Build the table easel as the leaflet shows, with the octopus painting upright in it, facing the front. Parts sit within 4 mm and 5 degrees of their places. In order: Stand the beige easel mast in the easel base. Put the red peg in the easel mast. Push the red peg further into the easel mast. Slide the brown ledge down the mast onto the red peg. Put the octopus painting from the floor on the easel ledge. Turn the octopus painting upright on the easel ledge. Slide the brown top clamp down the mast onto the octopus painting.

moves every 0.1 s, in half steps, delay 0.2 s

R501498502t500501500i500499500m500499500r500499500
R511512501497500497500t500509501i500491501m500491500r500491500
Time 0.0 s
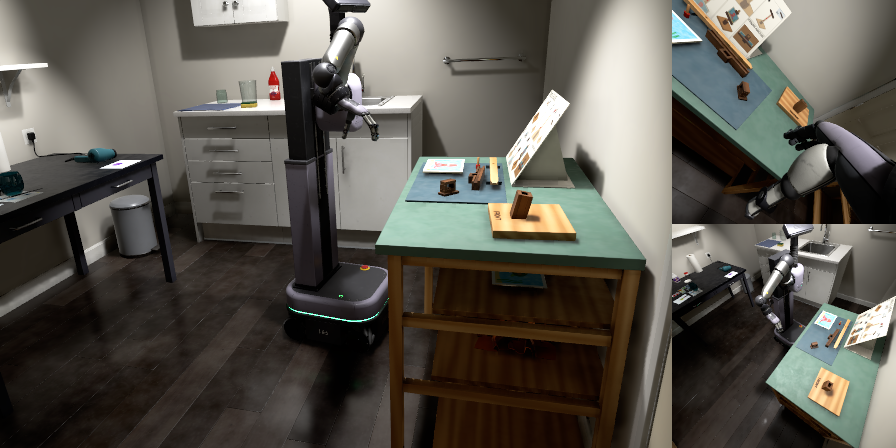C520 R513568620500600500592500461081t513490603i518589604m503590605r489590602e511494691

R529532499491502490500t500511501i500487501m500488500r500488500
R556562503486502483500t500515501i500486501m500488500r500488500
R583586509483502480500t500508500i500494500r500494500
R606596522483502480500t500511500i500495500m500497500r500494500
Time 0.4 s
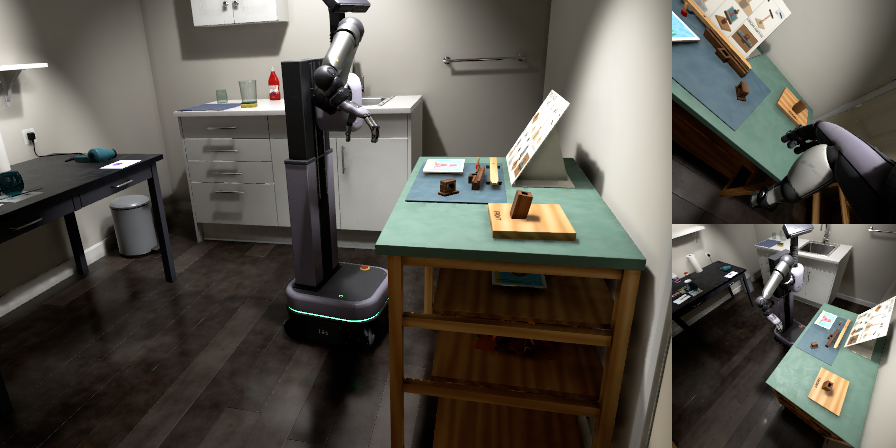C520 R517571620504600497592495460065t513500605i518577605m503579605r489579602e511494691

R623596536486502482500t500503500m500496500r500497500
R634586549487500485500t500510500i500495500r500496500
R639576560490500489500t501523496i500487499m500492499
R644562567t500503500i500498500m500499500
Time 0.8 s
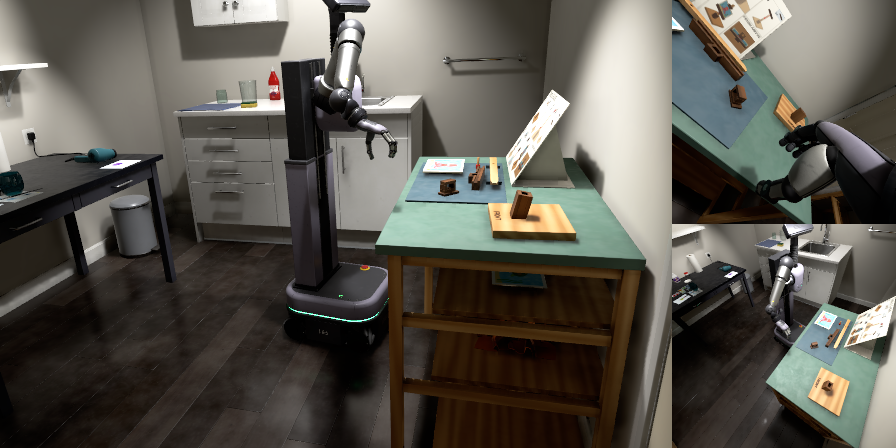C520 R534586623514598489590483461052t513509605i518572605m503574605r490574602e512496689

R646550573494498496500t500492500i500503500m500499500
R646540579
R645532585497496499500t500491500
R645524590500496500500
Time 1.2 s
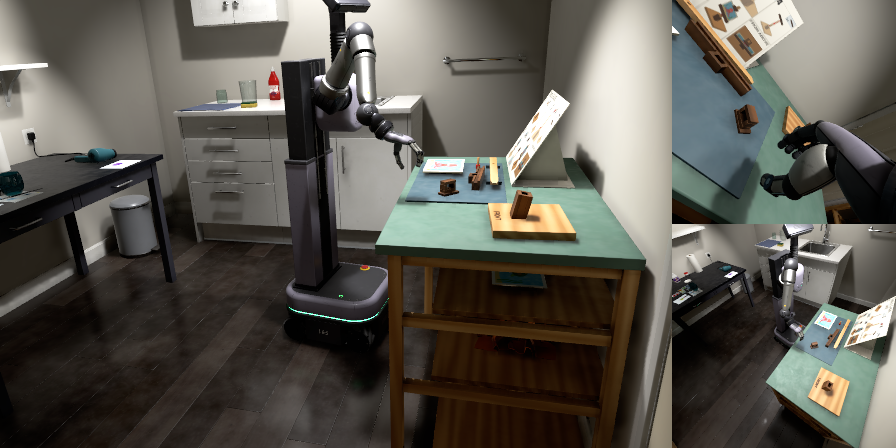C520 R556595633517597485590479462048t513510605i518570605m503571605r490572602e521499691

R645516592501496502500
R646510593503494503500
R645504596504494505500
R643500598504494505500
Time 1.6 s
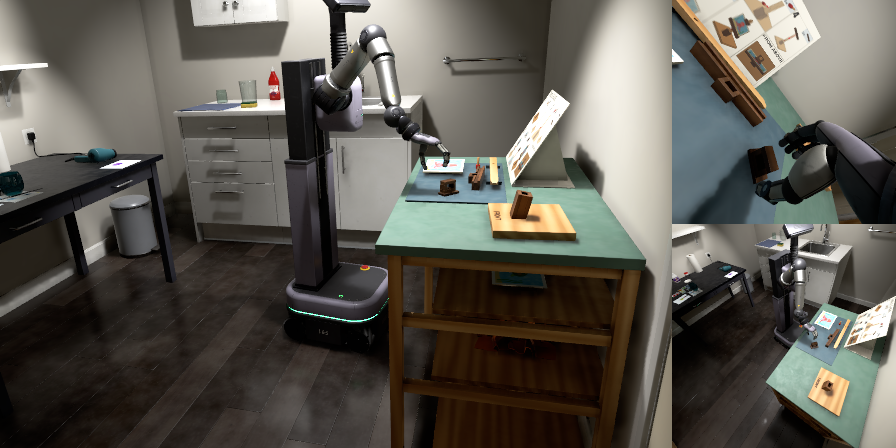C520 R579598646516598485591479464051t513507604i518571605m503571605r490572602e532501700

R640494602504494507500
R639490604507494508500
R639488604508492510500
R637488605509492510500
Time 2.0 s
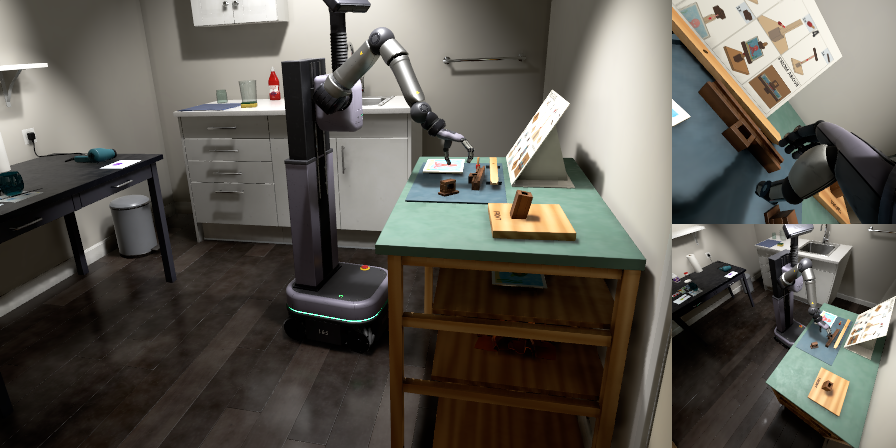C520 R603598663512599489593485467052t513507604i518571605m503571605r490572602e538503708

R636486603510492511500
R628486597510494511500
R614488585510494511500
R587498566510494511500
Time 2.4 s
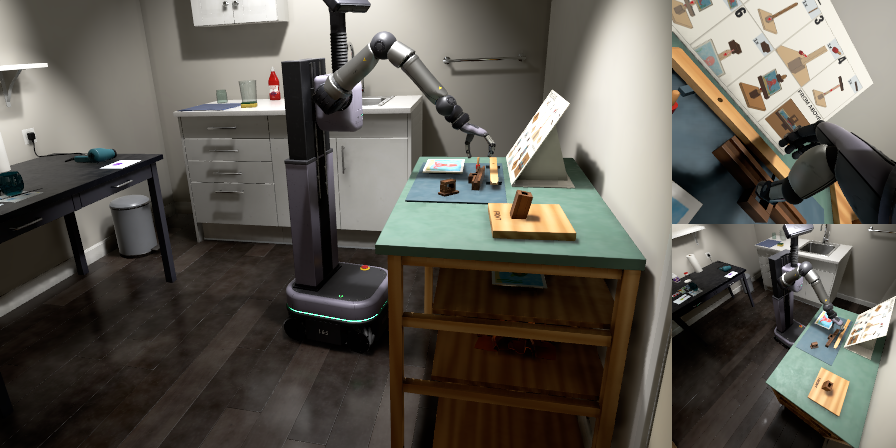C520 R621597677507600494595492470052t513507604i518571605m503571605r490572602e539509699

R560510550510494511500
R535514531
R516510518506496504500
hold
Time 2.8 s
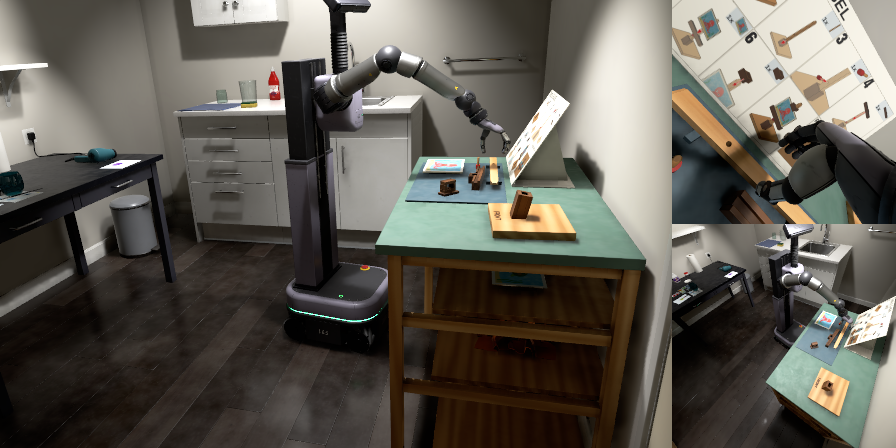C520 R633598686500600499596499472052t513507604i518571605m503571605r490572602e543520694

hold
R499498503500500500500
hold
hold
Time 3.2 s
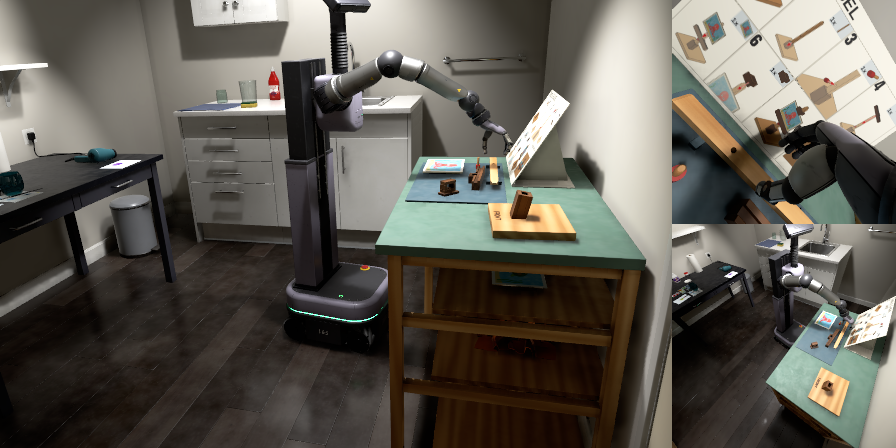C520 R633599686500600500596500473052t513507604i518571605m503571605r490572602e544521694

R499514503
R497536505
R496558506
R496566506
R495564504
R497558503
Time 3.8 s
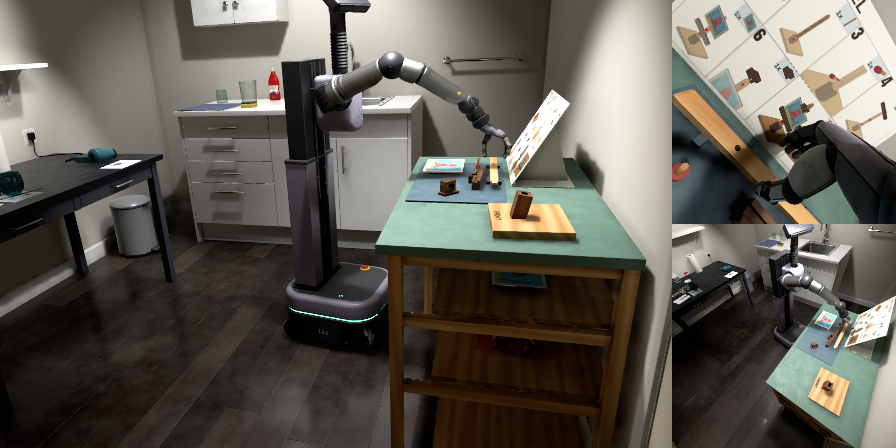C520 R633604687500600500596500473052t513507604i518571605m503571605r490572602e546524695

R499544503
hold
hold
hold
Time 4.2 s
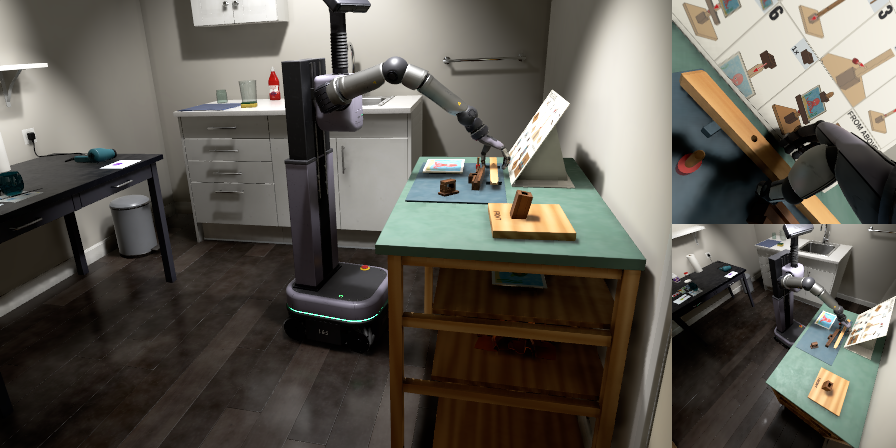C520 R633613687500600500596500473052t513507604i518571605m503571605r490572602e548528696

hold
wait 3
R497496503
hold
hold
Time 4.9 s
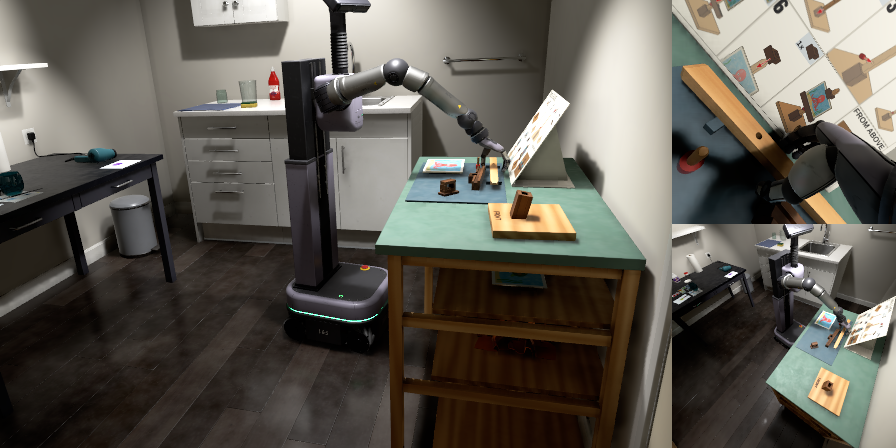C520 R633614687500600500596500473052t513507604i518571605m503571605r490572602e548528696

hold
Rt500502500m500499500
Rt500510500i500491500m500491500r500491500
Rt500513500i500488500m500488500r500488500
Rt500512500i500488500m500488500r500488500
Rt500510500i500487500m500488500r500488500
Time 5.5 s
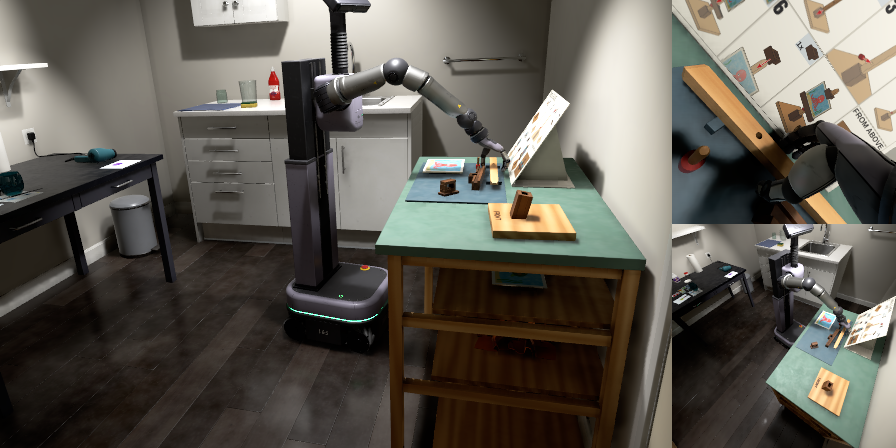C520 R633614687500600500596500473043t513512604i518567606m503567605r490568602e548528697

Rt500509500i500494500m500495500r500494500
Rt500502500i500494500m500495500r500494500
Rt500502499i500497499m500499499r500493500
Rt501510497i500492498m500496499r500497499
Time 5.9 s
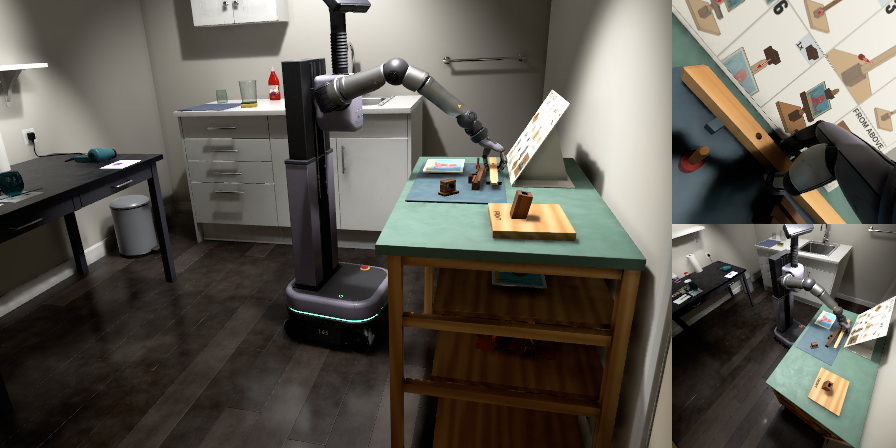C520 R633614687500600500596500473021t513522605i518556606m503556606r490556603e548528697

Rt502520494i499489496m500495498r500497499
Rt502522493m500495498r500496499
R499486503t502522493i499488496m500494498r500497499
R499466503i500487496
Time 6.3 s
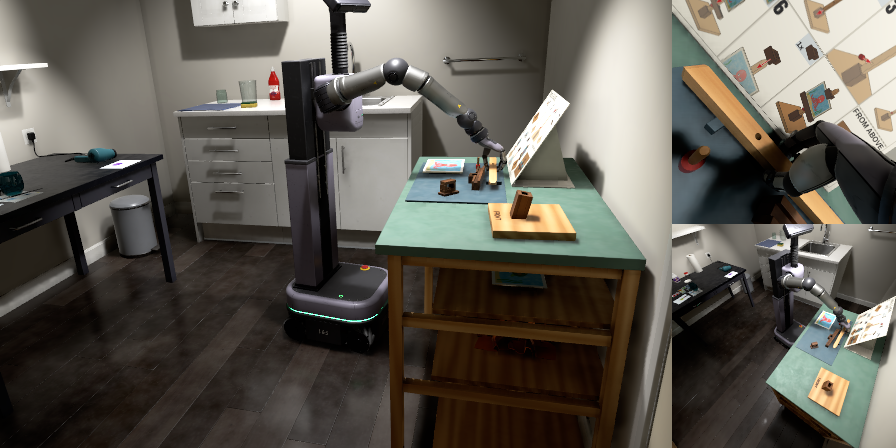C520 R633614687500600500596500473019t513522604i517554605m503554605r489554602e548528697

R499448503r501496499
R499436503t501521493r501497499
R499444503
R501460502
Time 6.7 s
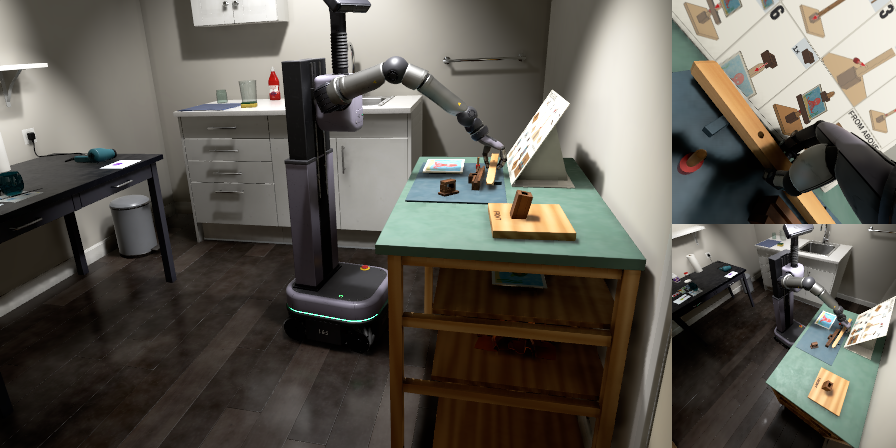C520 R633609687500600500596500473019t513522604i518554605m503554605r489553602e547524696

R499480503
hold
hold
hold
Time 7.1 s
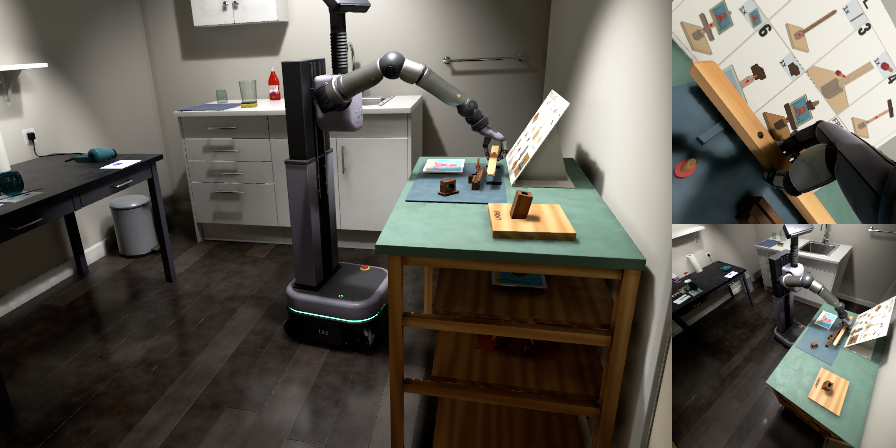C520 R633604687500600500596500473019t513522604i518554605m503554605r490553602e545522695

R497488497501490489500
R492476490504478480500
R486456475505466463500
R476438459504458453500
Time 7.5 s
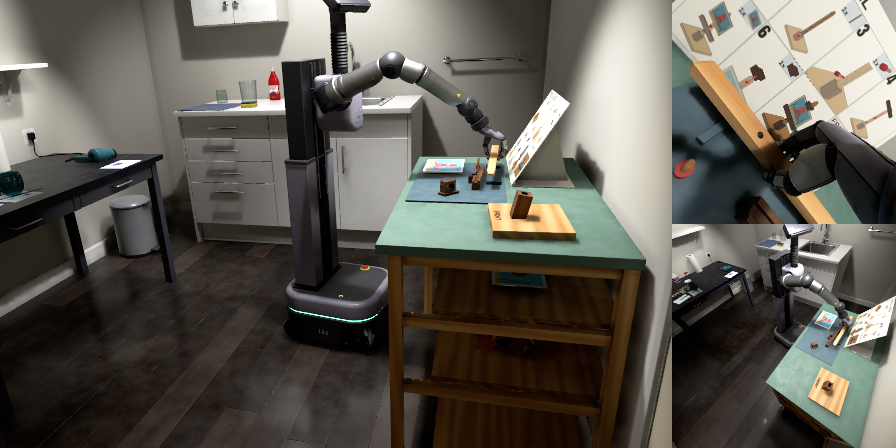C520 R633603687502600500597498475019t513522604i518554605m503554605r490553602e544522694

R468422445500456441500
R459414438494456437500
R452414436488464437500
R449420439483472440500
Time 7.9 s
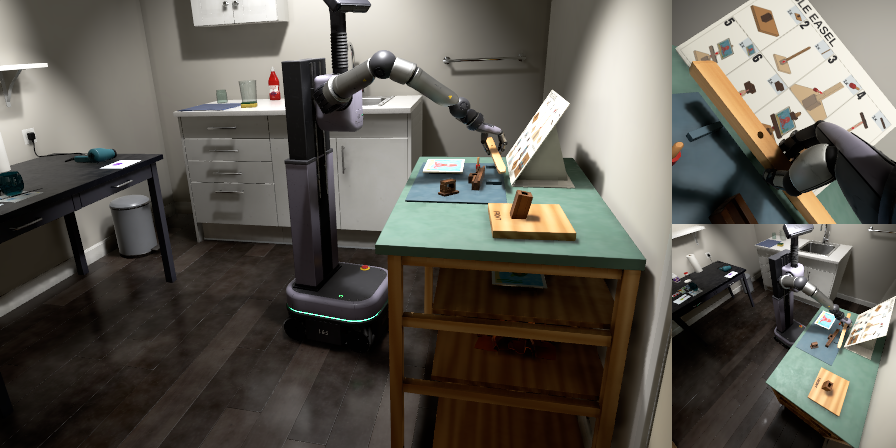C520 R630593680529596506596471498019t513522604i518554605m503554605r490553602e529523677

R447424440478480446500t500521493m501494498
R444432445474486452500
R441436448471490455500
R435438448464494455500
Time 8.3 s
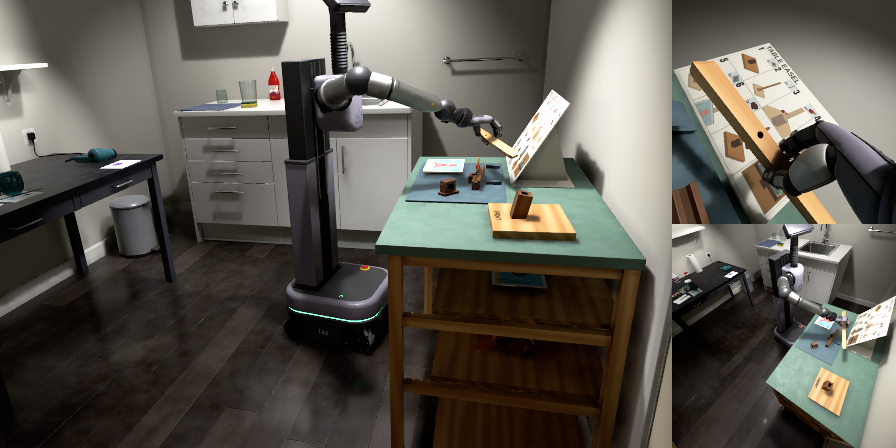C520 R623581671555584503582445515019t513522604i518554605m504554605r490553602e509537662

R424438449454496456500
R416438449444500457500
R409444454436502460500
R407450461431506463500
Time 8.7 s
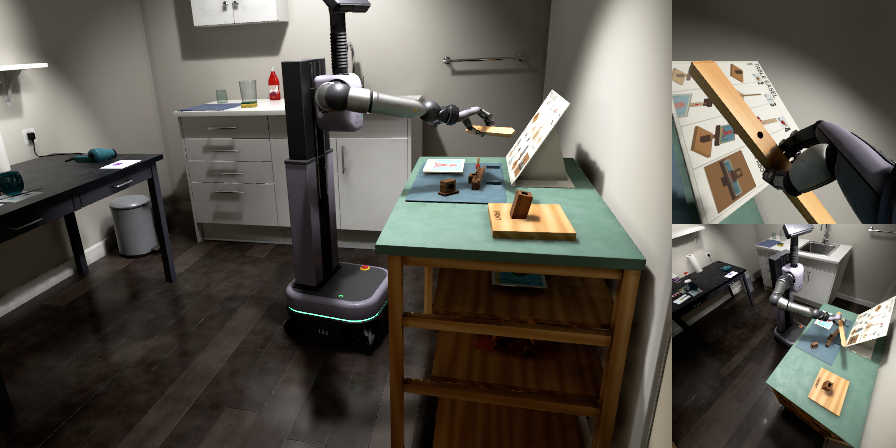C520 R615573663571570490570434528019t513522604i518554605m504554605r490553602e493544659

R407458467427508469500
R412466474427510475500
R422474481432510484500
R439482486444508489500
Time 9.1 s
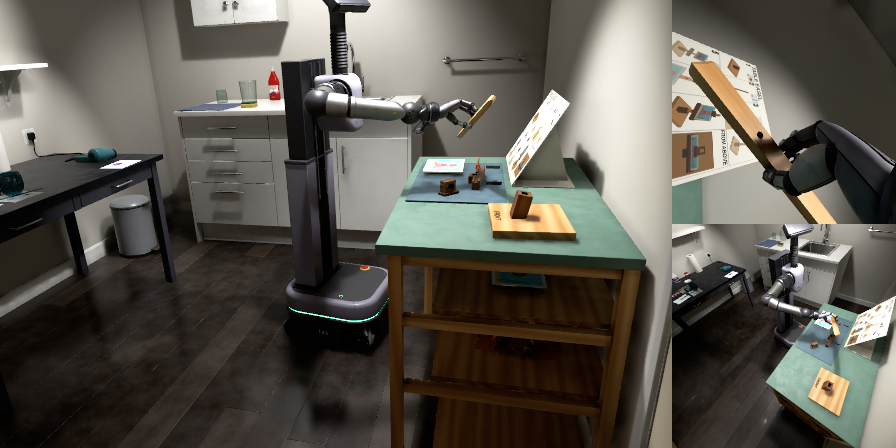C520 R601565655581548467558435550019t513522604i518554605m504554605r490553602e477548659

R462488493
R480494498480502498500
Rt499521493i499488496
hold
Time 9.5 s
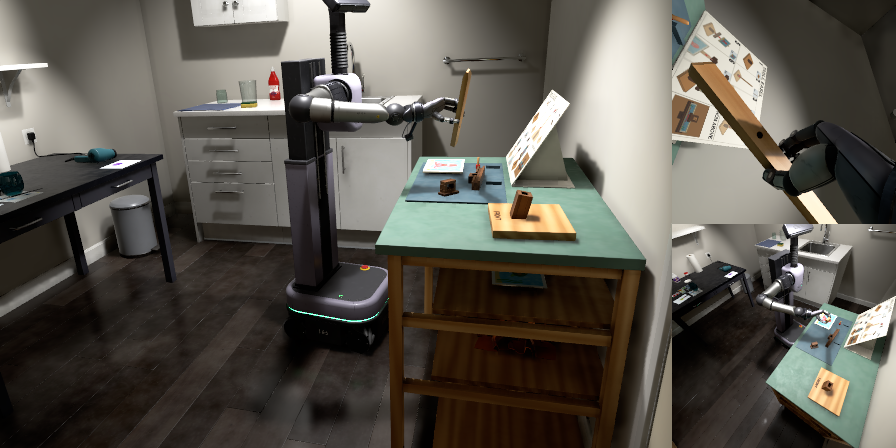C520 R592562652582531452557448564019t513522604i518554605m504554605r490553602e469550661

hold
hold
B501497501
B503491504
B505482509
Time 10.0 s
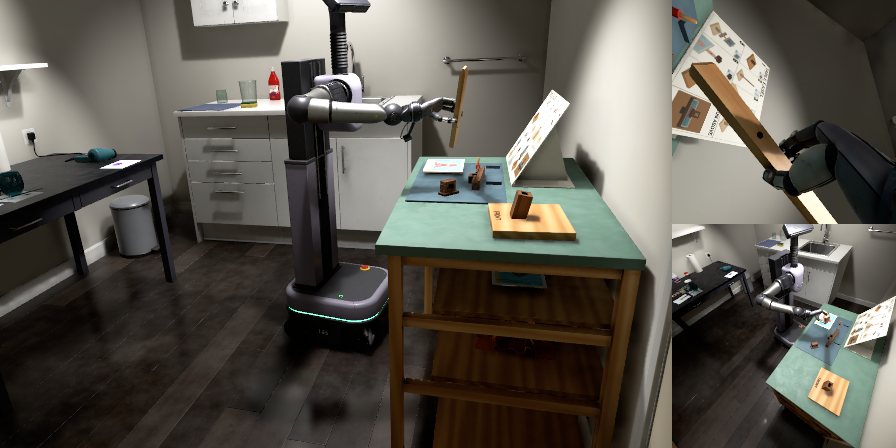C520 R591561652582530452557449565019t513522604i517554605m504554605r490553602e468551661

B507473514
R501502497 B510464518
B513457521
B515450524
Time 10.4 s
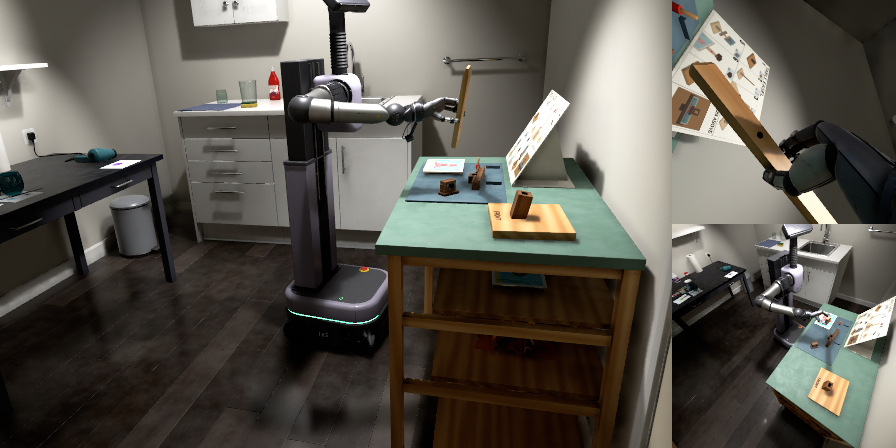C520 R594561646584530455554449567019t513522604i517554605m504554605r490553602e471551650

B517444527
B519439530
B520435532
B521432534
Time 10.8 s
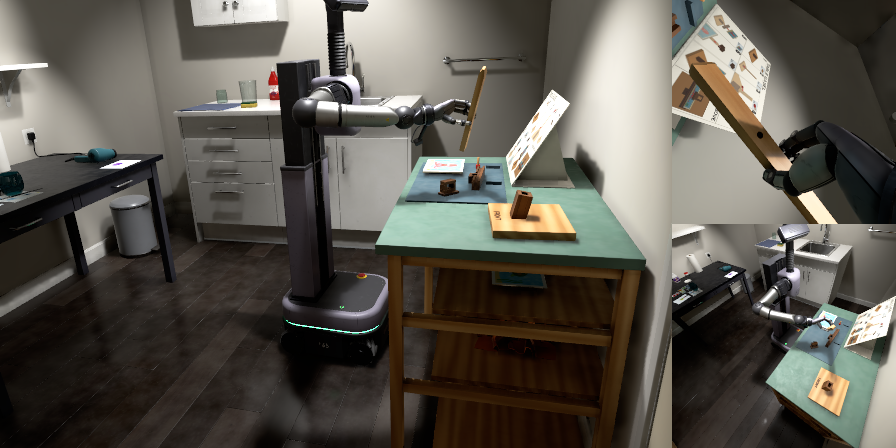C520 R600561633587530460550449570019t513522604i517554605m504554605r490553602e478550626

B522430535
B522429535
B522429535
B521430535
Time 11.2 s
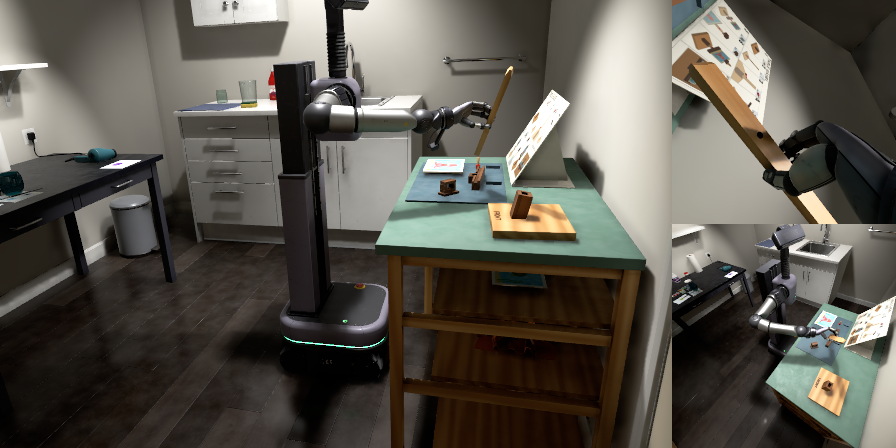C520 R610561615590530469543449575019t513522604i517554605m504554605r490553602e490550596

B521432534
B519436532
B518440529
B516446527
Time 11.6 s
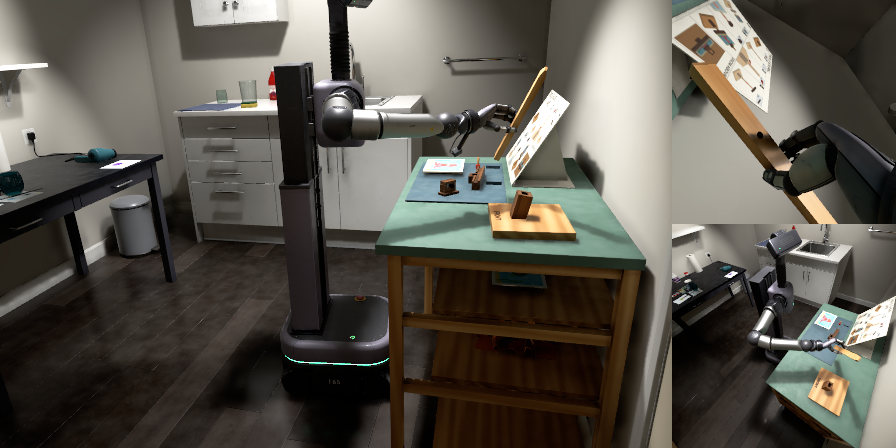C520 R622562598593530478536449578019t513522604i517554605m504554605r490553602e504550568

B515452524
Rt498521492m500494497 B512460520
B510467516
B507475512
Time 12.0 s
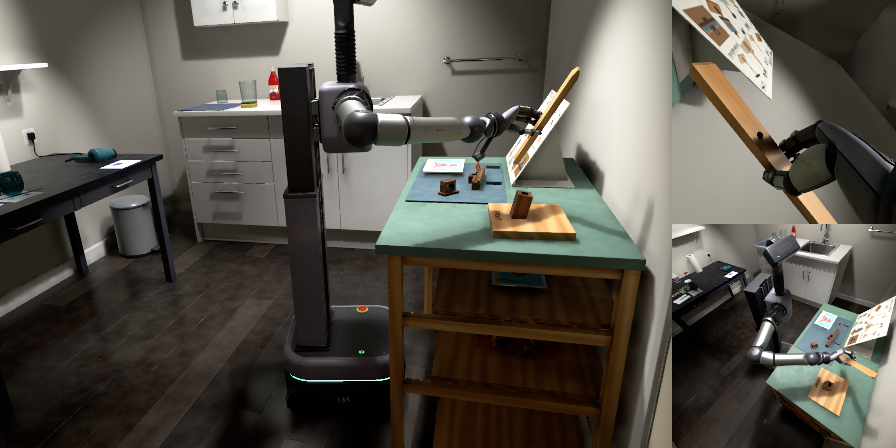C520 R633562586594530485530449581019t513522604i517554605m504554605r490553602e516550549

B505484508
B502493504
hold
hold
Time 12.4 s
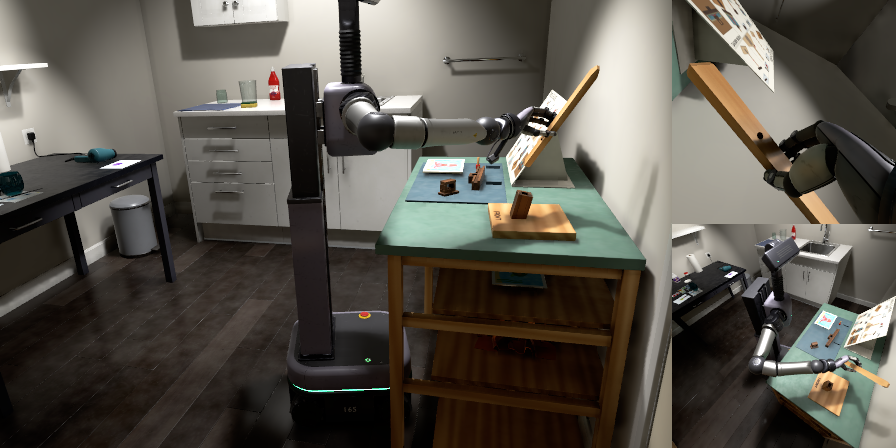C520 R638562580594530488527449582019t512522604i517554605m504554605r490553602e521550542

hold
hold
hold
hold
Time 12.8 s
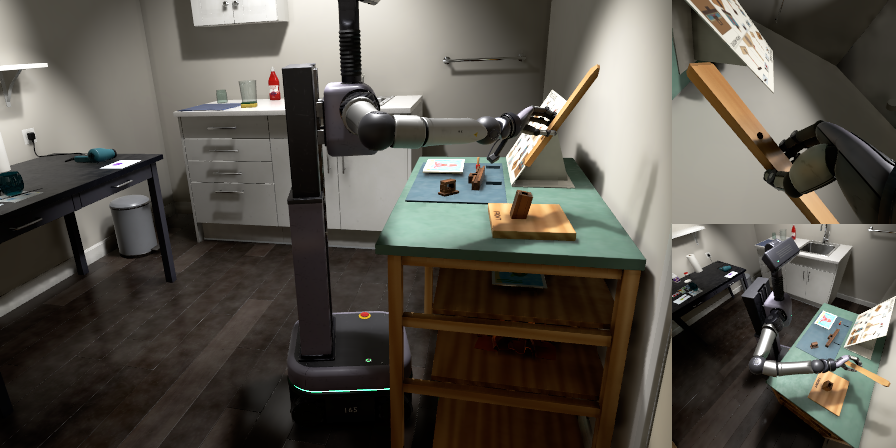C520 R637561581595530488527449582019t512522604i517554605m504554605r490553602e521550542

hold
R484480497493502492500
R469464489484502484500
R445454478469506474500t499520493
R424456474455508466500
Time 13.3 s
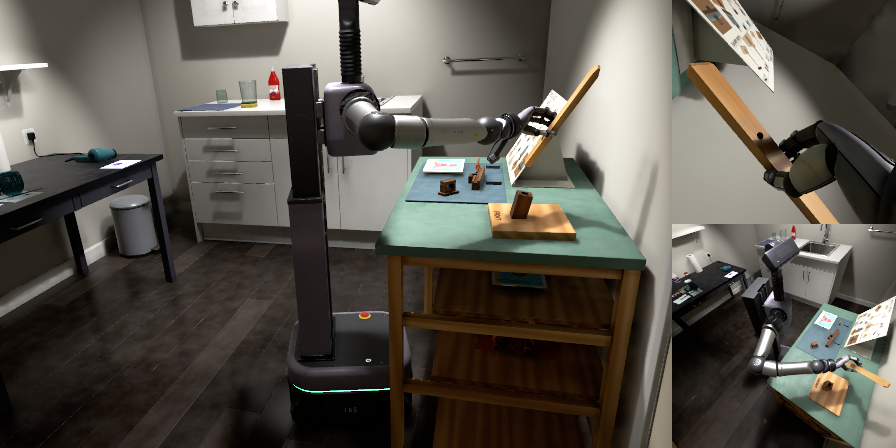C520 R636560580595527486526450583019t512522604i517554605m504554605r490553602e519551542

R415470473442510464500
R414484475434510467500
R420502482429508475500
R430514485427508482500
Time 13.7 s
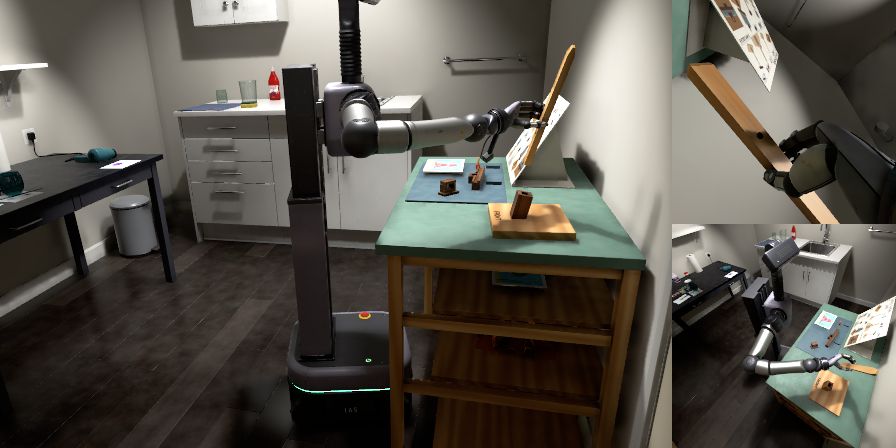C520 R626554576597509479523466591019t512522604i517554605m504554605r490553602e506556542

R443528487425504489500
R458536486424502493500
R478538484434500498500
R494534483448500500500
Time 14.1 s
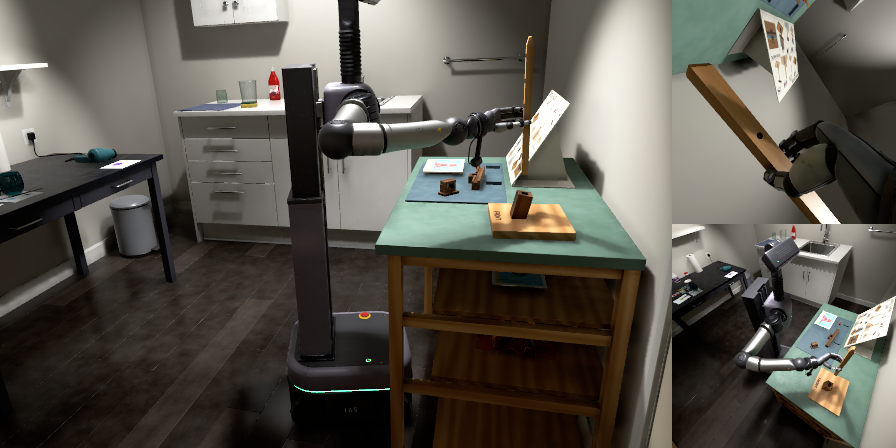C520 R615556573596490475525499597019t512522604i517554605m504554605r490553602e495552544

R502524487466500500500
R504514492t500521493
hold
hold
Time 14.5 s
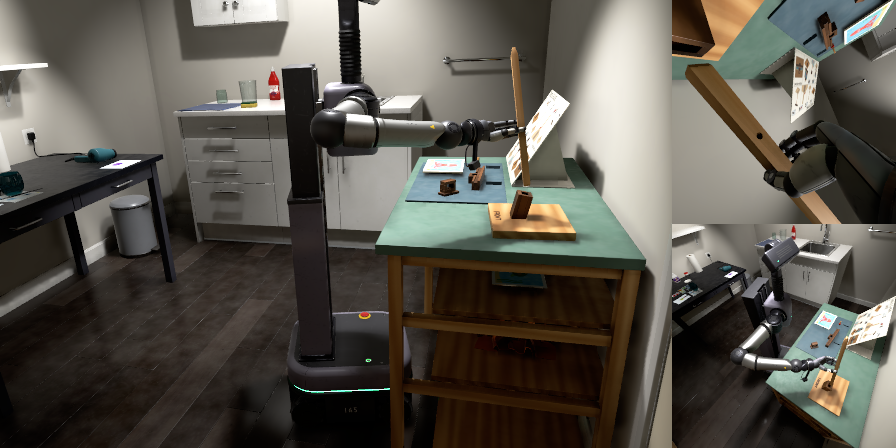C520 R614561571596483479525525593019t512522604i517554605m504554605r490554602e494547545

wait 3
R503500501
R503500503
hold
hold
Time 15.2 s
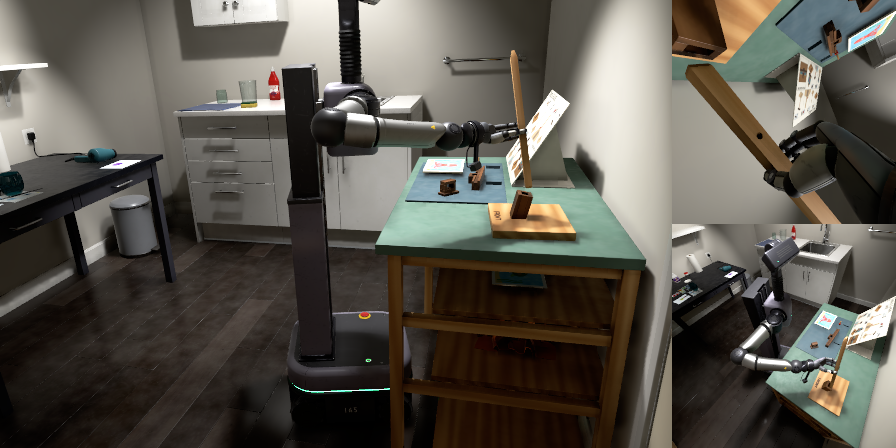C520 R614561570596483479525527593019t512522604i517554605m504554605r490554602e494547545

hold
R497508503501500502500
R494514502501500504500
R494516502
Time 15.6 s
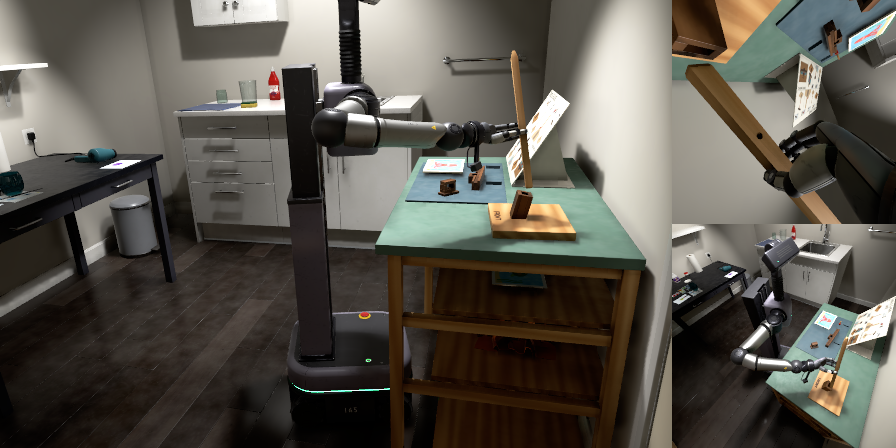C520 R614561570596483479525527593019t512522604i517554605m504554605r490554602e494548545

R495514504
R493512511
R489510518
R487506523
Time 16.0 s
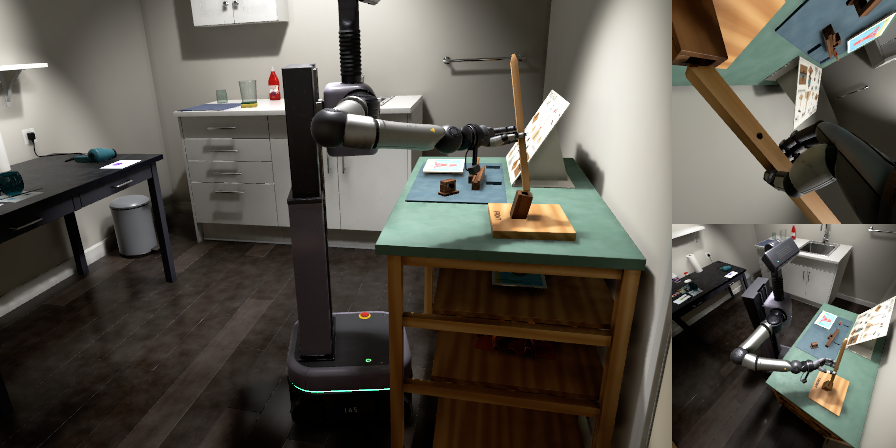C520 R613564571597485479524527593019t512522604i517554605m504554605r490554602e494548545

R488506523503498501500
R500502506509498510500
R517498486521498520500t501520494r500497499
R533496466531500530500
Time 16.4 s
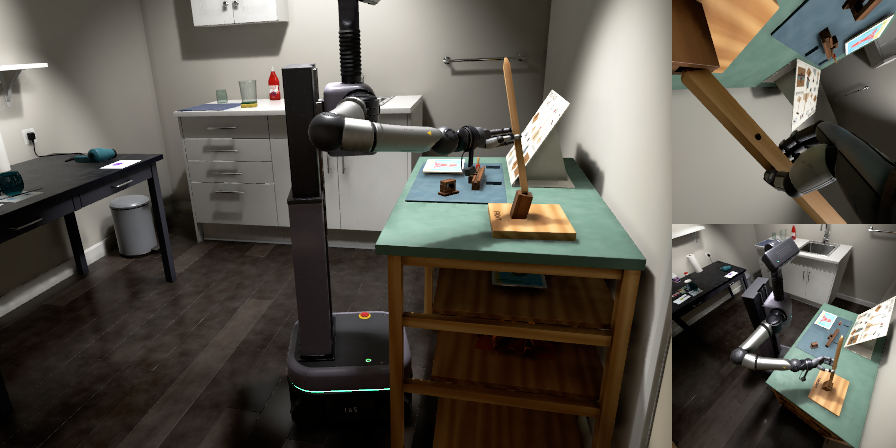C520 R611565573597486479524526594019t512522604i517553605m504554605r490554602e492550545

R544496454538500534500
R550502448541502537500t502521493i500489497
R552508445541502535500
R540510460530502528500
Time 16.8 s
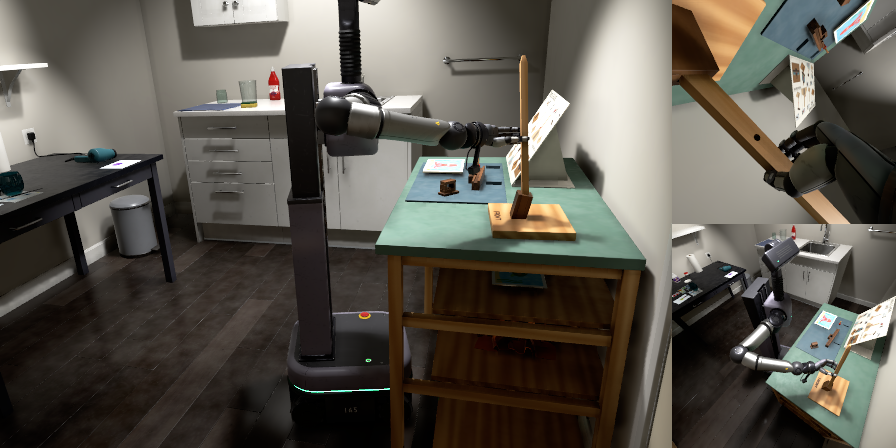C520 R617565567598505479521513597019t512522604i517553605m504554605r490554602e499538544

R524508476
hold
hold
hold
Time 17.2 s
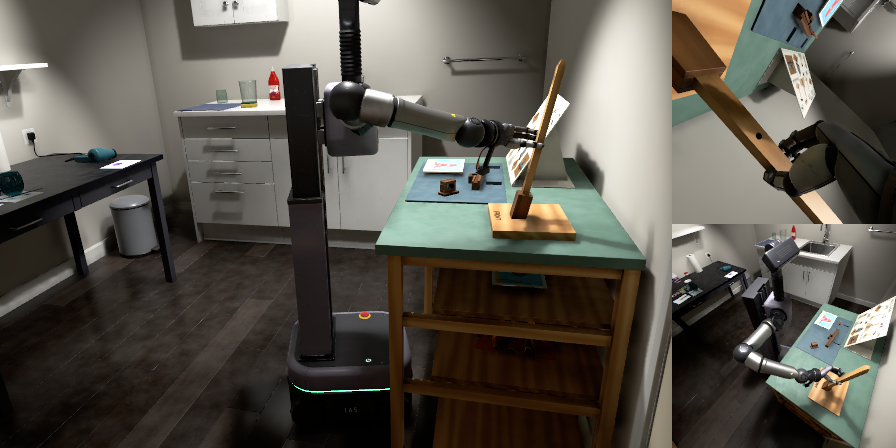C520 R622567561596519479520503598019t513522604i518553606m504554605r489554602e505533544

hold
R498516501501500502500
R496532501501500504500
R492548502
R490554503
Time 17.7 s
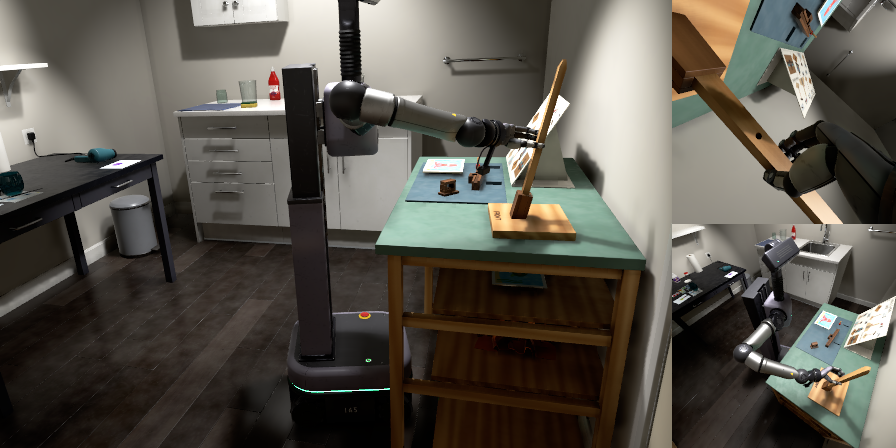C520 R622568561596520479520503598019t513522604i518553606m504554605r489554602e505533544

R489548504
R490540503
R493524504500500500500
R497512503
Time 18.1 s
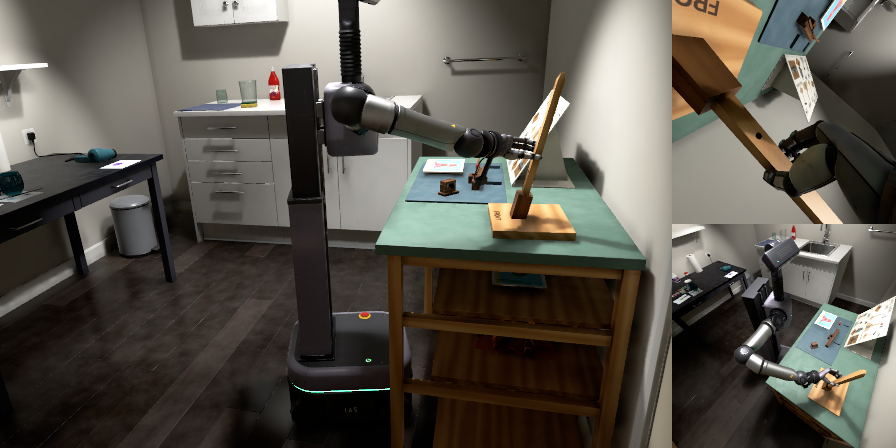C520 R620576561596521480520502598019t513522604i518553606m504554605r490554602e505537543

hold
hold
hold
Rt501516495i500491497m500495498r500498499
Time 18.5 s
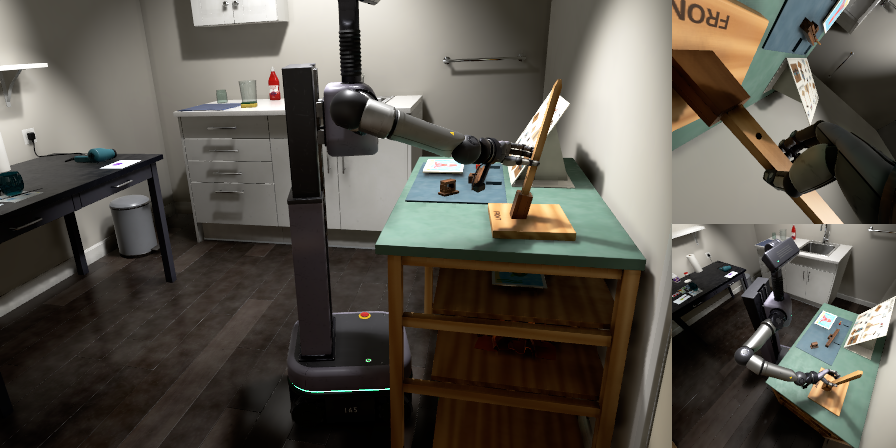C520 R620578561596521480520502598020t512521604i518554606m503554605r489554602e505538543

Rt500505499i500497499m500498499r500499500
Rt500499500i500501500m500501500r500501500
Rt500498500i500502500m500502500r500502500
Rt500497500i500503500m500504500r500504500
Rt500496500i500504500m500504500r500505500
Rt500489500i500514499m500512500r500510500
Rt500486500i500517499m500515500r500515500
Rt500489500m500513500r500514500
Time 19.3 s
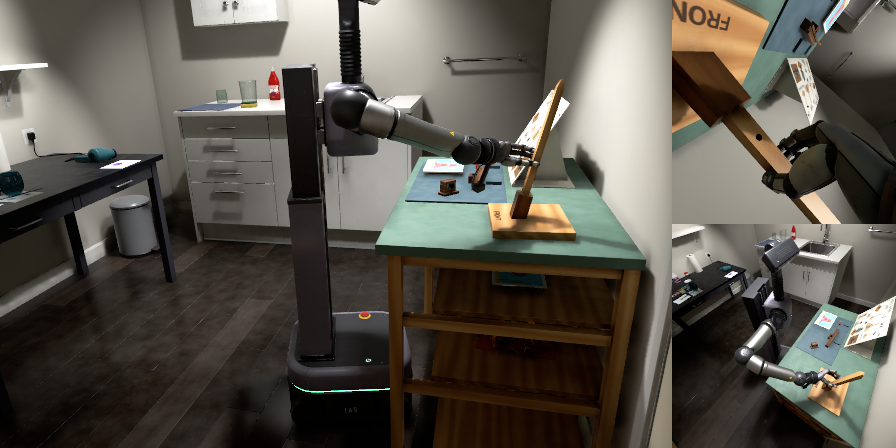C520 R620578561595521480520502598028t512518604i518558606m503558605r489558602e505538543

Ri500507500
hold
hold
R497498503
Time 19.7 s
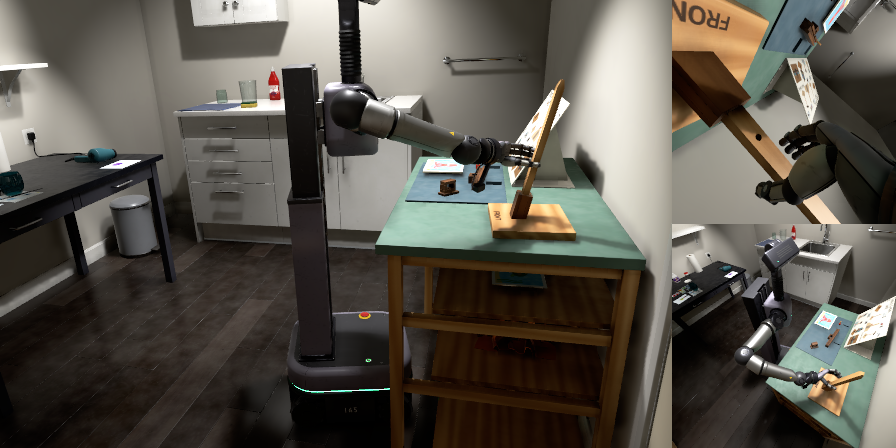C520 R620578561596521480520502598055t512505604i518574605m503572605r489573602e505538543

R475494508
R451488512
R432484516
R426482524503500501500
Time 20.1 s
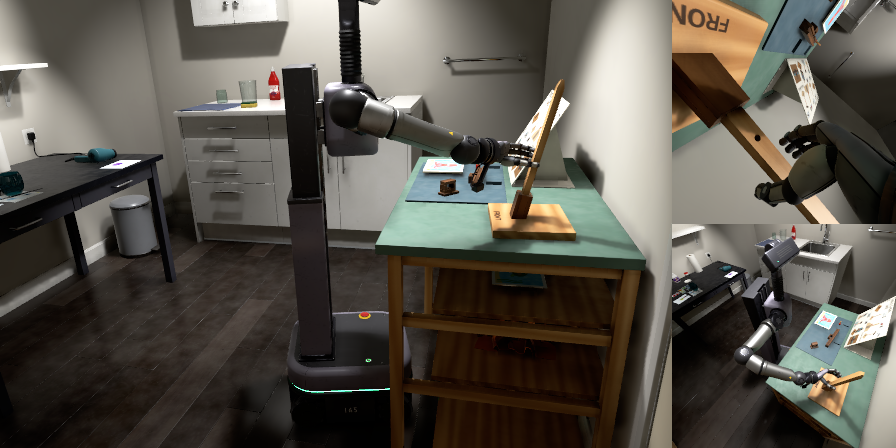C520 R616578562595521480521502598055t512505604i518574605m503573605r489574602e503536544

R448490553511502509500
R477500585525504517500
R509508611538504527500
R528514625552504538500
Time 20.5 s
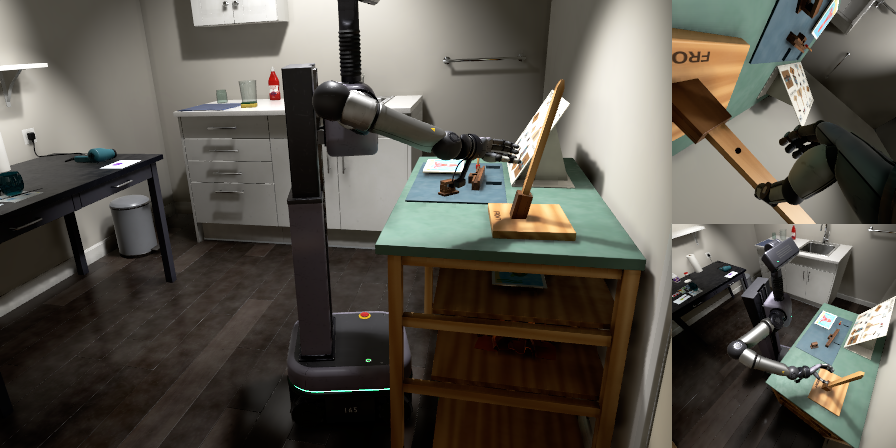C520 R608576568595525480521498598055t512505604i518574605m503573605r489574602e495533546

R538516631559504546500
R544516635562504549500
R545518639561502552500
R546520643562500554500
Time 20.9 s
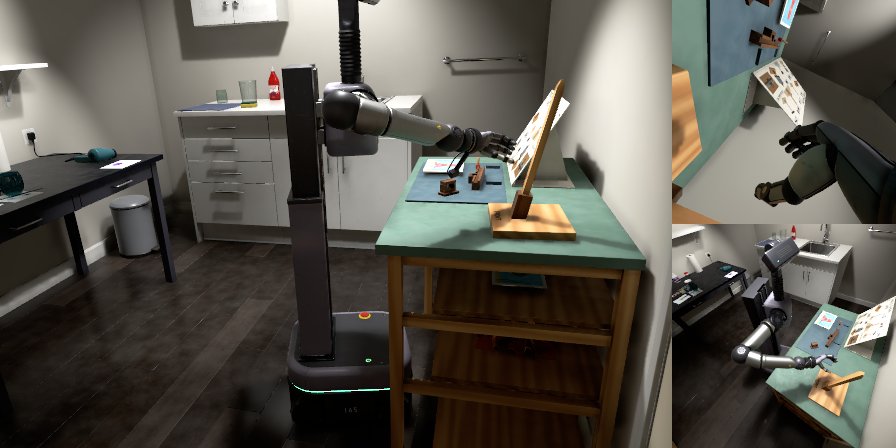C520 R613579587586549488527476593055t512505604i518574605m503573605r489574602e504540543

R546522647558498557500
R547522651557498557500
R546524655555496558500
R545524658551496559500
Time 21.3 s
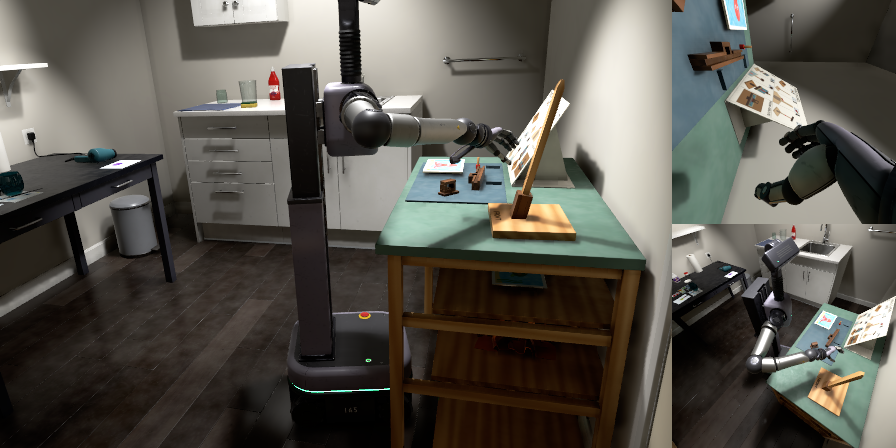C520 R620584612566575510538455581055t512505604i518574605m503573605r489574602e523552542

R543526658547494560500
R541526659543492560500
R537528660539492561500e632556588
R536528661534492560500e623554599
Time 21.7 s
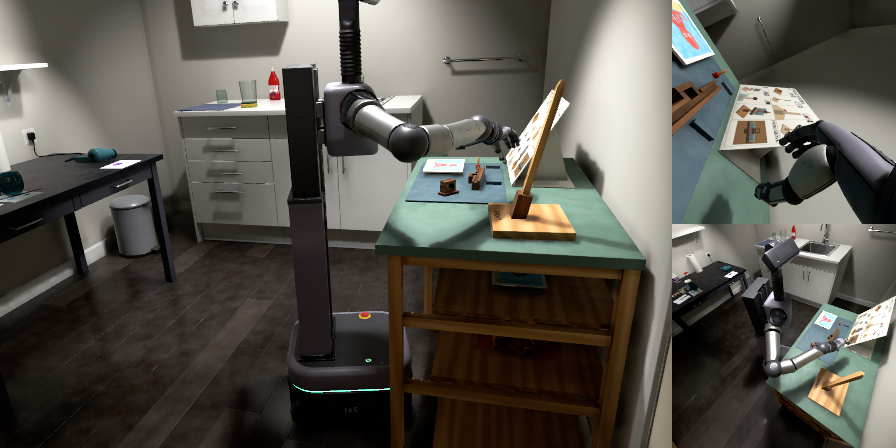C520 R627588636539586532551450570055t512505604i518574605m503573605r489574602e545561550

R532530662529494562500
R528532663522496562500
R522534665517498564500
R516534665510500564500e590518641
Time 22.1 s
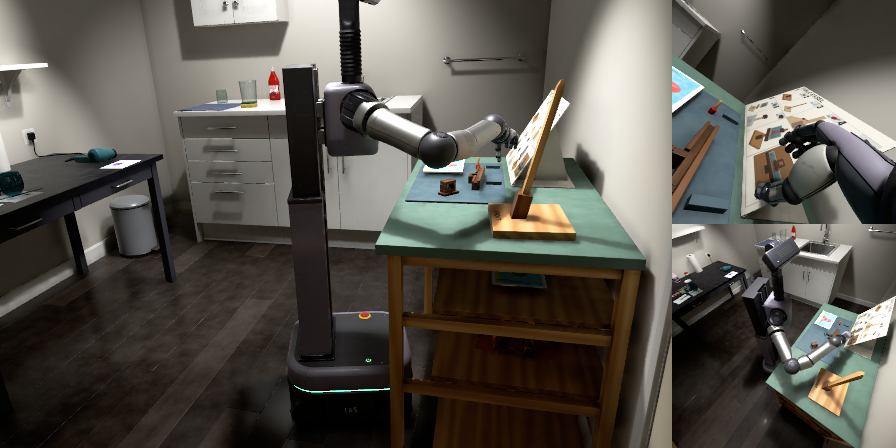C520 R631593661509588547564459565055t512505604i518574605m503573605r489574602e563569565

R510538665504502564500e579514651
R502540661498506564500e566506657
R494544649491510557500e551498650
R485546629487512551500e535494634
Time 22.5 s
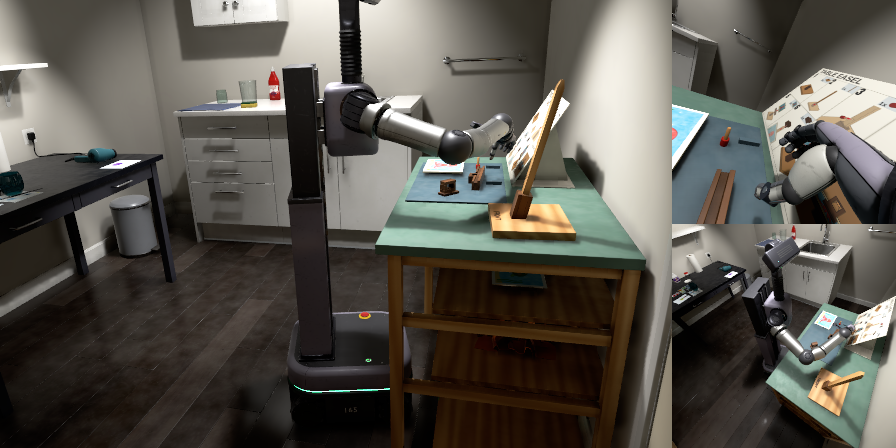C520 R632599682482585549574478563055t512505604i518574605m503573605r489574602e576571587

R483542596488510533500
R481536565
R486524536
hold
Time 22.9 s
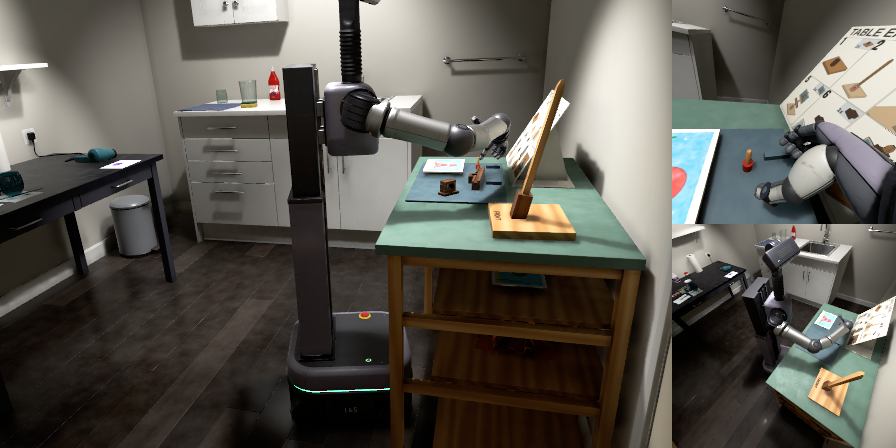C520 R630605699466582546580500560055t512505604i518574605m503573605r489574602e581571605

hold
hold
hold
hold
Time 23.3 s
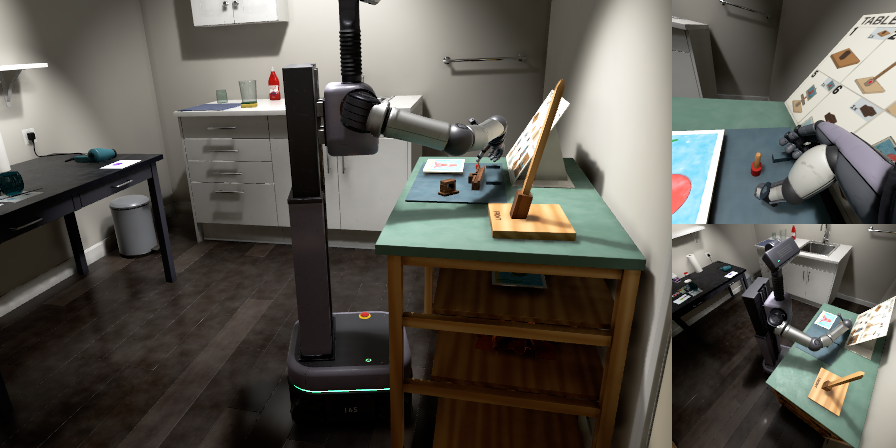C520 R629607701466582546580500560055t512505604i518574605m503573605r489574602e581571607

hold
hold
R497498499
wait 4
Ri499500500
Rt500497501i498504501m500491498r500495499
Rt501491500i497510500m501472484r501476491
Rt501487499i496513498m501466468r502462471
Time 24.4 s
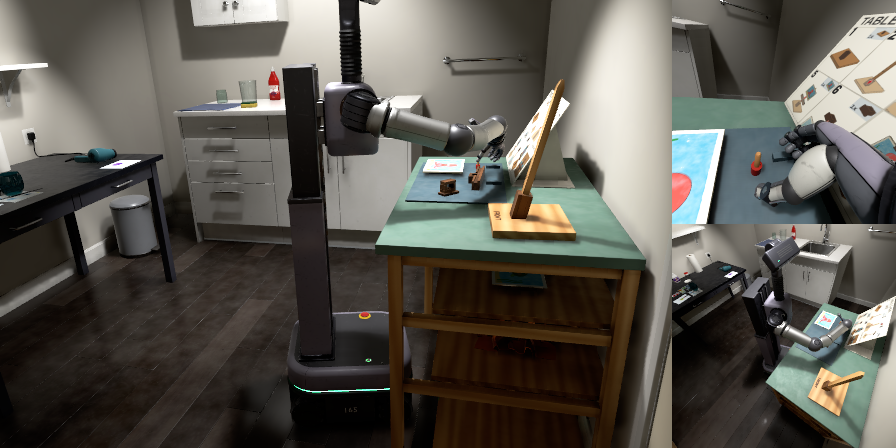C520 R629607701466582546580500560055t512505604i518574605m503572605r489574602e581571606

Rt500487499i496511498m501474464r502467458
Ri498507498r502483462
Rt500496499
Rm501499495r500500493
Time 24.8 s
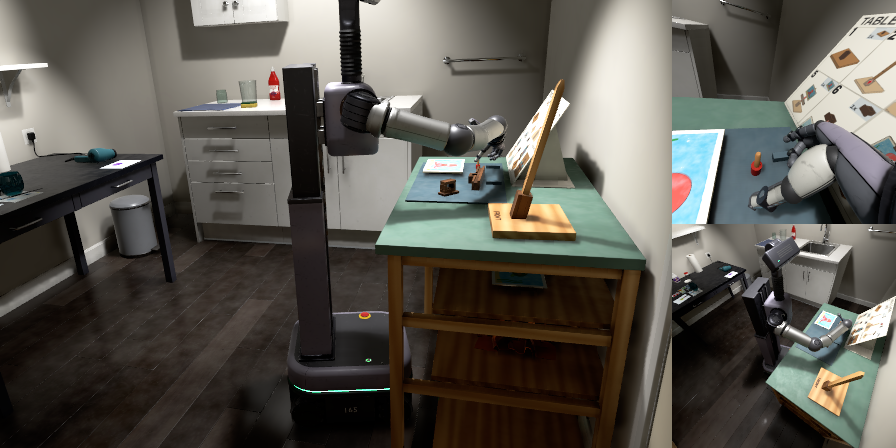C520 R629607701466582546580500560058t513492604i513588604m504538572r491535569e581571606

Rm500500496r500500498
Rm500500497
hold
hold
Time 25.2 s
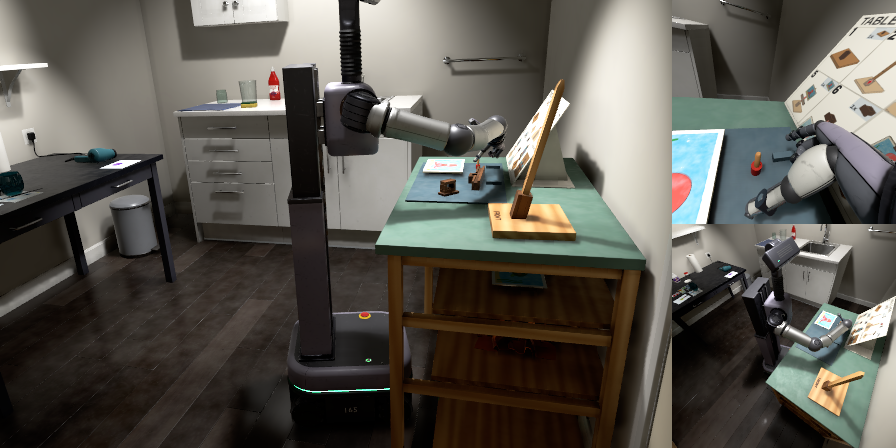C520 R629607701466582546580500560061t513490603i513589604m505536563r492534556e581571606

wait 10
Rt500502501i500498501
R496504506t500514502i499485502
R490512509t500517501i499483501
R487522517i500486501
R483530520t500509500i500490500
R481540525t500506500i500495500
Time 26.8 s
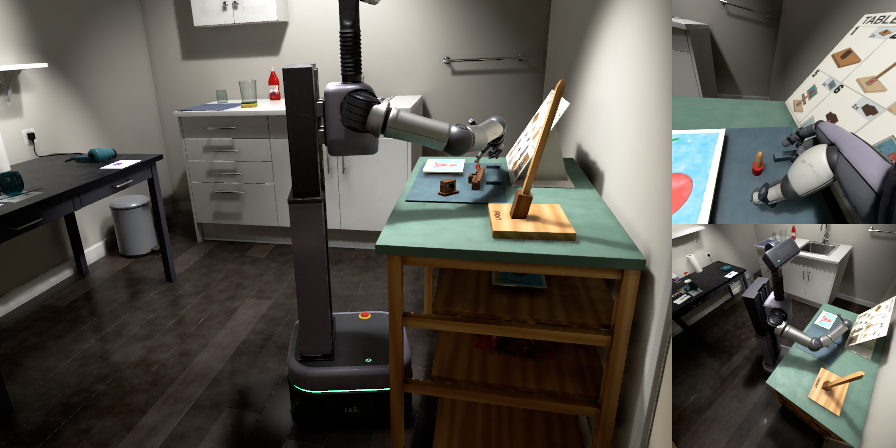C520 R628608702466582546580500560037t513505605i512573605m505536563r492534556e581571607

R479546526t500509500i500496500
R482536523t500505500i500496500
Rt500503500i500495500
R494508506502500499500t500499500i500499500
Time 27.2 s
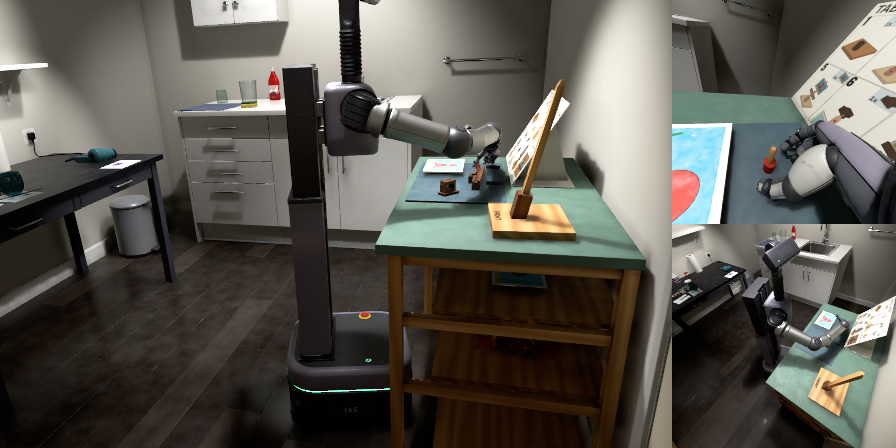C520 R625615706465582546580500560027t513513605i513568606m505536563r492534556e580574609

Rt500510498i501489498m500500499r500500499
Rt500502500i500499500m501500500r499500500
Rt500509499i501490499m500500499r500500499
Rt500501501i500499501m500500501r500500501
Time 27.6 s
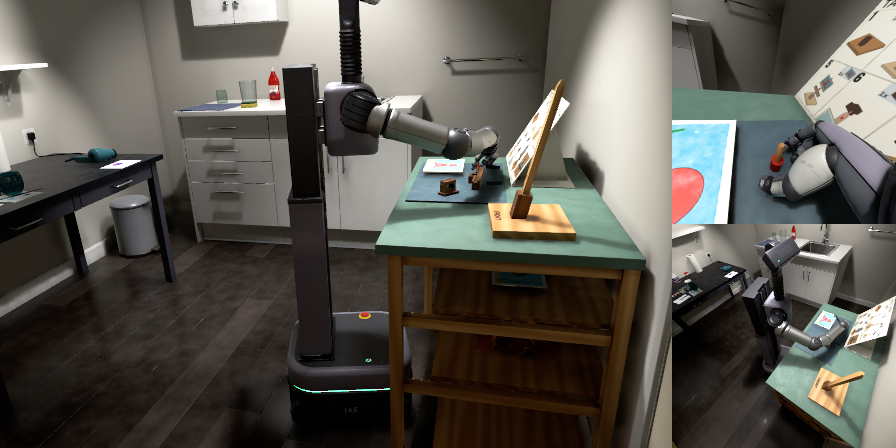C520 R625616706466582546580500560018t513518604i513560605m505536562r492534555e580574609

Rt500510500i500489500
R500500500498500501500t499500500i499500500m500500501
Rt500506499i500493499m500500499r500500499
Rt500510497i501490497m500500497r500500497
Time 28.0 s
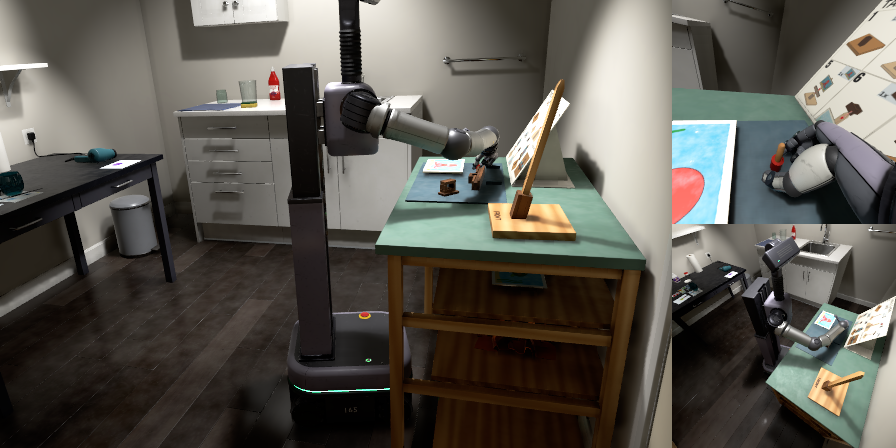C520 R625616706466582546580500560010t513523604i513555605m505536563r492534556e580574609

Rt501512497i502488497
Rm500500497
R498496501491500492500t501507498i501494498m500500497r500500498e503494501
R496492499481500485500r500500498
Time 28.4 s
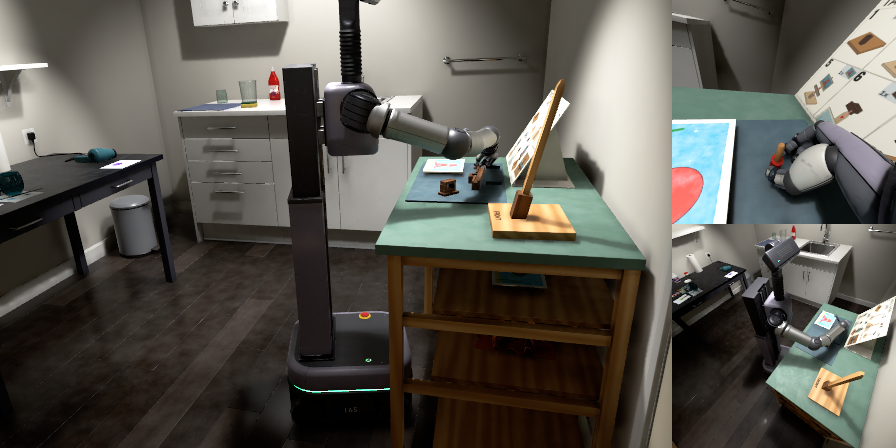C520 R625616706465582546580501560004t513526604i514550605m505536559r492534553e580574610

R491488499469500476500i500493498m500500497r500500498
R489486497458500469500r500500498
R488486495453498465500
R488488495450498462500t500508498i501491497m500500497r500500498e512448525
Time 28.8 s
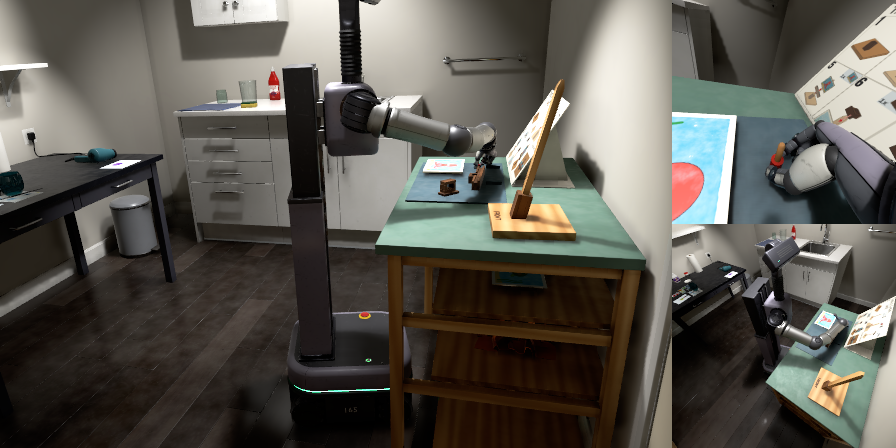C520 R624615706473590535580501560004t513527603i513551605m505536557r492534551e581570610

R488492495449500460500r500501498
R488496495449500460500t501509498
R488498495449500460500m500501499r500501498
R488498495449500460500
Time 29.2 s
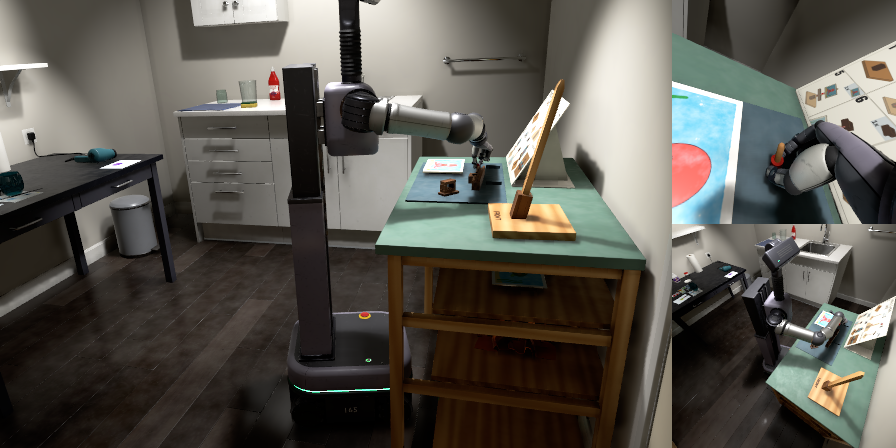C520 R623615704492599509580500560004t513526604i513550605m505536554r492535549e583562615

R490498495447500460500
R488500495447500460500e494472565
R488502495447500460500m500501499r500501499
R488504495450500462500
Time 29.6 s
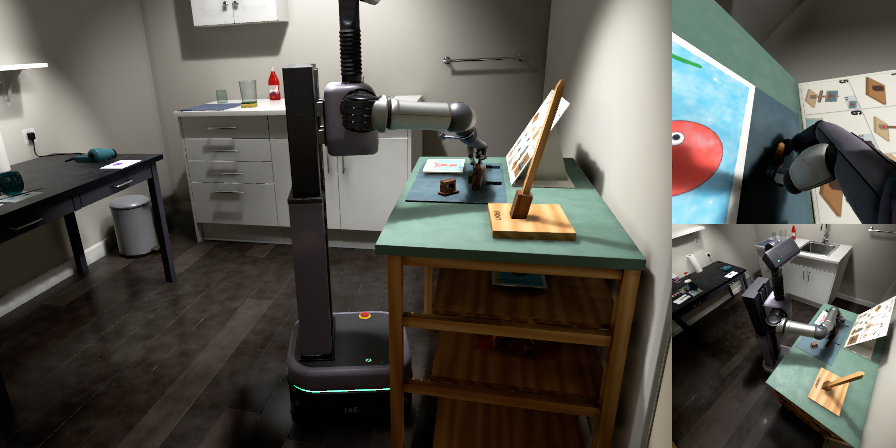C520 R622615702513598482580500560005t513527604i513550605m505537553r492535547e583556623

R490504495455500466500
R491504497464500472500
R493502498475500481500
hold
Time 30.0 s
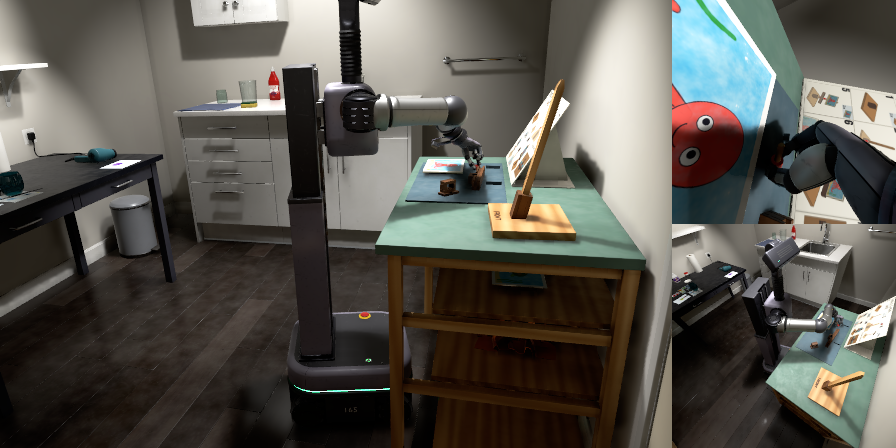C520 R621615701530586459580500560005t513527604i513550605m505538552r492536547e581554632

hold
hold
hold
Rt500507498i501493498
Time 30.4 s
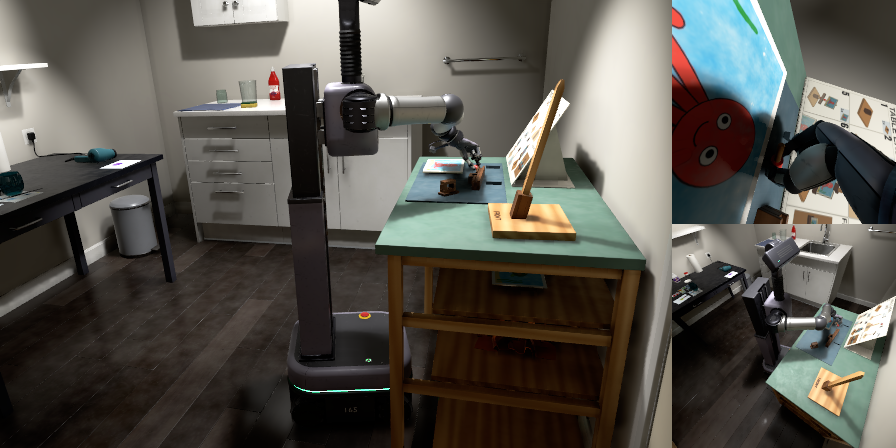C520 R621615700534582454580500560005t513527604i513550605m505538552r492536547e581553635

Rt500502499i500498499
Rt500499500i500501500
Rt500498500i500502500
Rt500497500i500503500
Rt500496500i500504500
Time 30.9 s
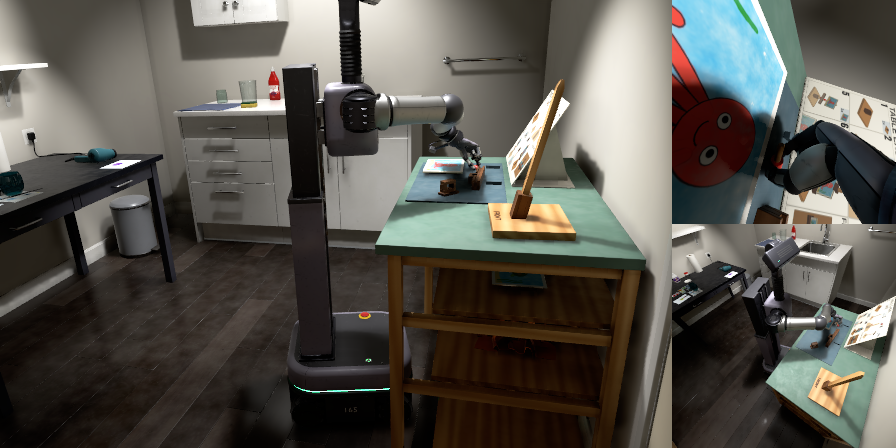C520 R621615701534582454580500560007t513525604i513552605m505538552r492536547e581553635

Rt500492500i500509500m500499504r500499504
Rm500499505
Rm500498507r500499504
Rm500499506r500499505
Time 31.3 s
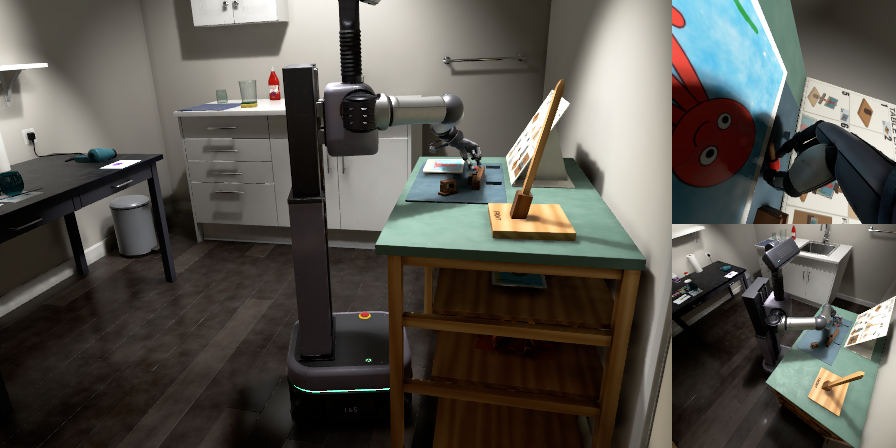C520 R621615701534582454580500560015t513520604i513558605m505538554r492535548e581553635

Rt500499501i500501501
R499498498508500506500m500500503r500499504
R501494497519500513500
R503490495531500524500e516510444
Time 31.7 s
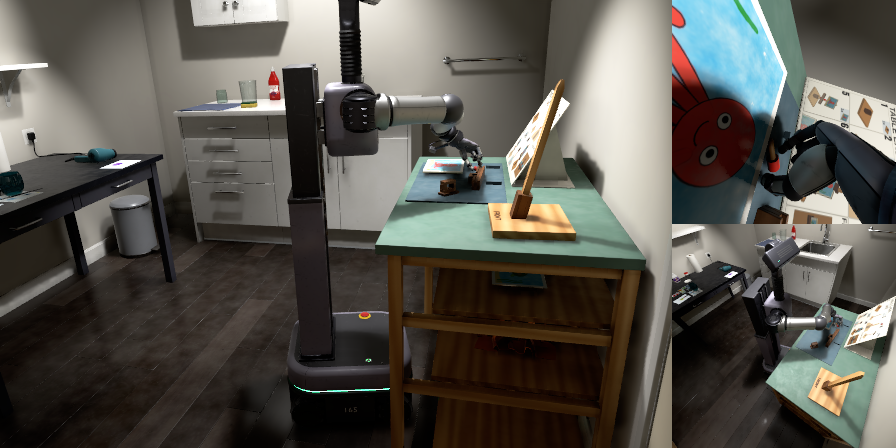C520 R621615701534582454580500560020t513516604i513562605m505536561r492534554e581553635

R504488494542500531500e517512429
R504486492547500535500e516514421
R504486492550500538500e513520422
R504488492550500538500
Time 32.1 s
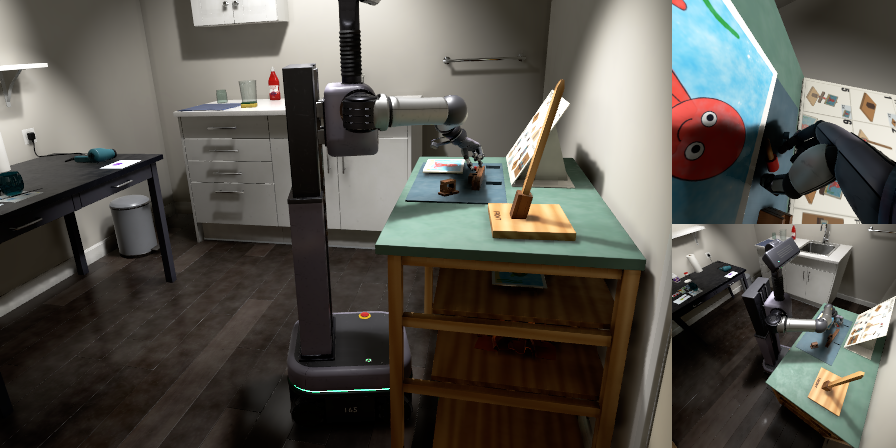C520 R621615700524592468580501560020t513516605i513562606m505536562r492534555e583554626

R506490492550500538500
R506494492552500538500
R506498492552500538500
R506500492552502538500
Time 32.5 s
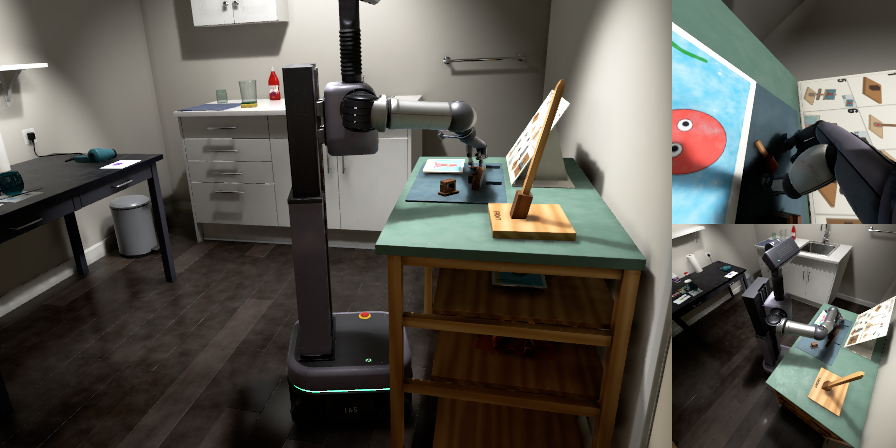C520 R621613700502600497580501560020t513516605i513562606m505536562r492534555e584558614

R506502492550502538500e489548447
R504502494545502534500e488546458
R503502495538500527500
R503500497527500519500
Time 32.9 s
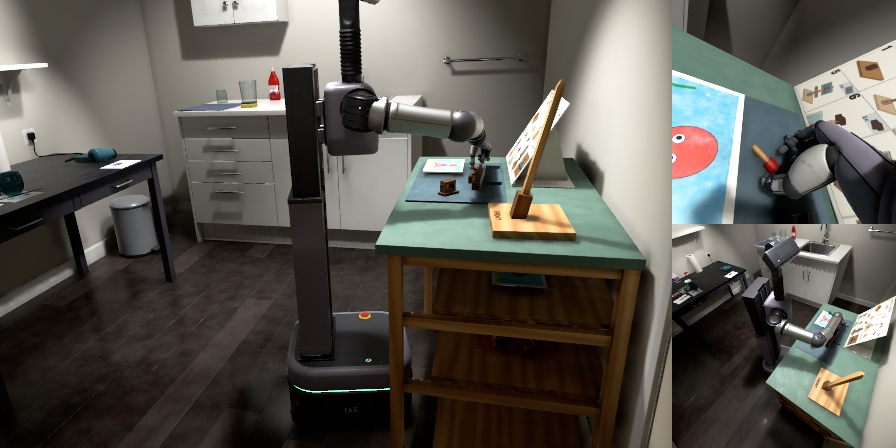C520 R621613700484597520580501560020t513516605i513562606m505536562r492534555e583565606

hold
hold
hold
hold
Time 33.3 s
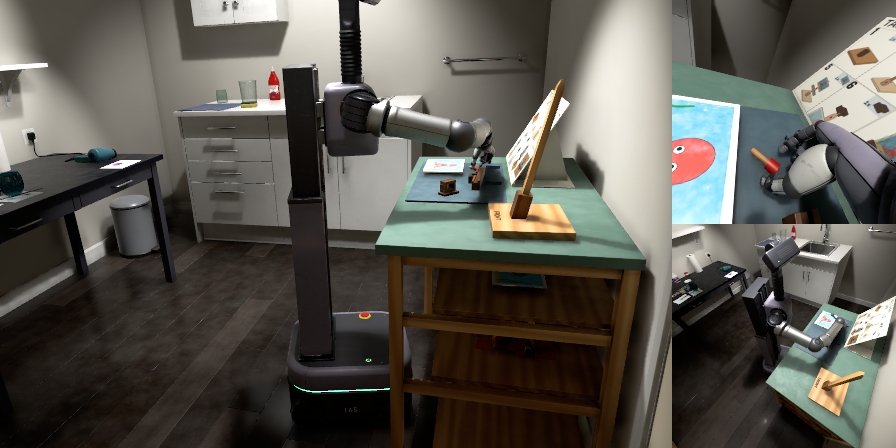C520 R622613699475591534580500560020t513516605i513562606m505536562r492534555e581568603

hold
R496502499500510500500t500499500i500501500
R496506499498520501500
R493512498498522501500
R496516499499518498500
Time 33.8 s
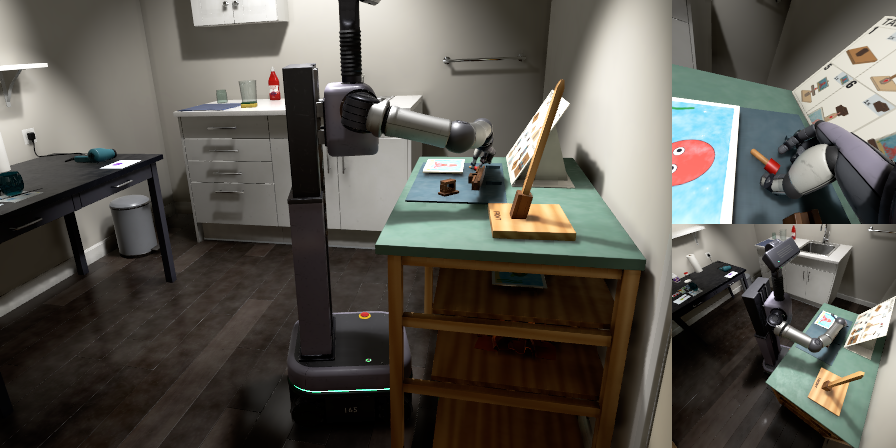C520 R622614699475590535581500558021t513516605i513562606m505536562r492534555e581568603

R496514499499510498500
hold
hold
hold
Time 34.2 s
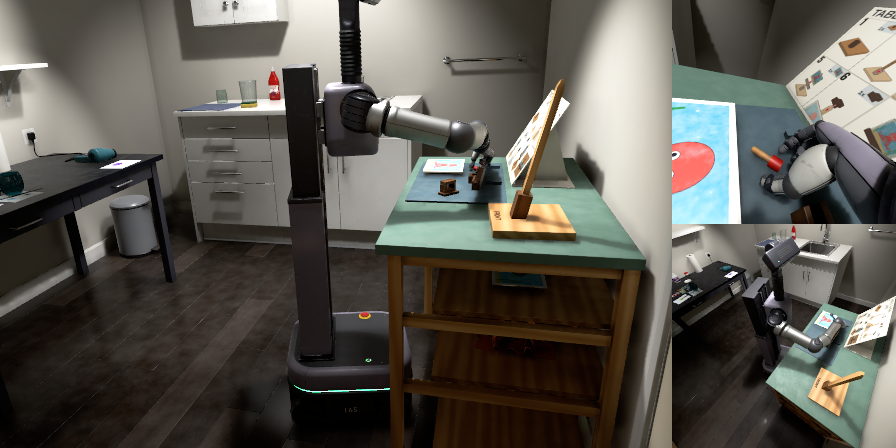C520 R621616699479591536586500551021t513516605i513563606m505536562r492534555e581568602

hold
R501502502t500505500i500495500
Rt500513500i500487500
R501504502t500505499i500495499
R500504500501500502500t500510498i501490498m500500498r500500498
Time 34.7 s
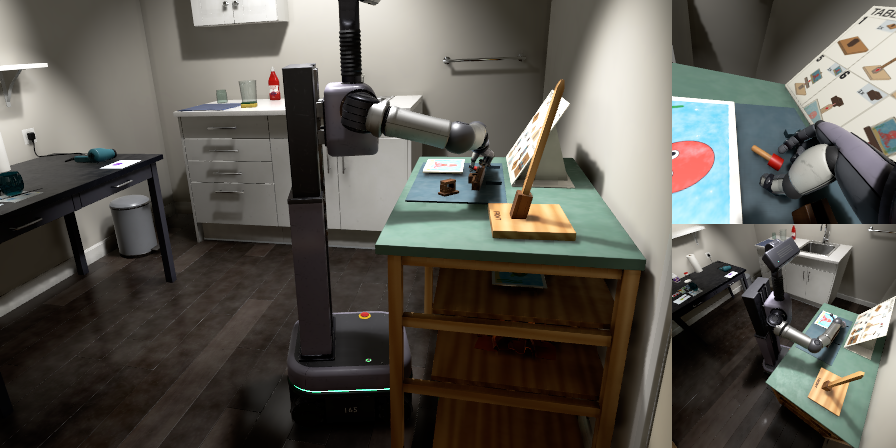C520 R621616699479591536586500551016t513519605i513560606m505536562r492534555e581568602

Rt500513496i501486495m500500497
R500500500i501487497r500500497
R501482502m500500497e499498498
R501462502m500500497r500500498e503486497
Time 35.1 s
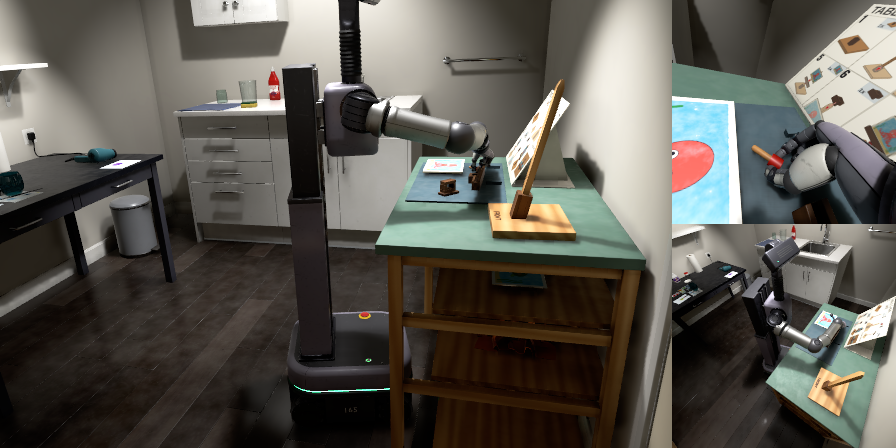C520 R621616699478590537586501551004t514527604i513551604m505536560r492534553e581569602

R499444503t500508498i501493498r500500498e504480494
R498438501t501504500i501496499m500500497r500500498
R498452501t501503500i501497499r500500498
R498472501m500501499r500501499
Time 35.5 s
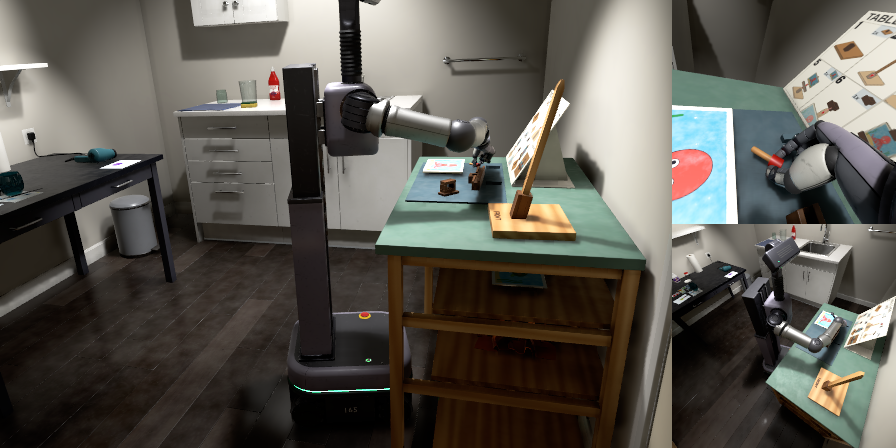C520 R622610699478590537586501550004t513527604i513551605m506536557r492534551e582566602

Ri500497499
Rt500505499i500496499
hold
hold
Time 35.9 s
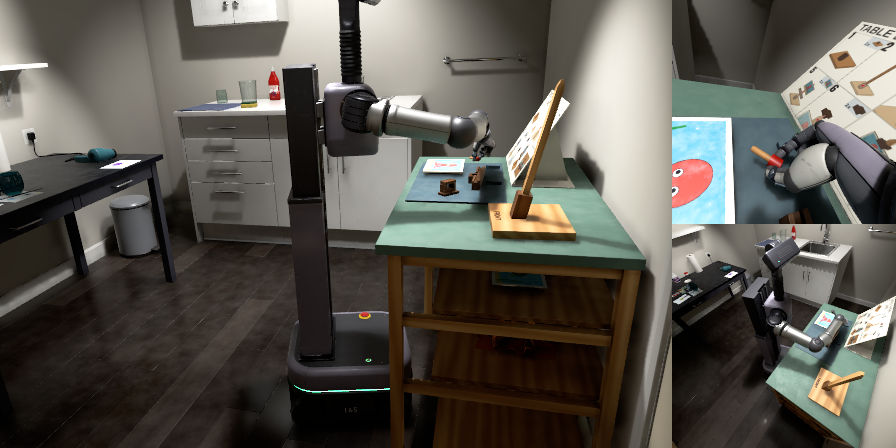C520 R622607699478590537586501551005t513526604i513552605m506537555r492535550e582565601

R499476490504510507500
R498454475508522518500
R497434444514538531500e489486440
R494432411517550541500e481486416
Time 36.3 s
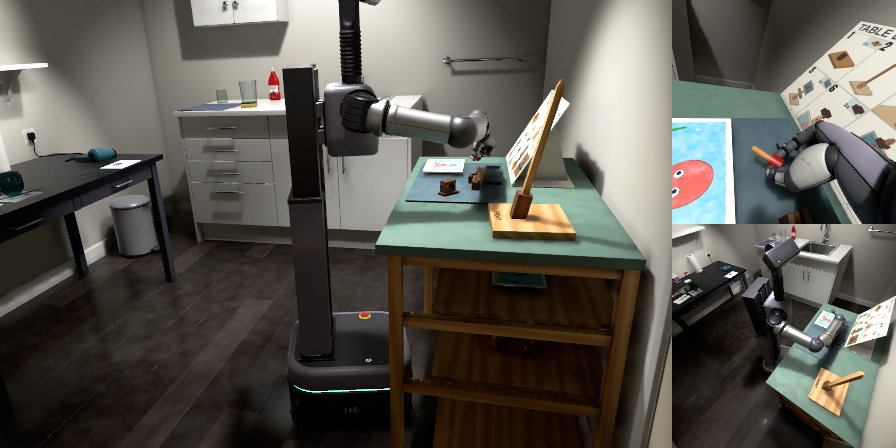C520 R621604698477589539588502547005t513527604i513552605m506537556r492535550e582564600

R491438381519556546500e466492389
R488448361520560548500i501494499e453494376
R484456347521562550500t501506498i501493498e441490372
R480466340519564551500t501507498i501492498m500500499r500501499e429488372
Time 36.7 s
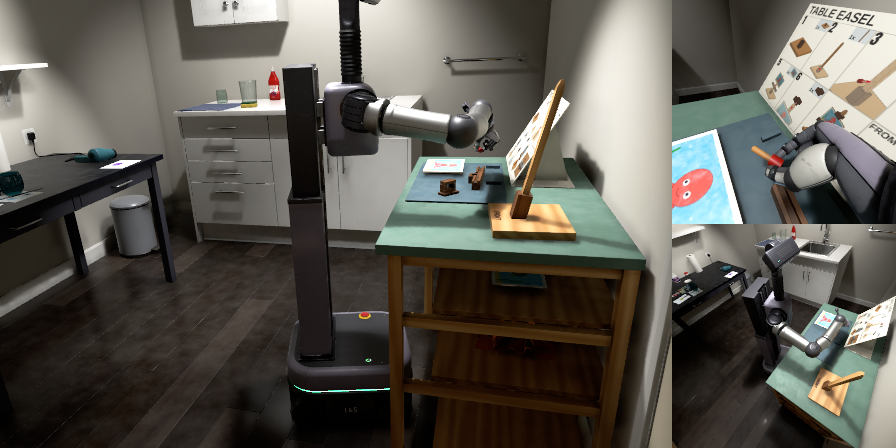C520 R621594683471579554595519523005t513527604i513552605m506537556r492535550e578562586

R476472335518564549500t501509497i501491497m500500498r500501498e414488372
R475476332518564549500t501510497i502490497e405488382
R472482330517564547500t501511497r500501498e395484389
R470484331517564547500i502489496m500501499e384478397
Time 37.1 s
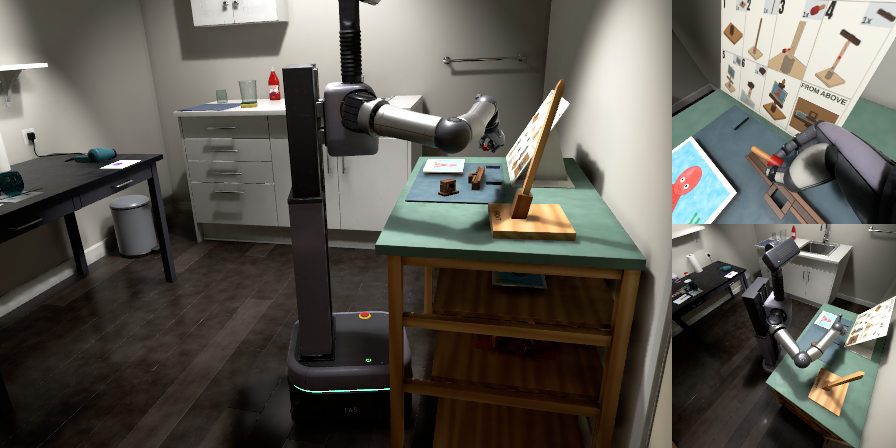C520 R618589659474565572590543495004t513527604i513551605m506537554r492536548e566560566

R468486332515564546500e380476409
R468488332515564546500
R468490332515564546500
R466492332516566543500
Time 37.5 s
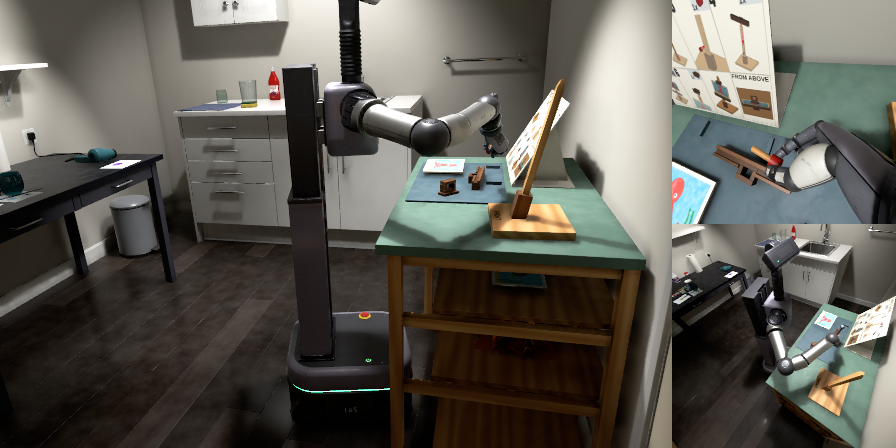C520 R614586633486553584571564471004t513527604i513551605m506538553r492536547e548557551

R466492332516566543500
R465492335516568543500t501507498i501493498
R465494335516568543500t500504499i500496499m500499501r500500501
R466496338518568543500m500499502r500499502
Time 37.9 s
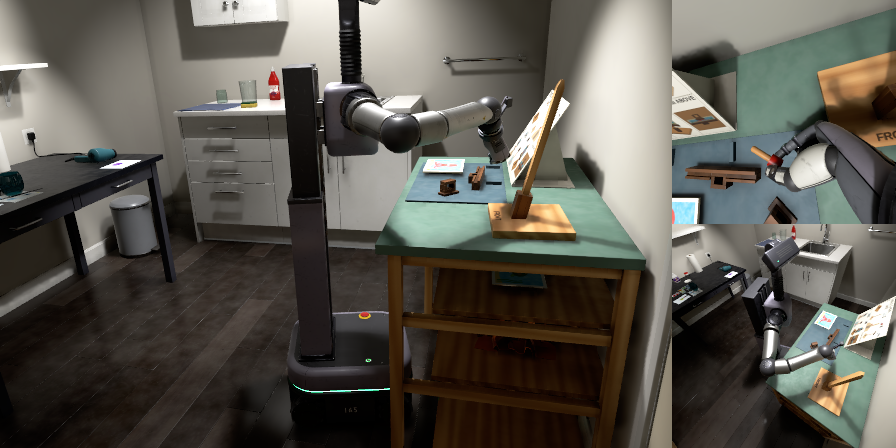C520 R610585608506544590542580458005t513527604i513551605m506538553r492536547e530552543

R468496342518568543500
R470496350517568541500m500500502
R476498361517568541500
R481500376517564539500
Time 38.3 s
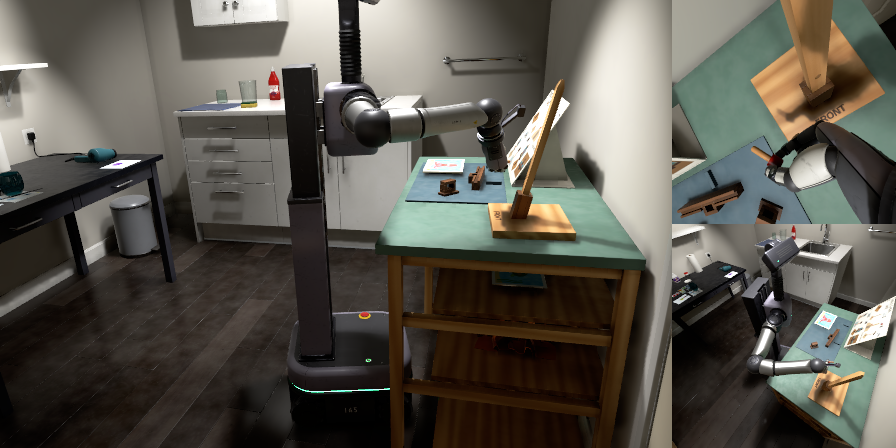C520 R605584583529539587507590457005t513527604i513552605m506537555r492535549e516548542

R489502403514556531500
R498502429512544523500
R502502460507528515500
hold
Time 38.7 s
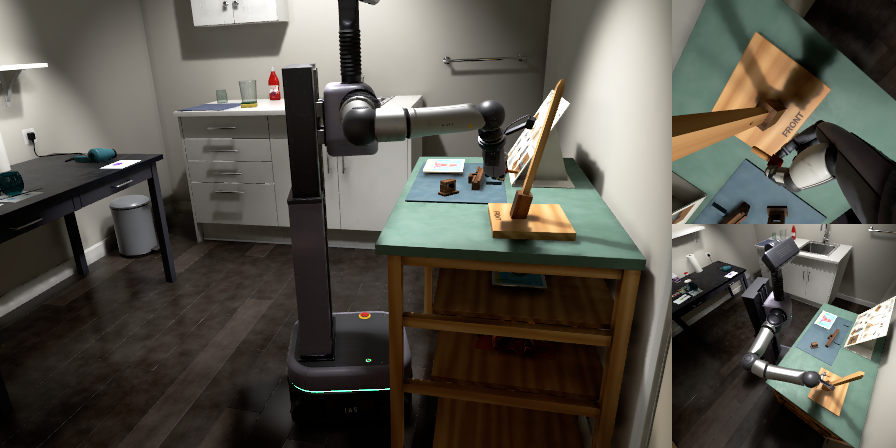C520 R604585566548539579478592468005t513527605i513552605m506537556r492535549e512547542

hold
hold
R501498502
hold
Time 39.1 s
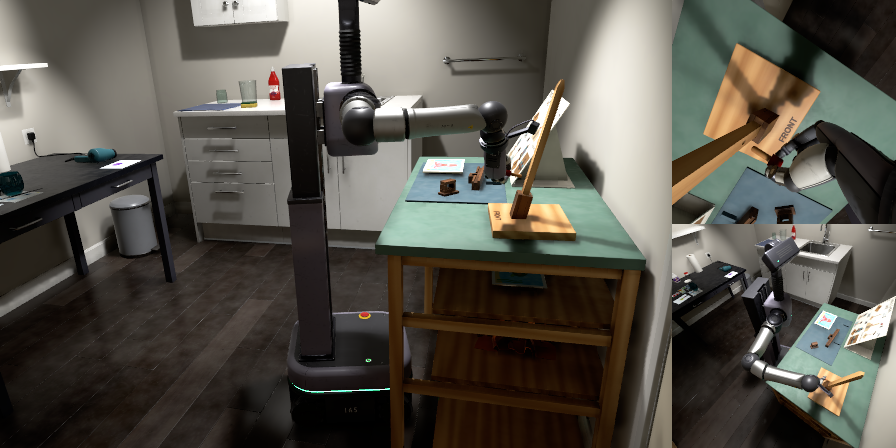C520 R604585563552539576473592471005t513527605i513552605m506537556r492535549e512547542

hold
hold
R501498504
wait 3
R509502501500502500500
R515504499
R516506499500504500500
R515504499
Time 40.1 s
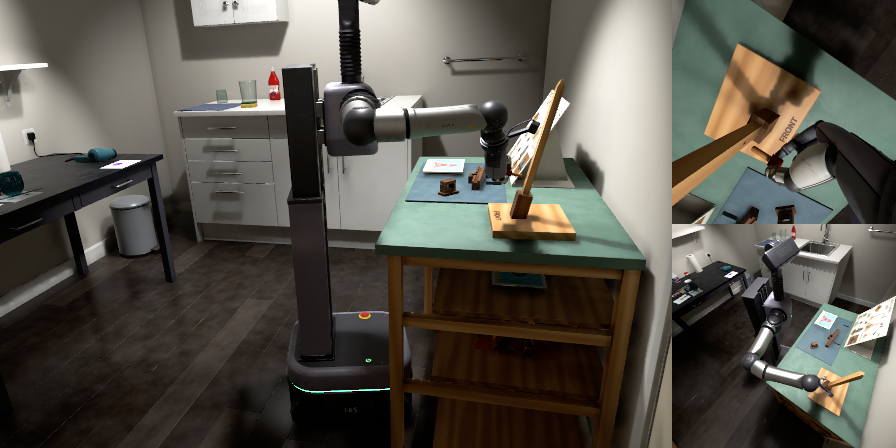C520 R605585563552539576473592471005t513527605i513552605m506537556r492535549e513547542

R513502500
R513502500
R513502500
R513502500
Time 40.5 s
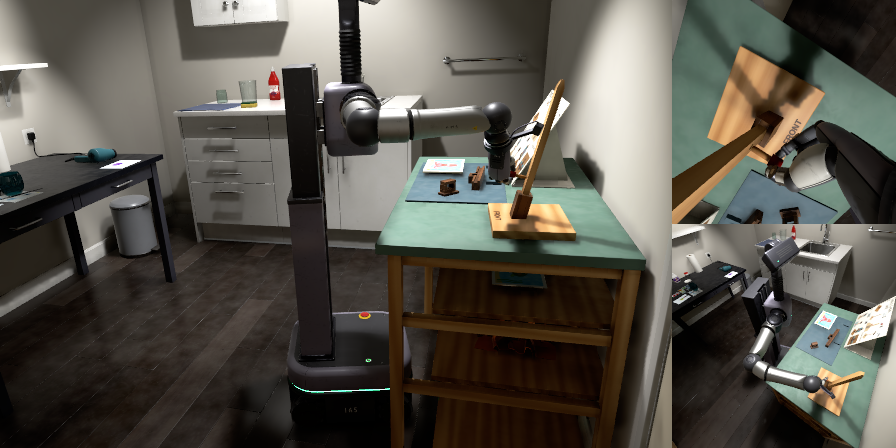C520 R607586563553539575473592471005t513527604i513552605m506537556r492535549e515548542

hold
hold
hold
hold
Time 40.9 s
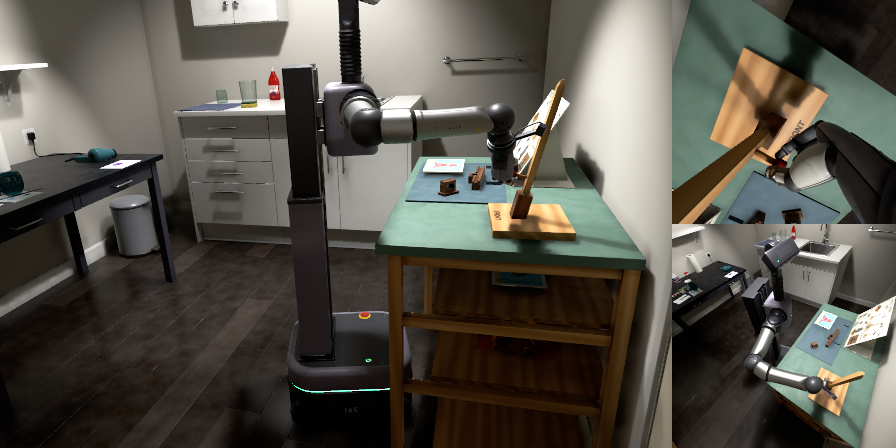C520 R609586562553539575473592471005t513527604i513552605m506537556r492535549e516548542

R497498503
R493498504
R491496505498506501500
R492496502498510501500
R494496502498512501500
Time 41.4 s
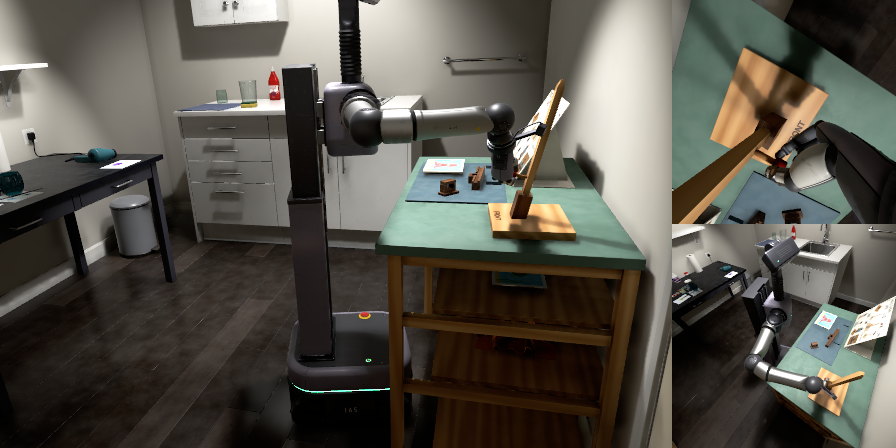C520 R608586563553539575473592471005t513527604i513552605m506537556r492535549e515548542

R496496501498512501500
hold
hold
hold
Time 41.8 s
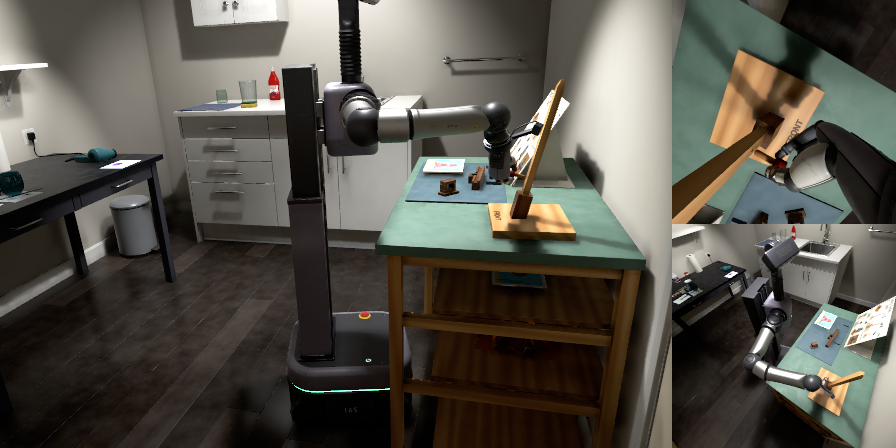C520 R608586563557540571471591472005t513527604i513552605m506537556r492535549e514548542

hold
R503500501499500498500
R504500499
R506502498
R506502500
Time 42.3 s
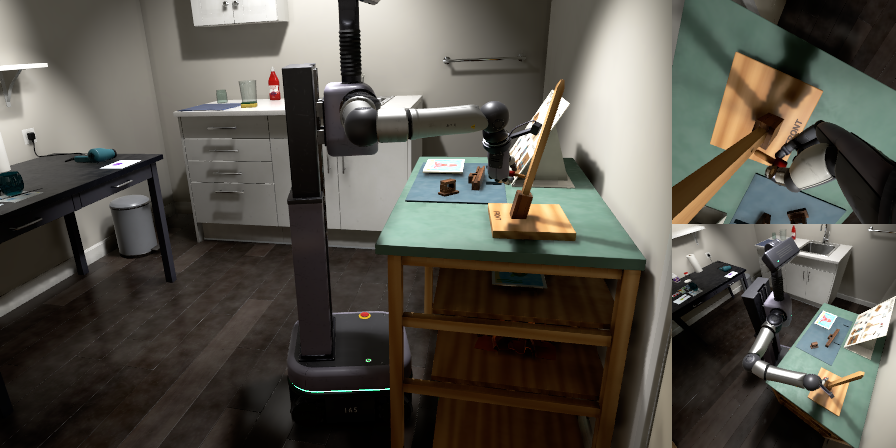C520 R608586562558540571471591472005t513527604i513552605m506537556r492535549e513548542

R506502500
R507500502
R506500500
hold
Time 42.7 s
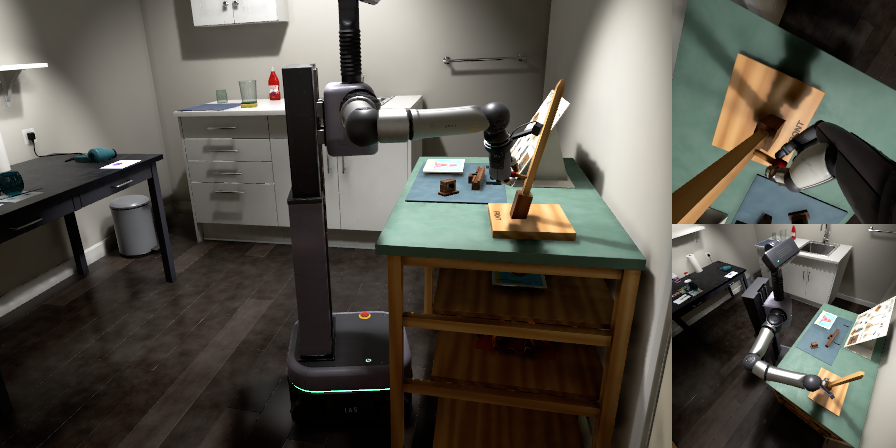C520 R609586562558540571471592472005t513527604i513552605m506537556r492535549e514548542

hold
hold
hold
Rt502505499r500500501
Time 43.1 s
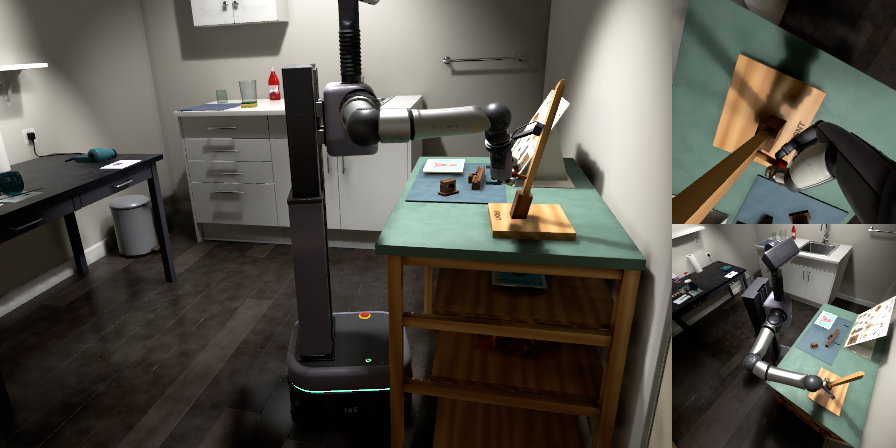C520 R609586562559540571471592472005t512527604i513552605m506537556r492535549e515548542

hold
R503500503
R505500503
hold
R504500501
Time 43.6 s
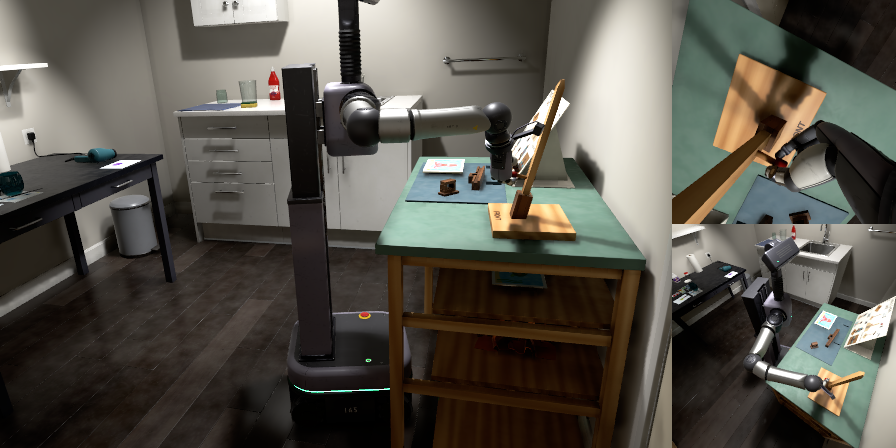C520 R609586562559540571471592472005t513527605i513552605m506537556r492535550e515548542

hold
hold
hold
Rt501502499i500498499
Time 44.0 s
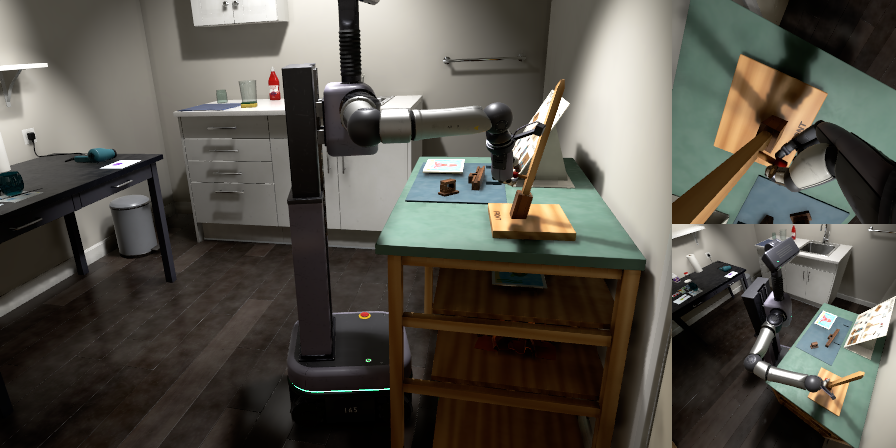C520 R610586562559540571471592472005t513527605i513552605m506537556r492535550e515548542

Rt499500500i500499500
Rt500498500i500501500
Rt500497500i500503500
Rt501496500i500504500
Rt501492500i500508500m500500501r500499501
Rt500485500i500515500m500499503r500499503
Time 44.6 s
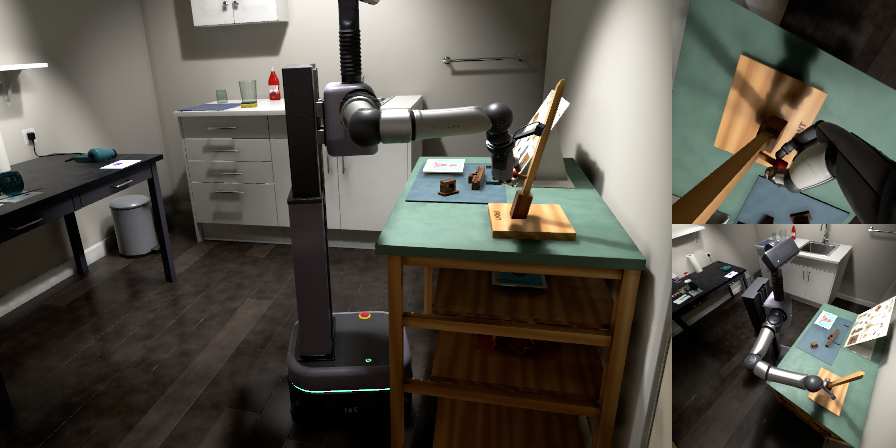C520 R610586562559540571471592472008t513525605i513554605m506537556r492535550e515548542

Rt500479500i500522500m500499504r500499504
Rt500480500i500520500m500500505r500499504
Rt500486500
Rr500500502
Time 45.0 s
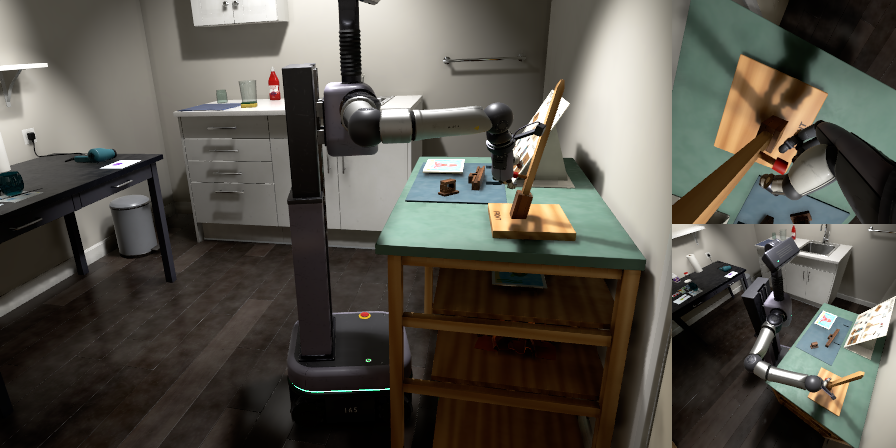C520 R610586562559540571471592472033t513508605i513572606m506536559r492534553e515548542

Rm499500501
R493492492497500497500
R479484475496496493500
R474480466492490482500m500500501e459484503
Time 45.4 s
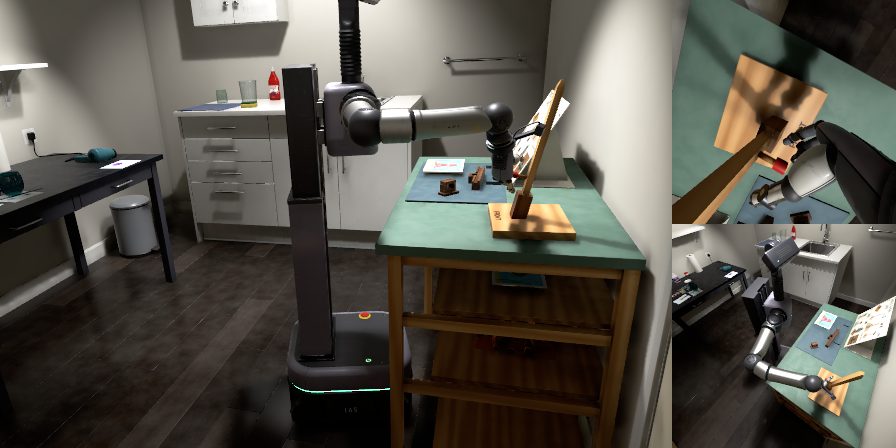C520 R610586562559540570471592472048t513498605i513580605m505537562r492534555e515548542

R479484469488480468500e453484503
R493490479483472455500e457484503
R503496489479466448500
R508498493478464444500
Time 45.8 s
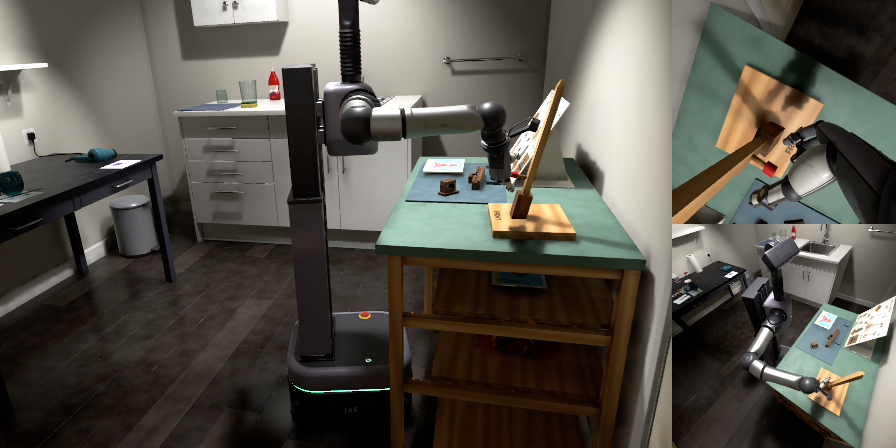C520 R607584557558536573486593465048t513498605i513580605m505537563r492534555e509546542

R509500495478464444500
R511500494480464444500
R511500494478466444500
R511500494478466444500
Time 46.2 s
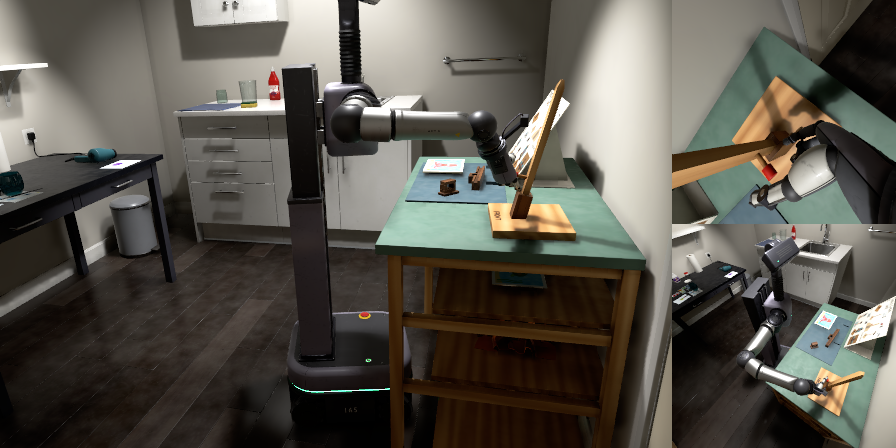C520 R608584556552528581524586455048t513498605i513580605m505537563r492534555e505545542

R511500494477466442500
R511500494477464442500
R511500494477464442500
R511498496478464444500
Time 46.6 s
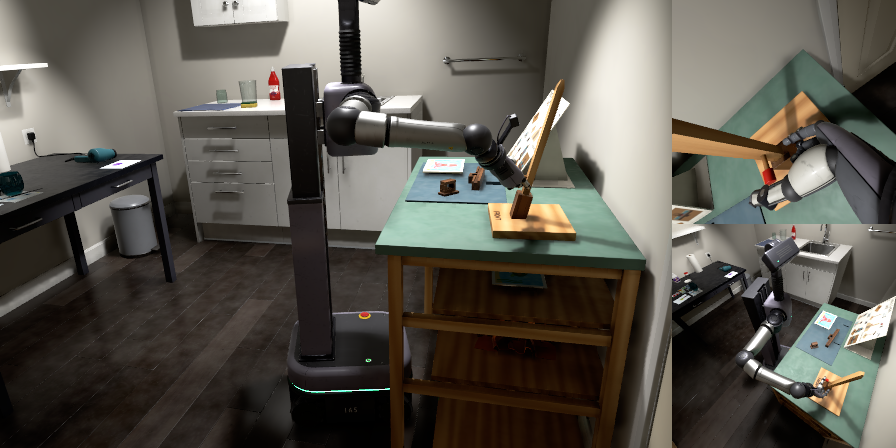C520 R609584555544523587556569454048t513498605i513580605m505537563r492534555e503547543

R511498496478464444500
R511498496478464444500
R511498496477464442500
R512498498477464442500
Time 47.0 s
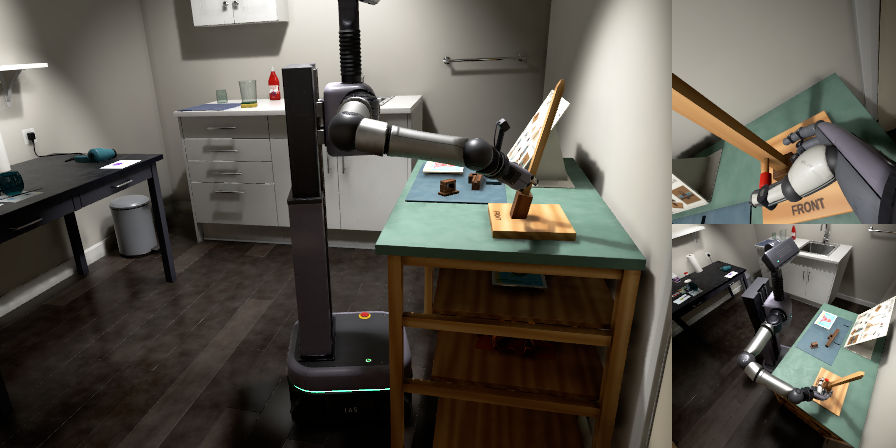C520 R610583554535522591578547459048t513498605i513580605m505537563r492534555e505551542

R513498500477464442500
R514500510479468448500
R516506529484474457500
R516508541488482470500
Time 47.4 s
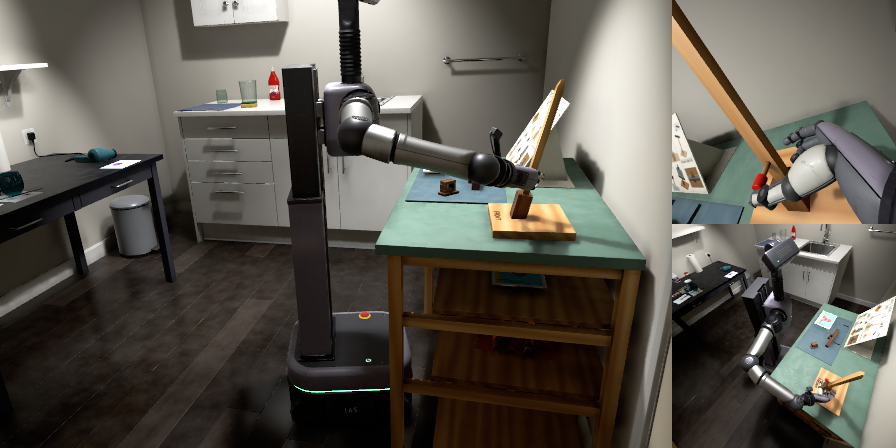C520 R612584554524524594594517472048t513498605i513580605m505537563r492534555e510553542

R512510544
R507508535
hold
hold
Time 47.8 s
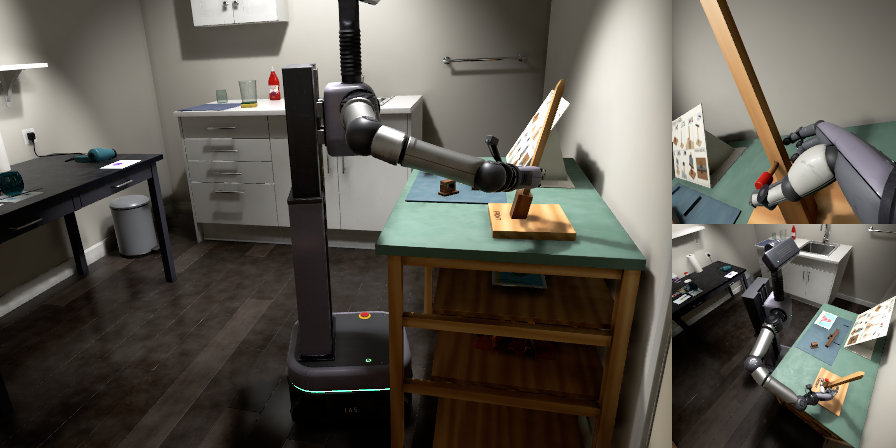C520 R614585560520526595598504479048t513498605i513580605m505537563r492534555e514553542

R500500506
hold
hold
hold
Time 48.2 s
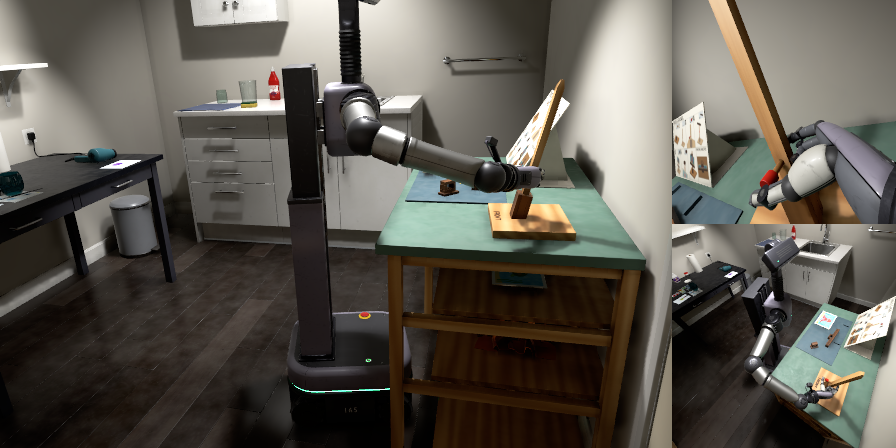C520 R614586561520526595598504479048t513498605i513580605m505537563r492534555e514553542

Rt500504500i500495500
R498500501501498497500
R502500499501498496500
R506500500499500492500t500503500i500496500
R509500501499500490500t500503500i500496500
R511500501499500490500i500496500
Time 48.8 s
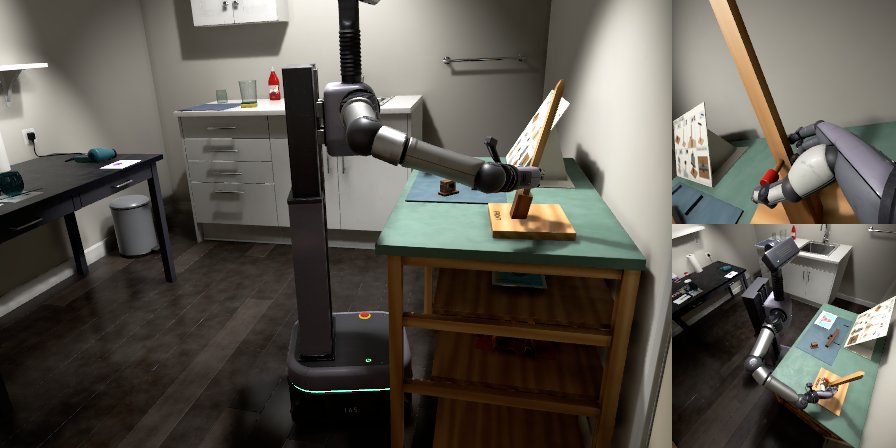C520 R614586561519525595598503479042t513502605i513575605m505537563r492534555e515553542

R510502499499500490500t500498500i500496500
R512502498499502490500i500495500
hold
R507500502498500494500t499500500i500495500
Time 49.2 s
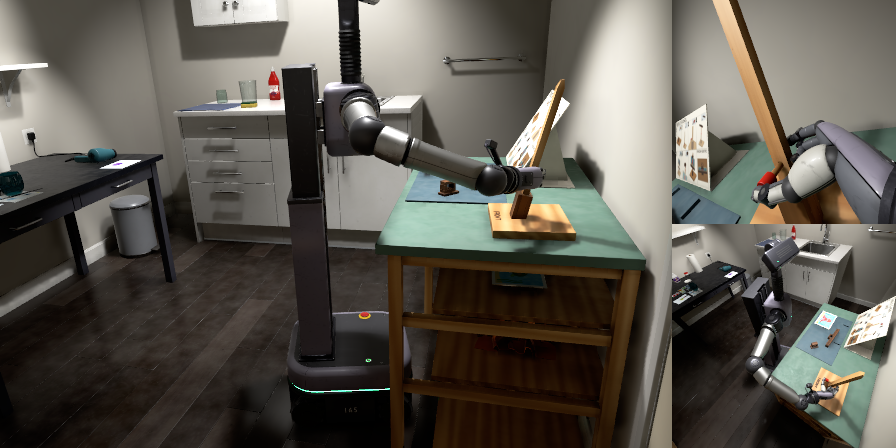C520 R615586561521525595598497479041t514500605i513571605m505537563r492534555e516553542

Ri500495500
R503500501t499502500i500495500
Ri500495500
Ri500495500
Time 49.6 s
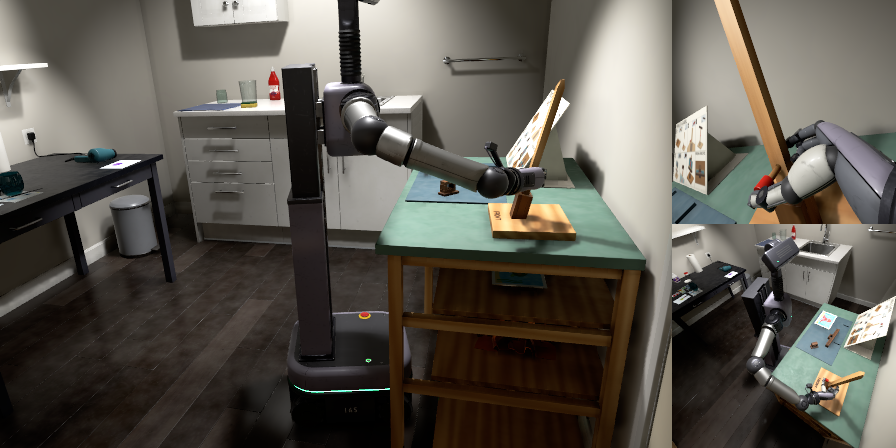C520 R616586561522525594598494479042t514496604i513565606m505537563r492534555e517553542

Ri500495500
Rt499513501i500492498m500500499r500500499
Rt500527501i502480494m500500497r500500498
Rt501541497i505468487
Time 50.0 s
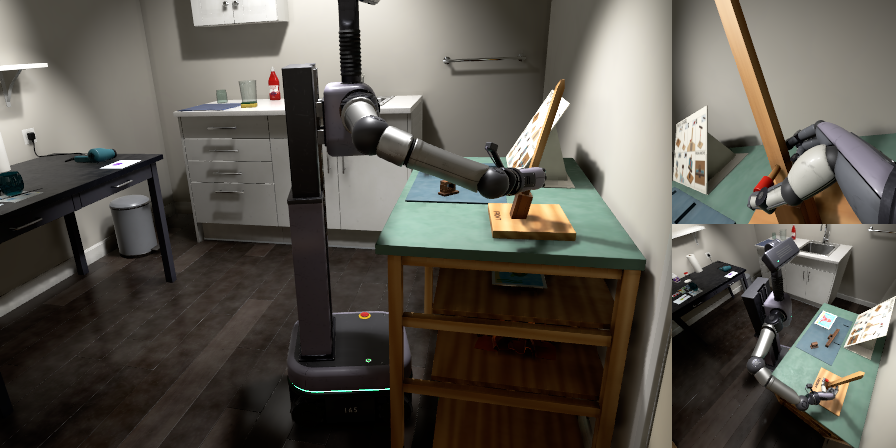C520 R616586561522525594598494479041t514495604i513562606m505537563r492534555e517553542

Rt501541494i505467485m500500497r500500498
Rt500534491i506466482m500500497r500500498
Rt501531489i508463480r500500498
Ri507462479m500500497r500500498
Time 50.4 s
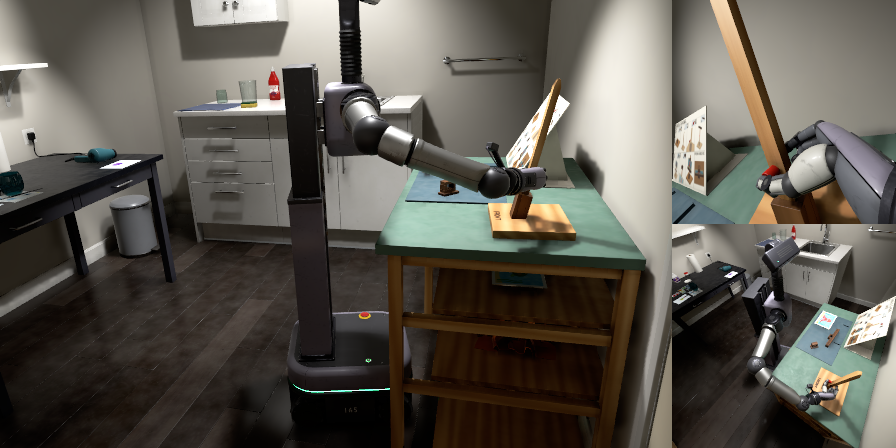C520 R617586561522525594598494479018t514515605i513555604m505537559r492534553e518553542

Rt502531489i507463480r500500498
R496498501500500500500t502531489i508462479m500500498r500500498
Rm500500498r500500498
Rm500500498r500500498
Rm500500498r500501498
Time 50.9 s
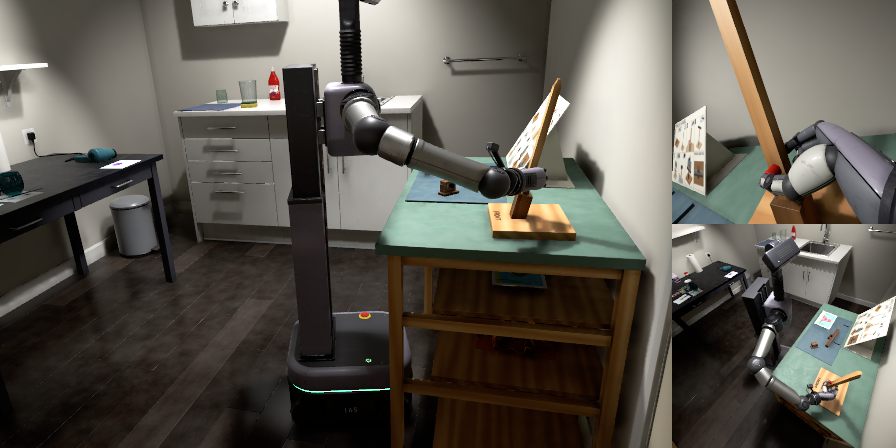C520 R617586560522525594598494479018t513515605i513553605m505537556r492534550e518553542

Ri508464479m500501498
R497498503t503533489r500501499
Rr500501499
Rt503534489
hold
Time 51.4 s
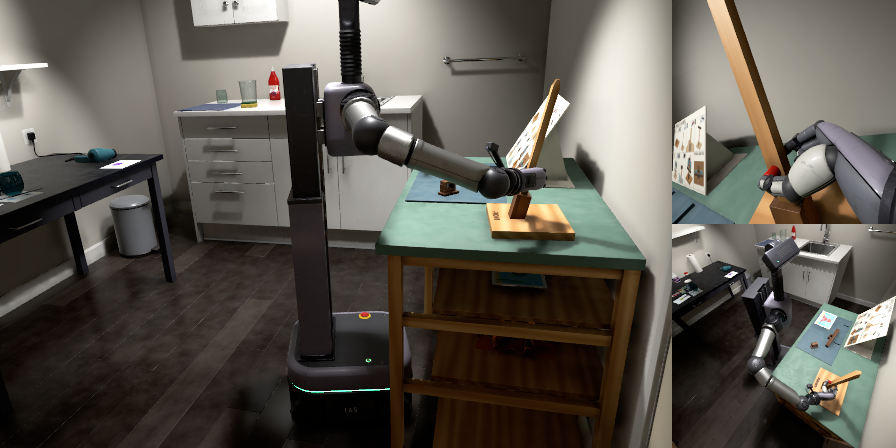C520 R617586560522525594598494479019t513513605i513552605m505538553r492535548e517553542

hold
Ri507466480
hold
hold
Rt502535488i507466480
hold
hold
Rt503535488
hold
hold
hold
hold
Ri507467481
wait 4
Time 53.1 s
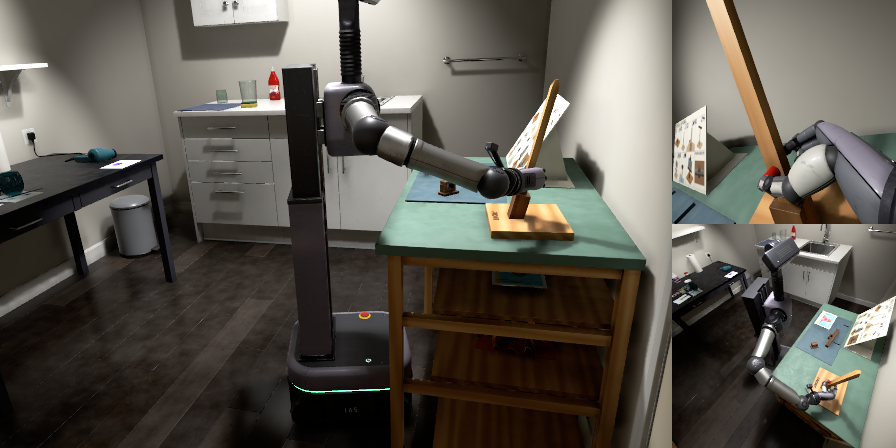C520 R617586561522525594598494479020t514512604i513551605m505538552r492536547e517553542

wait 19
Rt502533491i506470484
Rt501515498i503485495
Rt500499500i500501500
Rt500498500i499502500
Rt500498500i499503500
Rt500497499i499503499
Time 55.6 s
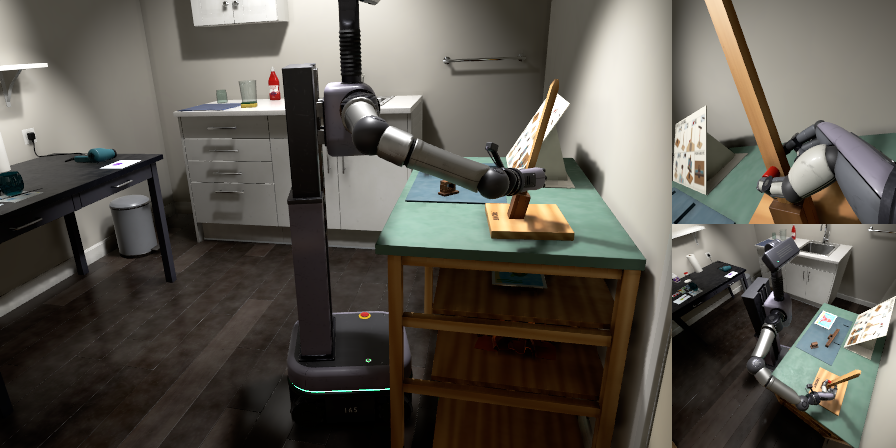C520 R617586561522525594598494479023t513510605i513554605m505538552r492536547e517553542

Rt500494499i500513499m500500502r500499503
Rt499488500i500522500m500499506r500498505
Ri500521500m500499507r500498505
Rt499495500i500513500m500499506r500499505
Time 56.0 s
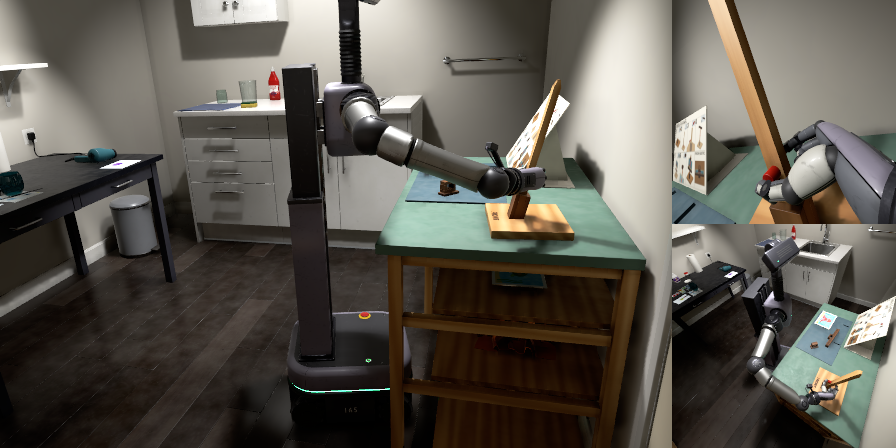C520 R617586561522525594598494479039t513502604i512570605m505537556r492534551e517553542

Rt500501500m500500505
Rt500502500r500500503
R498498501
R495494485
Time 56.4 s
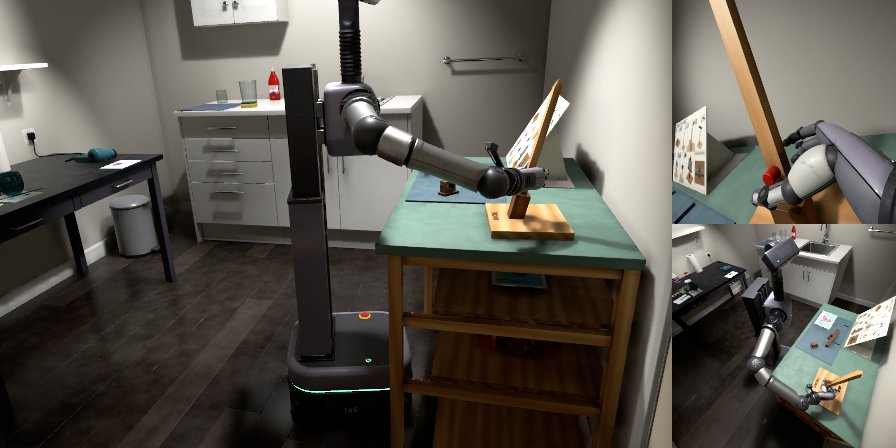C520 R617586561522525594598494479045t513500604i512578605m505537562r492534554e517553542

R489488459
R486482437
R482478426
R458476429
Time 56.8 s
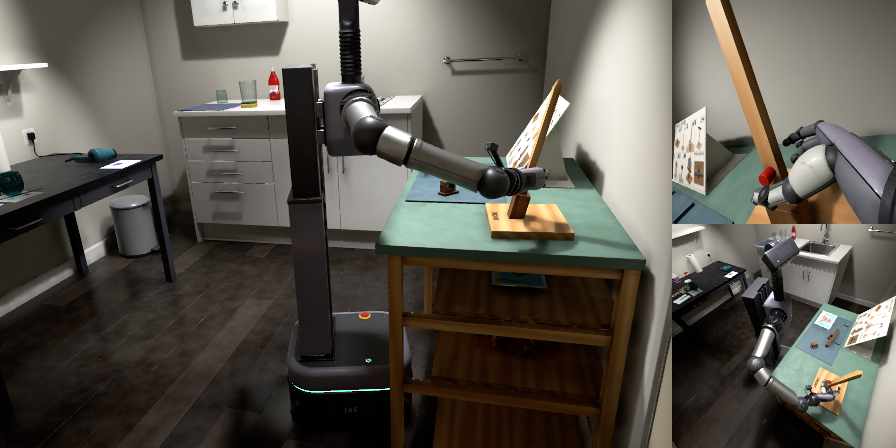C520 R615585556522525594598494479045t513500604i512578605m505537562r492534555e517553542

R425476444499498498500
R397484487495492491500
R383492540490482482500e396514509
R392502594485470473500e407508511
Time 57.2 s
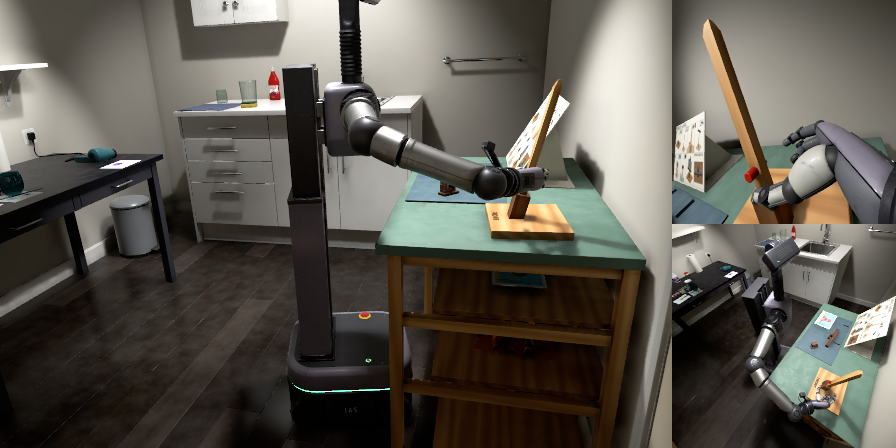C520 R607582547521525594598493480045t513500604i512578605m505537562r492534555e511554542

R407506629481460466500e427510513
R429508649477452463500e455510510
R447508660476446459500e489510504
R464510667478440457500e520502496
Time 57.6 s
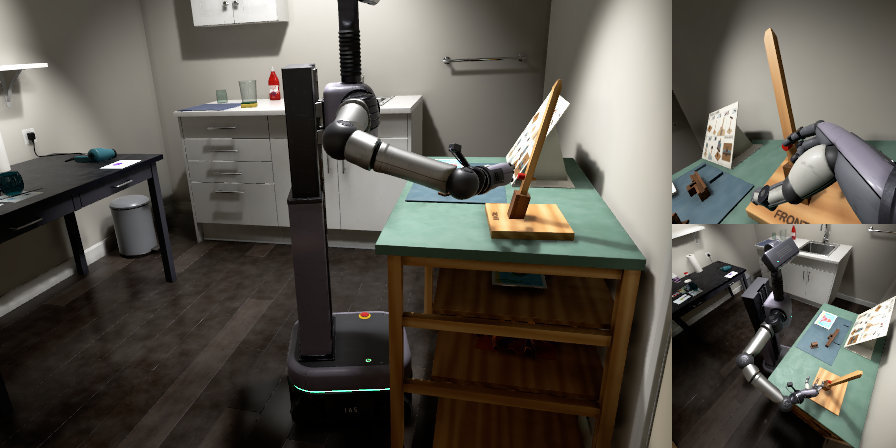C520 R591583562509531595597477498045t513500604i512578605m505537562r492534555e498555544

R479510669478436457500
R493510666478434457500
R504508661479432456500
R512508654479432456500
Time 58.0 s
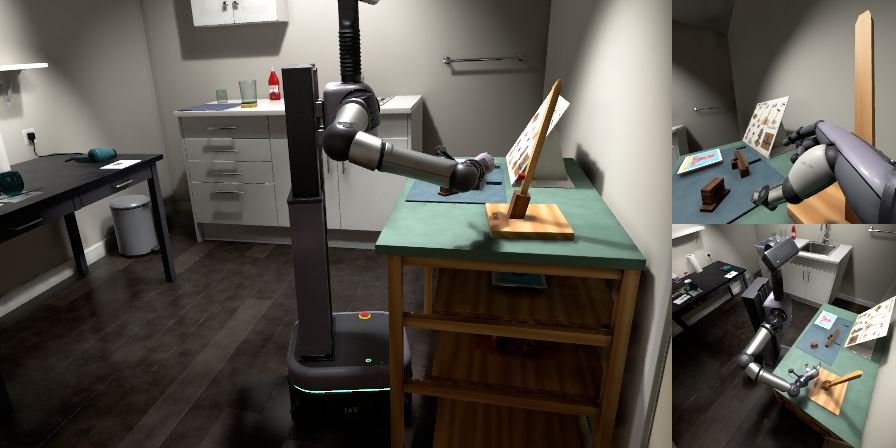C520 R586585590485545588583457536045t513500604i512578605m505537562r492534555e503555543

R519508649480430458500
R524506644480432458500
R529506640482432457500
R533506634482432457500
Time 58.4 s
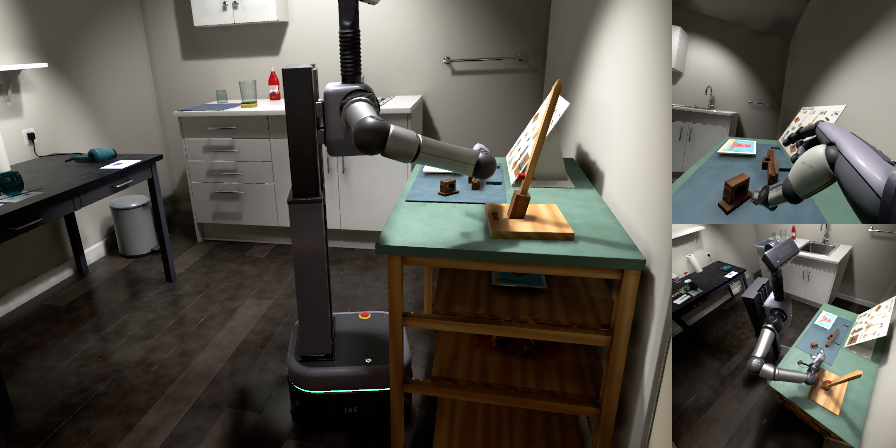C520 R588587609468557576557447563045t513500604i512578605m505537562r492534555e524551542

R536506631484432457500
R540506628484430457500
R540508624484430457500
R543508619484432457500e636482614
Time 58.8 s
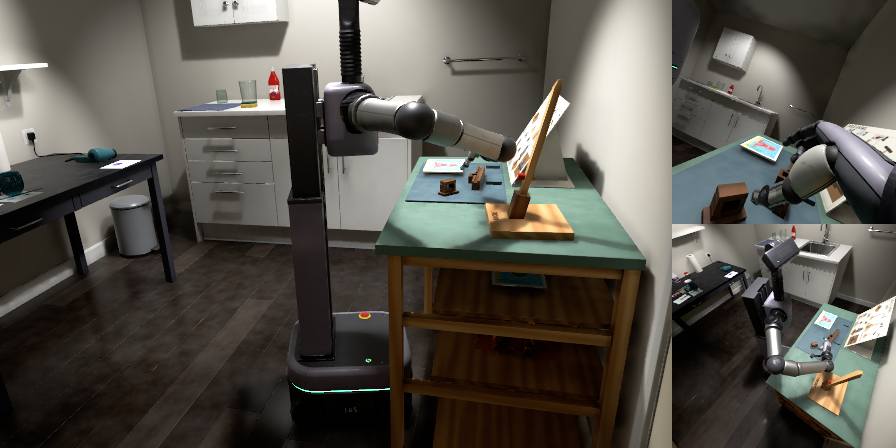C520 R593588628459571556518446582045t513500604i512578605m505537562r492534555e549545551

R544508616484432457500
R545508612486432456500
R544508610485432454500
R545510605485432454500
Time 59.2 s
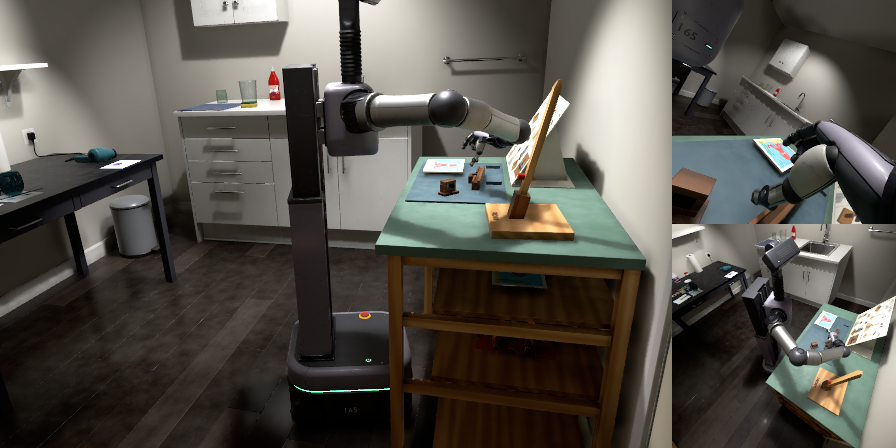C520 R600590645460585535475454585045t513500604i512578605m505537562r492534555e570543570

R545510599485432454500
R545512593487430454500
R544514589488430456500
R541520581488430456500
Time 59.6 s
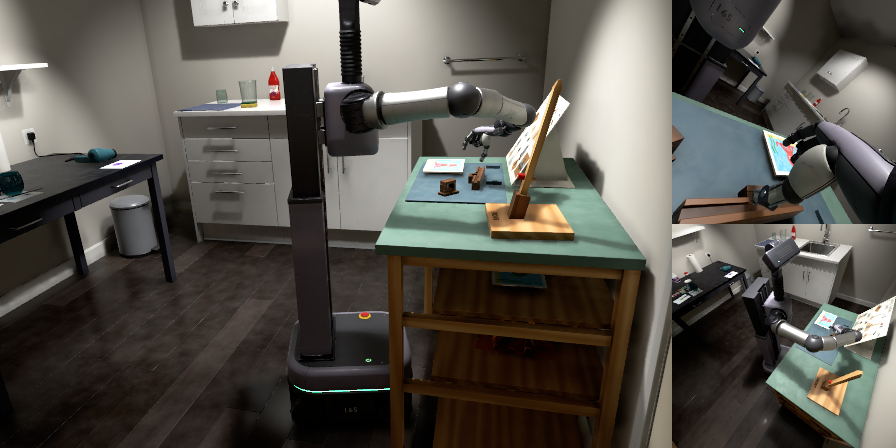C520 R609593661474596513433472569045t513500604i512578605m505537562r492534555e581541593

R539524574488432456500
R531526557489442459500
R522528543492456469500
R512522525495472478500
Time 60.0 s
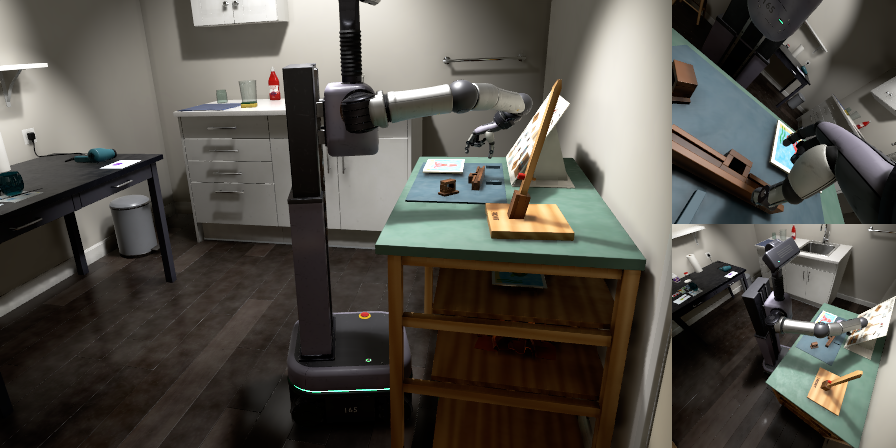C520 R615596670491600503411491545045t513500604i512578605m505537562r492534555e584542617

hold
hold
hold
hold
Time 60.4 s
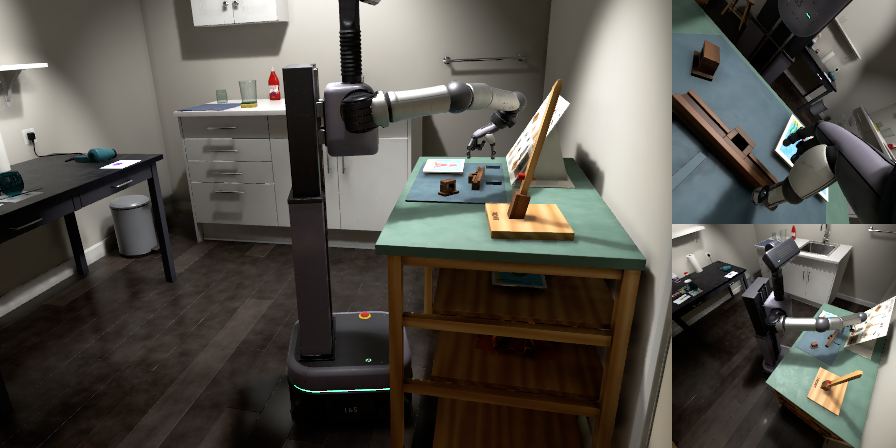C520 R617599673500600500406500534045t513500604i512578605m505537562r492534555e583543624

hold
hold
hold
R497498499
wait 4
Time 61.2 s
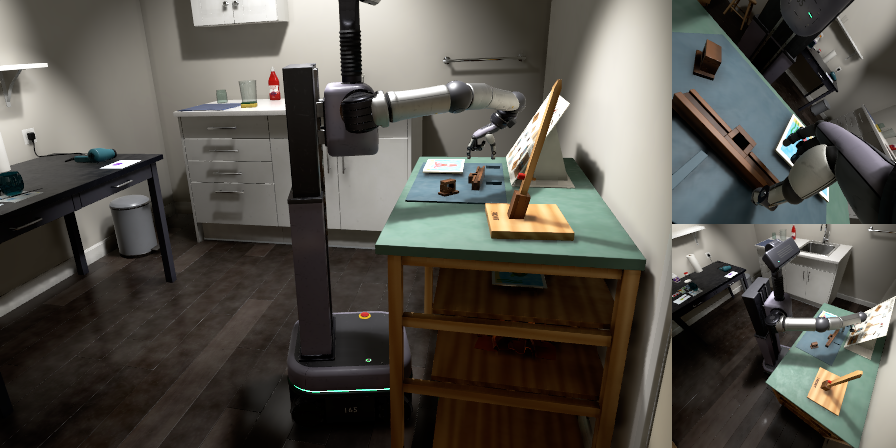C520 R617599673500600500406500534045t513500604i512578605m505537562r492534555e583543623

Ri501501500m500500501
Rt500497500i503505500m499501513
Rt500493500i505508500m499513531
Rt500491499i505507500m499540540
Rt500492499i505506499m501550530
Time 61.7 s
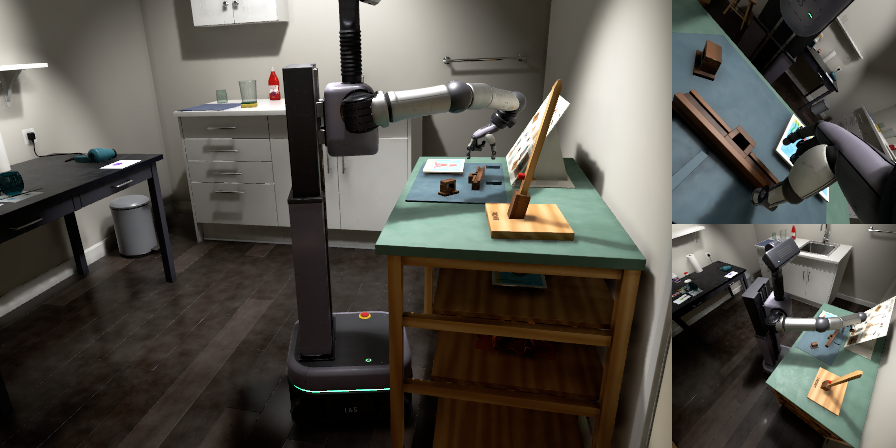C520 R617599673500600500406500534050t512497605i515582605m504537575r492534555e583543623

Ri503504499m501538513
Rm501521501
Rm500509500
Rm500505500
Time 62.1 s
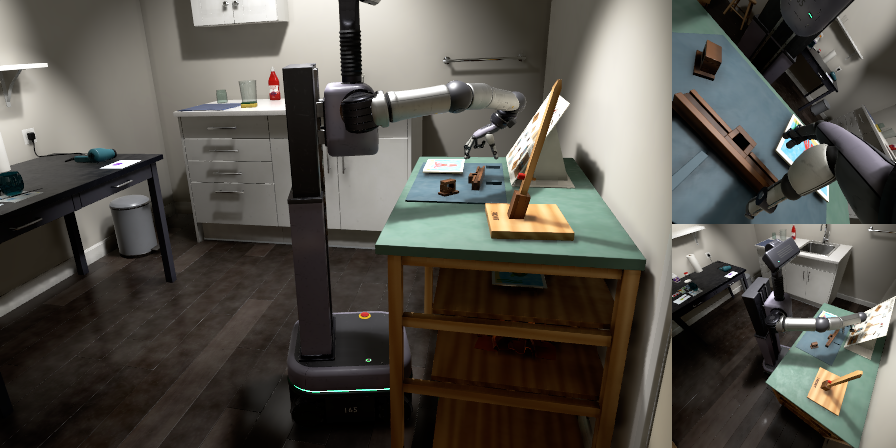C520 R617599673500600500406500534081t512490603i520589604m505586605r492534555e583543623

hold
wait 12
R498520501t500506501i500496501m500497500
R498542501t500515501i500486501m500489500
R498560501t500516501i500485501m500488500
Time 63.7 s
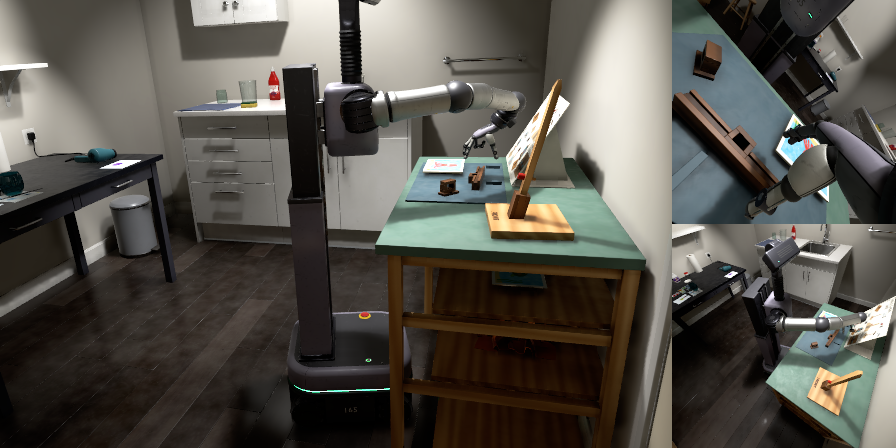C520 R617599673500600500406500534081t512490603i520589604m505589605r492534555e583543623

R498566501t500513500i500488500m500488500
R498564501t500505500i500496500m500489500
R496558501t500504500i500495500m500495500
R496542501m500495500
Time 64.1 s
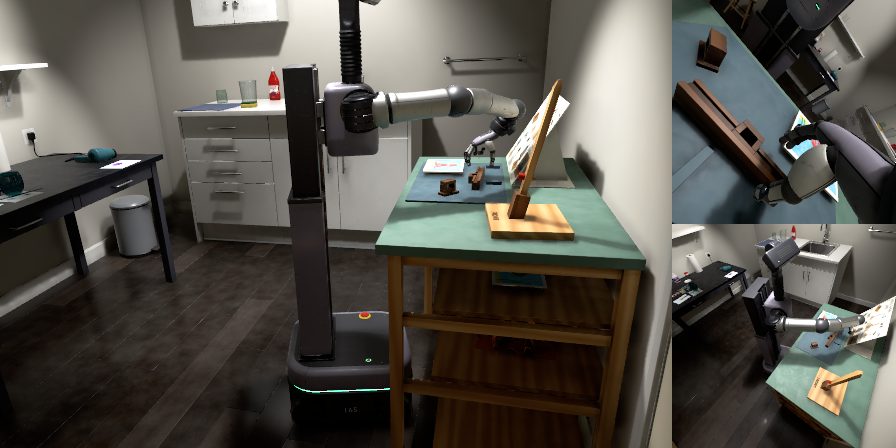C520 R617608673500600500406500534056t513506604i520574605m505576605r492534555e583548625

Rt500508500i500498500m501500500
Rt500501500i500499500m500498500
Rt500508500i500496500m500496500r500500499
Rt500498500i500499500m500498500r500500501
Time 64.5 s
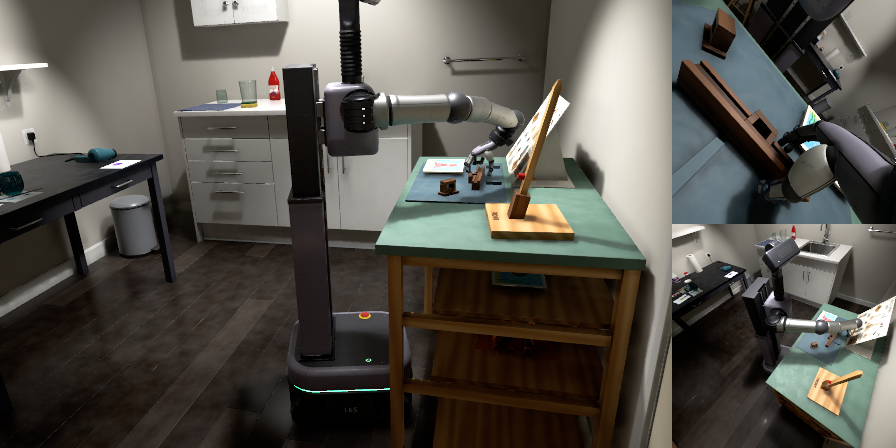C520 R617614673500600500406500534047t513511605i520570605m505571605r492534555e583551626

Rr500500501
Rt500503500i500496500m500496500r500500501
Rt500511500i500488500m500488500
Rm500488500
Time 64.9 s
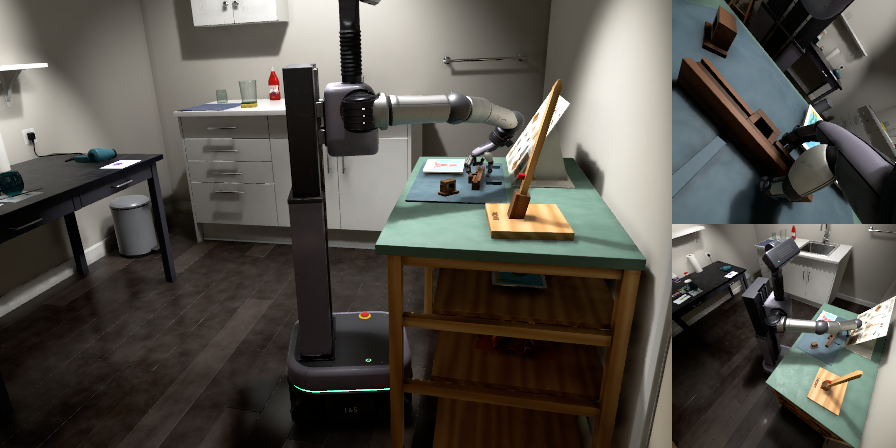C520 R617614673500600500406500534045t513511605i520569605m505569605r492534556e583551626

Rt500511500i500488500m500488500
Rt500504499i500498499m500498499r500500499
Rt501512497i500494499m500495498r500500498
Rt502522492i499490497m499491496r500500497
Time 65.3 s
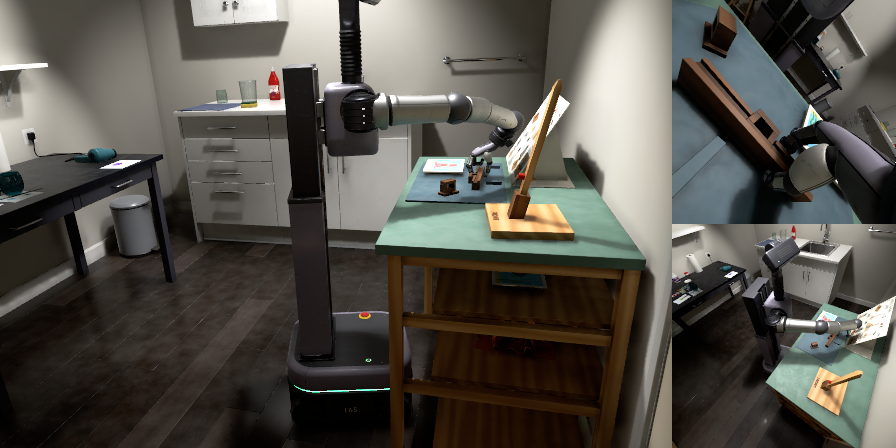C520 R617614673500600500406500534022t513522605i520556606m505557606r492534556e583551626

Rt503526490i498486496m499488495
R498496501r500500498
R498480501t503525490i498485495m500486495r500500498
R500460500r500500498
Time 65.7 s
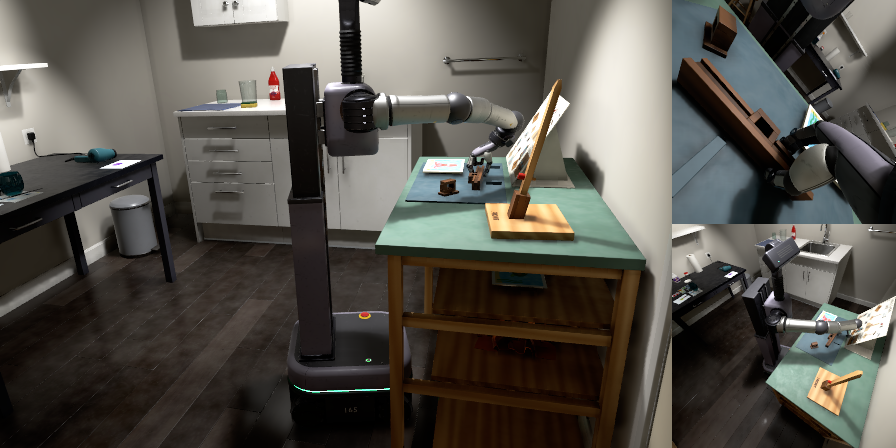C520 R617614673500600500406500534019t513524604i519556605m505556605r492534553e583551626

R500442500t503525490r500500498
R498438501
R498450501m499487495r500500498
hold
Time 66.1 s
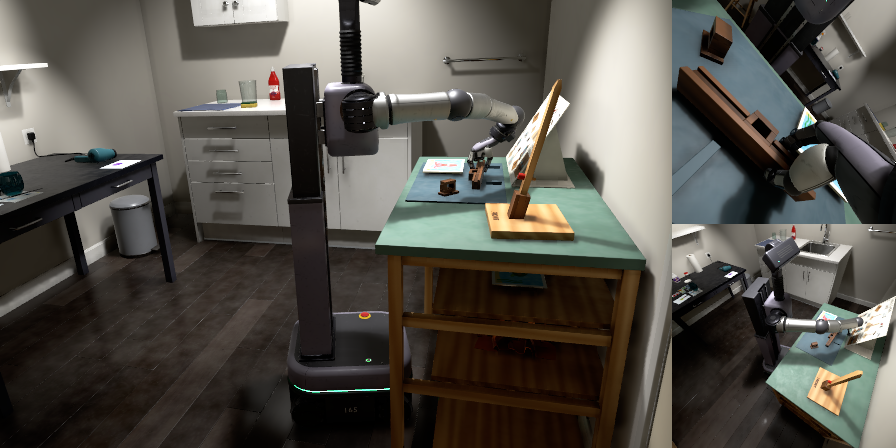C520 R617608673501600500406501534019t513524604i520556605m506556605r492534551e583547624

hold
Rr500501498
R498498501498500501500
R498498501
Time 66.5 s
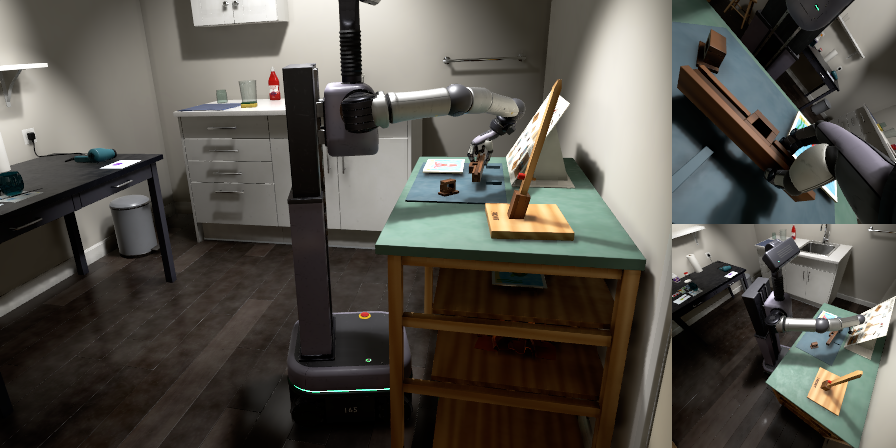C520 R617604673500600500406500534019t513524604i520556605m505556605r492534549e583545624

hold
Rr500501499
R498494501500502500500
R498474492498512501500
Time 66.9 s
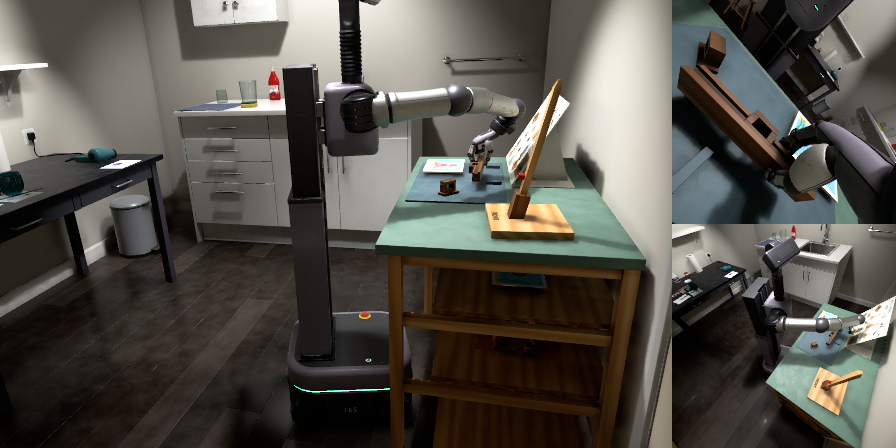C520 R617604673500600499406500534019t513524604i520556605m505556605r492535548e583546624

R499446484497524499500
R499410465495544497500e499432412
R498380450492562496500
R500362435492574496500
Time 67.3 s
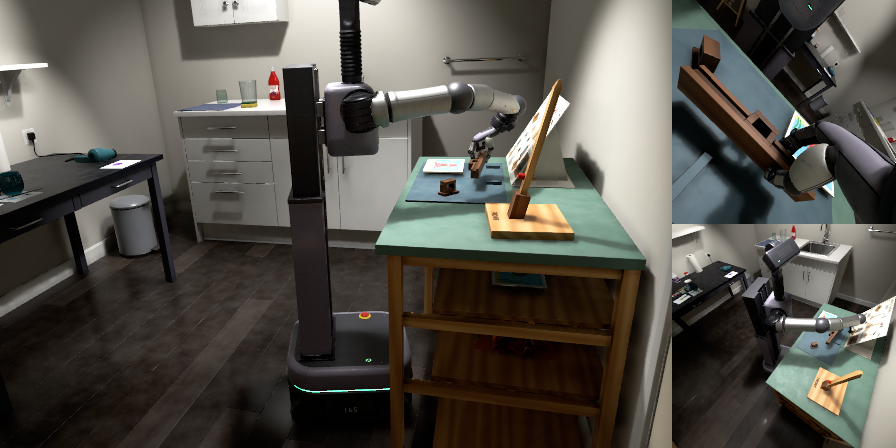C520 R617599671501600498410501543019t513524604i520556605m505556605r492536547e584541619

R499352425492578496500
R500354416492580496500
R502356409495580497500
R503358405495580497500
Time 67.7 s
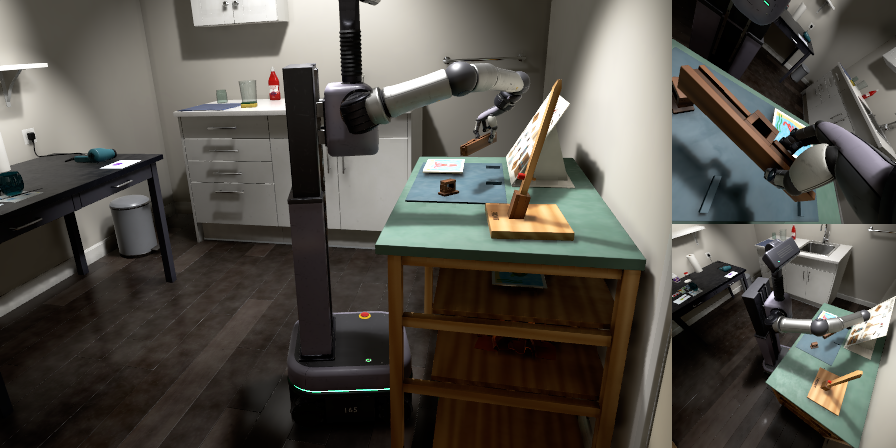C520 R618578660502600493433506574019t513524604i520556605m505556605r492536547e579525600

R505362398497580497500
R505366393497580499500
R506372389497580499500e422450420
R507376384498580501500e424462428
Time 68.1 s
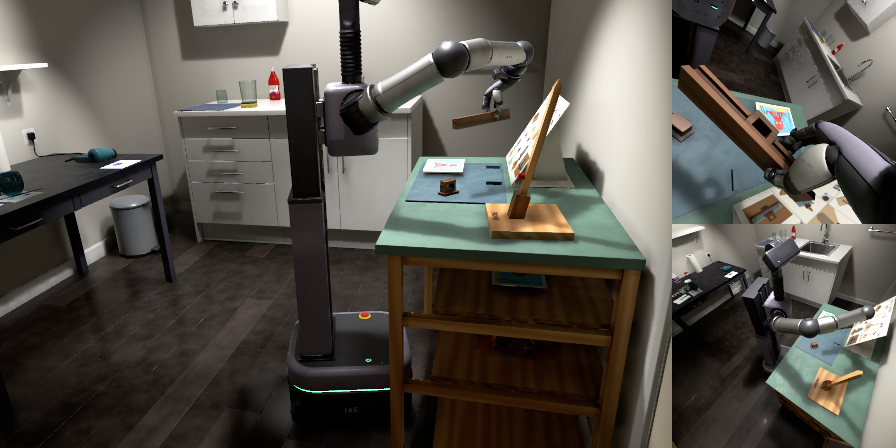C520 R619557645500600491470509595019t513524604i520556605m505556605r492536547e568513585

R508382377498580501500e425466438
R509388373498582501500
R510394369500582500500
R511402366500582500500
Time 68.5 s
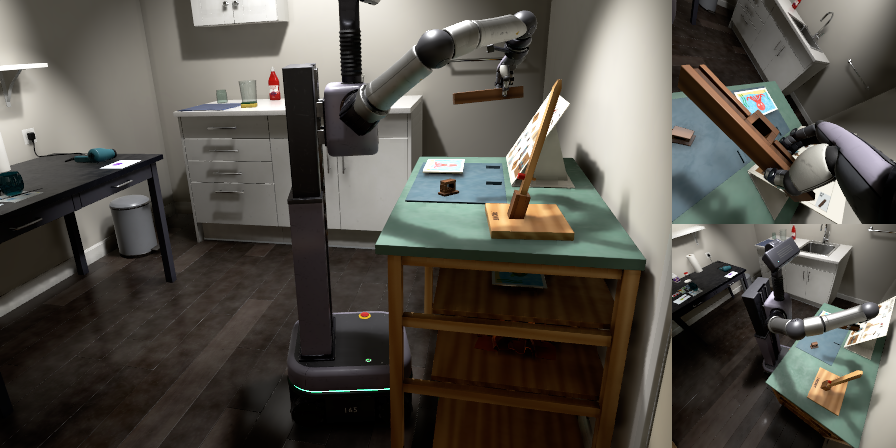C520 R620539626496600491512509599019t513524604i520556605m505556605r492536547e557507575

R512410362501582502500
R513418359501582502500
R514426357501584504500
R513436353501584504500
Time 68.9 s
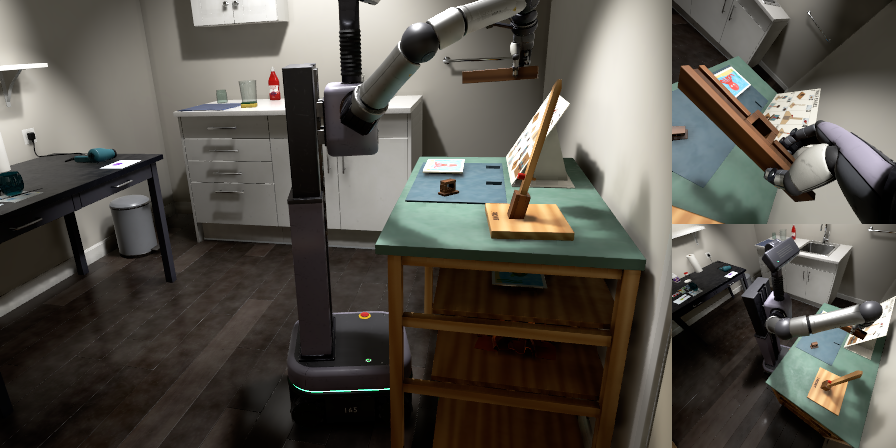C520 R622525605493600494552509585019t513524604i520556605m505556605r492536547e548504571

R512446351500582506500
R514456350501582508500
R515468352501582508500
R516482354501582510500
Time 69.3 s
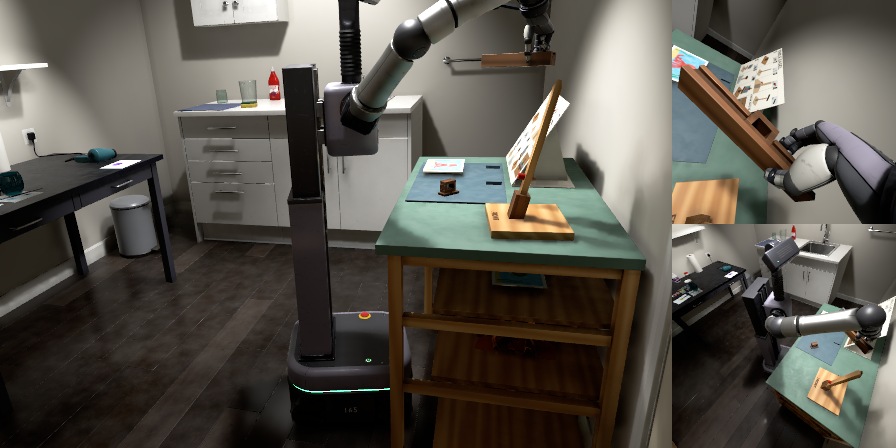C520 R624516582488599499583510555019t513524604i520556605m505556605r492536547e545502570

R513494359499582511500
R510510369497580511500
R507524384498576513500
R503534413497566511500
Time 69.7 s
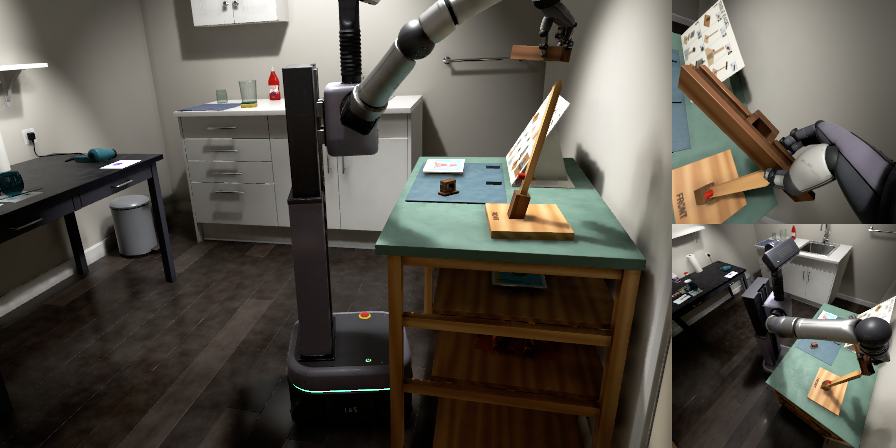C520 R626514560484598507598515515019t513524604i520556605m505556605r492536547e549503573

R500534443497552511500
R499526471498534507500
R496514489
hold
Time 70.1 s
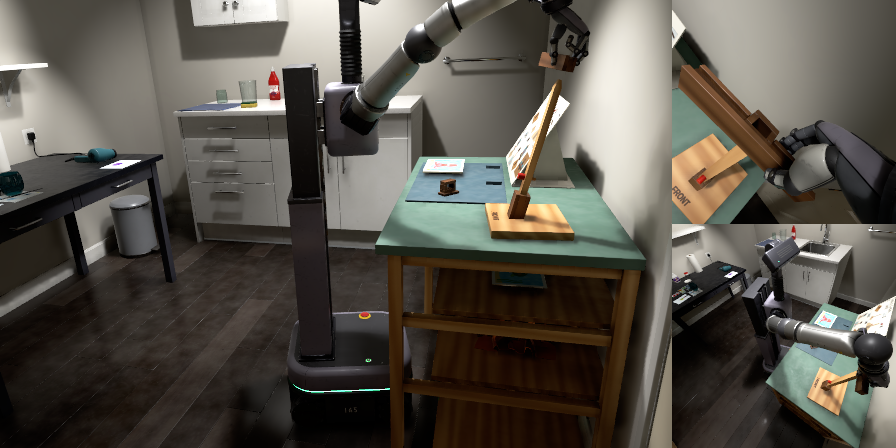C520 R627519549481597511597521485019t513524604i520556605m505556605r492536547e551505573

hold
hold
hold
hold
hold
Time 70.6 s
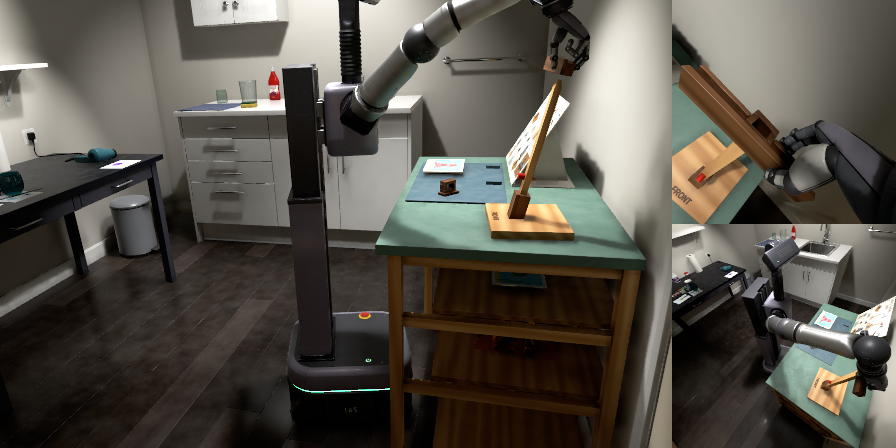C520 R626520548481597512596521481019t513524604i520556605m505556605r492536547e551505572

R499496504
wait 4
R494506502e489504485
R490514503502500499500
R490518503
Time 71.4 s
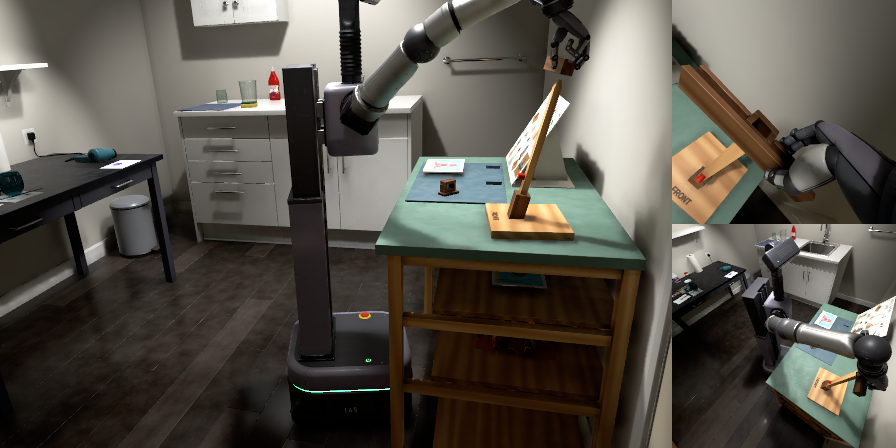C520 R627520548480597511596521481019t513524604i520556605m505556605r492536547e551505572

R491516505
R493518504
R493524504
R490530503
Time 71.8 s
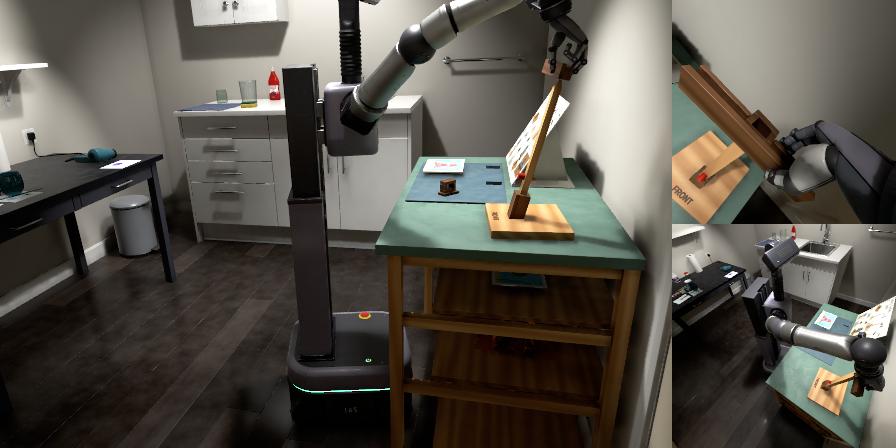C520 R625523549481597512596521482019t513524604i520556605m505556605r492536547e547505568

R490534503
R487548504
R484564507
R479580507
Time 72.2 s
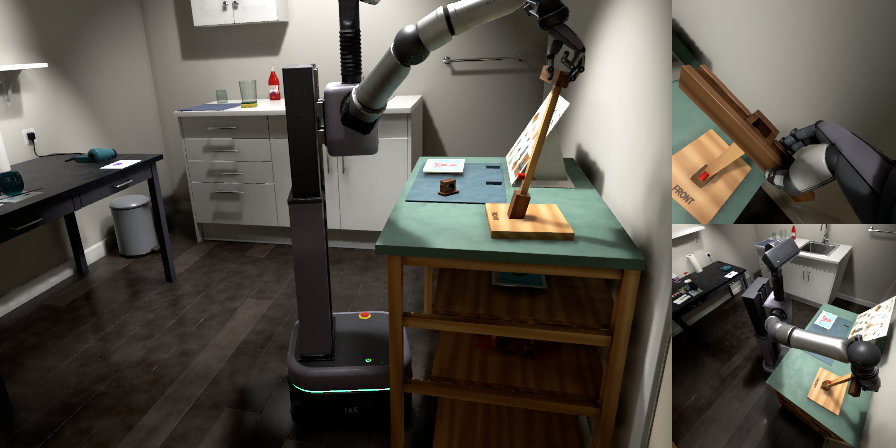C520 R624528549481597512596521482019t513524604i520556605m505556605r492536547e542505565

R477590507
R477596507
R477598507e459536459
R477598507e464540459
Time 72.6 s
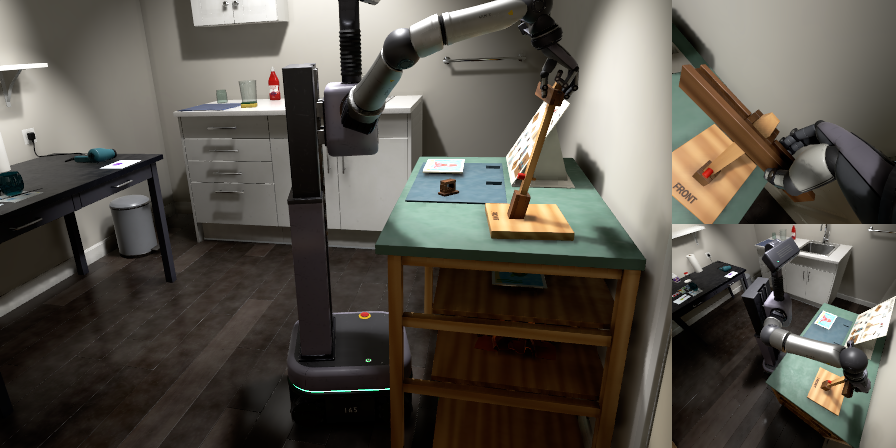C520 R622540549481597512596521482019t513524604i520556605m505556605r492536547e535508559

R477598507e467542462
R477598507e472540467
R477598507e473542469
R476598510e476558464
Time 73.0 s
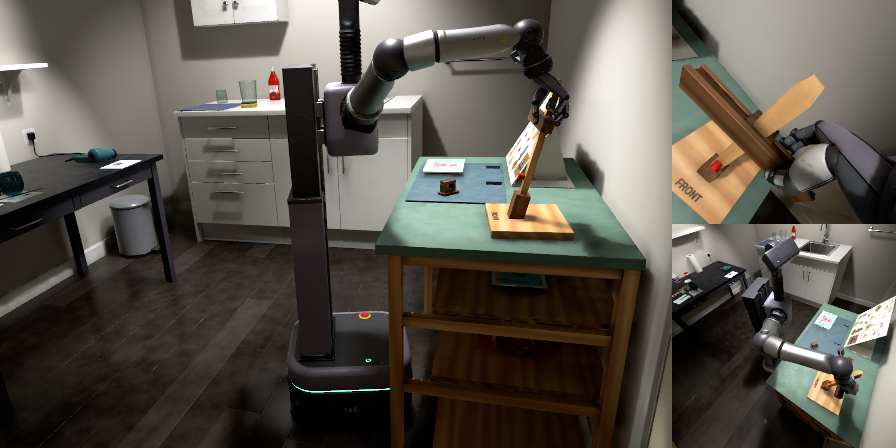C520 R618557550481597512596521482019t513524604i520556605m505556605r492536547e530514553

R478598509e476578459
R480590509e478590459
R481582506e484588465
R485562505e488572475
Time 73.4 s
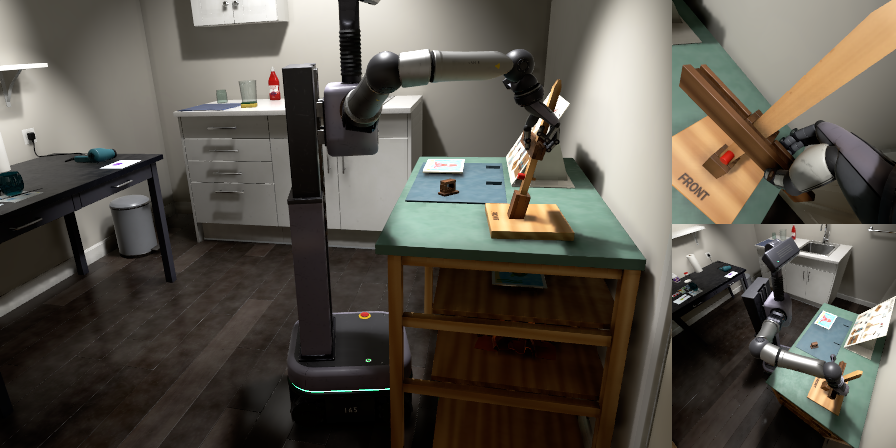C520 R615570551481597512596521482019t513524604i520556605m505556605r492536547e526524547

R489546504e493554484
R493526504e497534490
hold
hold
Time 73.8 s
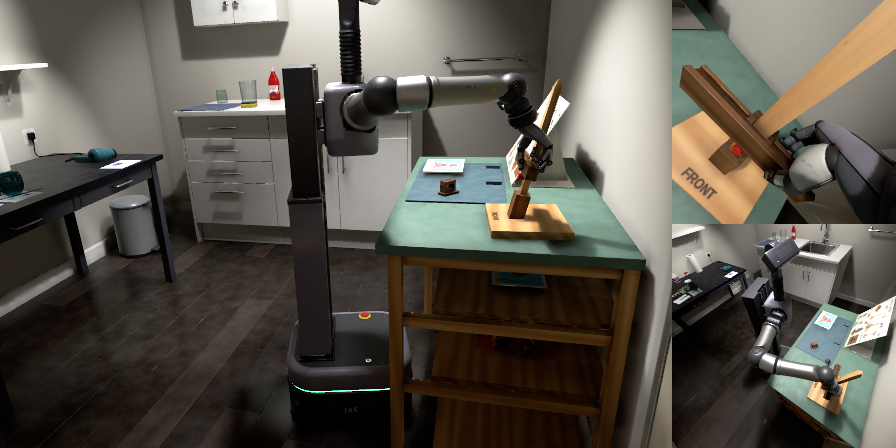C520 R613581551481597512596521482019t513524604i520556605m505556605r492536547e524534544

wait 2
Rt501520493i499488496m500491496
Rt500507498i500496499m500497499
Rt500499500i500501500m500501500e499508498
Rt500498500i500502500m500502500
Rt500497500i500503500m500503500
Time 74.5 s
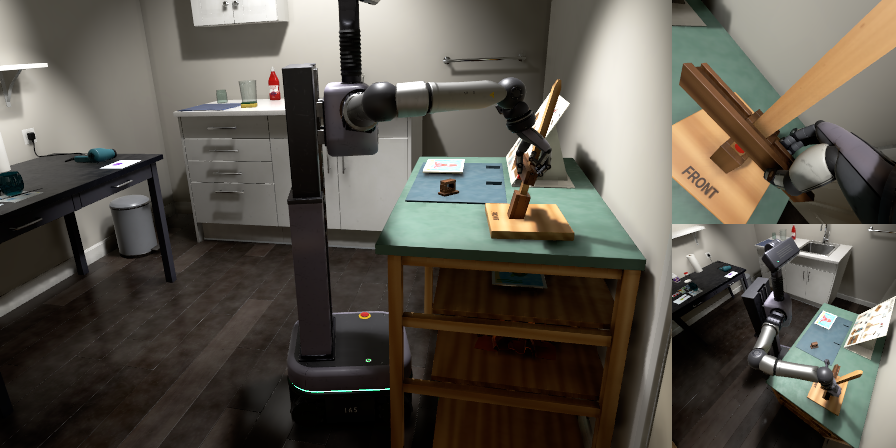C520 R613582551481597512596521482020t513523604i520556605m505556605r492536547e524535544

Rt500496500i500504500m500504500
Rt500488500i500512500m500512500r500499504
Rt500488500r500498505
Rt500491500r500498507
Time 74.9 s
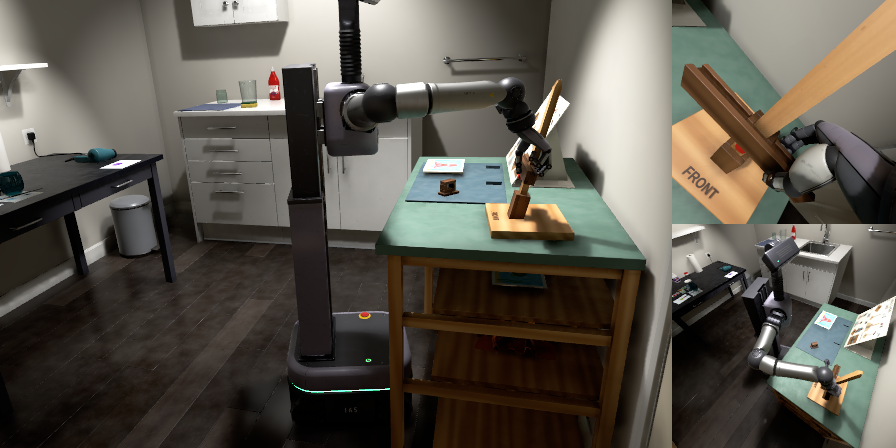C520 R613581551481597512596521482028t513519604i520560605m505560605r492536547e524535544

hold
Rr500500503
Rr500500502
R500494500
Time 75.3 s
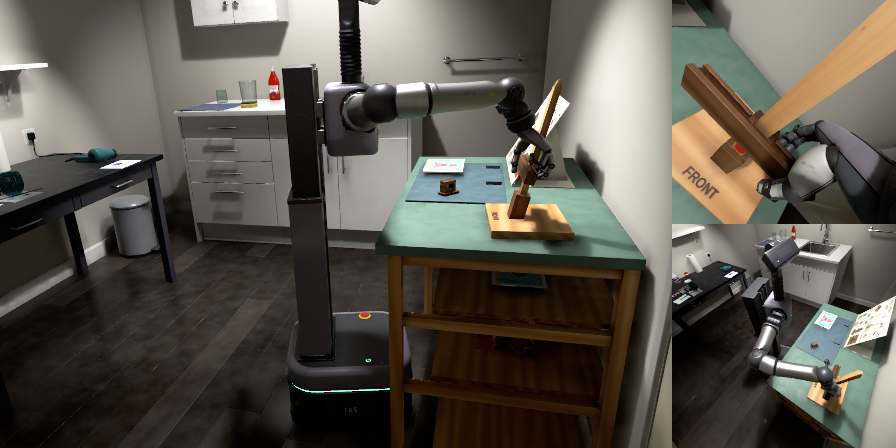C520 R613581551481597512596521482048t513509604i520570605m505570605r492533554e524535544

R504472499r500500501e507496502
R509446495e512488505
R515426493498500501500e521482508
R510416492497504503500e521482508
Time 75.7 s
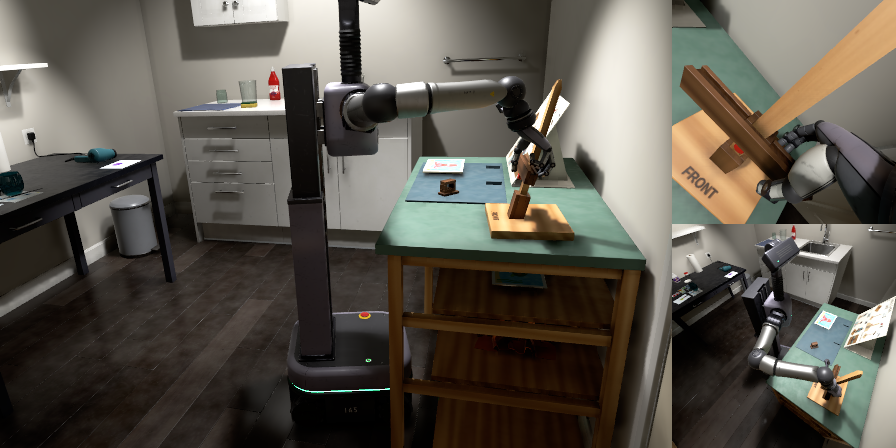C520 R613579551481597512596521482049t513509604i520570605m505570605r492534556e524535544

R479418492487522511500e507498502
R439424494478542518500e492518494
R399432512470558524500e482538489
R373442537469562527500e482540489
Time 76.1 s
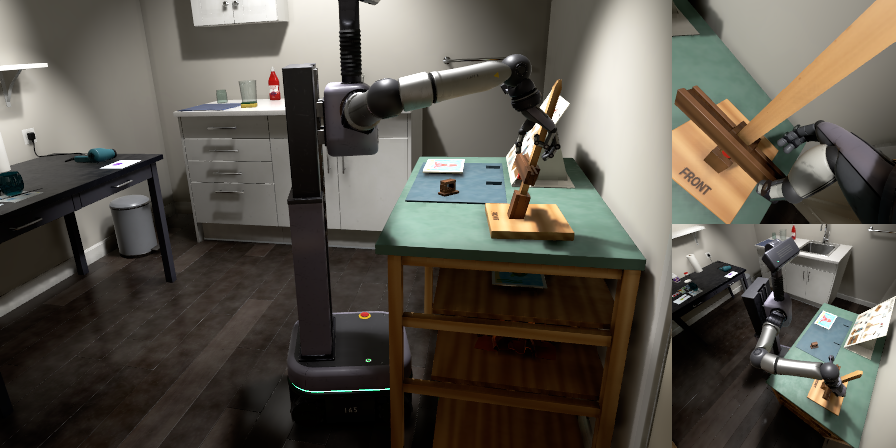C520 R610566549476597509592525469049t513509604i520570605m505570605r492534556e526534544

R372458573473558528500e489528493
R385476607479550526500e502504499
R410496637487540523500
R435510656492530521500
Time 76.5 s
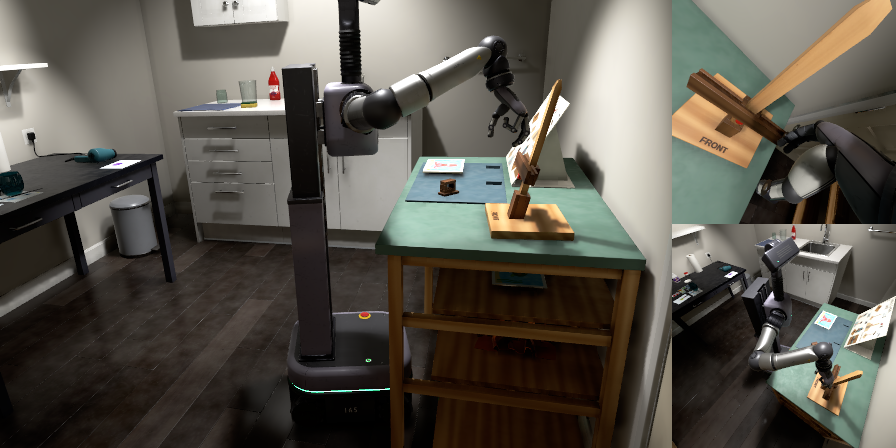C520 R593559557467594505577530443049t513509604i520570605m505570605r492534556e524539543

R458524667497520518500
R474532672503512516500
R488538676507506515500
R499542677509504514500
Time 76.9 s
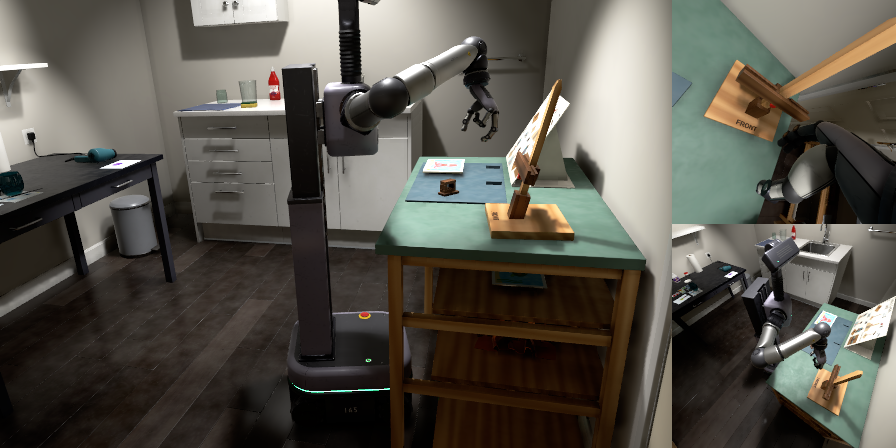C520 R585561581459591507566534433049t513509604i520570605m505570605r492534556e530529547

R507546677511500513500
R515550676510498511500
R521552676512496511500e611448607
R525552675513494508500e611466615
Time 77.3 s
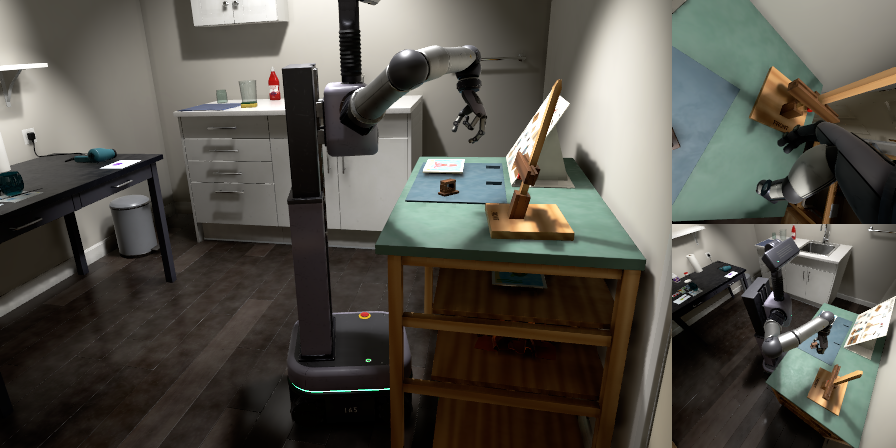C520 R586568607453588510563541434049t513509604i520570605m505570605r492534556e544516558

R529554674513492508500e609484620
R533556672515490508500e602496627
R535556672515488508500e595510631
R539558672515486508500e588524635
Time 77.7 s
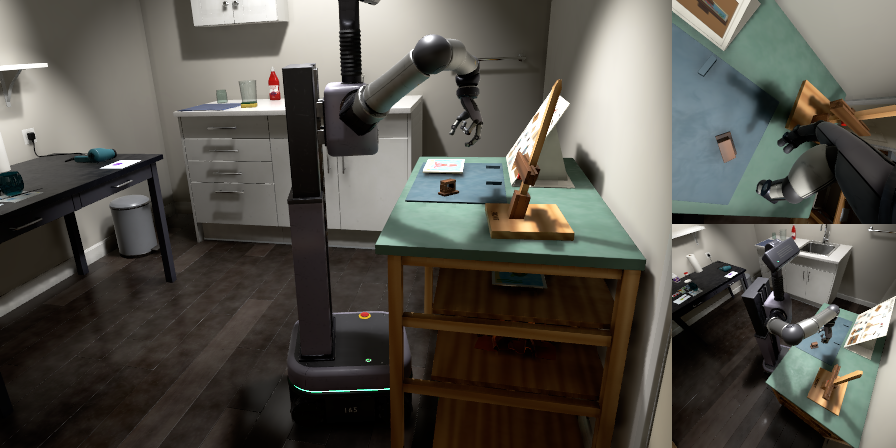C520 R590575632449585513563548439049t513509604i520570605m505570605r492534556e561511576

R543558671515484508500e581538638
R544560669517484507500e570550639
R548560667517482507500e558560641
R550562667516482505500e546570643
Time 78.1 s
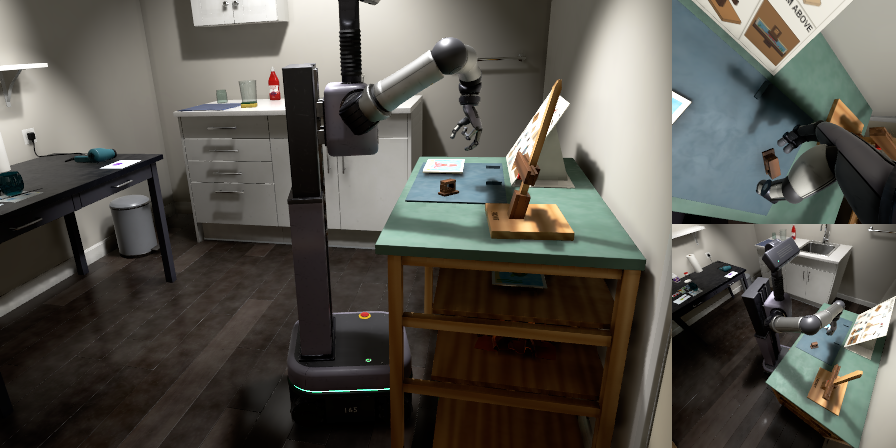C520 R597583657444582515565554447049t513509604i520570605m505570605r492534556e574515596

R551564664516478505500e535582646
R550564660518478505500e523590648
R548562646518476505500e510598640
R544556629518476505500e496598630
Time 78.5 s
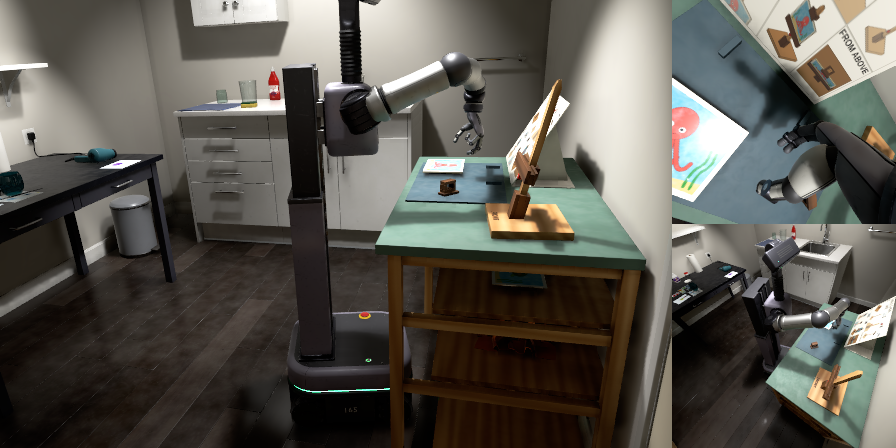C520 R604593682439578515568561459049t513509604i520570605m505570605r492534556e580527618

R534548598516478505500
R525540570514480504500
R514526542
hold
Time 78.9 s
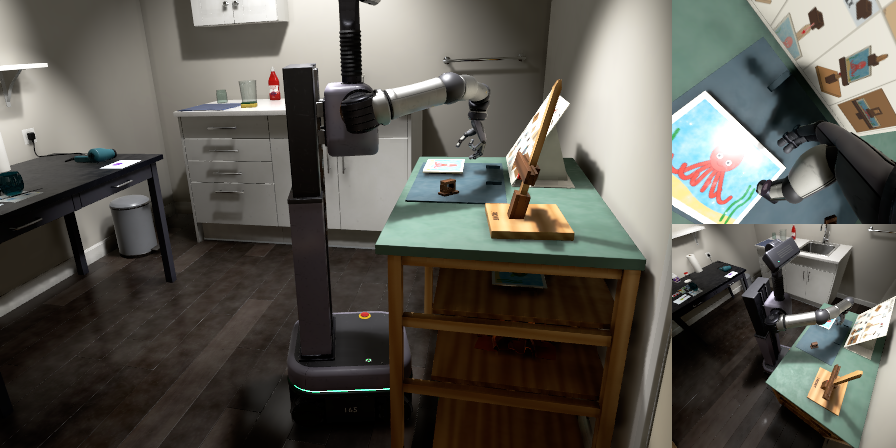C520 R610600699435575514570566473049t513509604i520570605m505570605r492534556e580540636

R501504508504498499500
hold
hold
hold
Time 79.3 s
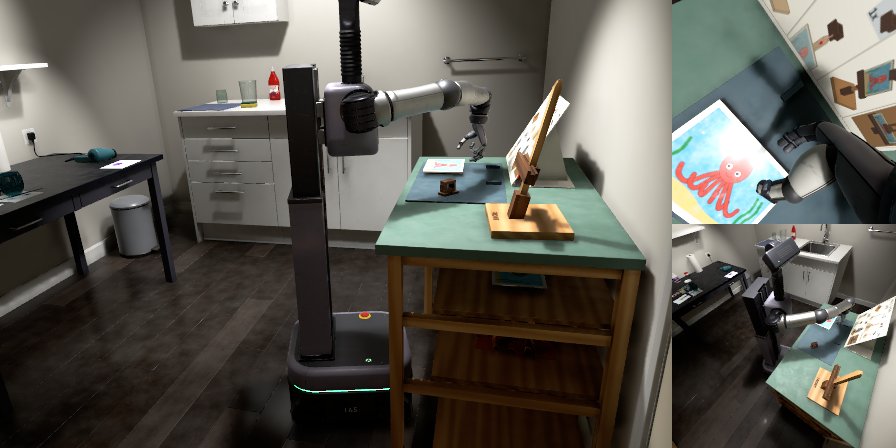C520 R611602701435574514571567476049t513509604i520570605m505570605r492534556e579543639

R497524499t500505500i500496500m500496500
R495548497500498500500i500495500m500495500
R492562496t500505500
R490556501t500504500i500495500m500495500
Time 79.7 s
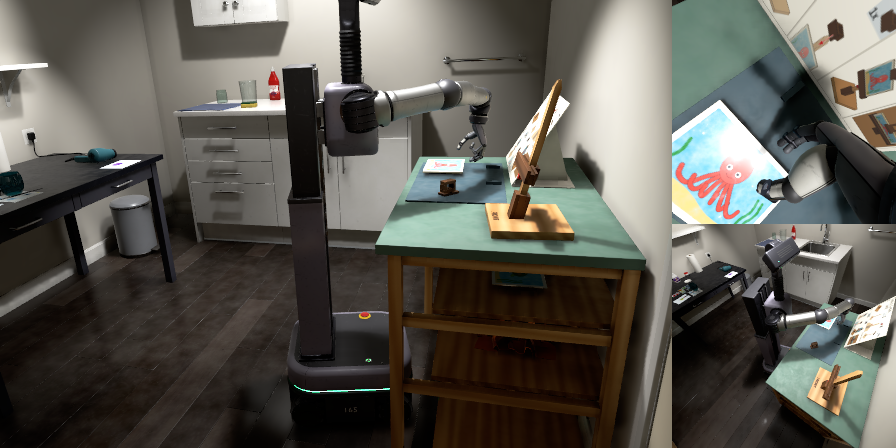C520 R611606701434574514571567477041t513512604i520566605m505566605r492534556e579544639

R482538508t500504500i500496500m500496500
R470520516t500504500m500498500
R461508521t501516497i499492498m500493498r500500498
R457502524t500504500i500497500m500498500r500500499
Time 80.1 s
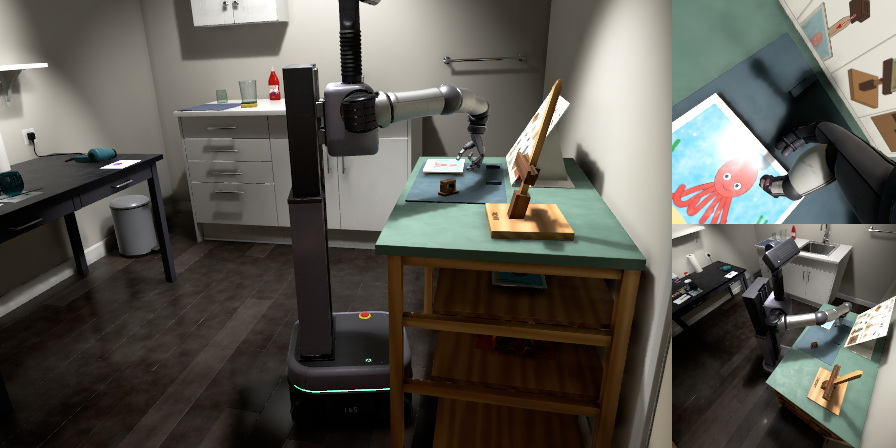C520 R608612702434574514571567477033t513517604i520562605m505562605r492534556e579547639

R456500525t500498500i500501500m500500501r500501500
R456500527r500500501e498498507
R454498527e497498505
R456498527
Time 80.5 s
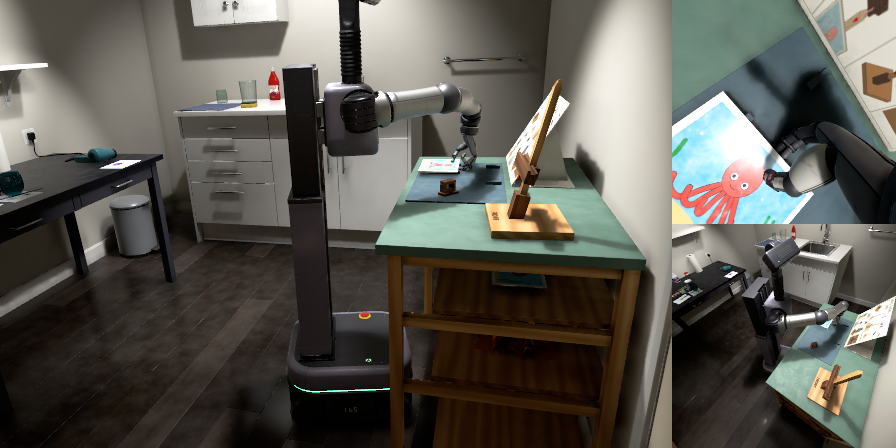C520 R603612705434574514571567477030t513519604i520561605m505561605r492534555e579545640

R457498522
R458498520
R459498511
R461500502
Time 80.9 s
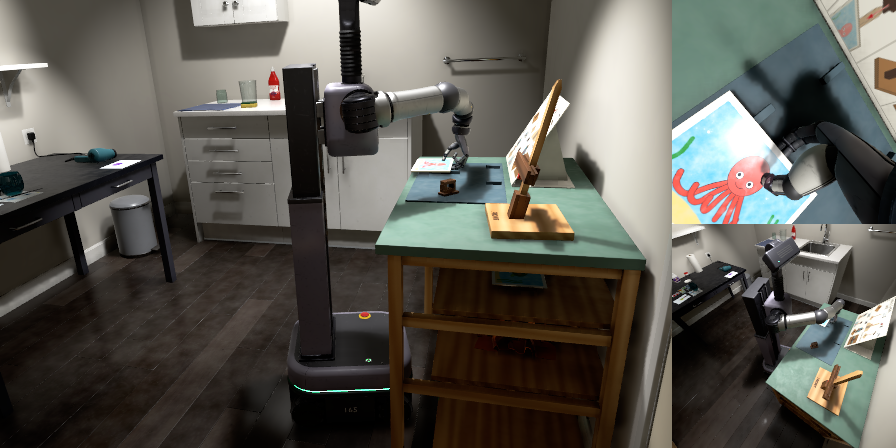C520 R596612710434574514571567477032t513517604i520562605m505562606r492534555e578545641

R461500490
R464500480
R464498474
R466498473
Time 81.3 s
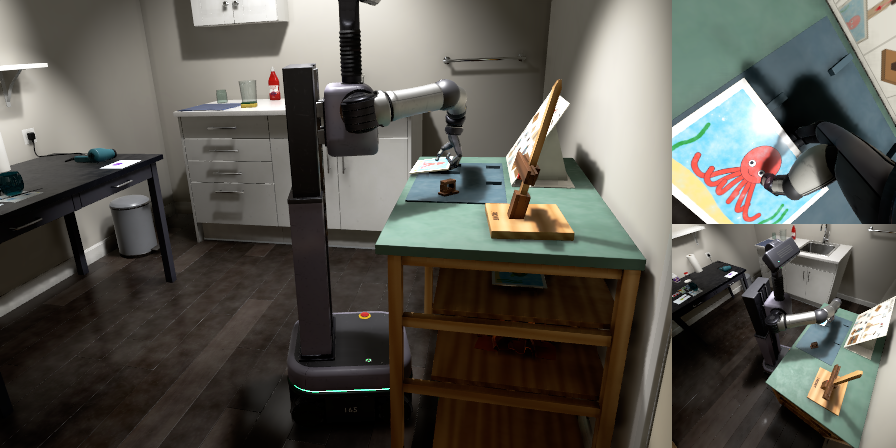C520 R591612709435574514571567477032t513517604i520562605m505562606r492534555e579542638

R474498479
hold
hold
hold
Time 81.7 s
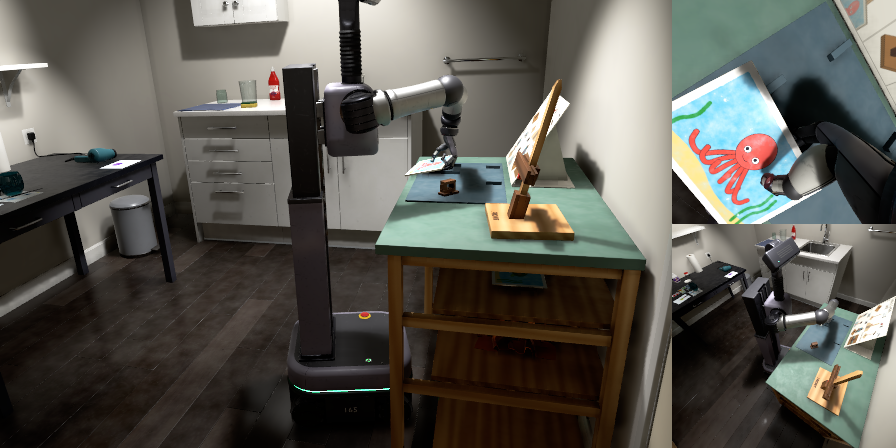C520 R586612705435574514571567477032t513517604i520562605m505562606r492534555e580539634

hold
hold
hold
hold
R499500498
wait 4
R497498497t500505500i500495500m500494499
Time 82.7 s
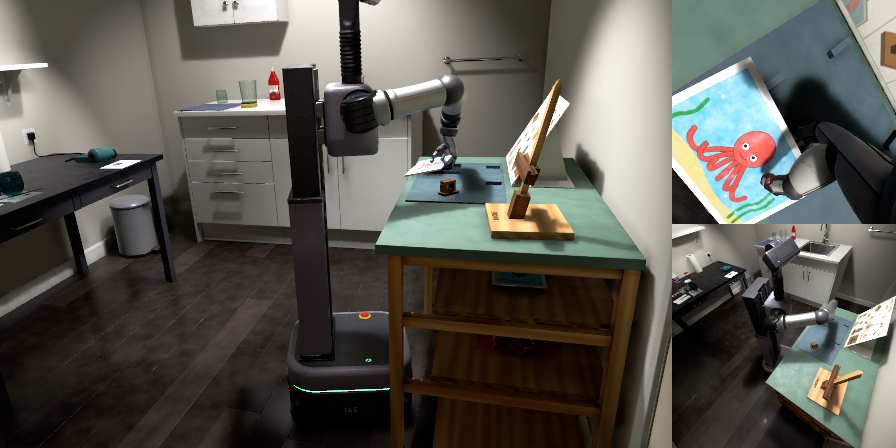C520 R586612705434574514571567477032t513517604i520562605m505562606r492534555e580539634

R496498493e504502492
R496496493e503500491
R496496495t500504500i500495500m500495500e504504492
R493486498i500495500m500496500
R488476502t500503500i500495500m500496500
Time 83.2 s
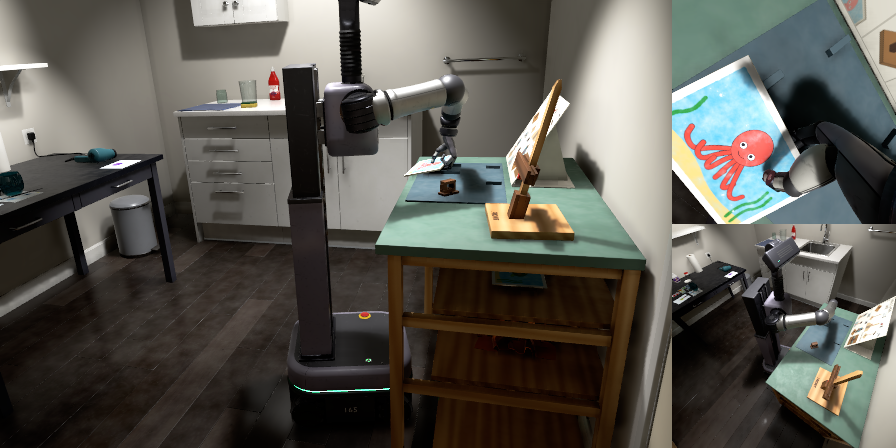C520 R586612704434574514571567477022t513522604i520557605m505556605r492534555e581539633

R481462506t500503500i500495500m500495500
R474450511t500503500i500495500m500501500
R468442512t500504500i500495500m500502500
R470440512t500504500i500495500
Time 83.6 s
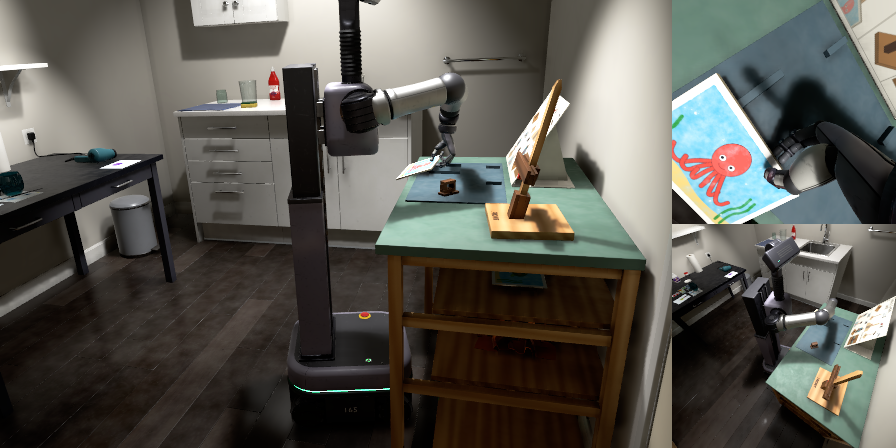C520 R584608705434574514571567477013t513525604i520551605m505551605r492534555e580537632

R489438506t500504500i500495500m500501500
R512436498t500504500i500494500e496476493
R533436491t499504500i500495500e499482490
R544436488t499504500e499484490
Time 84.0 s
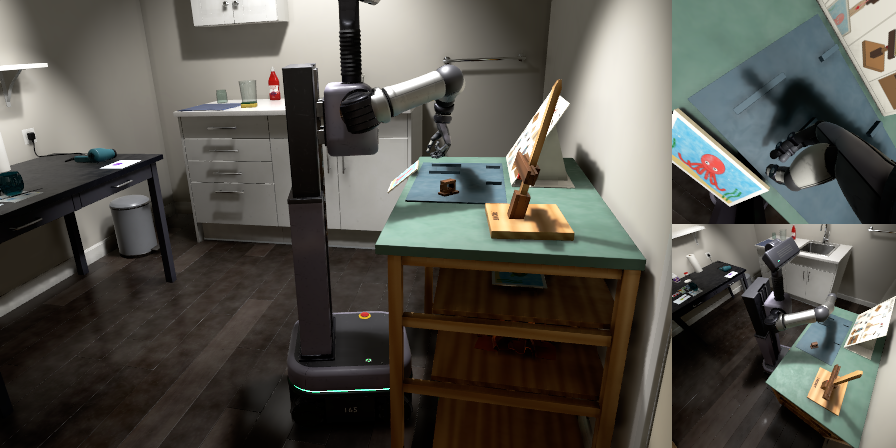C520 R582597706435574514571567477007t513530604i520545606m505554605r492534555e579531632

R548436486t500504500e498482492
R546440487t500504500e498486492
R533454491t500504500
Rt500503499i499497499m500497500
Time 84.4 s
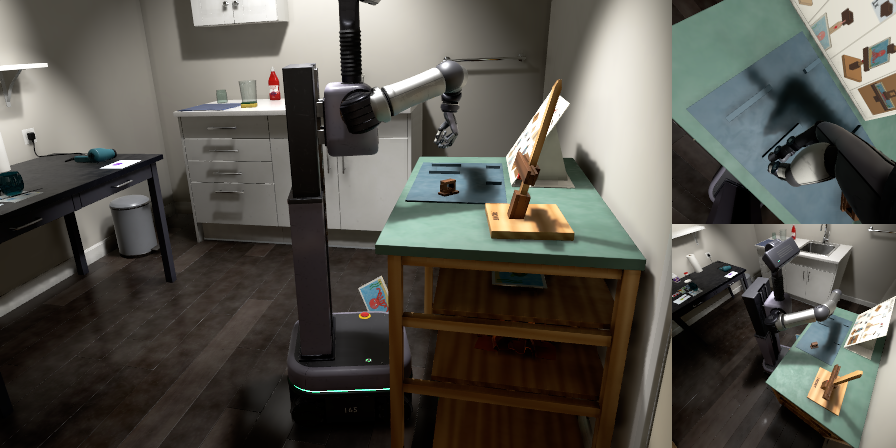C520 R588589704434574514571567477002t513534604i520542606m505554605r492534555e579529631

R508488498t501508497i499495498m500495499r500500498
Rt502513494i498492497m499492497
Rt501509496i498495498m500495498r500500497
Rt501501500i499498499m500501500
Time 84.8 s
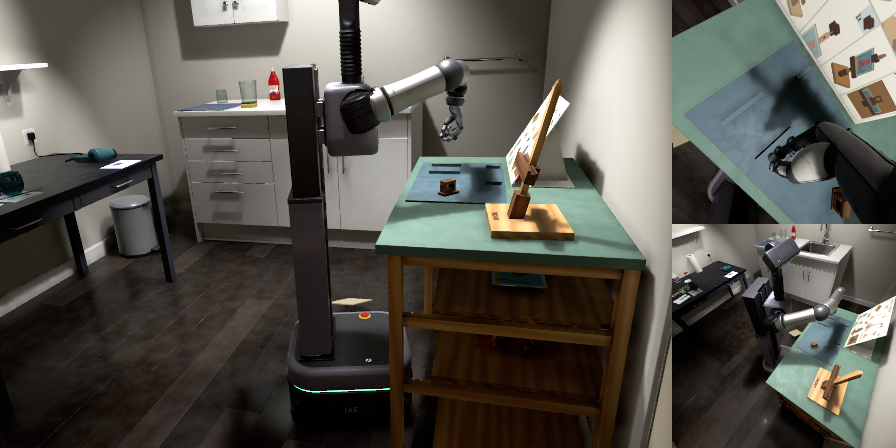C520 R591586703434574514571567477000t512539603i520541605m505548604r492534554e579528630

Rr500500498
Rr500500498
Rr500501498
hold
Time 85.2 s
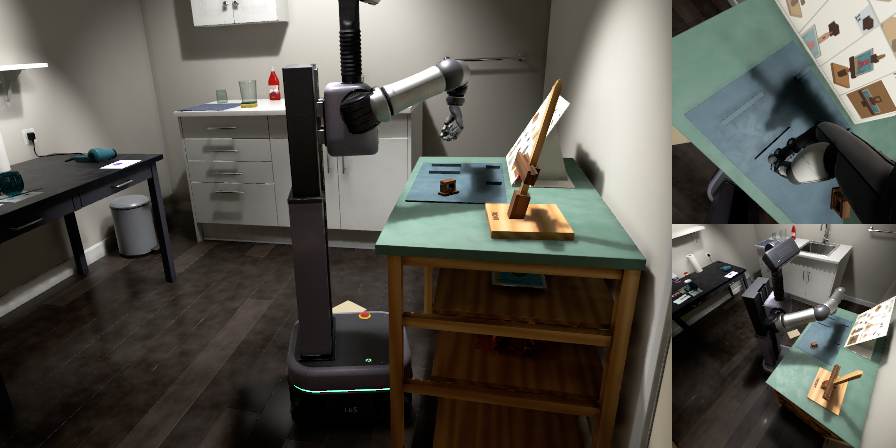C520 R591586703434574514571567477000t510536604i519539604m505550604r492534551e579528630

Rt502499500i501504501m500503501r500501500
Rt501482503i504520504m500515503r500500502
Rt501470503i503540503m500528503r500499504
Rt502461500i501544500m500531501r500499504
Rt502471498i499535497
Rt501479496i497517496m500515498r500500502
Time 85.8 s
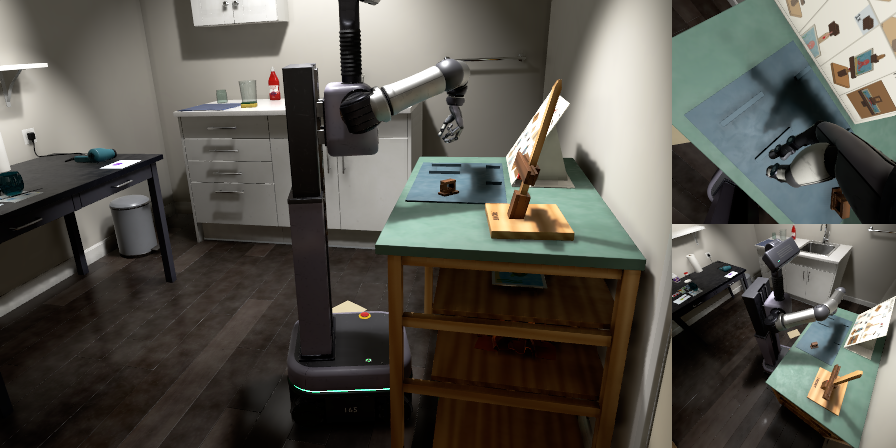C520 R591586703434574514571567477036t511517607i523562609m505569608r492534553e579528630

Ri498508497m500508498
hold
Rt500497499
Rm500501500
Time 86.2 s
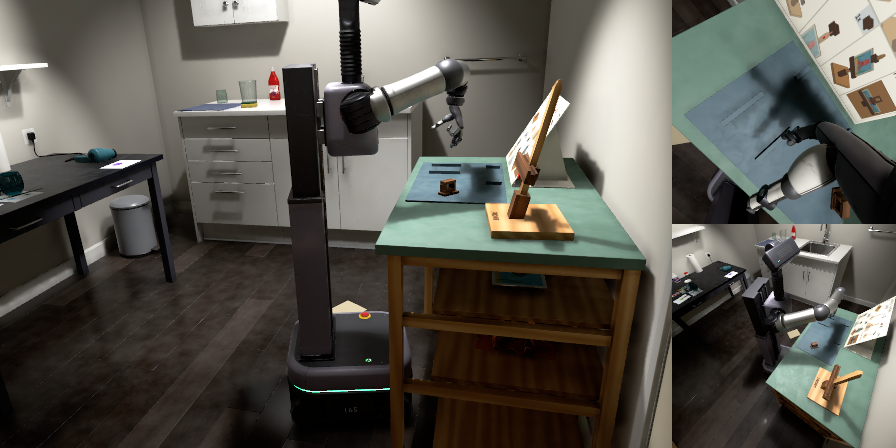C520 R591586703434574514571567477081t513491604i520585606m505588606r492534556e579528630

hold
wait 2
B498502506
B495507517
B491512531
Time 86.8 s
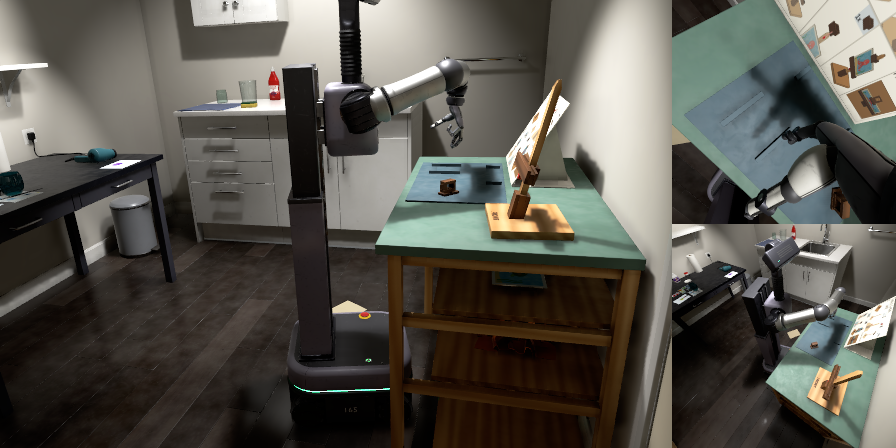C520 R591586704434574514571567478081t513489603i519586605m505590605r492534556e578528631

B488517544
B484521555
B481524565
B479526572
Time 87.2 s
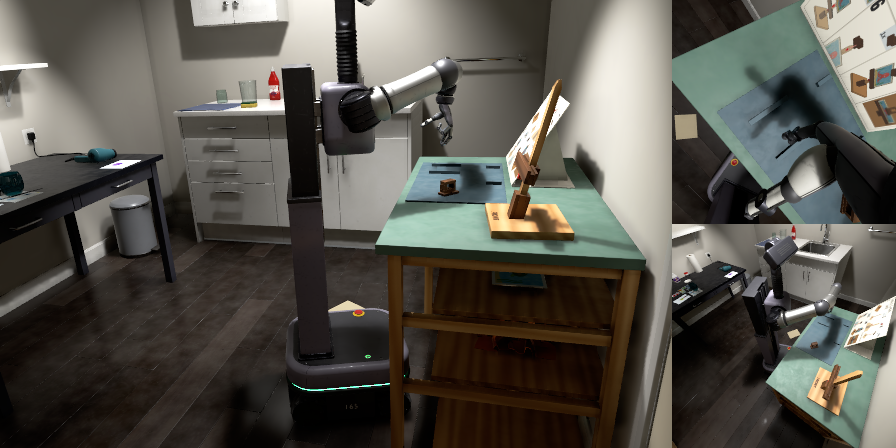C520 R579586720433574506573567486081t513489603i519586605m505590605r492534556e576528647

B478528578
B477529580
B476529580
B477528578
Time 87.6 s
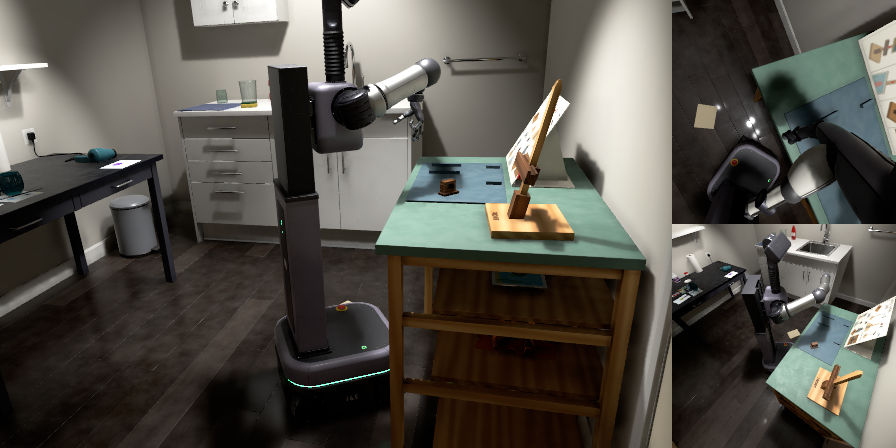C520 R554586747433574492574567502081t513489603i519586605m505590605r492534556e566528674

B478527574
B481524566
B484521557
B487517546
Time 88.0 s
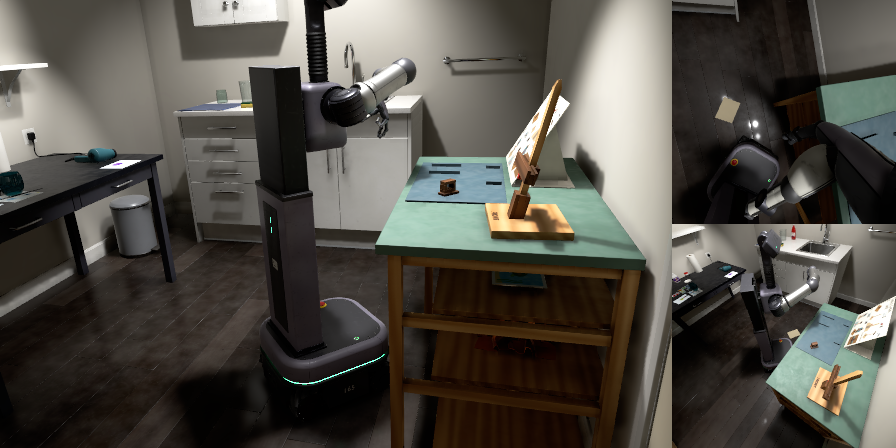C520 R523586768437574478572567517081t513489603i519587605m505590605r492534556e550528699

B490513533
B494507519
B498503509
B501504511
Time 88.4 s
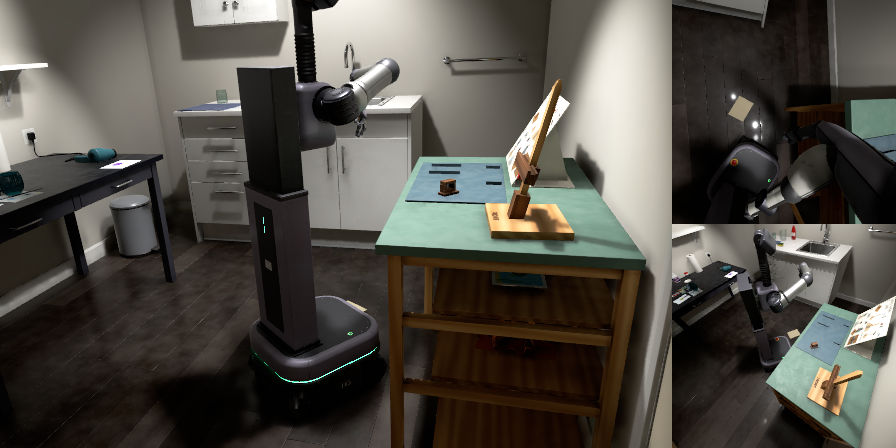C520 R506586775439574471570567524081t513489603i519587605m505590605r492534556e540528710

B501510521
B501518536
B500524549
B500529560
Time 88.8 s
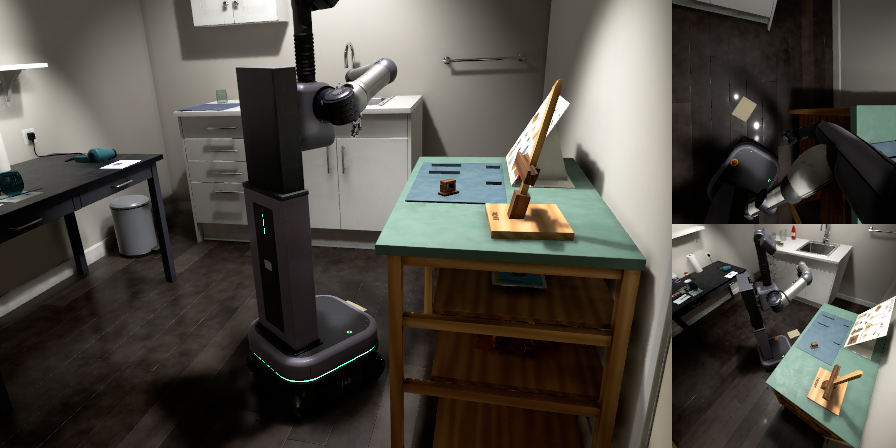C520 R500586780441574468568567529081t513489603i519587605m505590605r492534556e537528717

B500532569
B500535575
B499537579
B499538581
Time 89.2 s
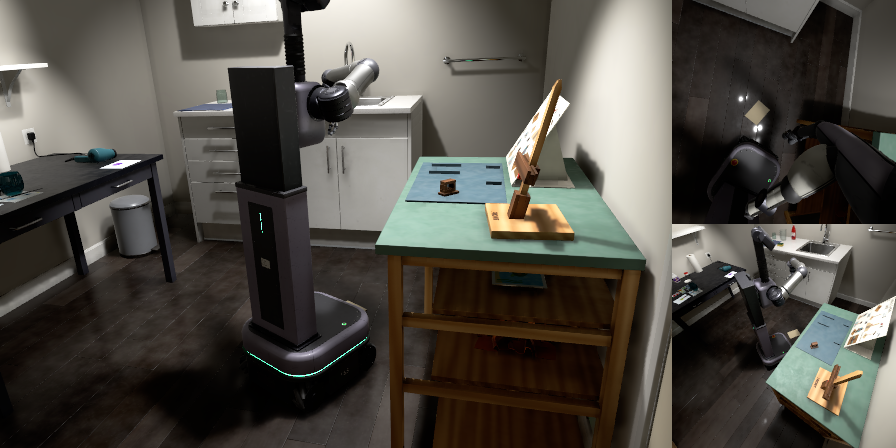C520 R467586797449574456561567543081t513489603i519587605m505590605r492534556e520528740

B499538580
B499536576
B499533569
B500528561
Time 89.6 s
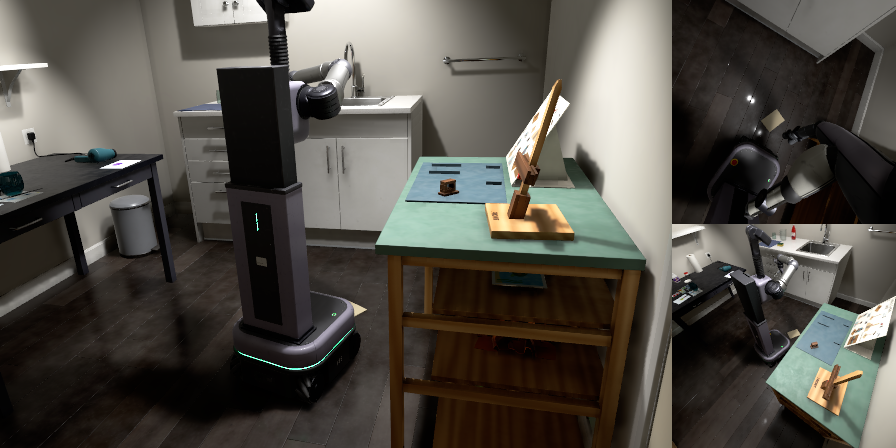C520 R434586806459574447551567554081t513489603i519587605m505590605r492534556e494528763

B500523551
B500518539
B500512526
hold
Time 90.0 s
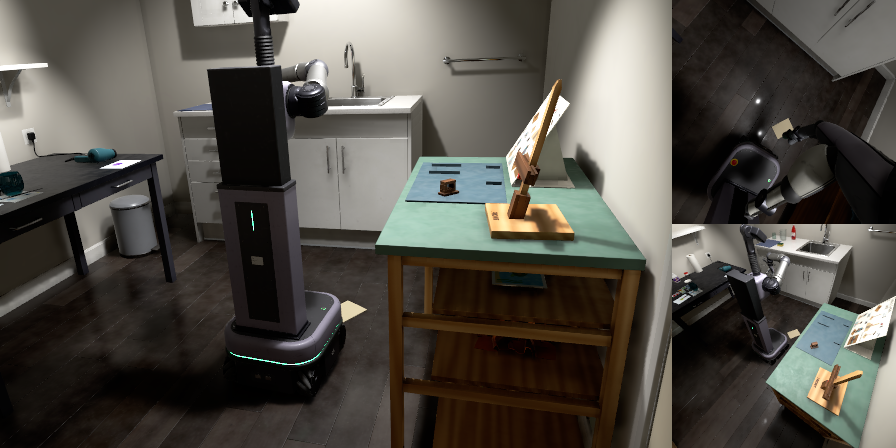C520 R409586808467574441543567561081t513489603i519588605m505590605r492534556e475528774

hold
hold
hold
hold
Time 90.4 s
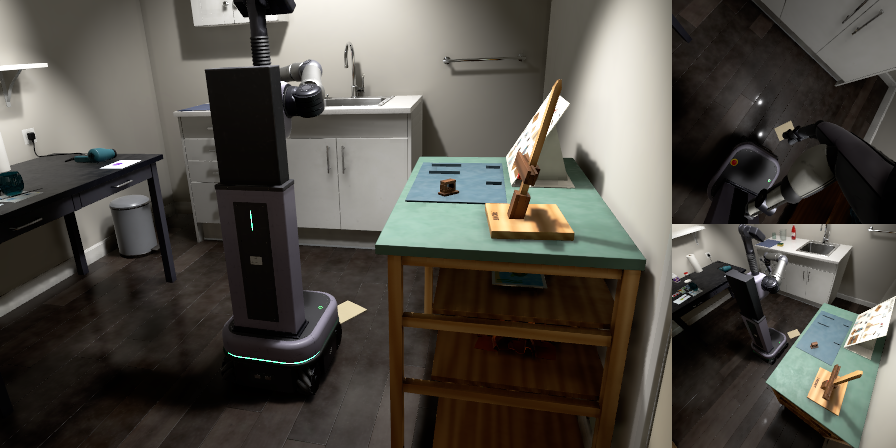C520 R406586808468574441541567562081t513489603i520588605m505590605r492534556e472528776

hold
hold
hold
hold
hold
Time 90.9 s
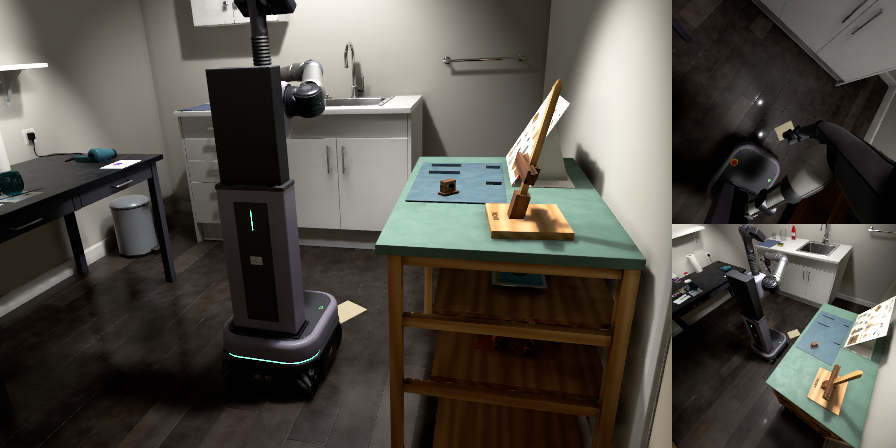C520 R406586808468574441542567562081t513489603i520588605m505590605r492534556e472528776

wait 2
R497502497499498503500
R491508492496494508500e500502500
R481516487493490517500e503504501
R470526480490484526500e503506501
R460536475487480538500e505510503
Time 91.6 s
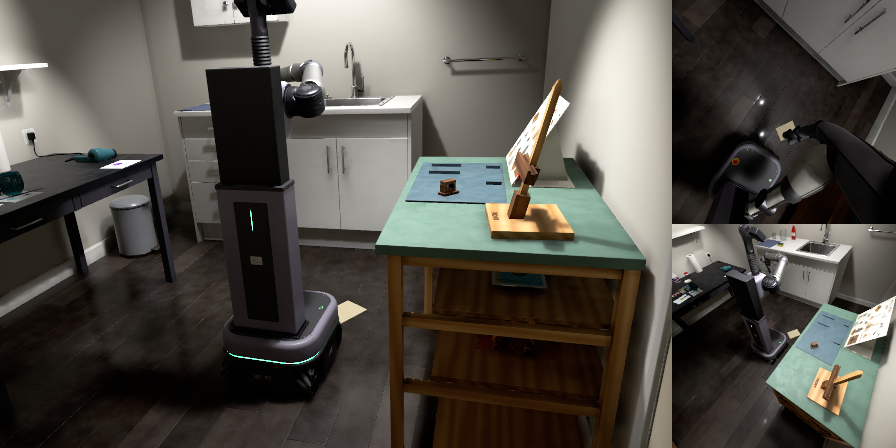C520 R405587807467572439538569562081t513489603i520588605m505590605r492534556e472528776

R451544472487478551500e508514504
R446548476490480560500e510518505
R442552483494486567500e512520505
R446554496502494571500e513524506
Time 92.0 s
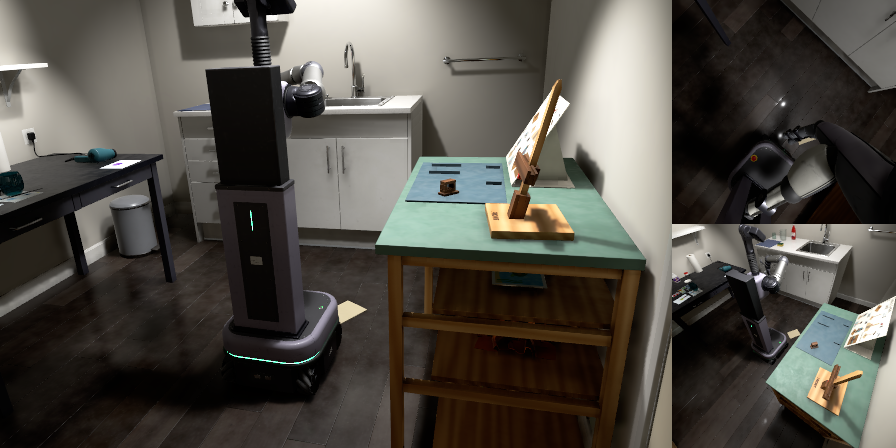C520 R398592803460559430514579559081t513489603i520588605m505590605r492534556e473530776

R454560513511506572500e515524506
R470568537524520566500e516524505
R495582563536534553500e516526505
R526598586545548536500e516524503
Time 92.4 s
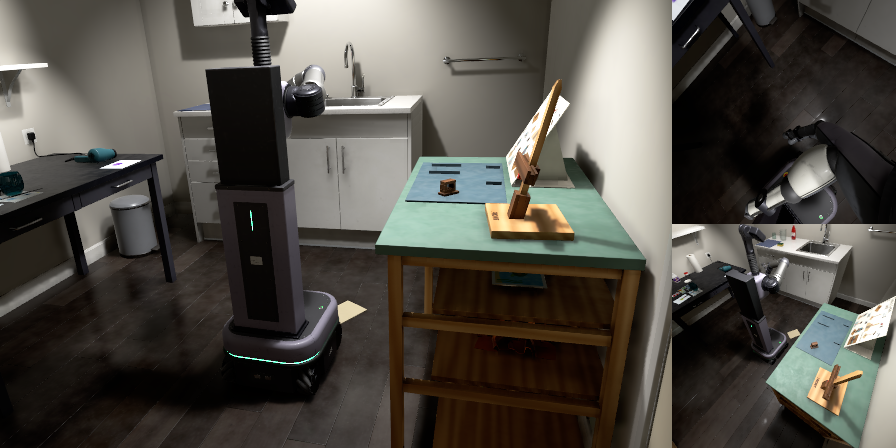C520 R389601804441542431484577562081t513489603i520588605m505590605r492534556e475534777

R566616600552558512500e516530505
R608632606556564486500e520524502
R652646598555566461500e518526503
R690650581549564438500e513522502
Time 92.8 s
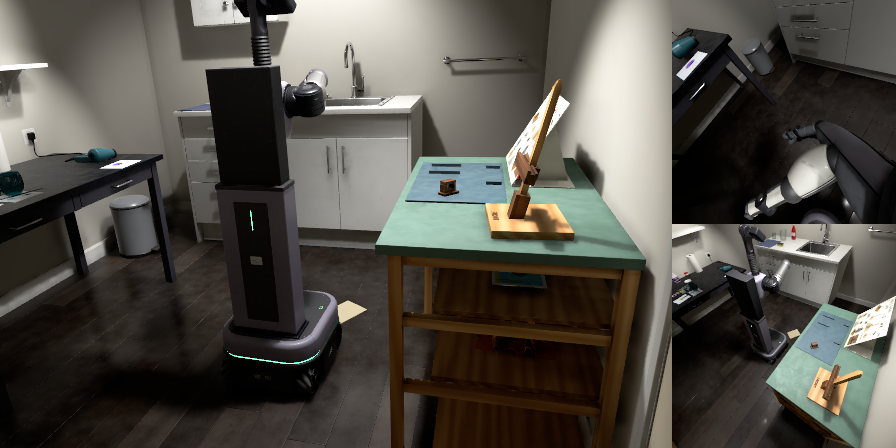C520 R395617818421546461493557582081t513489603i520588605m505590605r492534556e477538778

R722648554537560421500e511524503
R743638524525554408500e511518501
R749620495512546401500e513518500
R741596470500538403500e511518501
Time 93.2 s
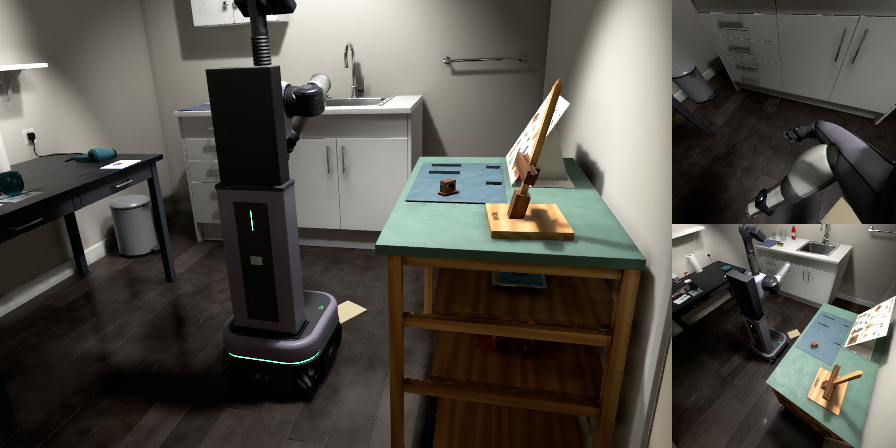C520 R426640830435576499536532587081t513489603i520588605m505590605r492534556e480542778

R718572452491532408500e506514500
R686550444487526420500e504514501
R648532445485520435500e504512501
R605518455487514454500
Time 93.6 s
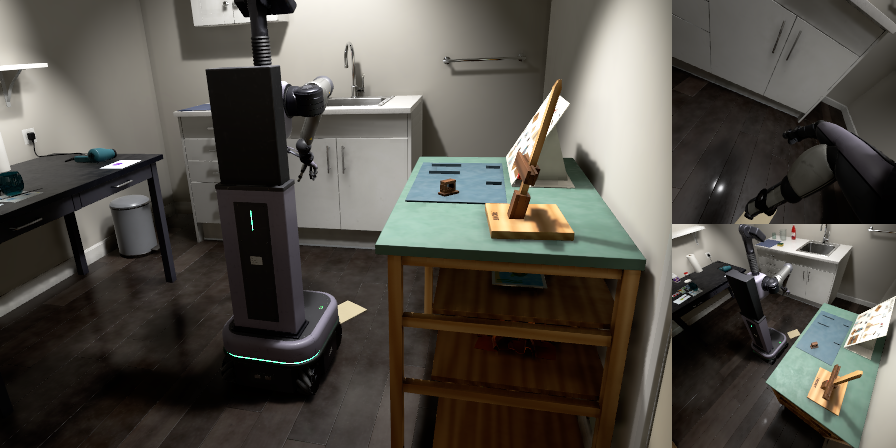C520 R462654825479598506562509578081t513489603i520588605m505590605r492534556e482545778

R564508471491508471500
hold
R511500494
hold
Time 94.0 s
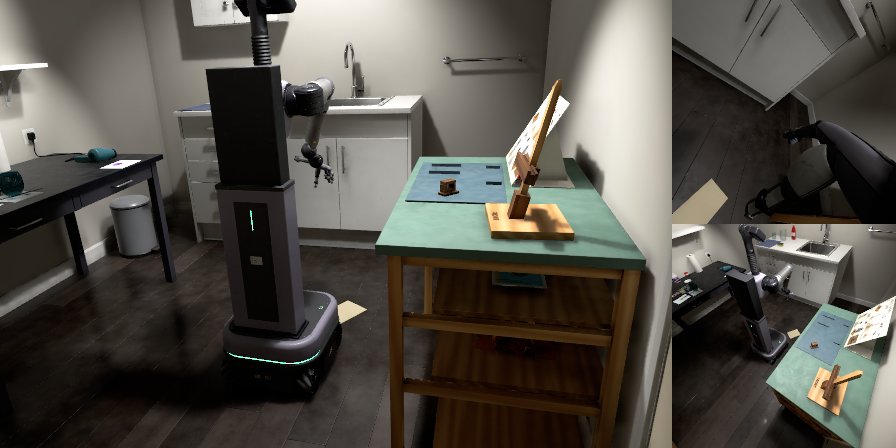C520 R476657820499600501568500574081t513489603i520588605m505590605r492534556e482545778

R499498498499500498500
hold
hold
hold
hold
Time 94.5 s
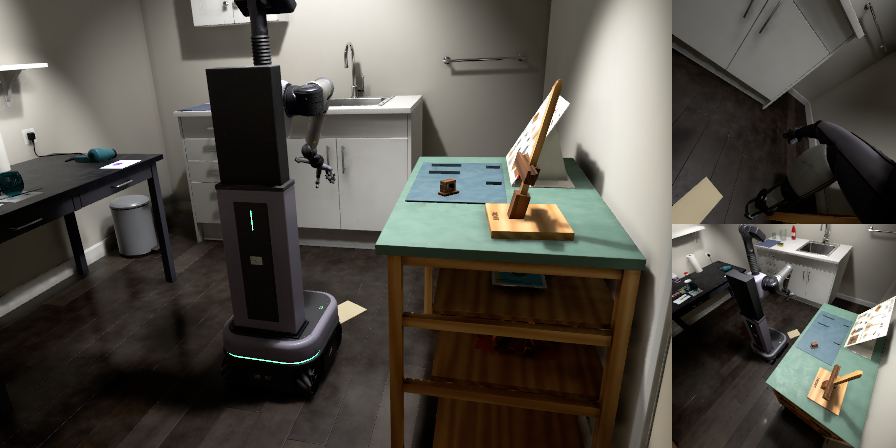C520 R476657819500600500568500574081t513489603i520588605m505590605r492534556e482545778

hold
hold
hold
R500500500
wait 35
R497502499e502504499
R497508499
R499516498e502518499
R500524500e500526500
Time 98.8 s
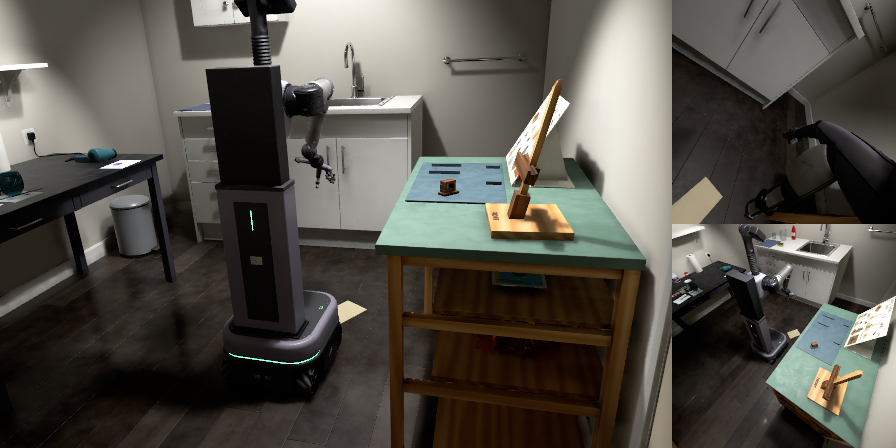C520 R476658819500600500568500574081t513489603i520588605m505590605r492534556e482546778

R500534500e500536500
R500542500e500544500
R497552499e500554500
R497560499e500562500
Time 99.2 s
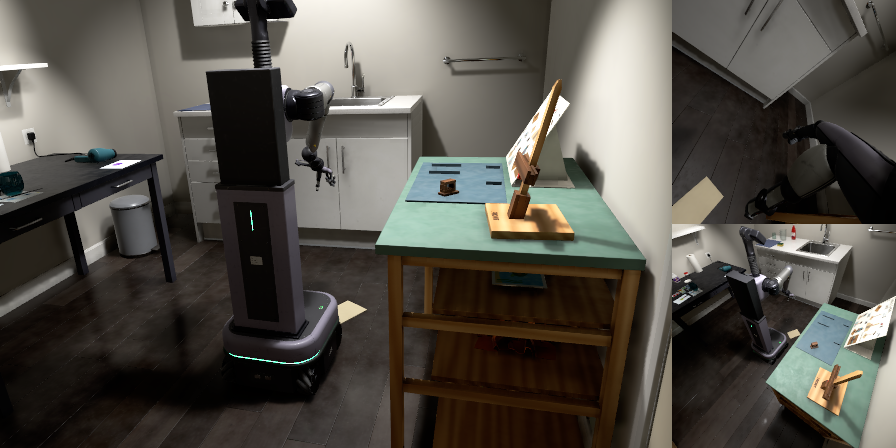C520 R476662819500600500568500574081t513489603i520588605m505590605r492534556e482551778

R497568499e500568500
R500572500e498572501
R500570500e498572501
R500568500e500568500
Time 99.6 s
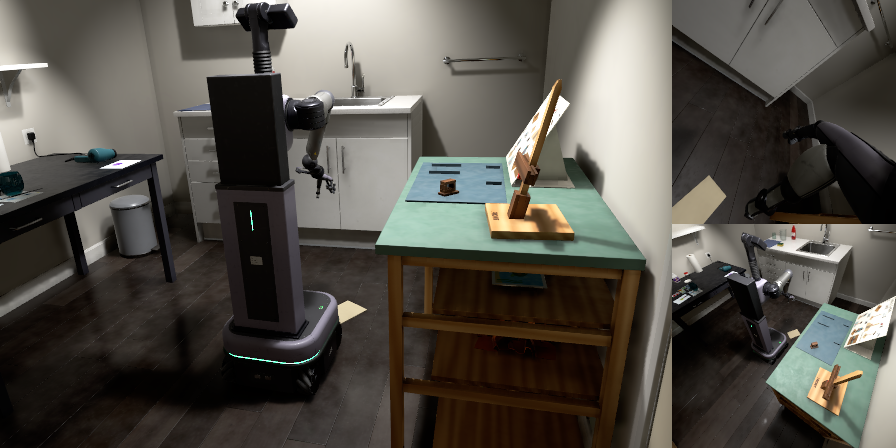C520 R476672819500600500568500574081t513489603i520588605m505590605r492534556e482561778

R499564498e500564500
R499558498e500560500
R499556498e500558500
R500558500e500560500
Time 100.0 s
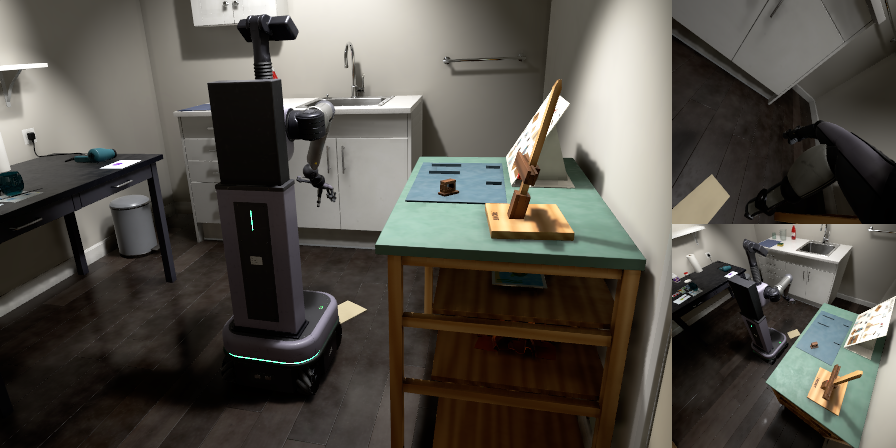C520 R476682819500600500568500574081t513489603i520588605m505590605r492534556e482571778

R500560500e500562500
R500562500e500564500
R499564498e500564500
R497558499e500560500
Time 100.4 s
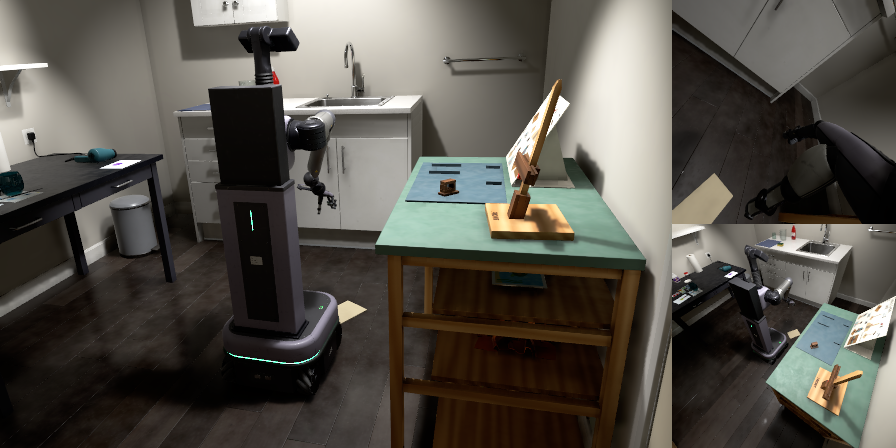C520 R476693819500600500568500574081t513489603i520588605m505590605r492534556e482580778

R497558499e500560500
R498556501e500558500
R500556500e500558500
R500560500e502560499
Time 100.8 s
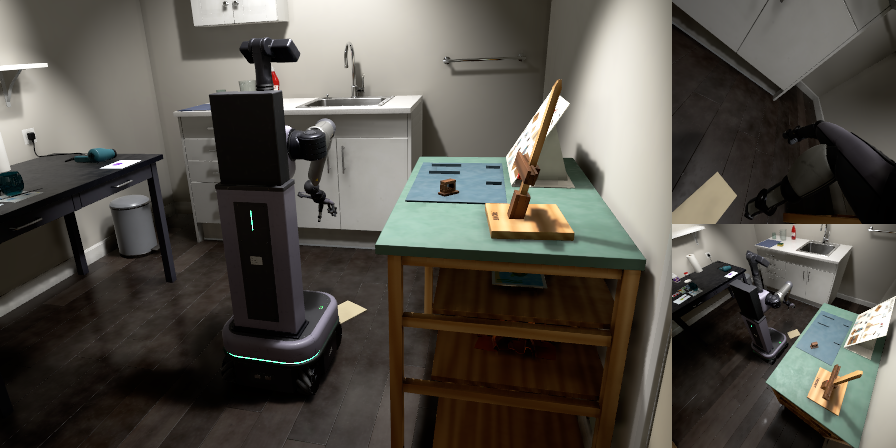C520 R476701819500600500568500574081t513489603i520588605m505590605r492534556e482589778

R500560500e502560499
R499560498e500560500
R500552500e500554500
R499556498e497554499
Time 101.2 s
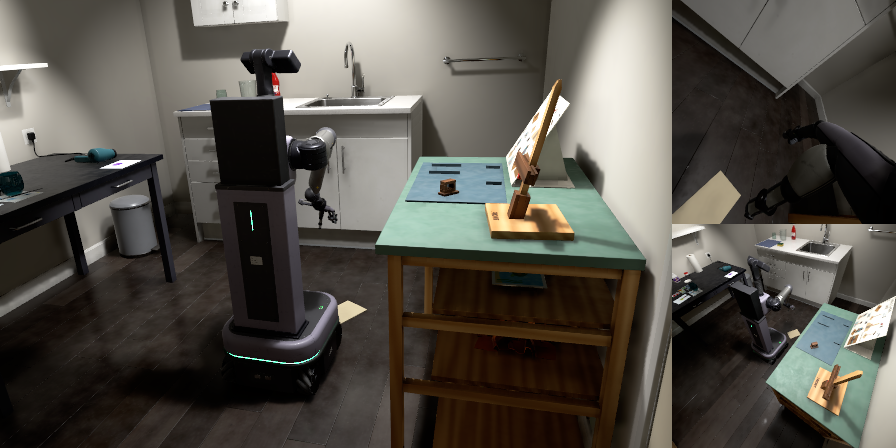C520 R476710819500600500568500574081t513489603i520588605m505590605r492534556e482599778

R500558500e500560500
R499560498e502560499
R500556500e502558499
R500560500e500562500
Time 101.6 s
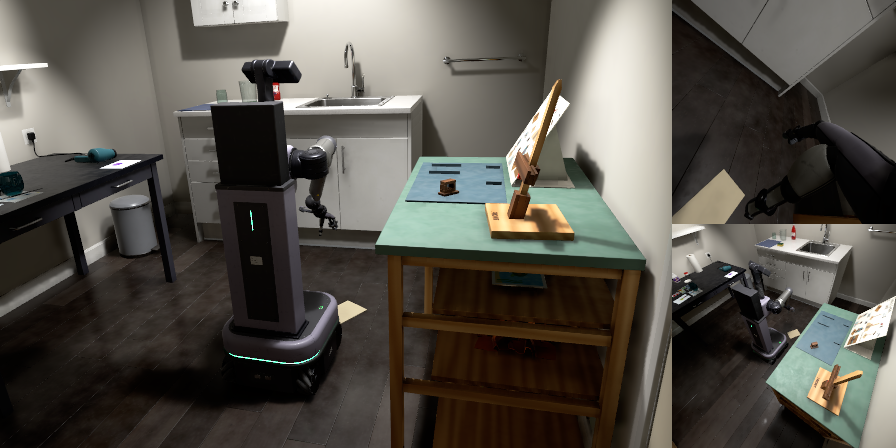C520 R476719819500600500568500574081t513489603i520588605m505590605r492534556e482607778

R498562501e500564500
R498562501e500564500
R497558499e500560500
R499558498e497558499
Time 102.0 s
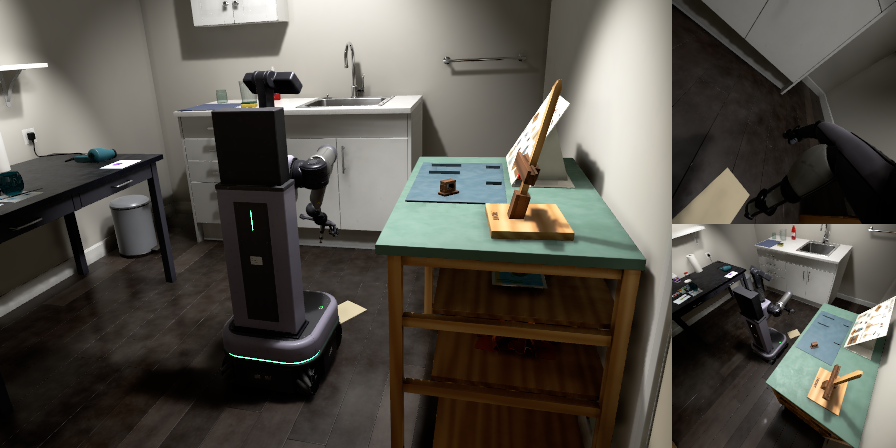C520 R476729819500600500568500574081t513489603i520588605m505590605r492534556e482617778

R499560498e497558499
R500562500e500564500
R500564500e502566499
R500564500e502566499
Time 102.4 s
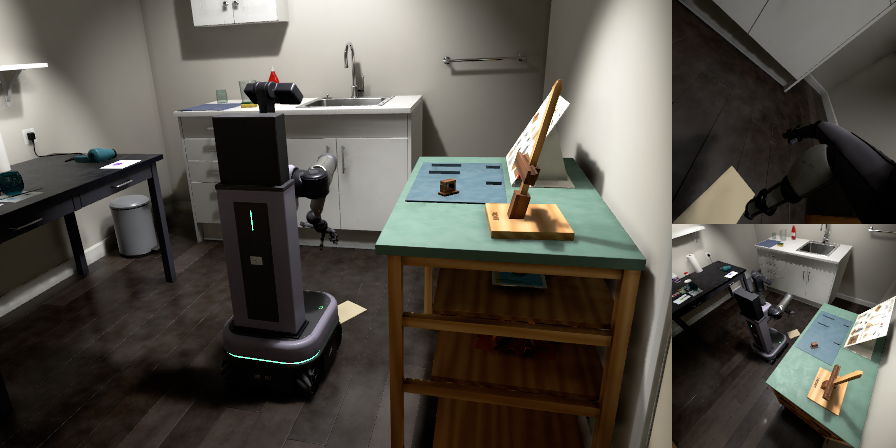C520 R476737819500600500568500574081t513489603i520588605m505590605r492534556e482626778

R500564500e500566500
R500562500e500564500
R500558500e500560500
R500552500e502554499
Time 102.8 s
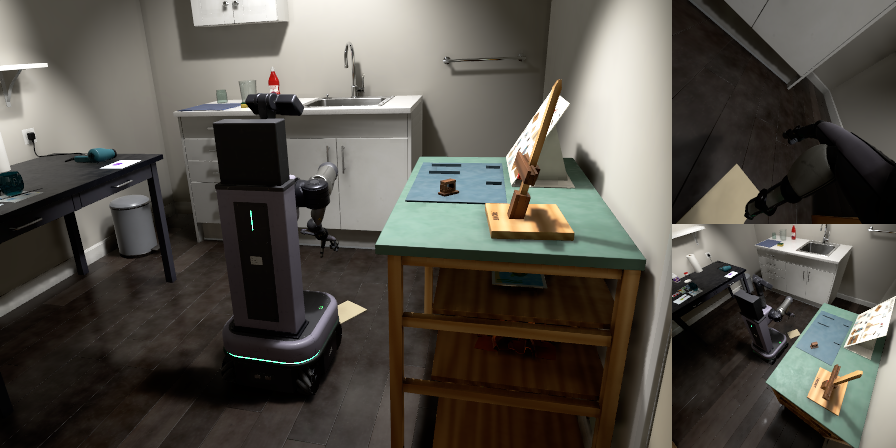C520 R476747819500600500568500574081t513489603i520588605m505590605r492534556e482636778

R500544500e502546499
R500534500e502536499
R500526500e502528499
Re500518500
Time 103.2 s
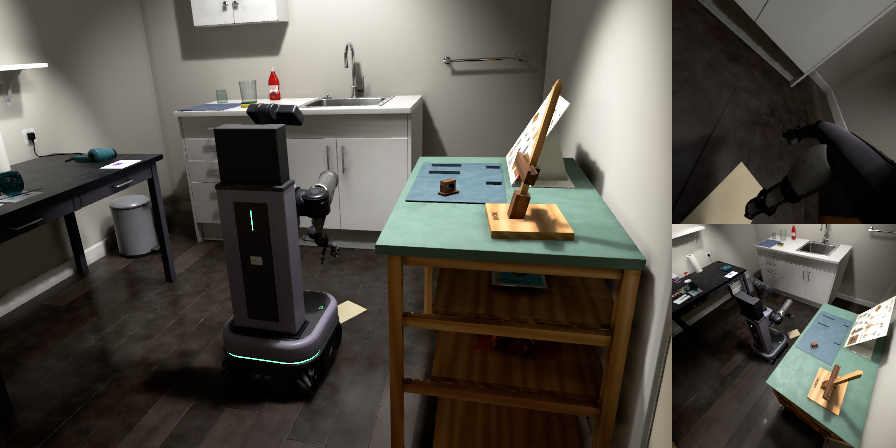C520 R476755819500600500568500574081t513489603i520588605m505590605r492534556e482643778

hold
hold
R497502499
hold
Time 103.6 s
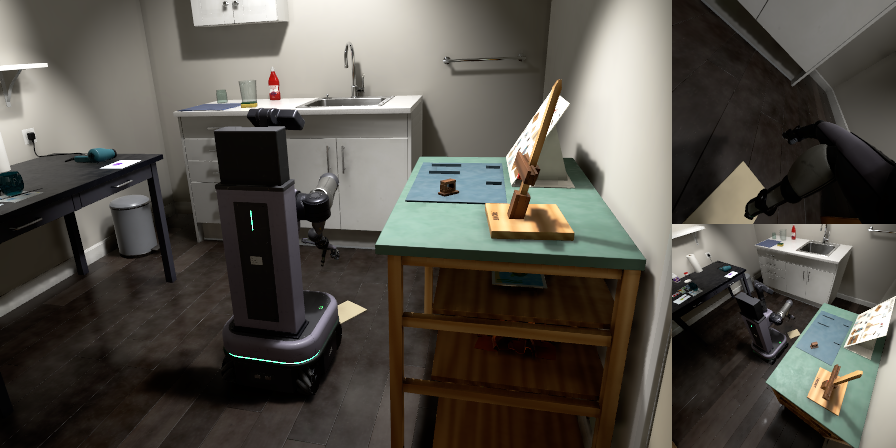C520 R476757819500600500568500574081t513489603i520588605m505590605r492534556e482645778

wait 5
R500506500e500508500
R500518500e500520500
R500536500e500536500
R500552500e500552500
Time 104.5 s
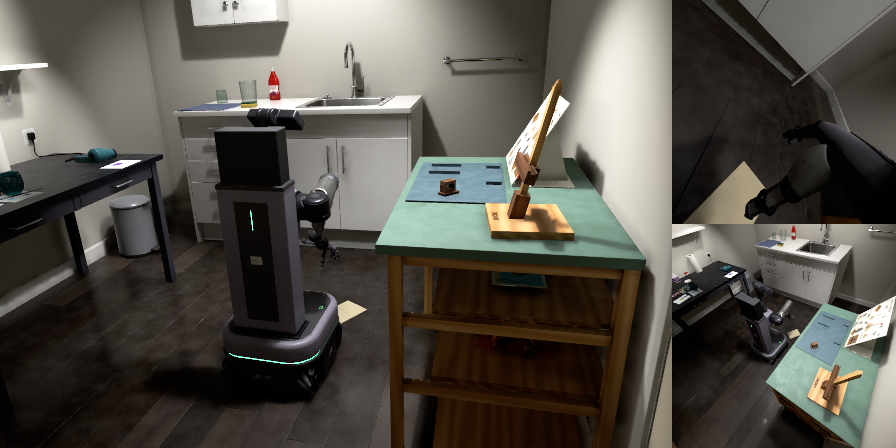C520 R476758819500600500568500574081t513489603i520588605m505590605r492534556e482646778

R500566500e498566501
R500570500e498570501
R500562500e500564500
R500560500e500562500
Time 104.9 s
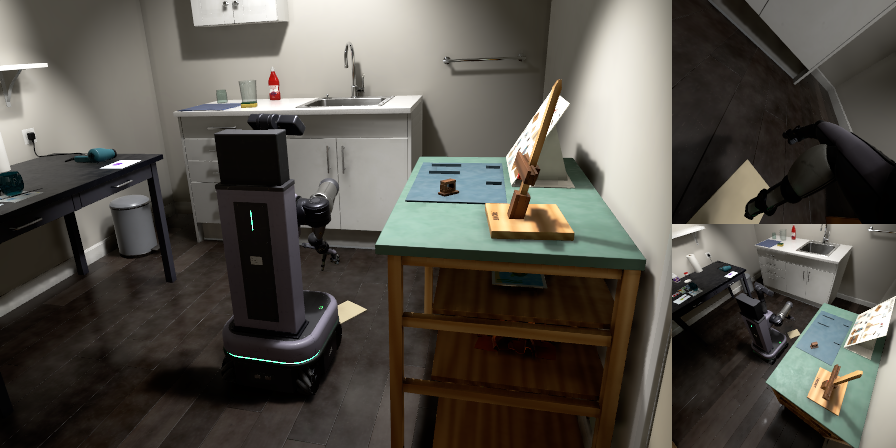C520 R476765819500600500568500574081t513489603i520588605m505590605r492534556e482655778

R500562500e500564500
R500562500e500564500
R500564500e502564499
R499560498e500562500
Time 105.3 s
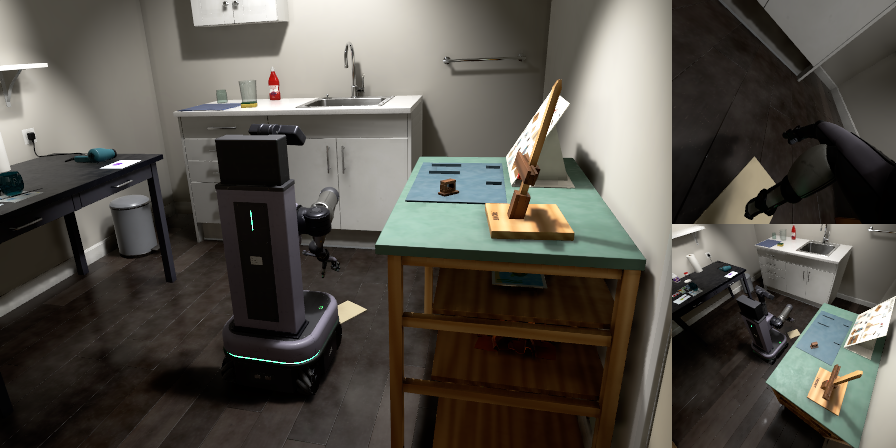C520 R476775819500600500568500574081t513489603i520588605m505590605r492534556e482665778

R499562498e500564500
R500562500e497562499
R500564500e498566501
R500558500e500560500
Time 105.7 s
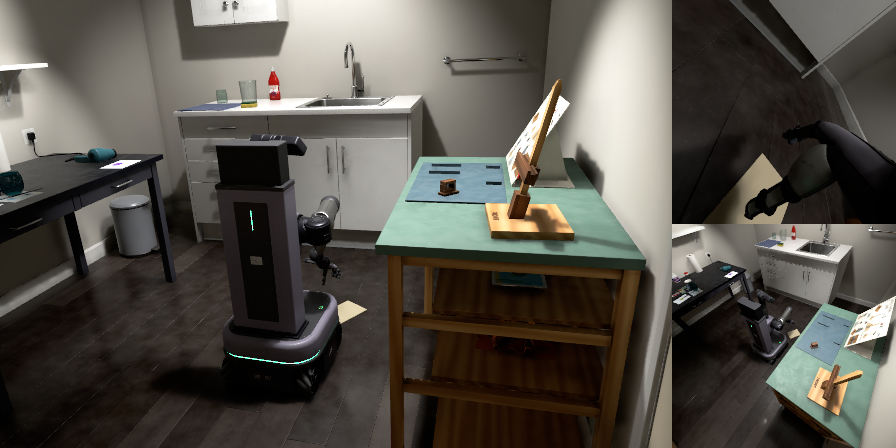C520 R476785819500600500568500574081t513489603i520588605m505590605r492534556e482675778

R500548500e504550499
R500532500
hold
R500506500
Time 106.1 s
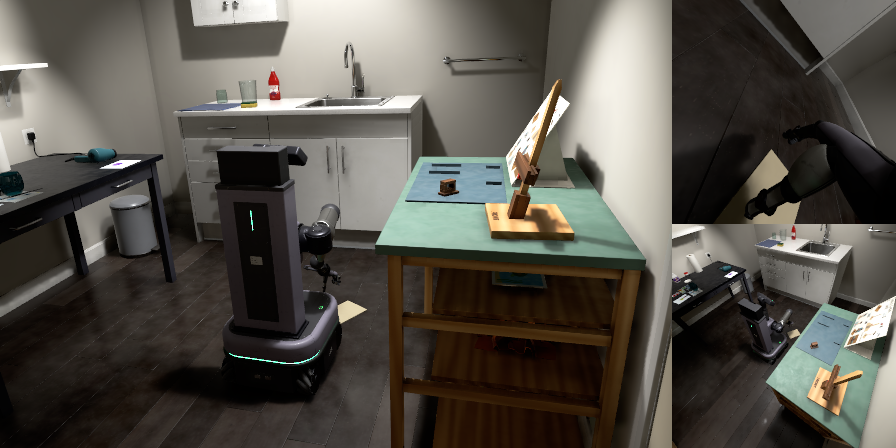C520 R476794819500600500568500574081t513489603i520588605m505590605r492534556e482683778

hold
hold
hold
hold
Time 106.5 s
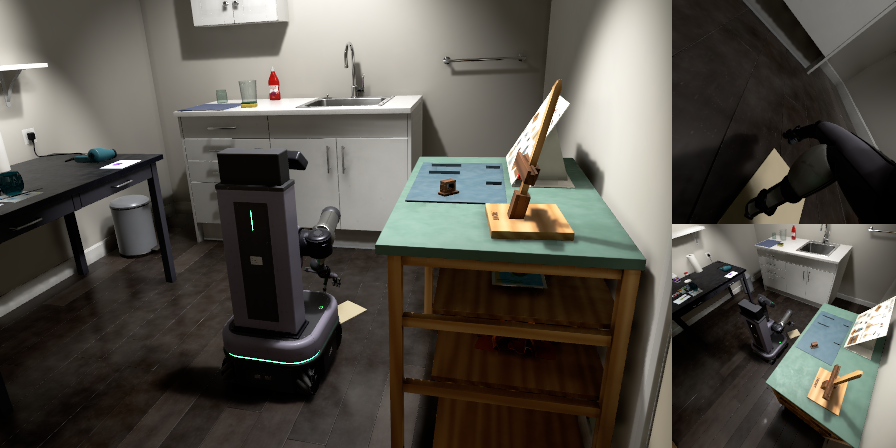C520 R476795819500600500568500574081t513489603i520588605m505590605r492534556e482684778

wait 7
R500518500
R500538500502502499500
R499566498
R499584498501504497500
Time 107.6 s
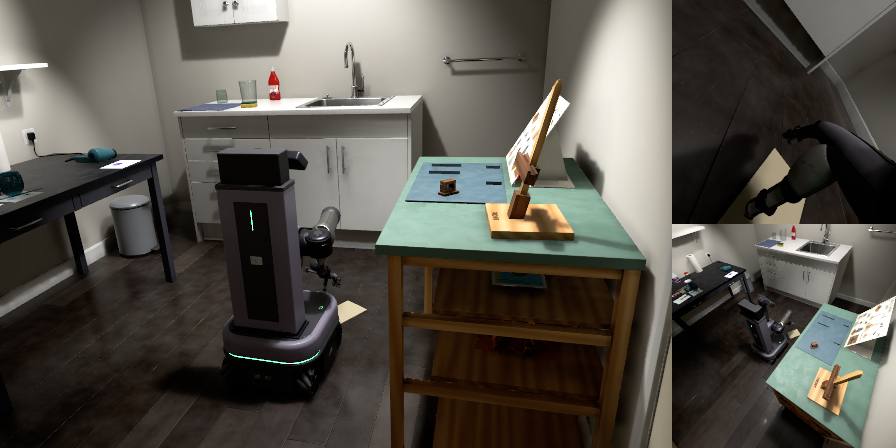C520 R476796819500600500568500574081t513489603i520588605m505590605r492534556e482686778

R499594498503504497500
R499594498
R504578492
R510556486
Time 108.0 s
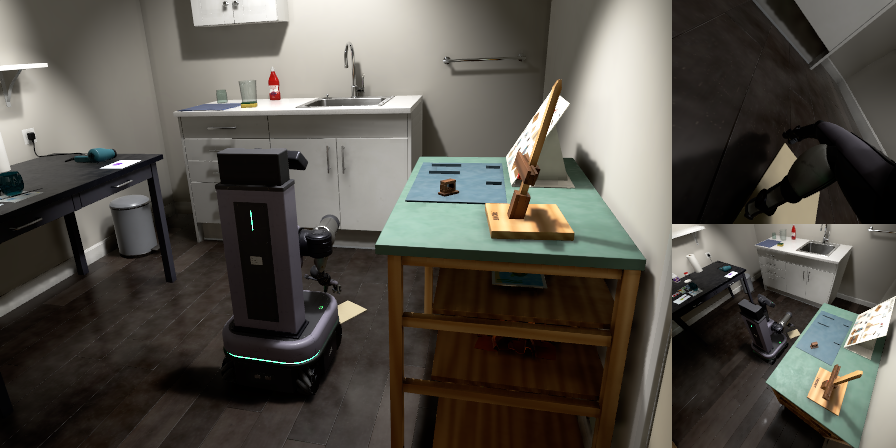C520 R476808819501600501569499572081t513489603i520588605m505590605r492534556e480699778

R515532474502494499500
R520514464500484500500
R524506452500474500500
R528500445500466500500
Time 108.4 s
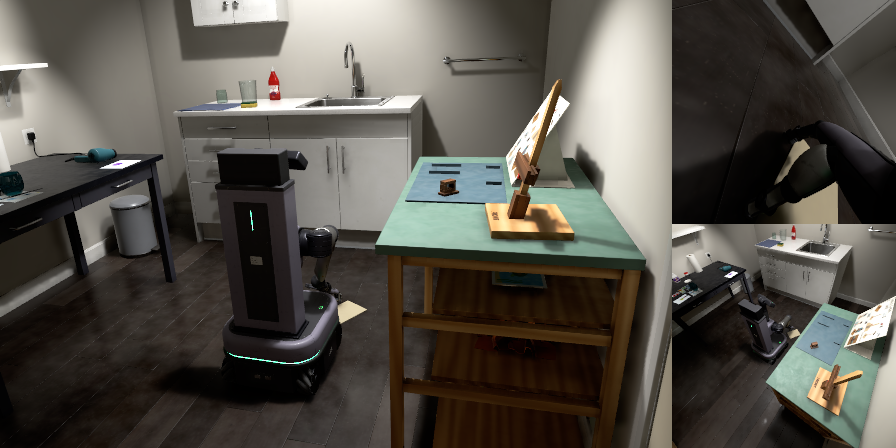C520 R478817817502600502568498573081t513489603i520588605m505590605r492534556e480705776

R532500437500458500500
R537498431500452500500t499500500
R543498431500448500500
R549500430500446500500
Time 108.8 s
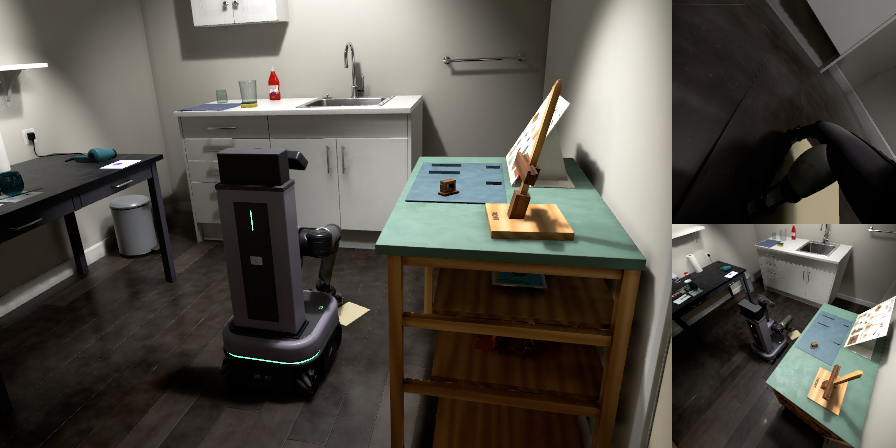C520 R482818809502600502554497584081t514489603i520588605m505590605r492534556e486703776

R556500433500446500500t498500500
R562500438501446502500
R570498444501450502500
R576498450499454503500
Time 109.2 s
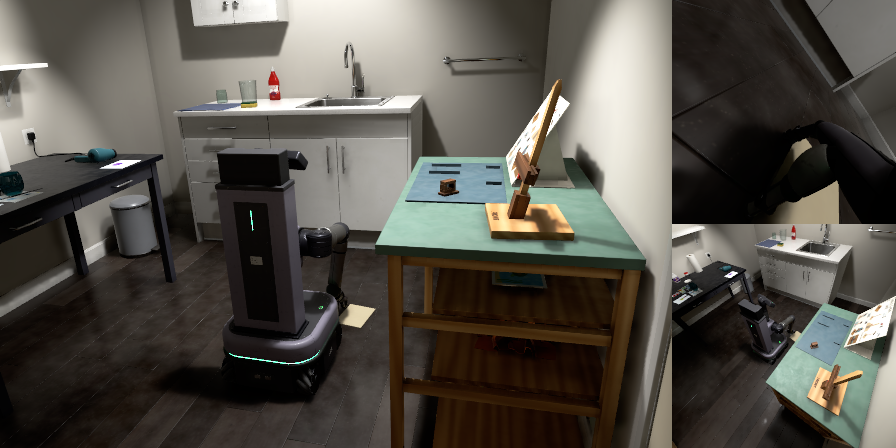C520 R489818799501600503529497596081t513489603i520588605m505590605r492534556e496702773

R581498459498462501500t499501500
R584500466500468500500
R587500476500476500500
R591500481500482500500
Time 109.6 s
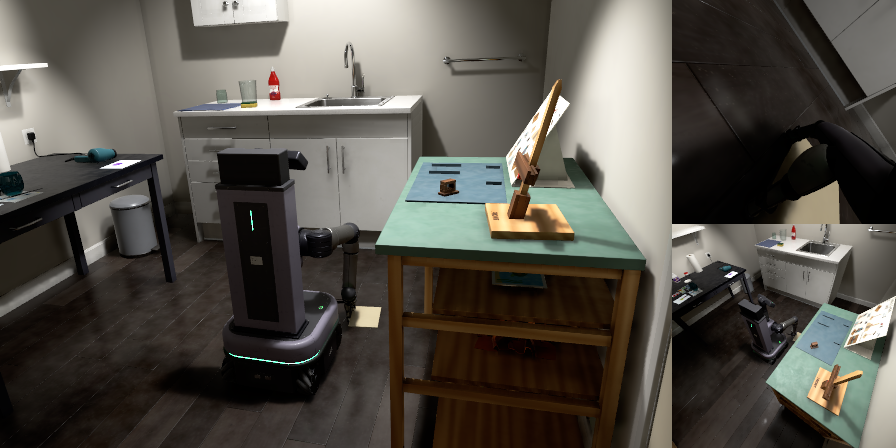C520 R501818791500600503506497600081t512490603i520588605m506590605r492534556e506701769

R593500489
R592498493
R592498498499502498500
R593498501499506498500t499500499
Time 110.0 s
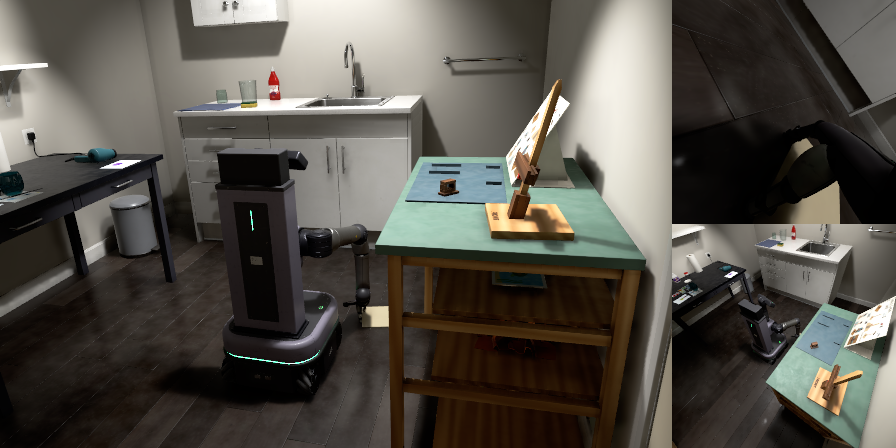C520 R514818789499600503497497600081t513490603i520588605m506590605r492534556e514701764

R592498504500512500500
R592498506500516500500
R590498506500520500500t500500501
R586498506502524499500
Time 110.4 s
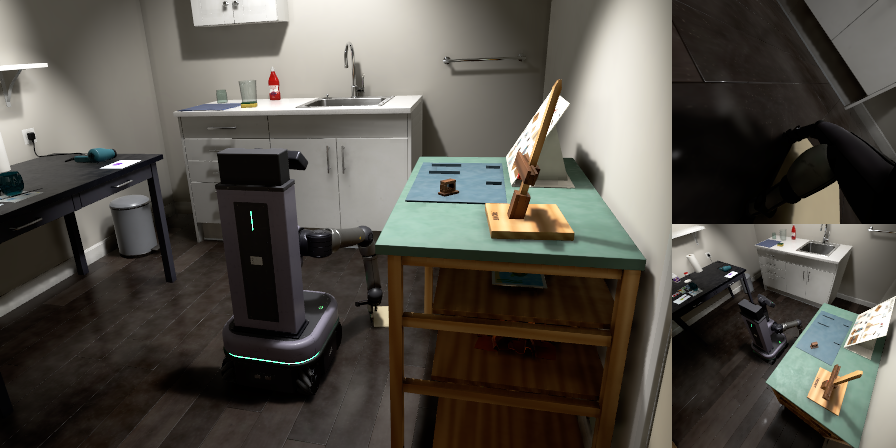C520 R530818789499600502501498600081t512490602i520588605m506590605r492534556e519702759

R582498505501524497500
R573500504501524497500t501500500
R559500502499520498500
R545498502500516500500t500499500
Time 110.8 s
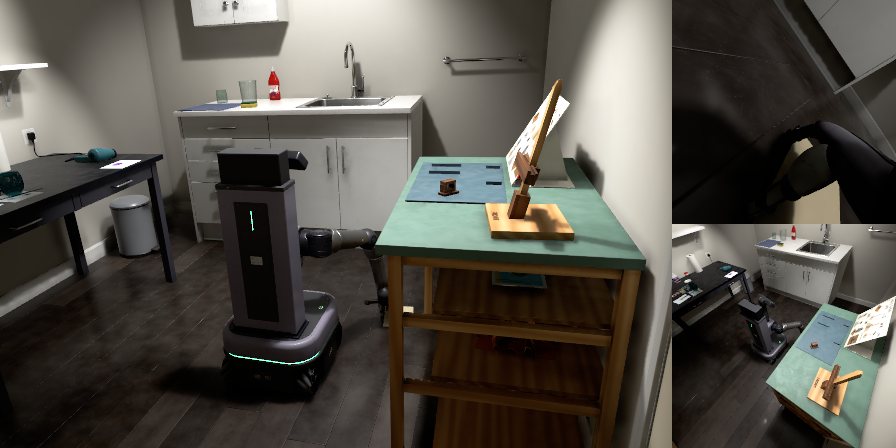C520 R541818789500600503511497599081t513490603i520588605m506590605r492534556e522704756

R530498501
R515498499500506500500t499500500m499500500
Rt499501500
hold
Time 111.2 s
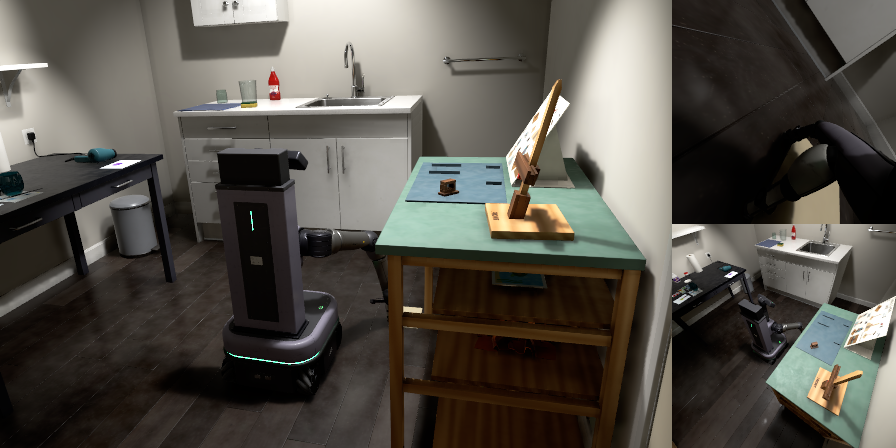C520 R548818790500600502520498598081t513489603i520588605m506590605r492534556e523706754

hold
hold
R510498497
R521498493
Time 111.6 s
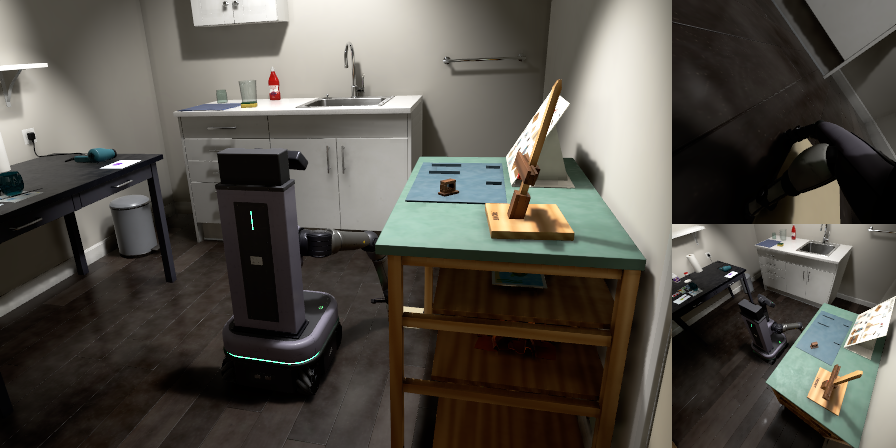C520 R549818790500600502520498598081t513489603i520588605m505590605r492534556e523706754

R530498490
R532496489
R525496492
hold
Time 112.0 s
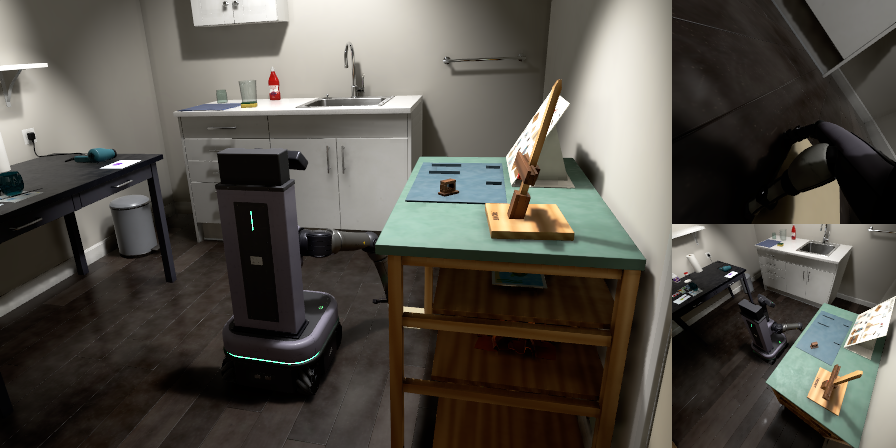C520 R552818788500600502520498598081t513490603i520588605m505590605r492534556e523707753

R499496498
R490492501
R488482502
R489474504
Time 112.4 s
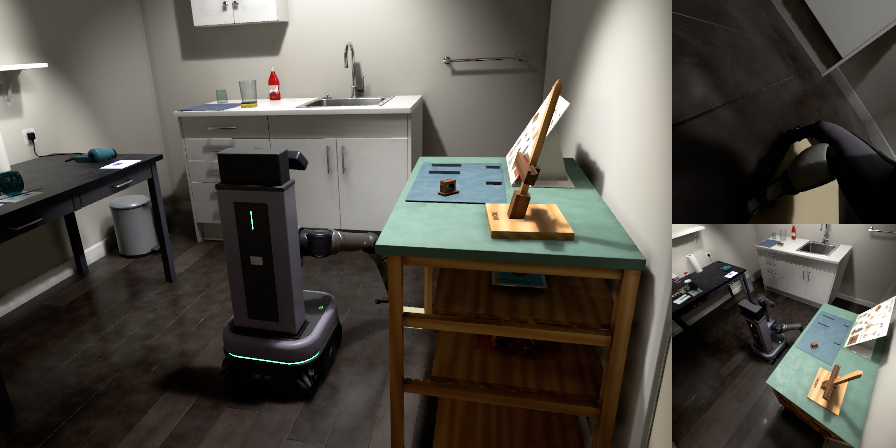C520 R553817788500600502520498598081t514490603i520588605m505590605r492534556e524706752

hold
hold
hold
R500496500
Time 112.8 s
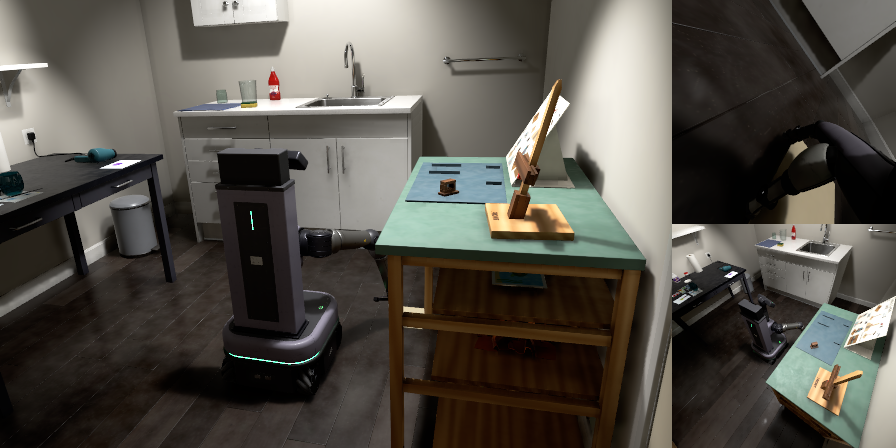C520 R552815788500600503520498598081t513490603i520588605m505590605r492534556e524703753

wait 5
R501496502
hold
hold
R500498500
hold
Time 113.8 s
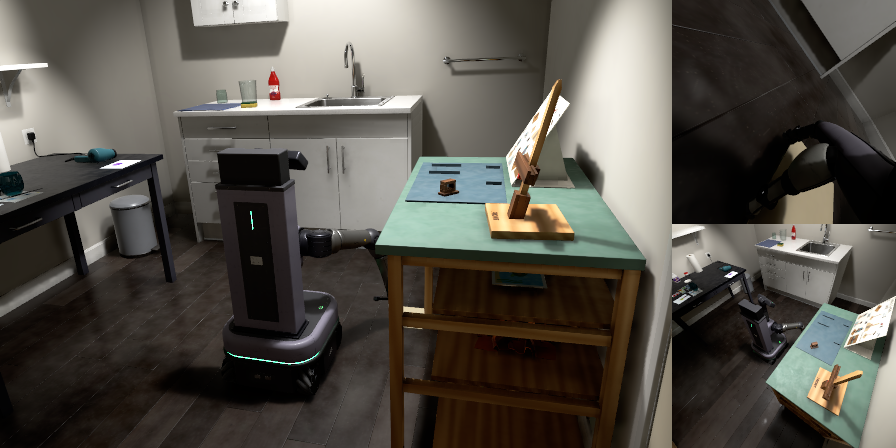C520 R552814789500600502520498598081t513490603i520588605m505590605r492534556e524702753

hold
R501498497501512497500t500509501i500491501m500491500
R503498495503524497500t500513501i500488501m500488500
R503496491504540494500i500488500m500488500
R505496488504552492500i501491499m500488500
R505496484504560492500t500507500i501497499m500495500
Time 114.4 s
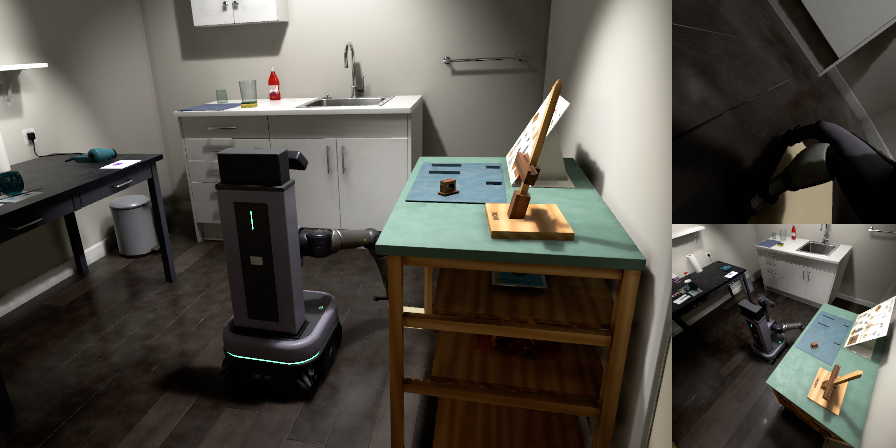C520 R552814788501600503527497596069t513498604i519578606m505581605r492534556e524702754

R506496481503564491500t500506499i500496500m500495500
R506494481503566491500t500501498m500497500
R505494484505566490500t500496500i500496501m500496500
R505494484505566490500t500502500i500495500m500495499r500500499
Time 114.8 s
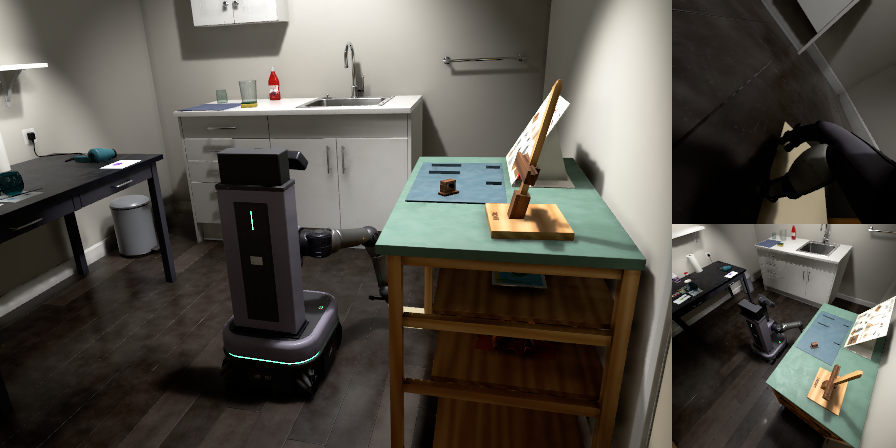C520 R553814786506600505554493584053t513507605i520572605m505573605r492534556e521700758

R505496484505566490500i500499500m500499500
R505496484504566492500t500510500i500497500m500498500r500500498
R505496484504566492500t500501500i500503500m501502501r500500501
R505496484504566492500i500502500r500500501
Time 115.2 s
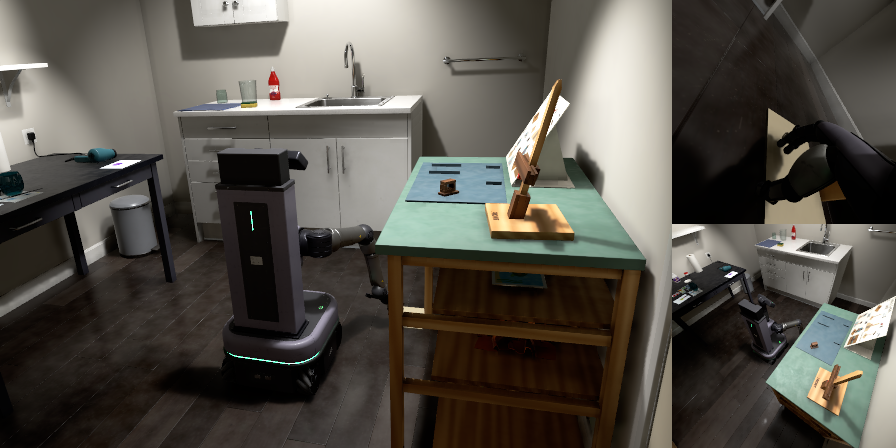C520 R554813784513599504581487557047t513509605i520568605m505569605r492534555e515700763

R506496485505566490500
R506496485505566490500
R506494485505566490500
R506494485506566492500
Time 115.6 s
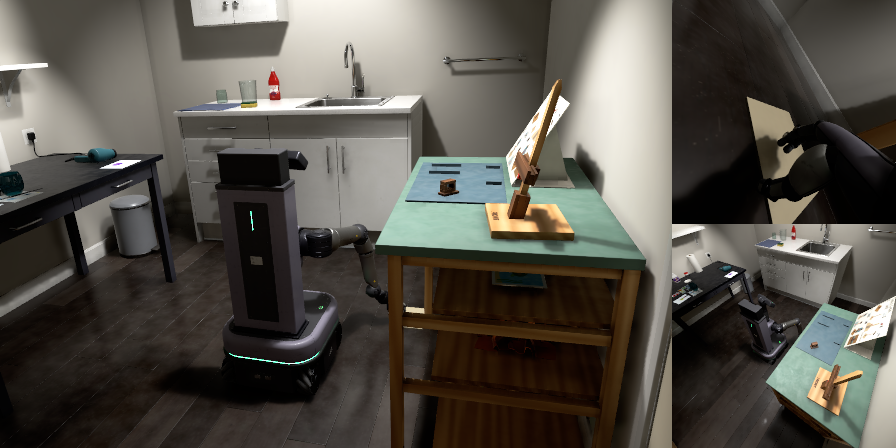C520 R555813781517598501594483530049t513509605i520570605m506571606r492534556e510702766

R506496485506566492500
R504502486504564492500
R502510487504558492500
R503514489503542495500
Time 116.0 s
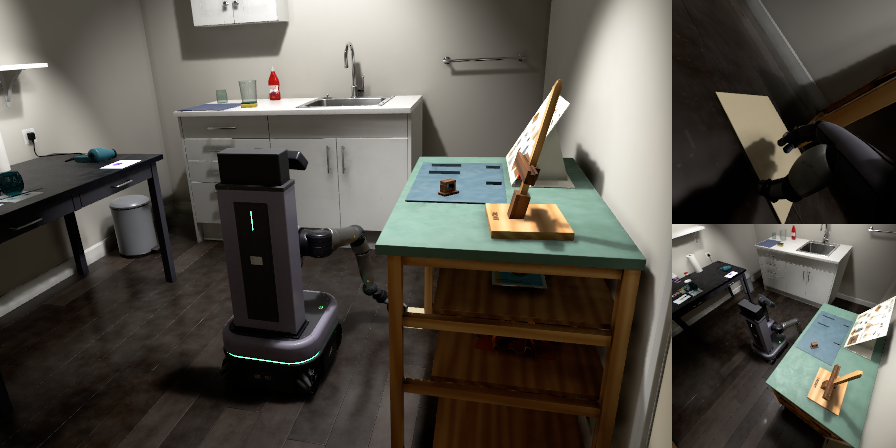C520 R557812779522597497597478492049t513509605i520570605m506571606r492534556e508704767

R501518491
hold
hold
hold
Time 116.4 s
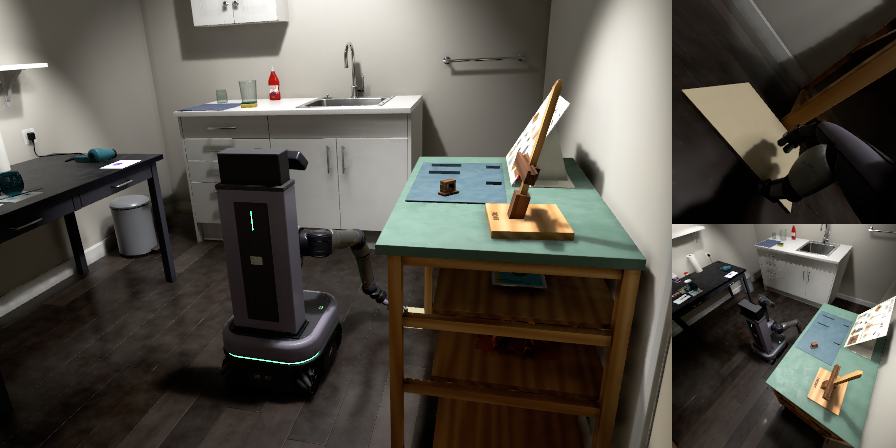C520 R557814778523597494594476475049t513509605i520570605m506571606r492534556e509708765

hold
hold
R506504498503500510500
R512508498506502517500
R516506497506502517500
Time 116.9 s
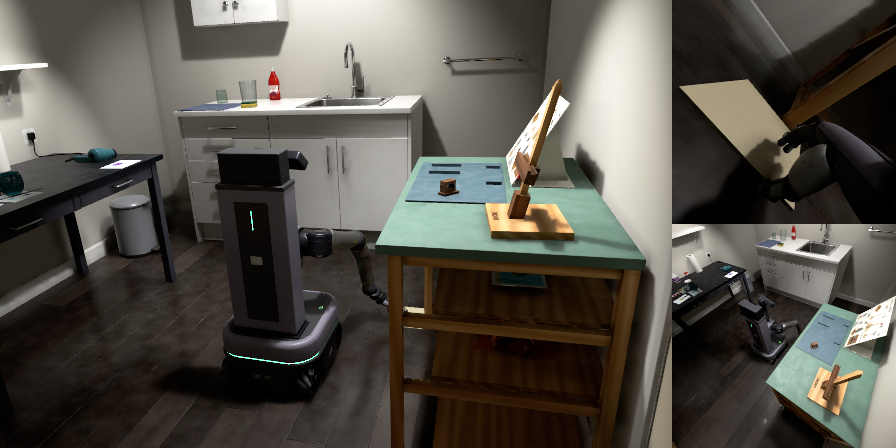C520 R557815778523597494594476474049t513509605i520570605m506571606r492534556e509708765

R518504496
R515502495
R513500496
R510496497499500498500
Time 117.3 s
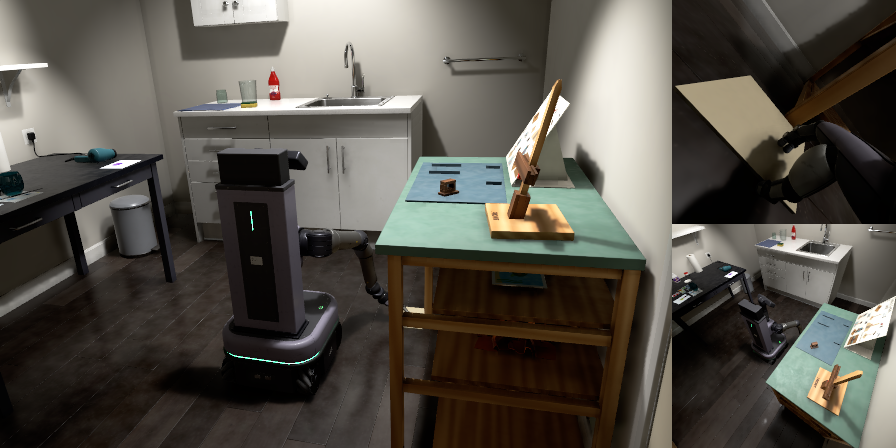C520 R559816777516599496595484473051t512507605i520570605m506571606r492534556e512708763

R506492498498500494500t500504500
R504484499497500490500
R500474500496500487500t500506500
R500466500494500483500
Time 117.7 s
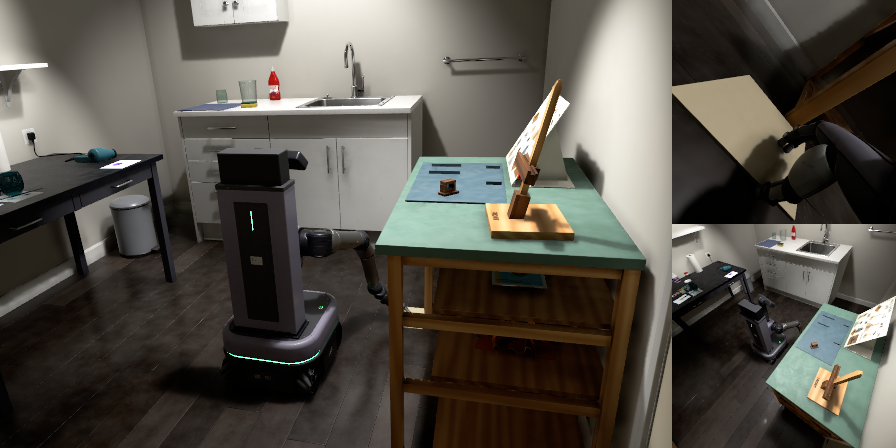C520 R560816777516599496595483473053t513505605i520570605m506571606r492534556e512707763

R498462501493500479500
R500458500494500477500t500499500
R500456500494500477500
R502456499494500477500
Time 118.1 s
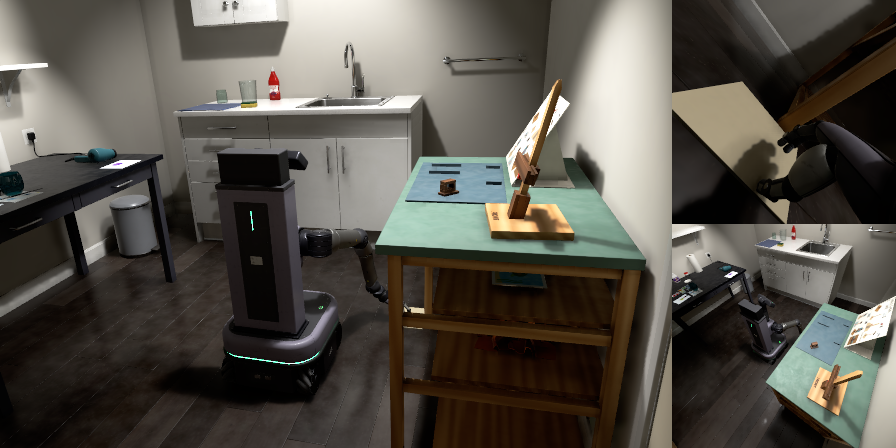C520 R560811777524597493593475474048t513510605i520570605m506571606r492534556e510705765

R504456499494500477500
R504458499493500477500
R506460498493500477500
R504470499494500483500
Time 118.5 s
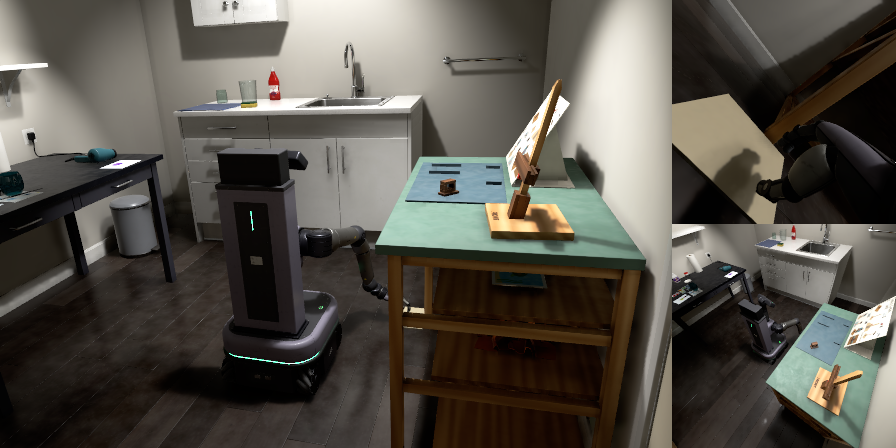C520 R561805776536593490589463475049t512508605i520570605m506571606r492534556e508702767

hold
hold
hold
hold
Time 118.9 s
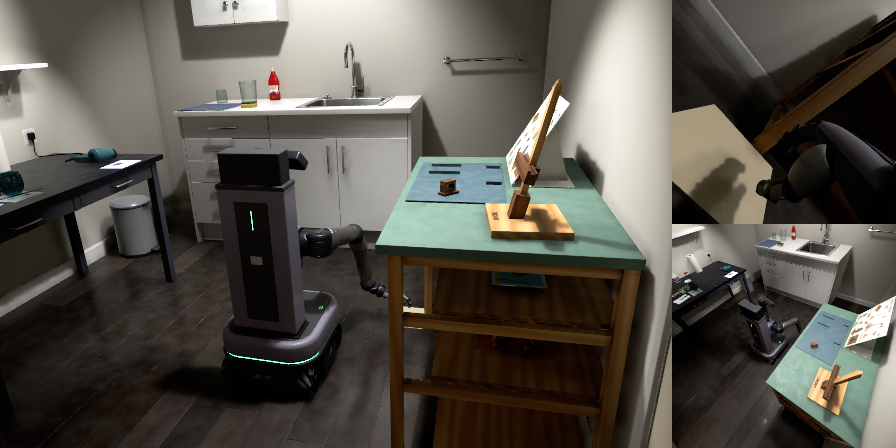C520 R562800776544589488586455476049t512508605i520570605m506571606r492534556e506702768

R494510502502500508500
R489522504506500517500
R483538506509500529500
R478548505510500537500
R477554506510500539500
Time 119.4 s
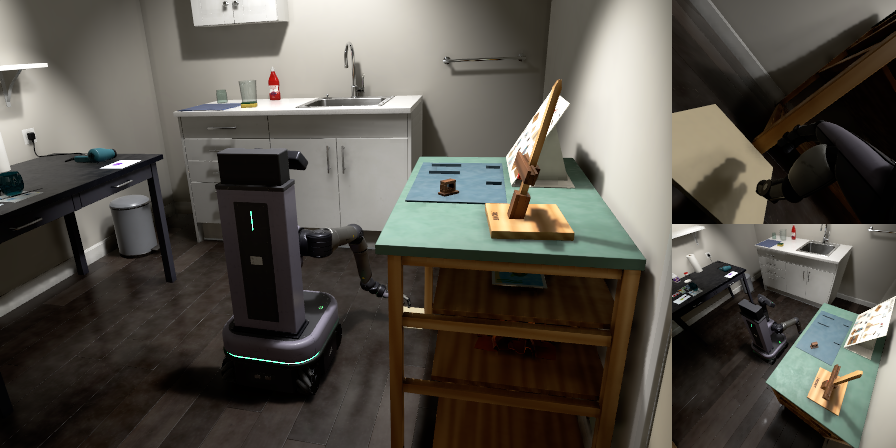C520 R561802777540591489588459475049t512508605i520570605m506571606r492534556e507702768

R477556507510500539500
R487550504509500529500
R496542501506500519500
R502530499
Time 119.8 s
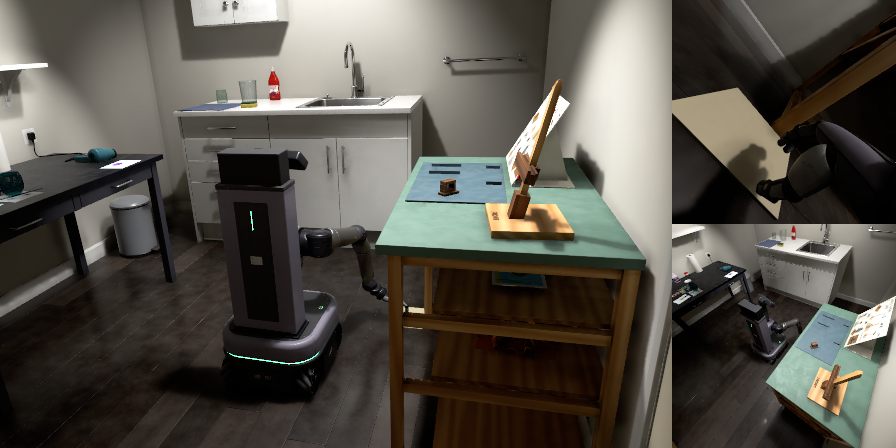C520 R557811778521598494594478473049t512508605i520570605m506571606r492534556e511704765

R506522498
R508512498
R510506497
R511502496
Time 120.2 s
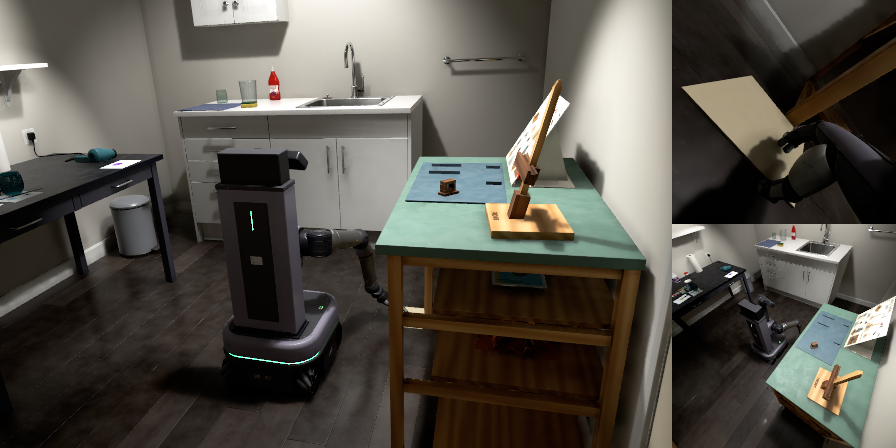C520 R557816778515599496595484473049t512508605i520570605m506571606r492534556e512707763

R513502496
hold
Rt501504500
Rt501506500
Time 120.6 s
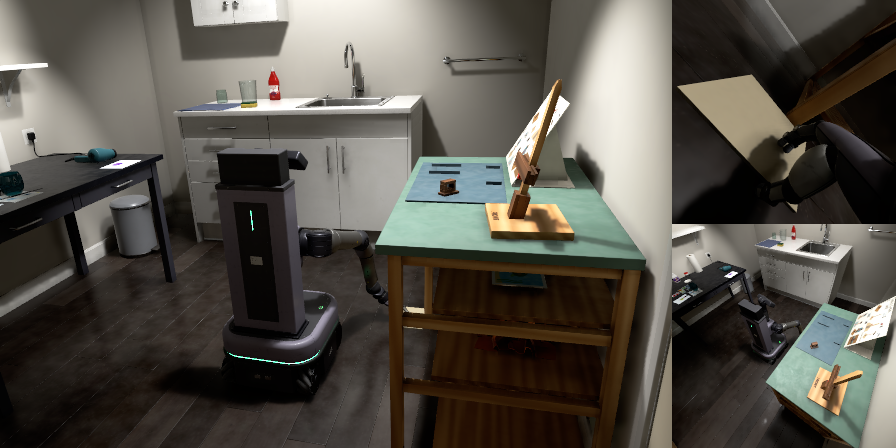C520 R558816778514599496595485473054t512504604i520570605m506571606r492534556e513707763

Rt501508500
Rt502509500
Rt502510500
R501500497t502504501i500506500m500505500
R496490501t501493502i500514500m500514500
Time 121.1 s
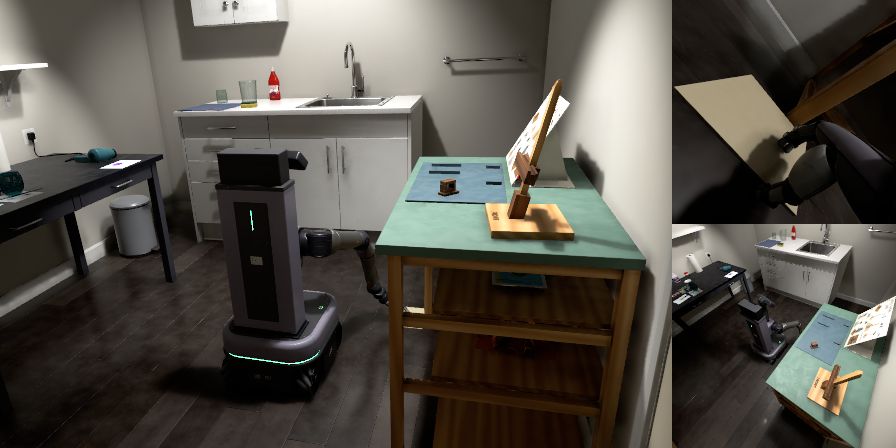C520 R559816777514599496595485473053t512505604i520570605m506571606r492534556e513707762

R492480502500500500500t502485500i500518499m500518500
R493480504t501482497
R498484501501500502500t500488497
R504492499t499495498
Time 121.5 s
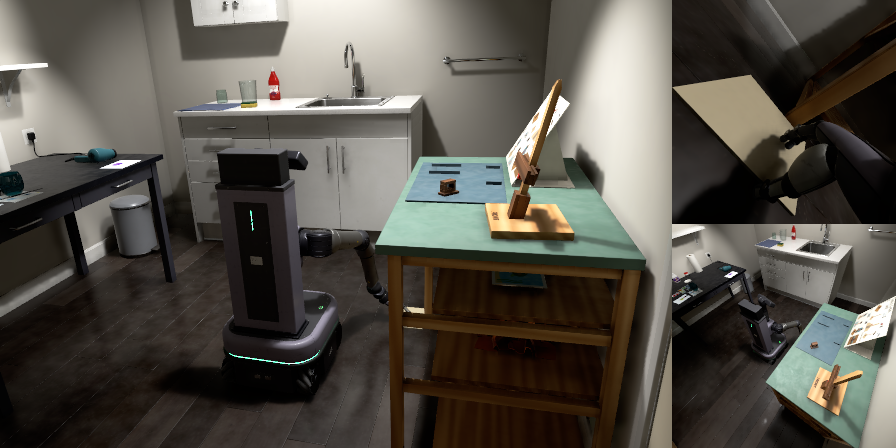C520 R558815777514599496595485473076t514497605i520586605m506585606r492534556e513705763

R510496497501500502500t499499500
R511498496501500502500t499500500
R513498496501500504500
R513500496
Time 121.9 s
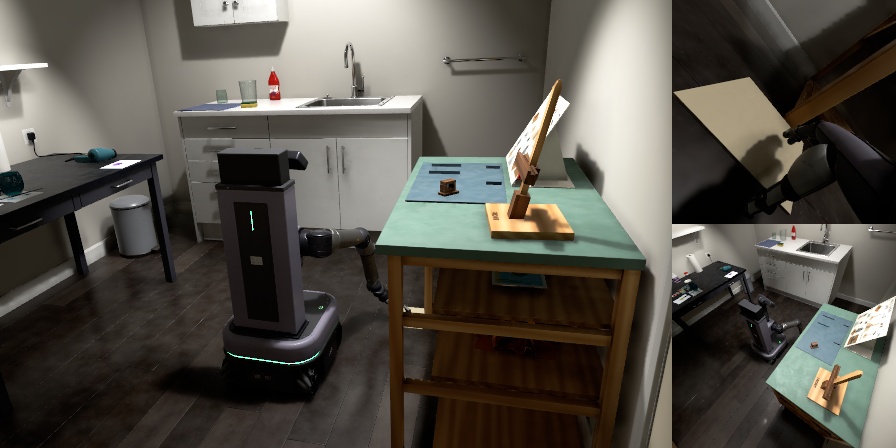C520 R559814777513599497595486473081t513489603i520589604m506589606r492534556e514704763

R513500496501500504500
R513500496
R511502496
R508506498501502502500
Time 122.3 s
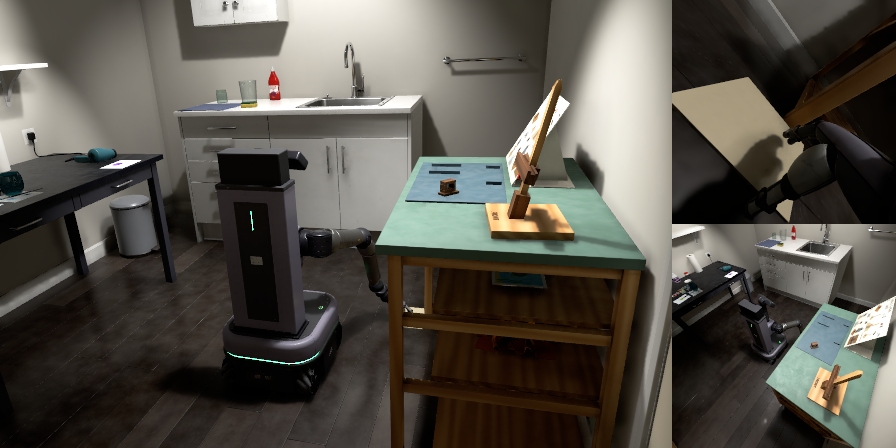C520 R561814777511599497596488473081t513489603i520589604m506589606r492534556e515704762

R504510499
R502512499
R500512500
hold
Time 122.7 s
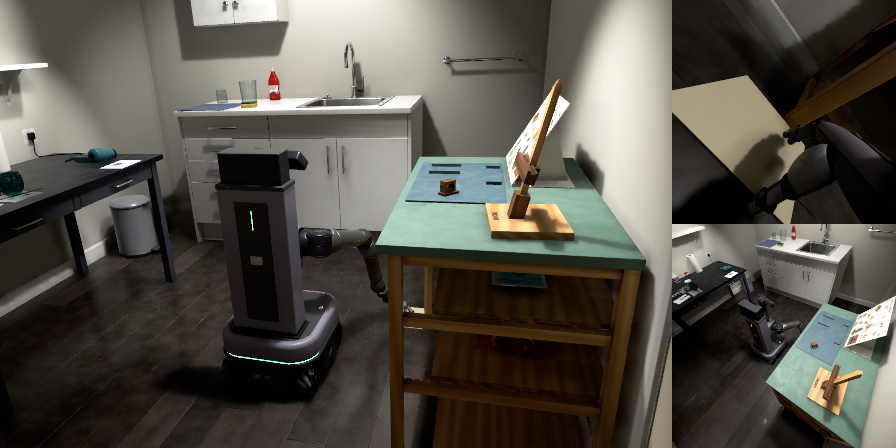C520 R562815776510599497596489472081t513489603i520589604m506589606r492534556e516706761

hold
hold
hold
R504498499
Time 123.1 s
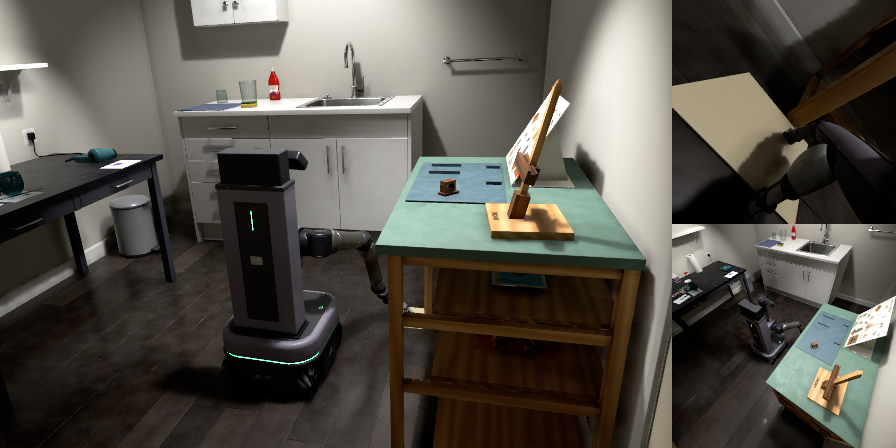C520 R562817776510599497596490472081t513489603i520589604m506589606r492534556e516707760

R508498499500498500500
R512498498
R514498498
R513498496
R511498496
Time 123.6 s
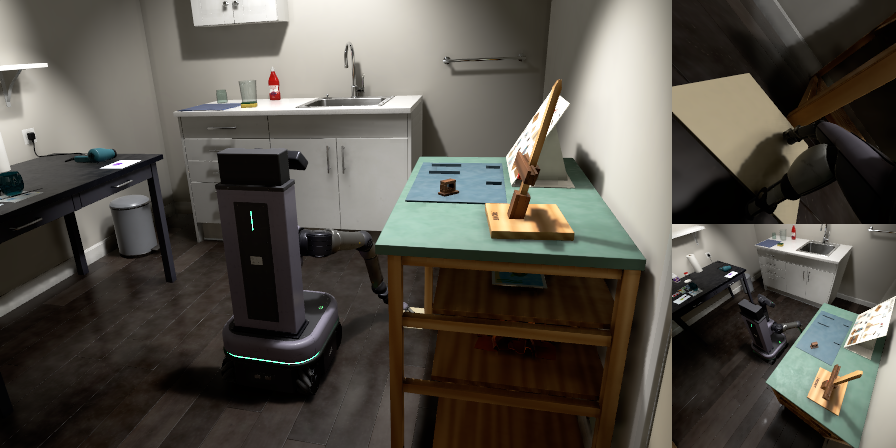C520 R563817776510599497596490473081t513489603i520589604m506589606r492534556e516708760

hold
hold
Rt500503501
Rt500504502
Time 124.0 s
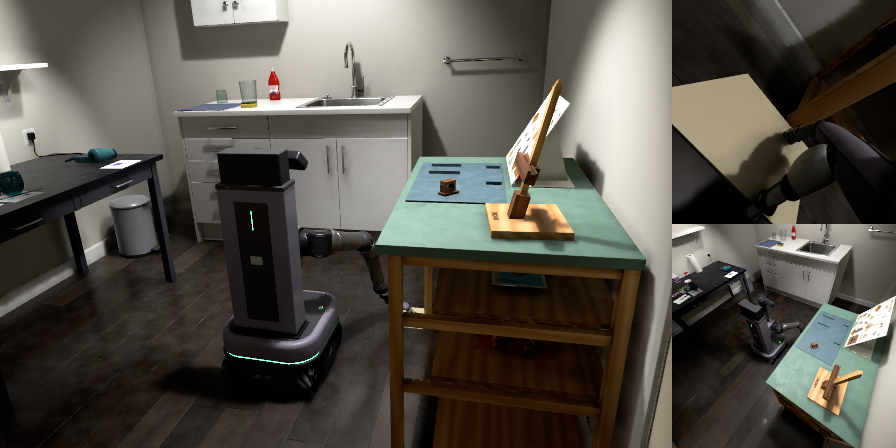C520 R564817776510599497596490473081t512486602i520589604m506589606r492534556e517708759

Rt500505502
Rt501506502
hold
R502496499499500498500t500507502
R502492499499500496500
R502486499498500492500t500508503
R500482500497500490500t500509503
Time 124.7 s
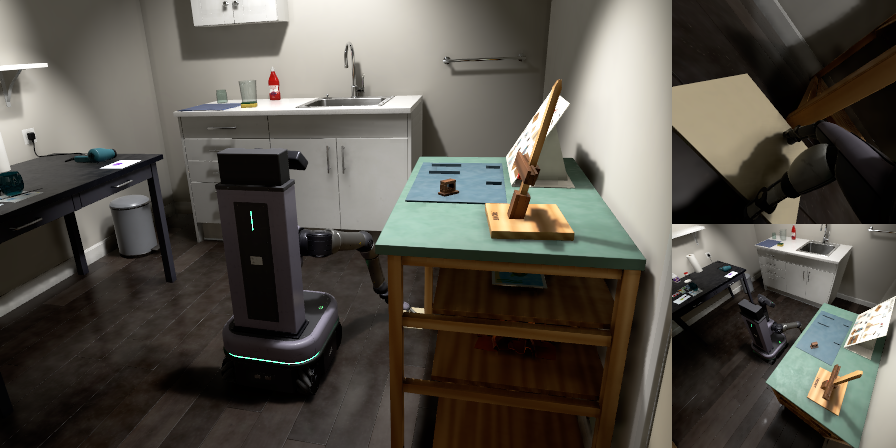C520 R564817776510599497596490473081t513487602i520589604m506589606r492534556e516708759

R500480500497500490500
R498478501498500488500
R498476501498500488500t501501500
R498472501498500486500t500496499
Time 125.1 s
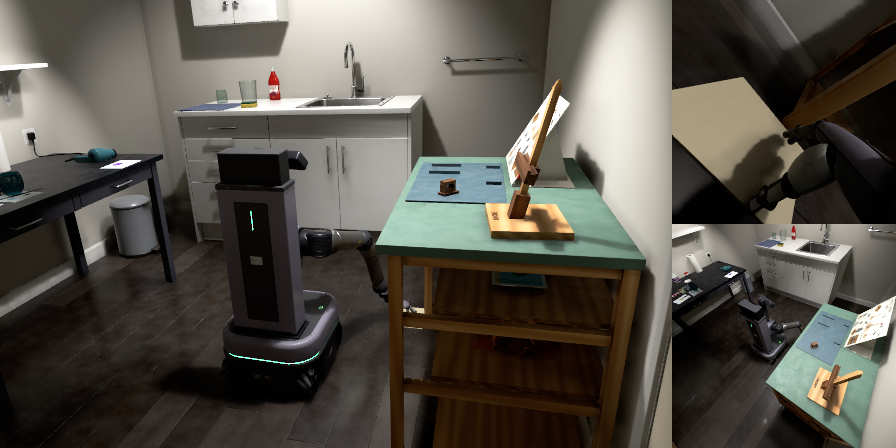C520 R565814776514599496595485473081t513495605i520589604m506589606r492534556e516706761

R498470501495500485500t500494499
R500468500495500485500
R500476500496500489500
R500484500
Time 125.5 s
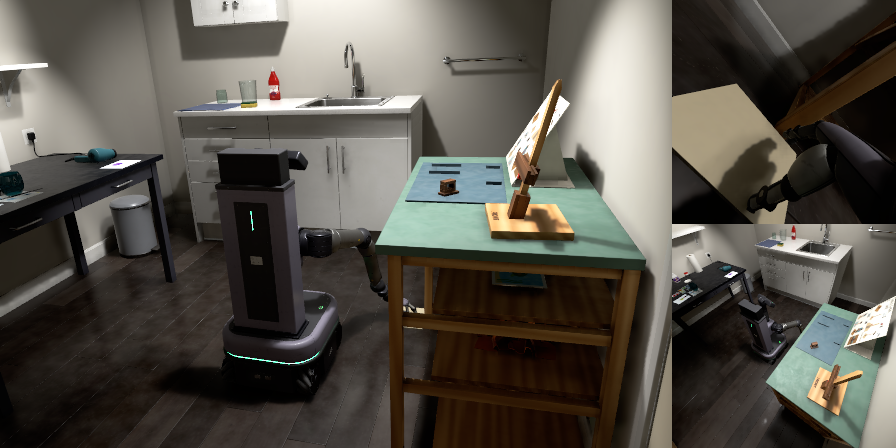C520 R565810776522597494594477474081t513490604i520589604m506589606r492534556e514704763

hold
R500496500499500498500
hold
hold
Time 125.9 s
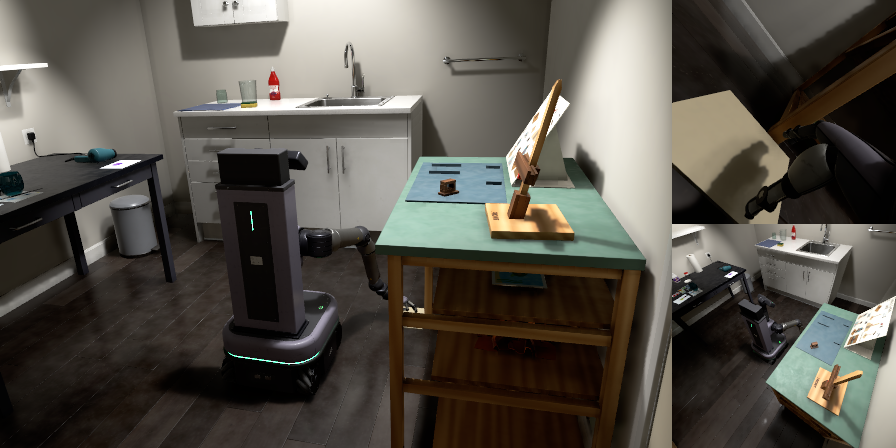C520 R565808776525597493593474474081t513490603i520589604m506589606r492534556e514703763

R492506502501500502500
R486514502501500504500
R482522504502500506500
R485526505502500508500
R490528503502500508500
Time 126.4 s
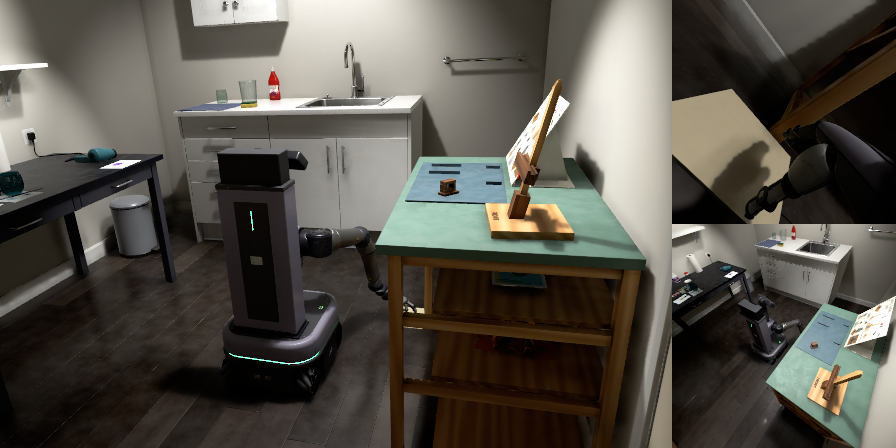C520 R563810776523597494593476474081t513490603i520589604m506589606r492534556e513704763

R496526501502500508500
R500520500
R502516499
hold
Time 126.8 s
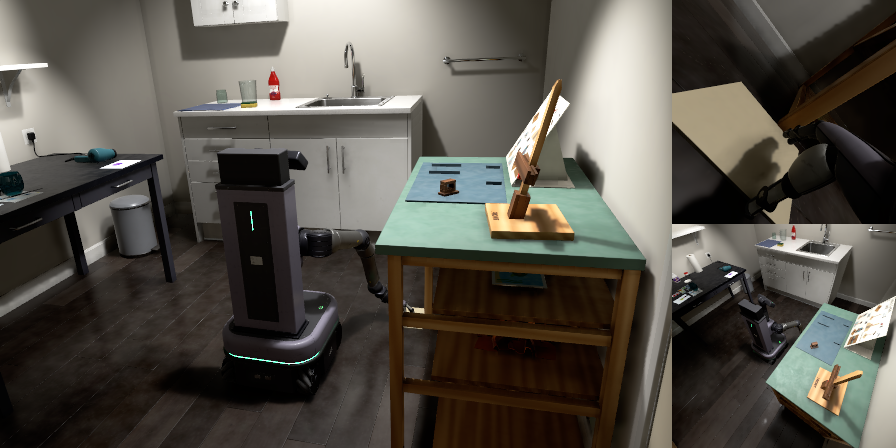C520 R562815776520598494594480473081t513490603i520589604m506589606r492534556e513707762

R502504499
hold
hold
R504498499
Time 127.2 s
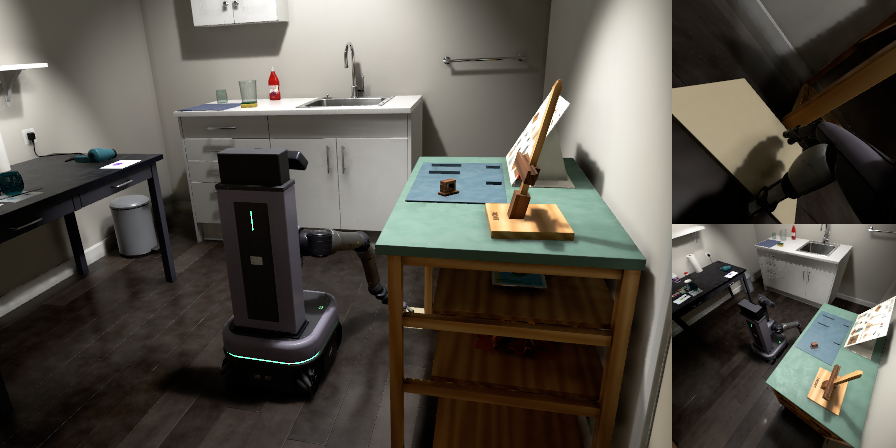C520 R563816776519598495594480473081t513490603i520589604m506589606r492534556e513709762

R506498498
R510500497
R511500496
R513502496
R513502496
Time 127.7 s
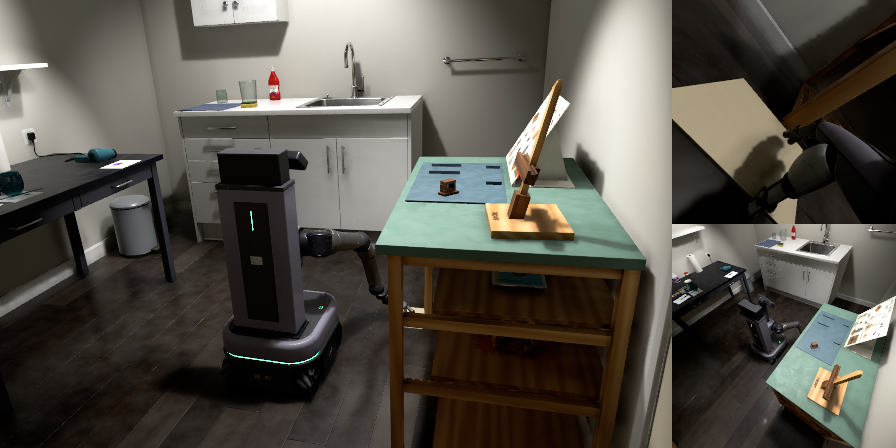C520 R564816776519598495594480473081t513488603i520589604m506589606r492534556e513709761

hold
Rt500505502
Rt500507503
Rt500509503
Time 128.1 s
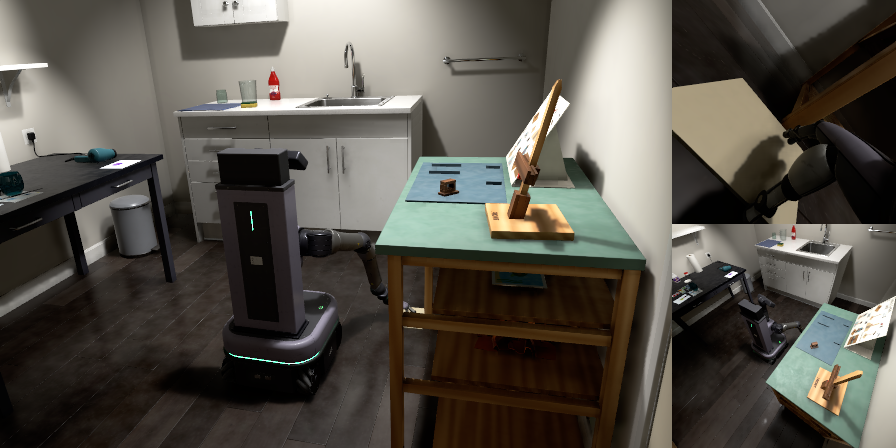C520 R565816776519598495594480473081t512484601i520589604m506589606r492534556e514710761

Rt500510503
Rt501511504
Rt501512504
R504496499497500490500t501513504
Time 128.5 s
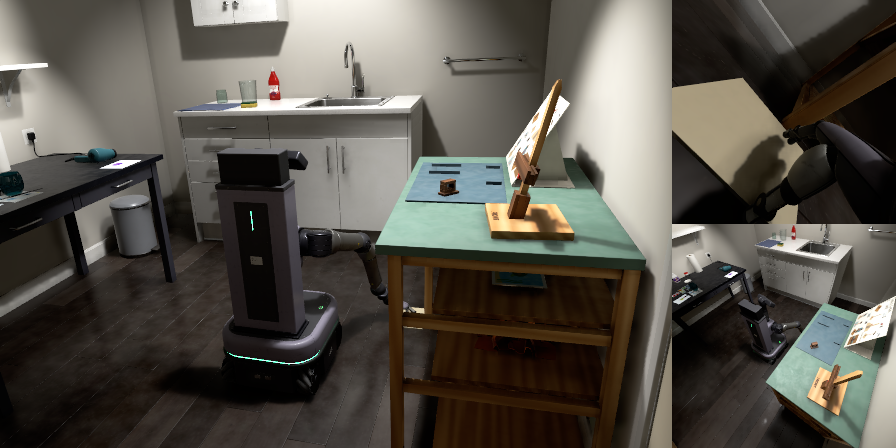C520 R565816776519598495594481473081t512485601i520589604m506589606r492534556e514710761

R502492499494500483500t501514504
R500490500492500475500t501515504
R497488499493500471500t501516504
R497488499493500471500t501516505e465526516
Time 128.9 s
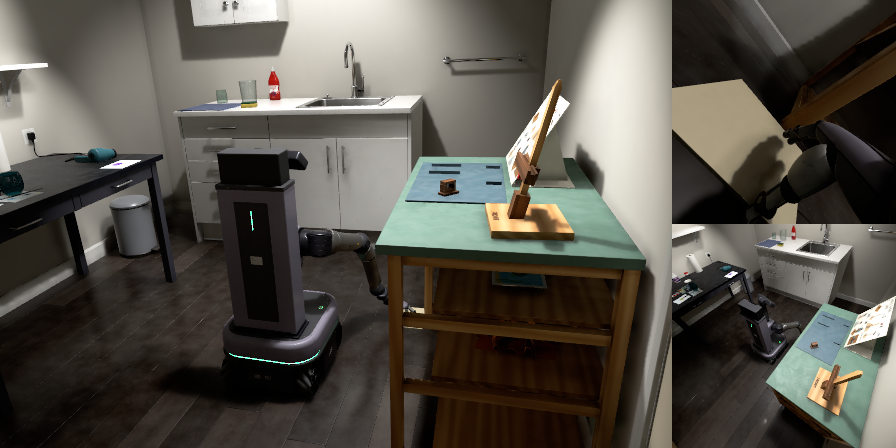C520 R565815776524597493593475474081t512485602i520589604m506589606r492534556e512711761

R497488499493500471500t501517505
R497488499493500473500t501518505
R497488499492500475500t502519505
R499486498493500477500t502519505
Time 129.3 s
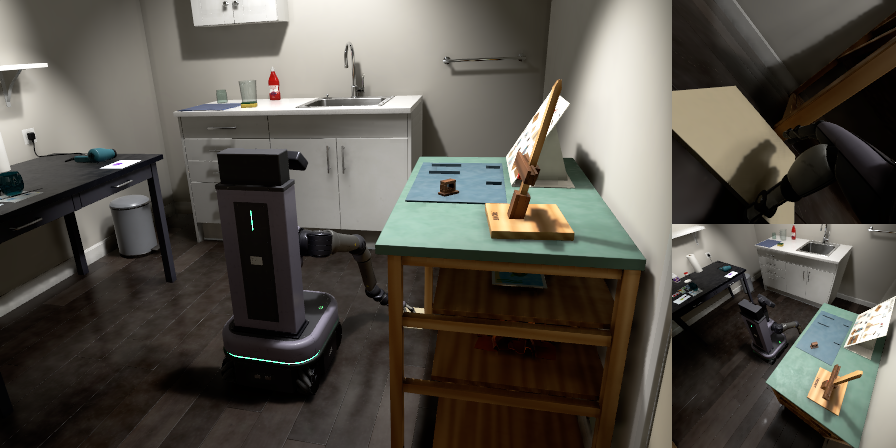C520 R564814776536593490589462475081t512486602i520589604m506589606r492534556e508713764

R501486497494500481500t502520505
R504488499497500484500
Rt501520505
Rt502520505
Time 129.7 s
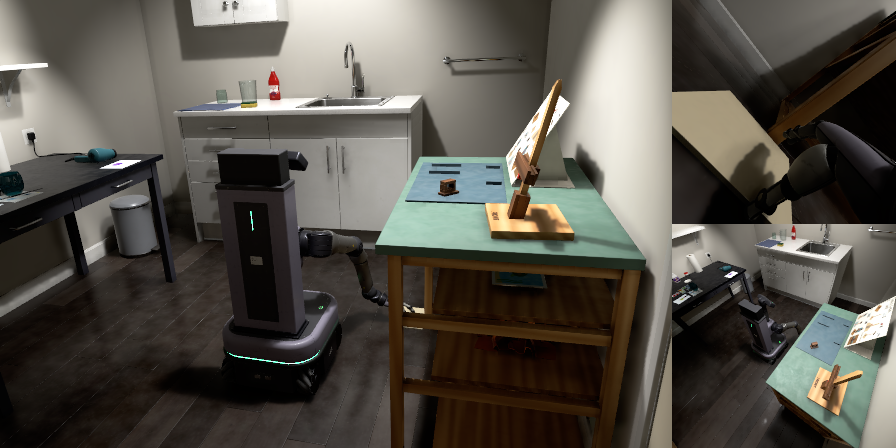C520 R563812776544589488586454476081t512487602i520589604m506589606r492534556e505715765

Rt502521505
hold
Rt503522505
hold
R505492496497502490500
R501486497495502485500t504522504
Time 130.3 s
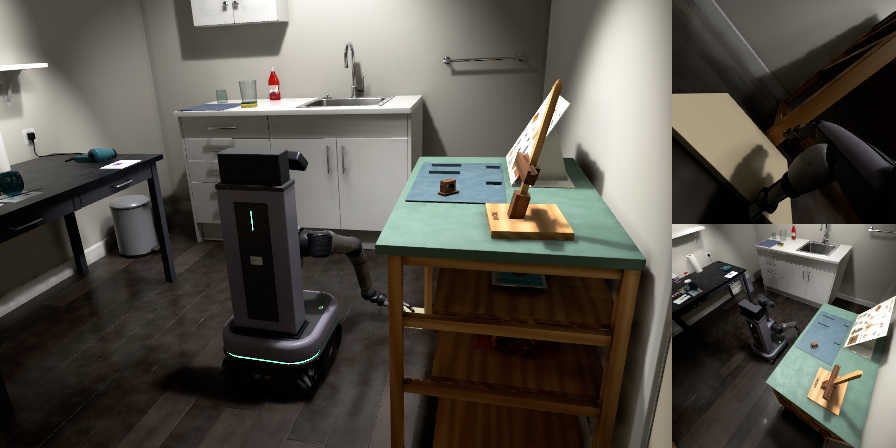C520 R563812776545588488585453476081t512488602i520589604m506589606r492534556e504716765

R497480499493502477500t504523504
R494472502493500471500
R494468502491500465500
R494464502490500461500
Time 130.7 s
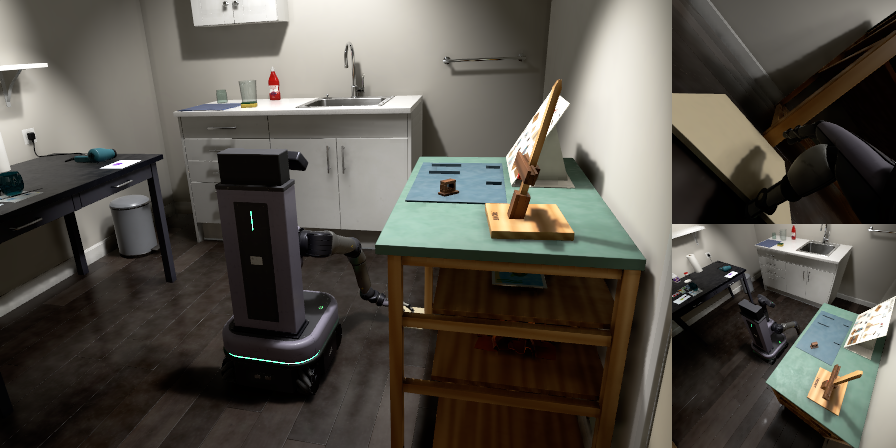C520 R562810776550585485582448477081t513489603i520589604m506589606r492534556e502717765

R496462501490500461500
R496460501489500459500
R498458501491500461500t503518503
R499462498491500461500
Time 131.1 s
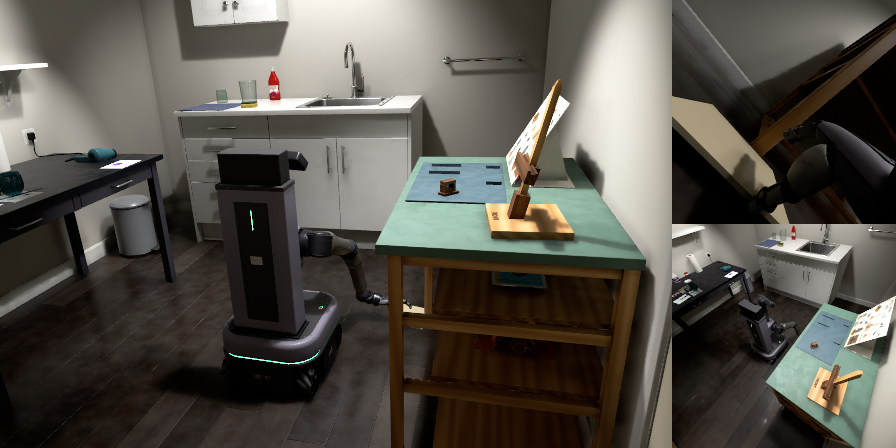C520 R560804777566573481571432481081t513492604i520589604m506589606r492534556e498720766

R501464497493502465500t503517503
R503470497491502467500t503515503
R505478496
R507486496494500483500t503513503
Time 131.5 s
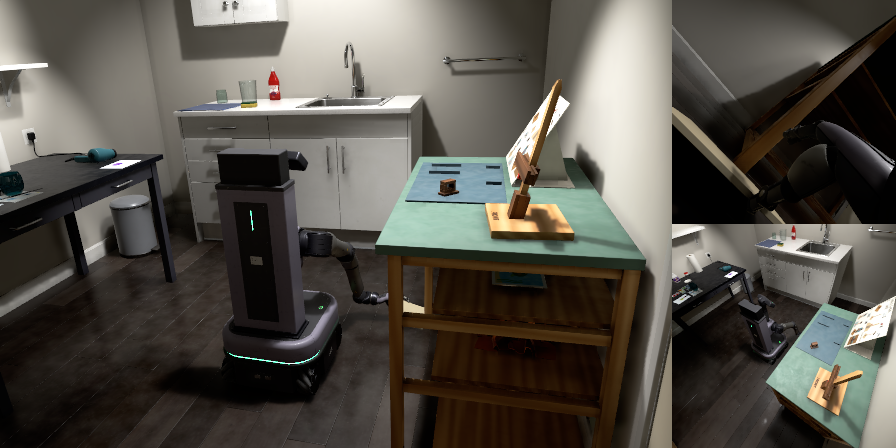C520 R559799777576562479560422483081t512494604i520589604m506589606r492534556e495723765

Rt504512502
Rt504511502
Rt504510502
Rt504509502
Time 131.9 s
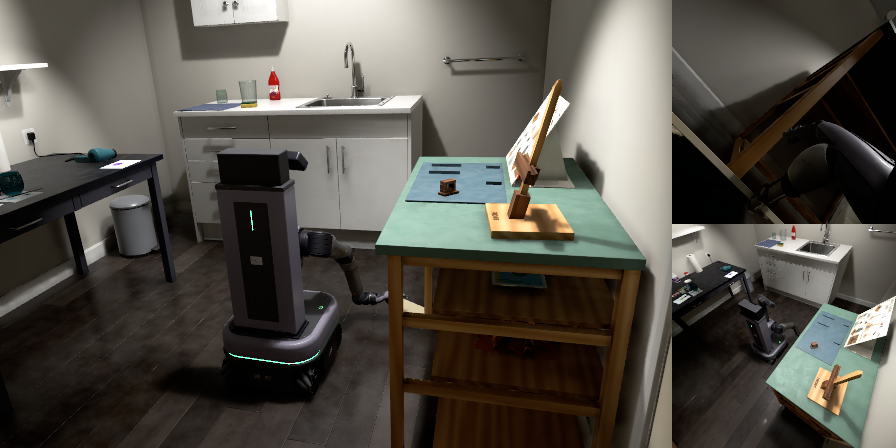C520 R559797777580556477554417485081t512494605i520589604m506589606r492534556e495724764

Rt504508502
R510492497t504508502
R511484496500500494500t504508502
R515474495499500492500t504508502
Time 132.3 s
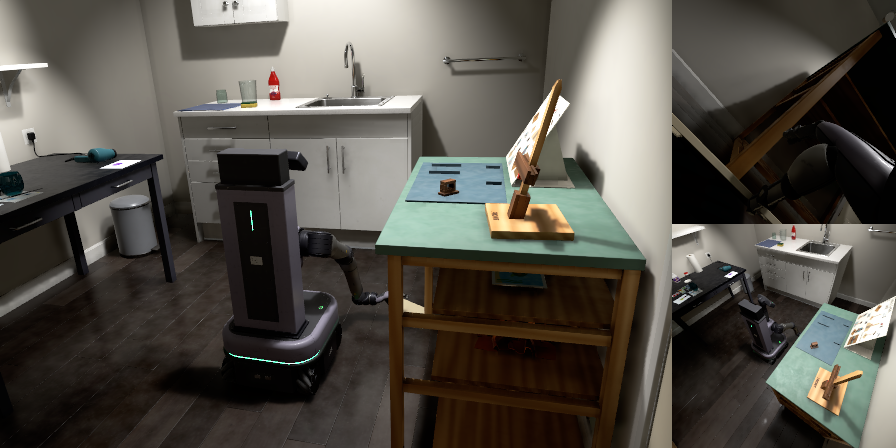C520 R559797777580556477554417485081t513492604i520589604m506589606r492534556e495725764

R517468494t504507502
R521462493499500492500
R523460493497502490500t504507502
R527458491497502490500t503506501
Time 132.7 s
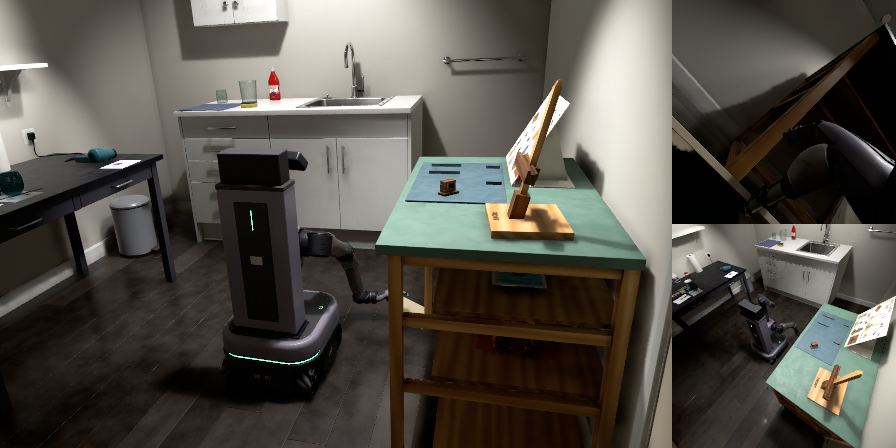C520 R561793777581554478552416485081t513491604i520589604m506589606r492534556e496721766

R529460491497502490500
R530462490499500490500t503505501
R530464490499500490500t503504501
R529466491499500490500t500499500
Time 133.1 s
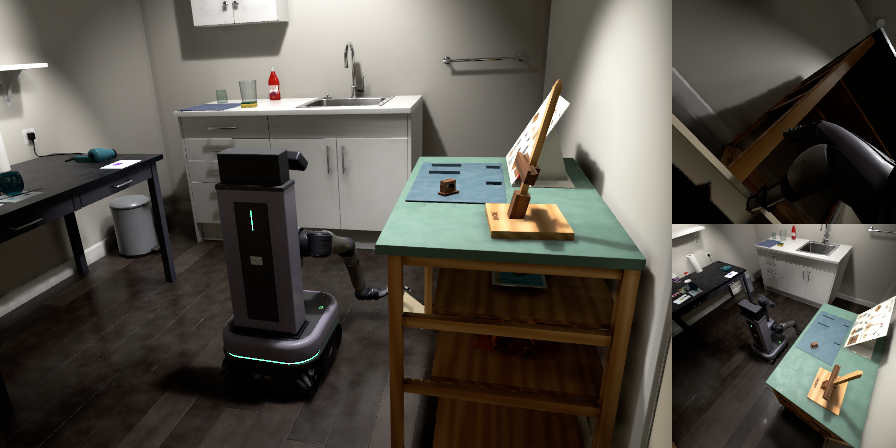C520 R564787776582552476550414486081t515495605i520589604m506589606r492534556e498716768

R527468491t498495499
R525474492498500494500t497494499
R521480493
hold
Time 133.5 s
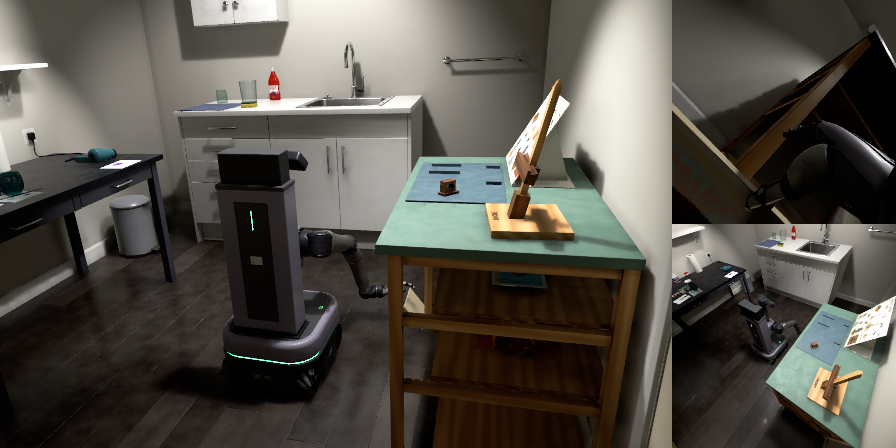C520 R569782774584548476546412487081t514491604i520589604m506589606r492534556e500714768

R508492498
hold
hold
hold
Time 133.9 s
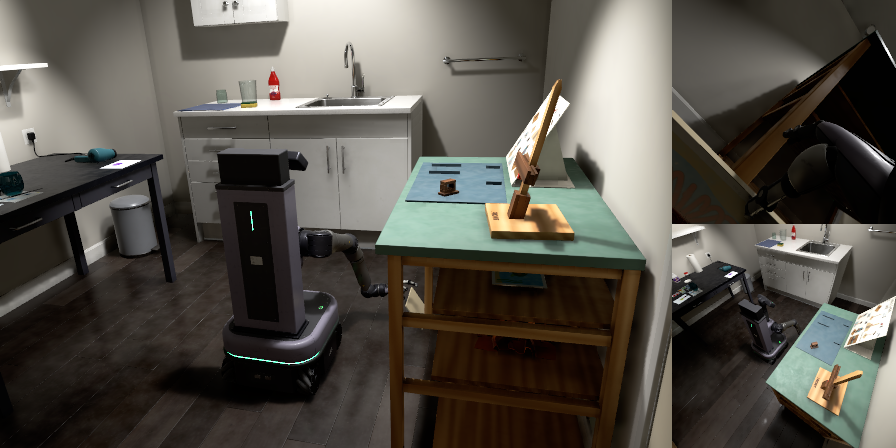C520 R571781774585547476545412487081t513489603i520589604m506589606r492534556e500713768

R504502499
R510506499
R515514499
R518518503
R520522510
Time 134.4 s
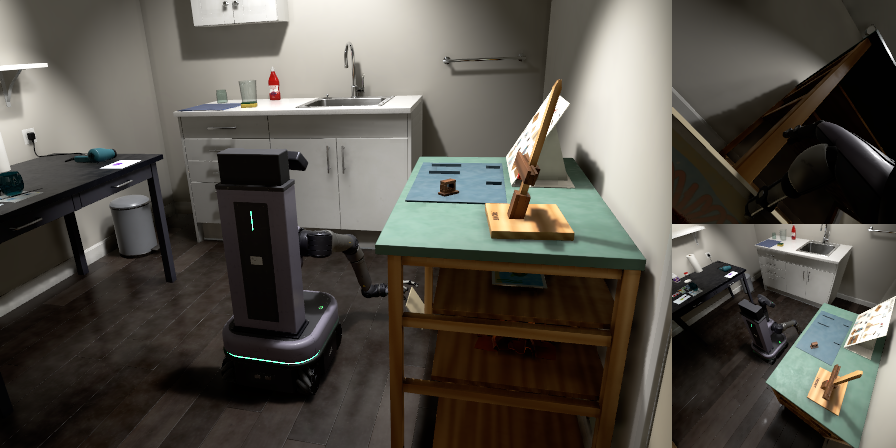C520 R572782774585547476545412487081t513489603i520589604m506589606r492534556e501714767

R519520515
R513514515
hold
hold
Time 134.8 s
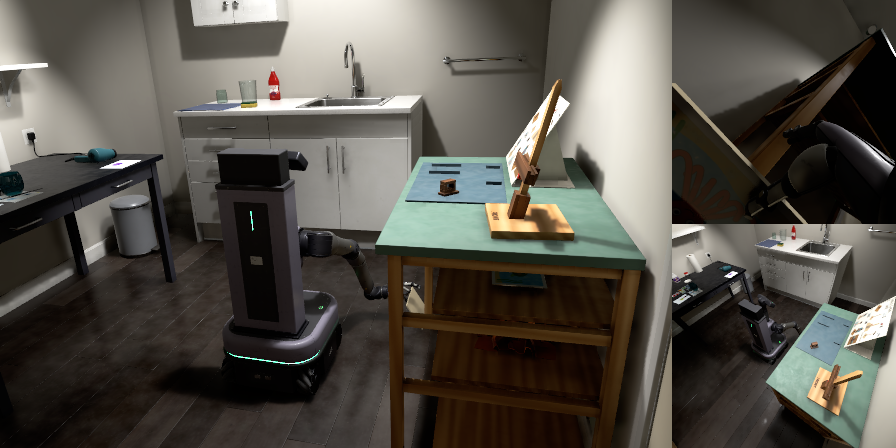C520 R575785776585547476545412487081t513490603i520589604m506589606r492534556e501720764

hold
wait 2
R502502512t500510501i500492501m499492499
R505504522t500513501i500488501m499489499
R505508528501500504500i500487501m500489500
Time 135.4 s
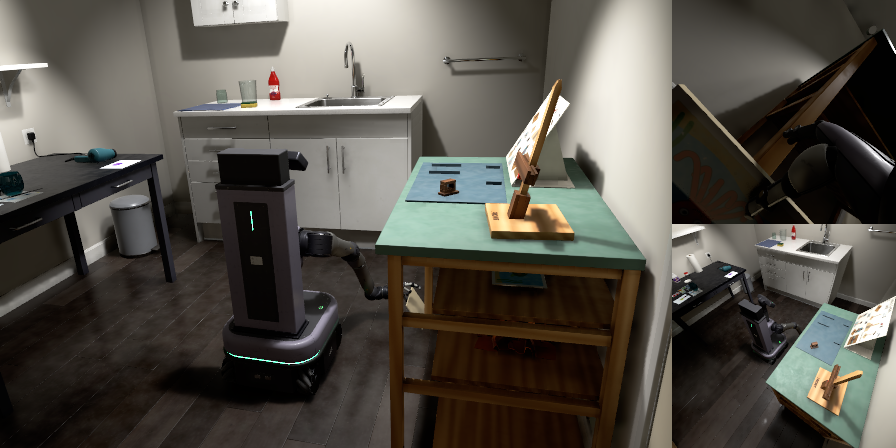C520 R575786776585547476545412487081t513490603i520589604m506589606r492534556e501721763

R507508529502500508500i500489500m500488500
R510510530505500515500t500506501i500489500m500488501
R514510531507500523500t500507499i500490500m500488500
R518510530507500529500t500502498i500489500m500488500
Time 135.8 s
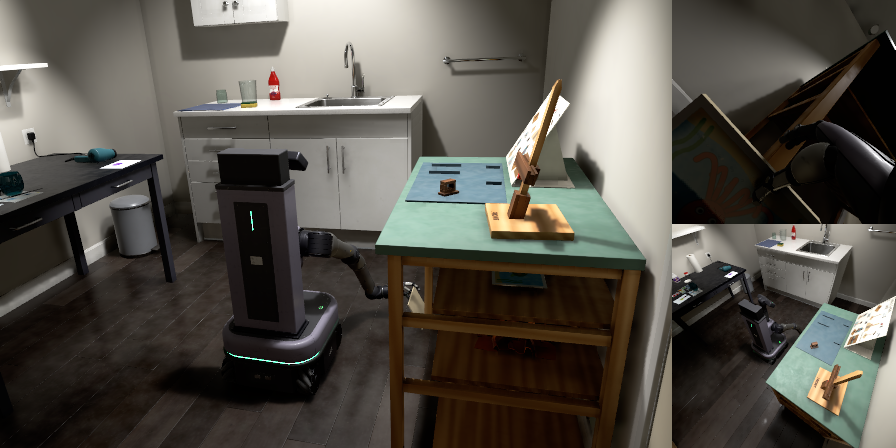C520 R576787780584549476547413487059t513503607i520573606m505575605r492534556e501724761

R519508532509500535500t500506499i500495500m500494500
R520510529510500539500t500510500i500495500m500495500
R520508529512500542500t500501500m500499500
R519508525514500542500t500505500i500495499m500495499r500500499
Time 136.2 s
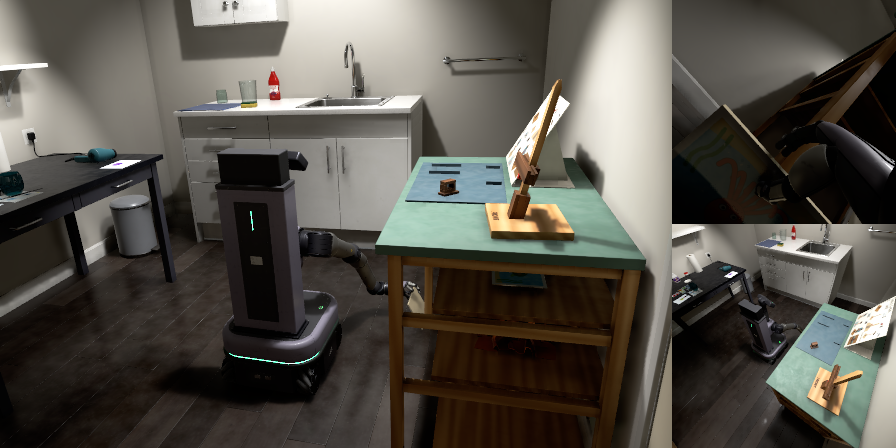C520 R578789785575562478560421483042t513508605i520563606m505563606r492534556e504720763

R516508524512498542500t501510498i499493498m500493498r500500497
R513506521512498538500t501517497i499491498m500491497
R510506518511498534500t501516497
R506504513509500527500t499498501i501505501m500505501r500500502
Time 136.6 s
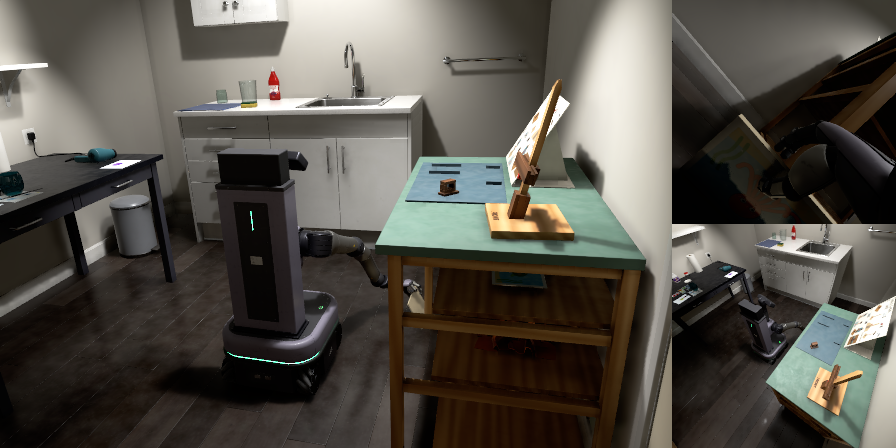C520 R581792789560578483575438479028t513517604i519557604m505557604r492534554e508713764

R502502508506500519500t499493502
R501502504m500507502
R501500502502500506500
hold
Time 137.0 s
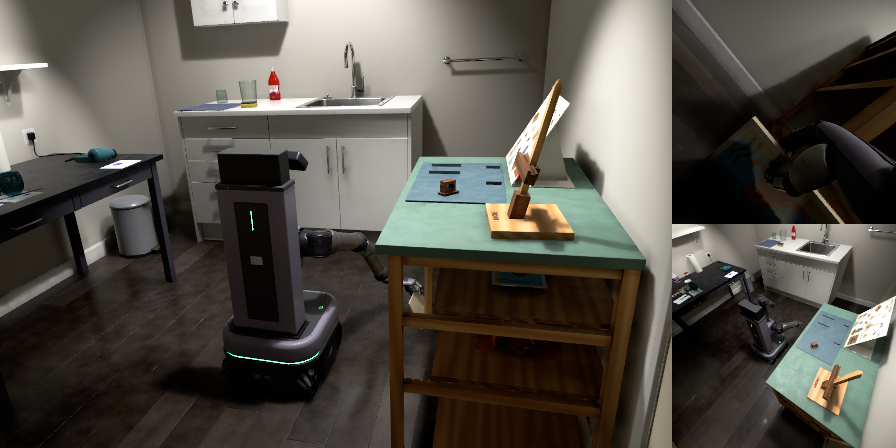C520 R581793791548587487583450476026t513520604i520559605m505559604r492534555e511709763

hold
hold
R498498501498498501500t500506500i500497500m500496500
R496500501496496501500i500496500
R494500502495494504500t500506500i500496500m500496500
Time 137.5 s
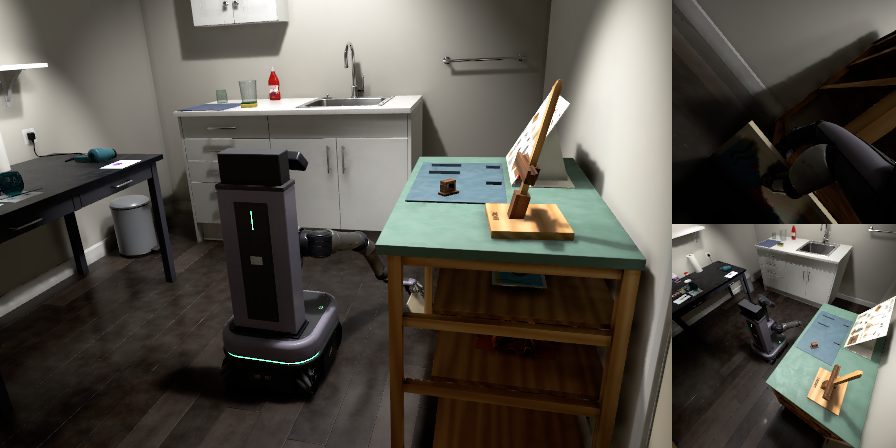C520 R581793791547587487584451476030t512518605i520560605m505560605r492534555e511709763

R492502502493494504500t500506500i500496500m500496500
R492502502493494504500i500496500m500496500
R493502504494494502500t500505500i500496500m500496500
R495500504496494501500t500505500i500496500m500496500
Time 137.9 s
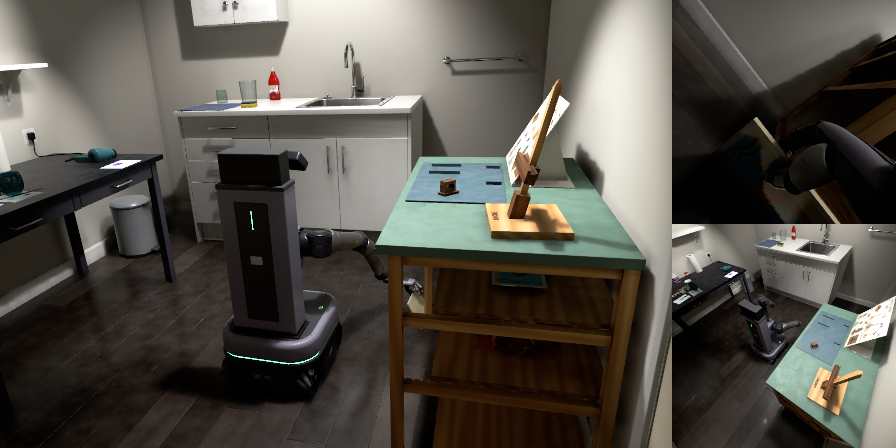C520 R581794791546588486586452480018t513524605i520555605m505555605r492534555e511708763

R497500503496496501500t500505499i500496500m500496500
Rt500506499i500496500m500496500
R498498501t500505500i500495500m500495500
Rt500502500i500495500m500495500
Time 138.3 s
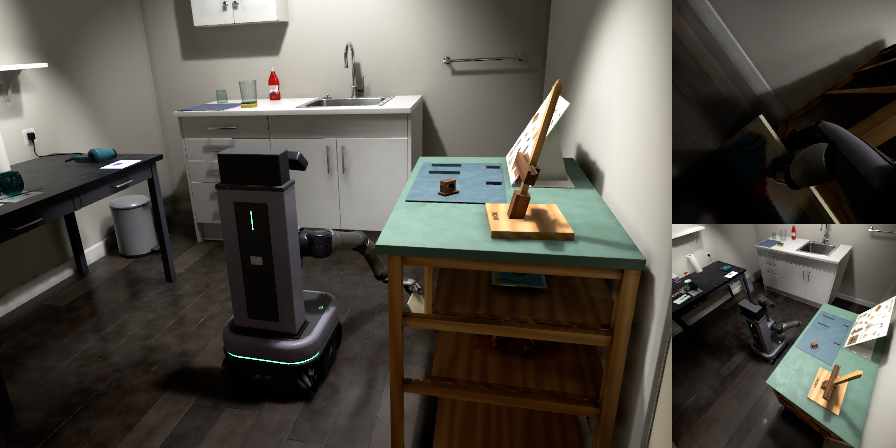C520 R580794792545588485587453483008t513529605i520551605m505551605r492534555e511708764

Rt500498500i499500500m500495500
Ri499501500m500495500
Rt500506498i499497499m500500499
Rt501513496i499494498m500499498r500500499
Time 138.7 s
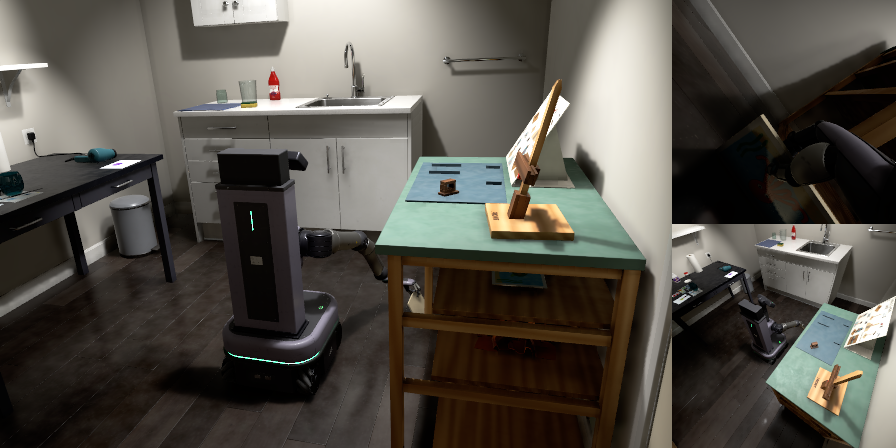C520 R580794792545588485587453484005t513530605i520548606m505545605r492534555e511708764

Rt501518494i499492497m500497497r500500497
Ri499492497m499494497
R496490501503496503500e497482511
R491482505504494505500t501514495r500500498
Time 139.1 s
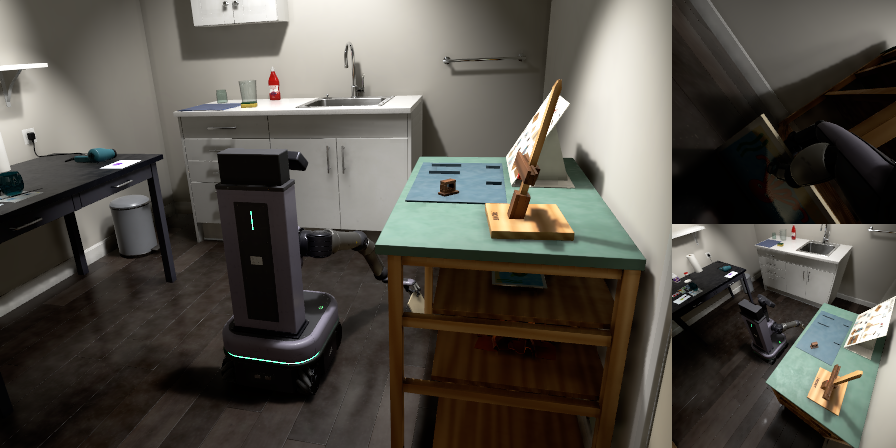C520 R580794792545588485587453484001t513533604i520547605m505546605r492534553e511708764

R484470507506492511500m500494497r500500498
R480460509508490512500r500500498
R473448513513490515500
R468436517518490515500r500500498
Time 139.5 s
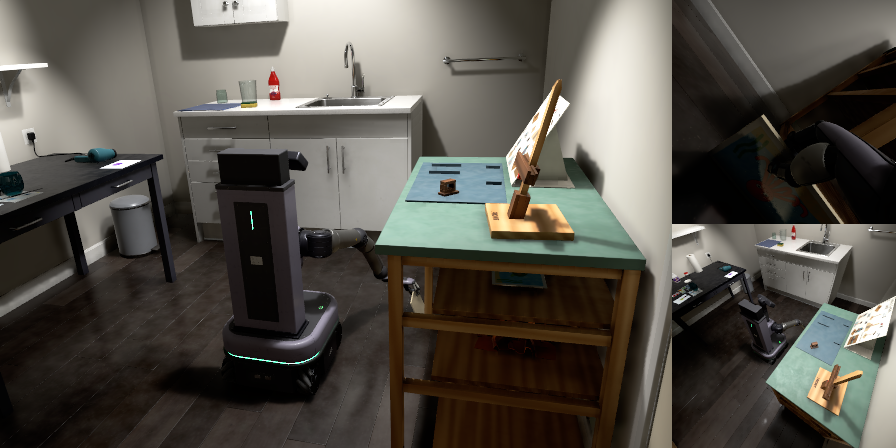C520 R578792793542590488589456486001t513533604i520547605m505546605r492534551e511701766

R463426521524490515500
R459418524528492516500
R458412526530492515500r500501498
R457408529533492517500
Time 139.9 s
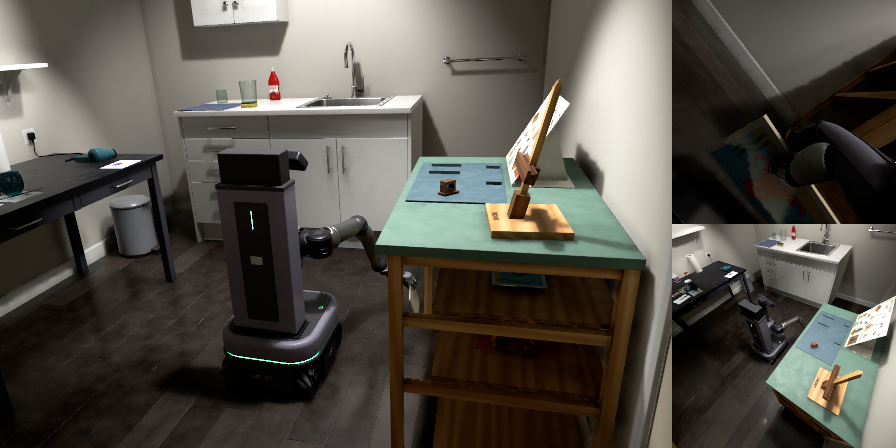C520 R573783796536593499593464487001t513532604i520547605m505546605r492534549e511685767

R459404528532494515500
R461400529532494513500
R462392533528496510500t502514495r500501499
R466388536528496508500
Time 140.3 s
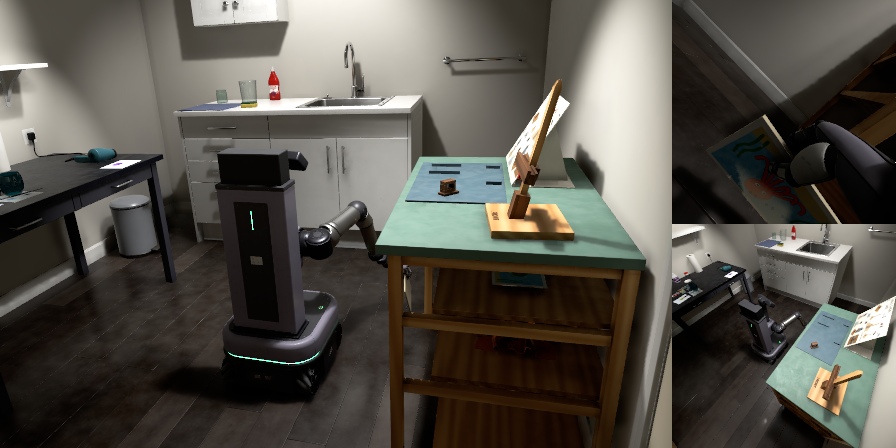C520 R567770801528595516596475485001t513532604i520547605m505546605r492535547e511668764

R466384538527496506500
R468384538527496506500
R471382539527496504500
R473382540522498503500
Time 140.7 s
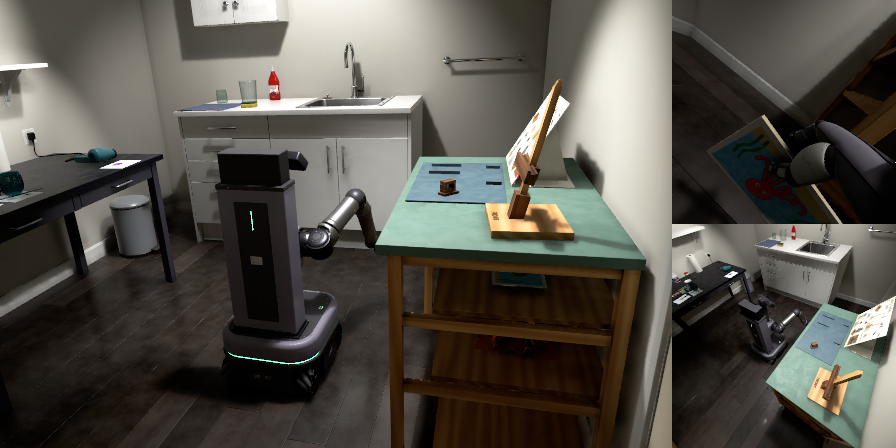C520 R561751807523592532597482484001t513532604i520547605m505546605r492536547e510654758

R478382543520498502500
R481382544516498503500
R483380545513498502500
R483382545511500503500
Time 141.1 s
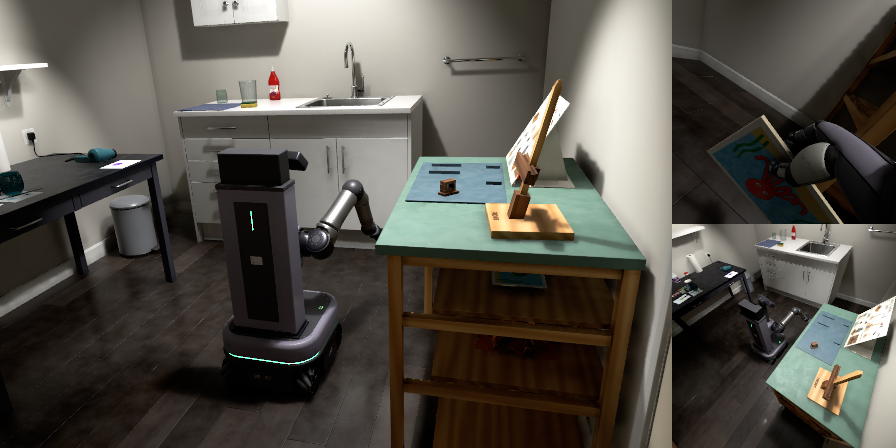C520 R557735813521588542597485483001t513532604i520547605m505546605r492536546e507644752

R486394540511500501500
R488412533509500501500
R493440523
R495466512
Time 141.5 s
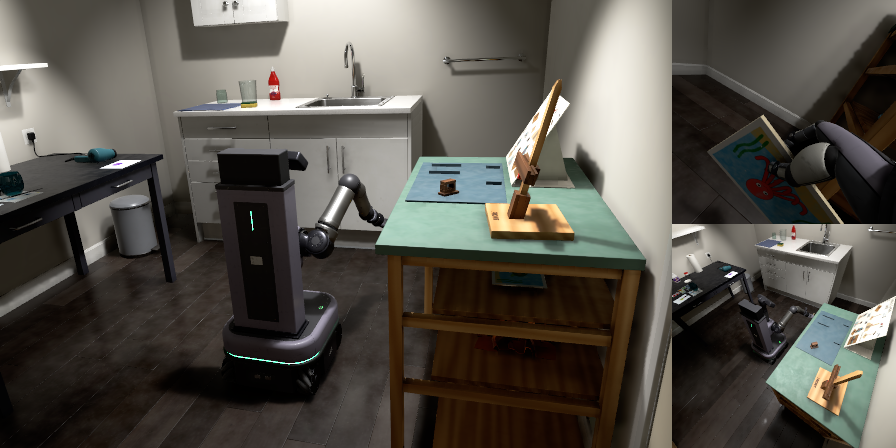C520 R555718820520586547598487483001t513532604i520547605m505546605r492536546e504638747

R497484505
hold
hold
hold
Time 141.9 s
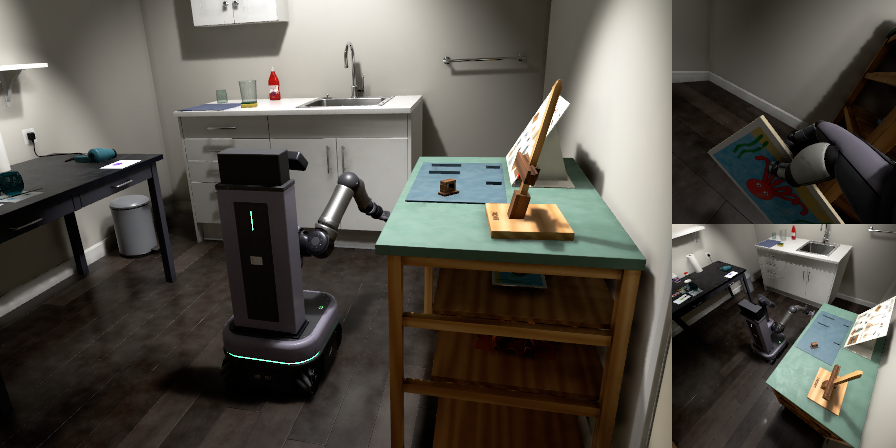C520 R555713822519585549598488483001t513532604i520547605m505546605r492536546e504637746

hold
R499494498
R499488498e496490501
R499480498e496482501
R498472501e497472503
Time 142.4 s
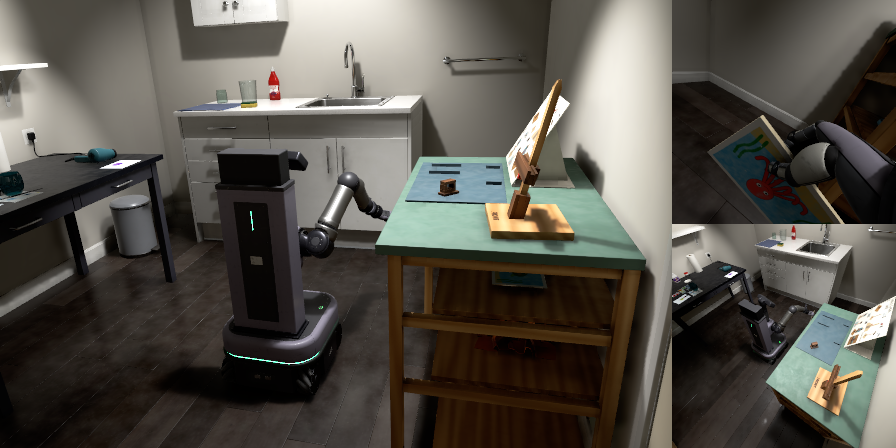C520 R554713822519585549598488483001t513532604i520547605m505546605r492536546e504637745

R498462501e499464503
R500454500e501454502
R500444500e500446500
R499436498e499440498
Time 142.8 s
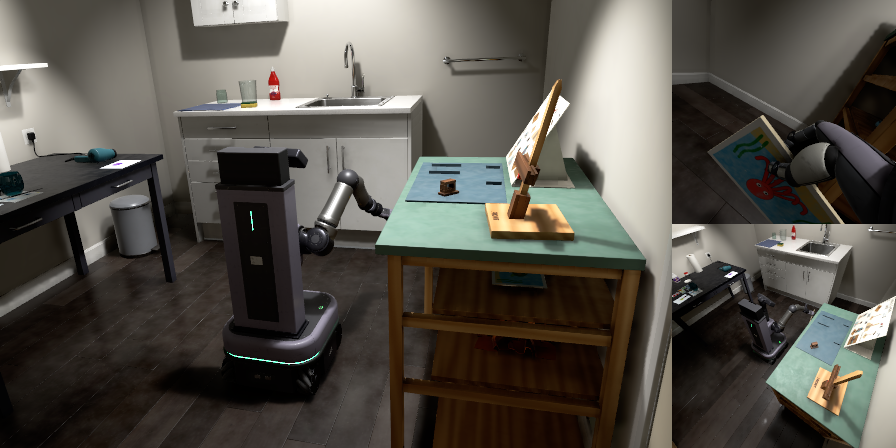C520 R554709822519585549598488483001t513532604i520547605m505546605r492536546e503632746

R499428498e501438496
R497428499e501438496
R498430501e501438496
R498436501e500440500
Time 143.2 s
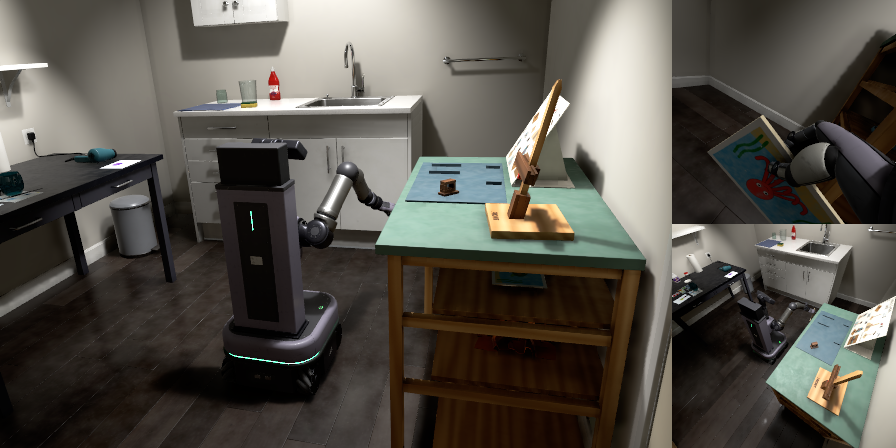C520 R555699822519585549598488483001t513532604i520547605m505546605r492536546e503623745

R500436500e500440500
R499436498t503514495i498492497m499493496e500440500
R499440498e500440500
R497438499e500440500
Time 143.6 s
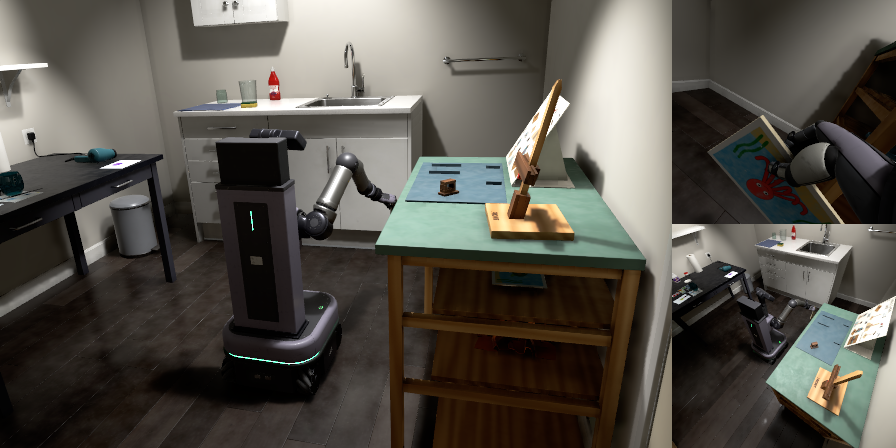C520 R555689822519585549598488483001t513532604i520547605m505546605r492536546e503613745

R498438501e500440500
R498438501e500440500
R498436501e500440500
R497438499e500440500
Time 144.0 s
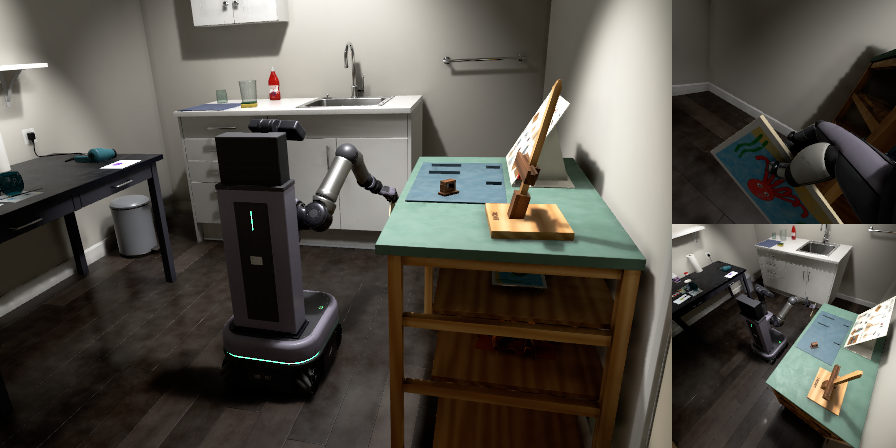C520 R555680822519585549598488483001t513532604i520547605m504546605r492536546e503604745

R497440499e500440500
R499436498e500440500
R500438500e500440500
R500438500e500440500
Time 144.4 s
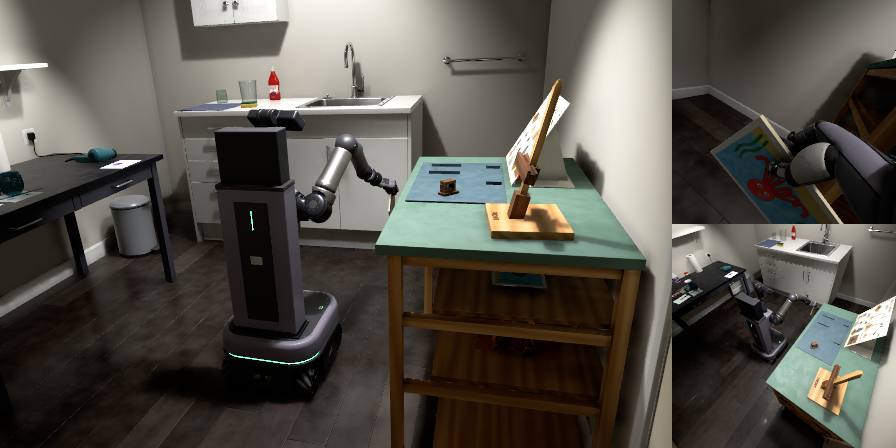C520 R554671822519585549598488483001t513532604i520547605m504546605r492536546e503595745

R498440501e501440502
R497438499e500438500
R497438499e500438500
R497434499e499438498
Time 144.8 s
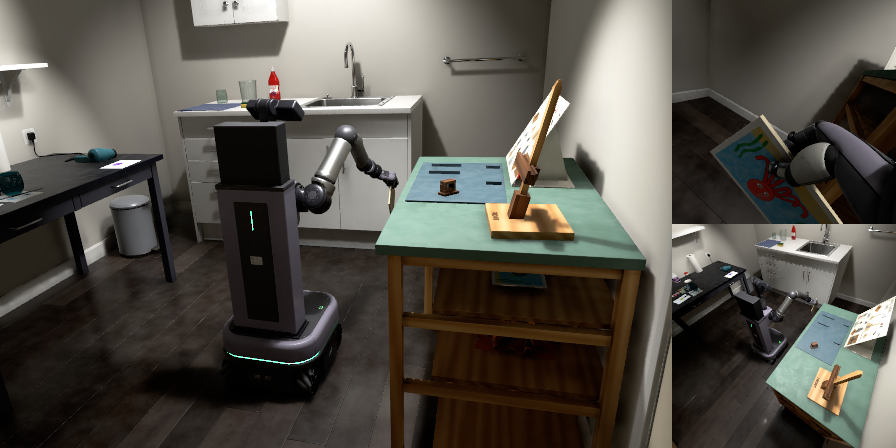C520 R555662823519585549598488483001t513532604i520547605m504546605r492536546e503586745

R497436499t501514495i498491497m500494497e500440500
R498438501e500440500
R498438501e500440500
R500436500e500440500
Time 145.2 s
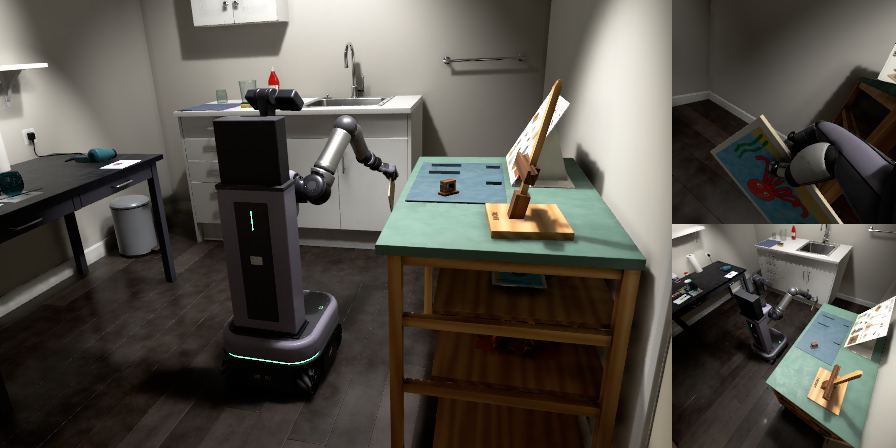C520 R554653822519585549598488483001t513532604i520546605m505546605r492536546e503577745

R499438498e500440500
R499438498e500440500
R497438499e500440500
R497438499e500440500
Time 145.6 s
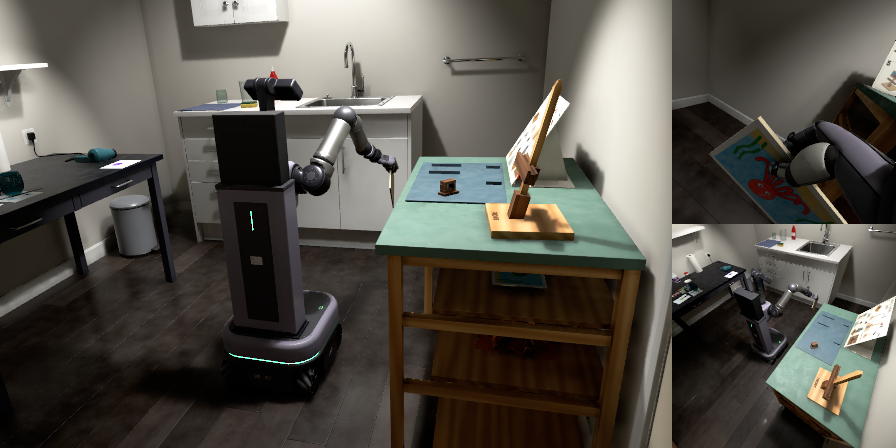C520 R555644822519585549598488483001t512532605i520546605m505546605r492536546e503568745

R497436499e500440500
R497438499e500440500
R498438501e500440500
R498438501e500440500
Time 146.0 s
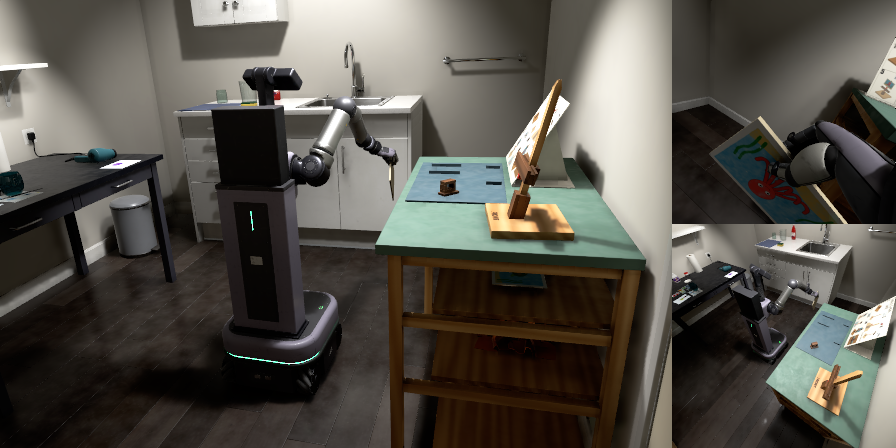C520 R555635822519585549598488483001t512532605i520546605m505546605r492536546e503559745

R498438501e500440500
R497436499e502440499
R497436499e502440499
R499440498e500440500
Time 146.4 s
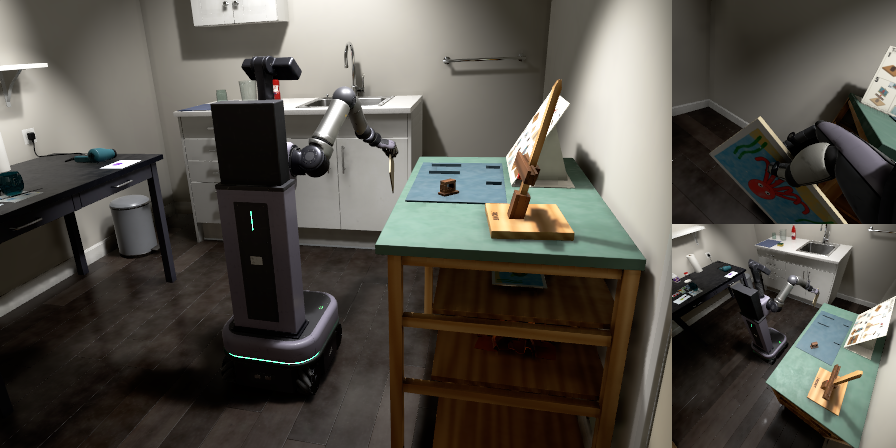C520 R555625823519585549598488483001t512532605i520546605m505546605r492536546e503550745

R499446498e501442504
R499454498e500448506
R497462499e499458504
R497472499e499470503
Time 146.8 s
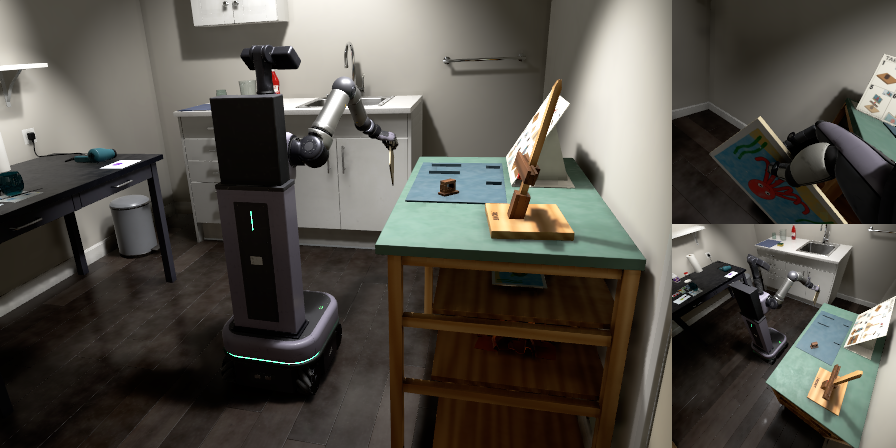C520 R555617822519585549598488483001t512532605i520546605m505546605r492536546e503541745

R497480499e500482500
hold
hold
hold
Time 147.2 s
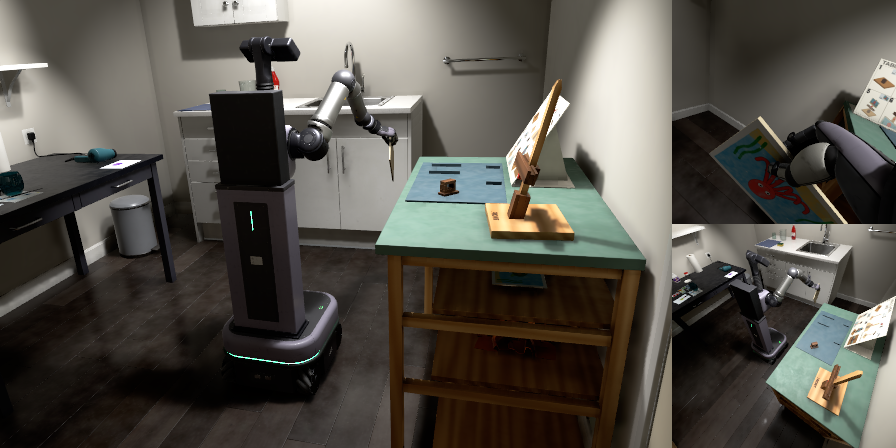C520 R555613822519585549598488483001t512532605i520546605m505546605r492536546e503537746

hold
R498492501
R498486501e500490500
R498476501e500478500
R497462499e500464500
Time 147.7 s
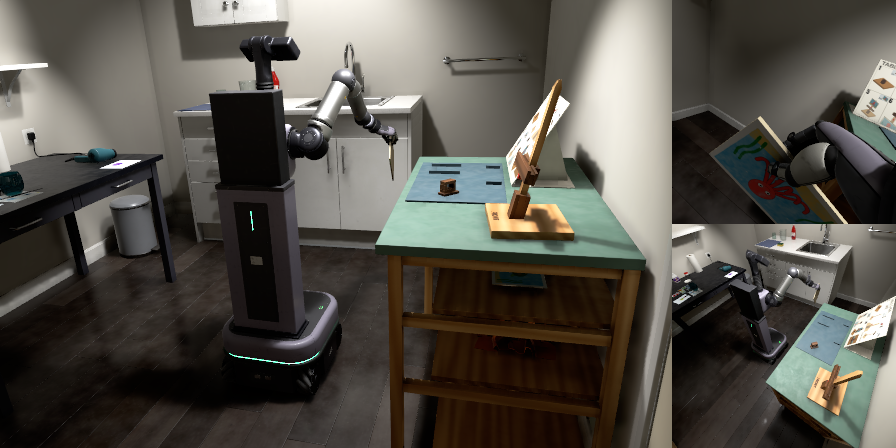C520 R555613822519585549598488483001t512532605i520546605m505546605r492536546e503537746

R497450499e500452500
R497438499e499444498
R497428499e500438494
R497428499e501438496
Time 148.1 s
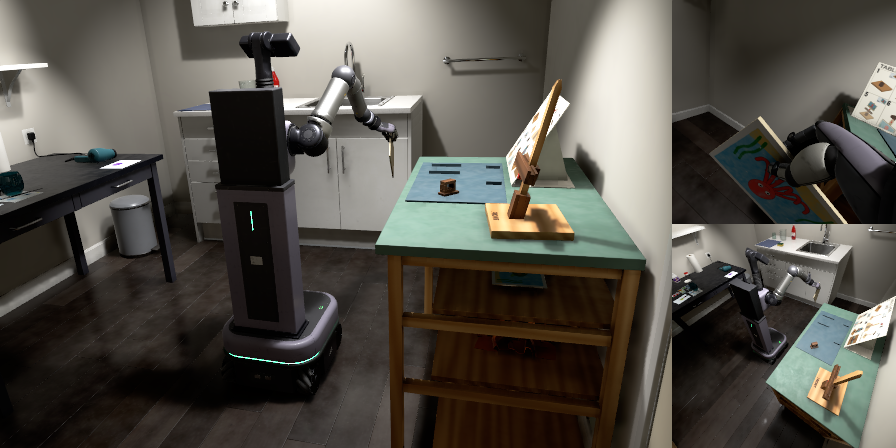C520 R555606822519585549598488483001t512532605i520546605m505546605r492536546e503530746

R497430499e501438496
R497434499e501440497
R497438499e500442500
R497438499e500442500
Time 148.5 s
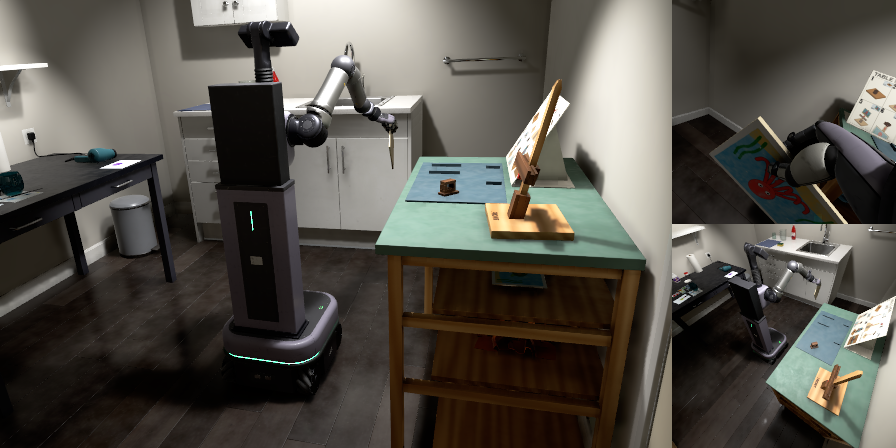C520 R555597822519585549598488483001t512532605i520546605m505546605r492536546e503521745

R497440499t503514495i498491496m500495498e500442500
R497438499e500442500
R497440499e500442500
R497442499e501442502
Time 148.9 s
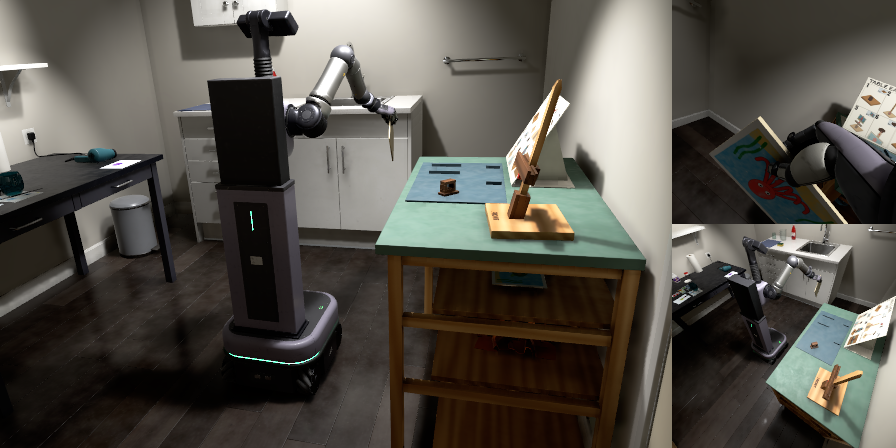C520 R555587822519585549598488483001t512532605i520545605m505546605r492536546e503512745

R497440499e501442502
R497438499e500440500
R498440501e500442500
R498438501e500442500
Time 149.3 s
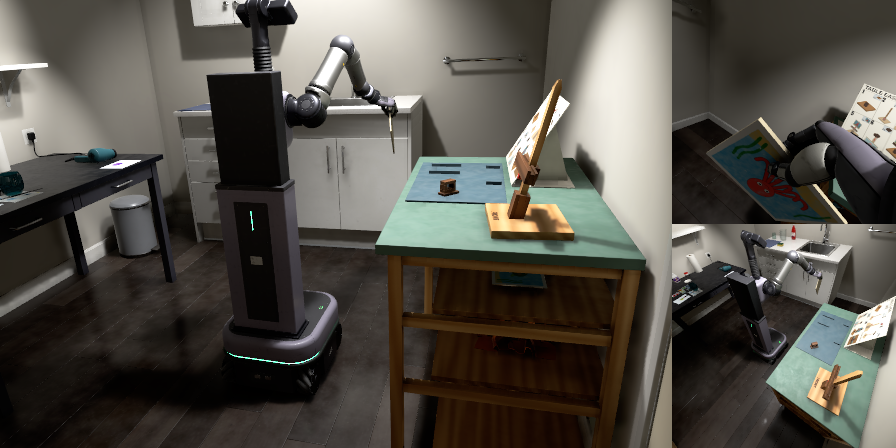C520 R555578822519585549598488483001t512532605i520545605m505546605r492536546e503503745

R497440499e500442500
R497440499e500442500
R497438499e500442500
R497438499e500442500
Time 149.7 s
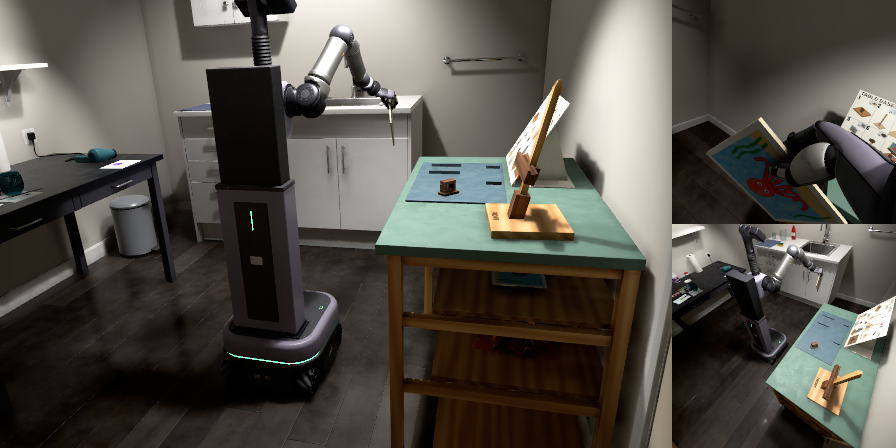C520 R555569823519585549598488483001t512532605i520545605m505546605r492536546e503495745

R497440499e500442500
R497440499e500442500
R497442499e501442502
R497448499e501444504
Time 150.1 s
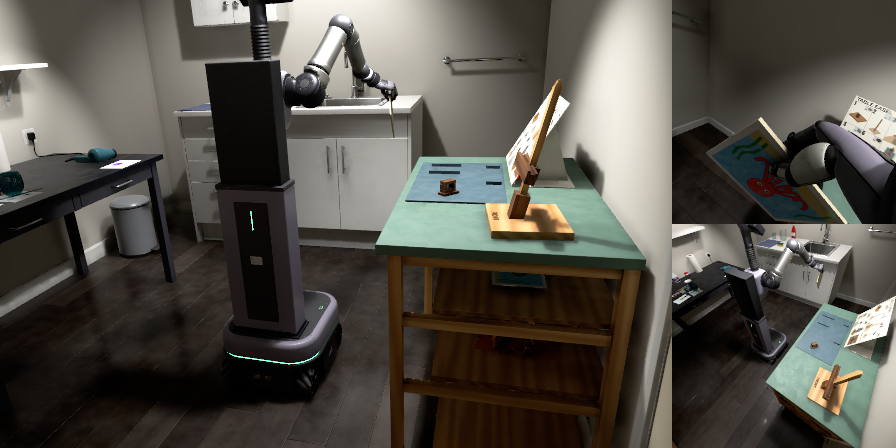C520 R555562823519585549598488483001t512532605i520545605m505546605r492536546e503486745

R497456499e502450506
R497470499e502464506
hold
R497490499
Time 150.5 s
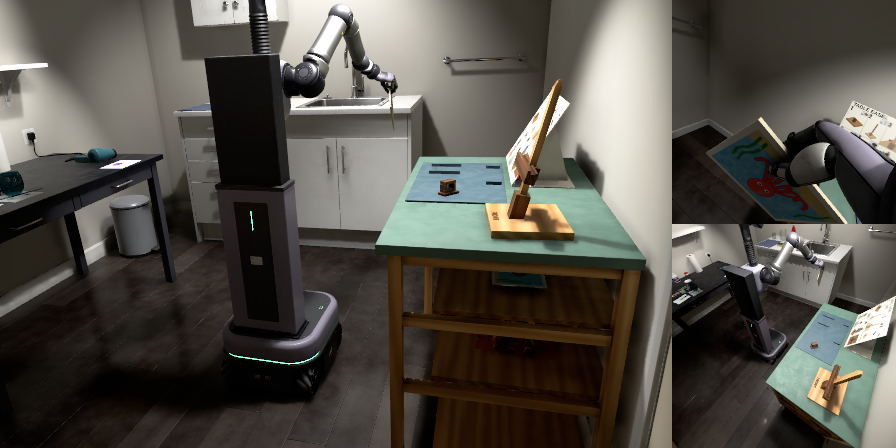C520 R555554822519585549598488483001t512532605i520545605m505546605r492536546e503478746

hold
hold
B499498498
B493492490
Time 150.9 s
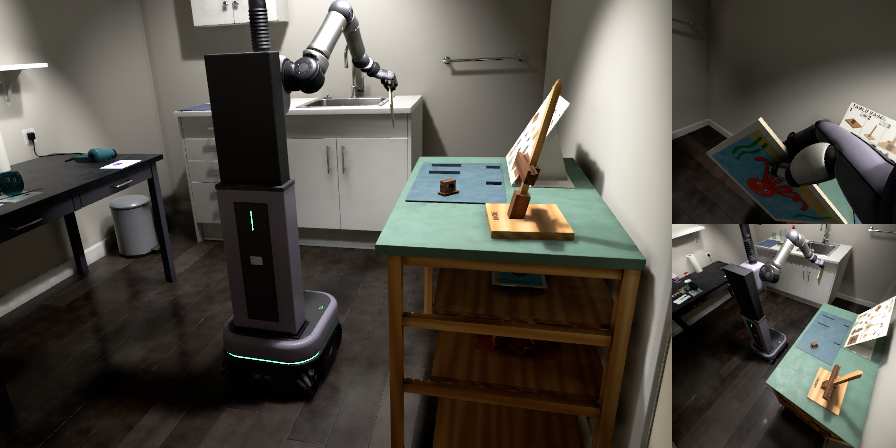C520 R555553822519585549598488483001t512532605i520545605m505546605r492536546e503477746

B484481476
B473470461
Rt504514495m500493497 B465461449
B460456442
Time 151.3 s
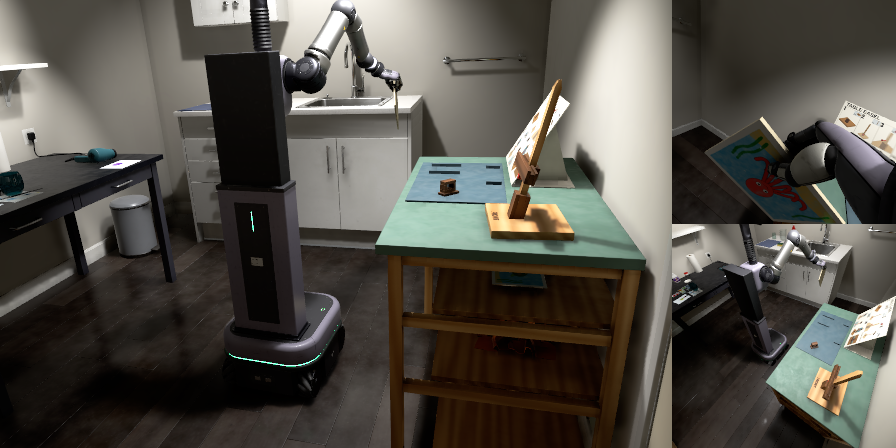C520 R565553809523585547596487477001t512532605i520545605m505546605r492536546e510477734

B459454441
B462457444
B467463452
B476472463
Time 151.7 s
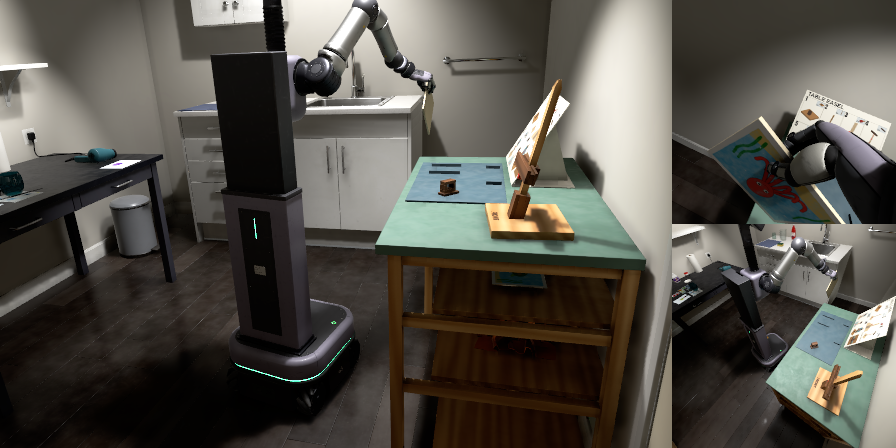C520 R594553762530585544592488462001t513532605i520545605m506546605r492536546e527477699

R494496506499500498500 B486484478
B494492489
B495489487
B490475473
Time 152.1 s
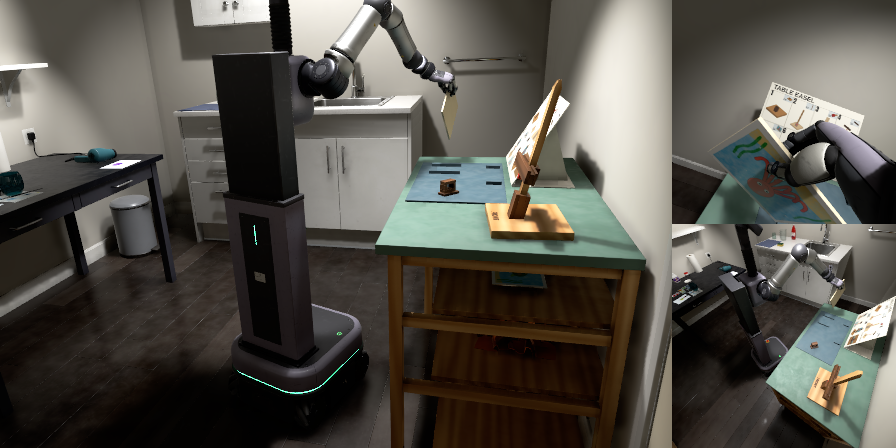C520 R604553740533585541588487455001t513532605i520545605m506546605r492536546e532477683

B483461457
B477450446
B474444440
B474443439
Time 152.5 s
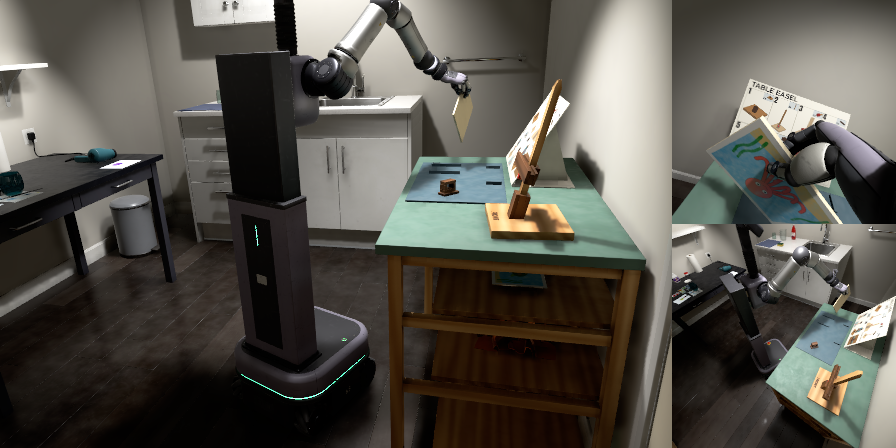C520 R619553712538585537583487446001t513532605i520545605m506546605r492536546e541477661

B476448443
B480457452
B485469465
B492483481
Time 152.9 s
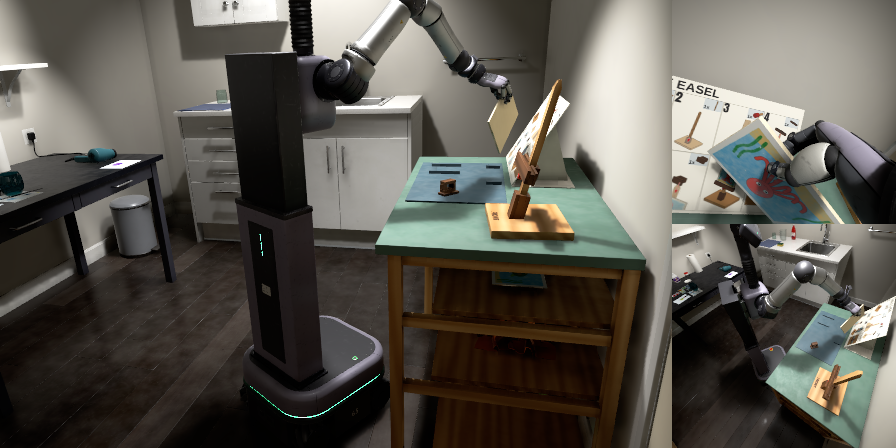C520 R636553662543585531573488433001t513532605i520545605m506546605r492536546e551477626

hold
hold
hold
hold
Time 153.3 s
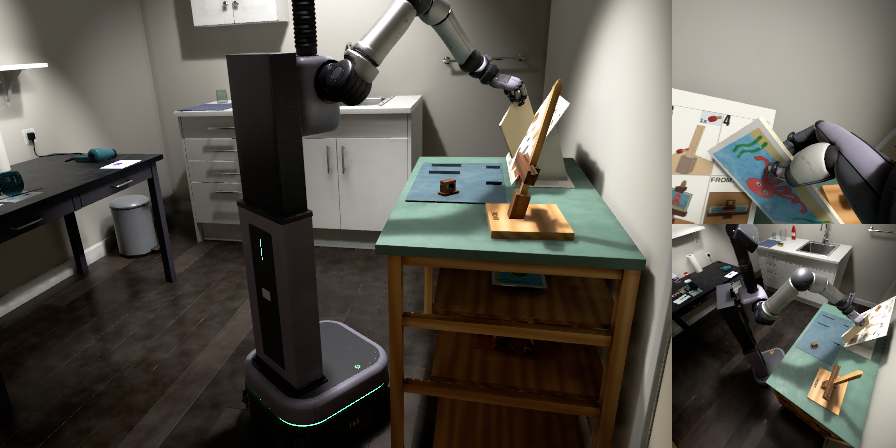C520 R638553653544585529571487431001t513532605i520545605m506546605r492536546e552477619

hold
hold
hold
hold
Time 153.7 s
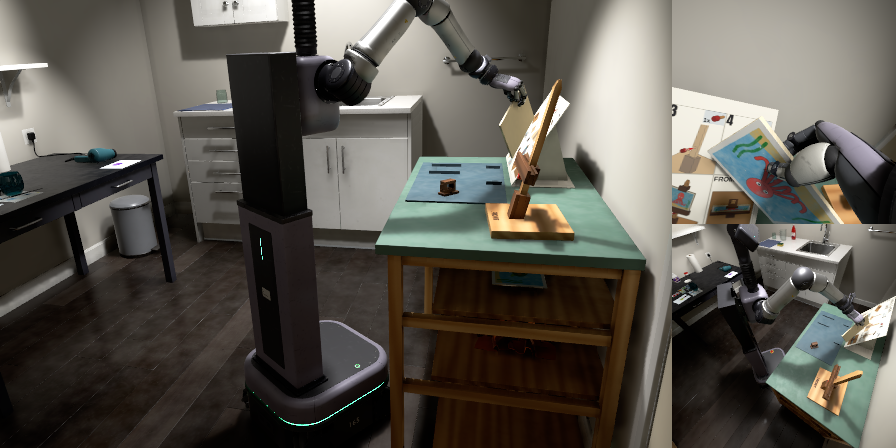C520 R638553653544585530571487431001t513532605i520545605m506546605r492536546e553477619

hold
hold
R500478479513498500500
R498458456527494498500
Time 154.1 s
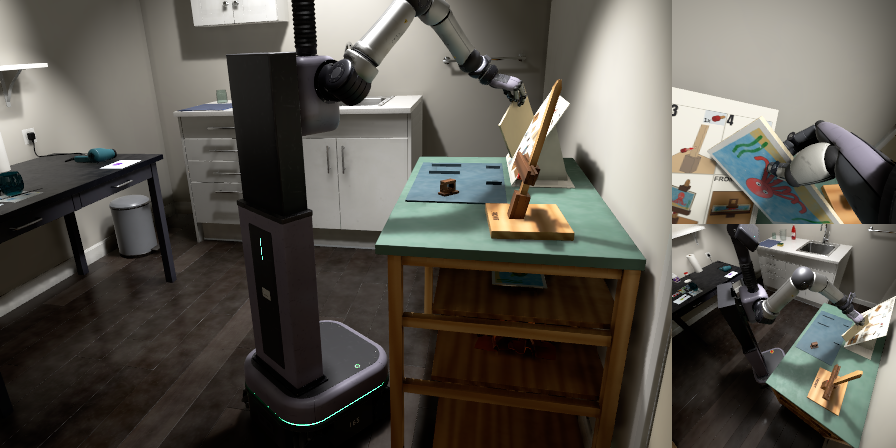C520 R638553653544585529571487431001t513532605i520545605m506546605r492536546e553477619

R499430418539492498500t502514495i498492497m499494497
R495416388547490497500
R492412372546490498500e446472339
R488420373543488497500e427462406
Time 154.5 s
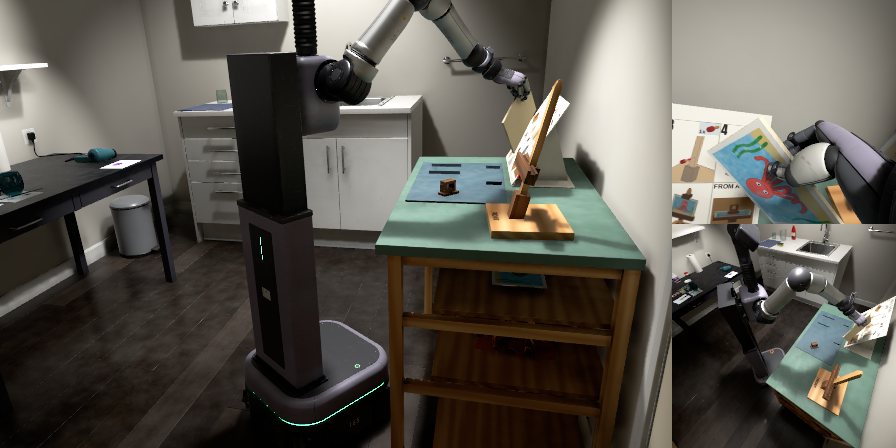C520 R639545644544579544573497432001t513532605i520546605m506546605r492536546e549472605

R489432390534490495500e424456479
R491444413528494495500e435458525
R490454430520496498500e453468536
R490462438516496499500e467478534
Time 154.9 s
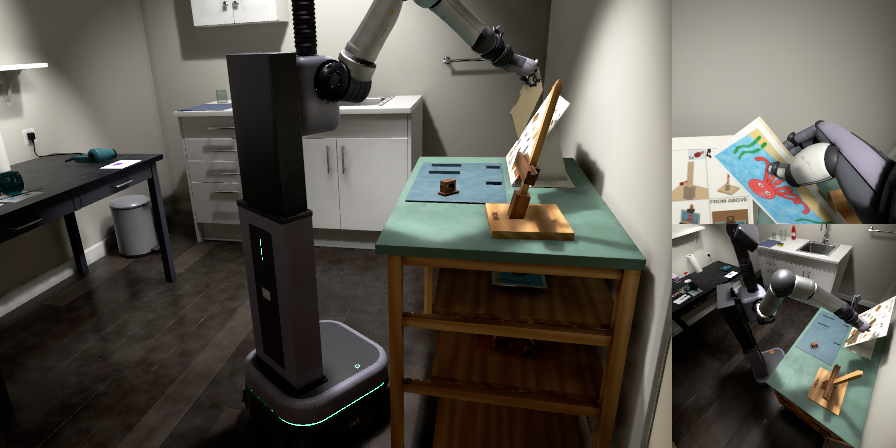C520 R638533627542567561577509437001t513532605i520546605m505546605r492536546e539467594

R492468442514496498500e475486527
R492464437517496494500e480488523
R489452413523494493500e482492514
R481442384529494493500e489494506
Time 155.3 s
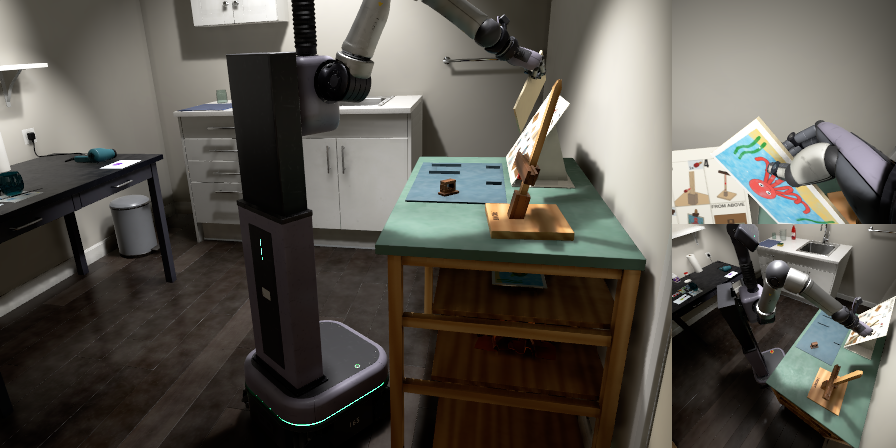C520 R637528617541561568578514439001t513532605i520546605m505546605r492536546e534464599

R475436359533492491500e500500500
R468438344534490489500e516508493
R463444340536488488500e532516483
R456450340535486484500e547526470
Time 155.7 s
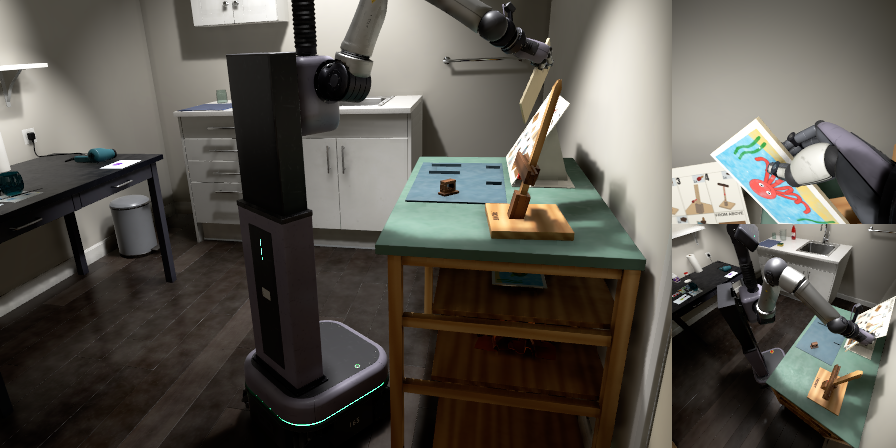C520 R634519598541547578581520445001t513532605i520546605m505546605r492536546e533463599

R450460340532486483500e558536458
R444474340530484482500e567550442
R436492342527484481500e573564428
R432512348524482477500e575580415
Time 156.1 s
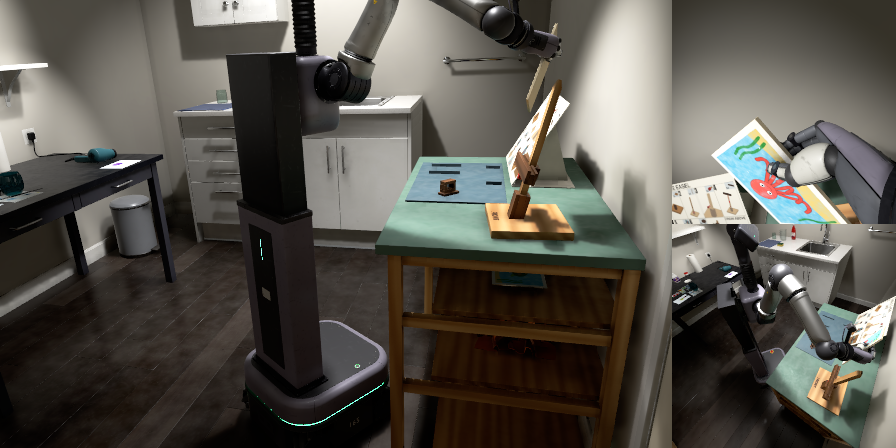C520 R627512574539529587586522455001t513532605i520546605m505545605r492536546e541468594

R426540358520480477500e568594398
R428566374515478474500e546600384
R441588402509478476500e527600384
R456596430504480480500e515594396
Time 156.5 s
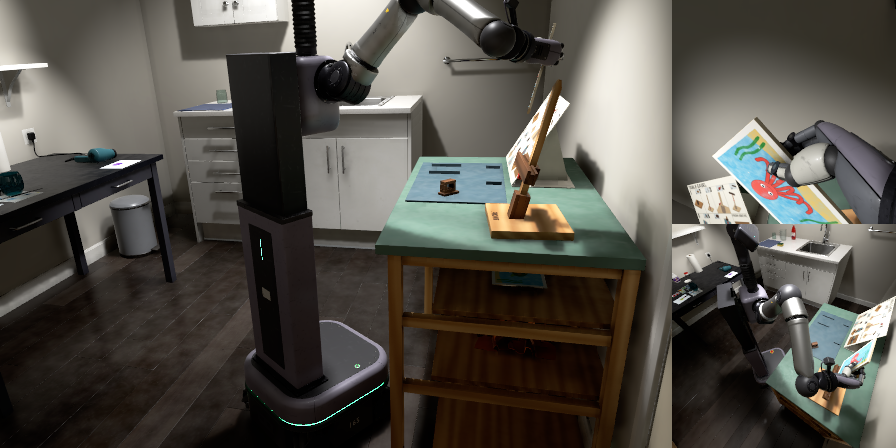C520 R617516551532515593592517465001t513532605i520546605m505545605r492536546e551480580

R476586459501484485500
R492566482501488489500
R501540496
hold
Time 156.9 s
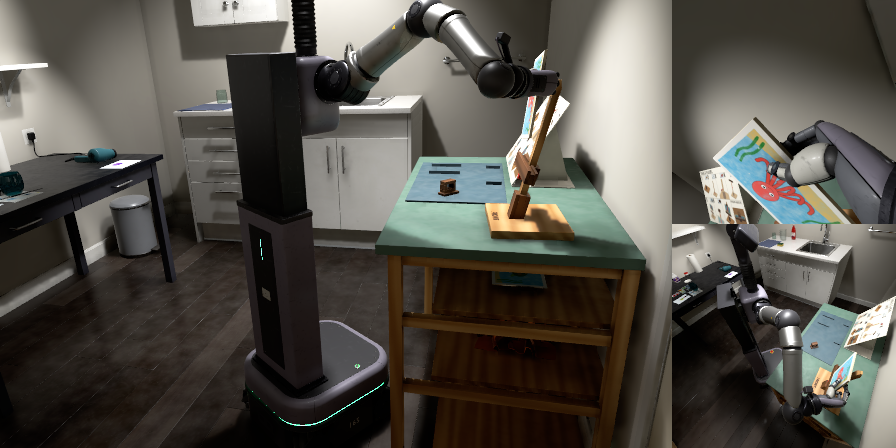C520 R612529542524511596596508475001t513532605i520546605m505545605r492536546e553492567

hold
hold
hold
R499498503
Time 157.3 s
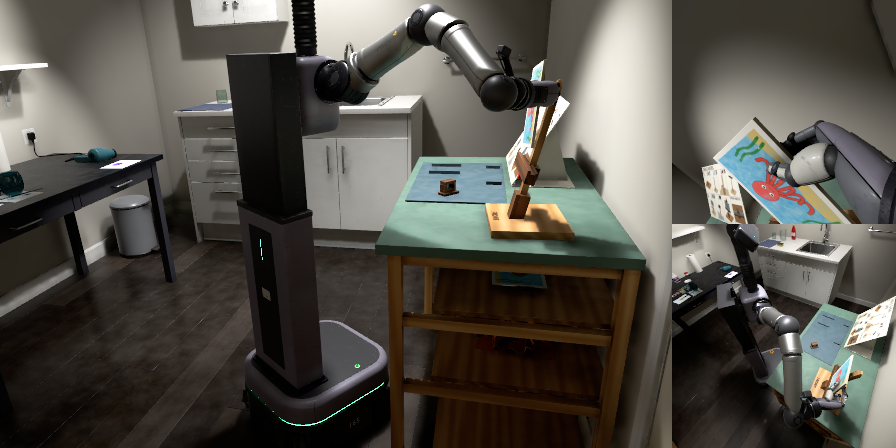C520 R612532542523510597597507476001t513532605i520546605m505545605r492536546e553495566

hold
R497498505
hold
hold
hold
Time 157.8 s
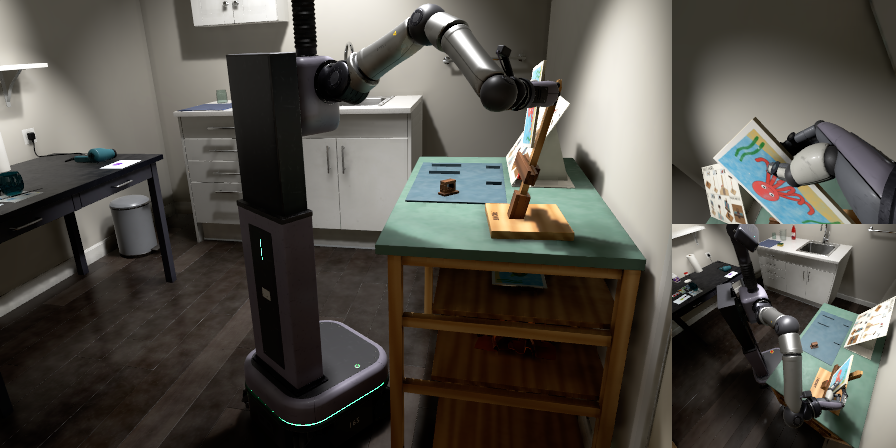C520 R612532542523510597597507476001t513532605i520546605m505545605r492536546e553494566

hold
R506520504508498498500e510524492
R513540506513498494500e517544486
R522552503515498493500e518558477
R527550500510498492500
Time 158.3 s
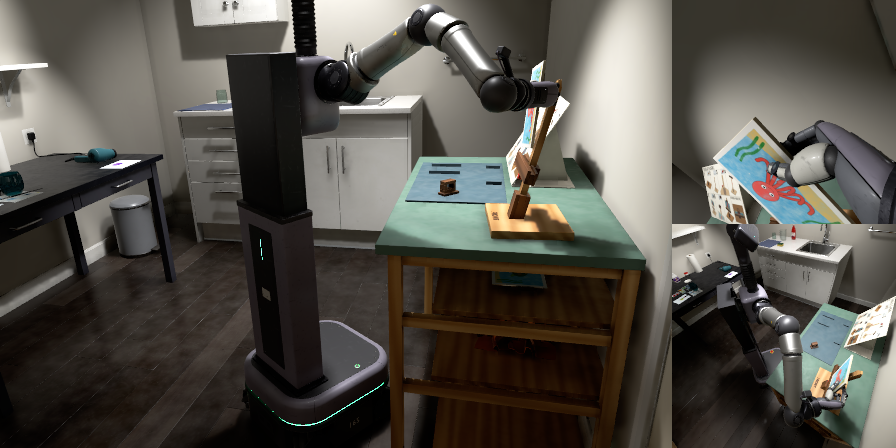C520 R613535542522507597597507477001t513532605i520546605m505545605r492536546e554497565

R525540498
R515534499
R507528502
R501526504
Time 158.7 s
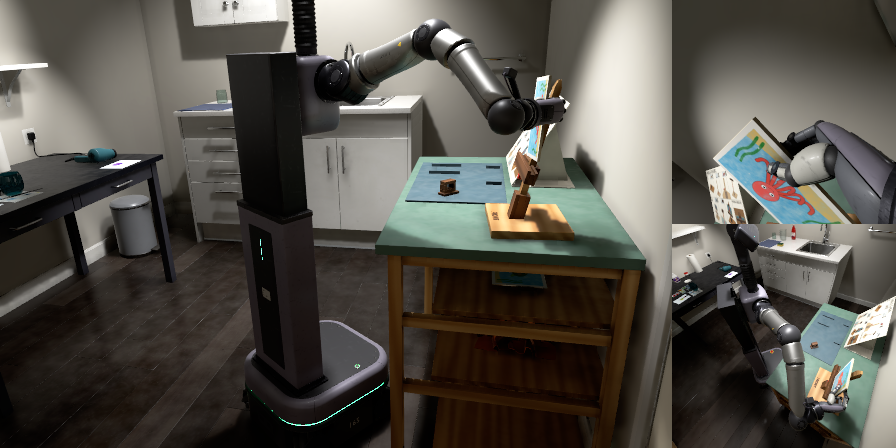C520 R616541542522503598597505478001t513532605i520546605m505545605r492536546e556504562

R504522513506502506500
R507518523513502513500
R512516532516502516500
R514514536518502515500
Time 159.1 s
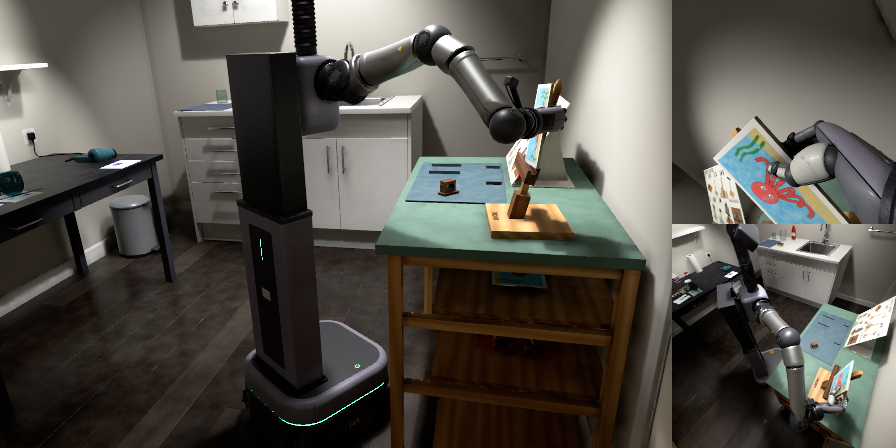C520 R617545543522500597597509478001t513532605i520546605m505545605r492536546e556506561

R513512534514502512500
R512512530512502511500
R509508522
R505508515504500505500
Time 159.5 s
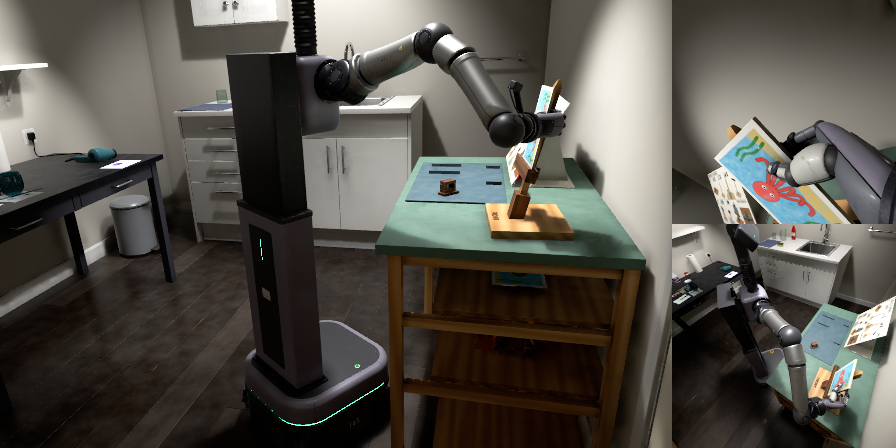C520 R619547548523494597596516478001t513532605i520546605m505545605r492536546e556504563

hold
hold
R499502503501500502500t501513495
hold
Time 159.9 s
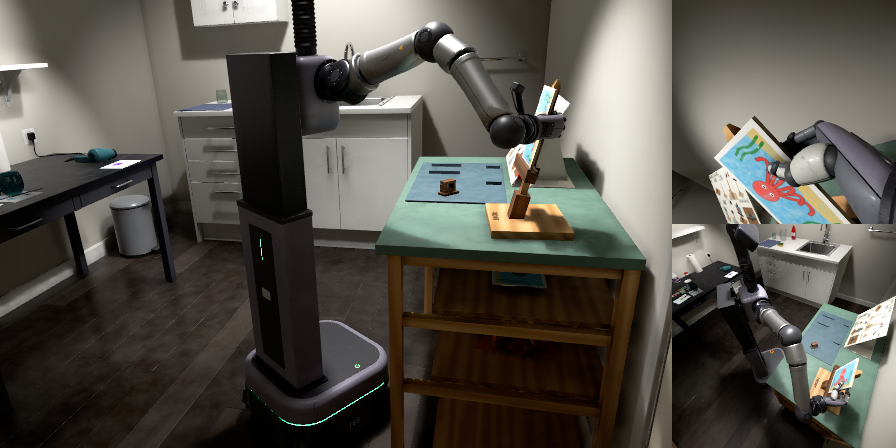C520 R620548549524493597596519478001t514532605i520546605m505545605r492536546e557504563

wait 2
Rt500507498i499496498m500497498
Rt500500501i500501500m500499500
Rt500499500i500502500m500502500
Rt500498500i500503500m500503500
Rt500497499i500504500m500504500
Rt500492499i500508500m500508500r500499502
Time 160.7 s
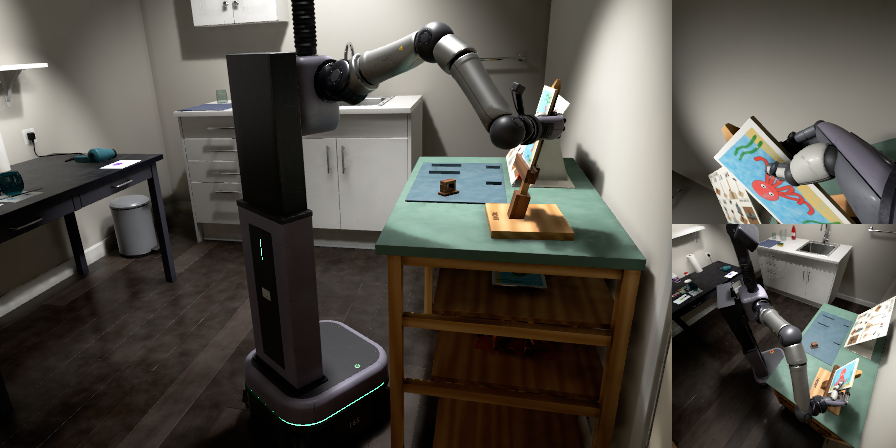C520 R620549549524493597596519478005t514530605i520548605m506547605r492536546e557504563

Rt499485499i500515500m500516500r500499504
Ri500514500r500499504
Rr500499505
Rt500496500r500499505
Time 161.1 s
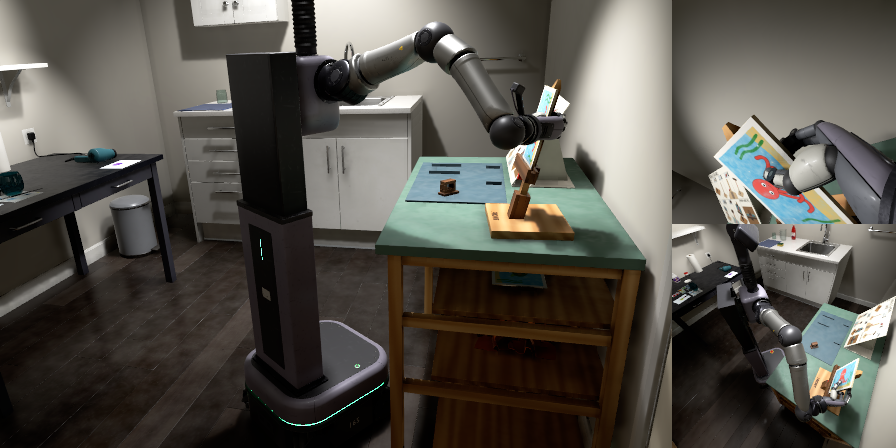C520 R620549549524493597596519478030t513518604i520560605m506561605r492535550e557504563

hold
Rr500500503
hold
R498498501
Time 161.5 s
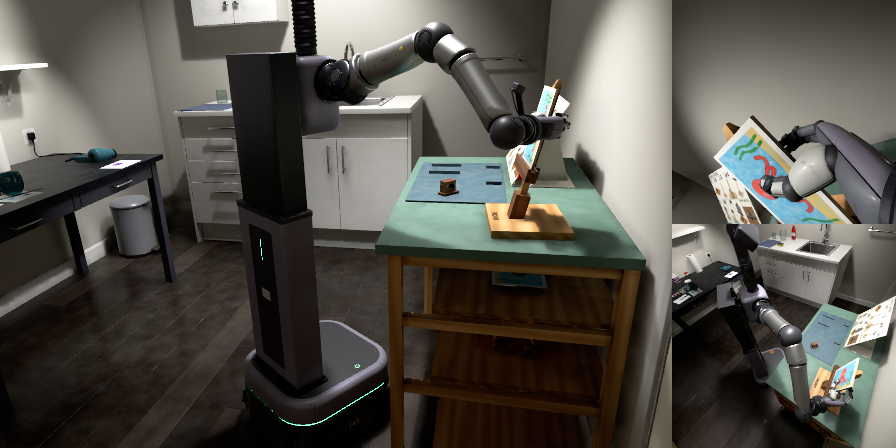C520 R620549549524493597596519478038t513514604i520565605m506564605r492534555e557504563

R496500487
R490500463
R484502438497500499500
R480500418492500501500
R475480418477498501500
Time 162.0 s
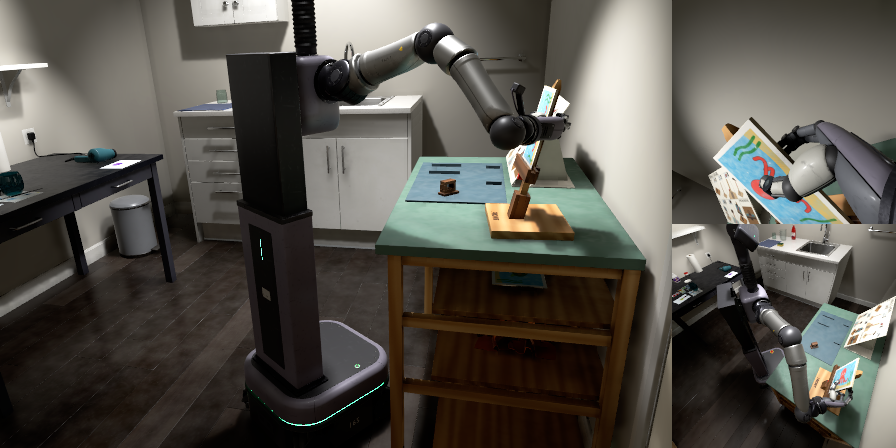C520 R619549545524493597596519478038t513514604i520565605m506564605r492534555e556507561

R477446430456496506500
R479410454435494508500
R486382483423492510500
R491368511420492511500e518408576
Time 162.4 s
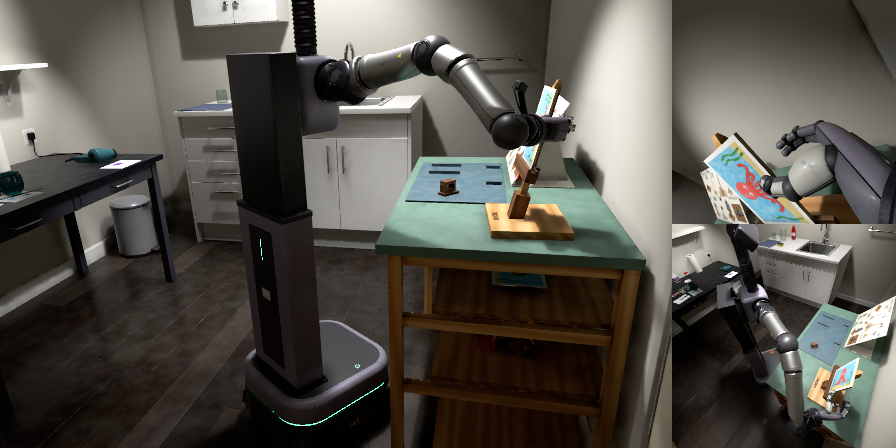C520 R616546534523506597596518477038t513514604i520565605m506564605r492534555e555509559

R498364532418492514500e522408594
R501368548419492516500e523416608
R505376561420490518500e521428617
R508388571420490518500e521442622
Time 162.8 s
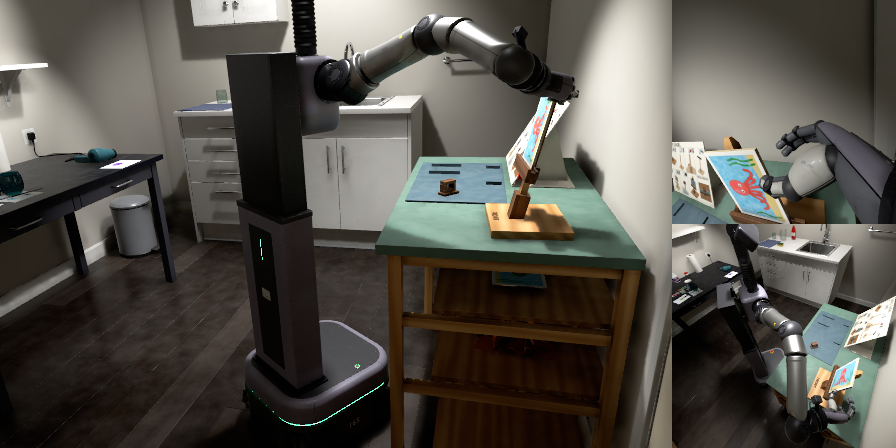C520 R615528534517547587596514474038t513514604i520565605m506564605r492534555e558495572

R511400579420490520500e522458625
R513416584421490522500e522476627
R514430588421488523500e521492628
R515446592421488523500e521508628
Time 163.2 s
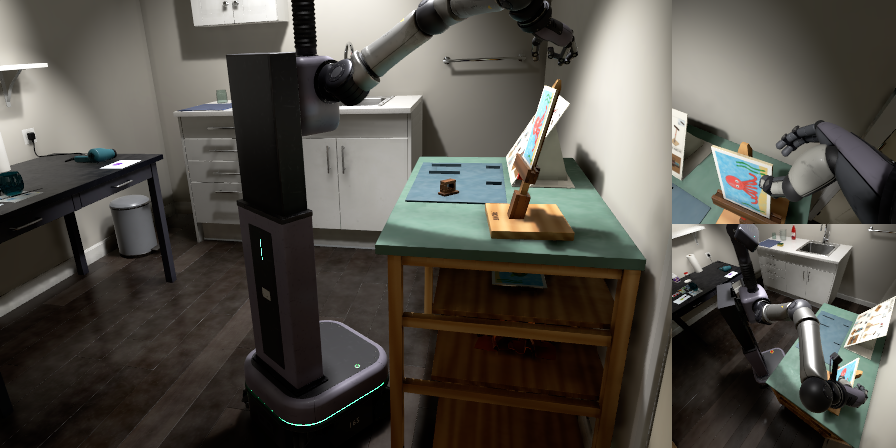C520 R616512543507580560596512473038t513514604i520565605m506564605r492534555e561487591

R516460594421488523500e520522626
R518474595421486523500e518538627
R518490595422486525500e517554625
R520506594422484525500e514568622
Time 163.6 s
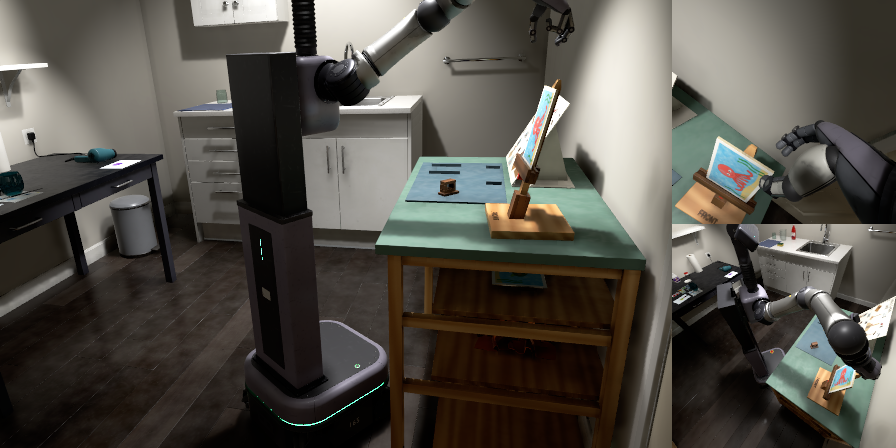C520 R618505555493597522596513474038t513514604i520565605m506564605r492534555e564489610

R520522592423484527500e511584618
R520536592423484527500e505598614
R519550591423484527500e501614607
R520564588425482527500e486616606
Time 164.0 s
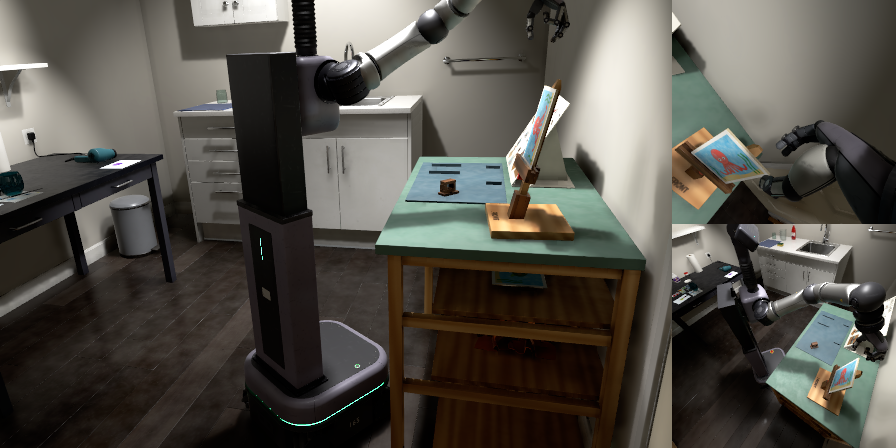C520 R621505567480596481596515475038t513514604i520565605m506564605r492534555e566500629

R519578584425480527500e472622602
R519592578425480527500
R517604572425478527500
R515614565425478527500
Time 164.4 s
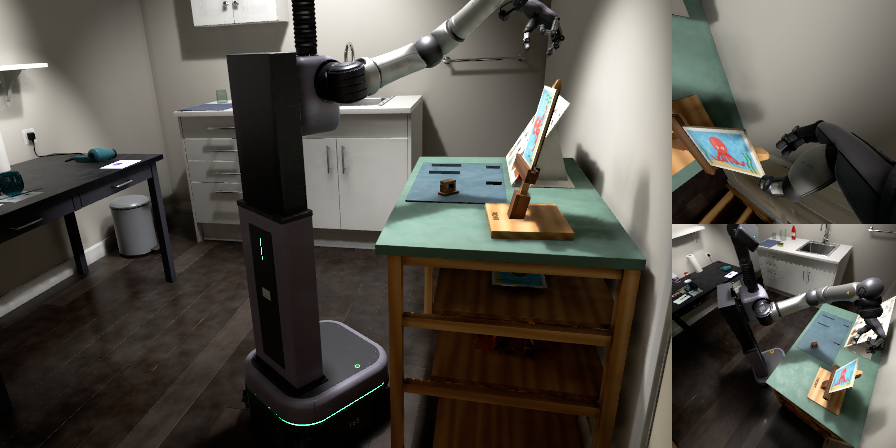C520 R624516581470573439595520478038t513514604i520565605m506564605r492534555e564518645

R514622554425476527500e448660540
R509626541425474527500e442662523
R506624525426472526500e438660503
R502610508432474522500
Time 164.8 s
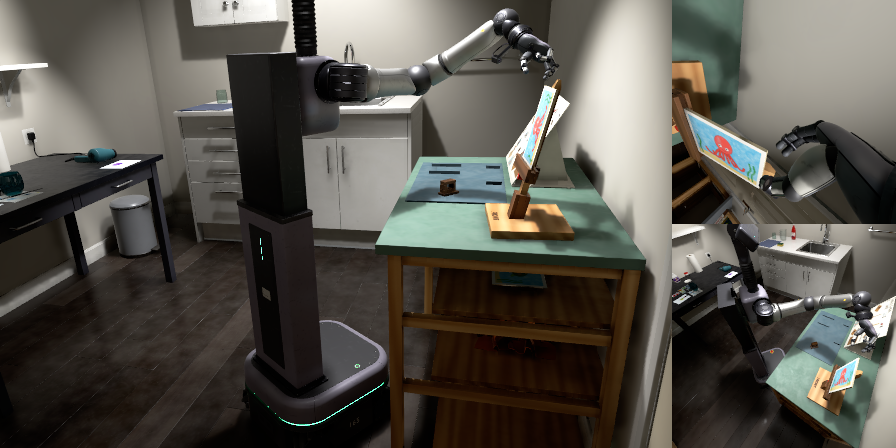C520 R627531588471544415595524480038t513514604i520565605m506564605r492534555e556542653

R497582490443478519500
R494552483458484514500
R495524485475490508500
R495508491
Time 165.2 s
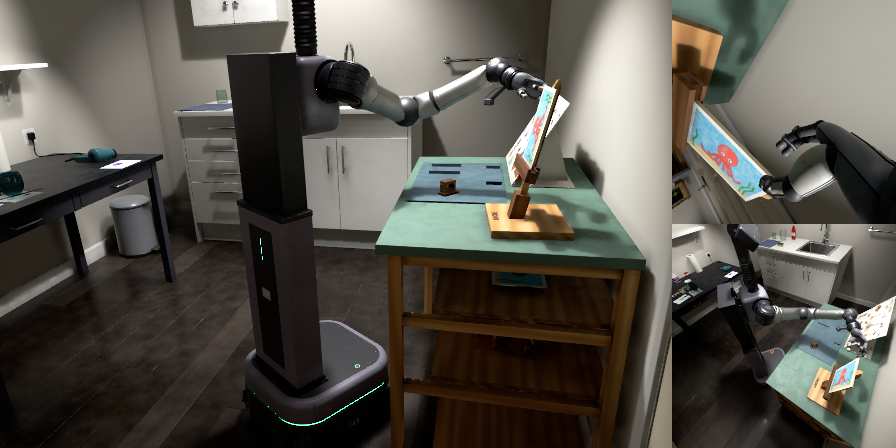C520 R628546589480508402594529483038t513514604i520565605m506564605r492534555e548561651

hold
hold
hold
hold
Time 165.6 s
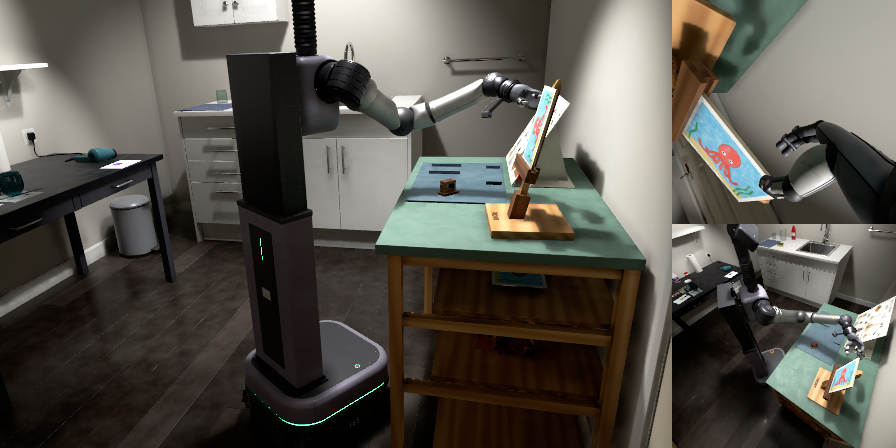C520 R628548587483500402594530484038t513514604i520565605m506564605r492534555e547563651

hold
hold
R496498499
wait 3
R494498483t500504500i500496500m500496500
R493500465498498501500t500505500i500495500m500495500
R490500449497498499500
R488502443496498499500i500499500m500499500
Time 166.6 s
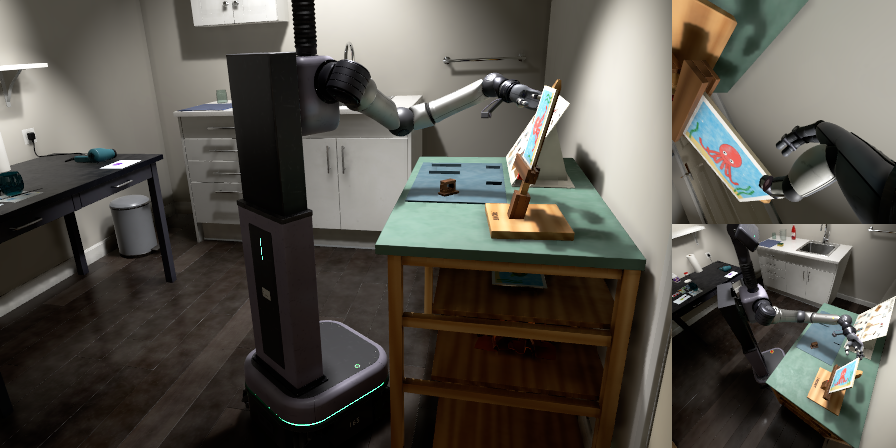C520 R628548586483500402594530484035t513515604i520563605m506563605r492534555e547563651

R486500446t501514497i500493499m499494498r500500499e503514484
R488500451t500504500i500498500m500498500r499500500
R490498457t501514496i499492498m499492498r500500498
R493498465t499494501i500502500m500502501r500500501
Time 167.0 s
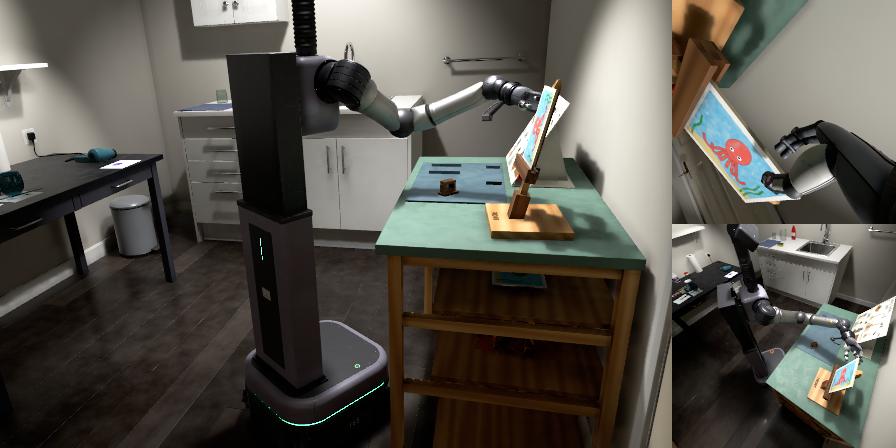C520 R626548578484499401594530484021t513524603i520558605m505558604r492534555e547565649

hold
R494496487r500500501
hold
hold
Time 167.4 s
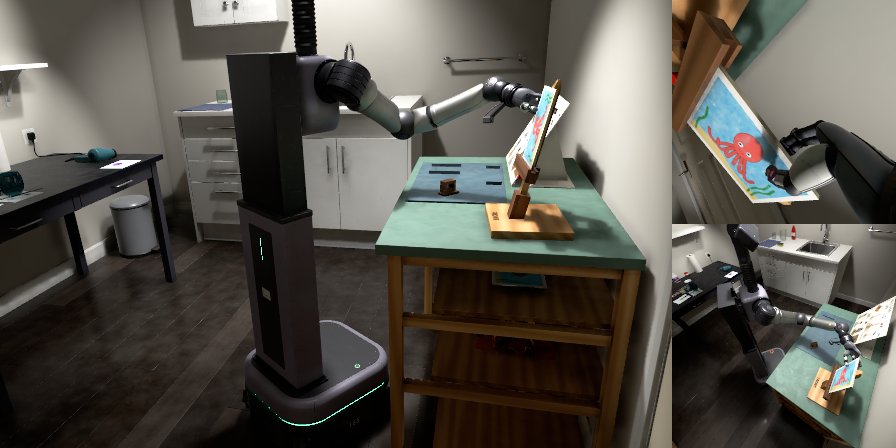C520 R625548572484498401594530484022t513522604i519557605m505557605r492534555e548565648

R498498501
hold
Rt500503500i500497500m500496500
Rt500504500
Ri500497500m500495500
Rt500503500i500497500m500495500
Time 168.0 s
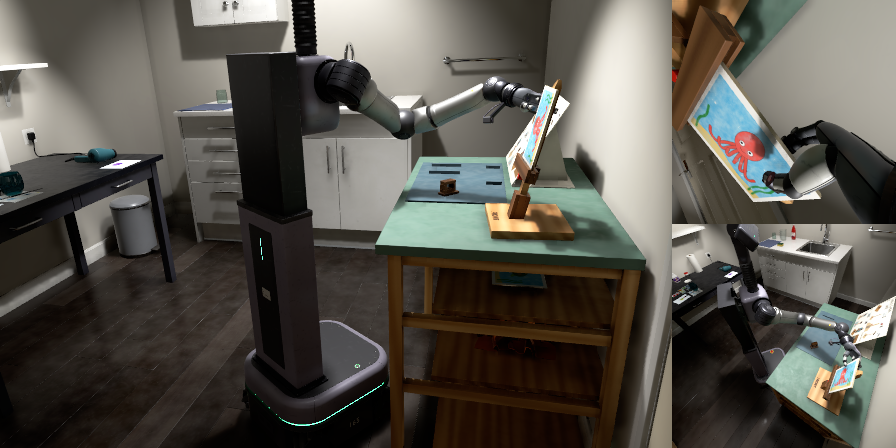C520 R625548572484498401594530484023t512521604i520557605m505557605r492534555e548565648

Rt500503500i500497500m500495500
Ri500497500m500495500
Rt500503500i500497500m500495500
Rt500503500i500497500m500495500
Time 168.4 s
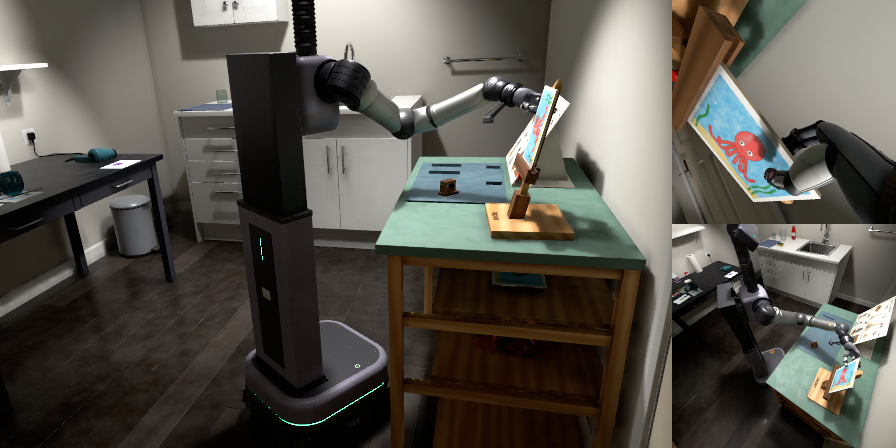C520 R625548572484498401594530484014t513525604i520553605m505550605r492534555e548565648

Rt500503500i500496500m500495500
Rt500503500m500495500
Rt500503500i500496500m500496500
Rt500504500i500496500m500499499
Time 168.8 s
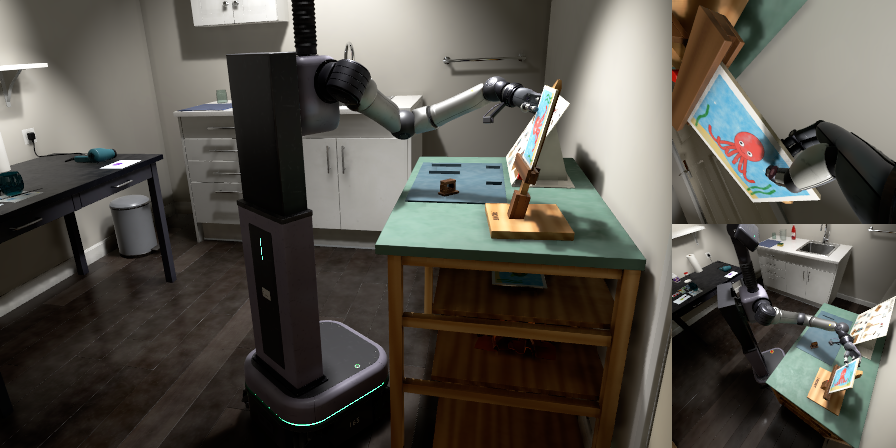C520 R625548572484498401594530484006t513528604i520549605m505545605r492534555e548565648

Rt500499500i500496500m500500499
Ri500496500
Rt500502500i500499500m500499500
Rt501509498i500499499m500496499r500500499
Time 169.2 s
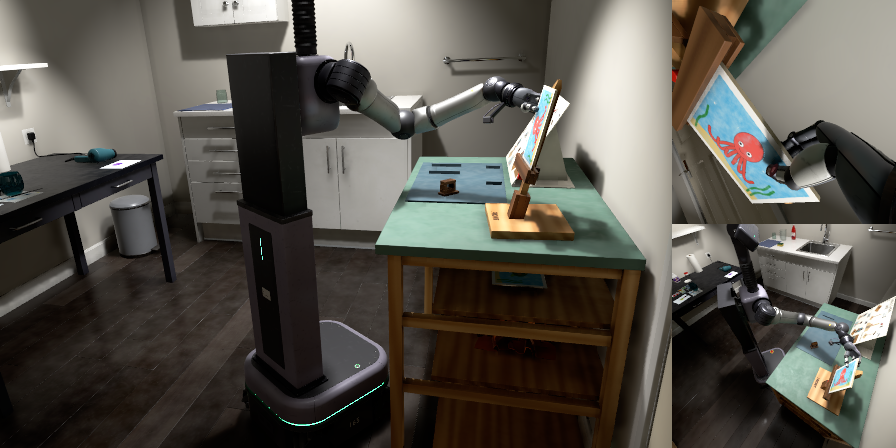C520 R625548572484498401594530484005t513528605i520546605m505545605r492534555e548565648

Rt501515495i499497498m500494497r500500497
Rt501516494i499495497m499493496
Rt501514495i498494498
Rr500500498
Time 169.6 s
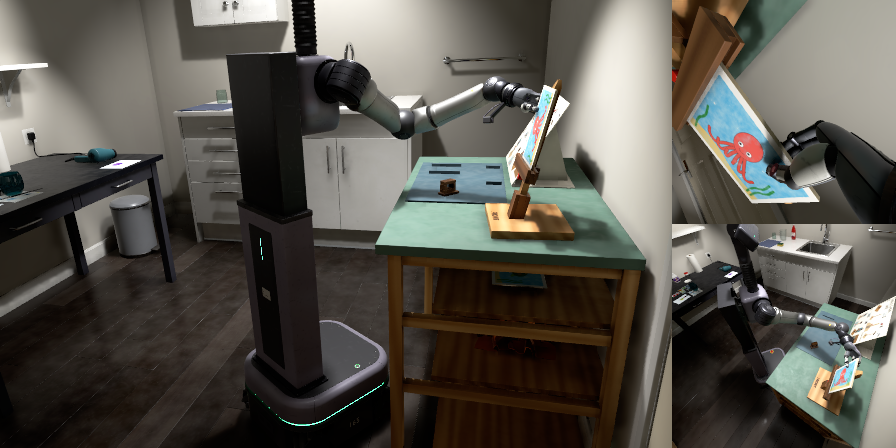C520 R625548572484498401594530484001t513531604i520546605m505544605r492534553e548565648

Rr500500498
Rm500492496r500500498
hold
Rr500500498
hold
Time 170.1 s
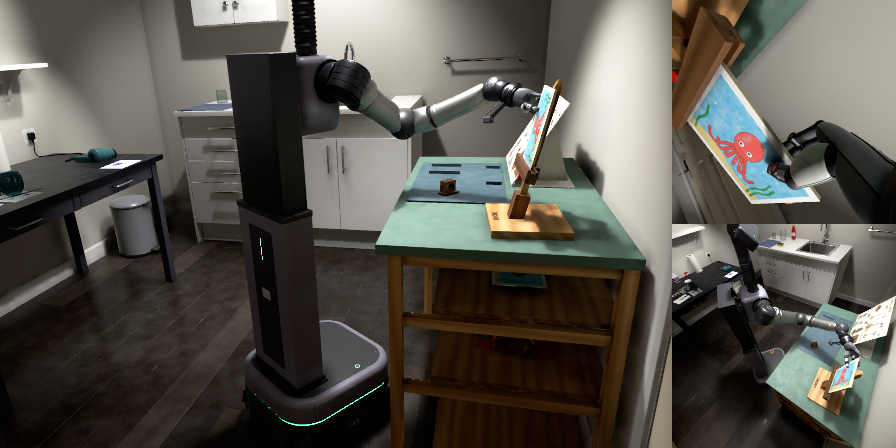C520 R625548572484498401594530484001t513531604i519545605m505544605r492534549e548565648

hold
R500482500r500501498
R502466499
R504450499
R502444499e520474502
R485442501r500501499
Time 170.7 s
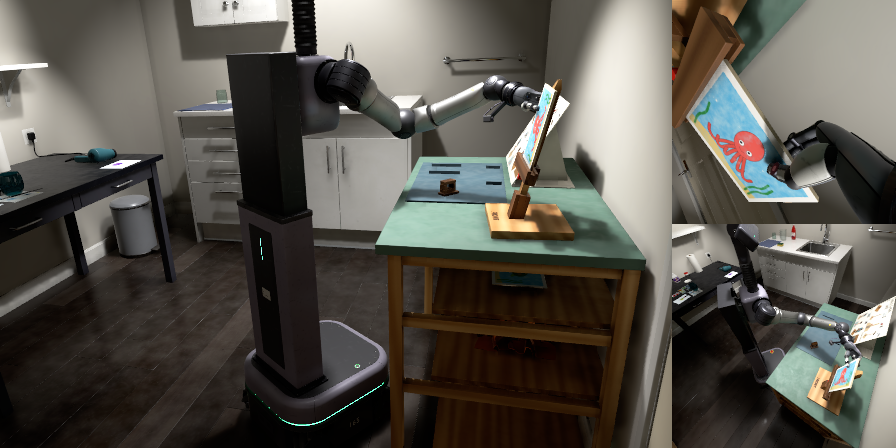C520 R626546572484498401594530484001t513531604i519545605m505544605r492535548e549563648

R466442505
R446442507502500499500
R435444508506502498500
R434446503526506496500e493446538
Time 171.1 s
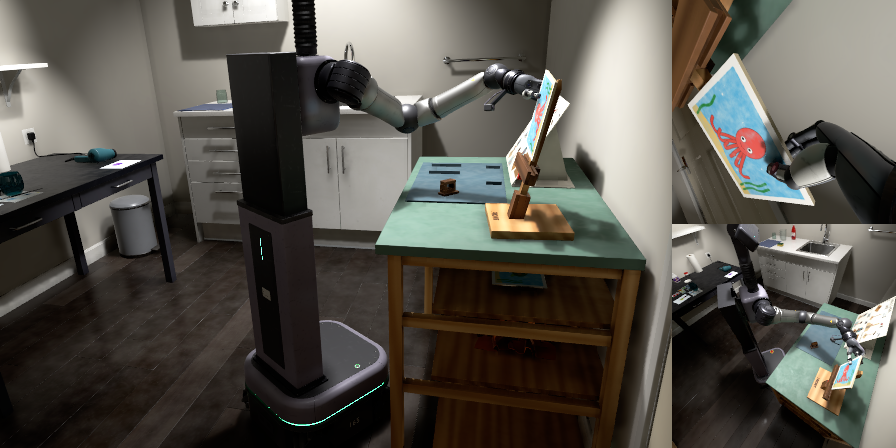C520 R624538572484499401594530484001t513531604i519546605m505544605r492536547e550559651

R437446493546512493500e514416531
R446450482564514490500e533388519
R455454472573516487500t499513495e547374502
R465460463577518483500
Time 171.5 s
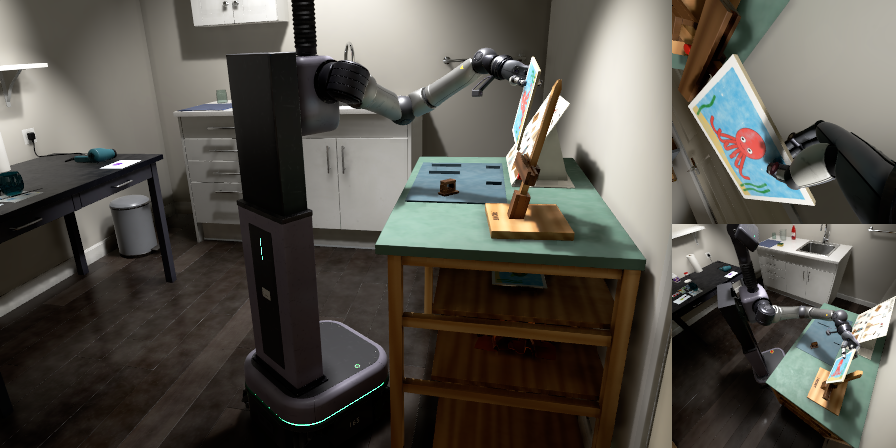C520 R614530572481512403594530485001t513531604i519546605m505544605r492536547e550549656

R473466454577518483500
R478472444577518483500
R483478436576516482500e553368430
R487484427575516480500e549372412
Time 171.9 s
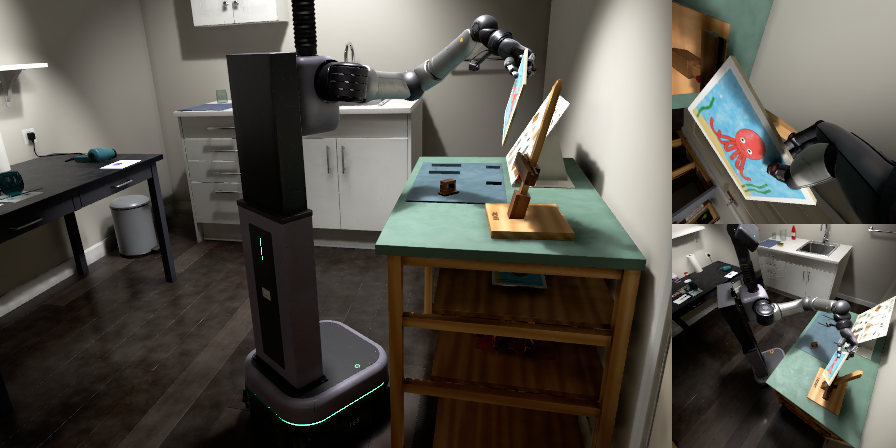C520 R609526567475551417595528488001t513531604i519546605m505544605r492536547e558528653

R490490417575516478500e547382392
R495500407576514475500
R501510399573514472500
R509528398570510471500
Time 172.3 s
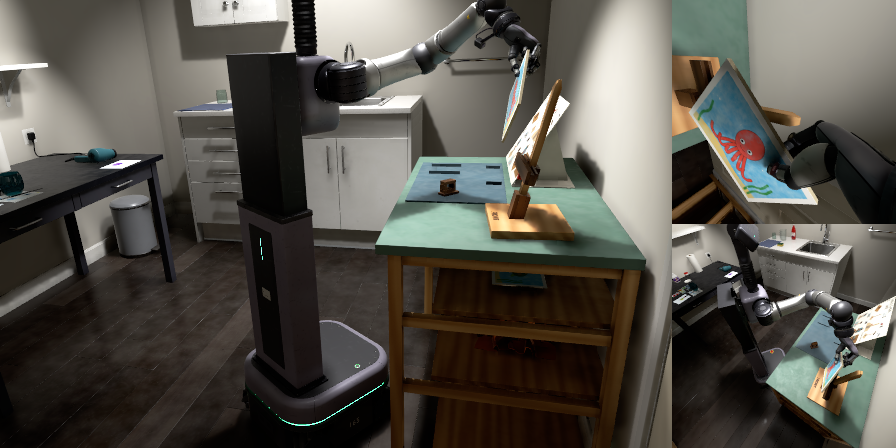C520 R608525555476584451597521490001t513531604i519546605m505544605r492536547e566510638

R513542403562508471500e517440358
R514548428549504476500
R512544454532502481500
R508530479
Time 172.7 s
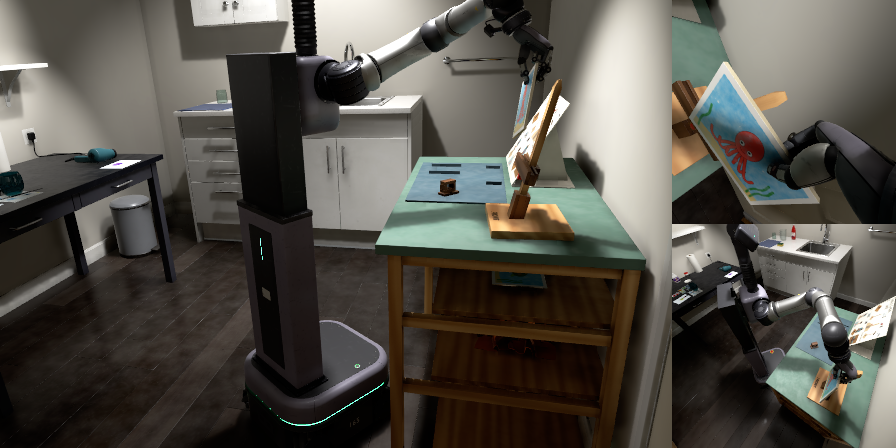C520 R609529542486597480599512490001t513531604i519546605m505544605r492536547e569498617

R504516494506500494500
hold
hold
R498498501
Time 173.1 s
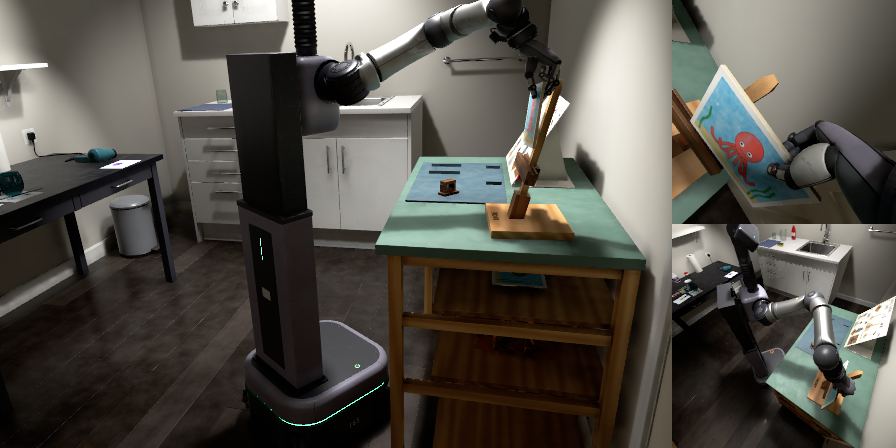C520 R611535539493599491599507491001t513531604i519546605m505543605r492536547e569497612

hold
R498500501
R501518502503498497500
R505536503504498494500
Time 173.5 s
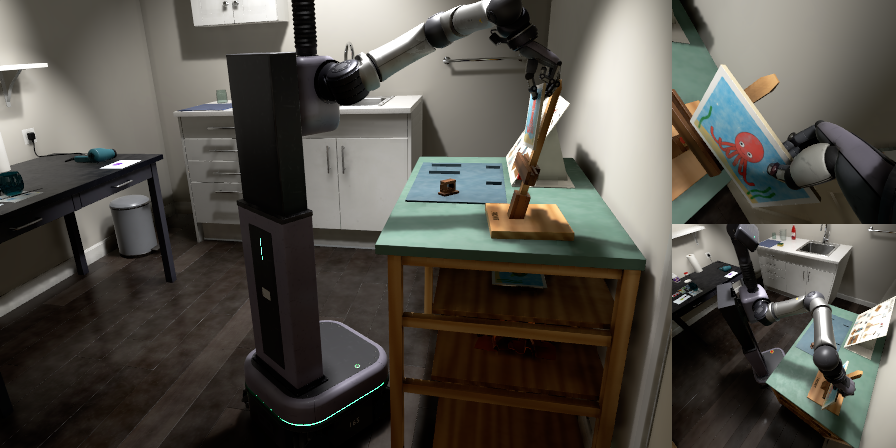C520 R611535539493599491599506491001t513531604i519546605m505543605r492536547e569497612

R513548500506498492500t499512496i499493497m500493497
R519546500503498491500e508518493
R518540498
R513532500
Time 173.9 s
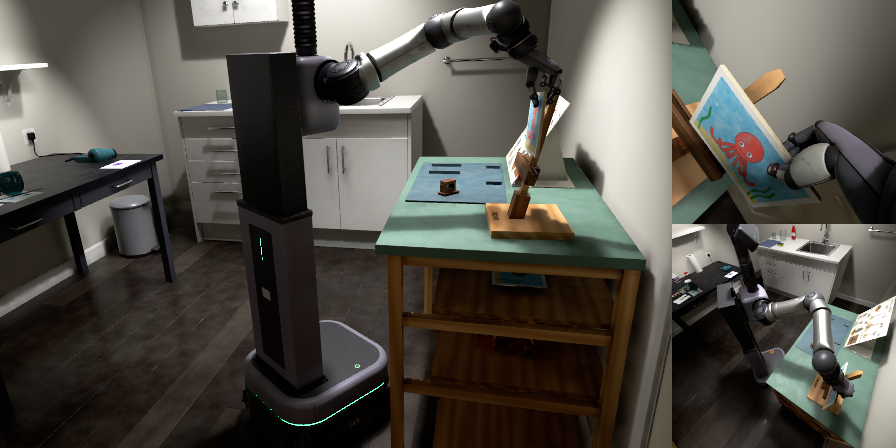C520 R613541538496600493600503492001t512530604i519545605m506543605r492536547e570498611

R504528501499500498500t499514495i500495498
R499524504
R502518514504502505500
R509512527508502510500
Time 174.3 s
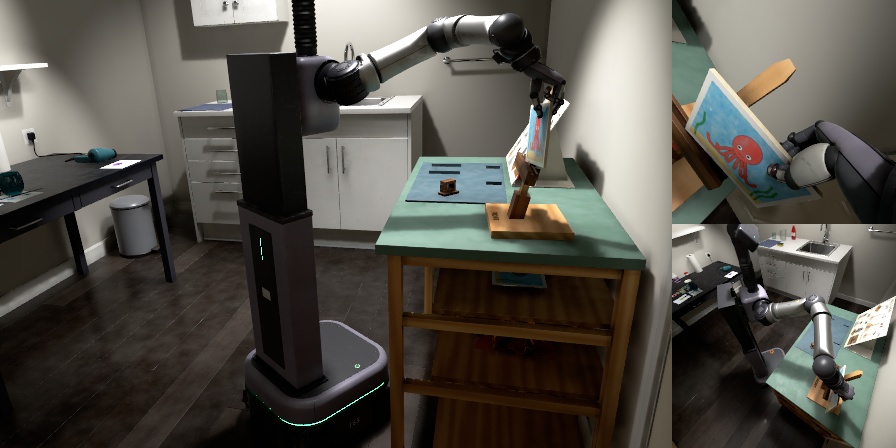C520 R615546538498600493600501492001t512530604i520544605m506543605r492536547e571501611

R516510537513502515500
R519510544516500516500
R520512548516500516500
R520510548515500514500
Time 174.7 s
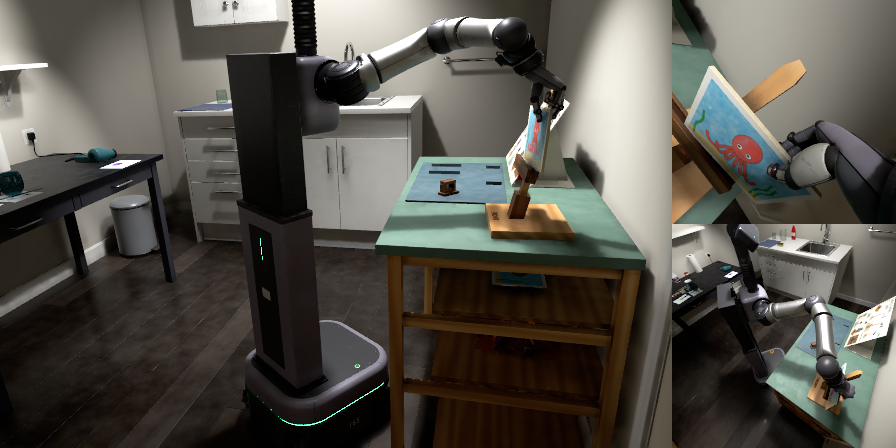C520 R617548543492600498599508492001t512530604i520544605m506543605r492536547e571502612

R517508547512502511500e504512511
R514506542509502508500
R510504530
R506504517503500503500t501514495
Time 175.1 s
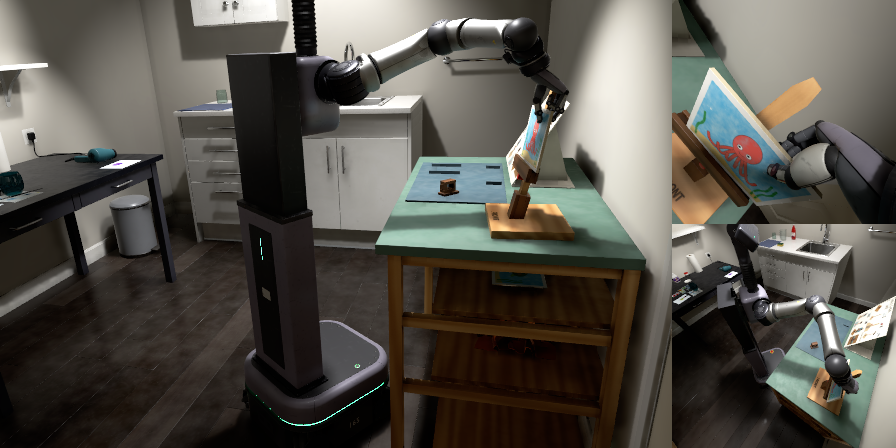C520 R620550551485599505598515492001t512530604i520545605m506543605r492536547e571503614

R500502506
R498502501
hold
hold
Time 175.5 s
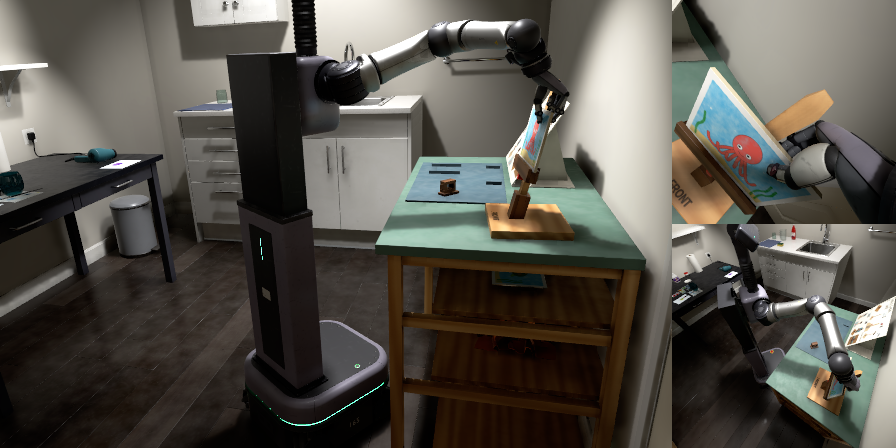C520 R620551552484599506598517492001t513530604i520545605m506543605r492536547e571503615

R498500501
hold
Ri499496498m499492495
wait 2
R498500501503504501500
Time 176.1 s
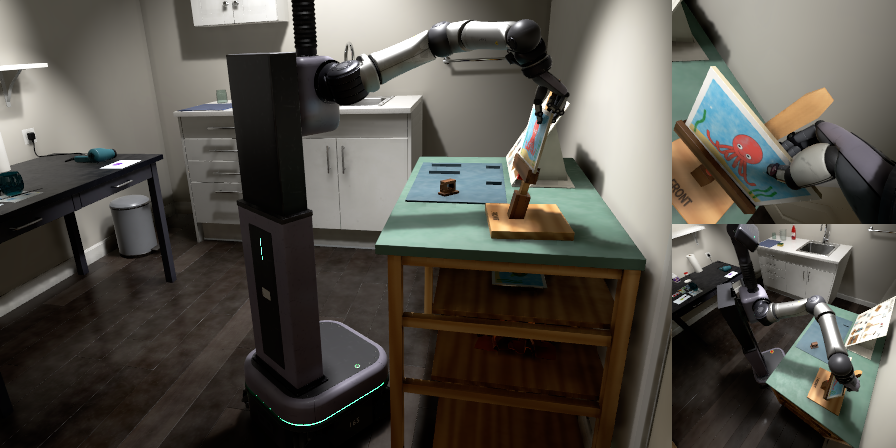C520 R620551552484599506598517492001t513530604i520545604m507543605r492536547e571503614

R498498501504506501500
hold
hold
R499498503502502499500
hold
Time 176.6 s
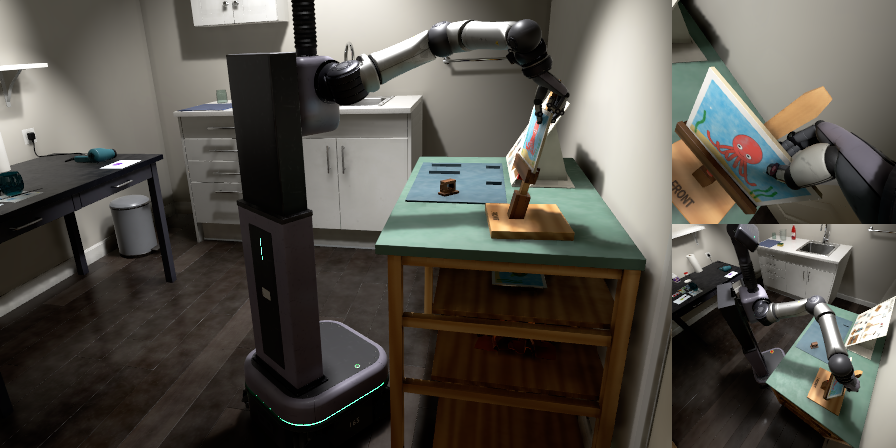C520 R620551552484598508598517490001t513530604i520545604m507543605r492536547e571503614

hold
hold
R498494501503502501500
R497490499504504501500
Rt502514495i499496499
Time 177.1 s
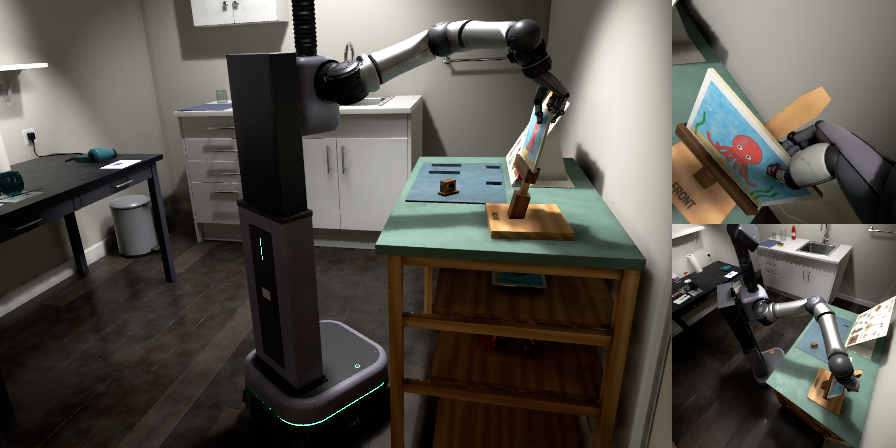C520 R620551552484598509598517489001t513530604i520545604m507543605r492536547e571503614

R498494501
R499498503
R499502503
hold
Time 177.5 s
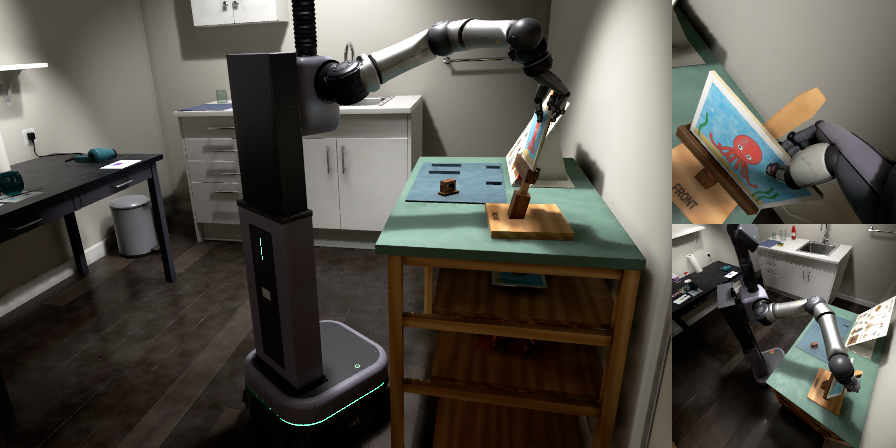C520 R620550551484598511598518488001t514530604i520545605m507543605r492536547e571503613

R496504501
hold
hold
hold
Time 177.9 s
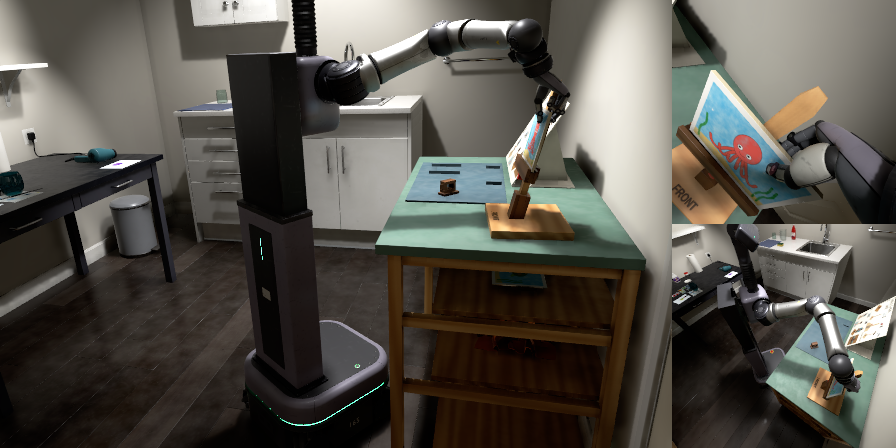C520 R620551552484598511598518488001t514530604i520545605m507543605r492536547e571503613

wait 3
R499500503
hold
hold
R499500504
hold
R500502506
R498502507
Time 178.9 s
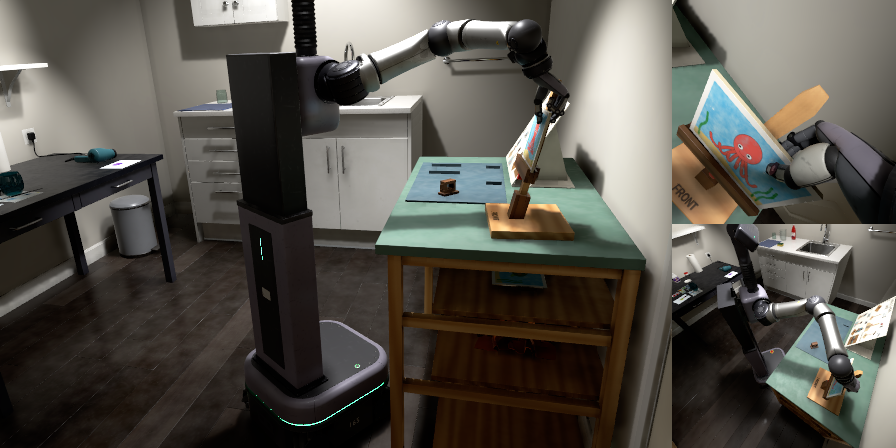C520 R621551552484598511598518488001t514530604i520545605m507543605r492536547e571503613

hold
hold
R499502503
R497500499
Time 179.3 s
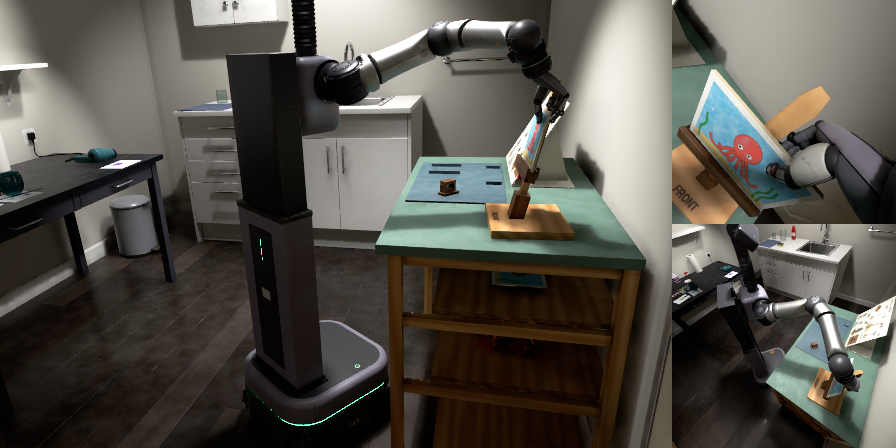C520 R621551552484598511598517488001t514530604i520545605m507543604r492536547e571503614

hold
R497500499
hold
hold
Rt502518493i498495498m497491495
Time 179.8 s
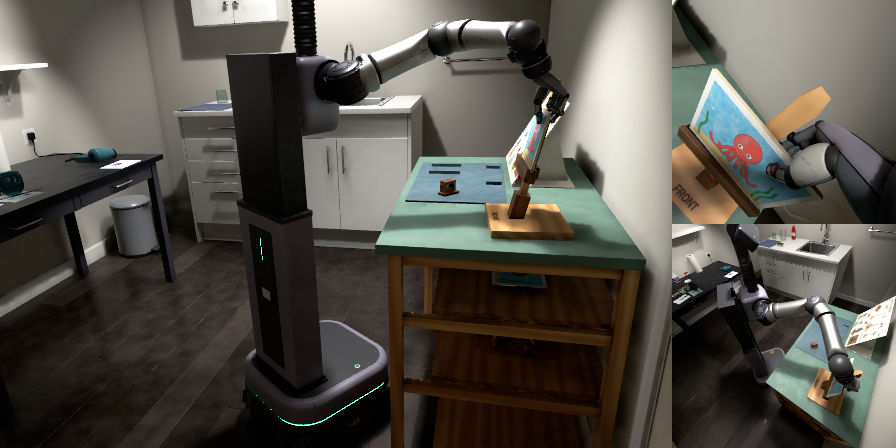C520 R620551552484598511598518488001t514530604i520545605m507543604r492536547e571503613

Rt503529486i497489495m497486492r500500501e508520499
Rt505535481i496486493m498483490e511532503
Rt504528485i497488494m501487492e514542504
Rt501511496i498495498m500495497r500500499
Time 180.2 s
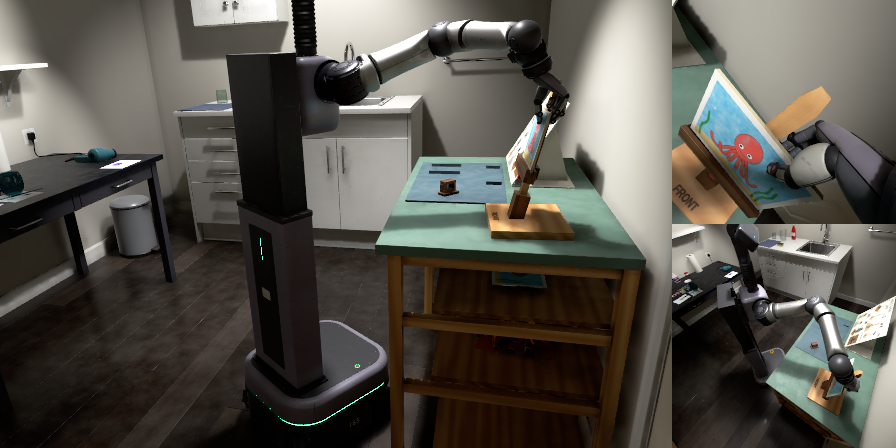C520 R620551552484598511598518488000t514531604i522544605m504543605r492536547e572505614

Rt499499500i499501500m499501500r500500499
Rt499497500i500502500m500502500
Rt500496500i500504500m499503500
Rt500496500i499505500m499504500
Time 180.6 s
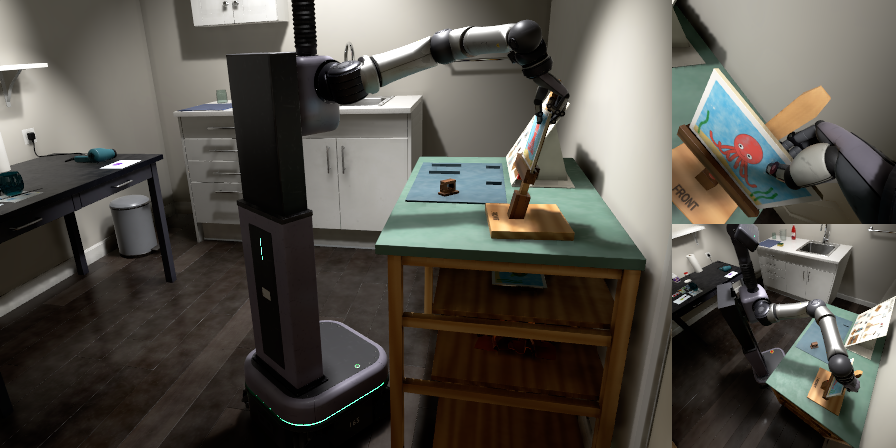C520 R620551552484598511598518488004t513529605i521546605m504544605r492536547e573508614

Rt500489500i500513500m499514500r500499504
Rt499482500i500519500m500519500
Rt499476500i500524501m501522501r500500505
Rt499483500i500519500m502521500r500499505
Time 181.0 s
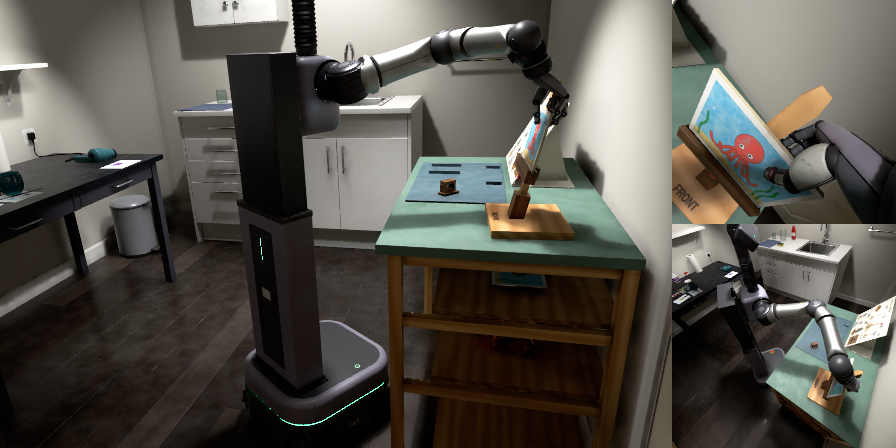C520 R620551552484598511598518488025t513519605i520558605m503556605r492535549e573508614

Rt500490500r500499504
Rr500499503
hold
Rr500500502
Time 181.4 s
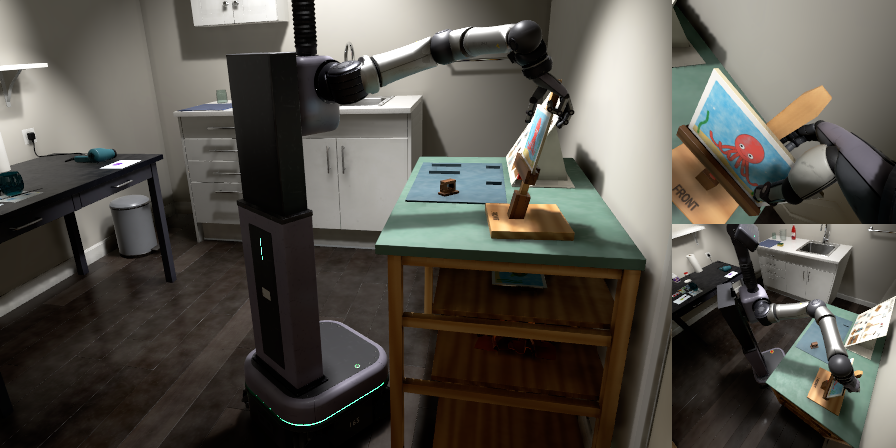C520 R620551552484598511598518488061t512502605i520576605m505576605r492534554e573508614

R498496501
R501478491
R504456480
R507434468501504497500
R505424463502510493500
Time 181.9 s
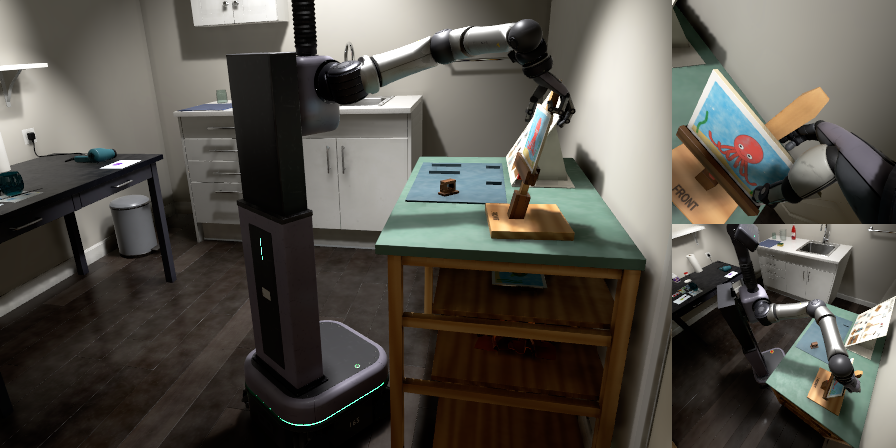C520 R621549551484598511598518488062t513502605i520577605m505577605r492534556e573507613

R499426465502526480500
R492436469502542468500
R486450475503556459500e489480537
R480462483504564454500e489490558
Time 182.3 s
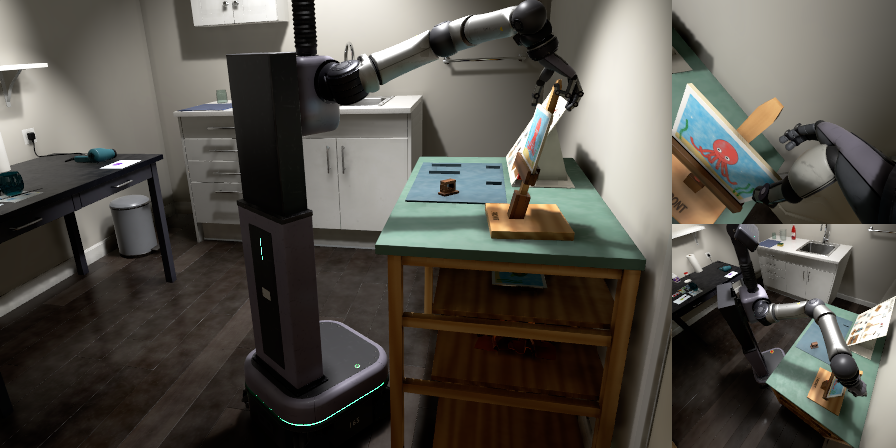C520 R622538545495599514597508475062t513502605i520577605m505577605r492534556e571502609

R474474490505568452500e489500571
R470484497505570452500e488506580
R466494505508570453500e484512585
R461502510510570455500e480518588
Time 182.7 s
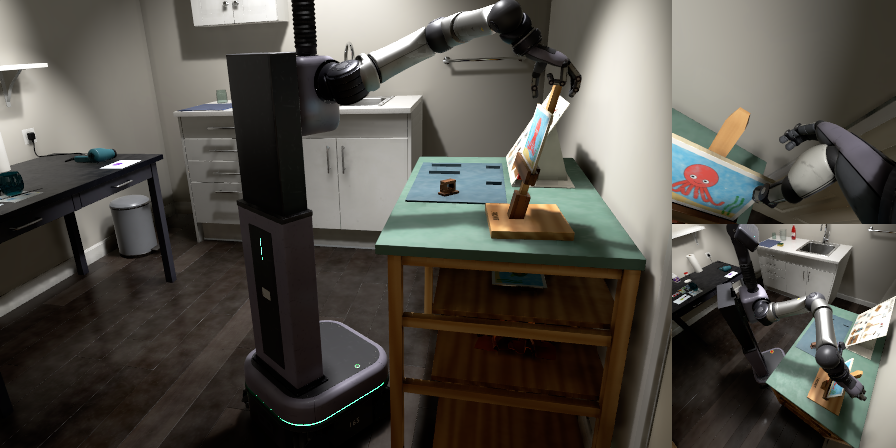C520 R620534543521597514584489447062t513502605i520577605m505577605r492534556e570501619

R459510517511570456500e475524592
R457514522513570456500e471530598
R455520531514570458500e463534600
R454526538516570459500e454534603
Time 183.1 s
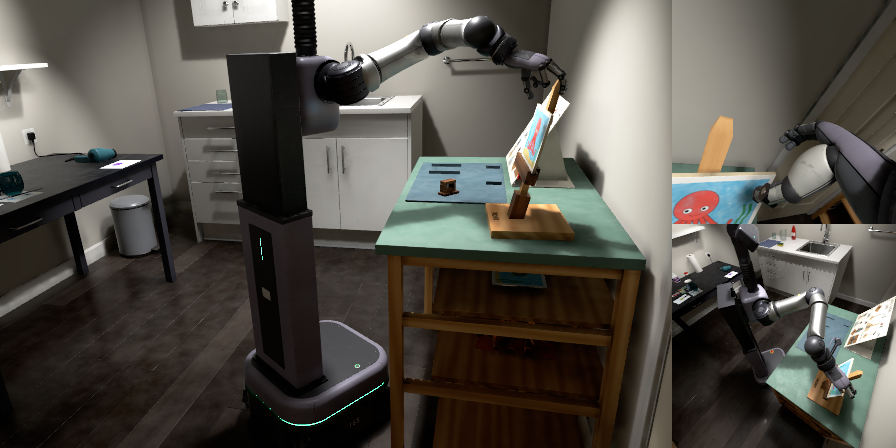C520 R615534545548588506555476420062t513502605i520577605m505577605r492534556e566504633

R452532547517570461500e442534605
R450538554519572460500
R447544563519572462500
R443550571520574466500
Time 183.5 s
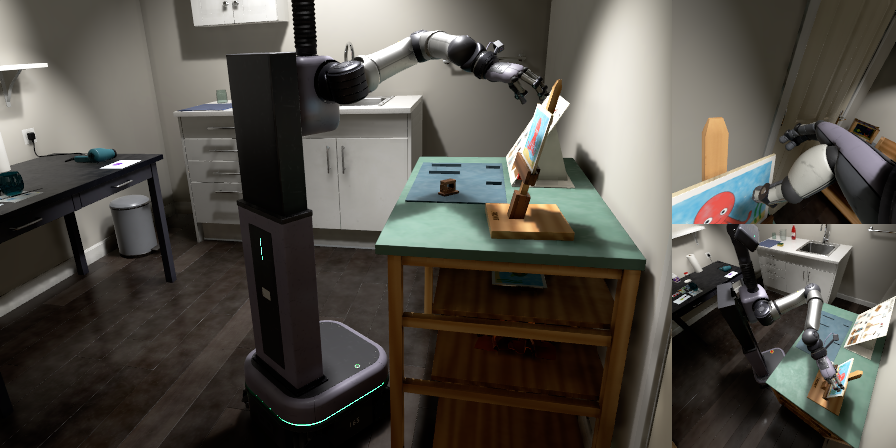C520 R609538551565576492516476404062t513502605i520577605m505577605r492534556e558509648

R441554578520572470500
R444552586519568473500e389340490
R449548590515562476500e409328447
R456544592513554481500e435350424
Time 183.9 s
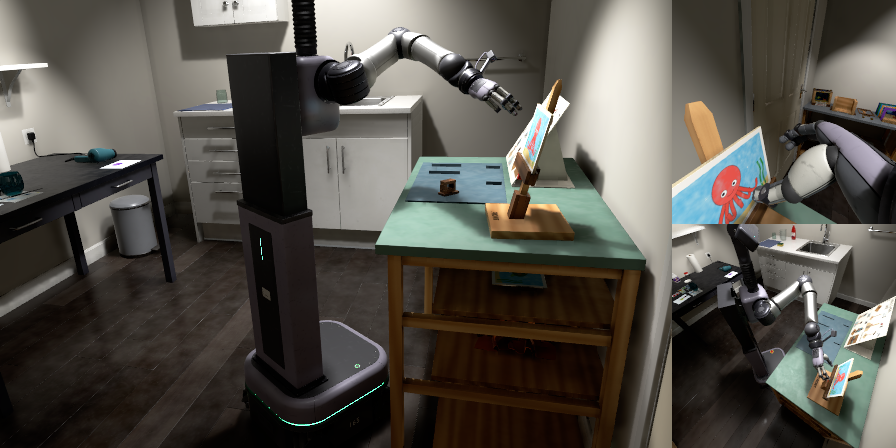C520 R600548562570565471471489405062t513502605i520577605m505577605r492534556e543499658

R465536579511542488500e461396431
R476522556508526493500e482440451
hold
R494504513
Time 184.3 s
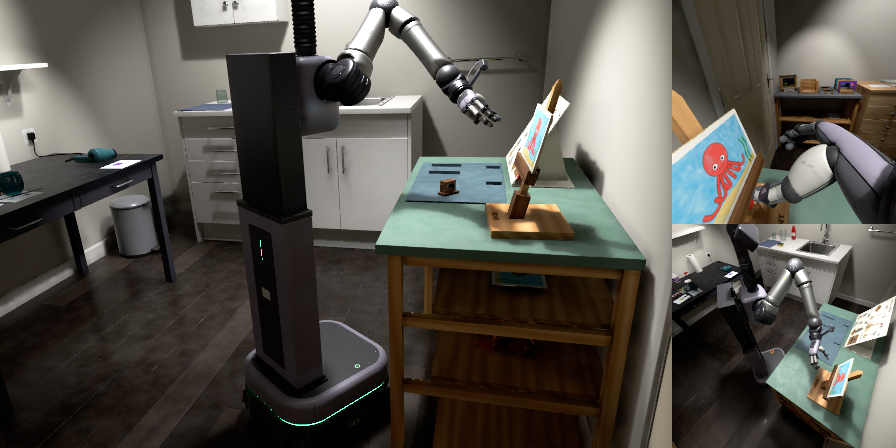C520 R595553572568561460452496413062t513502605i520577605m505577605r492534556e534480649

hold
hold
hold
R499512523e501494491
R498526547500502500500e506492485
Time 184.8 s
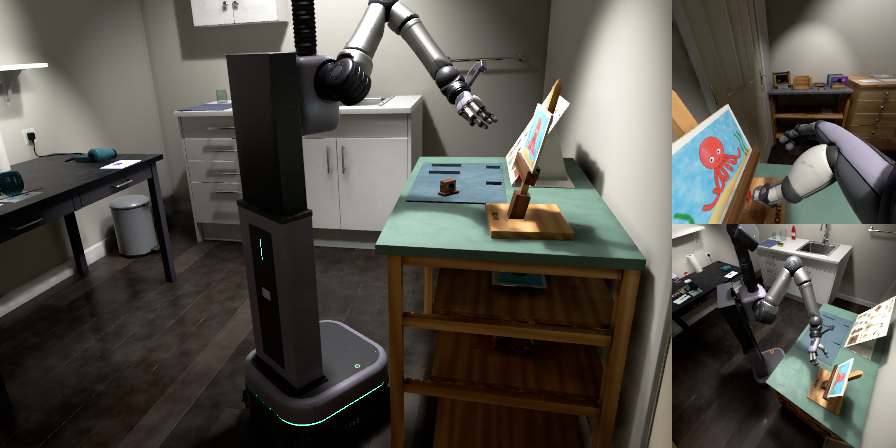C520 R595554574567562459450497414062t513502605i520577605m505577605r492534556e534479648

R494550580498508501500e520494477
R492570604498514501500e533508485
R486584620498520501500
R483590628498524501500e551544509
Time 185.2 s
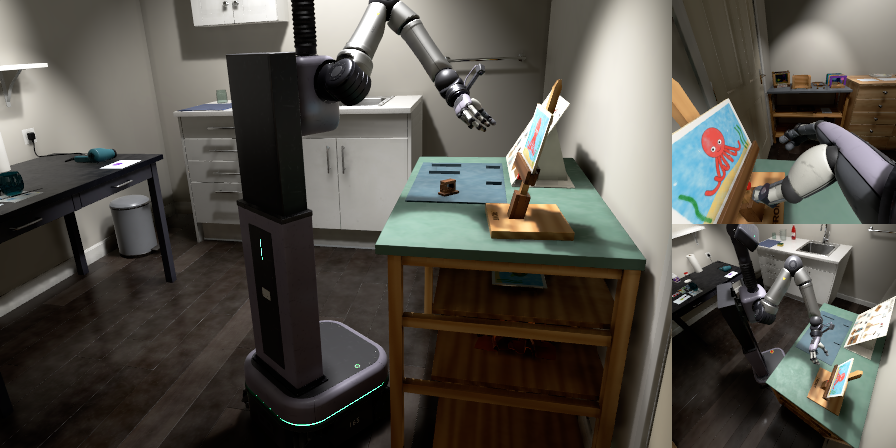C520 R595558581566562457448497415062t513502605i520577605m505577605r492534556e536478645

R475590630498528501500e552554512
R469588632501530502500e554562516
R465586631501532502500e554566512
R460582631503532501500e548572518
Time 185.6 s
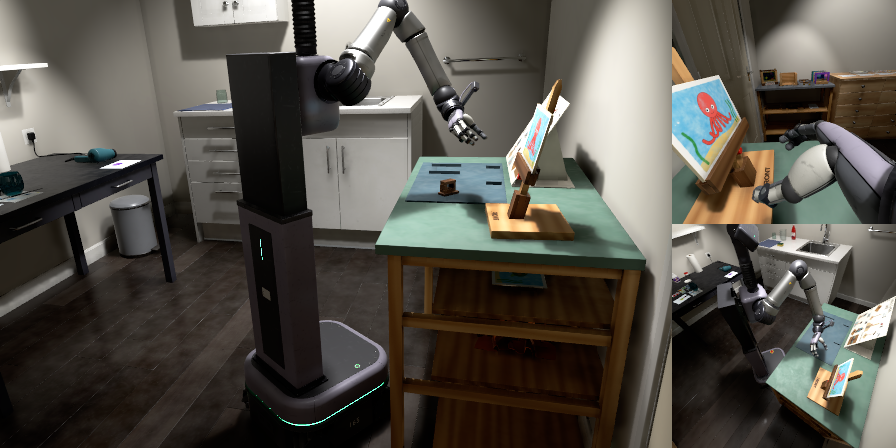C520 R592571599560561448438496422062t513502605i520577605m505577605r492534556e544485647

R459580631503530501500e547576514
R454578631504530501500e542578514
R452574629506528500500e546580506
R450570626508528499500e546584500
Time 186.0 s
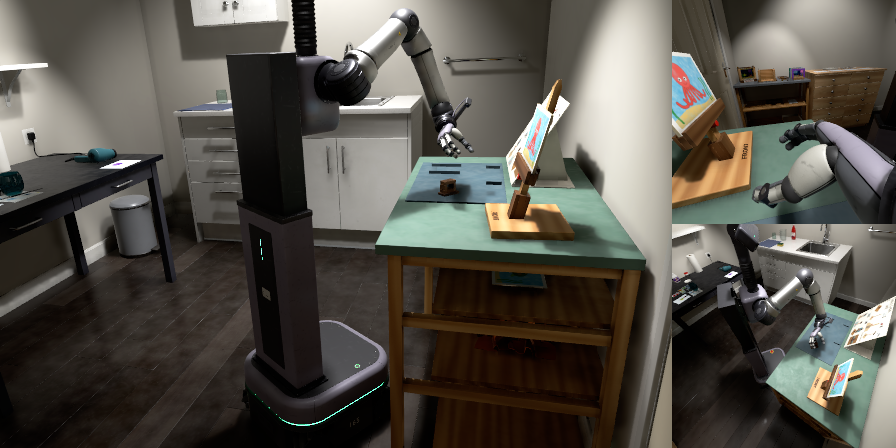C520 R587584619551561440426496433062t513502605i520577605m505577605r492534556e551497650

R452564612511526501500e541580497
R458558596511524501500e534572493
R469548567509518501500e524560496
R480538542506514500500
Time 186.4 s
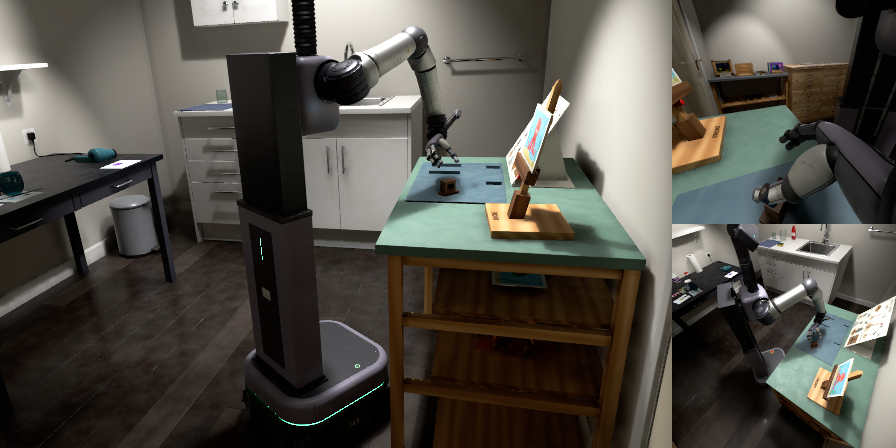C520 R579595638542564435417498444062t513502605i520577605m505577605r492534556e557509650

R490526520
hold
hold
R498500501502500499500
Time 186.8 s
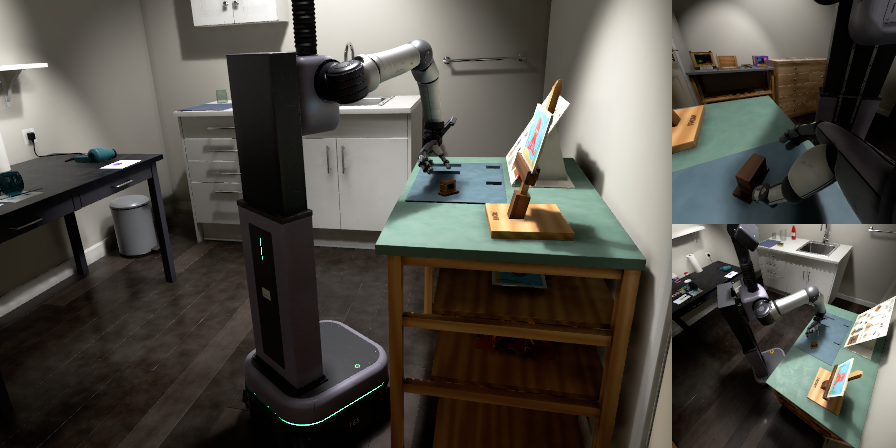C520 R576601645537566435413499451062t513502605i520577605m505577605r492534556e559515650

hold
hold
R507514483
R515530468
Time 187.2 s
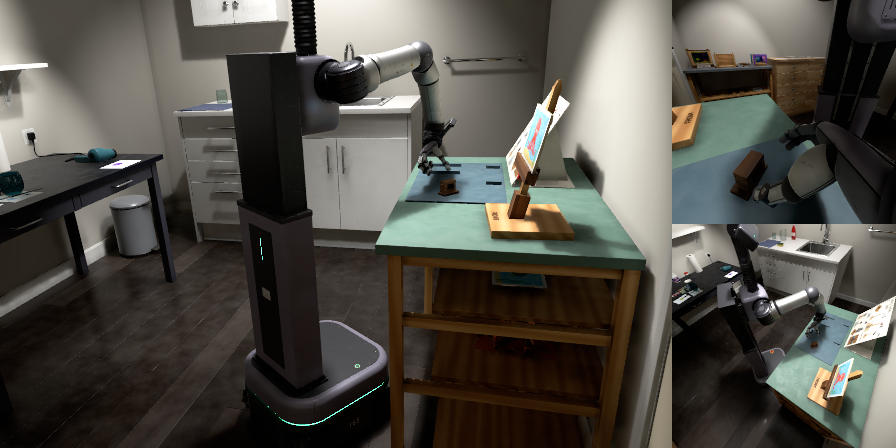C520 R576602645536567435413500451062t513502605i520577605m505577605r492534556e559515650

R521542455
R523544455
R522542457
R518536465
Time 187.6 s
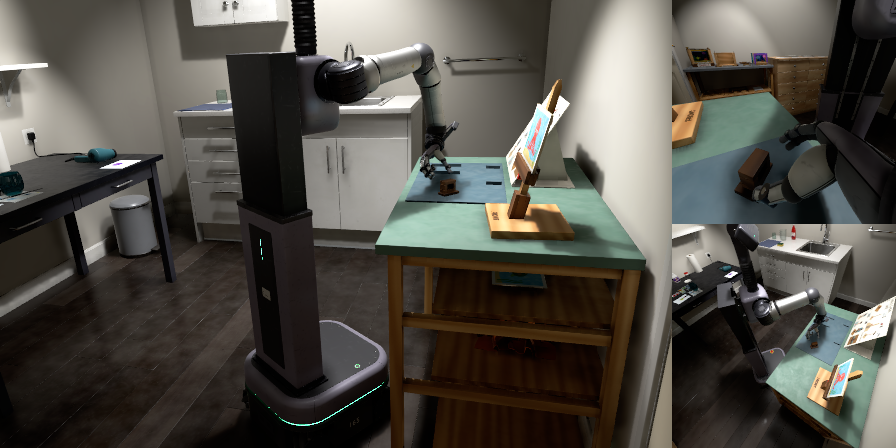C520 R578606641536567435413500451062t513502605i520577605m505577605r492534556e562518648

R511524475
hold
hold
R499500498
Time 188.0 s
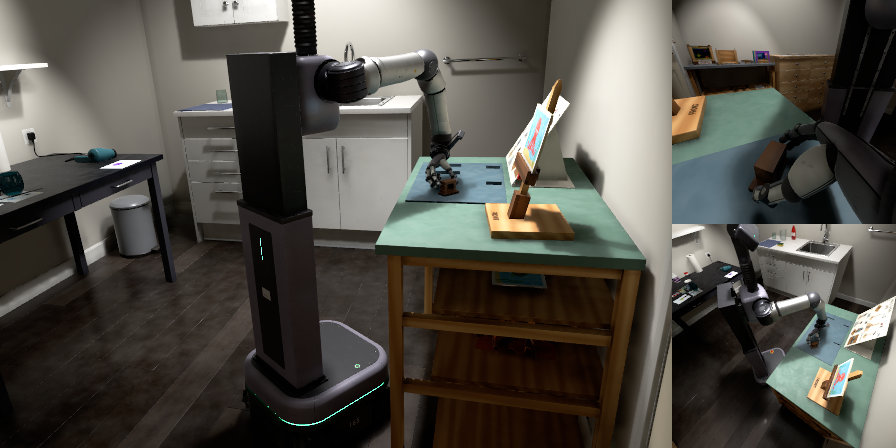C520 R581611635536567435413500451062t513502605i520577605m505577605r492534556e563522646

hold
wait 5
Rt500507500i500491500m500491500
Rt500511500i500487500m500488500
Rm500488500
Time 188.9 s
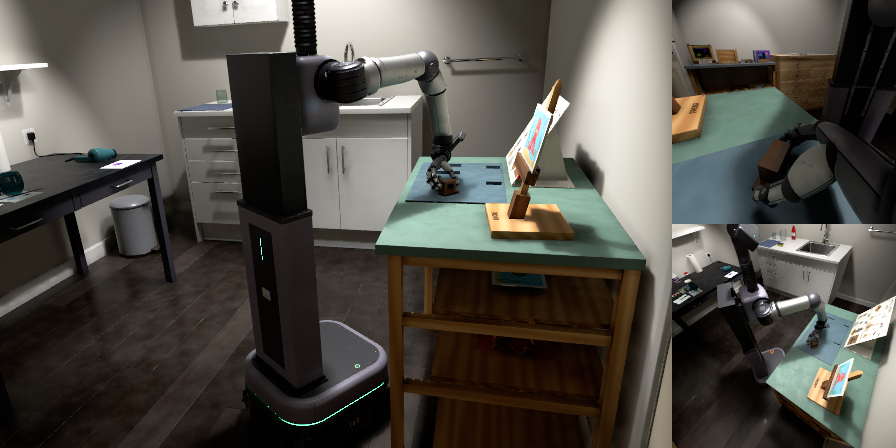C520 R581612635537567435413500451055t513505605i520573605m505573605r492534556e563522646

Rt500509500i500495500m500495500
Rt500498500i499500500m500497500
Rt500506499i499497499r500500499
Rt501514498i499492499m500493498r500500497
Rt501522496i499489499m500491498
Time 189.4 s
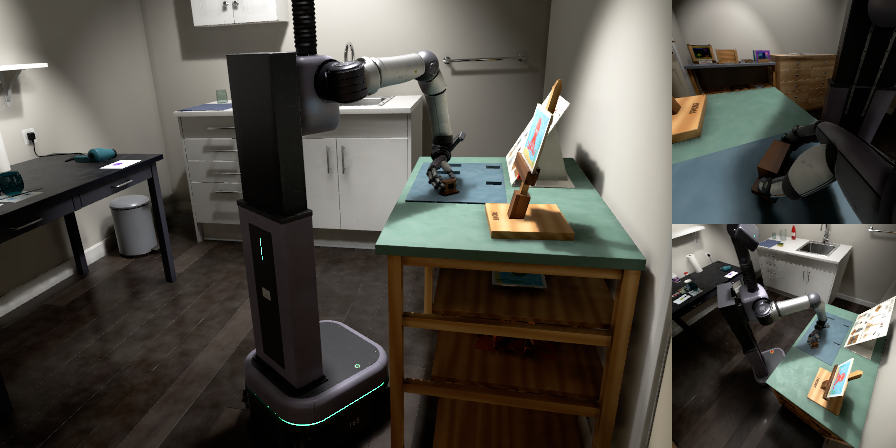C520 R581612635537567435413500451042t513510605i520565605m505565605r492534556e563522646

hold
Rt502522495i499488498m500489497r500500498
R497496499507498502500r500500498
R499494498515498508500r500500498
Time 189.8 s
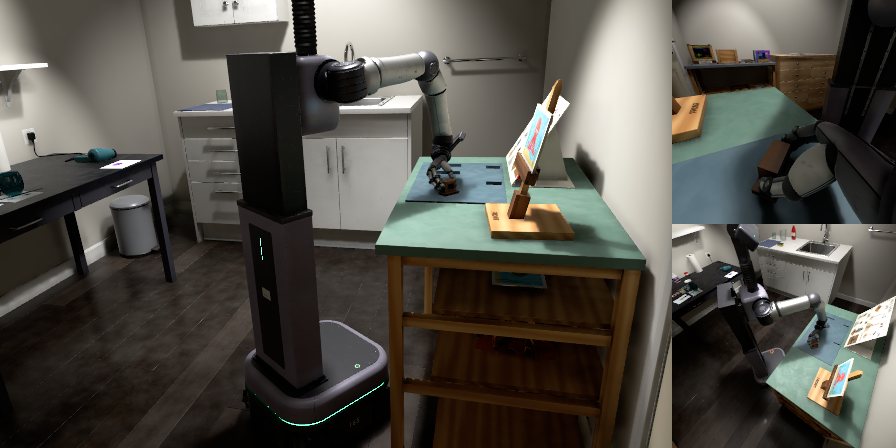C520 R581612635537567435413500451039t512513605i520564605m505564605r492534553e563522646

R501490496528500516500t502521496i499488498r500500498
R501486491541500522500
R503484491551500528500t502519496i499489498r500500498
R505486490556500530500t501517497i499490498m500491498r500500498
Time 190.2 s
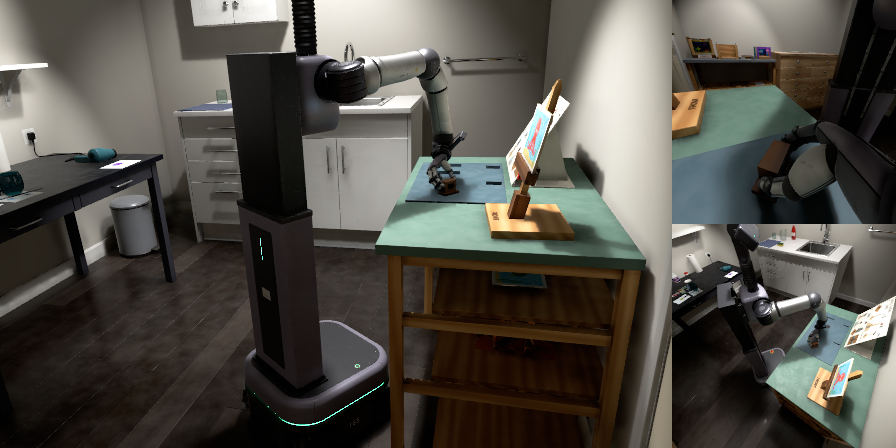C520 R582611635534573441413500450039t513513604i520564605m505564605r492534551e566517641

R505490490557500532500t501515498i500491499m500492499
R505496490557500534500t501514498i500492499m500493499r500501498
R505498488557500534500
R505500488559500533500t501514498i499493499m500494498
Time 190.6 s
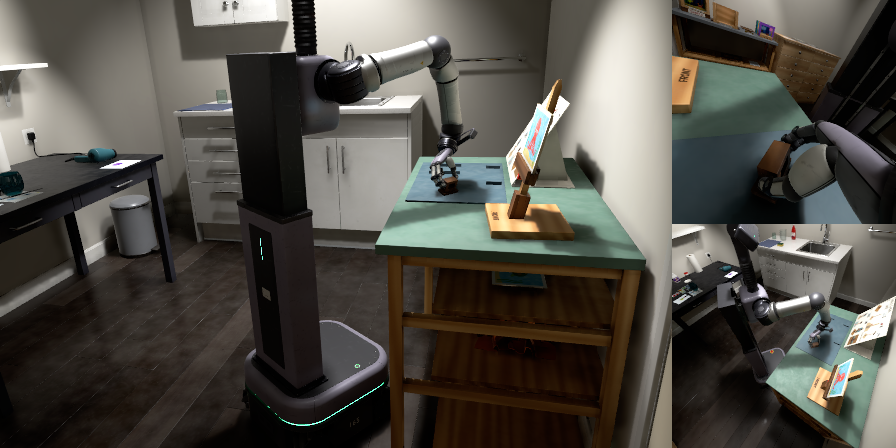C520 R582610634520591465413500450039t513512605i520563605m505564605r492534549e571510626

R505502488559500531500t501513498i499494499r500501499
R505504488559500531500t501512498
R505506488557500532500t501513498
R505508488557500534500t502517497i499492498m499493498
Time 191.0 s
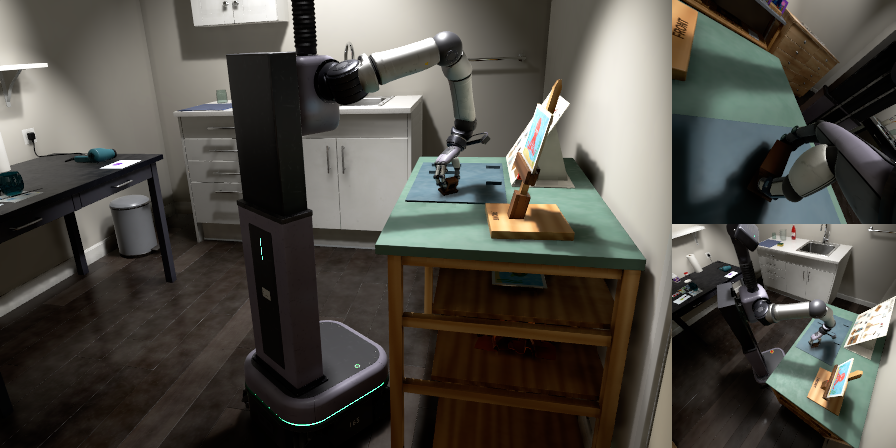C520 R583610633504600494413500450039t513512604i520563605m506564605r492535547e574510609

R505508488557500534500t502521496i499490498m499491497
R506510487557500534500t502522496e499560420
R506510487557500534500e497564432
R506512487559500533500m500491498e495572441
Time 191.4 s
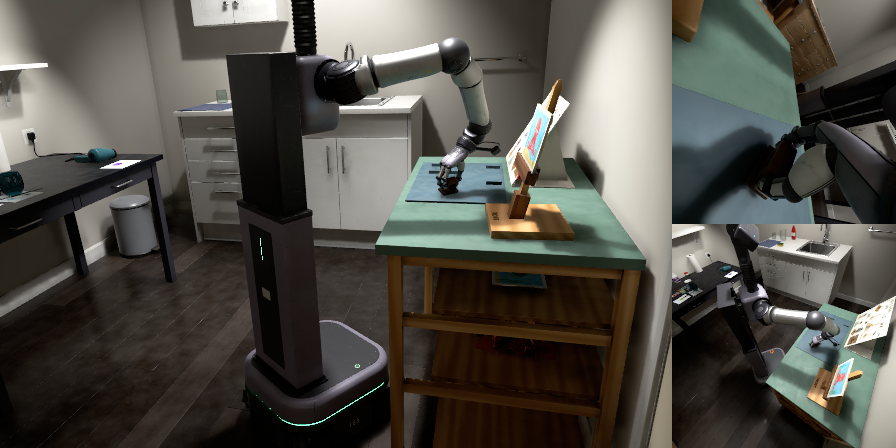C520 R583611632484595528413500450039t513512604i520563605m505563605r492536547e575517595

R505514488559500533500
R505520488557500534500
R505524490554500531500e491584480
R503524491547500527500e492584488
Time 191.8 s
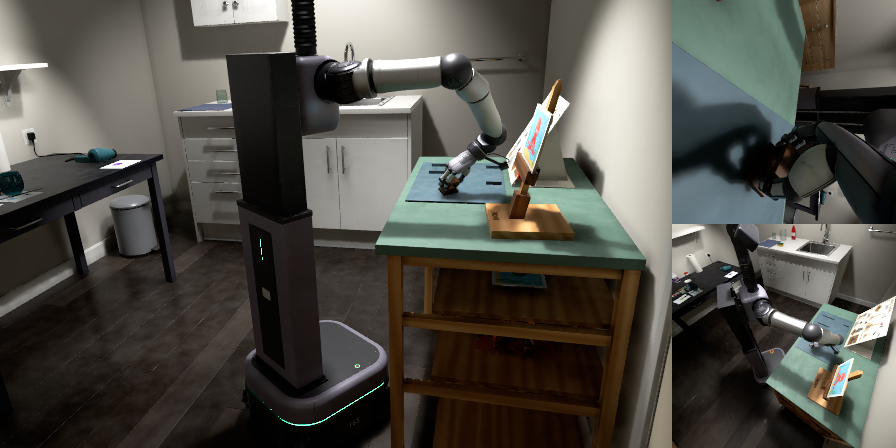C520 R583612631471580552413500450039t512512604i520563605m505564605r492536547e574527587

R502522493536502520500t505520496e491570490
Rt506518497i499494499m500489497
Rt506514498i499496500m500491498
Rt506512499i500497500m500492498
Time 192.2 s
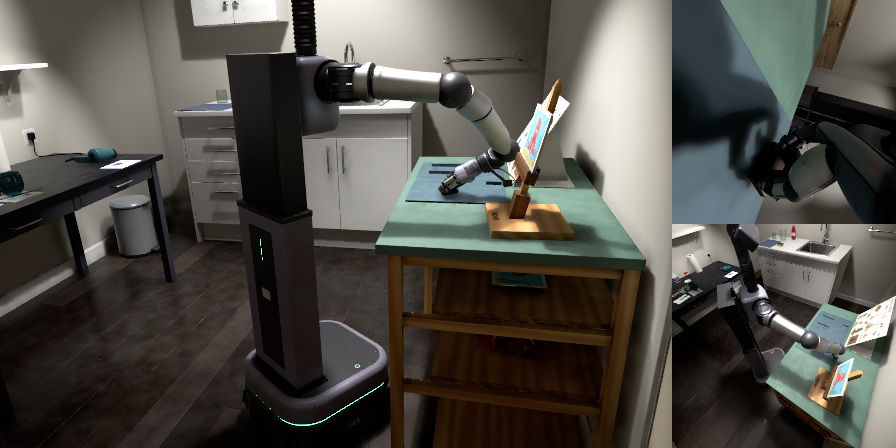C520 R584613631461561569413501450036t511514604i520560605m505565606r492536547e573537586

Rt505510499i500498500m500493498
Rt504508499i500501500m500494498
Rt504506500i500503501m500495499
Rt502503500i500501500m500497500
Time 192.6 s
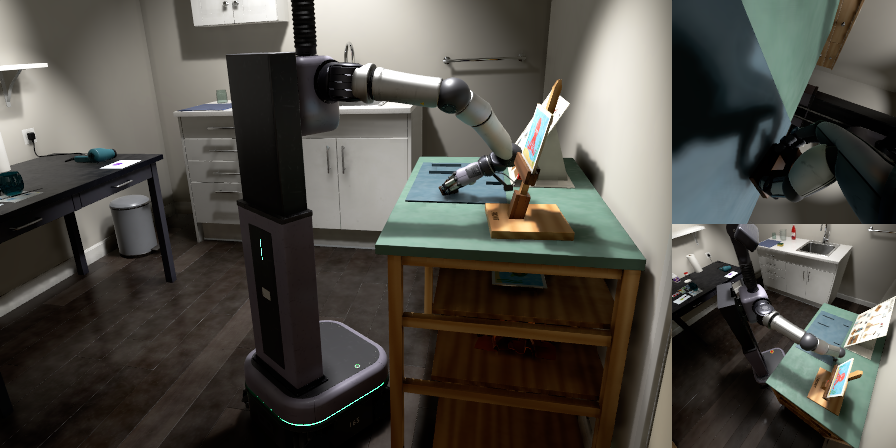C520 R584614630461558571413501451036t512513604i519559605m505565605r492536547e573538585

Rt500500501i500499500m500499500
Rt500499500i500501500m500501500
Rt500498500i500503500m500502500
Rt500497499i500505500m500504500
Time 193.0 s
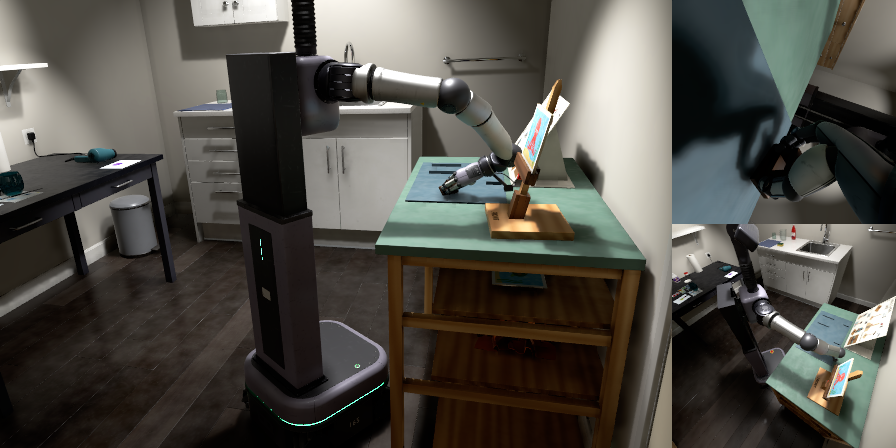C520 R584614630461558571413501451038t512512605i519558605m505566606r492536547e573538586

R496500501t500492500i501513501m500507500r500499502
Rt500491500i501515501m500509500r500499504
Rr500499504
Rr500499505
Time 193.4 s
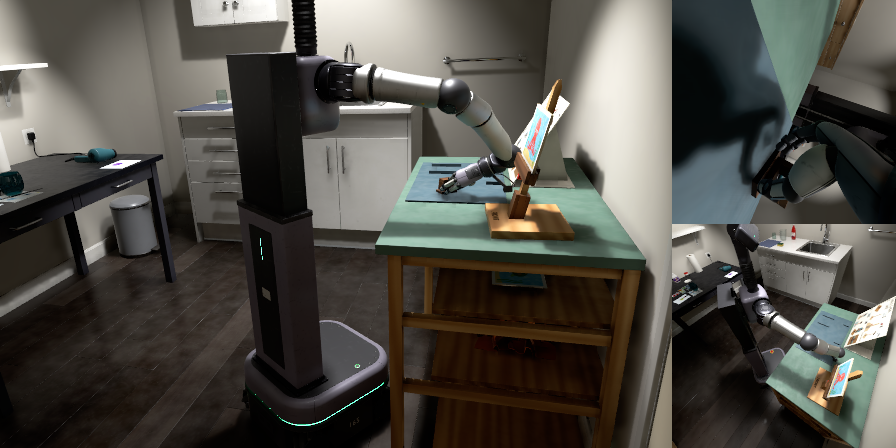C520 R584615631460558571413501451053t512505605i520570606m505573606r492535549e573538586

Rr500499505
R498498501495500497500e498504492
R497496503487500494500i500501500e496496487
R497494503474500485500r500500501
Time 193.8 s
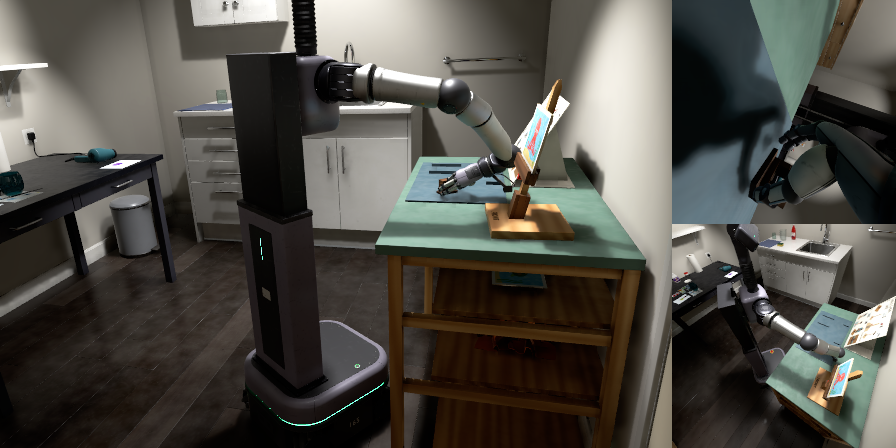C520 R584615630460558571413501451062t512502605i520576606m505576606r492534554e573538586

R496492506463500478500
R496490506456500474500
R496490506451500472500
R496490506448500471500
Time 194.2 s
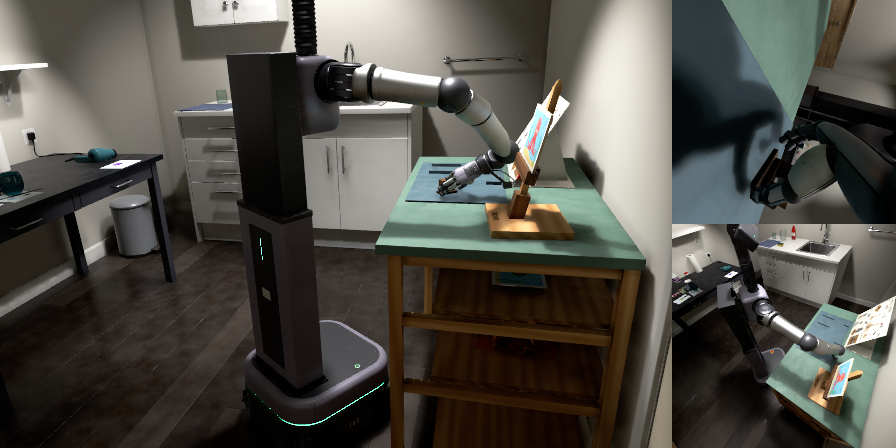C520 R584614631466572560413500451062t512501605i520576606m505576606r492534555e572535583

R494490508448500471500
R495490510448500469500
R494490508448500469500
R494492508448500469500
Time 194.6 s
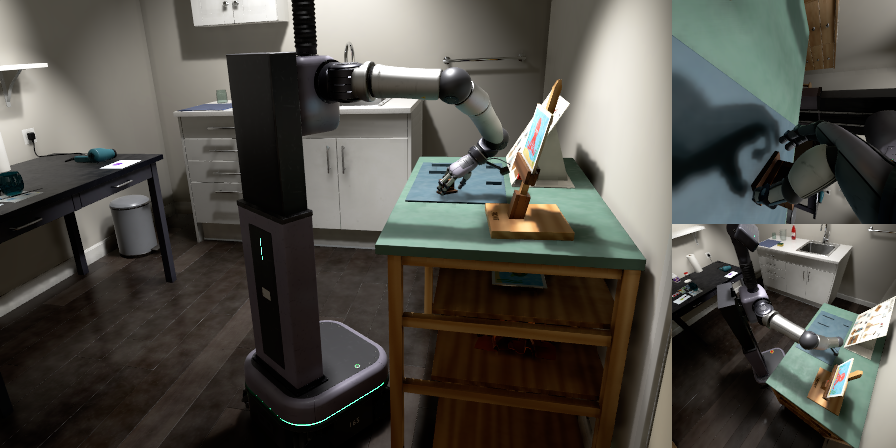C520 R584614631477588541413500450062t512501605i520576606m505576606r492534555e573529584

R494494508448500471500
R494496508448500471500
R494496508448500471500
R494496508448500471500
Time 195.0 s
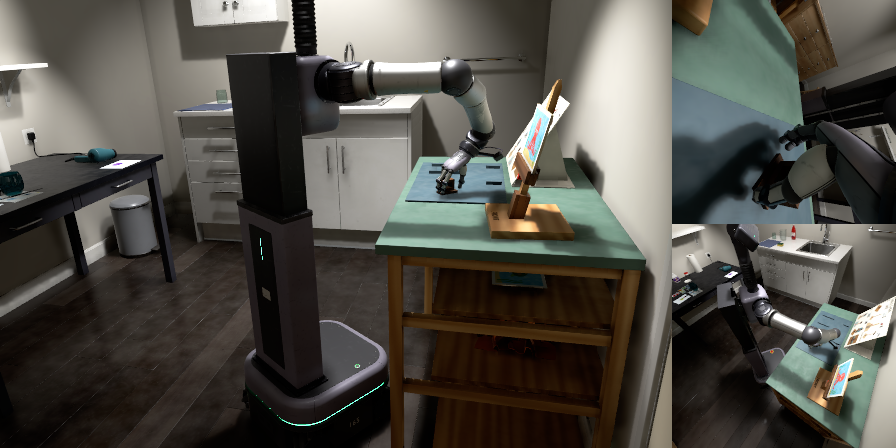C520 R584613631492598515413500450062t512501605i520576606m505576606r492534555e575525591

R492496509448500471500
R492498509451500472500
R494500508458500474500
R496502506468500479500
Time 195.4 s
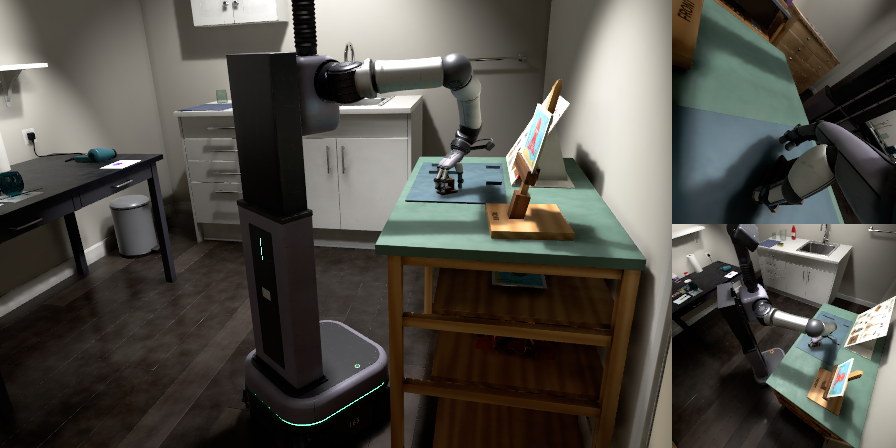C520 R583613631507599488413500450062t512501605i520576606m505576606r492534555e576522601

R499506504r500500501
hold
R501510502495502497500r500500502
hold
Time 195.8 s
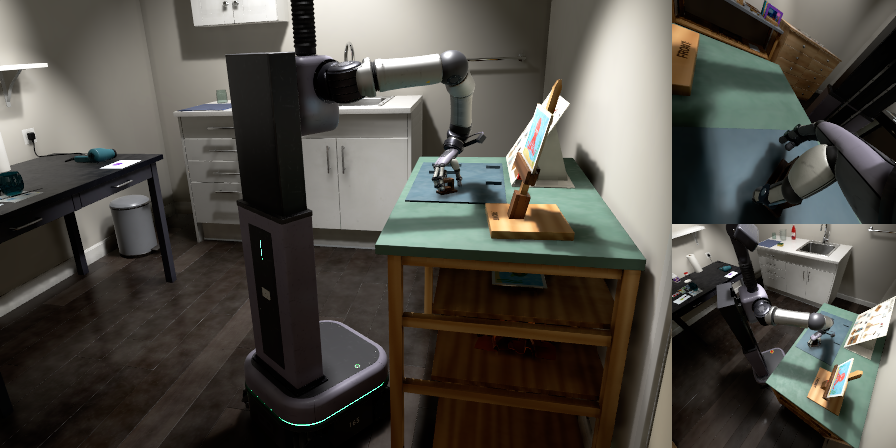C520 R583611631516595473414500450062t512501605i520576606m505576606r491533554e576522607

hold
hold
R499494503497500497500r501501502
R497476505494500496500
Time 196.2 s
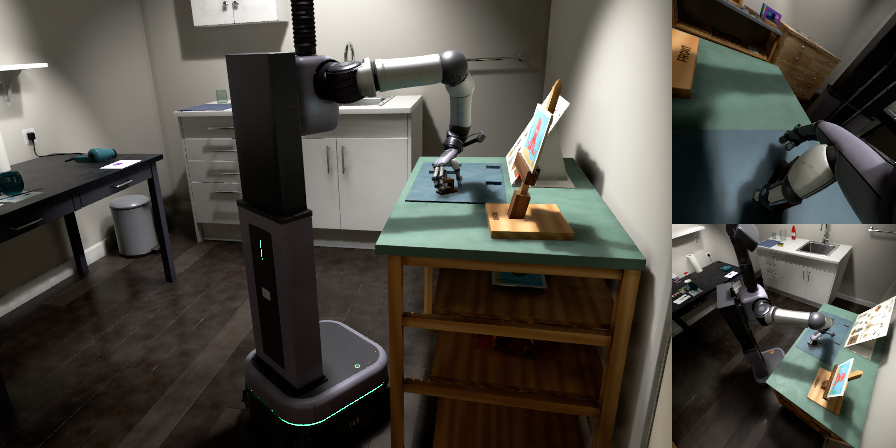C520 R583611631516595472413500450062t512501605i520576606m505576606r491533555e576522608

R490462516484500490500
R482454529474500485500
R475456540467502481500r499500499
R472464545461502477500
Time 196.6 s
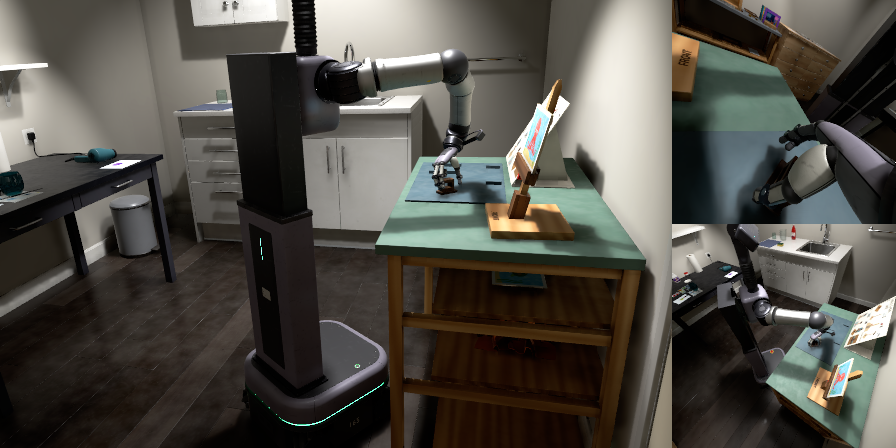C520 R583608633518593468413500450062t512501605i520576606m505576606r492534557e576519610

R473474547458502476500
R471486547457500476500
R472500549457500476500
R471510547459500478500
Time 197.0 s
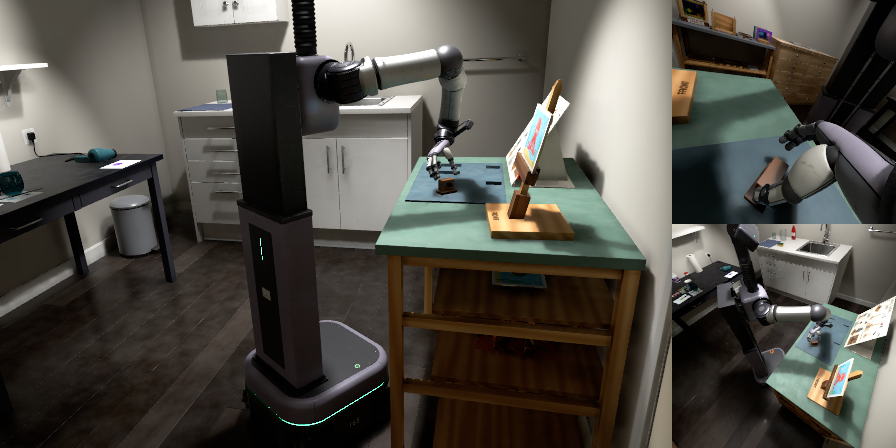C520 R579602639529580448413500451062t512501605i520576606m505576606r491534556e573519623

R478512537471500482500
hold
hold
R496500501497500499500
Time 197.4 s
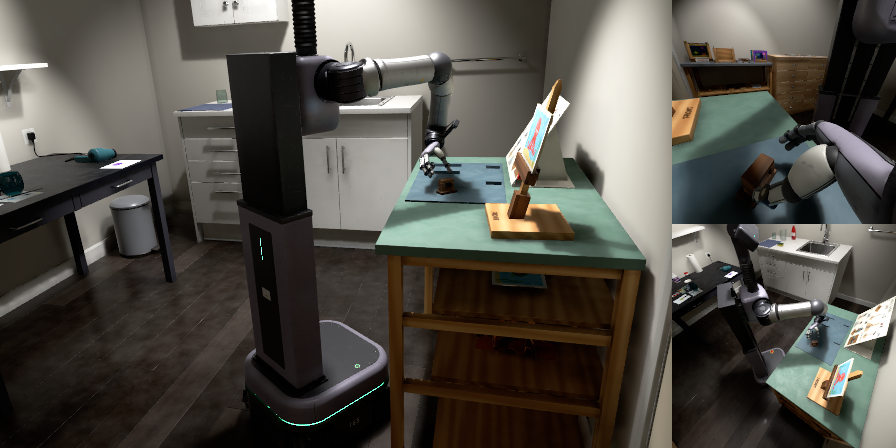C520 R576603645537566435413500451062t512501605i520576606m505576606r491534556e569524636

hold
hold
R508512493501510502500
R518524486501518502500
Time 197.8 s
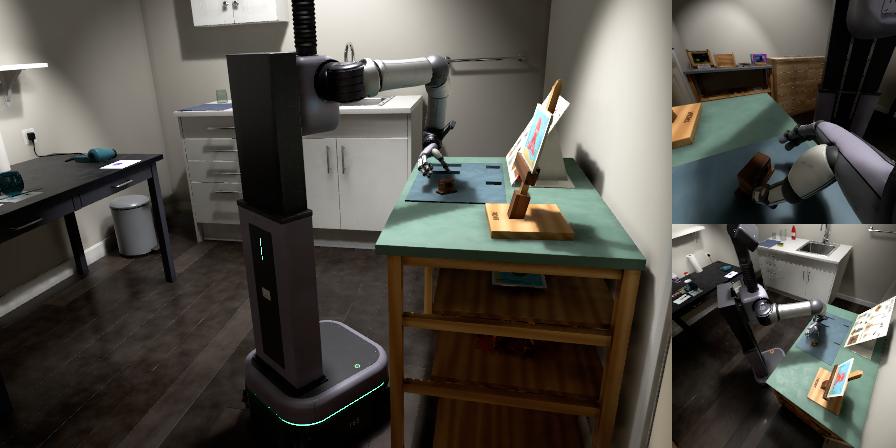C520 R576603645537565434413500451062t512501605i520576606m505576606r491534556e569525637

R525532479501520502500
R525534473501516502500
R519532473
R514528472
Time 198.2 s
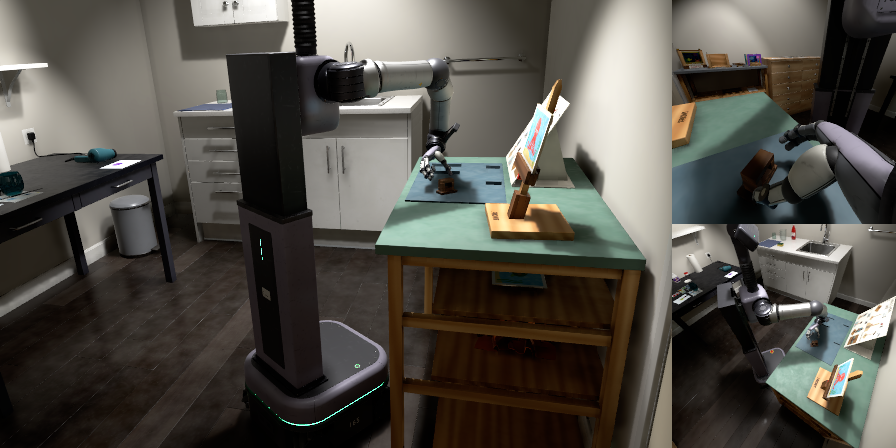C520 R578607643531566432409499458062t512501605i520576606m505576606r491534556e570529635

R508520479
hold
hold
hold
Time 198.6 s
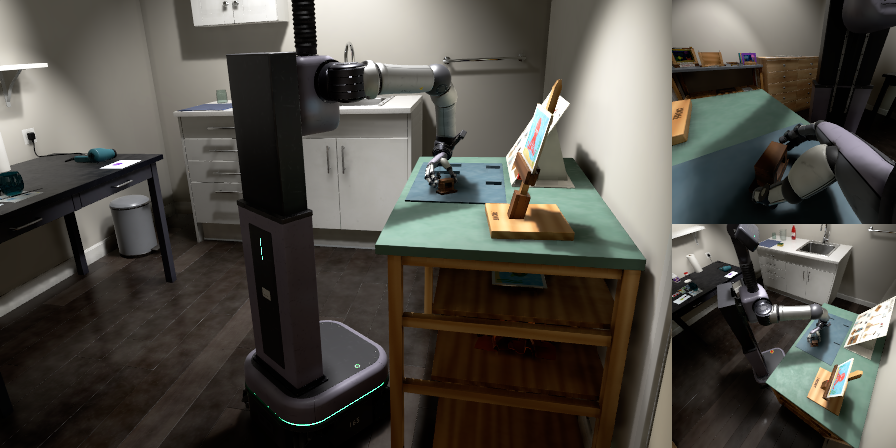C520 R581611639529566431408499460062t512501605i520576606m505576606r491534556e570532634

hold
Rt501504500i500498500m500496500
Rt501511500i500490500m500488500
Rt500511500
Rt500511500i500490500m500495500
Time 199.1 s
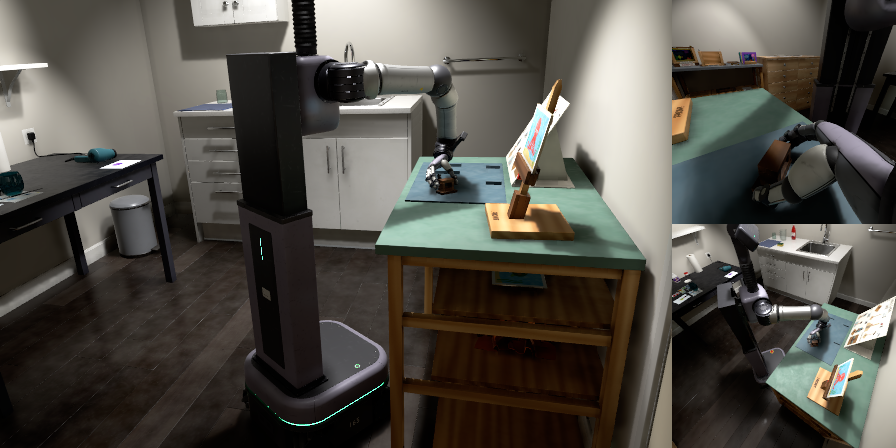C520 R581612638529566431408499460056t513505605i520574606m505573606r491534556e570532633

Rt500503500i500496500m500496500
Rm500497499
Rt501509499i499495499m500492498r500500498
Rt501518497i499491498m500490497
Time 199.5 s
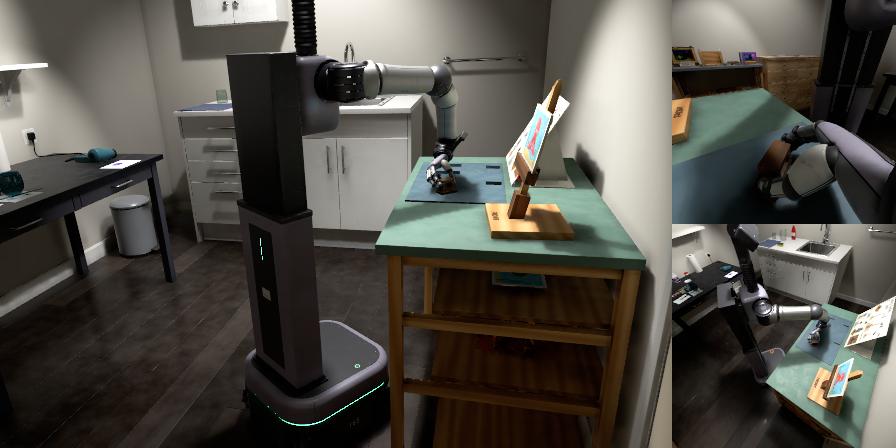C520 R581612639529566431408499460042t513511605i520566606m505565606r491534556e570532633

Rt501521496i499491498m500490497r500500497
Rt501523495i499489498m500488497
Rr500500498
Rr500500498
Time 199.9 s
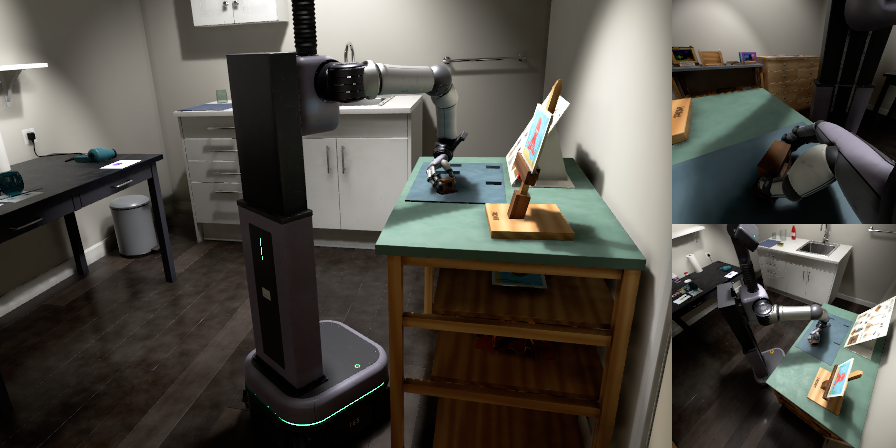C520 R581612639529566431408499460039t513513605i519564605m505564605r491534552e570532633

R498496501503500501500r500500498
R497490499512500505500t501521495r500500498
R499484498522502510500t501519496i500491499m500489497r500501498
R500480494537502515500t501518497m500490498r500501498
R501482491549502520500t501517497i500492499r500501498
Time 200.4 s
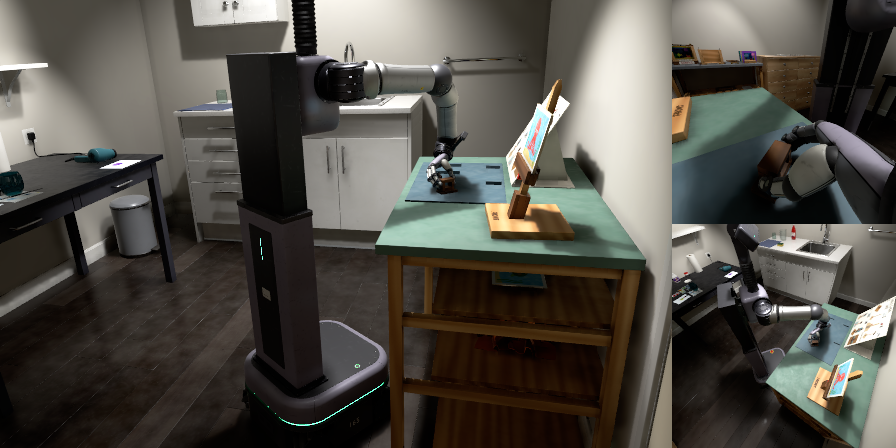C520 R581611639528570434408499460039t513513604i520564605m505564605r491534550e571530631

R503484489556500524500t501516497m500491498r500501498
R503488489561500524500t501514498i499493499
R503490489561500526500t501513498i499494499m500492498
R503492489561502526500t501512498
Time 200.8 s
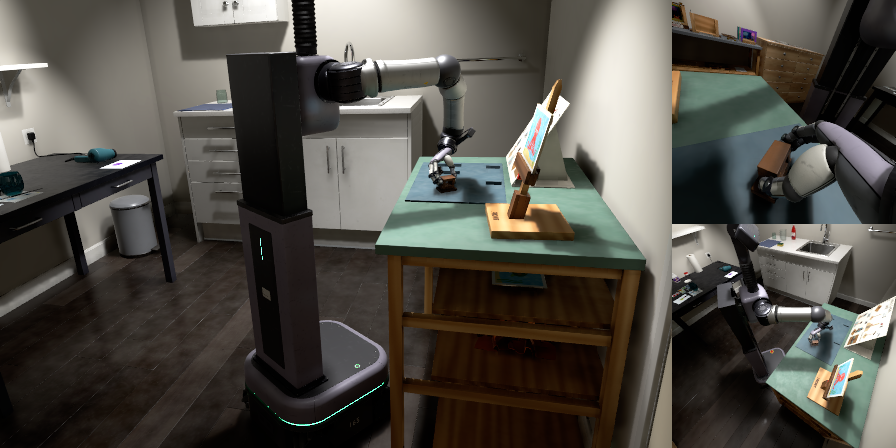C520 R581609638517589458408499460039t513512604i520564605m506564606r491536548e575523619

R503494489561502526500i499495499m499493498r500500499
R505496488561502526500t501514498i499494499m499492498
R505500488561500526500t501517497i499493499m499491498
R504502486561500526500t501520496i500491499m500490497
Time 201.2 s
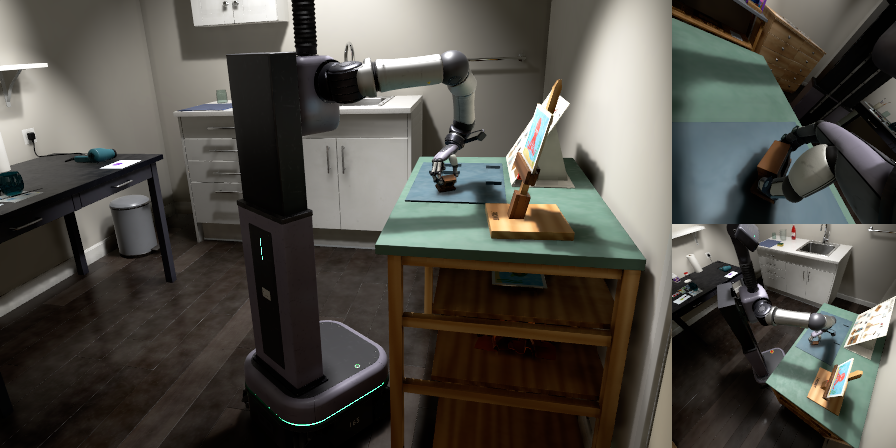C520 R582609637503599489408499461039t513512604i520564605m505564605r491536547e576522602

R504504486561500526500t501521496
R504506486561502524500
R505506488561502524500t501519496
R505508488561502524500t501518497i499492499
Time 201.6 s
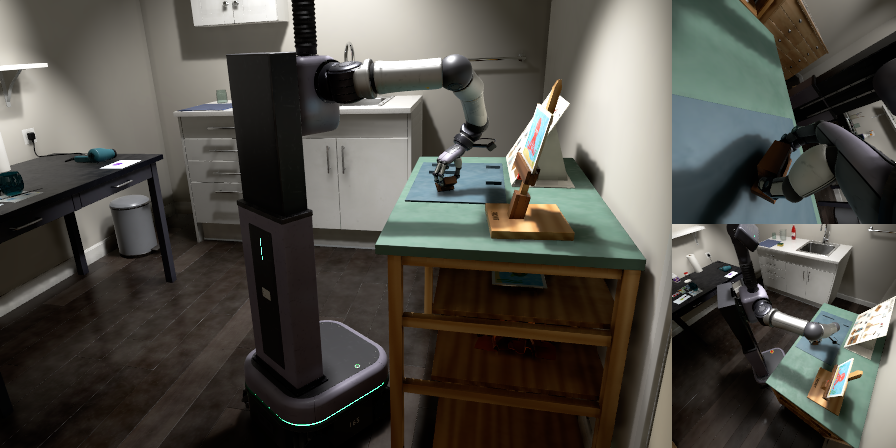C520 R582610636491598517408498460039t513512604i520564605m505564605r491536547e574525589

R505510488561502526500t501517498i499493499m500491498
R505512488561500526500t501516498m500492498
R505516488561500526500t501515498i499494499
R503518489561502524500t501514498m499493498
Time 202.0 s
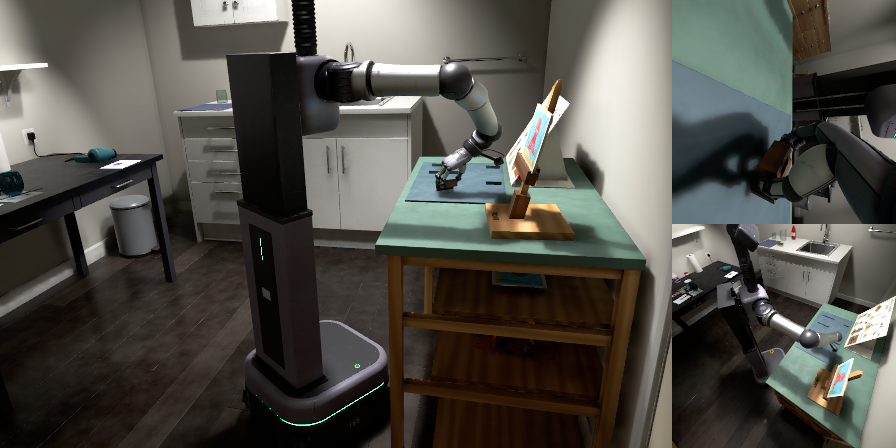C520 R582611635477583550408498461039t513512605i520564606m506564606r491536547e572530582

R503518491555502522500t501513498i499495499
R502516493545502517500
R501510496531500511500i500495499
Rt500516497i500493499m500492498
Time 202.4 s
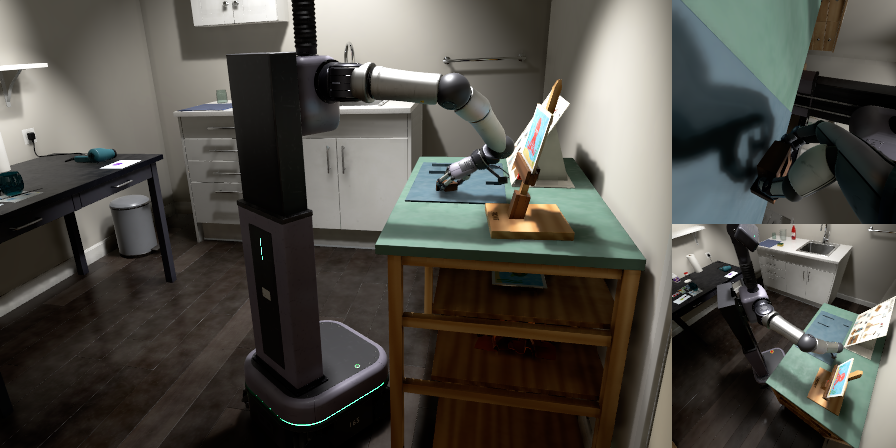C520 R583613634469563571408498461039t513512605i520564605m505564605r491536547e571536581

Rt500518497i500492499m500491498
Rt500519497
hold
Rt501517497
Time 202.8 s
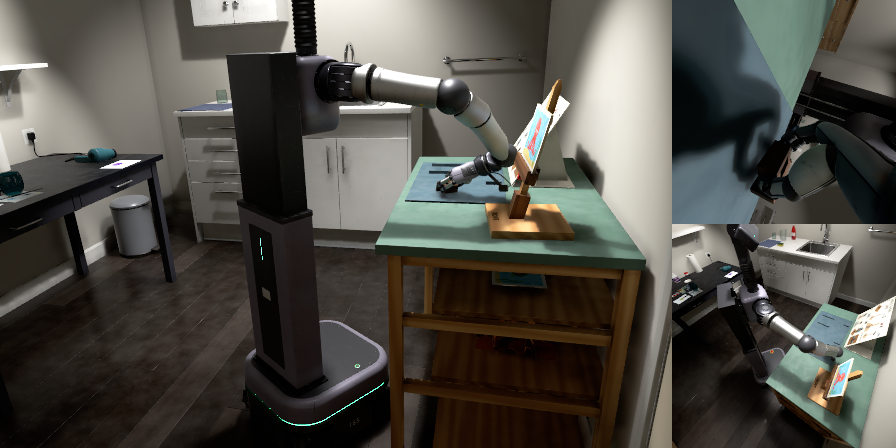C520 R583613634467559574408499461039t513513605i520564605m505564606r491536547e571538582

Rt501516497i499493499
R498500501t501514498m500492498
R498502501i499494499
R498504501
Rt500514498e499512498
hold
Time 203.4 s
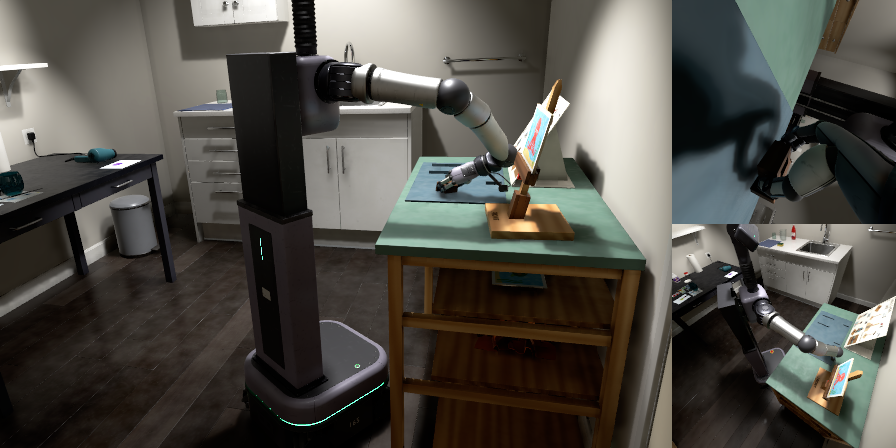C520 R583614634467559574408499460039t513512605i520564605m505564606r491536547e571538582

R498500501
hold
hold
Rt500515497i500493499
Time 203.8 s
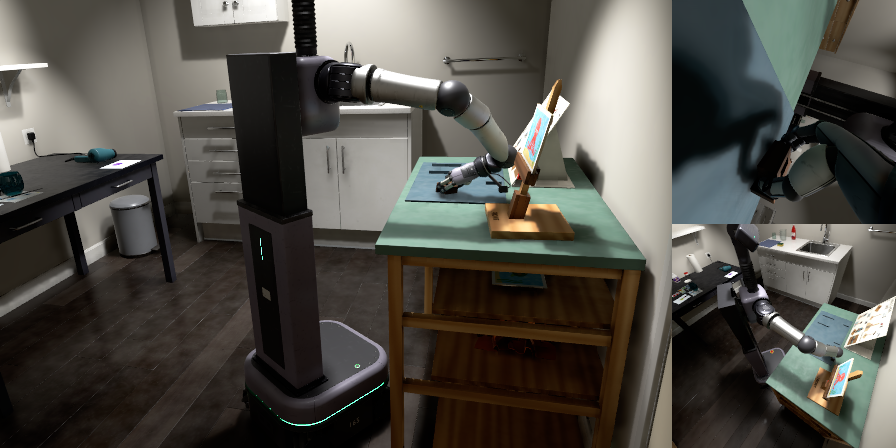C520 R583614634467559574408499460039t513512605i520564605m505564606r491536547e571539582

hold
Rt500512498i500495499m500494498
Rt500504500i500498500m500498500
Rt500499500i499501500m500501500
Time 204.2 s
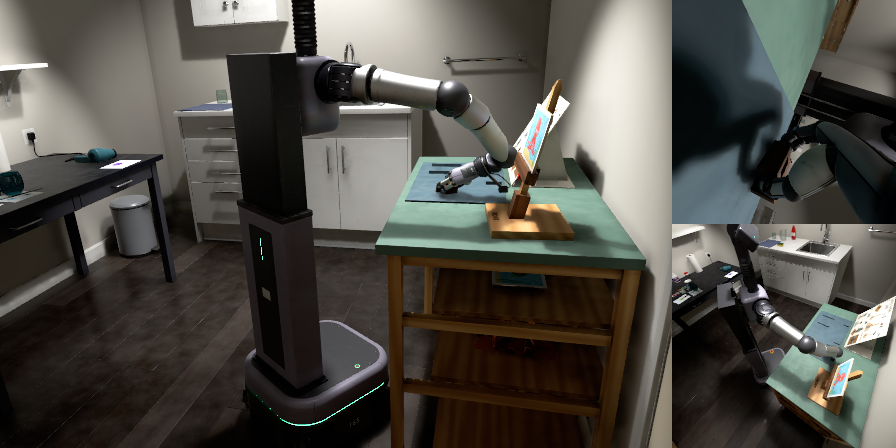C520 R583614634467559574408499460039t513512604i520564605m505564606r491536547e571539582

Rt500498500i499502500m500502500
Rt500497500i500504500m500503500
Rt500496500i500505500m500504500
Rt500490500i500511500m500512500r500499504
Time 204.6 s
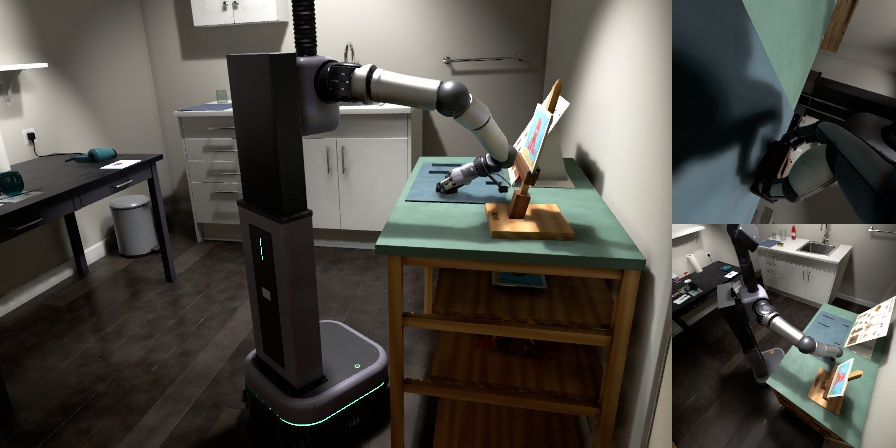C520 R583614634467559574408499461044t513510604i520567605m505566606r491536547e571539582

Rt500492500r500498505
Rm500508499r500498506
Rr500499505
Rr500500504
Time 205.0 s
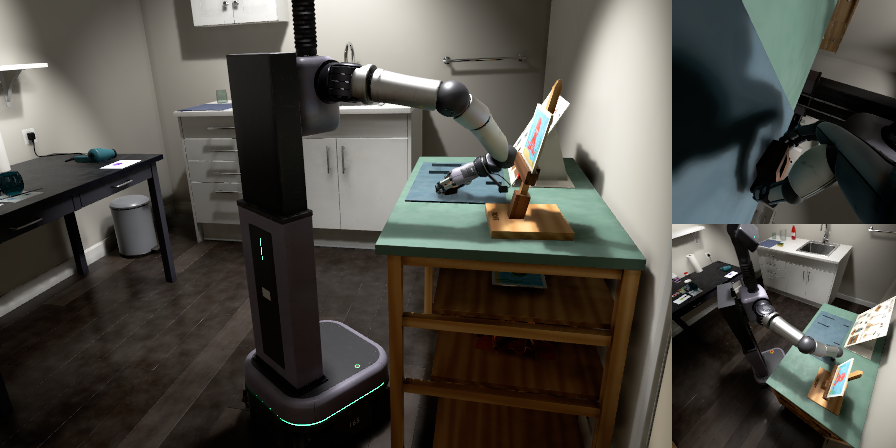C520 R583614634467559574408499461063t512502605i520577605m505577606r491534551e571539582

hold
hold
hold
hold
R499496503491500497500
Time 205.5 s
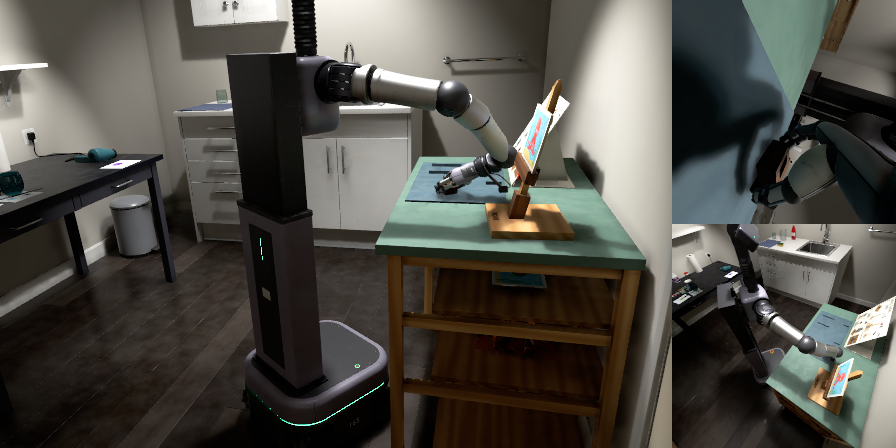C520 R583614634467559574408499461064t512501604i520577605m505578605r491534555e571539582

R499494503480500492500
R497490505466500486500
R496488508456500481500
R496486508449500479500
R497486509446498477500
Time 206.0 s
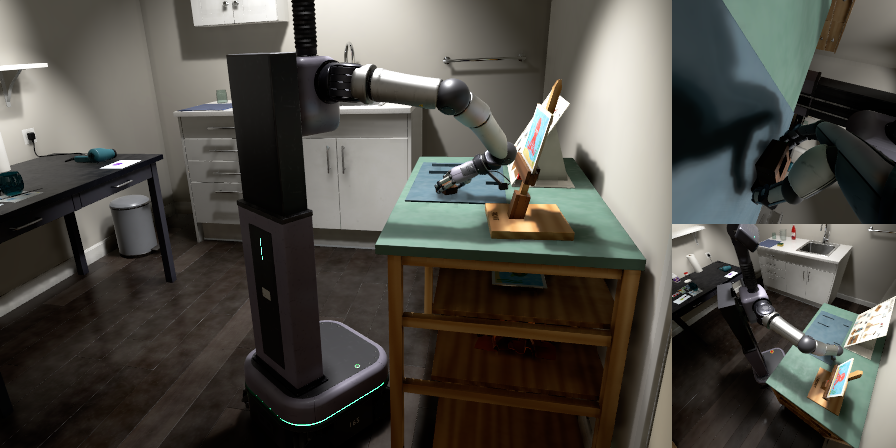C520 R583614634470567567408498461064t512501604i520577605m505578605r491534555e571536581

R496486508446498476500
R495488510446498476500
R494490508446500476500
R495492510444500476500
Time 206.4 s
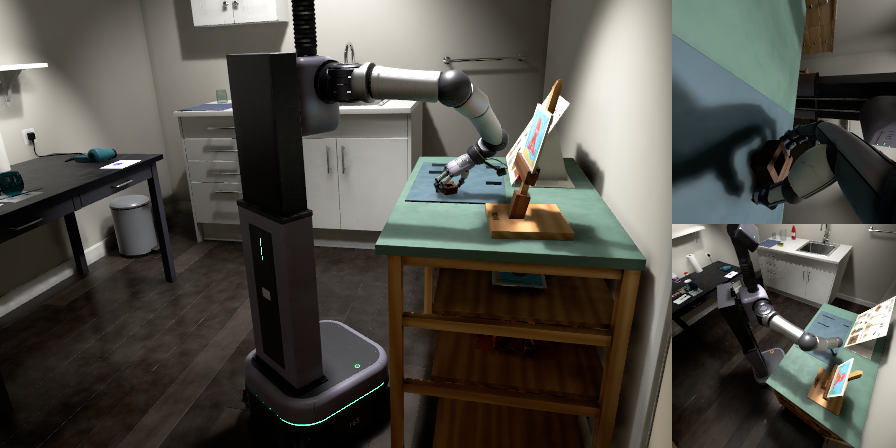C520 R583613634480588542408498460064t512501604i520577605m505578605r491534555e572531583

R497494509444500476500
R497496509444500476500
R497496509446498476500
R495498510446498476500
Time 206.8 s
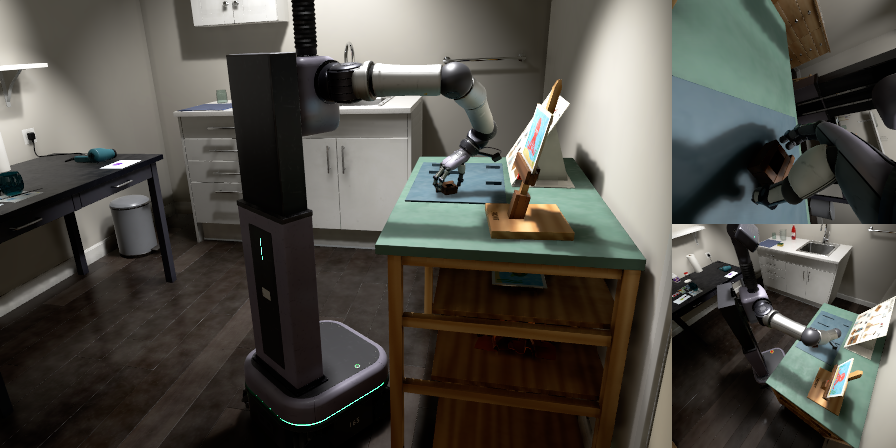C520 R583612635490598519408498461064t512501604i520577605m505578605r491534555e574527590

R495498510446498476500
R495500510446500476500
R494500508451500478500
R496500508458500482500
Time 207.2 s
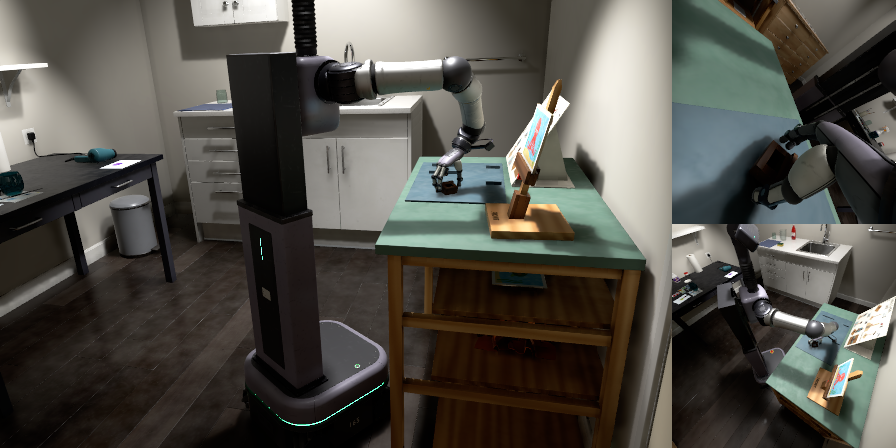C520 R583612635502599490408498460064t512501604i520577605m505578605r491534555e576525601

R496500506473500488500
hold
hold
hold
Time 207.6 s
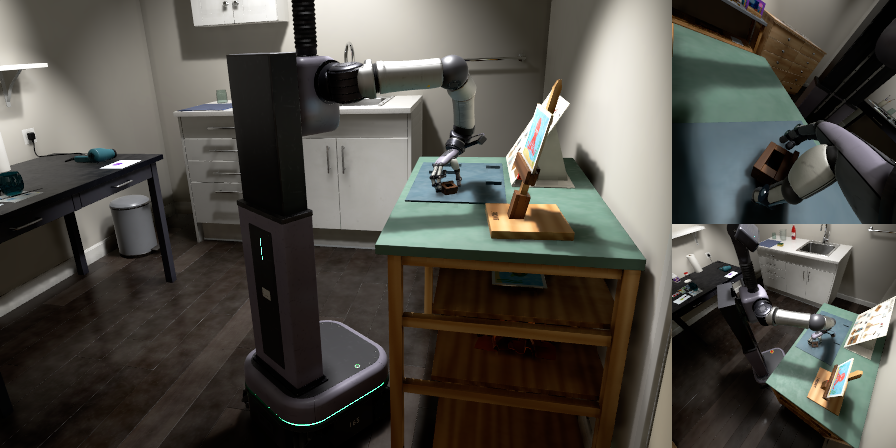C520 R583612636511595470408498461064t512501604i520577605m505578605r491534555e576525610

hold
R497506499
R497512499497502499500
R497514499
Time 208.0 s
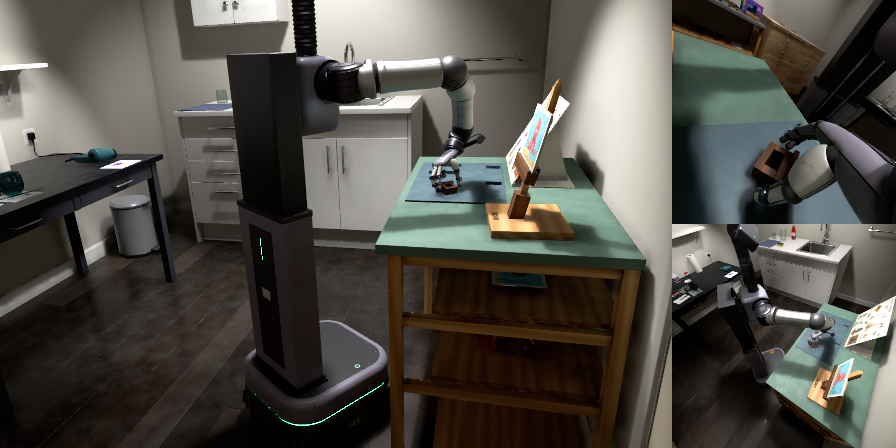C520 R583612636512594468408499461064t512501604i520577605m505578605r491534555e576525610

hold
hold
hold
hold
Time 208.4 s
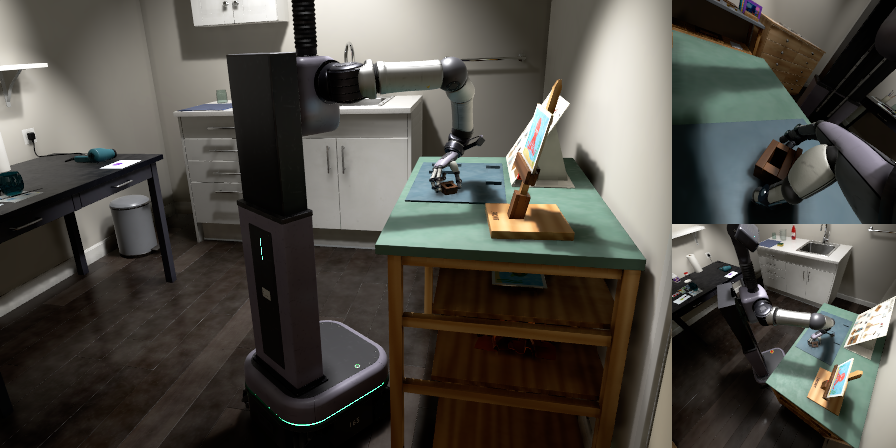C520 R582614635512594467408499462064t512501604i520577605m505578605r491534555e576526611

Rt500504500i500496500m500496500
Rt500512500i500488500m500488500
Rt500512500m500488500
Rt500511500i500490500m500489500
Rt500505500i500498500m500498500
Rt501512498i500495499m500495499r500500498
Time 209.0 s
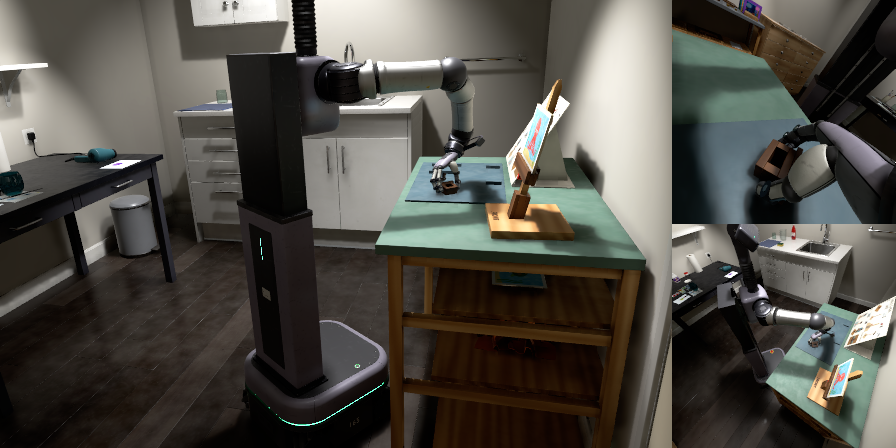C520 R582614635512594467408499462044t513511605i520567605m505567605r491534555e576526611

Rt502520496i499492499m500492498
Rt502520496i499490499m500491498r500500498
Rt501521495i499487498m500488497r500500498
Rr500500498
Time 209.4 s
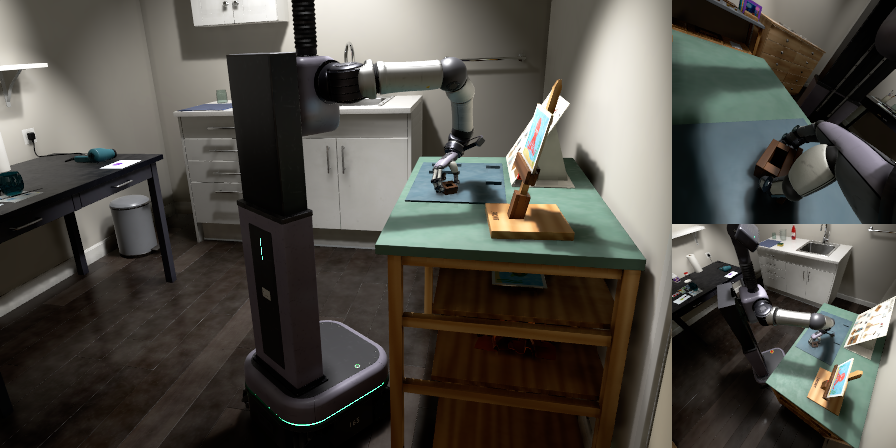C520 R582614635512594467408499462039t513514604i520566605m505566605r491534553e576526611

Rr500500498
Rr500500498
R498494501
R498478501t502519496i499489498m499490497r500501498
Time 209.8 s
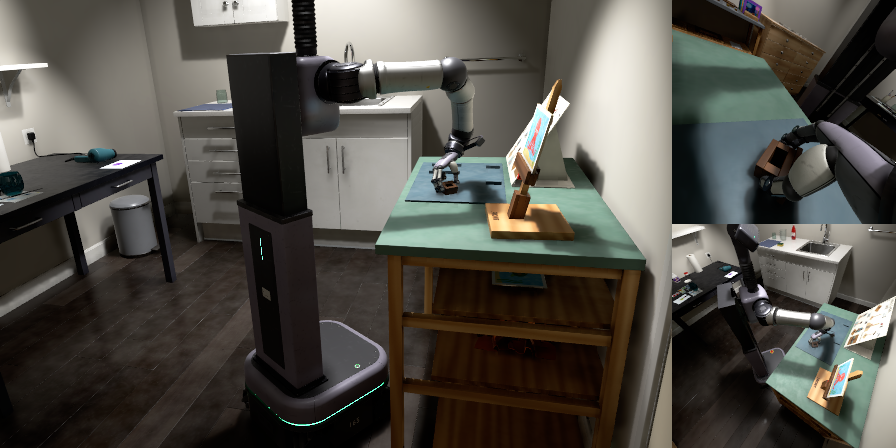C520 R582614635512594467408499462039t512514604i520565605m506565605r491534551e576526611

R498460501t502518496i499490498r500501498e500480479
R498444501t502518497m499491498r500501498e500474475
R498440501t501517497i499491499r500501498
R497452499
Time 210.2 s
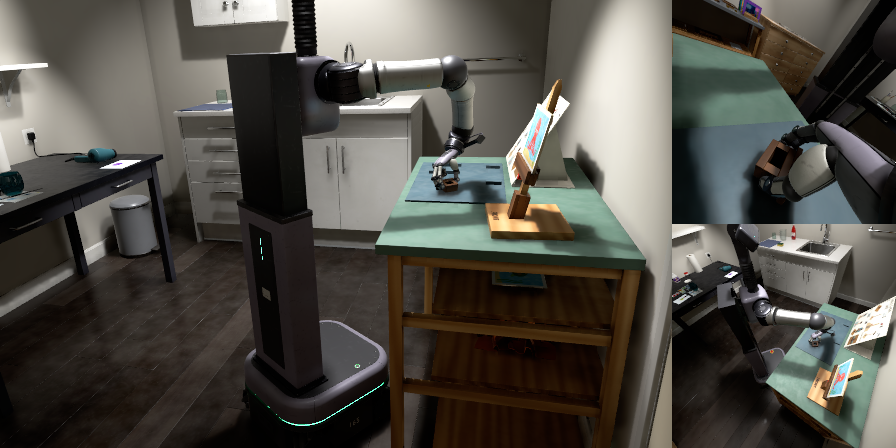C520 R583609635512594467408499462039t513513604i520565605m505565605r491535548e576524609

hold
hold
Rm500492498
hold
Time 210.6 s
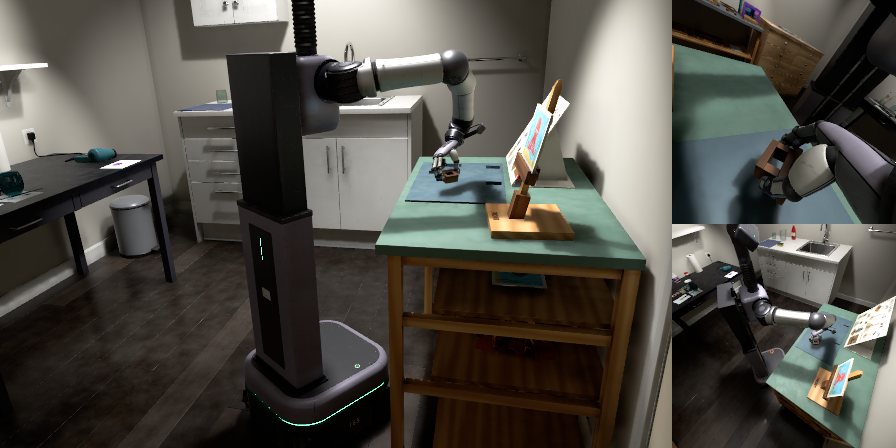C520 R582604635512594467408499462039t513513604i520565605m505565605r491536547e576521607

R498498501
R498494501501498502500
R499478492499490511500
R500454481499480521500
R505420458496468533500
R509392438497458541500e490446463
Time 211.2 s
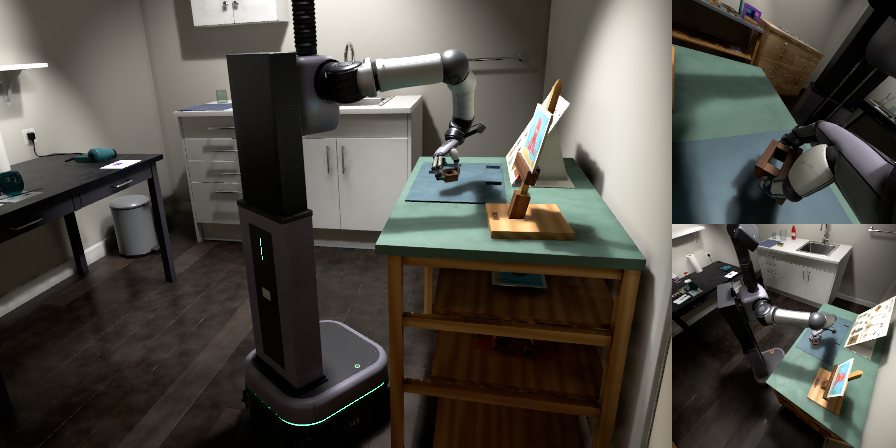C520 R583602634510594467409495458039t513513604i520565605m505565605r491536547e576520606

R516374421498454540500e482418457
R522366411500454540500e471394461
R529364407502458533500e460384462
R534366403505460528500e449378466
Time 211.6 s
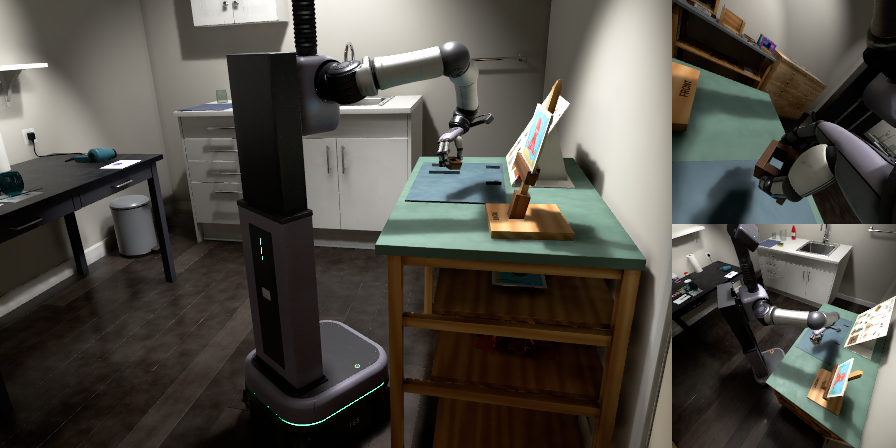C520 R584588626499595468421479442039t513513604i520565605m505565605r491536547e574510600

R539368401507464521500e438378470
R542370398507466516500e427380477
R549372398510468511500e420386488
R555374396510468505500e415392498
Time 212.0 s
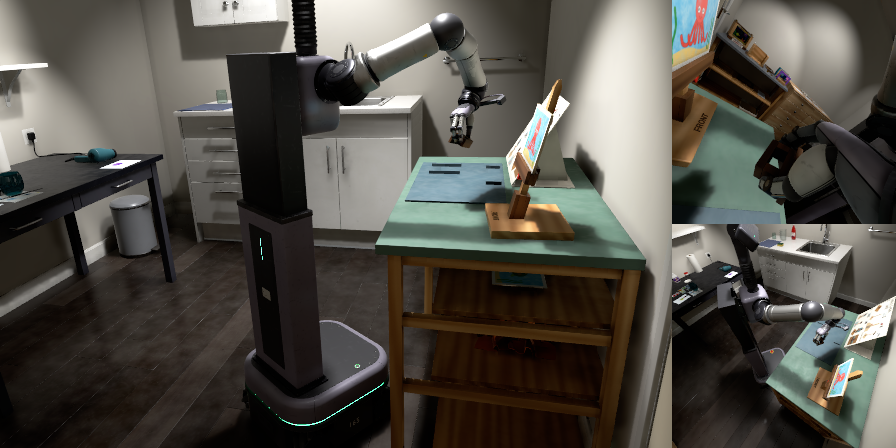C520 R589568611492595470439471426039t513513604i520565605m505565605r491536547e566492595

R561376396513468500500e415402511
R565378395513470494500e418414520
R571380395513470489500e426430526
R575384396513472483500e439448513
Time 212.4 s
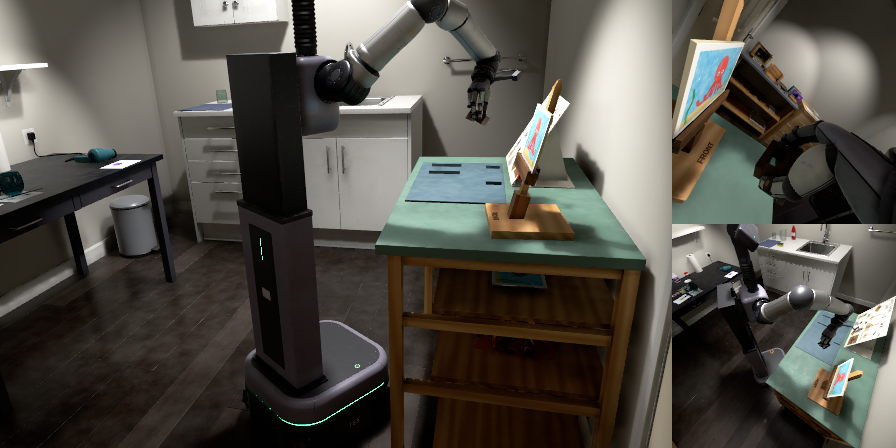C520 R598550596493596475453474415039t513513604i520565605m505565605r491536547e553477595

R582388396514472479500e453464503
R586392394512472473500e467480483
R592402394512474467500e480490483
R592410396511474463500e491496486
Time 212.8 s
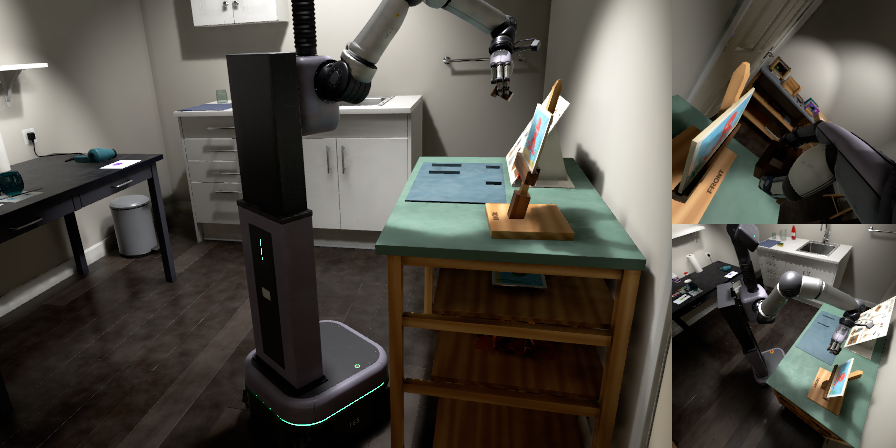C520 R609533580503598482464485408039t513513604i520565605m505565605r491536547e545470596

R589428406510476461500e498500486
R581444419509480461500e503504489
R562470440505486469500e509508489
R543492459e512512492
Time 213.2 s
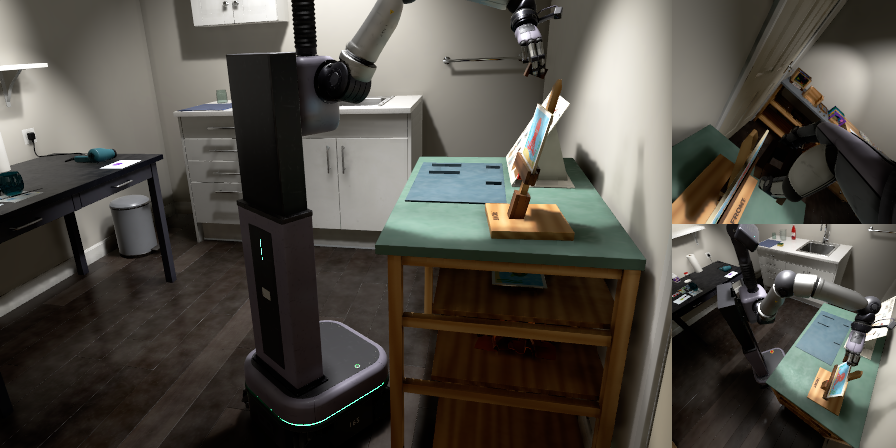C520 R624521565522597491475497403039t513513604i520565605m505565605r491536547e544470594

R524504477501496489500e511510494
hold
hold
R500498500
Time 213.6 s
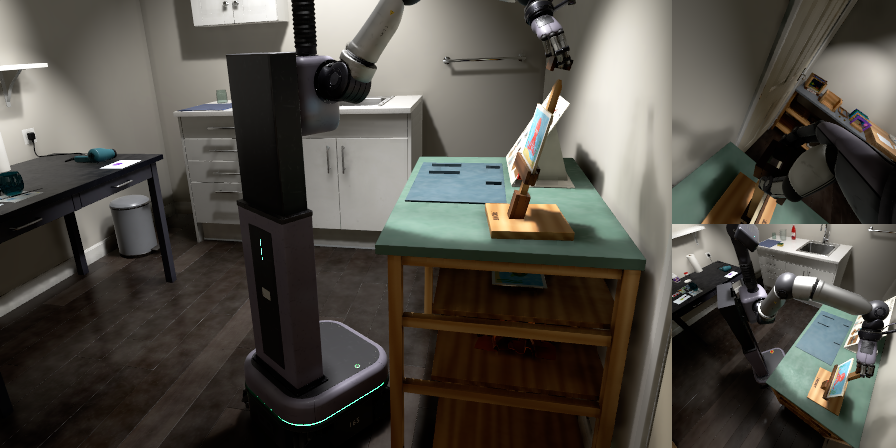C520 R631519559532595494479501402039t513513604i520565605m505565605r491536547e546471593

hold
hold
R497512503497500499500
R496522506
R494526506497498499500
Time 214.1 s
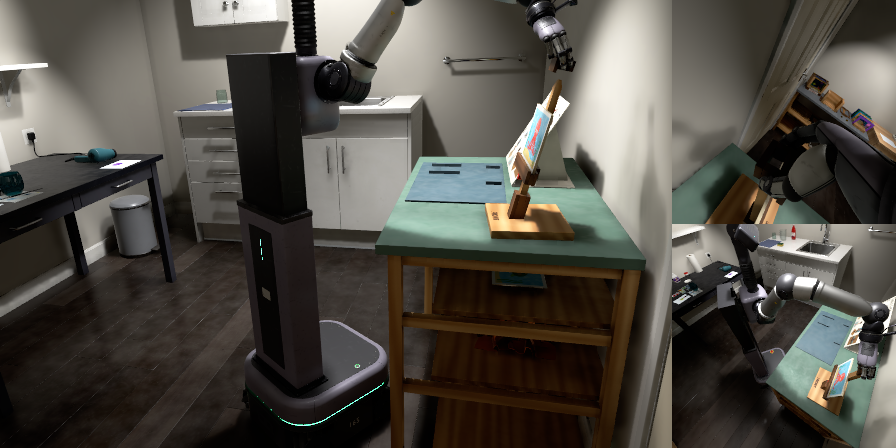C520 R631520558533594494479501402039t513513604i520565605m505565605r491536547e546471593

R493522504
R492520502
R492522502
R490528503
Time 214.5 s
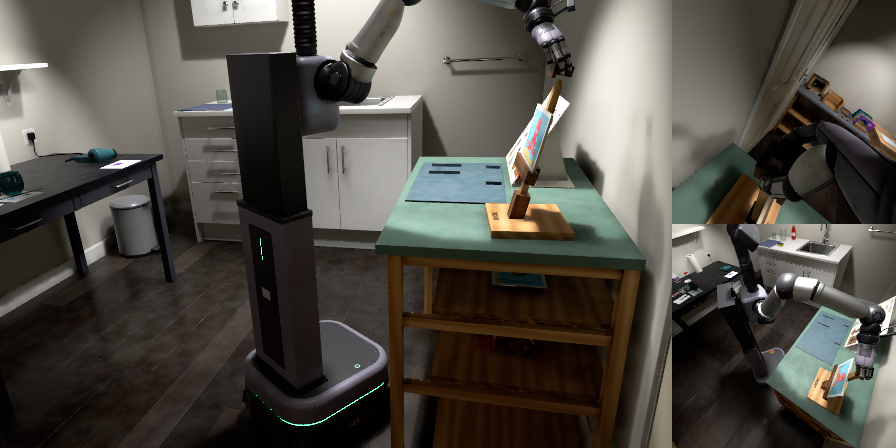C520 R631524559533594493480500402039t513513604i520565605m505565605r491536547e545471593

R490534503
R487538504e501498515
R482540504e502496525
R477544506e499494528
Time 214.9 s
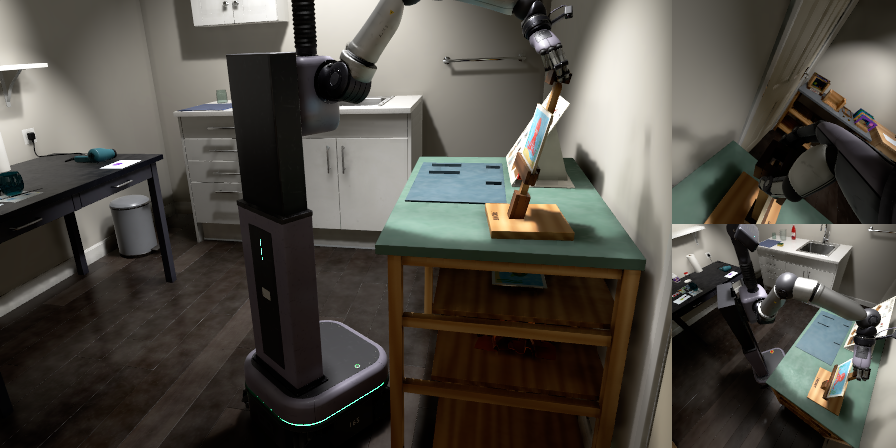C520 R630528559534594493480500402039t513513604i520565605m505565605r491536547e545471593

R475546506
R478546505
R484544503
R492538501
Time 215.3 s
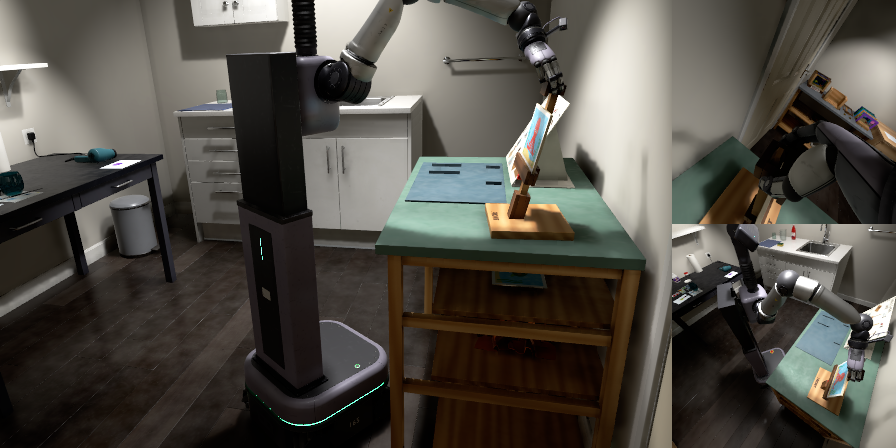C520 R627535560533594493480500402039t513513604i520565605m505565605r491536547e545470597

R498532501
R499522503
hold
R499504503
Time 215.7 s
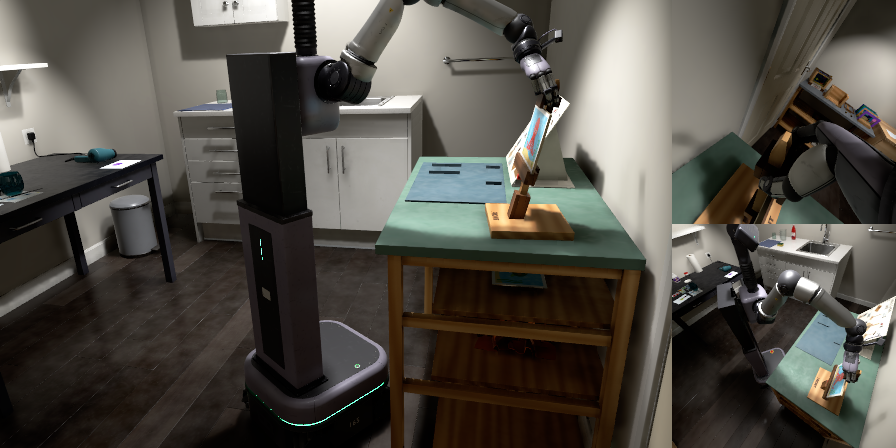C520 R626542560533594493480500402039t513513604i520565605m505565605r491536547e546471597

hold
hold
hold
Rt500508499i500496499m500496499
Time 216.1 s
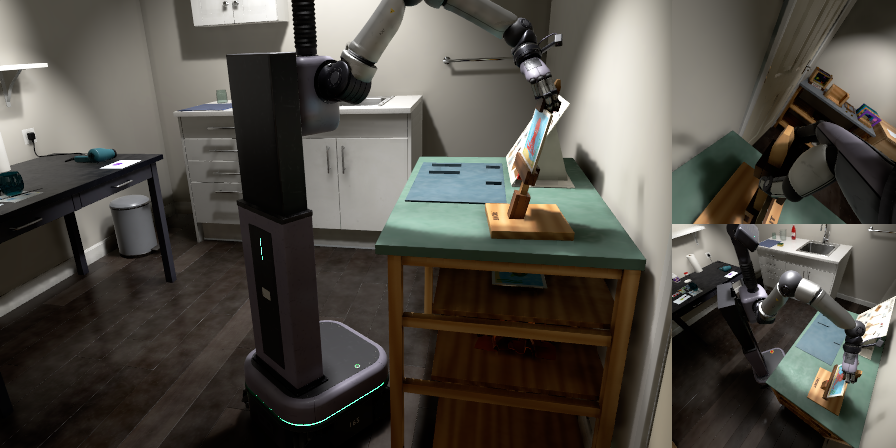C520 R626542560533594493480500402039t513513604i520565605m505565605r491536547e547471597

Rt501500500i500499500m500499500
Rt500499500i500502500m500502500
Rt500498500i500503500m500503500
Rt500497500i500504500m500504500
Rt500492500i500508500m500508500r500499502
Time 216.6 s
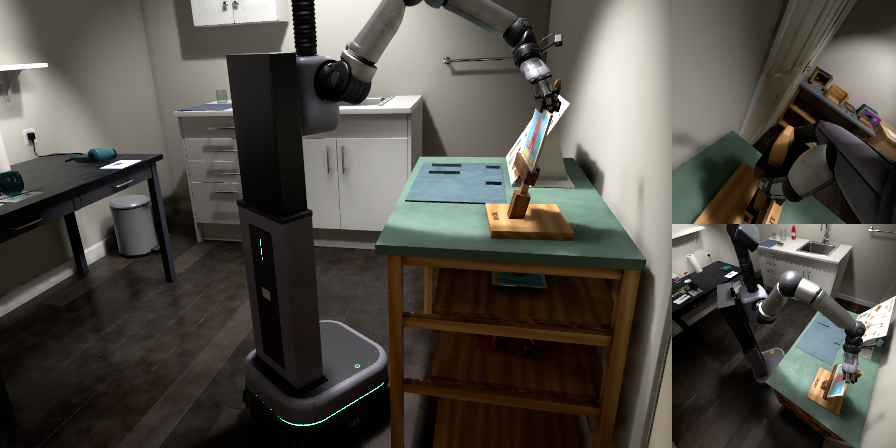C520 R626542560533594493480500402043t513511604i520567605m505567605r491536547e547471597

Rt500489500i500511500m500510500r500499504
Rm500509500r500498505
Rt500495500i500505500r500499505
Rr500499504
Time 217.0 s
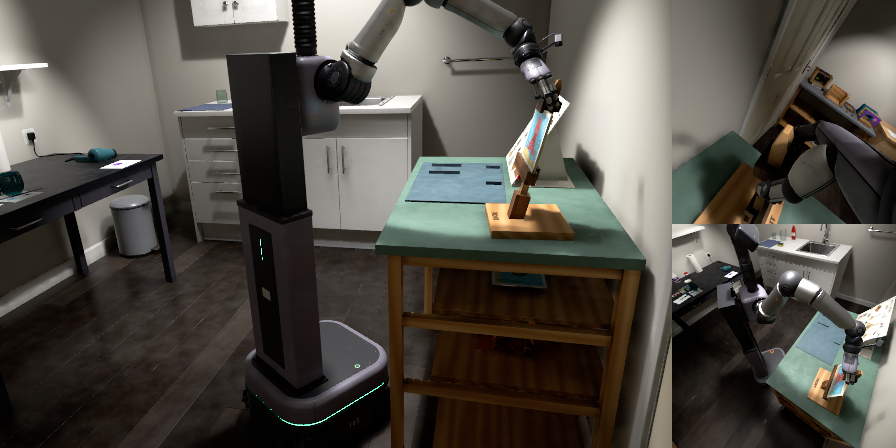C520 R626542560533594493480500402060t513503605i520576606m505575605r491535550e547471597

hold
Rr500500502
R496490501
R490476503
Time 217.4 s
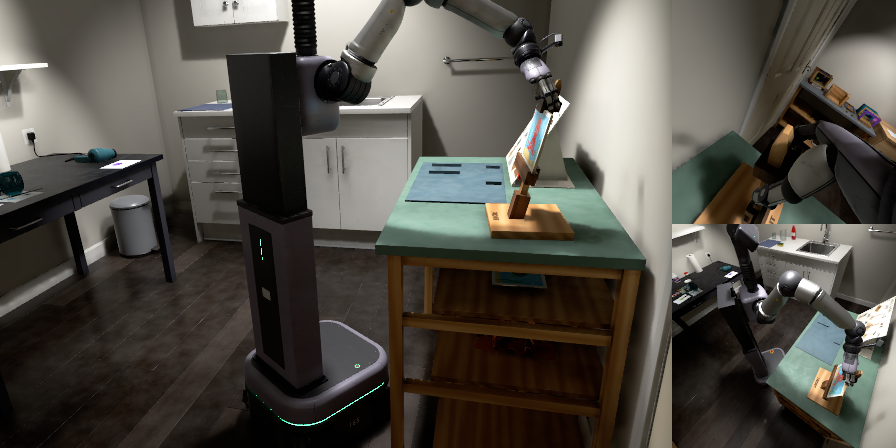C520 R626542560533594493480500402066t513500605i520579606m505578605r491534555e547471597

R484456503
R477436506e466476507
R473418507e460472519
R473402507e456472521
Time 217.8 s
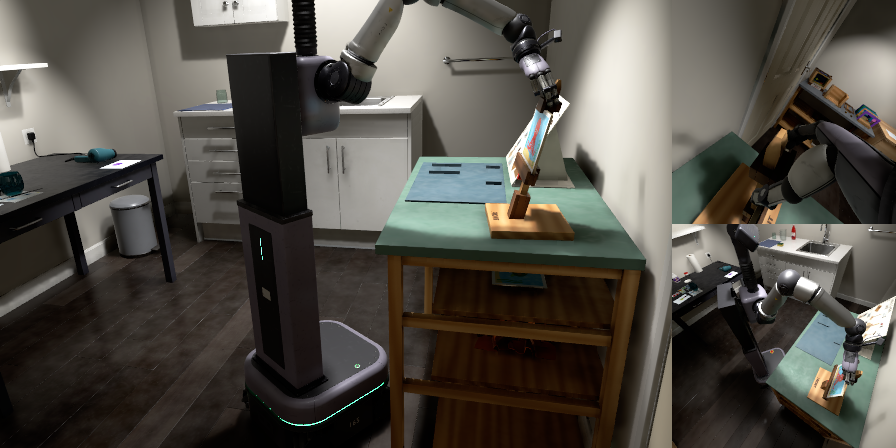C520 R625537560534594493480500402066t513500605i520579606m505578605r491534555e544469597

R475390506e456474514
R477384506
R478388505
R480402504
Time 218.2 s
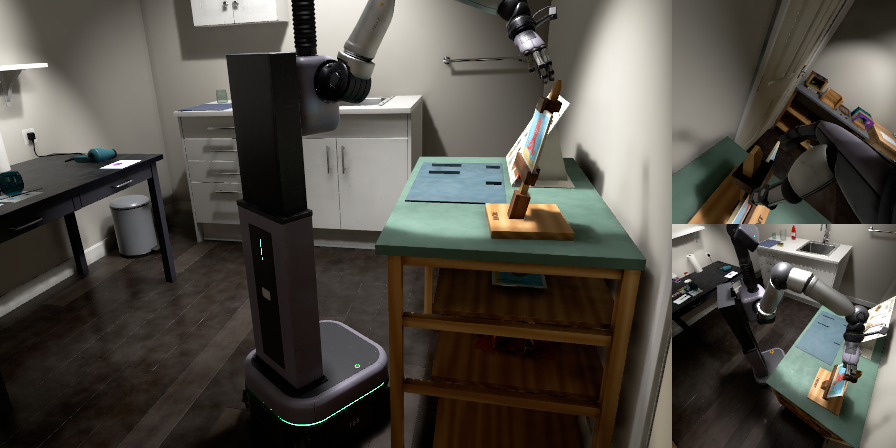C520 R621522561534594493480500402066t513500605i520579606m505578605r491534555e537465600

R485426505
R490454503
hold
hold
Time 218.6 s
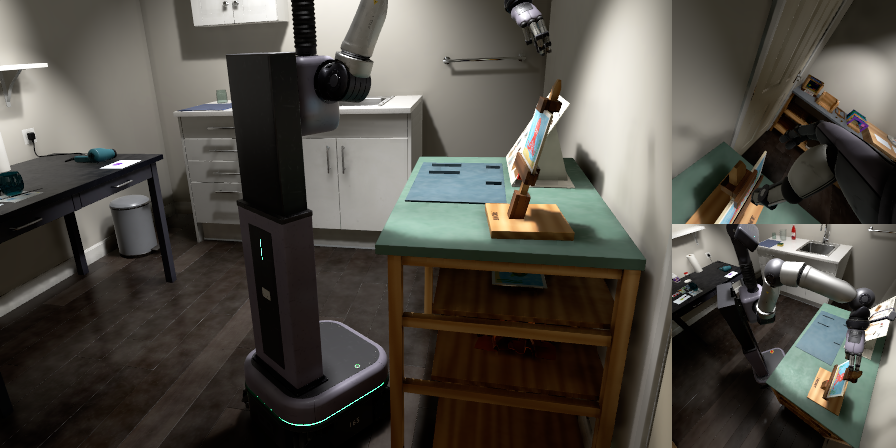C520 R618509561533594493480500402066t513500605i520579606m505578605r491534555e533463599

hold
hold
hold
hold
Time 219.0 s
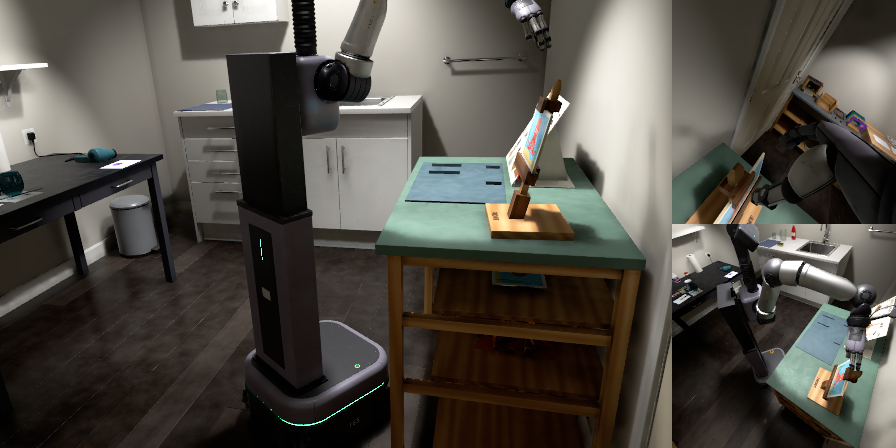C520 R618509561533594493480500402066t513500605i520579606m505578605r491534555e533463599

hold
hold
hold
hold
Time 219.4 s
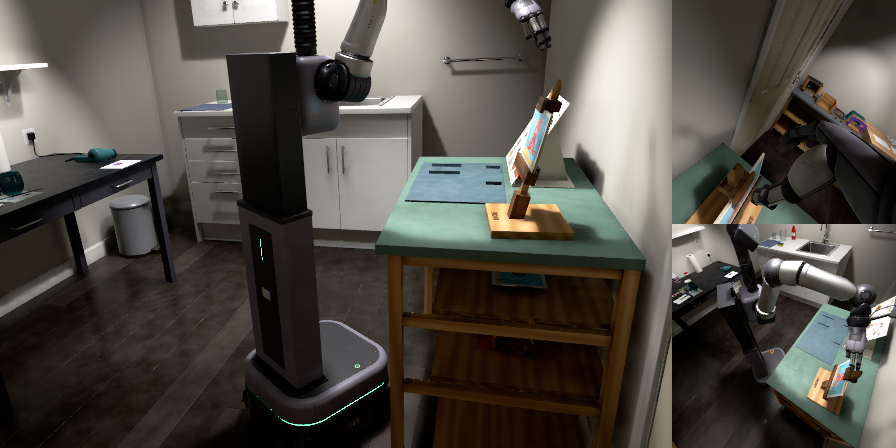C520 R618509561533594493480500402066t513500605i520579606m505578605r491534555e533463599

hold
hold
hold
hold
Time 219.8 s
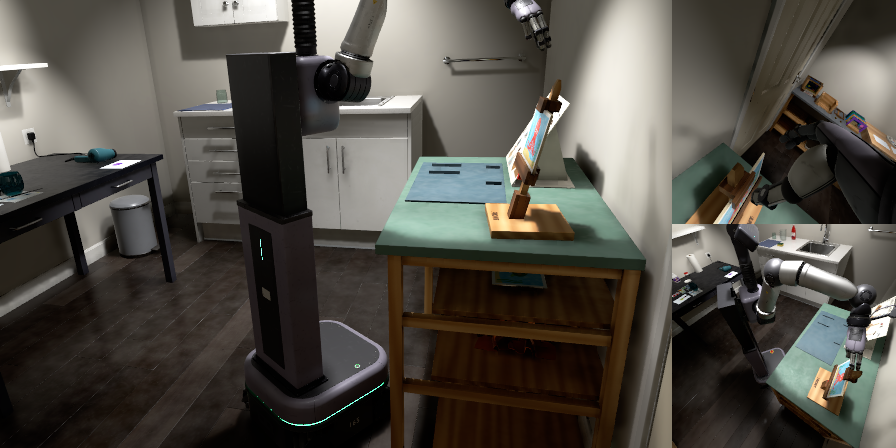C520 R618509561533594493480500402066t513500605i520579606m505578605r491534555e533463599

done
